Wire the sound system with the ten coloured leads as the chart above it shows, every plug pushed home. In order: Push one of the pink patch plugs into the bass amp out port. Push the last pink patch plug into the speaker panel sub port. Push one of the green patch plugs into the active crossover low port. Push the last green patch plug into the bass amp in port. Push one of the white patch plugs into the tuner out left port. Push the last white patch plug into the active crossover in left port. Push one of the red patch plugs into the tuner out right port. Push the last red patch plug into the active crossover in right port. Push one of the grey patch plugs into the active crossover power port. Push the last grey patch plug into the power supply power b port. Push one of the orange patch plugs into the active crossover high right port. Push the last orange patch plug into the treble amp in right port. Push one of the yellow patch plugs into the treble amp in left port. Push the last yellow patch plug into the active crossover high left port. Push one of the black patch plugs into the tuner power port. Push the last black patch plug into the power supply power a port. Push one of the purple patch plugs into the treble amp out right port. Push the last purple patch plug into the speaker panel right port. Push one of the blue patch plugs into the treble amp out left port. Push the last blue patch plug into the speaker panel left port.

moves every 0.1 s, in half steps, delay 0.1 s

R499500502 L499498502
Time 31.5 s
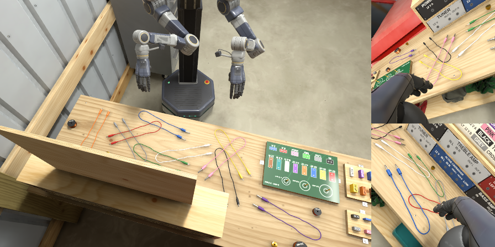C562 R449763449500600500502500400096t515488623i521606624m504606625r487607622l472604602e505747503 L562762437500600500498500600096t515512623i521394624m504394625r487393622l472396602e604758508

Lm500502500
Li498500500m500519499r500511501l500502501
Li496500500m500544485r500542494l502524507
Li495500500m501556462r502564467l506554496
Lm502542456r503552448l507562468
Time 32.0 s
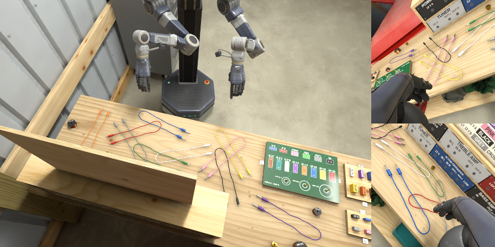C562 R449763449500600500502500400096t515488623i521606624m504606625r487607622l472604602e505747503 L562762437500600500498500600081t515512623i517394624m504438610r488436614l474422609e604758508

Li498500500m502519468r502523455l504538454
Lm501504487r501503475l502512463
Lm501501494l500499483
Lm500500495r500500498
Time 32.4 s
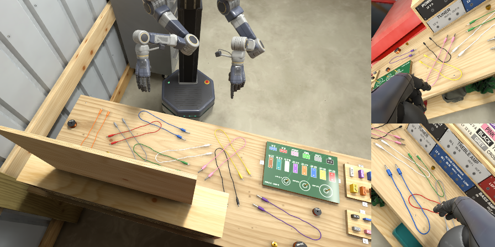C562 R449763449500600500502500400096t515488623i521606624m504606625r487607622l472604602e505747503 L562762437500600500498500600072t515512623i516395624m506456578r490460568l478461562e604758508

Rm500498500 Lr500500498
Ri498500500m500481499r500489501l500498501 Lr500500499
Ri496500500m500456485r500458494l502476507 Ll501500499
Ri495500500m502444462r502436467l506446496
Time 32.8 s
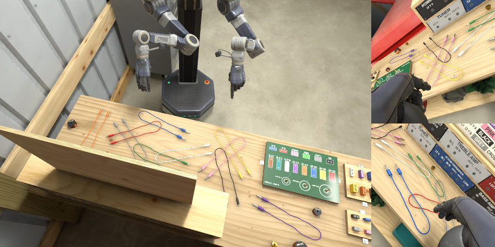C562 R449763449500600500502500400092t515488623i519606624m504585623r487591622l472598605e505747503 L562762437500600500498500600072t515512623i516395624m506457574r490460566l478461560e604758508

Rm502458456r503448447l507438468
Ri498500500m502481468r502475456l504462454
Rl502488462
Rm500499494l500500484
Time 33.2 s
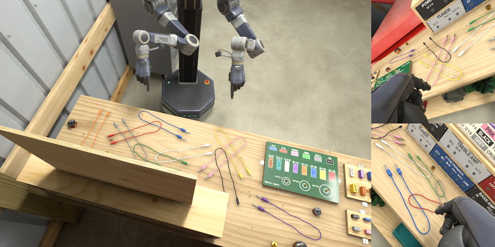C562 R449763449500600500502500400071t515488623i516605624m506543579r490539571l478539565e505747503 L562762437500600500498500600072t515512623i516395624m506457574r490460566l479461560e604758508

Rm500500495r500501495l501500494
Rl500500498 B501501500
B504505499
B507511497
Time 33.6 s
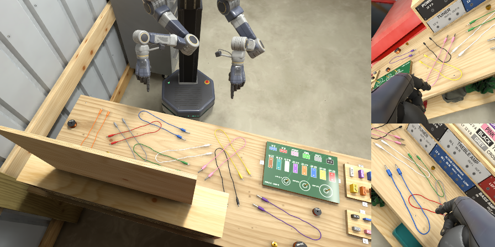C562 R449763448500600500502500400072t515488623i516605624m506543574r490540567l478539560e506747503 L563761436500600500498500600072t515512623i516395624m506457574r490460566l479461560e605758507

B511517495
R504498501 B515521494
B518526494
B521531493
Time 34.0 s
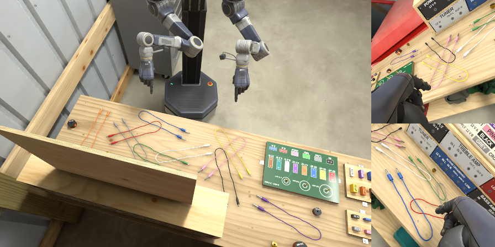C562 R457763443500600500500500400072t515488623i516605624m506543574r490540566l478539560e514747497 L570762429500600500500500600072t515512623i516395624m506457574r490460566l479461560e613758499

B524535491
B527538489
B529542489
B531546488
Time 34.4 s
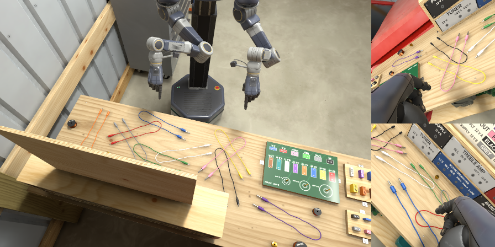C562 R470763433500600500497500400072t515488623i516605624m506543574r490540566l478539560e529747485 L583761416500600500503500600072t515512623i516395624m506457574r490460566l479461560e628758484

B534549487
B536552486
B538554486
B539556486
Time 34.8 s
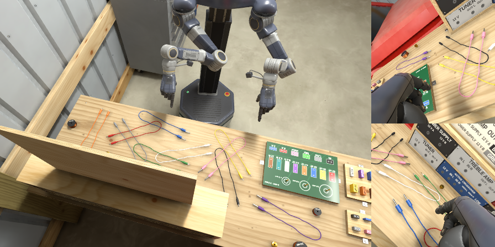C562 R487763419500600500493500400072t515488623i516605624m506543574r490540566l478539560e549747468 L599762397500600500507500600072t515512623i516395624m506457574r490460566l479461560e648758464

B539557485
B540558485
L499498504 B540558485
B540558485
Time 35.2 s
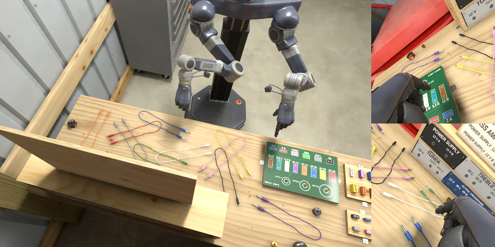C562 R507763403500600500488500401072t515488623i516605624m506543574r490540566l478539560e570747449 L617762375500600500512500599072t515512623i516395624m506457574r490460566l479461560e668758440

B540557484
B540556485
B539555486
B537553486
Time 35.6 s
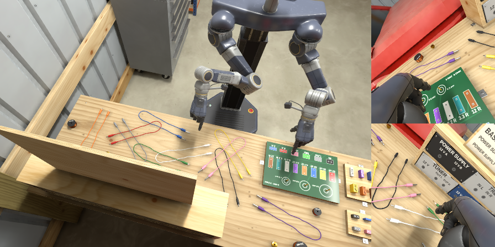C562 R524763385500600500483500401072t515488623i516605624m506543574r490540566l478539560e589747428 L633762352500600500517500599072t515512623i516395624m506457574r490460566l479461560e688758415

B535551486
B533548487
B531545489
B528541490
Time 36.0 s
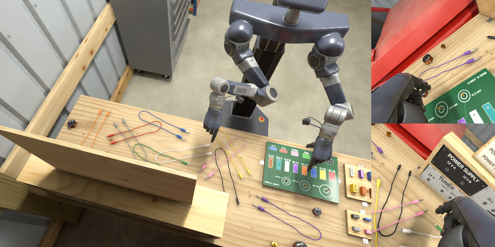C562 R539763370500600500479500402072t515488623i516605624m506543574r490540566l478539560e605747410 L647762333500600500521500598072t515512623i516394624m506457574r490460566l479461560e703758393

B526537490
B523533491
B519529492
B516524494
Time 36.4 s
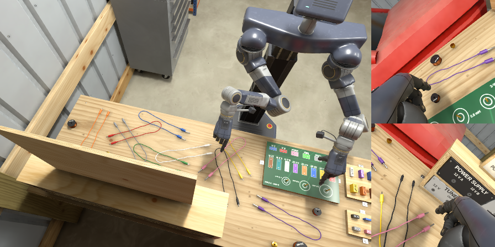C562 R548763359500600501477501403072t515488623i516605624m506543574r490540566l478539560e616747398 L655762319500600500523500597072t515512623i516394624m506457574r490460566l479461560e713758377

B513519495
B510514496
B506508498
B502503499
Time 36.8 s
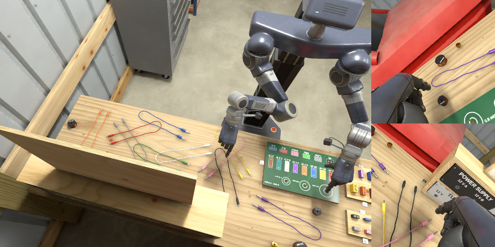C562 R552763354500600500475500403072t515488623i516605624m506543574r490540566l478539560e621747392 L659762312500600500525500597072t515512623i516394624m506457574r490460566l479461560e718758370

hold
hold
hold
hold
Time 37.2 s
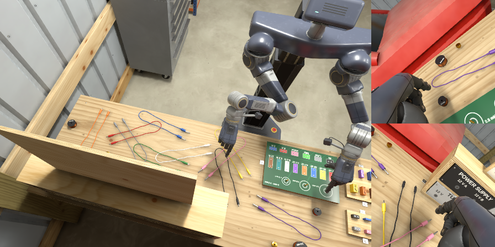C562 R552763355500600500475500403072t515488623i516605624m506543574r490540566l478539560e621747392 L658761313500600500525500597072t515512623i516394624m506457574r490460566l479461560e718758370

hold
hold
hold
R497502500498506499500t500503501i500497501
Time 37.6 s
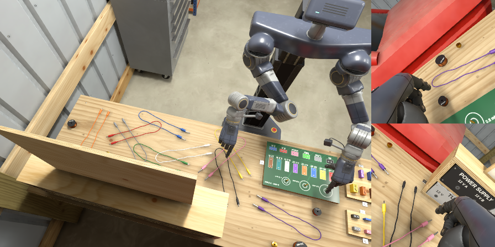C562 R552763354500600500475500403072t515488623i516605624m506543574r490540566l478539560e621747392 L658762313500600500525500597072t515512623i516394624m506457574r490460566l479461560e718758370

R494508498497516498500t500511501i500489501
R492514494495528494500t500511501i500489501
R489520491493538492500t500512500i500488498
R487522490492544491500t500509497i499487489
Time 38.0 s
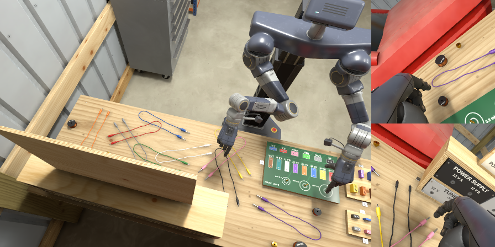C562 R551766352504600497456499410053t515500624i516593625m506543574r490540566l478539560e624749395 L658762313500600500525500597072t515512623i516394624m506457574r490460566l479461560e718758370

R486524489491546488500t500511490i500485482e523500515
R487524487491548488500t501513483i501489485e523498515
R487524487492550491500i502490492
R487526487490550493500t501511491i502490499
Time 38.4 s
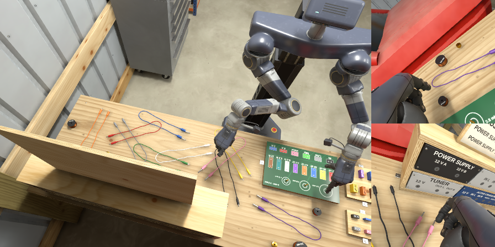C562 R548772349509599488427499432030t517515610i516576608m506543574r490540566l478539560e628749398 L658762313500600500525500597072t515512623i516394624m506457574r490460566l479461560e718758370

R487526487488550493500t500510497i500495500
R487526487486552495500t500510499i500495500
R489526489485552496500t500505498i501494498m500500499r500501499l501500499e517506521
R489524489487548497500t500498500i500498500m500500501l501500500e515504517
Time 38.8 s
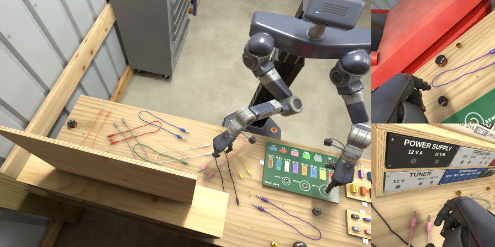C562 R545778345506597475406497466015t517526606i517567607m506543574r490540566l479539560e632751403 L658762313500600500525500597072t515512623i516394624m506457574r490460566l479461560e718758370

R489524489487548497500t500499500m500500501e510502510
R490526487486550499500t500502499i500497499m500501500e507502508
R490526487486550499500t501513496i502487495m500500497r500500498l500501498
R490526487486550502500t500502500i500498500m501500500r500499500l500501500
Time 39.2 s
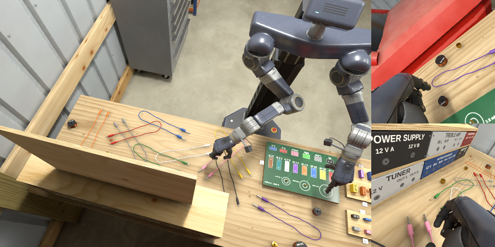C562 R543783341496593465400497503010t517528605i518563606m506544573r490541565l479539559e634752405 L658762313500600500525500597072t515512623i516394624m506457574r490460566l479461560e718758370

R490528487486552502500i499505502m500500501
R491526486485552503500t500495502l500500501
R491526486486552505500r500500501
R491528486488552506500
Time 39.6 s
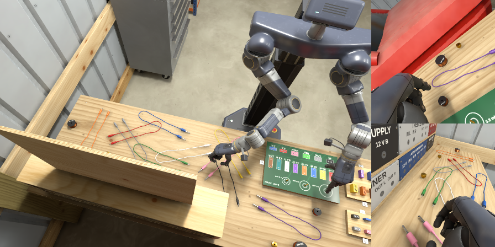C562 R540790338478589461409496541013t517527606i517567608m506544574r490540566l479540559e630756404 L659762313500600500525500597072t515512623i516394624m506457574r490460566l479461560e718758370

R491528486488550506500
R491532488488542506500e467500474
R493536492491532506500e470498477
R497540498493522502500
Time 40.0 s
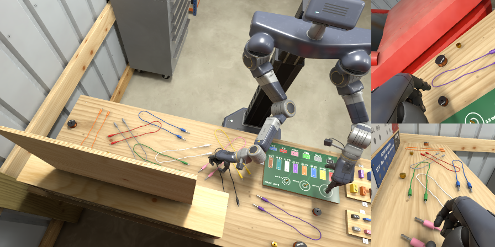C562 R538797335461585464427496568014t517527606i517568608m506544574r490540566l479540559e623756399 L658762313500600500525500597072t515512623i516394624m506457574r490460566l479461560e718758370

R497542500494516501500
R499534502497510500500
R499522502
hold
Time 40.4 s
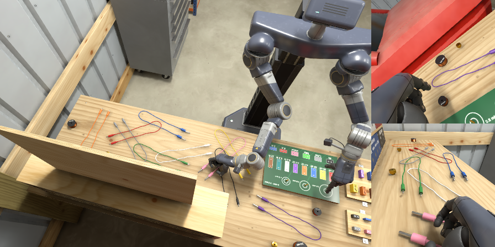C562 R538804334457584466433496574014t517527606i517568608m506544574r490540566l479540559e619758398 L658762313500600500525500597072t515512623i516394624m506457574r490460566l479461560e718758370

R499502502
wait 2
R500498503
hold
R497502500500502500500
R491506498
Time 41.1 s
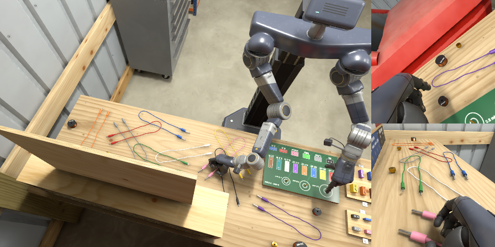C562 R538805334457584466433497574014t517527606i517568608m506544574r490540566l479540559e619759398 L659762313500600500525500597072t515512623i516394624m506457574r490460566l479461560e718758370

R486514495
R482524491
R482528491
R488528496
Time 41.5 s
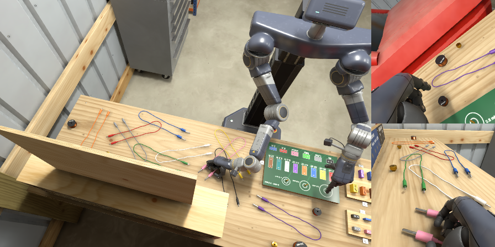C562 R534810332457584466434496575014t517527606i517568608m506544574r490540566l479540559e614759396 L658762313500600500525500597072t515512623i516394624m506457574r490460566l479461560e718758370

R496522499
R497518500
hold
R497518500498502499500t499499501r500501500l500499501
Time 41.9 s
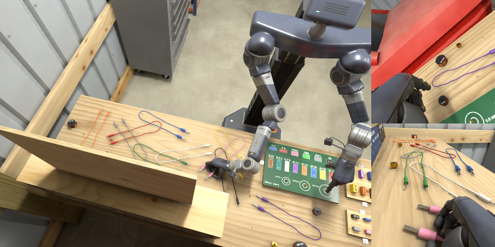C562 R534811332457584466434496575013t518527605i517568608m506544574r490540566l479539559e612760395 L659761313500600500525500597072t515512623i516394624m506457574r490460566l479461560e718758370

hold
Rt499499502
hold
Rt498499502
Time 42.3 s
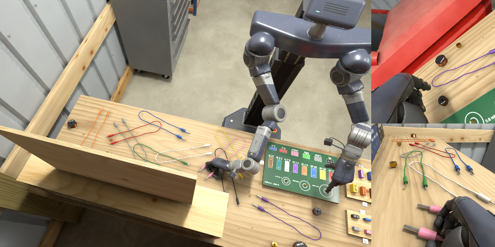C562 R534811332458584467434496575013t518527605i517568608m506544574r490541566l479539560e612759395 L659762313500600500525500597072t515512623i516394624m506457574r490460566l479461560e717758370

Rt498498502l501500500
Rt499504501i501495500
hold
Ri501495500
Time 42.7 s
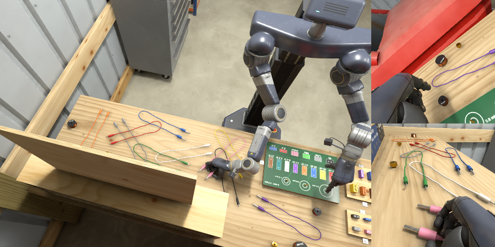C562 R534811332458584467434497575010t518529606i518564608m506544574r490541566l479539560e612759395 L659762313500600500525500597072t515512623i516394624m506457574r490460566l479461560e717758370

R496518502i500495500
Rt499502501i500495500
Rt499502501i500495500
Rt499503501i501495500
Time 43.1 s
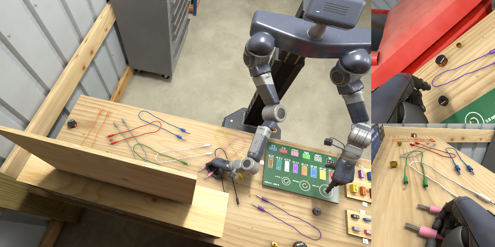C562 R534812332458584467434496575005t519531606i518559608m506544574r490541566l479539560e612759395 L659762313500600500525500597072t515512623i516394624m506457574r490460566l479461560e717758370

Rt498499501i500499500
R497518500t500510496i502490494m500500499r500500499l500500499
Rt501521489i504481487m500500497r500500497l500500497
Rt502528483i506475481
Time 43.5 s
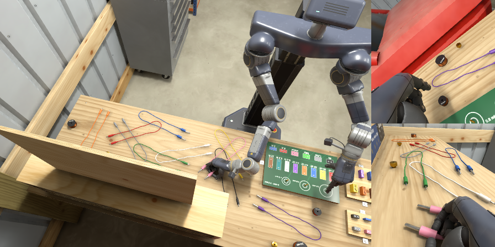C562 R534812332458585467434496575002t519533605i519557607m506544573r490541565l479539559e612759395 L659762313500600500525500597072t515512623i516394624m506457574r490460566l479461560e717758370

Rm500500497r500500497
Rm500500497r500500497l501500497
Rt502526483m500500497
Ri506475481m500500497r500500497
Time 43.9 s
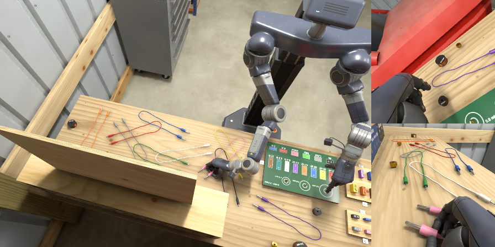C562 R534812332458584467434496575001t519534605i519557607m506544569r490540561l480539556e612759395 L659762313500600500525500597072t515512623i516394624m506457574r490460566l479461560e717758370

Rt502526483m500500497r500500497l500500498
hold
Rm500500497r500501497l500500498
hold
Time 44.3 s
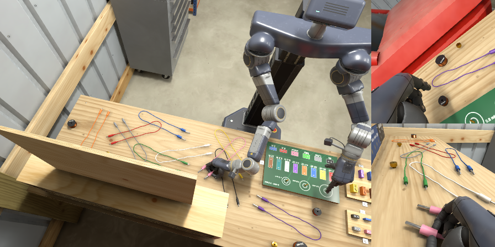C562 R534812332457584467434496575001t519535605i519557607m506544565r491541558l479539554e612760395 L659762313500600500525500597072t515512623i516394624m506457574r490460566l479461560e717758370

Rm500501497l500501498
hold
Rr499501498
hold
Rr499501499l500501499
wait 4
R499510502 Lt500495501i500504501
R500500503497500500500e509498502 Lt500488501i500511501
R504482505496498502500e519496505 Li500511501
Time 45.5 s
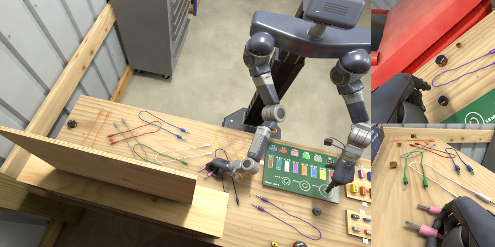C562 R534812332457584467434496575001t519535605i518557608m506545563r490542556l479541552e613759395 L659762313500600500525500597068t515509624i516397625m506457574r490460566l479461560e717758370

R507460508495498504500 L498498503t500489499i499514495
R511438511494496505500t503525483i506475481r500501499l500501499 L490498507500500503500t500489493i500513488
R513424515491494508500t502521487i505478485m500501499 L471500511502502507500t500487486i501514483
R517408518486490512500t501517490i504481488m500501498r500501498l500501498e548498532 L446504514505506514500t500489484i501510487
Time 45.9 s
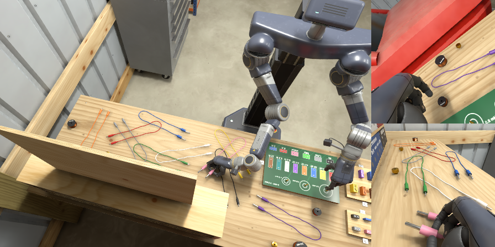C562 R536801333456581462432497573001t518535606i518557608m506545563r490543556l478542551e621759399 L657762313498600501525500597042t515493621i515417617m506457574r490460566l479461560e716759370

R521392521482486514500t501513493i503485492e555496540 L424506517507508518500t501490489i501510494
R525380524478484516500e552500547 L409508521509506522500t501488495i501510499
R525376524475484519500t501516491i503483489m500500501r500501501l500499501e545502547 L399510523511508526500t501490498i500505500
R526376525475484519500t502519489i505480486r500500501e537502544 L395510525511510526500t501491499i501505500
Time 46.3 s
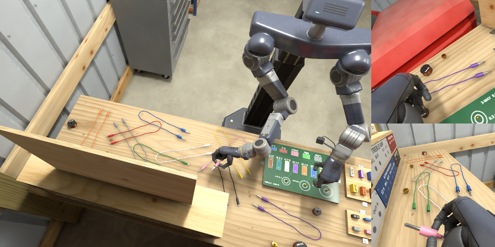C562 R541776337453569445424500565002t518534606i518557609m506546561r490543554l478543549e633759410 L638763317484598507530498595021t516479607i517430608m506457574r490460566l479461560e707761368

R525374524477484517500t502521487i505478484e530500536 L393510524509508527500t500501499i501503499r500500499
R522374524477484517500t503524485i505476482e524494528 L389510523511508529500t500493497i502512495m500500498r500500497l500500498
R520374523477484517500t503526482i506474479e521490521 L388510525511510529500t501500500i500502500m500500501r500501500l500501500
R517378518478484516500t504527481i507474478e518482506 L389510526509510527500t500498500m500500501r500500501l500500501
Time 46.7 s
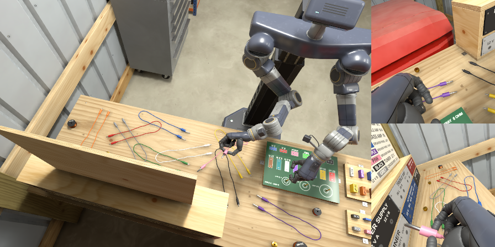C562 R546747341453551428416500555002t518534606i518557608m506546562r490543555l478542551e639757417 L613765322465592518538496593011t517473605i518438605m506457573r490460565l479461559e696764368

R510380513480486513500e517470491 L393512524509508527500t500498500i500501501m500500501r500500501l500500501
R504374508480488510500e515454477 L395512523509508527500t500500501i500498501
R501366506480488510500e513442467 L397510522509508527500
R498364506480488510500e511432463 L404510520509506524500
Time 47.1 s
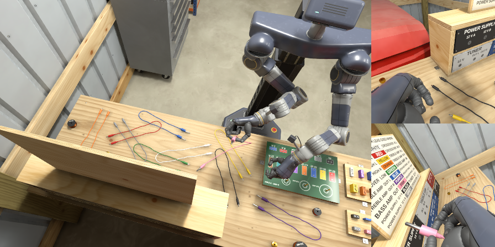C562 R549719342458535417411500545002t519535606i518557608m506546562r490543555l478542551e643747412 L589768328449581528545498589010t517471606i518436607m506457574r490460566l479461560e686767369

R498364506478488509500e505426464 L418508518507506520500
R498364506478488509500e501420466 L442504513503504515500
R499366504481488508500e499416469 L466502509501502511500
R499374504481488508500e493420472 L484502505
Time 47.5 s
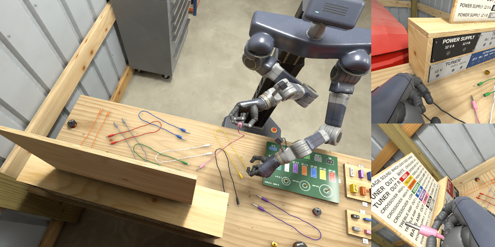C562 R548688343464519409407501537002t519535606i518557608m506546562r490543555l478542551e644728405 L572769331440572534549499587012t517472607i518434608m506457574r490460566l479461559e679767370

R499384504484490508500e491426478 L496500502500500503500
R500400503486492505500
R498414503489494504500
R498424503490494503500
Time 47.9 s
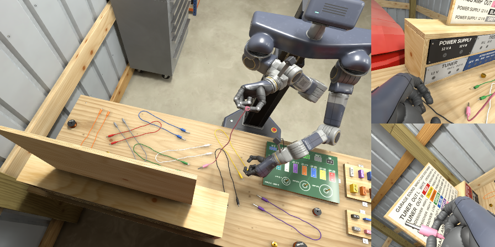C562 R548663343470508405405500530002t519535606i518557608m506546562r490543555l478542551e642713401 L571769331438570535549500587012t517472607i518434608m506457574r490460566l479461559e679767370

R500432503490496503500e472474474
R500438503493496502500e459490461
R499446502493496502500e455494460
R500460503494496501500e466496472
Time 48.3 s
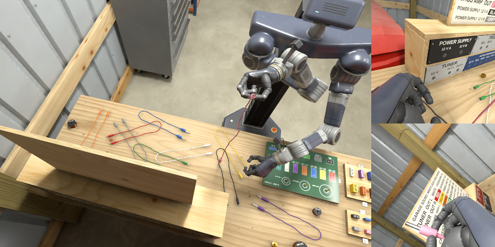C562 R548648343473502404404500527002t519535606i518557608m506546562r490543555l478542551e634709394 L571769331438570535549500587012t517472607i518434608m506457574r490460566l479461559e679768370

R500474503e476494482
R501486506
hold
L500498503
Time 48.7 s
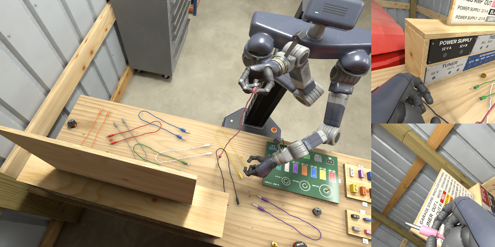C562 R548643343474500403403500526002t519535606i518557608m506546562r490543555l478542551e631708392 L571769331438571535549500587012t517472607i518434608m506457574r490460566l479461559e679768370

hold
hold
hold
L500498503
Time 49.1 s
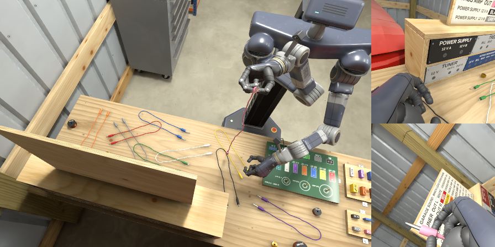C562 R548643343475500403403500525002t519535606i518557608m506546562r490543555l478542551e631708392 L571769331438571535549500587012t517472607i518434608m506457574r490460566l479461559e679768370

R501498506 L501498506
hold
hold
hold
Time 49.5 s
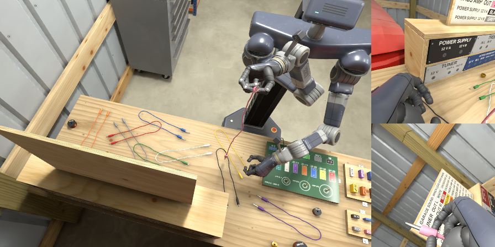C562 R548643343475500403403500525002t519535606i518557608m506546562r490543555l478542551e632708392 L571769332438571535549500587012t517472607i518434608m506457574r490460566l479461559e679768370

hold
hold
hold
hold
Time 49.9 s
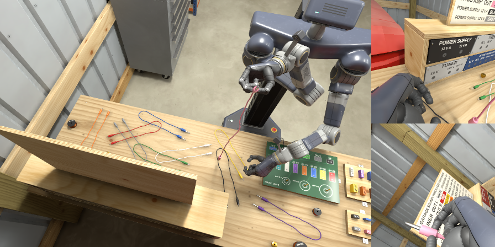C562 R548643343475500403403500525002t519535606i518557608m506546562r490543555l478542551e631708392 L571769332438571535549500587012t517472607i518434608m506457574r490460566l479461559e679768370

hold
hold
Rt503526482
hold
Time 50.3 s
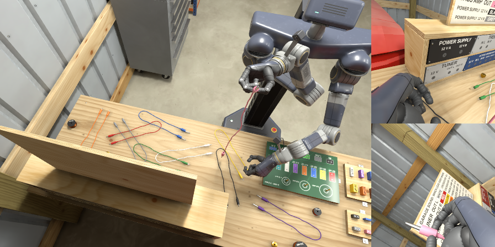C562 R548643343475500403403500525002t519535606i518557608m506546562r490543555l478542551e631708392 L571769332438571535549500587012t517472607i518434608m506457574r490460566l479461559e679768370

hold
hold
hold
hold
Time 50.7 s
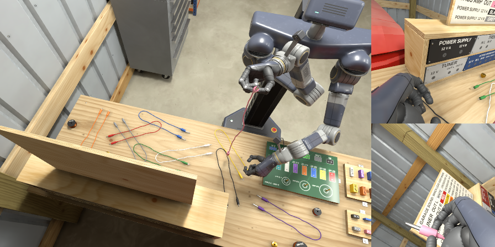C562 R548643343475500403403500525002t519535606i518557608m506546562r490543555l478542551e631708392 L571769332438571535549500587012t517472607i518434608m506457574r490460566l479461559e679768370

hold
hold
hold
hold
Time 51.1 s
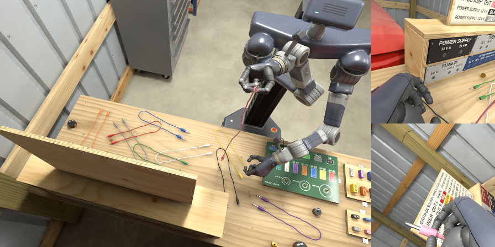C562 R548643343475500403403500525002t519535606i518557608m506546562r490543555l478542551e631708392 L571769332438571535549500587012t517472607i518434608m506457574r490460566l479461559e679768370

hold
hold
hold
hold
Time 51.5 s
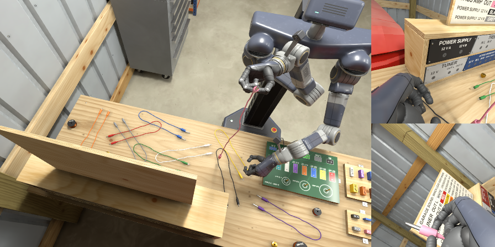C562 R548643343475500403403500525002t519535606i518557608m506546562r490543555l478542551e631708392 L571769332438571535549500587012t517472607i518434608m506457574r490460566l479461559e679768370

hold
hold
hold
hold
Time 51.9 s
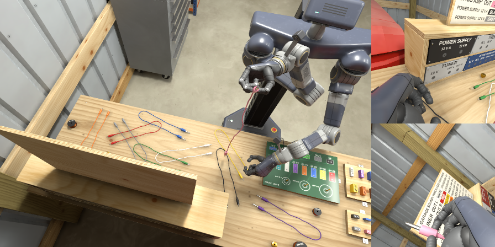C562 R548643343475500403403500525002t519535606i518557608m506546562r490543555l478542551e631708392 L571769332438571535549500587012t517472607i518434608m506457574r490460566l479461559e679768370

hold
hold
hold
hold
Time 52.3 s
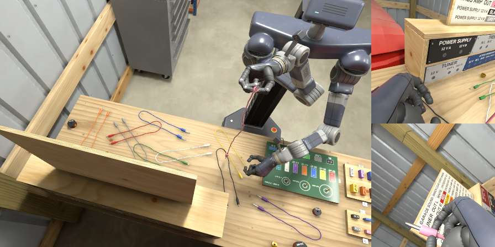C562 R548643343475500403403500525002t519535606i518557608m506546562r490543555l478542551e631708392 L571769332438571535549500587012t517472607i518434608m506457574r490460566l479461559e679768370

hold
hold
hold
hold
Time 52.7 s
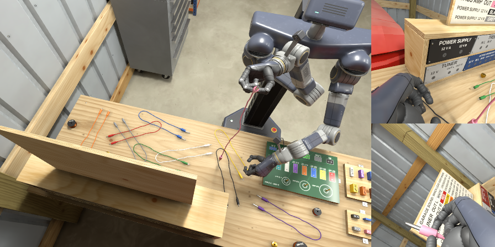C562 R548643343475500403403500525002t519535606i518557608m506546562r490543555l478542551e631708392 L571769332438571535549500587012t517472607i518434608m506457574r490460566l479461559e679768370

hold
hold
hold
hold
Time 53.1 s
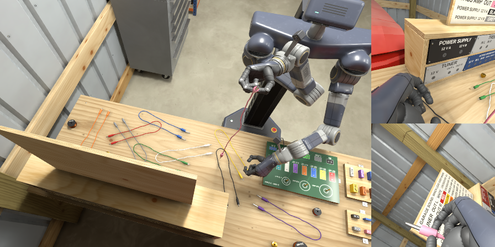C562 R548643343475500403403500525002t519535606i518557608m506546562r490543555l478542551e631708392 L571769332438571535549500587012t517472607i518434608m506457574r490460566l479461559e679768370

hold
hold
hold
hold
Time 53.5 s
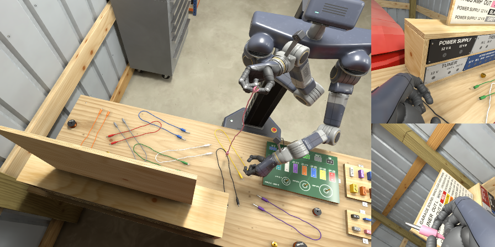C562 R548643343475500403403500525002t519535606i518557608m506546562r490543555l478542551e631708392 L571769332438571535549500587012t517472607i518434608m506457574r490460566l479461559e679768370

hold
hold
hold
hold
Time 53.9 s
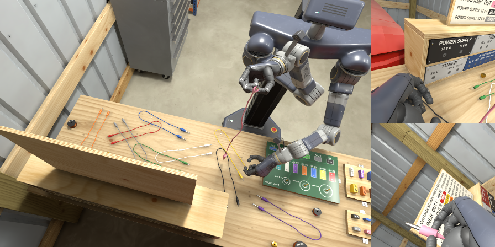C562 R548643343475500403403500525002t519535606i518557608m506546562r490543555l478542551e631708392 L571769332438571535549500587012t517472607i518434608m506457574r490460566l479461559e679768370

hold
hold
hold
hold
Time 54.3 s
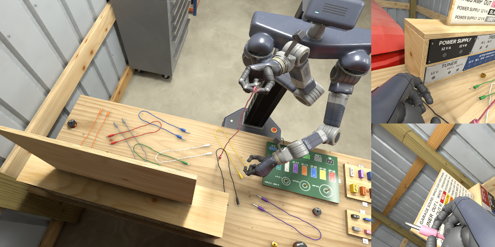C562 R548643343475500403403500525002t519535606i518557608m506546562r490543555l478542551e631708392 L571769332438571535549500587012t517472607i518434608m506457574r490460566l479461559e679768370

hold
hold
hold
hold
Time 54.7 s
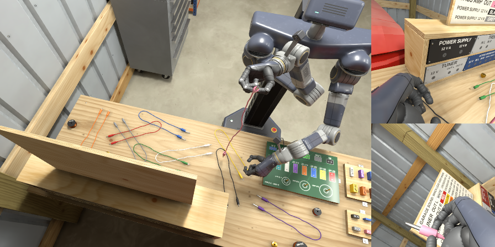C562 R548643343475500403403500525002t519535606i518557608m506546562r490543555l478542551e631708392 L571769332438571535549500587012t517472607i518434608m506457574r490460566l479461559e679768370

hold
hold
Rt502526483i507473477
hold
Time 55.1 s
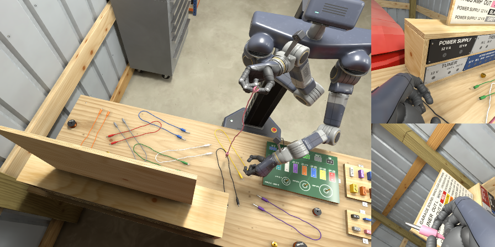C562 R548643343475500403403500525002t519535606i518557608m506546562r490543555l478542551e631708392 L571769332438571535549500587012t517472607i518434608m506457574r490460566l479461559e679768370

hold
hold
hold
hold
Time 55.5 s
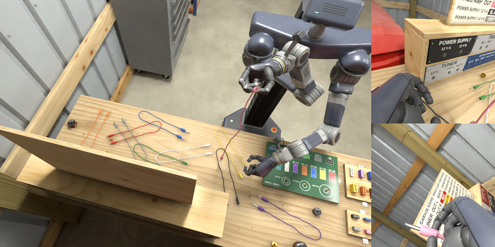C562 R548643343475500403403500525002t518535606i518557608m506546562r490543555l478542551e631708392 L571769332438571535549500587012t517472607i518434608m506457574r490460566l479461559e679768370

hold
hold
hold
hold
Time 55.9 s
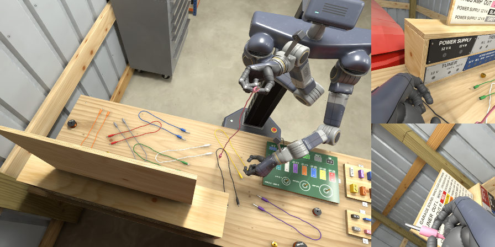C562 R548643343475500403403500525002t518535606i518557608m506546562r490543555l478542551e631708392 L571769332438571535549500587012t517472607i518434608m506457574r490460566l479461559e679768370

hold
hold
hold
hold
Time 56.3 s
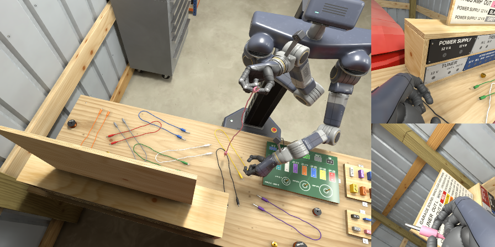C562 R548643343475500403403500525002t518535606i518557608m506546562r490543555l478542551e631708392 L571769332438571535549500587012t517472607i518434608m506457574r490460566l479461559e679768370

hold
hold
hold
hold
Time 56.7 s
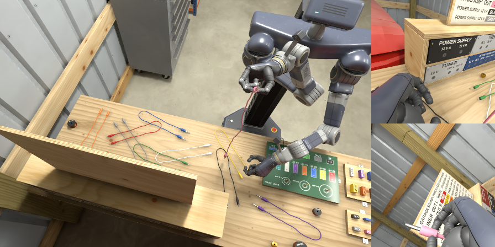C562 R548643343475500403403500525002t518535606i518557608m506546562r490543555l478542551e631708392 L571769332438571535549500587012t517472607i518434608m506457574r490460566l479461559e679768370

hold
hold
hold
hold
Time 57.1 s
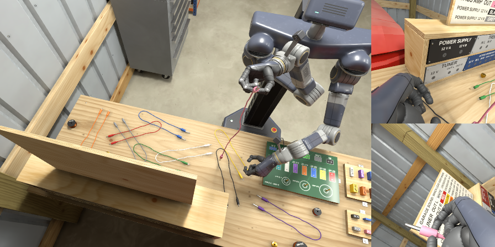C562 R548643343475500403403500525002t518535606i518557608m506546562r490543555l478542551e631708392 L571769332438571535549500587012t517472607i518434608m506457574r490460566l479461559e679768370

hold
hold
hold
hold
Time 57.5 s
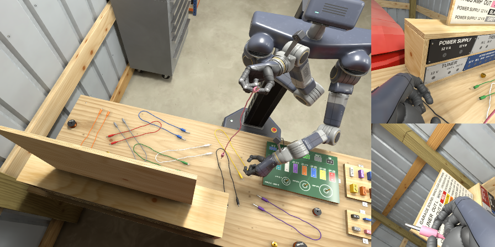C562 R548643343475500403403500525002t518535606i518557608m506546562r490543555l478542551e631708392 L571769332438571535549500587012t517472607i518434608m506457574r490460566l479461559e679768370

hold
hold
hold
hold
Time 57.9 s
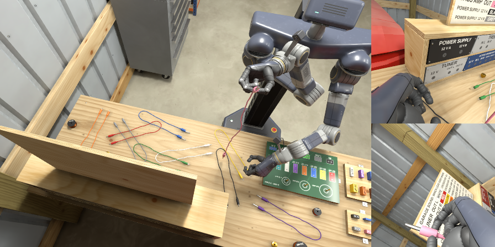C562 R548643343475500403403500525002t518535606i518557608m506546562r490543555l478542551e631708392 L571769332438571535549500587012t517472607i518434608m506457574r490460566l479461559e679768370

hold
hold
hold
hold
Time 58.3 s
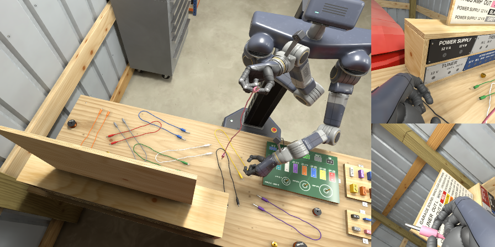C562 R548643343475500403403500525002t518535606i518557608m506546562r490543555l478542551e631708392 L571769332438571535549500587012t517472607i518434608m506457574r490460566l479461559e679768370

hold
hold
hold
Re482516484
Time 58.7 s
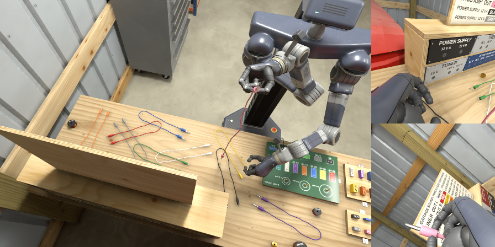C562 R548643343475500403403500525002t518535606i518557608m506546562r490543555l478542551e631708392 L571769332438571535549500587012t517472607i518434608m506457574r490460566l479461559e679768370

Re465528470
Re454526468
Re465522476
hold
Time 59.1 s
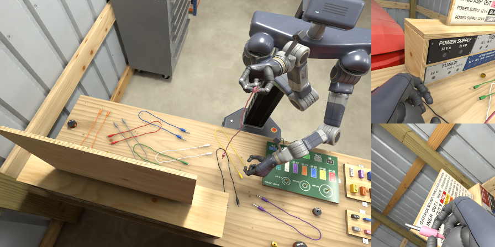C562 R548643343474500403403500526002t518535606i518557608m506546562r490543555l478542551e624713386 L571769332438571535549500587012t517472607i518434608m506457574r490460566l479461559e679768370

R502498504
hold
hold
hold
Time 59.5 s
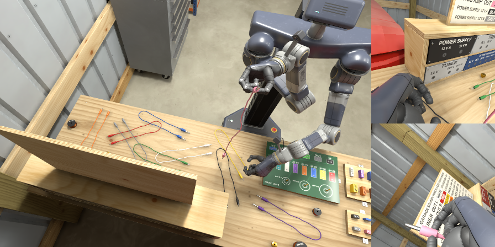C562 R548643343475500403403500525002t518535606i518557608m506546562r490543555l478542551e623713386 L571769332438571535549500587012t517472607i518434608m506457574r490460566l479461559e679767371

B500499500
B500494500
B500487500
B500479500
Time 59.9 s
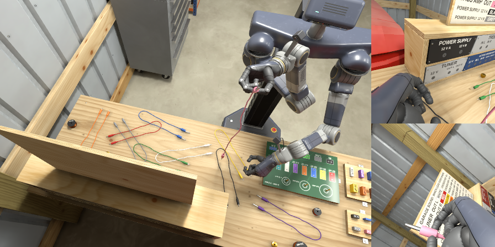C562 R548643343475500403403500525002t518535606i518557608m506546562r490543555l478542551e621713387 L570769332438570535549500587012t517472607i518434608m506457574r490460566l479461559e676767371

Rt505526482 B500471500
Rt504525483i506474478 B501464499
Rt504522487i506477482r500501499 B501458499
Rt502518490i504480486m500500498l500501499 B501453500
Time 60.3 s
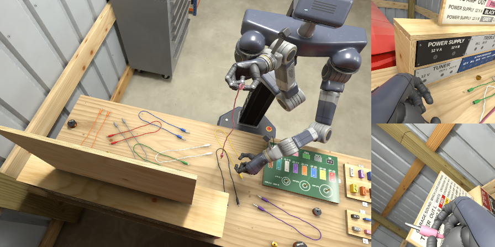C562 R533643347474500403403500526002t518535606i519557608m506546562r490543555l478542551e606713390 L556769335438570535549500587012t517472607i518434608m506457574r490460566l479461559e661767375

Rt501513494i503484490 B501447500
Rt501512494i503485490m500500499 B501442499
Rm500500501l501500500 B500439499
B500436499
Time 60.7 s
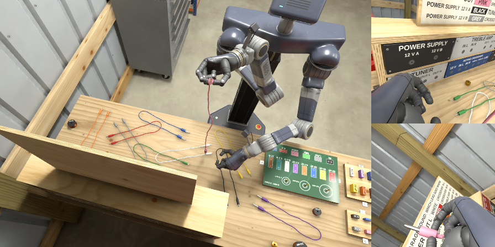C562 R510643352474500403403500526003t518534607i519557608m506546560r490544555l477543550e581713396 L532769341438570535549500587012t517472607i518434608m506457574r490460566l479461559e636767381

B501433499
Rt502514493m500500501r500499501l500499501 B501431499
B501431500
B501431500
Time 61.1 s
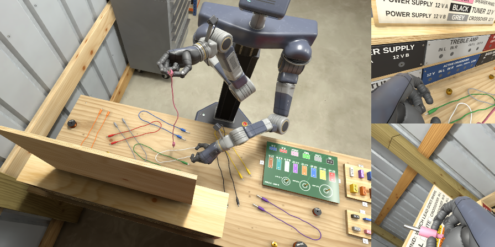C562 R479643360474500403403500526003t518534606i519557608m506546562r490543555l478542550e551713404 L502769349438570535549500587012t517472607i518434608m506457574r490460566l479461559e606767388

B501432499
B501434499
B501437499
L502498501 B501440499
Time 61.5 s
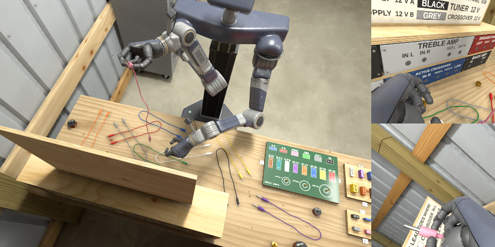C562 R449643368474500403403500526003t518534606i519557608m506546562r490543556l478542551e522713411 L472769356439571535550500587012t517472607i518434608m506457574r490460566l479461559e577767395

B501445499
B501450500
B500455500
B500461500
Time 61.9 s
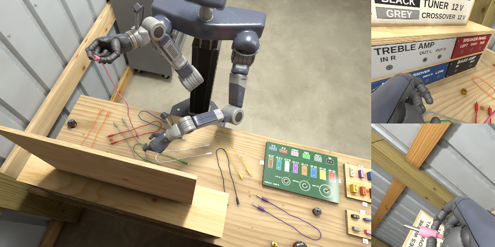C562 R426643373474500404404500526003t518534606i519557608m506546562r490543556l478542551e499713416 L448769362439571535550500587012t517472607i518434608m506457574r490460566l479461559e555767400

B500468499
B501476499
B501483500
B500490500
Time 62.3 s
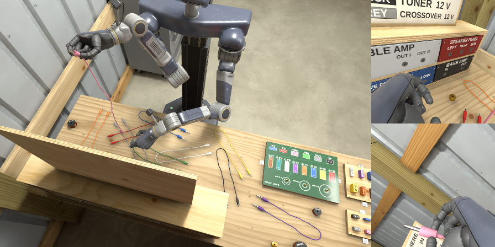C562 R412643377474500404404500526003t518534606i519557608m506546562r490543556l478542551e488713419 L435769365439571535550500587012t517472607i518434608m506457574r490460566l479461559e543767403

hold
hold
hold
hold
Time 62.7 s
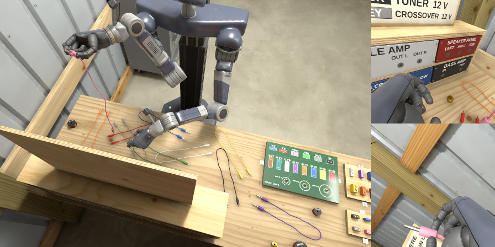C562 R412643377474500404404500526003t518534606i519557608m506546562r490543556l478542551e487713420 L434769366439570535550500587012t517472607i518434608m506457574r490460566l479461559e543767403

hold
hold
hold
hold
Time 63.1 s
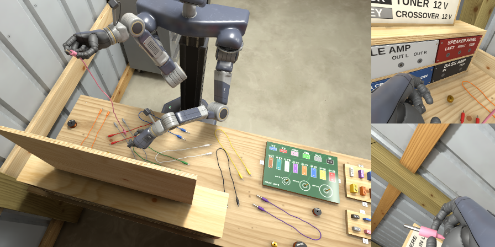C562 R412643377473500404404500527003t518534606i519557608m506546562r490543556l478542551e487713420 L434769366439571535550500587012t517472607i518434608m506457574r490460566l479461559e543767403

hold
hold
hold
hold
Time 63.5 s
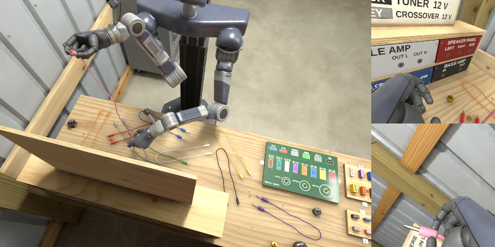C562 R412643377473500404404500527003t518534606i519557608m506546562r490543556l478542551e487713420 L434769366439571535550500587012t517472607i518434608m506457574r490460566l479461559e543767403

Rt503514493i502486491l501500500
hold
hold
hold
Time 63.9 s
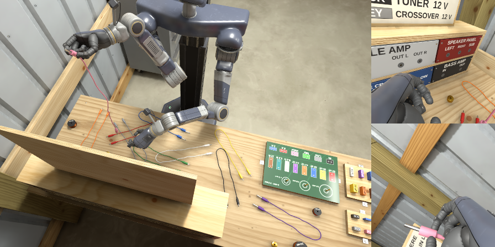C562 R412643377473500404404500527003t519534606i519557608m506546562r490543556l478542551e487713420 L434769366439571535550500587012t517472607i518434608m506457574r490460566l479461559e543767403

hold
hold
hold
hold
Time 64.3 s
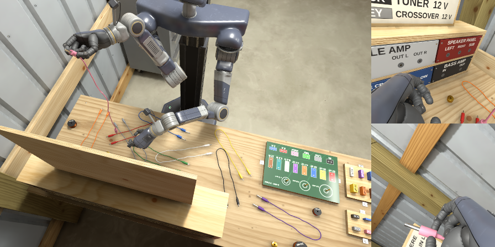C562 R412643377473500404404500527003t519534606i519557608m506546562r490543556l478542551e487713420 L434769366439571535550500587012t517472607i518434608m506457574r490460566l479461559e543767403

hold
hold
hold
hold
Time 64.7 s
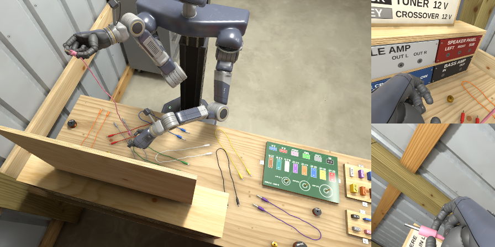C562 R412643377473500404404500527003t519534606i519557608m506546562r490543556l478542551e487713420 L434769366439571535550500587012t517472607i518434608m506457574r490460566l479461559e543767403

hold
hold
hold
hold
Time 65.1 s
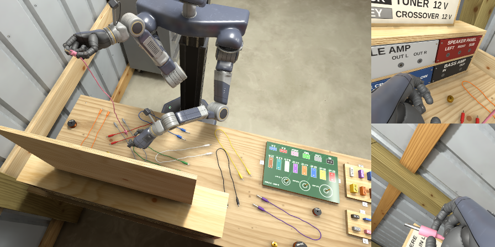C562 R412643377473500404404500527003t519534606i519557608m506546562r490543556l478542551e487713420 L434769366439571535550500587012t517472607i518434608m506457574r490460566l479461559e543767403

hold
hold
hold
hold
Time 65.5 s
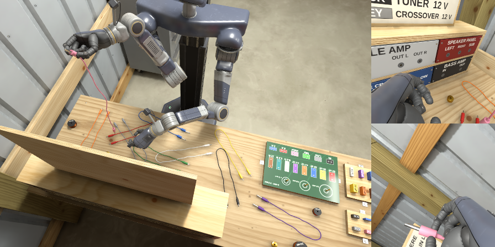C562 R412643377473500404404500527003t519534606i519557608m506546562r490543556l478542551e487713420 L434769366439571535550500587012t517472607i518434608m506457574r490460566l479461559e543767403

hold
hold
hold
hold
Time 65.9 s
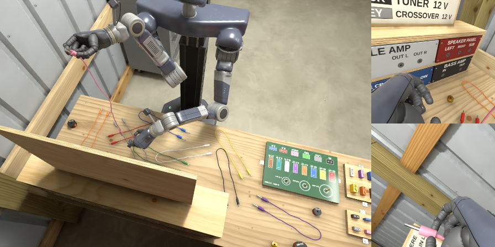C562 R412643377473500404404500527003t519534606i519557608m506546562r490543556l478542551e487713420 L434769366439571535550500587012t517472607i518434608m506457574r490460566l479461559e543767403

hold
hold
hold
hold
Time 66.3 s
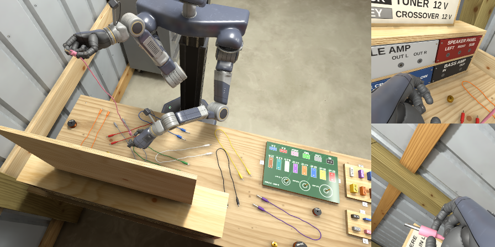C562 R412643377473500404404500527003t519534606i519557608m506546562r490543556l478542551e487713420 L434769366439571535550500587012t517472607i518434608m506457574r490460566l479461559e543767403

hold
hold
hold
hold
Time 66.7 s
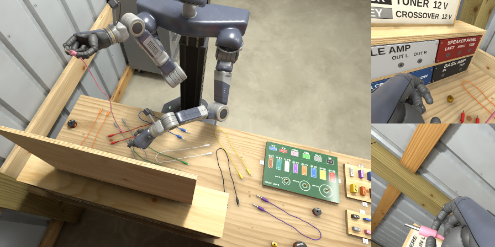C562 R412643377473500404404500527003t519534606i519557608m506546562r490543556l478542551e487713420 L434769366439571535550500587012t517472607i518434608m506457574r490460566l479461559e543767403

hold
hold
hold
hold
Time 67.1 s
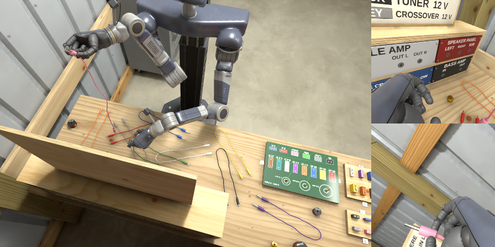C562 R412643377473500404404500527003t519534606i519557608m506546562r490543556l478542551e487713420 L434769366439571535550500587012t517472607i518434608m506457574r490460566l479461559e543767403

hold
hold
hold
hold
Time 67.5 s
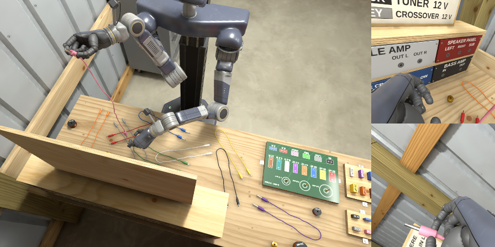C562 R412643377473500404404500527003t519534606i519557608m506546562r490543556l478542551e487713420 L434769366439571535550500587012t517472607i518434608m506457574r490460566l479461559e543767403

hold
hold
hold
hold
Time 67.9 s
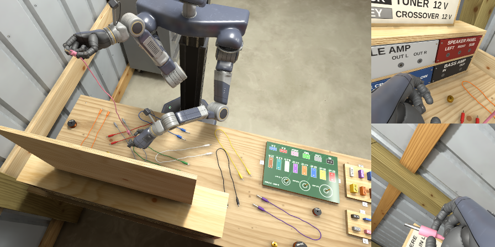C562 R412643377473500404404500527003t519534606i519557608m506546562r490543556l478542551e487713420 L434769366439571535550500587012t517472607i518434608m506457574r490460566l479461559e543767403

hold
hold
hold
hold
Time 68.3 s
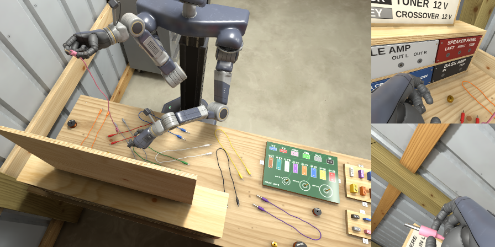C562 R412643377473500404404500527003t519534606i519557608m506546562r490543556l478542551e487713420 L434769366439571535550500587012t517472607i518434608m506457574r490460566l479461559e543767403

hold
hold
hold
hold
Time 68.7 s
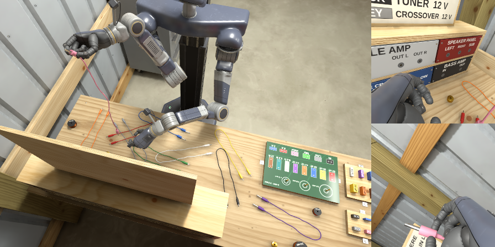C562 R412643377473500404404500527003t519534606i519557608m506546562r490543556l478542551e487713420 L434769366439571535550500587012t517472607i518434608m506457574r490460566l479461559e543767403

hold
hold
hold
hold
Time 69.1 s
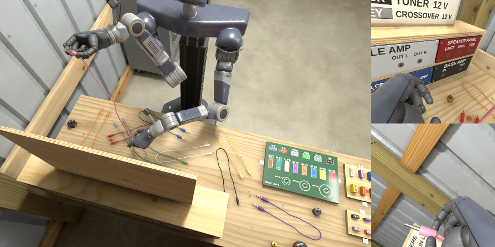C562 R412643377473500404404500527003t519534606i519557608m506546562r490543556l478542551e487713420 L434769366439571535550500587012t517472607i518434608m506457574r490460566l479461559e543767403

hold
hold
hold
hold
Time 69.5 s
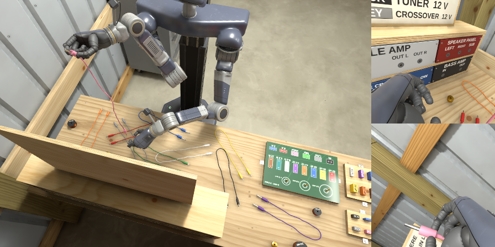C562 R412643377473500404404500527003t519534606i519557608m506546562r490543556l478542551e487713420 L434769366439571535550500587012t517472607i518434608m506457574r490460566l479461559e543767403

hold
hold
hold
hold
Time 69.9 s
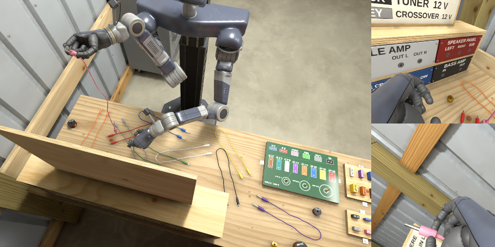C562 R412643377473500404404500527003t519534606i519557608m506546562r490543556l478542551e487713420 L434769366439571535550500587012t517472607i518434608m506457574r490460566l479461559e543767403

hold
hold
hold
hold
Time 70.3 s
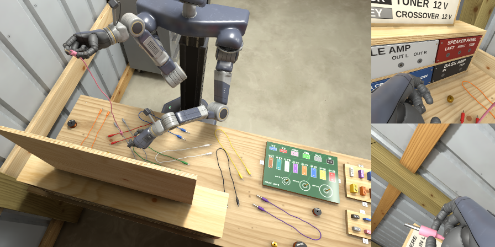C562 R412643377473500404404500527003t519534606i519557608m506546562r490543556l478542551e487713420 L434769366439571535550500587012t517472607i518434608m506457574r490460566l479461559e543767403

hold
hold
hold
hold
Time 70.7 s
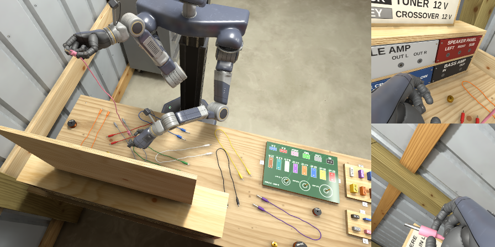C562 R412643377473500404404500527003t519534606i519557608m506546562r490543556l478542551e487713420 L434769366439571535550500587012t517472607i518434608m506457574r490460566l479461559e543767403

hold
hold
hold
hold
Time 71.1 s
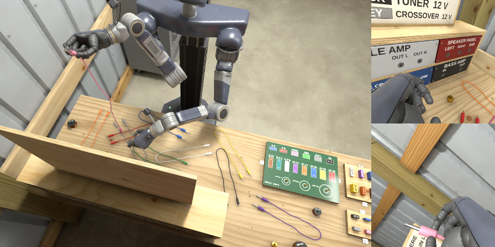C562 R412643377473500404404500527003t519534606i519557608m506546562r490543556l478542551e487713420 L434769366439571535550500587012t517472607i518434608m506457574r490460566l479461559e543767403

hold
hold
hold
hold
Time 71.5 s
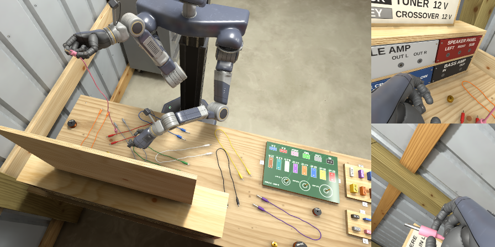C562 R412643377473500404404500527003t519534606i519557608m506546562r490543556l478542551e487713420 L434769366439571535550500587012t517472607i518434608m506457574r490460566l479461559e543767403

Rt501515492i502486492
hold
hold
hold
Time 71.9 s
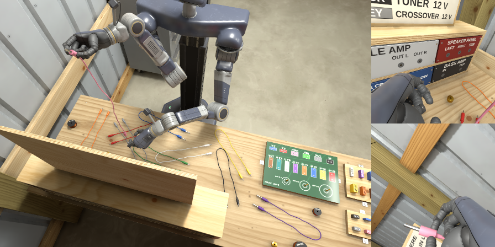C562 R412643377473500404404500527003t519534606i520557609m506546562r490543556l478542551e487713420 L434769366439571535550500587012t517472607i518434608m506457574r490460566l479461559e543767403

hold
hold
hold
hold
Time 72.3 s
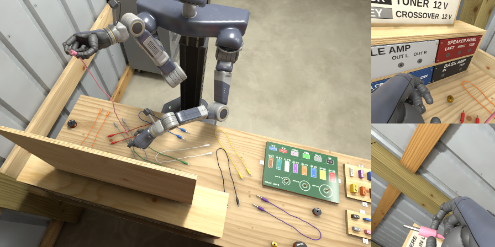C562 R412643377473500404404500527003t519534606i520557609m506546562r490543556l478542551e487713420 L434769366439571535550500587012t517472607i518434608m506457574r490460566l479461559e543767403

hold
hold
hold
hold
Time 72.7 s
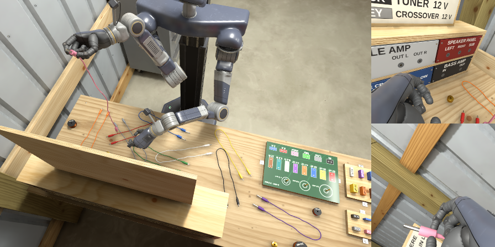C562 R412643377473500404404500527003t519534606i520557609m506546562r490543556l478542551e487713420 L434769366439571535550500587012t517472607i518434608m506457574r490460566l479461559e543767403

hold
R512498497 L517498498
R526498489503500500500 L534498491
R549496479504500498500 L551496486
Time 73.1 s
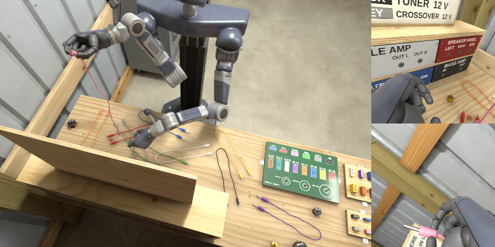C562 R413643376473501404404500527003t519534606i520557609m506546562r490543556l478542551e488713420 L437769365439571535550500587012t517472607i518434608m506457574r490460566l479461559e545768404

R563498473504500498500t503515492 L562496482
R555508477507500498500 L557498485500498500500
R535524487510498497500 L540498490
R502544507510498497500 L518498496
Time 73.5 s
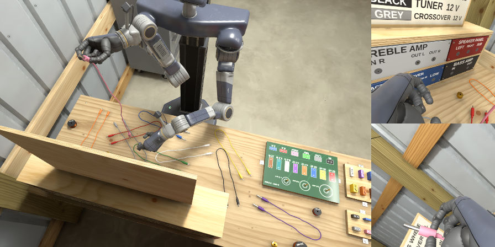C562 R425644371473506404404500527003t519534606i520557609m506546562r490543556l478542551e491716422 L449769361438570535549500587012t517472607i518434608m506457574r490460566l479461559e551771406

R472562524510500497500e508536506 L504498501
R452574534510500497500e504538505
R444580540511498496500t502516491i501484490e500540503
R436576547511500496500t503519489i502482488e491528498
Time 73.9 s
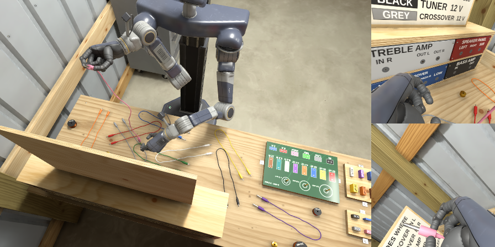C562 R419659376474513404403500526003t520534606i520557609m506546562r490543556l478542551e492724423 L450769361438571535549500587012t517472607i518434608m506457574r490460566l479461559e551771406

R427568552511500496500t503521487i503480486e486516492
R414560560511500496500t503524485i504478484e475496483
R406552567511500496500t503525483i506476482
R405544568510500497500t503527481i507475480
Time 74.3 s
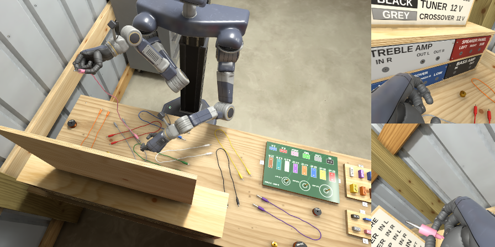C562 R401674387475522406403501525002t521534606i518557608m506546562r490543556l478542551e487724420 L450769361438570535549500587012t517472607i518434608m506457574r490460566l479461559e551771406

R407542565510500497500
R411548558511500496500t501527482
R416560547514500495500i507474480
R435582523516500495500e453508486
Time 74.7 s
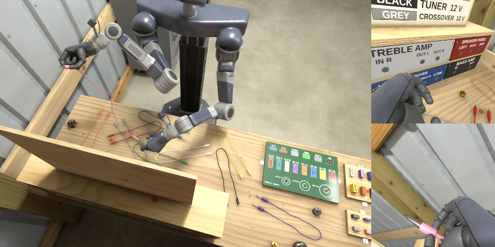C562 R381686401477530407403502525001t522535605i518557608m506546562r490543556l478542551e472717413 L450769361438571535549500587012t517472607i518434608m506457574r490460566l479461559e551771406

R452600496519500495500e478538496
R469616474522500494500
R480626460523500493500
R483626457522500491500
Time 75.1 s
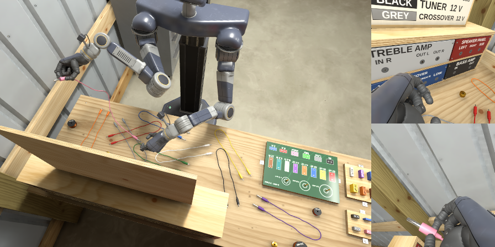C562 R371710398479545413403503525001t522536605i518557609m506546562r490543556l478542551e470730414 L450769361438571535549500587012t517472607i518434608m506457574r490460566l479461559e551771406

R483622459520500493500t501525482i507473478
R482624458522500494500e509562522
R481628455523500493500
R482630454523498493500
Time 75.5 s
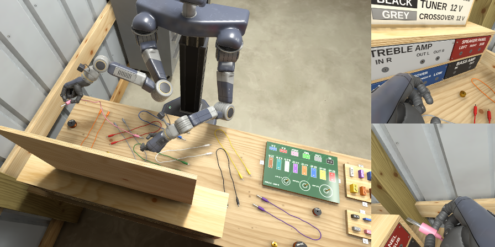C562 R367739388483560422403504525001t522535605i518557609m506546562r490543556l478542551e471744418 L450769361438571535549500587012t517472607i518434608m506457574r490460566l479461559e551771406

R481632455523498493500
R480632457523500493500e486536515
R481632455523500493500t500525483e480526510
R480630454523500493500e471522505 L500500503
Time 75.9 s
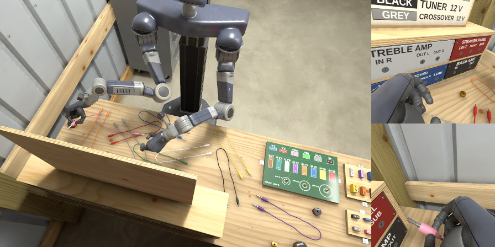C562 R362770378488574434403506524001t522536605i518557609m506546562r490543556l478542551e468753422 L450769361438571535549500587012t517472607i518434608m506457574r490460566l479461559e551771406

R481624455522500494500e462518501
R484602455518500493500
R484576455514500495500
R486550456511500499500
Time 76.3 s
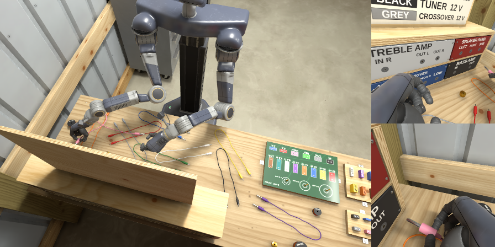C562 R358797368492584446403507525001t522536605i518557609m506546562r490543556l478542551e459756422 L450769361438571535549500587012t517472607i518434608m506457574r490460566l479461559e551771406

R489530461508500499500
R493514472
R497506485t499524484i506474479
Rt498520488i505477483m500500499r499501499l500501499
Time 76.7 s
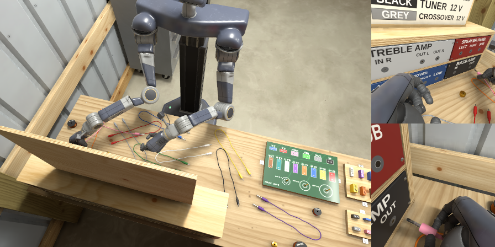C562 R356804361493586450404507525001t522536605i518557609m506546562r490543556l478542551e453755421 L450769361438571535549500587012t517472607i518434608m506457574r490460566l479461559e551771406

R500496500t498516491i505480486m500500498r499501498
Rt498512494i503484490
Rm501500500r500501500
Rm500500501r500500501l500500501
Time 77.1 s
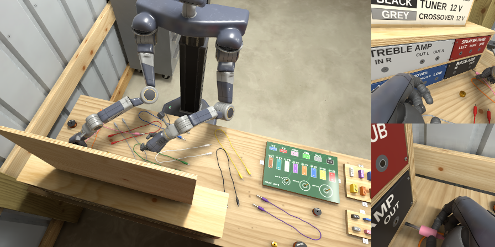C562 R356803360493586450404507525002t518534606i519557609m506546561r489544554l478543550e453755421 L450769361438571535549500587012t517472607i518434608m506457574r490460566l479461559e551771406

hold
hold
R503496502
hold
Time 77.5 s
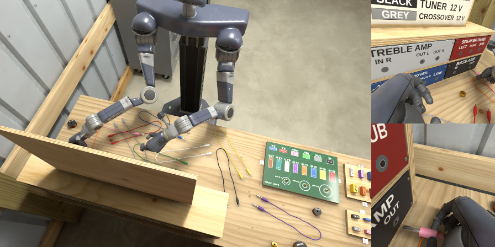C562 R356803360493586450404507525003t517534607i519557609m506546562r490544555l477543551e453755421 L450769361438571535549500587012t517472607i518434608m506457574r490460566l479461559e551771406

R502498501
hold
hold
hold
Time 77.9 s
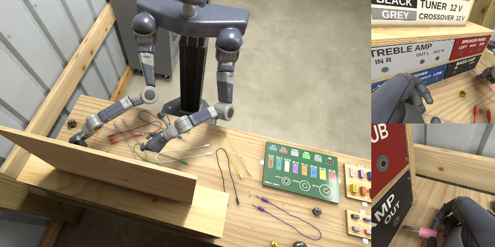C562 R356803360493586450404507525003t517534607i519557609m506546562r490544555l477543551e453755421 L450769361438571535549500587012t517472607i518434608m506457574r490460566l479461559e551771406

hold
hold
hold
hold
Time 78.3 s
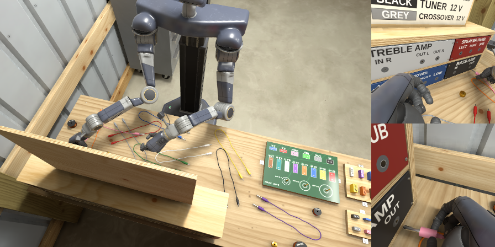C562 R356803360493586450404507525003t517534607i519557609m506546562r490544555l477543551e453755421 L450769361438571535549500587012t517472607i518434608m506457574r490460566l479461559e551771406

hold
hold
Rt502514493i502485490m500499501l501499500
hold
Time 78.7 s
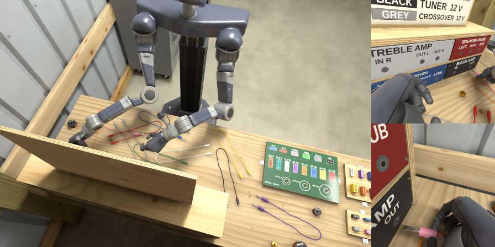C562 R356803360493586450404507525003t517534607i519557609m506545562r490544555l477542551e453755421 L450769361438571535549500587012t517472607i518434608m506457574r490460566l479461559e551771406

hold
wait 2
R501496498
R499494494500502500500
R496492492497504500500
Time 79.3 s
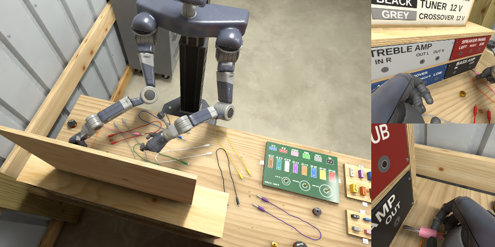C562 R356803359493586450404507526002t517534607i519557609m506545562r490544555l478542551e453755420 L450769361438571535549500587012t517472607i518434608m506457574r490460566l479461559e551771406

R497492490497504500500
R499494492t503514493
R499498494
R499498494
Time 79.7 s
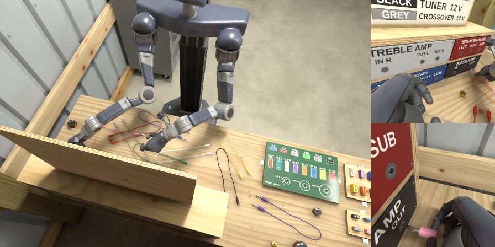C562 R355802357492586449404507528002t518534607i519557609m506545562r490544555l478542551e451754420 L450769361438571535549500587012t517472607i518434608m506457574r490460566l479461559e551771406

R499498492
hold
hold
hold
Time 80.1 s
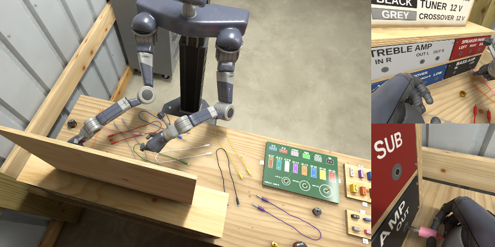C562 R355802355492586449404507528002t518534607i519557609m506545562r490544555l478542551e450754420 L450769361438571535549500587012t517472607i518434608m506457574r490460566l479461559e551771406

R506494499500502500500
R506492495
R504494491
R501496488
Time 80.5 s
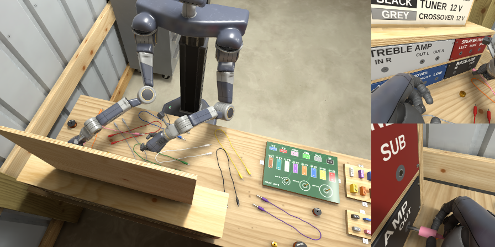C562 R355802354491586449404507529002t519534607i519557609m506545562r490544555l478542551e450753419 L450769361438571535549500587012t517472607i518434608m506457574r490460566l479461559e551771406

R499496484
R499496482t503517491i503483489
R497496480499502502500t503520489i503481487
R499496482499504502500t504522487i505479485
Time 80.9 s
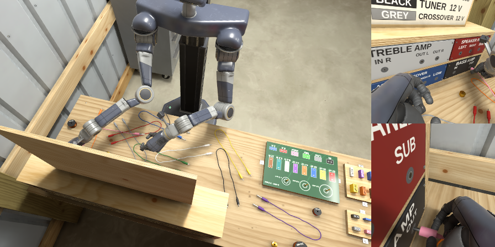C562 R354802352490586450405507530002t517534606i518557608m506545562r490544555l478542551e447752419 L450769361438571535549500587012t517472607i518434608m506457574r490460566l479461559e551771406

R500494480497506500500t505525485i506477483
R499494474498506499500t506527482i506475480
R499494472500504500500t505527481i506474479
R499494472499504502500
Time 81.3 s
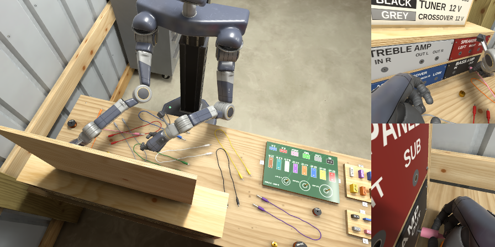C562 R354802349488586450406507534002t516534606i518557608m506545562r490544555l478542551e443751419 L450769361438571535549500587012t517472607i518434608m506457574r490460566l479461559e551771406

hold
R504492488497498500500
R502494494499490502500
R502496501500484500500e510496497
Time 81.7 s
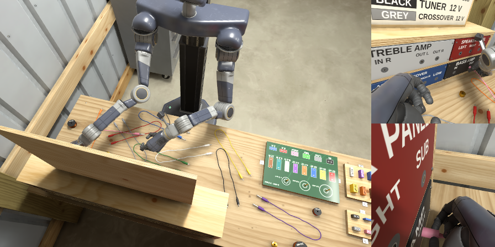C562 R354802348489586450406507533001t515535606i518557608m506545562r490544555l478542551e443751419 L450769361438571535549500587012t517472607i518434608m506457574r490460566l479461559e551771406

R502496504500488500500
hold
hold
hold
R503496500t504521487i505478485
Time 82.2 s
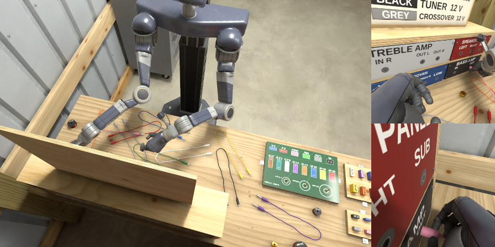C562 R354802349491586449404507529001t516535606i519557608m506545562r490544555l478542551e445751418 L450769361438571535549500587012t517472607i518434608m506457574r490460566l479461559e551771406

Rt501508496i501492496
R502498501t500499500i500501500
R502498501i501500500
R501492506t500498500i500501500
R501484511t500499499i500499499
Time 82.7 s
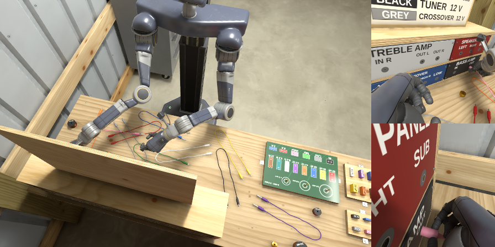C562 R354801349491586449404507528004t516533607i519560609m506545562r490544555l478542551e445751418 L450769361438571535549500587012t517472607i518434608m506457574r490460566l479461559e551771406

R505470519t500494501i499506499m500500501r500499501l500500501
R508460532498498499500t501494500m500499506r500498504l501499504
R512454550494498498500t501497500r501496505l501497504
R518454569490500497500m500500506r500498506l500499504e556494500
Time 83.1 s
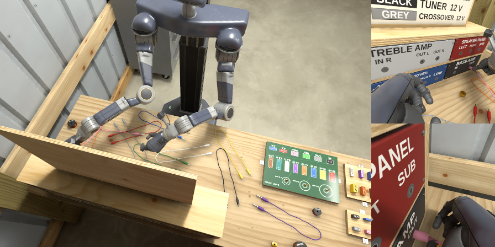C562 R355793355492585447404508527012t516527607i518565608m506544567r490541559l478540554e452750417 L450769361438571535549500587012t517472607i518434608m506457574r490460566l479461559e551771406

R523452585487500497500m500500506l500500502e560496503
R523448595484500498500t501501500m500500505r500499503l501500502e554500509
R523450598484500495500m500500504r500500502l501500502
R524454594484498495500m500500502r500500502
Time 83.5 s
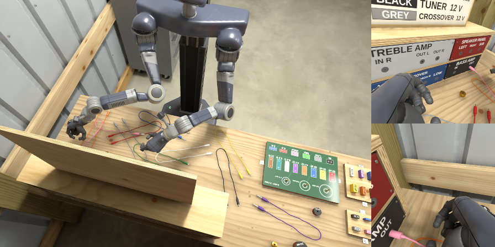C562 R361782375494578437405514526011t517529606i518566608m506544573r490539563l479540557e465750419 L450769361438571535549500587012t517472607i518434608m506457574r490460566l479461559e551771406

R518464575487498497500r500500502l500500502
R511474549491500498500r500500502
R505486524
R501496508l500500501
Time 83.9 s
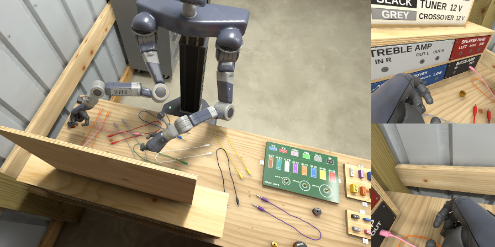C562 R363776386496573432405517524011t518529606i518566608m506544574r490540566l478540558e468751420 L450769361438571535549500587012t517472607i518434608m506457574r490460566l479461559e551771406

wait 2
Rl501499501
hold
R506500502500496500500t500497500i500502499
R513502503500490500500
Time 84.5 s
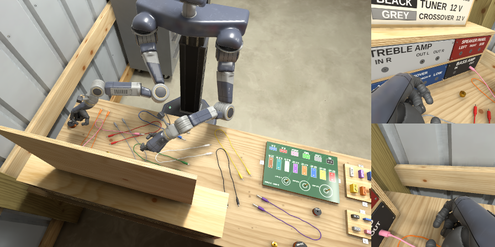C562 R364776386497573432404517523011t518529606i518566608m506544574r490540566l479539560e468751421 L450769361438571535549500587012t517472607i518434608m506457574r490460566l479461559e551771406

R524506505500480503500
R536510505502468504500e505522514
R546512505504458505500
R555514504502452507500
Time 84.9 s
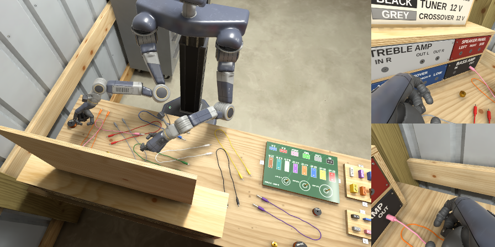C562 R372779387510575434401514501015t518526606i518568607m506544574r490540566l479539560e468756424 L450769361438571535549500587012t517472607i518434608m506457574r490460566l479461559e551771406

R559518505502448507500
R561518506502446507500
R559516505502448507500
R556516503504450505500e491522516
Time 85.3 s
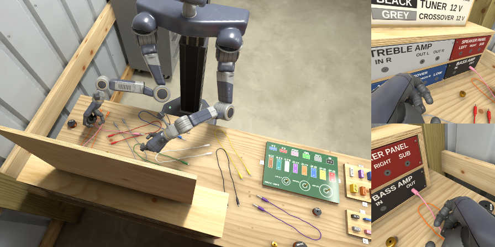C562 R387783388532577446410508458015t518526606i518568607m506544574r490540566l479539560e468765430 L450769361438571535549500587012t517472607i518434608m506457574r490460566l479461559e551771406

R556516503502450507500e492518514
R559516502500450507500
R562518505498448506500
R562518505498446506500
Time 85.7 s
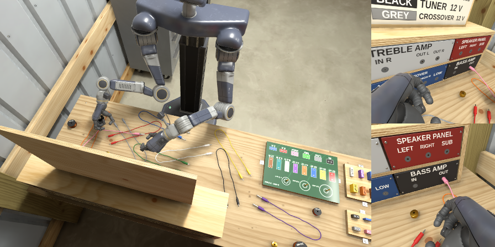C562 R399787389545579459429504430015t518526606i518568607m506544574r490540566l479539560e466770434 L450769361438571535549500587012t517472607i518434608m506457574r490460566l479461559e551771406

R560516503498448506500
R559516502498452506500
R559516502497452508500e499512512
R562518502496450505500
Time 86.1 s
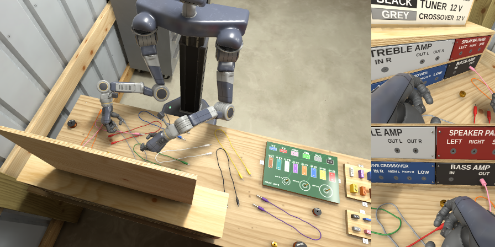C562 R413791390553582477461500408015t518526606i518568607m506544574r490540566l479539560e465774439 L450769361438571535549500587012t517472607i518434608m506457574r490460566l479461559e551771406

R556522503496454505500
R543530503496462505500
R529536502498472503500
R514538501499482502500
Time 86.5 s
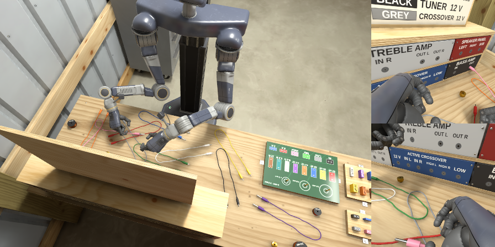C562 R423798390555583492490497401015t518526606i518568607m506544574r490540566l479539560e465777443 L450769361438571535549500587012t517472607i518434608m506457574r490460566l479461559e551771406

R504534501499492502500
R502526501500496500500
R502514501500498500500
R499504502
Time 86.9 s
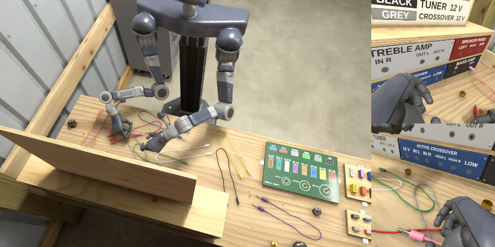C562 R424804390555583494495497400015t518526606i518568607m506544574r490540566l479539560e464779445 L450769361438571535549500587012t517472607i518434608m506457574r490460566l479461559e551771406

hold
hold
R502498501
R506500502
R513506503
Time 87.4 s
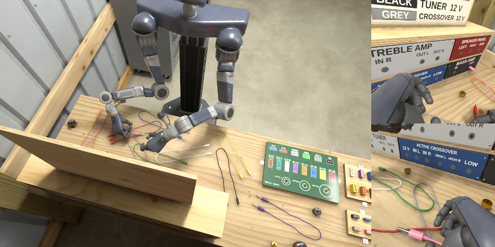C562 R424804390555583494494496400015t518526606i518568607m506544574r490540566l479539560e464779445 L450769361438571535549500587012t517472607i518434608m506457574r490460566l479461559e551771406

R520514503
R528522503e521504519
R528526503500500503500
R520528503
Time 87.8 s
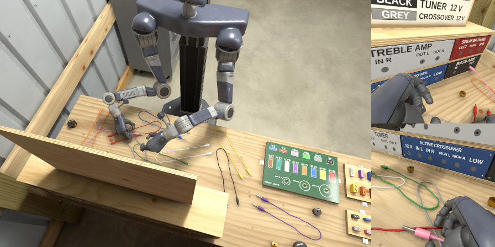C562 R428808391555584494494496400015t518526606i518568607m506544574r490540566l479539560e469780450 L450769361438571535549500587012t517472607i518434608m506457574r490460566l479461559e551771406

R510524503
R504518501
R503516502i499500502
Rt500505500i500497502
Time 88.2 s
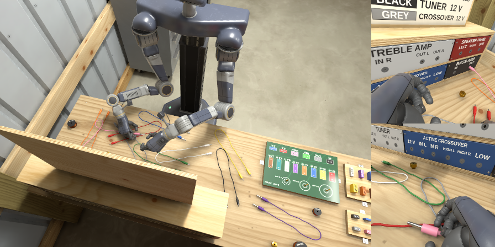C562 R430811391554584493494495400014t518526606i518567606m506544574r490540566l479539560e470781452 L450769361438571535549500587012t517472607i518434608m506457574r490460566l479461559e551771406

hold
Ri499502502
hold
Rt499503500
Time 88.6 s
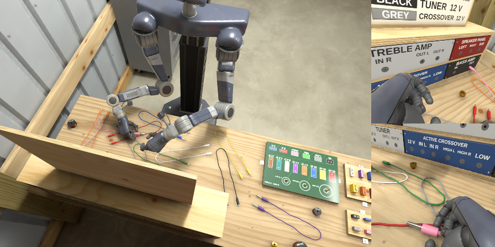C562 R430811391553584493494495400011t519529606i518566606m506544574r490540566l479539560e470781452 L450769361438571535549500587012t517472607i518434608m506457574r490460566l479461559e551771406

R503514502t498500500i499502501
Rt500508497i501492498m500500499r500501499l500501499
Rt501519490i503482492m500500497r500500497l500500497
Rt502526485i504476487m500500497l501500497
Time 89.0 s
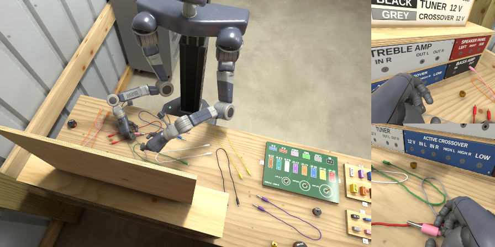C562 R430811390553584493494495400006t519532605i518564605m506544573r490540565l479539559e470781452 L450769361438571535549500587012t517472607i518434608m506457574r490460566l479461559e551771406

Rt502522487i504479489m500500497r500500497l501500497
Rm500500497r500500497l501501497
Rm500500497
Rt501522485i504478487m500500497r500500497l500500498
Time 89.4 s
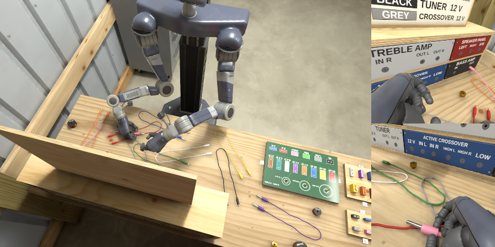C562 R430811390553584493494495400001t520537605i519561605m506544569r490540561l479540555e470781452 L450769361438571535549500587012t517472607i518434608m506457574r490460566l479461559e551771406

Rt502522485m500500497r500500497l500500498
hold
Rt502523484i505476486m500500497r500501498l500501498
hold
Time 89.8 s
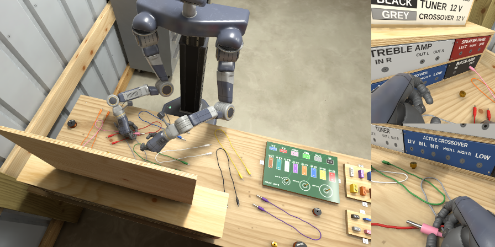C562 R430811390553584493494495400001t520537605i519562605m506544566r491540558l479540553e470781452 L450769361438571535549500587012t517472607i518434608m506457574r490460566l479461559e551771406

hold
Rt502523483m500501498r499501499l500501499
hold
hold
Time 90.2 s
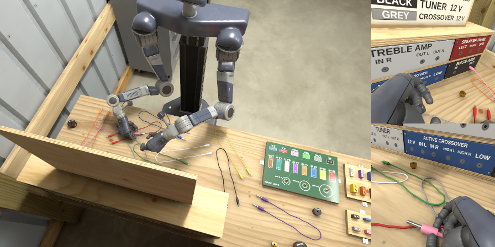C562 R430811390553584493494495400001t520537605i518561606m506545564r490541557l479541552e470781452 L450769361438571535549500587012t517472607i518434608m506457574r490460566l479461559e551771406

R501504506r500501499
R498494506504502498500
R496476505503504500500t502523483i505475484r500502499
R489456504502508501500t502524482i506475483
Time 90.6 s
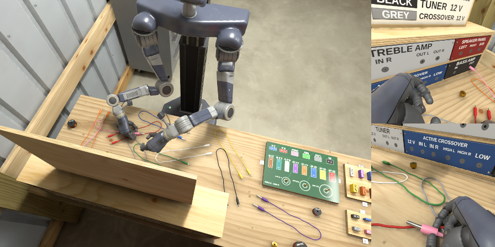C562 R430810391554584493493497400000t519538606i518561607m506545563r490542556l478542551e470781451 L450769361438571535549500587012t517472607i518434608m506457574r490460566l479461559e551771406

R477448500500516500500t502521485i505478486m500500499l500501499e499484472
R464450495503526500500t501517489i504482489m500501498r500501498l500501498
R446458489504538501500t500513492i503485492
R432464483503546502500r500501499
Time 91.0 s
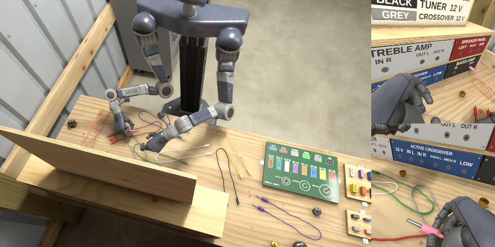C562 R423800390552585487477498403001t519537606i518560607m506546561r490543555l478542550e469777445 L450769361438571535549500587012t517472607i518434608m506457574r490460566l479461559e551771406

R425466480503550502500
R422466480505552504500t501513492i503486493m500499501l500500501e498472460
R423466482505554504500r499500501
R425466480503554502500t501516490i500483490
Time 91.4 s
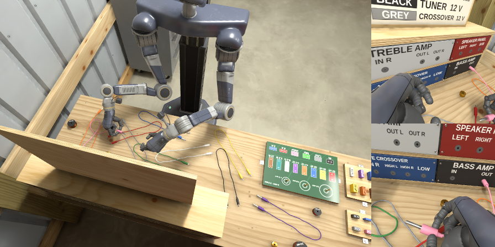C562 R406792384542586471442501419001t518537606i524560608m506546561r490544555l478543550e468772437 L450769361438571535549500587012t517472607i518434608m506457574r490460566l479461559e551771406

R427468480503552502500t504519487i495484489m500500501r500499501l501499501
R429470481504550501500t506522484i496482488
R427468480506550499500t507524482i500478484
R426468478506552499500t506526480i504476482e489454459
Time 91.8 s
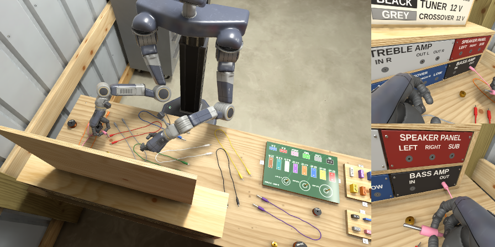C562 R388785379528587460415503448000t518537606i519560608m506545562r490543556l478542551e466764429 L450769361438571535549500587012t517472607i518434608m506457574r490460566l479461559e551771406

R426468478504554501500e488450460
R424468477506554499500t504525481
R424468477506554499500
R428468475506552499500
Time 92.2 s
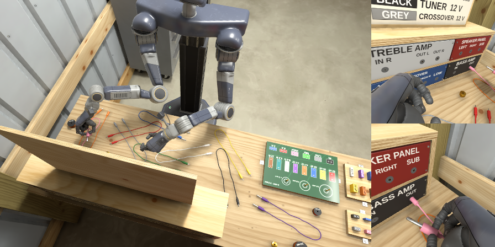C562 R370778374512589456401506486000t519537606i518560608m506545562r490543556l478542551e461753420 L450769361438571535549500587012t517472607i518434608m506457574r490460566l479461559e551771406

R436476471504546498500
R447486467503538500500
R465498463502526501500
R480506464502516501500t504522485i505479486
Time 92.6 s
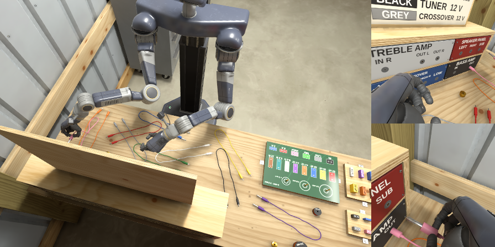C562 R356774367498590457402507519000t519537606i518560608m506545562r490543556l478542551e452746416 L450769361438571535549500587012t517472607i518434608m506457574r490460566l479461559e551771406

R491508473500510500500t503518488i504483489m500500499r500501499l500501499
R496506482t502514492i503487493
Rt501512493i502489494
hold
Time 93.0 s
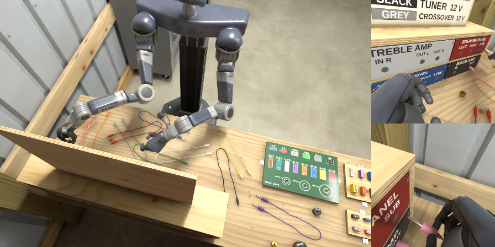C562 R354776361496591458403507525001t520537606i520560608m506545562r490544555l478543550e449745415 L450769361438571535549500587012t517472607i518434608m506457574r490460566l479461559e551771406

Ri500488493m500500501l500499501
hold
R502500501
R502500497503498500500
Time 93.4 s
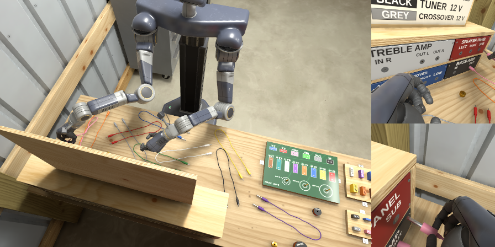C562 R354776361496590458403507524001t519537606i518560608m506545562r490544555l478542551e449745415 L450769361438571535549500587012t517472607i518434608m506457574r490460566l479461559e551771406

R503498492506496499500
R503496490507494498500
R503498490507494498500
R502498491503496500500
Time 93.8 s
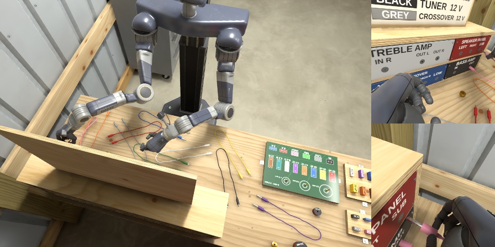C562 R354776359498592461403507521001t519537606i518560608m506545562r490544555l478542551e447743415 L450769361438571535549500587012t517472607i518434608m506457574r490460566l479461559e551771406

R500498493500498500500
R499498494
R499498494
R500496497
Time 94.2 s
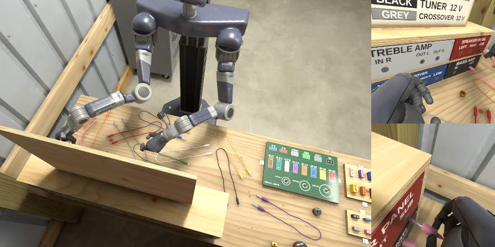C562 R354777357499593462402507520001t519537606i518560608m506545562r490544555l478542551e445742415 L450769361438571535549500587012t517472607i518434608m506457574r490460566l479461559e551771406

R501498498
hold
hold
hold
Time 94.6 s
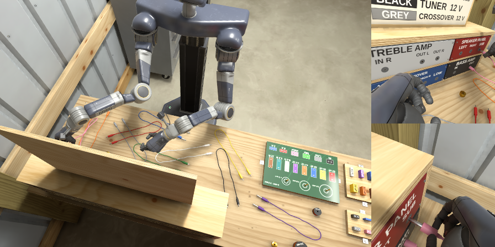C562 R354776356499592462402507520001t519537606i518560608m506545562r490544555l478542551e445742415 L450769361438571535549500587012t517472607i518434608m506457574r490460566l479461559e551771406

R502490501
R501484498500502500500
R499488492
R499496489
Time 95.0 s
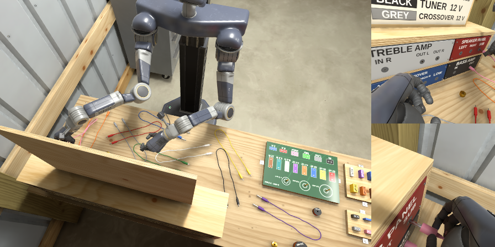C562 R354775355499593462403507521001t519537606i518560608m506545563r490544555l478542551e444741414 L450769361438571535549500587012t517472607i518434608m506457574r490460566l479461559e551771406

R498498486
R498498483t503513492i503487492r500499501
R499498482499502502500t503516490i503484491l501500500
R499498482499504502500t503519488i503482488
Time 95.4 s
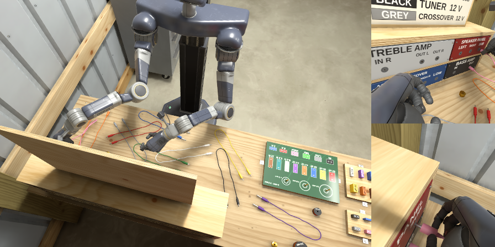C562 R353775353498593463403507522001t519537605i521560608m506545563r490543556l478542551e442740414 L450769361438571535549500587012t517472607i518434608m506457574r490460566l479461559e551771406

R500496477499504502500t503521486i502479485
R498496476500506500500t505523484i504477484
R499498474498504499500t507525482i506476483
R499498479498504499500t505525482i506475482
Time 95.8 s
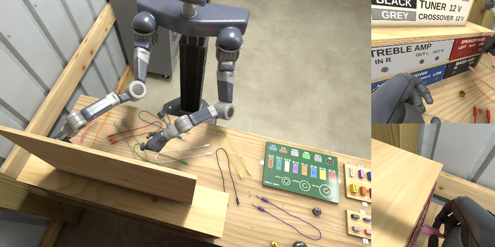C562 R352775349497593463404507527001t517537605i518560607m506545563r490543556l478542551e438738414 L450769361438571535549500587012t517472607i518434608m506457574r490460566l479461559e551771406

R501496486
R501496488499498502500
R501498496499490502500
R502498504499484502500e514504498
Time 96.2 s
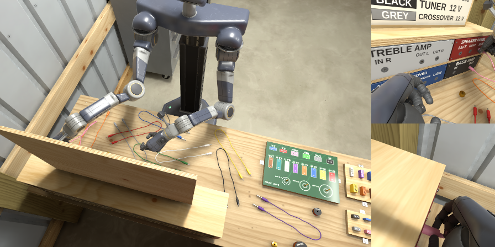C562 R352775349497593462404507525000t516537605i518560608m506545563r490543556l478542551e438738414 L450769361438571535549500587012t517472607i518434608m506457574r490460566l479461559e551771406

R502498504500488500500
hold
hold
hold
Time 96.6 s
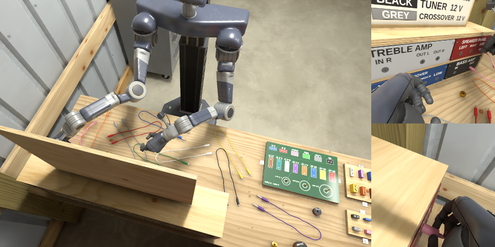C562 R352775349499593462402507521000t517537605i518560608m506545563r490543556l478542551e440738414 L450769361438571535549500587012t517472607i518434608m506457574r490460566l479461559e551771406

Rt503519487i504480487
Rt501507496i501492496
Rt500499500i500501500
R503500500t500498500i500502500
Rt500497500i500503500
R502500501
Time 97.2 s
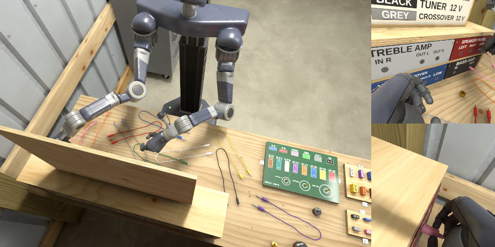C562 R352775349499592462402507520004t517535605i518563608m506545563r490543556l478542551e440738414 L450769361438571535549500587012t517472607i518434608m506457574r490460566l479461559e551771406

hold
hold
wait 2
R502496504t500497501i499501500m500499505r500498503l500499501
R502490507t500496501m500499506r500498507l501498505
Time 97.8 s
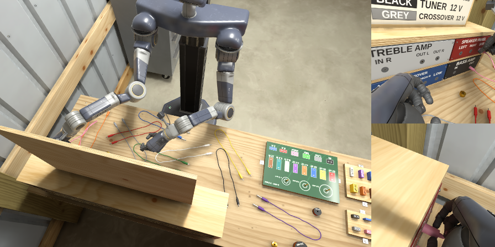C562 R352775349499593462402507520006t517533606i518564608m506545563r490542557l478541551e440738414 L450769361438571535549500587012t517472607i518434608m506457574r490460566l479461559e551771406

R503480512i500501500m500500506r500499505l500498504
R504466521497500500500t500497500m500500506r500500503
R507460533494502501500m500499505r500500502l500499505
R515472559486504499500m500499504e548510499
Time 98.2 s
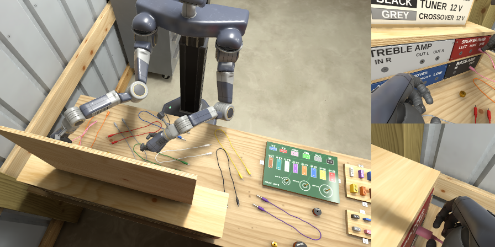C562 R353768354499592460402508521011t517529606i518565608m506544572r490541562l478539556e443738413 L450769361438571535549500587012t517472607i518434608m506457574r490460566l479461559e551771406

R524486584478504499500r500500502e566526505
R528494602473506499500m500500501r500500502e569534512
R531498614467510497500m500500501e567536518
R529498610468510498500r500500502e555532520
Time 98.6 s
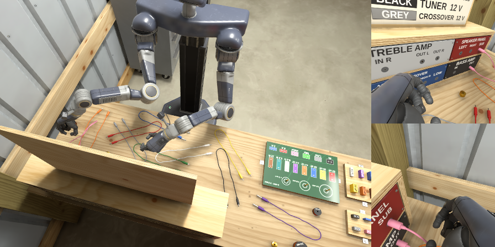C562 R359767374497581442404514523011t517529606i518565608m506543574r490541565l478539559e459744416 L450769361438571535549500587012t517472607i518434608m506457574r490460566l479461559e551771406

R522498587476506499500r500499501
R513500555486504499500
R506500525494502498500
hold
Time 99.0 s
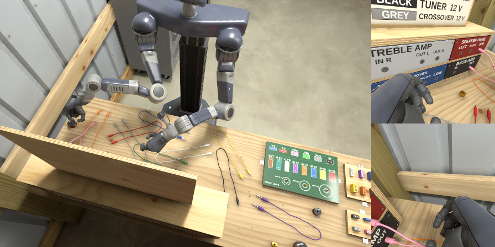C562 R362766386496573432405517525011t517529606i518565608m506543574r490540566l478539559e464748418 L450769361438571535549500587012t517472607i518434608m506457574r490460566l479461559e551771406

hold
hold
R514500498500496500500t500499500i499501500 L515496504
R530504493502490501500 L532496502500498500500
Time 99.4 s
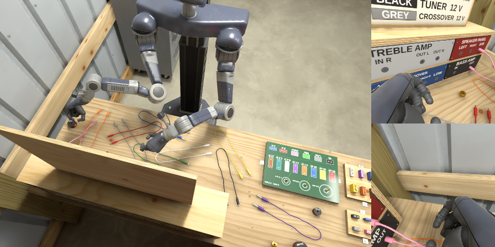C562 R363766386497573432404518524011t517528606i518565608m506543574r490540566l478539559e465748419 L451769361438571535549500587012t517472607i518434608m506457574r490460566l479461559e552771406

R558512484502482504500i500501500 L557496501500494500500
R583516478502476504500 L582494502500492500500e543520526
R598518474504470505500 L605492505500492500500e552522535
R605520472504466505500e562526545 L618490504500490500500e550524543
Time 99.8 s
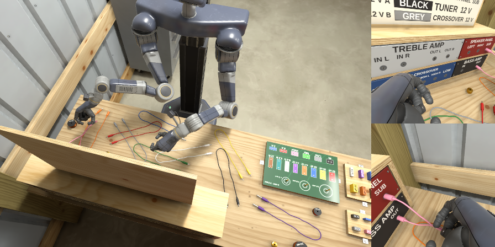C562 R380770381506575434401514507012t517528606i518566608m506543574r490540566l478539559e476754425 L468767361436571531544500590012t517472607i518434608m506457574r490460566l479461559e561776413

R609522470502466504500e561526549 L618490504500490500500e543522546
R610522468504466505500e556528555 L612492505501490498500e537518541
R607522469504464505500e547526554 L610492504501490498500
R604522469502466504500e540522553 L612492502500492500500
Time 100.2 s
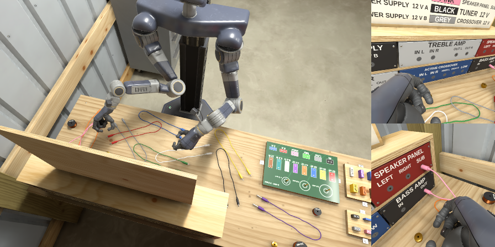C562 R408776373522577440403509477012t517528606i518566608m506543574r490540566l478539559e489760438 L497765361434571525535500594012t517472607i518434608m506457574r490460566l479461559e570781423

R607522469504466505500e534520554 L616492503500492500500
R610522468504464505500e530518553 L619490503500490497500
R610522468502464504500e524516548 L606490503500490497500
R604522469502466504500e519516545 L588494504500492500500
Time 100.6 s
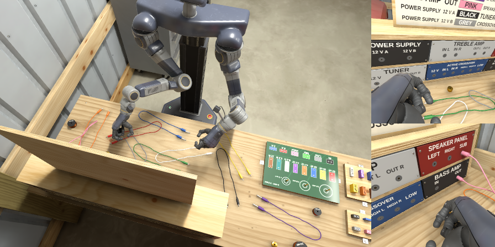C562 R430780367532579448411507455012t517528606i518566608m506543574r490540566l478539559e496765450 L519764361432571520528500596012t517472607i518434608m506457574r490460566l479461559e575782430

R602522469499468504500e514514541 L560496503
R603522471498468506500e510512536 L537496501501498498500
R606522470498466506500e507512530 L517496501
R610522468499464504500e503508522
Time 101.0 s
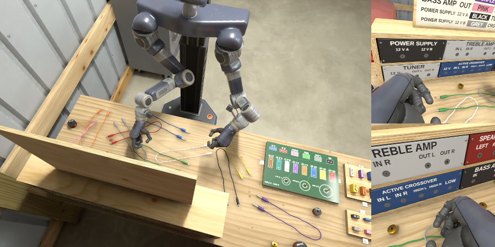C562 R454786360540581457425502434012t517528606i518566608m506543574r490540566l478539559e499768459 L529763361432571518526500597012t517472607i518434608m506457574r490460566l479461559e577782432

R607522469499466504500e501504516
R606520470498466506500e501502508
R606522470498466506500
R603524471498468506500
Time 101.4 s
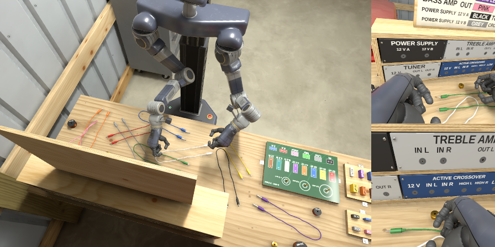C562 R479791353547583469445499416012t517528606i518566608m506543574r490540566l478539559e499768461 L529763361432571518526500597012t517472607i518434608m506457574r490460566l479461559e577782432

R581530476499472504500
R557534485500478503500
R529538492499486502500
R510540497497492500500
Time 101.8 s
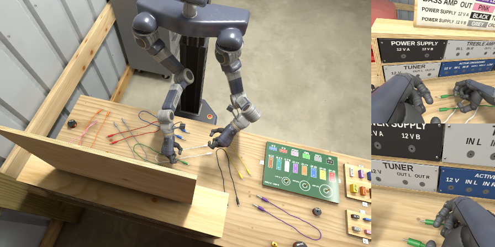C562 R493799349549584477460498408012t517528606i518566608m506543574r490540566l478539559e497770460 L529763361432571518526500597012t517472607i518434608m506457574r490460566l479461559e577782432

R502530501497494500500
R499518502
R499506502
hold
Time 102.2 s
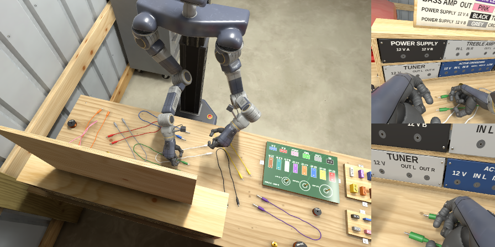C562 R493804349549584477463496407012t517528606i518566608m506543574r490540566l478539559e495772461 L529763361432571518526500597012t517472607i518434608m506457574r490460566l479461559e577782432

hold
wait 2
R496500502
L496498502
R498498503
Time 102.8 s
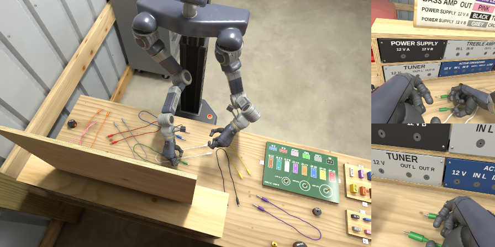C562 R493804349549584477463496407012t517528606i518566608m506543574r490540566l478539559e495772461 L528763361432571518526500597012t517472607i518434608m506457574r490460566l479461559e577782432

R498498503e505494496
hold
hold
R506504499
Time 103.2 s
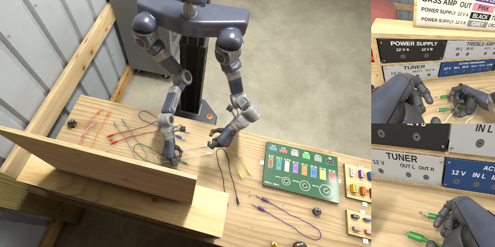C562 R493804349549584477463496407012t517528606i518566608m506543574r490540566l478539559e495771461 L528763361432571518526500597012t517472607i518434608m506457574r490460566l479461559e577782432

R514510495
R521516489
R525520487
R519524492
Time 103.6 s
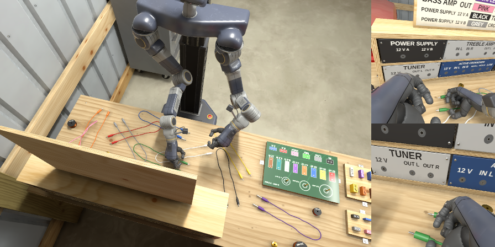C562 R497808346549584477463497407012t517528606i518566608m506543574r490540566l478539559e496770459 L528763361432571518526500597012t517472607i518434608m506457574r490460566l479461559e577782432

R511526496
R504522501
R502514501
R500514503
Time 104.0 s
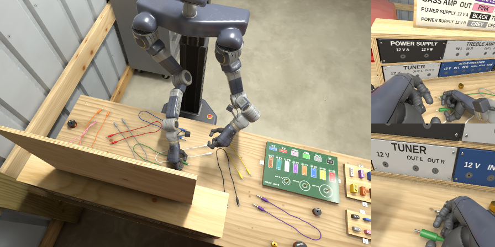C562 R499811346550584477463496407012t518528605i518566608m506543574r490540566l479539559e495771459 L528763361432571518526500597012t517472607i518434608m506457574r490460566l479461559e577782432

Rt500504501i500495500
R502512501
Ri500495500
Rt499503501i501495500
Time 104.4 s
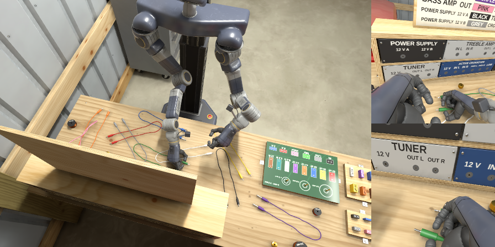C562 R499811345549584477463497407008t519530606i518562608m506543574r490540565l479539559e495771459 L528763361432571518526500597012t517472607i518434608m506457574r490460566l479461559e577782432

Ri501495500
Rt499503501i501495500
Rt498504501i500495500
Ri500495500
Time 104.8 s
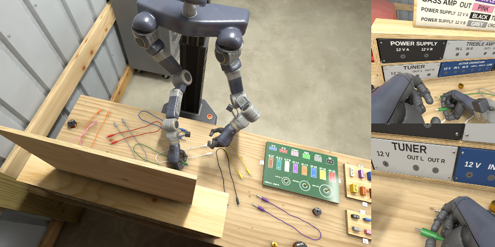C562 R499811345549584477463496407003t519532606i519556608m506543574r490540565l478539559e495771459 L528763361432571518526500597012t517472607i518434608m506457574r490460566l479461559e577782432

Rt499504498i501495497
Rt500516492i503485490m500500497r500501498l501501498
Rt502525484i506478482r500500497
Rt502527482i506475480m500500497l501501497
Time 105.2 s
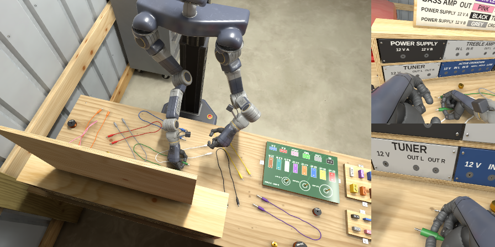C562 R499812345549584477463496407000t520534606i519555608m506543572r490541564l479539558e495771459 L528763361432571518526500597012t517472607i518434608m506457574r490460566l479461559e577782432

Rm500500497r500500497
R499510504501500498500m500500497r500500497l500500498
Rt502527481i506474479m500500497l500500498 L499500502
Rm500500497r500500497l500500498
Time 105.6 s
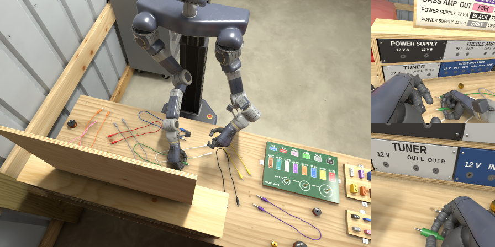C562 R499811345550584476462496407000t519535606i519555608m506544569r491540561l479540555e495771459 L528763361432571518526500597012t517472607i518434608m506457574r490460566l479461559e577782432

hold
Rm500500497r499501497l500501498
R498504503
R496494505m500500497l500501498
R492478507500500497500
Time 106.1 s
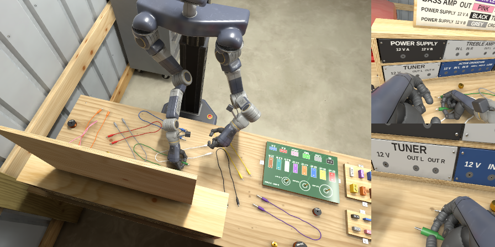C562 R499811345550584477463497407000t519535606i519555608m507544565r490541557l478541553e495771459 L528763361432571518526500597012t517472607i518434608m506457574r490460566l479461559e577782432

R490458507498502496500t502526482i506474479m500501498r500501499l500501498
R480442510496504495500t502522486i505477483m500501498r500501498e513490503
R470430513494508491500t502518489i504480487m500501498r500501498l500501498
R452420516493510487500t501514492i503484490m500501498r500501498
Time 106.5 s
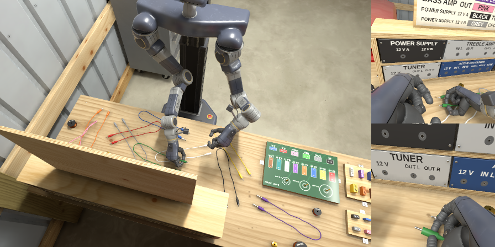C562 R496801347552581474460496408000t518536606i519555609m507545562r490542556l478542551e497770460 L528763361432571518526500597012t517472607i518434608m506457574r490460566l479461559e577782432

R435408519491512483500t501514492m500501500r500502499
R424400520489516481500t501516490i503484489
R420396522487518480500t502519489i504481487m500500501r500501501l500500501e509482482
R421396525486518479500t503521486i505479484e511476473
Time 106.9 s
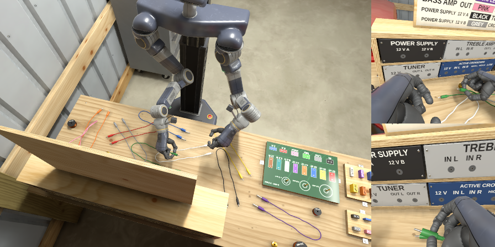C562 R482780350558572462449495414000t518535607i519555609m507546562r490543555l478542550e498768459 L528763361432571518526500597012t517472607i518434608m506457574r490460566l479461559e577782432

R421398525487516477500t503524484i505477482e505474464
R419398524489516479500t504526481i506475479e501468453
R419396524487518480500t503526482i506476480e499462446
R422396523486518479500t503522486i505479484m500500499r500500499l500500499e497456442
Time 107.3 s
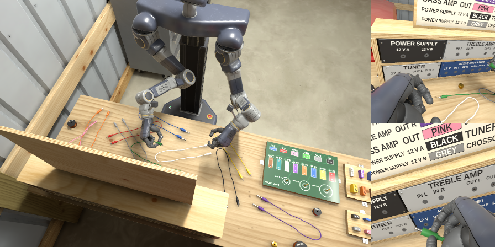C562 R464757354562557447437496422000t518535607i519555609m507545562r490543556l478542551e499761449 L528763361432571518526500597012t517472607i518434608m506457574r490460566l479461559e577782432

R429394521486516479500t502518489i504482488r499501498e495448438
R447392517486514482500t501514492i503485491r499501499e495442444
R462390514487514485500l501500500e502438454
R478378509485516486500m500500501r500500501l501500501e510432464
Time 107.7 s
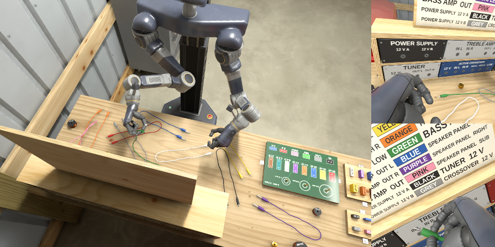C562 R450732358562542434428498431000t518535607i519555609m507545561r489544555l477542550e499748437 L528763361432571518526500597012t517472607i518434608m506457574r490460566l479461559e577782432

R492368507484516488500e511428473
R498364506483516487500e515426481
R499364504483516487500e511424486
R501364506483514487500e510426490
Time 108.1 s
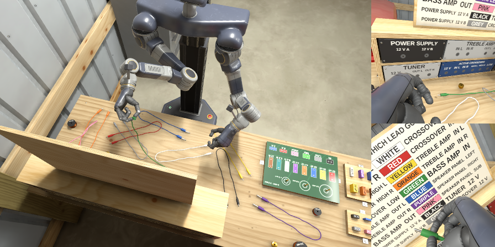C562 R448702358557527422420498440000t518535607i519555609m507545562r490544556l478542551e502731432 L528763361432571518526500597012t517472607i518434608m506457574r490460566l479461559e577782432

R499364504483514487500e506428492
R499374504484514488500e505436496
R499384504487512490500e501440498 Le500500500
R501400506489510491500t502515491i503485490r500499500e498448499
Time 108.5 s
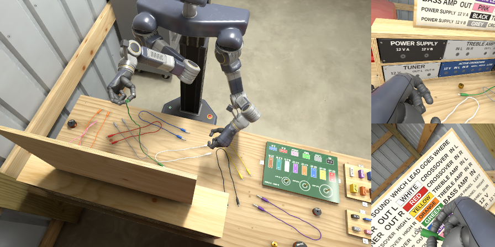C562 R448673358550513414414500449000t518535607i519555609m507545562r490544556l478542551e503716431 L528763361432571518526500597012t517472607i518434608m506457574r490460566l479461559e577782432

R499414504489508494500
R499424502491506496500e486472489
R498432503492506497500e479486481
R499438504492506497500e474492478
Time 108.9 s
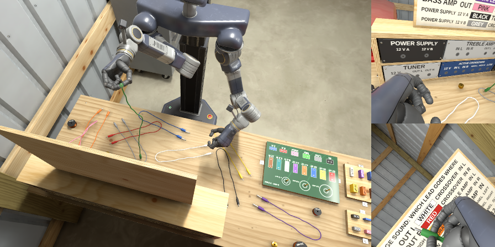C562 R448654358545505411411500455000t518535607i519555609m507545562r490543556l478542551e500709429 L528763361432571518526500597012t517472607i518434608m506457574r490460566l479461559e577782432

R499444504494504495500e469496474
R499458504495502496500e470498477
R499474504t502516490i504484489e479502484
R500488503t501515491i503485490
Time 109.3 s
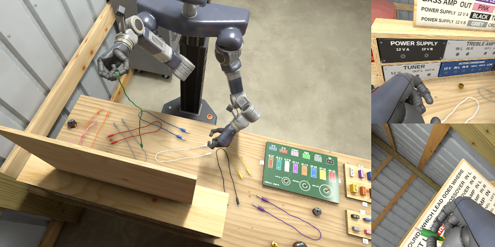C562 R448643358543500410410500457000t518535607i519555609m507545562r490543556l478542551e494708424 L528763361432571518526500597012t517472607i518434608m506457574r490460566l479461559e577782432

R498496503
hold
hold
hold
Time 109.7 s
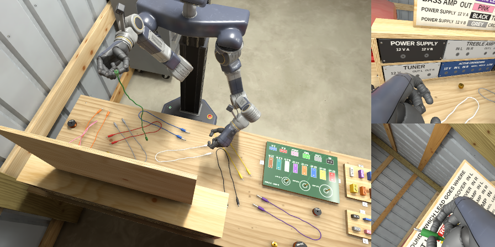C562 R448642358543500410410500457000t518535607i519555609m507545562r490543556l478542551e494707424 L528763361432571518526500597012t517472607i518434608m506457574r490460566l479461559e577782432

hold
hold
R496500505
hold
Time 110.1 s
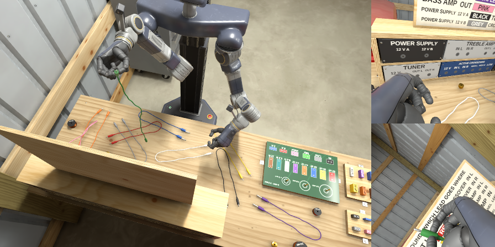C562 R448642358543500410410500457000t518535607i519555609m507545562r490543556l478542551e494708424 L528763361432571518526500597012t517472607i518434608m506457574r490460566l479461559e577782432

hold
hold
hold
hold
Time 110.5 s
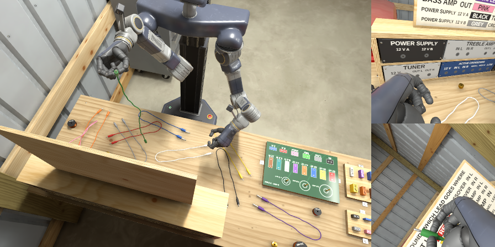C562 R448642358543500410410500457000t518535607i519555609m507545562r490543556l478542551e494708424 L528763361432571518526500597012t517472607i518434608m506457574r490460566l479461559e577782432

hold
hold
hold
hold
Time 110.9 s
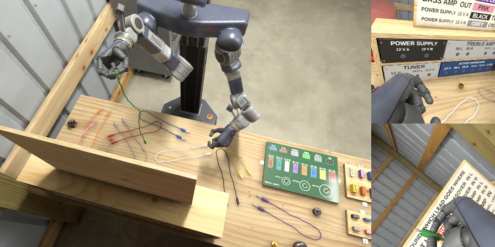C562 R448642358543500410410500457000t518535607i519555609m507545562r490543556l478542551e494708424 L528763361432571518526500597012t517472607i518434608m506457574r490460566l479461559e577782432

hold
hold
hold
hold
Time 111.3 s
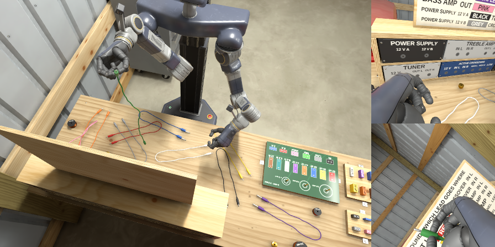C562 R448642358543500410410500457000t518535607i519555609m507545562r490543556l478542551e494708424 L528763361432571518526500597012t517472607i518434608m506457574r490460566l479461559e577782432

hold
hold
hold
hold
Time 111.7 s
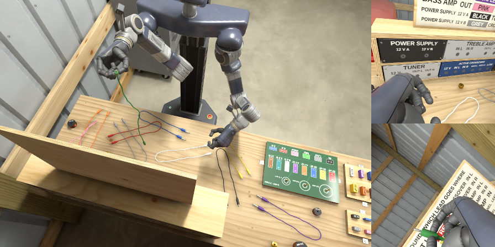C562 R448642358543500410410500457000t518535607i519555609m507545562r490543556l478542551e494708424 L528763361432571518526500597012t517472607i518434608m506457574r490460566l479461559e577782432

hold
hold
hold
hold
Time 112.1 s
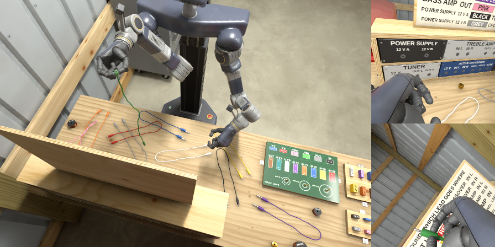C562 R448642358543500410410500457000t518535607i519555609m507545562r490543556l478542551e494708424 L528763361432571518526500597012t517472607i518434608m506457574r490460566l479461559e577782432

hold
hold
hold
hold
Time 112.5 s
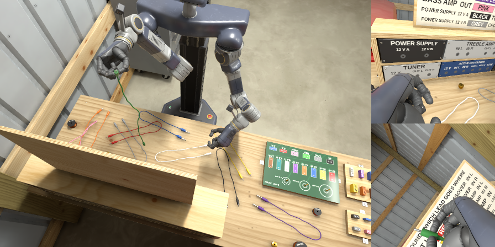C562 R448642358543500410410500457000t518535607i519555609m507545562r490543556l478542551e494708424 L528763361432571518526500597012t517472607i518434608m506457574r490460566l479461559e577782432

hold
hold
hold
hold
hold
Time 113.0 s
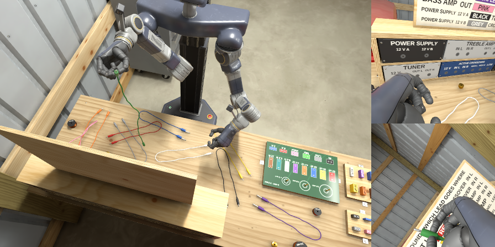C562 R448642358543500410410500457000t518535607i519555609m507545562r490543556l478542551e494708424 L528763361432571518526500597012t517472607i518434608m506457574r490460566l479461559e577782432

Rt503515492
hold
hold
hold
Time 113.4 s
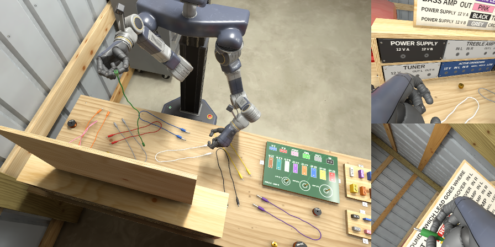C562 R448642358543500410410500457000t519535607i519555609m507545562r490543556l478542551e494708424 L528763361432571518526500597012t517472607i518434608m506457574r490460566l479461559e577782432

hold
R503500510502502501500 L486500499500502500500
R507502518504504501500 L469502494500506500500
R502516527509506502500 L440506487500510500500
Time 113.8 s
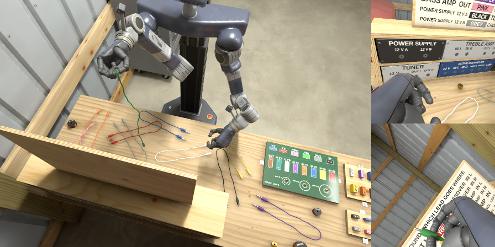C562 R449643360541503409409501459000t519535607i519555609m507545562r490543556l478542551e495708425 L524764360433571521529500596012t517472607i518434608m506457574r490460566l479461559e577782430

R490534536512508504500 L415508480500514500500
R476552537512508504500 L398510475500518500500
R461564538510506503500t501516491i503484489 L393512471499518502500
R450574540510506503500t502519488i504482486m500500501 L397512474497518500500
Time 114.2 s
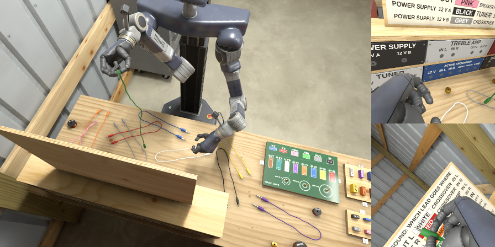C562 R444654367536511407407501464000t519535607i519555609m507545562r490543556l478542551e496713425 L504766355435571529540500591012t517472607i518434608m506457574r490460566l479461559e573778421

R443578542512506504500t502522486i504479484 L407510477497516500500
R434572550512506504500t503524484i506478482 L432506483499512502500
R423564557510508503500t503526481i506476479e478502483 L459502491500506500500
R413556564510508503500t504528479i507474477e463484476 L481500498
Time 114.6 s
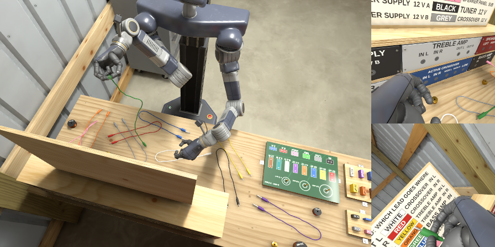C562 R429671377531519407405502469000t519535607i519555609m507545563r490543556l478542551e492717422 L489768350439571535549500587012t517472607i518434608m506457574r490460566l479461559e568774412

R405548568510506503500
R403542567510506503500
R407542565512506501500t503525482i506475480e438452473
R420552552513508500500t503527479i507474476e457460484
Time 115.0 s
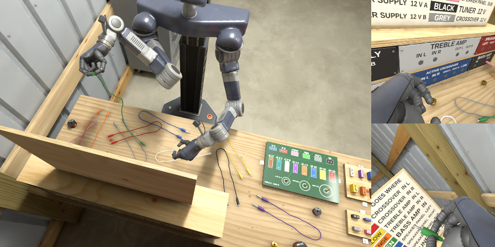C562 R408682392526527407404502474000t519535607i519555609m507545563r490543556l478542551e478708415 L488768350438571535549500587012t517472607i518434608m506457574r490460566l479461559e567774412

R437566533514510501500e466496489
R463588502519510502500e493548492
R487608475522512501500e531588506 Le497498498
R506620456523514500500 Le505496496
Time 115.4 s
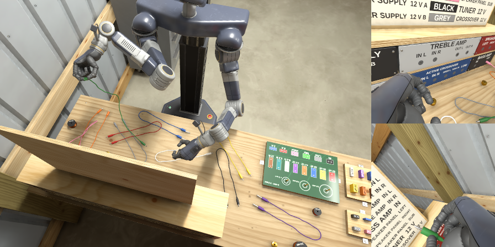C562 R399702393519539410402505482000t519536607i519555609m507545563r490543556l478542551e477716415 L488768350438571534549500587012t517472607i518434608m506457574r490460566l479461559e567774412

R517624448524516498500
R520626445524516498500
R518626443523514500500
R514624445523514500500
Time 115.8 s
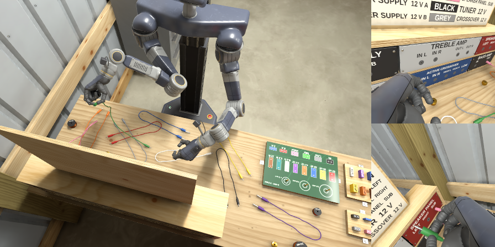C562 R403734379509557418400508495000t519536607i519555609m507545563r490543556l478542551e490742426 L489768350438571535549500587012t517472607i518434608m506457574r490460566l479461559e568774412

R515620448521514499500
R516622447522514497500
R517626442524514498500
R517628442524516498500
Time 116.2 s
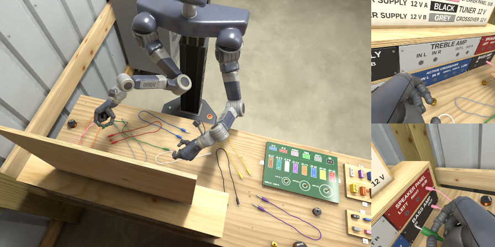C562 R406763366501571429401509508000t519536607i519555609m507545563r490543556l478542551e494755438 L489768350438571535549500587012t517472607i518434608m506457574r490460566l479461559e568774412

R517628442524516498500
R515626441524514498500
R514620443521514499500
R509600446518512499500
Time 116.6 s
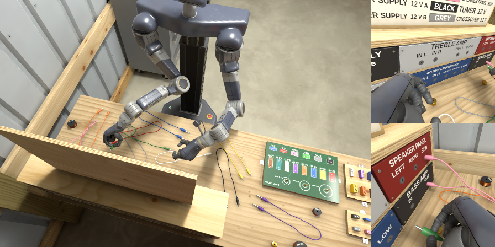C562 R409788355495581441402508519000t519536607i519555609m507545563r490543556l478542551e490760438 L489768350438571535549500587012t517472607i518434608m506457574r490460566l479461559e568774412

R503578450514508498500
R498554453510506497500
R495532461507506498500
R493516472t503526481i506475479
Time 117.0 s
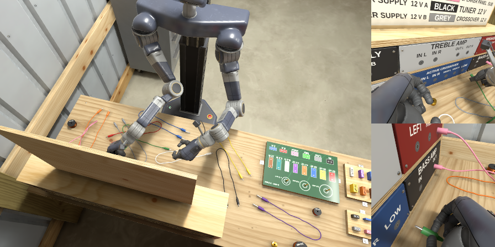C562 R409802344493586449403507525000t519536607i519555609m507545563r490543556l478542551e481759431 L489768350438571535549500587012t517472607i518434608m506457574r490460566l479461559e568774412

R495506484501500498500t502522485i505478483m500500499r500501499l500500499
R499502494t501518488i504481486m500501497r500501498
R500498500500500500500t501514492i503485490m500501498
R500498503r500500499
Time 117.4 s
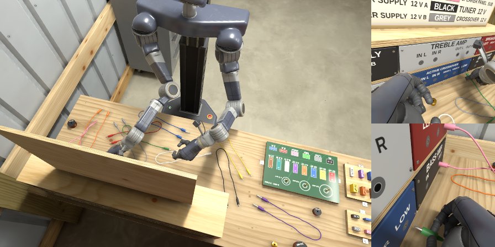C562 R408803342493586450403507525000t518535607i519555609m507546561r490544554l478542550e479758429 L489768350438571535549500587012t517472607i518434608m506457574r490460566l479461559e568774412

Rm500499501r500500501l501500501
hold
hold
R502498501
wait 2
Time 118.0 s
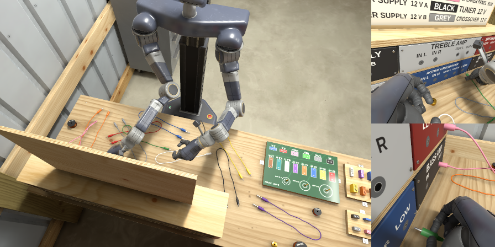C562 R408803342493586450403507525000t518535607i519554609m507545562r490544555l478542550e479758429 L489768350438571535549500587012t517472607i518434608m506457574r490460566l479461559e568774412

hold
hold
hold
hold
R498498499
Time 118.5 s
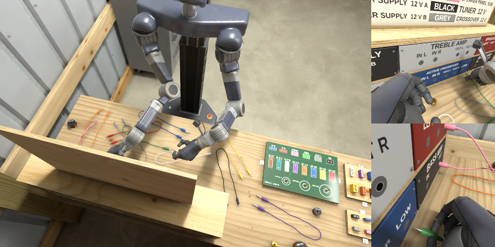C562 R408803342493586450403507525000t518535607i519554609m507545562r490544555l478542550e479758429 L489768350438571535549500587012t517472607i518434608m506457574r490460566l479461559e568774412

R498498493
R496498492500502500500e490488487
R496498492e490486487
R498498493
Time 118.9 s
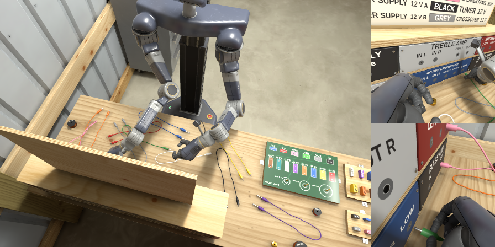C562 R408803340493586450404507526000t518535607i519554609m507545562r490544555l478542550e477756427 L489768350438571535549500587012t517472607i518434608m506457574r490460566l479461559e568774412

R498498493
R498498493
R496498495
R498498496
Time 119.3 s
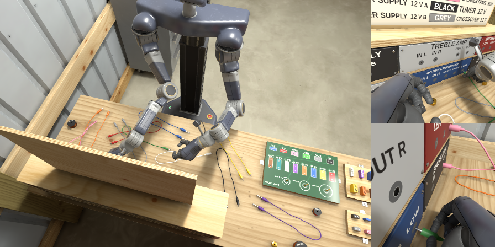C562 R407803338493586450404507526000t518535607i519554609m507545562r490544555l478542550e476755426 L489768350438571535549500587012t517472607i518434608m506457574r490460566l479461559e568774412

hold
Rt502518489i503483488m500500501
Rt503520487i504481486
Rt503524483i505478482
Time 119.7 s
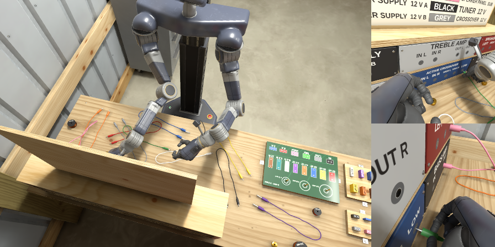C562 R407803338493586450404507526000t518535607i519554609m507545562r490544555l478542550e475755426 L489768350438571535549500587012t517472607i518434608m506457574r490460566l479461559e568774412

R500494500t504526481i506476480
R500490500t505528478i507474477
R498486499t505528479
R500482497500502500500
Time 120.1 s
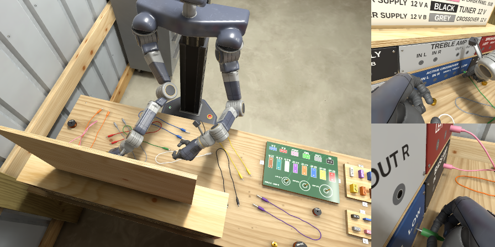C562 R407802337493587451404507526000t518535607i519555609m507545562r490544555l478542550e476754425 L489768350438571535549500587012t517472607i518434608m506457574r490460566l479461559e568774412

R498486493
R499494489497502500500
R499496484497508500500
R499492482497512500500
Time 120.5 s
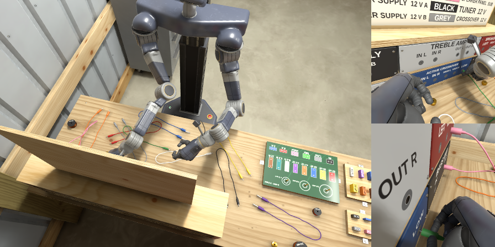C562 R407801336491587451405507530000t517536607i518555610m507545562r490544555l478542550e473753423 L489768351438571535549500587012t517472607i518434608m506457574r490460566l479461559e568774412

R499490479498512499500
R499492479500510500500
R498492483
hold
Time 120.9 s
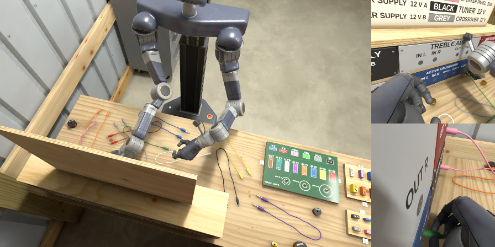C562 R407801334487587452407507537000t514537606i518556610m507545562r490544555l478542550e469750421 L489768351438571535549500587012t517472607i518434608m506457574r490460566l479461559e568774412

R498496496497486500500
R496498505497476500500
R497498508499484502500
R498498506500494500500
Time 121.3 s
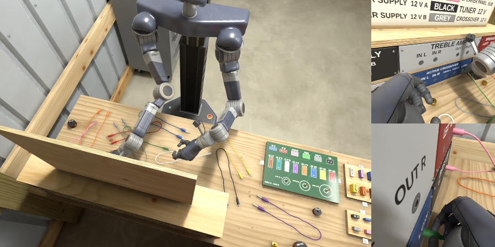C562 R407801334492586450404507527000t516536606i518556610m507545562r490544555l478542550e473753423 L489768350438571535549500587012t517472607i518434608m506457574r490460566l479461559e568773412

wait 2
Rt504523483i506475479
Rt503520487i505478484m500501498r500500499l500500499
Rt502511494i503488493m500500499
R499498502t500501500i500499500m500500501r500500501l500500501
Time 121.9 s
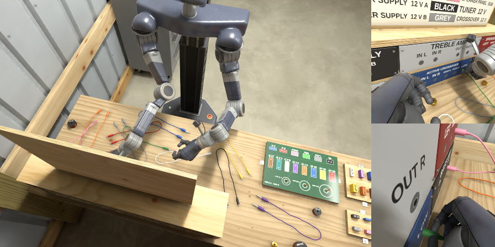C562 R407801334493587451404507526000t516536607i518556610m507546561r490544555l478542550e473753423 L489768350438571535549500587012t517472607i518434608m506457574r490460566l479461559e568774412

Rt500499500i500502500m500499501r500500501l500500501
Rt500498500i500503500m500500501
Rt500497499i499504499
R500500503t500495501i499506499m500499503r500499502l501499502
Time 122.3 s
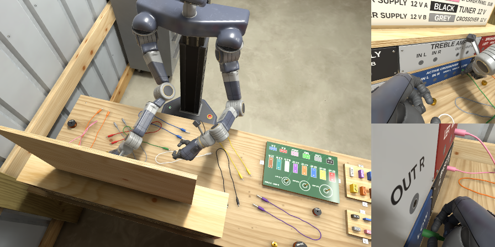C562 R407801334493587450404507526004t516533607i518559610m507545563r490544556l478542551e473753423 L489768350438571535549500587012t517472607i518434608m506457574r490460566l479461559e568774412

Rt501496500m500499506r500496504
Rt501500500i500502499r500499503l501499504
Rm500500506r500499506l501498506
Rm500500506r500499505
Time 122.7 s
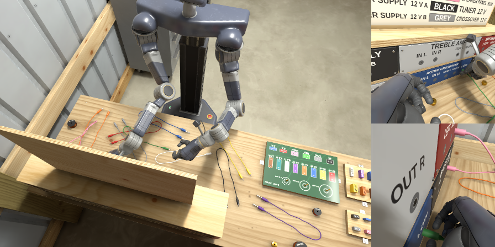C562 R407801334493587450404507526008t517531607i518563609m507544569r490541560l478541555e473753423 L489768350438571535549500587012t517472607i518434608m506457574r490460566l479461559e568774412

R499496504t501500500i500501499r500500504l500500503
R501488508r500500502l500500502
R502478517t500497500i500502500m500500501r500500502
R505466524e526492505
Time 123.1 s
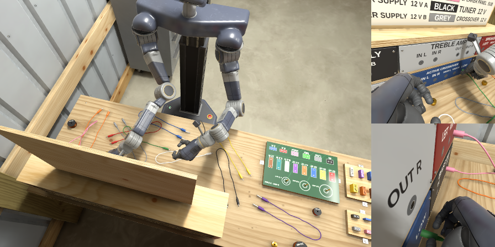C562 R407798336493587450404507526008t518531607i518564608m507544573r490541565l479540559e475753424 L489768350438571535549500587012t517472607i518434608m506457574r490460566l479461559e568774412

R508458539496500499500i500501500l500499501e541498516
R512454560491500498500e556506533
R518454579487502497500m500500501e565512547
R524450591482502497500
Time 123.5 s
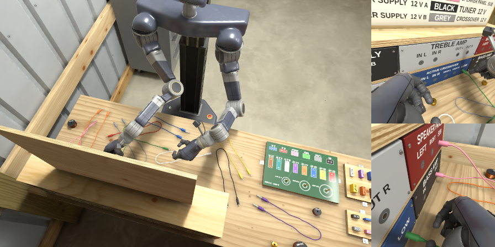C562 R410789348494583445404510526011t517529606i518565608m507544574r490540566l478539560e488754432 L489768350438571535549500587012t517472607i518434608m506457574r490460566l479461559e568774412

R523450598482500497500
R523452598482500497500
R518460585485502496500e542510557
R514470561490502497500e528502539
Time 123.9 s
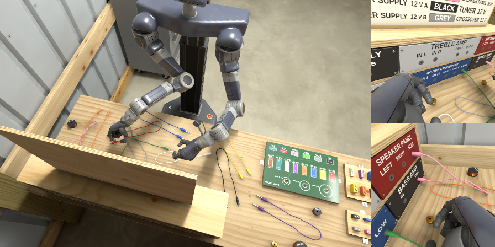C562 R415778368496575434404516525011t517529606i518565608m507544574r490540566l478539560e500758446 L489768351438571535549500587012t517472607i518434608m506457574r490460566l479461559e568774412

R508482536494500498500e516502522
R503494515
R499498504
hold
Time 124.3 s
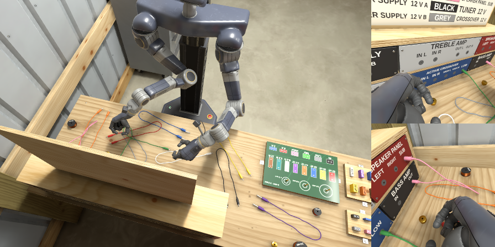C562 R417776372496573432404517524011t517529606i518565608m507544574r490540566l478539560e502758450 L489768350438571535549500587012t517472607i518434608m506457574r490460566l479461559e568774412

hold
R506502502500496500500t500499500i500501500
R514506501500488503500
R528510499502474504500
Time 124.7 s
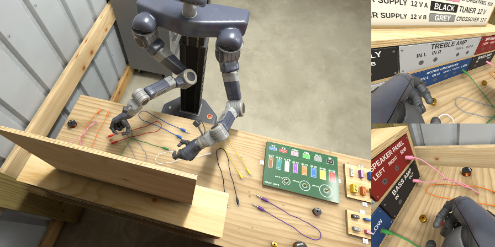C562 R418776372498574432403516520012t517528606i518566608m507544574r490540566l478539560e502759451 L489768350438571535549500587012t517472607i518434608m506457574r490460566l479461559e568774412

R541514499504462505500
R548518499502456507500
R551520499504454508500
R552518497504452508500
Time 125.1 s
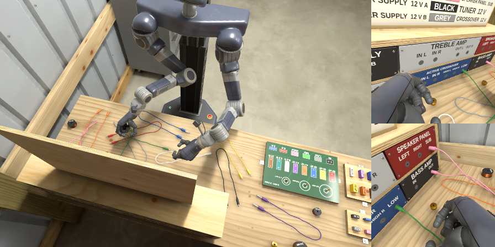C562 R429780371516576437401511489012t517528606i518566608m507544574r490540566l478539560e500766460 L489768350438571535549500587012t517472607i518434608m506457574r490460566l479461559e568774412

R552518497505452506500
R554520496504452505500
R554520496502452507500
R555520497501450508500
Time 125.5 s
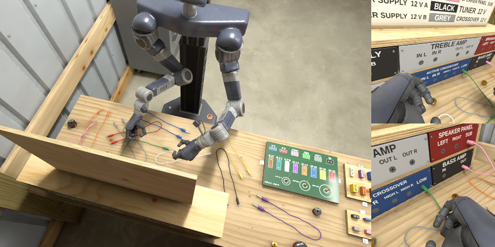C562 R442785370533579448412506454012t517528606i518566608m507544574r490540566l478539560e494774466 L489768350438571535549500587012t517472607i518434608m506457574r490460566l479461559e568774412

R558520497498448509500
R559520495498450509500
R556520495498452509500e473518509
R554520496498454506500
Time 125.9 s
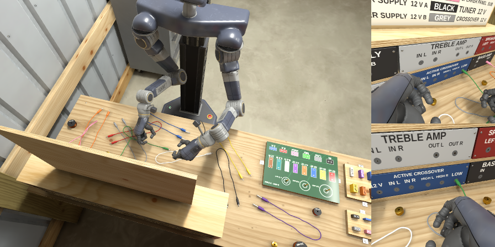C562 R456790370544582463436500423012t517528606i518566608m507544574r490540566l478539560e487780470 L489768350438571535549500587012t517472607i518434608m506457574r490460566l479461559e568774412

R551522496498456506500
R540528498498464506500
R528534499499472504500
R517538501498480503500
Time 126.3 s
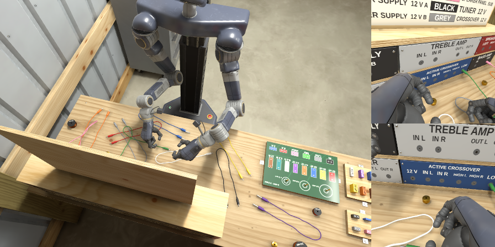C562 R465796369550583476460497408012t517528606i518566608m507544574r490540566l478539560e481783471 L489768350438571535549500587012t517472607i518434608m506457574r490460566l479461559e568774412

R506540499499490502500
R500530500500496500500
R499518502500498500500
R498508503
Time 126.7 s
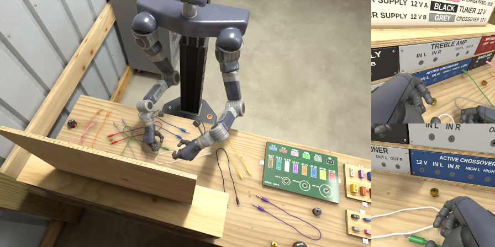C562 R466803369550584478465497406012t517528606i518566608m507544574r490540566l478539560e478785473 L489768350438571535549500587012t517472607i518434608m506457574r490460566l479461559e568774412

hold
R500498503
hold
R502500501
R506504499500498500500
R512510497500494500500
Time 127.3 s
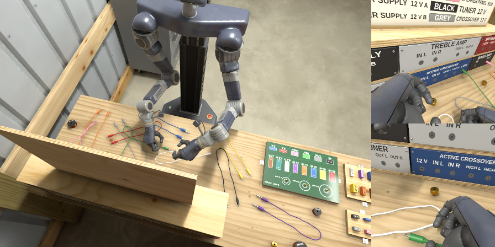C562 R467804369550584478465497406012t517528606i518566608m507544574r490540566l478539560e478785473 L489768350438571535549500587012t517472607i518434608m506457574r490460566l479461559e568774412

R520518493498492499500
R524524491498492499500
R519526495500494500500
R512526497e504500498
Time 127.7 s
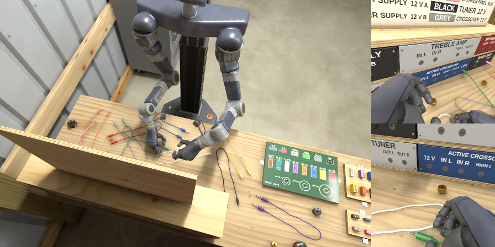C562 R471808367552584481471496404012t517528606i518566608m507544574r490540566l478539560e477785473 L489768350438571535549500587012t517472607i518434608m506457574r490460566l479461559e568774412

R506522499e504500501
R502514501
R500512503
Rt499504501i500495501
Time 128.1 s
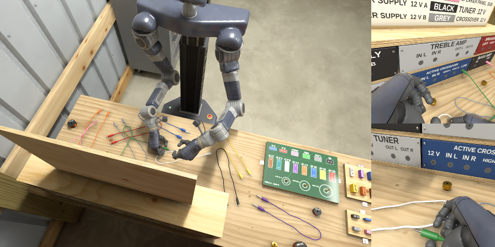C562 R472811366552583481471496404012t518528606i518566607m507544574r490540566l478539560e478785473 L489768351438571534549500587012t517472607i518434608m506457574r490460566l479461559e568774412

Ri500495500
Rt499504501i500498500
R502512504502498501500t499503500i500501499
hold
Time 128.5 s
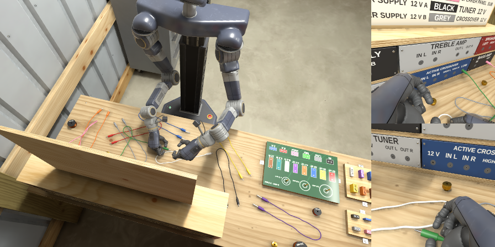C562 R472811366552583481471496404008t519531606i518564608m507544574r490540566l478539560e478785473 L489768351438571535549500587012t517472607i518434608m506457574r490460566l479461559e568774412

Rt499500500
Rt499503498i501493498m500500499r500500499l501500499
Rt500513494i502484493m500500497r500500497l501500497
R500510503t501522488i504477487
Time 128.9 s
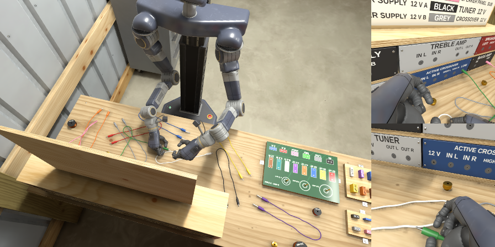C562 R472812366551584481472495404005t519533604i518563606m507544574r490540565l479539559e478785473 L489768351438571535549500587012t517472607i518434608m506457574r490460566l479461559e568774412

Rt503522487i505479487m500500497r500500497l501500497
Rt503522487m500500497r500500497l501500497
Rt503522486i505479487m500500497
Rt503522486m500500497r500500497l500500498
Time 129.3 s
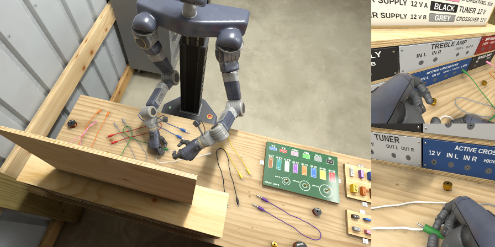C562 R472812366551584481472495404000t519538604i519559605m507544570r490540562l479539556e478785473 L489768351438571535549500587012t517472607i518434608m506457574r490460566l479461559e568774412

Rt503522485i505478485m500500497r500500497l500500498
Ri505477485m500500497l500500498
Rm500500497r500501497l500501498
hold
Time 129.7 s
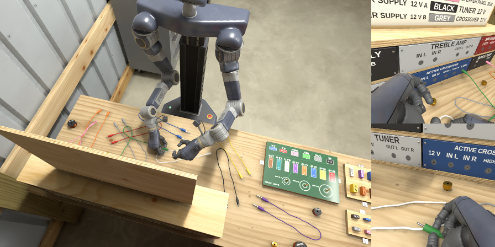C562 R472812366551584481472495404000t519539604i519559606m507544566r490540559l479539553e478785473 L489768351438571535549500587012t517472607i518434608m506457574r490460566l479461559e568774412

Rt503522484i505476484m500500497l500501499
hold
Rm500501498r499501499l500501499
hold
R500506503 L493500502
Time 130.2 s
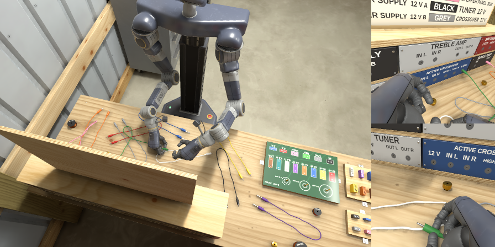C562 R472812366551584481472495404000t519539604i519559606m507545563r490542557l478541551e478785474 L489768351438571535549500587012t517472607i518434608m506457574r490460566l479461559e568774412

R499498504503502500500r500502499l500501500 L481500505
R496484505 L459498514
R494464505501504498500t503523483i506475483 L434498520
R481454505501512498500t503520485i505478485l500500499 L419498524
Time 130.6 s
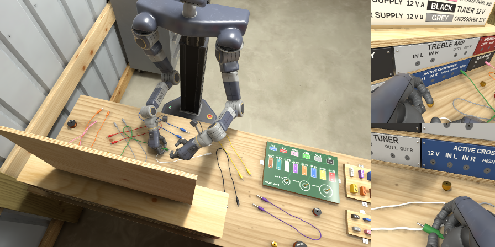C562 R472809367551584481470496405000t519539605i519559607m507545562r490543556l478542551e479785473 L482768352438571535549500587012t517472607i518434608m506457574r490460566l479461559e565774411

R462458504500520500500t502517489i504481489m500501498r500501498l500501498 L416498524
R440468499503528500500t501513492i503485492 L429500521499500502500
R416482494503540500500t501510494i503487493m500500499r500500499e523482473 L451500515
R402492490503548500500m500500501l500500501 L474498511
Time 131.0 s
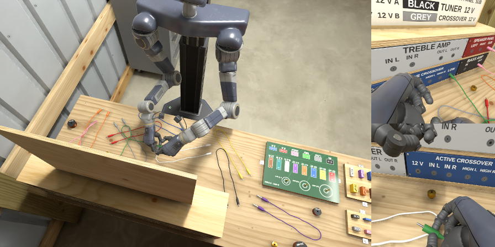C562 R461801366547584473453498412000t518539605i518559608m507546561r490544554l478543549e482783469 L465768357438571535549500587012t517472607i518434608m506457574r490460566l479461559e558773409

R397494489503552500500t501512492i503486492r500500501 L492498504
R394496490504554498500t502516490i504484490m500500501l501499501
R393498491504554498500t502518488i504481488r500500501
R396498491503552500500t503521486i505479486
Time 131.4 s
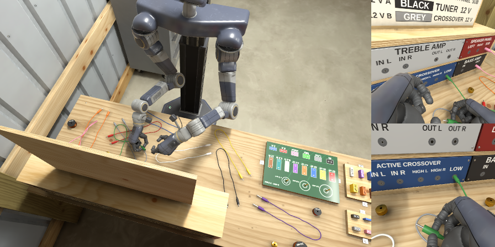C562 R437800363535584459422501437000t518538605i518558608m507546562r490544555l478542550e486777459 L463768357438571535549500587012t517472607i518434608m506457574r490460566l479461559e558773408

R402498490503548500500t503523484i505477484 L500500503
R402496490504548498500t504525481i506476481m500500501
R399496491504552498500e496450424
R396496488501554498500e484448422
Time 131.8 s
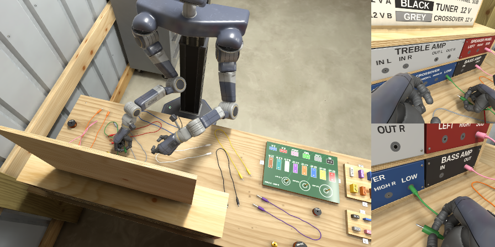C562 R414800360519585451404504471000t518538605i518558608m507546562r490544556l478542550e486768444 L463768357438571535549501587012t517472607i518434608m506457574r490460566l479461559e558773409

R397498487501552498500i506476481e468450423
R404500484502548497500e455456430
R416502478501544498500
R436506471500534500500
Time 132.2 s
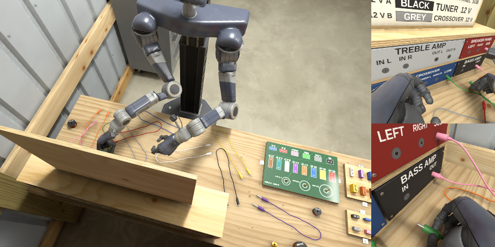C562 R389801355500586449401507513000t519538605i518558608m507546563r490544556l478542550e477758429 L463768357438571535549500587012t517472607i518434608m506457574r490460566l479461559e558773409

R461510465500522500500
R480510470500512500500t503523483i506477483
R491508478500506500500t502520486i505480486m500500499r499500499
R497504488t501516490i503484490m500500498r499501498l500501499 L500498503
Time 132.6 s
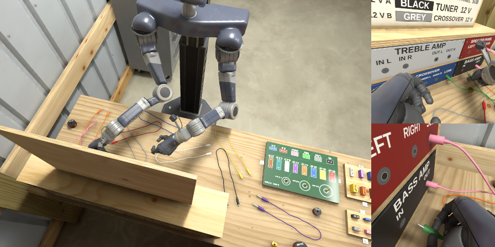C562 R383803349494586450403507524000t519538605i518558608m507546563r490544556l478542550e469756424 L463768357438571535549500587012t517472607i518434608m506457574r490460566l479461559e558773409

Rt501512493i503488493
Rt501511493r500500499
Rm500500501r500500501l500500501
Rt503513492
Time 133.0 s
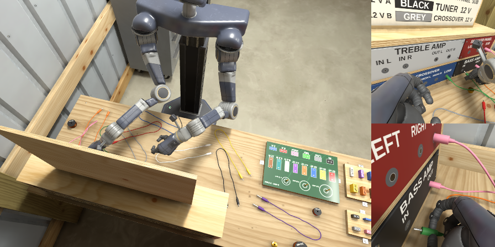C562 R383803348494586450403507524000t516538606i527556607m507546561r490544554l478543549e468756424 L463768357438571535549500587012t517472607i518434608m506457574r490460566l479461559e558773409

hold
hold
Rt506513491i494490494r500499500l501499500 L502500501
hold
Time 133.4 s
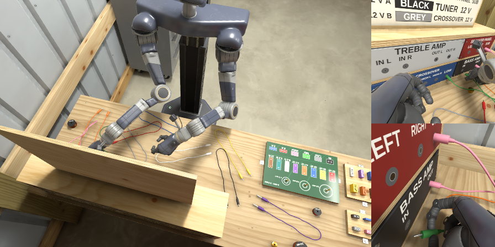C562 R383803348494586450403507524000t516538606i527555607m507546562r490544555l477543550e468756424 L463768357438571535549500587012t517472607i518434608m506457574r490460566l479461559e558773409

hold
Ri494489493
L500498503
Rt507514491
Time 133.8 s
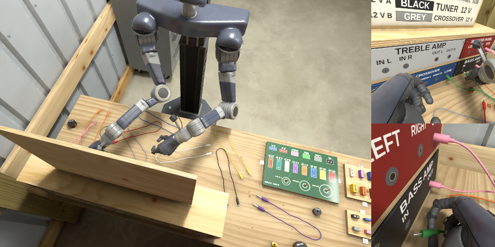C562 R383803348494586450403507524000t518537606i521557608m507546562r490543556l478542550e468756424 L463768357438570535549500587012t517472607i518434608m506457574r490460566l479461559e558773409

Ri500489494
hold
Rt501513492
hold
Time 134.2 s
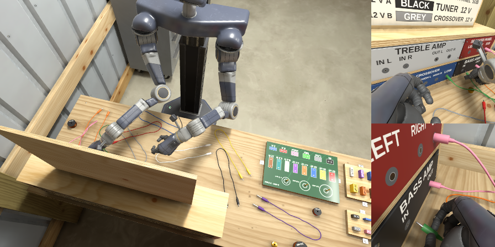C562 R383803348494586450403507524000t522538606i521558608m507546562r490543556l478542550e468756424 L463768357438571535549500587012t517472607i518434608m506457574r490460566l479461559e558773409

R502500501500496500500
R503500500500488500500
R501502498500482500500
R501502498500480500500
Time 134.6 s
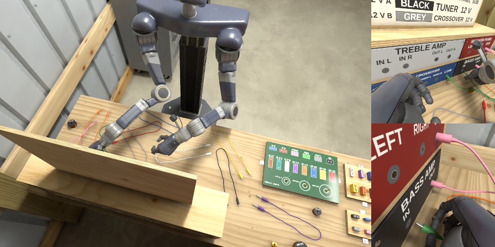C562 R383803347497586450402507518000t521538606i521558608m507546562r490543556l478542550e468756424 L463768357438571535549500587012t517472607i518434608m506457574r490460566l479461559e558773409

R500502500500484500500
hold
hold
hold
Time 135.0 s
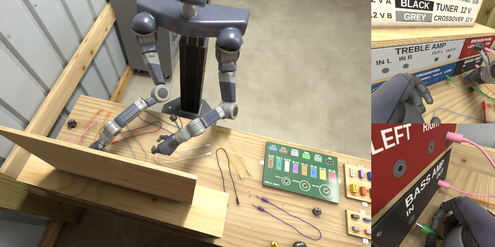C562 R383804347502586450401507509000t521538606i521558608m507546562r490543556l478542550e468756424 L463768357438571535549500587012t517472607i518434608m506457574r490460566l479461559e558773409

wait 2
R501500498500508500500
R500502493497516500500
R499500492
R499500494t502513493i500488492
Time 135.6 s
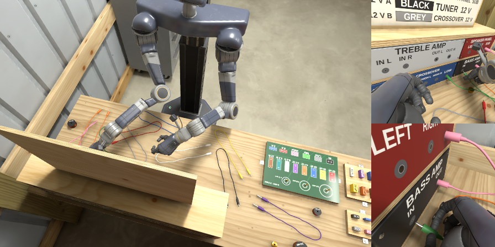C562 R383805345498586449402507516000t521538606i521558608m507546562r490543556l478542550e467756424 L463768357438571535549500587012t517472607i518434608m506457574r490460566l479461559e558773409

R498498493
R498496493e492490491
hold
R501498498t502514492i501487492
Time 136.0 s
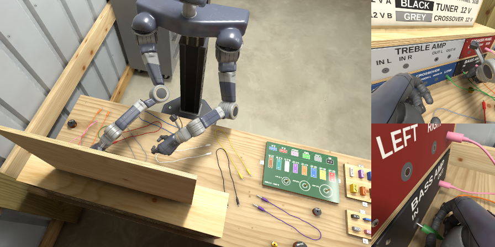C562 R383804344498586449402507516000t521538606i520558608m507546562r490543556l478542550e466755423 L463768357438571535549500587012t517472607i518434608m506457574r490460566l479461559e558773409

Rt503517489i502485490
Rt503519487i503482488
Rt503522485i503480486
Rt503524483i505479486
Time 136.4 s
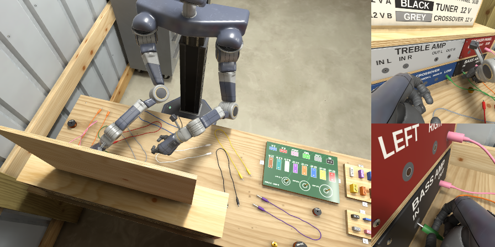C562 R383804344498586449402507516000t521538605i518557607m507546562r490543556l478542550e466755422 L464768357438570535549501587012t517472607i518434608m506457574r490460566l479461559e558773409

Rt504526480i506477483
hold
hold
R499498502500502500500
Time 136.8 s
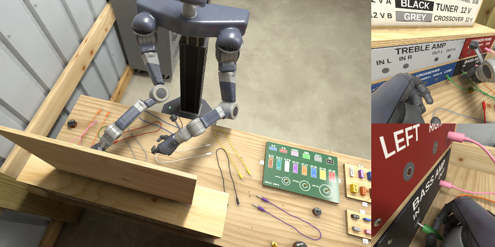C562 R383804344498586449402507516000t520538606i518558608m507546562r490543556l478542550e466755423 L464768357438571535549501587012t517472607i518434608m506457574r490460566l479461559e558773409

hold
hold
R500494500
R500490500
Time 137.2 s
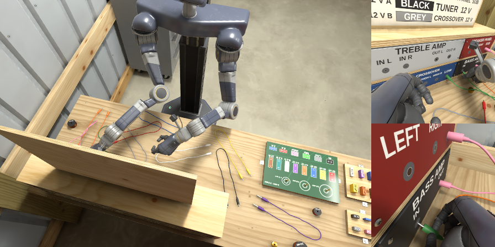C562 R383804344497586449402507517000t520538606i518558608m507546562r490543556l478542550e466755422 L464768357438571535549501587012t517472607i518434608m506457574r490460566l479461559e558773409

R499488502
R500486500
R498480499
R498478499500502500500
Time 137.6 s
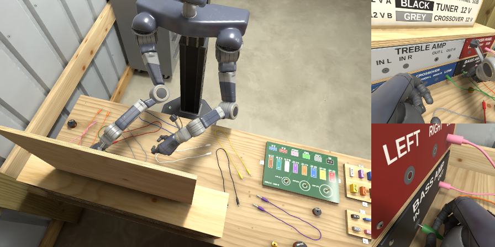C562 R383802344498586449402507517000t521538606i518558608m507546562r490543556l478542550e466754422 L463768357438571535549500587012t517472607i518434608m506457574r490460566l479461559e558773409

R498482499
R498490499
R499494494t502525480i506476481
R499496492
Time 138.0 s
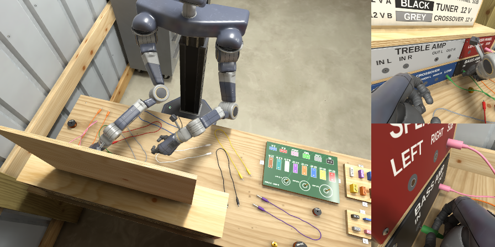C562 R383801343497586450402507518000t522538606i518558609m507546562r490543556l478542550e466754422 L463768357438571535549500587012t517472607i518434608m506457574r490460566l479461559e558773409

R499494489497504500500
R499492484497508500500
R501490483499510502500 L502500501
R500490480499510502500
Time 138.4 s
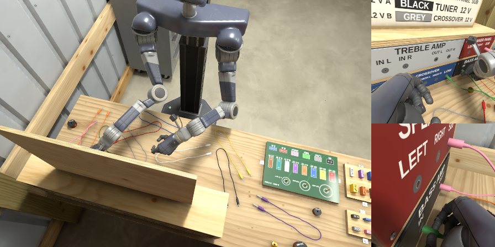C562 R383801341495587450403507523000t520539606i518558609m507546562r490543556l478542550e464753421 L463768357438571535549501587012t517472607i518434608m506457574r490460566l479461559e558773409

R500490480497508500500
R502488481497506500500
R502490481
R501492486496496502500t504524481i506474479
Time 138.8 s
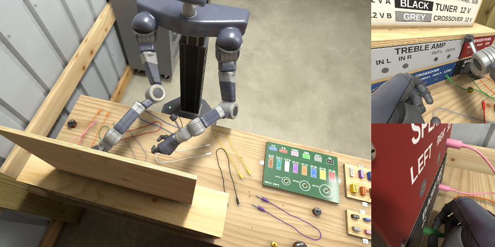C562 R382801340492587451405508529000t517539606i518559609m507546562r490543556l478542550e461752420 L463768358438571535549501587012t517472607i518434608m506457574r490460566l479461559e558773409

R500494497496482502500
R499496504499476502500
R501498506500484500500e510496500
R502496504500494500500
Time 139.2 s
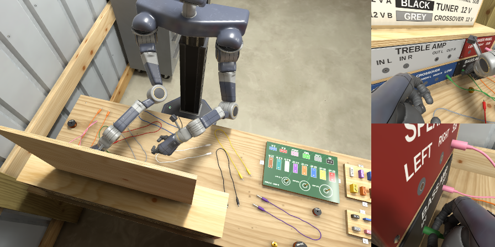C562 R382801341498586449402508517000t518539606i518559609m507546562r490543556l478542550e464753420 L464768357438571535549500587012t517472607i518434608m506457574r490460566l479461559e558773409

hold
hold
Rt502517488i504482487
R502498501t500504498i501495498
Rt500499500i500501500
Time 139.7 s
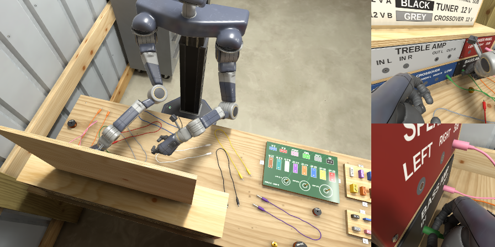C562 R382801341498586449402507517000t519538606i518559609m507546562r490543556l478542550e464752420 L464768357438571535549500587012t517472607i518434608m506457574r490460566l479461559e558773409

Rt500498500i500502500
Rt500497500i500503500
Rt500496500i500503500
Ri499503500
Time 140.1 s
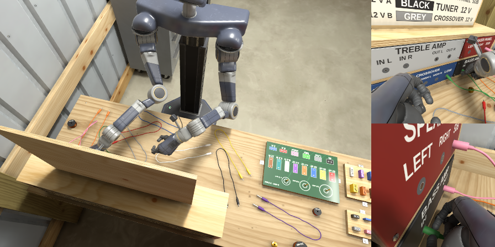C562 R382801341498586449402507517004t518535606i518562609m507546562r490543556l478542550e464752420 L464768357438571535549500587012t517472607i518434608m506457574r490460566l479461559e558773409

Ri500501500m500499502r500499501l500499501
Ri500499499m500498506r500499502l501497503
Rt499499500m500498507r500498506l500499504
R502496504t499497500i500500499m500499507r500499504l501499503
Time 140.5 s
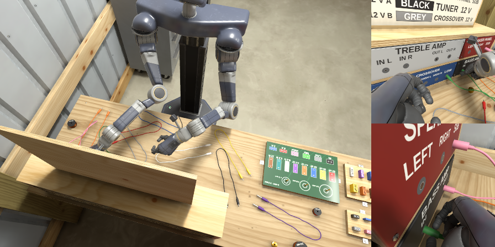C562 R382801341498586449402507517005t518533606i518563608m507544567r490542558l478539553e464753420 L464768357438571535549500587012t517472607i518434608m506457574r490460566l479461559e558773409

R501490508t499498500m500500506r500497504l501500506
R500480513t500497500i500503499r500498504
R501468521i500502500m499500503
R504460534497500500500t500498500l500500502
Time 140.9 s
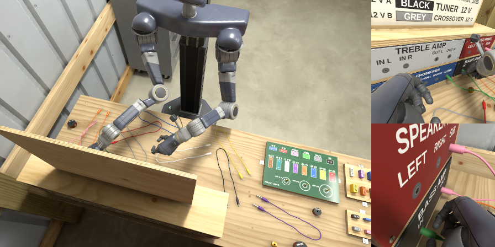C562 R382797343498586449402507517009t518530606i518565608m507543573r490539564l479539559e467752421 L464768357438571535549500587012t517472607i518434608m506457574r490460566l479461559e558773409

R513456553493504500500r500501501
R518452572490506497500r500501501e558498519
R523450588486506495500r500501501e563498526
R527448596484508495500r500501501e563502533
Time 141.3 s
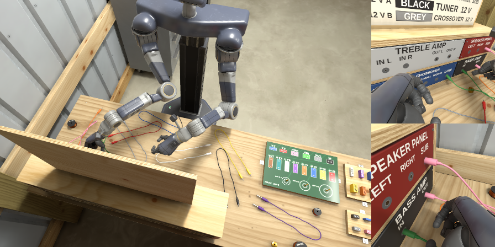C562 R386787358497582442403511520010t518529606i518565608m506543574r490540565l478539560e480752425 L464768357438570535549500587012t517472607i518434608m506457574r490460566l479461559e558773409

R526450598484510495500e557502534
R523454588484508495500e547500531
R519466567488506496500
R512478544492504497500
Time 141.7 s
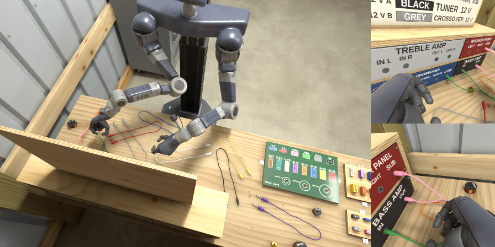C562 R391777376496574433404516524010t518529606i518565608m506543574r490540566l478539560e491752433 L464768357438570535549501587012t517472607i518434608m506457574r490460566l479461559e558773409

R504490521
hold
hold
hold
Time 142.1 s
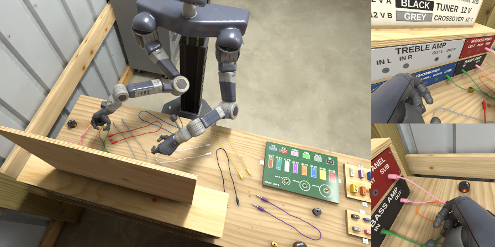C562 R392776378496573432405517524010t518529606i518565608m506543574r490540566l478539560e492752434 L464768357438570535549500587012t517472607i518434608m506457574r490460566l479461559e558773409

R516500499500494500500t500499500i500501500 L513496503
R535502497502484501500 L531496506500498500500
R563508493502472504500 L557494508500494500500e529512517
R588512487502462504500 L580492508500490500500e539516528
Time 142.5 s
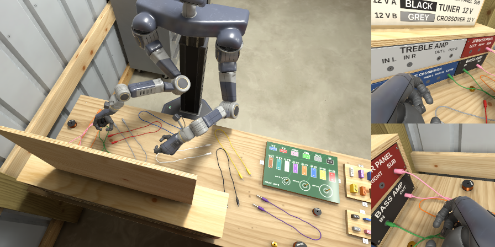C562 R400777377503574433402516513012t518528606i518566608m506543574r490540566l478539560e495755438 L470768358437571533547500588012t517472607i518434608m506457574r490460566l479461559e562775411

R606512483504454505500 L597490509500488500500
R615512482504450505500 L607490509501488498500
R615516482504448505500 L616490510501488498500
R615516482502448504500e513524555 L618490510500488500500
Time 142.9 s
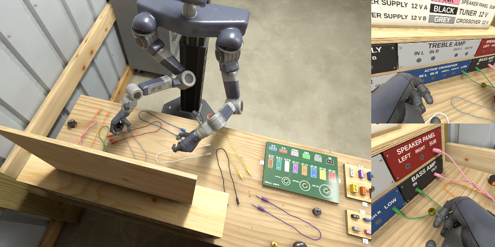C562 R426780373524576440404512476012t518528606i518566608m506543574r490540566l478539560e501762453 L494766359434571527538500592012t517472607i518434608m506457574r490460566l479461559e570780421

R616514480501448506500e507522550 L616490510500488500500
R616514480501448506500e502522544 L611490509501488498500
R616516480501448506500e495522536 L601490509501490498500
R616514480501448506500e493520530 L587492508501492498500
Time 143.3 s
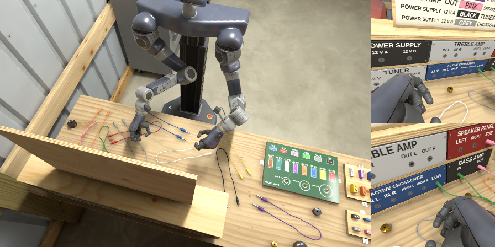C562 R453784369542579454420508440012t518528606i518566608m506543574r490540566l478539560e501767464 L519764360432571521529500596012t517472607i518434608m506457574r490460566l479461559e575782430

R621516480498444506500e491516521 L561494506500494497500
R625516478498444506500 L535496504
R623514478498446506500 L516496502500500500500
R617514479496448505500
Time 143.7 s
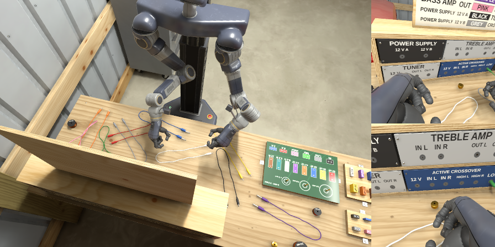C562 R481787364553581474452504413012t518528606i518566608m506543574r490540566l478539560e500770467 L528763361432571518526500597012t517472607i518434608m506457574r490460566l479461559e577782431

R616516480495448504500e497498485
R616514480495448504500
R617512479495450504500
R614514479495452504500
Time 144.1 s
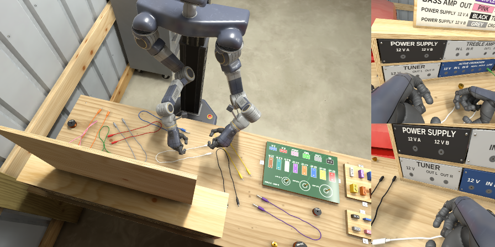C562 R508791360557582494490500400012t518528606i518566608m506543574r490540566l478539560e499769462 L528763361432571519526500597012t517472607i518434608m506457574r490460566l479461559e577782431

R595522482495458504500e501482463
R571530486496464502500
R542536492497476500500
R515538497497486500500
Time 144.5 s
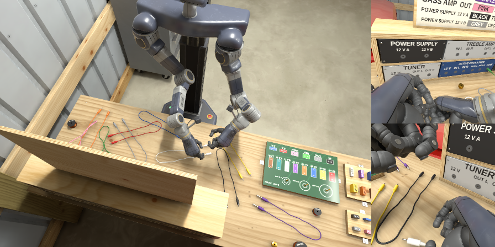C562 R525798358554584508518497402012t518528606i518566608m506543574r490540566l478539560e498767456 L528763361432571519526500596012t517472607i518434608m506457574r490460566l479461559e577782431

R503532500497492500500
R499520502
R497508500500500500500
hold
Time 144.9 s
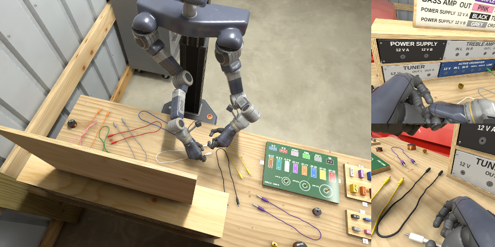C562 R526803357554584509522497403012t518528606i518566608m506543574r490540566l478539560e496768455 L528763361432571519526500596012t517472607i518434608m506457574r490460566l479461559e577782431

hold
R498498503
hold
hold
L498498503
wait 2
R508506503 L498498503
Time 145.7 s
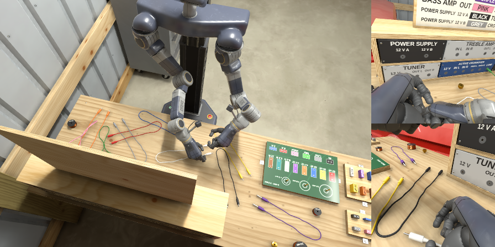C562 R526803357554584509522497402012t518528606i518566608m506543574r490540566l478539560e496768455 L528763361432571519526500596012t517472607i518434608m506457574r490460566l479461559e577782431

R518514503498498499500
R525520504498496499500
R528522503500496500500
R520524503
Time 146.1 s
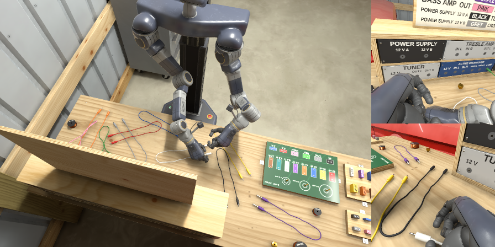C562 R531808358554584510524497403012t518528606i518566608m506543574r490540566l478539560e496768455 L528763361432571519526500596012t517472607i518434608m506457574r490460566l479461559e577782431

R512524504
R505522504
R503516502
R500512503
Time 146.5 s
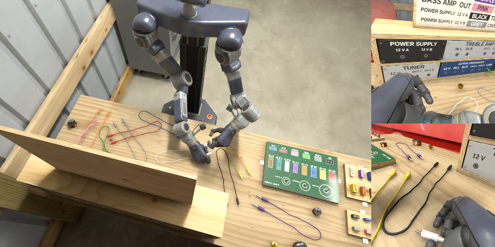C562 R533811358554584510524496403011t519528605i518566608m506543574r490540566l478539560e495768455 L528763361432571519526500596012t517472607i518434608m506457574r490460566l479461559e577782431

Rt499504501i500495500
hold
Ri500495500
Rt498503501i500495500
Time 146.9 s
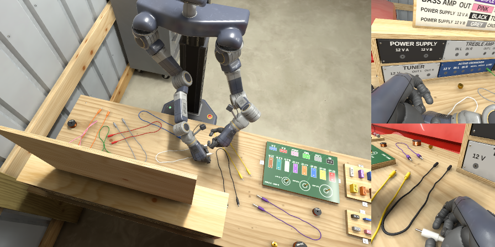C562 R533811358554584510524496403007t519531605i518562608m506543574r490540566l478539560e495768455 L528763361432571519526500596012t517472607i518434608m506457574r490460566l479461559e577782431

Ri500495500
Rt498502501i500495500
Rt498503501i500495500
Ri500495500
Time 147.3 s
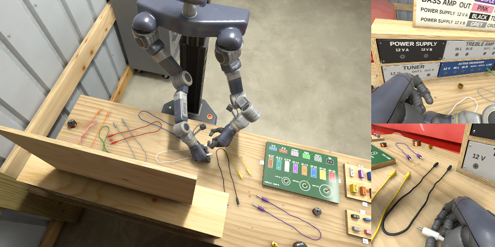C562 R533811358554584510524496403002t519533606i518558608m506543574r490540566l478539560e495768455 L528763361432571519526500596012t517472607i518434608m506457574r490460566l479461559e577782431

R499512504t499503499i501496498
Rt500515492i503486491m500500498r500500498l501500498
Rt501524484i505478483m501500497r500500497
Rt502527482i506476481l501500497
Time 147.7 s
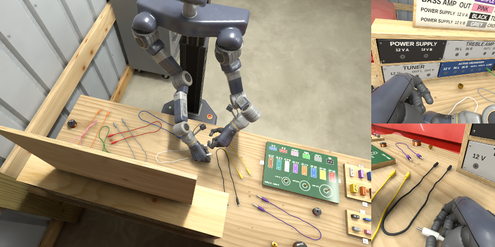C562 R533812357554584510524496403000t519535605i519556607m506543572r490540564l479539558e495769455 L528763361432571519526500596012t517472607i518434608m506457574r490460566l479461559e577782431

Rt502526483m500500497r500500497
Rm500500497r500500497l501500497
Ri506476482m500500497r500500497
Rm500500497r500500497l500500498
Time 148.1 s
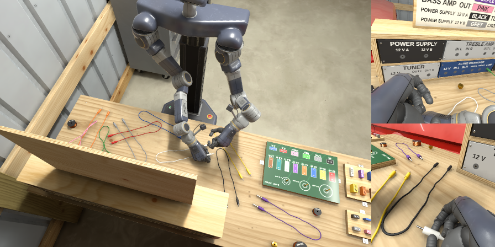C562 R533812357554584509524496403000t519536605i519556607m507543568r490540560l479539555e495769455 L528763361432571519526500596012t517472607i518434608m506457574r490460566l479461559e577782431

Rm500500497r500501497l500500498
hold
Rm500500497r500501498l500501498
hold
hold
Rm500501499r499501499l500501499
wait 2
Rm500501499r500501499l500501499
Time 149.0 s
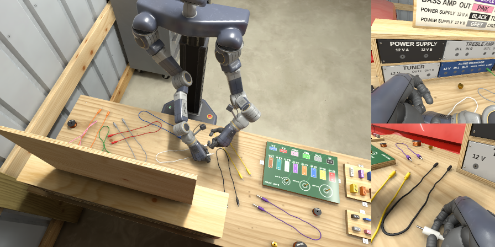C562 R533812357554584510524496403000t519536605i519556607m507545562r490543556l478542551e495769455 L528763361432571519526500596012t517472607i518434608m506457574r490460566l479461559e577782431

hold
R498506506
R496498505502500501500
R494486505500502500500e509494504
R492468504501506498500
R485454503501512498500t502522486i505478484r500501499 L490500500
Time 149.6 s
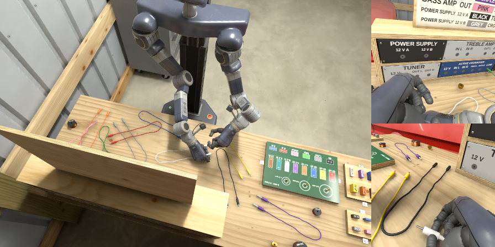C562 R532808358554584509522496402000t519536605i519556608m507545562r490543556l478542551e497768456 L528763361432571519526500596012t517472607i518434608m506457574r490460566l479461559e577782431

R470450507501518498500t501518489i504482487m500501498r500501498l500501499 L478504493500504500500
R451456511502526497500t501514492i503485490 L456508479500512500500
R437466513502536497500t501513492i503486491m500500499l500500499 L428512462500520500500
R425472516505542496500t501516490i503484489m500500501r500500501e510508540 L411514455500522500500
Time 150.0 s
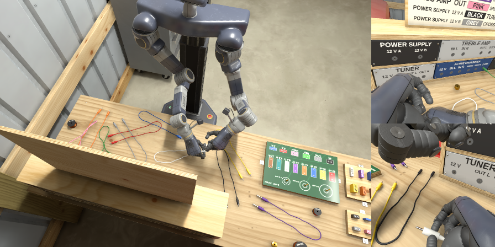C562 R522799359556583499501497400000t518535606i519556608m507546561r490543554l478543550e499769462 L519765356434571525535499594012t517472607i518434608m506457574r490460566l479461559e576780425

R414474520506548495500t502519488i504482487l501499501e512504540 L407516454499524502500
R411476520505550494500t502521486i504480485e512500540 L421514462497520500500
R414476520504548495500t503524484i505478483 L447508474498512499500
R414476520504548495500t503526481i506476480m500499501 L471504488500506500500
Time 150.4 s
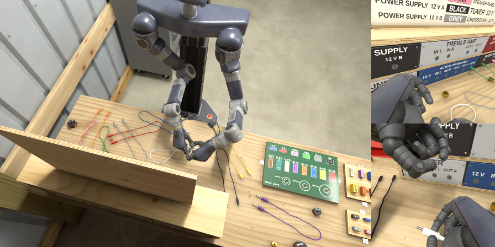C562 R503794362556580480465502406000t518536606i519556608m507546562r490543556l478542551e501770471 L502768347439571535549499587012t517472607i518434608m506457574r490460566l479461559e572773414

R413476519504552495500 L488502496499502502500
R413474519502552494500 L497498500
R411474520502552494500e530472507
R411476520502552494500e533466500
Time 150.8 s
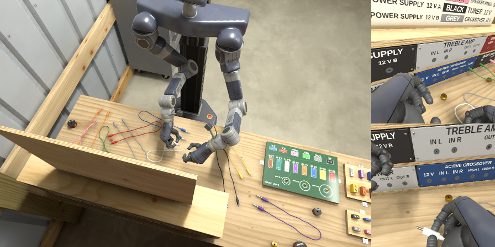C562 R483788366548579461431506428000t518536606i519556608m507545563r490543556l478542551e506766475 L501768347438571535550500587012t517472607i518434608m506457574r490460566l479461559e571773413

R417478517502550494500e528466493
R417478517499548494500e524464488
R414474517499550494500e523462480
R414474520499550494500t503523484i505478483
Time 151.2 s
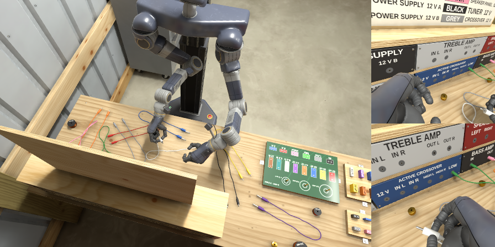C562 R464783369533577445409510459000t518536606i519556608m507545563r490543556l478542551e512758473 L501768347438571535549500587012t517472607i518434608m506457574r490460566l479461559e571773413

R418476518498550493500t504525481i506476480
R418478518496550495500t504524483i506477482
R417476517496550495500i506477481
R419476516496548495500t502521486i505480485m500501499
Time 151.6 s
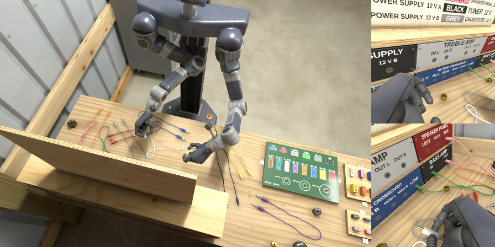C562 R442777372511574434401515501000t519536606i519556608m507545563r490543556l478542551e514752466 L501768347438571535549500587012t517472607i518434608m506457574r490460566l479461559e571773413

R426480514498544496500t501517489i504483488
R441484511498536496500t501514492i503486491r500500499
R460488510497524498500t501512493i503488492
R478492506498514499500
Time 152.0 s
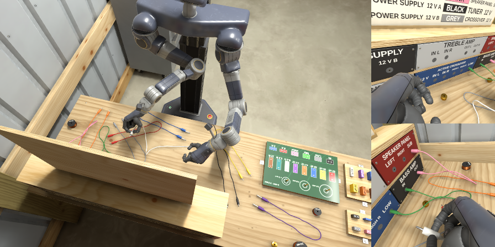C562 R431774374497573432404518523000t519536606i519556608m507546562r490543555l478542551e513748458 L501768347438571535549500587012t517472607i518434608m506457574r490460566l479461559e571773413

R490496503m500499501
hold
hold
hold
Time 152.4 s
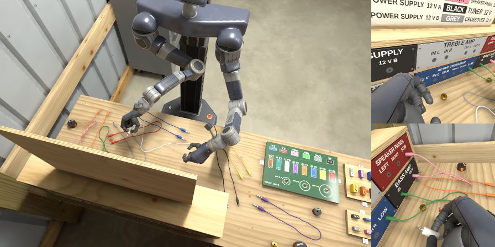C562 R430773374496573432405518525000t519535606i519556608m507545563r490543555l478542551e513748457 L501768347438571535549500587012t517472607i518434608m506457574r490460566l479461559e571773413

hold
hold
B500502500
B500509500
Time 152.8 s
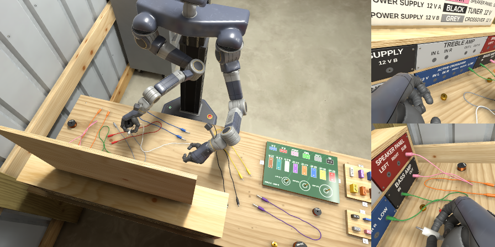C562 R430774374496573432405518525000t519535606i519556608m507545563r490543555l478542551e513748457 L501768347438571535549500587012t517472607i518434608m506457574r490460566l479461559e572773413

B500518500
B500528500
B500536501
R506498502 B499543501
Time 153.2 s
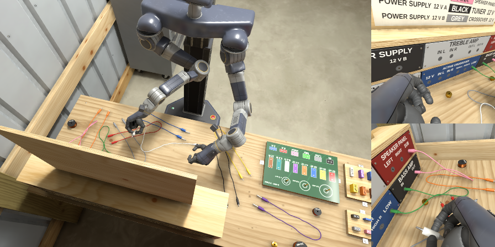C562 R441774371496573432405518525000t519535606i519556608m507545563r490543555l478542551e524748454 L512768344439571535549500587012t517472607i518434608m506457574r490460566l479461559e583773410

R503498502 B499549501
B500555500
B500559500
B500561501
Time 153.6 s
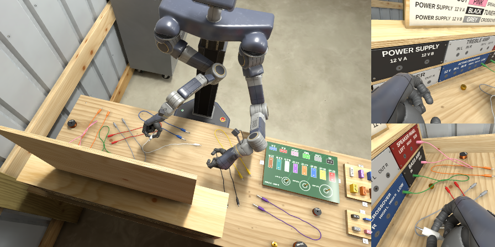C562 R464774365496573432405518525000t519535606i519556608m507545563r490543555l478542551e547748448 L535768338438571535549500587012t517472607i518434608m506457574r490460566l479461559e606773404

L502500501 B500562501
B499561501
B499559501
B500556501
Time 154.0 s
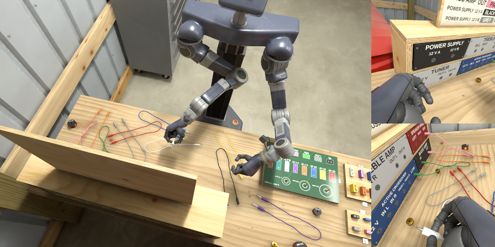C562 R492773358496573432405518524000t519535606i519556608m507545563r490543555l478542551e574748442 L563768331438571535549500587012t517472607i518434608m506457574r490460566l479461559e633773398

B500552500
B500545500
B500538500
B500531501
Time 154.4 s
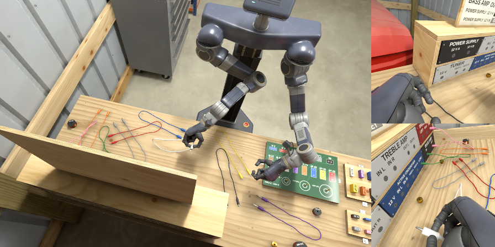C562 R512773352496573432405517524000t519535606i519556608m507545563r490543555l478542551e594748436 L584768326438570535549500587012t517472607i518434608m506457574r490460566l479461559e653773392

B499522500
B500513500
hold
hold
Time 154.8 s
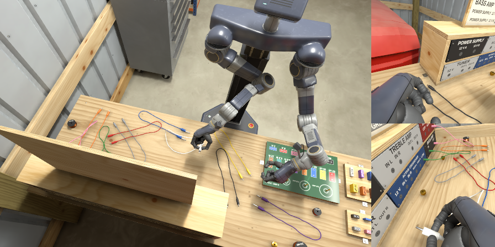C562 R519773351496573432405518524000t519535606i519556608m507545563r490543555l478542551e601748434 L590768324438571534549500587012t517472607i518434608m506457574r490460566l479461559e660773391

hold
hold
hold
hold
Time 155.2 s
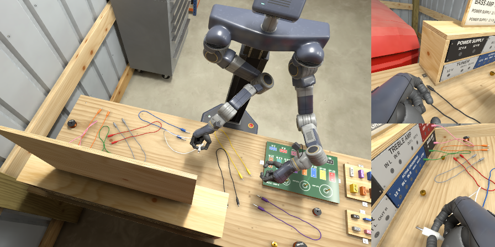C562 R518773351496573432405518524000t519535606i519556608m507545563r490543555l478542551e600748435 L590768324438571534549500587012t517472607i518434608m506457574r490460566l479461559e660773391

hold
hold
hold
R496510492503500500500
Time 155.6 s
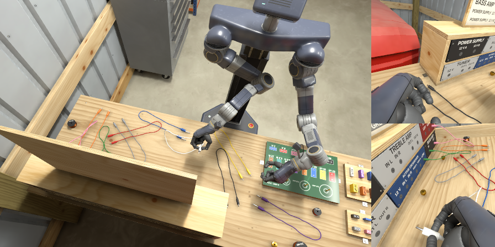C562 R518774351496573432405518524000t519535606i519556608m507545563r490543555l478542551e601748435 L589768324438571534549500587012t517472607i518434608m506457574r490460566l479461559e660773391

R494524475506500502500
R488544453510498503500
R484560435515498504500
R481572423518498503500t502514492i503487492r500500501
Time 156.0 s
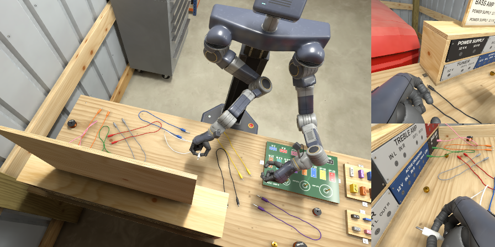C562 R516783341495578438404514525000t519535606i519556608m507545563r490543555l478542551e595750426 L590768324438571534549500587012t517472607i518434608m506457574r490460566l479461559e660773391

R480576417519498505500t502517490i503485490e442506428
R480566424516498505500t503519488i504482488
R484552432512498501500t503522486i505480486
R485538443507500500500t503524483i505478483
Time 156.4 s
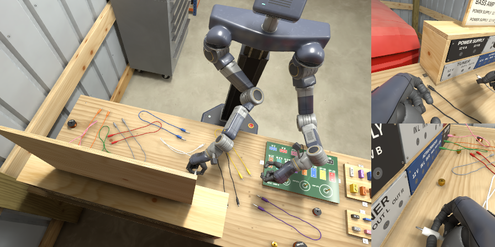C562 R512799324494585448403508525000t519536606i519556608m507545563r490543556l478542551e582752412 L590768324438571534549500587012t517472607i518434608m506457574r490460566l479461559e660773391

R486526452t503526481i506476481
R490516467500498500500
R493508482500498500500
Rt503524483i506477482
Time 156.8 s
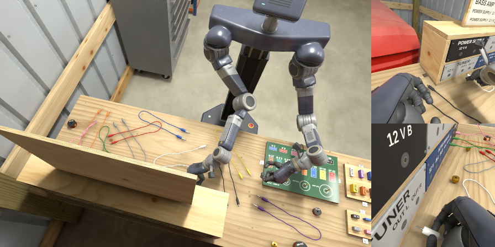C562 R510803316494586450403507525000t519536606i519556608m507545563r490543556l478542551e574752406 L589768324438571534549500587012t517472607i518434608m506457574r490460566l479461559e660773391

R499498502t503520487i505480486m500501499r499501499l500500499
Rt502516490i504484489m500501498r499501498l500501499
Rt501512493i503488492
R499500502
R498498496500496500500i503488493m500500501r500500501l500499501
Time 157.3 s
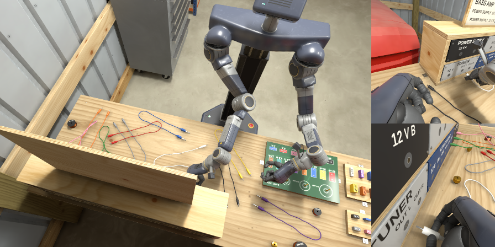C562 R510803315494586450403507525000t519536606i519556608m507546561r489544555l478543550e574752406 L590768324438571534549500587012t517472607i518434608m506457574r490460566l479461559e660773391

R499496492500494500500
R500496490500492500500
R497498490500492500500
R496498492
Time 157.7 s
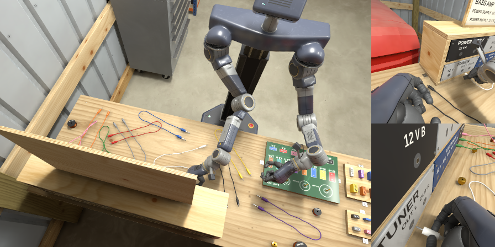C562 R510803313496586450402507519000t519535606i519556608m507546562r490544556l477542551e572751405 L590768324438571534549500587012t517472607i518434608m506457574r490460566l479461559e660773391

R498498493
R498498493
R496498492
hold
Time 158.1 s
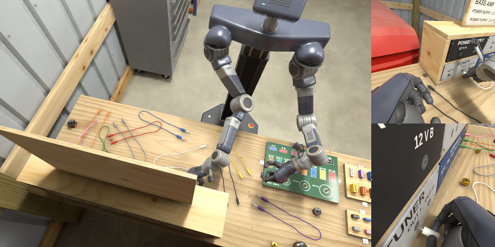C562 R509803311496586450402507519000t519535606i519556608m507546562r490544556l477542551e570751403 L590768324438571534549500587012t517472607i518434608m506457574r490460566l479461559e660773391

R500498500
Rt502515492i503486491m500499501r500499500l501500500
Rt502518490i504483489
R500498500t503521486i505480485
R500494497t503524484i505478483
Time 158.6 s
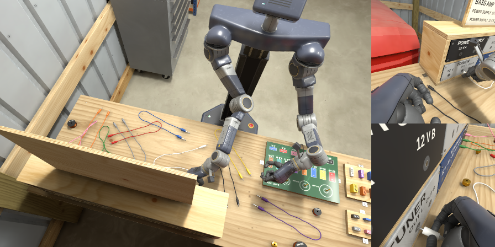C562 R509803311496586450402507519000t519536605i519556608m507545563r490543556l478542551e570751403 L589768324438571534549500587012t517472607i518434608m506457574r490460566l479461559e660773391

R499490494t503526482i506476481e496486489
R499492492500502500500
R500494487500504500500i506476480
R499494484498508499500t504525481
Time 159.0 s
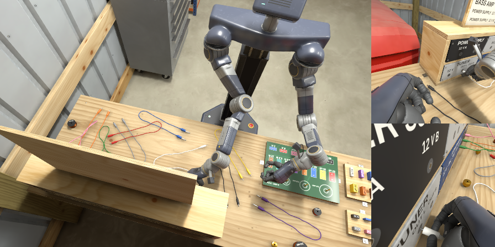C562 R509802309496587451402507521000t518537606i518556608m507545563r490543556l478542551e569749402 L590768324438571534549500587012t517472607i518434608m506457574r490460566l479461559e660773391

R499494479498510499500
R499494479499510502500
R499492479499510502500t503524482
R497492480497506500500
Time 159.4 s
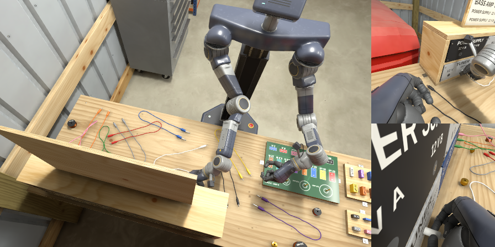C562 R509802307491587452405507530000t516537605i518557608m507545563r490543556l478542551e564747398 L590768325438571534549500587012t517472607i518434608m506457574r490460566l479461559e660773391

R497496485497498500500
R498498496498486499500
R496500505498476499500
R498500506499482502500
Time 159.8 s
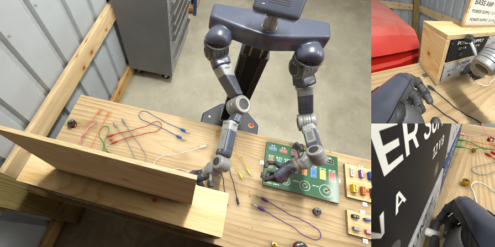C562 R509802307496586450403508522000t516537605i518557608m507545563r490543556l478542551e567748400 L589768324438571534549500587012t517472607i518434608m506457574r490460566l479461559e660773391

hold
R499498502500498500500
hold
Rt504519488i505480485
R500500500t501507496i502492496
Rt500499500i500501500
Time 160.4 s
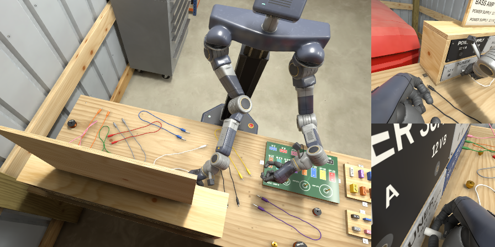C562 R509802307496586450402507519000t517537605i518557608m507545563r490543556l478542551e568749401 L590768324438571534549500587012t517472607i518434608m506457574r490460566l479461559e660773391

Rt500498500i500502500
Rt500497500i499503500
Rt500496501i499503500
Rt500497500
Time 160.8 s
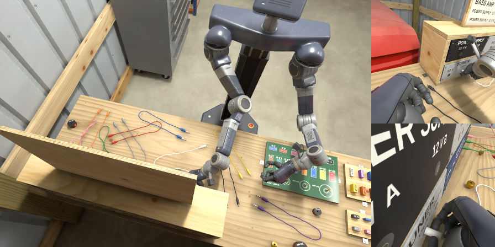C562 R509802307497586450402507519004t516533605i518560609m507545563r490543556l478542551e567749401 L589768324438571534549500587012t517472607i518434608m506457574r490460566l479461559e660773391

Rt500499500
Ri500501499m500499505r500498504l501498504
Rt501500501m500498507r500499504l500499503
R499496504t501499501i500502499m500499509r500498507l501498506
R500490507
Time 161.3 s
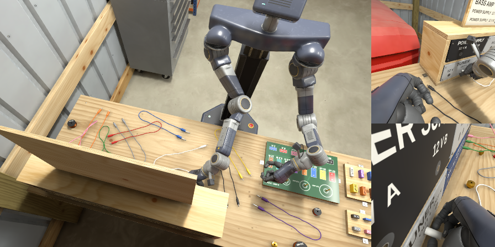C562 R509802307497586450402507519006t517532606i518562608m507543568r490542559l478540554e568749401 L590768324438571534549500587012t517472607i518434608m506457574r490460566l479461559e660773391

R499484512t501497500i500503500m500501504r500500503l500500503
R500472520t500497500r500500502l500500502
R504462531498500499500m500500502r500500502e534486511
R510452553494502498500
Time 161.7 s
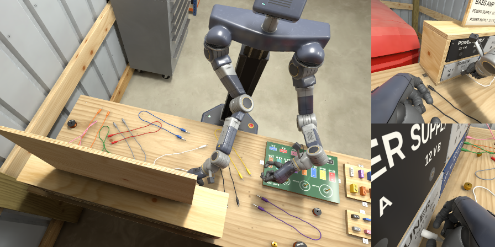C562 R509797310497586450402507519011t517529606i518565608m507544573r490541564l478539558e573747403 L589768324438571534549500587012t517472607i518434608m506457574r490460566l479461559e660773391

R517448576487506497500r500500502l501500501
R522448593484508495500e576502566
R523450598484506495500e572498570
R524452597482506497500e564500574
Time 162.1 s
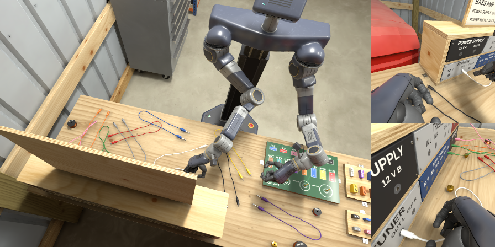C562 R513786327497581441403512521011t517528606i518565608m507543574r490541566l479539559e590747417 L590768324438571535549500587012t517472607i518434608m506457574r490460566l479461559e660773391

R522454593482508497500e552500573
R518462572488506496500
R511476549492504497500
R505488524
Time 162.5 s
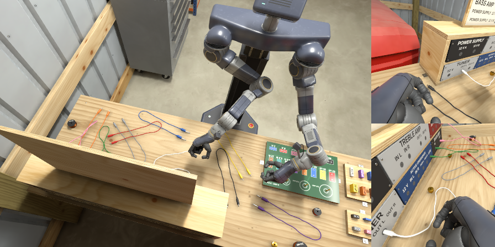C562 R518777344496574433404517524011t517528606i518565608m507543574r490541566l479539559e599747431 L590768324438571534549500587012t517472607i518434608m506457574r490460566l479461559e660773391

hold
R499500502
hold
Rt500499500
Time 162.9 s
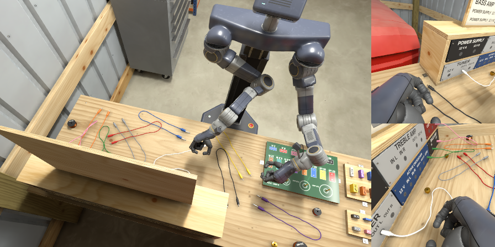C562 R519776346496573432405517524011t517528606i518566608m507543574r490541566l479539559e599747431 L589768324438571534549500587012t517472607i518434608m506457574r490460566l479461559e660773391

R498500506500494500500
R497504508502484501500
R496508512502474504500
R495510516502464504500
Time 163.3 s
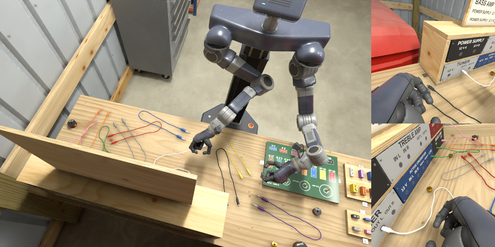C562 R519777347503574433402516513012t517528606i518566608m507543574r490541566l479539559e599748432 L590768324438571534549500587012t517472607i518434608m506457574r490460566l479461559e660773391

R494510518502456504500
R493512520504450505500
R494512521504446505500
R497508518501446506500
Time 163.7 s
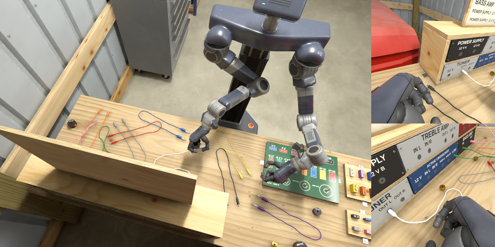C562 R518780351524576440403513477012t517527606i518566608m507543574r490541566l479539559e594757432 L590768324438571534549500587012t517472607i518434608m506457574r490460566l479461559e660773391

R498506516500448507500
R498506516501450506500
R497506518501450506500
R497508518501448506500e442530471
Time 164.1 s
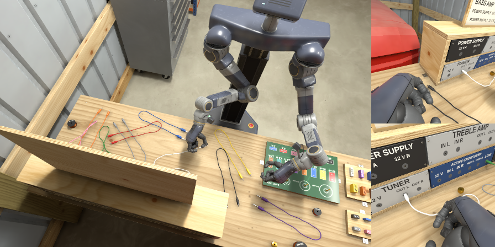C562 R518782356543579456422508438012t517527606i518566608m507543574r490541566l479539559e581768429 L590768324438571534549500587012t517472607i518434608m506457574r490460566l479461559e660773391

R497510518501446506500e440522467
R498508516498446506500e440520467
R498506516496450505500
R498506516496452505500
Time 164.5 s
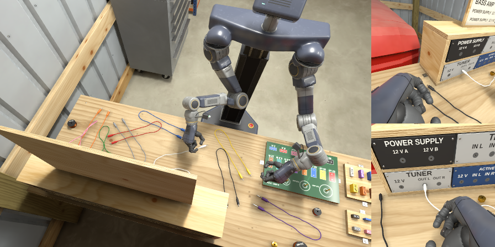C562 R518784359553580472448505415012t517527606i518566608m507543574r490541566l479539559e569773423 L589768324438571534549500587012t517472607i518434608m506457574r490460566l479461559e660773391

R498508516496450505500
R499510517496448505500
R499512517496450505500
R501516516496454505500
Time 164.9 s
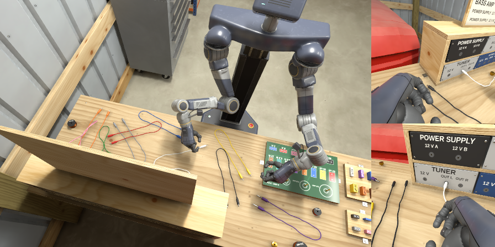C562 R518786363557582492485501401012t517527606i518566608m507543574r490541566l479539559e557774418 L589768324438571534549500587012t517472607i518434608m506457574r490460566l479461559e660773391

R501522516498456503500e463498486
R499526514495456504500e452514506
R500534513495460504500e444532530
R501544516499464502500e452530534
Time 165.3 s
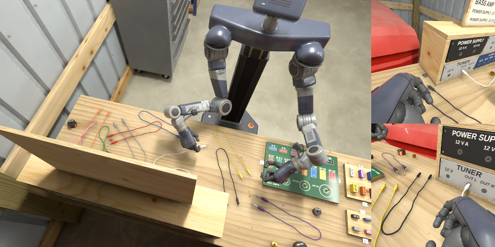C562 R518792366554584508518498402012t517527606i518566608m507543574r490541566l479539559e546778420 L589768324438571534549500587012t517472607i518434608m506457574r490460566l479461559e660773391

R501546511497474500500e465520526
R502544504497484500500e480514520
R502536501498490499500
R499524502
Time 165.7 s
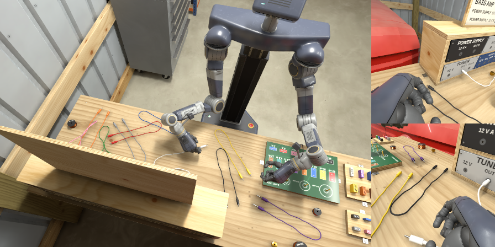C562 R519802368553584515533497406012t517527606i518566608m507543574r490541566l479539559e541781424 L589768324438571534549500587012t517472607i518434608m506457574r490460566l479461559e660773391

R499512502499498502500
R500504503
hold
hold
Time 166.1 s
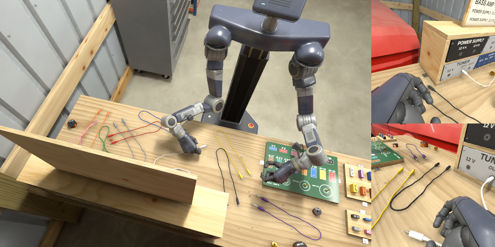C562 R518804368552584516534496406012t517527606i518566608m507543574r490541566l479539559e541782425 L589768324438571534549500587012t517472607i518434608m506457574r490460566l479461559e660773391

R502500501
R509504502
R519510505
R526518505
R529522505
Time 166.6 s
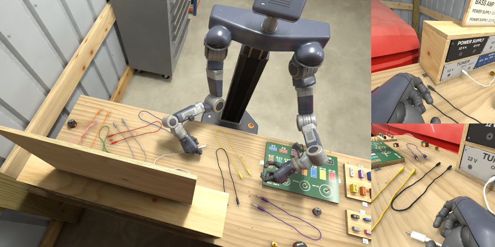C562 R521806368552584516534496406012t517527606i518566608m507543574r490541566l479539559e543783428 L589768324438571534549500587012t517472607i518434608m506457574r490460566l479461559e660773391

R522524504
R514524505
R508522503501498498500
R503516502
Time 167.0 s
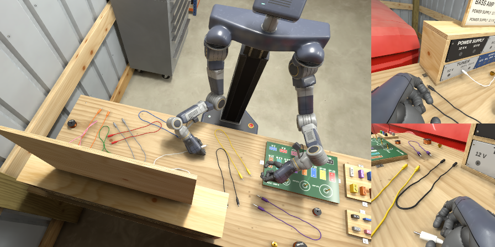C562 R526811369552584516534497406012t517528606i518566608m507543574r490541566l479539559e544785432 L589768324438571534549500587012t517472607i518434608m506457574r490460566l479461559e660773391

R502512501500500500500t499500501
Rt499504501i500495500
L500500500
hold
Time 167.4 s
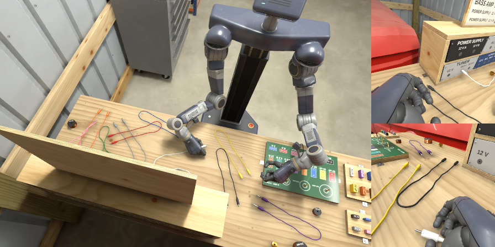C562 R526811369552584516535496406009t519529605i518563607m507543574r490541566l479539559e544785432 L589768324438571534549500587012t517472607i518434608m506457574r490460566l479461559e660773391

Rt498503501i500496500
Ri500496501
Rt498503501i500496501
Rt498503501i500496501
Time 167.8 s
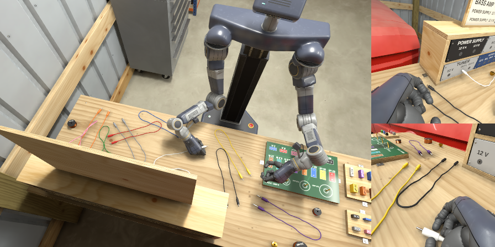C562 R526811369552584516535496406004t519532605i518559607m507543574r490541566l479539559e544785432 L590768324438571534549500587012t517472607i518434608m506457574r490460566l479461559e660773391

Rt498504501i500496501
Rt498499501i500498501
Rt499510496i502491495m500500498r500500499l500500499
Rt501520488i504482487m500500497r500500497l500500497
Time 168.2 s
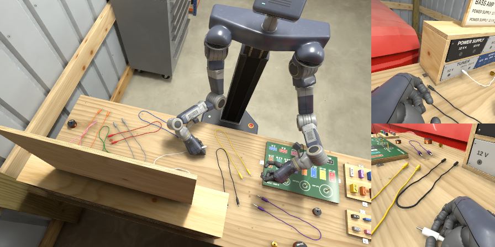C562 R526811368552584516535496406002t519533606i518557608m507543574r490541566l479539559e544785432 L590768324438571534549500587012t517472607i518434608m506457574r490460566l479461559e660773391

Rt502527482i506476481m500500497
Rm500500497r500500497
Rm500500497r500500497l501501498
Rm500500497r500500497l501501498
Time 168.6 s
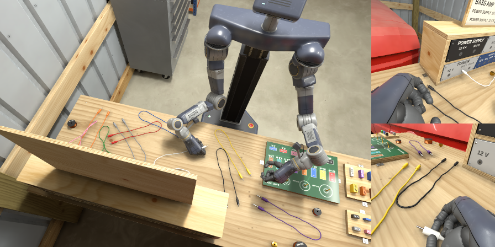C562 R526812369552584515535496406000t519536605i519556607m507543569r490541562l479540556e544785432 L590768324438571534549500587012t517472607i518434608m506457574r490460566l479461559e660773391

R499510504m500500497r500500497l501501498
Rm500500497r500500497l500500498
R499506504 L492500504
R498498503503502500500m500500497r500501497l500500498 L480500507
R495484504503504500500 L460498512
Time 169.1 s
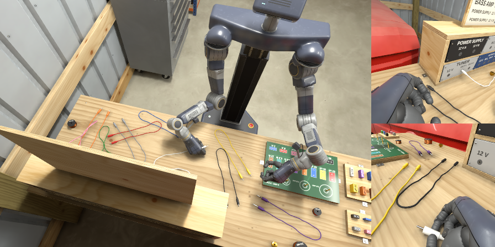C562 R526811369552584516534496406000t519537605i519556607m507543566r490541559l479540553e544785432 L588768325438571534549500587012t517472607i518434608m506457574r490460566l479461559e659774391

R492464501500508500500 L441498518
R486454499500514500500t502521486i505478484m500501498r500501498l500501499 L422498523
R479458494500520500500t501517489i504482487m500501497r500501498l500501498 L403498529
R469470488502530501500t500513493i503485491r500501498 L394498530
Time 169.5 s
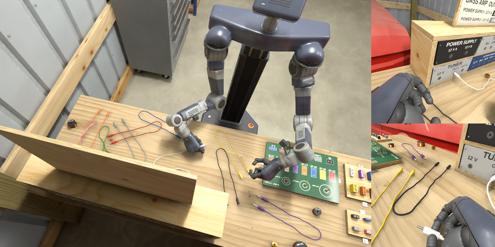C562 R523803368553584510524497403000t519536605i519556608m507544563r490542556l478541551e545784430 L571768329438571535549500587012t517472607i518434608m506457574r490460566l479461559e653774389

R459484484502538501500t500511494i502488492m500501498l500501499e507494490 L391500530e462490481
R453492482503544500500m500501500r499501499 L400500529
R450494477502550501500 L416498524
R447496477502552501500 L437498520
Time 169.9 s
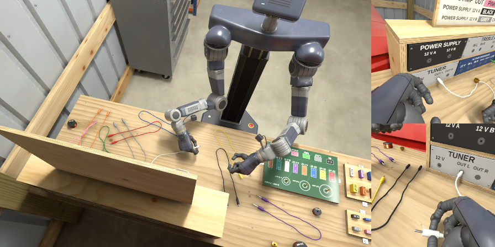C562 R512801362554584494490499400000t516536606i523555607m507545562r490543555l478542550e546784430 L548768335439571535549500587012t517472607i518434608m506457574r490460566l479461559e644772385

R449498478502552501500 L456498514
R448498475503554502500t504512493i498489494m500500501r500500501l500500501 L476498509
R448498475503554502500t505514492i498487493
R450498477502554501500t505516490i500485491
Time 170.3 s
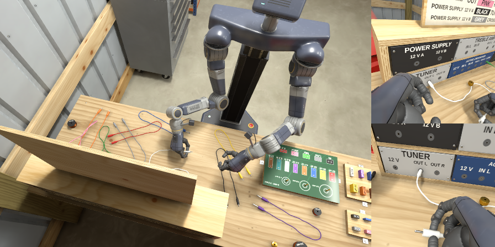C562 R500801356547585475451501413000t518536606i519556607m507545562r490543556l478542551e549784431 L542768337438571535549500587012t517472607i518434608m506457574r490460566l479461559e641771384

R451496475503552500500t504519488i504483489e521490486
R451496475503552500500t504522485i505481486e521484476
R449498474503554500500t503524484i505479484
R449498474503554500500t504526481i506477481
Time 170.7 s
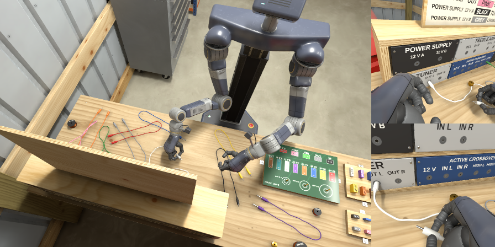C562 R488800350534585460420503440000t519536605i519556608m507545563r490543556l477542551e553781427 L542768337438571534549500587012t517472607i518434608m506457574r490460566l479461559e641771384

R451496475503554500500
R451496475501554498500
R451498472501554498500
R452498474503552500500
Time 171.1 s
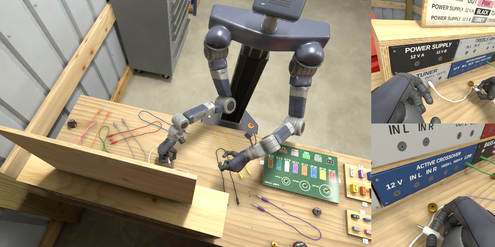C562 R476800343517586451403506477000t520537605i519556607m507545563r490543556l477542551e556774418 L542768337438571534549500587012t517472607i518434608m506457574r490460566l479461559e641771384

R454498475503550500500
R457500474501546498500
R460502470501542498500
R467506464500534500500t502523483i505477483
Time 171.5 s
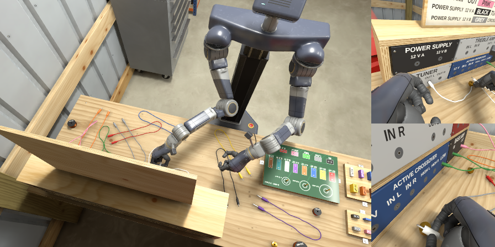C562 R466800336500586450401507512000t520537605i519556608m507545563r490543556l477542551e554765407 L542768337438571534549500587012t517472607i518434608m506457574r490460566l479461559e641771384

R478510460500524500500t502521485i505479485
R486512466500516500500t502517489i504483489m500500498r500501498l500500499
R493506477t501513492i503487492e481482483
R497504490500504500500t501511493i503488493m500500499r500501499
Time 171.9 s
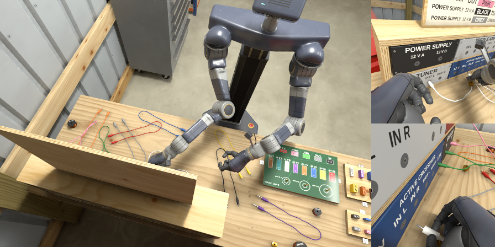C562 R461803328494586450403507524000t520536605i519556608m507546561r490544555l477542550e549760402 L542768337438571534549500587012t517472607i518434608m506457574r490460566l479461559e641771384

R500500497l501500500
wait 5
L502500501
hold
Rm500500501r500499501l501500501
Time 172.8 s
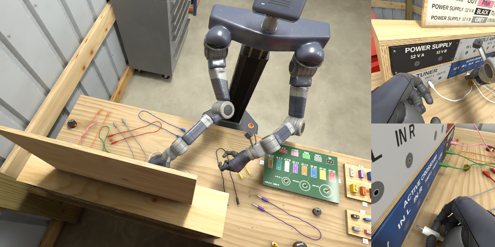C562 R461803328493586450404507525000t520536605i519556608m507545562r490543555l478542550e548760401 L542768337438571534549500587012t517472607i518434608m506457574r490460566l479461559e641771385

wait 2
R501498498500494500500
R500498493500490500500
R499498492500490500500
R500498490499488502500
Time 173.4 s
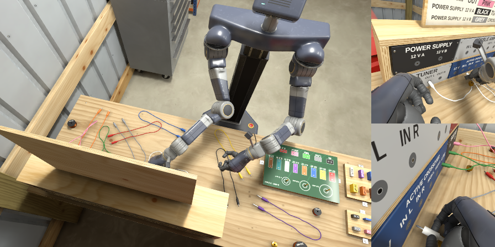C562 R461803326496587450402507521000t520536605i519556608m507546562r490543556l478542551e547759401 L542768337438571534549500587012t517472607i518434608m506457574r490460566l479461559e641771385

R499498492
R498498493500498500500
R499498492
R500498493
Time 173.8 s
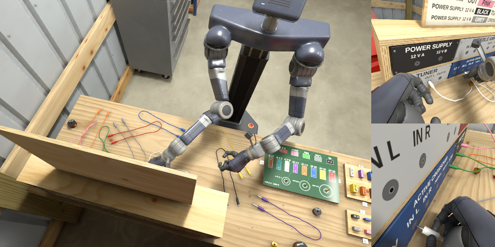C562 R461803324498586450402507516000t520536605i519556608m507546562r490543556l478542551e546759400 L542768337438571534549500587012t517472607i518434608m506457574r490460566l479461559e641771385

R500498497
hold
Rt501515492i503486491 L502498501
Rt502517490i504484489
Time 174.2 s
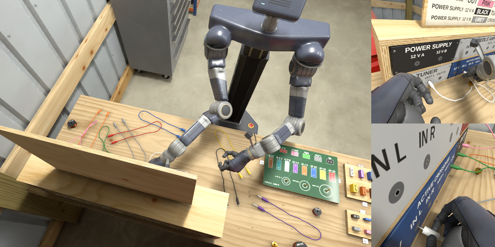C562 R461803323498586450402507516000t519536605i519556608m507546562r490543556l478542551e545759400 L542768337438571534549500587012t517472607i518434608m506457574r490460566l479461559e641771385

R500496500t502521487i505480486
R501490498t502523484i505478483
R501486496500502500500t503525482i506477481
R500488490t503525482
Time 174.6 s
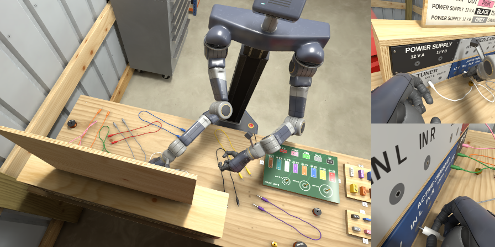C562 R461802323498587450402507517000t519536605i519556608m507546562r490543556l478542551e545758400 L542768337438571534549500587012t517472607i518434608m506457574r490460566l479461559e641771384

R501492486497504500500
R502492481497508500500i506476480
R503488477499512502500
R501490473499512502500
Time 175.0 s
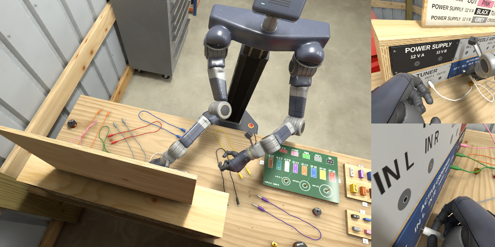C562 R461802321494587451403507524000t517537605i518557608m507546562r490543556l478542551e543756399 L542768337438571534549500587012t517472607i518434608m506457574r490460566l479461559e641771384

R501490473497508500500
R502490481497504500500
R502490484497498500500
R499494494497486500500
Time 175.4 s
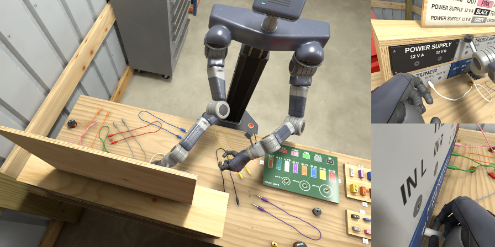C562 R460802320492587451404507528000t516537605i518557608m507546562r490543556l478542551e541755398 L542768337438571534549500587012t517472607i518434608m506457574r490460566l479461559e641771384

R499498504499476502500
R499498504499482502500
hold
hold
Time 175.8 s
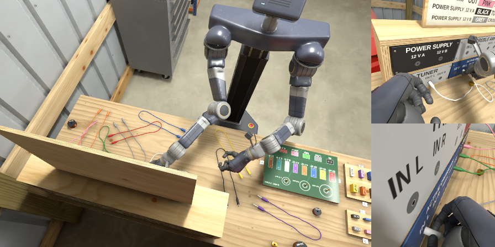C562 R460802320498586450402507517000t518537605i518557608m507546562r490543556l478542551e543757399 L542768336438571534549500587012t517472607i518434608m506457574r490460566l479461559e641771384

hold
Rt502519488i504480486
R502498501t501507496i502492496
Rt500499500i500501500
R502498501
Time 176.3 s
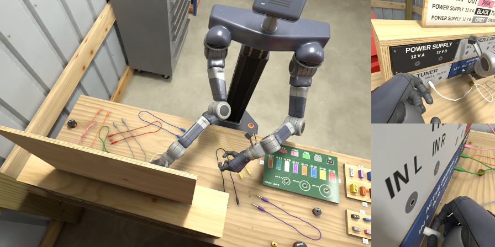C562 R460802320498586449402507517000t518536605i519557609m507546562r490543556l478542551e543757399 L542768337438571534549500587012t517472607i518434608m506457574r490460566l479461559e641771384

R502492504t499498500i499501500
R501484511t500499500
R503472520t500494500i499506499m500500501r500500501l500499501e516492495
R504460531t500494501i499507499m500499505r500497503l500498503
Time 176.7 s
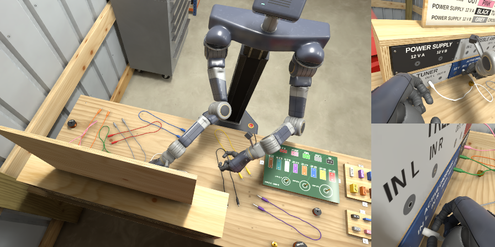C562 R460799322498586449402507516004t518533605i518559608m507546562r490543556l478542551e546756399 L542768336438571534549500587012t517472607i518434608m506457574r490460566l479461559e641771384

R511452554494504498500m500499506r500498506l501497504
R519450577487506497500m500500506r500499504l501498505
R525450589485508496500m499500506r500500503
R527448596484508495500m499499505r500500502e555516530
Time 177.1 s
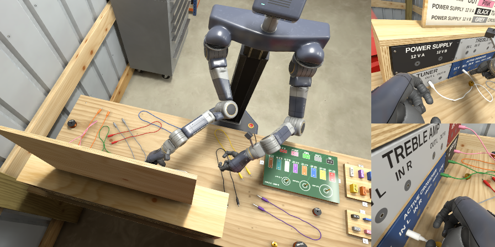C562 R463789334497583444402510519012t518528606i517565608m507545569r490541561l479539556e557759403 L542768337438571534549500587012t517472607i518434608m506457574r490460566l479461559e641771384

R527450596482508494500m500499504r500500502l500500502e553512530
R525454592484508495500m500500502r500500502
R520464573487506497500m500500502r500500502l500500502
R514476548491504498500m500500501r500500502
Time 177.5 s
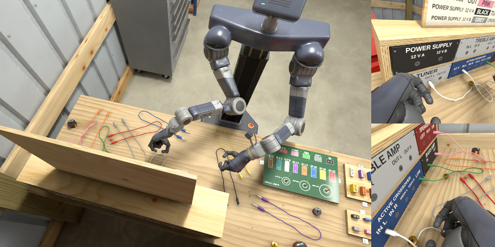C562 R469777356496574433404516523011t518528606i517566608m506544574r490541564l478539558e567762410 L542768337438571534549500587012t517472607i518434608m506457574r490460566l479461559e641771384

R506488525497502498500
Rr500500501
hold
hold
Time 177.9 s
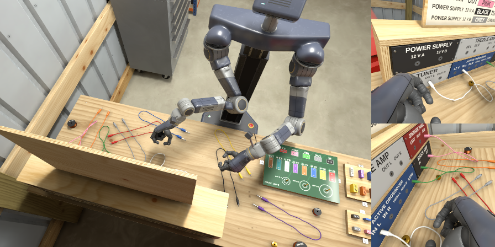C562 R470776359496573432404517524011t518528606i517566608m506544574r490541565l478539559e568763411 L542768337438571534549500587012t517472607i518434608m506457574r490460566l479461559e641771384

R513496500
R526492495
R540490490
R549488489
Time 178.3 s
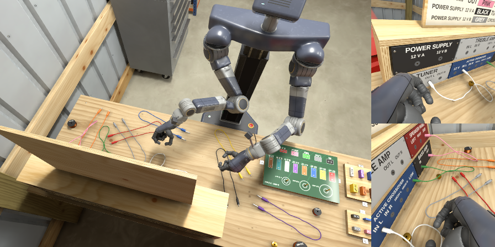C562 R474775358496573432404517524011t518528606i517566608m506544574r490541565l478539559e571762413 L542768337438571534549500587012t517472607i518434608m506457574r490460566l479461559e641771384

R542488492
R529492495
R517496498
hold
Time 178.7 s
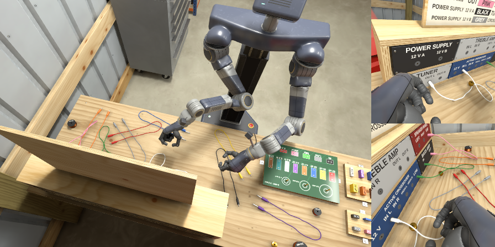C562 R482773355496573432404517524011t518528606i517566608m506544574r490541565l478539559e576762416 L542768337438571534549500587012t517472607i518434608m506457574r490460566l479461559e641771384

hold
hold
B500498500
B500494500
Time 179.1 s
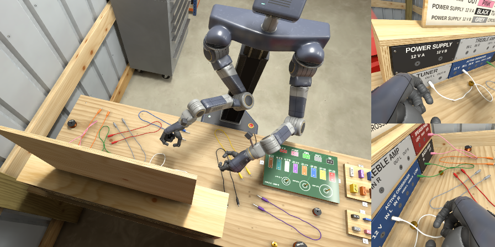C562 R482773355496573432404517524011t518528606i517566608m506544574r490541565l478539559e575762416 L542768337438571534549500587012t517472607i518434608m506457574r490460566l479461559e641771384

B500487500
B500479500
B500472500
B500467500
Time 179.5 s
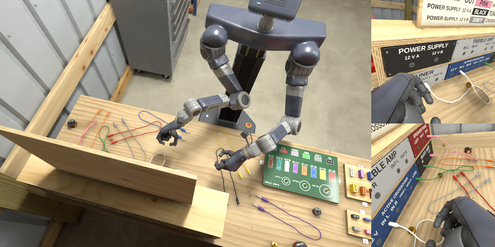C562 R474773357496573432404517524011t518528606i517566608m506544574r490541565l478539559e567762418 L534768339438571534549500587012t517472607i518434608m506457574r490460566l479461559e632771387

B500461500
B499455500
B499450500
B500445500
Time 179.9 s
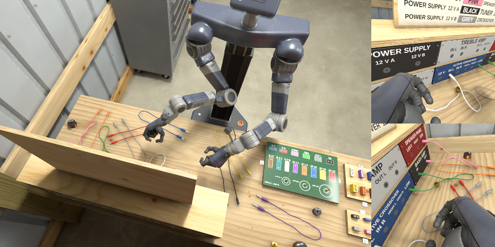C562 R455773363496573432404517524011t518528606i517566608m506544574r490541565l478539559e548762423 L515768344438571534549500587012t517472607i518434608m506457574r490460566l479461559e614771392

B500441500
B500438499
B500435499
B500433500
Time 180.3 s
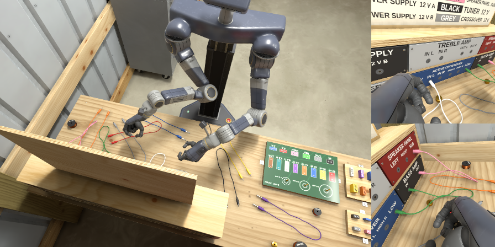C562 R428773370496573432405517524011t518528606i517566608m506544574r490541565l478539559e521762430 L488768351438571535549500587012t517472607i518434608m506457574r490460566l479461559e586771399

B499431500
B499430500
B500429500
B500430500
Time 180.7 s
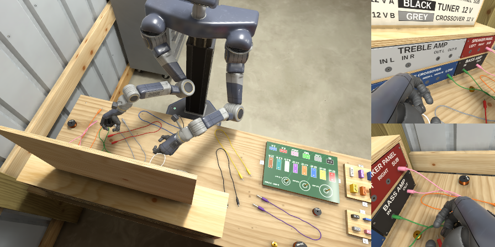C562 R397773378496573432404517524011t518528606i517566608m506544574r490541565l478539559e491762438 L458768359438571534549500587012t517472607i518434608m506457574r490460566l479461559e556771407

B500432500
B499433500
L503498502 B499435499
B500439499
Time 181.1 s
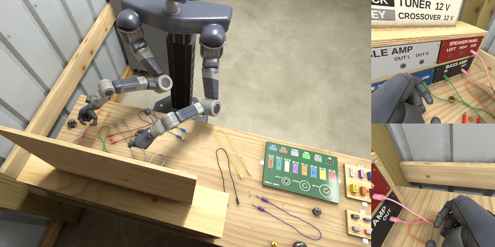C562 R368773386496573432405517524011t518528606i517566608m506544574r490541565l478539559e462762446 L428768367438571535549500587012t517472607i518434608m506457574r490460566l479461559e527771415

B500443500
B500447500
B500451500
B500457500
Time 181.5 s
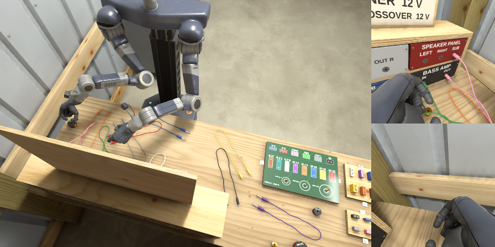C562 R344773392496573432405517524011t518528606i517566608m506544574r490541565l478539559e438762452 L404768373438571535549500587012t517472607i518434608m506457574r490460566l479461559e503771421

B499463500
B499469500
B500475500
R504498501 B500481500
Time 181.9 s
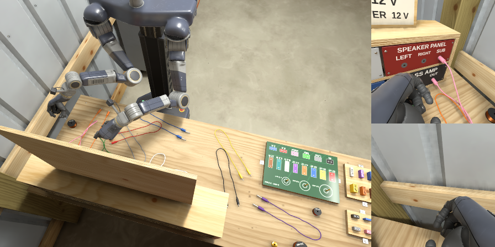C562 R330773396496573432405517524011t518528606i517566608m506544574r490541565l478539559e424762456 L390768377438571535549500587012t517472607i518434608m506457574r490460566l479461559e490771424

B500488500
hold
hold
hold
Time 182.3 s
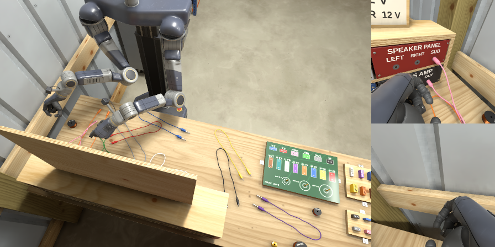C562 R327773397496573432405517524011t518528606i517566608m506544574r490541565l478539559e421762457 L387768378438571535549500587012t517472607i518434608m506457574r490460566l479461559e487771425

hold
hold
hold
L505504504498494499500
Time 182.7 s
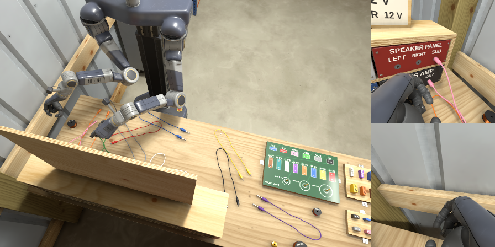C562 R328773397496573432405517524011t518528606i517566608m506544574r490541565l478539559e421762457 L388768378438571535549500587012t517472607i518434608m506457574r490460566l479461559e487771425

L512512504498486496500
L521524506499476494500
L528536509496464492500
L533542513494456491500
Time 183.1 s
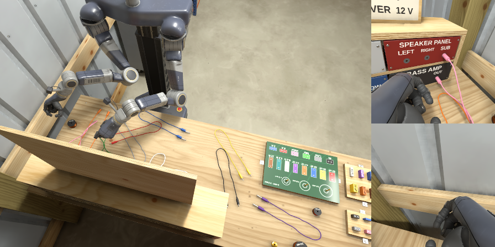C562 R328773397496573432405517524011t518528606i517566608m506544574r490541565l478539559e421762457 L392774378436574522532500595012t517472607i518434608m506457574r490460566l479461559e488777432

L534544511494454491500
L536546510496452489500
L537548511498450486500
L536548510500452487500
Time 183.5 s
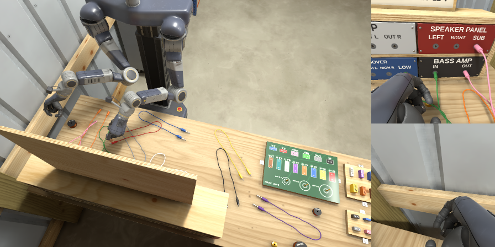C562 R328773397496573432405517524011t518528606i517566608m506544574r490541565l478539559e421762457 L400784379439579496495501600012t517472607i518434608m506457574r490460566l479461559e487785445

L531548509499454489500
L525548507500462490500
L519548505500470493500
L512548504499480494500
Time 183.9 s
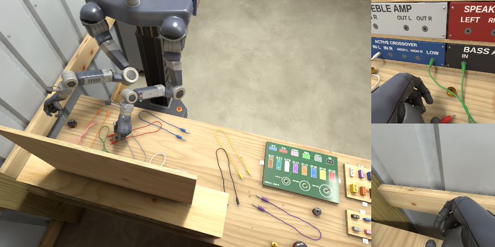C562 R328773397496573432405517524011t518528606i517566608m506544574r490541565l478539559e421762457 L406795379448583479466503594012t517472607i518434608m506457574r490460566l479461559e485787452

L506546505500490497500
L503534502500494497500
L502520501e504500498
L499508502
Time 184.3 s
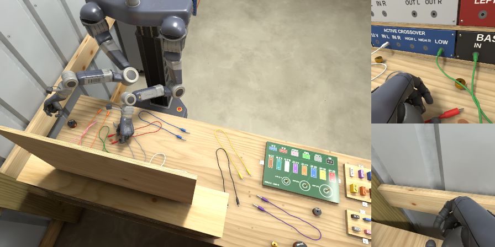C562 R328773397496573432405517524011t518528606i517566608m506544574r490541565l478539559e421762457 L407803380451584476461504592012t517472607i518434608m506457574r490460566l479461559e486788455

hold
hold
hold
L492504497
L483512492
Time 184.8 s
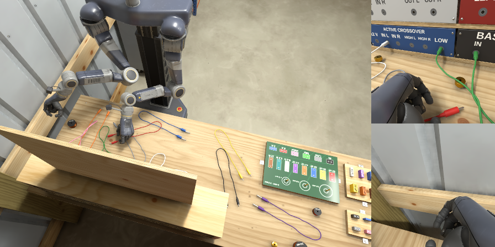C562 R328773397496573432405517524011t518528606i517566608m506544574r490541565l478539559e421762457 L407804380451584476461504592012t517472607i518434608m506457574r490460566l479461559e486788454

L477518487
L474522485
L479524489500500503500
L488526496
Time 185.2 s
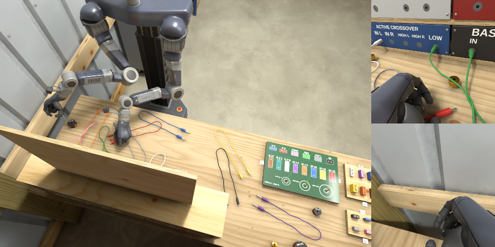C562 R328773397496573432405517524011t518528606i517566608m506544574r490541565l478539559e421762457 L402808376451584476461504592012t517472607i518434608m506457574r490460566l479461559e483787450

L494520501
L499516502
L499514502
L497514500t499495500i500505500
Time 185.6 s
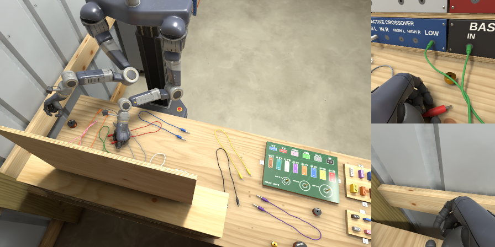C562 R328773397496573432405517524011t518528606i517566608m506544574r490541565l478539559e421762457 L401811376451584476461504592012t518472606i518434608m506457574r490460566l479461559e483787450

Lt499495500
Li500505500
Li501505500
Li501505500
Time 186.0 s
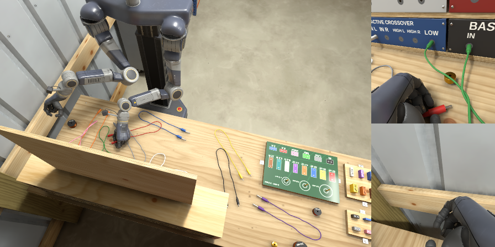C562 R328773397496573432405517524011t518528606i517566608m506544574r490541565l478539559e421762457 L401811376451584476461504592005t518468606i518439608m506457574r490460566l479461559e483786449

Lt499498500i501505500
Lt499497500i500505499
Lt499500500i500501499
Lt500490495i502511493m500500499r500500499l500500499
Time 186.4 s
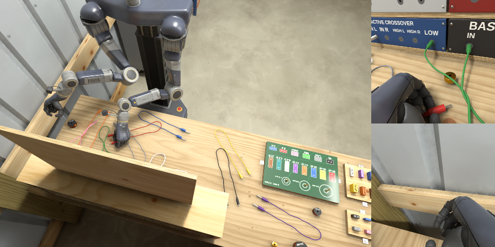C562 R328773397496573432405517524011t518528606i517566608m506544574r490541565l478539559e421762457 L401811376452584476461504592002t518467606i518444608m506457574r490460566l479461559e483786449

Lt502480488i505519486m500500497r500500497l501500498
Lt503473482i506524480l501499497
Li506524481m500500497r500500497
Lm500500497r500500497l501500497
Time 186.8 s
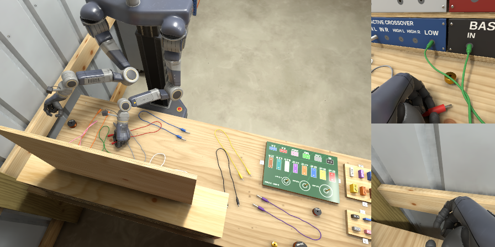C562 R328773397496573432405517524011t518528606i517566608m506544574r490541565l478539559e421762457 L401811375452584476461504592000t518465606i519444608m506457571r490460563l479461557e483786449

Lt503474482i506525480m500500497l500500498
Lt503474481i506526479m500500497r500500497l500500498
hold
Lt503474481m500500497r500499497l500499498
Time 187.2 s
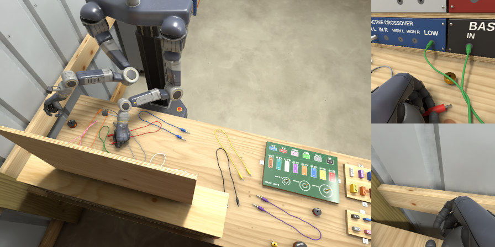C562 R328773397496573432405517524011t518528606i517566608m506544574r490541565l478539559e421762457 L401811375451584476462504592000t518464606i519444608m506457567r490460560l479460555e483787450

L499508504
L501502506m500500497l500499498
L504490505500498503500t503473480m500499498r499499498l500499498
L505474506499496504500
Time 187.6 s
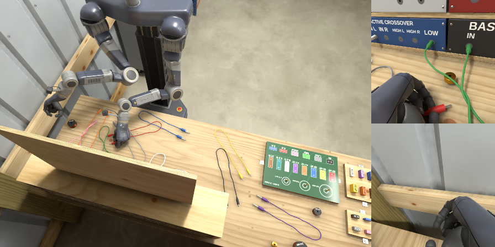C562 R328773396496573432405517524011t518528606i517566608m506544574r490541565l478539559e421762457 L401811376451584476461503592000t518464606i519444609m506456564r490459557l478459552e483787450

L512450507495496506500t503475481i506526479m500499498l500499498
L521432506496496509500t503478485i506523483m500499498r500499499
L530420503492494514500t502482489i504520487m500499497r500499498l500499498
L539412502489490517500t501487492i503516490e515504514
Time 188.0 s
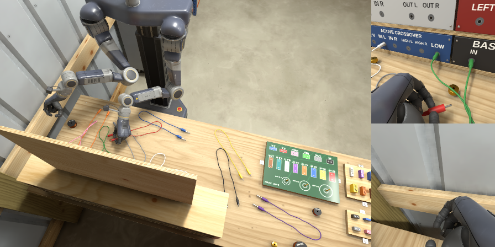C562 R328773397496573432405517524011t518528606i517566608m506544574r490541565l478539559e421762457 L405796376446579471458504590000t518464606i518444609m506455562r490458556l478458550e484788452

L549402502487488520500t502485491i504517489m500499500r500498499e516504515
L554392501485488526500m500500501l500500501
L557390501485486526500t502482489i504519487r500499501
L556392500485486526500t502479486i505521485
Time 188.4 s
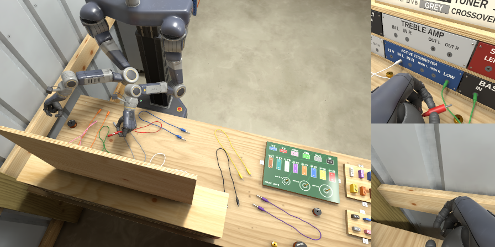C562 R328773397496573432405517524011t518528606i517566608m506544574r490541565l478539559e421762457 L416773376436564458448505585000t518465607i518444609m506455562r490456555l478457550e487789456

L553392500485486526500t503477484i506523482m500500501l501501500
L554390501483486525500t503474482i506525480l501501500
L552388502483486525500t503475482e503490467
L546388500483486525500t503477484i506522482e500482450
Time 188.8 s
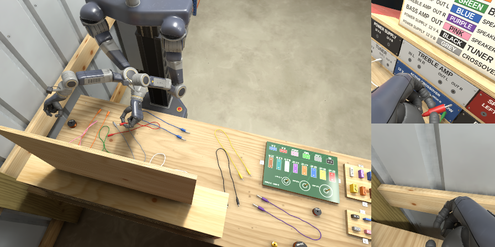C562 R328773397496573432405517524011t518528606i517566608m506544574r490541565l478539559e421762457 L428747375430545444438503579000t518464607i518445609m506455562r490457556l478458551e488787452

L534386501483488522500t503480487i505520485e491474433
L523378503484488521500t502484490i504516489m500500499r500500499l500499499e480460414
L512372504483488519500t501486492i503514491e469444403
L503374502484490518500e462432405
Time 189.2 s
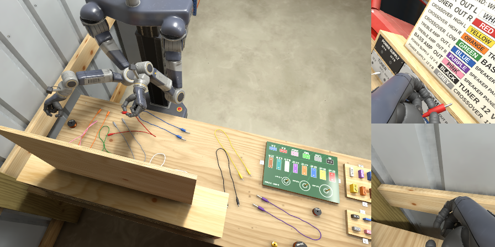C562 R328773397496573432405517524011t518528606i517566608m506544574r490541565l478539559e421762457 L434720375430525433431502572000t518465607i518445609m506455562r490457555l478457550e483778434

L498374503483490515500l500501501e455422410
L499368504482488517500e449410418
L499366504482488517500e449406431
L499372504483490515500e454406445
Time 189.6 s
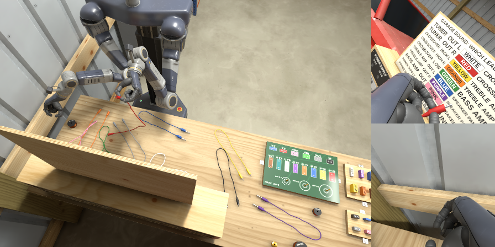C562 R328773397496573432405517524011t518528606i517566608m506544574r490541565l478539559e421762457 L434690374434508425425501566000t517465607i519445609m506455562r490457555l478458551e472759416

L499382504483490515500e462412458
L499390504485492513500e466418469
L500400503487494510500e471426478
L500416503491494508500e479436484
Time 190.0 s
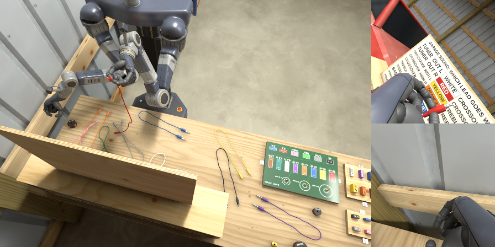C562 R328773397496573432405517524011t518528606i517566608m506544574r490541565l478539559e421762457 L434665375439493421421500561000t517465607i519445609m506455562r490457555l477458551e464740408

L500426503492494507500
L500428503492496507500
L499432504491496506500
L501442506492496504500
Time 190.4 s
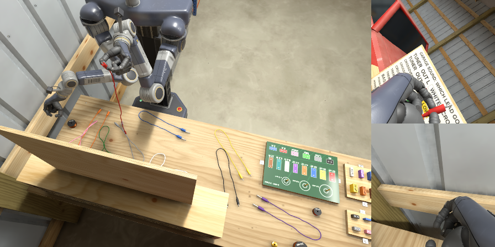C562 R328773397496573432405517524011t518528606i517566608m506544574r490541565l478539559e421762457 L434649375443486419419500558000t517465607i519445609m506455562r490457555l477458551e460727407

L502456504495498504500
L500470503
L500482503498500503500e505490496
hold
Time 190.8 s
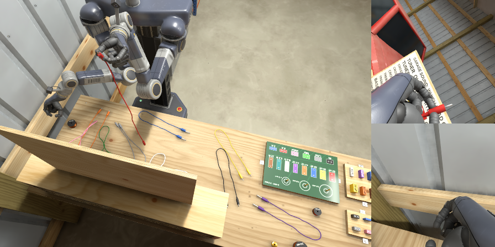C562 R328773397496573432405517524011t518528606i517566608m506544574r490541565l478539559e421762457 L434641375444482419418500557000t517465607i519445609m506455562r490457555l477458551e459721406

Lt502485491m500500501r500500501l501500500
hold
hold
hold
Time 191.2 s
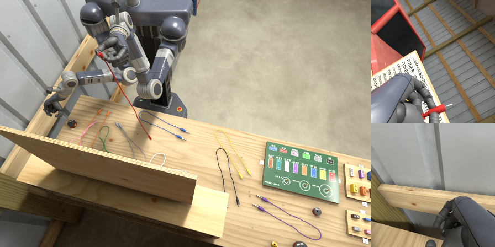C562 R328773397496573432405517524011t518528606i517566608m506544574r490541565l478539559e421762457 L434642375444482419418500557000t517465607i519445609m506455562r490457556l478458551e459721406

hold
hold
hold
hold
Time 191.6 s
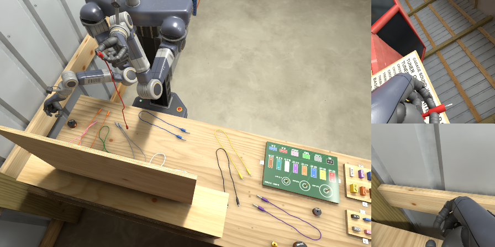C562 R328773397496573432405517524011t518528606i517566608m506544574r490541565l478539559e421762457 L434642375444482419418499557000t518465607i519445609m506455562r490457556l478458551e459721406

hold
hold
hold
hold
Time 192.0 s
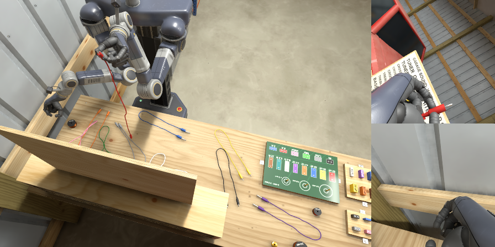C562 R328773397496573432405517524011t518528606i517566608m506544574r490541565l478539559e421762457 L434642375444482419418499557000t518465607i519445609m506455562r490457556l478458551e459721406

hold
hold
hold
hold
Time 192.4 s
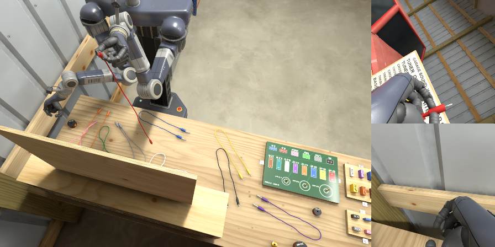C562 R328773397496573432405517524011t518528606i517566608m506544574r490541565l478539559e421762457 L434642375444482419418500557000t518465607i519445609m506455562r490457556l478458551e459721406

hold
hold
hold
hold
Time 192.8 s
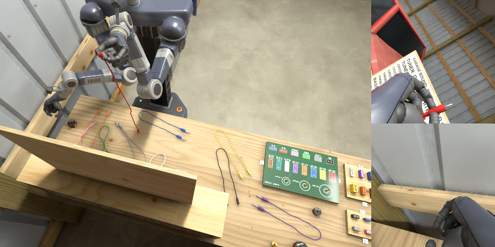C562 R328773397496573432405517524011t518528606i517566608m506544574r490541565l478539559e421762457 L434642375444482419418500557000t518465607i519445609m506455562r490457556l478458551e459721406

hold
hold
hold
hold
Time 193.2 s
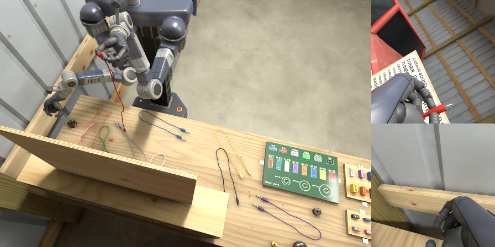C562 R328773397496573432405517524011t518528606i517566608m506544574r490541565l478539559e421762457 L434642375444482419418499557000t518465607i519445609m506455562r490457556l478458551e459721406

hold
hold
hold
hold
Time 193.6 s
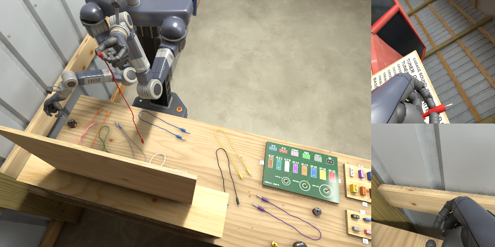C562 R328773397496573432405517524011t518528606i517566608m506544574r490541565l478539559e421762457 L434642375444482419418499557000t518465607i519445609m506455562r490457556l478458551e459721406

hold
hold
hold
hold
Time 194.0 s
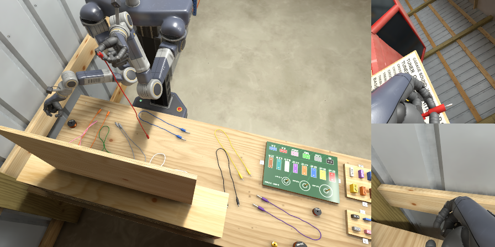C562 R328773397496573432405517524011t518528606i517566608m506544574r490541565l478539559e421762457 L434642375444482419418500557000t518465607i519445609m506455562r490457556l478458551e459721406

hold
hold
hold
hold
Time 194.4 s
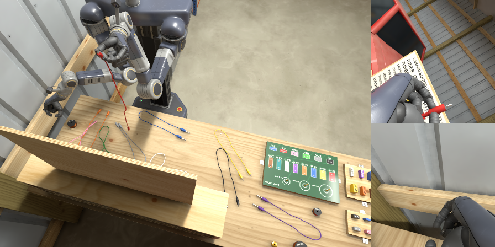C562 R328773397496573432405517524011t518528606i517566608m506544574r490541565l478539559e421762457 L434642375444482419418500557000t518465607i519445609m506455562r490457556l478458551e459721406

hold
Lt503485491
hold
hold
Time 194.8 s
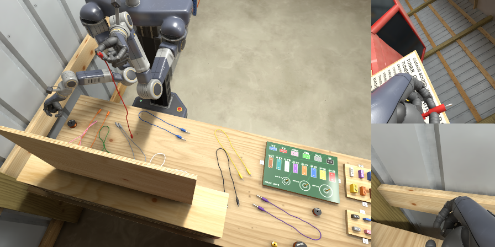C562 R328773397496573432405517524011t518528606i517566608m506544574r490541565l478539559e421762457 L434642375444482419418499557000t518465607i519445609m506455562r490457556l478458551e459721406

hold
hold
hold
hold
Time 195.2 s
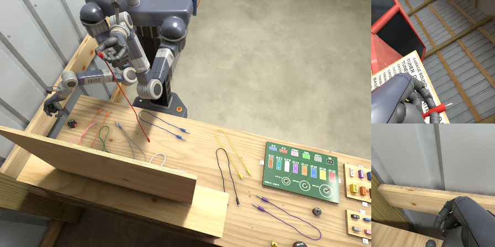C562 R328773397496573432405517524011t518528606i517566608m506544574r490541565l478539559e421762457 L434642375444482419418500557000t519465607i519445609m506455562r490457556l478458551e459721406

hold
hold
hold
hold
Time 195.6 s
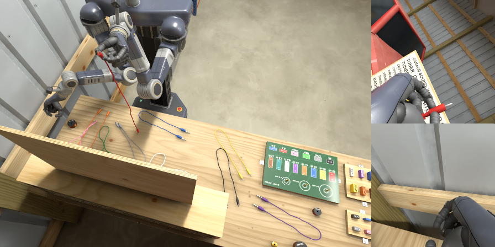C562 R328773397496573432405517524011t518528606i517566608m506544574r490541565l478539559e421762457 L434642375444482419418500557000t519465607i519445609m506455562r490457556l478458551e459721406

hold
hold
hold
hold
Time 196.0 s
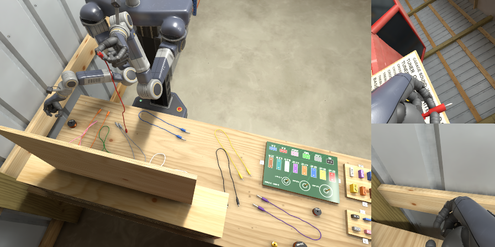C562 R328773397496573432405517524011t518528606i517566608m506544574r490541565l478539559e421762457 L434642375444482419418499557000t519465607i519445609m506455562r490457556l478458551e459721406

hold
hold
hold
hold
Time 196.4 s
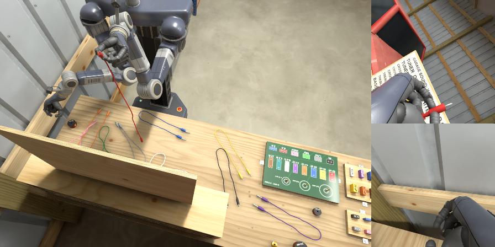C562 R328773397496573432405517524011t518528606i517566608m506544574r490541565l478539559e421762457 L434642375444482419418499557000t519465607i519445609m506455562r490457556l478458551e459721406

hold
hold
hold
hold
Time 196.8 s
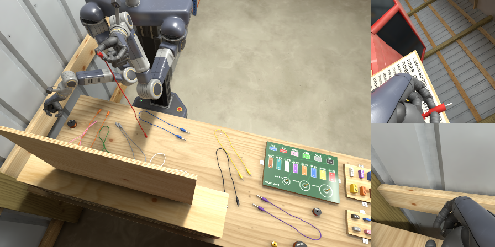C562 R328773397496573432405517524011t518528606i517566608m506544574r490541565l478539559e421762457 L434642375444482419418500557000t519465607i519445609m506455562r490457556l478458551e459721406

hold
hold
hold
hold
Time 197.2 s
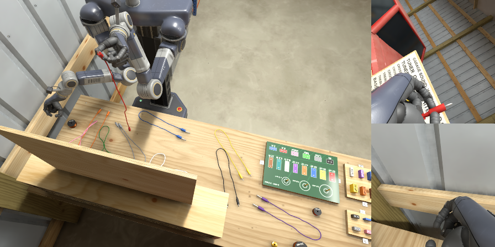C562 R328773397496573432405517524011t518528606i517566608m506544574r490541565l478539559e421762457 L434642375444482419418500557000t519465607i519445609m506455562r490457556l478458551e459721406

hold
hold
hold
hold
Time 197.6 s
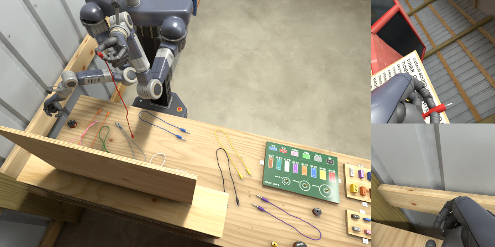C562 R328773397496573432405517524011t518528606i517566608m506544574r490541565l478539559e421762457 L434642375444482419418499557000t519465607i519445609m506455562r490457556l478458551e459721406

hold
hold
hold
hold
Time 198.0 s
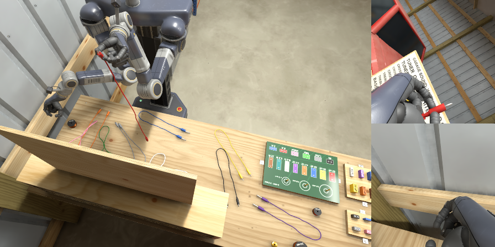C562 R328773397496573432405517524011t518528606i517566608m506544574r490541565l478539559e421762457 L434642375444482419418500557000t519465607i519445609m506455562r490457556l478458551e459721406

hold
hold
hold
hold
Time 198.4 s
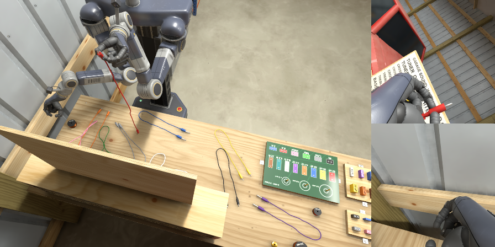C562 R328773397496573432405517524011t518528606i517566608m506544574r490541565l478539559e421762457 L434642375444482419418500557000t519465607i519445609m506455562r490457556l478458551e459721406

hold
hold
hold
hold
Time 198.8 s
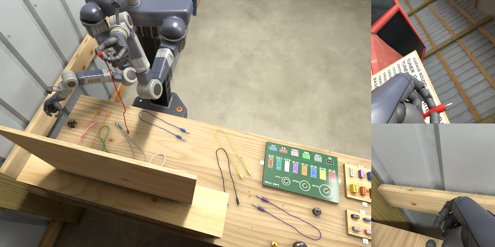C562 R328773397496573432405517524011t518528606i517566608m506544574r490541565l478539559e421762457 L434642375444482419418499557000t519465607i519445609m506455562r490457556l478458551e459721406

hold
hold
hold
hold
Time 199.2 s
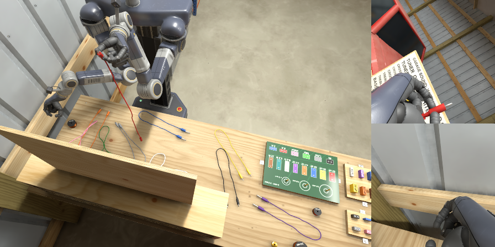C562 R328773397496573432405517524011t518528606i517566608m506544574r490541565l478539559e421762457 L434642375444482419418499557000t519465607i519445609m506455562r490457556l478458551e459721406

hold
hold
hold
hold
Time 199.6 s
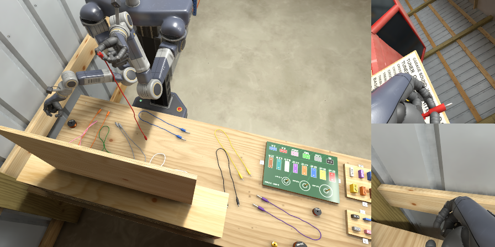C562 R328773397496573432405517524011t518528606i517566608m506544574r490541565l478539559e421762457 L434642375444482419418500557000t519465607i519445609m506455562r490457556l478458551e459721406

hold
hold
hold
hold
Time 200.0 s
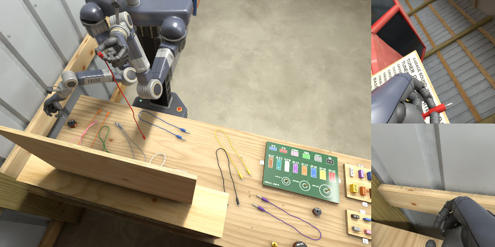C562 R328773397496573432405517524011t518528606i517566608m506544574r490541565l478539559e421762457 L434642375444482419418500557000t519465607i519445609m506455562r490457556l478458551e459721406

hold
hold
hold
hold
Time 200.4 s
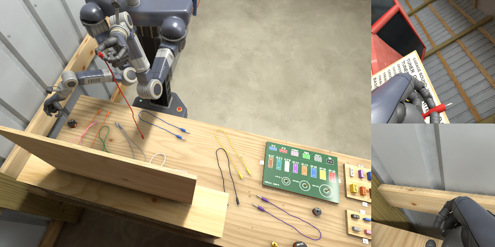C562 R328773397496573432405517524011t518528606i517566608m506544574r490541565l478539559e421762457 L434642375444482419418500557000t519465607i519445609m506455562r490457556l478458551e459721406

hold
hold
hold
hold
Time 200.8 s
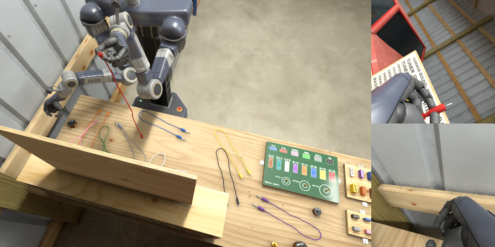C562 R328773397496573432405517524011t518528606i517566608m506544574r490541565l478539559e421762457 L434642375444482419418500557000t519465607i519445609m506455562r490457556l478458551e459721406

hold
hold
hold
hold
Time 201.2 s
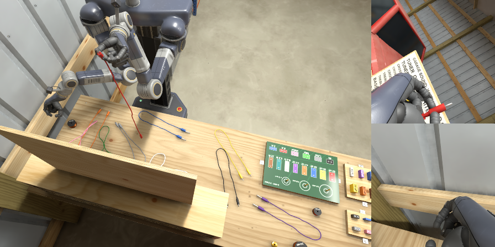C562 R328773397496573432405517524011t518528606i517566608m506544574r490541565l478539559e421762457 L434642375444482419418500557000t519465607i519445609m506455562r490457556l478458551e459721406

hold
Lt501485492
hold
hold
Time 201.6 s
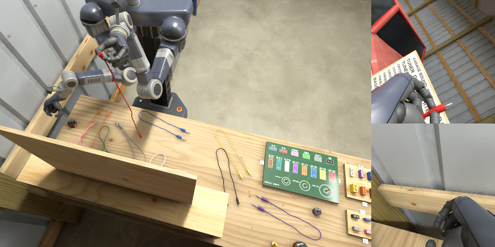C562 R328773397496573432405517524011t518528606i517566608m506544574r490541565l478539559e421762457 L434642375444482419418500557000t518465607i519445609m506455562r490457556l478458551e459721406

hold
hold
hold
hold
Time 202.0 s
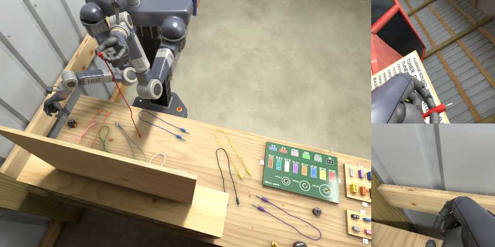C562 R328773397496573432405517524011t518528606i517566608m506544574r490541565l478539559e421762457 L434642375444482419418500557000t518465607i519445609m506455562r490457556l478458551e459721406

hold
hold
hold
hold
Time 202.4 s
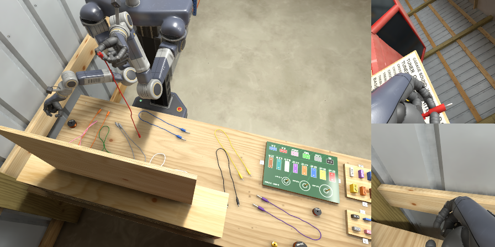C562 R328773397496573432405517524011t518528606i517566608m506544574r490541565l478539559e421762457 L434642375444482419418500557000t518465607i519445609m506455562r490457556l478458551e459721406

hold
hold
hold
hold
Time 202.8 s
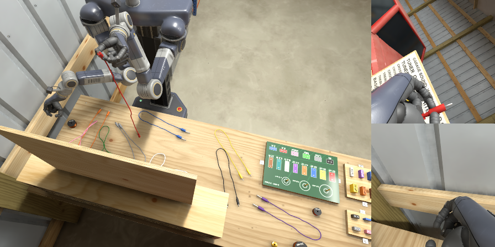C562 R328773397496573432405517524011t518528606i517566608m506544574r490541565l478539559e421762457 L434642375444482419418500557000t518465607i519445609m506455562r490457556l478458551e459721406

hold
hold
hold
hold
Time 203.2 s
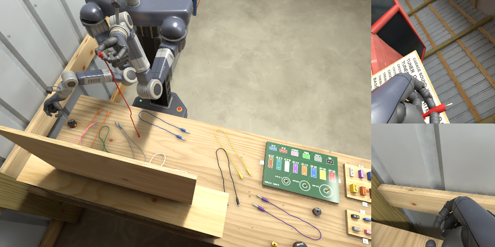C562 R328773397496573432405517524011t518528606i517566608m506544574r490541565l478539559e421762457 L434642375444482419418500557000t518465607i519445609m506455562r490457556l478458551e459721406

hold
hold
hold
hold
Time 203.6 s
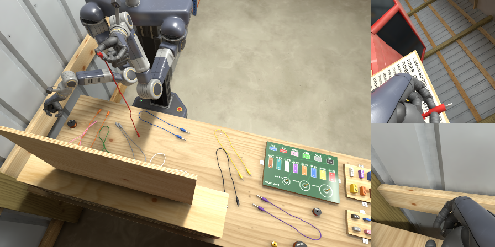C562 R328773397496573432405517524011t518528606i517566608m506544574r490541565l478539559e421762457 L434642375444482419418500557000t518465607i519445609m506455562r490457556l478458551e459721406

hold
hold
hold
hold
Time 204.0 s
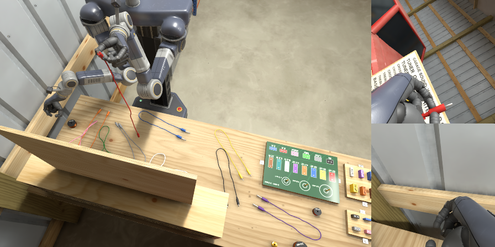C562 R328773397496573432405517524011t518528606i517566608m506544574r490541565l478539559e421762457 L434642375444482419418499557000t518465607i519445609m506455562r490457556l478458551e459721406

hold
hold
hold
hold
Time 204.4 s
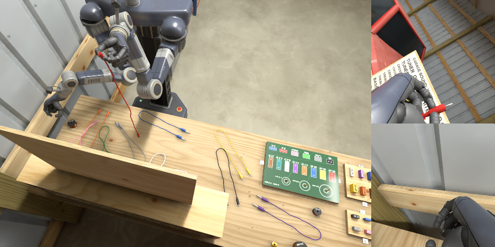C562 R328773397496573432405517524011t518528606i517566608m506544574r490541565l478539559e421762457 L434642375444482419418500557000t518465607i519445609m506455562r490457556l478458551e459721406

hold
hold
hold
hold
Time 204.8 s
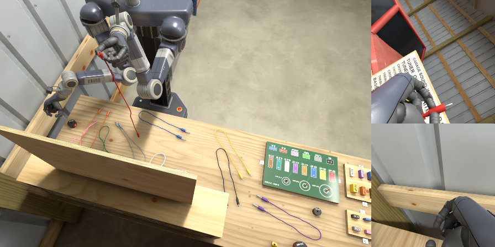C562 R328773397496573432405517524011t518528606i517566608m506544574r490541565l478539559e421762457 L434642375444482419418500557000t518465607i519445609m506455562r490457556l478458551e459721406

hold
hold
hold
hold
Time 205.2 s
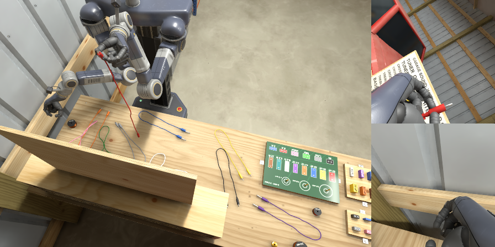C562 R328773397496573432405517524011t518528606i517566608m506544574r490541565l478539559e421762457 L434642375444482419418500557000t518465607i519445609m506455562r490457556l478458551e459721406

R514498498500494500500 L513498500501498498500
R530498493499484502500 L528498496502498497500
R550496488498474503500 L547498491504500498500
R567494481499464504500 L564502486505498496500
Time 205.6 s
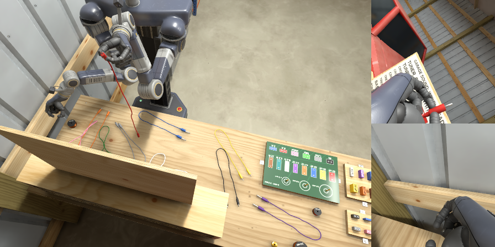C562 R334773395503573431402516513011t518528606i517566608m506544574r490541565l478539559e423764460 L440642373444485419418500557000t518465607i519445609m506455562r490457556l478458551e462721405

R585494474499456504500 L578516484506498495500
R595494472498450503500 L582534482509498494500e550524490
R599494470498448503500 L576550483512496494500
R597494469496448505500 L567564485512496494500
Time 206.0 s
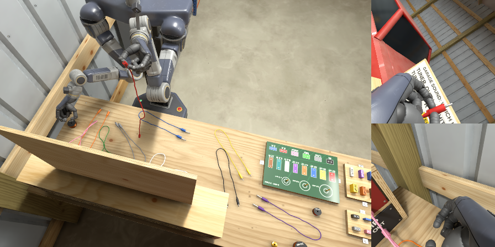C562 R356772388525573436404513477011t518528606i517566608m506544574r490541565l478539559e425768468 L457649369445493417416499555000t518465607i519445609m506455562r490457556l478458551e472726403

R597494469496448505500e501510516 L561572486509496494500
R596494470498448503500e501504506 L564576486510496493500
R593494471496450502500e497504500 L571570486510496493500
R590496471496452502500e495502496 L578562484509496494500t501484490i503516489
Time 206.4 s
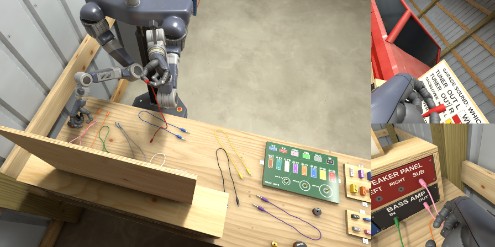C562 R378771381546572448420509441011t518528606i517566608m506544574r490541565l478539559e425770471 L472666365447502415415499552000t518465607i519445609m506455562r490457556l478458551e481741405

R593494471496450502500e494498491 L591554479512496494500
R596494470494448501500e495492484 L607548476512498494500t501485491i503514490
R597494469494448501500e496488479 L616544473512498494500
R598494467494448501500e496484472 L616544473512496494500
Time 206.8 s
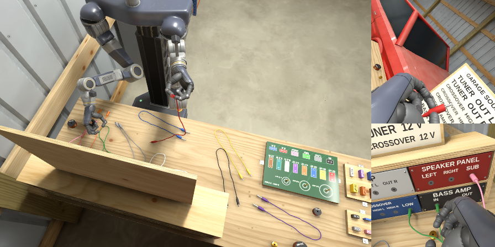C562 R400770375562572468449505414011t518528606i517566608m506544574r490541565l478539559e424769468 L495678359449512415414498551000t518465607i518445609m506455563r490457556l478458551e494749409

R598494467494448501500e497480468 L601548474512496494500t502483490i504517489
R596494467494450498500 L578558474512496494500t503480487i505519486
R586494470494456498500 L548578474516494492500t503477485i505521484
R574494476496462499500 L521600473522492491500t504475482i506523481
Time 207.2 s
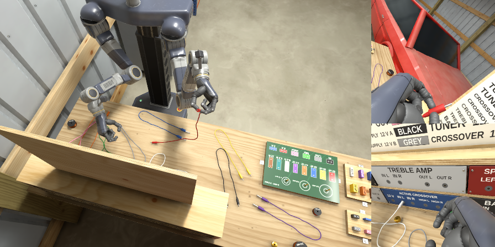C562 R424769367570571493489501401011t518528606i517566608m506544574r490541565l478539559e423764461 L514696351454526415412497547000t518465607i519445609m506455563r490457556l478458551e501757415

R553496483497472500500 L498612473524492491500t504473480i506525479e490562546
R534496488498482499500 L482618474524494491500t504472479i507526478
R515498497498490499500 L478626473526494492500t504474480i506525479
R502498501 L476632472527492491500t503477484i505522483m500500499r499499499l500499499
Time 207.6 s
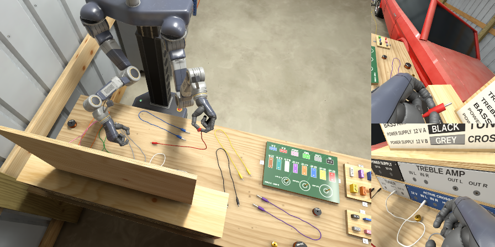C562 R431768365571571501501500400011t518528606i517566608m506544574r490541565l478539559e422761457 L512721345459543419410494543000t518464607i518445609m506455563r490457556l478458551e497770426

L476634472527492491500t502482488i504519487m500499498r499499498
L475634471527494491500t501485491i503516490m500500498
L477628470526494489500m500501500r500500499
L479624471524492491500m500501501r500500501e491520526
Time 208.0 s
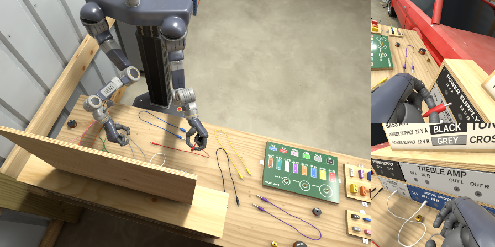C562 R431768365571571501501500400011t518528606i517566608m506544574r490541565l478539559e422761457 L508752339467561428407493536000t518465607i519445609m506455561r490456554l478457550e491779436

L477626470527492491500t502486491i503514490l501501501e494514518
R500498503 L477630470527492491500
L477624470524494491500t502484490i503516489m500500501
L479616471524494491500t502481489i504518488
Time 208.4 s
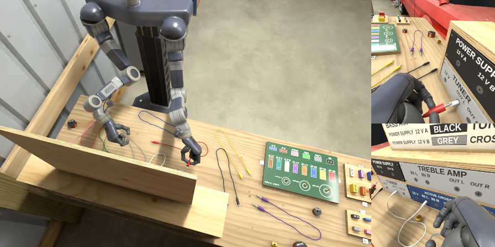C562 R431768365571571501501500400011t518528606i517566608m506544574r490541565l478539559e423761457 L503781332476577441405493530000t518465607i519445609m506455562r490456555l478458551e489781438

L480600467520494493500t503479486i505520485
L482580461516496495500t503476484i505522483
L484554462514498495500t504474481i506524480
L487528467508498496500t504472479i506526478
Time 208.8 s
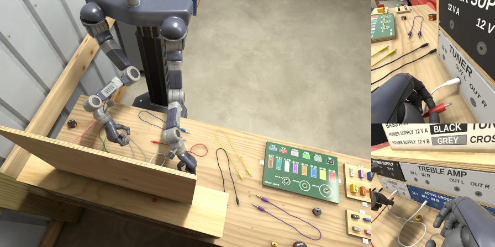C562 R431768365571571501501500400011t518528606i517566608m506544574r490541565l478539559e423761457 L499801323481586452404493525000t518465607i519445609m506455563r490456555l478458551e487777432

L493512477504498498500
L495504486t504474480i506525479
L496500495t503478484i505522483m500499499r500500499l500499499
Lt502482488i504519487m500499498r500499498
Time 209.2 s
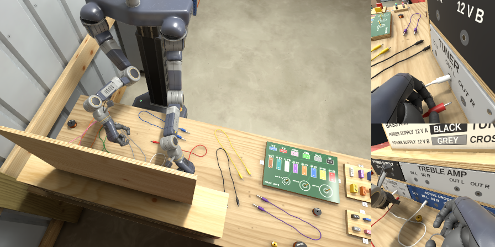C562 R431768365571571501501500400011t518528606i517566608m506544574r490541565l478539559e423761457 L498803320482587453403494525000t518464607i519445609m506455562r490456555l478458550e487774428

Lt502486492i503515491
Li503514491r499500500
Lm500501501r500501501l500501501
hold
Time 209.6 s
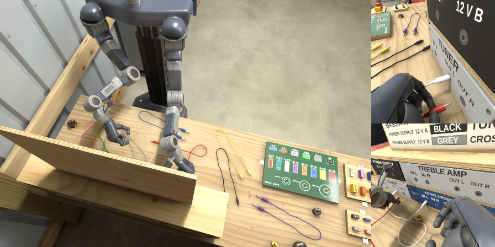C562 R431768365571571501501500400011t518528606i517566608m506544574r490541565l478539559e423761457 L498803320482586453403493525000t518465607i518445609m506454561r489456555l477458550e487774428

hold
hold
hold
hold
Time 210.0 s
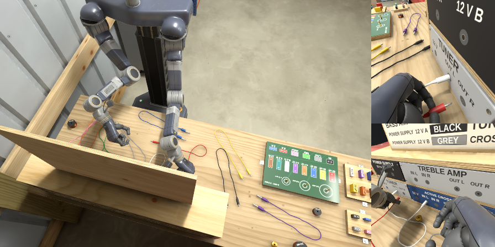C562 R431768365571571501501500400011t518528606i517566608m506544574r490541565l478539559e423761457 L498803320482586453403493525000t518465607i518445609m506455562r490457555l477458551e487774428

hold
hold
hold
hold
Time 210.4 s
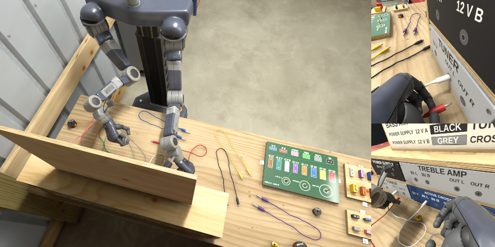C562 R431768365571571501501500400011t518528606i517566608m506544574r490541565l478539559e423761457 L498803320482586453403493525000t518465607i518445609m506455562r490457555l477458551e487774428

hold
hold
hold
hold
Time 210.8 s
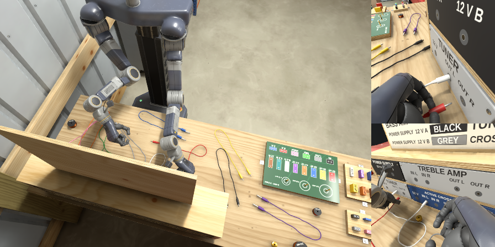C562 R431768365571571501501500400011t518528606i517566608m506544574r490541565l478539559e423761457 L498803320482586453403493525000t518465607i518445609m506455562r490457555l477458551e487774428

hold
hold
hold
hold
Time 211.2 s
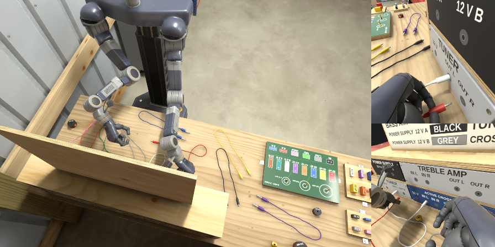C562 R431768365571571501501500400011t518528606i517566608m506544574r490541565l478539559e423761457 L498803320482586453403493525000t518465607i518445609m506455562r490457555l477458551e487774428

hold
hold
hold
hold
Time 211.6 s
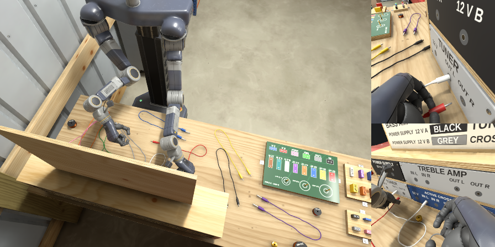C562 R431768365571571501501500400011t518528606i517566608m506544574r490541565l478539559e423761457 L498803320482586453403493525000t518465607i518445609m506455562r490457555l477458551e487774428

hold
hold
hold
hold
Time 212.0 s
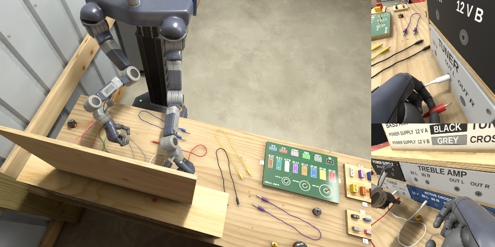C562 R431768365571571501501500400011t518528606i517566608m506544574r490541565l478539559e423761457 L498803320482586453403493525000t518465607i518445609m506455562r490457555l477458551e487774428

hold
hold
hold
hold
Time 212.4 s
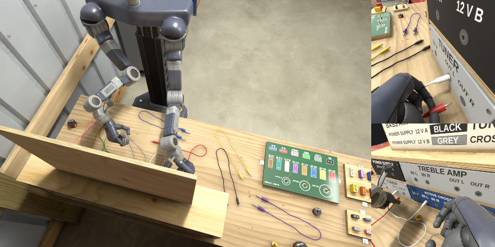C562 R431768365571571501501500400011t518528606i517566608m506544574r490541565l478539559e423761457 L498803320482586453403493525000t518465607i518445609m506455562r490457555l477458551e487774428

hold
hold
hold
hold
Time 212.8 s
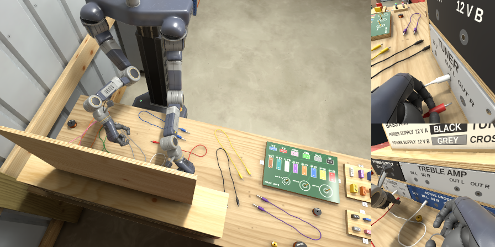C562 R431768365571571501501500400011t518528606i517566608m506544574r490541565l478539559e423761457 L498803320482586453403493525000t518465607i518445609m506455562r490457555l477458551e487774428

hold
hold
hold
L495496496500502500500
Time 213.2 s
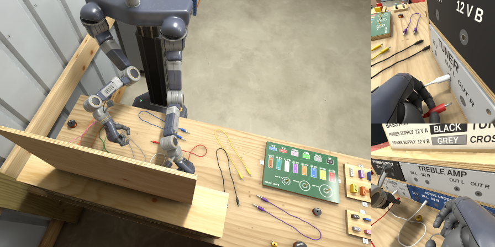C562 R431768365571571501501500400011t518528606i517566608m506544574r490541565l478539559e423761457 L498803320482586453403493525000t518465607i518445609m506455562r490457555l477458551e487774428

L493496490500504500500
L493496487500504500500
L493496490500504500500
L494496491
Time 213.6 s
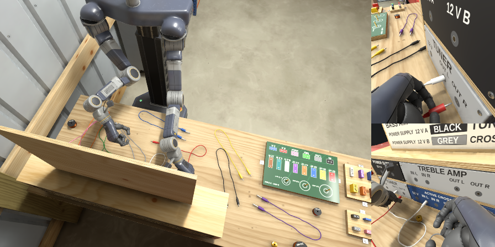C562 R431768365571571501501500400011t518528606i517566608m506544574r490541565l478539559e423761457 L497803317481587454404493527000t518465607i518445609m506455562r490457555l477458551e486772426

L496496492
L496496495
L496498495
hold
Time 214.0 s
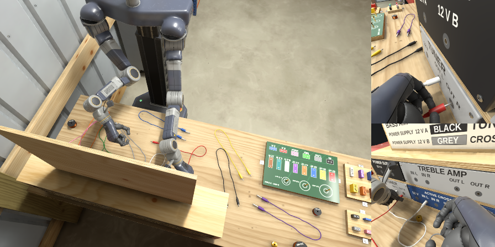C562 R431768365571571501501500400011t518528606i517566608m506544574r490541565l478539559e423761457 L497803315481587454404493528000t518465607i519445609m506455562r490457555l477458551e486770424

Lt501484490i503515490m500500501l501500500
Lt502481488i504518488
Lt503479485i505520485
L497496500t503476483i505522483
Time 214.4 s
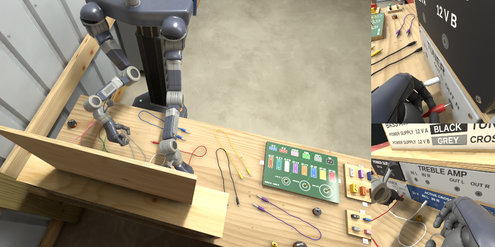C562 R431768365571571501501500400011t518528606i517566608m506544574r490541565l478539559e423761457 L497803315481587454404493528000t518465607i519445609m506455563r490457555l478458551e486770424

Lt504474481i506524481
Lt505472478i507526478
hold
hold
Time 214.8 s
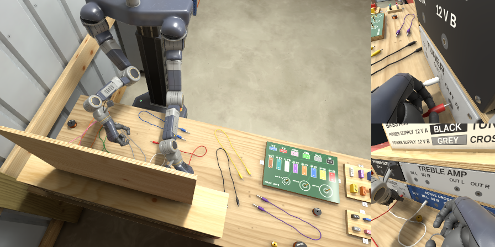C562 R431768365571571501501500400011t518528606i517566608m506544574r490541565l478539559e423761457 L497803315481587454404493528000t518464607i518445609m506455563r490457555l478458551e486770424

hold
L498492499
L498490499
L497484498
L495482496497498500500
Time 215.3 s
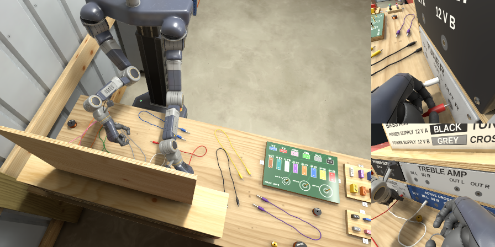C562 R431768365571571501501500400011t518528606i517566608m506544574r490541565l478539559e423761457 L497802314481587454404493528000t518464607i518444609m506455563r490457555l478458551e486770423

L493486492
L491492488498498499500
L489490484498492499500
L486488482497488500500
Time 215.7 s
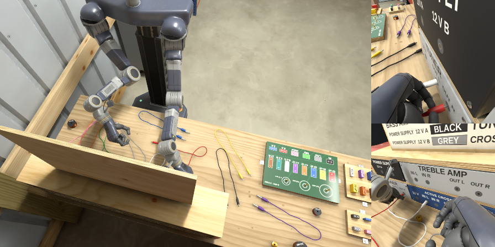C562 R432768365571571501501500400011t518528606i517566608m506544574r490541565l478539559e423761457 L496801313483587453403493524000t516464607i518444610m506455563r490457555l478458551e485767421

L486490479497488500500
L485488476497490500500
hold
L493492487497502500500t506474480i507528475
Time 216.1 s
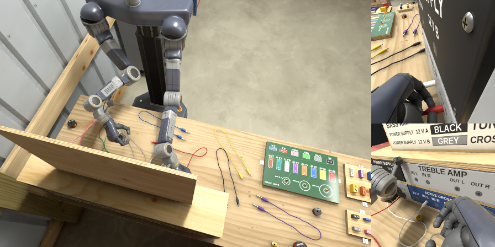C562 R432768366571571501501500400011t518528606i517566608m506544574r490541565l478539559e422761457 L495801311486587453402493516000t515463606i518443610m506455563r490457555l478458551e483763418

L498494493497514500500
L503496502497524500500
L503496502
L500496503498506499500
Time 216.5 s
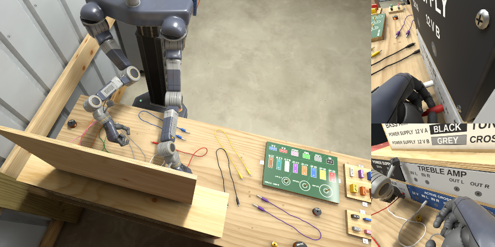C562 R431768365571571501501500400011t518528606i517566608m506544574r490541565l478539559e422761457 L495801311481587454404493527000t515463606i518443610m506455563r490457555l478458551e485767421

hold
L499496502500502500500
hold
hold
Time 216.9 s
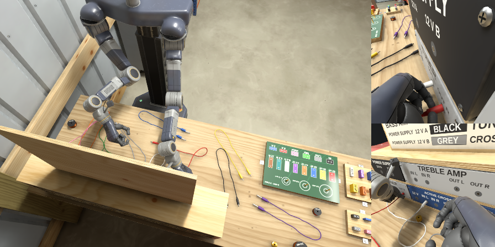C562 R431768365571571501501500400011t518528606i517566608m506544574r490541565l478539559e423761457 L495801311481587454404493527000t515463606i518443610m506455563r490457555l478458551e485767421

L499496502t504479486i505523483
Lt502492496i502509496
Lt500501500i500499500
Lt500502500i500498500
Lt500503500i499496500
L499500502t500504499i499496499
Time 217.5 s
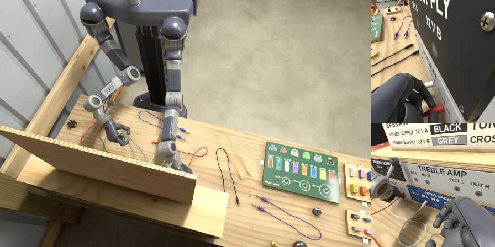C562 R431768365571571501501500400011t518528606i517566608m506544574r490541565l478539559e423761457 L496800311481586453404493528002t515465607i518442610m506455563r490457555l478458551e485767421

Lt501505500i499495499m500501505r500502504l501501504
Lt501502500i500498498m500501506r500501503l500501503
Lm500500506r500502507l501502506
Lt501499500m500500506r500501504l500501503
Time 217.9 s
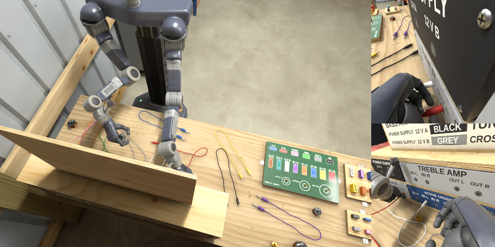C562 R431768365571571501501500400011t518528606i517566608m506544574r490541565l478539559e423761457 L496801311481586454404493528008t516469606i518437608m506456568r490458559l478459553e485767421

Lt501501500i500499500m500500505
L500490507t501501500m500501504r500500502l500500502
L501482511t501502500i500497500m500500502r500500502
L505472519t500502500r500500502
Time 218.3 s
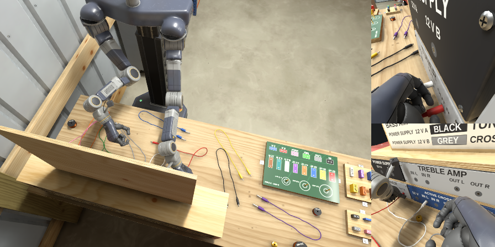C562 R431768365571571501501500400011t518528606i517566608m506544574r490541565l478539559e423761457 L496799312481586454404493528008t517470606i518437608m506457573r490459563l478460557e485768422

L510462530499500502500r500500502l501500502
L514456548495498504500r500500502
L516452568491498508500
L520452586489496511500e513546558
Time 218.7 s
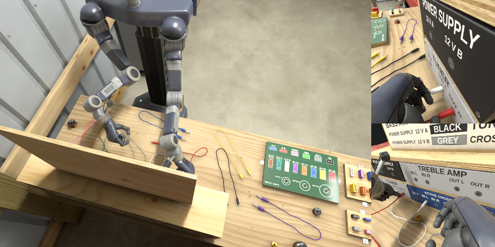C562 R431768365571571501501500400011t518528606i517566608m506544574r490541565l478539559e423761457 L498791320479585451404492527011t517471606i518435608m506456574r490459565l479461559e487774429

L523450598486496512500e513546565
L522450600486496512500e507540566
L521454594487496513500
L516464575491496511500
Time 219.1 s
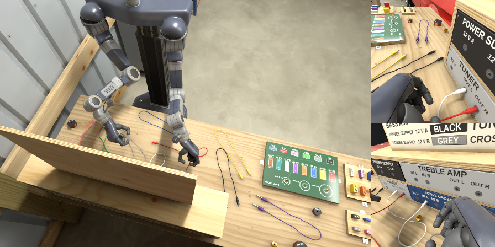C562 R431768365571571501501500400011t518528606i517566608m506544574r490541565l478539559e422761457 L503780340473577442404486525011t517471606i518435608m506456574r490459566l479461559e489784443

L511476551495498506500
L505488524498500503500
L501496508499500502500
hold
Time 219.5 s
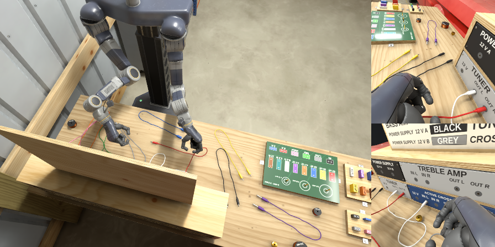C562 R431768365571571501501500400011t518528606i517566608m506544574r490541565l478539559e422761457 L505776349471573439405482525011t517471606i518434608m506456574r490459566l479461559e489785447

hold
hold
hold
L497496500
hold
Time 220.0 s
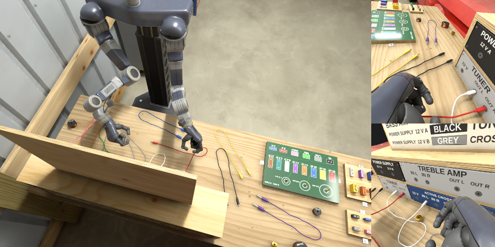C562 R431768365571571501501500400011t518528606i517566608m506544574r490541565l478539559e422761457 L505776349471573439405482524011t517471606i518434608m506456574r490459566l479461559e489785447

hold
hold
L492500507498506499500t500501500
L484504511500516497500
L475510516499528494500
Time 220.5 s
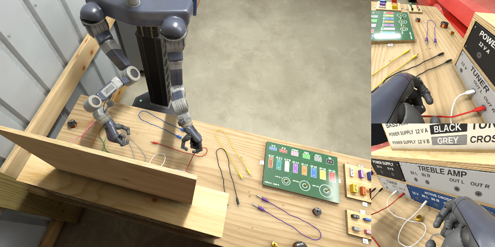C562 R431768365571571501501500400011t518528606i517566608m506544574r490541565l478539559e422761457 L504776350469573439406483528011t517472606i518434608m506456574r490459566l479461559e489786449

L466514522500538493500
L461516525500544493500
L458516526499548492500
L457518527499550492500
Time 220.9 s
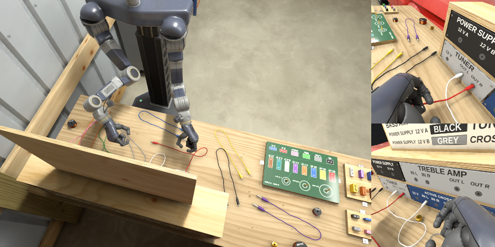C562 R431768365571571501501500400011t518528606i517566608m506544574r490541565l478539559e422761457 L496780355456575451417488555012t517472606i518434608m506456574r490459566l479461559e489788456

L454518528499552492500
L454518528499552492500
L454518528499552492500
L454520528496552492500
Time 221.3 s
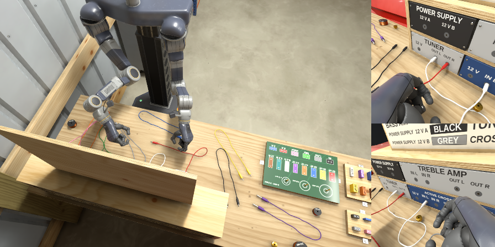C562 R431768365571571501501500400011t518528606i517566608m506544574r490541565l478539559e422761457 L486784361445578470445493583012t517472606i518434608m506456574r490459566l479461559e489790461

L451520528495552494500
L451520528493552492500
L451520528493552492500
L452520526495552494500
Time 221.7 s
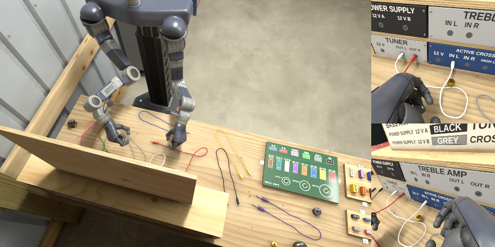C562 R431768365571571501501500400011t518528606i517566608m506544574r490541565l478539559e422761457 L475789368442581490481499598012t517472606i518434608m506456574r490459566l479461559e489790463

L453520525495550494500
L461526521495540494500
L472532517495532496500
L484538511497522498500
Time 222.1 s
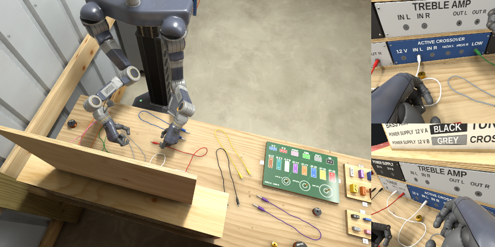C562 R431768365571571501501500400011t518528606i517566608m506544574r490541565l478539559e422761457 L466795373445584506516503599012t517472606i518434608m506456574r490459566l479461559e490790463

L494540505498512499500
L496532502500506500500
L499520502500504500500
L499510502
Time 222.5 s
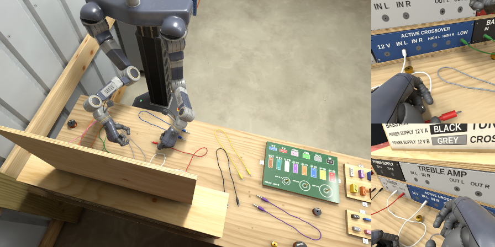C562 R431768365571571501501500400011t518528606i517566608m506544574r490541565l478539559e422761457 L464803374447584511525503597012t517472606i518434608m506456574r490459566l479461559e489790464

hold
hold
hold
L492502504
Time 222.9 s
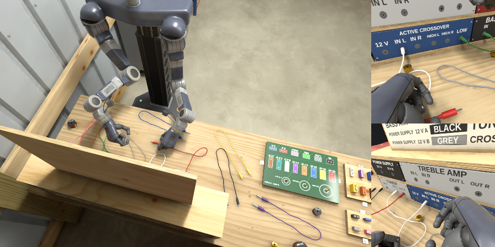C562 R431768365571571501501500400011t518528606i517566608m506544574r490541565l478539559e422761457 L464804374447584511526503597012t517472606i518434608m506456574r490459566l479461559e489790464

L484510505498498499500
L476516505
L472522507500498500500
L478526506
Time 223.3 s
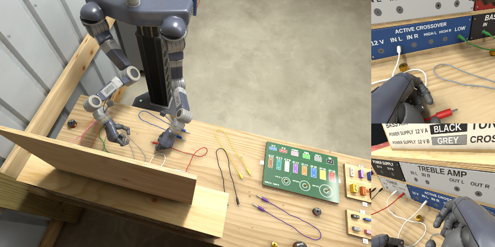C562 R431768365571571501501500400011t518528606i517566608m506544574r490541565l478539559e422761457 L459808374447584510524504597012t517472606i518434608m506456574r490459566l479461559e488791467

L488524503
L493520502
L498514503
L498510503
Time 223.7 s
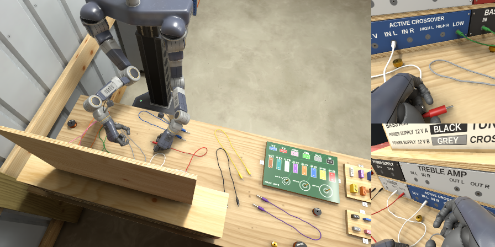C562 R431768365571571501501500400011t518528606i517566608m506544574r490541565l478539559e422761457 L458811374446584510524504597011t518472605i518435608m506456574r490459566l479461559e488791469

Lt499496501i500505500
hold
Li500505500
Li501505500
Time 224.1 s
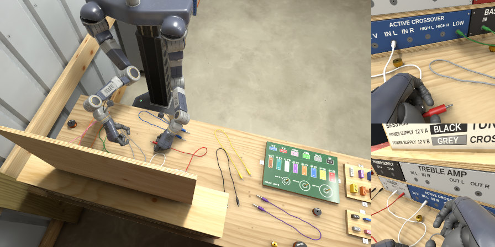C562 R431768365571571501501500400011t518528606i517566608m506544574r490541565l478539559e422761457 L458811374447584510524504597006t519469605i518439608m507456574r490459566l479461559e488791468

Lt498498501
Lt498498501i500505500
Lt498497501i500505500
Lt499501501i500501500
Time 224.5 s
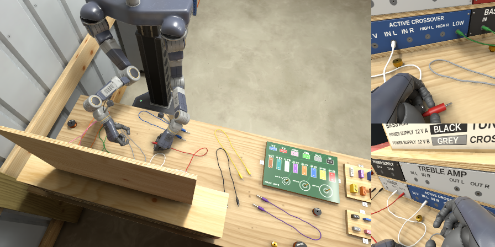C562 R431768365571571501501500400011t518528606i517566608m506544574r490541565l478539559e422761457 L458811374447584510524504597003t519467606i518443608m507456574r490459566l479461559e488791468

Lt500490496i502510495m500500499r500500499l500500499
Lt501479489i504519487m500500497r500500497l500500497
Lt503472483i506524481
Lt502473482m500500497r500500497
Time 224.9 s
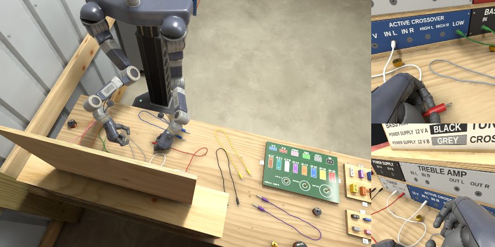C562 R431768365571571501501500400011t518528606i517566608m506544574r490541565l478539559e422761457 L458812374447584510524504597000t519465605i519445607m507456571r490459563l479460557e488791468

Lm500500497r500500497l501499498
L499508504m500500497l501499498
Lm500500497r500500497l501499498
Li506524481m500500497l500500498
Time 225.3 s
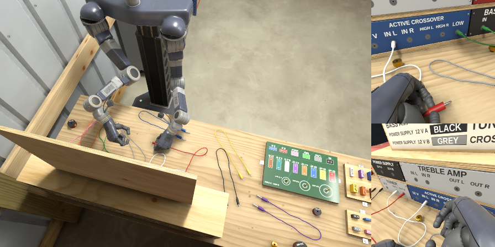C562 R431768365571571501501500400011t518528606i517566608m506544574r490541565l478539559e422761457 L458811374447584509524504597000t519464605i519445607m507456568r490459561l479460555e488791469

Lm500500497r500499497l500500498
hold
Lm500500497r500499498l500499498
hold
Lm500499498r499499498
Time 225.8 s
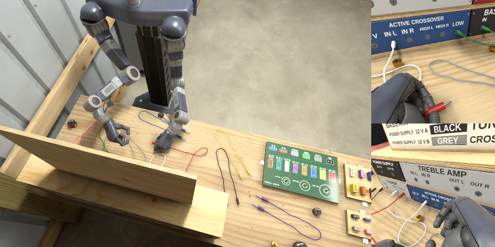C562 R431768365571571501501500400011t518528606i517566608m506544574r490541565l478539559e422761457 L458811374447584509524505597000t519464605i519444607m507456563r490458557l478459552e488791469

hold
R496500502
R486500505 L500502503
R474498508 L502492501501498498500
R449498514 L504474501500496500500
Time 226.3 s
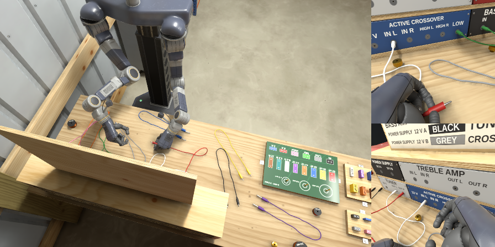C562 R428768366571571501501500400011t518528606i517566608m506544574r490541565l478539559e421762456 L458811374447584510524504597000t519464606i519444608m507455563r490458556l478459552e488791469

R426498521e480502487 L506456502500494500500t502476483i506524481r500499499l500500499
R412498526e473502482 L505452496500486500500t502480487i505521485m500499499l500499499
R407498527500500500500e464502478 L501460488503478500500t501484490i504517488m500499498r500499498l500499498
R400500529e458502476 L497474478503466500500t501488493i503514492r500499498
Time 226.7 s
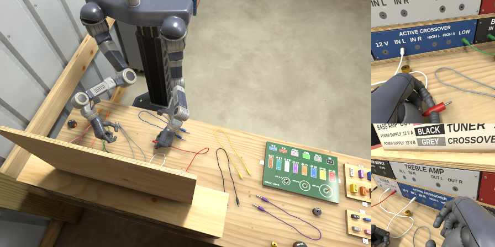C562 R410768371571571500501500400011t518528606i517566608m506544574r490541565l478539559e415762453 L459802373446584505513503599000t519464606i519444608m507454562r490457555l478458550e488791467

R397500529e452500474 L494486468503456500500i503513492r500499499
R402500526e451496472 L490494467504450498500m500500501r500500501l500500501
R413498524 L490496464504448498500
R438498518 L488496463503448500500m500501501
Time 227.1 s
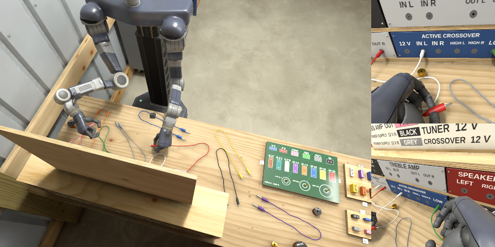C562 R389768376571571500501500400011t518528606i517566608m506544574r490541565l478539559e405762447 L458800364448585488477500597000t519465606i519445608m507454562r490457555l478457550e487791467

R463500512 L488496463503446500500t501486492i503514491
R482500507 L488498460503444500500t502483490i504516489l501501500
L489496459504442501500t501486492i503514491
L489496459503444502500
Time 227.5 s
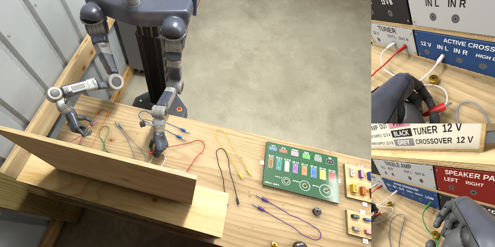C562 R384768378571571501501500400011t518528606i517566608m506544574r490541565l478539559e402762446 L455800354457585470439497579000t519465606i519445608m507455562r490457555l478458551e484789459

L489496459502446501500e480480434
R500498503 L489496461504446501500t501487493i503512492
L489496461503446502500t501485491i503515490
L488498460502452501500t502482489i504517488m500500501
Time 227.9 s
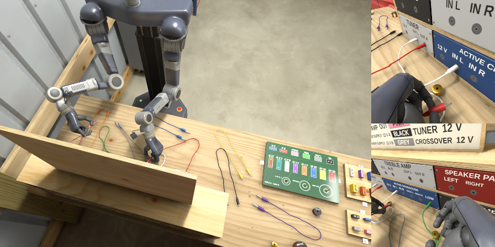C562 R384768378571571501501500400011t518528606i517566608m506544574r490541565l478539559e402762446 L453799344472586457412495548000t519465606i519445608m507455562r490457556l478458551e478784444

L487502457502460501500t501485492i503514491m500499500
L487508457502472501500t501487493i503512492
L490512460502484501500
L493510470499492502500
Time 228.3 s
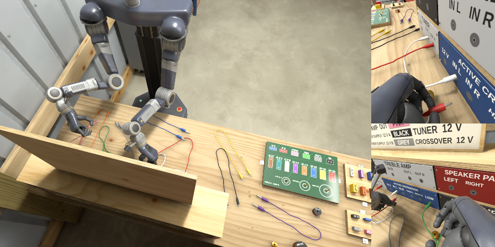C562 R384768378571571501501500400011t518528606i517566608m506544574r490541565l478539559e402762446 L451802333482586453404494526000t519465606i519445608m507454562r490457556l478458551e471776433

L495506481499496502500t501485491i503515490m500501501
L498502493m500501500
L500500500t501487493i503512492
hold
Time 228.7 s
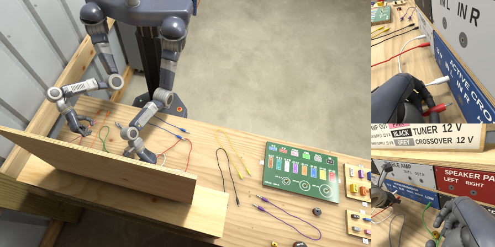C562 R384768378571571501501500400011t518528606i517566608m506544574r490541565l478539559e402762446 L450803331482586452403493525000t519465606i519445608m507455562r490457556l478458551e470774430

hold
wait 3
L502500501
hold
hold
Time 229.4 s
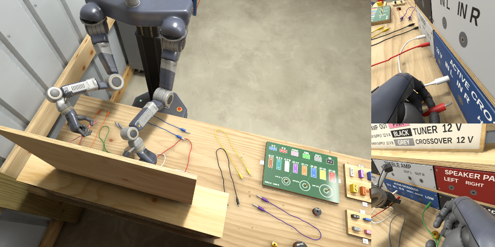C562 R384768378571571501501500400011t518528606i517566608m506544574r490541565l478539559e402762446 L450803331482586453403493525000t519465606i519445608m507455562r490457556l478458551e470774430

hold
L498496499
L499496494501502498500
L497496490501504498500
L499496489500504500500
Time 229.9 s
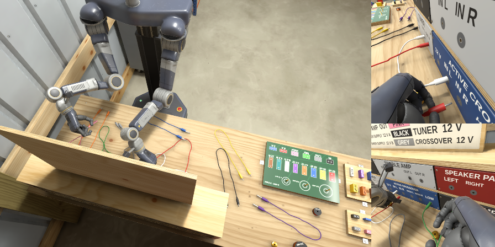C562 R384768378571571501501500400011t518528606i517566608m506544574r490541565l478539559e402762446 L450802330482587453404494526000t519465606i519445608m507455562r490457556l478458551e469773429

L499496492
L498496493
L496498492
L498498493
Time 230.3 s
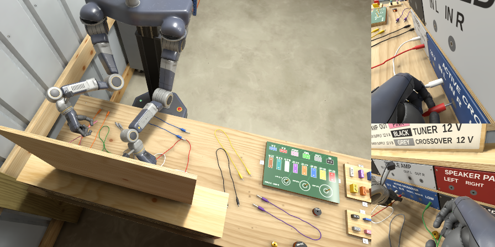C562 R384768378571571501501500400011t518528606i517566608m506544574r490541565l478539559e402762446 L450802328481586453404493527000t519465606i519445608m507455562r490457556l478458551e469771427

L500498497
hold
Lt502486492i503514491
Lt503483490i504516489m500500501
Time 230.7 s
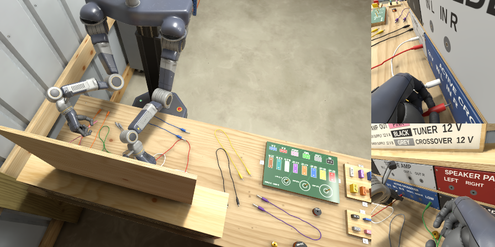C562 R384768378571571501501500400011t518528606i517566608m506544574r490541565l478539559e402762446 L449802327481586454404493527000t518465606i519445608m507455562r490457556l478458551e469771427

Lt503479487i505519486
L498494499t503477485i505521484
L498490496500498500500t504475482i506523481
L496490492t504474481i506524480
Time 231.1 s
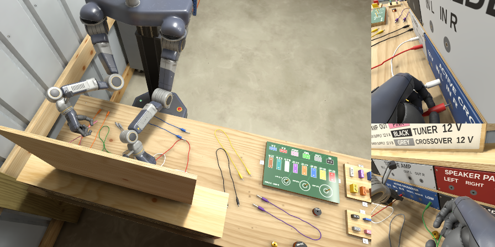C562 R384768378571571501501500400011t518528606i517566608m506544574r490541565l478539559e402762446 L449802327481587454404493527000t518465606i519445608m507455563r490457556l478458551e468770427

L494492488500498500500t503473481i506525479
L492496484500492500500
L491492483497488500500
L489492481497488500500
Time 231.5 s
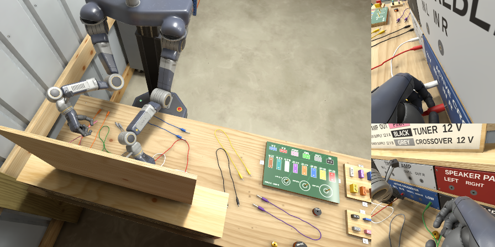C562 R384768378571571501501500400011t518528606i517566608m506544574r490541565l478539559e402762446 L449802325484587453403494522000t516464606i519444608m507455563r490457556l478458551e466766424

L489494481499490502500
L491494486
L494494491497502500500
L500496497497514500500
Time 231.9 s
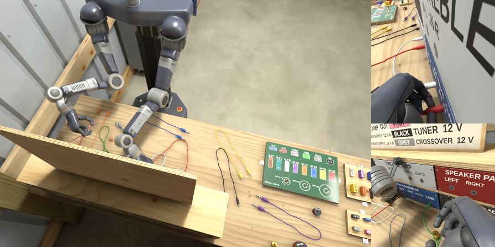C562 R384768378571571501501500400011t518528606i517566608m506544574r490541565l478539559e402762446 L448801323486587452401493516000t514463605i518444608m507455563r490457556l478458551e464763422

L505498504498524499500
L505498504500518500500
hold
hold
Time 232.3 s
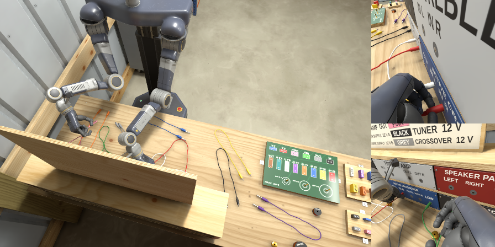C562 R383768377571571501501500400011t518528606i517566608m506544574r490541565l478539559e402762446 L448801324481587454404493527000t516464606i519444608m507455563r490457556l478458551e467768424

hold
Lt505480487i505520485m500500502r500501502l500501501
Lt503493497i502507495m500502507r500502506l501501503
Lt502503501i500496499m499500508r500501506l501502507
Lt501504501i499494499m499501509r500502508l501501505
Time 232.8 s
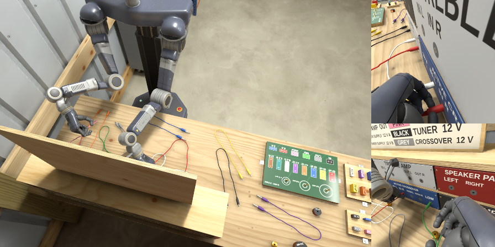C562 R384768378571571501501500400011t518528606i517566608m506544574r490541565l478539559e402762446 L448801324481587454404493527000t517464606i519443608m507457567r490459559l478459553e467768425

Lt501504501i499494500r500501505
Li499496500m500500503r500501503l500500502
Lt500501500i500499500r500500502
Li500501500r500500501l500500502
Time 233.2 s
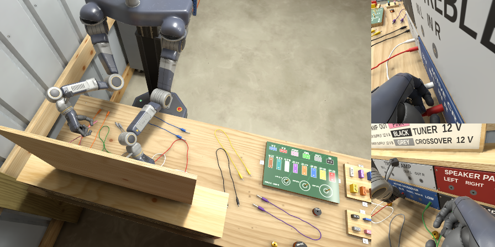C562 R384768378571571501501500400011t518528606i517566608m506544574r490541565l478539559e402762446 L448801323481586454404493527007t518468607i518437608m506456574r490460565l479460558e467768425

hold
Lt500501500i500499500
L502492507l500501501
L504482511t500503500i499497500
L508472519
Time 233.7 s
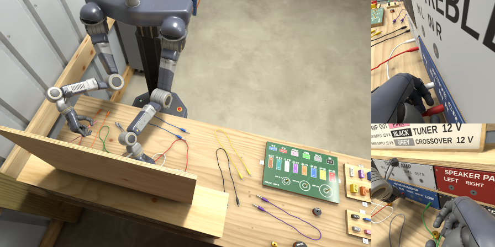C562 R384768378571571501501500400011t518528606i517566608m506544574r490541565l478539559e402762446 L449799324481587454404493527008t517469607i518436608m506456574r490460566l478461560e468768425

L510462530497500500500
L514454548495498504500
L516452568492496507500
L521450584489496511500
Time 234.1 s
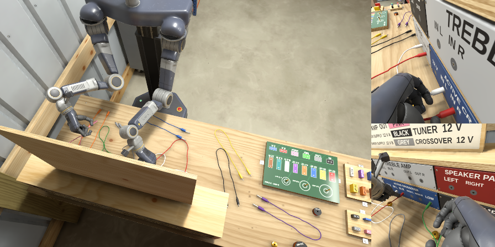C562 R384768378571571501501500400011t518528606i517566608m506544574r490541565l478539559e402762446 L451791332479585451404492527011t518471607i517435608m506456574r490460566l478461560e471775432

L524450597486496512500
L525450599486496512500
L521452594487496513500
L517462573490496510500
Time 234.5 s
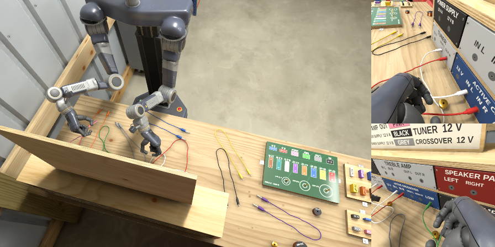C562 R384768378571571501501500400011t518528606i517566608m506544574r490541565l478539559e402762446 L456780353473577442404486525011t518471607i517435608m506456574r490460566l478461560e475784446

L511476549494498505500
L503488525
L501496508
L502498501500500500500
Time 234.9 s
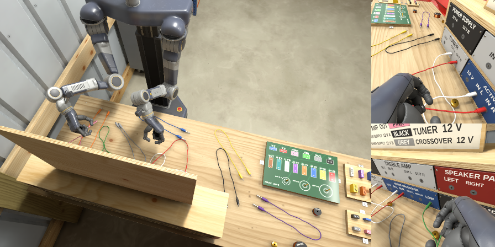C562 R384768378571571501501500400011t518528606i517566608m506544574r490541565l478539559e402762446 L458775362471573438405483524011t518471607i517435608m506456574r490460566l478461560e476786450

L500500500
L499500502t500501500i500499500
L495500506500506500500
L489502511501516498500
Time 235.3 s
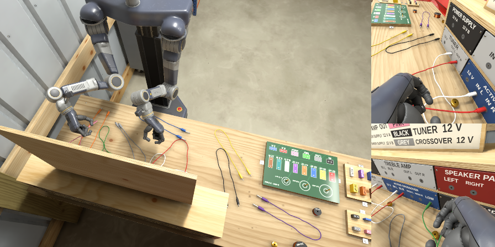C562 R384768378571571501501500400011t518528606i517566608m506544574r490541565l478539559e402762446 L458776362470574439405483526012t518472607i517434608m506456574r490460566l478461560e477786450

L479506517502528494500
L472508524503540492500
L464510528503548492500
L461510528504550491500
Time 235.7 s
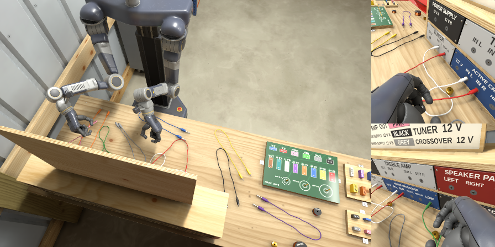C562 R384768378571571501501500400011t518528606i517566608m506544574r490541565l478539559e402762446 L451778367458577451415487552012t518472607i517434608m506456574r490460566l478461560e479788456

L461512528504550491500
L461512528504552491500
L460512530503552490500
L460512530500552490500
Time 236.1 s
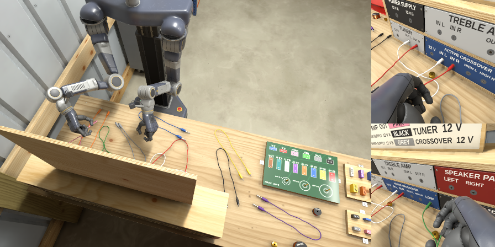C562 R384768378571571501501500400011t518528606i517566608m506544574r490541565l478539559e402762446 L440781374449582475445491583012t518472607i517434608m506456574r490460566l478461560e482790460

L460512530500552490500
L460512530500552490500
L460512530497552490500
L457512530497552490500
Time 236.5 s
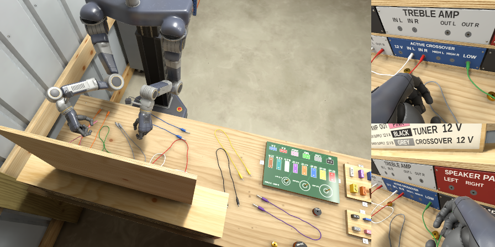C562 R384768378571571501501500400011t518528606i517566608m506544574r490541565l478539559e402762446 L432784381449586493477494597012t518472607i517434608m506456574r490460566l478461560e483790462

L457512530497552490500e509498492
L458512528494552491500
L458512528493552492500
L456512532493552492500
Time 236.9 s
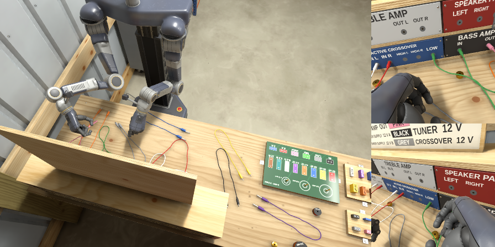C562 R384768378571571501501500400011t518528606i517566608m506544574r490541565l478539559e402762446 L423787388456589509517498599012t518472607i517434608m506456574r490460566l478461560e484790460

L457512533493552492500
L457512533492552494500
L457512530491550496500
L457514530491550496500
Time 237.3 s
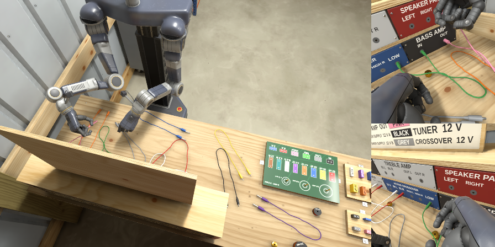C562 R384768378571571501501500400011t518528606i517566608m506544574r490541565l478539559e402762446 L414790395466592519554502584012t518472607i517434608m506456574r490460566l478461560e484789457

L465522526492544494500
L474530521494536495500
L483538515496526499500
L492540507497516500500
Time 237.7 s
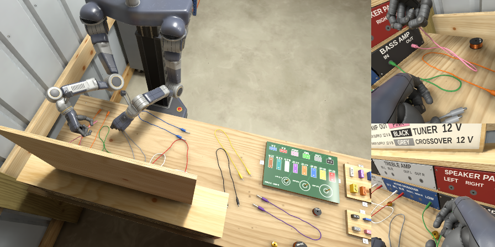C562 R384768378571571501501500400011t518528606i517566608m506544574r490541565l478539559e402762446 L407797399476594523576504565012t518472607i517434608m506456574r490460566l478461560e483788455

L499532502498508499500
L502520501
L502510501500502500500
hold
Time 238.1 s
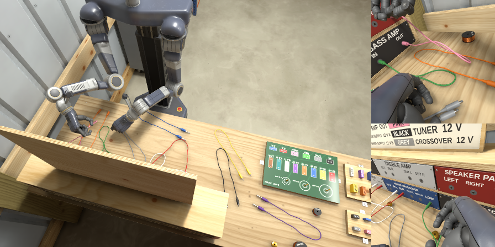C562 R384768378571571501501500400011t518528606i517566608m506544574r490541565l478539559e402762446 L407802399477594524579503562012t518472607i517434608m506456574r490460566l478461560e484789457

hold
L500498503
hold
L501506506505498506500
L504514508513498513500
L506520509521498516500
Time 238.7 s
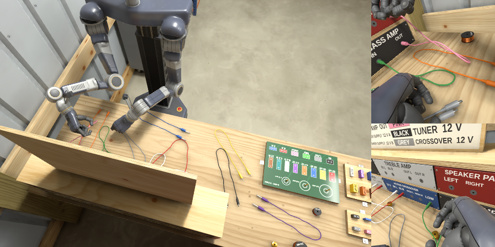C562 R384768378571571501501500400011t518528606i517566608m506544574r490541565l478539559e402762446 L407803400474593527578504562012t518472607i517434608m506456574r490460566l478461560e484789458

L504522511524498518500
L501524511516498515500
L500522510508500509500
L501518511505500504500
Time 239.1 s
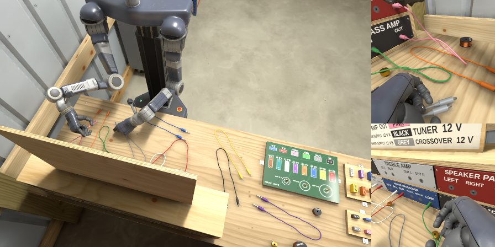C562 R384768378571571501501500400011t518528606i517566608m506544574r490541565l478539559e402762446 L407808402463585539577504564012t518472607i517434608m506456574r490460566l478461560e485790462

L506514512
L510510510
L510510510
L511512511
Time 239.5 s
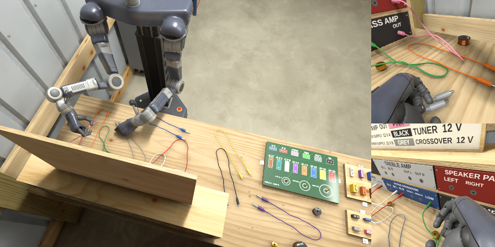C562 R384768378571571501501500400011t518528606i517566608m506544574r490541565l478539559e402762446 L409811404462584540577505564013t518472607i518433608m506456574r490460566l478461560e485790465

L515514514i500501500
L515514514
L515514514
L511514511i499503500
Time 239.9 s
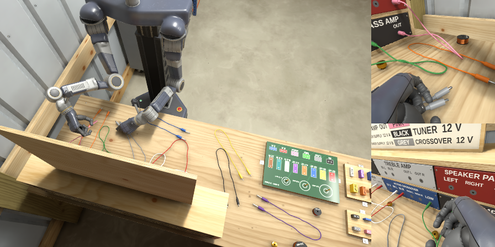C562 R383768378571571501501500400011t518528606i517566608m506544574r490541565l478539559e402762446 L411811406462584539577506564012t518472606i518432607m506456574r490460566l478461560e486791467

Lt499497500i499500500
L506514505t499496500
hold
Lt500498500i500500501
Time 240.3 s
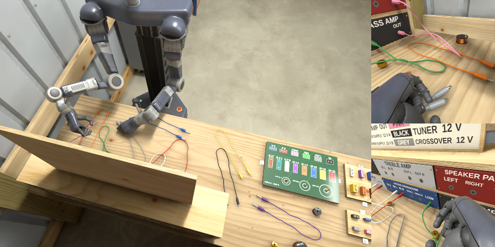C562 R383768378571571501501500400011t518528606i517566608m506544574r490541565l478539559e402762446 L411811406462584539577506563010t518469606i517431607m506456574r490460566l478461560e486791467

hold
hold
Lt500501500i500502500
Lt500492496i501511496m500500498r500500497l501499498
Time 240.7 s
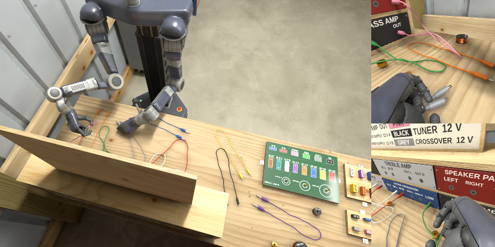C562 R383768378571571501501500400011t518528606i517566608m506544574r490541565l478539559e402762446 L411811406462584539577506563009t518468606i518431607m506456574r490460566l478461560e486791467

Lt502482490i503520490m500500497l501499497
Lt503476485i505524485m500500497r500500497
Lt503479488i504520489m500500497r500500497l501500497
Lm500500497
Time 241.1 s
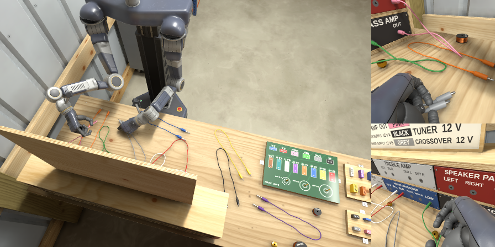C562 R383768378571571501501500400011t518528606i517566608m506544574r490541565l478539559e402762446 L411811406462584538577506563000t518462603i518439604m506456571r489459565l479460557e486791467

Lt503479486m500500497l501500498
Lt503478483i504521487m500500497r500500497l500500498
Lt503478482i505522486m500500497l500500498
hold
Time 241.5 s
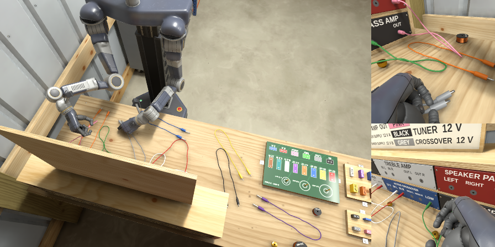C562 R384768378571571501501500400011t518528606i517566608m506544574r490541565l478539559e402762446 L412811406462584539577506564000t519461605i519439605m506456567r489459562l479460555e486791467

Lt503477482i504524486m500500497r500499497l500499498
hold
Lt503476481i505524485m500499498l500499498
Li505525484m500499498r500499497
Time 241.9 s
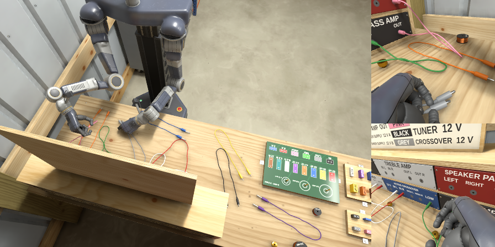C562 R384768378571571501501500400011t518528606i517566608m506544574r490541565l478539559e402762446 L412811406462584539577506564000t519461606i519439606m506456564r489458559l478459553e486791467

hold
hold
hold
L504506505
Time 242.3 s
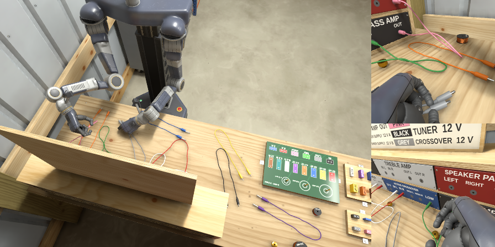C562 R384768378571571501501500400011t518528606i517566608m506544574r490541565l478539559e402762446 L412811406462584539577506564000t518460606i518439606m506455563r489457557l478459551e486791467

L504496505504498498500
L506480502504496501500
L508460496505496504500t504475479i506526482r500500499l500499499
L509436489505492506500
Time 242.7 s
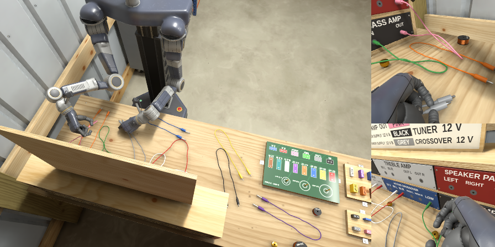C562 R384768378571571501501500400011t518528606i517566608m506544574r490541565l478539559e402762446 L413807406460583540575504566000t518461606i518440608m506455563r489457557l478459551e486791467

L507420480509486512500
L507404470512480517500
L510392464516476522500
L510384460518472526500
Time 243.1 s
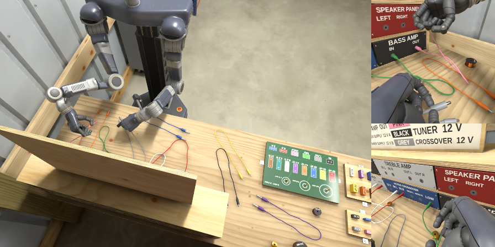C562 R384768378571571501501500400011t518528606i517566608m506544574r490541565l478539559e402762446 L414785399445573540564507576000t518460606i518439608m506455563r490457556l478458550e485790460

L510380457518470529500
L508378456518468529500
L507380458518468529500
L508380460518470529500
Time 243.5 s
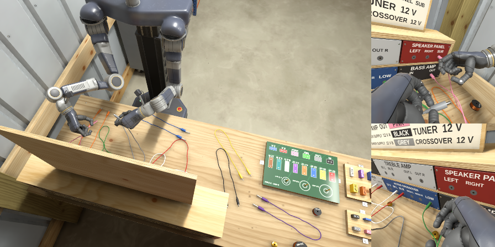C562 R384768378571571501501500400011t518528606i517566608m506544574r490541565l478539559e402762446 L415758389422553533542507590000t518460606i518439608m506455563r490457556l478458550e484787450

L507378465515470529500
L503376472514472528500
L505372481511474529500
L503368492507474528500e487466445
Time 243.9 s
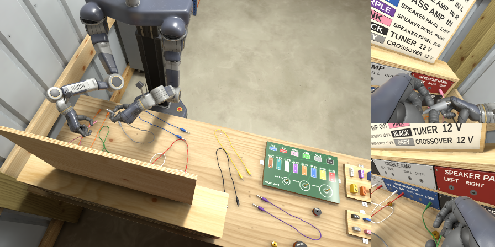C562 R384768378571571501501500400011t518528606i517566608m506544574r490541565l478539559e402762446 L416729381407531519521504598000t518460606i518439608m506455563r490457556l478458550e481781438

L502366501503474525500
L501364506503476525500
L501364506503478525500
L500364507501476526500
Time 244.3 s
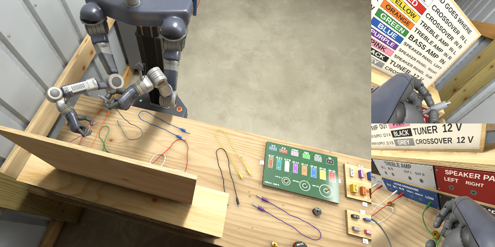C562 R384768378571571501501500400011t518528606i517566608m506544574r490541565l478539559e402762446 L416698381401513501502503600000t518460606i518440608m506455563r490457556l478458550e475769424

L500366507501476526500
L500374507502480524500
L500386507503482520500
L501400506501484516500e473424467
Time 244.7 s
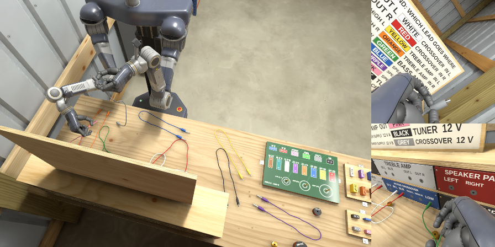C562 R384768378571571501501500400011t518528606i517566608m506544574r490541565l478539559e402762446 L416669381401495485485501599000t518460606i518440608m506455563r490457556l478458550e466751413

L501412506497488513500e481432475
L501422506497490510500e481440483
L499428504498490509500e483442487
L499434504498492509500
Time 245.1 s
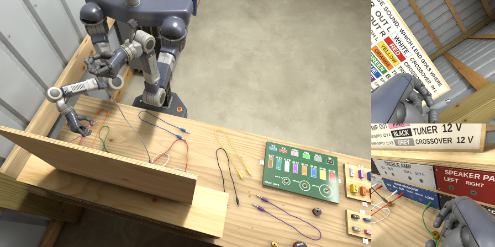C562 R384768378571571501501500400011t518528606i517566608m506544574r490541565l478539559e402762446 L416651381404487477477500597000t518460606i518440608m506455563r490457556l478458550e461735408

L499444504498494509500
L500460503498496506500
L502474504498496503500
L502488504499498502500
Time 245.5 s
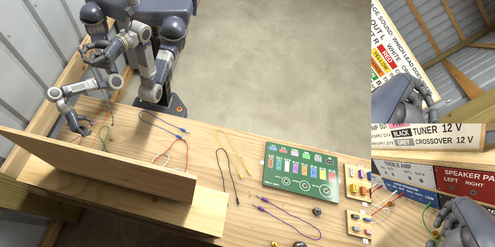C562 R384768378571571501501500400011t518528606i517566608m506544574r490541565l478539559e402762446 L416641381405482473473501596000t518460606i518440608m506455563r490457556l478458550e459728407

L500496503
hold
hold
hold
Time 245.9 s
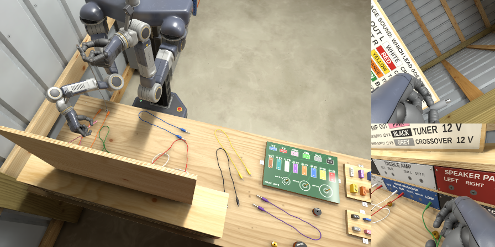C562 R384768378571571501501500400011t518528606i517566608m506544574r490541565l478539559e402762446 L416641381405482473473500596000t518460606i518440608m506455563r490457556l478458550e459727407

hold
hold
hold
hold
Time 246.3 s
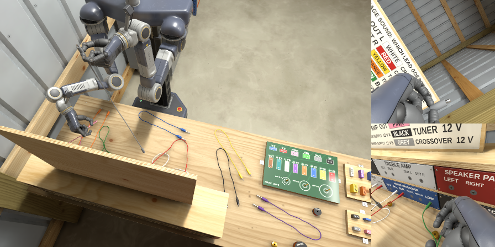C562 R384768378571571501501500400011t518528606i517566608m506544574r490541565l478539559e402762446 L416641381405482473473500596000t518460606i518440608m506455563r490457556l478458550e459727407

hold
hold
hold
hold
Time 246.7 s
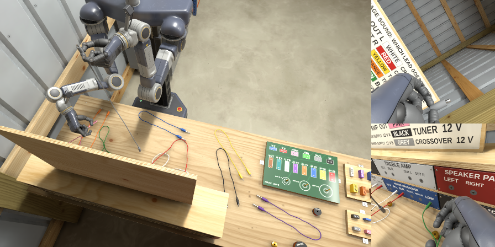C562 R384768378571571501501500400011t518528606i517566608m506544574r490541565l478539559e402762446 L416641381405482473473500596000t518460606i518440608m506455563r490457556l478458550e459727407

hold
hold
hold
hold
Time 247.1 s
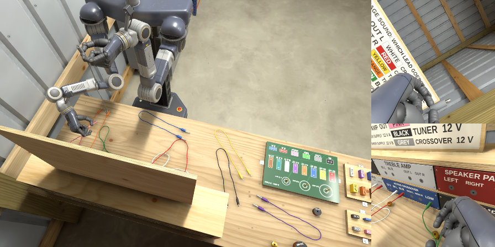C562 R384768378571571501501500400011t518528606i517566608m506544574r490541565l478539559e402762446 L416641381405482473473500596000t518460606i518440608m506455563r490457556l478458550e459727407

hold
hold
hold
hold
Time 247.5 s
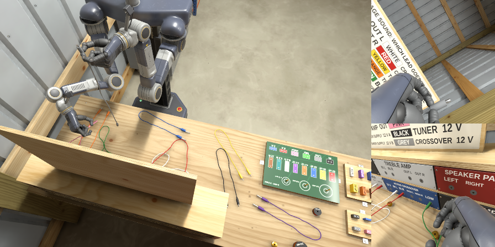C562 R384768378571571501501500400011t518528606i517566608m506544574r490541565l478539559e402762446 L416641381405482473473500596000t518460606i518440608m506455563r490457556l478458550e459727407

hold
hold
hold
hold
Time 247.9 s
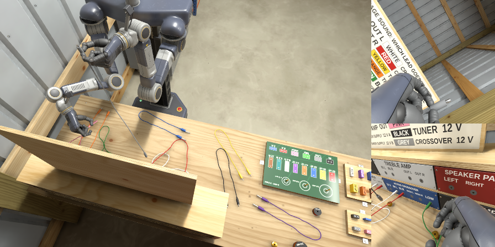C562 R384768378571571501501500400011t518528606i517566608m506544574r490541565l478539559e402762446 L416641381405482473473500596000t518460606i518440608m506455563r490457556l478458550e459727407

hold
hold
hold
hold
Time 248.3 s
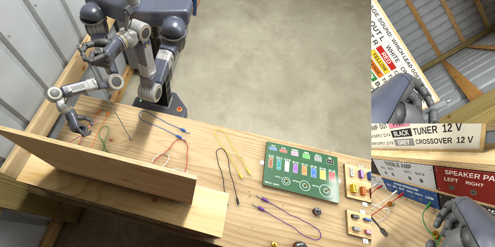C562 R384768378571571501501500400011t518528606i517566608m506544574r490541565l478539559e402762446 L416641381405482473473500596000t518460606i518440608m506455563r490457556l478458550e459727407

hold
hold
hold
hold
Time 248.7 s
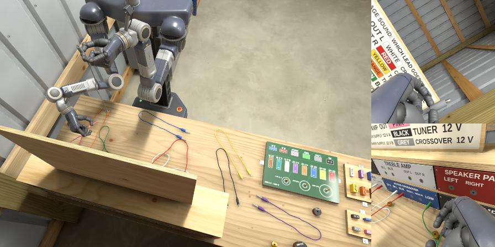C562 R384768378571571501501500400011t518528606i517566608m506544574r490541565l478539559e402762446 L416641381405482473473500596000t518460606i518440608m506455563r490457556l478458550e459727407

hold
hold
hold
hold
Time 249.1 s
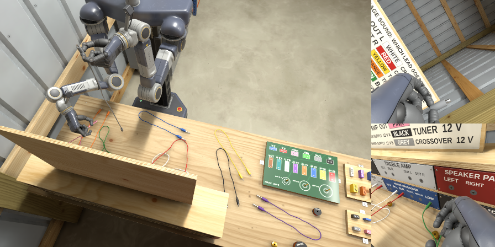C562 R384768378571571501501500400011t518528606i517566608m506544574r490541565l478539559e402762446 L416641381405482473473500596000t518460606i518440608m506455563r490457556l478458550e459727407

hold
hold
hold
hold
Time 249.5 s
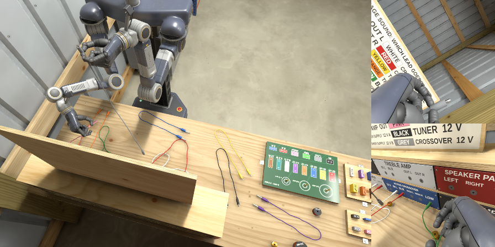C562 R384768378571571501501500400011t518528606i517566608m506544574r490541565l478539559e402762446 L416641381405482473473500596000t518460606i518440608m506455563r490457556l478458550e459727407

hold
hold
hold
hold
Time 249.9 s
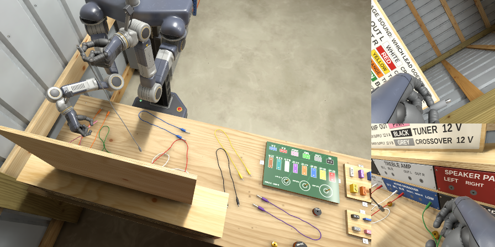C562 R384768378571571501501500400011t518528606i517566608m506544574r490541565l478539559e402762446 L416641381405482473473500596000t518460606i518440608m506455563r490457556l478458550e459727407

hold
hold
hold
hold
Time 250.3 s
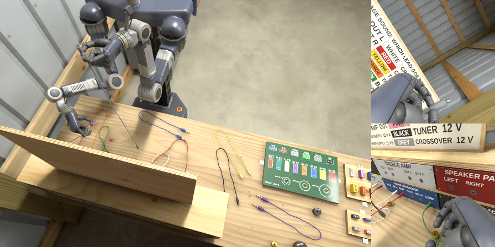C562 R384768378571571501501500400011t518528606i517566608m506544574r490541565l478539559e402762446 L416641381405482473473500596000t518460606i518440608m506455563r490457556l478458550e459727407

hold
hold
hold
hold
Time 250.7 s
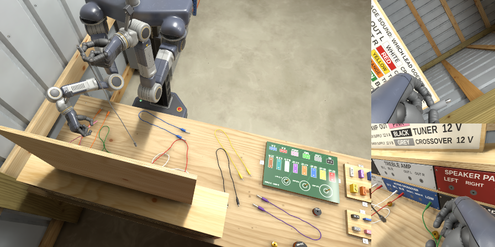C562 R384768378571571501501500400011t518528606i517566608m506544574r490541565l478539559e402762446 L416641381405482473473500596000t518460606i518440608m506455563r490457556l478458550e459727407

hold
hold
hold
hold
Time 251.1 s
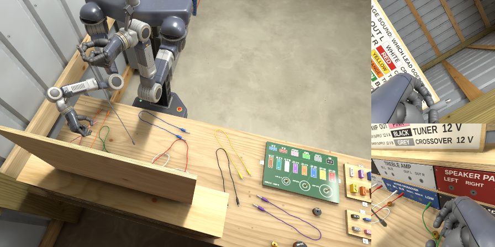C562 R384768378571571501501500400011t518528606i517566608m506544574r490541565l478539559e402762446 L416641381405482473473500596000t518460606i518440608m506455563r490457556l478458550e459727407

hold
hold
hold
hold
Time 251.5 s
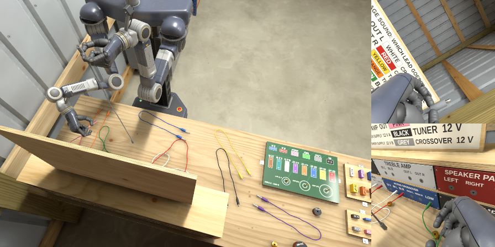C562 R384768378571571501501500400011t518528606i517566608m506544574r490541565l478539559e402762446 L416641381405482473473500596000t518460606i518440608m506455563r490457556l478458550e459727407

hold
hold
hold
hold
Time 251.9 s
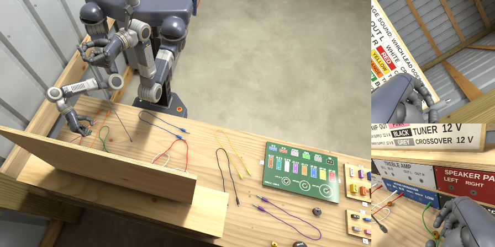C562 R384768378571571501501500400011t518528606i517566608m506544574r490541565l478539559e402762446 L416641381405482473473500596000t518460606i518440608m506455563r490457556l478458550e459727407

hold
hold
hold
hold
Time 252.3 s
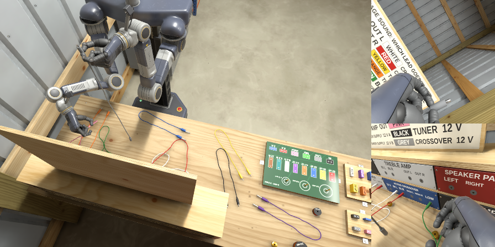C562 R384768378571571501501500400011t518528606i517566608m506544574r490541565l478539559e402762446 L416641381405482473473500596000t518460606i518440608m506455563r490457556l478458550e459727407

hold
hold
hold
hold
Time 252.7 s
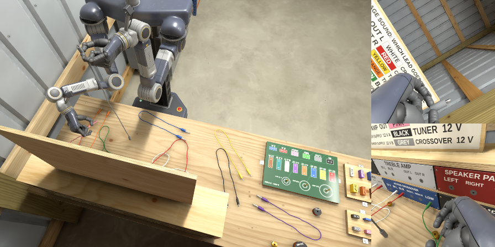C562 R384768378571571501501500400011t518528606i517566608m506544574r490541565l478539559e402762446 L416641381405482473473500596000t518460606i518440608m506455563r490457556l478458550e459727407

hold
hold
hold
hold
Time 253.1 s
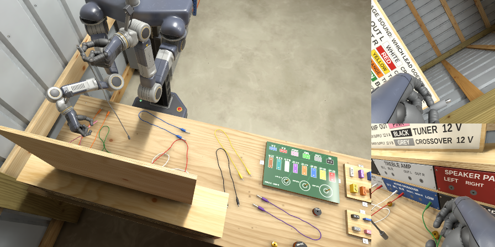C562 R384768378571571501501500400011t518528606i517566608m506544574r490541565l478539559e402762446 L416641381405482473473500596000t518460606i518440608m506455563r490457556l478458550e459727407

hold
hold
hold
Lt504475480i506525480
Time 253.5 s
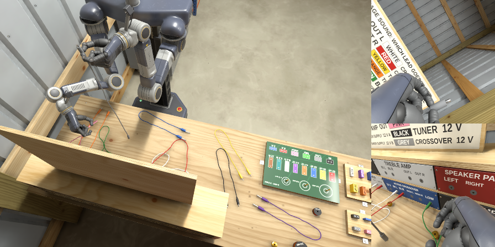C562 R384768378571571501501500400011t518528606i517566608m506544574r490541565l478539559e402762446 L416641381405482473473500596000t518460606i518440608m506455563r490457556l478458550e459727407

hold
hold
hold
hold
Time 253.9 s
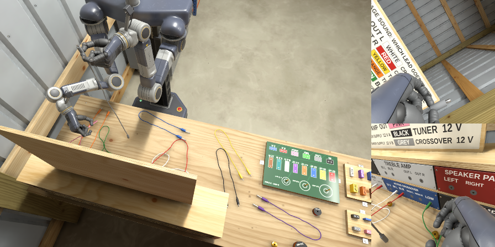C562 R384768378571571501501500400011t518528606i517566608m506544574r490541565l478539559e402762446 L416641381405482473473500596000t518460606i518440608m506455563r490457556l478458550e459727407

hold
hold
hold
hold
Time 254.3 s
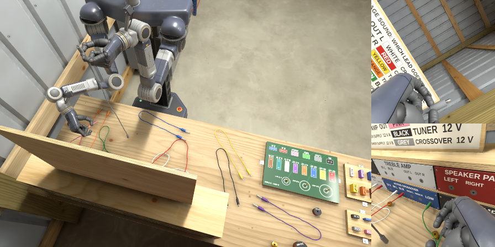C562 R384768378571571501501500400011t518528606i517566608m506544574r490541565l478539559e402762446 L416641381405482473473500596000t518460606i518440608m506455563r490457556l478458550e459727407

hold
hold
hold
hold
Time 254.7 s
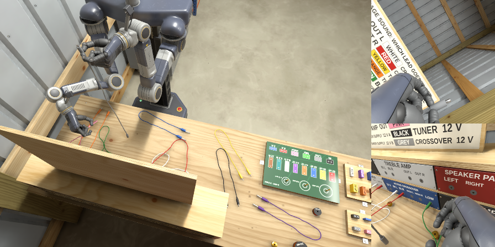C562 R384768378571571501501500400011t518528606i517566608m506544574r490541565l478539559e402762446 L416641381405482473473500596000t518460606i518440608m506455563r490457556l478458550e459727407

hold
hold
hold
hold
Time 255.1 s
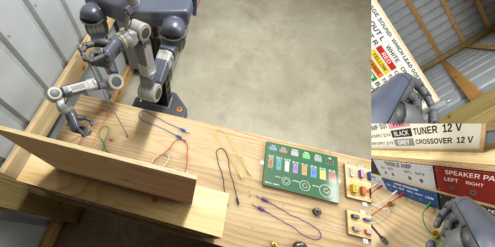C562 R384768378571571501501500400011t518528606i517566608m506544574r490541565l478539559e402762446 L416641381405482473473500596000t518460606i518440608m506455563r490457556l478458550e459727407

hold
hold
R514498498 L508500493501498498500
R530498493 L516500482501496496500
R555500487 L530508470503494492500
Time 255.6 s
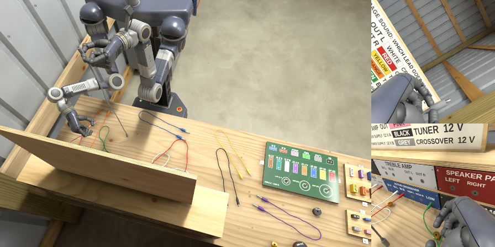C562 R387768377571571501501500400011t518528606i517566608m506544574r490541565l478539559e404762447 L417641379405484472471500596000t518460606i518440608m506455563r490457556l478458550e460727407

R576500483 L544520463504492491500
R586498480e545500520 L554536466504490491500
R583498480500502500500e542496517 L559550472504490488500
R561498486 L560566481505490486500
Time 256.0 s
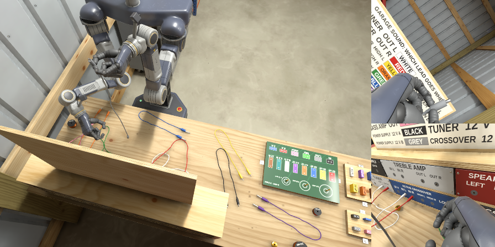C562 R404768372571571501501500400011t518528606i517566608m506544574r490541565l478539559e413762451 L429650371407492465465500594000t518460606i518440608m506455563r490457556l478458550e467731405

R538498494 L562576485506490489500e549558505
R517498498 L565578487506490489500
L575572484505488486500
L587564481507490488500
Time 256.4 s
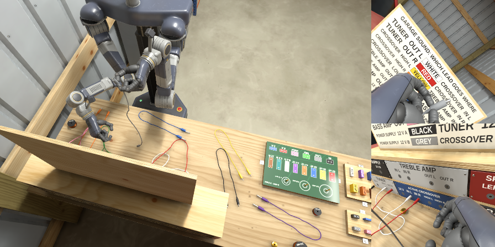C562 R409768371571571500500500400011t518528606i517566608m506544574r490541565l478539559e415762453 L444667366410502457457499590000t518460606i518440608m506455563r490457556l478458550e478744407

L599556480506490489500
L605546477506490489500
L607540476507490490500
L605542475509490489500e559520515
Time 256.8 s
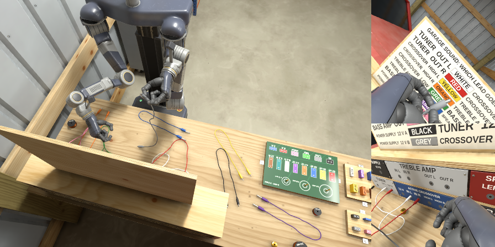C562 R409768371571571500500500400011t518528606i517566608m506544574r490541565l478539559e415762453 L468679360414511451450498587000t518460606i518440608m506455563r490457556l478458550e490750410

L599552473510490487500
L578570474513486487500
L547590475515482487500
L514612475519480485500
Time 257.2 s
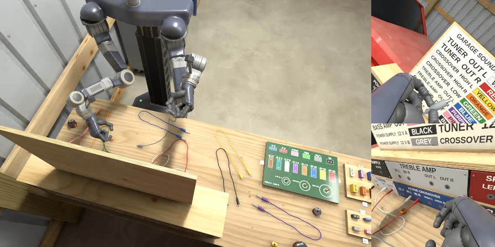C562 R410768371571571500500500400011t518528606i517566608m506544574r490541565l478539559e415762453 L486695353421525444441495581000t518460606i518440608m506455563r490457556l478458550e498758415

L494628475523478483500
L485634476525478484500
L483634477525478484500
L483630477525478484500e481550554
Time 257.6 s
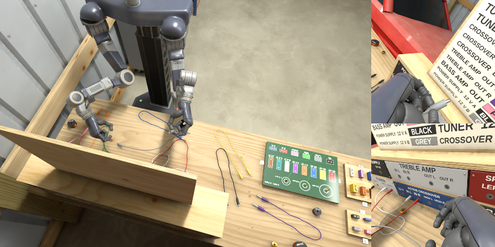C562 R409768371571571500500500400011t518528606i517566608m506544574r490541565l478539559e415762453 L485726347435545438428489568000t518460606i518440608m506455563r490457556l478458550e493773428

L483626477523478483500
L483628477523478483500
L481632475525478484500
L482636474525476484500
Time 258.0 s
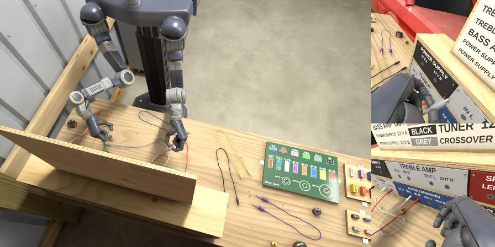C562 R409768371571571500500500400011t518528606i517566608m506544574r490541565l478539559e415762453 L482757341452564439416488553000t518460606i518440608m506455563r490457556l478458550e489781438

L483636472525476484500
L483634472525476484500
L483628472523478483500e489494489
L485606471521482486500
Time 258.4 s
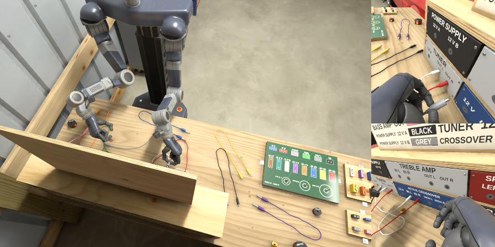C562 R409768371571571500500500400011t518528606i517566608m506544574r490541565l478539559e415762453 L479788335472580446407491535000t518460606i518440608m506455563r490457556l478458550e485782440

L487582467516484489500
L487554465512490494500
L488532466508494496500
L491516476504496498500
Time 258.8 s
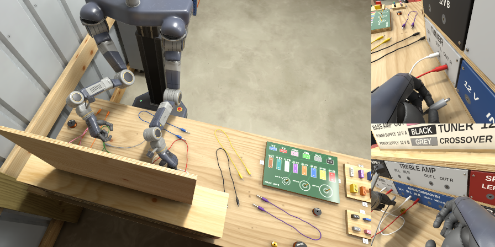C562 R409768371571571500500500400011t518528606i517566608m506544574r490541565l478539559e415762453 L476802327481586453404493526000t518460606i518440608m506455563r490457556l478458550e482777432

L494506485
L498500493500498500500
hold
hold
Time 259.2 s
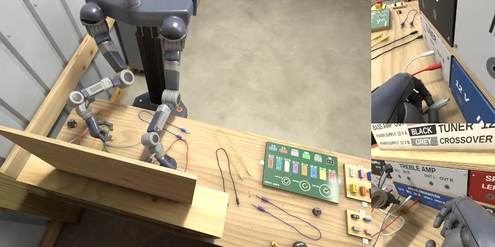C562 R409768371571571500500500400011t518528606i517566608m506544574r490541565l478539559e415762453 L476803324482586453403493525000t518460606i518440608m506455563r490457556l478458550e481775429

hold
hold
L496498499500506500500
L492500494500512500500
L493500492500512500500
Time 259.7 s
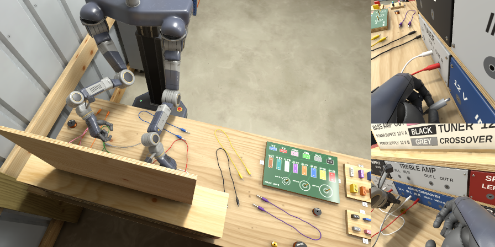C562 R409768371571571500500500400011t518528606i517566608m506544574r490541565l478539559e415762453 L475803323480586454405493529000t518460606i518440608m506455563r490457556l478458550e481775429

L493500492500510500500
L495498494500506500500
L498498493
L498498493
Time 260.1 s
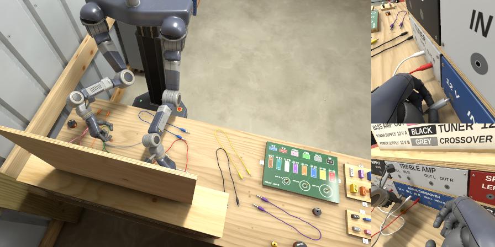C562 R409768371571571500500500400011t518528606i517566608m506544574r490541565l478539559e415762453 L474804321478586455406493534000t518460606i518440608m506455563r490457556l478458550e481774428

L498498493
L498496496
hold
hold
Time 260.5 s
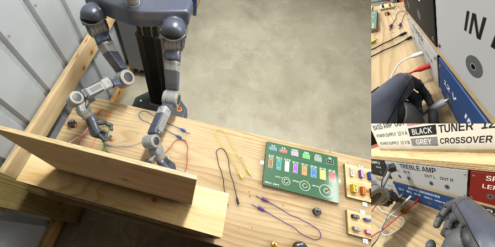C562 R409768371571571500500500400011t518528606i517566608m506544574r490541565l478539559e415762453 L474804320478587455406493533000t518460606i518440608m506455563r490457556l478458550e481773427

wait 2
Lt504476481
hold
L497494500
L497492498
L495486496
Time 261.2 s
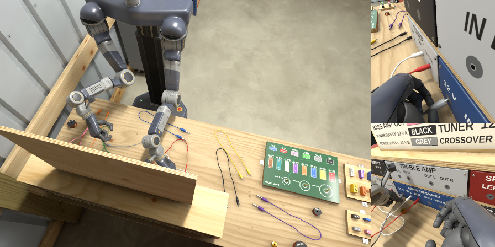C562 R409768371571571500500500400011t518528606i517566608m506544574r490541565l478539559e415762453 L474803320478587455406493533000t518460606i518440608m506455563r490457556l478458550e481773427

L494476495499496502500
L492476494497494500500
L492482494
L492486494498498499500
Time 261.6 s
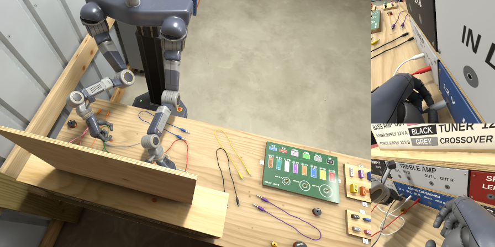C562 R410768371571571500500500400011t518528606i517566608m506544574r490541565l478539559e415762453 L474802320479587455405493530000t517460606i518440608m506455563r490457556l478458550e480772426

L491488488497494500500
L489490484497490500500
L487492485497490500500
L488492486497494500500
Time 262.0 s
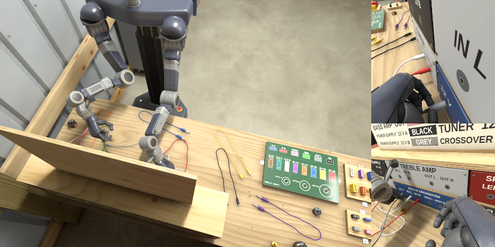C562 R410768371571571500500500400011t518528606i517566608m506544574r490541565l478539559e415762453 L473801319482587454403493524000t517460606i518440608m506455563r490457556l478458550e478768423

L489492484
L493494490497508500500
L498498499497522500500
L502498501497524500500
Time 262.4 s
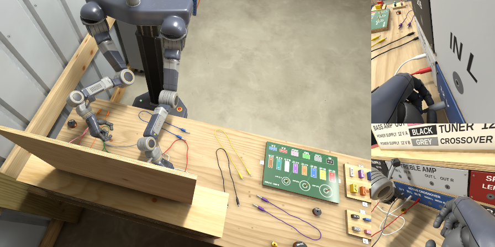C562 R409768371571571500500500400011t518528606i517566608m506544574r490541565l478539559e415762453 L473801318481587454404493526000t516460606i518439608m506455563r490457556l478458550e479770424

L499498502
hold
hold
L496498502t503486491i503515492
Lt499500500i500501500
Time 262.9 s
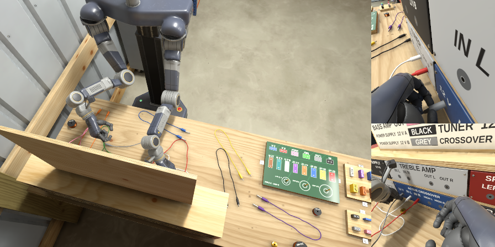C562 R409768371571571500500500400011t518528606i517566608m506544574r490541565l478539559e415762453 L473801319477586455406493533000t516460606i518440608m506455563r490457556l478458550e480771425

L497498500t500502500i500499500
L497498500t500501500
L499494504t500501500i500499500
L501484511
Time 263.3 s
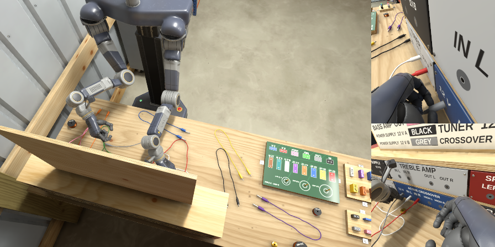C562 R409768371571571500500500400011t518528606i517566608m506544574r490541565l478539559e415762453 L473801319477586455406493534000t516462606i518438609m506455563r490457556l478458550e480771426

L507470520t500510501i499494499m500501503r500500502l501501502
R499498504 L511460529499500502500t501510501i500495499m500501506r501503504l500501503
L515456547495498504500t501508501i500498499r500502506l501502506
L517454566492494507500t501503500i500501500m500500506r500500504l501502505
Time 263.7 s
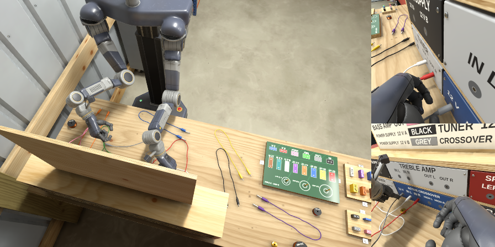C562 R409768371571571500500500400011t518528606i517566608m506544574r490541565l478539559e415762453 L476792327476585452406492533011t517471607i518434608m506456568r490460561l478460555e482775430

L520450583489492511500m500500506r500500504l500500502
L522448593487490513500l501501503e515538559
L523450595487490513500r500500502l500500502e515534559
L521452591487492513500m500500501r500500502
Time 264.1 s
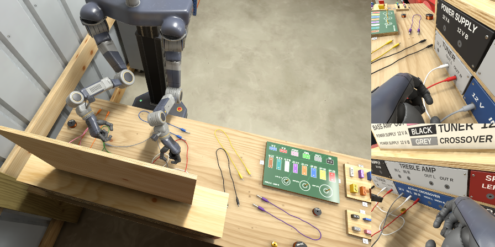C562 R409768371571571500500500400011t518528606i517566608m506544574r490541565l478539559e415762453 L480782344472578444405486528011t517471607i517434608m506456573r490459564l479461558e485784443

L515462572490492510500m500500501l500500502
L511474549494494505500
L505488524498498503500
L501496508
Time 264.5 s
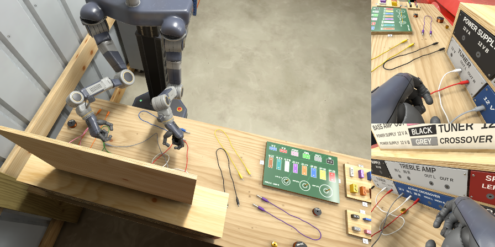C562 R409768371571571500500500400011t518528606i517566608m506544574r490541565l478539559e415762453 L483776355470573439405482525011t517472607i517434608m506457574r490459566l478461560e485787450

hold
hold
hold
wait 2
L497498500
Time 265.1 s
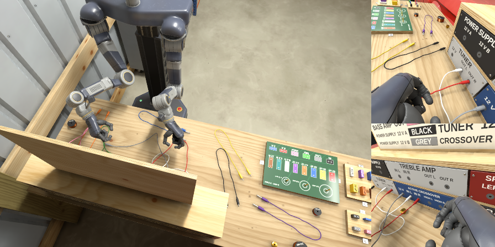C562 R409768371571571500500500400011t518528606i517566608m506544574r490541565l478539559e415762453 L483776355470573439405482525011t517472607i517434608m506457574r490459566l478461560e485787450

hold
hold
hold
R487498510 L489500504498506499500t500501500
R473496519500504500500 L477504507500512497500
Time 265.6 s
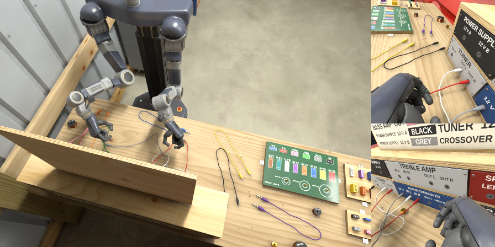C562 R409768371571571500500500400011t518528606i517566608m506544574r490541565l478539559e415763453 L482776355470573439405482525011t517472607i517434608m506457574r490459566l478461560e485787450

R452494534500506500500 L453508512502524494500
R435492546500508500500 L432512513502538491500
R417492555500512500500 L422514513502544491500
R410492562500512500500e473506492 L418514515502546491500
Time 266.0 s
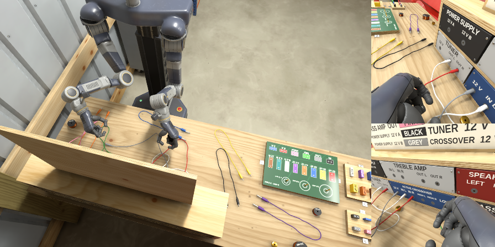C562 R397767379570571496494500400011t518528606i517566608m506544574r490541565l478539559e411766453 L470778357461576448412487546012t517472607i517434608m506457574r490459566l478461560e485788454

R406490564500512500500 L415514516503546490500
R407490562501512498500 L416514514503546490500
R416492557500510500500 L422514513502544491500
R424492550500508500500e446514494 L426514514500542493500
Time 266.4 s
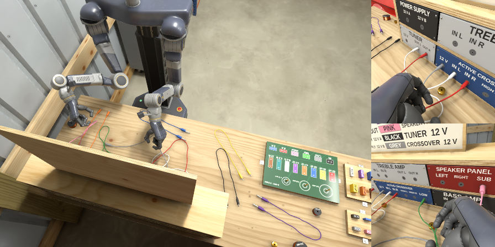C562 R376765392570571489484500401011t518528606i517566608m506544574r490541565l478539559e403767451 L451782361451580465433491574012t517472607i517434608m506457574r490459566l478461560e484788455

R425492548500510500500e411548525 L426514514500542493500
R427492550500510500500e389564553 L420514512499544492500
R440496545501508498500e406548554 L416514514497546490500
R460498532e440526535 L415514516496546492500
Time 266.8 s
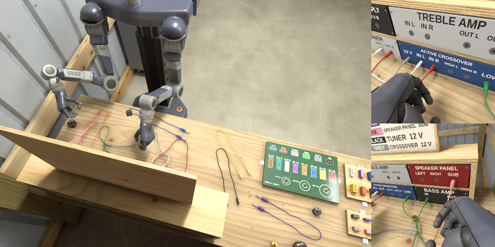C562 R360763402568571484477500403011t518528606i517566608m506544574r490541565l478539559e383777459 L434785364448583482461495592012t517472607i517434608m506457574r490459566l478461560e483787452

R478498519498502499500e468512518 L415516516495548494500
Re487504507 L411518515493550492500
L411518515494550491500
L416516514494546491500
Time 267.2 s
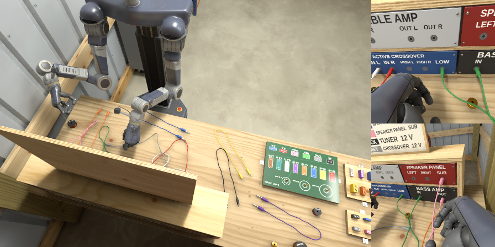C562 R356763405569571482476500403011t518528606i517566608m506544574r490541565l478539559e378779462 L414790368450587498497500600012t517472607i517434608m506457574r490459566l478461560e482785447

L426520514495542494500
L441526511495534496500
L462534506495524496500e501492486
L484540505497516498500
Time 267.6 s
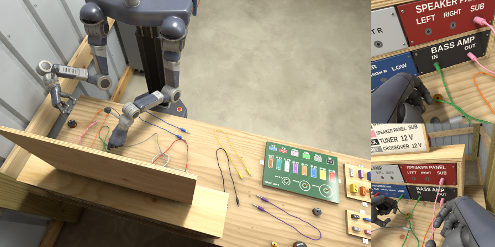C562 R356763405569570482475500403011t518528606i517566608m506544574r490541565l478539559e378779462 L398795371456589509527503596012t517472607i517434608m506457574r490459566l478461560e480783442

L496536502498508499500
L500526503500504500500
L502514501
L502504501
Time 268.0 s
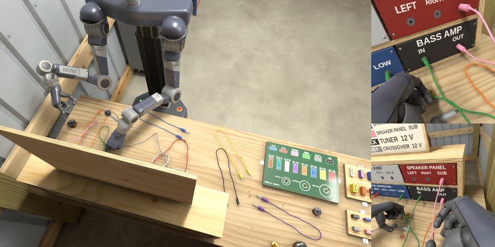C562 R356763405569570482475500403011t518528606i517566608m506544574r490541565l478539559e378779462 L397803371458590511533504594012t517472607i517434608m506457574r490459566l478461560e480783443

hold
hold
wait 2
R502498501 L504498501
hold
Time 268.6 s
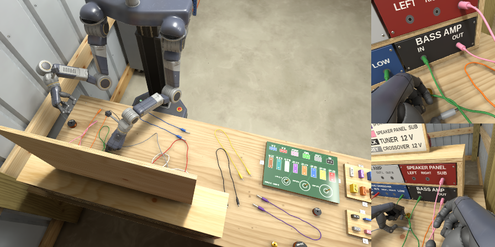C562 R356763405569570482475500403011t518528606i517566608m506544574r490541565l478539559e378779462 L397803371458590511533504594012t517472607i517434608m506457574r490459566l478461560e481783443

hold
R502498501
hold
L499500502
L496506502
L490512503
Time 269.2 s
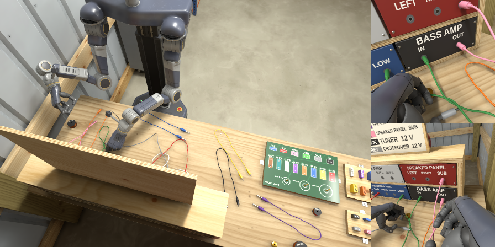C562 R356763405569570482475500403011t518528606i517566608m506544574r490541565l478539559e378779462 L397804371458590511533504594012t517472607i517434608m506457574r490459566l478461560e480783443

L484520505500498500500
L481526505
L485528506499498502500
L492528504i500499500
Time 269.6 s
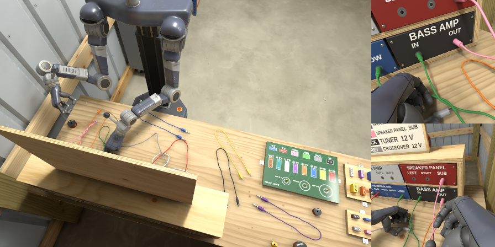C562 R356763405569570482475500403011t518528606i517566608m506544574r490541565l478539559e378779462 L393808371457590510532505595011t517472607i518435607m506457574r490459566l478461560e479784444

L498530503503498500500
L499518502
R502498501 L500514503
Lt499496501i500505500
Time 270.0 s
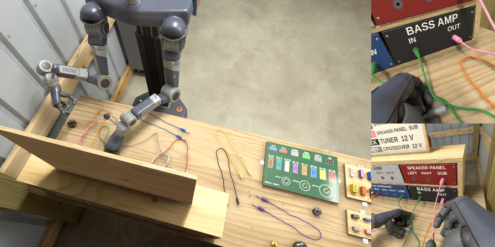C562 R356763405569571482475500403011t518528606i517566608m506544574r490541565l478539559e378779462 L393811372457589510531504595012t518472605i517434608m506456574r490459566l478461560e479784444

Lt499496501
hold
Li501505500
Lt499498501i501505500
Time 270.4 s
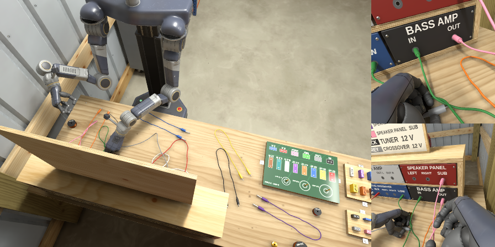C562 R356763405569570482475500403011t518528606i517566608m506544574r490541565l478539559e378779462 L392811371457589510531504595007t519469605i518438608m506456574r490459566l478461560e479784444

Lt499498501
Lt498497501i500505500
Lt498497501i500505500
Lt498501501i500505500
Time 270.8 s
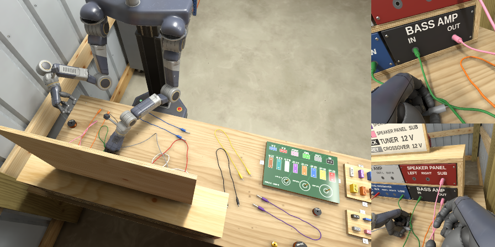C562 R356763405569570482475500403011t518528606i517566608m506544574r490541565l478539559e378779462 L392811371457589510531504595002t519467606i518443608m506457574r490459566l478461560e479784444

Lt500492497i502508495m500500499r500500499l501500499
Lt501481490i504517488m500500497r500500497l501500497
Lt503472482i506524480
Lm500500497r500500497l501500497
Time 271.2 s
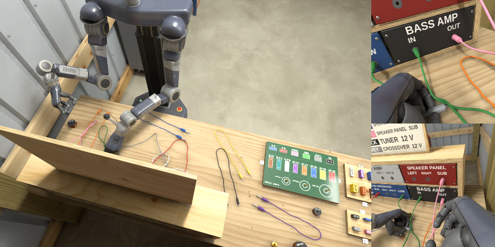C562 R356763405569570482475500403011t518528606i517566608m506544574r490541565l478539559e378779462 L392812371457590510531504595000t519465605i519445607m506456572r490459563l479461557e479784444

Lm500500497r500500497l501500497
Lm500500497
Lt502474482m500500497r500500497l500500498
Lm500500497l500500498
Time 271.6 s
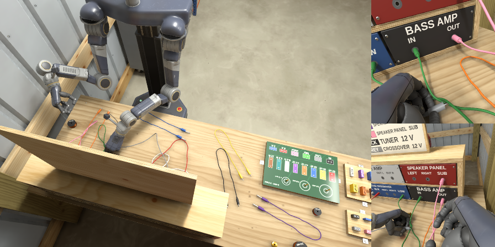C562 R356763405569570482475500403011t518528606i517566608m506544574r490541565l478539559e378779462 L392812372457590510531504595000t519464605i519445607m506456568r490460560l479461554e479784444

Li506525481m500500497r500499497l500499498
R507500498 L504508501
R516500492e499508512 L510506500501498498500m500500497l500499499
R536502482500496500500e503512520 L517496498i506525480m500499498r499499498l500499499
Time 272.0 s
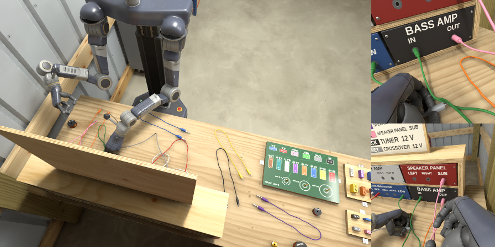C562 R357763404569570482475500403011t518528606i517566608m506544574r490541565l478539559e378780463 L393812371457590510531504595000t519464605i519444608m506456565r490459558l479460552e479784444

R559504472500494500500 L524482495501496498500
R583502460500492500500 L526464495502494501500t503475482i506525481m500499499l500499499
R600504451500492500500 L526450495502492501500t502478486i505522485m500499498r500499499l500499499
R607504449500492500500 L534446491502486501500t501482489i504519488m500499497r500499498l500499498
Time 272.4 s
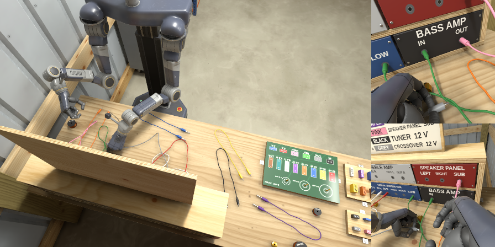C562 R374764395570571487481500402011t518528606i517566608m506544574r490541565l478539559e384781466 L398805370457590509526503596000t519464606i519445608m506455563r490458556l478459551e480784444

R605504449500492500500 L553452480502478501500t500486492i503515491
R600506451500492500500 L577460471502470501500t500487493i503514492m500500499r500499499l500499499
R600506451499492502500 L598466464502462501500m500500501
R599504450497492500500 L610470458503456502500t501485491i503515490r500499501l500500501
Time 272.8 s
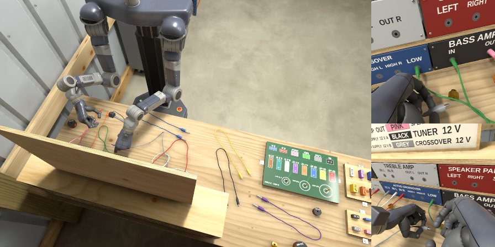C562 R397766384570571492488501401011t518528606i517566608m506544574r490541565l478539559e391781466 L414796363455589500504502600000t518465606i519445609m506454561r490457555l478458550e482785446

R598504451498490499500 L611472457503454502500t502482489i504517488
R600504451500490500500 L611472457502454501500t503479487i505520486m500500501
R604504446500492500500e537478475 L610470455502454501500t503477484i505522483e514494485
R600506448500492500500 L612470455503454502500t504474482i506524481
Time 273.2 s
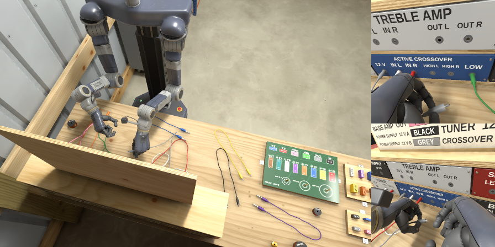C562 R420767372571571498496501400011t518528606i517566608m506544574r490541565l478539559e397777461 L439789352455588485468500595000t518465606i519445608m506454562r490456556l478458551e485785446

R590504455498492499500 L618470454503452502500
R570502465498496499500 L618468454502450501500t503478486i505520485m500500499r500500499l500500499
R544500478499498502500 L612468455500452503500t502483489i504517488r500499498
R523500490 L608470457500454503500t502482489r500500499
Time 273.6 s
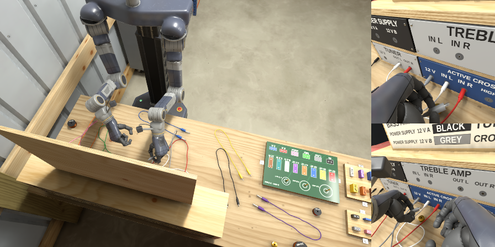C562 R436768364570571501500501400011t518528606i517566608m506544574r490541565l478539559e402773457 L466783341461587471436497577000t518464606i519445609m506454562r490456555l477458550e487782440

R508498496498500499500 L607470459500454503500t501486492i503514491
L607470459500454503500t502483490i504516489m500500501l501500501
L606472457500454503500t501486492i503514491e518464451
L597474456500458503500r500500501
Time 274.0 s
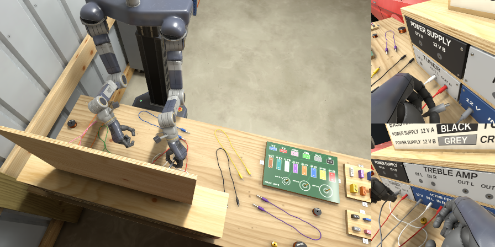C562 R438768363571571500501500400011t518528606i517566608m506544574r490541565l478539559e402772457 L490777331471587459413494549000t518465607i519445609m506454562r490457555l478458550e490775430

R498500503 L580480455499462502500
L554490456500470500500t502483490i504516489
L523502457500480500500t502480488i504519487
L502506464498488499500t503478485i505521484
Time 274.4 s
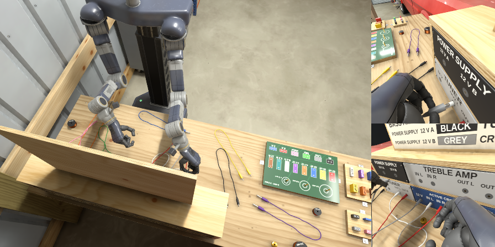C562 R437768363571571500500500400011t518528606i517566608m506544574r490541565l478539559e402773457 L504775320480587454404492528000t518465607i519445609m506454562r490457556l478458551e491767421

L495506476498494499500t503476483i506523482
L495504486t503479486i505520485
Lt502483489i504516489m500500499r499499499l500500499
Lt501486492i503514492r499500499
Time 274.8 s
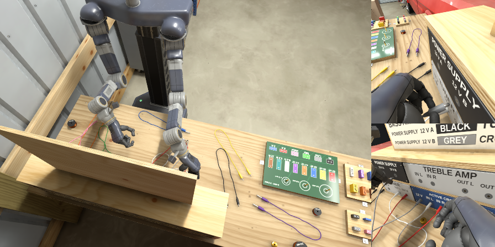C562 R437768363571571500500500400011t518528606i517566608m506544574r490541565l478539559e402773457 L503776316481586453404493526000t519465606i519445609m506454562r490456556l478458550e490764419

hold
Lm500500501l501500501
L498498503500498500500
hold
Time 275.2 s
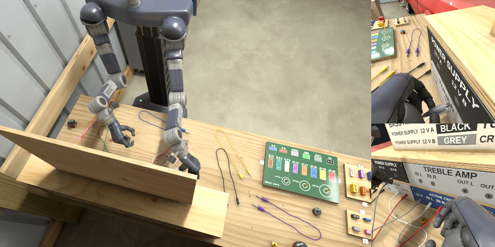C562 R437768363571571500500500400011t518528606i517566608m506544574r490541565l478539559e402773457 L503776316482586453403493525000t518465607i519445609m506454562r489457555l478458550e490764419

R498498503
R496498505
hold
hold
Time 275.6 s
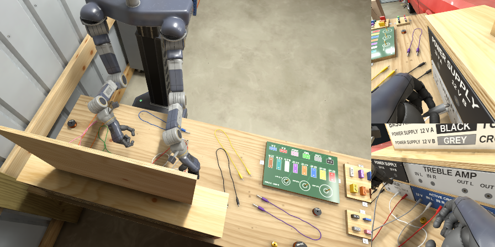C562 R437768364571571500500500400011t518528606i517566608m506544574r490541565l478539559e402773457 L503776316482586453403493525000t518465607i519445609m506454562r489457555l478458551e490764419

hold
L498494499503502500500
L498490496507504498500
L498488493510504497500
L496490492510504497500
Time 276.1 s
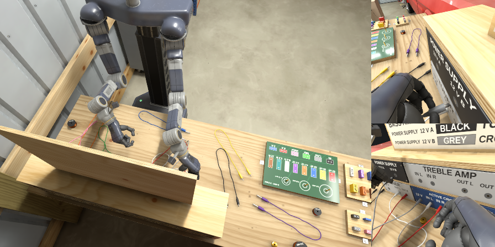C562 R437768364571571500500500400011t518528606i517566608m506544574r490541565l478539559e402773457 L503775315482588457404493526000t518465607i519445609m506454562r489457555l478458551e490761416

L496492492
L496496495
L496498495500500500500
L498496493
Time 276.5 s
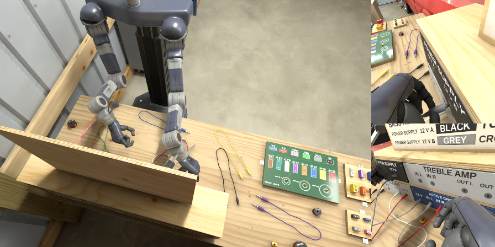C562 R437768364571571500500500400011t518528606i517566608m506544574r490541565l478539559e402773457 L503775313482590460404493527000t518465607i518445609m506454562r489457555l478458551e489758414

hold
Lt503483490i504516489r500500501
L496498499t503480487i504519486
Lt504478485i505521484
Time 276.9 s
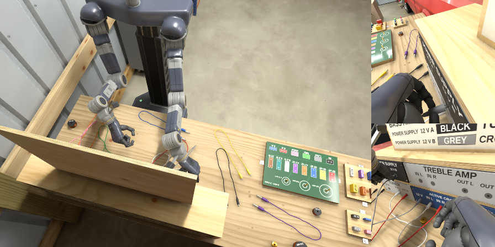C562 R437768364571571500501500400011t518528606i517566608m506544574r490541565l478539559e402773457 L503775312482590460404493527000t518465607i518445609m506454562r489457556l478458551e489757413

Lt504476483i506523482
Lt505472479i507526478
L495496496500496500500
L492496491500492500500
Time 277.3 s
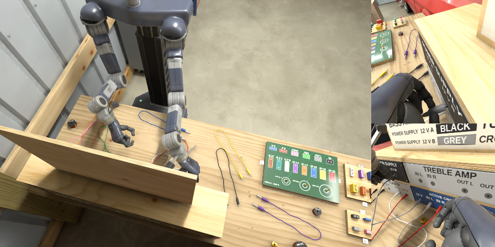C562 R437768364571571500500500400011t518528606i517566608m506544574r490541565l478539559e402773457 L502775312482590460404493527000t518464606i518444609m506454562r489457556l478458551e489757413

L490496487498492499500t505473479
L488496486497490500500
L488496483497490500500
L486496479498490499500
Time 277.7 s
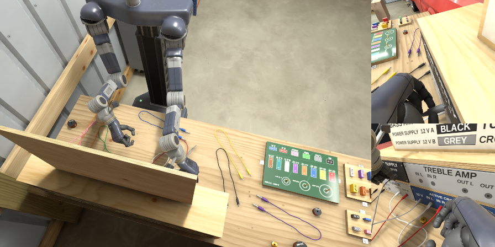C562 R437768364571571500501500400011t518528606i517566608m506544574r490541565l478539559e402773457 L502775311485590459402492519000t516464606i518444609m506454563r489457556l478458551e487753411

hold
L493496487499502502500
L498498493499514502500
L503498500497524500500
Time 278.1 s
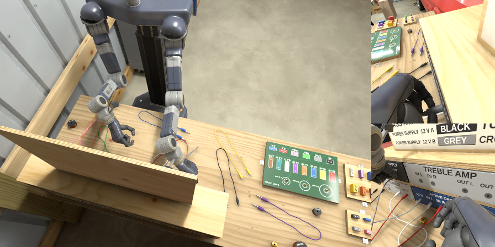C562 R437768364571571500501500400011t518528606i517566608m506544574r490541565l478539559e402773457 L501775310486590459402492517000t515463606i518444609m506454563r489457556l478458551e487753411

L502498501498518499500
hold
L497498500500502500500
hold
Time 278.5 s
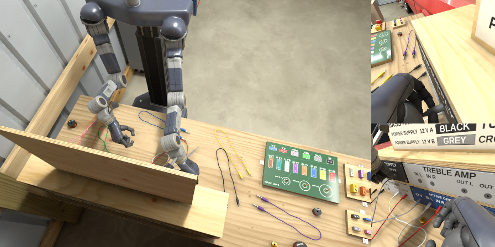C562 R437768364571571500500500400011t518528606i517566608m506544574r490541565l478539559e402773457 L502775310482590460404493527000t517464606i518444609m506454563r489457556l478458551e489755412

Lt503479486i505521484
Lt501492496i502508496
Lt500501500i500499500
L497498500t500502500i500498500
Lt500503500i499497500
Lt500504501i499496500
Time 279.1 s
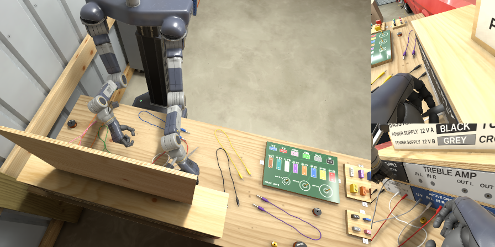C562 R437768364571571500500500400011t518528606i517566608m506544574r490541565l478539559e402773457 L502774310482590460404493527003t516466606i519442609m506454563r489457556l478458551e489755412

Lt501505500i499495499m500501505r500502503l501502502
Lt501502500m500501506r500501503l500501502
Lt501499499i500499499m500500506r500502506l501502506
Lm500500506r500501503l500501503
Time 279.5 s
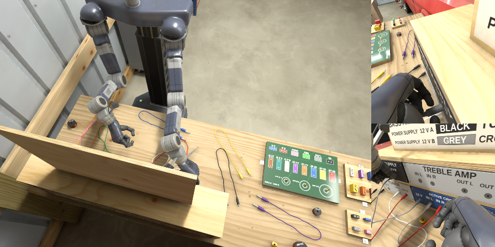C562 R437768364571571500500500400011t518528606i517566608m506544574r490541565l478539559e402773457 L502775310482590460404493528009t517470607i518437608m506456567r490458559l478459553e489755412

L499496504t501500500i500499500m500501505l501502504
L501488508t500501500i500499500m500500502r500500502l501501503
L503478512t500503501i500497500m500500502
L507468523499500502500t500502500m500500502r500500502
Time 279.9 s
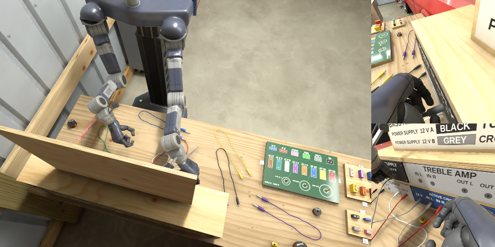C562 R437768364571571500500500400011t518528606i517566608m506544574r490541565l478539559e402773457 L502773311482590460404493528008t518469606i518436608m506456572r490459563l479461558e489756412

L512462537496498502500r500500502l500500501
L517472566490498507500
L522486593483496512500
L528494612478494516500r500501501e515584579
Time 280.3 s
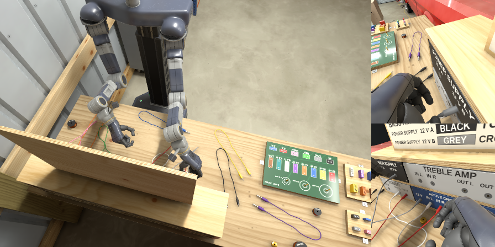C562 R437768364571571500501500400011t518528606i517566608m506544574r490541565l478539559e402773457 L505767322479586455404490527011t518471606i518434608m506456574r490459565l479462559e491766420

L529496620477494517500
L523498605479496514500
L516500578484498511500
L509500544492498507500
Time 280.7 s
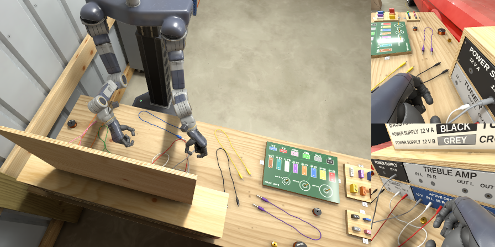C562 R437768364571571500501500400011t518528606i517566608m506544574r490541565l478539559e402773457 L511766344472575440405484525011t518471606i518434608m506456574r490460566l479462559e492781438

L502500517
hold
hold
hold
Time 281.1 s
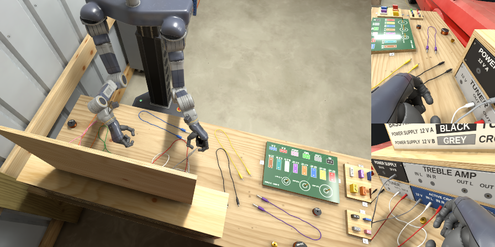C562 R437768363571571500500500400011t518528606i517566608m506544574r490541565l478539559e402773457 L512766348470573438405482525011t518471606i518434608m506456574r490460566l479462559e492781439

hold
hold
L496498502
hold
hold
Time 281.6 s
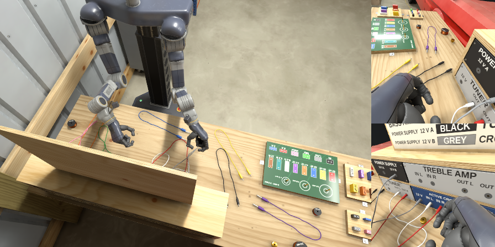C562 R437768364571571500500500400011t518528606i517566608m506544574r490541565l478539559e402773457 L511766348470573439405482525011t518471606i518434608m506456574r490460566l479462559e492781439

R490502510500494500500
R477508520499486502500
R460516535498476503500
R445522549498468506500
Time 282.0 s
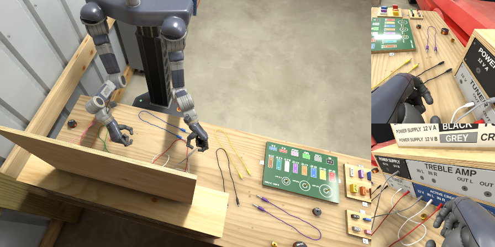C562 R432770368569572507511500401011t518528606i517566608m506544574r490541565l478539559e399774457 L511766348470573439405482525011t518471606i518434608m506456574r490460566l479462559e492781439

R431528563497458508500
R422534572497450508500
R421534573495450506500
R424532573495452506500
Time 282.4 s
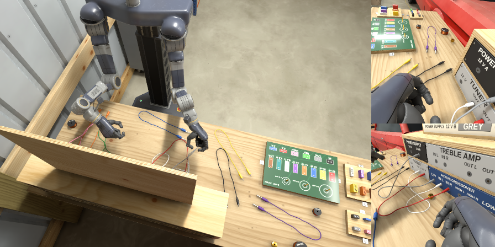C562 R416778383559576527544498410011t518528606i517566608m506544574r490541565l478539559e390776458 L511766348470573439405482525011t518471606i518434608m506456574r490460566l479462559e492781439

R425532571495452506500
R428532568496452505500
R437528560496458505500
R445522551495464504500e430504512
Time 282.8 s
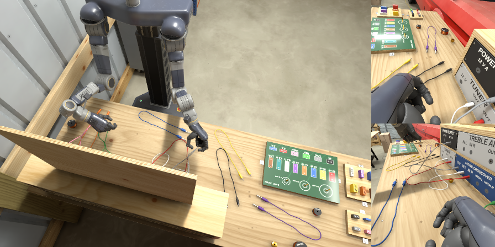C562 R400785398544579542572497430011t518528606i517566608m506544574r490541565l478539559e382777458 L511766348470573439405482525011t518471606i518434608m506456574r490460566l479462559e492781439

R448522551495466504500e398506528
R446526554498466503500e394500533
R445528556496464502500e400490532
R450536552496466502500e418486531
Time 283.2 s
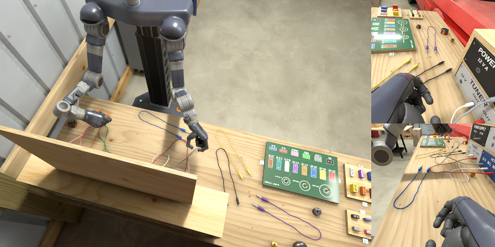C562 R388790410530582548588496452011t518528606i517566608m506544574r490541565l478539559e360777466 L511766348470573439405482525011t518471606i518434608m506456574r490460566l479462559e492781439

R459544544496470502500e443488525
R474546528498478503500e463490515
R489542514499488502500e477492507
R498532506500494500500e485494503
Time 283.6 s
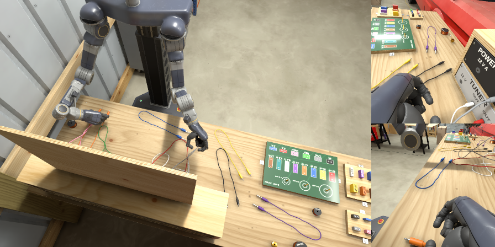C562 R381800416521584551595496468011t518528606i517566608m506544574r490541565l478539559e351775470 L511766348470573438405482525011t518471606i518434608m506456574r490460566l479462559e492781439

R499520502e490496500
R502508501e494496498
R502502501499500502500
hold
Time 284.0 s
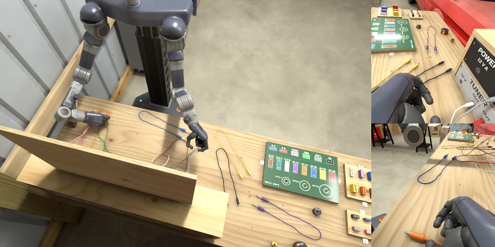C562 R381803416520584551595497469011t518528606i517566608m506544574r490541565l478539559e349775471 L511766348471573438405482525011t518471606i518434608m506456574r490460566l479462559e492781439

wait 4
R502500501
hold
hold
R503502510497500500500
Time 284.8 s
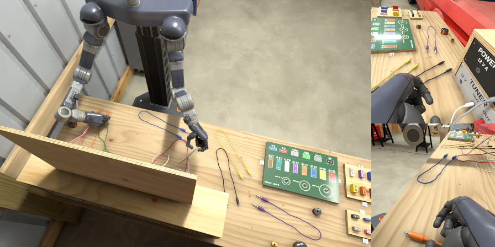C562 R381804416520584551595497469011t518528606i517566608m506544574r490541565l478539559e349775470 L511766348471573438405482525011t518471606i518434608m506456574r490460566l479462559e492781439

R507508518494500501500e496510522
R511514526492502501500e494514534
R512518527490502503500e502518537
R509520522
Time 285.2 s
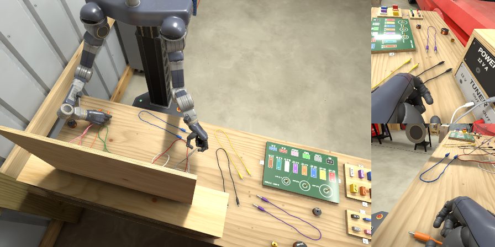C562 R383807421519587546595496468011t518528606i517566608m506544574r490541565l478539559e349778477 L511766348470573438405482525011t518471606i518434608m506456574r490460566l479462559e492781439

R504522511497500500500
R504518505
R502514504
hold
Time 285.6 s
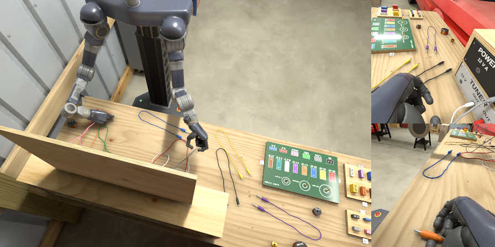C562 R384811422519587545595496468011t518528606i517566608m506544574r490541565l478539559e351780480 L511766348471573439405482525011t518471606i518434608m506456574r490460566l479462559e492781439

R499502502
Rt500504500i501496500
Ri501495500
Rt499504501
Ri500495500
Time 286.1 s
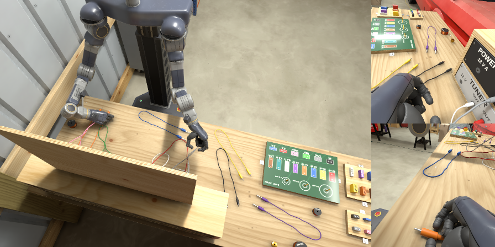C562 R384811422519587545595496468006t519532606i518561608m506544574r490541565l478539559e351780480 L511766348471573438405482525011t518471606i518434608m506456574r490460566l479462559e492781439

Ri500495500
Rt499502500i500495500
Rt499503500i501495500
Rt499500500i500499500
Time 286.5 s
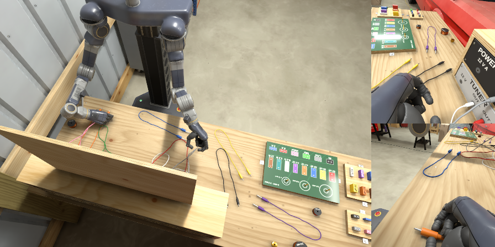C562 R384811422519587545595496468002t518533606i518557608m506544574r490541565l478539559e351780480 L511766348471573438405482525011t518471606i518434608m506456574r490460566l479462559e492781439

Rt500509495i502490494m500500499r500500499l501500499
Rt502519488i504482486m500500497r500500497l501500497
Rt503526482i506477480
Rt502523485i505479483m500500497r500500497
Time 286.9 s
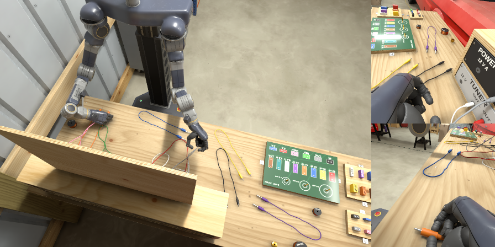C562 R384811422519587545595496468000t518535605i519556607m506544572r490541564l479539557e351780480 L511766348471573439405482525011t518471606i518434608m506456574r490460566l479462559e492781439

Rt502522487i505479485m500500497r500500497l501501498
Rt503524485i506477483m500500497l501501498
Rt503526482i506475480m500500497r500500497l500500498
R500498503t503526481m500500497l500500498
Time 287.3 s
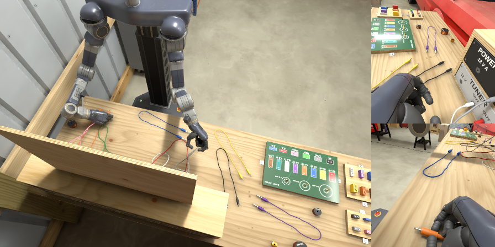C562 R384811422519587545595496468000t518535606i519556608m507544569r490541561l479540555e351780480 L511766348471573438405482525011t518471606i518434608m506456574r490460566l479462559e492781439

R500492503500502500500m500500497r500501497l500500498
R500484500t503524482i506476480m500500497l500501498
R498470496503504500500t503520486i505479484m500500497r500501497l500501498
R496456492504506498500t502516490i504483488m500500497l500501498e478482486
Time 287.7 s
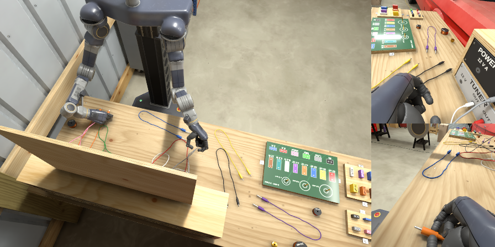C562 R384809422519587545594496467000t518536606i519556608m507544565r490541558l479540552e350779479 L511766348471573439405482525011t518471606i518434608m506456574r490460566l479462559e492781439

R494438485508512493500t501512493i503487491m500500497r500501498e459468484
R490422477513520490500t501511494i503487492m500501498r499501499l500501499e452460481
R487408467517528485500r499502499e454456478
R484398458520536480500t501513492i503486491m500501500e465460476
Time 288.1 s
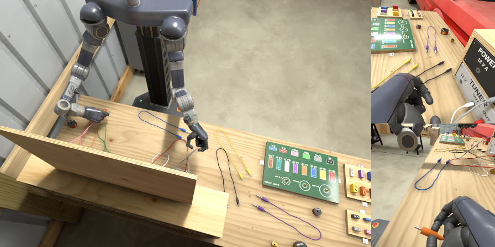C562 R383794417530582549589494456000t518535606i519555608m507544562r490542555l478541550e341771475 L511766348471573438405482525011t518471606i518434608m506456574r490460566l479462559e492781439

R482390451524542475500m500501501r500501500e479468474
R483386449525544474500t502516490i504484489e485472476
R483386449525544474500t502519488i504482486l500500501e486474479 L500498503
R483386449527544475500t502521486i505479484
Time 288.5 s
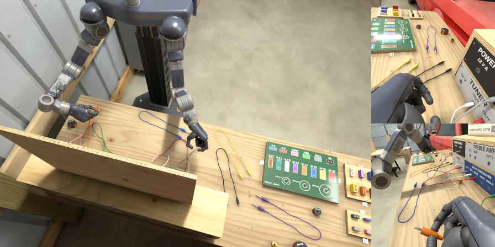C562 R379765404563563547566490425000t519535606i519555608m507545562r490543555l478542550e336764470 L511766348471573439405482525011t518471606i518434608m506456574r490460566l479462559e492781439

R484384452525544474500t503524484i506477482
R486384456523544473500t503526482i506476480
R488382466521542473500e485480496
R491376476515540474500i506476479e490484497
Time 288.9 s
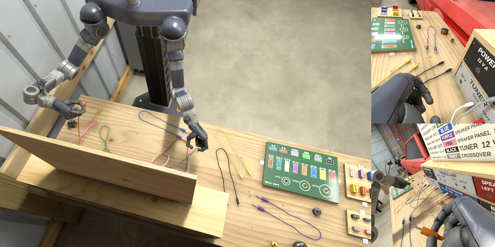C562 R377741394584543534540494408000t519536606i519555608m507545562r490543556l478542551e334760468 L511766348471573439405482525011t518471606i518434608m506456574r490460566l479462559e492781439

R493364490511540473500
R497356500506538472500
R498358506503536470500
R500362507502534471500
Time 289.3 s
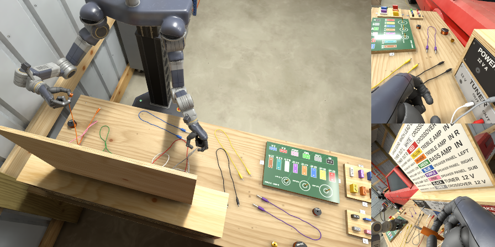C562 R376710391597522509510496401000t518536606i519555608m507545562r490543556l478542551e331756467 L511766348471573438405483525011t518471606i518434608m506456574r490460566l479462559e492781440

R500364507501534473500e475464496
R501366508502534474500e471452495
R501374508502530474500e476448492
R501384508500526477500e477440490
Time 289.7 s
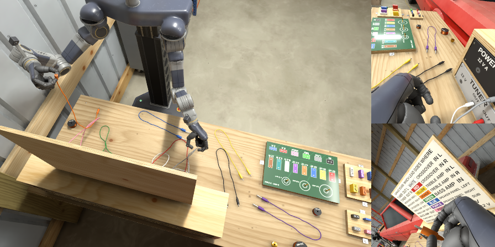C562 R376679391599503483483497401000t519536606i519555608m507545562r490543556l478542551e326746466 L511766348471573439405482525011t518471606i518434608m506456574r490460566l479462559e492781439

R501402506499522482500
R502414504498518486500
R502422504497514488500
R502428504497514490500
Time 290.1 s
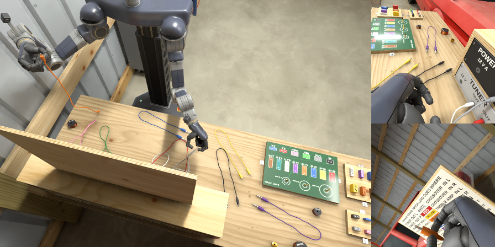C562 R376657392594490468468499405000t519536606i519555608m507545562r490543556l478542551e322733463 L511766348471573438405483525011t518471606i518434608m506456574r490460566l479462559e492781439

R502434504497512490500
R502442504496510492500e495456496
R502460504499508494500
R499476504500506497500
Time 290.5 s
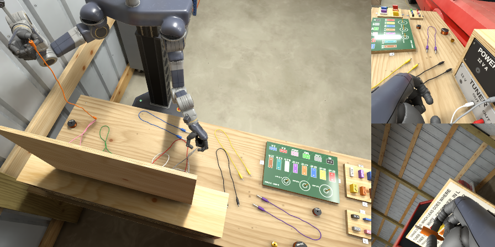C562 R376643392590484461460500408000t519536606i519555608m507545562r490543556l478542551e321723462 L511766348471573438405483525011t518471606i518434608m506456574r490460566l479462559e492781440

R499488504498502499500
hold
hold
hold
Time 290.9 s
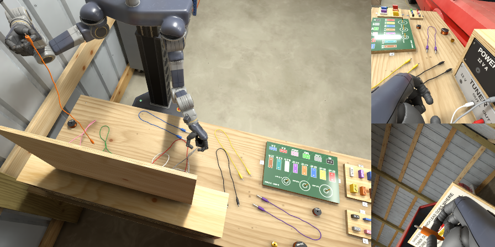C562 R376641392590482459459500409000t518536606i519555608m507545562r490543556l478542551e321722462 L511766348471573439405482525011t518471606i518434608m506456574r490460566l479462559e492781440

hold
hold
hold
hold
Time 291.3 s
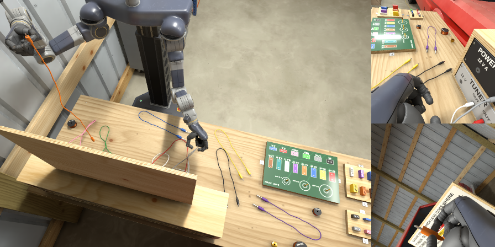C562 R376641392590482459459500409000t519536606i519555608m507545562r490543556l478542551e321722462 L511766348471573438405482525011t518471606i518434608m506456574r490460566l479462559e492781440

hold
hold
hold
hold
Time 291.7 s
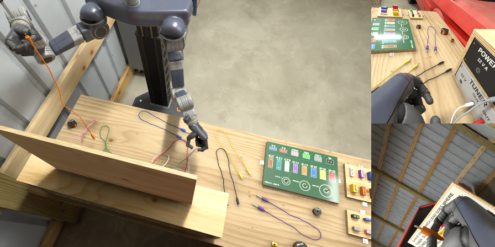C562 R376641392590483459459500409000t519536606i519555608m507545562r490543556l478542551e321722462 L511766348471573438405482525011t518471606i518434608m506456574r490460566l479462559e492781440

hold
B500501500
B500506500
B500513500
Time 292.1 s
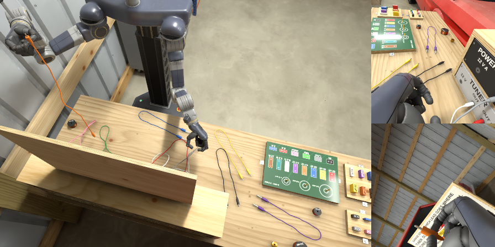C562 R376641392590482459459500409000t519536606i519555608m507545562r490543556l478542551e322722462 L511766348471573438405483525011t518471606i518434608m506456574r490460566l479462559e493781439

B500521500
R513498500 B500529500
B501536500
B501542500
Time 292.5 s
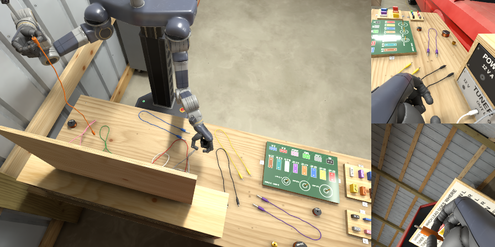C562 R386641389590482459459500409000t519536606i519555608m507545562r490543556l478542551e334722459 L521766345471573438405483525011t518471606i518434608m506456574r490460566l479462559e505781436

B501547500
B500553500
B500558500
B501561500
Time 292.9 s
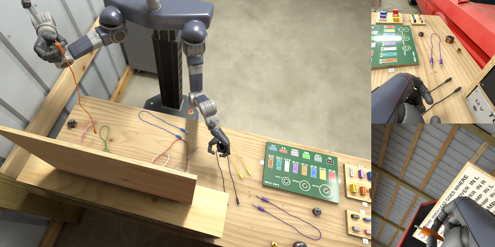C562 R407642383590482459459500409000t519536606i519555608m507545562r490543556l478542551e356722453 L542766339471573438405483525011t518471606i518434608m506456574r490460566l479462559e527781430

B501564500
B501567500
B501569499
B501569499
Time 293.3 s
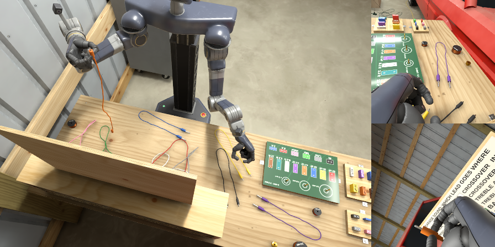C562 R436641375590482459459500409000t519536606i519555608m507545562r490543556l478542551e385722445 L571766331471573439405483525011t518471606i518434608m506456574r490460566l479462559e556781422

B501569500
B500568500
B500566500
B501563500
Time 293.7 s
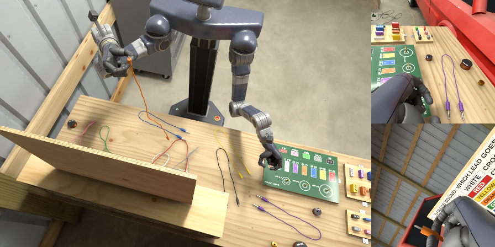C562 R466641367590483459459500409000t519536606i519555608m507545562r490543556l478542551e414722437 L601766323470573439405482525011t518471606i518434608m506456574r490460566l479462559e585781414

B501560500
B501556500
B501551500
B500545500
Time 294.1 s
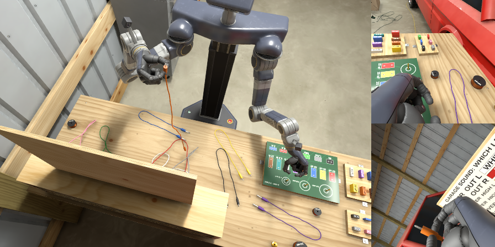C562 R492641360590483459459500409000t519536606i519555608m507545562r490543556l478542551e439722430 L626766316470573439405482525011t518471606i518434608m506456574r490460566l479462559e610781407

B500539500
B500532500
B501525499
B501518500
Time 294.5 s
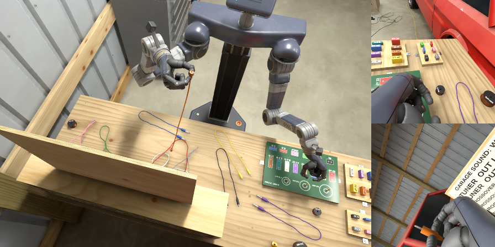C562 R508641356590483459459500409000t519536606i519555608m507545562r490543556l478542551e453722426 L643766312470573439405482525011t518471606i518434608m506456574r490460566l479462559e624781403

B500511500
hold
hold
hold
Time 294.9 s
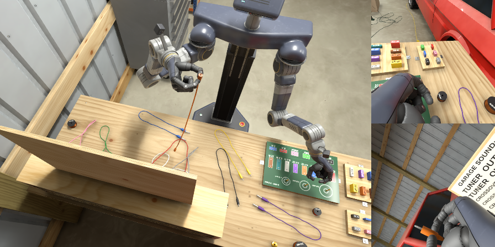C562 R511641355590483459459500409000t519536606i519555608m507545562r490543556l478542551e456722426 L646766311470573439405482525011t518471606i518434608m506456574r490460566l479462559e627781402

hold
hold
hold
hold
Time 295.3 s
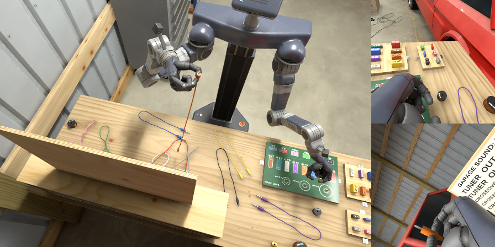C562 R511641355590483459459500409000t519536606i519555608m507545562r490543556l478542551e456722426 L645766310470573439405482525011t518471606i518434608m506456574r490460566l479462559e627781402

hold
hold
hold
hold
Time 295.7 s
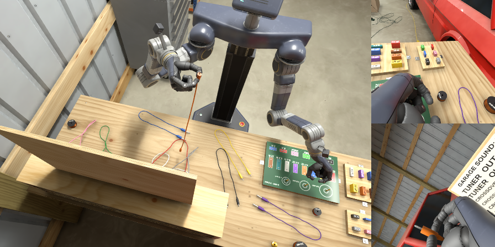C562 R511641355590483459459500409000t519536606i519555608m507545562r490543556l478542551e456722426 L646766311470573439405483525011t518471606i518434608m506456574r490460566l479462559e627781402

hold
hold
hold
hold
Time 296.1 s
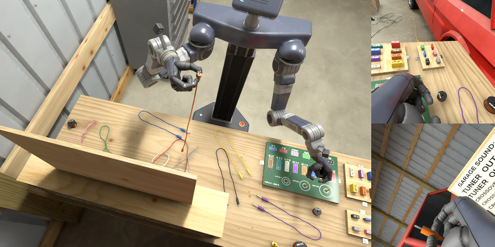C562 R511641355590483459459500409000t519536606i519555608m507545562r490543556l478542551e456722426 L646766311470573439405482525011t518471606i518434608m506456574r490460566l479462559e627781402

hold
hold
hold
hold
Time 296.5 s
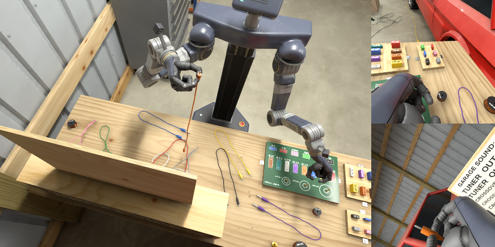C562 R511641355590483459459500409000t519536606i519555608m507545562r490543556l478542551e456722426 L646766311470573439405482525011t518471606i518434608m506456574r490460566l479462559e627781402

hold
hold
hold
hold
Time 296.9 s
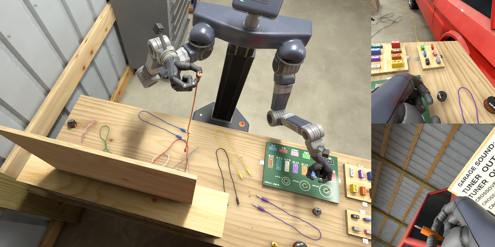C562 R511641355590483459459500409000t519536606i519555608m507545562r490543556l478542551e456722426 L646766311470573439405482525011t518471606i518434608m506456574r490460566l479462559e627781402

hold
hold
hold
hold
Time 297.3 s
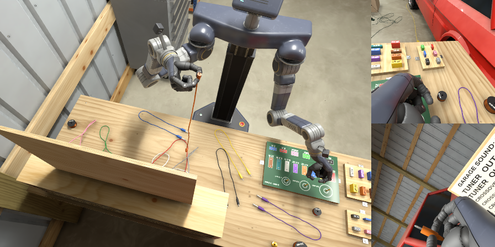C562 R511641355590483459459500409000t519536606i519555608m507545562r490543556l478542551e456722426 L646766311470573439405482525011t518471606i518434608m506456574r490460566l479462559e627781402

hold
hold
hold
hold
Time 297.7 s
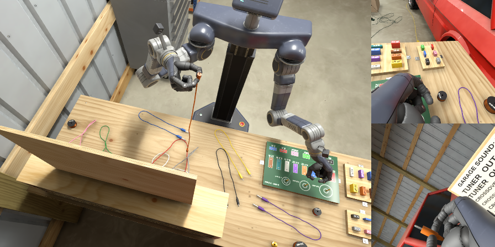C562 R511641355590483459459500409000t519536606i519555608m507545562r490543556l478542551e456722426 L646766311470573439405482525011t518471606i518434608m506456574r490460566l479462559e627781402

hold
hold
hold
hold
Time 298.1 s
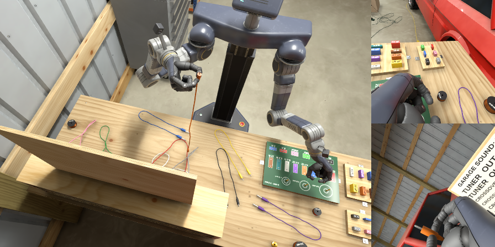C562 R511641355590483459459500409000t519536606i519555608m507545562r490543556l478542551e456722426 L646766311470573439405482525011t518471606i518434608m506456574r490460566l479462559e627781402

hold
hold
hold
hold
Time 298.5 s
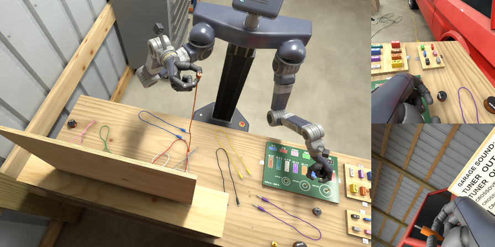C562 R511641355590483459459500409000t519536606i519555608m507545562r490543556l478542551e456722426 L646766311470573439405482525011t518471606i518434608m506456574r490460566l479462559e627781402

hold
hold
hold
hold
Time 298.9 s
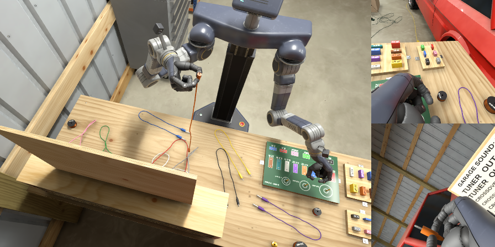C562 R511641355590483459459500409000t519536606i519555608m507545562r490543556l478542551e456722426 L646766311470573439405482525011t518471606i518434608m506456574r490460566l479462559e627781402

hold
hold
hold
hold
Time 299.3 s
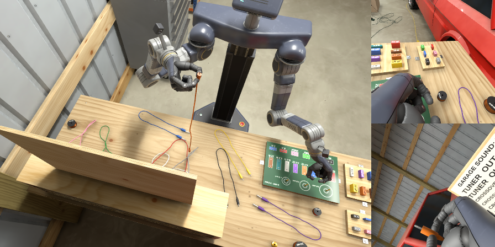C562 R511641355590483459459500409000t519536606i519555608m507545562r490543556l478542551e456722426 L646766311470573439405482525011t518471606i518434608m506456574r490460566l479462559e627781402

hold
hold
hold
hold
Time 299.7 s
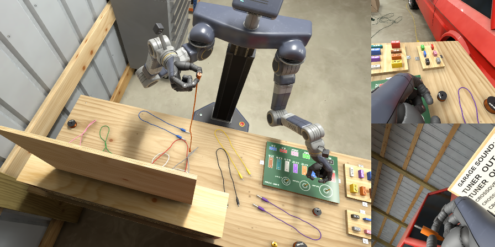C562 R511641355590483459459500409000t519536606i519556608m507545562r490543556l478542551e456722426 L646766311470573439405482525011t518471606i518434608m506456574r490460566l479462559e627781402

hold
hold
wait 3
R514498498t504525483i507475478 L485500506500506500500
R528498493502502501500 L467500510498512499500
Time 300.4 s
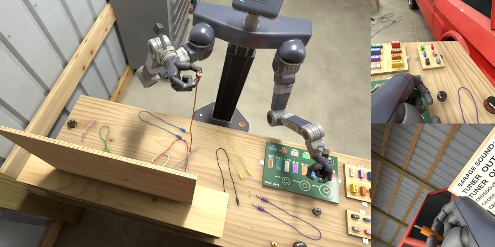C562 R511641355590482459458500409000t519536606i519556608m507545562r490543556l478542551e456722425 L645766311470573439405483526011t518471606i518434608m506456574r490460566l479462559e626782403

R547498488502504504500 L443500515498522499500
R563498483502506504500 L423500522498530499500
R572504482504508505500e514468478 L404500527497536498500
R571512483504508508500t503523484i506477479e513466483 L391500527497542498500
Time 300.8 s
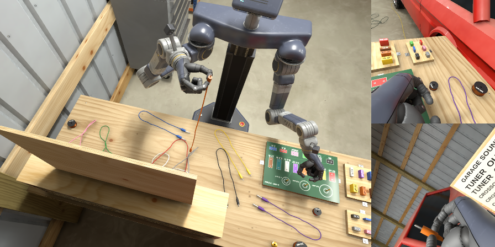C562 R522642351589486456455500411000t519536606i519555608m507545562r490543556l478542551e459716421 L630766314460573444411484543011t518471606i518434608m506456574r490460566l479462559e624784408

R539530495504510508500t502520488i505479484m500500499r500500499l500500499 L391500527497542498500
R502548507506512509500t502515491i504483487m500501498r500501498l500501498 L394500527497540498500
R470562520508514509500t501511495i503487491l500501499 L390500529497542498500
R451572528508514509500m500500499r499500500e467546550 L385500528496544499500
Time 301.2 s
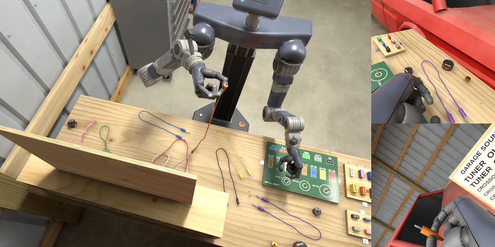C562 R528650350585493448448501415000t519535606i519555608m507546561r490544554l477542550e457718423 L605766321446573458429487569011t518471606i518434608m506456574r490460566l479462559e621786412

R440576532507514510500t501513494i503486490m500499501r500500501l501499501e465552562 L385500528496544499500
R435574536507512510500t502516491i504484488e472554567 L387500529496542499500
R425566538507512510500t502519489i504481486r500500501e475556572 L391500527494540501500
R413558544509514512500t503521487i505479483m500500501e478550581 L395502525496540502500
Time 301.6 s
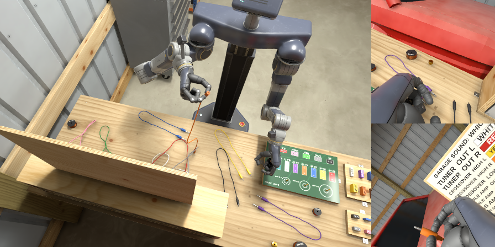C562 R513667356579502439439501421000t519535606i519555608m507545562r490544555l478542550e450730439 L579767327436572475455491589011t518471606i518434608m506456574r490460566l479462559e619787413

R401552550510514510500t503524484i506478480e486548585 L392500526497542500500
R396544554508512509500t503526482i506476478e494548584 L387500526496542499500
R398542551510512507500e500544576 L384502527494542501500
R403544544511514509500e505538566 L385500528496544502500
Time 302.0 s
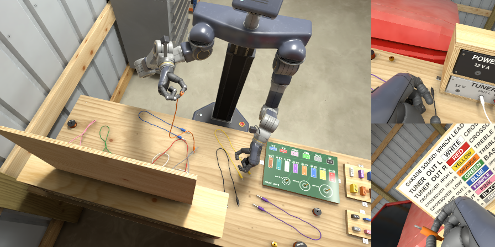C562 R490679367572512431431502428000t519536606i519555608m507545562r490544556l478542550e448741457 L553767334431572495486494599011t518471606i518434608m506456574r490460566l479462559e616784409

R411558530513516510500e511538559 L391500527496542502500
R419576516514520511500t503524484i506477480 L395500525495540504500
R433596499519524512500t502521486i505478482 L391500525496540505500
R444610485524526511500t502517490i505482486r500500499e519538525 L389500523498540503500
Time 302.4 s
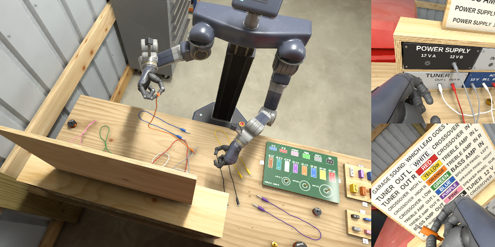C562 R470695372560524424421503439000t519536606i519555608m507545562r490544556l478542550e452751468 L528768341432571515519497598011t518471606i518434608m506456574r490460566l479462559e610780401

R451616475524528511500t502519488i505480484e518534519 L397500522496538502500
R455614473523528513500t502522486i505478482e520534510 L414500520496532502500
R456616472524528511500t502524483i506477479e522532501 L438498515498524503500
R453620472524530511500t503525482i507476478r500500501e522532494 L461498511498516503500
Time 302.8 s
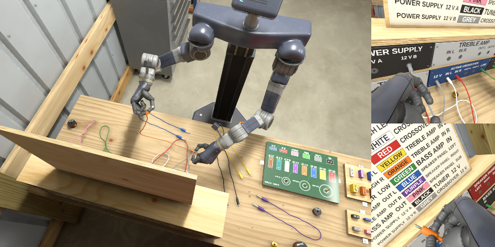C562 R457722366541543420410506457000t519536606i519555608m507545562r490543555l478542550e457758471 L506768346437571532545499589011t518471606i518434608m506456574r490460566l479462559e602773394

R452622471526530509500e520530487 L484498505
R452624468527530508500t503525483e519524479
R452624468526530505500e515518471 L502498501
R452624468527530501500e511514463
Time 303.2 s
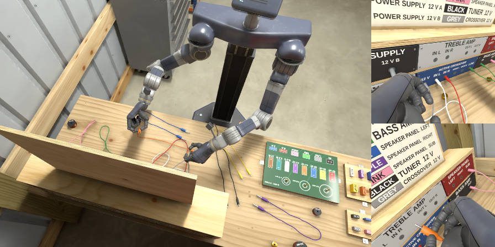C562 R445751359520561423402507480000t520536606i519555608m507545562r490543556l478542550e461765468 L502768347438571534549500587011t518471606i518434608m506456574r490460566l479462559e601773394

R450620470527530501500e508508456
R453614469526528502500e505502451
R454614468526528499500e504496442
R453614466526528499500e504490432
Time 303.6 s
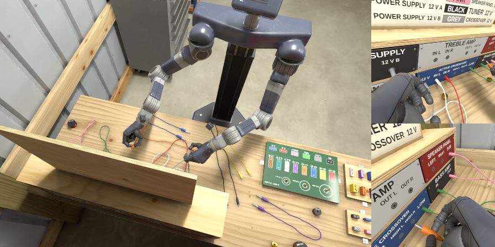C562 R433779352505575435400508502000t520536606i519555608m507545562r490543556l478542550e463766457 L502768347438571534549500587011t518471606i518434608m506456574r490460566l479462559e601773394

R456598462523526500500e503482424
R464576458517522501500e505478421
R475548461510516500500e506476429
R487524465507510498500
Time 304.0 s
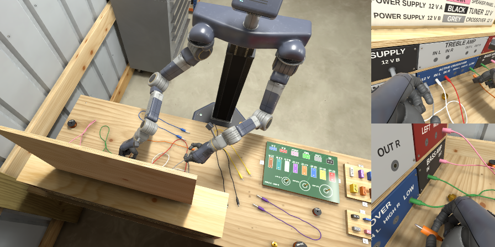C562 R424800344495585448402507521000t520536606i519555608m507545562r490543556l478542550e464762442 L502768347438571534549500587011t518471606i518434608m506456574r490460566l479462559e601773394

R494510475504506498500
R498502483
R500500493t502521486i506478481r500500499
Rt501517490i505481486m500500498r500501498l500501499
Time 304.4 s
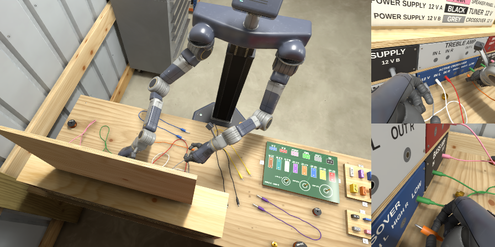C562 R422803339494586450403507525000t520536606i519555608m507545562r490543556l478542550e465759436 L502768347438571534549500587011t518471606i518434608m506456574r490460566l479462559e601773394

Rt500513493i503485489m500501498
Rt500511495i503487491m500500499
Rm500500501l500500501
Rr500499501
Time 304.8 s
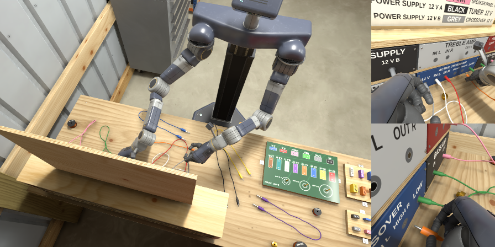C562 R422803339494586450403507525001t519535607i519555608m507546561r490544554l478543549e465759436 L502768347438571534549500587011t518471606i518434608m506456574r490460566l479462559e601773394

R503496500 L504498501
L506500499
hold
R502496501
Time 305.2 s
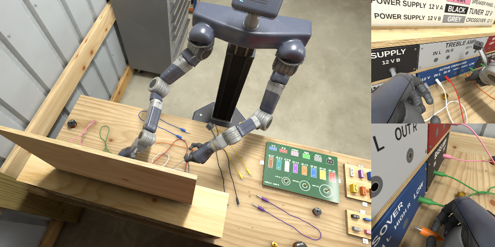C562 R422803339494586450403507525001t519535607i519555608m507546562r490543555l477542550e465759436 L503768347438571534549500587011t518471606i518434608m506456574r490460566l479462559e601773394

hold
hold
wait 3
R501496498
R500496493500496500500
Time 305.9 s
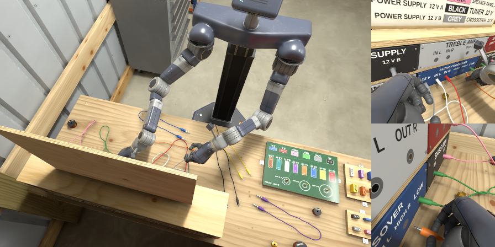C562 R422803338494586450403507525001t519535607i519555608m507546562r490543555l477542550e465759435 L503768347438571534549500587011t518471606i518434608m506456574r490460566l479462559e601773394

R500496490 L503498502
R499496492500496500500
R499496492
R499496492
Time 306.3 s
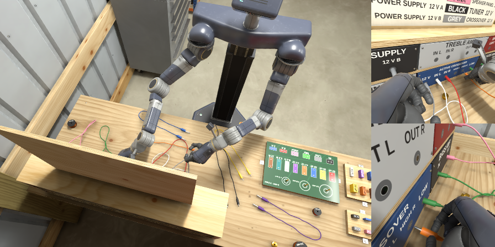C562 R422803336495586450403507522001t519535607i519555608m507546562r490543555l477542550e465757434 L503768347438571534549500587011t518471606i518434608m506456574r490460566l479462559e601773394

R499496492
R500496493
hold
Rt501512493l501499500
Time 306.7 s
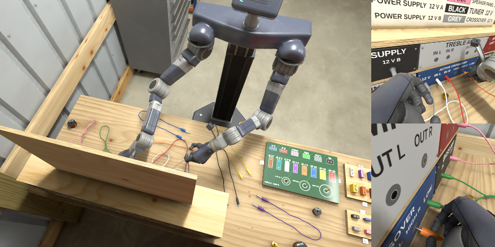C562 R421802334495586450403508522001t519535607i519555608m507546562r490543555l477542550e465756432 L503768347438571534549500587011t518471606i518434608m506456574r490460566l479462559e601773394

R503498500t501515491i503485489m500499501
Rt501512493i503487491
hold
R503496500t501515492i503485489
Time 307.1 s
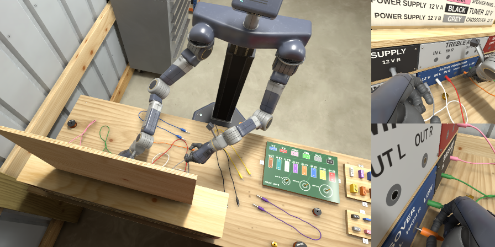C562 R421803334495586450403508522000t518535606i519555608m507545563r490543556l478542551e466756432 L503768347438571534549500587011t518471606i518434608m506456574r490460566l479462559e601773394

Rt502518490i504483487
Rt503521488i505481485
Rt503523485i505479482
Rt503525483i506477480
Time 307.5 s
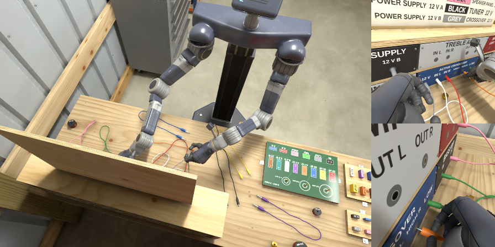C562 R421802334495586450403508522000t518535606i519555608m507545563r490543556l478542550e466756432 L503768347438571534549500587011t518471606i518434608m506456574r490460566l479462559e601773394

Rt504526482i507476479
hold
R503494500
R502488497
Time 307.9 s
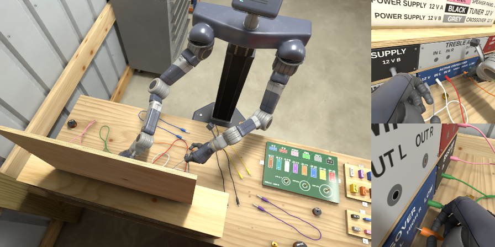C562 R421802334495586450403508522000t518535606i519555608m507545563r490543556l478542551e466756432 L503768347438571534549500587011t518471606i518434608m506456574r490460566l479462559e601773394

R502484494500502500500
R503488490
R501494486499504502500
R500494480499510502500
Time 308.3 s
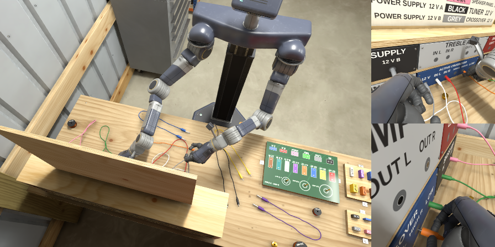C562 R421802333494587450403508524000t518535606i519556608m507545563r490543556l478542550e466755429 L503768347438571534549500587011t518471606i518434608m506456574r490460566l479462559e601773394

R501492478499512502500
R501494476499512502500
R500492477499508502500
Rt506525481
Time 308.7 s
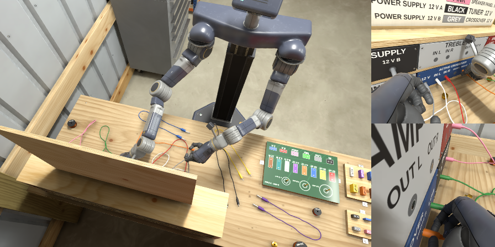C562 R420801331490587452406507533000t515536606i518556608m507545563r490543556l478542550e469752423 L503768347438571534549500587011t518471606i518434608m506456574r490460566l479462559e601773394

R500494490497496500500
R498496499498482499500
R499496504500478500500
R502496504500486500500
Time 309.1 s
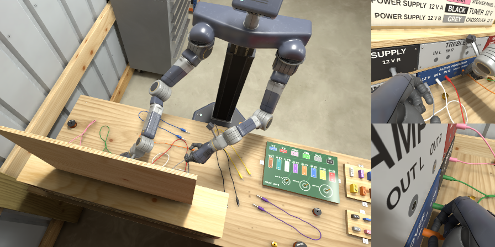C562 R420801331495587450403507524000t516536606i518556608m507545563r490543556l478542550e467754427 L503768346438571534549500587011t518471606i518434608m506456574r490460566l479462559e601773394

R503496502
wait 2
Rt503517490i504483489
Rt500503499i500496499
Rt500499500i500501500
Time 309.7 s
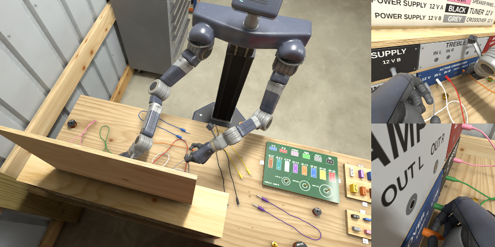C562 R420801331496587450403508522000t517536606i518556609m507545563r490543556l478542550e466754428 L503768347438571534549500587011t518471606i518434608m506456574r490460566l479462559e601773394

Rt500497500i500502500
Rt500496500i500503499
R502500501t500496501i500504499
Rt500497500
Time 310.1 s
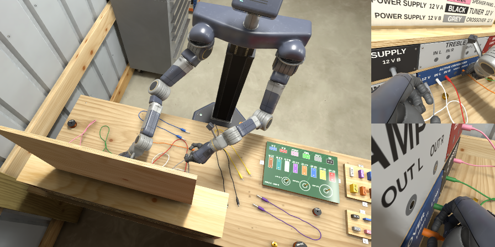C562 R420801331496587450403508521005t517532606i518559609m507545563r490543556l478542550e467754428 L503768347438571534549500587011t518471606i518434608m506456574r490460566l479462559e601773394

Rt500500499i499503500m500499503r500499502l500499501
Rt501501499m500499506r500497503l501498505
Rt501502500m500500507r500498506l500499504
R502496504t501499500i500501499m500500506r500499504l501498504
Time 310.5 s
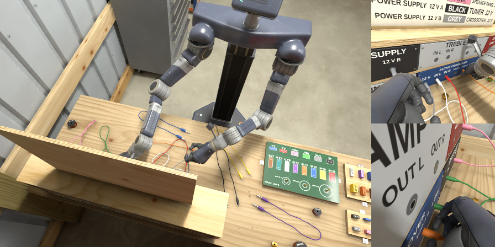C562 R420801331496587450403508521007t517531606i518562609m507544567r490541558l478540553e466754428 L503768347438571534549500587011t518471606i518434608m506456574r490460566l479462559e601773394

R504490508t500499500m500500505r500500503l501499504
R505478514t500497500i500503499m500500502r500500502l501499504e489496511
R504466521499500502500m500500502r500500502l500501503e485496519
R506458535497502500500m500500502r500500502l500500502e484506533
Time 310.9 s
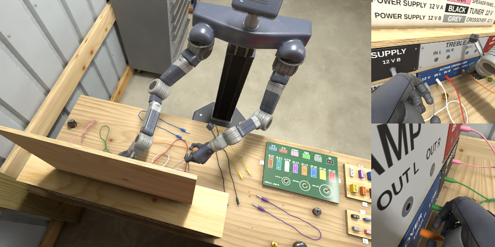C562 R421798333496586450403508521009t517530606i518564607m507544572r490540562l479539558e464754431 L503768347438571534549500587011t518471606i518434608m506456574r490460566l479462559e601773394

R514454554493502500500r500500502l500500501e483520555
R521452574487502497500r500500502e486532575
R526450588484504495500r500500502e496540588
R527448596484504495500e506544590
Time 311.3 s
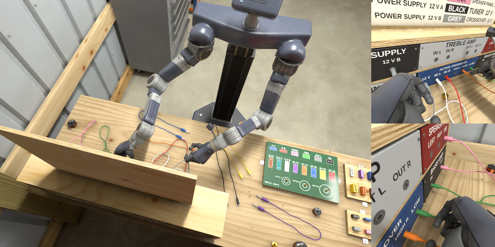C562 R424788346495583444403510523011t517529606i518566607m507544574r490540565l479539559e462761448 L503768347438571534549500587011t518471606i518434608m506456574r490460566l479462559e601773394

R529448597482504497500e514542587
R527454586482504497500e521536574
R521466564488504496500e520526550
R514478541492502497500e513514530
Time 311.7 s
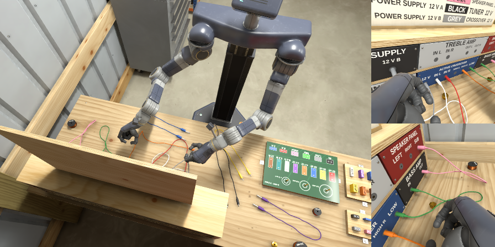C562 R429777365495575434404516525011t517529606i518566607m507544574r490540566l479539559e466769464 L503768347438571534549500587011t518471606i518434608m506456574r490460566l479462559e601773394

R507490518
hold
hold
hold
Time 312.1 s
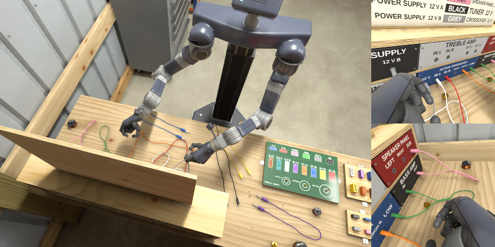C562 R430775369496573432405518525011t517529606i518566607m507544574r490540566l479539559e466770466 L503768347438571534549500587011t518471606i518434608m506456574r490460566l479462559e601773394

R514500501500494503500t500499500
R530504503502484504500
R552510502502472504500
R571516499504460505500e520516530
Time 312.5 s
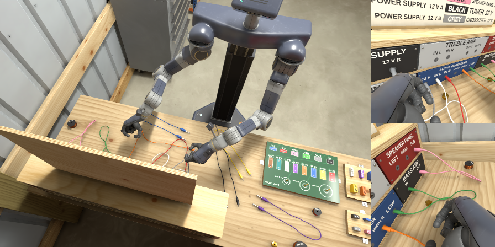C562 R435776369500574433403516517012t517528606i518566607m507544574r490540566l479539559e469772469 L503768347438571534549500587011t518471606i518434608m506456574r490460566l479462559e601773394

R586520500505452506500e522514534
R591520499506450509500e522514534
R594522499504448508500e518510529
R594522499504448508500e512506527
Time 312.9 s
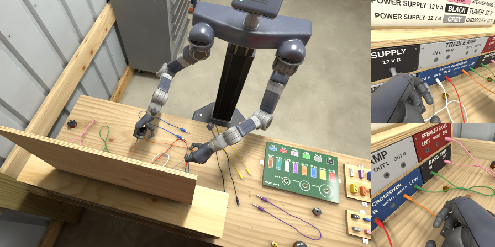C562 R454781368520577439402510481012t517528606i518566607m507544574r490540566l479539559e474775476 L503768347438571534549500587011t518471606i518434608m506456574r490460566l479462559e601773394

R594520499503448510500e507502523
R594520499501448508500e503498520
R595522497501448508500e495494519
R595522497500446510500e490488510
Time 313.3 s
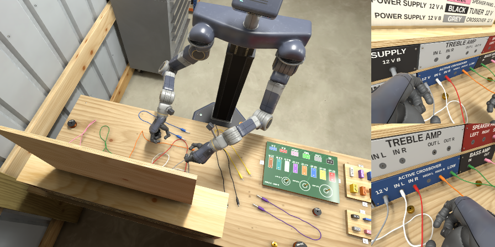C562 R476787368536580452417504444012t517528606i518566607m507544574r490540566l479539559e475775481 L503768347438571534549500587011t518471606i518434608m506456574r490460566l479462559e601773394

R594522499498448509500e482486504
R591522499498450509500e476484495
R578528500500456507500e479484489
R560536498498464506500e484488491
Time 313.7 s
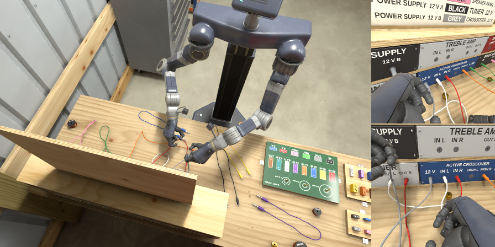C562 R496792368546583468445499416012t518528606i518566607m507544574r490540566l479539559e471772481 L503768347438571534549500587011t518471606i518434608m506456574r490460566l479462559e601773394

R536542500499476504500e491494496
R517542501499488502500e497498500
R506532502499494502500e500500503
R502520501
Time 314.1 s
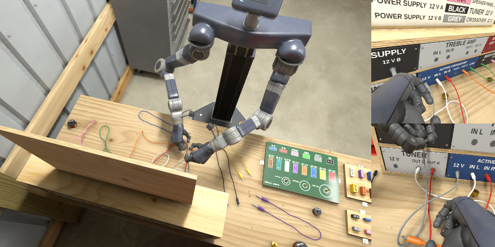C562 R503802368549584475459497409012t517528606i518566607m507544574r490540566l479539559e470771481 L503768347438571534549500587011t518471606i518434608m506456574r490460566l479462559e601773394

R502508501500498500500
hold
hold
hold
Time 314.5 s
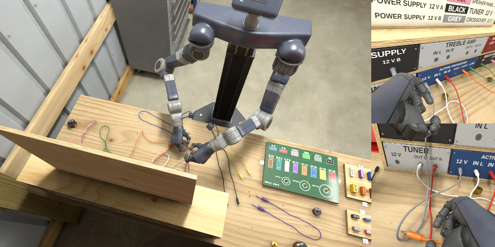C562 R503804368549584476460496408012t517528606i518566607m507544574r490540566l479539559e469771481 L503768347438571534549500587011t518471606i518434608m506456574r490460566l479462559e601773394

R508500496498498496500
R514504491498496493500
R517510491498496493500
R516514492496496495500
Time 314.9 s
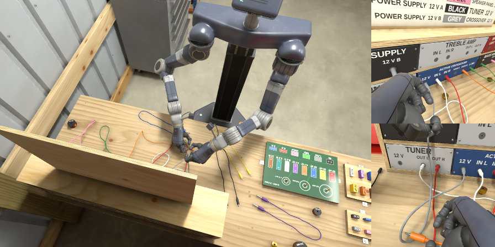C562 R505805366553582476462497407012t517528606i518566607m507544574r490540566l479539559e469771479 L503768347438571534549500587011t518471606i518434608m506456574r490460566l479462559e601773394

R514518495498496496500
R511520499
R512518497
R514514495
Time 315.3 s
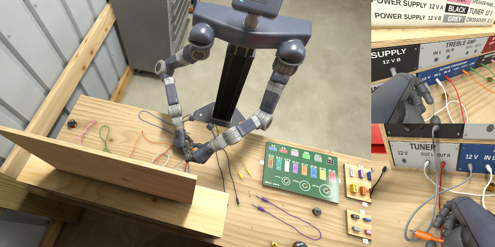C562 R508809365555580476464497407012t517528606i518566607m507544574r490540566l479539559e471773478 L503768347438571534549500587011t518471606i518434608m506456574r490460566l479462559e601773394

R512510497
R508508499
hold
hold
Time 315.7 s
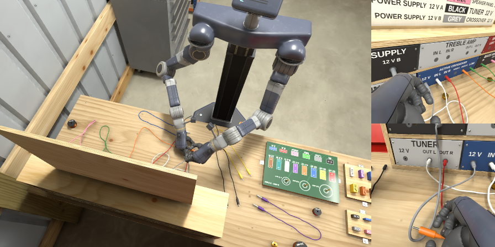C562 R509811364554580476464496407012t517528606i518566607m507544574r490540566l479539559e472774478 L503768347438571534549500587011t518471606i518434608m506456574r490460566l479462559e601773394

hold
Rt500504500i500496500
Rt500505500
R503502502i500495500
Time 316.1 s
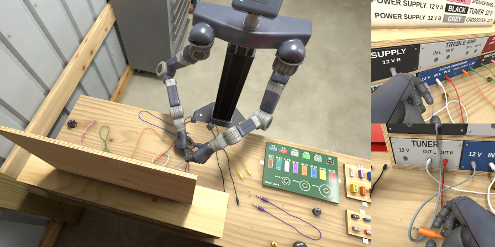C562 R509811364554581476464496407008t518531606i518563608m507544574r490540566l479539559e472774478 L503768347438571534549500587011t518471606i518434608m506456574r490460566l479462559e601773394

Ri501495500
Rt500502500i501495500
Ri501495500
Rt500502500i500495500
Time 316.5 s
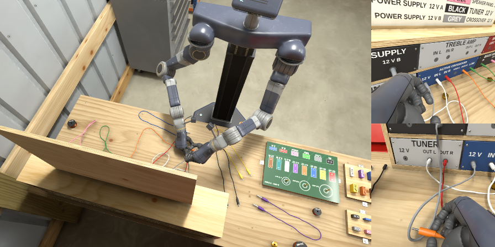C562 R509811364554581476464496407002t517533606i519558608m507544574r490540566l479539559e472774478 L503768347438571534549500587011t518471606i518434608m506456574r490460566l479462559e601773394

Rt501504498i501495498
Rt502516491i503485490m500500497r500500498l500501498
Rt503525483i505478482r500500497l501500497
Rt504527481i506476480m500500497l501501497
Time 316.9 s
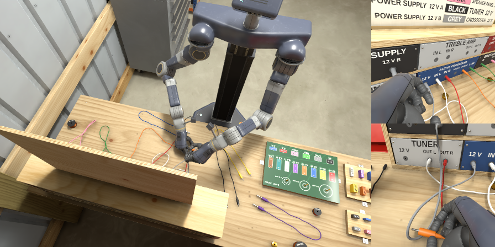C562 R509811364554581476464496407000t518535606i519556607m507544572r490540564l479539558e472774478 L503768347438571534549500587011t518471606i518434608m506456574r490460566l479462559e601773394

Ri506476481m500500497r500500497l501501498
Rt504527481m500500497r500500497l500500498
Ri506475480m500500497l500500498
Rt504527480m500500497r500500497l500500498
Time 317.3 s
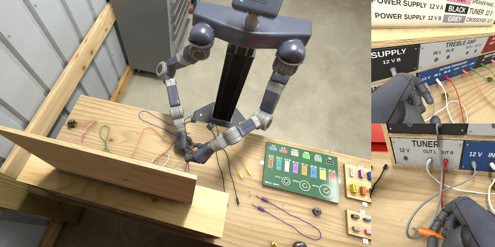C562 R509811364554581476464496407000t518536606i519556608m507544568r491540561l479540555e472774478 L503768347438571534549500587011t518471606i518434608m506456574r490460566l479462559e601773394

hold
Rm500500497r500501497l500501498
hold
Rm500500497r499501498l500501498 L504498501
R495498504 L517498498
R487494507500502500500 L536498492
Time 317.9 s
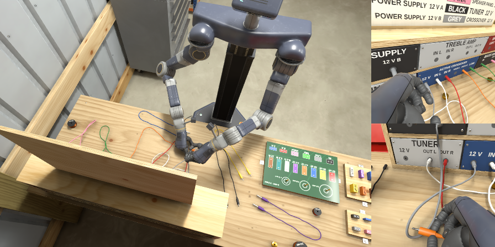C562 R509811365554580476464497407000t518536606i519556608m507544564r490541557l479541552e471773478 L504768346438571534549500587011t518471606i518434608m506456574r490460566l479462559e602773394

R481484511500504500500t504526481i506475481m500501499r500501499l500501499 L568498484
R479474511500504500500t503522485i505478485m500501499r500501498 L594498479e548514504
R480462510500504500500t502518488i504481488m500501498l500501498 L608500474
R481452508500504500500t502514492i503485491m500501498r500501498 L608500474501502498500
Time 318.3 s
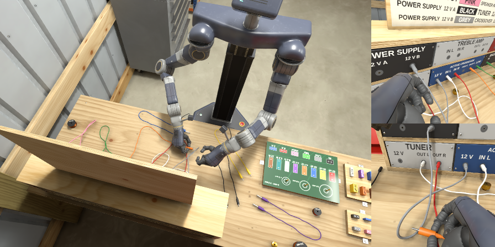C562 R504806367554580475461497408000t517536607i519556608m507545562r490542556l478542550e470771481 L523768341438571534548501587011t518471606i518434608m506456574r490460566l479462559e611777395

R480450503502510501500m500501499 L582498482
R476452495503516502500m500500501r500501500l500500501 L549500489
R469458484504528501500 L521500496
R455462476506540502500e514520465
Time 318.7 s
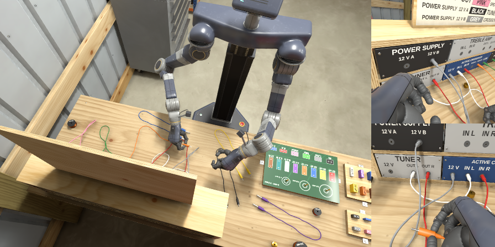C562 R498795365549582469449499414000t517535607i519555608m507545562r490543555l478543550e470772479 L535768338439571535549500587011t518471606i518434608m506456574r490460566l479462559e615778396

R447464470508548503500e509516449 L502498501
R446464466508552503500t502518489i503484489e503510437
R447466467508552503500t503520487i504481487e495500431
R449470468508550503500t503523485i504479485e489488426
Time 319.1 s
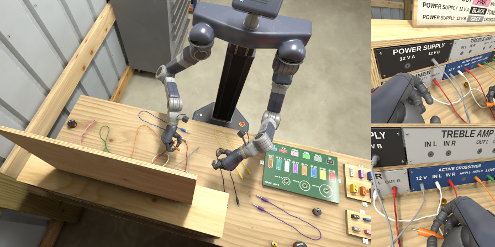C562 R483787356532585458418502443000t517535607i519555608m507545562r490543555l478543551e471774466 L535768338439571535549500587011t518471606i518434608m506456574r490460566l479462559e615777396

R447468467506550502500t504525483i505477483e484478419
R446466466507552500500t503522486i504480486e481470413
R444466465508554499500t502517490i503484490m500501499l500500499e484462409
R445464463508554499500t502516491i503485491e489454409
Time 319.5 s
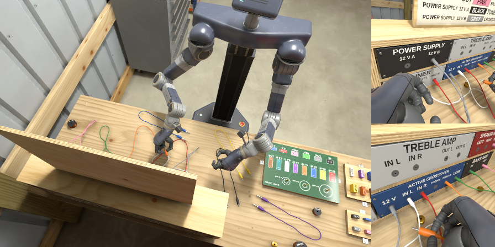C562 R471781349516587454403505475000t517535607i519555608m507545562r490543555l478543550e467768448 L535768338439571535549500587011t518471606i518434608m506456574r490460566l479462559e615778396

R448466465507550498500t502515492i503486492l501500500e496452414
R453470466506548499500t502516490i503485490m500499501e502454421
R457476464506542499500t502515491i503486491e509454426
R463486459506534499500e514456433
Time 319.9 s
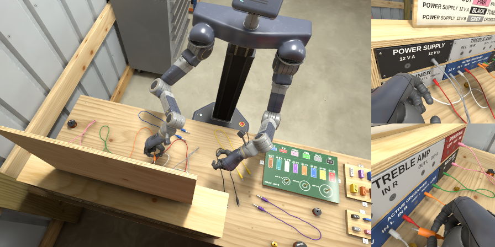C562 R460775341501590455401507512000t517535607i519555608m507545562r490543555l478543550e467757430 L535768338439571535549500587011t518471606i518434608m506456574r490460566l479462559e615777396

R473498459503524500500e516466447
R484506462500514500500t502516490i503485490
R492508474500506500500t502516491i503486491
R497504485500502500500t502515492
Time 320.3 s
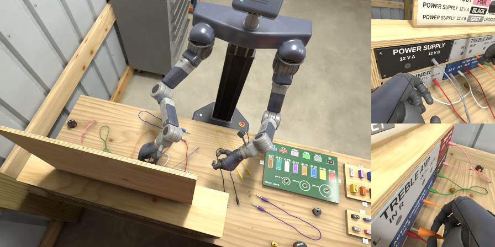C562 R455776333496590458403507525000t517535607i519555608m507545562r490543555l478543550e470752421 L535768338439571535549500587011t518471606i518434608m506456574r490460566l479462559e615777396

R498500493
R500500500
hold
hold
hold
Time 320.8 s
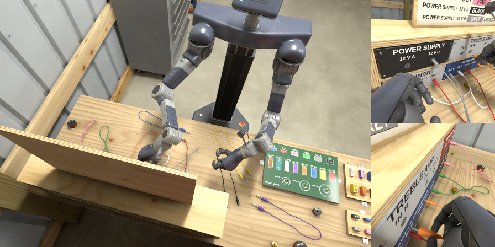C562 R455776331496590457403507525000t517535607i519555608m507545562r490543555l478543550e471752420 L535768338439571535549500587011t518471606i518434608m506456574r490460566l479462559e615777396

R501494496497504500500
R499490492493508502500
R500490490493508502500
R499492492493506502500
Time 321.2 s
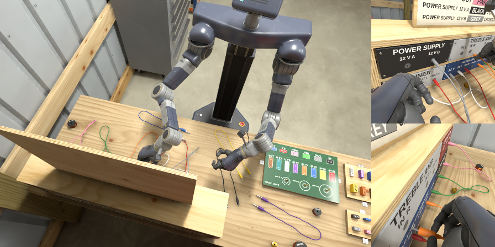C562 R454775329493589454405507529000t517535607i519555608m507545562r490543555l478543550e472751419 L535768338439571535549500587011t518471606i518434608m506456574r490460566l479462559e615777396

R500494493
R500498493
R499498492
R499498494
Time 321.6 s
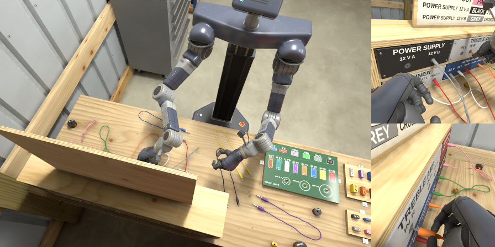C562 R454774327492588453405507530000t517535607i519555608m507545562r490543555l478543550e473750418 L535768338439571535549500587011t518471606i518434608m506456574r490460566l479462559e615777396

R500498497
hold
Rt503518489i503484490l500499501
Rt503521487i504482488
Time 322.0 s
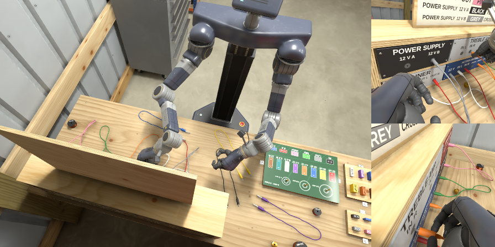C562 R453774327492588453405507530000t517535607i519555608m507545562r490543555l478542550e473750417 L535768339439571535549500587011t518471606i518434608m506456574r490460566l479462559e615777396

Rt504524483i505479484
R502498497500502500500t505526481i506476481
R501498496t505528479i506475479
R499498492500502500500
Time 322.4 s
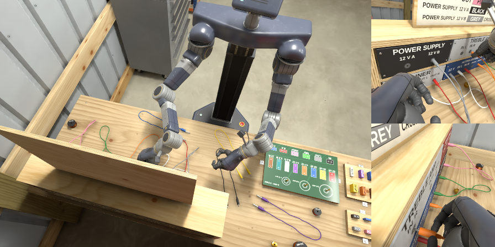C562 R453774326491588453405507531000t517536607i519555608m507545562r490543555l478542551e473749417 L535768339439571535549500587011t518471606i518434608m506456574r490460566l479462559e615777396

R498498486500504500500
R499498482499508502500
R499500482499512502500
R499498479498512499500
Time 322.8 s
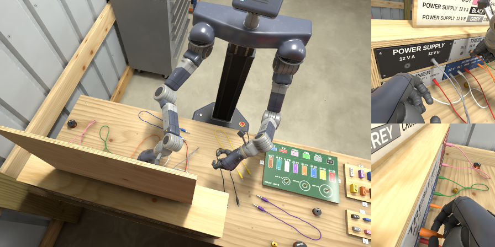C562 R453775325488588454407507537000t514537606i519556608m507545562r490543555l478542551e476747413 L535768339439571535549500587011t518471606i518434608m506456574r490460566l479462559e615777396

R498498476498510499500
hold
R499498484499498502500
R498498493499486502500
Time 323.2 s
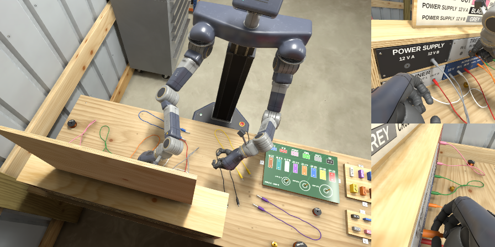C562 R453775324487588455409508541000t511538605i519556608m507545562r490543555l478542551e478745411 L535768339439571535549500587011t518471606i518434608m506456574r490460566l479462559e615777396

R499496502499476502500
R500498503500482500500
R503498500500492500500
hold
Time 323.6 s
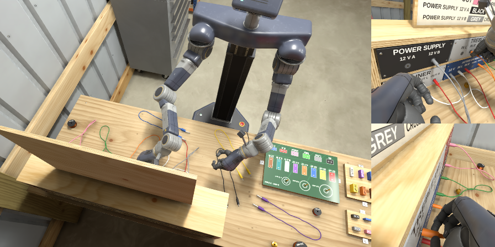C562 R453775324492588453405507531000t513537605i519556608m507545562r490543555l478542551e475748415 L535768338439571535549500587011t518471606i518434608m506456574r490460566l479462559e615777396

hold
R505496494
R506496489500502500500
R505498484499508502500
R503498477499510502500
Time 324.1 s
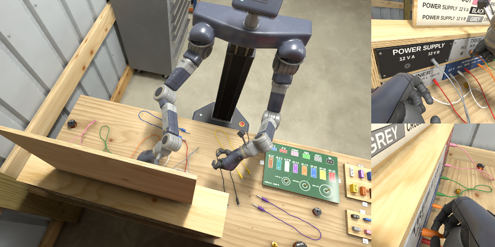C562 R453775324491588454406507533000t512537605i519556608m507545562r490543555l478542551e476747413 L535768339439571535549500587011t518471606i518434608m506456574r490460566l479462559e615777396

R502498474497510500500
R501498473497510500500
R501500478
R501498483499498502500t511525483
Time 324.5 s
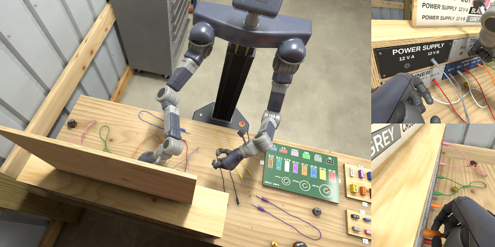C562 R453775322486588455409507542000t510538604i519556608m507545562r490543555l478542551e479745409 L535768339439571535549500587011t518471606i518434608m506456574r490460566l479462559e615777396

R500498493500484500500e484500511
R502498501500474500500
R503498502500482500500
hold
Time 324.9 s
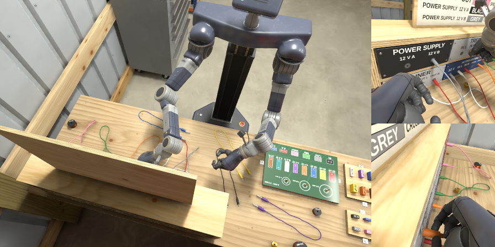C562 R453774322491588453406507532000t512538605i519556608m507545562r490543555l478542551e475747413 L535768338439571535549500587011t518471606i518434608m506456574r490460566l479462559e615777396

hold
R504498498t507520487i505478485
Rt502507496i501492496
R503498500t500499500i500501500
R503496500
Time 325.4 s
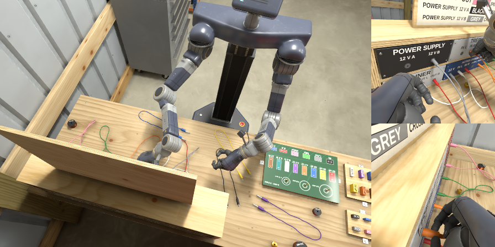C562 R453774323492588453405508531000t512536605i518557609m507545562r490543555l478542551e475747414 L535768338439571535549500587011t518471606i518434608m506456574r490460566l479462559e615777396

R504490505t500499500i500501500
R504480511
R506470525497498500500t501494500i500505499m500500501r500499501l500500501
R508464542496498499500t503493501i499508499m500499505r500498504l501498503
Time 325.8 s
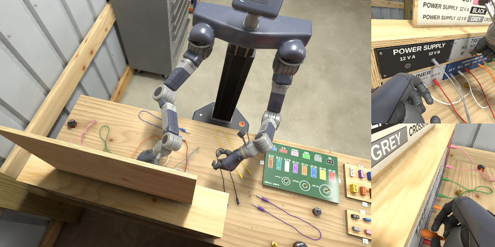C562 R454770325492587452405508530003t512534605i518559609m507545563r490543555l478542551e473747415 L535768338439571535549500587011t518471606i518434608m506456574r490460566l479462559e615777396

R515472569490500500500t504494501i499506499m500499506r500497505l501498505
R524486594483500499500t504498501m500500506r500498506l501499503e471554574
R529494610478498496500m499500506l500500502e477568593
R533496618475496496500m499500505l500500502e494574604
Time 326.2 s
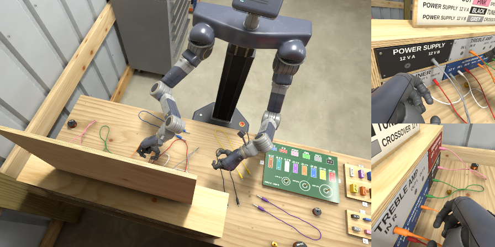C562 R458766343493581442405512528011t516529606i517565608m507544570r490540562l478540555e467759431 L535768338439571535549500587011t518471606i518434608m506456574r490460566l479462559e615778396

R529498603480498497500t501500500m500499504r500500502e508564592
R522500577484500498500m500500502r500500502e513546568
R513502543491500498500r500500502l500500502
R506500515r500500502
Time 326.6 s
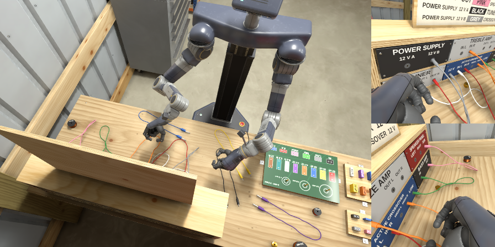C562 R463766360495573432405517525011t517529606i517565608m506543574r490540564l478540557e469769447 L535768339439571535549500587011t518471606i518434608m506456574r490460566l479462559e615778396

Rr500500502
Rl501500501
R502500501
hold
hold
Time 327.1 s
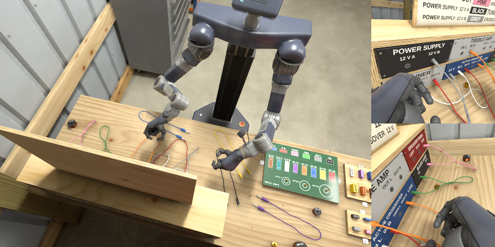C562 R463766360495573432405517525011t517529606i517565608m506544574r490540566l479540559e469769447 L535768338439571535549500587011t518471606i518434608m506456574r490460566l479462559e615777396

R502500501
hold
R500500503
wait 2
R518502499500498500500t500499500i500501500 L514498501
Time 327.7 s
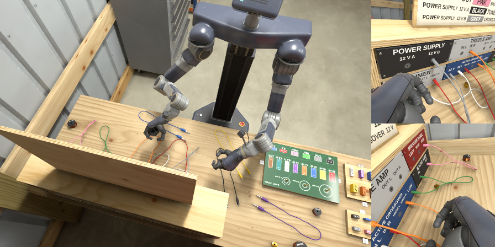C562 R463766360495573432405517525011t517529606i517565608m506544574r490540566l479540559e470770447 L535768338439571535549500587011t518471606i518434608m506456574r490460566l479462559e615778396

R538506496500494503500 L533498500500498500500
R567514491502488504500 L564496499500494503500
R592520485504486505500e516504472 L591494499500494503500
R610522481504484505500e519500462 L606494500500492500500
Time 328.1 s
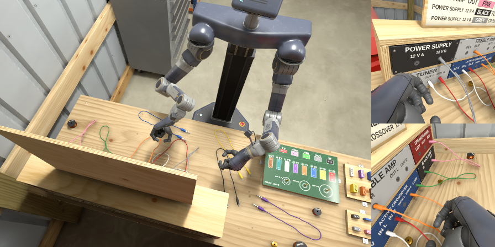C562 R476769358499574433403515518012t517528606i517566608m506544574r490540566l479540559e473771444 L548767338437570533546500589011t518471606i518434608m506456574r490460566l479462559e620780400

R617524482502482507500e527502455 L611494500500492500500
R619526483505480506500e532502452 L614494499500492500500
R619526483505480506500e537498448 L614494499501492498500
R617526482504480505500e541496446 L617492499501492498500
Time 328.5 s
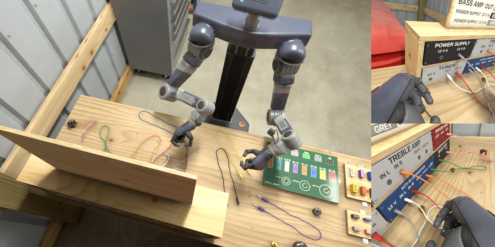C562 R503775354504576436400509504012t517528606i517566608m506544574r490540566l479540559e480771433 L573766337435570528540500592011t518471606i518434608m506456574r490460566l479462559e627782404

R617526482504480505500e546494447 L620492498500492500500
R617526482504480505500e551492446 L617494499500492500500
R619526483504480505500e559490447 L614494499500492500500
R623528481505480506500e566486447 L611494500500492500500
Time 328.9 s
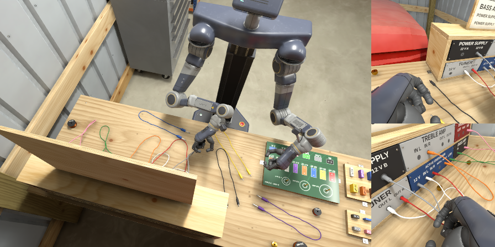C562 R530782349510579439401504489012t517528606i517566608m506544574r490540566l479540559e491770421 L599765336433570524533500594011t518471606i518434608m506456574r490460566l479462559e633782405

R626528480505480506500e572482449 L608492500500492500500
R625528482504480505500e575482454 L604494499500492500500
R620526481504480505500e576482460 L594494499501492498500
R615524482504480505500e578478467 L567494501
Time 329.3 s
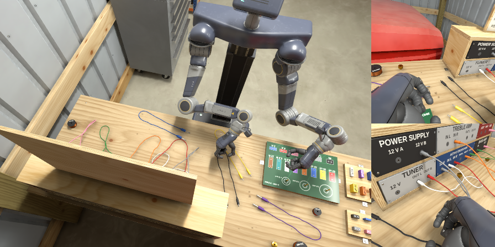C562 R558788344514582444403500475012t517528606i517566608m506544574r490540566l479540559e509765410 L622764335431570519527500596011t518471606i518434608m506456574r490460566l479462559e641779403

R611526484504480505500e578478474 L537496501498498499500e523490500
R594530486502482504500e568482484 L514498501e515496504
R570538491502486504500e553490493
R541542496502490501500e532500502
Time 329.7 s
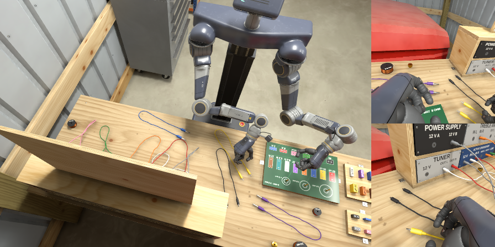C562 R579796341517584448407496463012t517528606i517566608m506544574r490540566l479540559e524761406 L628764335431570518526501597011t518471606i518434608m506456574r490460566l479462559e644778403

R516542499500494500500
R503532502500496500500
R499520502
R499508502
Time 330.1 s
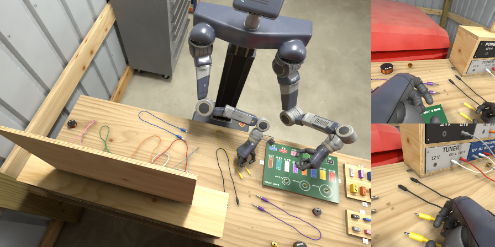C562 R582803340519584449409496460012t517528606i517566608m506544574r490540566l479540559e526763408 L628764335432571518526500597011t518471606i518434608m506456574r490460566l479462559e644778403

hold
hold
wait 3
R496498502 L498498503
L495498504
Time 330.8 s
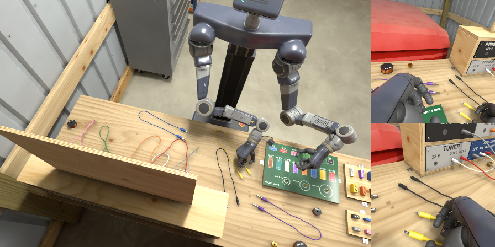C562 R582804341519584449409496460012t517528606i517566608m506544574r490540566l479540559e526763408 L628764335431571518526500597011t518471606i518434608m506456574r490460566l479462559e644778403

R496498502
hold
hold
hold
R501504496
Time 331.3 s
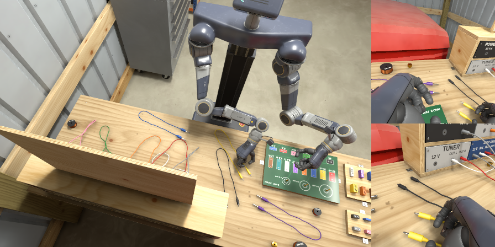C562 R581804341519584449409496460012t517528606i517566608m506544574r490540566l479540559e525763408 L627764335431571518526500597011t518471606i518434608m506456574r490460566l479462559e644778403

R504510488
R506516479
R507522475
R506526479
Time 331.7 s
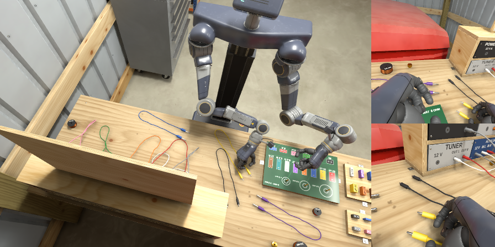C562 R582807337519584449408496460012t517528606i517566608m506544574r490540566l479540559e529762408 L627764335431571518526500597011t518471606i518434608m506456574r490460566l479462559e644778403

R503526490
R500520497
R500514500
R499512502
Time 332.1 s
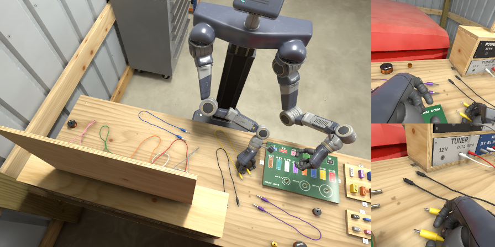C562 R583811334519584449409496460011t518529605i517566608m506544574r490540566l479540559e531762408 L627764335431571518526501597011t518471606i518434608m506456574r490460566l479462559e644778403

Rt499503501i500496500
Ri500495500
hold
Rt499503501i500495500 L499498502
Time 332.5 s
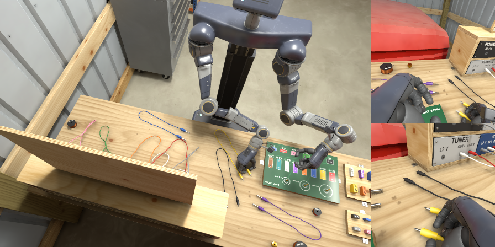C562 R584811334519584449409496459008t518531605i518563608m506544574r490540566l479540559e531762408 L627764335431570518526501597011t518471606i518434608m506456574r490460566l479462559e644778403

Ri500495500
Ri501495500
Rt499502501i501495500
Rt499503501i501495500
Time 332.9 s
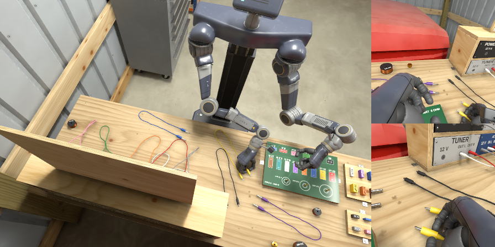C562 R584811334519584449409496460003t519533605i518558608m506544574r490540566l479540559e531762408 L627764336431571518526501597011t518471606i518434608m506456574r490460566l479462559e644778403

Rt499503499i500496498
Rt500514493i502486491m500500498r500500498l500500498
Rt502524485i505478483m500500497r500500497
Rt503526483i506476481m500500497r500500497l500500497
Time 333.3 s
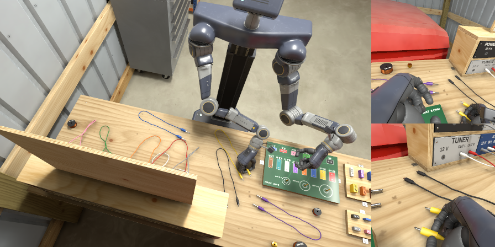C562 R584811334519584449409496460000t519535605i520556607m506544573r490540565l479540558e531762408 L627764336431571518526501597011t518471606i518434608m506456574r490460566l479462559e644778403

Rt503526483m500500497r500500497
Rm500500497r500500497l501501498
Rt503526482m500500497r500500497l501501498
Ri506475480m500500497r500500497l500501498
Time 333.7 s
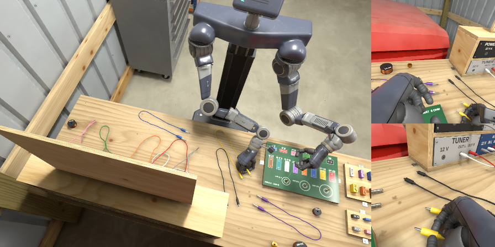C562 R584811334519584449409496460000t518536605i519556608m506544568r490540561l479540555e531762408 L627764336431571518526501597011t518471606i518434608m506456574r490460566l479462559e644778403

hold
Rm500500497r500501497l500500498
R495504504
R494494505500500500500m500500497l500501498
R493476510498500499500m500501498r499501498
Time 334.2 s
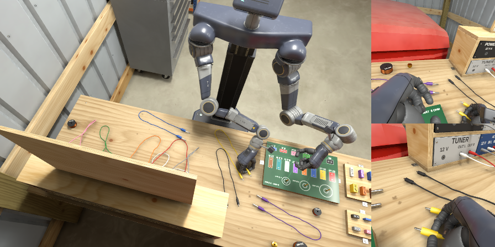C562 R584811334519584449409496460000t518536605i519557608m506544565r490541558l479541553e531763408 L627764335431570518526500597011t518471606i518434608m506456574r490460566l479462559e644778403

R494456511494500498500t504524483i506476481m500501498l500501498e480492493
R493436512491500496500t503520487i505479485m500501498r500501498
R490418513488500493500t502516490i504482488m500501498r500501498l500501498
R486400512480500490500t502513492i503485490
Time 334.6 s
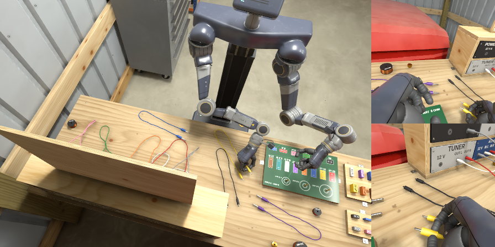C562 R582800336521580445409497460000t518536606i518556608m506545562r490542556l478542551e525762407 L627764335431571518526501597011t518471606i518434608m506456574r490460566l479462559e644778404

R481388511474498488500t502516490i504483488r500502499e459492491
R481386511473498487500t502519488i504481486m500500501r500501500l500499501e461486488
R481384511470500487500t503522486i505479484e469484488
R481380511470500487500t504524484i506477482e473482489
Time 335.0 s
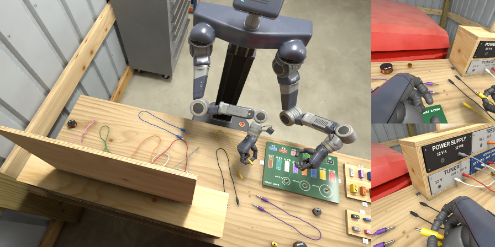C562 R579775337529566431409497459000t518536606i519556608m506546562r490543555l478542550e516759404 L627764335431570518526500597011t518471606i518434608m506456574r490460566l479462559e644778403

R480376510469498484500t504526481i506475479r499500501e474480488
R480374510468498486500e478476486
R481374511468500486500e485470483
R486372509471500485500e490462480
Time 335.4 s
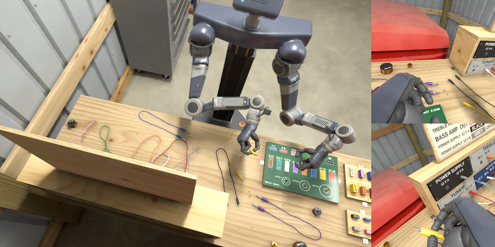C562 R575743339536541417409498459000t518536606i519556608m506546562r489543556l478542551e512754401 L627764335431570518526500597011t518471606i518434608m506456574r490460566l479462559e644778403

R491370506473498487500e497456478
R495368504476498489500e508450476
R498364503477500490500t503522485i505477483r500501499e514444475
R499364504477500487500t503519488i504481486m500500498r500501498l500501499e515440477
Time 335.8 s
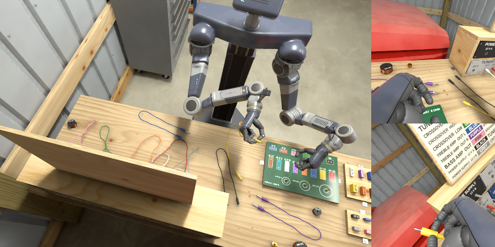C562 R574716339540524411409498458000t518536606i519556608m506546562r489543556l478542551e513742396 L627764335431570518526500597011t518471606i518434608m506456574r490460566l479462559e644778404

R498364503477500487500t502515491i503484490e516438479
R498364503477498490500t502514492i503485491m500500499r500500499e516434482
R498366503477498490500t502516490i503483488m500500501r500500501l501500500e515438487
R499380504480500490500t503519488i504481486l501499501e517442491
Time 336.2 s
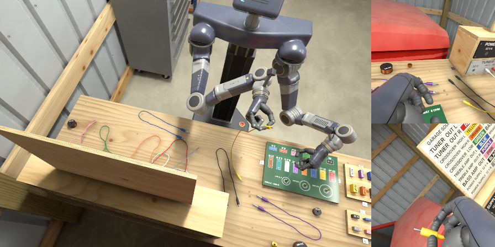C562 R574681339542503409409499458000t518536606i519556608m506546561r490544554l477543550e517728392 L627764335431570518526500597011t518471606i518434608m506456574r490460566l479462559e644778404

R499396504483500492500t504522485i505479484e515446494
R498408503486500495500t504524483i505477481m500500501e515452497
R498416503489500494500t504526481i506475479e514458498
R498422503489498494500t504525482i506476481e514458501
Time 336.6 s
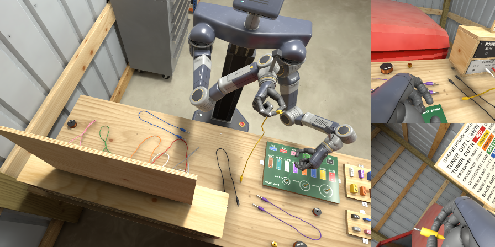C562 R574662339542493409409499458000t518536606i519556608m506546562r490544556l478542551e521716391 L627764335431571518526500597011t518471606i518434608m506456574r490460566l479462559e644778403

R498428503491500496500t503521486i505479485m500500499r500500499l500501499e509460502
R498434503491500496500t503517489i504483488m500500498r500501498e510464503
R499442504492500497500t502513492i503487491e508470503
R499460504494500498500t502513493i503487492m501500500r499500500
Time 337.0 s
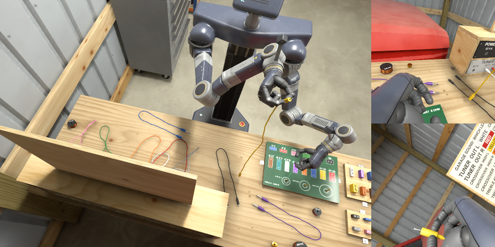C562 R574646339542485410409500458000t518536606i518556608m506546561r490544554l477543550e523707392 L627764335431570518526500597011t518471606i518434608m506456574r490460566l479462559e644778404

R498474503m500500501r500500501l501499501
R498486503
hold
hold
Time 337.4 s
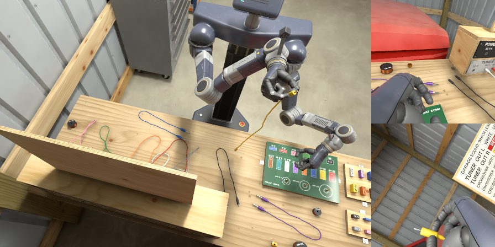C562 R574641339542483411409500458000t518535606i518556608m506546562r490544555l478542550e524705392 L627764335431571518526500597011t518471606i518434608m506456574r490460566l479462559e644778403

hold
hold
R498500506
hold
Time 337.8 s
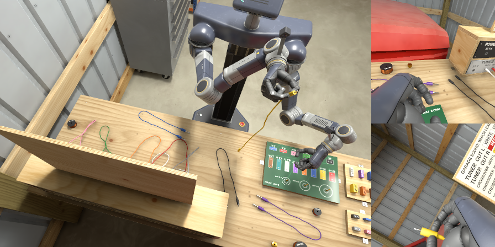C562 R574641339542483411409500458000t518535606i518556608m506546562r490544555l478542551e524706392 L627764335431571518526500597011t518471606i518434608m506456574r490460566l479462559e644778403

hold
R498500503
hold
hold
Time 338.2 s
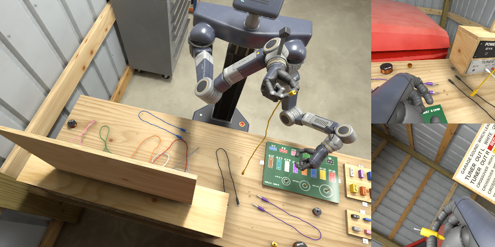C562 R574642339542483411409500458000t518535606i518556608m506546562r490544555l478542551e524706392 L627764335431571518526500597011t518471606i518434608m506456574r490460566l479462559e644778403

hold
hold
hold
hold
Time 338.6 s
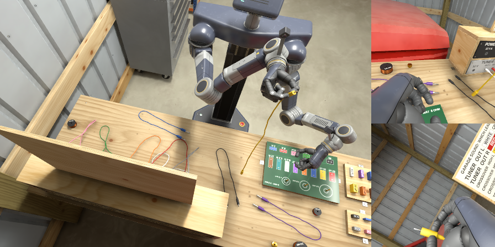C562 R574642339542483411409499458000t518535606i518556608m506546562r490544555l478542551e524706392 L627764335431571518526500597011t518471606i518434608m506456574r490460566l479462559e644778403

hold
hold
hold
hold
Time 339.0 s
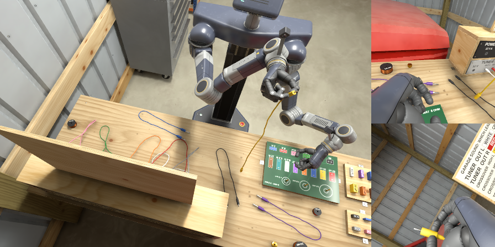C562 R574642339542483411409499458000t518535606i519556608m506546562r490544555l478542551e524706392 L627764335431571518526500597011t518471606i518434608m506456574r490460566l479462559e644778403

hold
hold
hold
hold
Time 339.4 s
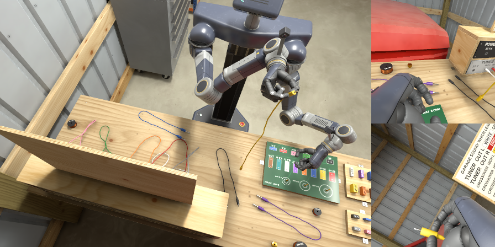C562 R574642339542483411409499458000t518535606i519556608m506546562r490544555l478542551e524706392 L627764335431571518526500597011t518471606i518434608m506456574r490460566l479462559e644778403

hold
hold
hold
hold
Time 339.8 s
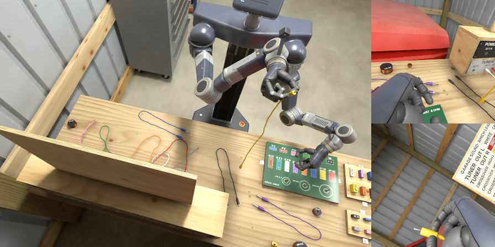C562 R574642339542483411409499458000t518535606i519556608m506546562r490544555l478542551e524706392 L627764335431571518526500597011t518471606i518434608m506456574r490460566l479462559e644778403

hold
hold
hold
hold
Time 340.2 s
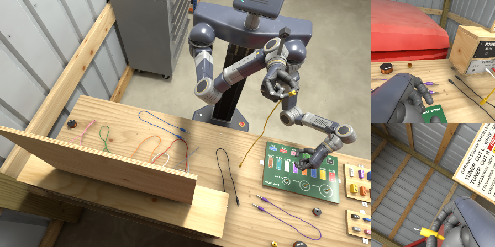C562 R574642339542483411409499458000t518535606i519556608m506546562r490544555l478542551e524706392 L627764335431571518526500597011t518471606i518434608m506456574r490460566l479462559e644778403

hold
hold
hold
hold
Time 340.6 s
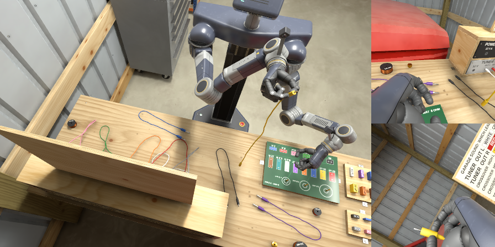C562 R574642339542483411409499458000t518535606i519556608m506546562r490544555l478542551e524706392 L627764335431571518526500597011t518471606i518434608m506456574r490460566l479462559e644778403

hold
hold
hold
hold
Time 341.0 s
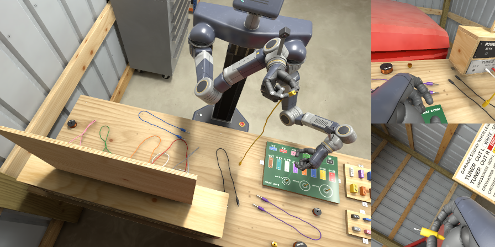C562 R574642339542483411409499458000t518535606i519556608m506546562r490544555l478542551e524706392 L627764335431571518526500597011t518471606i518434608m506456574r490460566l479462559e644778403

hold
hold
hold
hold
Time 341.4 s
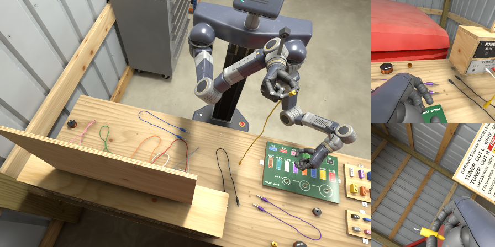C562 R574642339542483411409499458000t518535606i519556608m506546562r490544555l478542551e524706392 L627764335431571518526500597011t518471606i518434608m506456574r490460566l479462559e644778403

hold
hold
hold
hold
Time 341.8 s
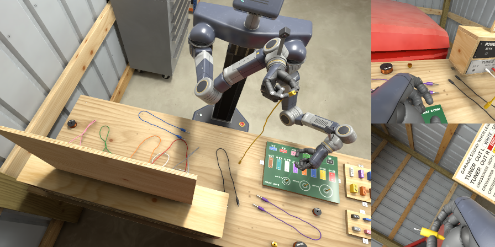C562 R574642339542483411409499458000t518535606i519556608m506546562r490544555l478542551e524706392 L627764335431571518526500597011t518471606i518434608m506456574r490460566l479462559e644778403

hold
hold
hold
hold
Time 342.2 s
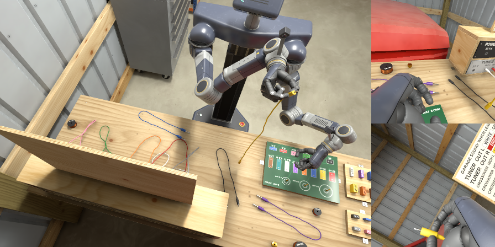C562 R574642339542483411409499458000t518535606i519556608m506546562r490544555l478542551e524706392 L627764335431571518526500597011t518471606i518434608m506456574r490460566l479462559e644778403

hold
hold
hold
hold
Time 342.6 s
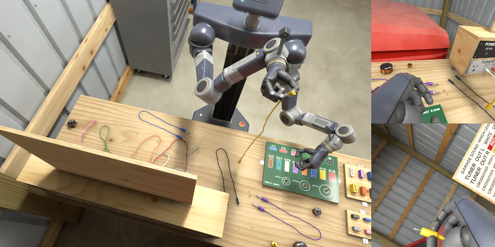C562 R574642339542483411409499458000t518535606i519556608m506546562r490544555l478542551e524706392 L627764335431571518526500597011t518471606i518434608m506456574r490460566l479462559e644778403

hold
hold
R509498512
R520498520
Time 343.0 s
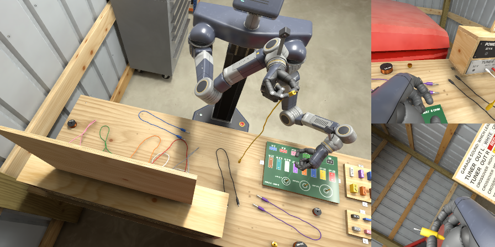C562 R575642341542483411409499458000t518535606i519556608m506546562r490544555l478542551e525706392 L627764335432571518526500597011t518471606i518434608m506456574r490460566l479462559e644778403

R533502533
R538510539 L498498503
R521526539503502500500 L485498503
R496544535504502501500e492516497 L468500503500502500500
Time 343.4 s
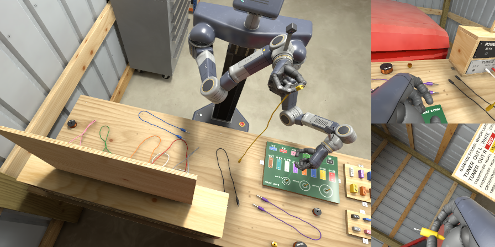C562 R582645347541484410409500458000t518535606i519556608m506546562r490544555l478542551e530706393 L626764336431570518526501597011t518471606i518434608m506456574r490460566l479462559e643778404

R465564526506502502500t503515491m500500501r500499500 L442502501500506500500
R439576517508504503500t503517489i503484489 L416502501500508500500
R427580512508504503500t503520487i504482487 L394504500500508500500
R425576513509504502500t504522485i505480485e433560499 L382506500500510500500
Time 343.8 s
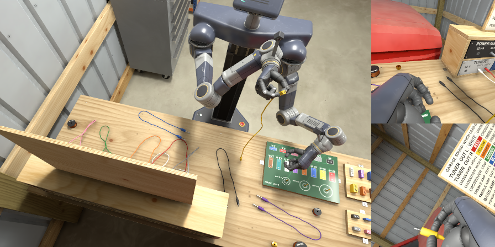C562 R571661351539489409408500460000t518535606i519556608m506546562r490543556l478542551e520717391 L609765335432570522531500595011t518471606i518434608m506456574r490460566l479462559e638780404

R415568518509504502500t504525482i505477482e425554506 L380504502500510500500
R404560520508504503500t504527480i506476480e416554514 L385504502500510500500
R389552520508504503500e411554525 L388504502500510500500
R380548522509506502500e403556534 L387504499500510500500
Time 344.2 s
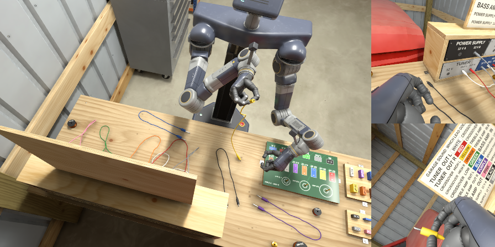C562 R549676355537496407407500463000t518536606i518556608m506546563r490543556l478542551e502729394 L583766335435570528539500592011t518471606i518434608m506456574r490460566l479462559e630781403

R379546520509506502500e405560545 L382504500500510500500
R381550517512506501500e411566558 L380506502500510500500
R388566508519508502500e425568566 L393506501499508502500
R398584495529512502500e442568566 L412502500499506502500
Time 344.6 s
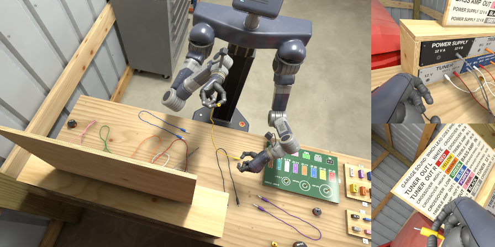C562 R522689357532506406405503468000t518536606i518556609m506546563r490543556l478542551e482743406 L557768335437570533546499589011t518471606i518434608m506456574r490460566l479462559e624779399

R415598483536516502500e463560558 L439502501500504500500
R428608472542518502500e478550549 L464500500500504500500
R434614467544520501500e487542540 L484500501
R436616466544520501500e490534536
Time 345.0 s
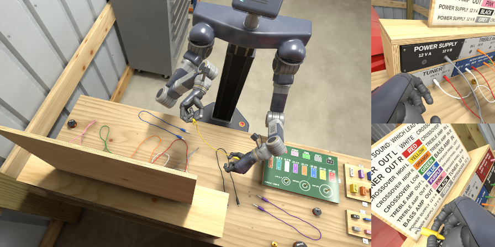C562 R504714352520534408402509482000t518536606i518556609m506546563r490543556l478542551e476755418 L548768335439570535549499587011t518471606i518434608m506456574r490460566l479462559e621778396

R434616465544520501500e493528530
R433616466546520500500e497520523
R433616466546520500500e499514514
R434616465544520501500e501508506
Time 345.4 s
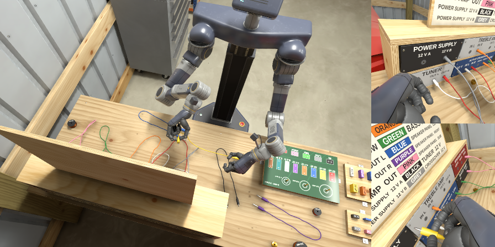C562 R488742344507564424401512501000t518536606i518556609m506546563r490543556l478542551e475760424 L548768335438570535549499587011t518471606i518434608m506456574r490460566l479462559e621778397

R434614462543520500500e502500497
R436610461542518502500e507492488
R445594460537516501500e511486476
R454576458528514499500e514478465
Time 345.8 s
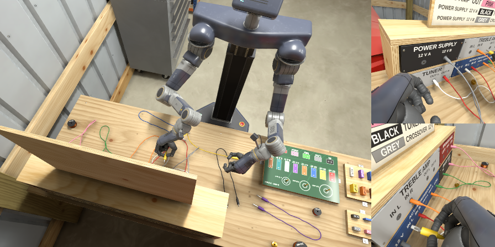C562 R474767336498585447402509518000t518536606i518556609m506546563r490543556l478542551e476759421 L548768335438570535549499587011t518471606i518434608m506456574r490460566l479462559e621778397

R469552458518510499500
R482528461510506500500
R492512471504502501500
R496504482502500501500
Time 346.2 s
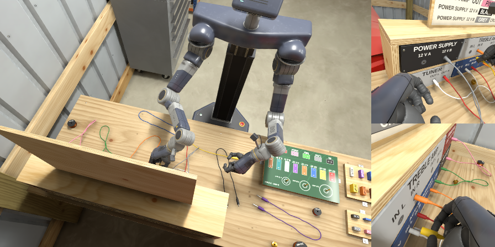C562 R468776328496590457403508524000t518536606i518556609m506546563r490543556l478542551e479755415 L548768335438570535549499587011t518471606i518434608m506456574r490460566l479462559e621778397

R500500493500500500500t504525482i506476481
Rt503521486i505479485m500500499r500501499l500501499
R502496501t503517489i504483488m500500498r500501498
Rt502513492i503487491
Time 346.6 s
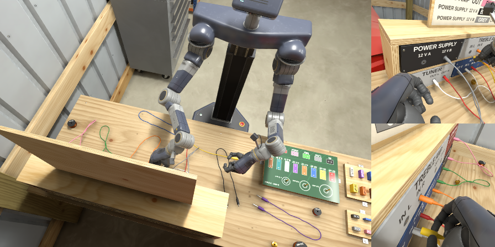C562 R468777327496590457403508524000t518536606i518556609m506546562r490544555l478543550e480754414 L548768335438570535549499587011t518471606i518434608m506456574r490460566l479462559e621778397

Ri503487492r499500500
Rm500500501l501499501
R502498501 L503498502
R503496500 L504498501
hold
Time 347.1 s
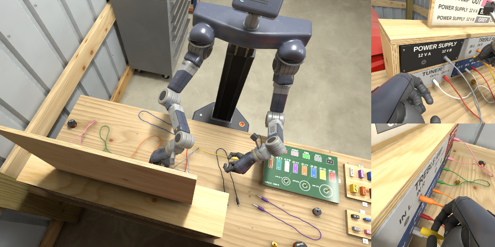C562 R468777327496590457403508524000t518535606i518556608m506546562r489543555l478542550e480754414 L548768335438570535549499587011t518471606i518434608m506456574r490460566l479462559e621778397

hold
hold
R500496500496500502500
R498492496490500503500
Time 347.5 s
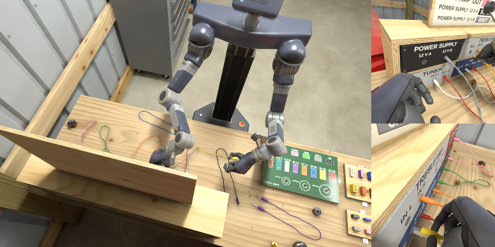C562 R468776326496590456403507524000t518535606i518556608m506546562r489543555l478542550e480754414 L548768335438570535549499587011t518471606i518434608m506456574r490460566l479462559e621778397

R496490495490500503500
R496492495490502503500
R496494495
R498498493
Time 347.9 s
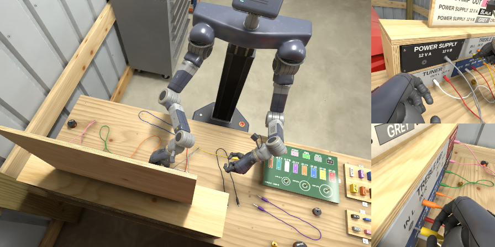C562 R467775324494587450403507525000t518535606i518556608m506546562r489543555l478542550e480755415 L548768335438570535549499587011t518471606i518434608m506456574r490460566l479462559e621778397

R499498492
R498498493
R500498497
hold
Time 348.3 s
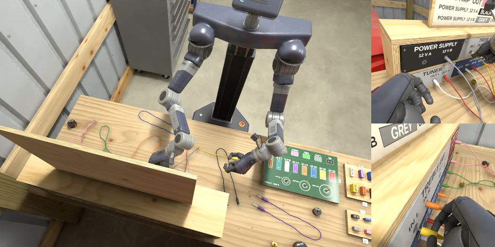C562 R467775322494587450403507525000t518535606i518556608m506546562r489543555l478542550e480754414 L548768335438570535549499587011t518471606i518434608m506456574r490460566l479462559e621778397

hold
hold
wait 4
R501498498
R501498496500502500500
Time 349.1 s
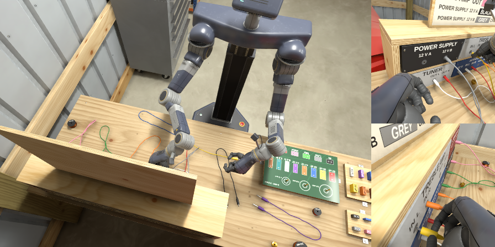C562 R467775322494587450403507525000t518536606i518556608m506546562r489543555l478542550e480754413 L548768335438570535549499587011t518471606i518434608m506456574r490460566l479462559e621778397

R499498492t502514492i503486491m500500501r500500501
R499498489500502500500t502517490i504484489
R497500485500508500500t502519488i504481486
R496498482498512499500t503522486i505479484
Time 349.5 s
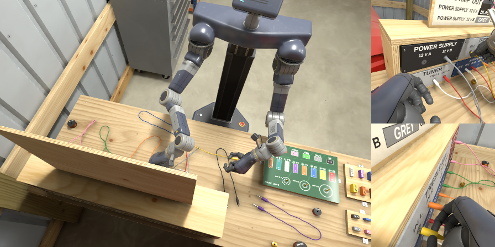C562 R466775320492587451404507528000t517536605i519556608m506546563r489543556l478542551e482752411 L548768335438570535549499587011t518471606i518434608m506456574r490460566l479462559e621778397

R497498480497512500500t505524484i506477482
R499500482499510502500t506526482i506475480
R498500486500506500500t505526482
R497500488500500500500i506475479
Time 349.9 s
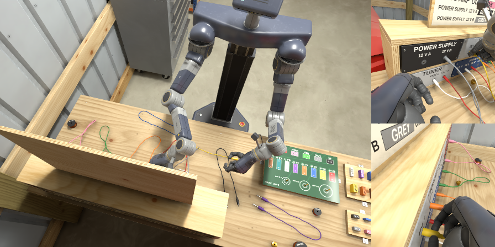C562 R466774319488587452407507535000t516536605i518556608m506546563r489543556l478542551e485749408 L548768335438570535549500587011t518471606i518434608m506456574r490460566l479462559e621778396

R496500495500488500500
R498500503500478500500
R499500504500482500500
hold
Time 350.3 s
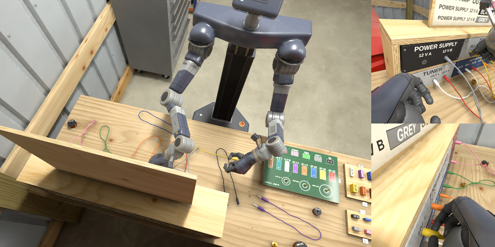C562 R466774319494587450403507525000t516536606i518556608m506546563r489543556l478542551e482752411 L548768335438570535549499587011t518471606i518434608m506456574r490460566l479462559e621778396

hold
Rt504520487i505480486
Rt501507496i501492496
Rt500499500i500501500
R502500501t500498500i500502500
Rt500497500i500503500
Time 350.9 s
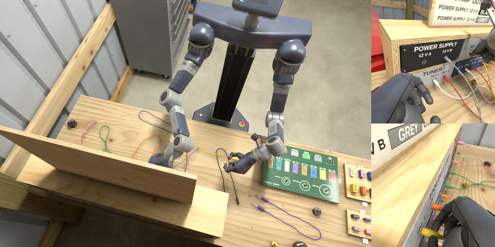C562 R466774319494587450403507524001t516535606i518557608m506546563r489543556l478542551e482752412 L548768335438570535549499587011t518471606i518434608m506456574r490460566l479462559e621778396

Rt500496500i500503500
hold
Rt500499500i500502500
Rt500501500m500499505r500500503l500499501
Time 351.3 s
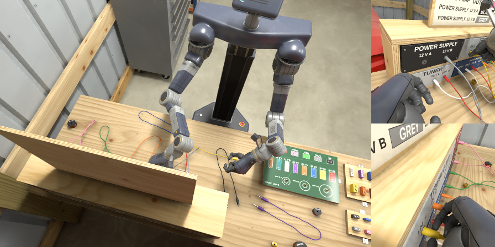C562 R466775319494587450403507524007t516531606i518561608m506546563r489543556l478542551e482752412 L548768335438570535549499587011t518471606i518434608m506456574r490460566l479462559e621778397

Rt501501500m500499506r500498506l501498505
R500496503t501499500i499502499m500500506r500497507l500499504
R502488507m500500506r500499504l501499506e493492500
R502480514t500497501i499503500m500499505r500500502
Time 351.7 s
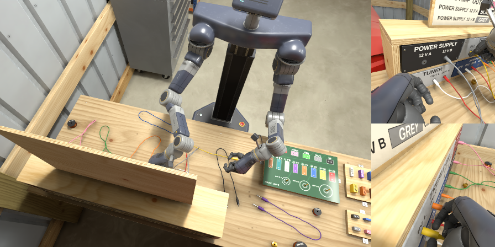C562 R466774320494587451403507524007t517531606i518562608m506545569r490541562l478540555e481752412 L548768335438570535549499587011t518471606i518434608m506456574r490460566l479462559e621778397

R503470525498500499500m500499504r500500502l501499504
R508464542496500499500l500500502
R518472575488502499500m500500501r500500502
R525484605482504497500r500499501e479560570
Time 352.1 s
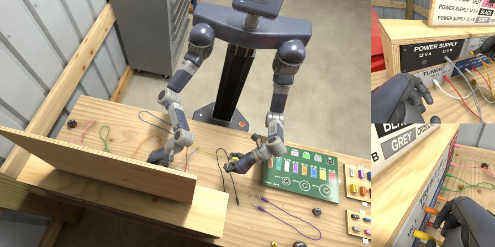C562 R468768327494585448403508524010t517529607i517565608m506544574r490541565l478539559e477756418 L548768335438570535549499587011t518471606i518434608m506456574r490460566l479462559e621778397

R530492619479504494500e487568583
R533496618479502494500r500499501e500568586
R525498595482502497500e509554570
R519500565487502497500e511536549
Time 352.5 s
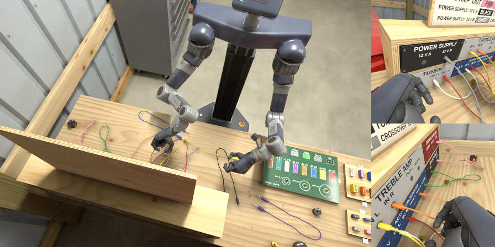C562 R474766351496576435404516524011t517529607i517565608m506544574r490540566l478539559e476770436 L548768335438570535549499587011t518471606i518434608m506456574r490460566l479462559e621778397

R510502533
hold
R502500501
hold
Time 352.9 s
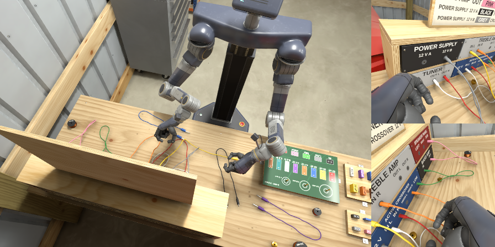C562 R476766357496573432405517524011t517529607i517565608m506544574r490540566l478539559e477773439 L548768335438570535549499587011t518471606i518434608m506456574r490460566l479462559e621778396

R503498502t500499500i500501500 L503498502
R513502503500494500500 L514498505498498499500
R528508499500484503500 L531496509498496499500
R551516499502472504500 L556494513499492502500
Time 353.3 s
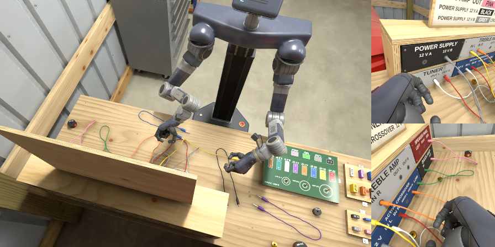C562 R478766357498574432404517521012t517528607i517566608m506544574r490540566l478539559e478774440 L550768335438571534548500588011t518471606i518434608m506456574r490460566l479462559e622779398

R574522499504460505500e510514520 L579490515499488502500
R587526498504452508500e509514522 L597488519500486500500
R592528498504448508500e510516523 L607488521500486500500
R596530496504448505500e509512517 L610490521500486500500
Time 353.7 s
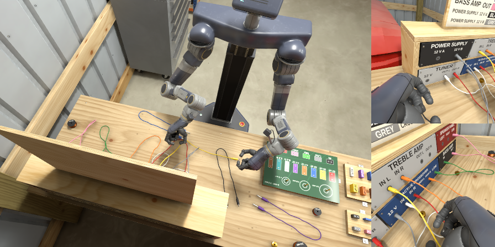C562 R495772356515576437401512490012t517528607i517566608m506544574r490540566l478539559e480777445 L568766338435571527539501592011t518471606i518434608m506456574r490460566l479462559e627783405

R595530495504448505500e507508513 L608488520500486500500
R595530495502446507500e503506510 L599490518501486498500
R595530495501446508500e501502506 L585492517501488498500
R594530496500448507500 L562492515500492500500
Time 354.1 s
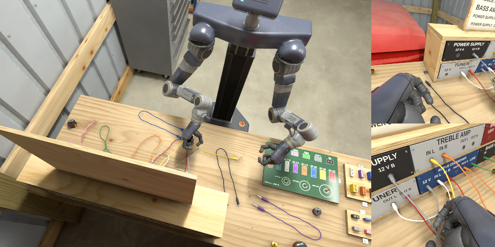C562 R517779355535579449413507451012t517528607i517566608m506544574r490540566l478539559e481778447 L591764342432571520528500596011t518471606i518434608m506456574r490460566l479462559e631785410

R596530496500448507500e498496493 L538494509500496500500
R595530495497448508500e492490484 L518498503
R595530495497448508500e491488476
R595530495497448508500e493484467
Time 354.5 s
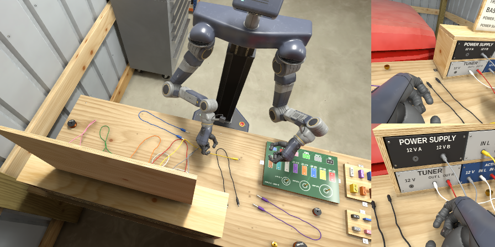C562 R539786354547581465439502421012t517528607i517566608m506544574r490540566l478539559e480777443 L598763343432571518526500597011t518471606i518434608m506456574r490460566l479462559e632785411

R592530495497448508500e495480461
R578534494498456506500e498482466
R559540495498464503500e501486473
R536544500498476503500e499494489
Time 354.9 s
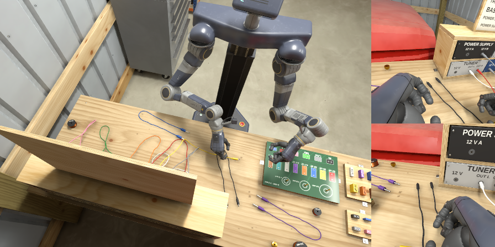C562 R559794353553583483471498404012t517528607i517566608m506544574r490540566l478539559e480773436 L598763343432571518526500597011t518471606i518434608m506456574r490460566l479462559e632785411

R513542500499486502500e500502503
R503532500500492500500e500504507
R499520502e499502504
R499510502
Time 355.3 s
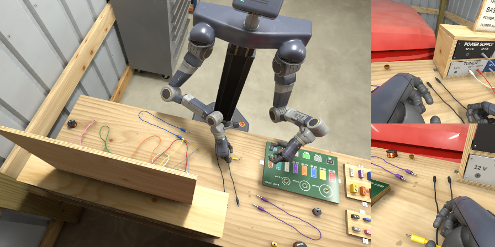C562 R562802353553584488482497402012t517528607i517566608m506544574r490540566l478539559e480773437 L598763343432571518526500597011t518471606i518434608m506456574r490460566l479462559e632785411

L500498503
hold
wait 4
R498500503
hold
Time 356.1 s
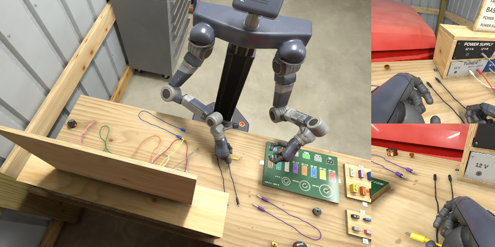C562 R562803353553584488481497402012t517528607i517566608m506544574r490540566l478539559e480774437 L598763343432571518526500597011t518471606i518434608m506456574r490460566l479462559e632785411

R499498502
hold
hold
R506506499
R514512495497498500500
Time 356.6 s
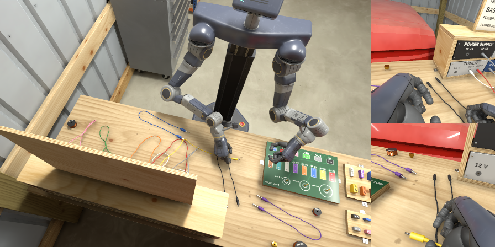C562 R562803353553584488481497402012t517528607i517566608m506544574r490540566l478539559e481774437 L598763343432571518526500597011t518471606i518434608m506456574r490460566l479462559e632785411

R520518493
R523524493500498500500
R519528495500498500500
R512526497
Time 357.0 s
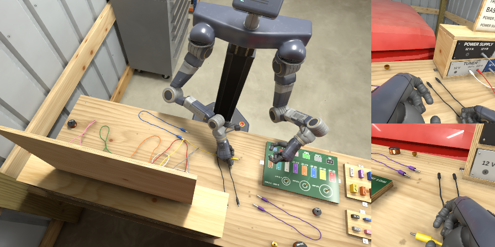C562 R566808351553584488483497401012t517528607i517566608m506544574r490540566l478539559e484775435 L598763343432571518526500597011t518471606i518434608m506456574r490460566l479462559e632785411

R507520500
R502514501
R500514503
Rt500504501i501494500
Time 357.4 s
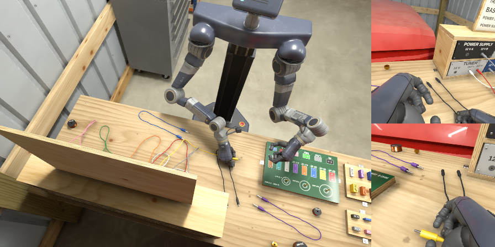C562 R568811351554584488483496401011t518528605i517566608m506544574r490540566l478539559e485776435 L598763344432571518526500597011t518471606i518434608m506456574r490460566l479462559e632784411

Rt499504501
hold
Ri500495500
Rt498502501i500495500
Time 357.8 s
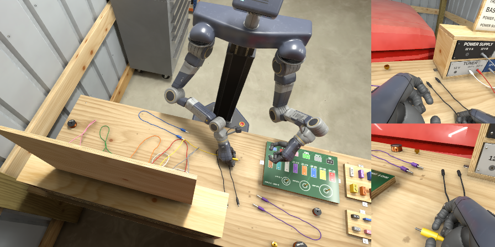C562 R568811351553584488483496401006t519531606i518560608m506544574r490540566l478539559e485776435 L598763343432571518526500597011t518471606i518434608m506456574r490460566l479462559e632785411

Rt498502501i500495500
Rt498503501i500495500
Rt499504498i501495497
Rt500516492i503485490m500500498r500501498l501500498
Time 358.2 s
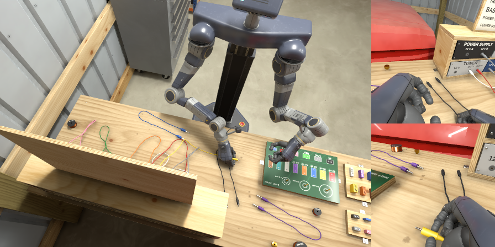C562 R568811351553584487483496401002t519533606i519556608m506544574r490540566l478539559e485776435 L598763343432571518526500597011t518471606i518434608m506456574r490460566l479462559e632785411

Rt502525484i505478482m500500497r500500497
Rt503527483i506476481m500500497l501500497
Rt502526483m500500497r500500497
Rm500500497r500500497l501500498
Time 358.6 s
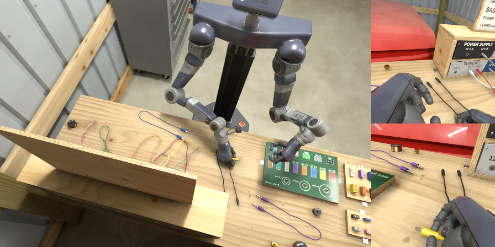C562 R568811351553584487484496401000t519535605i519556607m506544571r490540563l479540557e486776435 L598763343432571518526500597011t518471606i518434608m506456574r490460566l479462559e632785410

Rt503526482i506475480m500500497r500500497l501500498
Rm500500497r500500497l500500498
hold
Rt503526482m500500497r500501497l500500498
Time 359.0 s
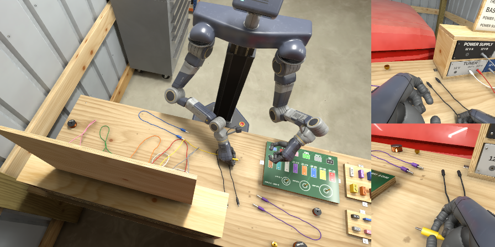C562 R568811351553584487483495401000t519535605i519556608m507544567r490540559l479540554e486776435 L598763343432571518526500597011t518471606i518434608m506456574r490460566l479462559e632785410

hold
R499506502m500500497r500501498l500501498 L492500501
R496500502502502501500e496494495 L474502501500502500500
R493484502502504501500 L452502501500504500500
R489464504500506500500t503526481m500501499r500501499l500501499 L426502501500506500500
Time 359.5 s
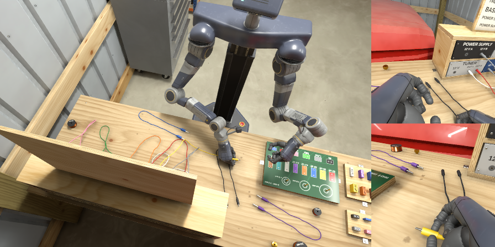C562 R567811351553584487482496402000t518536606i518556608m507544563r490541557l478541552e485775435 L595763343432571519527500596011t518471606i518434608m506456574r490460566l479462559e631785411

R481448505500508500500t503523484i506476482 L402504503500508500500
R464440505500514500500t502519488i505480486m500501498r500501498l500501498e483490499 L386506504498510499500
R444438505501520498500t502515491i504483489m500501498r500501498 L382506503498510499500
R422438503503526500500t501514492i503484490l500501499 L385506502499510502500
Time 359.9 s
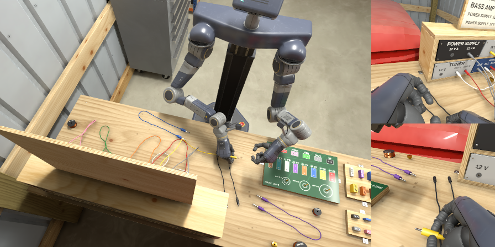C562 R561799351552584483474496404000t518536606i518556609m507545562r490542556l478542550e482774436 L572765343434571524534500594011t518471606i518434608m506456574r490460566l479462559e626784408

R406442504503530500500t502517490i504482488m500501500r499501500e475494523 L385506502499510502500
R397448507503534500500t502520487i504480485m500500501e475494526 L380506502500510500500
R391462507503538500500t503522485i505478483l501500501e481500531 L376506501500510500500
R387478506503542500500t503525483i505476481e488506536 L376506501499508502500
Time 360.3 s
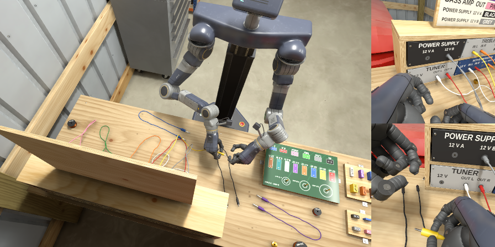C562 R540787351547584472451498413000t518535606i519556609m507546562r489543555l478542550e477774443 L546766343436571529541500591011t518471606i518434608m506456574r490460566l479462559e619781402

R381490507503544500500t504527480i506474478e491506538 L384506500499508502500
R381496507504546501500e497508533 L399504501500508500500
R381500507504548501500t504525482i506476480e499506527 L420502502500506500500
R380500506503548500500t504525481i506475479e496502522 L446502501499504502500
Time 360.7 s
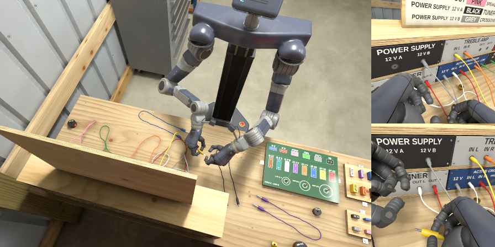C562 R512785352535585460424501435000t518536606i519556609m507546562r489543556l478542551e476776451 L521768344439571534548500588011t518471606i518434608m506456574r490460566l479462559e610776395

R378500508504548498500t503522485i505478483e493500515 L470502500
R374498507504550498500t502518488i504481487m500500499r500501498l500500499e492496507 L490500500
R372498506501550498500t502514491i503485490e488492499
R378496505501548498500r500501499e483486492
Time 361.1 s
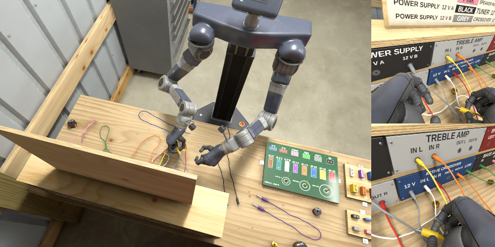C562 R483785353520585452405504468000t518535606i519556609m507546562r489543555l478542550e474775454 L515768344438571534549500587011t518471606i518434608m506456574r490460566l479462559e608775394

R380492502503546500500e481480483
R381488497503542500500m500500501r500500501l500500501e478474476
R388488492501538498500t501513492i502486491e476472472
R399492488501534498500t502515491i503485490e477470467 L502498501
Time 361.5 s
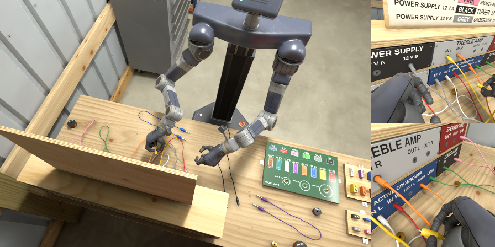C562 R455784353504586449400506502000t518535606i519556609m507546561r490544555l477542550e469770449 L515768344438571534549500587011t518471606i518434608m506456574r490460566l479462559e608775394

R419502484501528498500t502518489i503483488e484474468
R446518479500520500500t502515491i503485490
R469532474499512502500t502517490i504483489
R487542470499508502500t503520487i505481486l501499500
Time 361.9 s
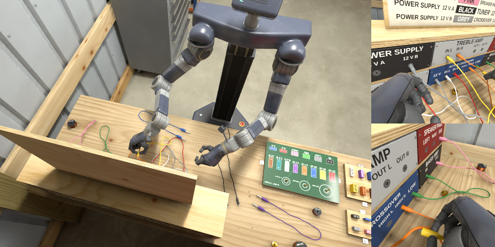C562 R439787348496586450402507520000t518535606i519556608m507546562r490544555l477543550e468766443 L515768343438571534549500587011t518471606i518434608m506456574r490460566l479462559e608775394

R494546468500506500500t503520488
R496548466t502516491i503485490r500500499l501500500
R494542465499502502500t502515492i503485491
R492534464t503517489i504483488e504484468
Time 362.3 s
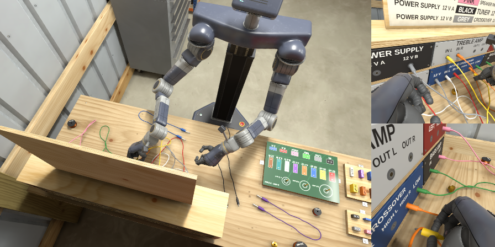C562 R436798341494586450403507524000t518535606i519556609m507546562r490544555l478542550e470766437 L515768343438571534549500587011t518471606i518434608m506456574r490460566l479462559e608775394

R493524470t503520487i504481486r500500501
R496514482500500500500t503523485i505479484
R500506490t503522485
Rt503518489i504482488m500500499r500500499
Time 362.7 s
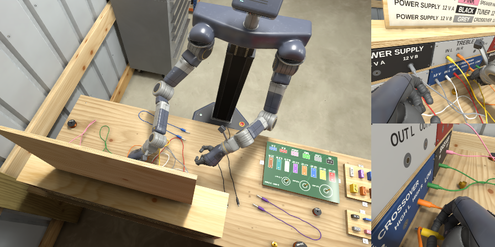C562 R435803335494586450403507524000t518535606i519555608m507546562r490543556l478542550e471763432 L515768343438571534549500587011t518471606i518434608m506456574r490460566l479462559e608775394

Rt502514492i503486491l500500499
Rt502513493i503487492
Rm500500501l501500500
hold
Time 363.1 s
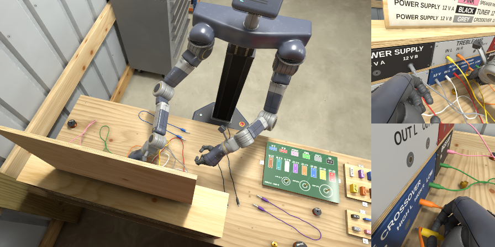C562 R435803334494586450403507524001t518535606i519555609m507546562r490543555l478542550e471763432 L515768344438571534549500587011t518471606i518434608m506456574r490460566l479462559e608775394

hold
R504498501
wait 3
R500496500
R498492496497500500500
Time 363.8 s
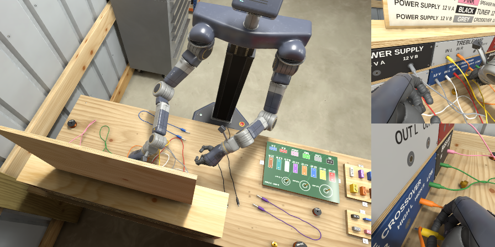C562 R435803334494586450403507524001t518535606i519555609m507546562r490543555l478542550e471763432 L515768343438571534549500587011t518471606i518434608m506456574r490460566l479462559e608775394

R498492493494502501500
R499492492
R499494492499500502500
R499496492
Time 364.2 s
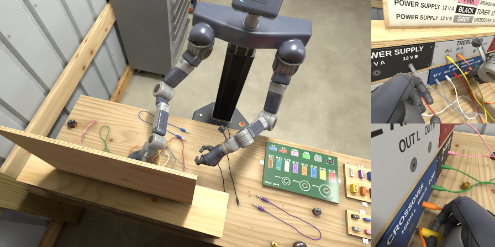C562 R434801332493585448403507525001t518535606i519555609m507546562r490543555l478542550e471762431 L515768343438571534549500587011t518471606i518434608m506456574r490460566l479462559e608775394

R499498492
R500498493
R500498497
hold
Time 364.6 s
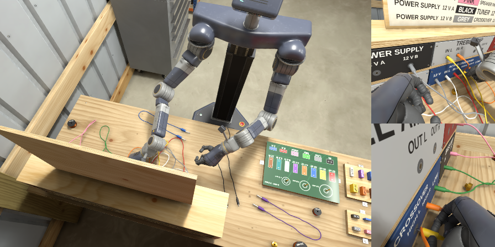C562 R434802331493585448403507525001t518535606i519555608m507546562r490543555l478542550e471761429 L515768344438571534549500587011t518471606i518434608m506456574r490460566l479462559e608775394

Rt503517491i504484490r500500501l500500501
Rt503519488i504482487
Rt504523485i505479484
R502498497500502500500t504525483i506477482
R502498494t504527480i506475479
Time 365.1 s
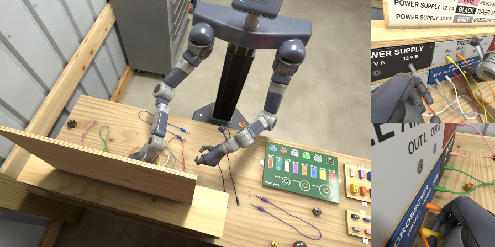C562 R434802330492585448404507525000t518535606i519555608m507546562r490543556l478542551e472761429 L515768344438571534549500587011t518471606i518434608m506456574r490460566l479462559e608775394

R500496490500502500500
R501496486t505527480
R501496483499508502500
R500494480499512502500
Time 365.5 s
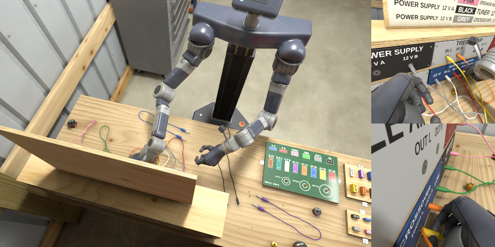C562 R433802329491585448405507529000t517536606i519556608m507546562r490543556l478542551e473759426 L515768344438571534549500587011t518471606i518434608m506456574r490460566l479462559e608775394

R498494476500512500500
R498494476498510499500
R499494482497506500500t506527481i507473478
R497496485499498502500
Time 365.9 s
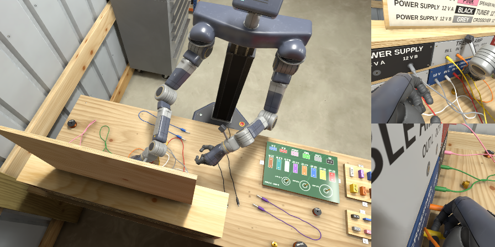C562 R433801327487585449407507536000t514536605i519556608m507546562r490543556l478542551e475757421 L515768344438571534549501587011t518471606i518434608m506456574r490460566l479462559e608775394

R498496496499486502500
R499498504499476502500
R499498504500482500500
R502498501
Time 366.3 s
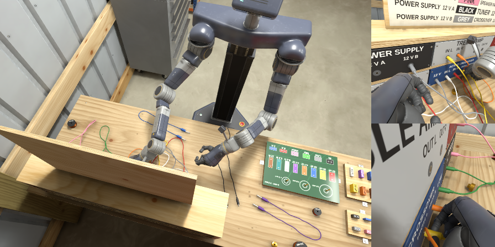C562 R433801327492585448404507526000t514536606i519556608m507546562r490543556l478542551e473759425 L515768343438571534549500587011t518471606i518434608m506456574r490460566l479462559e608775394

hold
hold
Rt505521486i505478484
Rt502508496i502491496
Rt500499500i500501500
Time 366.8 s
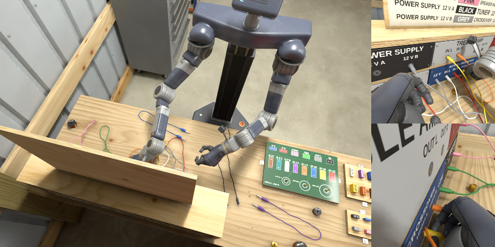C562 R433801327493585448404507525000t515536606i519556609m507546562r490543556l478542551e473759426 L515768343438571534549500587011t518471606i518434608m506456574r490460566l479462559e608775394

Rt500498500i500502500
Rt500497500i499503500
Rt500496500i499504499
Rt502496500i499505499m500499505r500498503l501498502
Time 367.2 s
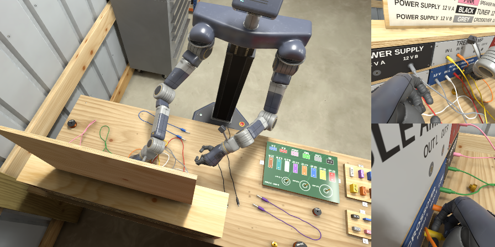C562 R433801327493585448403507525005t514532606i518559609m507546562r490543556l478542551e473759426 L515768343438571534549500587011t518471606i518434608m506456574r490460566l479462559e608775394

Rt503497500i500503499m500499506r500499503l501497504
Rt502500501m500500506r500498506l500499504
Rt501502501m500500506r500499503l500499503
R502496504t501501500i500501500m500499505
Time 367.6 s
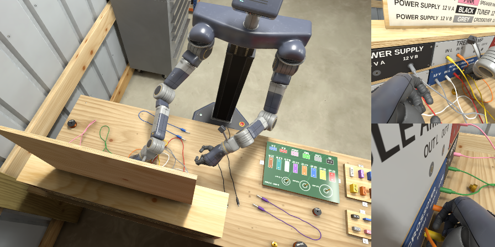C562 R433801327493585448403507525008t517531607i518562608m507545569r490541561l478540555e472759426 L515768344438571534549500587011t518471606i518434608m506456574r490460566l479462559e608775394

R502490507m500499504r500500502l500500502
R503482512t500498500i499503500m500499503l500500502
R505472519r500500502
R507462530497500500500t500498500r500500502l501500502e483504525
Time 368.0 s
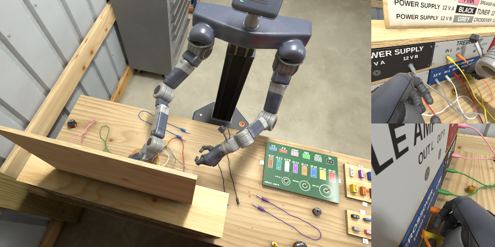C562 R433798329493585448403507525009t517530607i517565608m507543574r490541563l478540557e471760428 L515768343438571534549500587011t518471606i518434608m506456574r490460566l479462559e608775394

R514454554494500498500r500500502e481518548
R520450576490502497500e488534569
R523448588487502497500r500499501l500500501e496540578
R527448593485502496500r500499501l500499501e506542580
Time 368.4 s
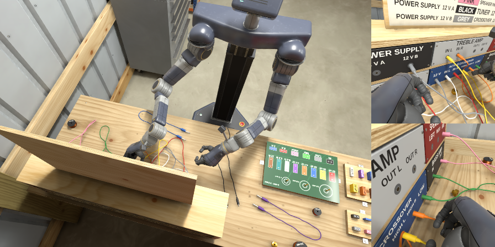C562 R437787344493581441404511525010t518529606i517565608m507543574r490541565l479540559e468767443 L515768344438571534549500587011t518471606i518434608m506456574r490460566l479462559e608775394

R528450595485502493500e514542577
R526454591486502495500e521536569
R521464569490500497500
R513474545491500498500
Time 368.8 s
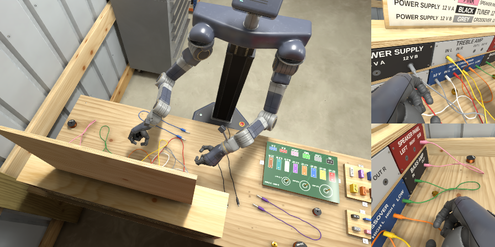C562 R442777363495574433404516525010t518529606i517565608m507543574r490540566l479539560e473775458 L515768344438571534549500587011t518471606i518434608m506456574r490460566l479462559e608775394

R507488523
R504496508
hold
hold
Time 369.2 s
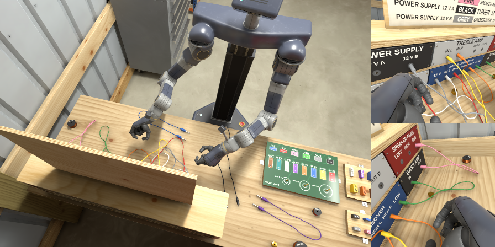C562 R443776365496573432405517525010t518529606i517565608m507543574r490540566l479539560e474776460 L515768343438571534549500587011t518471606i518434608m506456574r490460566l479462559e608775394

R498508483504500501500t500501500i500499500
R492520461509498502500t500505498i501495498m500500499r500500499l500500499
R484534435513498503500t500502500i500497500m499500500r499500500l501500500e475470451
R480544417515498504500t500506498i501494498m500500499r500500499l500501499e472460431
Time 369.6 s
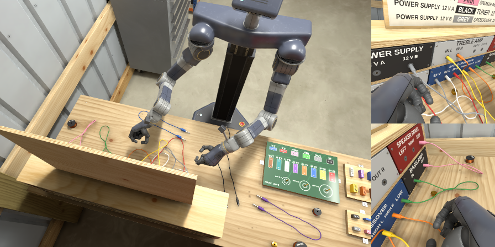C562 R440781357496577437404515525006t518532605i518562607m506543574r490540566l479539559e471772453 L515768344438571534549500587011t518471606i518434608m506456574r490460566l479462559e608775394

R478546413516498505500t500499501i500500501m500500501r500500501l500500501e481458423
R480544417516498505500t501503499i501496498m500500499r500500499l500500499e492456418
R482542421515498504500t500498501i500502501m500500501r500500501l500500501e500456417
R485542428513498503500e510458422
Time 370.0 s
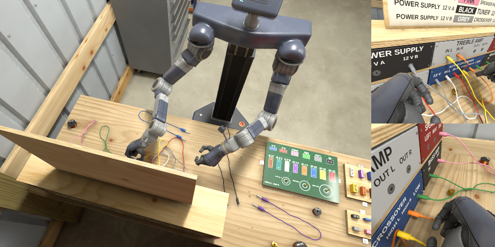C562 R435792338494585447404509525003t518534605i519560606m506543574r490540565l478539559e468763436 L515768343438571534549500587011t518471606i518434608m506456574r490460566l479462559e608775394

R490534450508500503500e513470444
R495526474
R498524486500500500500
R500522487
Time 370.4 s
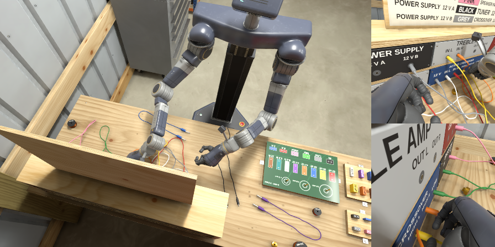C562 R434799330494587450403507525006t518532606i518562608m506543575r490540566l478539560e471759428 L515768343438571534549500587011t518471606i518434608m506456574r490460566l479462559e608775394

R501518488
R500512493
R501506498
hold
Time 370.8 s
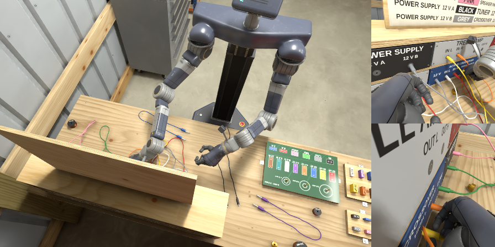C562 R433802328494586450403507525006t518532606i518562608m506543574r490540566l478539560e472758426 L515768343438571534549500587011t518471606i518434608m506456574r490460566l479462559e608775394

Rt500499501m500501500
Ri500496500
Ri500495500
Ri500495500
Rt500501499i501495500
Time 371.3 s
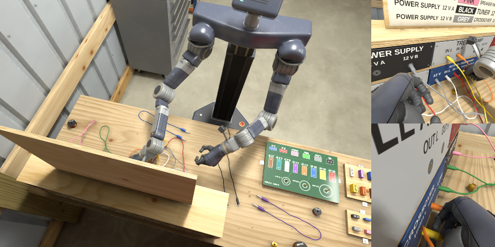C562 R433802328494586450403507525005t518531607i518559608m506544574r490540566l478539560e472759426 L515768343438571534549500587011t518471606i518434608m506456574r490460566l479462559e608775394

Ri501495500
Ri501495500
Rt501506498i501495497m500500499r500500499l501500499
Rt502518492i503486490m500500497r500500497l501500497
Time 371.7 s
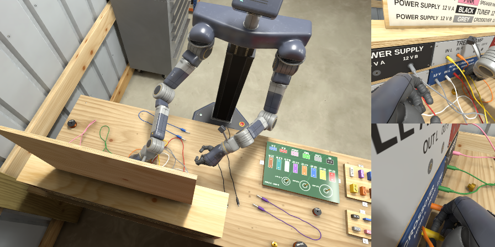C562 R433802328494587450403508525003t518532606i519555608m506544574r490540566l478539560e472759426 L515768344438571534549500587011t518471606i518434608m506456574r490460566l479462559e608775394

Rt503527483i505478481
Rt504528481i506476480m500500497r500500497l501500497
Rm500500497r500500497l501500497
Rt504527481m500500497
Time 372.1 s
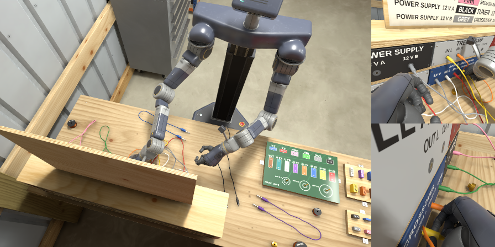C562 R433802328494587450403508525000t518535606i519554607m507544570r490540562l479539556e472759426 L515768343438571534549500587011t518471606i518434608m506456574r490460566l479462559e608775394

Rm500500497r500500497l500500498
R504496505i506475480m500500497r500500497l500500498
R504496511
R503496515t503527481m500500497r500501497l500501498
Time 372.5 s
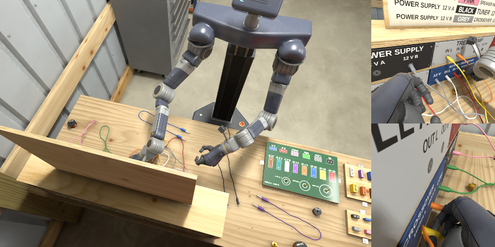C562 R434802329494586450403508525000t519535606i519555608m507544567r490540559l479539553e472759426 L515768343438571534549500587011t518471606i518434608m506456574r490460566l479462559e608775394

R504496521
R504494521i507474478m500500497
R505494519
R507498520m500501498r499501499l500501499
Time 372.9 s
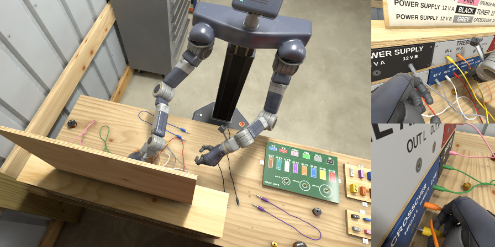C562 R434802333494586450403508525000t517536605i519555609m507545563r490541557l479540552e471762430 L515768344438571534549500587011t518471606i518434608m506456574r490460566l479462559e608775394

R508500526
R510500530
R511498531r500502499l500501499
R511498526
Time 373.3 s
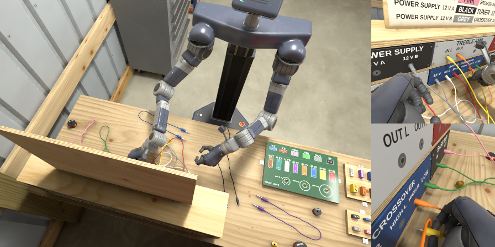C562 R436802339494586450403507525000t517536605i519555609m507545562r490542556l478542551e471766436 L515768344438571534549500587011t518471606i518434608m506456574r490460566l479462559e608775394

R508500519e496506515
R506500512
hold
hold
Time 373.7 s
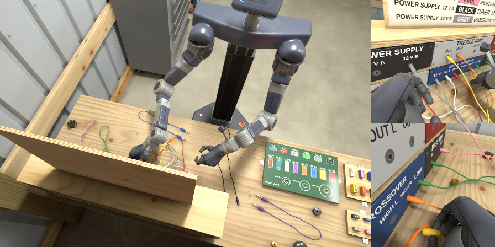C562 R437802341494586450403507525000t517536605i519555609m507545562r490543556l478542551e471767438 L515768343438571534549500587011t518471606i518434608m506456574r490460566l479462559e608775394

R497498490
R496498479
R495498474
R494498475500500503500
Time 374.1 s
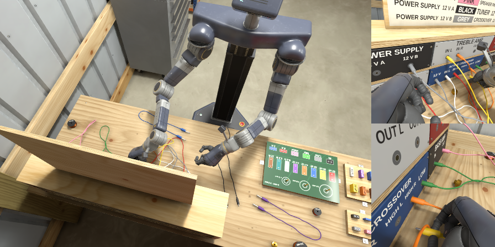C562 R436802337494587450403508525000t517536605i519555609m507545562r490543556l478542551e471765434 L515768343438571534549500587011t518471606i518434608m506456574r490460566l479462559e608775394

R497496485
hold
hold
hold
R500500497497502500500
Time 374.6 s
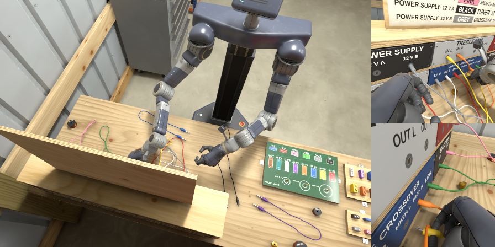C562 R435802335493587450403506525000t517536605i519555609m507545562r490543556l478542551e471763432 L515768344438571534549500587011t518471606i518434608m506456574r490460566l479462559e608775394

R499500489497504500500
R498500486497504500500
R497500488497504500500
R499500492
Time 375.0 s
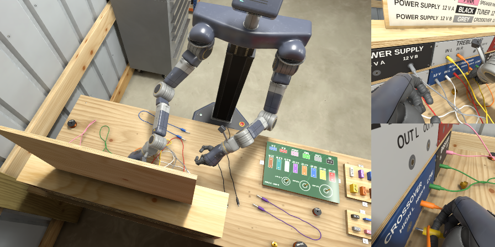C562 R434803333492586449404507527000t517536605i519555609m507545562r490543556l478542551e472762429 L515768343438571534549500587011t518471606i518434608m506456574r490460566l479462559e608775394

R499498492
R499498492
R500498493
R501498496
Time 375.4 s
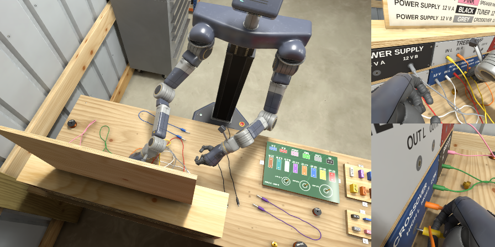C562 R434803330491585449404507528000t517536605i519555609m507545562r490543556l478542551e472761427 L515768344438571534549500587011t518471606i518434608m506456574r490460566l479462559e608775394

hold
hold
R504496498500502500500
R505494494
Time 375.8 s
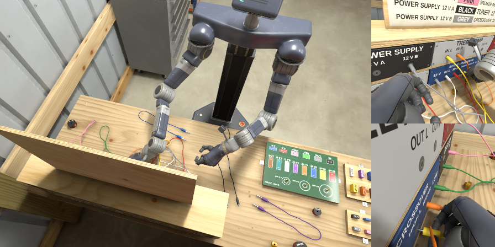C562 R433803330491585449404507528000t517536605i519555609m507545562r490543556l478542551e473760427 L515768344438571534549500587011t518471606i518434608m506456574r490460566l479462559e608775394

R504494491500502500500
R503494487500502500500
R502494481499506502500
R501494478499512502500
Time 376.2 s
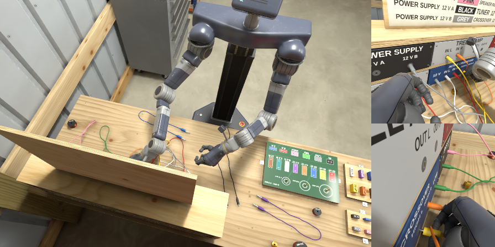C562 R433803329490586450405507531000t516537604i519555609m507545562r490543556l478542551e474759424 L515768344438571534549500587011t518471606i518434608m506456574r490460566l479462559e608775394

R501492476499512502500
R501492476499508502500
R501490478499504502500t508524486
R501490483497498500500
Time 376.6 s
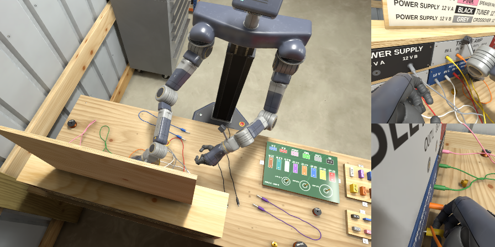C562 R433803327485586451408506540000t513539602i519555609m507546562r490543556l478542551e476756419 L515768344438571534549500587011t518471606i518434608m506456574r490460566l479462559e608775394

R499490492497484500500
R500492500500476500500
R500492500500482500500
hold
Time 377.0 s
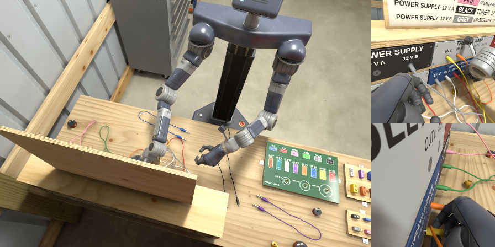C562 R433803327490586450405507530000t514539602i518556609m507546562r490543556l478542551e474759423 L515768343438571534549500587011t518471606i518434608m506456574r490460566l479462559e608775394

hold
hold
R503492492
R504492491499500502500
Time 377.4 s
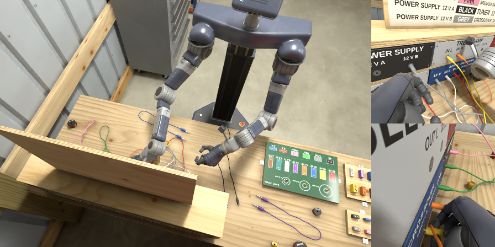C562 R433803327491586450405507529000t514539602i518556609m507546562r490543556l478542550e474759423 L515768344438571534549500587011t518471606i518434608m506456574r490460566l479462559e608775394

R504492485499506502500
R504490478499512502500
R502490474497512500500
R502488471497508500500
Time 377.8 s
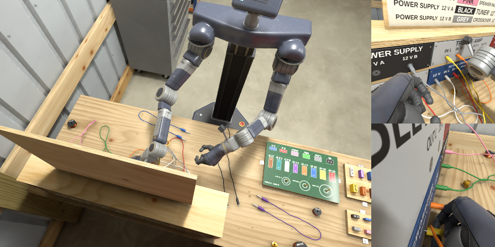C562 R433803327486586451408507538000t513539602i518556609m507546562r490543556l478542550e476756419 L515768344438571534549501587011t518471606i518434608m506456574r490460566l479462559e608775394

R502488474
hold
R500490487499484502500e486496509
R500490497499474502500
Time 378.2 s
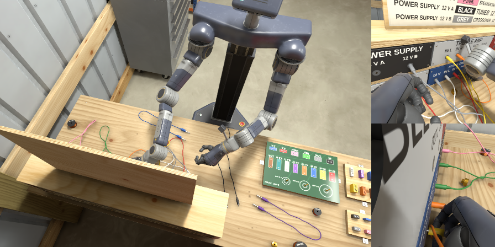C562 R434803326487586451407507536000t512540602i518556610m507546561r490543556l478542550e476756419 L515768344438571534549500587011t518471606i518434608m506456574r490460566l479462559e608775394

R501490498497482500500i507473475
R501490496497492500500
hold
hold
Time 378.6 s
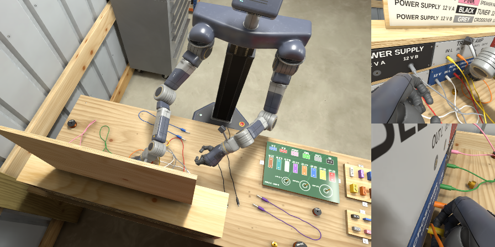C562 R434803326491586450405507529000t514540602i518556610m507546561r490543556l478542550e474758422 L515768343438571534549500587011t518471606i518434608m506456574r490460566l479462559e608775394

hold
hold
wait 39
R501492498t507521487i507473476
R500496500t506515492i505479482m500498503r500499502l501499502
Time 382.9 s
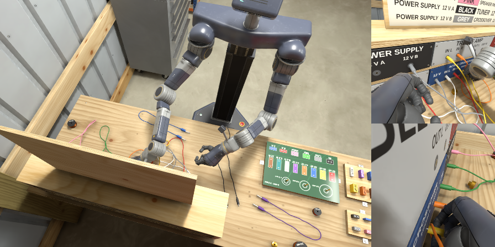C562 R434803326491586450404507529000t514540602i518556610m507546561r490543556l478542550e474758423 L515768343438571534549500587011t518471606i518434608m506456574r490460566l479462559e608775394

R500496500t505503500i502493493m500496506r500499504l500499504
R502494501t504495504i500503498m500499508r500498508l501498507
R502490504t503490504i499508497m499499512r500498506l500498505
R503482510t503494503i500504497m499501511r500499504l500499503
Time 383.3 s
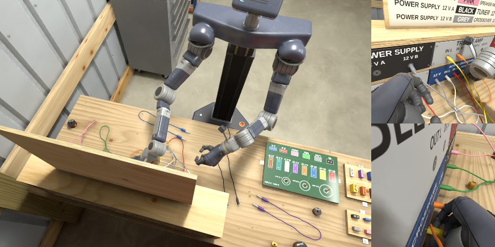C562 R434802326491586449404507528002t517535606i518561609m507544568r490541562l478540557e473758423 L515768343438571534549500587011t518471606i518434608m506456574r490460566l479462559e608775394

R506470522t501492501i499507497m499500508r500500504l500500502
R509458534497500500500t500496500i499504499m500501503r500500504
R514452554494500498500i499502500m501500500r500500503
R518450572490500497500t499500500i500499501m500500499l501500501
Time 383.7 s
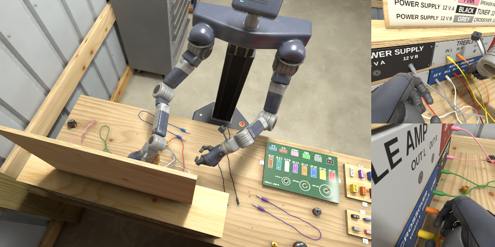C562 R436794334492584447404508528012t518528607i517566607m506544576r490540566l478540558e470762431 L515768343438571534549500587011t518471606i518434608m506456574r490460566l479462559e608775394

R523450585485498496500i500499501m500500499e491540581
R524448594484498495500e497540586
R526446601484500495500l500499501e510542586
R527448599485500496500e520540579
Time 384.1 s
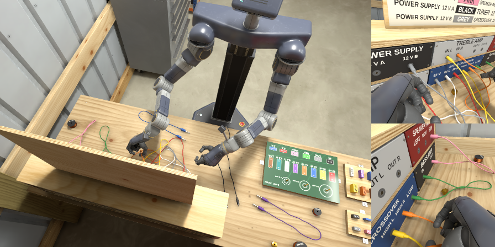C562 R440782354494577437405514526011t517528607i517566608m506544575r490541567l479539559e470771450 L515768344438571534549500587011t518471606i518434608m506456574r490460566l479462559e608775394

R523458575487498497500e522530557
R515472549491498498500t500500499
R507488523497500498500
R502496507
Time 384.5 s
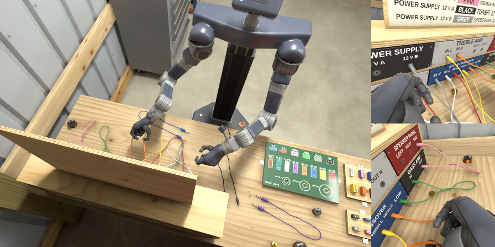C562 R444776365496573432405518525011t517528606i517566608m506544575r490541567l479539560e474776460 L515768344438571534549500587011t518471606i518434608m506456574r490460566l479462559e608775394

hold
hold
hold
hold
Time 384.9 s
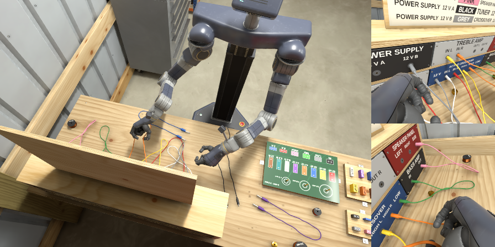C562 R444776365496573432405518525011t517528606i517566608m506544575r490541567l479539560e474776460 L515768343438571534549500587011t518471606i518434608m506456574r490460566l479462559e608775394

hold
Rt499496500i499504500
Rt498486502i499513500
Rt497478509i498520512
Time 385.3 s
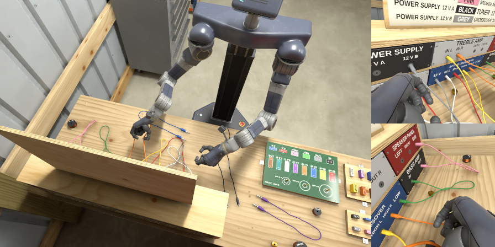C562 R444776365496573432405518525018t517524607i517570608m506544575r490541567l479539560e474776460 L515768343438571534549500587011t518471606i518434608m506456574r490460566l479462559e608775394

Rt498478515i498523517
Rt501476515i499524514
Rt502483509
Rt501492503
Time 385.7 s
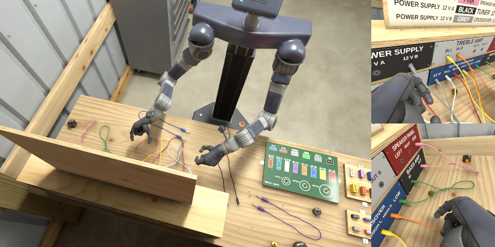C562 R444776365496573432405518525063t516494624i515601625m506544575r490541567l479539560e474776460 L515768344438571534549500587011t518471606i518434608m506456574r490460566l479462559e608775394

Rt499497500i500501500
hold
R499496502506498499500
R494494501515498497500
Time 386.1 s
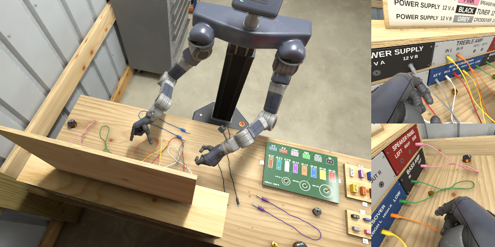C562 R443776365497574433405518524066t515491624i515602625m506544575r490541567l479539560e473776459 L515768344438571534549500587011t518471606i518434608m506456574r490460566l479462559e608775394

R489492501524496495500
R486490502530494493500
R484490501532494492500
R484490501532494492500e464450462
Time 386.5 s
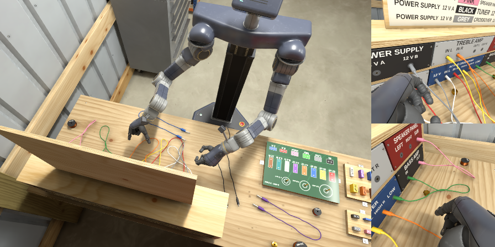C562 R440775366503587450405518525067t515491624i515602625m506544575r490541567l479539560e466767451 L515768343438571534549500587011t518471606i518434608m506456574r490460566l479462559e608775394

R486490502533494493500e466448462
R486490502532494494500e474450462
R489492501525496494500
R492492501516498495500
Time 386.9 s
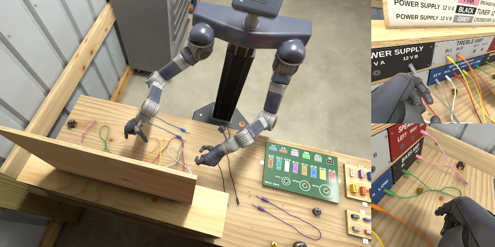C562 R437773367510595472405517525067t515491624i515602625m506544575r490541567l479539560e460757444 L515768343438571534549500587011t518471606i518434608m506456574r490460566l479462559e608775394

R496496502508498499500
R502498501
hold
hold
R501500496496500502500t500510500i500492500
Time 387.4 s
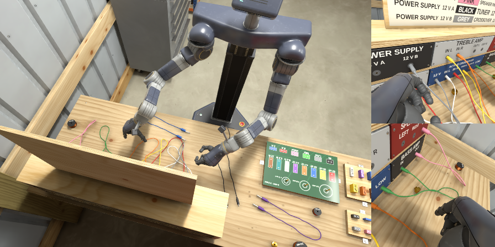C562 R436773367511596476405517524067t515491624i515602625m506544575r490541567l479539560e459755443 L515768344438571534549500587011t518471606i518434608m506456574r490460566l479462559e608775394

R498504486492502504500t500513499i500488500
R497508475488502509500t500512498i500489497
R493510467483502512500t500509493i500489489
R492512464481502511500t500511486i501488483
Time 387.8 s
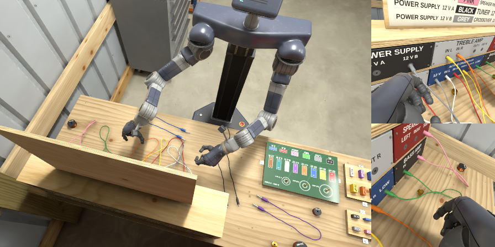C562 R435775362506595469404514524047t515504623i515589624m506544575r490541567l479539560e461757442 L515768344438571534549500587011t518471606i518434608m506456574r490460566l479462559e608775394

R492512464481502511500t500510485i501490486
R492512464480504513500t501511488i501490492
R494514465480502513500t501512495i501490498e508510499
R495510474486502509500i501488500
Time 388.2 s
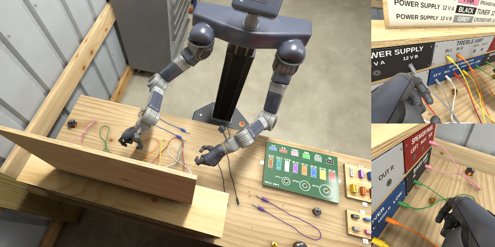C562 R432778353497589455404509525026t516518607i516574608m506544575r490541567l479539560e463760442 L515768343438571534549500587011t518471606i518434608m506456574r490460566l479462559e608775394

R495504484491502506500t501510500i500495500
R500502493495500504500i501495500
hold
Rt500495499i501495499m500500499r500500499l500500499
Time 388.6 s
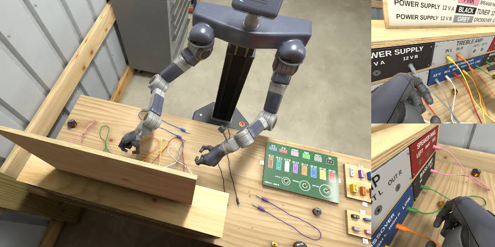C562 R431779349494586450403507525010t517529607i518565608m506544575r490541567l479539560e464761442 L515768343438571534549500587011t518471606i518434608m506456574r490460566l479462559e608775394

Rt500505496i502487494m500500497r500500497l500501498
Rt500501500i500499500m500499500r500500499l501500500
Rt501509497i501494497m500500499r500500499l501500499
Rt501499501i499507503m500500502r500500501l500500501
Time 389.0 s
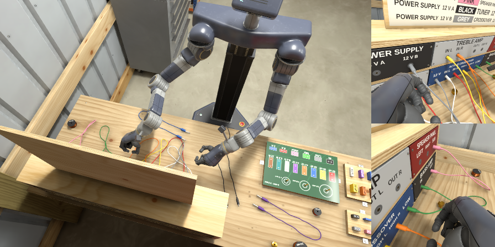C562 R431779349494586450403507525004t517531605i519558606m506543573r490540565l479539559e464761442 L515768344438571534549500587011t518471606i518434608m506456574r490460566l479462559e608775394

Rt500499501
R503498500l500500501
R503510492
R506522482
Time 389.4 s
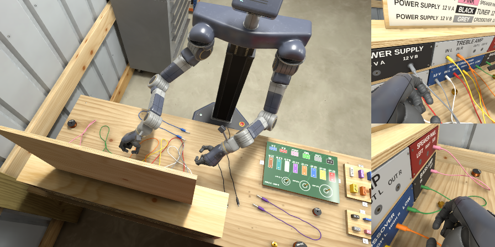C562 R431780349494586450403507525007t518531606i518563608m506543574r490541566l479539560e464761442 L515768344438571534549500587011t518471606i518434608m506456574r490460566l479462559e608775394

R509536472
R510546464
R508548463
R508544466
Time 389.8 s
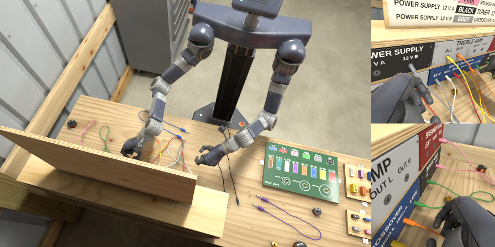C562 R432789342494587450403507525007t518531606i518563608m506543574r490541566l479539560e467762437 L515768343438571534549500587011t518471606i518434608m506456574r490460566l479462559e608775394

R509538472e511496476
R509532479e507494480
R508526483
R508522483
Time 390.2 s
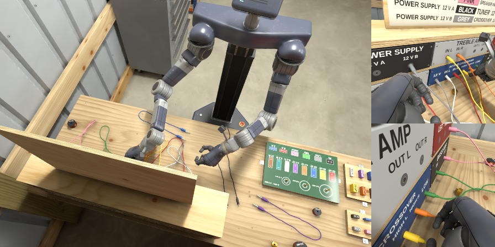C562 R434798336494586450403507525007t518531606i518563608m506543574r490541566l479539560e470762432 L515768343438571534549500587011t518471606i518434608m506456574r490460566l479462559e608775394

R506518489
R506512492
R504506498
hold
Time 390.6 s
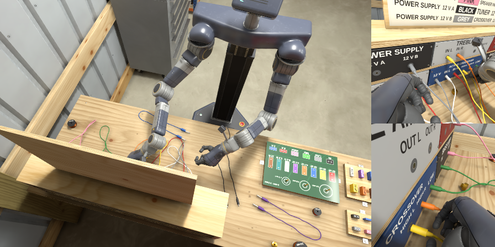C562 R435802333494586450403507525007t518531606i518563608m506543574r490541566l479539560e471762431 L515768343438571534549500587011t518471606i518434608m506456574r490460566l479462559e608775394

R502498501
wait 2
Rt500503499i500497499m500500499l500500499
Rt500503500i500497500m500500499l501500500
Rt500505500i500495500m499500500l501500500
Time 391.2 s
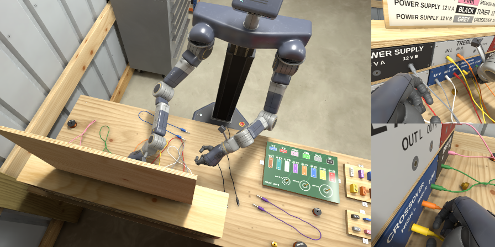C562 R435802333494586450403507525005t518533606i518562607m506543574r490541566l479539559e471762430 L515768343438571534549500587011t518471606i518434608m506456574r490460566l479462559e608775394

Ri500496501m500500501
Ri501495500
Ri501495500
R503498502t500501500i501495500
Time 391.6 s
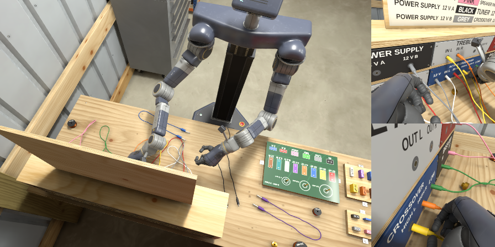C562 R435802333494586450403507525000t517536606i519556608m506543574r490541566l479539559e471762430 L515768343438571534549500587011t518471606i518434608m506456574r490460566l479462559e608775394

Rt500497500i500495500
Rt501503498i501495497m500500499
Rt502516491i503485490m500500497r500500498l500500498
Rt503525483i505479482r500500497
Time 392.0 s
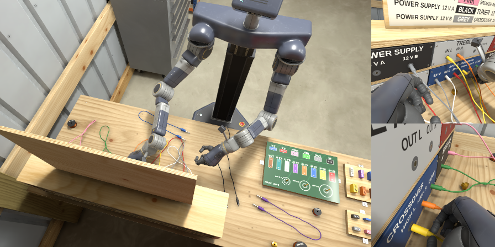C562 R435802333494586450403507525000t518537606i519552607m506543573r490541565l479539559e471762431 L515768343438571534549500587011t518471606i518434608m506456574r490460566l479462559e608775394

R503496500t504526481i506477480m500500497l500500497
R502496494m500500497r500500497
R501492488t504522485i505479484m500500497r500500497l501501497
R500490480t504521486i505480485m500500497
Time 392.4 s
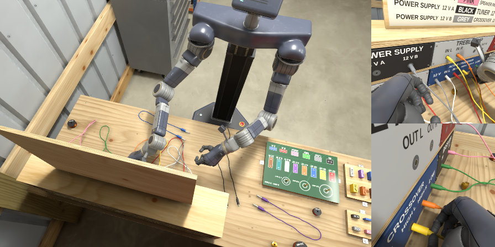C562 R435802333494587451403507525000t517539605i519552607m507543570r490540562l479539556e471761430 L515768344438571534549500587011t518471606i518434608m506456574r490460566l479462559e608775394

R499492474t504523484i505478483m500500497r500500497l500501498
R499492472t505526481i506476480m500500497l500500498
R499490469m500500497r500501497l500500498
Rt506525482m500500497l500501498
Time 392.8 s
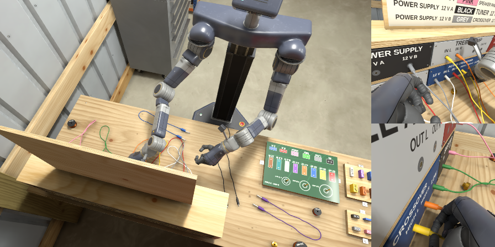C562 R434802332493587451404507526000t516539605i519553607m507544566r490541559l479540553e472759427 L515768344438571534549501587011t518471606i518434608m506456574r490460566l479462559e608775394

R499488474
R501492488m500501498r499501498l500501499
R504494501
R505494504
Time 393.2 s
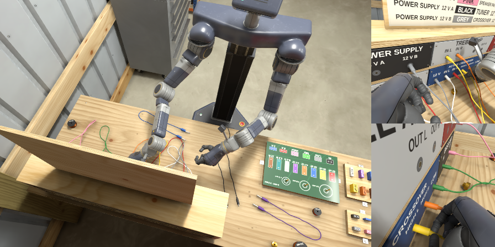C562 R434802332493586450404507525000t516539605i519553607m507544563r490542556l478541551e472761428 L515768343438571534549500587011t518471606i518434608m506456574r490460566l479462559e608775394

hold
hold
R504496498r500501500
Rt504518488i504482486m500500502r500500501l500500501
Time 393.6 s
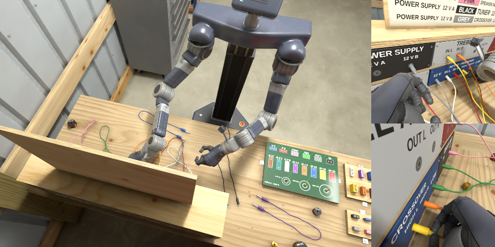C562 R435802332493586450403507525000t516539605i519553608m507545563r490542556l478541551e472761429 L515768343438571534549500587011t518471606i518434608m506456574r490460566l479462559e608775394

Rt502505497i501496495m500499507r500499506l501497503
R503496500t502498501i500504500m500498508l500499504
R505490504t502491502i499511500m500499506r500499504l500499504
R503482510t501494502i499507501r500500502l500500503
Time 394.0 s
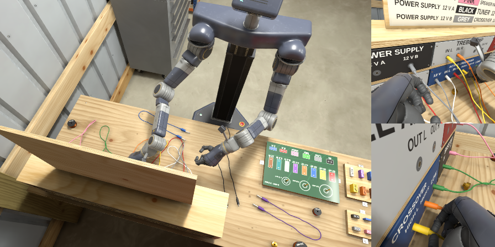C562 R435801332494586450403507525000t517537606i519558607m507543571r490541562l478540555e471761429 L515768343438571534549500587011t518471606i518434608m506456574r490460566l479462559e608775394

R504472518t500490501i498510500m500500502r500500502e487496510
R505464526t500495500i499504500m499501503r500500502l501500502
R508456542494502498500r500500502
R517452561490502497500r500500502l500500502
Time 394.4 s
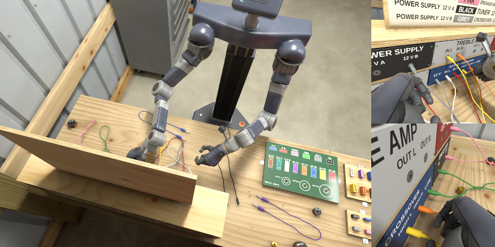C562 R436794338494585448404508525011t518528607i517566608m506543573r490541564l479539558e469763435 L515768343438571534549500587011t518471606i518434608m506456574r490460566l479462559e608775394

R522448577484502498500m500500501
R524444587481502495500l500500501e505540579
R525446589481502495500r500499501e510536576
R524452581482502497500e517532566
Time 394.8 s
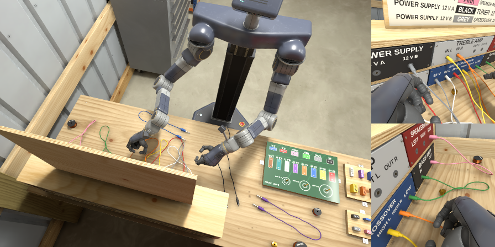C562 R440782356495578437404514525012t518528607i517566608m506543574r490541566l478539559e470772452 L515768344438571534549500587011t518471606i518434608m506456574r490460566l479462559e608775394

R518462562487502497500t500501500
R514474544491500498500
R507488523
hold
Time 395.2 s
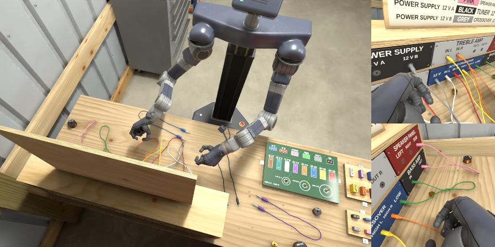C562 R443776365496573432405517524011t518529607i517566608m506543574r490540566l478539559e474776460 L515768344438571534549500587011t518471606i518434608m506456574r490460566l479462559e608775394

R502498501
hold
hold
Rt512505503i499507504m500500502r500500501
Rt535522500i497534510m499512532r500501517l501499506
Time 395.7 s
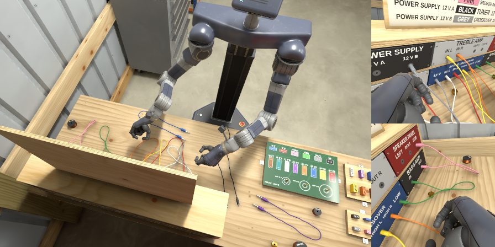C562 R443775365496573432405517524011t520530607i517567609m506543575r490540566l478539559e474776460 L515768344438571534549500587011t518471606i518434608m506456574r490460566l479462559e608775394

Rt546541489i505562500m497555552r496527548l497508530
Rt536554474i508565486m498600530r493579546l487542544
Rt508555466i508543480m500598495r493598516l480578522
Rt490540473i507514489l482574497
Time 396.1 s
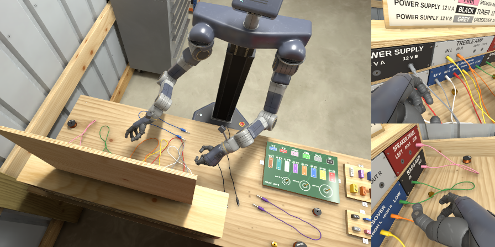C562 R443776365496573432405517524037t570583587i523638603m504634619r483608620l466577605e473776460 L515768343438571534549500587011t518471606i518434608m506456574r490460566l479462559e608775394

Rt488520486i504504496m501511492l493538487
Rt493504499i499491509m500491507r500509493l499509493
Rt497486510i491461525m499452521r501481512l501496503
Rt491471515i490429528m500412500r504433514l507462513
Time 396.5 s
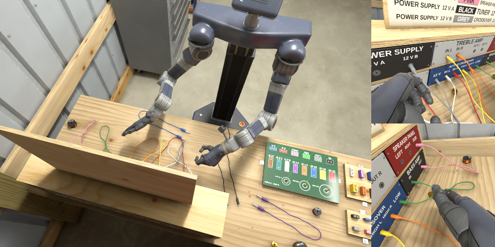C562 R443775365496573432405517524016t556600578i522629611m504634618r483636606l459616591e473776460 L515768344438571534549500587011t518471606i518434608m506456574r490460566l479462559e608775394

Rt479458510i495421515m501412467r507405482l516428495
Rt469456497i500447502m502443452r506427453l516430468
Rt476468493i501477497r504467453l506460460
Rt486483496m501496488
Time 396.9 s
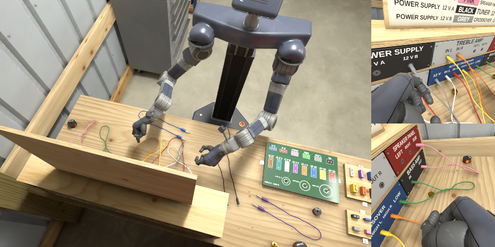C562 R443776365496573432405517524000t529552584i517553626m506544581r490541575l474538571e473776460 L515768344438571534549500587011t518471606i518434608m506456574r490460566l479462559e608775394

Rt492494498i500496499m501499494r500499493l504500492
R502498501t497498499m500500496r500500495l501500495
R489502501503498502500i500496499
R470506503508494506500t499499499r500500498
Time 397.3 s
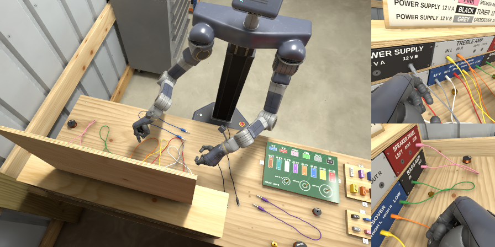C562 R442776365496574433404516524000t522545581i517549625m506543575r490540566l477538561e473776460 L515768344438571534549500587011t518471606i518434608m506456574r490460566l479462559e608775394

R446512504514490511500t499499499
R426516504522486514500e467472507
R419518504523484515500e462466506
R419518504522484517500e466470504
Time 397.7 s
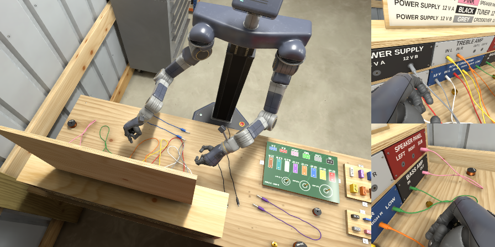C562 R427780366494583444401504516000t521544580i517548625m506543575r490540566l477538560e467770462 L515768343438571534549500587011t518471606i518434608m506456574r490460566l479462559e608775394

R422518503522484517500e470470500
R421518505522484517500e472468497
R425522503521486516500e475470493
R433526499517488513500
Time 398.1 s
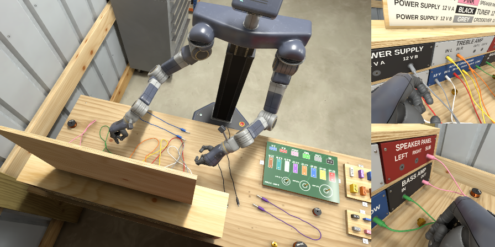C562 R408785367490590458401490503000t521544580i517548625m506543575r490540566l477538560e461764462 L515768344438571534549500587011t518471606i518434608m506456574r490460566l479462559e608775394

R453530492511492509500
R471532488
R481534485
R485532486
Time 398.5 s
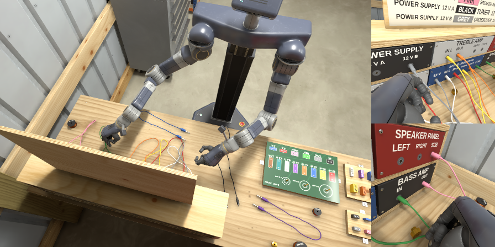C562 R399793365488592463401487499000t521544580i517548625m506543575r490540566l477538560e460762458 L515768343438571534549500587011t518471606i518434608m506456574r490460566l479462559e608775394

R489526489
R492516494
R498506499
hold
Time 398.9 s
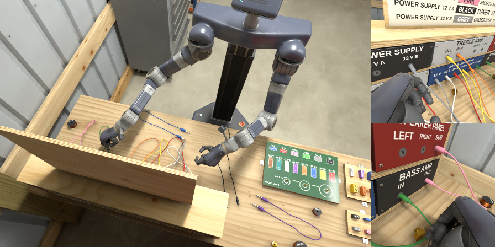C562 R397798363488592462401487499000t521544580i517548625m506543575r490540566l477538560e460762456 L515768343438571534549500587011t518471606i518434608m506456574r490460566l479462559e608775394

hold
hold
R502498501
R498500499
R495506494
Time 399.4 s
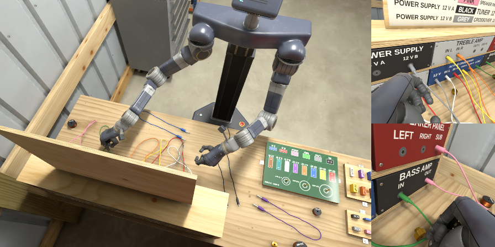C562 R397798363488592462401487499000t521544580i517548625m506543575r490540566l477538560e460762456 L515768344438571534549500587011t518471606i518434608m506456574r490460566l479462559e608775394

R490510493
R489512491500500503500
R494512495
R500512503
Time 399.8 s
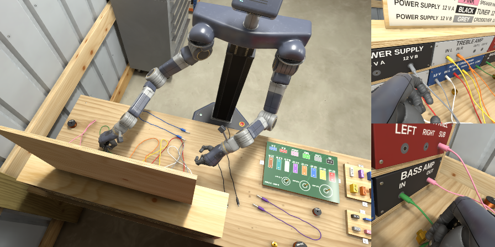C562 R395801361487592463401486499000t521544580i517548625m506543575r490540566l477538560e460761453 L515768343438571534549500587011t518471606i518434608m506456574r490460566l479462559e608775394

R505512506e499500502
R505512506
R505516506
R505522504
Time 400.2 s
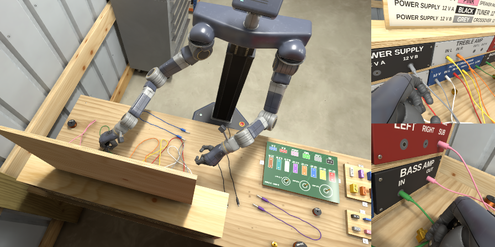C562 R395802362486591462401485499000t521544580i517546624m506543575r490540566l477538560e460762454 L515768344438571534549501587011t518471606i518434608m506456574r490460566l479462559e608775394

R503522500
R504522498i499504501
hold
Ri499506502
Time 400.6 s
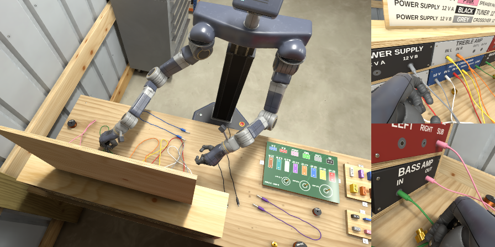C562 R394802362486591462401484499000t521544580i518544623m506543575r490540566l477538560e460762454 L515768344438571534549501587011t518471606i518434608m506456574r490460566l479462559e608775394

hold
R507520498i499506502
R505516496i499506502
R505510496i499506502
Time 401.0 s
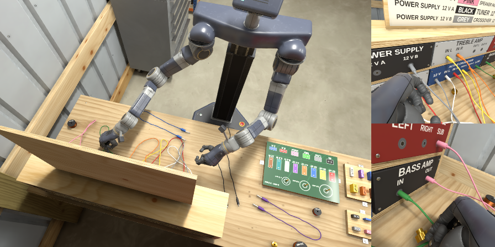C562 R395802362486591462401485499000t521544580i518546623m506543575r490540566l477538560e460762454 L515768344438571534549501587011t518471606i518434608m506456574r490460566l479462559e608775394

R505504496i499507503
R502500497i499507502
R501496498
R500490500i500502500
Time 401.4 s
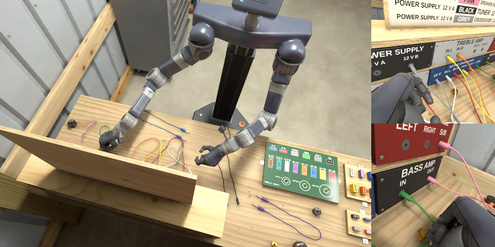C562 R395802361487592463401486499000t521544580i517549625m506543575r490540566l477538560e460761453 L515768343438571534549500587011t518471606i518434608m506456574r490460566l479462559e608775394

R500486500
R502484501i499500500
R502484501i500501500
R502488501i500501500
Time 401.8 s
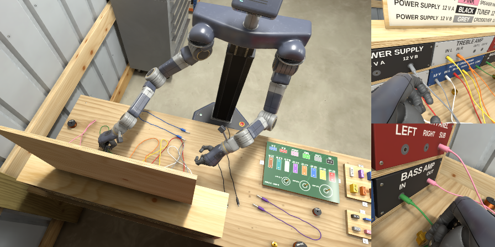C562 R394799361487592462401486499000t521544580i517548624m506543575r490540566l477538560e459761453 L515768343438571534549500587011t518471606i518434608m506456574r490460566l479462559e608775394

Ri500501500
hold
Ri500502501
hold
R505500504
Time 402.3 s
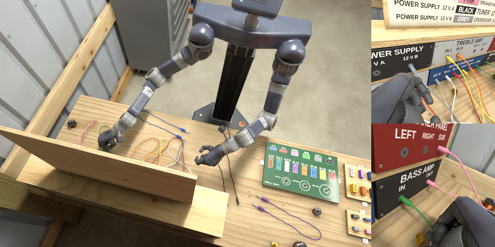C562 R394799361487592462401486499000t521544580i518547624m506543575r490540566l477538560e459760453 L515768344438571534549500587011t518471606i518434608m506456574r490460566l479462559e608775394

R507502508
R508504509
R507508508
R505512504
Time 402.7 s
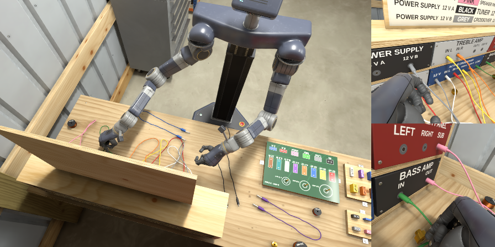C562 R395800362487592463401486499000t521544580i518548625m506543575r490540566l477538560e460762455 L515768344438571534549500587011t518471606i518434608m506456574r490460566l479462559e608775394

R503516502
R503516502
R503512502
R502506501
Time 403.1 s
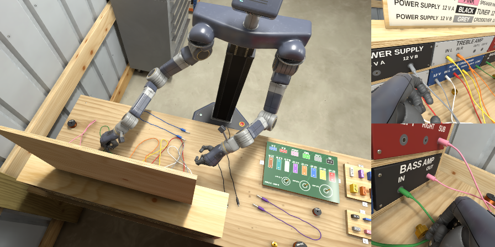C562 R396804362487592463401486499000t521544580i518548625m506543575r490540566l477538560e461763455 L515768343438571534549500587011t518471606i518434608m506456574r490460566l479462559e608775394

hold
hold
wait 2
R501498498
R501498496
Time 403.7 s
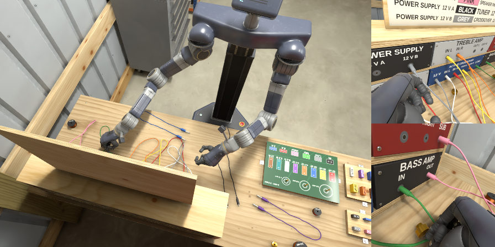C562 R395804362487592463401486499000t521544580i518548625m506543575r490540566l477538560e461763454 L515768344438571534549500587011t518471606i518434608m506456574r490460566l479462559e608775394

R500494493
R499492494
R496492495
R496492495
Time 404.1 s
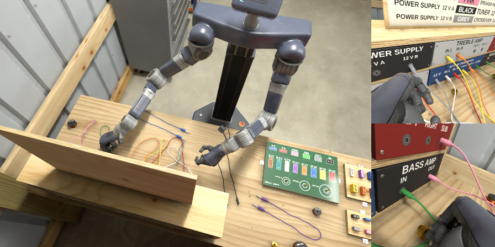C562 R394804360487592462401486499000t521544580i518548625m506543575r490540566l477538560e461762452 L515768343438571534549500587011t518471606i518434608m506456574r490460566l479462559e608775394

R498492493
R496492492e493484487
R496492492
R498494493
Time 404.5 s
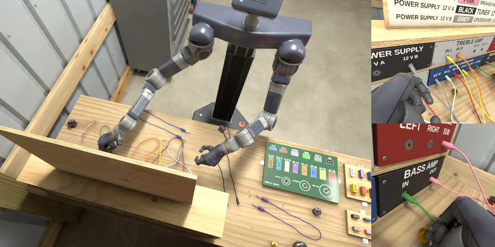C562 R393802358487592463401486499000t521544580i518548625m506543575r490540566l477538560e460759450 L515768344438571534549500587011t518471606i518434608m506456574r490460566l479462559e608775394

R496494492
R496494492i499500500
R495496494
R495496494
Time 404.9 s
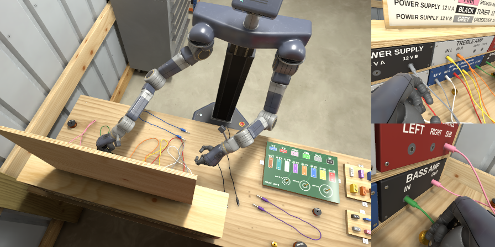C562 R392802356487592462401486499000t521544580i517548625m506543575r490540566l477538560e459758448 L515768343438571534549500587011t518471606i518434608m506456574r490460566l479462559e608775394

R496496492
R496496492
R498496493
R499492494
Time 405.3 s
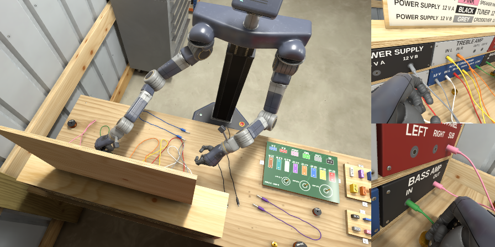C562 R390801354487592463401486499000t521544580i517548625m506543575r490540566l477538560e459756445 L515768343438571534549500587011t518471606i518434608m506456574r490460566l479462559e608775394

R501484498
R503476502
R502474504
R502478504
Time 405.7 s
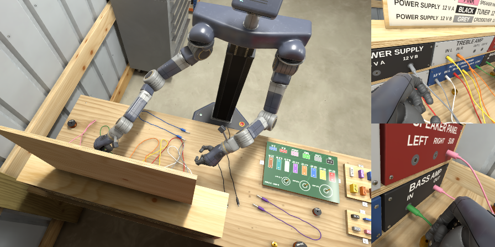C562 R390798354487592463401486499000t521544580i517548625m506543575r490540566l477538560e458755445 L515768344438571534549500587011t518471606i518434608m506456574r490460566l479462559e608775394

hold
hold
hold
R505484506
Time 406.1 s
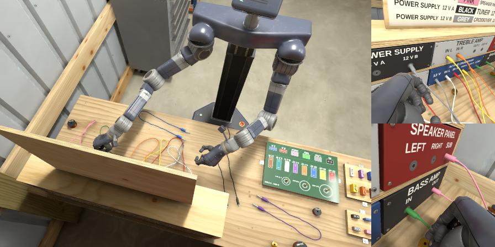C562 R390796354487592462401486499000t521544580i517548625m506543575r490540566l477538560e458755446 L515768343438571534549500587011t518471606i518434608m506456574r490460566l479462559e608775394

R507468513
R512448524498500499500e488494526
R518434536495500496500e487496540
R523438555490500493500e495510556
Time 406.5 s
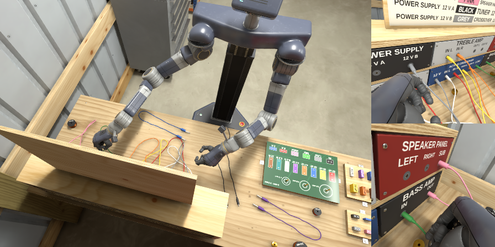C562 R393786359488591461401487499000t521544580i517548625m506543575r490540566l477538560e456755452 L515768343438571534549500587011t518471606i518434608m506456574r490460566l479462559e608775394

R529448570486498489500e505524569
R534454581483498487500e513530578
R535460582481498485500e520532576
R529470567484498488500
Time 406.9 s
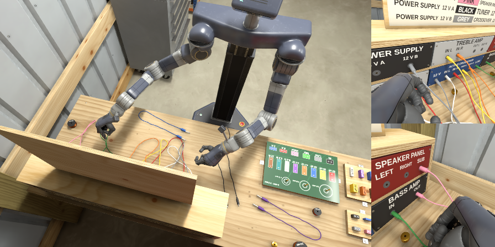C562 R399776375496586449400496500000t521544580i517548625m506543575r490540566l477538560e459761469 L515768344438571534549500587011t518471606i518434608m506456574r490460566l479462559e608775394

R520480543492498491500
R510490520496500495500
hold
hold
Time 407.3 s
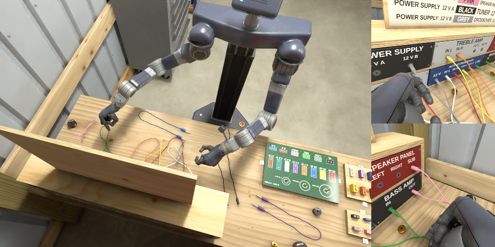C562 R402773381500584446400500500000t521544580i517548625m506543575r490540566l477538560e461764473 L515768343438571534549500587011t518471606i518434608m506456574r490460566l479462559e608775394

hold
R503496502i500501500
Rt500500508i499509502
Rt498492529i497528504
Rt496468543i497545503l501501500
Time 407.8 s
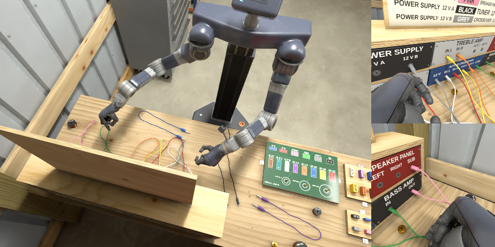C562 R402773381500584446400500499000t521544584i517550625m506543575r490540566l477538560e461764473 L515768344438571534549500587011t518471606i518434608m506456574r490460566l479462559e608775394

Rt495449535i499551498
Rt496454516i500536495
Rt498471500
Ri500507498
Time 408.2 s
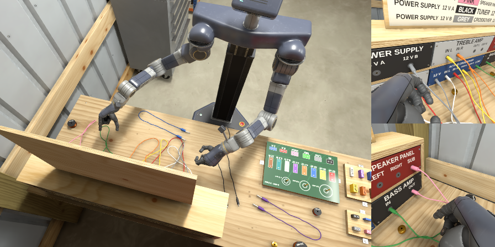C562 R402773381500584446400500499062t515495625i515601625m506543575r490540566l478539560e461764473 L515768344438571534549500587011t518471606i518434608m506456574r490460566l479462559e608775394

Rt500495499
hold
hold
hold
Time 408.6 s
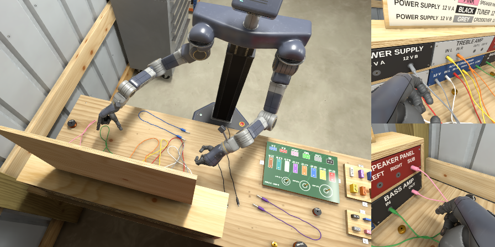C562 R402773381500584446400500499072t515488623i515606624m506543575r490540566l478539560e461764473 L515768344438571534549500587011t518471606i518434608m506456574r490460566l479462559e608775394

B500507500
B500519500
B499533501
B499544501
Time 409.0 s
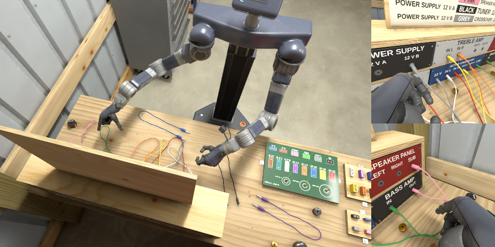C562 R406774380501584446400500500072t515488623i515606624m506543575r490540566l478539560e468764472 L519768343439571534549500587011t518471606i518434608m506456574r490460566l479462559e616775392

B499552501
B499558501
B499560501
B500559501
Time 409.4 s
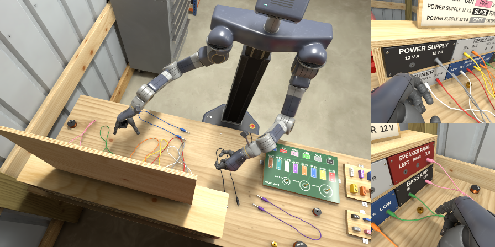C562 R431773373500584446400500499072t515488623i515606624m506543575r490540566l478539560e493764465 L545768336438571534548500587011t518471606i518434608m506456574r490460566l479462559e641775386

B500555501
B499548501
B499539500
B499528500
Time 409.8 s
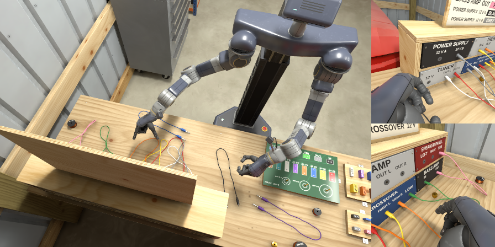C562 R455773367500584446400499499072t515488623i515606624m506543575r490540566l478539560e514764460 L568768330438571534548500588011t518471606i518434608m506456574r490460566l479462559e662775381

B500514500
hold
hold
hold
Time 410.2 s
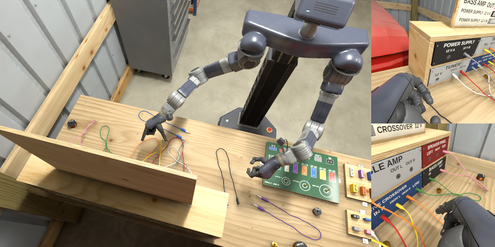C562 R460773366500584446400500499072t515488623i515606624m506543575r490540566l478539560e518764459 L573768329438571534548500588011t518471606i518434608m506456574r490460566l479462559e665775380

hold
hold
hold
hold
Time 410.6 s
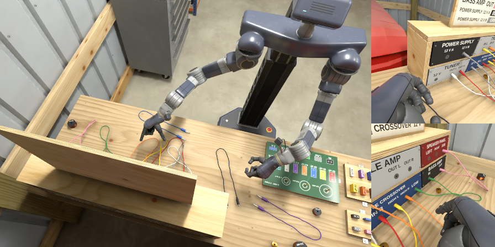C562 R459773366500584446400500499072t515488623i515606624m506543575r490540566l478539560e517764459 L573768329438571534548500588011t518471606i518434608m506456574r490460566l479462559e666775380

hold
hold
hold
R518500493t500510502i500492502 L522498501500498500500
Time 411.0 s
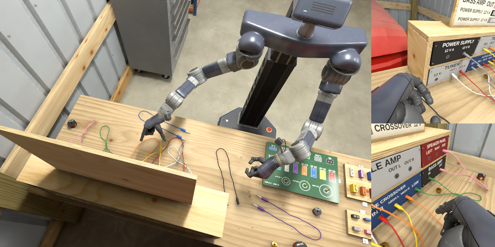C562 R459773366500584446400500499072t515488623i515606624m506543575r490540566l478539560e518764459 L572768329438571534548500588011t518471606i518434608m506456574r490460566l479462559e666775380

R536504482t500513502i500489502 L542496502
R561508466500498500500t500514501i500488501 L564494501500494500500
R582512455500496500500i500488495e513516477 L587494501500492500500
R599514450i500489490e515518474 L608494500502492501500
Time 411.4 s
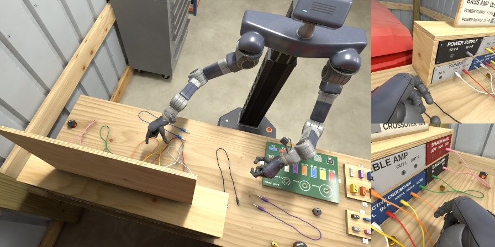C562 R469775360501584446400500498053t515500625i515593625m506543575r490540566l478539560e520767455 L583767329437571531545500589011t518471606i518434608m506456574r490460566l479462559e671779385

R609516453500498503500i501487483e519522469 L620492501500490500500
R610514458499496502500t500499497i501490487e520522470 L620492501500490500500
R608512464t500504493i501490492e520518470 L617492502500492500500
R610514468500496500500t500510486i501490498e521516466 L620492501500492500500
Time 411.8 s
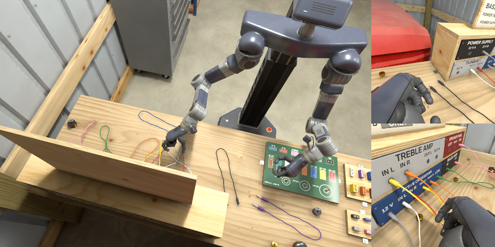C562 R492778350501584445400499496041t516504624i516577609m506543575r490540566l478539560e525771449 L609766329434571526538501593011t518471606i518434608m506456574r490460566l479462559e679783392

R616514468t500511484i501494500e522516461 L624492502500490500500
R618514467500496500500t501510488i501495500e521512456 L627492502502490501500
R618512467500496503500t501509494i500496500e520508450 L626492500503490500500
R617514466499496502500t501509498e520504445 L613492501501492498500
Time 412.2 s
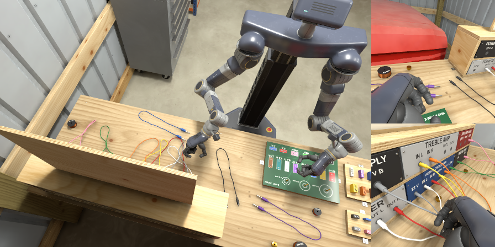C562 R518782342502584446400498493024t516517608i517568608m506543575r490540566l478539560e530774440 L636764329432570521530500595011t518471606i518434608m506456574r490460566l479462559e685785397

R615514465500496500500i500497499e522500439 L596492500500494500500
R609516460500496500500t500509497i502489495m500500498r500500498l501500498e525494431 L570494501500496500500
R600516451t500502500i500500499m500501500r500499500l501500500e527488425 L544496501500496500500
R587520436500498500500t501502500i500502501r500500501e530480417 L522498501
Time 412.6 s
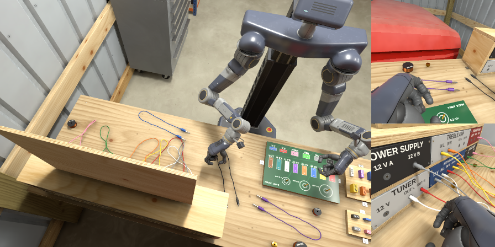C562 R546786331502584445400497491009t517528605i518561605m506543573r490540565l479539559e535773425 L655763328431570517525500597011t518471606i518434608m506456574r490460566l479462559e689784397

R574522420500496500500m500500501r500500501e533474414
R561522411e538468418
R552524412e543468424
R544528426500498500500e541472440
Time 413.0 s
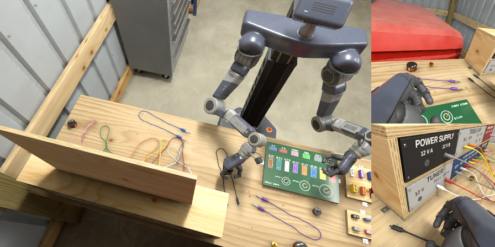C562 R559790314503584446401497489012t518528606i518566608m506543574r490540566l479539560e544767406 L656763328431570517524500597011t518471606i518434608m506456574r490460566l479462559e689784396

R534536443
R520540465497498500500
R507542485
R500534497500498500500
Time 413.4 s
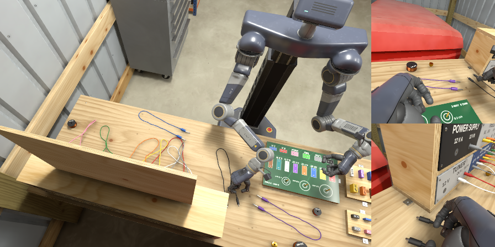C562 R566799303503584445401496488011t518528606i518566608m506543574r490540566l479539560e550765401 L656763328431570517524500597011t518471606i518434608m506456574r490460566l479462559e689784397

R499522502
hold
hold
hold
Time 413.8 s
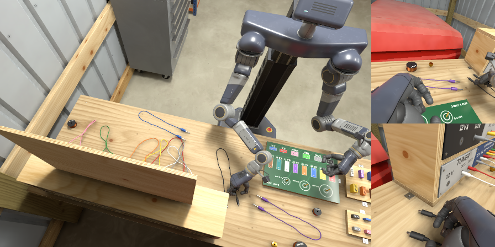C562 R565803303503584446401496488011t518528606i518566608m506543574r490540566l479539560e551766401 L656763328431570517524500597011t518471606i518434608m506456574r490460566l479462559e689784397

hold
hold
R498500503
hold
hold
R499498502
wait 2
R498504496
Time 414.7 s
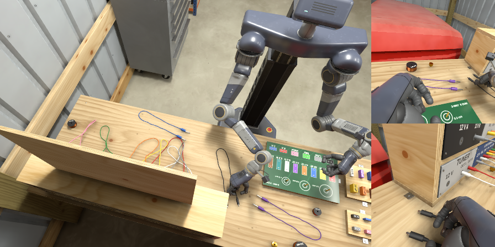C562 R565803303503584446401496488011t518528606i518566608m506543574r490540566l479539560e550766401 L656763328431570517524500597011t518471606i518434608m506456574r490460566l479462559e689784396

R498510486
R499518479
R498522476
R497526480498502499500
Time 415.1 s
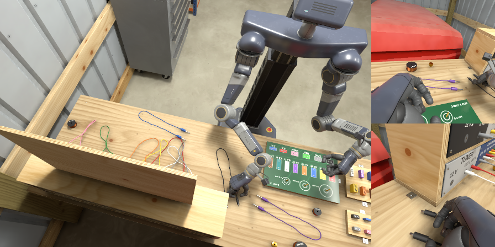C562 R565807299503584446401496488011t518528606i518566608m506543574r490540566l479539560e553764399 L656763328431570517524500597011t518471606i518434608m506456574r490460566l479462559e689784396

R499526489
R498522496
R500514500
R499510502t499499501
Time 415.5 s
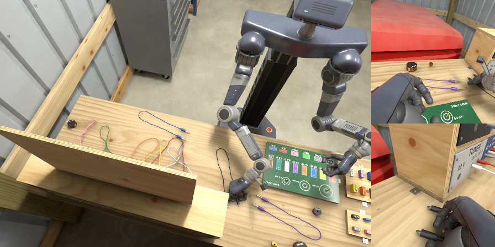C562 R565811296503583445401497489011t518529605i518566608m506543574r490540566l479539560e556764398 L656763328431570517524500597011t518471606i518434608m506456574r490460566l479462559e689784397

R499510502
Rt499504501i500495500
hold
Ri500495500
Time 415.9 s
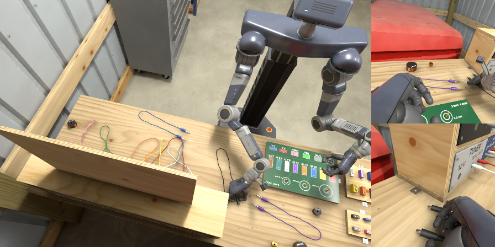C562 R565811296504583445401497488009t519530605i518564608m506543574r490540566l479539560e556764397 L656763328431570517524500597011t518471606i518434608m506456574r490460566l479462559e689784396

Ri501495500
Rt499502501i501495500
Rt499502501i501495500
Rt498503501i500495500
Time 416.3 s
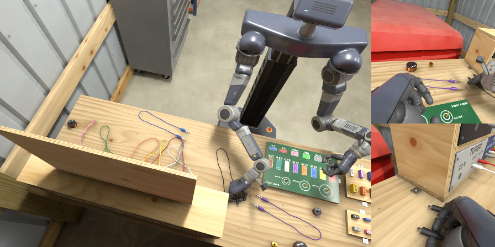C562 R565811296503583445401497488003t519533606i519558608m506543574r490540566l479539560e556764397 L656763328431570517524500597011t518471606i518434608m506456574r490460566l479462559e689784396

Rt499503499i500495498l500500499
Rt501515493i503486491m500500498r500500497l500500498
Rt502525484i505478482m500500497l500500497
Rt503527482i506476480m500500497r500500497
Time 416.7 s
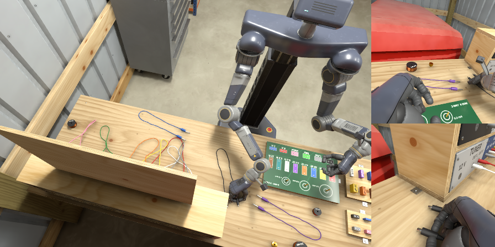C562 R565811296503583445401496489000t519534605i519555607m506543573r490540565l479539559e556764397 L656763328431570517524500597011t518471606i518434608m506456574r490460566l479462559e689784396

Rm500500497r500500497l501500497
Rm500500497r500500497
Ri506475480m500500497r500500497l501501498
Rm500500497r500500497l500500498
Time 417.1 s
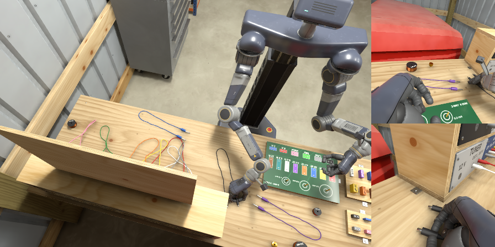C562 R565811296503583445401496489000t519535606i519556608m506543568r490540561l479540555e556764397 L656763328431570517524500597011t518471606i518434608m506456574r490460566l479462559e689784396

R496506505
R496500505m500500497r500501497l500500498
R497486508498500499500e486496502
R496466512
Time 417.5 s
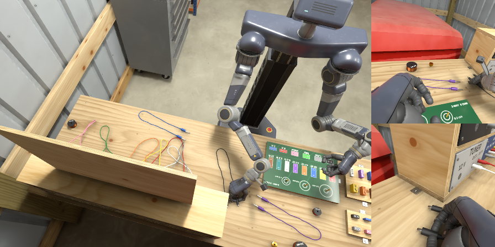C562 R565810296503583445401497489000t518536606i518556608m506543565r490540558l479540553e555764398 L656763328431570517524500597011t518471606i518434608m506456574r490460566l479462559e689784396

R498444519494500498500t503522484i506477482m500501498r500501498l500501498
R501428526490500497500t502519488i505480486m500500497
R500414536486500499500t501515491i503484489m500501497r500501498l500501498
R499398544481500498500t502516490i504483488r499501499l500501499e464508528
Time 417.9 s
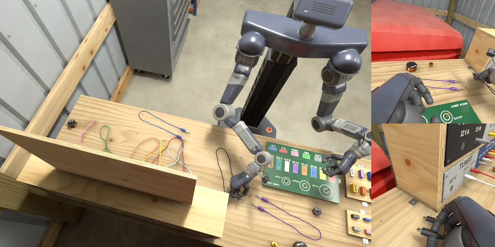C562 R565795301504579439401497489000t518536606i519556608m506544562r490541556l478541551e549765402 L656763328431570517524500597011t518471606i518434608m506456574r490460566l479462559e689784396

R500390553475500496500t502519488i504481486m500502500r499502500e463508529
R502384557472500497500t503521485i505478483e470508530
R502382560472500497500t503524483i506477481e477504523
R502380560472500497500t503526481i506475479e479498514
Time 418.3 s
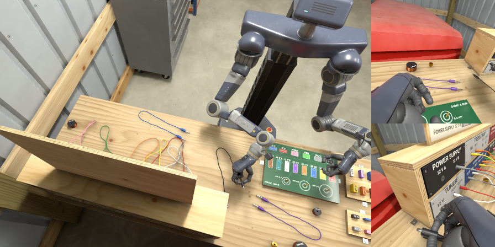C562 R565769313507565424401498489000t518536606i519556608m506546562r490543556l478542550e541767408 L656763328431570517525500597011t518471606i518434608m506456574r490460566l479462559e689784396

R503380558472500497500e482494507 L500500503
R503380555472500497500e487488497
R501378548472500497500t504526481e488478486
R500374540474500495500e492466471
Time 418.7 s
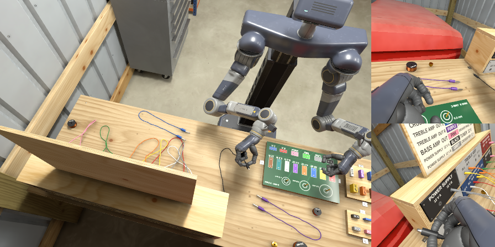C562 R565742324508548413401498490000t518536606i518556608m506546562r490543556l478542550e538764408 L656763328431570517525500597011t518471606i518434608m506456574r490460566l479462559e689784397

R501370528475500496500e496452456
R501366516477500497500e499438449
R502364507478500499500t504524482i506476480e504428445
R499362504480500497500e505422448
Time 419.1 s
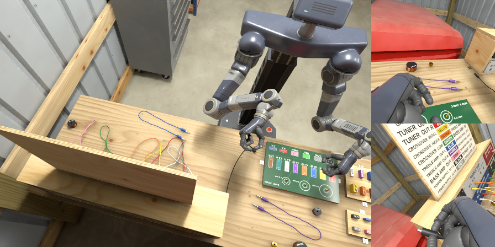C562 R566711328509532406401499490000t518536606i518556608m506546562r490543556l478542550e538751397 L656763328431570517525500597011t518471606i518434608m506456574r490460566l479462559e689784396

R499362504480500497500t504526481i506475479e509418452
R499362504478502499500e512418459
R500368503480500497500e510420467
R500376503480500497500e512424474
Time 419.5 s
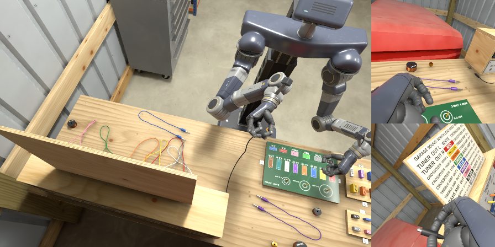C562 R566680328510517402401500490000t518536606i519556608m506546562r490543556l478542550e540732388 L656763328431570517525500597011t518471606i518434608m506456574r490460566l479462559e689784397

R499390504484500498500e516432479
R499404504486500499500e513440487
R499416504488500499500e509446492
R498424503490500500500
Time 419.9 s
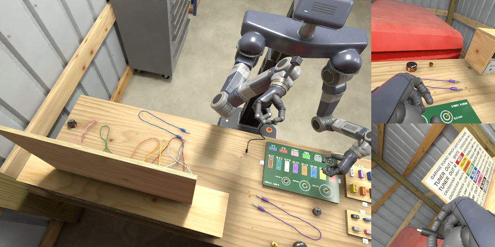C562 R566658328510506401400500490000t518536606i519556608m506546562r490543556l478542550e543718384 L656763328431570517524500597011t518471606i518434608m506456574r490460566l479462559e689785396

R499428502490500500500
R500436503491500498500
R499450504
R499468504496500499500t503522484i505477482r500500499
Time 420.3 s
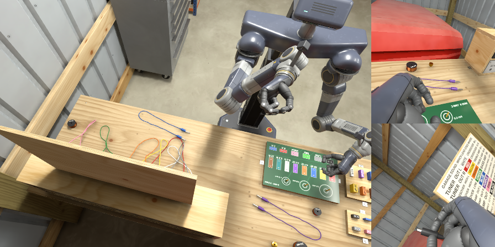C562 R566644328510501401401500490000t518536606i519556608m506546562r490543556l478542550e546709383 L656763328431570517524500597011t518471606i518434608m506456574r490460566l479462559e690785396

R498482503t503519488i505480486m500500499r500501498l500501499
Rt502515491i503484489m500500498e496496502
Rt502512493i503487491m500500499r500501499
Rl500500501
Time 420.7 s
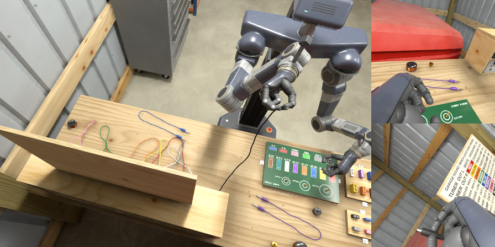C562 R565642328510500401401500490000t518535606i519556608m506546561r490544554l478543549e546707383 L656763328431570517525500597011t518471606i518434608m506456574r490460566l479462559e689784397

hold
Ri503487492m500500501r500499501
hold
hold
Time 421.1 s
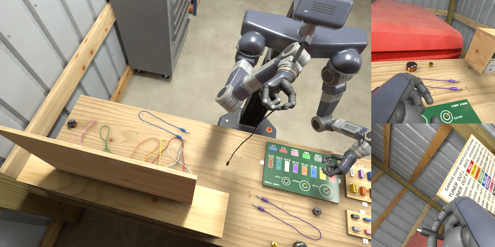C562 R565642328510500401401500490001t518535606i519556608m506546561r490543555l477542550e546707383 L656763328431570517524500597011t518471606i518434608m506456574r490460566l479462559e689785397

hold
hold
hold
hold
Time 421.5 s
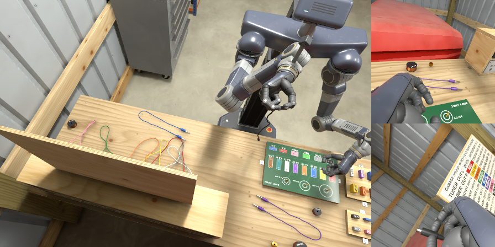C562 R565642328510500401401500490001t518535606i519556608m506546562r490543555l477542550e546707383 L656763328431570517524500597011t518471606i518434608m506456574r490460566l479462559e689784397

hold
hold
hold
hold
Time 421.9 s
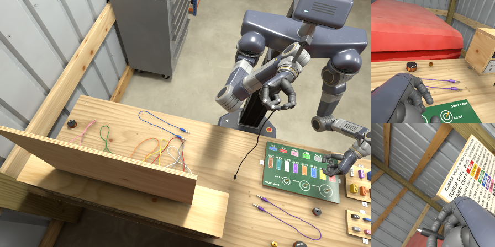C562 R565642328510500401401500490001t518535606i519556608m506546562r490543555l477542550e546707383 L656763328431570517524500597011t518471606i518434608m506456574r490460566l479462559e689784397

hold
hold
hold
hold
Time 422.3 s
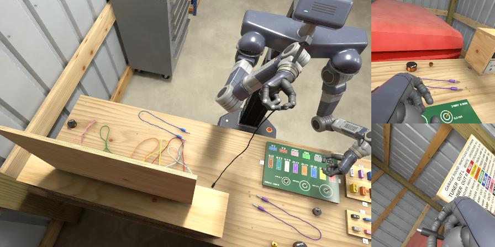C562 R565642328510500401401500490001t518535606i519556608m506546562r490543555l477542550e546707383 L656763328431570517524500597011t518471606i518434608m506456574r490460566l479462559e689784397

hold
hold
hold
hold
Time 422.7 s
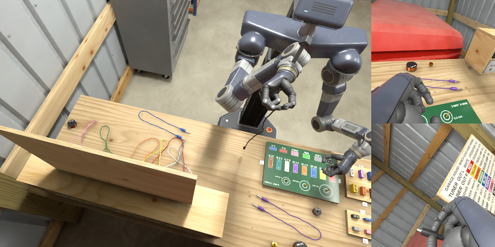C562 R565642328510500401401500490001t518535606i519556608m506546562r490543555l477542550e546707383 L656763328431570517524500597011t518471606i518434608m506456574r490460566l479462559e689784397

hold
hold
hold
hold
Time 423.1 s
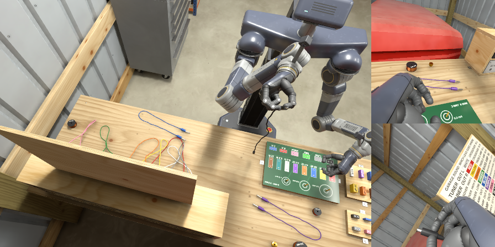C562 R565642328510500401401500490001t518535606i519556608m506546562r490543555l477542550e546707383 L656763328431570517524500597011t518471606i518434608m506456574r490460566l479462559e689784397

hold
hold
hold
hold
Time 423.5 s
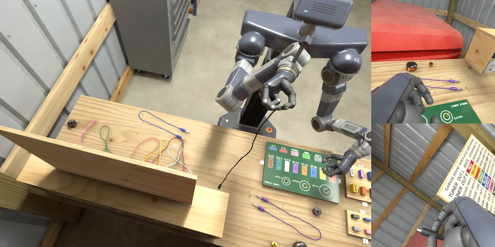C562 R565642328510500401401500490001t518535606i519556608m506546562r490543555l477542550e546707383 L656763328431570517524500597011t518471606i518434608m506456574r490460566l479462559e689784397

hold
hold
hold
hold
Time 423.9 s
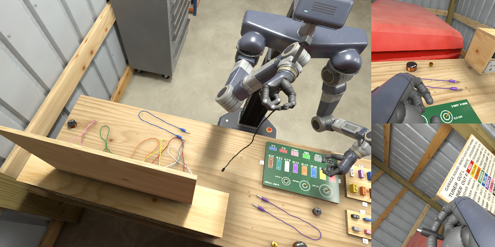C562 R565642328510500401401500490001t518535606i519556608m506546562r490543555l477542550e546707383 L656763328431570517524500597011t518471606i518434608m506456574r490460566l479462559e689784397

hold
hold
hold
hold
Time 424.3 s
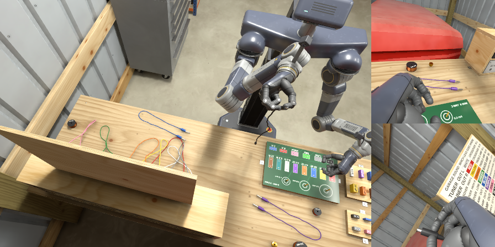C562 R565642328510500401401500490001t518535606i519556608m506546562r490543555l477542550e546707383 L656763328431570517524500597011t518471606i518434608m506456574r490460566l479462559e689784397

hold
hold
hold
hold
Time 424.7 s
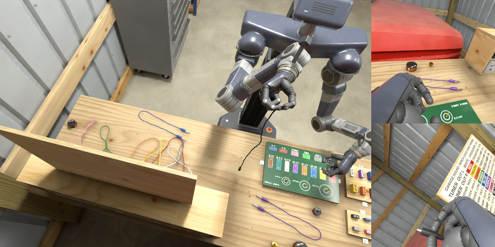C562 R565642328510500401401500490001t518535606i519556608m506546562r490543555l477542550e546707383 L656763328431570517524500597011t518471606i518434608m506456574r490460566l479462559e689784397

hold
hold
hold
hold
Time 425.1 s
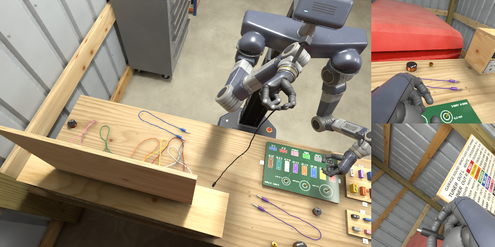C562 R565642328510500401401500490001t518535606i519556608m506546562r490543555l477542550e546707383 L656763328431570517524500597011t518471606i518434608m506456574r490460566l479462559e689784397

hold
hold
hold
hold
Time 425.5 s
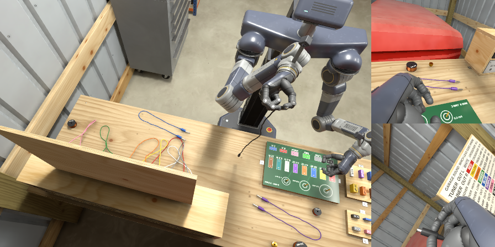C562 R565642328510500401401500490001t518535606i519556608m506546562r490543555l477542550e546707383 L656763328431570517524500597011t518471606i518434608m506456574r490460566l479462559e689784397

hold
hold
hold
hold
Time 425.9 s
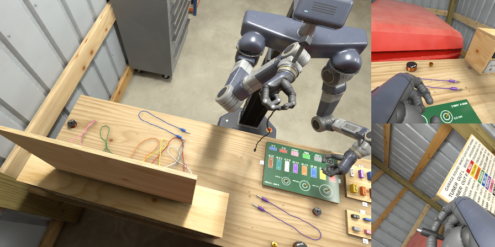C562 R565642328510500401401500490001t518535606i519556608m506546562r490543555l477542550e546707383 L656763328431570517524500597011t518471606i518434608m506456574r490460566l479462559e689784397

hold
hold
hold
hold
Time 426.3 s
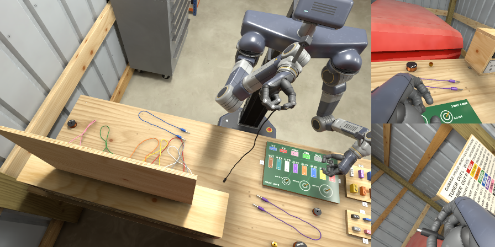C562 R565642328510500401401500490001t518535606i519556608m506546562r490543555l477542550e546707383 L656763328431570517524500597011t518471606i518434608m506456574r490460566l479462559e689784397

hold
hold
hold
hold
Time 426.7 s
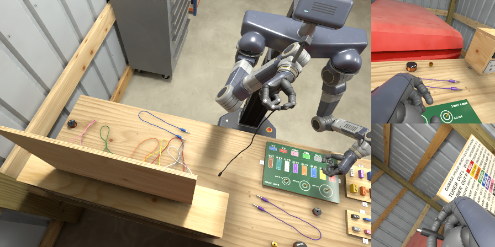C562 R565642328510500401401500490001t518535606i519556608m506546562r490543555l477542550e546707383 L656763328431570517524500597011t518471606i518434608m506456574r490460566l479462559e689784397

hold
hold
hold
hold
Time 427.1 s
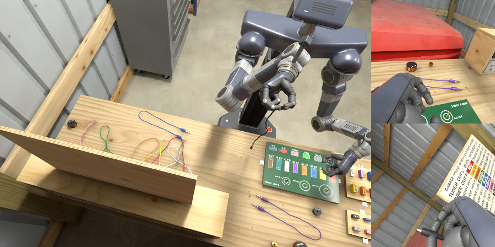C562 R565642328510500401401500490001t518535606i519556608m506546562r490543555l477542550e546707383 L656763328431570517524500597011t518471606i518434608m506456574r490460566l479462559e689784397

hold
hold
hold
hold
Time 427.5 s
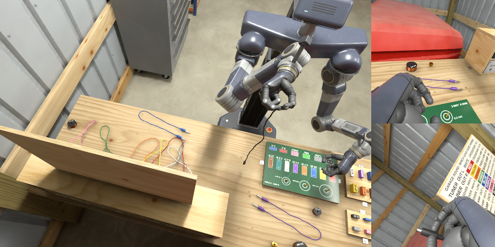C562 R565642328510500401401500490001t518535606i519556608m506546562r490543555l477542550e546707383 L656763328431570517524500597011t518471606i518434608m506456574r490460566l479462559e689784397

hold
hold
hold
hold
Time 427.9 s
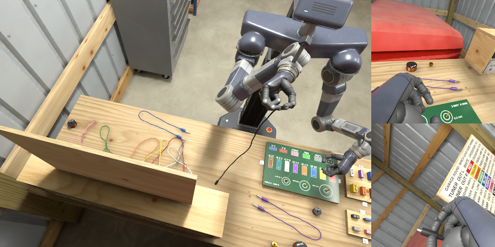C562 R565642328510500401401500490001t518535606i519556608m506546562r490543555l477542550e546707383 L656763328431570517524500597011t518471606i518434608m506456574r490460566l479462559e689784397

hold
hold
hold
hold
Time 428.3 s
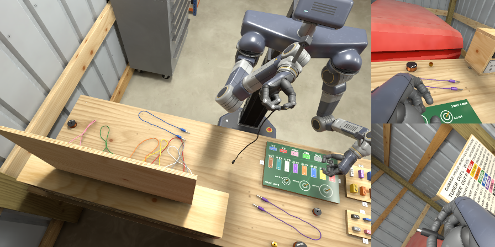C562 R565642328510500401401500490001t518535606i519556608m506546562r490543555l477542550e546707383 L656763328431570517524500597011t518471606i518434608m506456574r490460566l479462559e689784397

hold
hold
hold
hold
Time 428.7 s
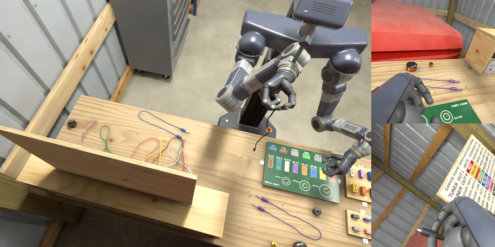C562 R565642328510500401401500490001t518535606i519556608m506546562r490543555l477542550e546707383 L656763328431570517524500597011t518471606i518434608m506456574r490460566l479462559e689784397

hold
hold
hold
hold
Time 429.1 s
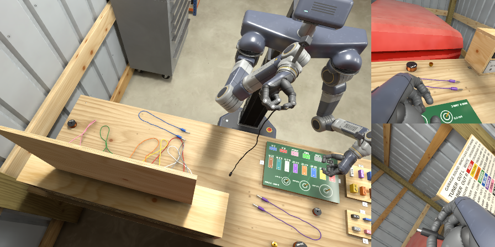C562 R565642328510500401401500490001t518535606i519556608m506546562r490543555l477542550e546707383 L656763328431570517524500597011t518471606i518434608m506456574r490460566l479462559e689784397

hold
hold
hold
hold
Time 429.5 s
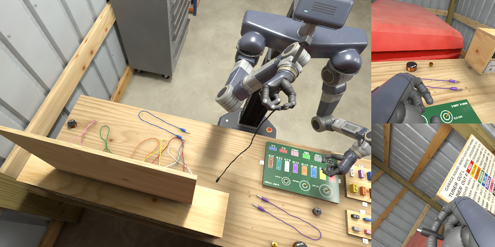C562 R565642328510500401401500490001t518535606i519556608m506546562r490543555l477542550e546707383 L656763328431570517524500597011t518471606i518434608m506456574r490460566l479462559e689784397

hold
hold
hold
hold
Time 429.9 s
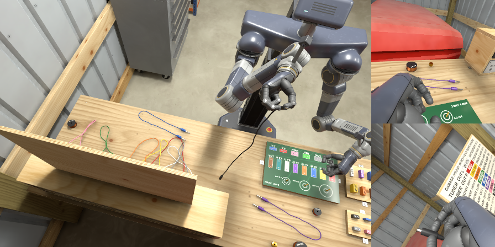C562 R565642328510500401401500490001t518535606i519556608m506546562r490543555l477542550e546707383 L656763328431570517524500597011t518471606i518434608m506456574r490460566l479462559e689784397

hold
hold
hold
hold
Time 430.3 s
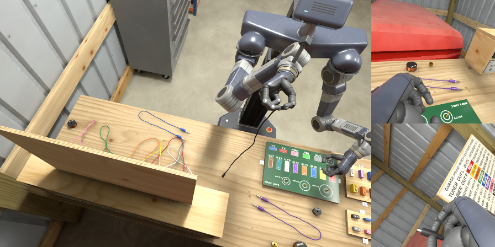C562 R565642328510500401401500490001t518535606i519556608m506546562r490543555l477542550e546707383 L656763328431570517524500597011t518471606i518434608m506456574r490460566l479462559e689784397

hold
hold
hold
hold
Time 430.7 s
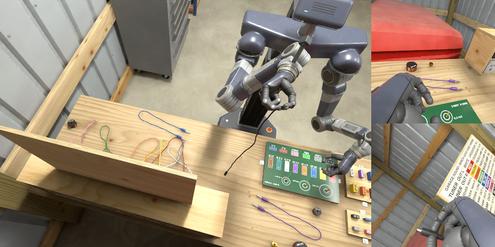C562 R565642328510500401401500490001t518535606i519556608m506546562r490543555l477542550e546707383 L656763328431570517524500597011t518471606i518434608m506456574r490460566l479462559e689784397

Rt503513493m500500501
hold
hold
hold
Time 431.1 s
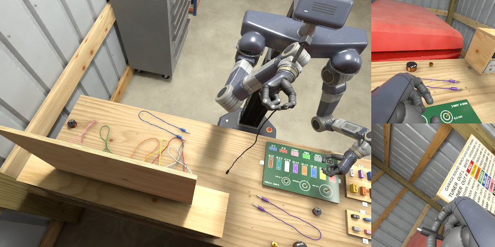C562 R565642328510500401401500490000t519535606i519556608m506546562r490543555l477542550e546707383 L656763328431570517524500597011t518471606i518434608m506456574r490460566l479462559e689784397

hold
hold
hold
hold
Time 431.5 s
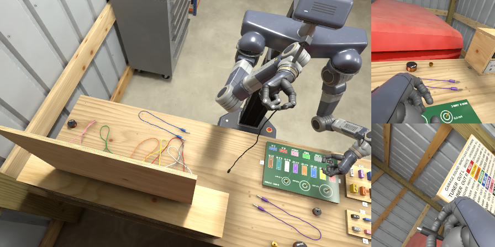C562 R565642328510500401401500490000t520535606i519556608m506546563r490543555l477542550e546707383 L656763328431570517524500597011t518471606i518434608m506456574r490460566l479462559e689784397

hold
hold
hold
hold
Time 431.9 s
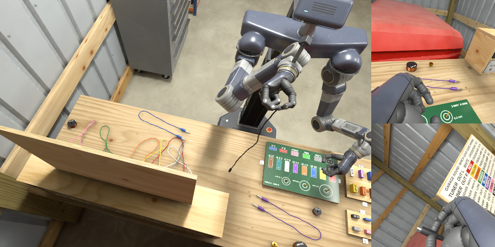C562 R565642328510500401401500490000t520535606i519556608m506546563r490543555l477542550e546707383 L656763328431570517524500597011t518471606i518434608m506456574r490460566l479462559e689784397

hold
hold
hold
hold
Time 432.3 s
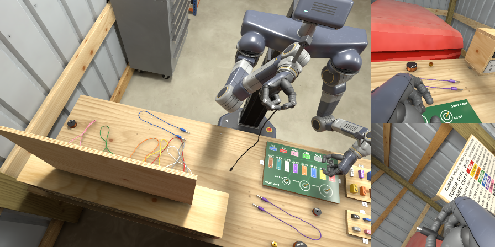C562 R565642328510500401401500490000t520535606i519556608m506546563r490543555l477542550e546707383 L656763328431570517524500597011t518471606i518434608m506456574r490460566l479462559e689784397

hold
hold
hold
hold
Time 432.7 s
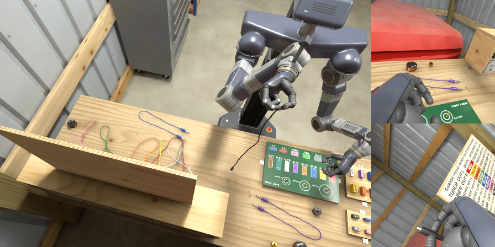C562 R565642328510500401401500490000t520535606i519556608m506546563r490543555l477542550e546707383 L656763328431570517524500597011t518471606i518434608m506456574r490460566l479462559e689784397

hold
hold
hold
hold
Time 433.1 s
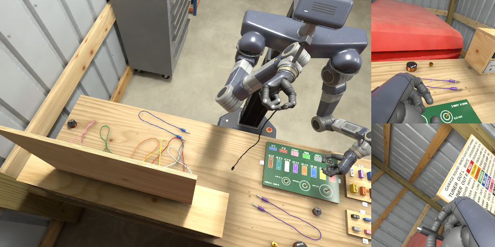C562 R565642328510500401401500490000t520535606i519556608m506546563r490543555l477542550e546707383 L656763328431570517524500597011t518471606i518434608m506456574r490460566l479462559e689784397

hold
hold
hold
hold
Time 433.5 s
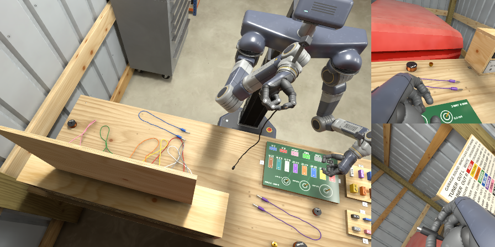C562 R565642328510500401401500490000t520535606i519556608m506546563r490543555l477542550e546707383 L656763328431570517524500597011t518471606i518434608m506456574r490460566l479462559e689784397

hold
hold
hold
Rt501513494
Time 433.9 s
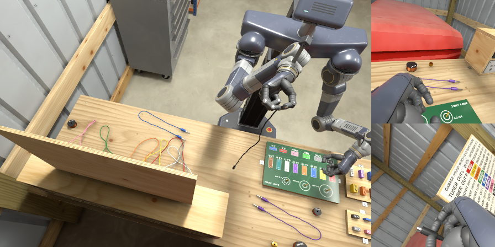C562 R565642328510500401401500490000t520535606i519556608m506546563r490543555l477542550e546707383 L656763328431570517524500597011t518471606i518434608m506456574r490460566l479462559e689784397

hold
hold
hold
hold
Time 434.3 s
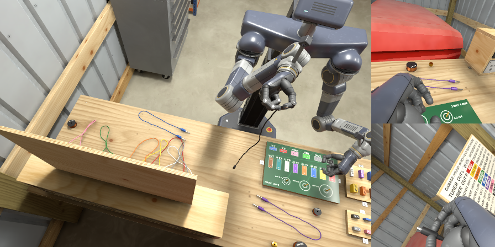C562 R565642328510500401401500490000t520535606i519556608m506546563r490543555l477542550e546707383 L656763328431570517524500597011t518471606i518434608m506456574r490460566l479462559e689784397

hold
hold
hold
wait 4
R513498500 L484500498500504500500
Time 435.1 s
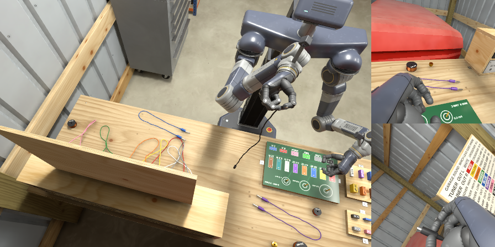C562 R565642328510500401401500490000t520535606i519556608m506546563r490543555l477542550e546707383 L656763328431570517524500597011t518471606i518434608m506456574r490460566l479462559e689784397

R522500497 L462502494500506500500
R525508497502502501500 L435506486500510500500
R522522501 L409510481500516500500
R502544514503500500500e489528501 L391512477498520499500
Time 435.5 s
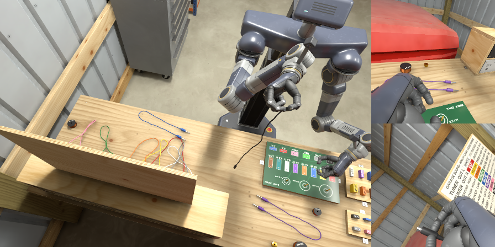C562 R570643327509500400400500491000t520535606i519556608m506546563r490543555l477542550e549708382 L646765326432570522531500595011t518471606i518434608m506456574r490460566l479462559e687783393

R479562524506500499500t500512493e471544508 L384512477498520499500
R457574533506502499500t500514492i503486490e458558516 L386510478498518499500
R446578541507502500500t501516490i504483488e448568525 L397508479500516500500
R438576545507502500500t502519489i505481486 L425506486500512500500
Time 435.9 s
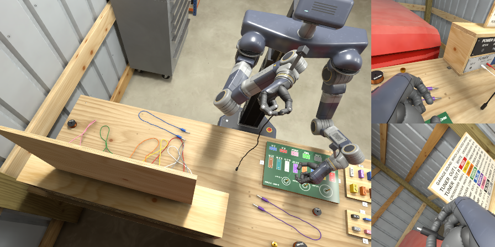C562 R565658332508504400400500492000t519535606i519556608m506546563r490543555l477542550e540720386 L621768321437571532545500589011t518471606i518434608m506456574r490460566l479462559e681780385

R431570551507502500500t502522487i505479484 L455502493
R422562559507502500500t503524484i506477481e445566551 L480502497499502502500
R411550568507502500500t503526482i506475479e443562562
R401546570507502500500e449564570
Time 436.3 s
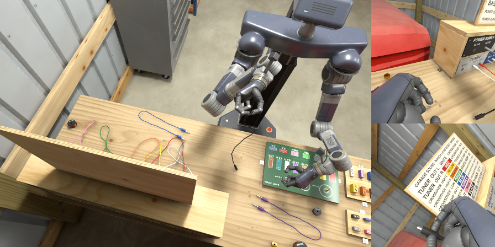C562 R548673344507509401400501493000t519536606i519556608m506546563r490543555l477542550e528735397 L612769319439571535550500587011t518471606i518434608m506456574r490460566l479462559e679778383

R401544570508502499500e453566575
R411550560508504499500t502522485i505478482
R426562544511504499500t502520487i505479484
R452580516517506498500t503523484i506477481
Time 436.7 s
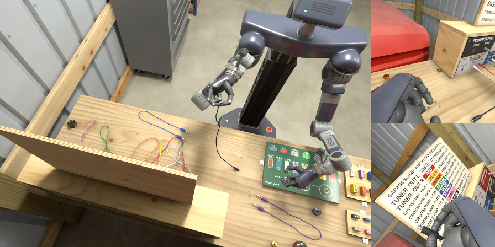C562 R527685358505515401400501495000t519536606i519556608m506546563r490543555l477542550e521751413 L612768319439571535549500587011t518471606i518434608m506456574r490460566l479462559e679778383

R479598489522508497500t503525482i506475479e519570545
R500610467525508497500e530566536
R513614457525508497500t503524483i506476481e541562526
R520620450528508496500t502521486i505478483e544558518
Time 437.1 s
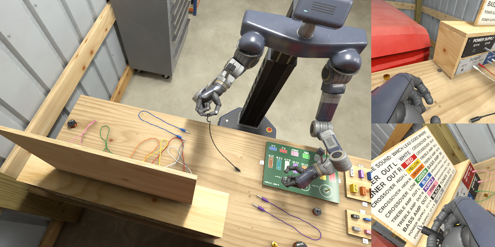C562 R522709354501532405400504501000t519536606i519556608m506546563r490543555l477542550e528765421 L612768319439571535549500587011t518471606i518434608m506456574r490460566l479462559e679778383

R520626447529508495500t502517489i504481487m500500499r500501499l501500499e542548517
R519630446529508495500t501513492i503485490m500500498e541540516
R517630448529508495500t501514491i503484489m500500499l501500500e537532511 L500498503
R519630446529508495500t501513492i503486490e533524503
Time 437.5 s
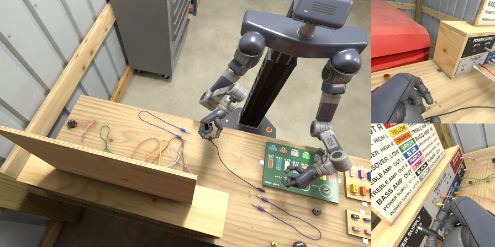C562 R526738342497552415401507508000t519536606i519556608m506546561r490544555l478542550e537775425 L612768319439571535549500587011t518471606i518434608m506456574r490460566l479462559e679778383

R519628446528508496500t502516490i503483488m500500501r500500501e528514493
R519628446530508497500t502519488i504481486e524506485
R517630445529508495500t503521486i505479484e521500476
R517628445529508495500t503524484i506477481e518492466
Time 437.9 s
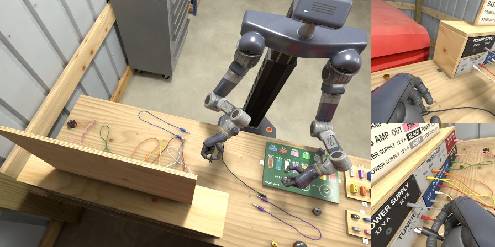C562 R530769330494570429402507516000t519536606i519556608m506546562r490544555l478542550e543777422 L612768319439571535549500587011t518471606i518434608m506456574r490460566l479462559e679778383

R516622447528508496500t503526482i506475479e516486457
R511606446524508495500e515478448
R506586446519506495500
R499556452512504497500
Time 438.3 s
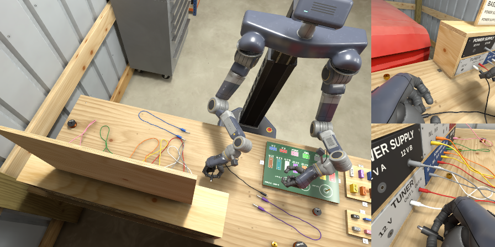C562 R533796318493583445403507523000t519536606i519555608m506546562r490544556l478542550e546773412 L612768319439571535549500587011t518471606i518434608m506456574r490460566l479462559e679778383

R493530460507502498500
R492514471504502498500
R495504484
R500500493t503524483i506476481 L500498503
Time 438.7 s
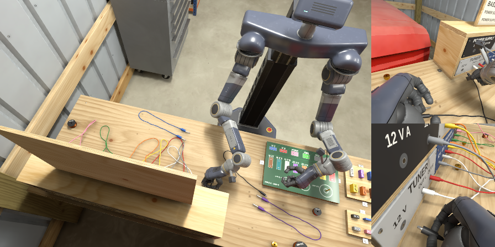C562 R531803310492586450404506526000t519536606i519556608m506546562r490544556l478542550e548769405 L612768319439571535549500587011t518471606i518434608m506456574r490460566l479462559e679778383

R500498500t503520487i505480485m500500499r499500499
Rt502516490i504483488m500500498r499501498l500500499
Rt501512493i503487491m500500499
Ri503487492r500500499
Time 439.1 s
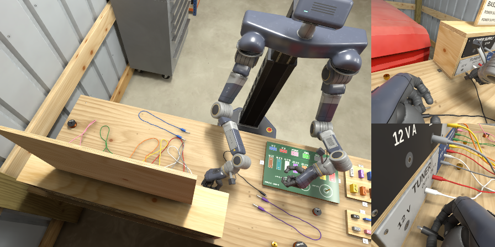C562 R531803310493586450404507526000t519536606i519555608m506546561r490544555l478542550e548768405 L612768319438571535549500587011t518471606i518434608m506456574r490460566l479462559e679778383

Rm500500501r500499501l500500501
hold
R500498500500498500500
R501498496500496500500
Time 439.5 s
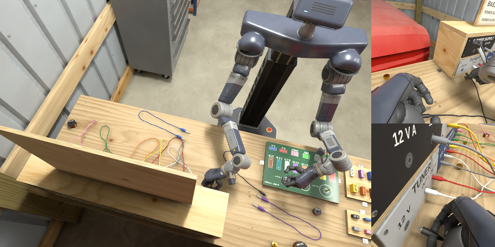C562 R531803309493586450404507525000t519535606i519555608m506546561r490543555l477542550e548768405 L612768319438571535549500587011t518471606i518434608m506456574r490460566l479462559e679778383

R499498492500494500500
R499496489500494500500
R499496489500494500500
R500496490
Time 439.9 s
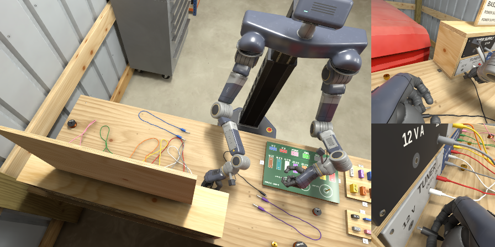C562 R531803307495586450403507521000t519535606i519555608m506546561r490543555l477542550e548767404 L612768319439571535549500587011t518471606i518434608m506456574r490460566l479462559e679778383

R499498492
R498498493
R498498493
hold
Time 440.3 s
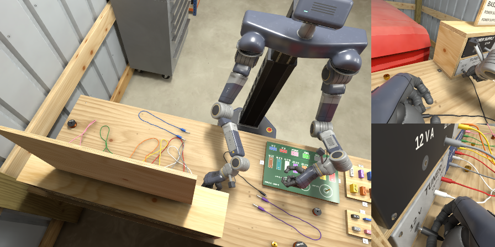C562 R531803305495587450402507520000t518535606i519555608m506546561r490543555l477542550e548766402 L612768319438571535549500587011t518471606i518434608m506456574r490460566l479462559e679778383

Rt502514493i503486491m500499501
Rt502517491i504484489
Rt502519489i504481487
Rt503523485i505478483
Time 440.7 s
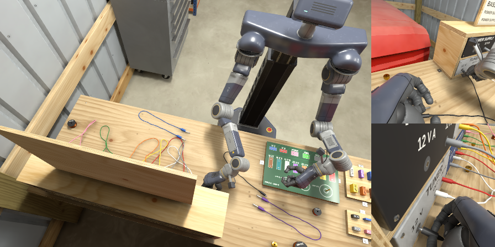C562 R530803305495586450402507521000t518535606i519555608m506545562r490543555l477542550e549766402 L612768319439571535549500587011t518471606i518434608m506456574r490460566l479462559e679778383

R501496498t504525483i506477481
R500492497t504526481i506476479
R499488494500504500500
R499486492500508500500
R500488487499510502500
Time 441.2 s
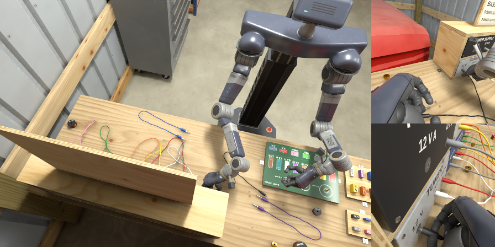C562 R530802304495587451403507523000t518536606i519556608m506545562r490543555l477542550e549764400 L612768319439571535549500587011t518471606i518434608m506456574r490460566l479462559e679778383

R498490483499510502500
R496492482497510500500
R498494483497510500500
R497494485
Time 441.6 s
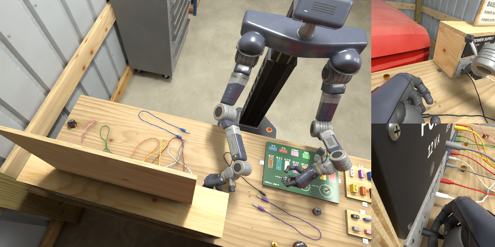C562 R530801303490587451405507531000t516536606i519556608m506545562r490543555l477542550e552761396 L612768319438571535549500587011t518471606i518434608m506456574r490460566l479462559e679778383

R495494486497498500500
R495496494497486500500
R496498502499476502500
R498498503500482500500
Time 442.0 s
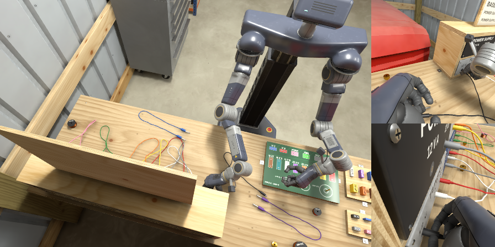C562 R530801303493587450404507526000t517536606i518556608m506545562r490543555l477542550e550764399 L612768319438571535549500587011t518471606i518434608m506456574r490460566l479462559e679778383

R500496500
hold
hold
R500496500t503520487i505480485
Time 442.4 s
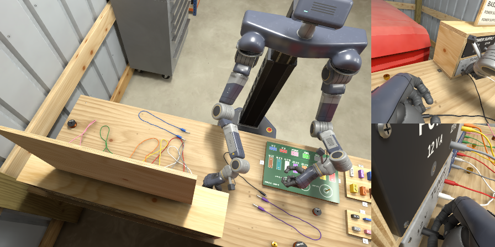C562 R530801303496587451402507521000t517536606i519556608m506545562r490543555l477542550e549764400 L612768319439571535549500587011t518471606i518434608m506456574r490460566l479462559e679778383

R500498500t501507496i502492496
Rt500499500i500501500
R500496500
R500492503t500498500i499502500
R500484510t500499500i500500499
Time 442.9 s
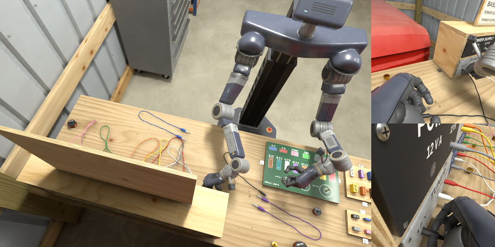C562 R530801303496587450402507520002t517534606i518558609m506545562r490543555l477542550e549764400 L612768319438571535549500587011t518471606i518434608m506456574r490460566l479462559e679778383

R501472521t500494499i499506499m500500502r500499501l500499501e486502509
R504460531497502500500t500495501i499508500m500499506r500499502l500499502e482506517
R510456550494502498500t500496500m500499508r500498506l501499504
R517454571490502497500i500503500m500499507r500499504l502498506
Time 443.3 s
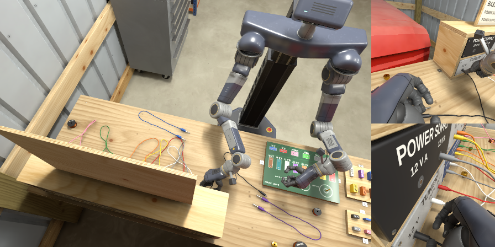C562 R531793310496585448403508521010t517529606i517565608m506544568r490542558l477541552e546767405 L612768319438571535549500587011t518471606i518434608m506456574r490460566l479462559e679778383

R521450584485504496500m500500506r500498507l501499503
R525450595484506495500r500499505l500500502
R526450598481506495500l500500502e506540565
R525452592482506497500m500500501r500500502e508534559
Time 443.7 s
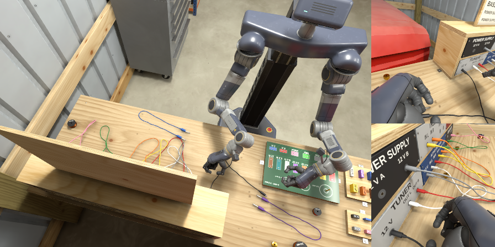C562 R536782329496578438404514523011t517529606i518566608m506543573r490540565l478540557e546777420 L612768319438571535549500587011t518471606i518434608m506456574r490460566l479462559e679778383

R520462573487504497500e511524541
R514476548492502497500l500500501
R507488523497502498500
hold
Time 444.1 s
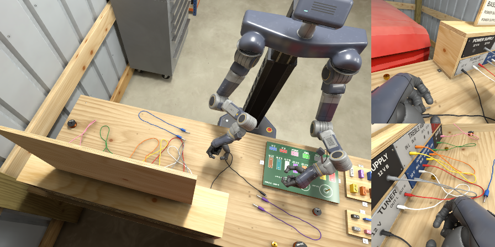C562 R539775340496573432405518524011t517529606i518566608m506543574r490540566l478540558e548781426 L612768319438571535549500587011t518471606i518434608m506456574r490460566l479462559e679778383

R502500501
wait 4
R502500501
hold
hold
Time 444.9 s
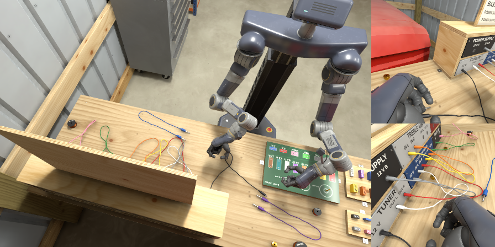C562 R540776340496574432405518524011t517529606i518566608m506543574r490540566l478540558e548781426 L612768319439571535549500587011t518471606i518434608m506456574r490460566l479462559e679778383

hold
R510504497502492501500t500502500i500498499l501499501
R520512493503484502500t501509497i501491496m500500498r500501498l501499500
R534522486506476505500t500503499i500497498m500501500r500501500l501499501
R545530477508466506500t501510496i502491496m500500498r500500498l500500499
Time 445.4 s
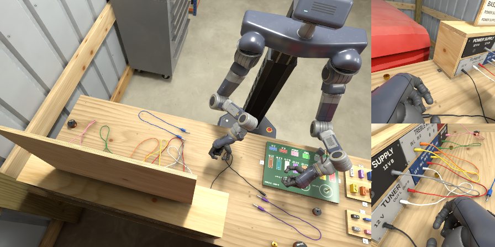C562 R544779338502576435402515514002t518534604i518560605m506543573r490541565l479539559e549782428 L612768319439571535549500587011t518471606i518434608m506456574r490460566l479462559e679778383

R557536471510456507500t500498501i500500501m500500501r500500501l500500501
R564540469511452509500t501505499i501494499m500500499r500500499l500500499e496500502
R564542469513452510500t500494503i499505503m500500502r500500502l500500501e492496497
R562540469510452510500t499496502r500500501e494494495
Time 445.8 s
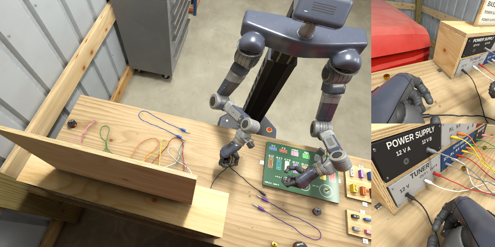C562 R560789330520583447403508476001t518535605i519559606m506543573r490540565l478539559e549782428 L612768319439571535549500587011t518471606i518434608m506456574r490460566l479462559e679778383

R564542469510452510500t499495502
R564542469509452512500
R564540469506452512500l501500500
R560540471506454512500
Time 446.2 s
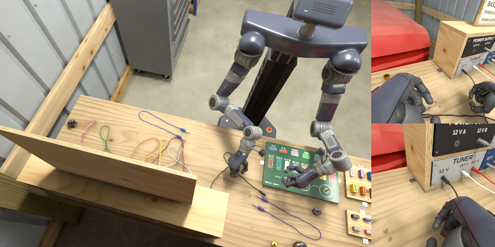C562 R575799323529588462418502443006t517532606i518562607m506543574r490540566l479539560e548781425 L612768319439571535549500587011t518471606i518434608m506456574r490460566l479462559e679778383

R553544473504462511500e491486476
R545546474504470508500
R533542480502480504500
R521536486500490503500
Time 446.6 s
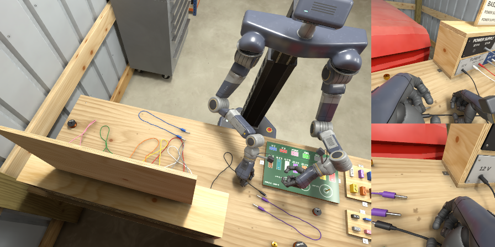C562 R583808319531590471431500428006t517532606i518562607m506543574r490540566l479539560e547778421 L612768319439571535549500587011t518471606i518434608m506456574r490460566l479462559e679778383

R512528491499496502500
R505516496
R502510501500500500500
hold
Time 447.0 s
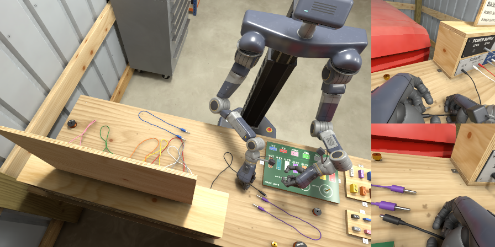C562 R585812317531590471433499426006t518532605i518562607m506543574r490540566l479539560e548778420 L612768319438571535549500587011t518471606i518434608m506456574r490460566l479462559e679778383

Rt500499502
Ri499500501
Rt500503502i500497501
Rt500504501i500496501
hold
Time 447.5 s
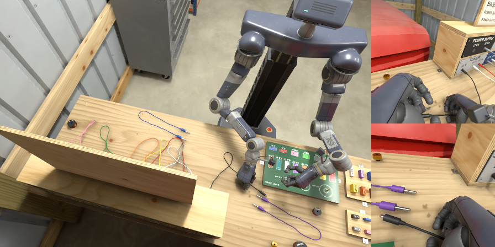C562 R585811317531590471433499426003t518534606i518561608m506543574r490540566l479539560e548778420 L612768319438571535549500587011t518471606i518434608m506456574r490460566l479462559e679778383

Ri500495500
hold
Rt499501501i500496501
Rt499497501i500496501
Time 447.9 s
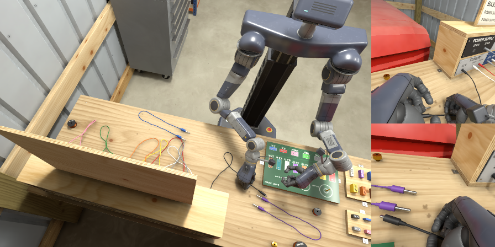C562 R585812317531590470433499426000t518537606i519556607m506543574r490540566l479539560e548778420 L612768319438571535549500587011t518471606i518434608m506456574r490460566l479462559e679778383

Ri500496501
Rt499498500i500498500
Rt500510496i502492495m500500499r500500499l500500499
Rt502520489i504484488m500500497r500500497l500500497
Rt503526483i505479482
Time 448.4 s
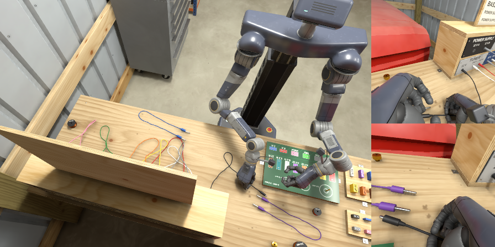C562 R585812317531590471433499426000t519538604i520552606m506543574r490540565l479539559e548779420 L612768319438571535549500587011t518471606i518434608m506456574r490460566l479462559e679778383

Rm500500497r500500497
Ri505478482m500500497r500500497l501501498
Rt503525482m500500497l501501498
Ri505477481m500500497r500500497l501501498
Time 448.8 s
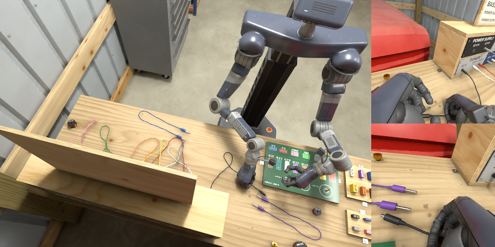C562 R585812317531590471433499426000t518539605i519552607m506544570r490540562l479540556e548778420 L612768319438571535549500587011t518471606i518434608m506456574r490460566l479462559e679778383

Rt504526481i506477480m500500497r500500497l500500498
Rm500500497l500500498
R498508503t504526480i506476479m500500497r500501497l500500498
R491506508503498500500m500500497l500501498
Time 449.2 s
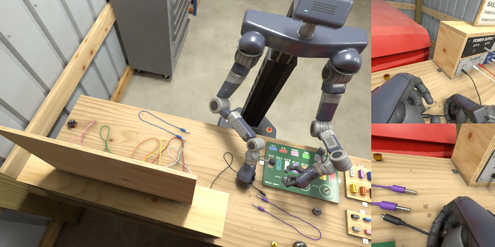C562 R585812317531590470433499426000t518539606i519552607m507544566r490540559l479540553e548778420 L612768319438571535549500587011t518471606i518434608m506456574r490460566l479462559e679778383

R481504515503494500500m500501498
R463500525500492500500t504526480m500501498r500501499l500501499
R452500534500492500500m500501499l500501499
R446500537501492498500t504527479i506475478r499501499e482510549
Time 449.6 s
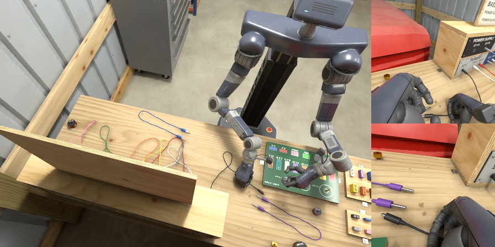C562 R578811321532591473437499422000t518540606i519552608m507545563r490542557l478542551e546781427 L612768319438571535549500587011t518471606i518434608m506456574r490460566l479462559e679778383

R447502533501492498500r499501499e483508545
R459504524i506475477e492506534
R474504518500498500500r500501500e496504522
R486504512
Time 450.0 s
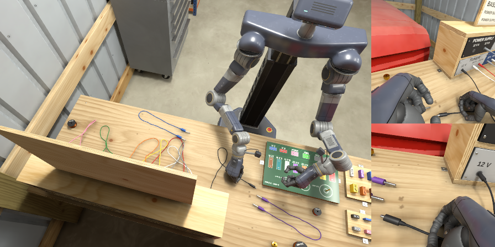C562 R570811326534590474441499420000t518540606i519552608m507545563r490542556l478542551e543782435 L612768319438571535549500587011t518471606i518434608m506456574r490460566l479462559e679778383

hold
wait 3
Rt502520486i504481484m500500502r500499502l500499501
Rt501505495i501497495m500499506r500499504l501498505
Rt500493501i499509499m500497509r500497507l501497506
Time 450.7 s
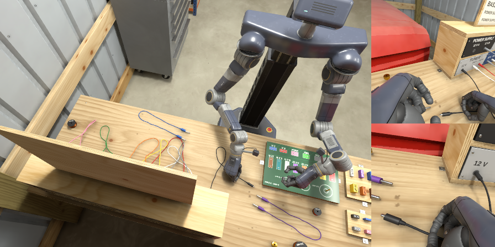C562 R569811327534590474441499419000t518540607i519552608m507545564r490542557l478541551e543782436 L612768319438571535549500587011t518471606i518434608m506456574r490460566l479462559e679778383

Rt499490500i498511499m500499508r500498507l501498507
Rt499489502i498511501m500500506r500499505
Rt498489502i498508501m500500502r500500502l500500502
Ri499505501m500501502r500500502l500500501
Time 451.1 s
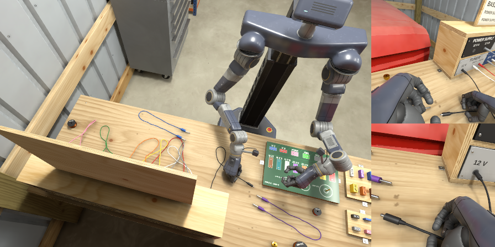C562 R569812327534590474441499420007t518532605i518564607m507543574r490540565l479539559e543782436 L612768319439571535549500587011t518471606i518434608m506456574r490460566l479462559e679778383

Rt499496501i500502500
Rt500505499i501494498m500501499r500500499l500500499
R500502503t501513495i503487494m500500497r500500497l501500498
R495490506t501516494i503485493l501501497
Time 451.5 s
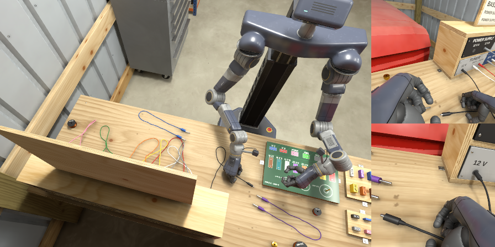C562 R569812327534590474441499419007t518531605i518562606m507544574r490540565l478539559e543782436 L612768319439571535549500587011t518471606i518434608m506456574r490460566l479462559e679778383

R488472509t499494502i499505502m500500501r500500502l500500501
R485454513t499489505i498511506r500500502l500500502
R481446515t499489504l500500502
R483452515r500500501
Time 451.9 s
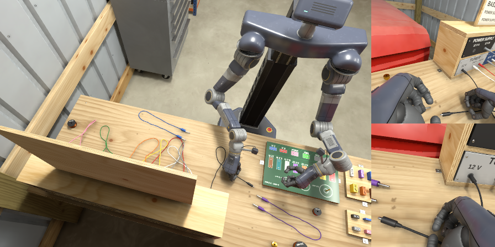C562 R566805329534590474441499420007t518531606i518563607m507544574r490540565l479539559e542782437 L612768319439571535549500587011t518471606i518434608m506456574r490460566l479462559e679778383

R489464511i499501500
R492480507
hold
hold
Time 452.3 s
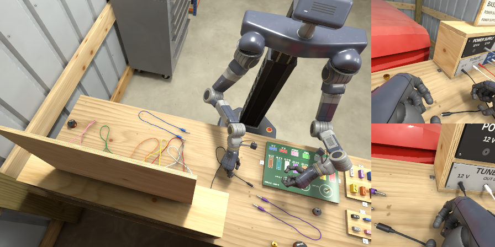C562 R564799331534590474441499420010t518529606i517565608m507544574r490540566l479539559e540781437 L612768319439571535549500587011t518471606i518434608m506456574r490460566l479462559e679778383

hold
R512496494498498499500t500499500i500501500
R524494485495498496500e495492484
R539490475493498492500
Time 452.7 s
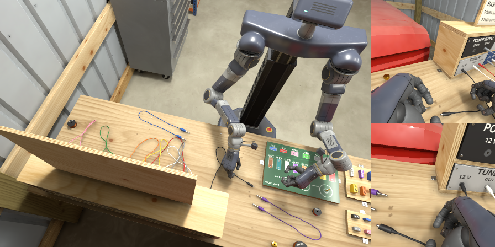C562 R567798328536589473441499419011t518529606i517566608m507544574r490540566l479539559e540780435 L612768319439571535549500587011t518471606i518434608m506456574r490460566l479462559e679778383

R550490468490496490500
R550498468489496491500
R541510473490498493500
R527520485
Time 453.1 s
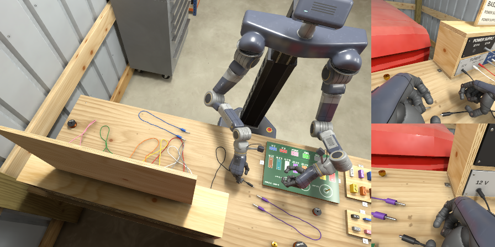C562 R577798322542585468443497418011t518528606i517566608m507544574r490540566l479539559e542780430 L612768319439571535549500587011t518471606i518434608m506456574r490460566l479462559e679778383

R512528494497500498500
R503526500
R500518503
hold
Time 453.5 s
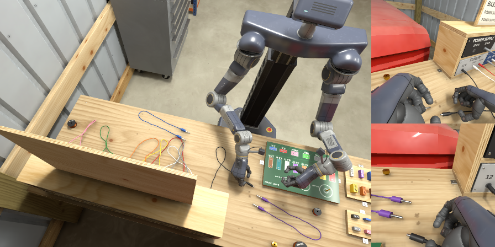C562 R579803321543584467443497418011t518528606i517566608m507544574r490540566l479539559e544782431 L612768319439571535549500587011t518471606i518434608m506456574r490460566l479462559e679778383

hold
hold
R505506496e495496494
R512512491e497494488
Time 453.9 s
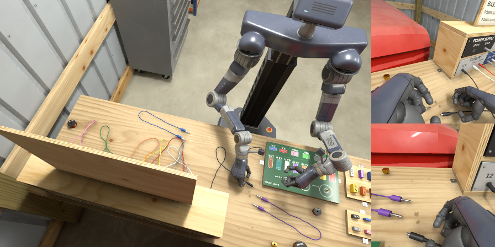C562 R579804320543584467443497418011t518528606i517566608m507544574r490540566l479539559e544781431 L612768319438571535549500587011t518471606i518434608m506456574r490460566l479462559e679778383

R518518486498500499500e502496484
R521522483
R517526488
R510526493
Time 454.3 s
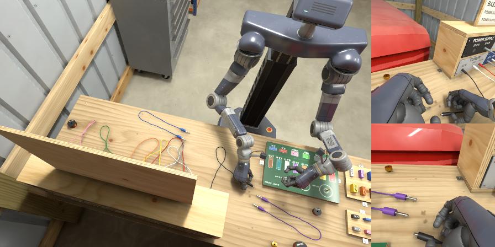C562 R583809317543584467443497418011t518528606i517566608m507544574r490540566l479539559e545781428 L612768319439571535549500587011t518471606i518434608m506456574r490460566l479462559e679778383

R507522498
R502514501
R500512503t499499501
hold
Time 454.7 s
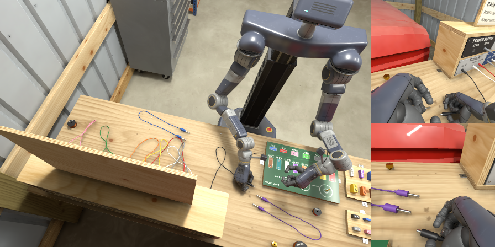C562 R583811316544583466443496418011t519529605i518566608m507544574r490540566l479539559e546781428 L612768319438571535549500587011t518471606i518434608m506456574r490460566l479462559e679778383

Rt499504501i501495500
Ri500495500
Ri500495500
Ri500495500
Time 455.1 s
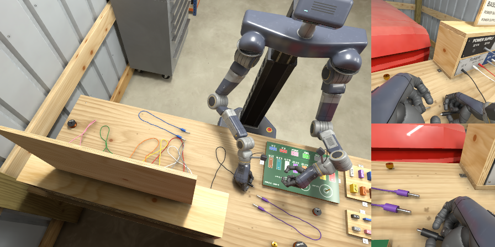C562 R583811316543583466443496418006t519532606i518561608m507544574r490540566l479539559e546781428 L612768319438571535549500587011t518471606i518434608m506456574r490460566l479462559e679778383

Rt498502501
Rt498502501i500495500
Rt498503501i500495501
Rt498499501i500499500
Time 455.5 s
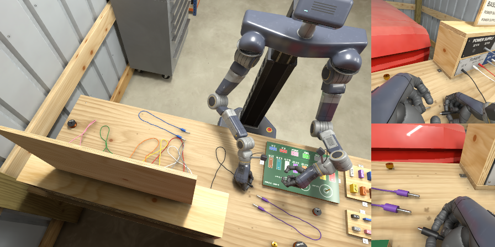C562 R583811316543583466443496418002t519533606i518557608m507544574r490540566l479539559e546781428 L612768319438571535549500587011t518471606i518434608m506456574r490460566l479462559e679778383

Rt500510495i502490494m500500499r500501498l500500499
Rt501521488i504481487m500500497r500500497l500500497
Rt503528482i506476481l501500497
Rm500500497r500500497
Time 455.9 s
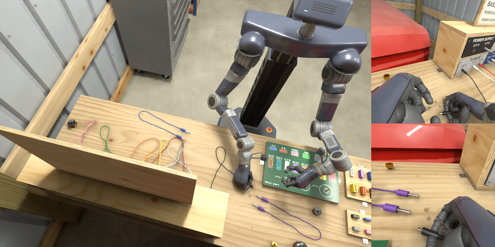C562 R583811316543584466443496418000t519535605i519556607m507544571r490540564l479539557e546781428 L612768319438571535549500587011t518471606i518434608m506456574r490460566l479462559e679778383

Rm500500497r500500497l501501498
Rm500500497r500500497l500500498
Ri506476481m500500497r500500497l500500498
Rm500500497r500500497l500500498
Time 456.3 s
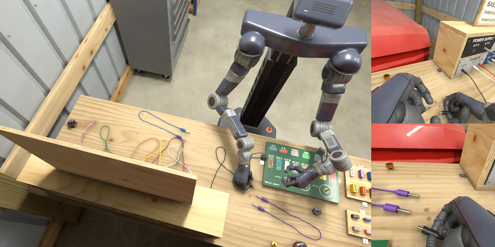C562 R583811316543583466443496418000t519536605i519556607m507544567r490540560l479540554e546781428 L612768319438571535549500587011t518471606i518434608m506456574r490460566l479462559e679778383

hold
R500506503m500500497r500501498l500501498
R499498504
R496486505502502501500
R495468506500504500500i506475480m500501498r500501498l500501499
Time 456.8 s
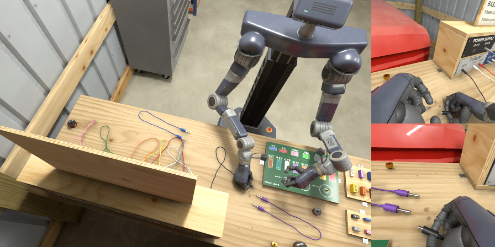C562 R583811316543584466443496418000t519536606i519556608m507544564r490541558l479541552e546781428 L612768318439571535549500587011t518471606i518434608m506456574r490460566l479462559e679778383

R488452509500508500500t501522485i505478483
R474446508503516500500t501518489i504481487m500501498r500501498l500501498
R458446508503526500500t500514492i503485490m500501498r499501498e489488484
R444452507506534499500t501511493i503487492l500501499
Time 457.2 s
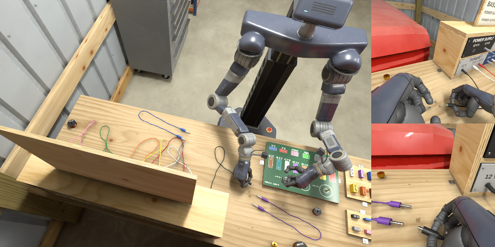C562 R577800318538584462433498426000t519536606i519556608m507545562r490542556l478542550e545780427 L612768319438571535549500587011t518471606i518434608m506456574r490460566l479462559e679778383

R431456505507542500500r499502499
R422456506507548500500t501515491i503485490m500500501
R420454506507550500500t502518489i504483488r500501501l500500501
R422456506508550499500t502520487i504481486e488472460
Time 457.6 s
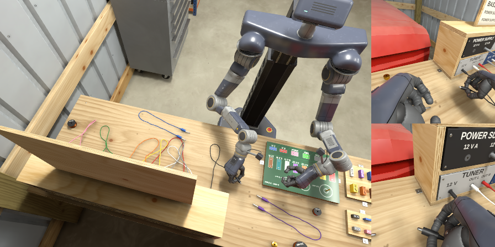C562 R560790318524586456411501454000t518536606i519556608m507546562r490543555l478543550e544777421 L612768319438571535549500587011t518471606i518434608m506456574r490460566l479462559e679778383

R421456505507550498500t503523485i505478484e484466458
R418456505507550498500t503525482i505477481e487464455
R418456505507550498500t503522486i505479485r500500499e490462454
R422456503507548498500t502518489i504483488m500500499r500501498l500500499e491460456
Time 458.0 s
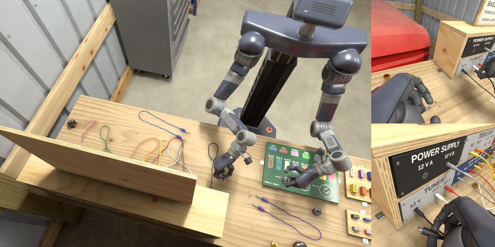C562 R541780319509588454401505491000t518536606i519556608m507546562r490543556l478542551e541769412 L612768319439571535549500587011t518471606i518434608m506456574r490460566l479462559e679778383

R428464498505544496500t501513492i503486491e494458455
R440474489505538496500t501512493i503487492r500501500e497458458
R455486480504528498500m500500501r500500501l501500500
R472500471503516500500
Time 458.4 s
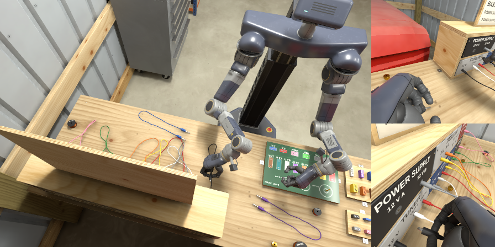C562 R527775317498590457402508520000t518535606i519556608m507546561r490544555l477543550e540761403 L612768319439571535549500587011t518471606i518434608m506456574r490460566l479462559e679778383

R485508471502508501500
R493506480499504502500
R499502489
R500500497500500500500
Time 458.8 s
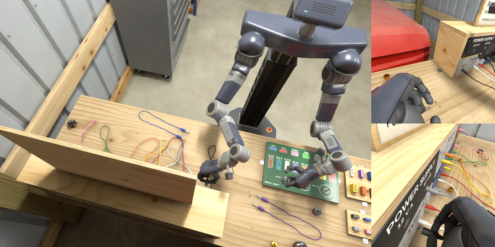C562 R524776311496590457403507525000t518535606i519556608m507546562r490544555l478543550e542757399 L612768319439571535549500587011t518471606i518434608m506456574r490460566l479462559e679778383

R499500502
hold
hold
R501496496494500501500
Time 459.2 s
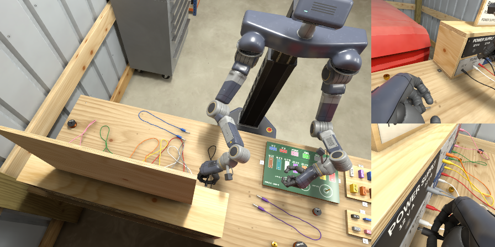C562 R524776311496590457403507525000t518535606i519556608m507546562r490544555l478543550e542757399 L612768319439571535549500587011t518471606i518434608m506456574r490460566l479462559e679778383

R499492492490500503500
R497492490490498503500
R499494489490498503500
R499496492
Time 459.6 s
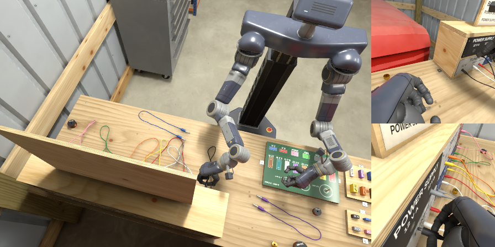C562 R524775308495587451403507523000t518535606i519556608m507546562r490544555l478543550e542758399 L612768319439571535549500587011t518471606i518434608m506456574r490460566l479462559e679778383

R498498493
R498498493
R500498493
hold
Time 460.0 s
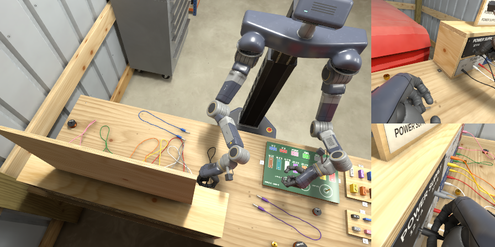C562 R523775306495587451403507523000t518535606i519556608m507546562r490544555l478543550e542757398 L612768319439571535549500587011t518471606i518434608m506456574r490460566l479462559e679778383

Rt502514492i503487491l500499501
R500498500t503517490i504484489m500499500r500499500
Rt503519488i504482487
R500498500t504523485i505479484
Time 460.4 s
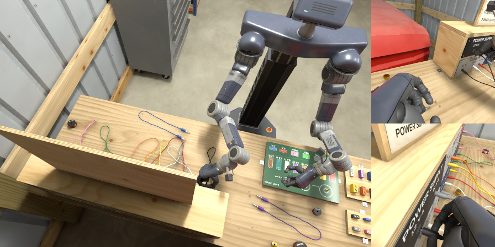C562 R523775306495587451403507523000t518535606i519556608m507545562r490543556l478542551e542757398 L612768319439571535549500587011t518471606i518434608m506456574r490460566l479462559e679778383

R499498494500504500500t504525482i506477481
R499498492500508500500t504526481i506476480
R499498489500510500500
R497498485500510500500
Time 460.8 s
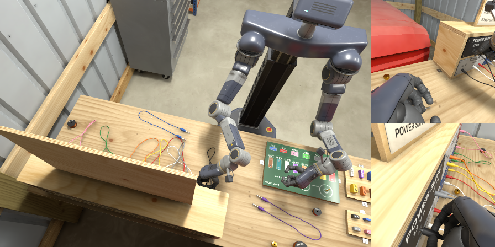C562 R523775305492587451404507528000t517536605i519556608m507545562r490543556l478542551e544755396 L612768319438571535549500587011t518471606i518434608m506456574r490460566l479462559e679778383

R496498482499512502500
R496498482499510502500
R497500485498506499500
R494500488498500499500
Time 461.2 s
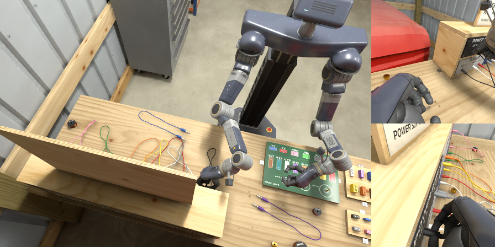C562 R523775304489587452406507535000t516536605i519556608m507545562r490543556l478542551e546752393 L612768319438571535549500587011t518471606i518434608m506456574r490460566l479462559e679778383

R494500495500486500500
R494500501500476500500
R496500502500482500500
hold
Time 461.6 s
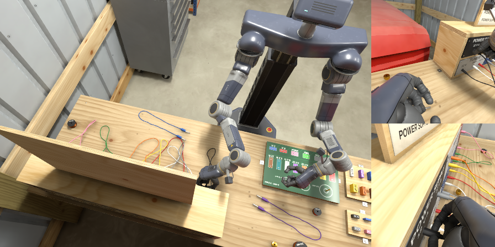C562 R523775304494587451403507523000t517536605i519556608m507545562r490543556l478542551e543755396 L612768319438571535549500587011t518471606i518434608m506456574r490460566l479462559e679778383

hold
Rt503520487i504480486
R500500500t501507496i502492496
Rt500499500i500501500
Rt500498500i500502500
R500500500t500497500i499503500
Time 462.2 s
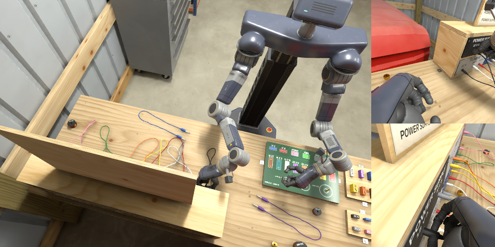C562 R523775304495587451403507523002t517535606i519558608m507545562r490543556l478542551e543756397 L612768319439571535549500587011t518471606i518434608m506456574r490460566l479462559e679778383

Rt500496500i499503500
hold
Rt500499500i499503500m500500501r500500501l500500501
Rt500501500m500499506r500498504l501499504
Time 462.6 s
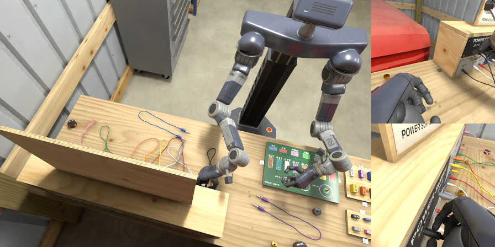C562 R523775304495587451403507523007t517531606i518561608m507545563r490543556l477542551e543756397 L612768319439571535549500587011t518471606i518434608m506456574r490460566l479462559e679778383

Ri500501500m499500507r500499504l501499503
R500498503t501499501i500501500m499500506r500498507l501498505
R502490507m500500506l500500503
R502480514t501497501i500503500m500499504r500500504l500500503
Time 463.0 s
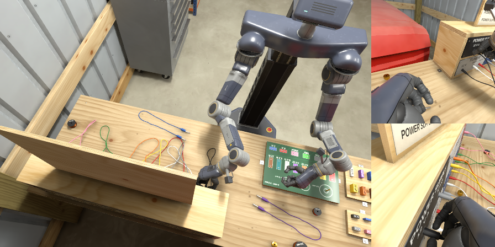C562 R523774305495587451403507523008t517531606i518563608m506544570r490540563l478540556e543756397 L612768319439571535549500587011t518471606i518434608m506456574r490460566l479462559e679778383

R503470525497500500500t500498500m500499504r500500502l500500502e485498506
R508464542496502499500m500500502r500500502
R517472573490502497500
R526484601482504497500l501500501
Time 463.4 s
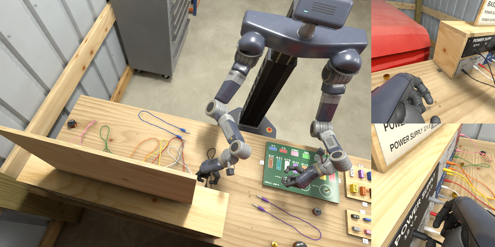C562 R525768314495585447403509523010t518529606i518565608m506543574r490540565l478540558e539760402 L612768319438571535549500587011t518471606i518434608m506456574r490460566l479462559e679778383

R531494617478504496500
R532498620476504495500e508572589
R527498599481504495500l500499501e511554574
R521498569487504497500e515536552
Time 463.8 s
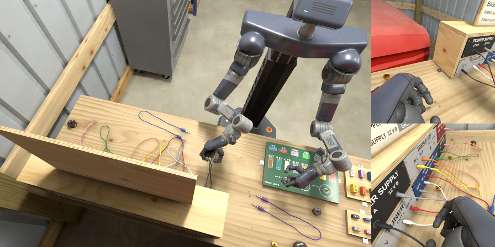C562 R531766338496575434404516524010t517529606i518565608m506544574r490541566l479539559e541775421 L612768319439571535549500587011t518471606i518434608m506456574r490460566l479462559e679778383

R510500536494502498500e511520526
R503500512
hold
hold
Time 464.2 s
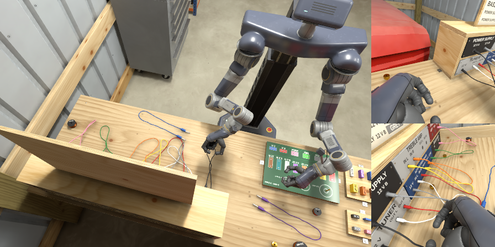C562 R533766342496573432405517525011t517529606i518565608m506544574r490540566l478539560e542778424 L612768319439571535549500587011t518471606i518434608m506456574r490460566l479462559e679778383

L499508492497502498500t499503500i499498499
L494524478496502495500
L488542460493504492500i500499500
L484556445490506490500
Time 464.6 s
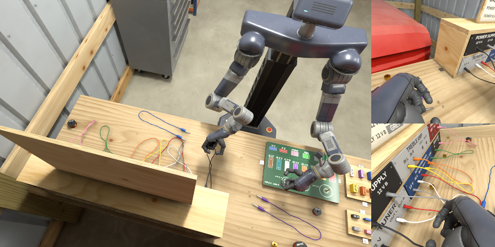C562 R533766342496573432405517525011t517529606i518565608m506544574r490540566l478539560e542778424 L611774313442574534551501586014t517474606i517433607m507456574r490460566l479462559e679776380

L481570433488506486500
L480578427487506485500
L483578437489504489500
L488572453490502493500
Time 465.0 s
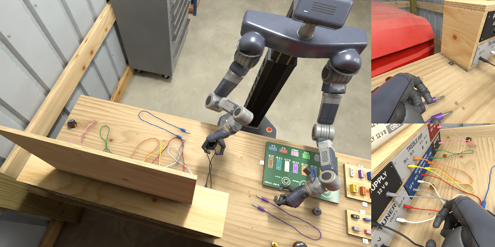C562 R532766342496573432405517525011t517529606i518565608m506544574r490540566l478539560e542778424 L607791298451582531556502583014t517474606i518433608m506456574r490460566l479462559e675770373

L494560475492502494500
L499546492
L501532498
L502520501
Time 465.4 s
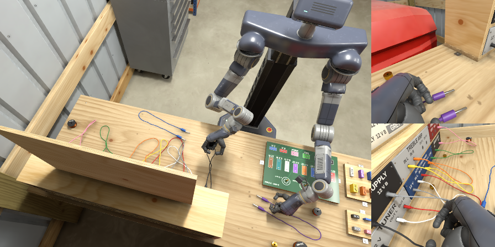C562 R533766342496573432405517525011t517529606i518565608m506544574r490540566l478539560e542778424 L606802294454584529557503582014t517474606i518433608m506456574r490460566l479462559e673769372

R502500501 L500510503
hold
hold
hold
L495504506500498500500
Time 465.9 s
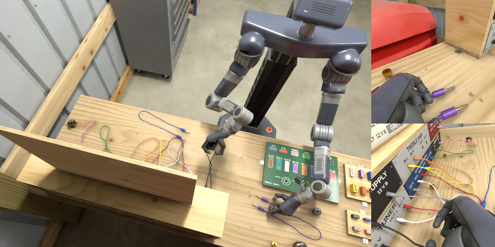C562 R533766342496573432405517525011t517529606i518565608m506544574r490540566l478539560e542778424 L606803294453584528556503583014t517474606i518433608m506456574r490460566l479462559e673769372

L488510509500496500500
L480518513500492500500
L477524513498490499500
L483528512
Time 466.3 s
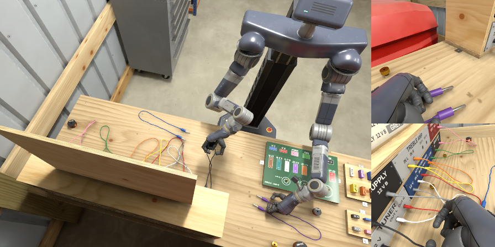C562 R533766342496573432405517525011t517529606i518565608m506544574r490540566l478539560e542778424 L603807296453584526553503585014t517474606i518433608m506456574r490460566l479462559e672772376

L490524507499498502500
L496520505
L500514503
L500512503
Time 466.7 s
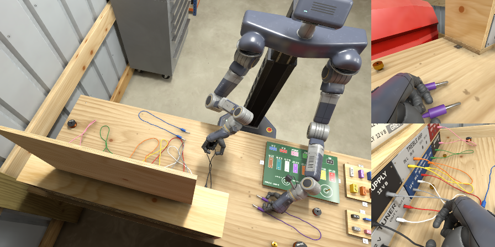C562 R533766342496573432405517525011t517529606i518565608m506544574r490540566l478539560e542778424 L601811297451584525551504586014t518474606i518433608m506456574r490460566l479462559e671773377

L500510503501500498500t499497501i500504500
Lt499496501i500505500
Li500505500
Lt499496501i501505500
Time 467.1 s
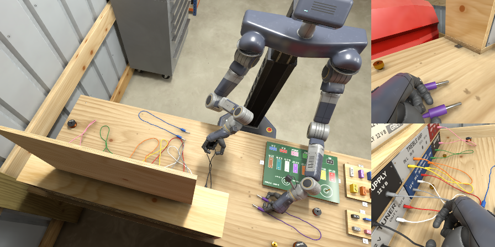C562 R533766342496573432405517525011t517529606i518565608m506544574r490540566l478539560e542778424 L601811296452584525551504586011t519472606i518437608m507456574r490460566l479462559e671773376

Li501505500
Lt498497501i500505500
Lt498497501i500505500
Lt498500501i500501500
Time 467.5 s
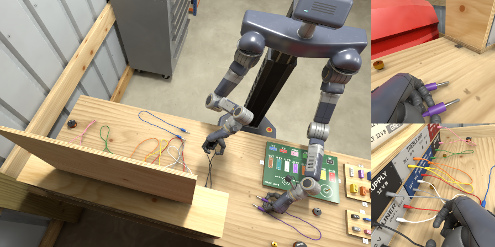C562 R533766342496573432405517525011t517529606i518565608m506544574r490540566l478539560e542778424 L601811296452584525551504586006t519469606i518442608m507456574r490460566l479462559e671773376

Lt499489495i502510494m500500498r500500499l500499499
Lt501479488i504519486m500500497r500500497l501499498
Lt502472483i506525481m500500497l501499497
Lm500500497r500500497
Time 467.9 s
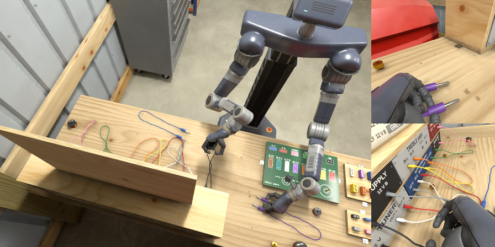C562 R533766342496573432405517525011t517529606i518565608m506544574r490540566l478539560e542778424 L600812296452584525551504586002t519467605i519443607m507456572r490460564l479461558e671773376

Lm500500497r500500497l501500498
Lm500500497l500500498
Lm500500497r500500497l500500498
hold
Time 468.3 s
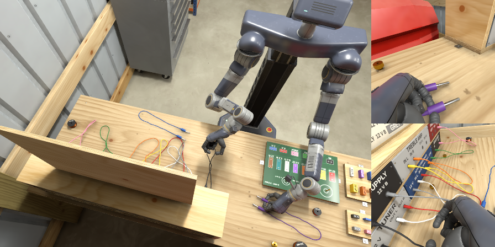C562 R533766342496573432405517525011t517529606i518565608m506544574r490540566l478539560e542778424 L600811296452584524551504586001t519465605i519443607m507456568r490460560l479460554e671773377

Lm500500497r500499497l500499498
hold
Lm500500497r500499498l500499498
hold
hold
Lm500499499r500499499l500499499
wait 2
Lr500499499
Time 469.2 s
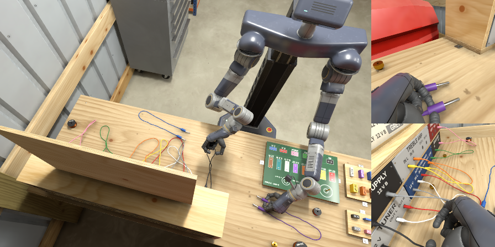C562 R533766342496573432405517525011t517529606i518565608m506544574r490540566l478539560e542778424 L600811296452584524551504586002t519465605i519443607m507455563r490458556l478458551e671773377

hold
R506498502499496502500 L502504504
R515496504499488502500 L502496504
R530492507499476502500 L506480502502498501500
R543488513499464504500 L508460499502496504500t502478485i505523482m500500499
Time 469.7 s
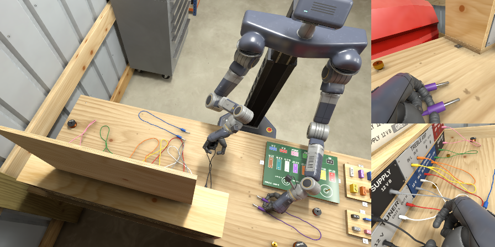C562 R536766343502573431403517515011t517529606i518565608m506544574r490540566l478539560e543779426 L601810296451584525550504586001t519465605i518443608m507455563r490457556l478458551e671773377

R553486516499454504500 L512438497502492507500t502481489i505520486m500499498r499499499l500499499
R561486516498448503500e500510530 L518422496504488511500t501486492i504517490r499499498l500499498e517498498
R562486515498448503500e498508529 L524408491505482516500t500489494i502513492e520500500
R561486512499448504500 L530392487506476522500i503514492r500499500l501500500
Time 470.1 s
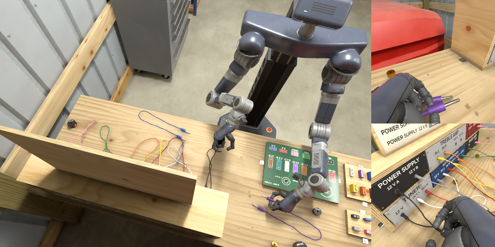C562 R550763346525572435403513478011t517529606i518565608m506544574r490540566l478539560e543781432 L604793295442579522541505591003t519466606i519442608m507454561r490457554l478457549e674774377

R563486513499446504500 L534382488508470526500m500501501r500500501
R563486513498446503500 L537378488507468528500
R563486513496448502500 L537376488505468529500t502487492i502515490l500501501
R561486512496448502500e491498508 L535376487508470529500t503485491i504517489
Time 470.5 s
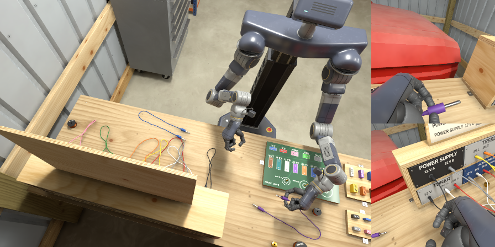C562 R565760349547573449420510441011t517529606i518565608m506544574r490540566l478539560e544782435 L611766291423564509517507598002t518466606i519443608m507455562r490457555l478457550e676774378

R560486511494450501500e485494503 L533376487508470529500t502489494i503514492
R558486509496452502500e485492496 L531376489505468529500
R560486511496450502500e486490489 L526374492502470527500
R561486512494448501500e485488486 L520368497501472526500
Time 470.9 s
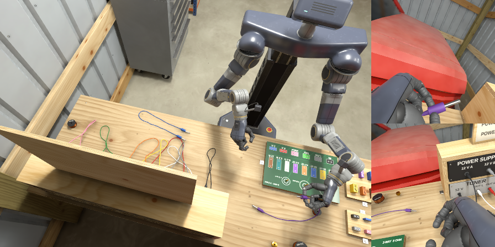C562 R579757351562572468449506414011t517529606i518565608m506544574r490540566l478539560e541781435 L618737287411546491492504600002t519466606i518443608m507455562r490457555l478458551e675770373

R563486510496448499500e485484481 L510362503499474524500
R566486510496448499500e485480473 L502354504496474522500
R566486510496448499500 L501354506494474521500
R566486510496448499500 L500360507494476521500
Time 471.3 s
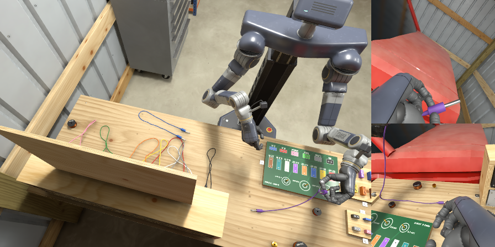C562 R594754354569572493487503401011t517529606i518565608m506544574r490540566l478539560e537777429 L619705287409529472471503596002t519466606i518443608m507455562r490457555l478458551e670760365

R563486510497450498500 L500364507494476521500
R558488509497454498500 L500366507494476521500e471426465
R545490507496464499500 L501378516494480518500
R531492506497476500500 L503392525493484515500
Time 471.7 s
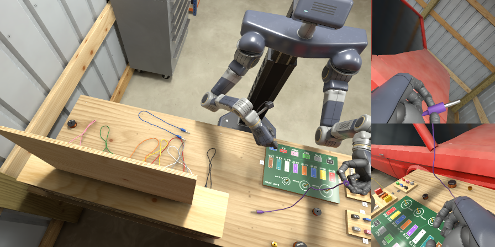C562 R606751356569571515521500402011t517529606i518565608m506544574r490540566l478539560e536772421 L619675288412514455455502589002t519466606i518443608m507455562r490457555l478458551e664744357

R516494505498488499500 L506412538496486512500
L506430548497490508500
L508442552495492506500
R500500503 L510446556496494505500
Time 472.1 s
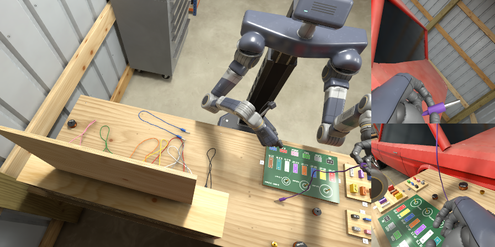C562 R608751357568571519527500404011t517529606i518565608m506544574r490540566l478539560e536771419 L621658297415506448447501585002t519466606i518443608m507455562r490457555l478458551e659733355

L510448556498494506500
L510448556496494505500e498458493
L508450552498494503500e496458495
L510454546498494503500
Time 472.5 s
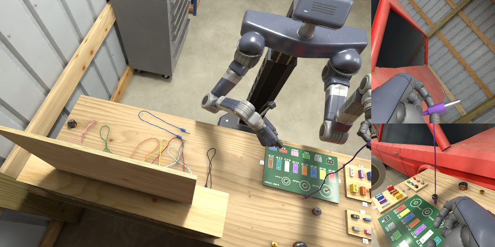C562 R608751357568571519527500404011t517529606i518565608m506544574r490540566l478539560e536771419 L623647308418502443443500582002t519466606i518443608m507455562r490457555l478458551e657724354

L505466536498496503500
L505480524
L503490512
hold
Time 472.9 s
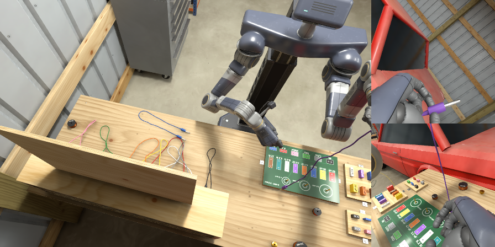C562 R608751357568571519527500404011t517529606i518565608m506544574r490540566l478539560e536771419 L624642314419500442442500581002t519466606i518443608m507455562r490457555l478458551e656719354

hold
hold
hold
hold
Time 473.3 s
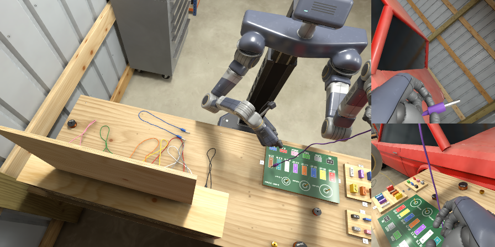C562 R608751357568571519527500404011t517529606i518565608m506544574r490540566l478539560e536771419 L624642314419500442442500581002t519466606i518443608m507455562r490457555l478458551e656719354

hold
hold
hold
hold
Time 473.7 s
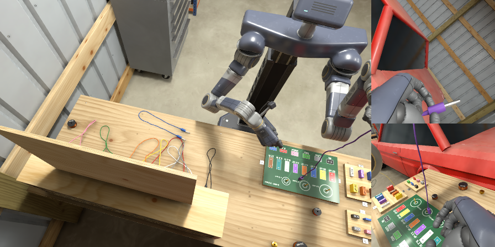C562 R608751357568571519527500404011t517529606i518565608m506544574r490540566l478539560e536771419 L624642314419500442442500581002t519466606i518443608m507455562r490457555l478458551e656719354

hold
hold
hold
hold
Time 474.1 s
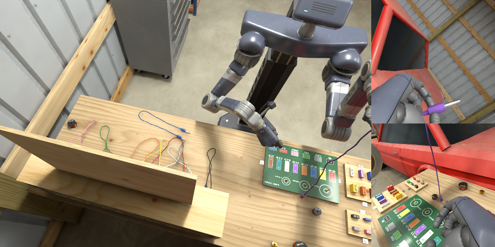C562 R608751357568571519527500404011t517529606i518565608m506544574r490540566l478539560e536771419 L624642314419500442442500581002t519466606i518443608m507455562r490457555l478458551e656719354

hold
hold
hold
hold
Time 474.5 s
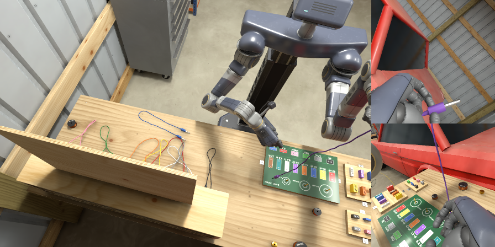C562 R608751357568571519527500404011t517529606i518565608m506544574r490540566l478539560e536771419 L624642314419500442442500581002t519466606i518443608m507455562r490457555l478458551e656719354

hold
hold
hold
hold
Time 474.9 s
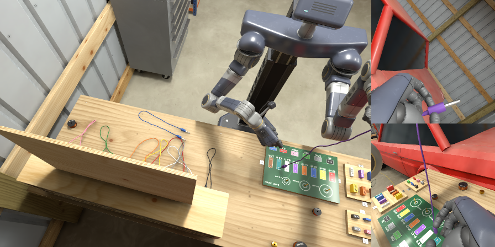C562 R608751357568571519527500404011t517529606i518565608m506544574r490540566l478539560e536771419 L624642314419500442442500581002t519466606i518443608m507455562r490457555l478458551e656719354

hold
hold
hold
hold
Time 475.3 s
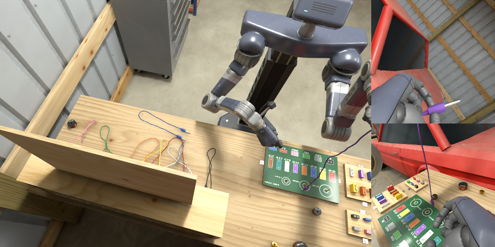C562 R608751357568571519527500404011t517529606i518565608m506544574r490540566l478539560e536771419 L624642314419500442442500581002t519466606i518443608m507455562r490457555l478458551e656719354

hold
hold
hold
hold
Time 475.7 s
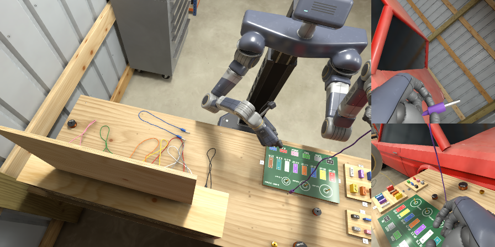C562 R608751357568571519527500404011t517529606i518565608m506544574r490540566l478539560e536771419 L624642314419500442442500581002t519466606i518443608m507455562r490457555l478458551e656719354

hold
hold
hold
hold
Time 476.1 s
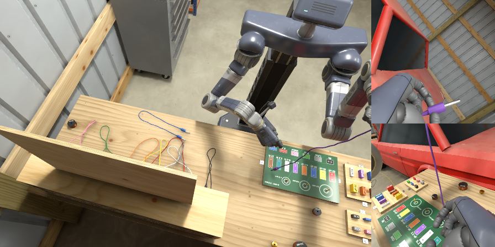C562 R608751357568571519527500404011t517529606i518565608m506544574r490540566l478539560e536771419 L624642314419500442442500581002t519466606i518443608m507455562r490457555l478458551e656719354

Lt501489495i503514491
hold
hold
hold
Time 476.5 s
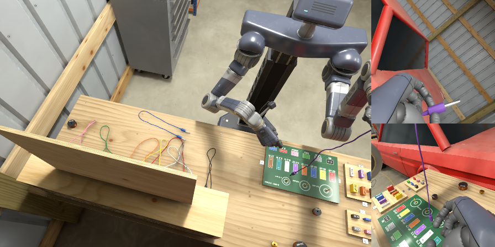C562 R608751357568571519527500404011t517529606i518565608m506544574r490540566l478539560e536771419 L624642314419500442442500581002t518466606i519443608m507455562r490457555l478458551e656719354

hold
hold
hold
hold
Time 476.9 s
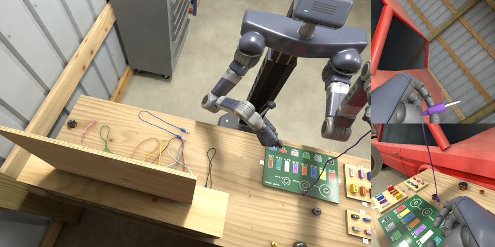C562 R608751357568571519527500404011t517529606i518565608m506544574r490540566l478539560e536771419 L624642314419500442442500581002t518466606i519443608m507455562r490457555l478458551e656719354

L502496504
L502492507
L504486511
L505478516
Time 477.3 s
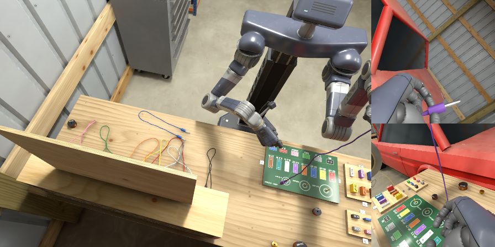C562 R608751357568571519527500404011t517529606i518565608m506544574r490540566l478539560e536771419 L624640315419500442442500581002t518466606i519443608m507455562r490457555l478458551e656717354

L506470522
L506464525
L508460529
L508460529
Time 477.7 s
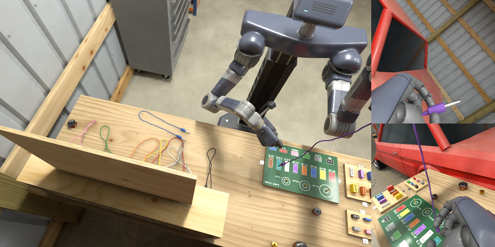C562 R608751357568571519527500404011t517529606i518565608m506544574r490540566l478539560e536771419 L625633319419501442442500581002t518466606i519443608m507455562r490457555l478458551e655709354

L508460529
L508462526
L507468523
L505476516
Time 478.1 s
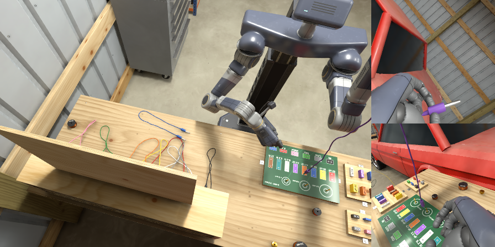C562 R608751357568571519527500404011t517529606i518565608m506544574r490540566l478539560e536771419 L627625325419501442442500581002t518466606i519443608m507455562r490457555l478458551e654700356

L503482512e506486502
hold
hold
hold
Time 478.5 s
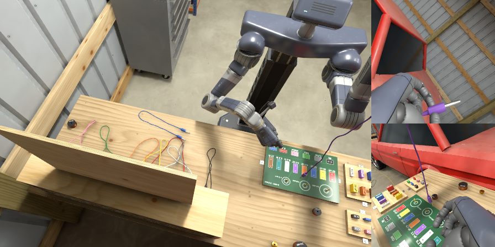C562 R608751357568571519527500404011t517529606i518565608m506544574r490540566l478539560e536771419 L627623326419501442442500581002t518466606i519443608m507455562r490457555l478458551e655698356

hold
L502498504
hold
hold
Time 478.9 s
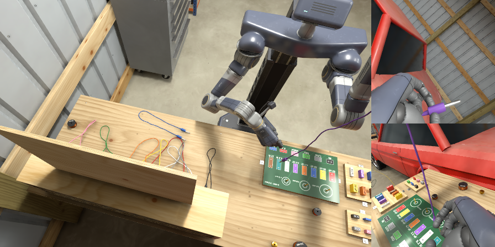C562 R608751357568571519527500404011t517529606i518565608m506544574r490540566l478539560e536771419 L627623326419500442442500581002t518466606i519443608m507455562r490457555l478458551e655698356

hold
B500499500
B501496498
B502490496
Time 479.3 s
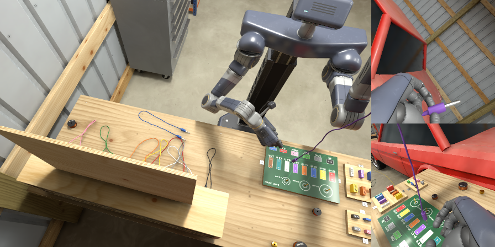C562 R607751357568571518526500404011t517529606i518565608m506544574r490540566l478539560e536771419 L626623326419500442442500581002t518466606i519443608m507455562r490457555l478458551e654698356

B503484494
B504478492
B505473489
Lt503489495 B506468487
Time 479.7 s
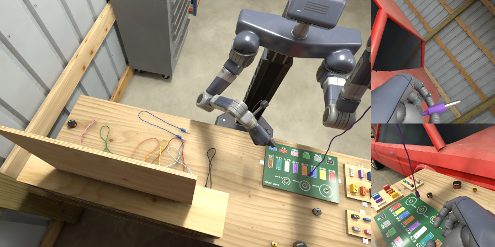C562 R595751358568571517524500403011t517529606i518565608m506544574r490540566l478539560e525771422 L614623327417500444444500583002t518466606i519443608m507455562r490457555l478458551e642698356

B506463485
B507458483
B508453482
B509449480
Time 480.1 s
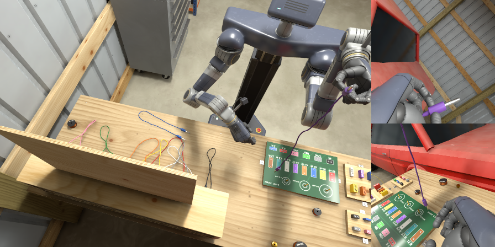C562 R572751362569571513519500402011t517529606i518565608m506544574r490540566l478539560e505771429 L589623330414500448448500586003t520466606i519443608m507455562r490457555l478458551e618698358

B509445478
B509442477
B510439476
B511436475
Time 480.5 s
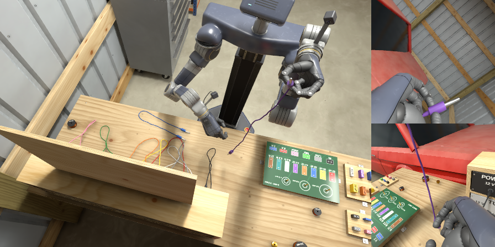C562 R539751369570571508512500401011t517529606i518565608m506544574r490540566l478539560e477771441 L553623336411500455455500589003t520466606i519443608m507455562r490457555l478458551e585698362

B511434474
B511433473
B511431472
B511430472
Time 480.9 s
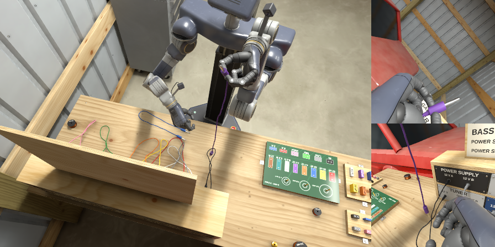C562 R501751381570571502503500400011t517529606i518565608m506544574r490540566l478539560e446771458 L512623346407500462462500593003t520466606i519443608m507455562r490457555l478458551e546698369

B511430473
B511430473
Lt500489495 B511431473
B511432473
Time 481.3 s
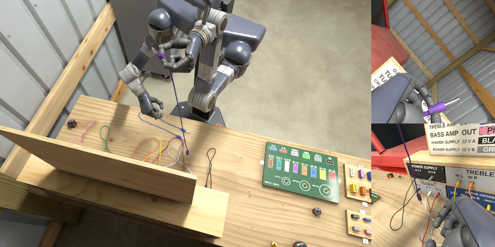C562 R463751396570571496495500400011t517529606i518565608m506544574r490540566l478539560e415771477 L471623360405501470470500596003t520466606i519443608m507455562r490457555l478458551e507698381

B511434473
B511436474
B510438476
B510441477
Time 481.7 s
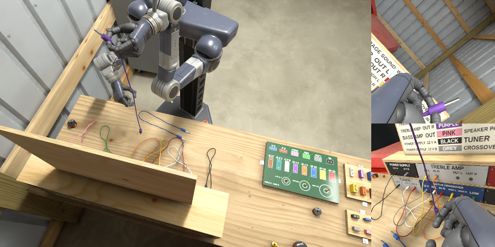C562 R429751413570571490487500401011t517529606i518565608m506544574r490540566l478539560e388771498 L434623377402501478478500598003t520466606i519443608m507455562r490457555l478458551e472698394

B509445478
B509449479
B508452481
B508457483
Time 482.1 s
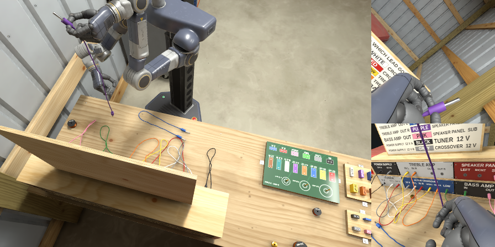C562 R403751429569571486480500402011t517529606i518565608m506544574r490540566l478539560e367771516 L406623392401501485485500599003t520466606i519443608m507455562r490457555l478458551e445698407

B507462485
B506467487
B505472489
B504477491
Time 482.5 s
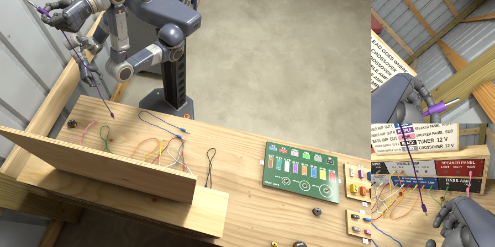C562 R385751440569571483476500403011t517529606i518565608m506544574r490540566l478539560e354771528 L386623404401501489489500599003t520466606i519443608m507455562r490457555l478458551e427698416

B503483493
B502489496
B501494498
hold
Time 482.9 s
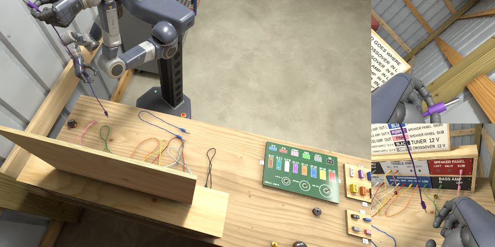C562 R380751444568571482475500403011t517529606i518565608m506544574r490540566l478539560e350771533 L381623407400501490490500600003t520466606i519443608m507455562r490457555l478458551e421698419

hold
hold
hold
hold
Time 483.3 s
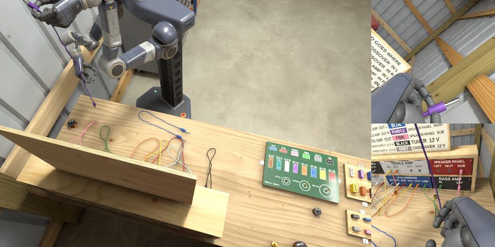C562 R381751443568571482475500403011t517529606i518565608m506544574r490540566l478539560e350771533 L382623407400500490490500600003t520466606i519443608m507455562r490457555l478458551e421698419

hold
hold
hold
hold
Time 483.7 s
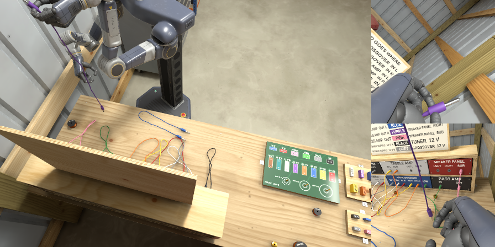C562 R381751443568571482475500403011t517529606i518565608m506544574r490540566l478539560e350771533 L382623407400501490490500600003t520466606i519443608m507455562r490457555l478458551e421698419

hold
hold
hold
hold
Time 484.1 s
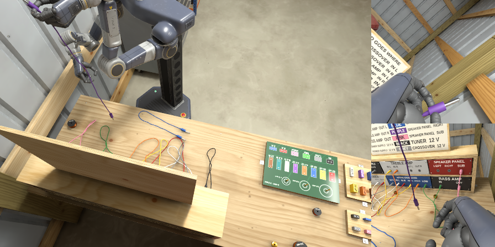C562 R381751443568571482475500403011t517529606i518565608m506544574r490540566l478539560e350771533 L382623407400500490490500600003t520466606i519443608m507455562r490457555l478458551e421698419

hold
hold
hold
hold
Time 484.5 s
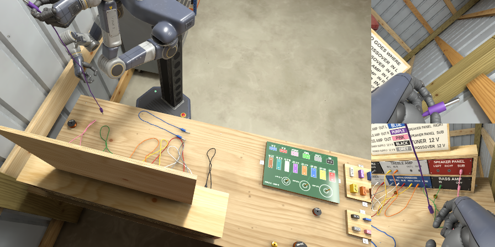C562 R381751443568571482475500403011t517529606i518565608m506544574r490540566l478539560e350771533 L382623407400500490490500600003t520466606i519443608m507455562r490457555l478458551e421698419

hold
hold
hold
hold
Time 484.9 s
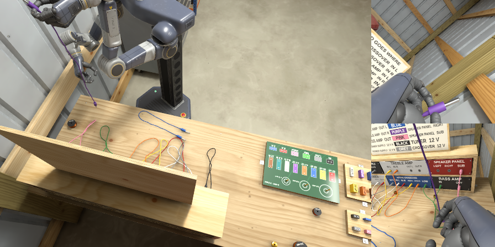C562 R381751443568571482475500403011t517529606i518565608m506544574r490540566l478539560e350771533 L382623407400500490490500600003t520466606i519443608m507455562r490457555l478458551e421698419

hold
hold
hold
Lt500489495i503514491
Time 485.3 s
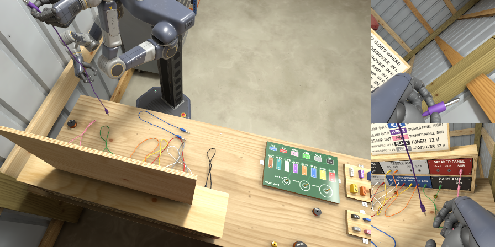C562 R381751443568571482475500403011t517529606i518565608m506544574r490540566l478539560e350771533 L382623407400500490490500600003t520466606i519443608m507455562r490457555l478458551e421698419

hold
hold
hold
hold
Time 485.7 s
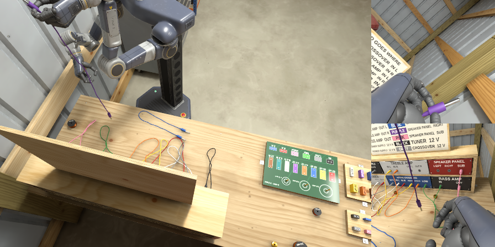C562 R381751443568571482475500403011t517529606i518565608m506544574r490540566l478539560e350771533 L382623407400500490490500600003t519466606i518443608m507455562r490457555l478458551e421698419

hold
hold
hold
hold
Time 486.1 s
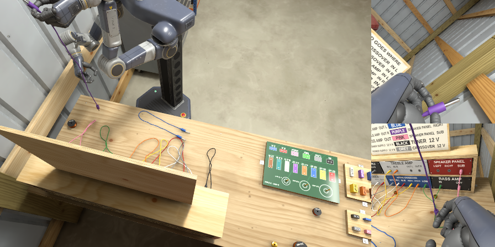C562 R381751443568571482475500403011t517529606i518565608m506544574r490540566l478539560e350771533 L382623407400500490490500600003t519466606i518443608m507455562r490457555l478458551e421698419

hold
hold
hold
hold
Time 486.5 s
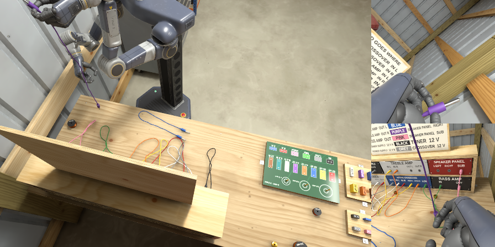C562 R381751443568571482475500403011t517529606i518565608m506544574r490540566l478539560e350771533 L382623407400500490490500600003t519466606i518443608m507455562r490457555l478458551e421698419

hold
hold
hold
hold
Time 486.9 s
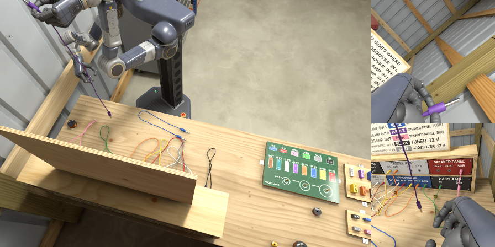C562 R381751443568571482475500403011t517529606i518565608m506544574r490540566l478539560e350771533 L382623407400500490490500600003t519466606i518443608m507455562r490457555l478458551e421698419

hold
hold
hold
hold
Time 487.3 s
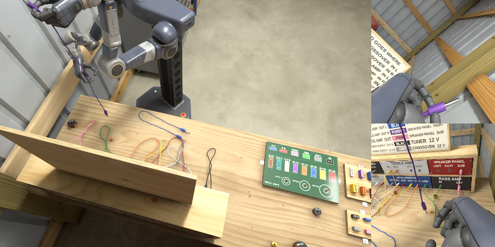C562 R381751443568571482475500403011t517529606i518565608m506544574r490540566l478539560e350771533 L382623407400500490490500600003t519466606i518443608m507455562r490457555l478458551e421698419

hold
hold
hold
hold
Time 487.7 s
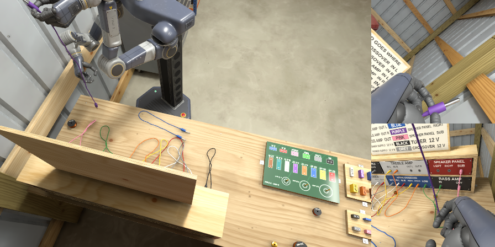C562 R381751443568571482475500403011t517529606i518565608m506544574r490540566l478539560e350771533 L382623407400500490490500600003t519466606i518443608m507455562r490457555l478458551e421698419

hold
hold
hold
hold
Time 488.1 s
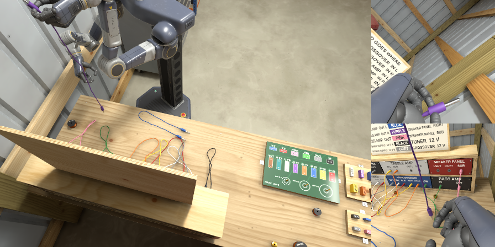C562 R381751443568571482475500403011t517529606i518565608m506544574r490540566l478539560e350771533 L382623407400500490490500600003t519466606i518443608m507455562r490457555l478458551e421698419

hold
hold
hold
hold
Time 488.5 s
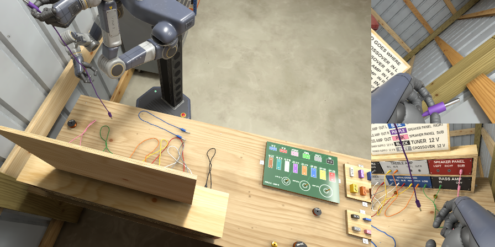C562 R381751443568571482475500403011t517529606i518565608m506544574r490540566l478539560e350771533 L382623407400500490490500600003t519466606i518443608m507455562r490457555l478458551e421698419

Lt499489495
hold
hold
hold
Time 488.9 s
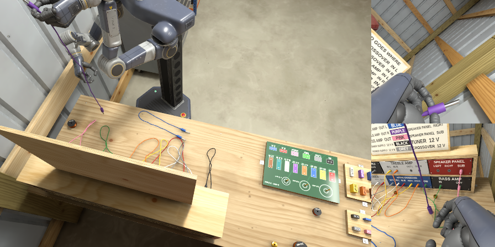C562 R381751443568571482475500403011t517529606i518565608m506544574r490540566l478539560e350771533 L382623407400500490490500600003t518466606i518443608m507455562r490457555l478458551e421698419

hold
hold
hold
hold
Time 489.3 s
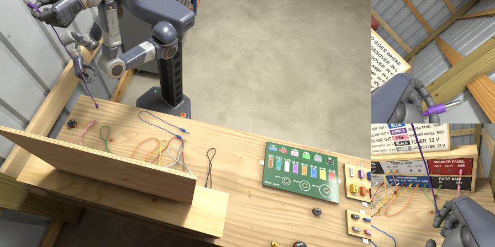C562 R381751443568571482475500403011t517529606i518565608m506544574r490540566l478539560e350771533 L382623407400500490490500600003t518466606i518443608m507455562r490457555l478458551e421698419

hold
hold
hold
Lt502488494
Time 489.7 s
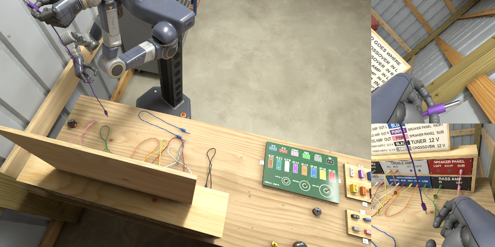C562 R381751443568571482475500403011t517529606i518565608m506544574r490540566l478539560e350771533 L382623407400500490490500600003t518466606i518443608m507455562r490457555l478458551e421698419

hold
hold
R494502488 L510502497
R482506471 L520504490
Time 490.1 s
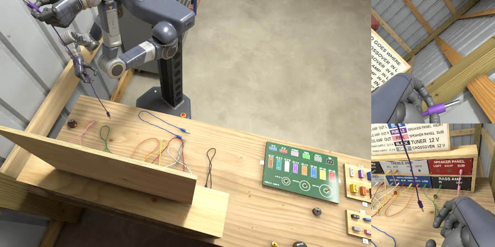C562 R380751442568571482475500403011t517529606i518565608m506544574r490540566l478539560e349771532 L382623407400500490490500600003t518466606i518443608m507455562r490457555l478458551e421698419

R467510444 L531510479
R451514422 L542514472
R442518408 L552516465
R440520401 L558518461
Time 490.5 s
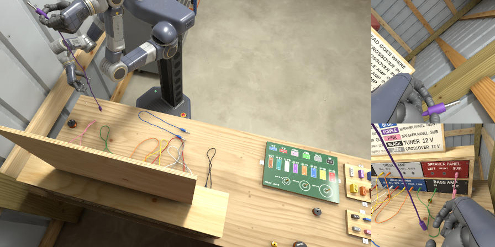C562 R370754426569571483475500403011t517529606i518565608m506544574r490540566l478539560e346765523 L391626400400500490490500600003t518466606i518443608m507455562r490457555l478458551e424701415

R437520399e484450435 L558518464
R435518400e489444431 L557518465
R441518407e498444428 L555518464
R448516417 L556518463
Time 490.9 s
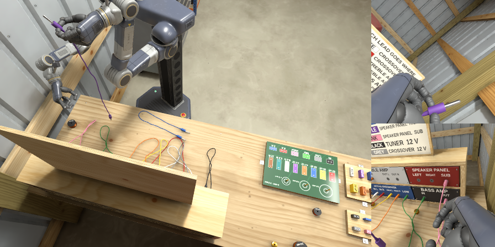C562 R356759404569571483476500403011t517529606i518565608m506544574r490540566l478539560e344754508 L403631392400500490490500600003t518466606i518443608m507455562r490457555l478458551e429704410

R461510440 L559518462
R475506463 L559518462
R489502484 L559518462e531518476
L558518464e533516477
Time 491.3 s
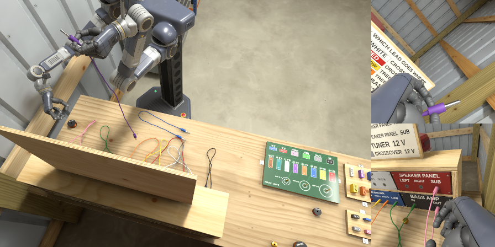C562 R349761394569571483475500403011t517529606i518565608m506544574r490540566l478539560e346747499 L416635382400500490490500600003t518466606i518443608m507455562r490457555l478458551e436707405

R500498503 L558520464e534516478
L554522463e529518482
L546528470
L534536478
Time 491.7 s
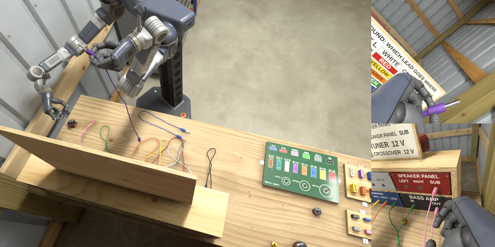C562 R349761394568571482475500403011t517529606i518565608m506544574r490540566l478539560e346747500 L429642373400500490490500600003t518466606i518443608m507455562r490457555l478458551e442710401

L514546491
L496556505
L475566519
L458570531
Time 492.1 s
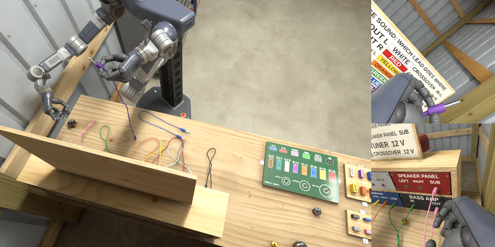C562 R349761394568571482475500403011t517529606i518565608m506544574r490540566l478539560e346747500 L428654373400500490490500600003t518466606i518443608m507455562r490457555l478458551e440722402

L441568541t502487493
L437560543t502484491i504517488
L463534529i504517489
L489510514t502488494i503513492
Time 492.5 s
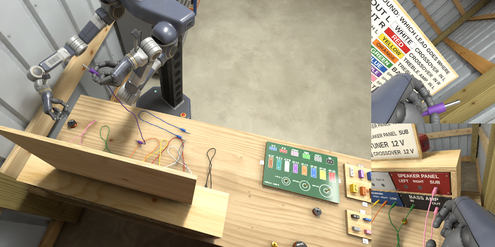C562 R349761394568571482475500403011t517529606i518565608m506544574r490540566l478539560e346747500 L416666381401500490490500599002t518466606i518443608m507455562r490457555l478458551e432737410

L502500504
hold
Lt501488494
hold
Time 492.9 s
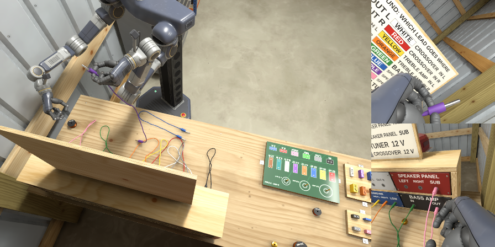C562 R349761394568571482475500403011t517529606i518565608m506544574r490540566l478539560e346747500 L416666381400500490490500600003t519466606i518443608m507455562r490457555l478458551e432737410

hold
hold
hold
L462522526
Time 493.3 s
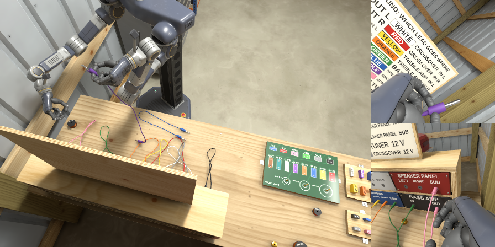C562 R349761394568571482475500403011t517529606i518565608m506544574r490540566l478539560e346747500 L416666381400500490490500600003t519466606i518443608m507455562r490457555l478458551e432737410

L423546552
L402550566
L397546569
L399546569e488572574
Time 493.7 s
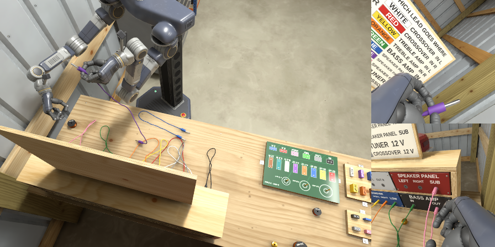C562 R349761394568571482475500403011t517529606i518565608m506544574r490540566l478539560e346747500 L396677393400501490490500600003t519466606i518443608m507455562r490457555l478458551e425753425

L406546564501498498500e499564567
L429552544503492492500
L460562520505486486500
L494578488510478480500
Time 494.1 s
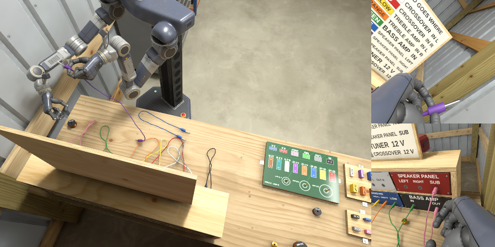C562 R349761394568571482475500403011t517529606i518565608m506544574r490540566l478539560e346747500 L380689403401506484484499599003t519466606i518443608m507455562r490457555l478458551e426765438

L524592463515468471500
L541600446517462465500t501487493i503514491
L550604438519458462500t502484491i504517489
L553606435521458463500t502481489i504519486
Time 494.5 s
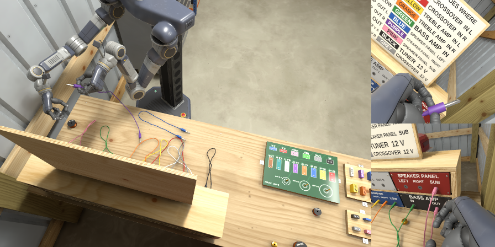C562 R349761394568571482475500403011t517529606i518565608m506544574r490540566l478539560e346747500 L388713390414533460456494590002t519466606i518443608m507455562r490457555l478458551e432771440

L553608435522458464500t502479487i505521484
L553608435526458467500t503477485i506523482
L552606432529458472500t503474483i506525480e522510491
L551606430534458476500t503475483e515502484
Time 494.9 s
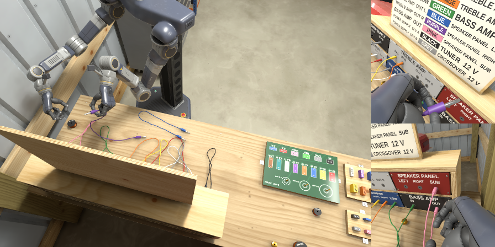C562 R349761394568571482475500403011t517529606i518565608m506544574r490540566l478539560e346747500 L402741373445564446426492567002t519466606i518443608m507455562r490457555l478458551e439776440

L552606432535458477500
L548602434534460478500
L544594436532462482500
L536582437529466485500
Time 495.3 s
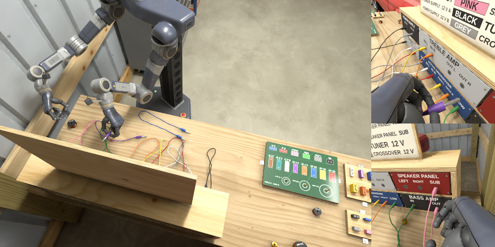C562 R349761394568571482475500403011t517529606i518565608m506544574r490540566l478539560e346747500 L412762359470582452410491542002t519465605i518443608m507455562r490457555l478458551e440774436

L526570439524472488500
L513550447516482492500
L501530456509490494500
L497514470504494498500
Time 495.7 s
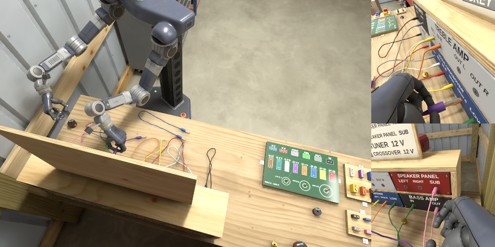C562 R349761394568571482475500403011t517529606i518565608m506544574r490540566l478539560e346747500 L416775347483590460404493526002t519465605i518443608m507455562r490457555l478458551e437768429

L497506485
L498502496500500500500t502477485i506524481
L500498500500500500500t502481489i505521485m500500499r500499499l500499499
Lt501485492i504518489m500499498r500499498
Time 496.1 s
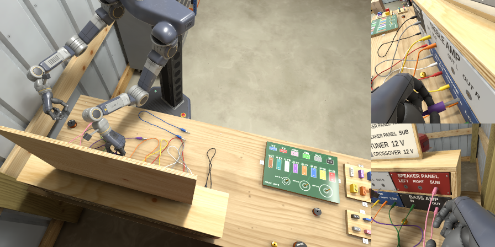C562 R349761394568571482475500403011t517529606i518565608m506544574r490540566l478539560e346747500 L415776345484590461403493525002t519465606i518443608m507455562r490457555l478458550e436767428

Lt501489495i503514492m500499499r500499499
hold
Lm500500501r500500501l501501501
hold
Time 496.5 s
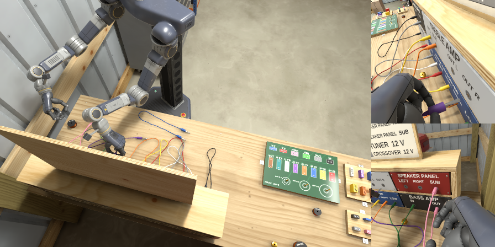C562 R349761394568571482475500403011t517529606i518565608m506544574r490540566l478539560e346747500 L415776345483590461403493525003t519466606i518443608m507454561r490456555l477457550e436767428

hold
L500496497496502502500
L498496493490504503500
L499494492489504501500
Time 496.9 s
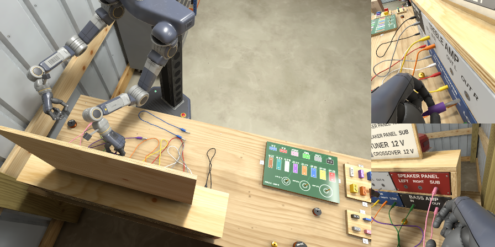C562 R349761394568571482475500403011t517529606i518565608m506544574r490540566l478539560e346747500 L415776343482589458404493527003t519466606i518443608m507454562r490456555l478458550e437767428

L499494492490504503500
L500496493
L500498493
L499498492
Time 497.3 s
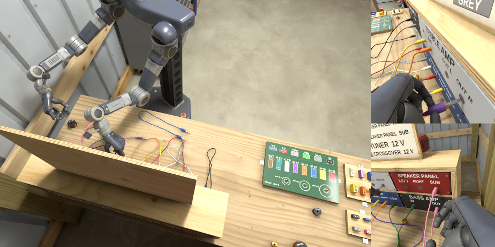C562 R349761394568571482475500403011t517529606i518565608m506544574r490540566l478539560e346747500 L414775341480587455404493529003t519466606i518443608m507454562r490456555l478458551e437768428

L498498493
L500498497
hold
hold
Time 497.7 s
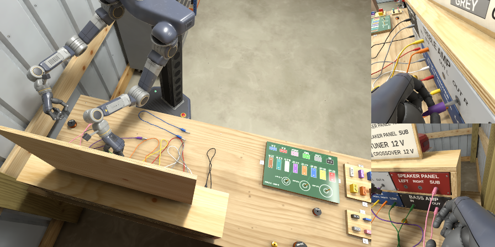C562 R349761394568571482475500403011t517529606i518565608m506544574r490540566l478539560e346747500 L414775340480587455404493529003t519466606i518443608m507454562r490456555l478458551e437767428

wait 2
L500500500
L500500497498498499500
L498498493
L497498490500500500500
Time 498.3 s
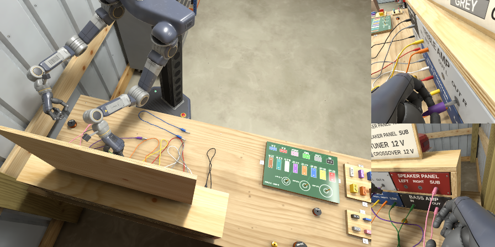C562 R349761394568571482475500403011t517529606i518565608m506544574r490540566l478539560e346747500 L413775339481587454404494528003t519466606i518443608m507454562r490456555l478458551e437766427

L497498488
L497498485t501487493i503514491m500501501
L496498482499498502500t502484491i504517489r500501500
L495500484500496500500t502481489i505519486
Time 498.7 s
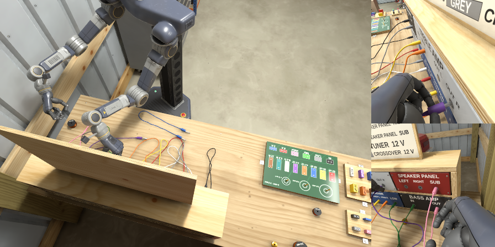C562 R349761394568571482475500403011t517529606i518565608m506544574r490540566l478539560e346747500 L413775336481587454404493527002t518466606i518443608m507455562r490456555l478458551e436764425

L495498484500494500500t503479487i505521484
L493498480499494502500t504477486i506523482
L493500477499494502500t504475484i506525480
L496500479500496500500t504475483
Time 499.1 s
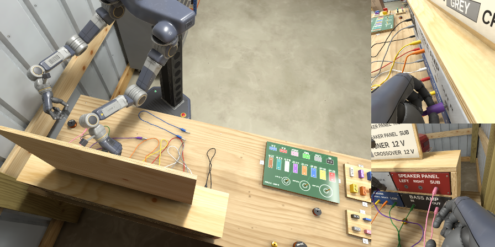C562 R349761395568571482475500403011t517529606i518565608m506544574r490540566l478539560e346747499 L412775334483587453403493522002t517465605i518443608m507455562r490457556l478458551e434760423

L498500486
Li506525481
L501498496499508502500
L504498501500516500500
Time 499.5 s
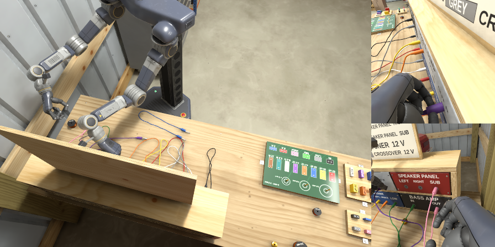C562 R349761394568571482475500403011t517529606i518565608m506544574r490540566l478539560e346747499 L412775333482587454403493525001t518465605i518442608m507455562r490457556l478458551e434761423

L503498502500512500500
hold
hold
Lt502481489i505520486
Lt500493496i501508496
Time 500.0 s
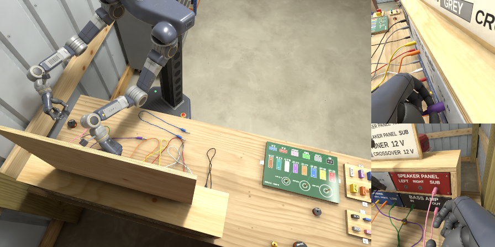C562 R349761394568571482475500403011t517529606i518565608m506544574r490540566l478539560e346747500 L412775333480587454404493528002t518465606i518442608m507455562r490457556l478458551e435762424

Lt500501500i500499500
Lt500502500i500499500
Lt500504500i500498500
Lt500504501i500498500
Lt500503500i500498499
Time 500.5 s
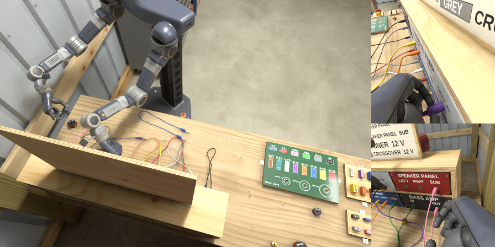C562 R349761394568571482475500403011t517529606i518565608m506544574r490540566l478539560e346747500 L412775333480587454404493528007t518469606i518439608m507455562r490457556l478458551e436762424

Lt500501499i500498499m500500501r500500501
Lt500499500m500501505r500501502l500501501
Lm500502507r500502506l501502505
L502498504t499501501i499498501m500502508r500501504l501503505
L502490507i499498500m500500506r500501506l501501506
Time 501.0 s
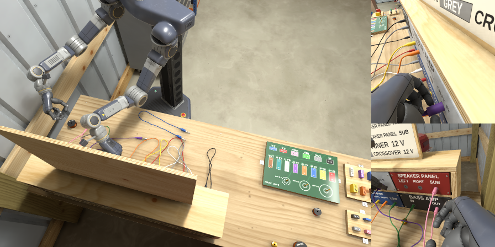C562 R349761394568571482475500403011t517529606i518565608m506544574r490540566l478539560e346747500 L412775333480587454404493528008t518469606i518437607m507457568r490459559l478460553e436762424

L505480514m499499504r500501505
L509468524i500499500m499499503l500499503
L514464541496500502500r500500502l500500502
L521472574491496508500m500500501r500500501
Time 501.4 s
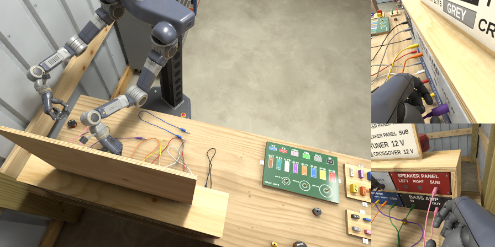C562 R349761394568571482475500403011t517529606i518565608m506544574r490540566l478539560e346747500 L413770337480586454404493529010t517471607i518435608m506456573r490460565l478460558e436764426

L527484606486494512500r500500501
L530492619483494515500
L530496619483494515500
L525498595486494512500
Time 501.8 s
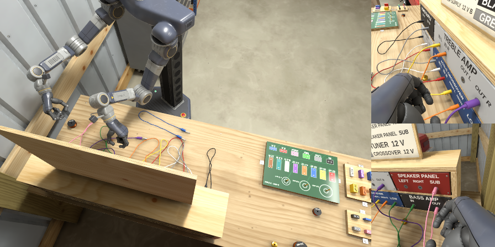C562 R349761394568571482475500403011t517529606i518565608m506544574r490540566l478539560e346747500 L419766359473578444404486526011t517471607i518435608m506457574r490460566l478461559e443779441

L516500565491496508500
L507502533496498505500
L503500510499498502500
hold
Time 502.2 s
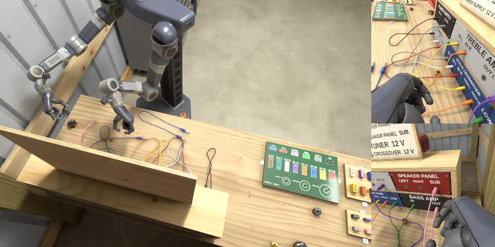C562 R349761394568571482475500403011t517529606i518565608m506544574r490540566l478539560e346747499 L422766371470573438405483525011t517471607i518435608m506457574r490460566l478461559e447783447

hold
R508498509
R517498518
R525498527
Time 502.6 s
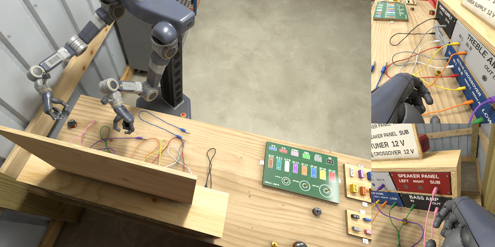C562 R350761395568571482475500403011t517529606i518565608m506544574r490540566l478539560e346749501 L422766371471573438405483525011t517471607i518435608m506457574r490460566l478461559e447782447

R530498530
R525500527
R518500519
R511498511
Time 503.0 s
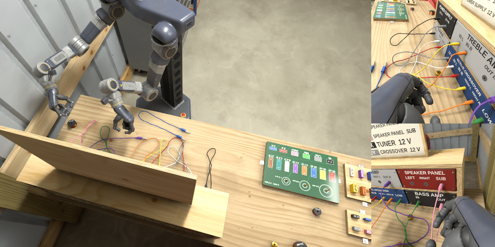C562 R355761401568571482475500403011t517529606i518565608m506544574r490540566l478539560e345754506 L422766371471573438405483525011t517471607i518435608m506457574r490460566l478461559e447782447

hold
hold
hold
B500503503
B499511512
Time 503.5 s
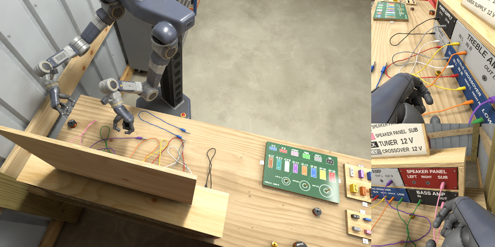C562 R357761401568571482475500403011t517529606i518565608m506544574r490540566l478539560e346754506 L422766371471573438405483524011t517471607i518435608m506457574r490460566l478461559e447782446

L504500501 B498523524
B497535536
B495545547
B494552555
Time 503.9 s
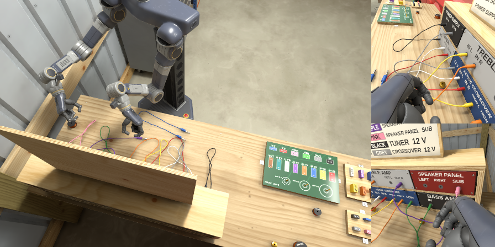C562 R376761387570570488483500401011t517529606i518565608m506544574r490540566l478539560e359754486 L443766362477573436403483516011t517471607i518435608m506457574r490460566l478461559e466783438

B493558561
R501498506500500500500 B492561565
B492562566
B492560565
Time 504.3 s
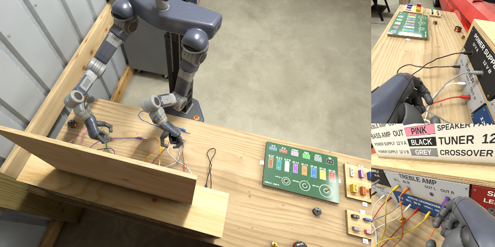C562 R425761359571571502503500400011t517529606i518565608m506544574r490540566l478539560e390754453 L496766348489573433402483497011t517471607i518435608m506457574r490460566l478461559e504783427

B493557561
B494552555
B495544547
R495498504 B496534537
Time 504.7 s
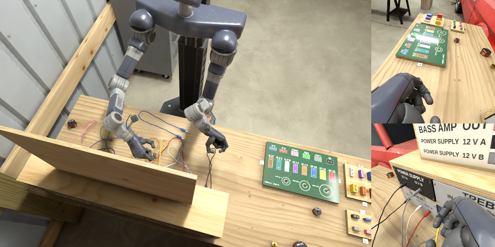C562 R476761342569571515521500402011t517529606i518565608m506544574r490540566l478539560e421754429 L548767344501573432404482479011t517471607i518435608m506457574r490460566l478461559e539783423

B498523525
B499511512
hold
hold
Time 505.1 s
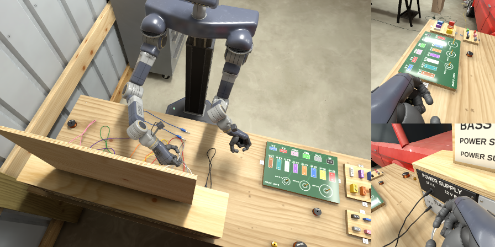C562 R494761339568571519527500404011t517529606i518565608m506544574r490540566l478539560e431754424 L566767346506573432405482473011t517471607i518435608m506457574r490460566l478461559e548782424

hold
hold
hold
hold
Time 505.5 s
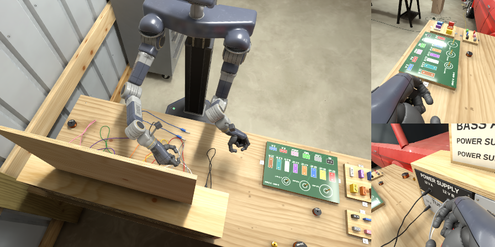C562 R492761339568571519527500404011t517529606i518565608m506544574r490540566l478539560e430754424 L564766346506573432405483473011t517471607i518435608m506457574r490460566l478461559e548782424

hold
hold
R490504510500502500500t500498500i500502499
R477510520499504502500
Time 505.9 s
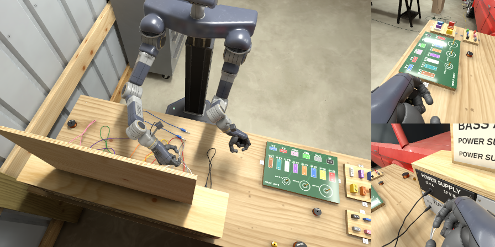C562 R493761339568571519527500404011t517529606i518565608m506544574r490540566l478539560e430755425 L565766346506573432405483473011t517471607i518435608m506457574r490460566l478461559e548782424

R453522535499508504500t500498500
R434532550498510506500
R422538559498512506500
R417540560500512507500
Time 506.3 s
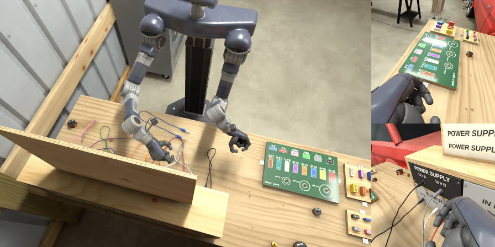C562 R481767347567573513520499402014t518527606i518567607m506544574r490540566l478539560e423765437 L565766346506573432405483473011t517471607i518435608m506457574r490460566l478461559e548782424

R411542563498512509500e475542579
R410544565498514509500e481542584
R413544564498514509500e494540581
R417542562500512507500
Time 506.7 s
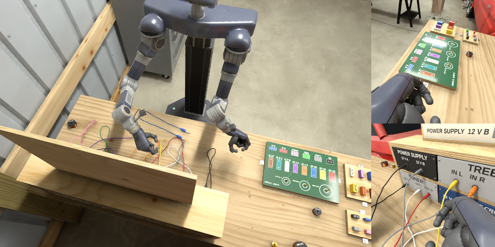C562 R461777361563577505509499400014t518527606i518567607m506544574r490540566l478539560e420775456 L564766346506573432405483473011t517471607i518435608m506457574r490460566l478461559e548782424

R418540561500512507500
R417542560498514509500
R415544561498514509500
R419544559498512509500
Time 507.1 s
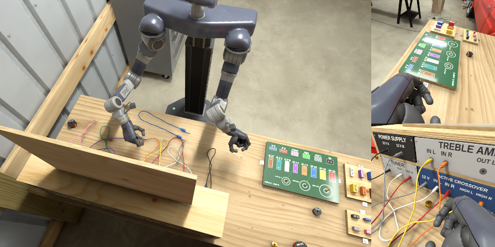C562 R441787374559581497498497400014t518527606i518567607m506544574r490540566l478539560e425782471 L564766346506573432405483473011t517471607i518435608m506457574r490460566l478461559e548782424

R435546549500510507500
R453546535499508504500
R475546519500504503500e517508521
R491544508500502503500e513506513
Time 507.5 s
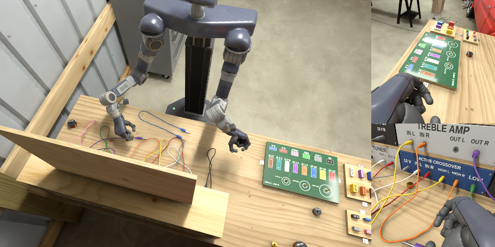C562 R428797383555583492491496401014t518527606i518567607m506544574r490540566l478539560e431786479 L564766346506573432405483473011t517471607i518435608m506457574r490460566l478461559e548782424

R498532503
R502518501
hold
hold
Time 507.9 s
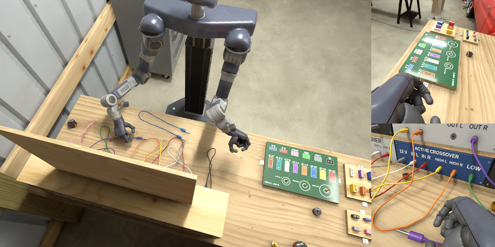C562 R427804384554584492490496401014t518527606i518567607m506544574r490540566l478539560e433787480 L564766346506573432405483473011t517471607i518435608m506457574r490460566l478461559e548782424

R502498501
hold
R502500501
R510506500
R520512497
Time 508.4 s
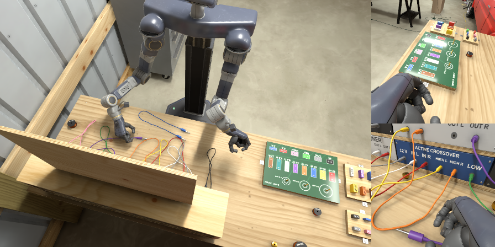C562 R428804383554584492490496401014t518527606i518567607m506544574r490540566l478539560e434787480 L564766346506573432405483473011t517471607i518435608m506457574r490460566l478461559e548782424

R526516495
R529520492502498501500
R524524495
R514526498
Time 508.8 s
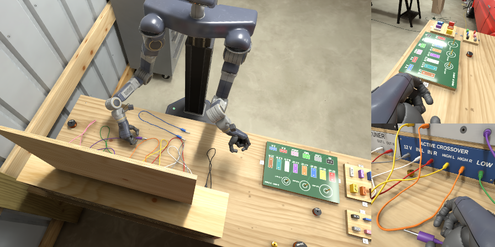C562 R434809382554584493492497400014t518527606i518567607m506544574r490540566l478539560e437788480 L565766346506573432405483473011t517471607i518435608m506457574r490460566l478461559e548782424

R507522500
R504516501
R503512502i499500500
Rt499504501i500496500
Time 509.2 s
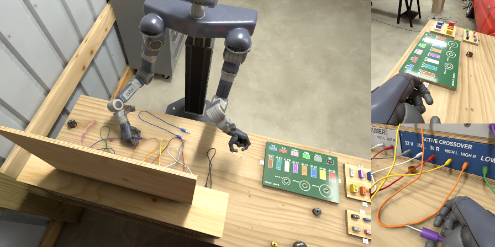C562 R434811382554584492491497400013t519527605i517567607m506544574r490541566l478539560e438788480 L565766346506573432405483473011t517471607i518435608m506457574r490460566l478461559e548782424

R504510501500500500500
Ri501496501
Ri500496500
Rt498502501i500496500
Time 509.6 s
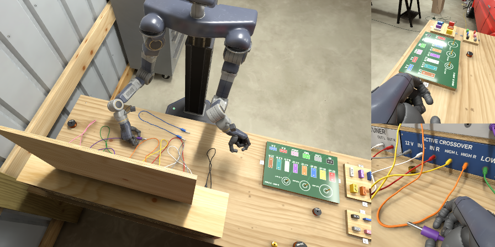C562 R434811382553584492491496400008t519530605i518563607m506544574r490540566l478539560e438788480 L565766346506573432405483473011t517471607i518435608m506457574r490460566l478461559e548782423

Rt498498501i500496500
Rt498497501i500496501
Ri500496501
Ri500496501
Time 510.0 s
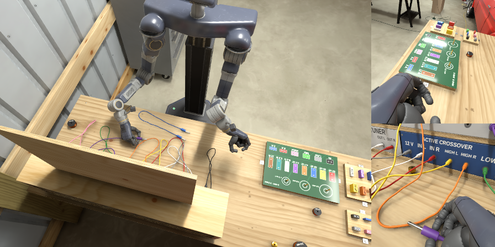C562 R434811382553584492491496400007t519529605i518559607m506544574r490540566l478539560e438788480 L565766346506573432405483473011t517471607i518435608m506457574r490460566l478461559e548782423

Ri500496500
Ri500496500
Rt498499501i500499500
Rt499510497i502491495m500500498r500500499l501501499
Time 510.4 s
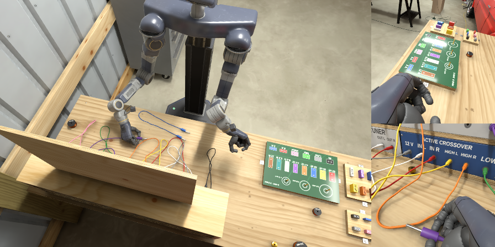C562 R434811381554584492491496400006t519529605i519556607m506544574r490540566l478539560e438788480 L565766346506573432405483473011t517471607i518435608m506457574r490460566l478461559e548782423

Rt501520492i504482488m500500497r500500497l501500497
Rt502527486i506477482m500500497
Rt502526485i505476481m500500497r500500497l501500497
R502510501t502526484m500500497r500500497l501500497
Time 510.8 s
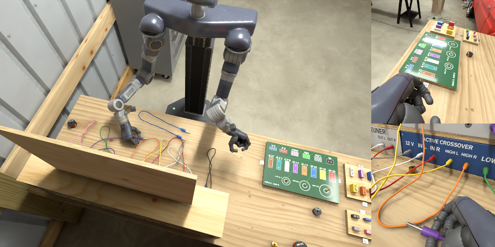C562 R434812382553584492492496400002t520533605i519556607m507544570r490540562l479539556e438788480 L565766346506573432405483473011t517471607i518435608m506457574r490460566l478461559e548782423

Rm500500497
Ri506475481m500500497r500500497l500500498
Rm500500497r500500497l500500498
hold
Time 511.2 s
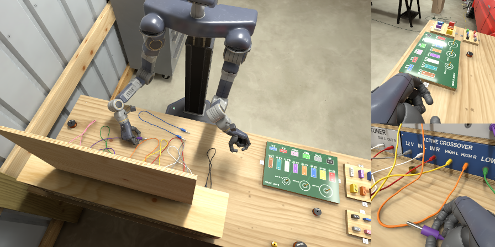C562 R434811382554584492491496400001t520534605i519556607m507544567r490540559l479539554e439788480 L565766346506573432405483473011t517471607i518435608m506457574r490460566l478461559e548782423

R502506501m500500497r500501498l500501498 L494500501500504500500
R499498502503502500500 L483500502500510500500
R496484502501504498500 L465500506498522499500
R493464502500506500500m500501498r499501499l500501499 L444500510498536496500
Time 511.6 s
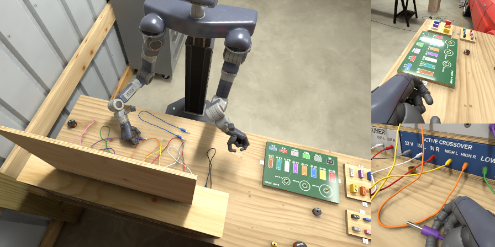C562 R434810382554584492490497401001t520534606i518557608m507544564r490541558l479540552e439788480 L560767346500573432403483482011t517471607i518435608m506457574r490460566l478461559e548783425

R486450502502510501500t501520487i506476482r499501498 L429500514498544496500
R476448499502518501500t500516490i505479486m500501498l500501498 L421500515500550497500
R464452495502530501500t500512493i504483489m500501498r500501498 L416500514498552496500
R449460491504542501500t499510494i503485490l500501499e486496499 L415500513497554498500
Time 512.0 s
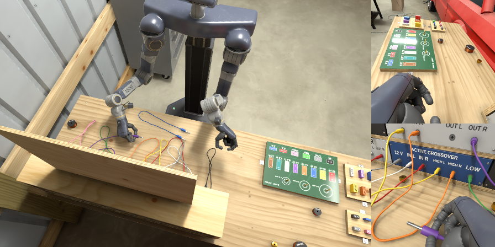C562 R428800381551585485475498403002t520534606i518557609m507545562r490542556l478541550e437788479 L542767349478573435403486518011t517471607i518435608m506457574r490460566l478461559e549786432

R440464487504548501500r500502499 L416500511498554499500
R435466486503550502500 L416500511497554498500
R438466485505552504500m500500501r500501500l500500501 L416502511497554498500
R437466484506554502500 L416502511497552498500
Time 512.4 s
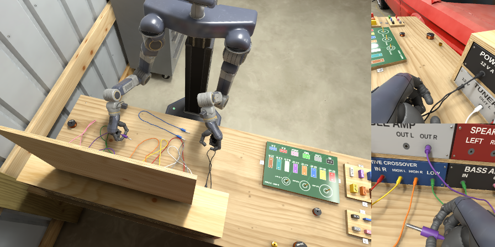C562 R412791376539586469437501423003t519534606i519557609m507546561r490544555l478542550e433786478 L519767352452572450421489561011t517471607i518435608m506457574r490460566l478461559e550788436

R439468484504552501500t501513492i503482488r500500501 L414500510496554499500
R441470485504548501500t500510494i502485490 L410500509496558499500
R443470486504548501500 L410500509496556499500
R438468485504552501500e461474462 L411502510496554499500
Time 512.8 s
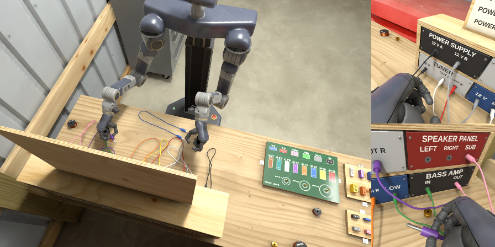C562 R399786373527588460415503448003t519534606i519557609m507546562r490543556l478542551e427783471 L500767354438572470449492586011t517471607i518435608m506457574r490460566l478461559e550788435

R438468483506552499500 L413500509496554499500
R438466483504552498500 L414500507496554502500
R438466483504554498500 L414500507496554502500
R438466483504554498500 L414500507496552502500
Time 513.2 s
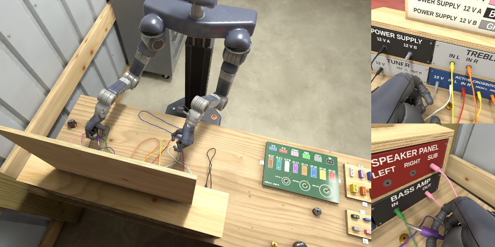C562 R384779369511589456401505487003t519534606i519557609m507546562r490543556l478542551e418775460 L480768357430572496489495599011t517471607i518435608m506457574r490460566l478461559e548786430

R443470479504548498500 L412500506496552502500
R449478474504542498500 L412500506496554502500
R462490468503532500500 L415498506496552502500
R475502463502522501500e492460458 L421498508498546503500
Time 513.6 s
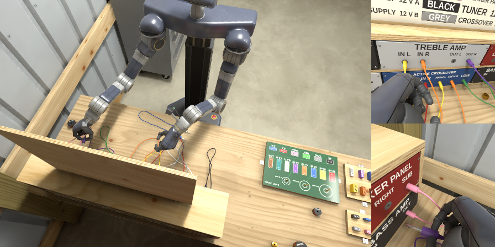C562 R372774362498590457402507519003t519534606i519557609m507546562r490543556l478542551e414765447 L460768360433571522529498596011t517471607i518435608m506457574r490460566l478461559e543780421

R487508467502512501500t501510494 L437500507498538503500
R494506478500506500500 L456500504498526503500
R499502489 L478498503499514502500
R502498497
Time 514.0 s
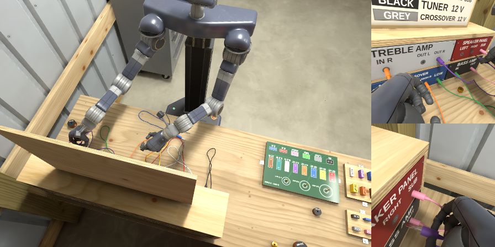C562 R369776357496590458403507525003t519533606i519557609m507546562r490543556l478542551e414760442 L449768361438571535549500587011t517471607i518435608m506457574r490460566l478461559e539775415

L502498501
L503500500500500500500
hold
hold
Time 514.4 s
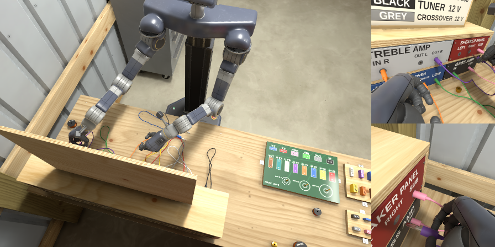C562 R369776357496590457403507525003t519533606i519557609m507546562r490543556l478542551e414760442 L449768361438571535549500587011t517471607i518435608m506457574r490460566l478461559e539774415

L503498502
hold
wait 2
R504494495497500500500
R503492490493500502500
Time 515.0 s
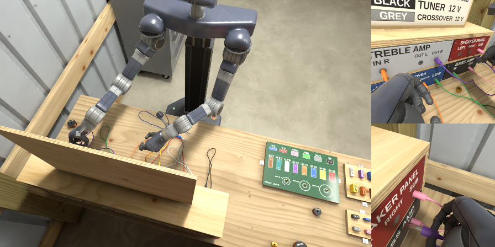C562 R369776356496590457403507525003t519533606i519557609m507546562r490543556l478542551e414760442 L449768361438571535549500587011t517471607i518435608m506457574r490460566l478461559e539774415

R501492488493500502500
R502494491494500501500
R500494493496500502500
R500496493
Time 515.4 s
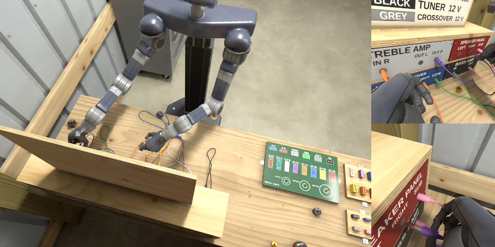C562 R369775354495588453403507525003t519533606i519557609m507546562r490543556l478542551e414760441 L449768361438571535549500587011t517471607i518435608m506457574r490460566l478461559e539774415

R500498493
R500498493
R501498496
hold
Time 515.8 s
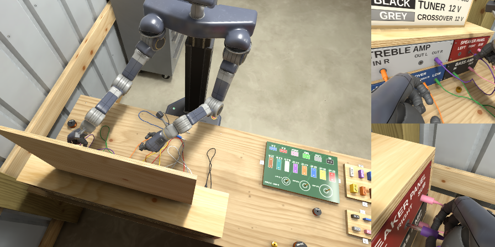C562 R369775352494588453403507525003t519533606i519557609m507546562r490543556l478542551e415759440 L449768361438571535549500587011t517471607i518435608m506457574r490460566l478461559e539774415

hold
R503496500
R501496496
R500496490
R501498488
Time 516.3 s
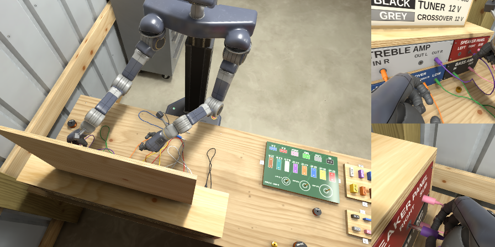C562 R368775351494588453403507525003t519533606i519557609m507546562r490543556l478542551e415758439 L449768361438571535549500587011t517471607i518435608m506457574r490460566l478461559e539774415

R500498487t501510495i503485489
R499498484t501511494i503483488
R501498483500502500500t501514493i504481486m500499501
R499498484500506500500t502517490i505479484
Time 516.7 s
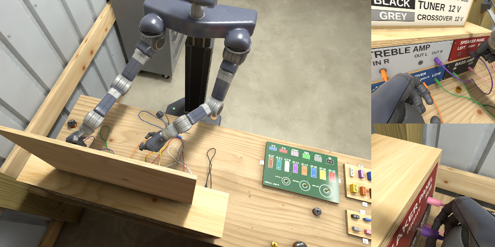C562 R368775348494588453403507525003t519533606i518556608m507546562r490543556l478542551e415756436 L449768361438571535549500587011t517471607i518435608m506457574r490460566l478461559e539774415

R499498482499506502500t503520489i506478482
R500498480499506502500t504522487i506476480
R500498480500506500500t504525484i507474477
R501498483500504500500
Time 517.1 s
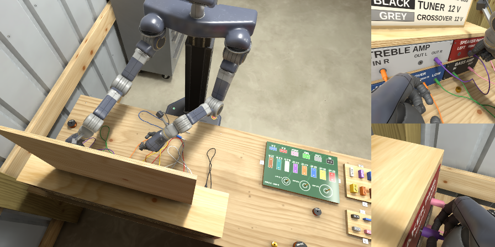C562 R367775345492588453405507530002t518534606i518556608m507545563r490543556l478542551e416753433 L449768361438571535549500587011t517471607i518435608m506457574r490460566l478461559e539774415

R501498486i507474478
R501498488
R501498496499492502500
R502498501499484502500
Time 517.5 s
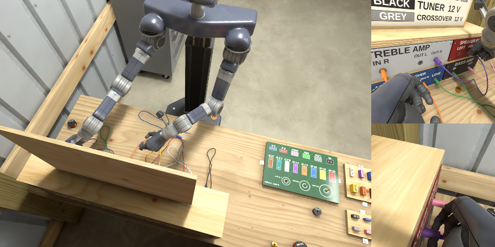C562 R367775345491588454405507531002t517534606i518557608m507545563r490543556l478542551e416753433 L449768361438571535549500587011t517471607i518435608m506457574r490460566l478461559e539774415

R503498502500488500500
hold
hold
hold
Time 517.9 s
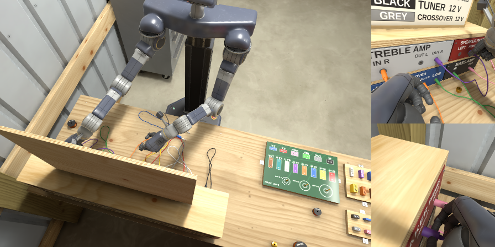C562 R367775345494588453403507525002t518534606i519556608m507545563r490543556l478542551e415754435 L449768361438571535549500587011t517471607i518435608m506457574r490460566l478461559e539774415

hold
Rt504519489i505479485
Rt501507497i501492496
R503496500t500499500i500501500
R503498500t500498500i500502500
Rt500496501i500502500
Rt500496500i500503499
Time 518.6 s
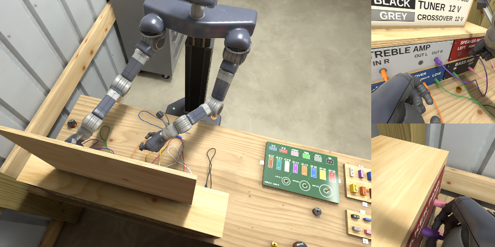C562 R367775345494588453403507524005t518532607i518559608m507545563r490543556l478542551e415754435 L449768361438571535549500587011t517471607i518435608m506457574r490460566l478461559e539774415

Rt500497499
Rt500500499
Rt500502499i500502500m500499504r500498503l501499503
Rt500502500m500498507r500499503l500499503
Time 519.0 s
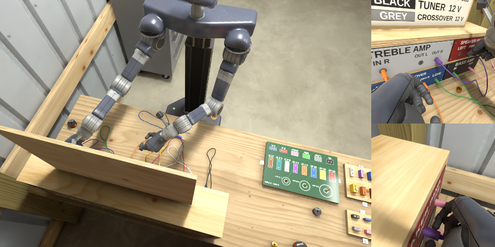C562 R367775345495588453403507524009t518529606i518562608m507545563r490543556l478542551e415754435 L449768361438571535549500587011t517471607i518435608m506457574r490460566l478461559e539774415

R502496504t499500500i499503500m500499509r500498506l501498506
R502488507r500499504l500499503
R503480512t499498500m500501504l500500503
R507468523497500500500t500499500r500500502l500500502
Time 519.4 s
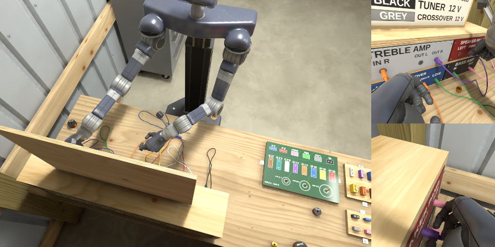C562 R367773345494588453403507524009t517530606i518565608m507543572r490541562l478540556e415754435 L449768361438571535549500587011t517471607i518435608m506457574r490460566l478461559e539775415

R511464539496500499500m500500502r500500502
R518472569488502499500r500500502e490542550
R527484596481504498500r500500502l501500501
R531492614478504496500
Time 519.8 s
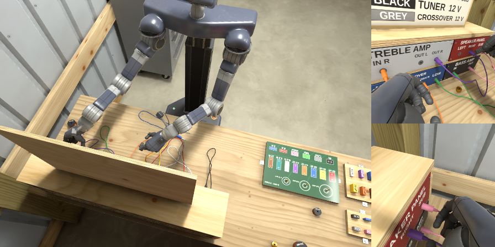C562 R370767357494585447404509525010t517529606i517565608m507543574r490541564l478540558e414764446 L449768361438571535549500587011t517471607i518435608m506457574r490460566l478461559e539775415

R534496620475502496500
R529498600478502496500r500499501l500499501
R521498571485502496500e530540553
R514498538491502498500e515518529
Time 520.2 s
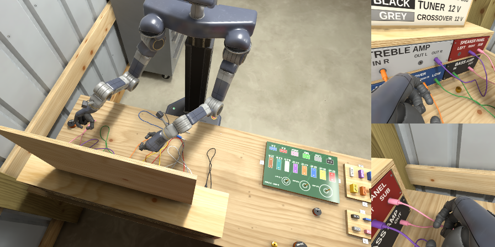C562 R376766380495575434404516525010t517529606i517565608m507543574r490541566l479539559e422778463 L449768361438571535549500587011t517471607i518435608m506457574r490460566l478461559e539775415

hold
hold
hold
R518502506502494501500t500498500i500502500
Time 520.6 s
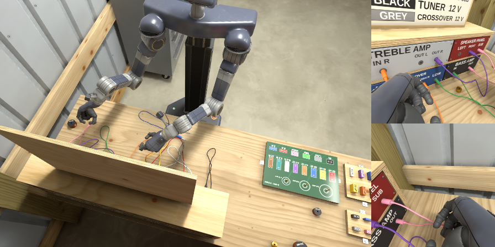C562 R377766382495573432405517525010t517529606i517565608m507543574r490540566l478539560e422779464 L449768361438571535549500587011t517471607i518435608m506457574r490460566l478461559e539774415

R537506508502488501500
R564514511502478504500
R590520514504468505500
R608522517504462505500
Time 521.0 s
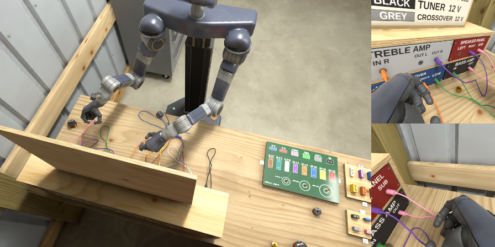C562 R387769384502574433402515513013t517527606i517567608m507543574r490540566l478539560e430784469 L449768361438571535549500587011t517471607i518435608m506457574r490460566l478461559e539775415

R615524518504460505500
R612524518504462505500
R608524517504462505500
R609526515504460505500
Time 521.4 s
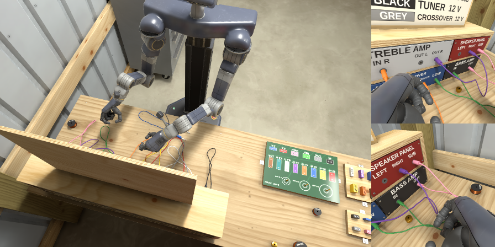C562 R412774388518576438402510484013t517527606i517567608m507543574r490540566l478539560e446790478 L449768361438571535549500587011t517471607i518435608m506457574r490460566l478461559e539774415

R615526515504460505500
R618526517502460507500
R618526517501458508500
R618526517500458507500e590488554
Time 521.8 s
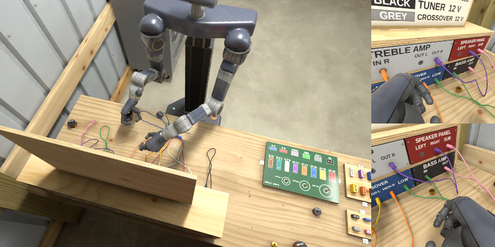C562 R438781392532579448411506455013t517527606i517567608m507543574r490540566l478539560e464791489 L449768361438571535549500587011t517471607i518435608m506457574r490460566l478461559e539774415

R618526517500460507500
R616526516500460507500
R618528517500458507500
R611526517498460506500
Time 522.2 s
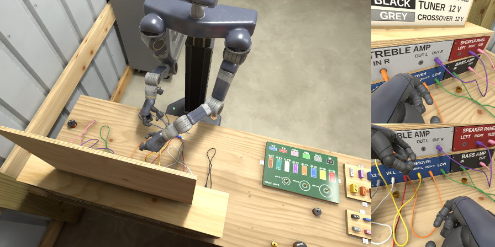C562 R465787395542581460430501429013t517527606i517567608m507543574r490540566l478539560e479786502 L449768361438571535549500587011t517471607i518435608m506457574r490460566l478461559e539774415

R603526516499464504500
R589532512499468504500
R570538511499474504500
R542544507499482504500
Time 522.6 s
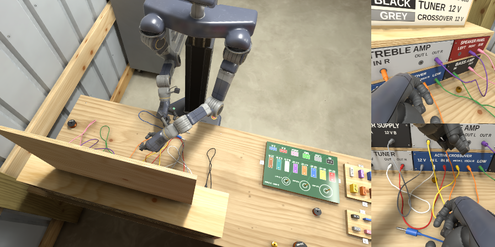C562 R487794399548583471451498413013t517527606i517567608m507543574r490540566l478539560e480783509 L449768361438571535549500587011t517471607i518435608m506457574r490460566l478461559e539774415

R519544505499488502500
R508534503500494500500
R502520501500498500500e506496502
R500508500
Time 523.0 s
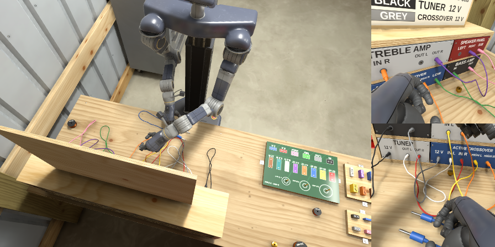C562 R491802400549584475458497409013t517527606i517567608m507543574r490540566l478539560e481782512 L449768361438571535549500587011t517471607i518435608m506457574r490460566l478461559e539774415

hold
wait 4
R499500502
R499500502500498500500
hold
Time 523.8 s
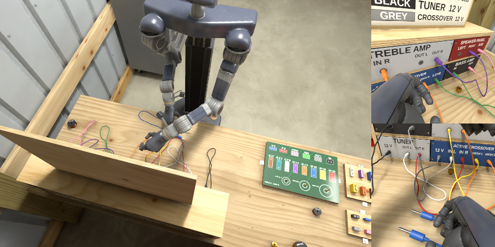C562 R491803399549584475458497409013t517527606i517567608m507543574r490540566l478539560e481782512 L449768361438571535549500587011t517471607i518435608m506457574r490460566l478461559e539774415

hold
R507506498499502502500
R513512493499504502500
R520518490498506499500
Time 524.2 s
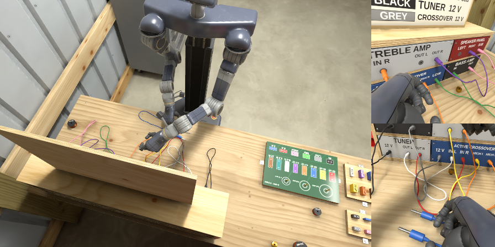C562 R492804399548584475458497409013t517527606i517567608m507543574r490540566l478539560e482782512 L449768361438571535549500587011t517471607i518435608m506457574r490460566l478461559e539774415

R523524487498506499500
R519528489499504502500
R512528494
R506522499
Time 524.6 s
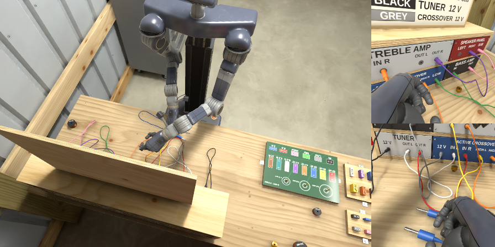C562 R496810396547584473455496411013t517527606i517567608m507543574r490540566l478539560e483782511 L449768361438571535549500587011t517471607i518435608m506457574r490460566l478461559e539774415

R502516501
R502512501
Rt499503501i500496500
Rt499504501
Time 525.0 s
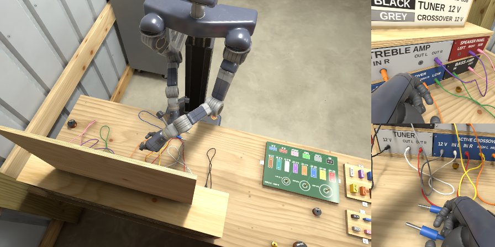C562 R496812396547584472455496411013t519527605i518567608m507543574r490540566l478539560e483782511 L449768361438571535549500587011t517471607i518435608m506457574r490460566l478461559e539774415

Ri501495500
Ri500495500
Rt498503501i500495500
Ri500495500
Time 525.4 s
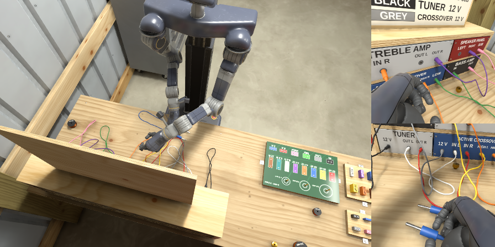C562 R496812396547584472455496411007t519530605i518561608m507543574r490540566l478539560e483782511 L449768361438571535549500587011t517471607i518435608m506457574r490460566l478461559e539774415

Rt498498501i500495500
Rt498499501i500499500
Rt499510496i502490494m500500499r500500499l501500499
Rt501521490i504482488m500500497r500500497l501500497
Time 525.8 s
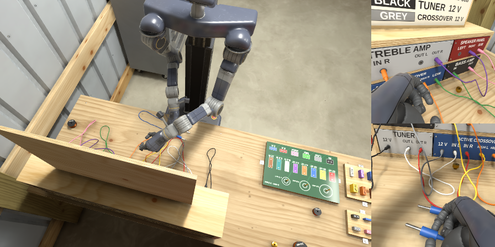C562 R496812395547584472455496411005t519530605i518557608m507543574r490540566l478539560e483782511 L449768361438571535549500587011t517471607i518435608m506457574r490460566l478461559e539774415

Rt502528484i506477482
Ri506477482m500500497r500500497
Rt502526484i506476482m500500497r500500497l501501497
Rm500500497
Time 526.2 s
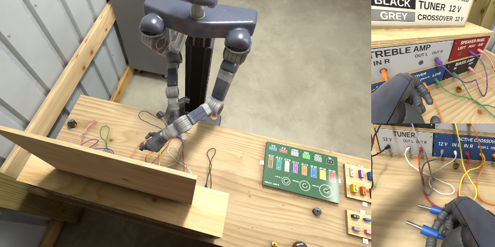C562 R496812395547584472455495411001t519534605i519557607m507543570r490540562l479539556e483782511 L449768361438571535549500587011t517471607i518435608m506457574r490460566l478461559e539774415

Rm500500497r500500497
Rm500500497r500500497l500500498
Re480508500
Rm500500497r500501497l500500498e457514497
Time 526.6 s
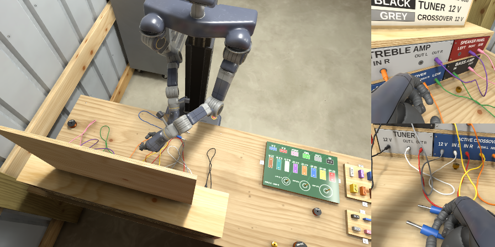C562 R496812396547584472455495411001t519535605i519557607m507543567r490540559l479540554e481782511 L449768361438571535549500587011t517471607i518435608m506457574r490460566l478461559e539774415

Re449516494
Re450516492
Rm500501498r499501499l500501499e453514492
Re457512490
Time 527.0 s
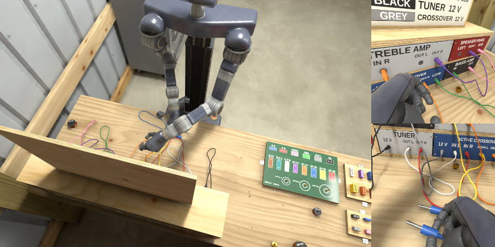C562 R496812396547584472455495411001t519535605i519557607m507543564r490541557l479540552e471785510 L449768361438571535549500587011t517471607i518435608m506457574r490460566l478461559e539774415

Re460510490
Rm500501499r500502499l500501499e461508488
Re464506488
Re467504490
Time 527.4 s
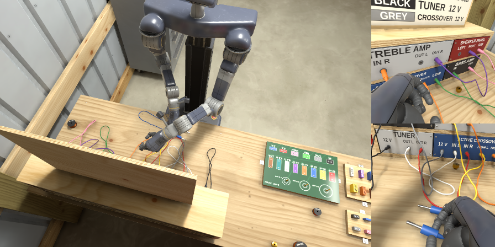C562 R496812396547584472455495411001t519535605i519557607m507545563r490542556l478541551e462787508 L449768361438571535549500587011t517471607i518435608m506457574r490460566l478461559e538774415

Re470504490
Re471504488
Re473504489
Re476502489
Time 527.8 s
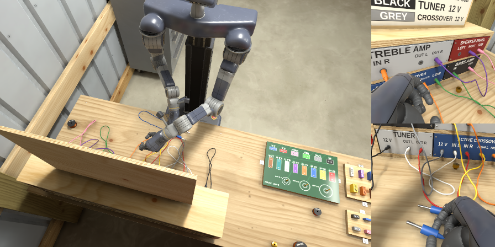C562 R496812395547584472455495411001t519535605i519557607m507545562r490543556l478542551e456787506 L449768361438571535549500587011t517471607i518435608m506457574r490460566l478461559e539774415

Re476502489
Re476502489
Re476502489
R500510503e479500489
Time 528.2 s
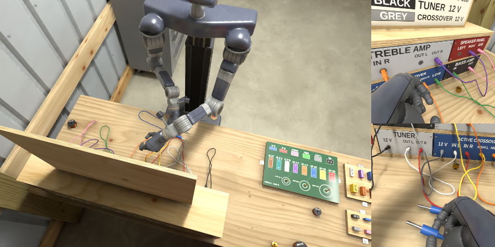C562 R496812395547584472455495411001t519535605i519557607m507545562r490543556l478542551e451788503 L449768361438571535549500587011t517471607i518435608m506457574r490460566l478461559e539774415

R500508503e480500490 L503500500
R500502503503502500500e488500493 L517500498
R498492503e496502495 L536500492
R496472505502504501500 L568498484
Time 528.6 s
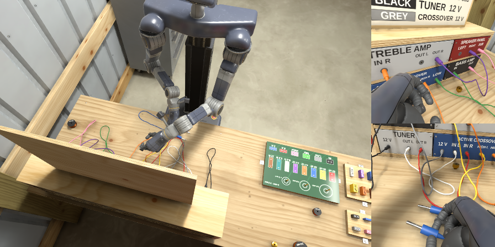C562 R496811396547584472454496411001t519535605i518557608m507545562r490543556l478542551e448788502 L451768360438571535549500587011t517471607i518435608m506457574r490460566l478461559e540775415

R492454504500506500500t502523484i506476482 L594498479
R479448494500514500500t501520488i505479486m500500499r500501499l500501499 L611498474
R463448479502524501500t501516491i504483489m500501498r500501498 L619498470
R442450461504534501500t500511494i503487492 L626500468
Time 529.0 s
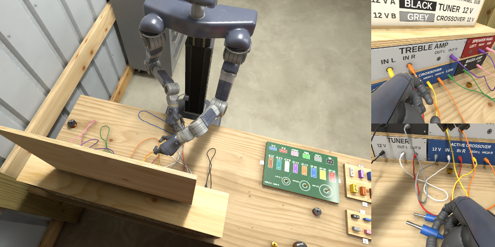C562 R492802395544584469447496415002t519535606i518557608m507545562r490544555l478542550e451789498 L473768355438571535549500587011t517471607i518435608m506457574r490460566l478461559e549778416

R425454447507544500500m499500500r499500500 L627500469
R415458440507550500500m500499501l500500501 L619500470
R413458436507554500500t501514492i504484489 L602500475
R408456432507556500500t500513493i503485490m500500501 L573500483
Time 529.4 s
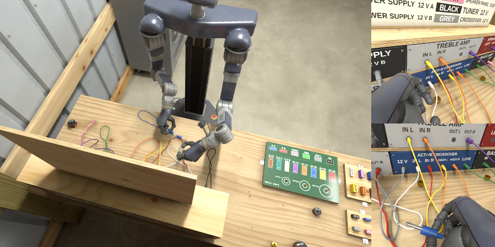C562 R474792382532586460421500439002t519534605i518558608m506545561r489544555l478543550e462791480 L500768348438570535549500587011t517471607i518435608m506457574r490460566l478461559e557778414

R405452430507556500500t501515492i504483489e554480383 L544498491498500499500
R405454433506556499500t500513494i503485491e550468382 L521498496
R411458435506554499500t501516492i503483489l501499500
R411458435507552498500t502518490i505481487
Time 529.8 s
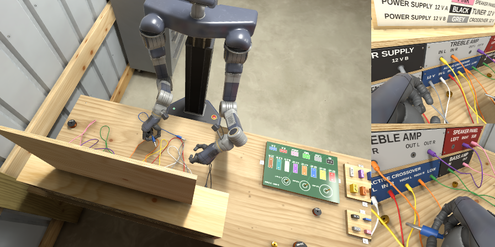C562 R453782366514588455403504478002t518534606i519558608m506545562r489544555l477543550e472785454 L509768345438571534549501587011t517471607i518435608m506457574r490460566l478461559e559778413

R413458433505550496500t503521487i505479484
R423466436502546497500t502518489i504481487
R437476441501538498500t502521487i505479485
R457492447502526501500t503523485i506477482
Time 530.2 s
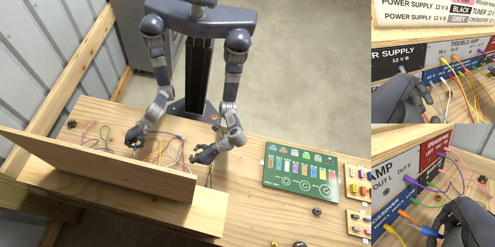C562 R434775351500590456401507514002t519534605i518557608m506545562r489544555l478542550e473771432 L508768345438571534549500587011t517471607i518435608m506457574r490460566l478461559e559778413

R474504455500514500500t503525483i506475480
R486506469500508500500
R493506482t503524485i506476482
R498504493t502521487i505478484
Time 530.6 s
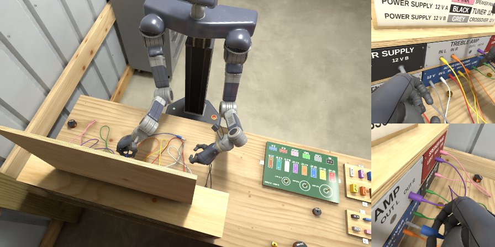C562 R429775342495591458403507525002t519535605i518557608m506545562r489544555l478542550e471764425 L508768345438571534549500587011t517471607i518435608m506457574r490460566l478461559e559778413

R500500500t501517490i504481487m500500499l500501499
Rt500513493i503485491r500501499
Rt501511494i503487492r500500499
R500500500498500499500t501511494l501500501
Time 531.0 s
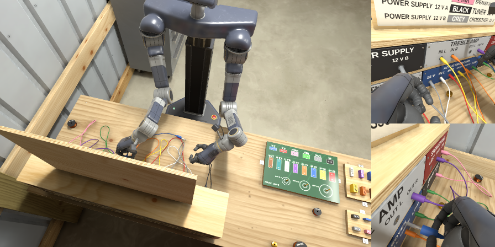C562 R429776341495590457403507525002t519535606i519558608m506545561r489544555l477543550e471764425 L508768345438571534549500587011t517471607i518435608m506457574r490460566l478461559e559778413

R501498496497500500500
R500496493496498502500m500500501r500500501l501499501
R499496492494498501500
R499496492494500501500
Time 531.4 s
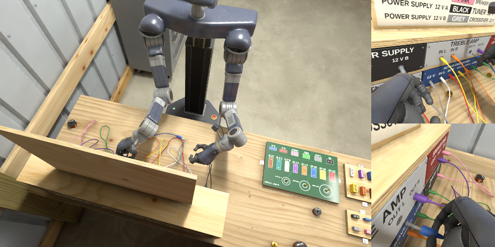C562 R429775340495589455403507524002t519534606i518558608m506545562r490544555l478542550e471764425 L508768345438571534549500587011t517471607i518435608m506457574r490460566l478461559e559778413

R499498492
R498498493
R496498492
R498498493
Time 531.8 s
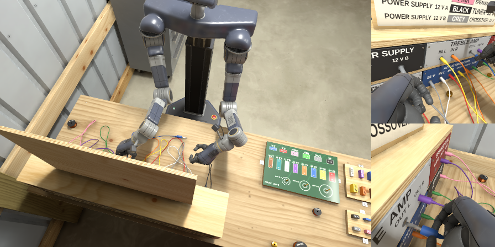C562 R428775337495589454403507524002t519534606i518558608m506545562r490544556l478542550e470763424 L508768345438571534549500587011t517471607i518435608m506457574r490460566l478461559e559778413

R500498497
hold
R499498502500498500500
hold
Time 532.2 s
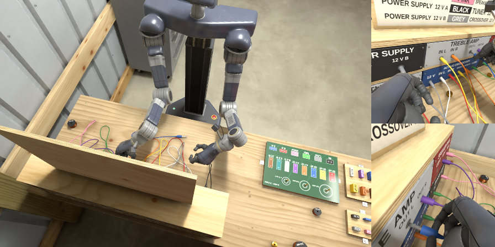C562 R428775336495589454403507523002t519534606i518558608m506545562r490544556l478542550e470763424 L508768345438571534549500587011t517471607i518435608m506457574r490460566l478461559e559778413

hold
R500500500
R500498497500502500500
R498498493
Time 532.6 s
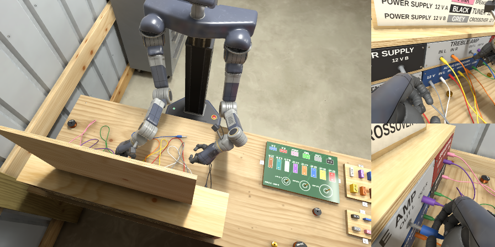C562 R428775336495589454403507524002t519534606i518558608m506545562r490544556l478542550e470762423 L508768345438571534549500587011t517471607i518435608m506457574r490460566l478461559e559778413

R497498490
R497498488
R497498485t501513494i503485491
R495500484500502500500t501515492i504483488
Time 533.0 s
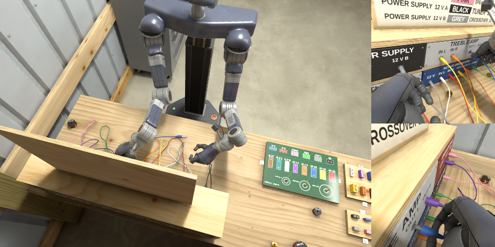C562 R427775333495589454403507525002t519534605i518558608m506545562r490544556l478542550e469760421 L508768346438571534549500587011t517471607i518435608m506457574r490460566l478461559e559778413

R495498484500504500500t502518490i505481486
R496498482497504500500t503521488i505479484
R496498479497506500500t504523486i505477482
R497498480500506500500t504525484i506475481
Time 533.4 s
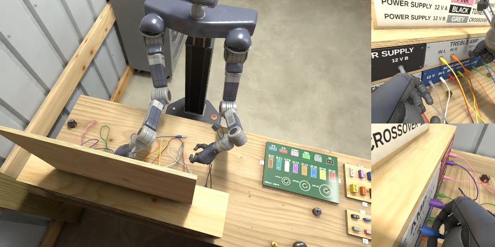C562 R427775330493588454404507529002t517535605i518557607m506545562r490544556l478542550e468756419 L508768346438571534549500587011t517471607i518435608m506457574r490460566l478461559e559778413

R497498485500504500500
R497498488t505525484
Ri506475480
R498498496500492500500
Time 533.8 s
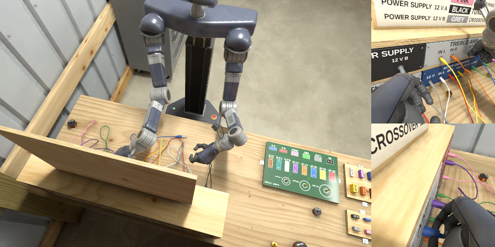C562 R426775329492589454405507531002t516535605i518558607m506545562r490544556l478542550e468754418 L508768346438571534549501587011t517471607i518435608m506457574r490460566l478461559e559778413

R499498502500484500500
R499498502
hold
R500498500500498500500
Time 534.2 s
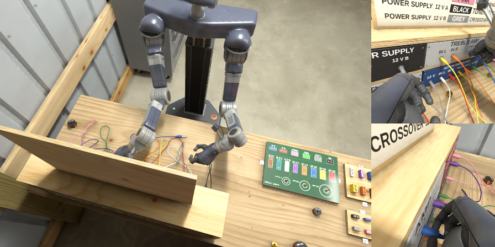C562 R426775330495589454403507524002t518535605i518557607m506545562r490544556l478542550e468757419 L508768345438571534549500587011t517471607i518435608m506457574r490460566l478461559e559778413

Rt503525483i506475481
Rt502520488i504480487
Rt500507497i501492497
Rt500499500i500501500
Rt500498500i500502500
Rt500496501i500502499
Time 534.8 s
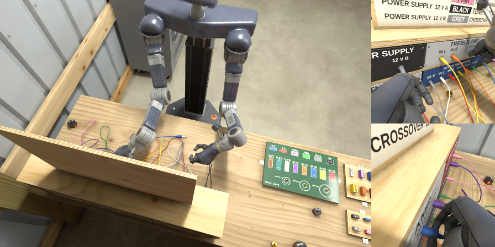C562 R427775330495589454403507524004t518534606i518559608m506545562r490544556l478542550e468757419 L508768345438571534549500587011t517471607i518435608m506457574r490460566l478461559e559778413

Rt500497500i500502500
Ri500501500
Rt501500499i500501500
Rt500501500i499501500m500499503r500499502l500499501
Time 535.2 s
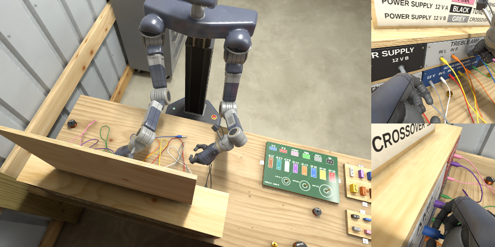C562 R426775329495589454403507524008t518530606i518561608m506545562r490544556l478542550e468757419 L508768345438571534549500587011t517471607i518435608m506457574r490460566l478461559e559778413

Ri500502500m500498507r501497504l501498505
R499498504t500498500i500503500m500498507r500498507l500499504
R501490508t500498500m500499507r500500504l501498504
R502480514t500498500m500500505r500500502l501499504
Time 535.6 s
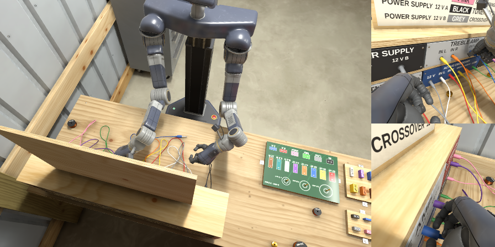C562 R427774330495589454403507524009t518530606i518564608m506543570r490541562l478540555e468757420 L508768345438571534549500587011t517471607i518435608m506457574r490460566l478461559e559778413

R503470525497500500500m500500504r500500502l501499504
R507464540496500499500
R515472567488502499500r500500502
R522486593480504497500r500500502l500500501
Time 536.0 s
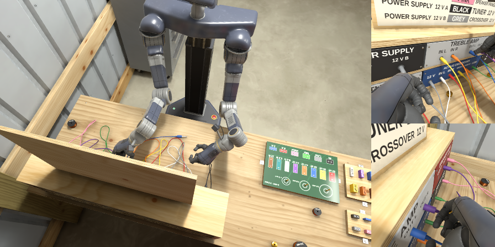C562 R429768341495585448403509524010t518529606i518565608m506543574r490541564l479539559e471763424 L508768345438571534549500587011t517471607i518435608m506457574r490460566l478461559e559778413

R527494609476504495500
R530498619474504495500
R527500603478504496500r500499501
R518500575484504498500
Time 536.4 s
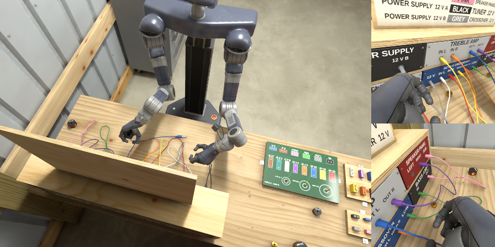C562 R435767362496576435404516524010t518529606i518565608m506543574r490541565l479539559e474779444 L508768346438571534549500587011t517471607i518435608m506457574r490460566l478461559e559778413

R510502543491502498500
hold
R500500503
hold
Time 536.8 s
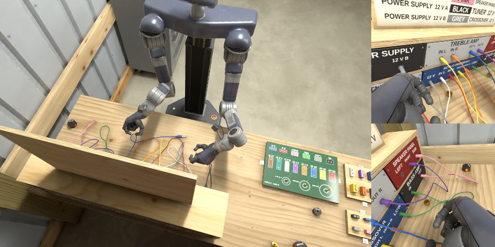C562 R436767367496573432405518524010t518529606i518565608m506543574r490540566l479539559e473782448 L508768345438571534549500587011t517471607i518435608m506457574r490460566l478461559e559778413

Rt499498500i499502500
R505502504500496500500
R510506507499488502500i499502500
R519510512500478503500i500501500
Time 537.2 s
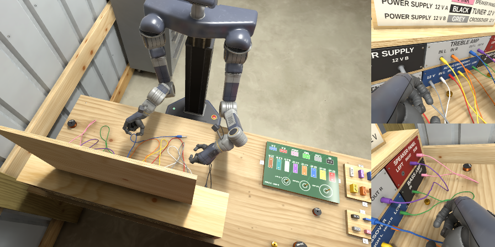C562 R437767368499573432404517520013t517527606i517567608m506543574r490540566l479539559e473783450 L508768345438571534549500587011t517471607i518435608m506457574r490460566l478461559e559778413

R530516513502466504500
R538522516502458507500
R543524520504452508500
R547526521504448508500
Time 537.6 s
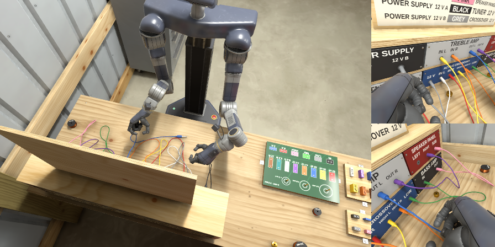C562 R446772371516575436401512490013t517527606i517567608m506543574r490540566l479539559e469788461 L508768345438571534549500587011t517471607i518435608m506457574r490460566l478461559e559778413

R548528519502446507500
R547526518504448505500
R544524518504450505500
R544526518502450507500
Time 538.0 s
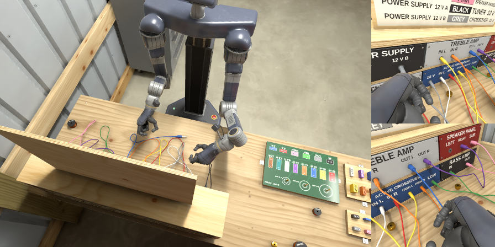C562 R457778375536578448413508452013t517527606i517567608m506543574r490540566l479539559e465791472 L508768345438571534549500587011t517471607i518435608m506457574r490460566l478461559e559778413

R547526518500450507500
R549526518497448508500
R548526519497448508500
R547526518498448506500
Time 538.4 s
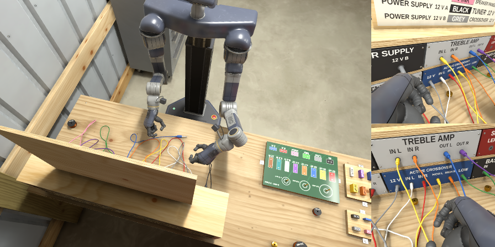C562 R469785379548580464438503422013t517527606i517567608m506543574r490540566l479539559e462792481 L508768345438571534549500587011t517471607i518435608m506457574r490460566l478461559e559778413

R548526516498450506500
R548526516497452508500
R548526516497450508500
R541532516498454506500
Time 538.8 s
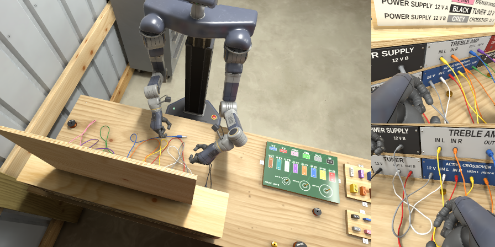C562 R480791384554582483472499404013t517527606i517567608m506543574r490540566l479539559e461792484 L508768345438571534549500587011t517471607i518435608m506457574r490460566l478461559e559778413

R533538513496462505500
R521542509498474503500
R509542504499486502500
R502534501499492502500
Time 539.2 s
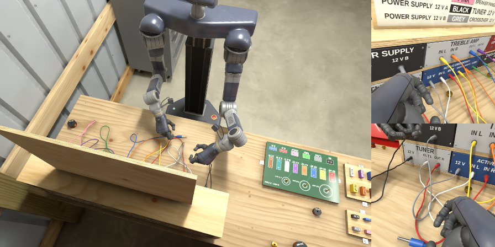C562 R485801386554584494494497400013t517527606i517567608m506543574r490540566l479539559e460791486 L508768345438571534549500587011t517471607i518435608m506457574r490460566l478461559e559778413

R499522502
R499512502500498500500
hold
hold
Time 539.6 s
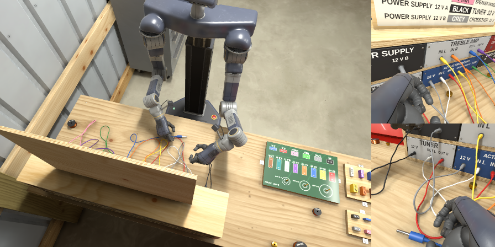C562 R485803385554584495495497400013t517527606i517567608m506543574r490540566l479539559e460791487 L508768345438571534549500587011t517471607i518435608m506457574r490460566l478461559e559778413

R510500503
R521500506
R531502506500498500500
R538504506
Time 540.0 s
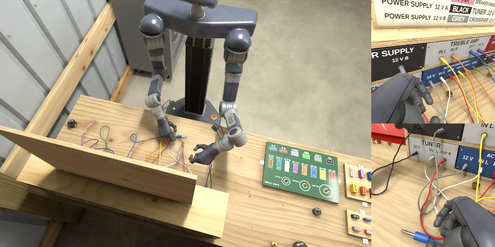C562 R489804386554584495496497400013t517527606i517567608m506543574r490540566l479539559e460791487 L508768345438571534549500587011t517471607i518435608m506457574r490460566l478461559e559778413

R538508506500498500500
R532512504
R525516504
R513522503
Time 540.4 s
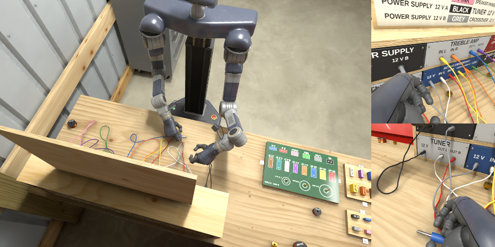C562 R496807387554584496497497400013t517527606i517567608m506543574r490540566l479539559e459791488 L508768345438571534549500587011t517471607i518435608m506457574r490460566l478461559e559778413

R507526500
R502524501
R493518502
R484522505m500501502r500500501
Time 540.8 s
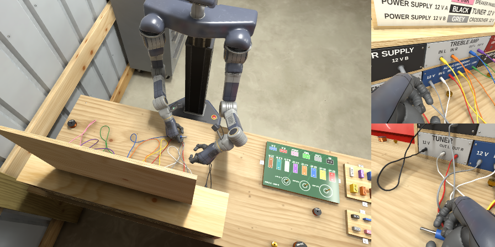C562 R497810386554584494497495400013t517527606i517567608m506543572r490540565l479539559e458791489 L508768346438571534549501587011t517471607i518435608m506457574r490460566l478461559e559777413

R476522505m500501503
R474520505503500500500
R476520505
R485516506t501504500i501496500
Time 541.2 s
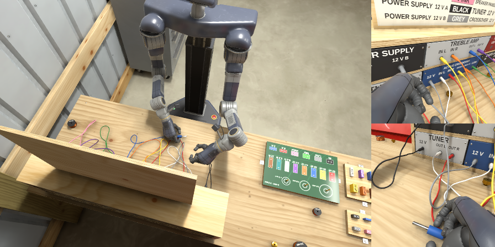C562 R492811386554584494497495400013t518527606i518567607m506544573r490540566l479539559e459791490 L508768345438571534549500587011t517471607i518435608m506457574r490460566l478461559e559778413

R489512504i499500501
R492512504m500500501
Rt499503500
hold
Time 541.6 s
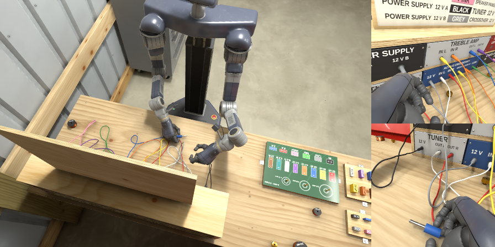C562 R492811386554584494497495400008t518531606i518566607m506544574r490540566l479539559e459791490 L509768345438571534549500587011t517471607i518435608m506457574r490460566l478461559e559778413

hold
Rt500502501
hold
Rt500502500
hold
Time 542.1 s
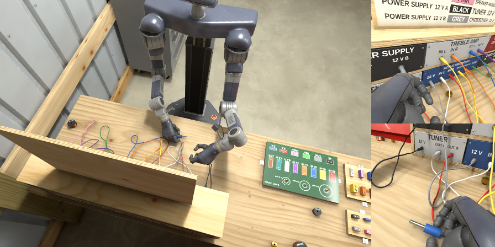C562 R492811386554584494497495400006t518534607i518566607m506544574r490540566l479539559e459791490 L508768345438571534549500587011t517471607i518435608m506457574r490460566l478461559e559777413

Rt499502500
hold
Rt500503498i501495499m500500499r500500499l500500499
Rt501512492i502486493m500500497r500500497l501501498
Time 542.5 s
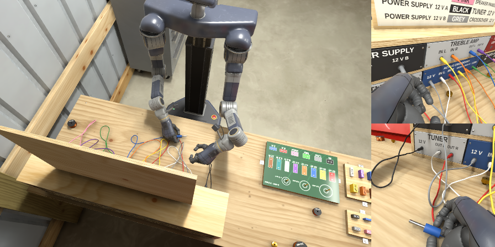C562 R492811386554584494497495400004t518535606i518566607m506544574r490540566l478539559e459791490 L508768345438571534549500587011t517471607i518435608m506457574r490460566l478461559e559777413

Rt503521486i505477487l501500497
Rt503522485i504477486m500500497r500500497l501501497
R497510508i505478487m500500497r500500497
Rm500500497l500500498
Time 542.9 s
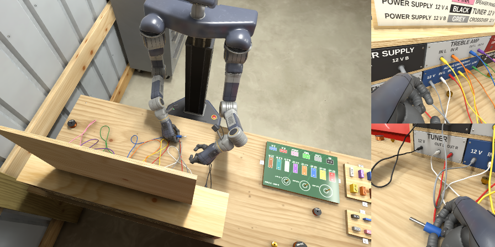C562 R491812386554584494497495400000t519539604i519562605m506544570r490540562l479540556e459791490 L508768345438571534549500587011t517471607i518435608m506457574r490460566l478461559e559778413

Rt502521486m500500497r500500497l500500498
Ri505477486m500500497l500500498
Rt503521485m500500497r500501497l500501498
hold
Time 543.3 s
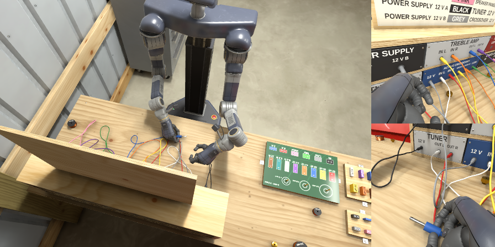C562 R491811386554584494497495400000t519540604i518562606m507544566r490540559l479540554e459791490 L508768345438571534549500587011t517471607i518435608m506457574r490460566l478461559e559778413

Rm500500497r500501498l500501498
R497508508
R497502508
R498492506i505476486m500501499r500501499l500501499
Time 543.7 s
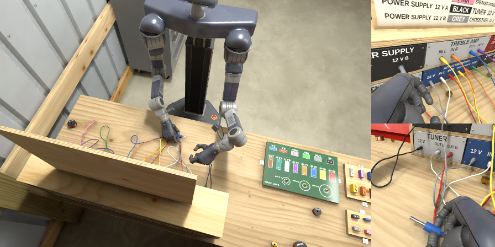C562 R491811386554584495497496400000t519540604i518563606m507544563r490541557l478541552e459791490 L508768345438571534549500587011t517471607i518435608m506457574r490460566l478461559e559778413

R498480503
R497470498
R496468495t502522484i505476485r499501499
R499472494
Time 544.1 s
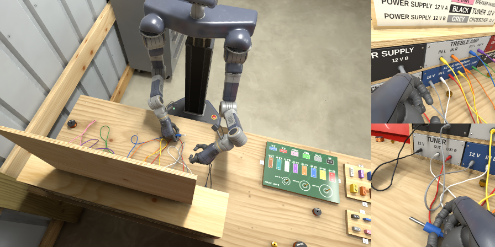C562 R491806386554584495497496400000t519540604i518562606m507545563r490542556l478542551e459791488 L508768345438571534549500587011t517471607i518435608m506457574r490460566l478461559e559778413

R500482497
hold
hold
hold
R499492502 L485498506
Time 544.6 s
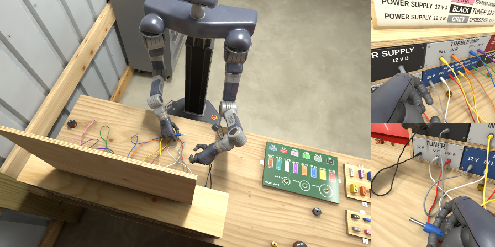C562 R491804385554584495497496400000t518540604i518562607m507545563r490543556l478542551e460791486 L508768345438571534549500587011t517471607i518435608m506457574r490460566l478461559e559778413

R496482502500502500500 L463500512
R493466502500504500500 L434500520
R486454502500508500500 L409498526e480502507
R471454498502516501500 L393498529
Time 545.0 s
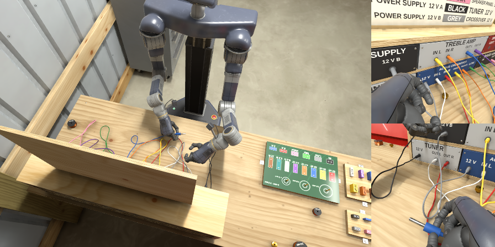C562 R489799385554584494495496400000t518540604i518562607m507545563r490543556l478542551e460791484 L498768348438571535549500587011t517471607i518435608m506457574r490460566l478461559e555778414

R454458495502524501500 L386500531
R429464488503536502500 L390498532
R408470482506544502500 L403498529
R397474479504550501500 L429498521
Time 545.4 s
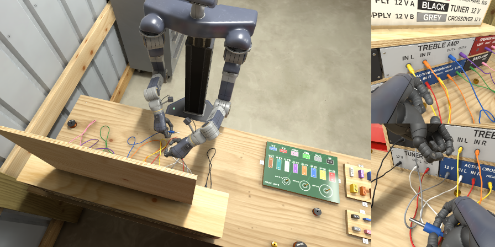C562 R476790383550585484472498404000t518540604i518562607m507545563r490543556l478542551e462791480 L473768355439571535549500587011t517471607i518435608m506457574r490460566l478461559e548777415

R394478477503552502500 L456498512
R394478477505552504500e514496453 L480498507
R393478476506554502500e517492442
R391476475506556502500
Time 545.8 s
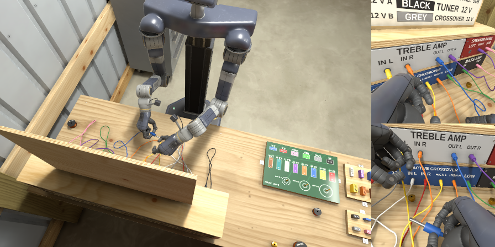C562 R452785377540586469437501423000t518540605i518562607m507545563r490543556l478542551e464790470 L464768357439571534549500587011t517471607i518435608m506457574r490460566l478461559e545777415

R387476474506556502500
R388476475504556501500
R393476476504554501500 L502500501
R393476476504552501500
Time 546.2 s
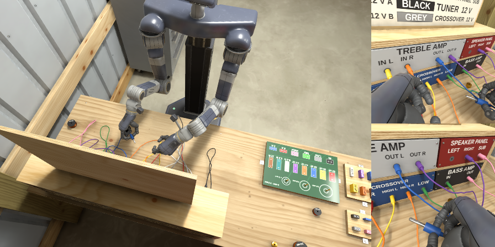C562 R426780370524588458410504457000t518540605i518562607m507545563r490543556l478542551e465785453 L464768357438571534549500587011t517471607i518435608m506457574r490460566l478461559e545777415

R394478474506552499500
R394478474506554499500
R397478474504552501500
R410482469503546500500
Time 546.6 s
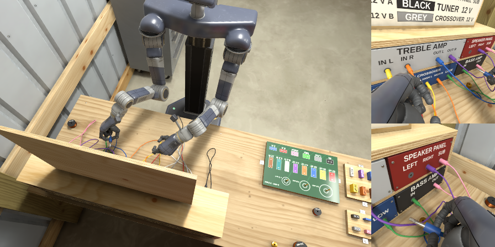C562 R401775364507589456400506496000t518540605i518562607m507545563r490543556l478542551e461775436 L464768357438571534549500587011t517471607i518435608m506457574r490460566l478461559e545777415

R427490464503538500500
R449500461502528501500
R472508461502518501500
R489508469500508500500
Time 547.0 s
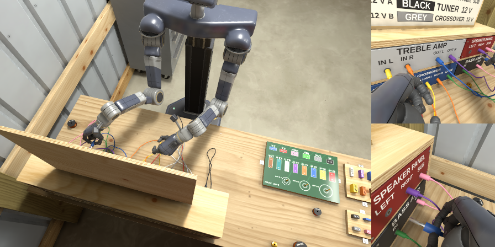C562 R386774356497590457403507522000t518540605i518562607m507545563r490543556l478542551e456766426 L464768357438571534549500587011t517471607i518435608m506457574r490460566l478461559e545777415

R496506482500504500500
R500502493
R501500498499500502500
hold
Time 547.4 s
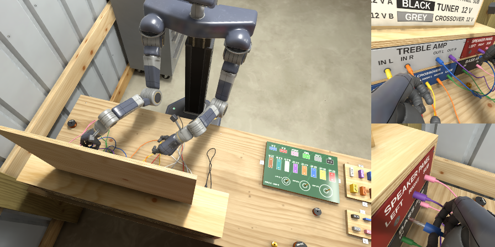C562 R385776352496590458404507525000t518540605i518562607m507545563r490543556l478542551e455764424 L464768357438571534549500587011t517471607i518435608m506457574r490460566l478461559e545777415

hold
R506496495504498498500
R509496489510496497500
R507496488512496497500
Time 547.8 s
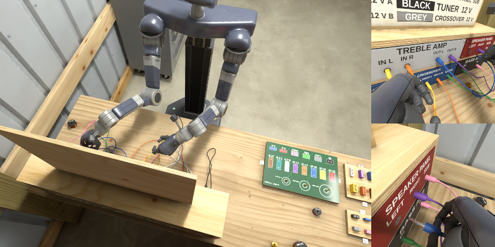C562 R385776351497591459403507524000t518540605i518562607m507545563r490543556l478542551e454762423 L464768357438571534549500587011t517471607i518435608m506457574r490460566l478461559e545777415

R507494488512496497500
R504494491
R500498493
R498498493
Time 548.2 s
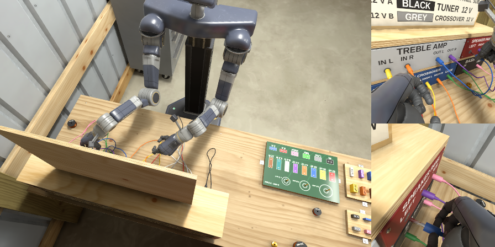C562 R386775349499594466403507523000t518540605i518562607m507545563r490543556l478542551e453758420 L464768357438571534549500587011t517471607i518435608m506457574r490460566l478461559e545777415

R498498493
hold
hold
hold
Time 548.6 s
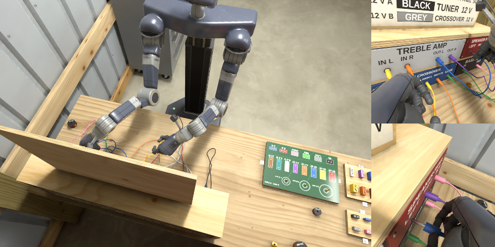C562 R386775347499594466403507523000t518540604i518562607m507545563r490543556l478542551e452757420 L464768357438571534549500587011t517471607i518435608m506457574r490460566l478461559e545777415

R503498500t504522483
R501498496500502500500
R499498492
R499498489500500500500
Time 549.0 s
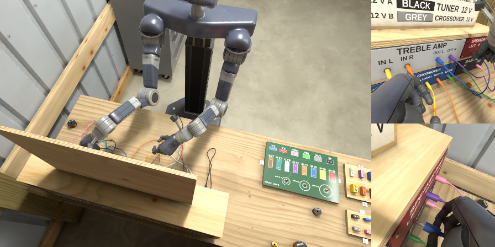C562 R386775346499594466403507524000t519539604i518562607m507545563r490543556l478542551e452756419 L464768357438571534549500587011t517471607i518435608m506457574r490460566l478461559e545777415

R498498486
R498496483
R497498480500502500500
R499498482500504500500
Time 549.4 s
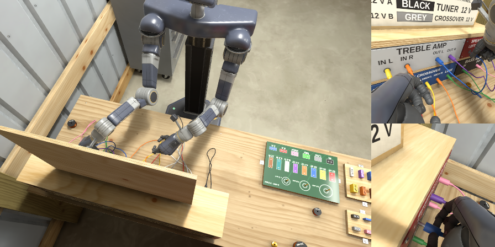C562 R385775343499594466403507525000t518539604i518562606m507545563r490543556l478542551e450753417 L464768357438571534549500587011t517471607i518435608m506457574r490460566l478461559e545777415

R499498482499506502500
R498498476499506502500
R498498473500504500500
R499498479500504500500
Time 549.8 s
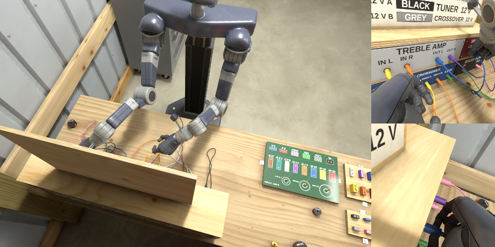C562 R384775340497594467405507529000t517539604i518562606m507545563r490543556l478542551e449749416 L464768357438571534549500587011t517471607i518435608m506457574r490460566l478461559e545777415

R501498486
R501498488497498500500
R502498494498490499500
R502498501500484500500
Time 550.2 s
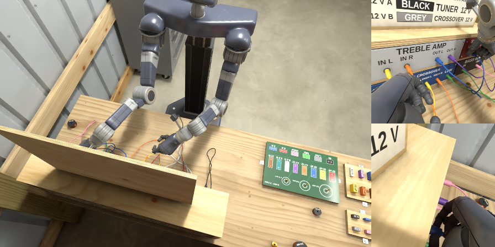C562 R384775340497594466404507528000t517539604i518562606m507545563r490543556l478542551e448750416 L464768357438571534549500587011t517471607i518435608m506457574r490460566l478461559e545777415

R502498501500486500500
hold
R504498498500498500500
Rt503522484
Rt502518488i504481489
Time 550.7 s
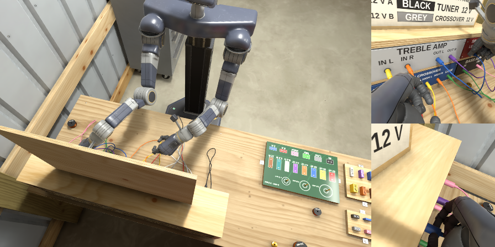C562 R384775341499594466403507523000t518539604i518562607m507545563r490543556l478542551e449752417 L464768357438571534549500587011t517471607i518435608m506457574r490460566l478461559e545777415

Rt500506496i501493497
R503498500t500499500i500500501
Rt500498500i500501500
R504498501t501500500i500499500
R505492504t501499500i500500499
R504482508t501498501i500502499
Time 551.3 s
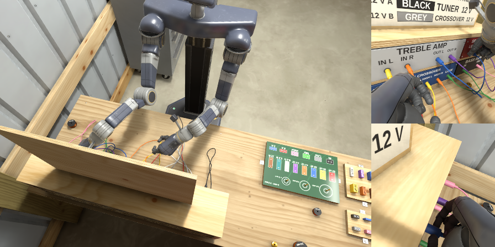C562 R384775341499594466403507523003t518537605i518564608m507545563r490543556l478542551e449752417 L464768357438571534549500587011t517471607i518435608m506457574r490460566l478461559e545777415

R505468514t500497500
R506462525497500500500t500498500
R510468543490502500500t499496501i500499501m500499505r500500503l501498503
R515482562483504499500t499495501i500499501m500498507r500499504l500499503
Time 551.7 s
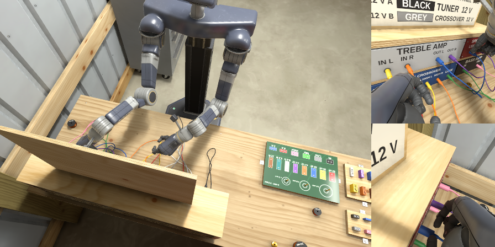C562 R385768344499593464403508523006t518534605i518566606m507545563r490543556l478542551e452754418 L464768357438571534549500587011t517471607i518435608m506457574r490460566l478461559e545777415

R521492581476504499500m500498508r500498507l501498505
R526498598470504500500m500500506r500499504l500499503
R528500605467506500500m500501504r500501504l500500502e544578571
R527500603468506498500t500499500m500501503r500500502l500500502
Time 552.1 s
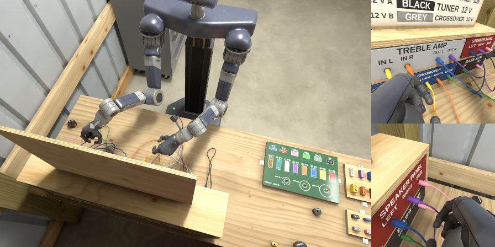C562 R390767362498584446404513524009t517530606i518565607m507543572r490541562l478540556e461772431 L464768357438571534549500587011t517471607i518435608m506457574r490460566l478461559e545777415

R522500583476504499500r500500502
R515500557483504499500
R507500528490502500500r500500501l501500501
R503500510r500499501l501500501
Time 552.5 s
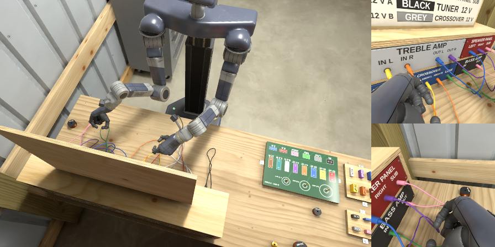C562 R394767378496573432405517525010t517529606i518565607m507544574r490541564l478540558e464780443 L464768357438571534549500587011t517471607i518435608m506457574r490460566l478461559e545777415

hold
Rr500499501l500500501
Rt499496500i499504500 L502498504t500503500i500497500
R503494510t499489501i499512500l500499501 L503494512t499511501i499489500
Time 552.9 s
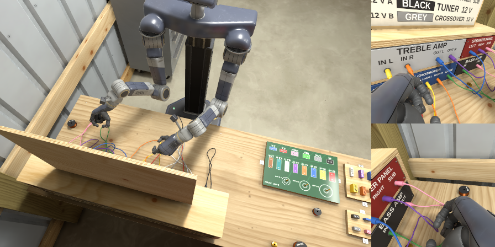C562 R394767378496573432405517524010t517529606i518565607m507544574r490540566l478540559e464781443 L464768357438571534549500587011t517471607i518435608m506457574r490460566l478461559e545777415

R505492519t497484508i497520510 L507490523t497516507i497481509
R510486536t497484511i498514510 L512486540t497517511i498486509
R514480554i499509509 L516478555i499490508
R517478561i500503503 L517474566t498506505
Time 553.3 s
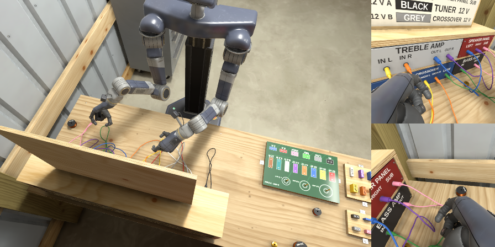C562 R395764384496573432405517524037t514512615i515584617m507544574r490540566l478539560e464782445 L466766363438571534549501587037t515489615i515417617m506456574r490460566l478461559e547780419

R517478561t500497502 L517472571
R515478559 L516474568t500501500
R513478558t501499501 L517478561t502500500
R512484544t501500500 L515482547
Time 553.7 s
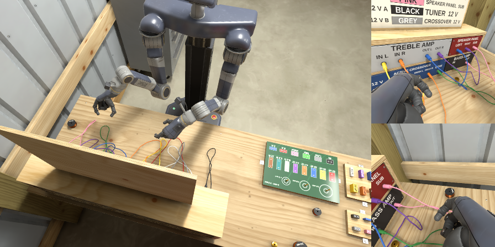C562 R399760397496573432404517524042t514508618i515586619m507544574r490540566l478539560e464783448 L470760378438571534549501587042t514492618i515414618m506456574r490460566l478461559e548783424

R509490527 L510488530t501500500
R505494514 L503494515
L501498506
hold
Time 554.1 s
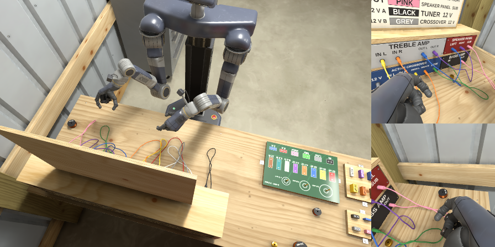C562 R400758402496573432404517524042t515508618i515586619m507544574r490540566l478539560e464783448 L471758383438571534549500587042t515492618i515414618m506456574r490460566l478461559e549783425

hold
hold
hold
hold
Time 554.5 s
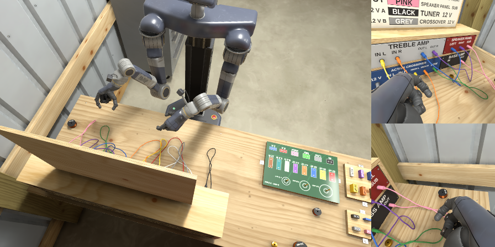C562 R400758402496573432404517524042t515508618i515586619m507544574r490540566l478539560e464783448 L471758383438571534549500587042t515492618i515414618m506456574r490460566l478461559e549783425

hold
hold
hold
hold
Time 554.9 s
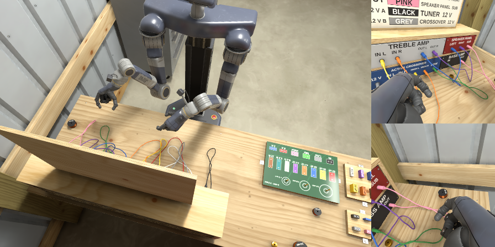C562 R400758402496573432404517524042t515508618i515586619m507544574r490540566l478539560e464783448 L471758383438571534549500587042t515492618i515414618m506456574r490460566l478461559e549783425

done
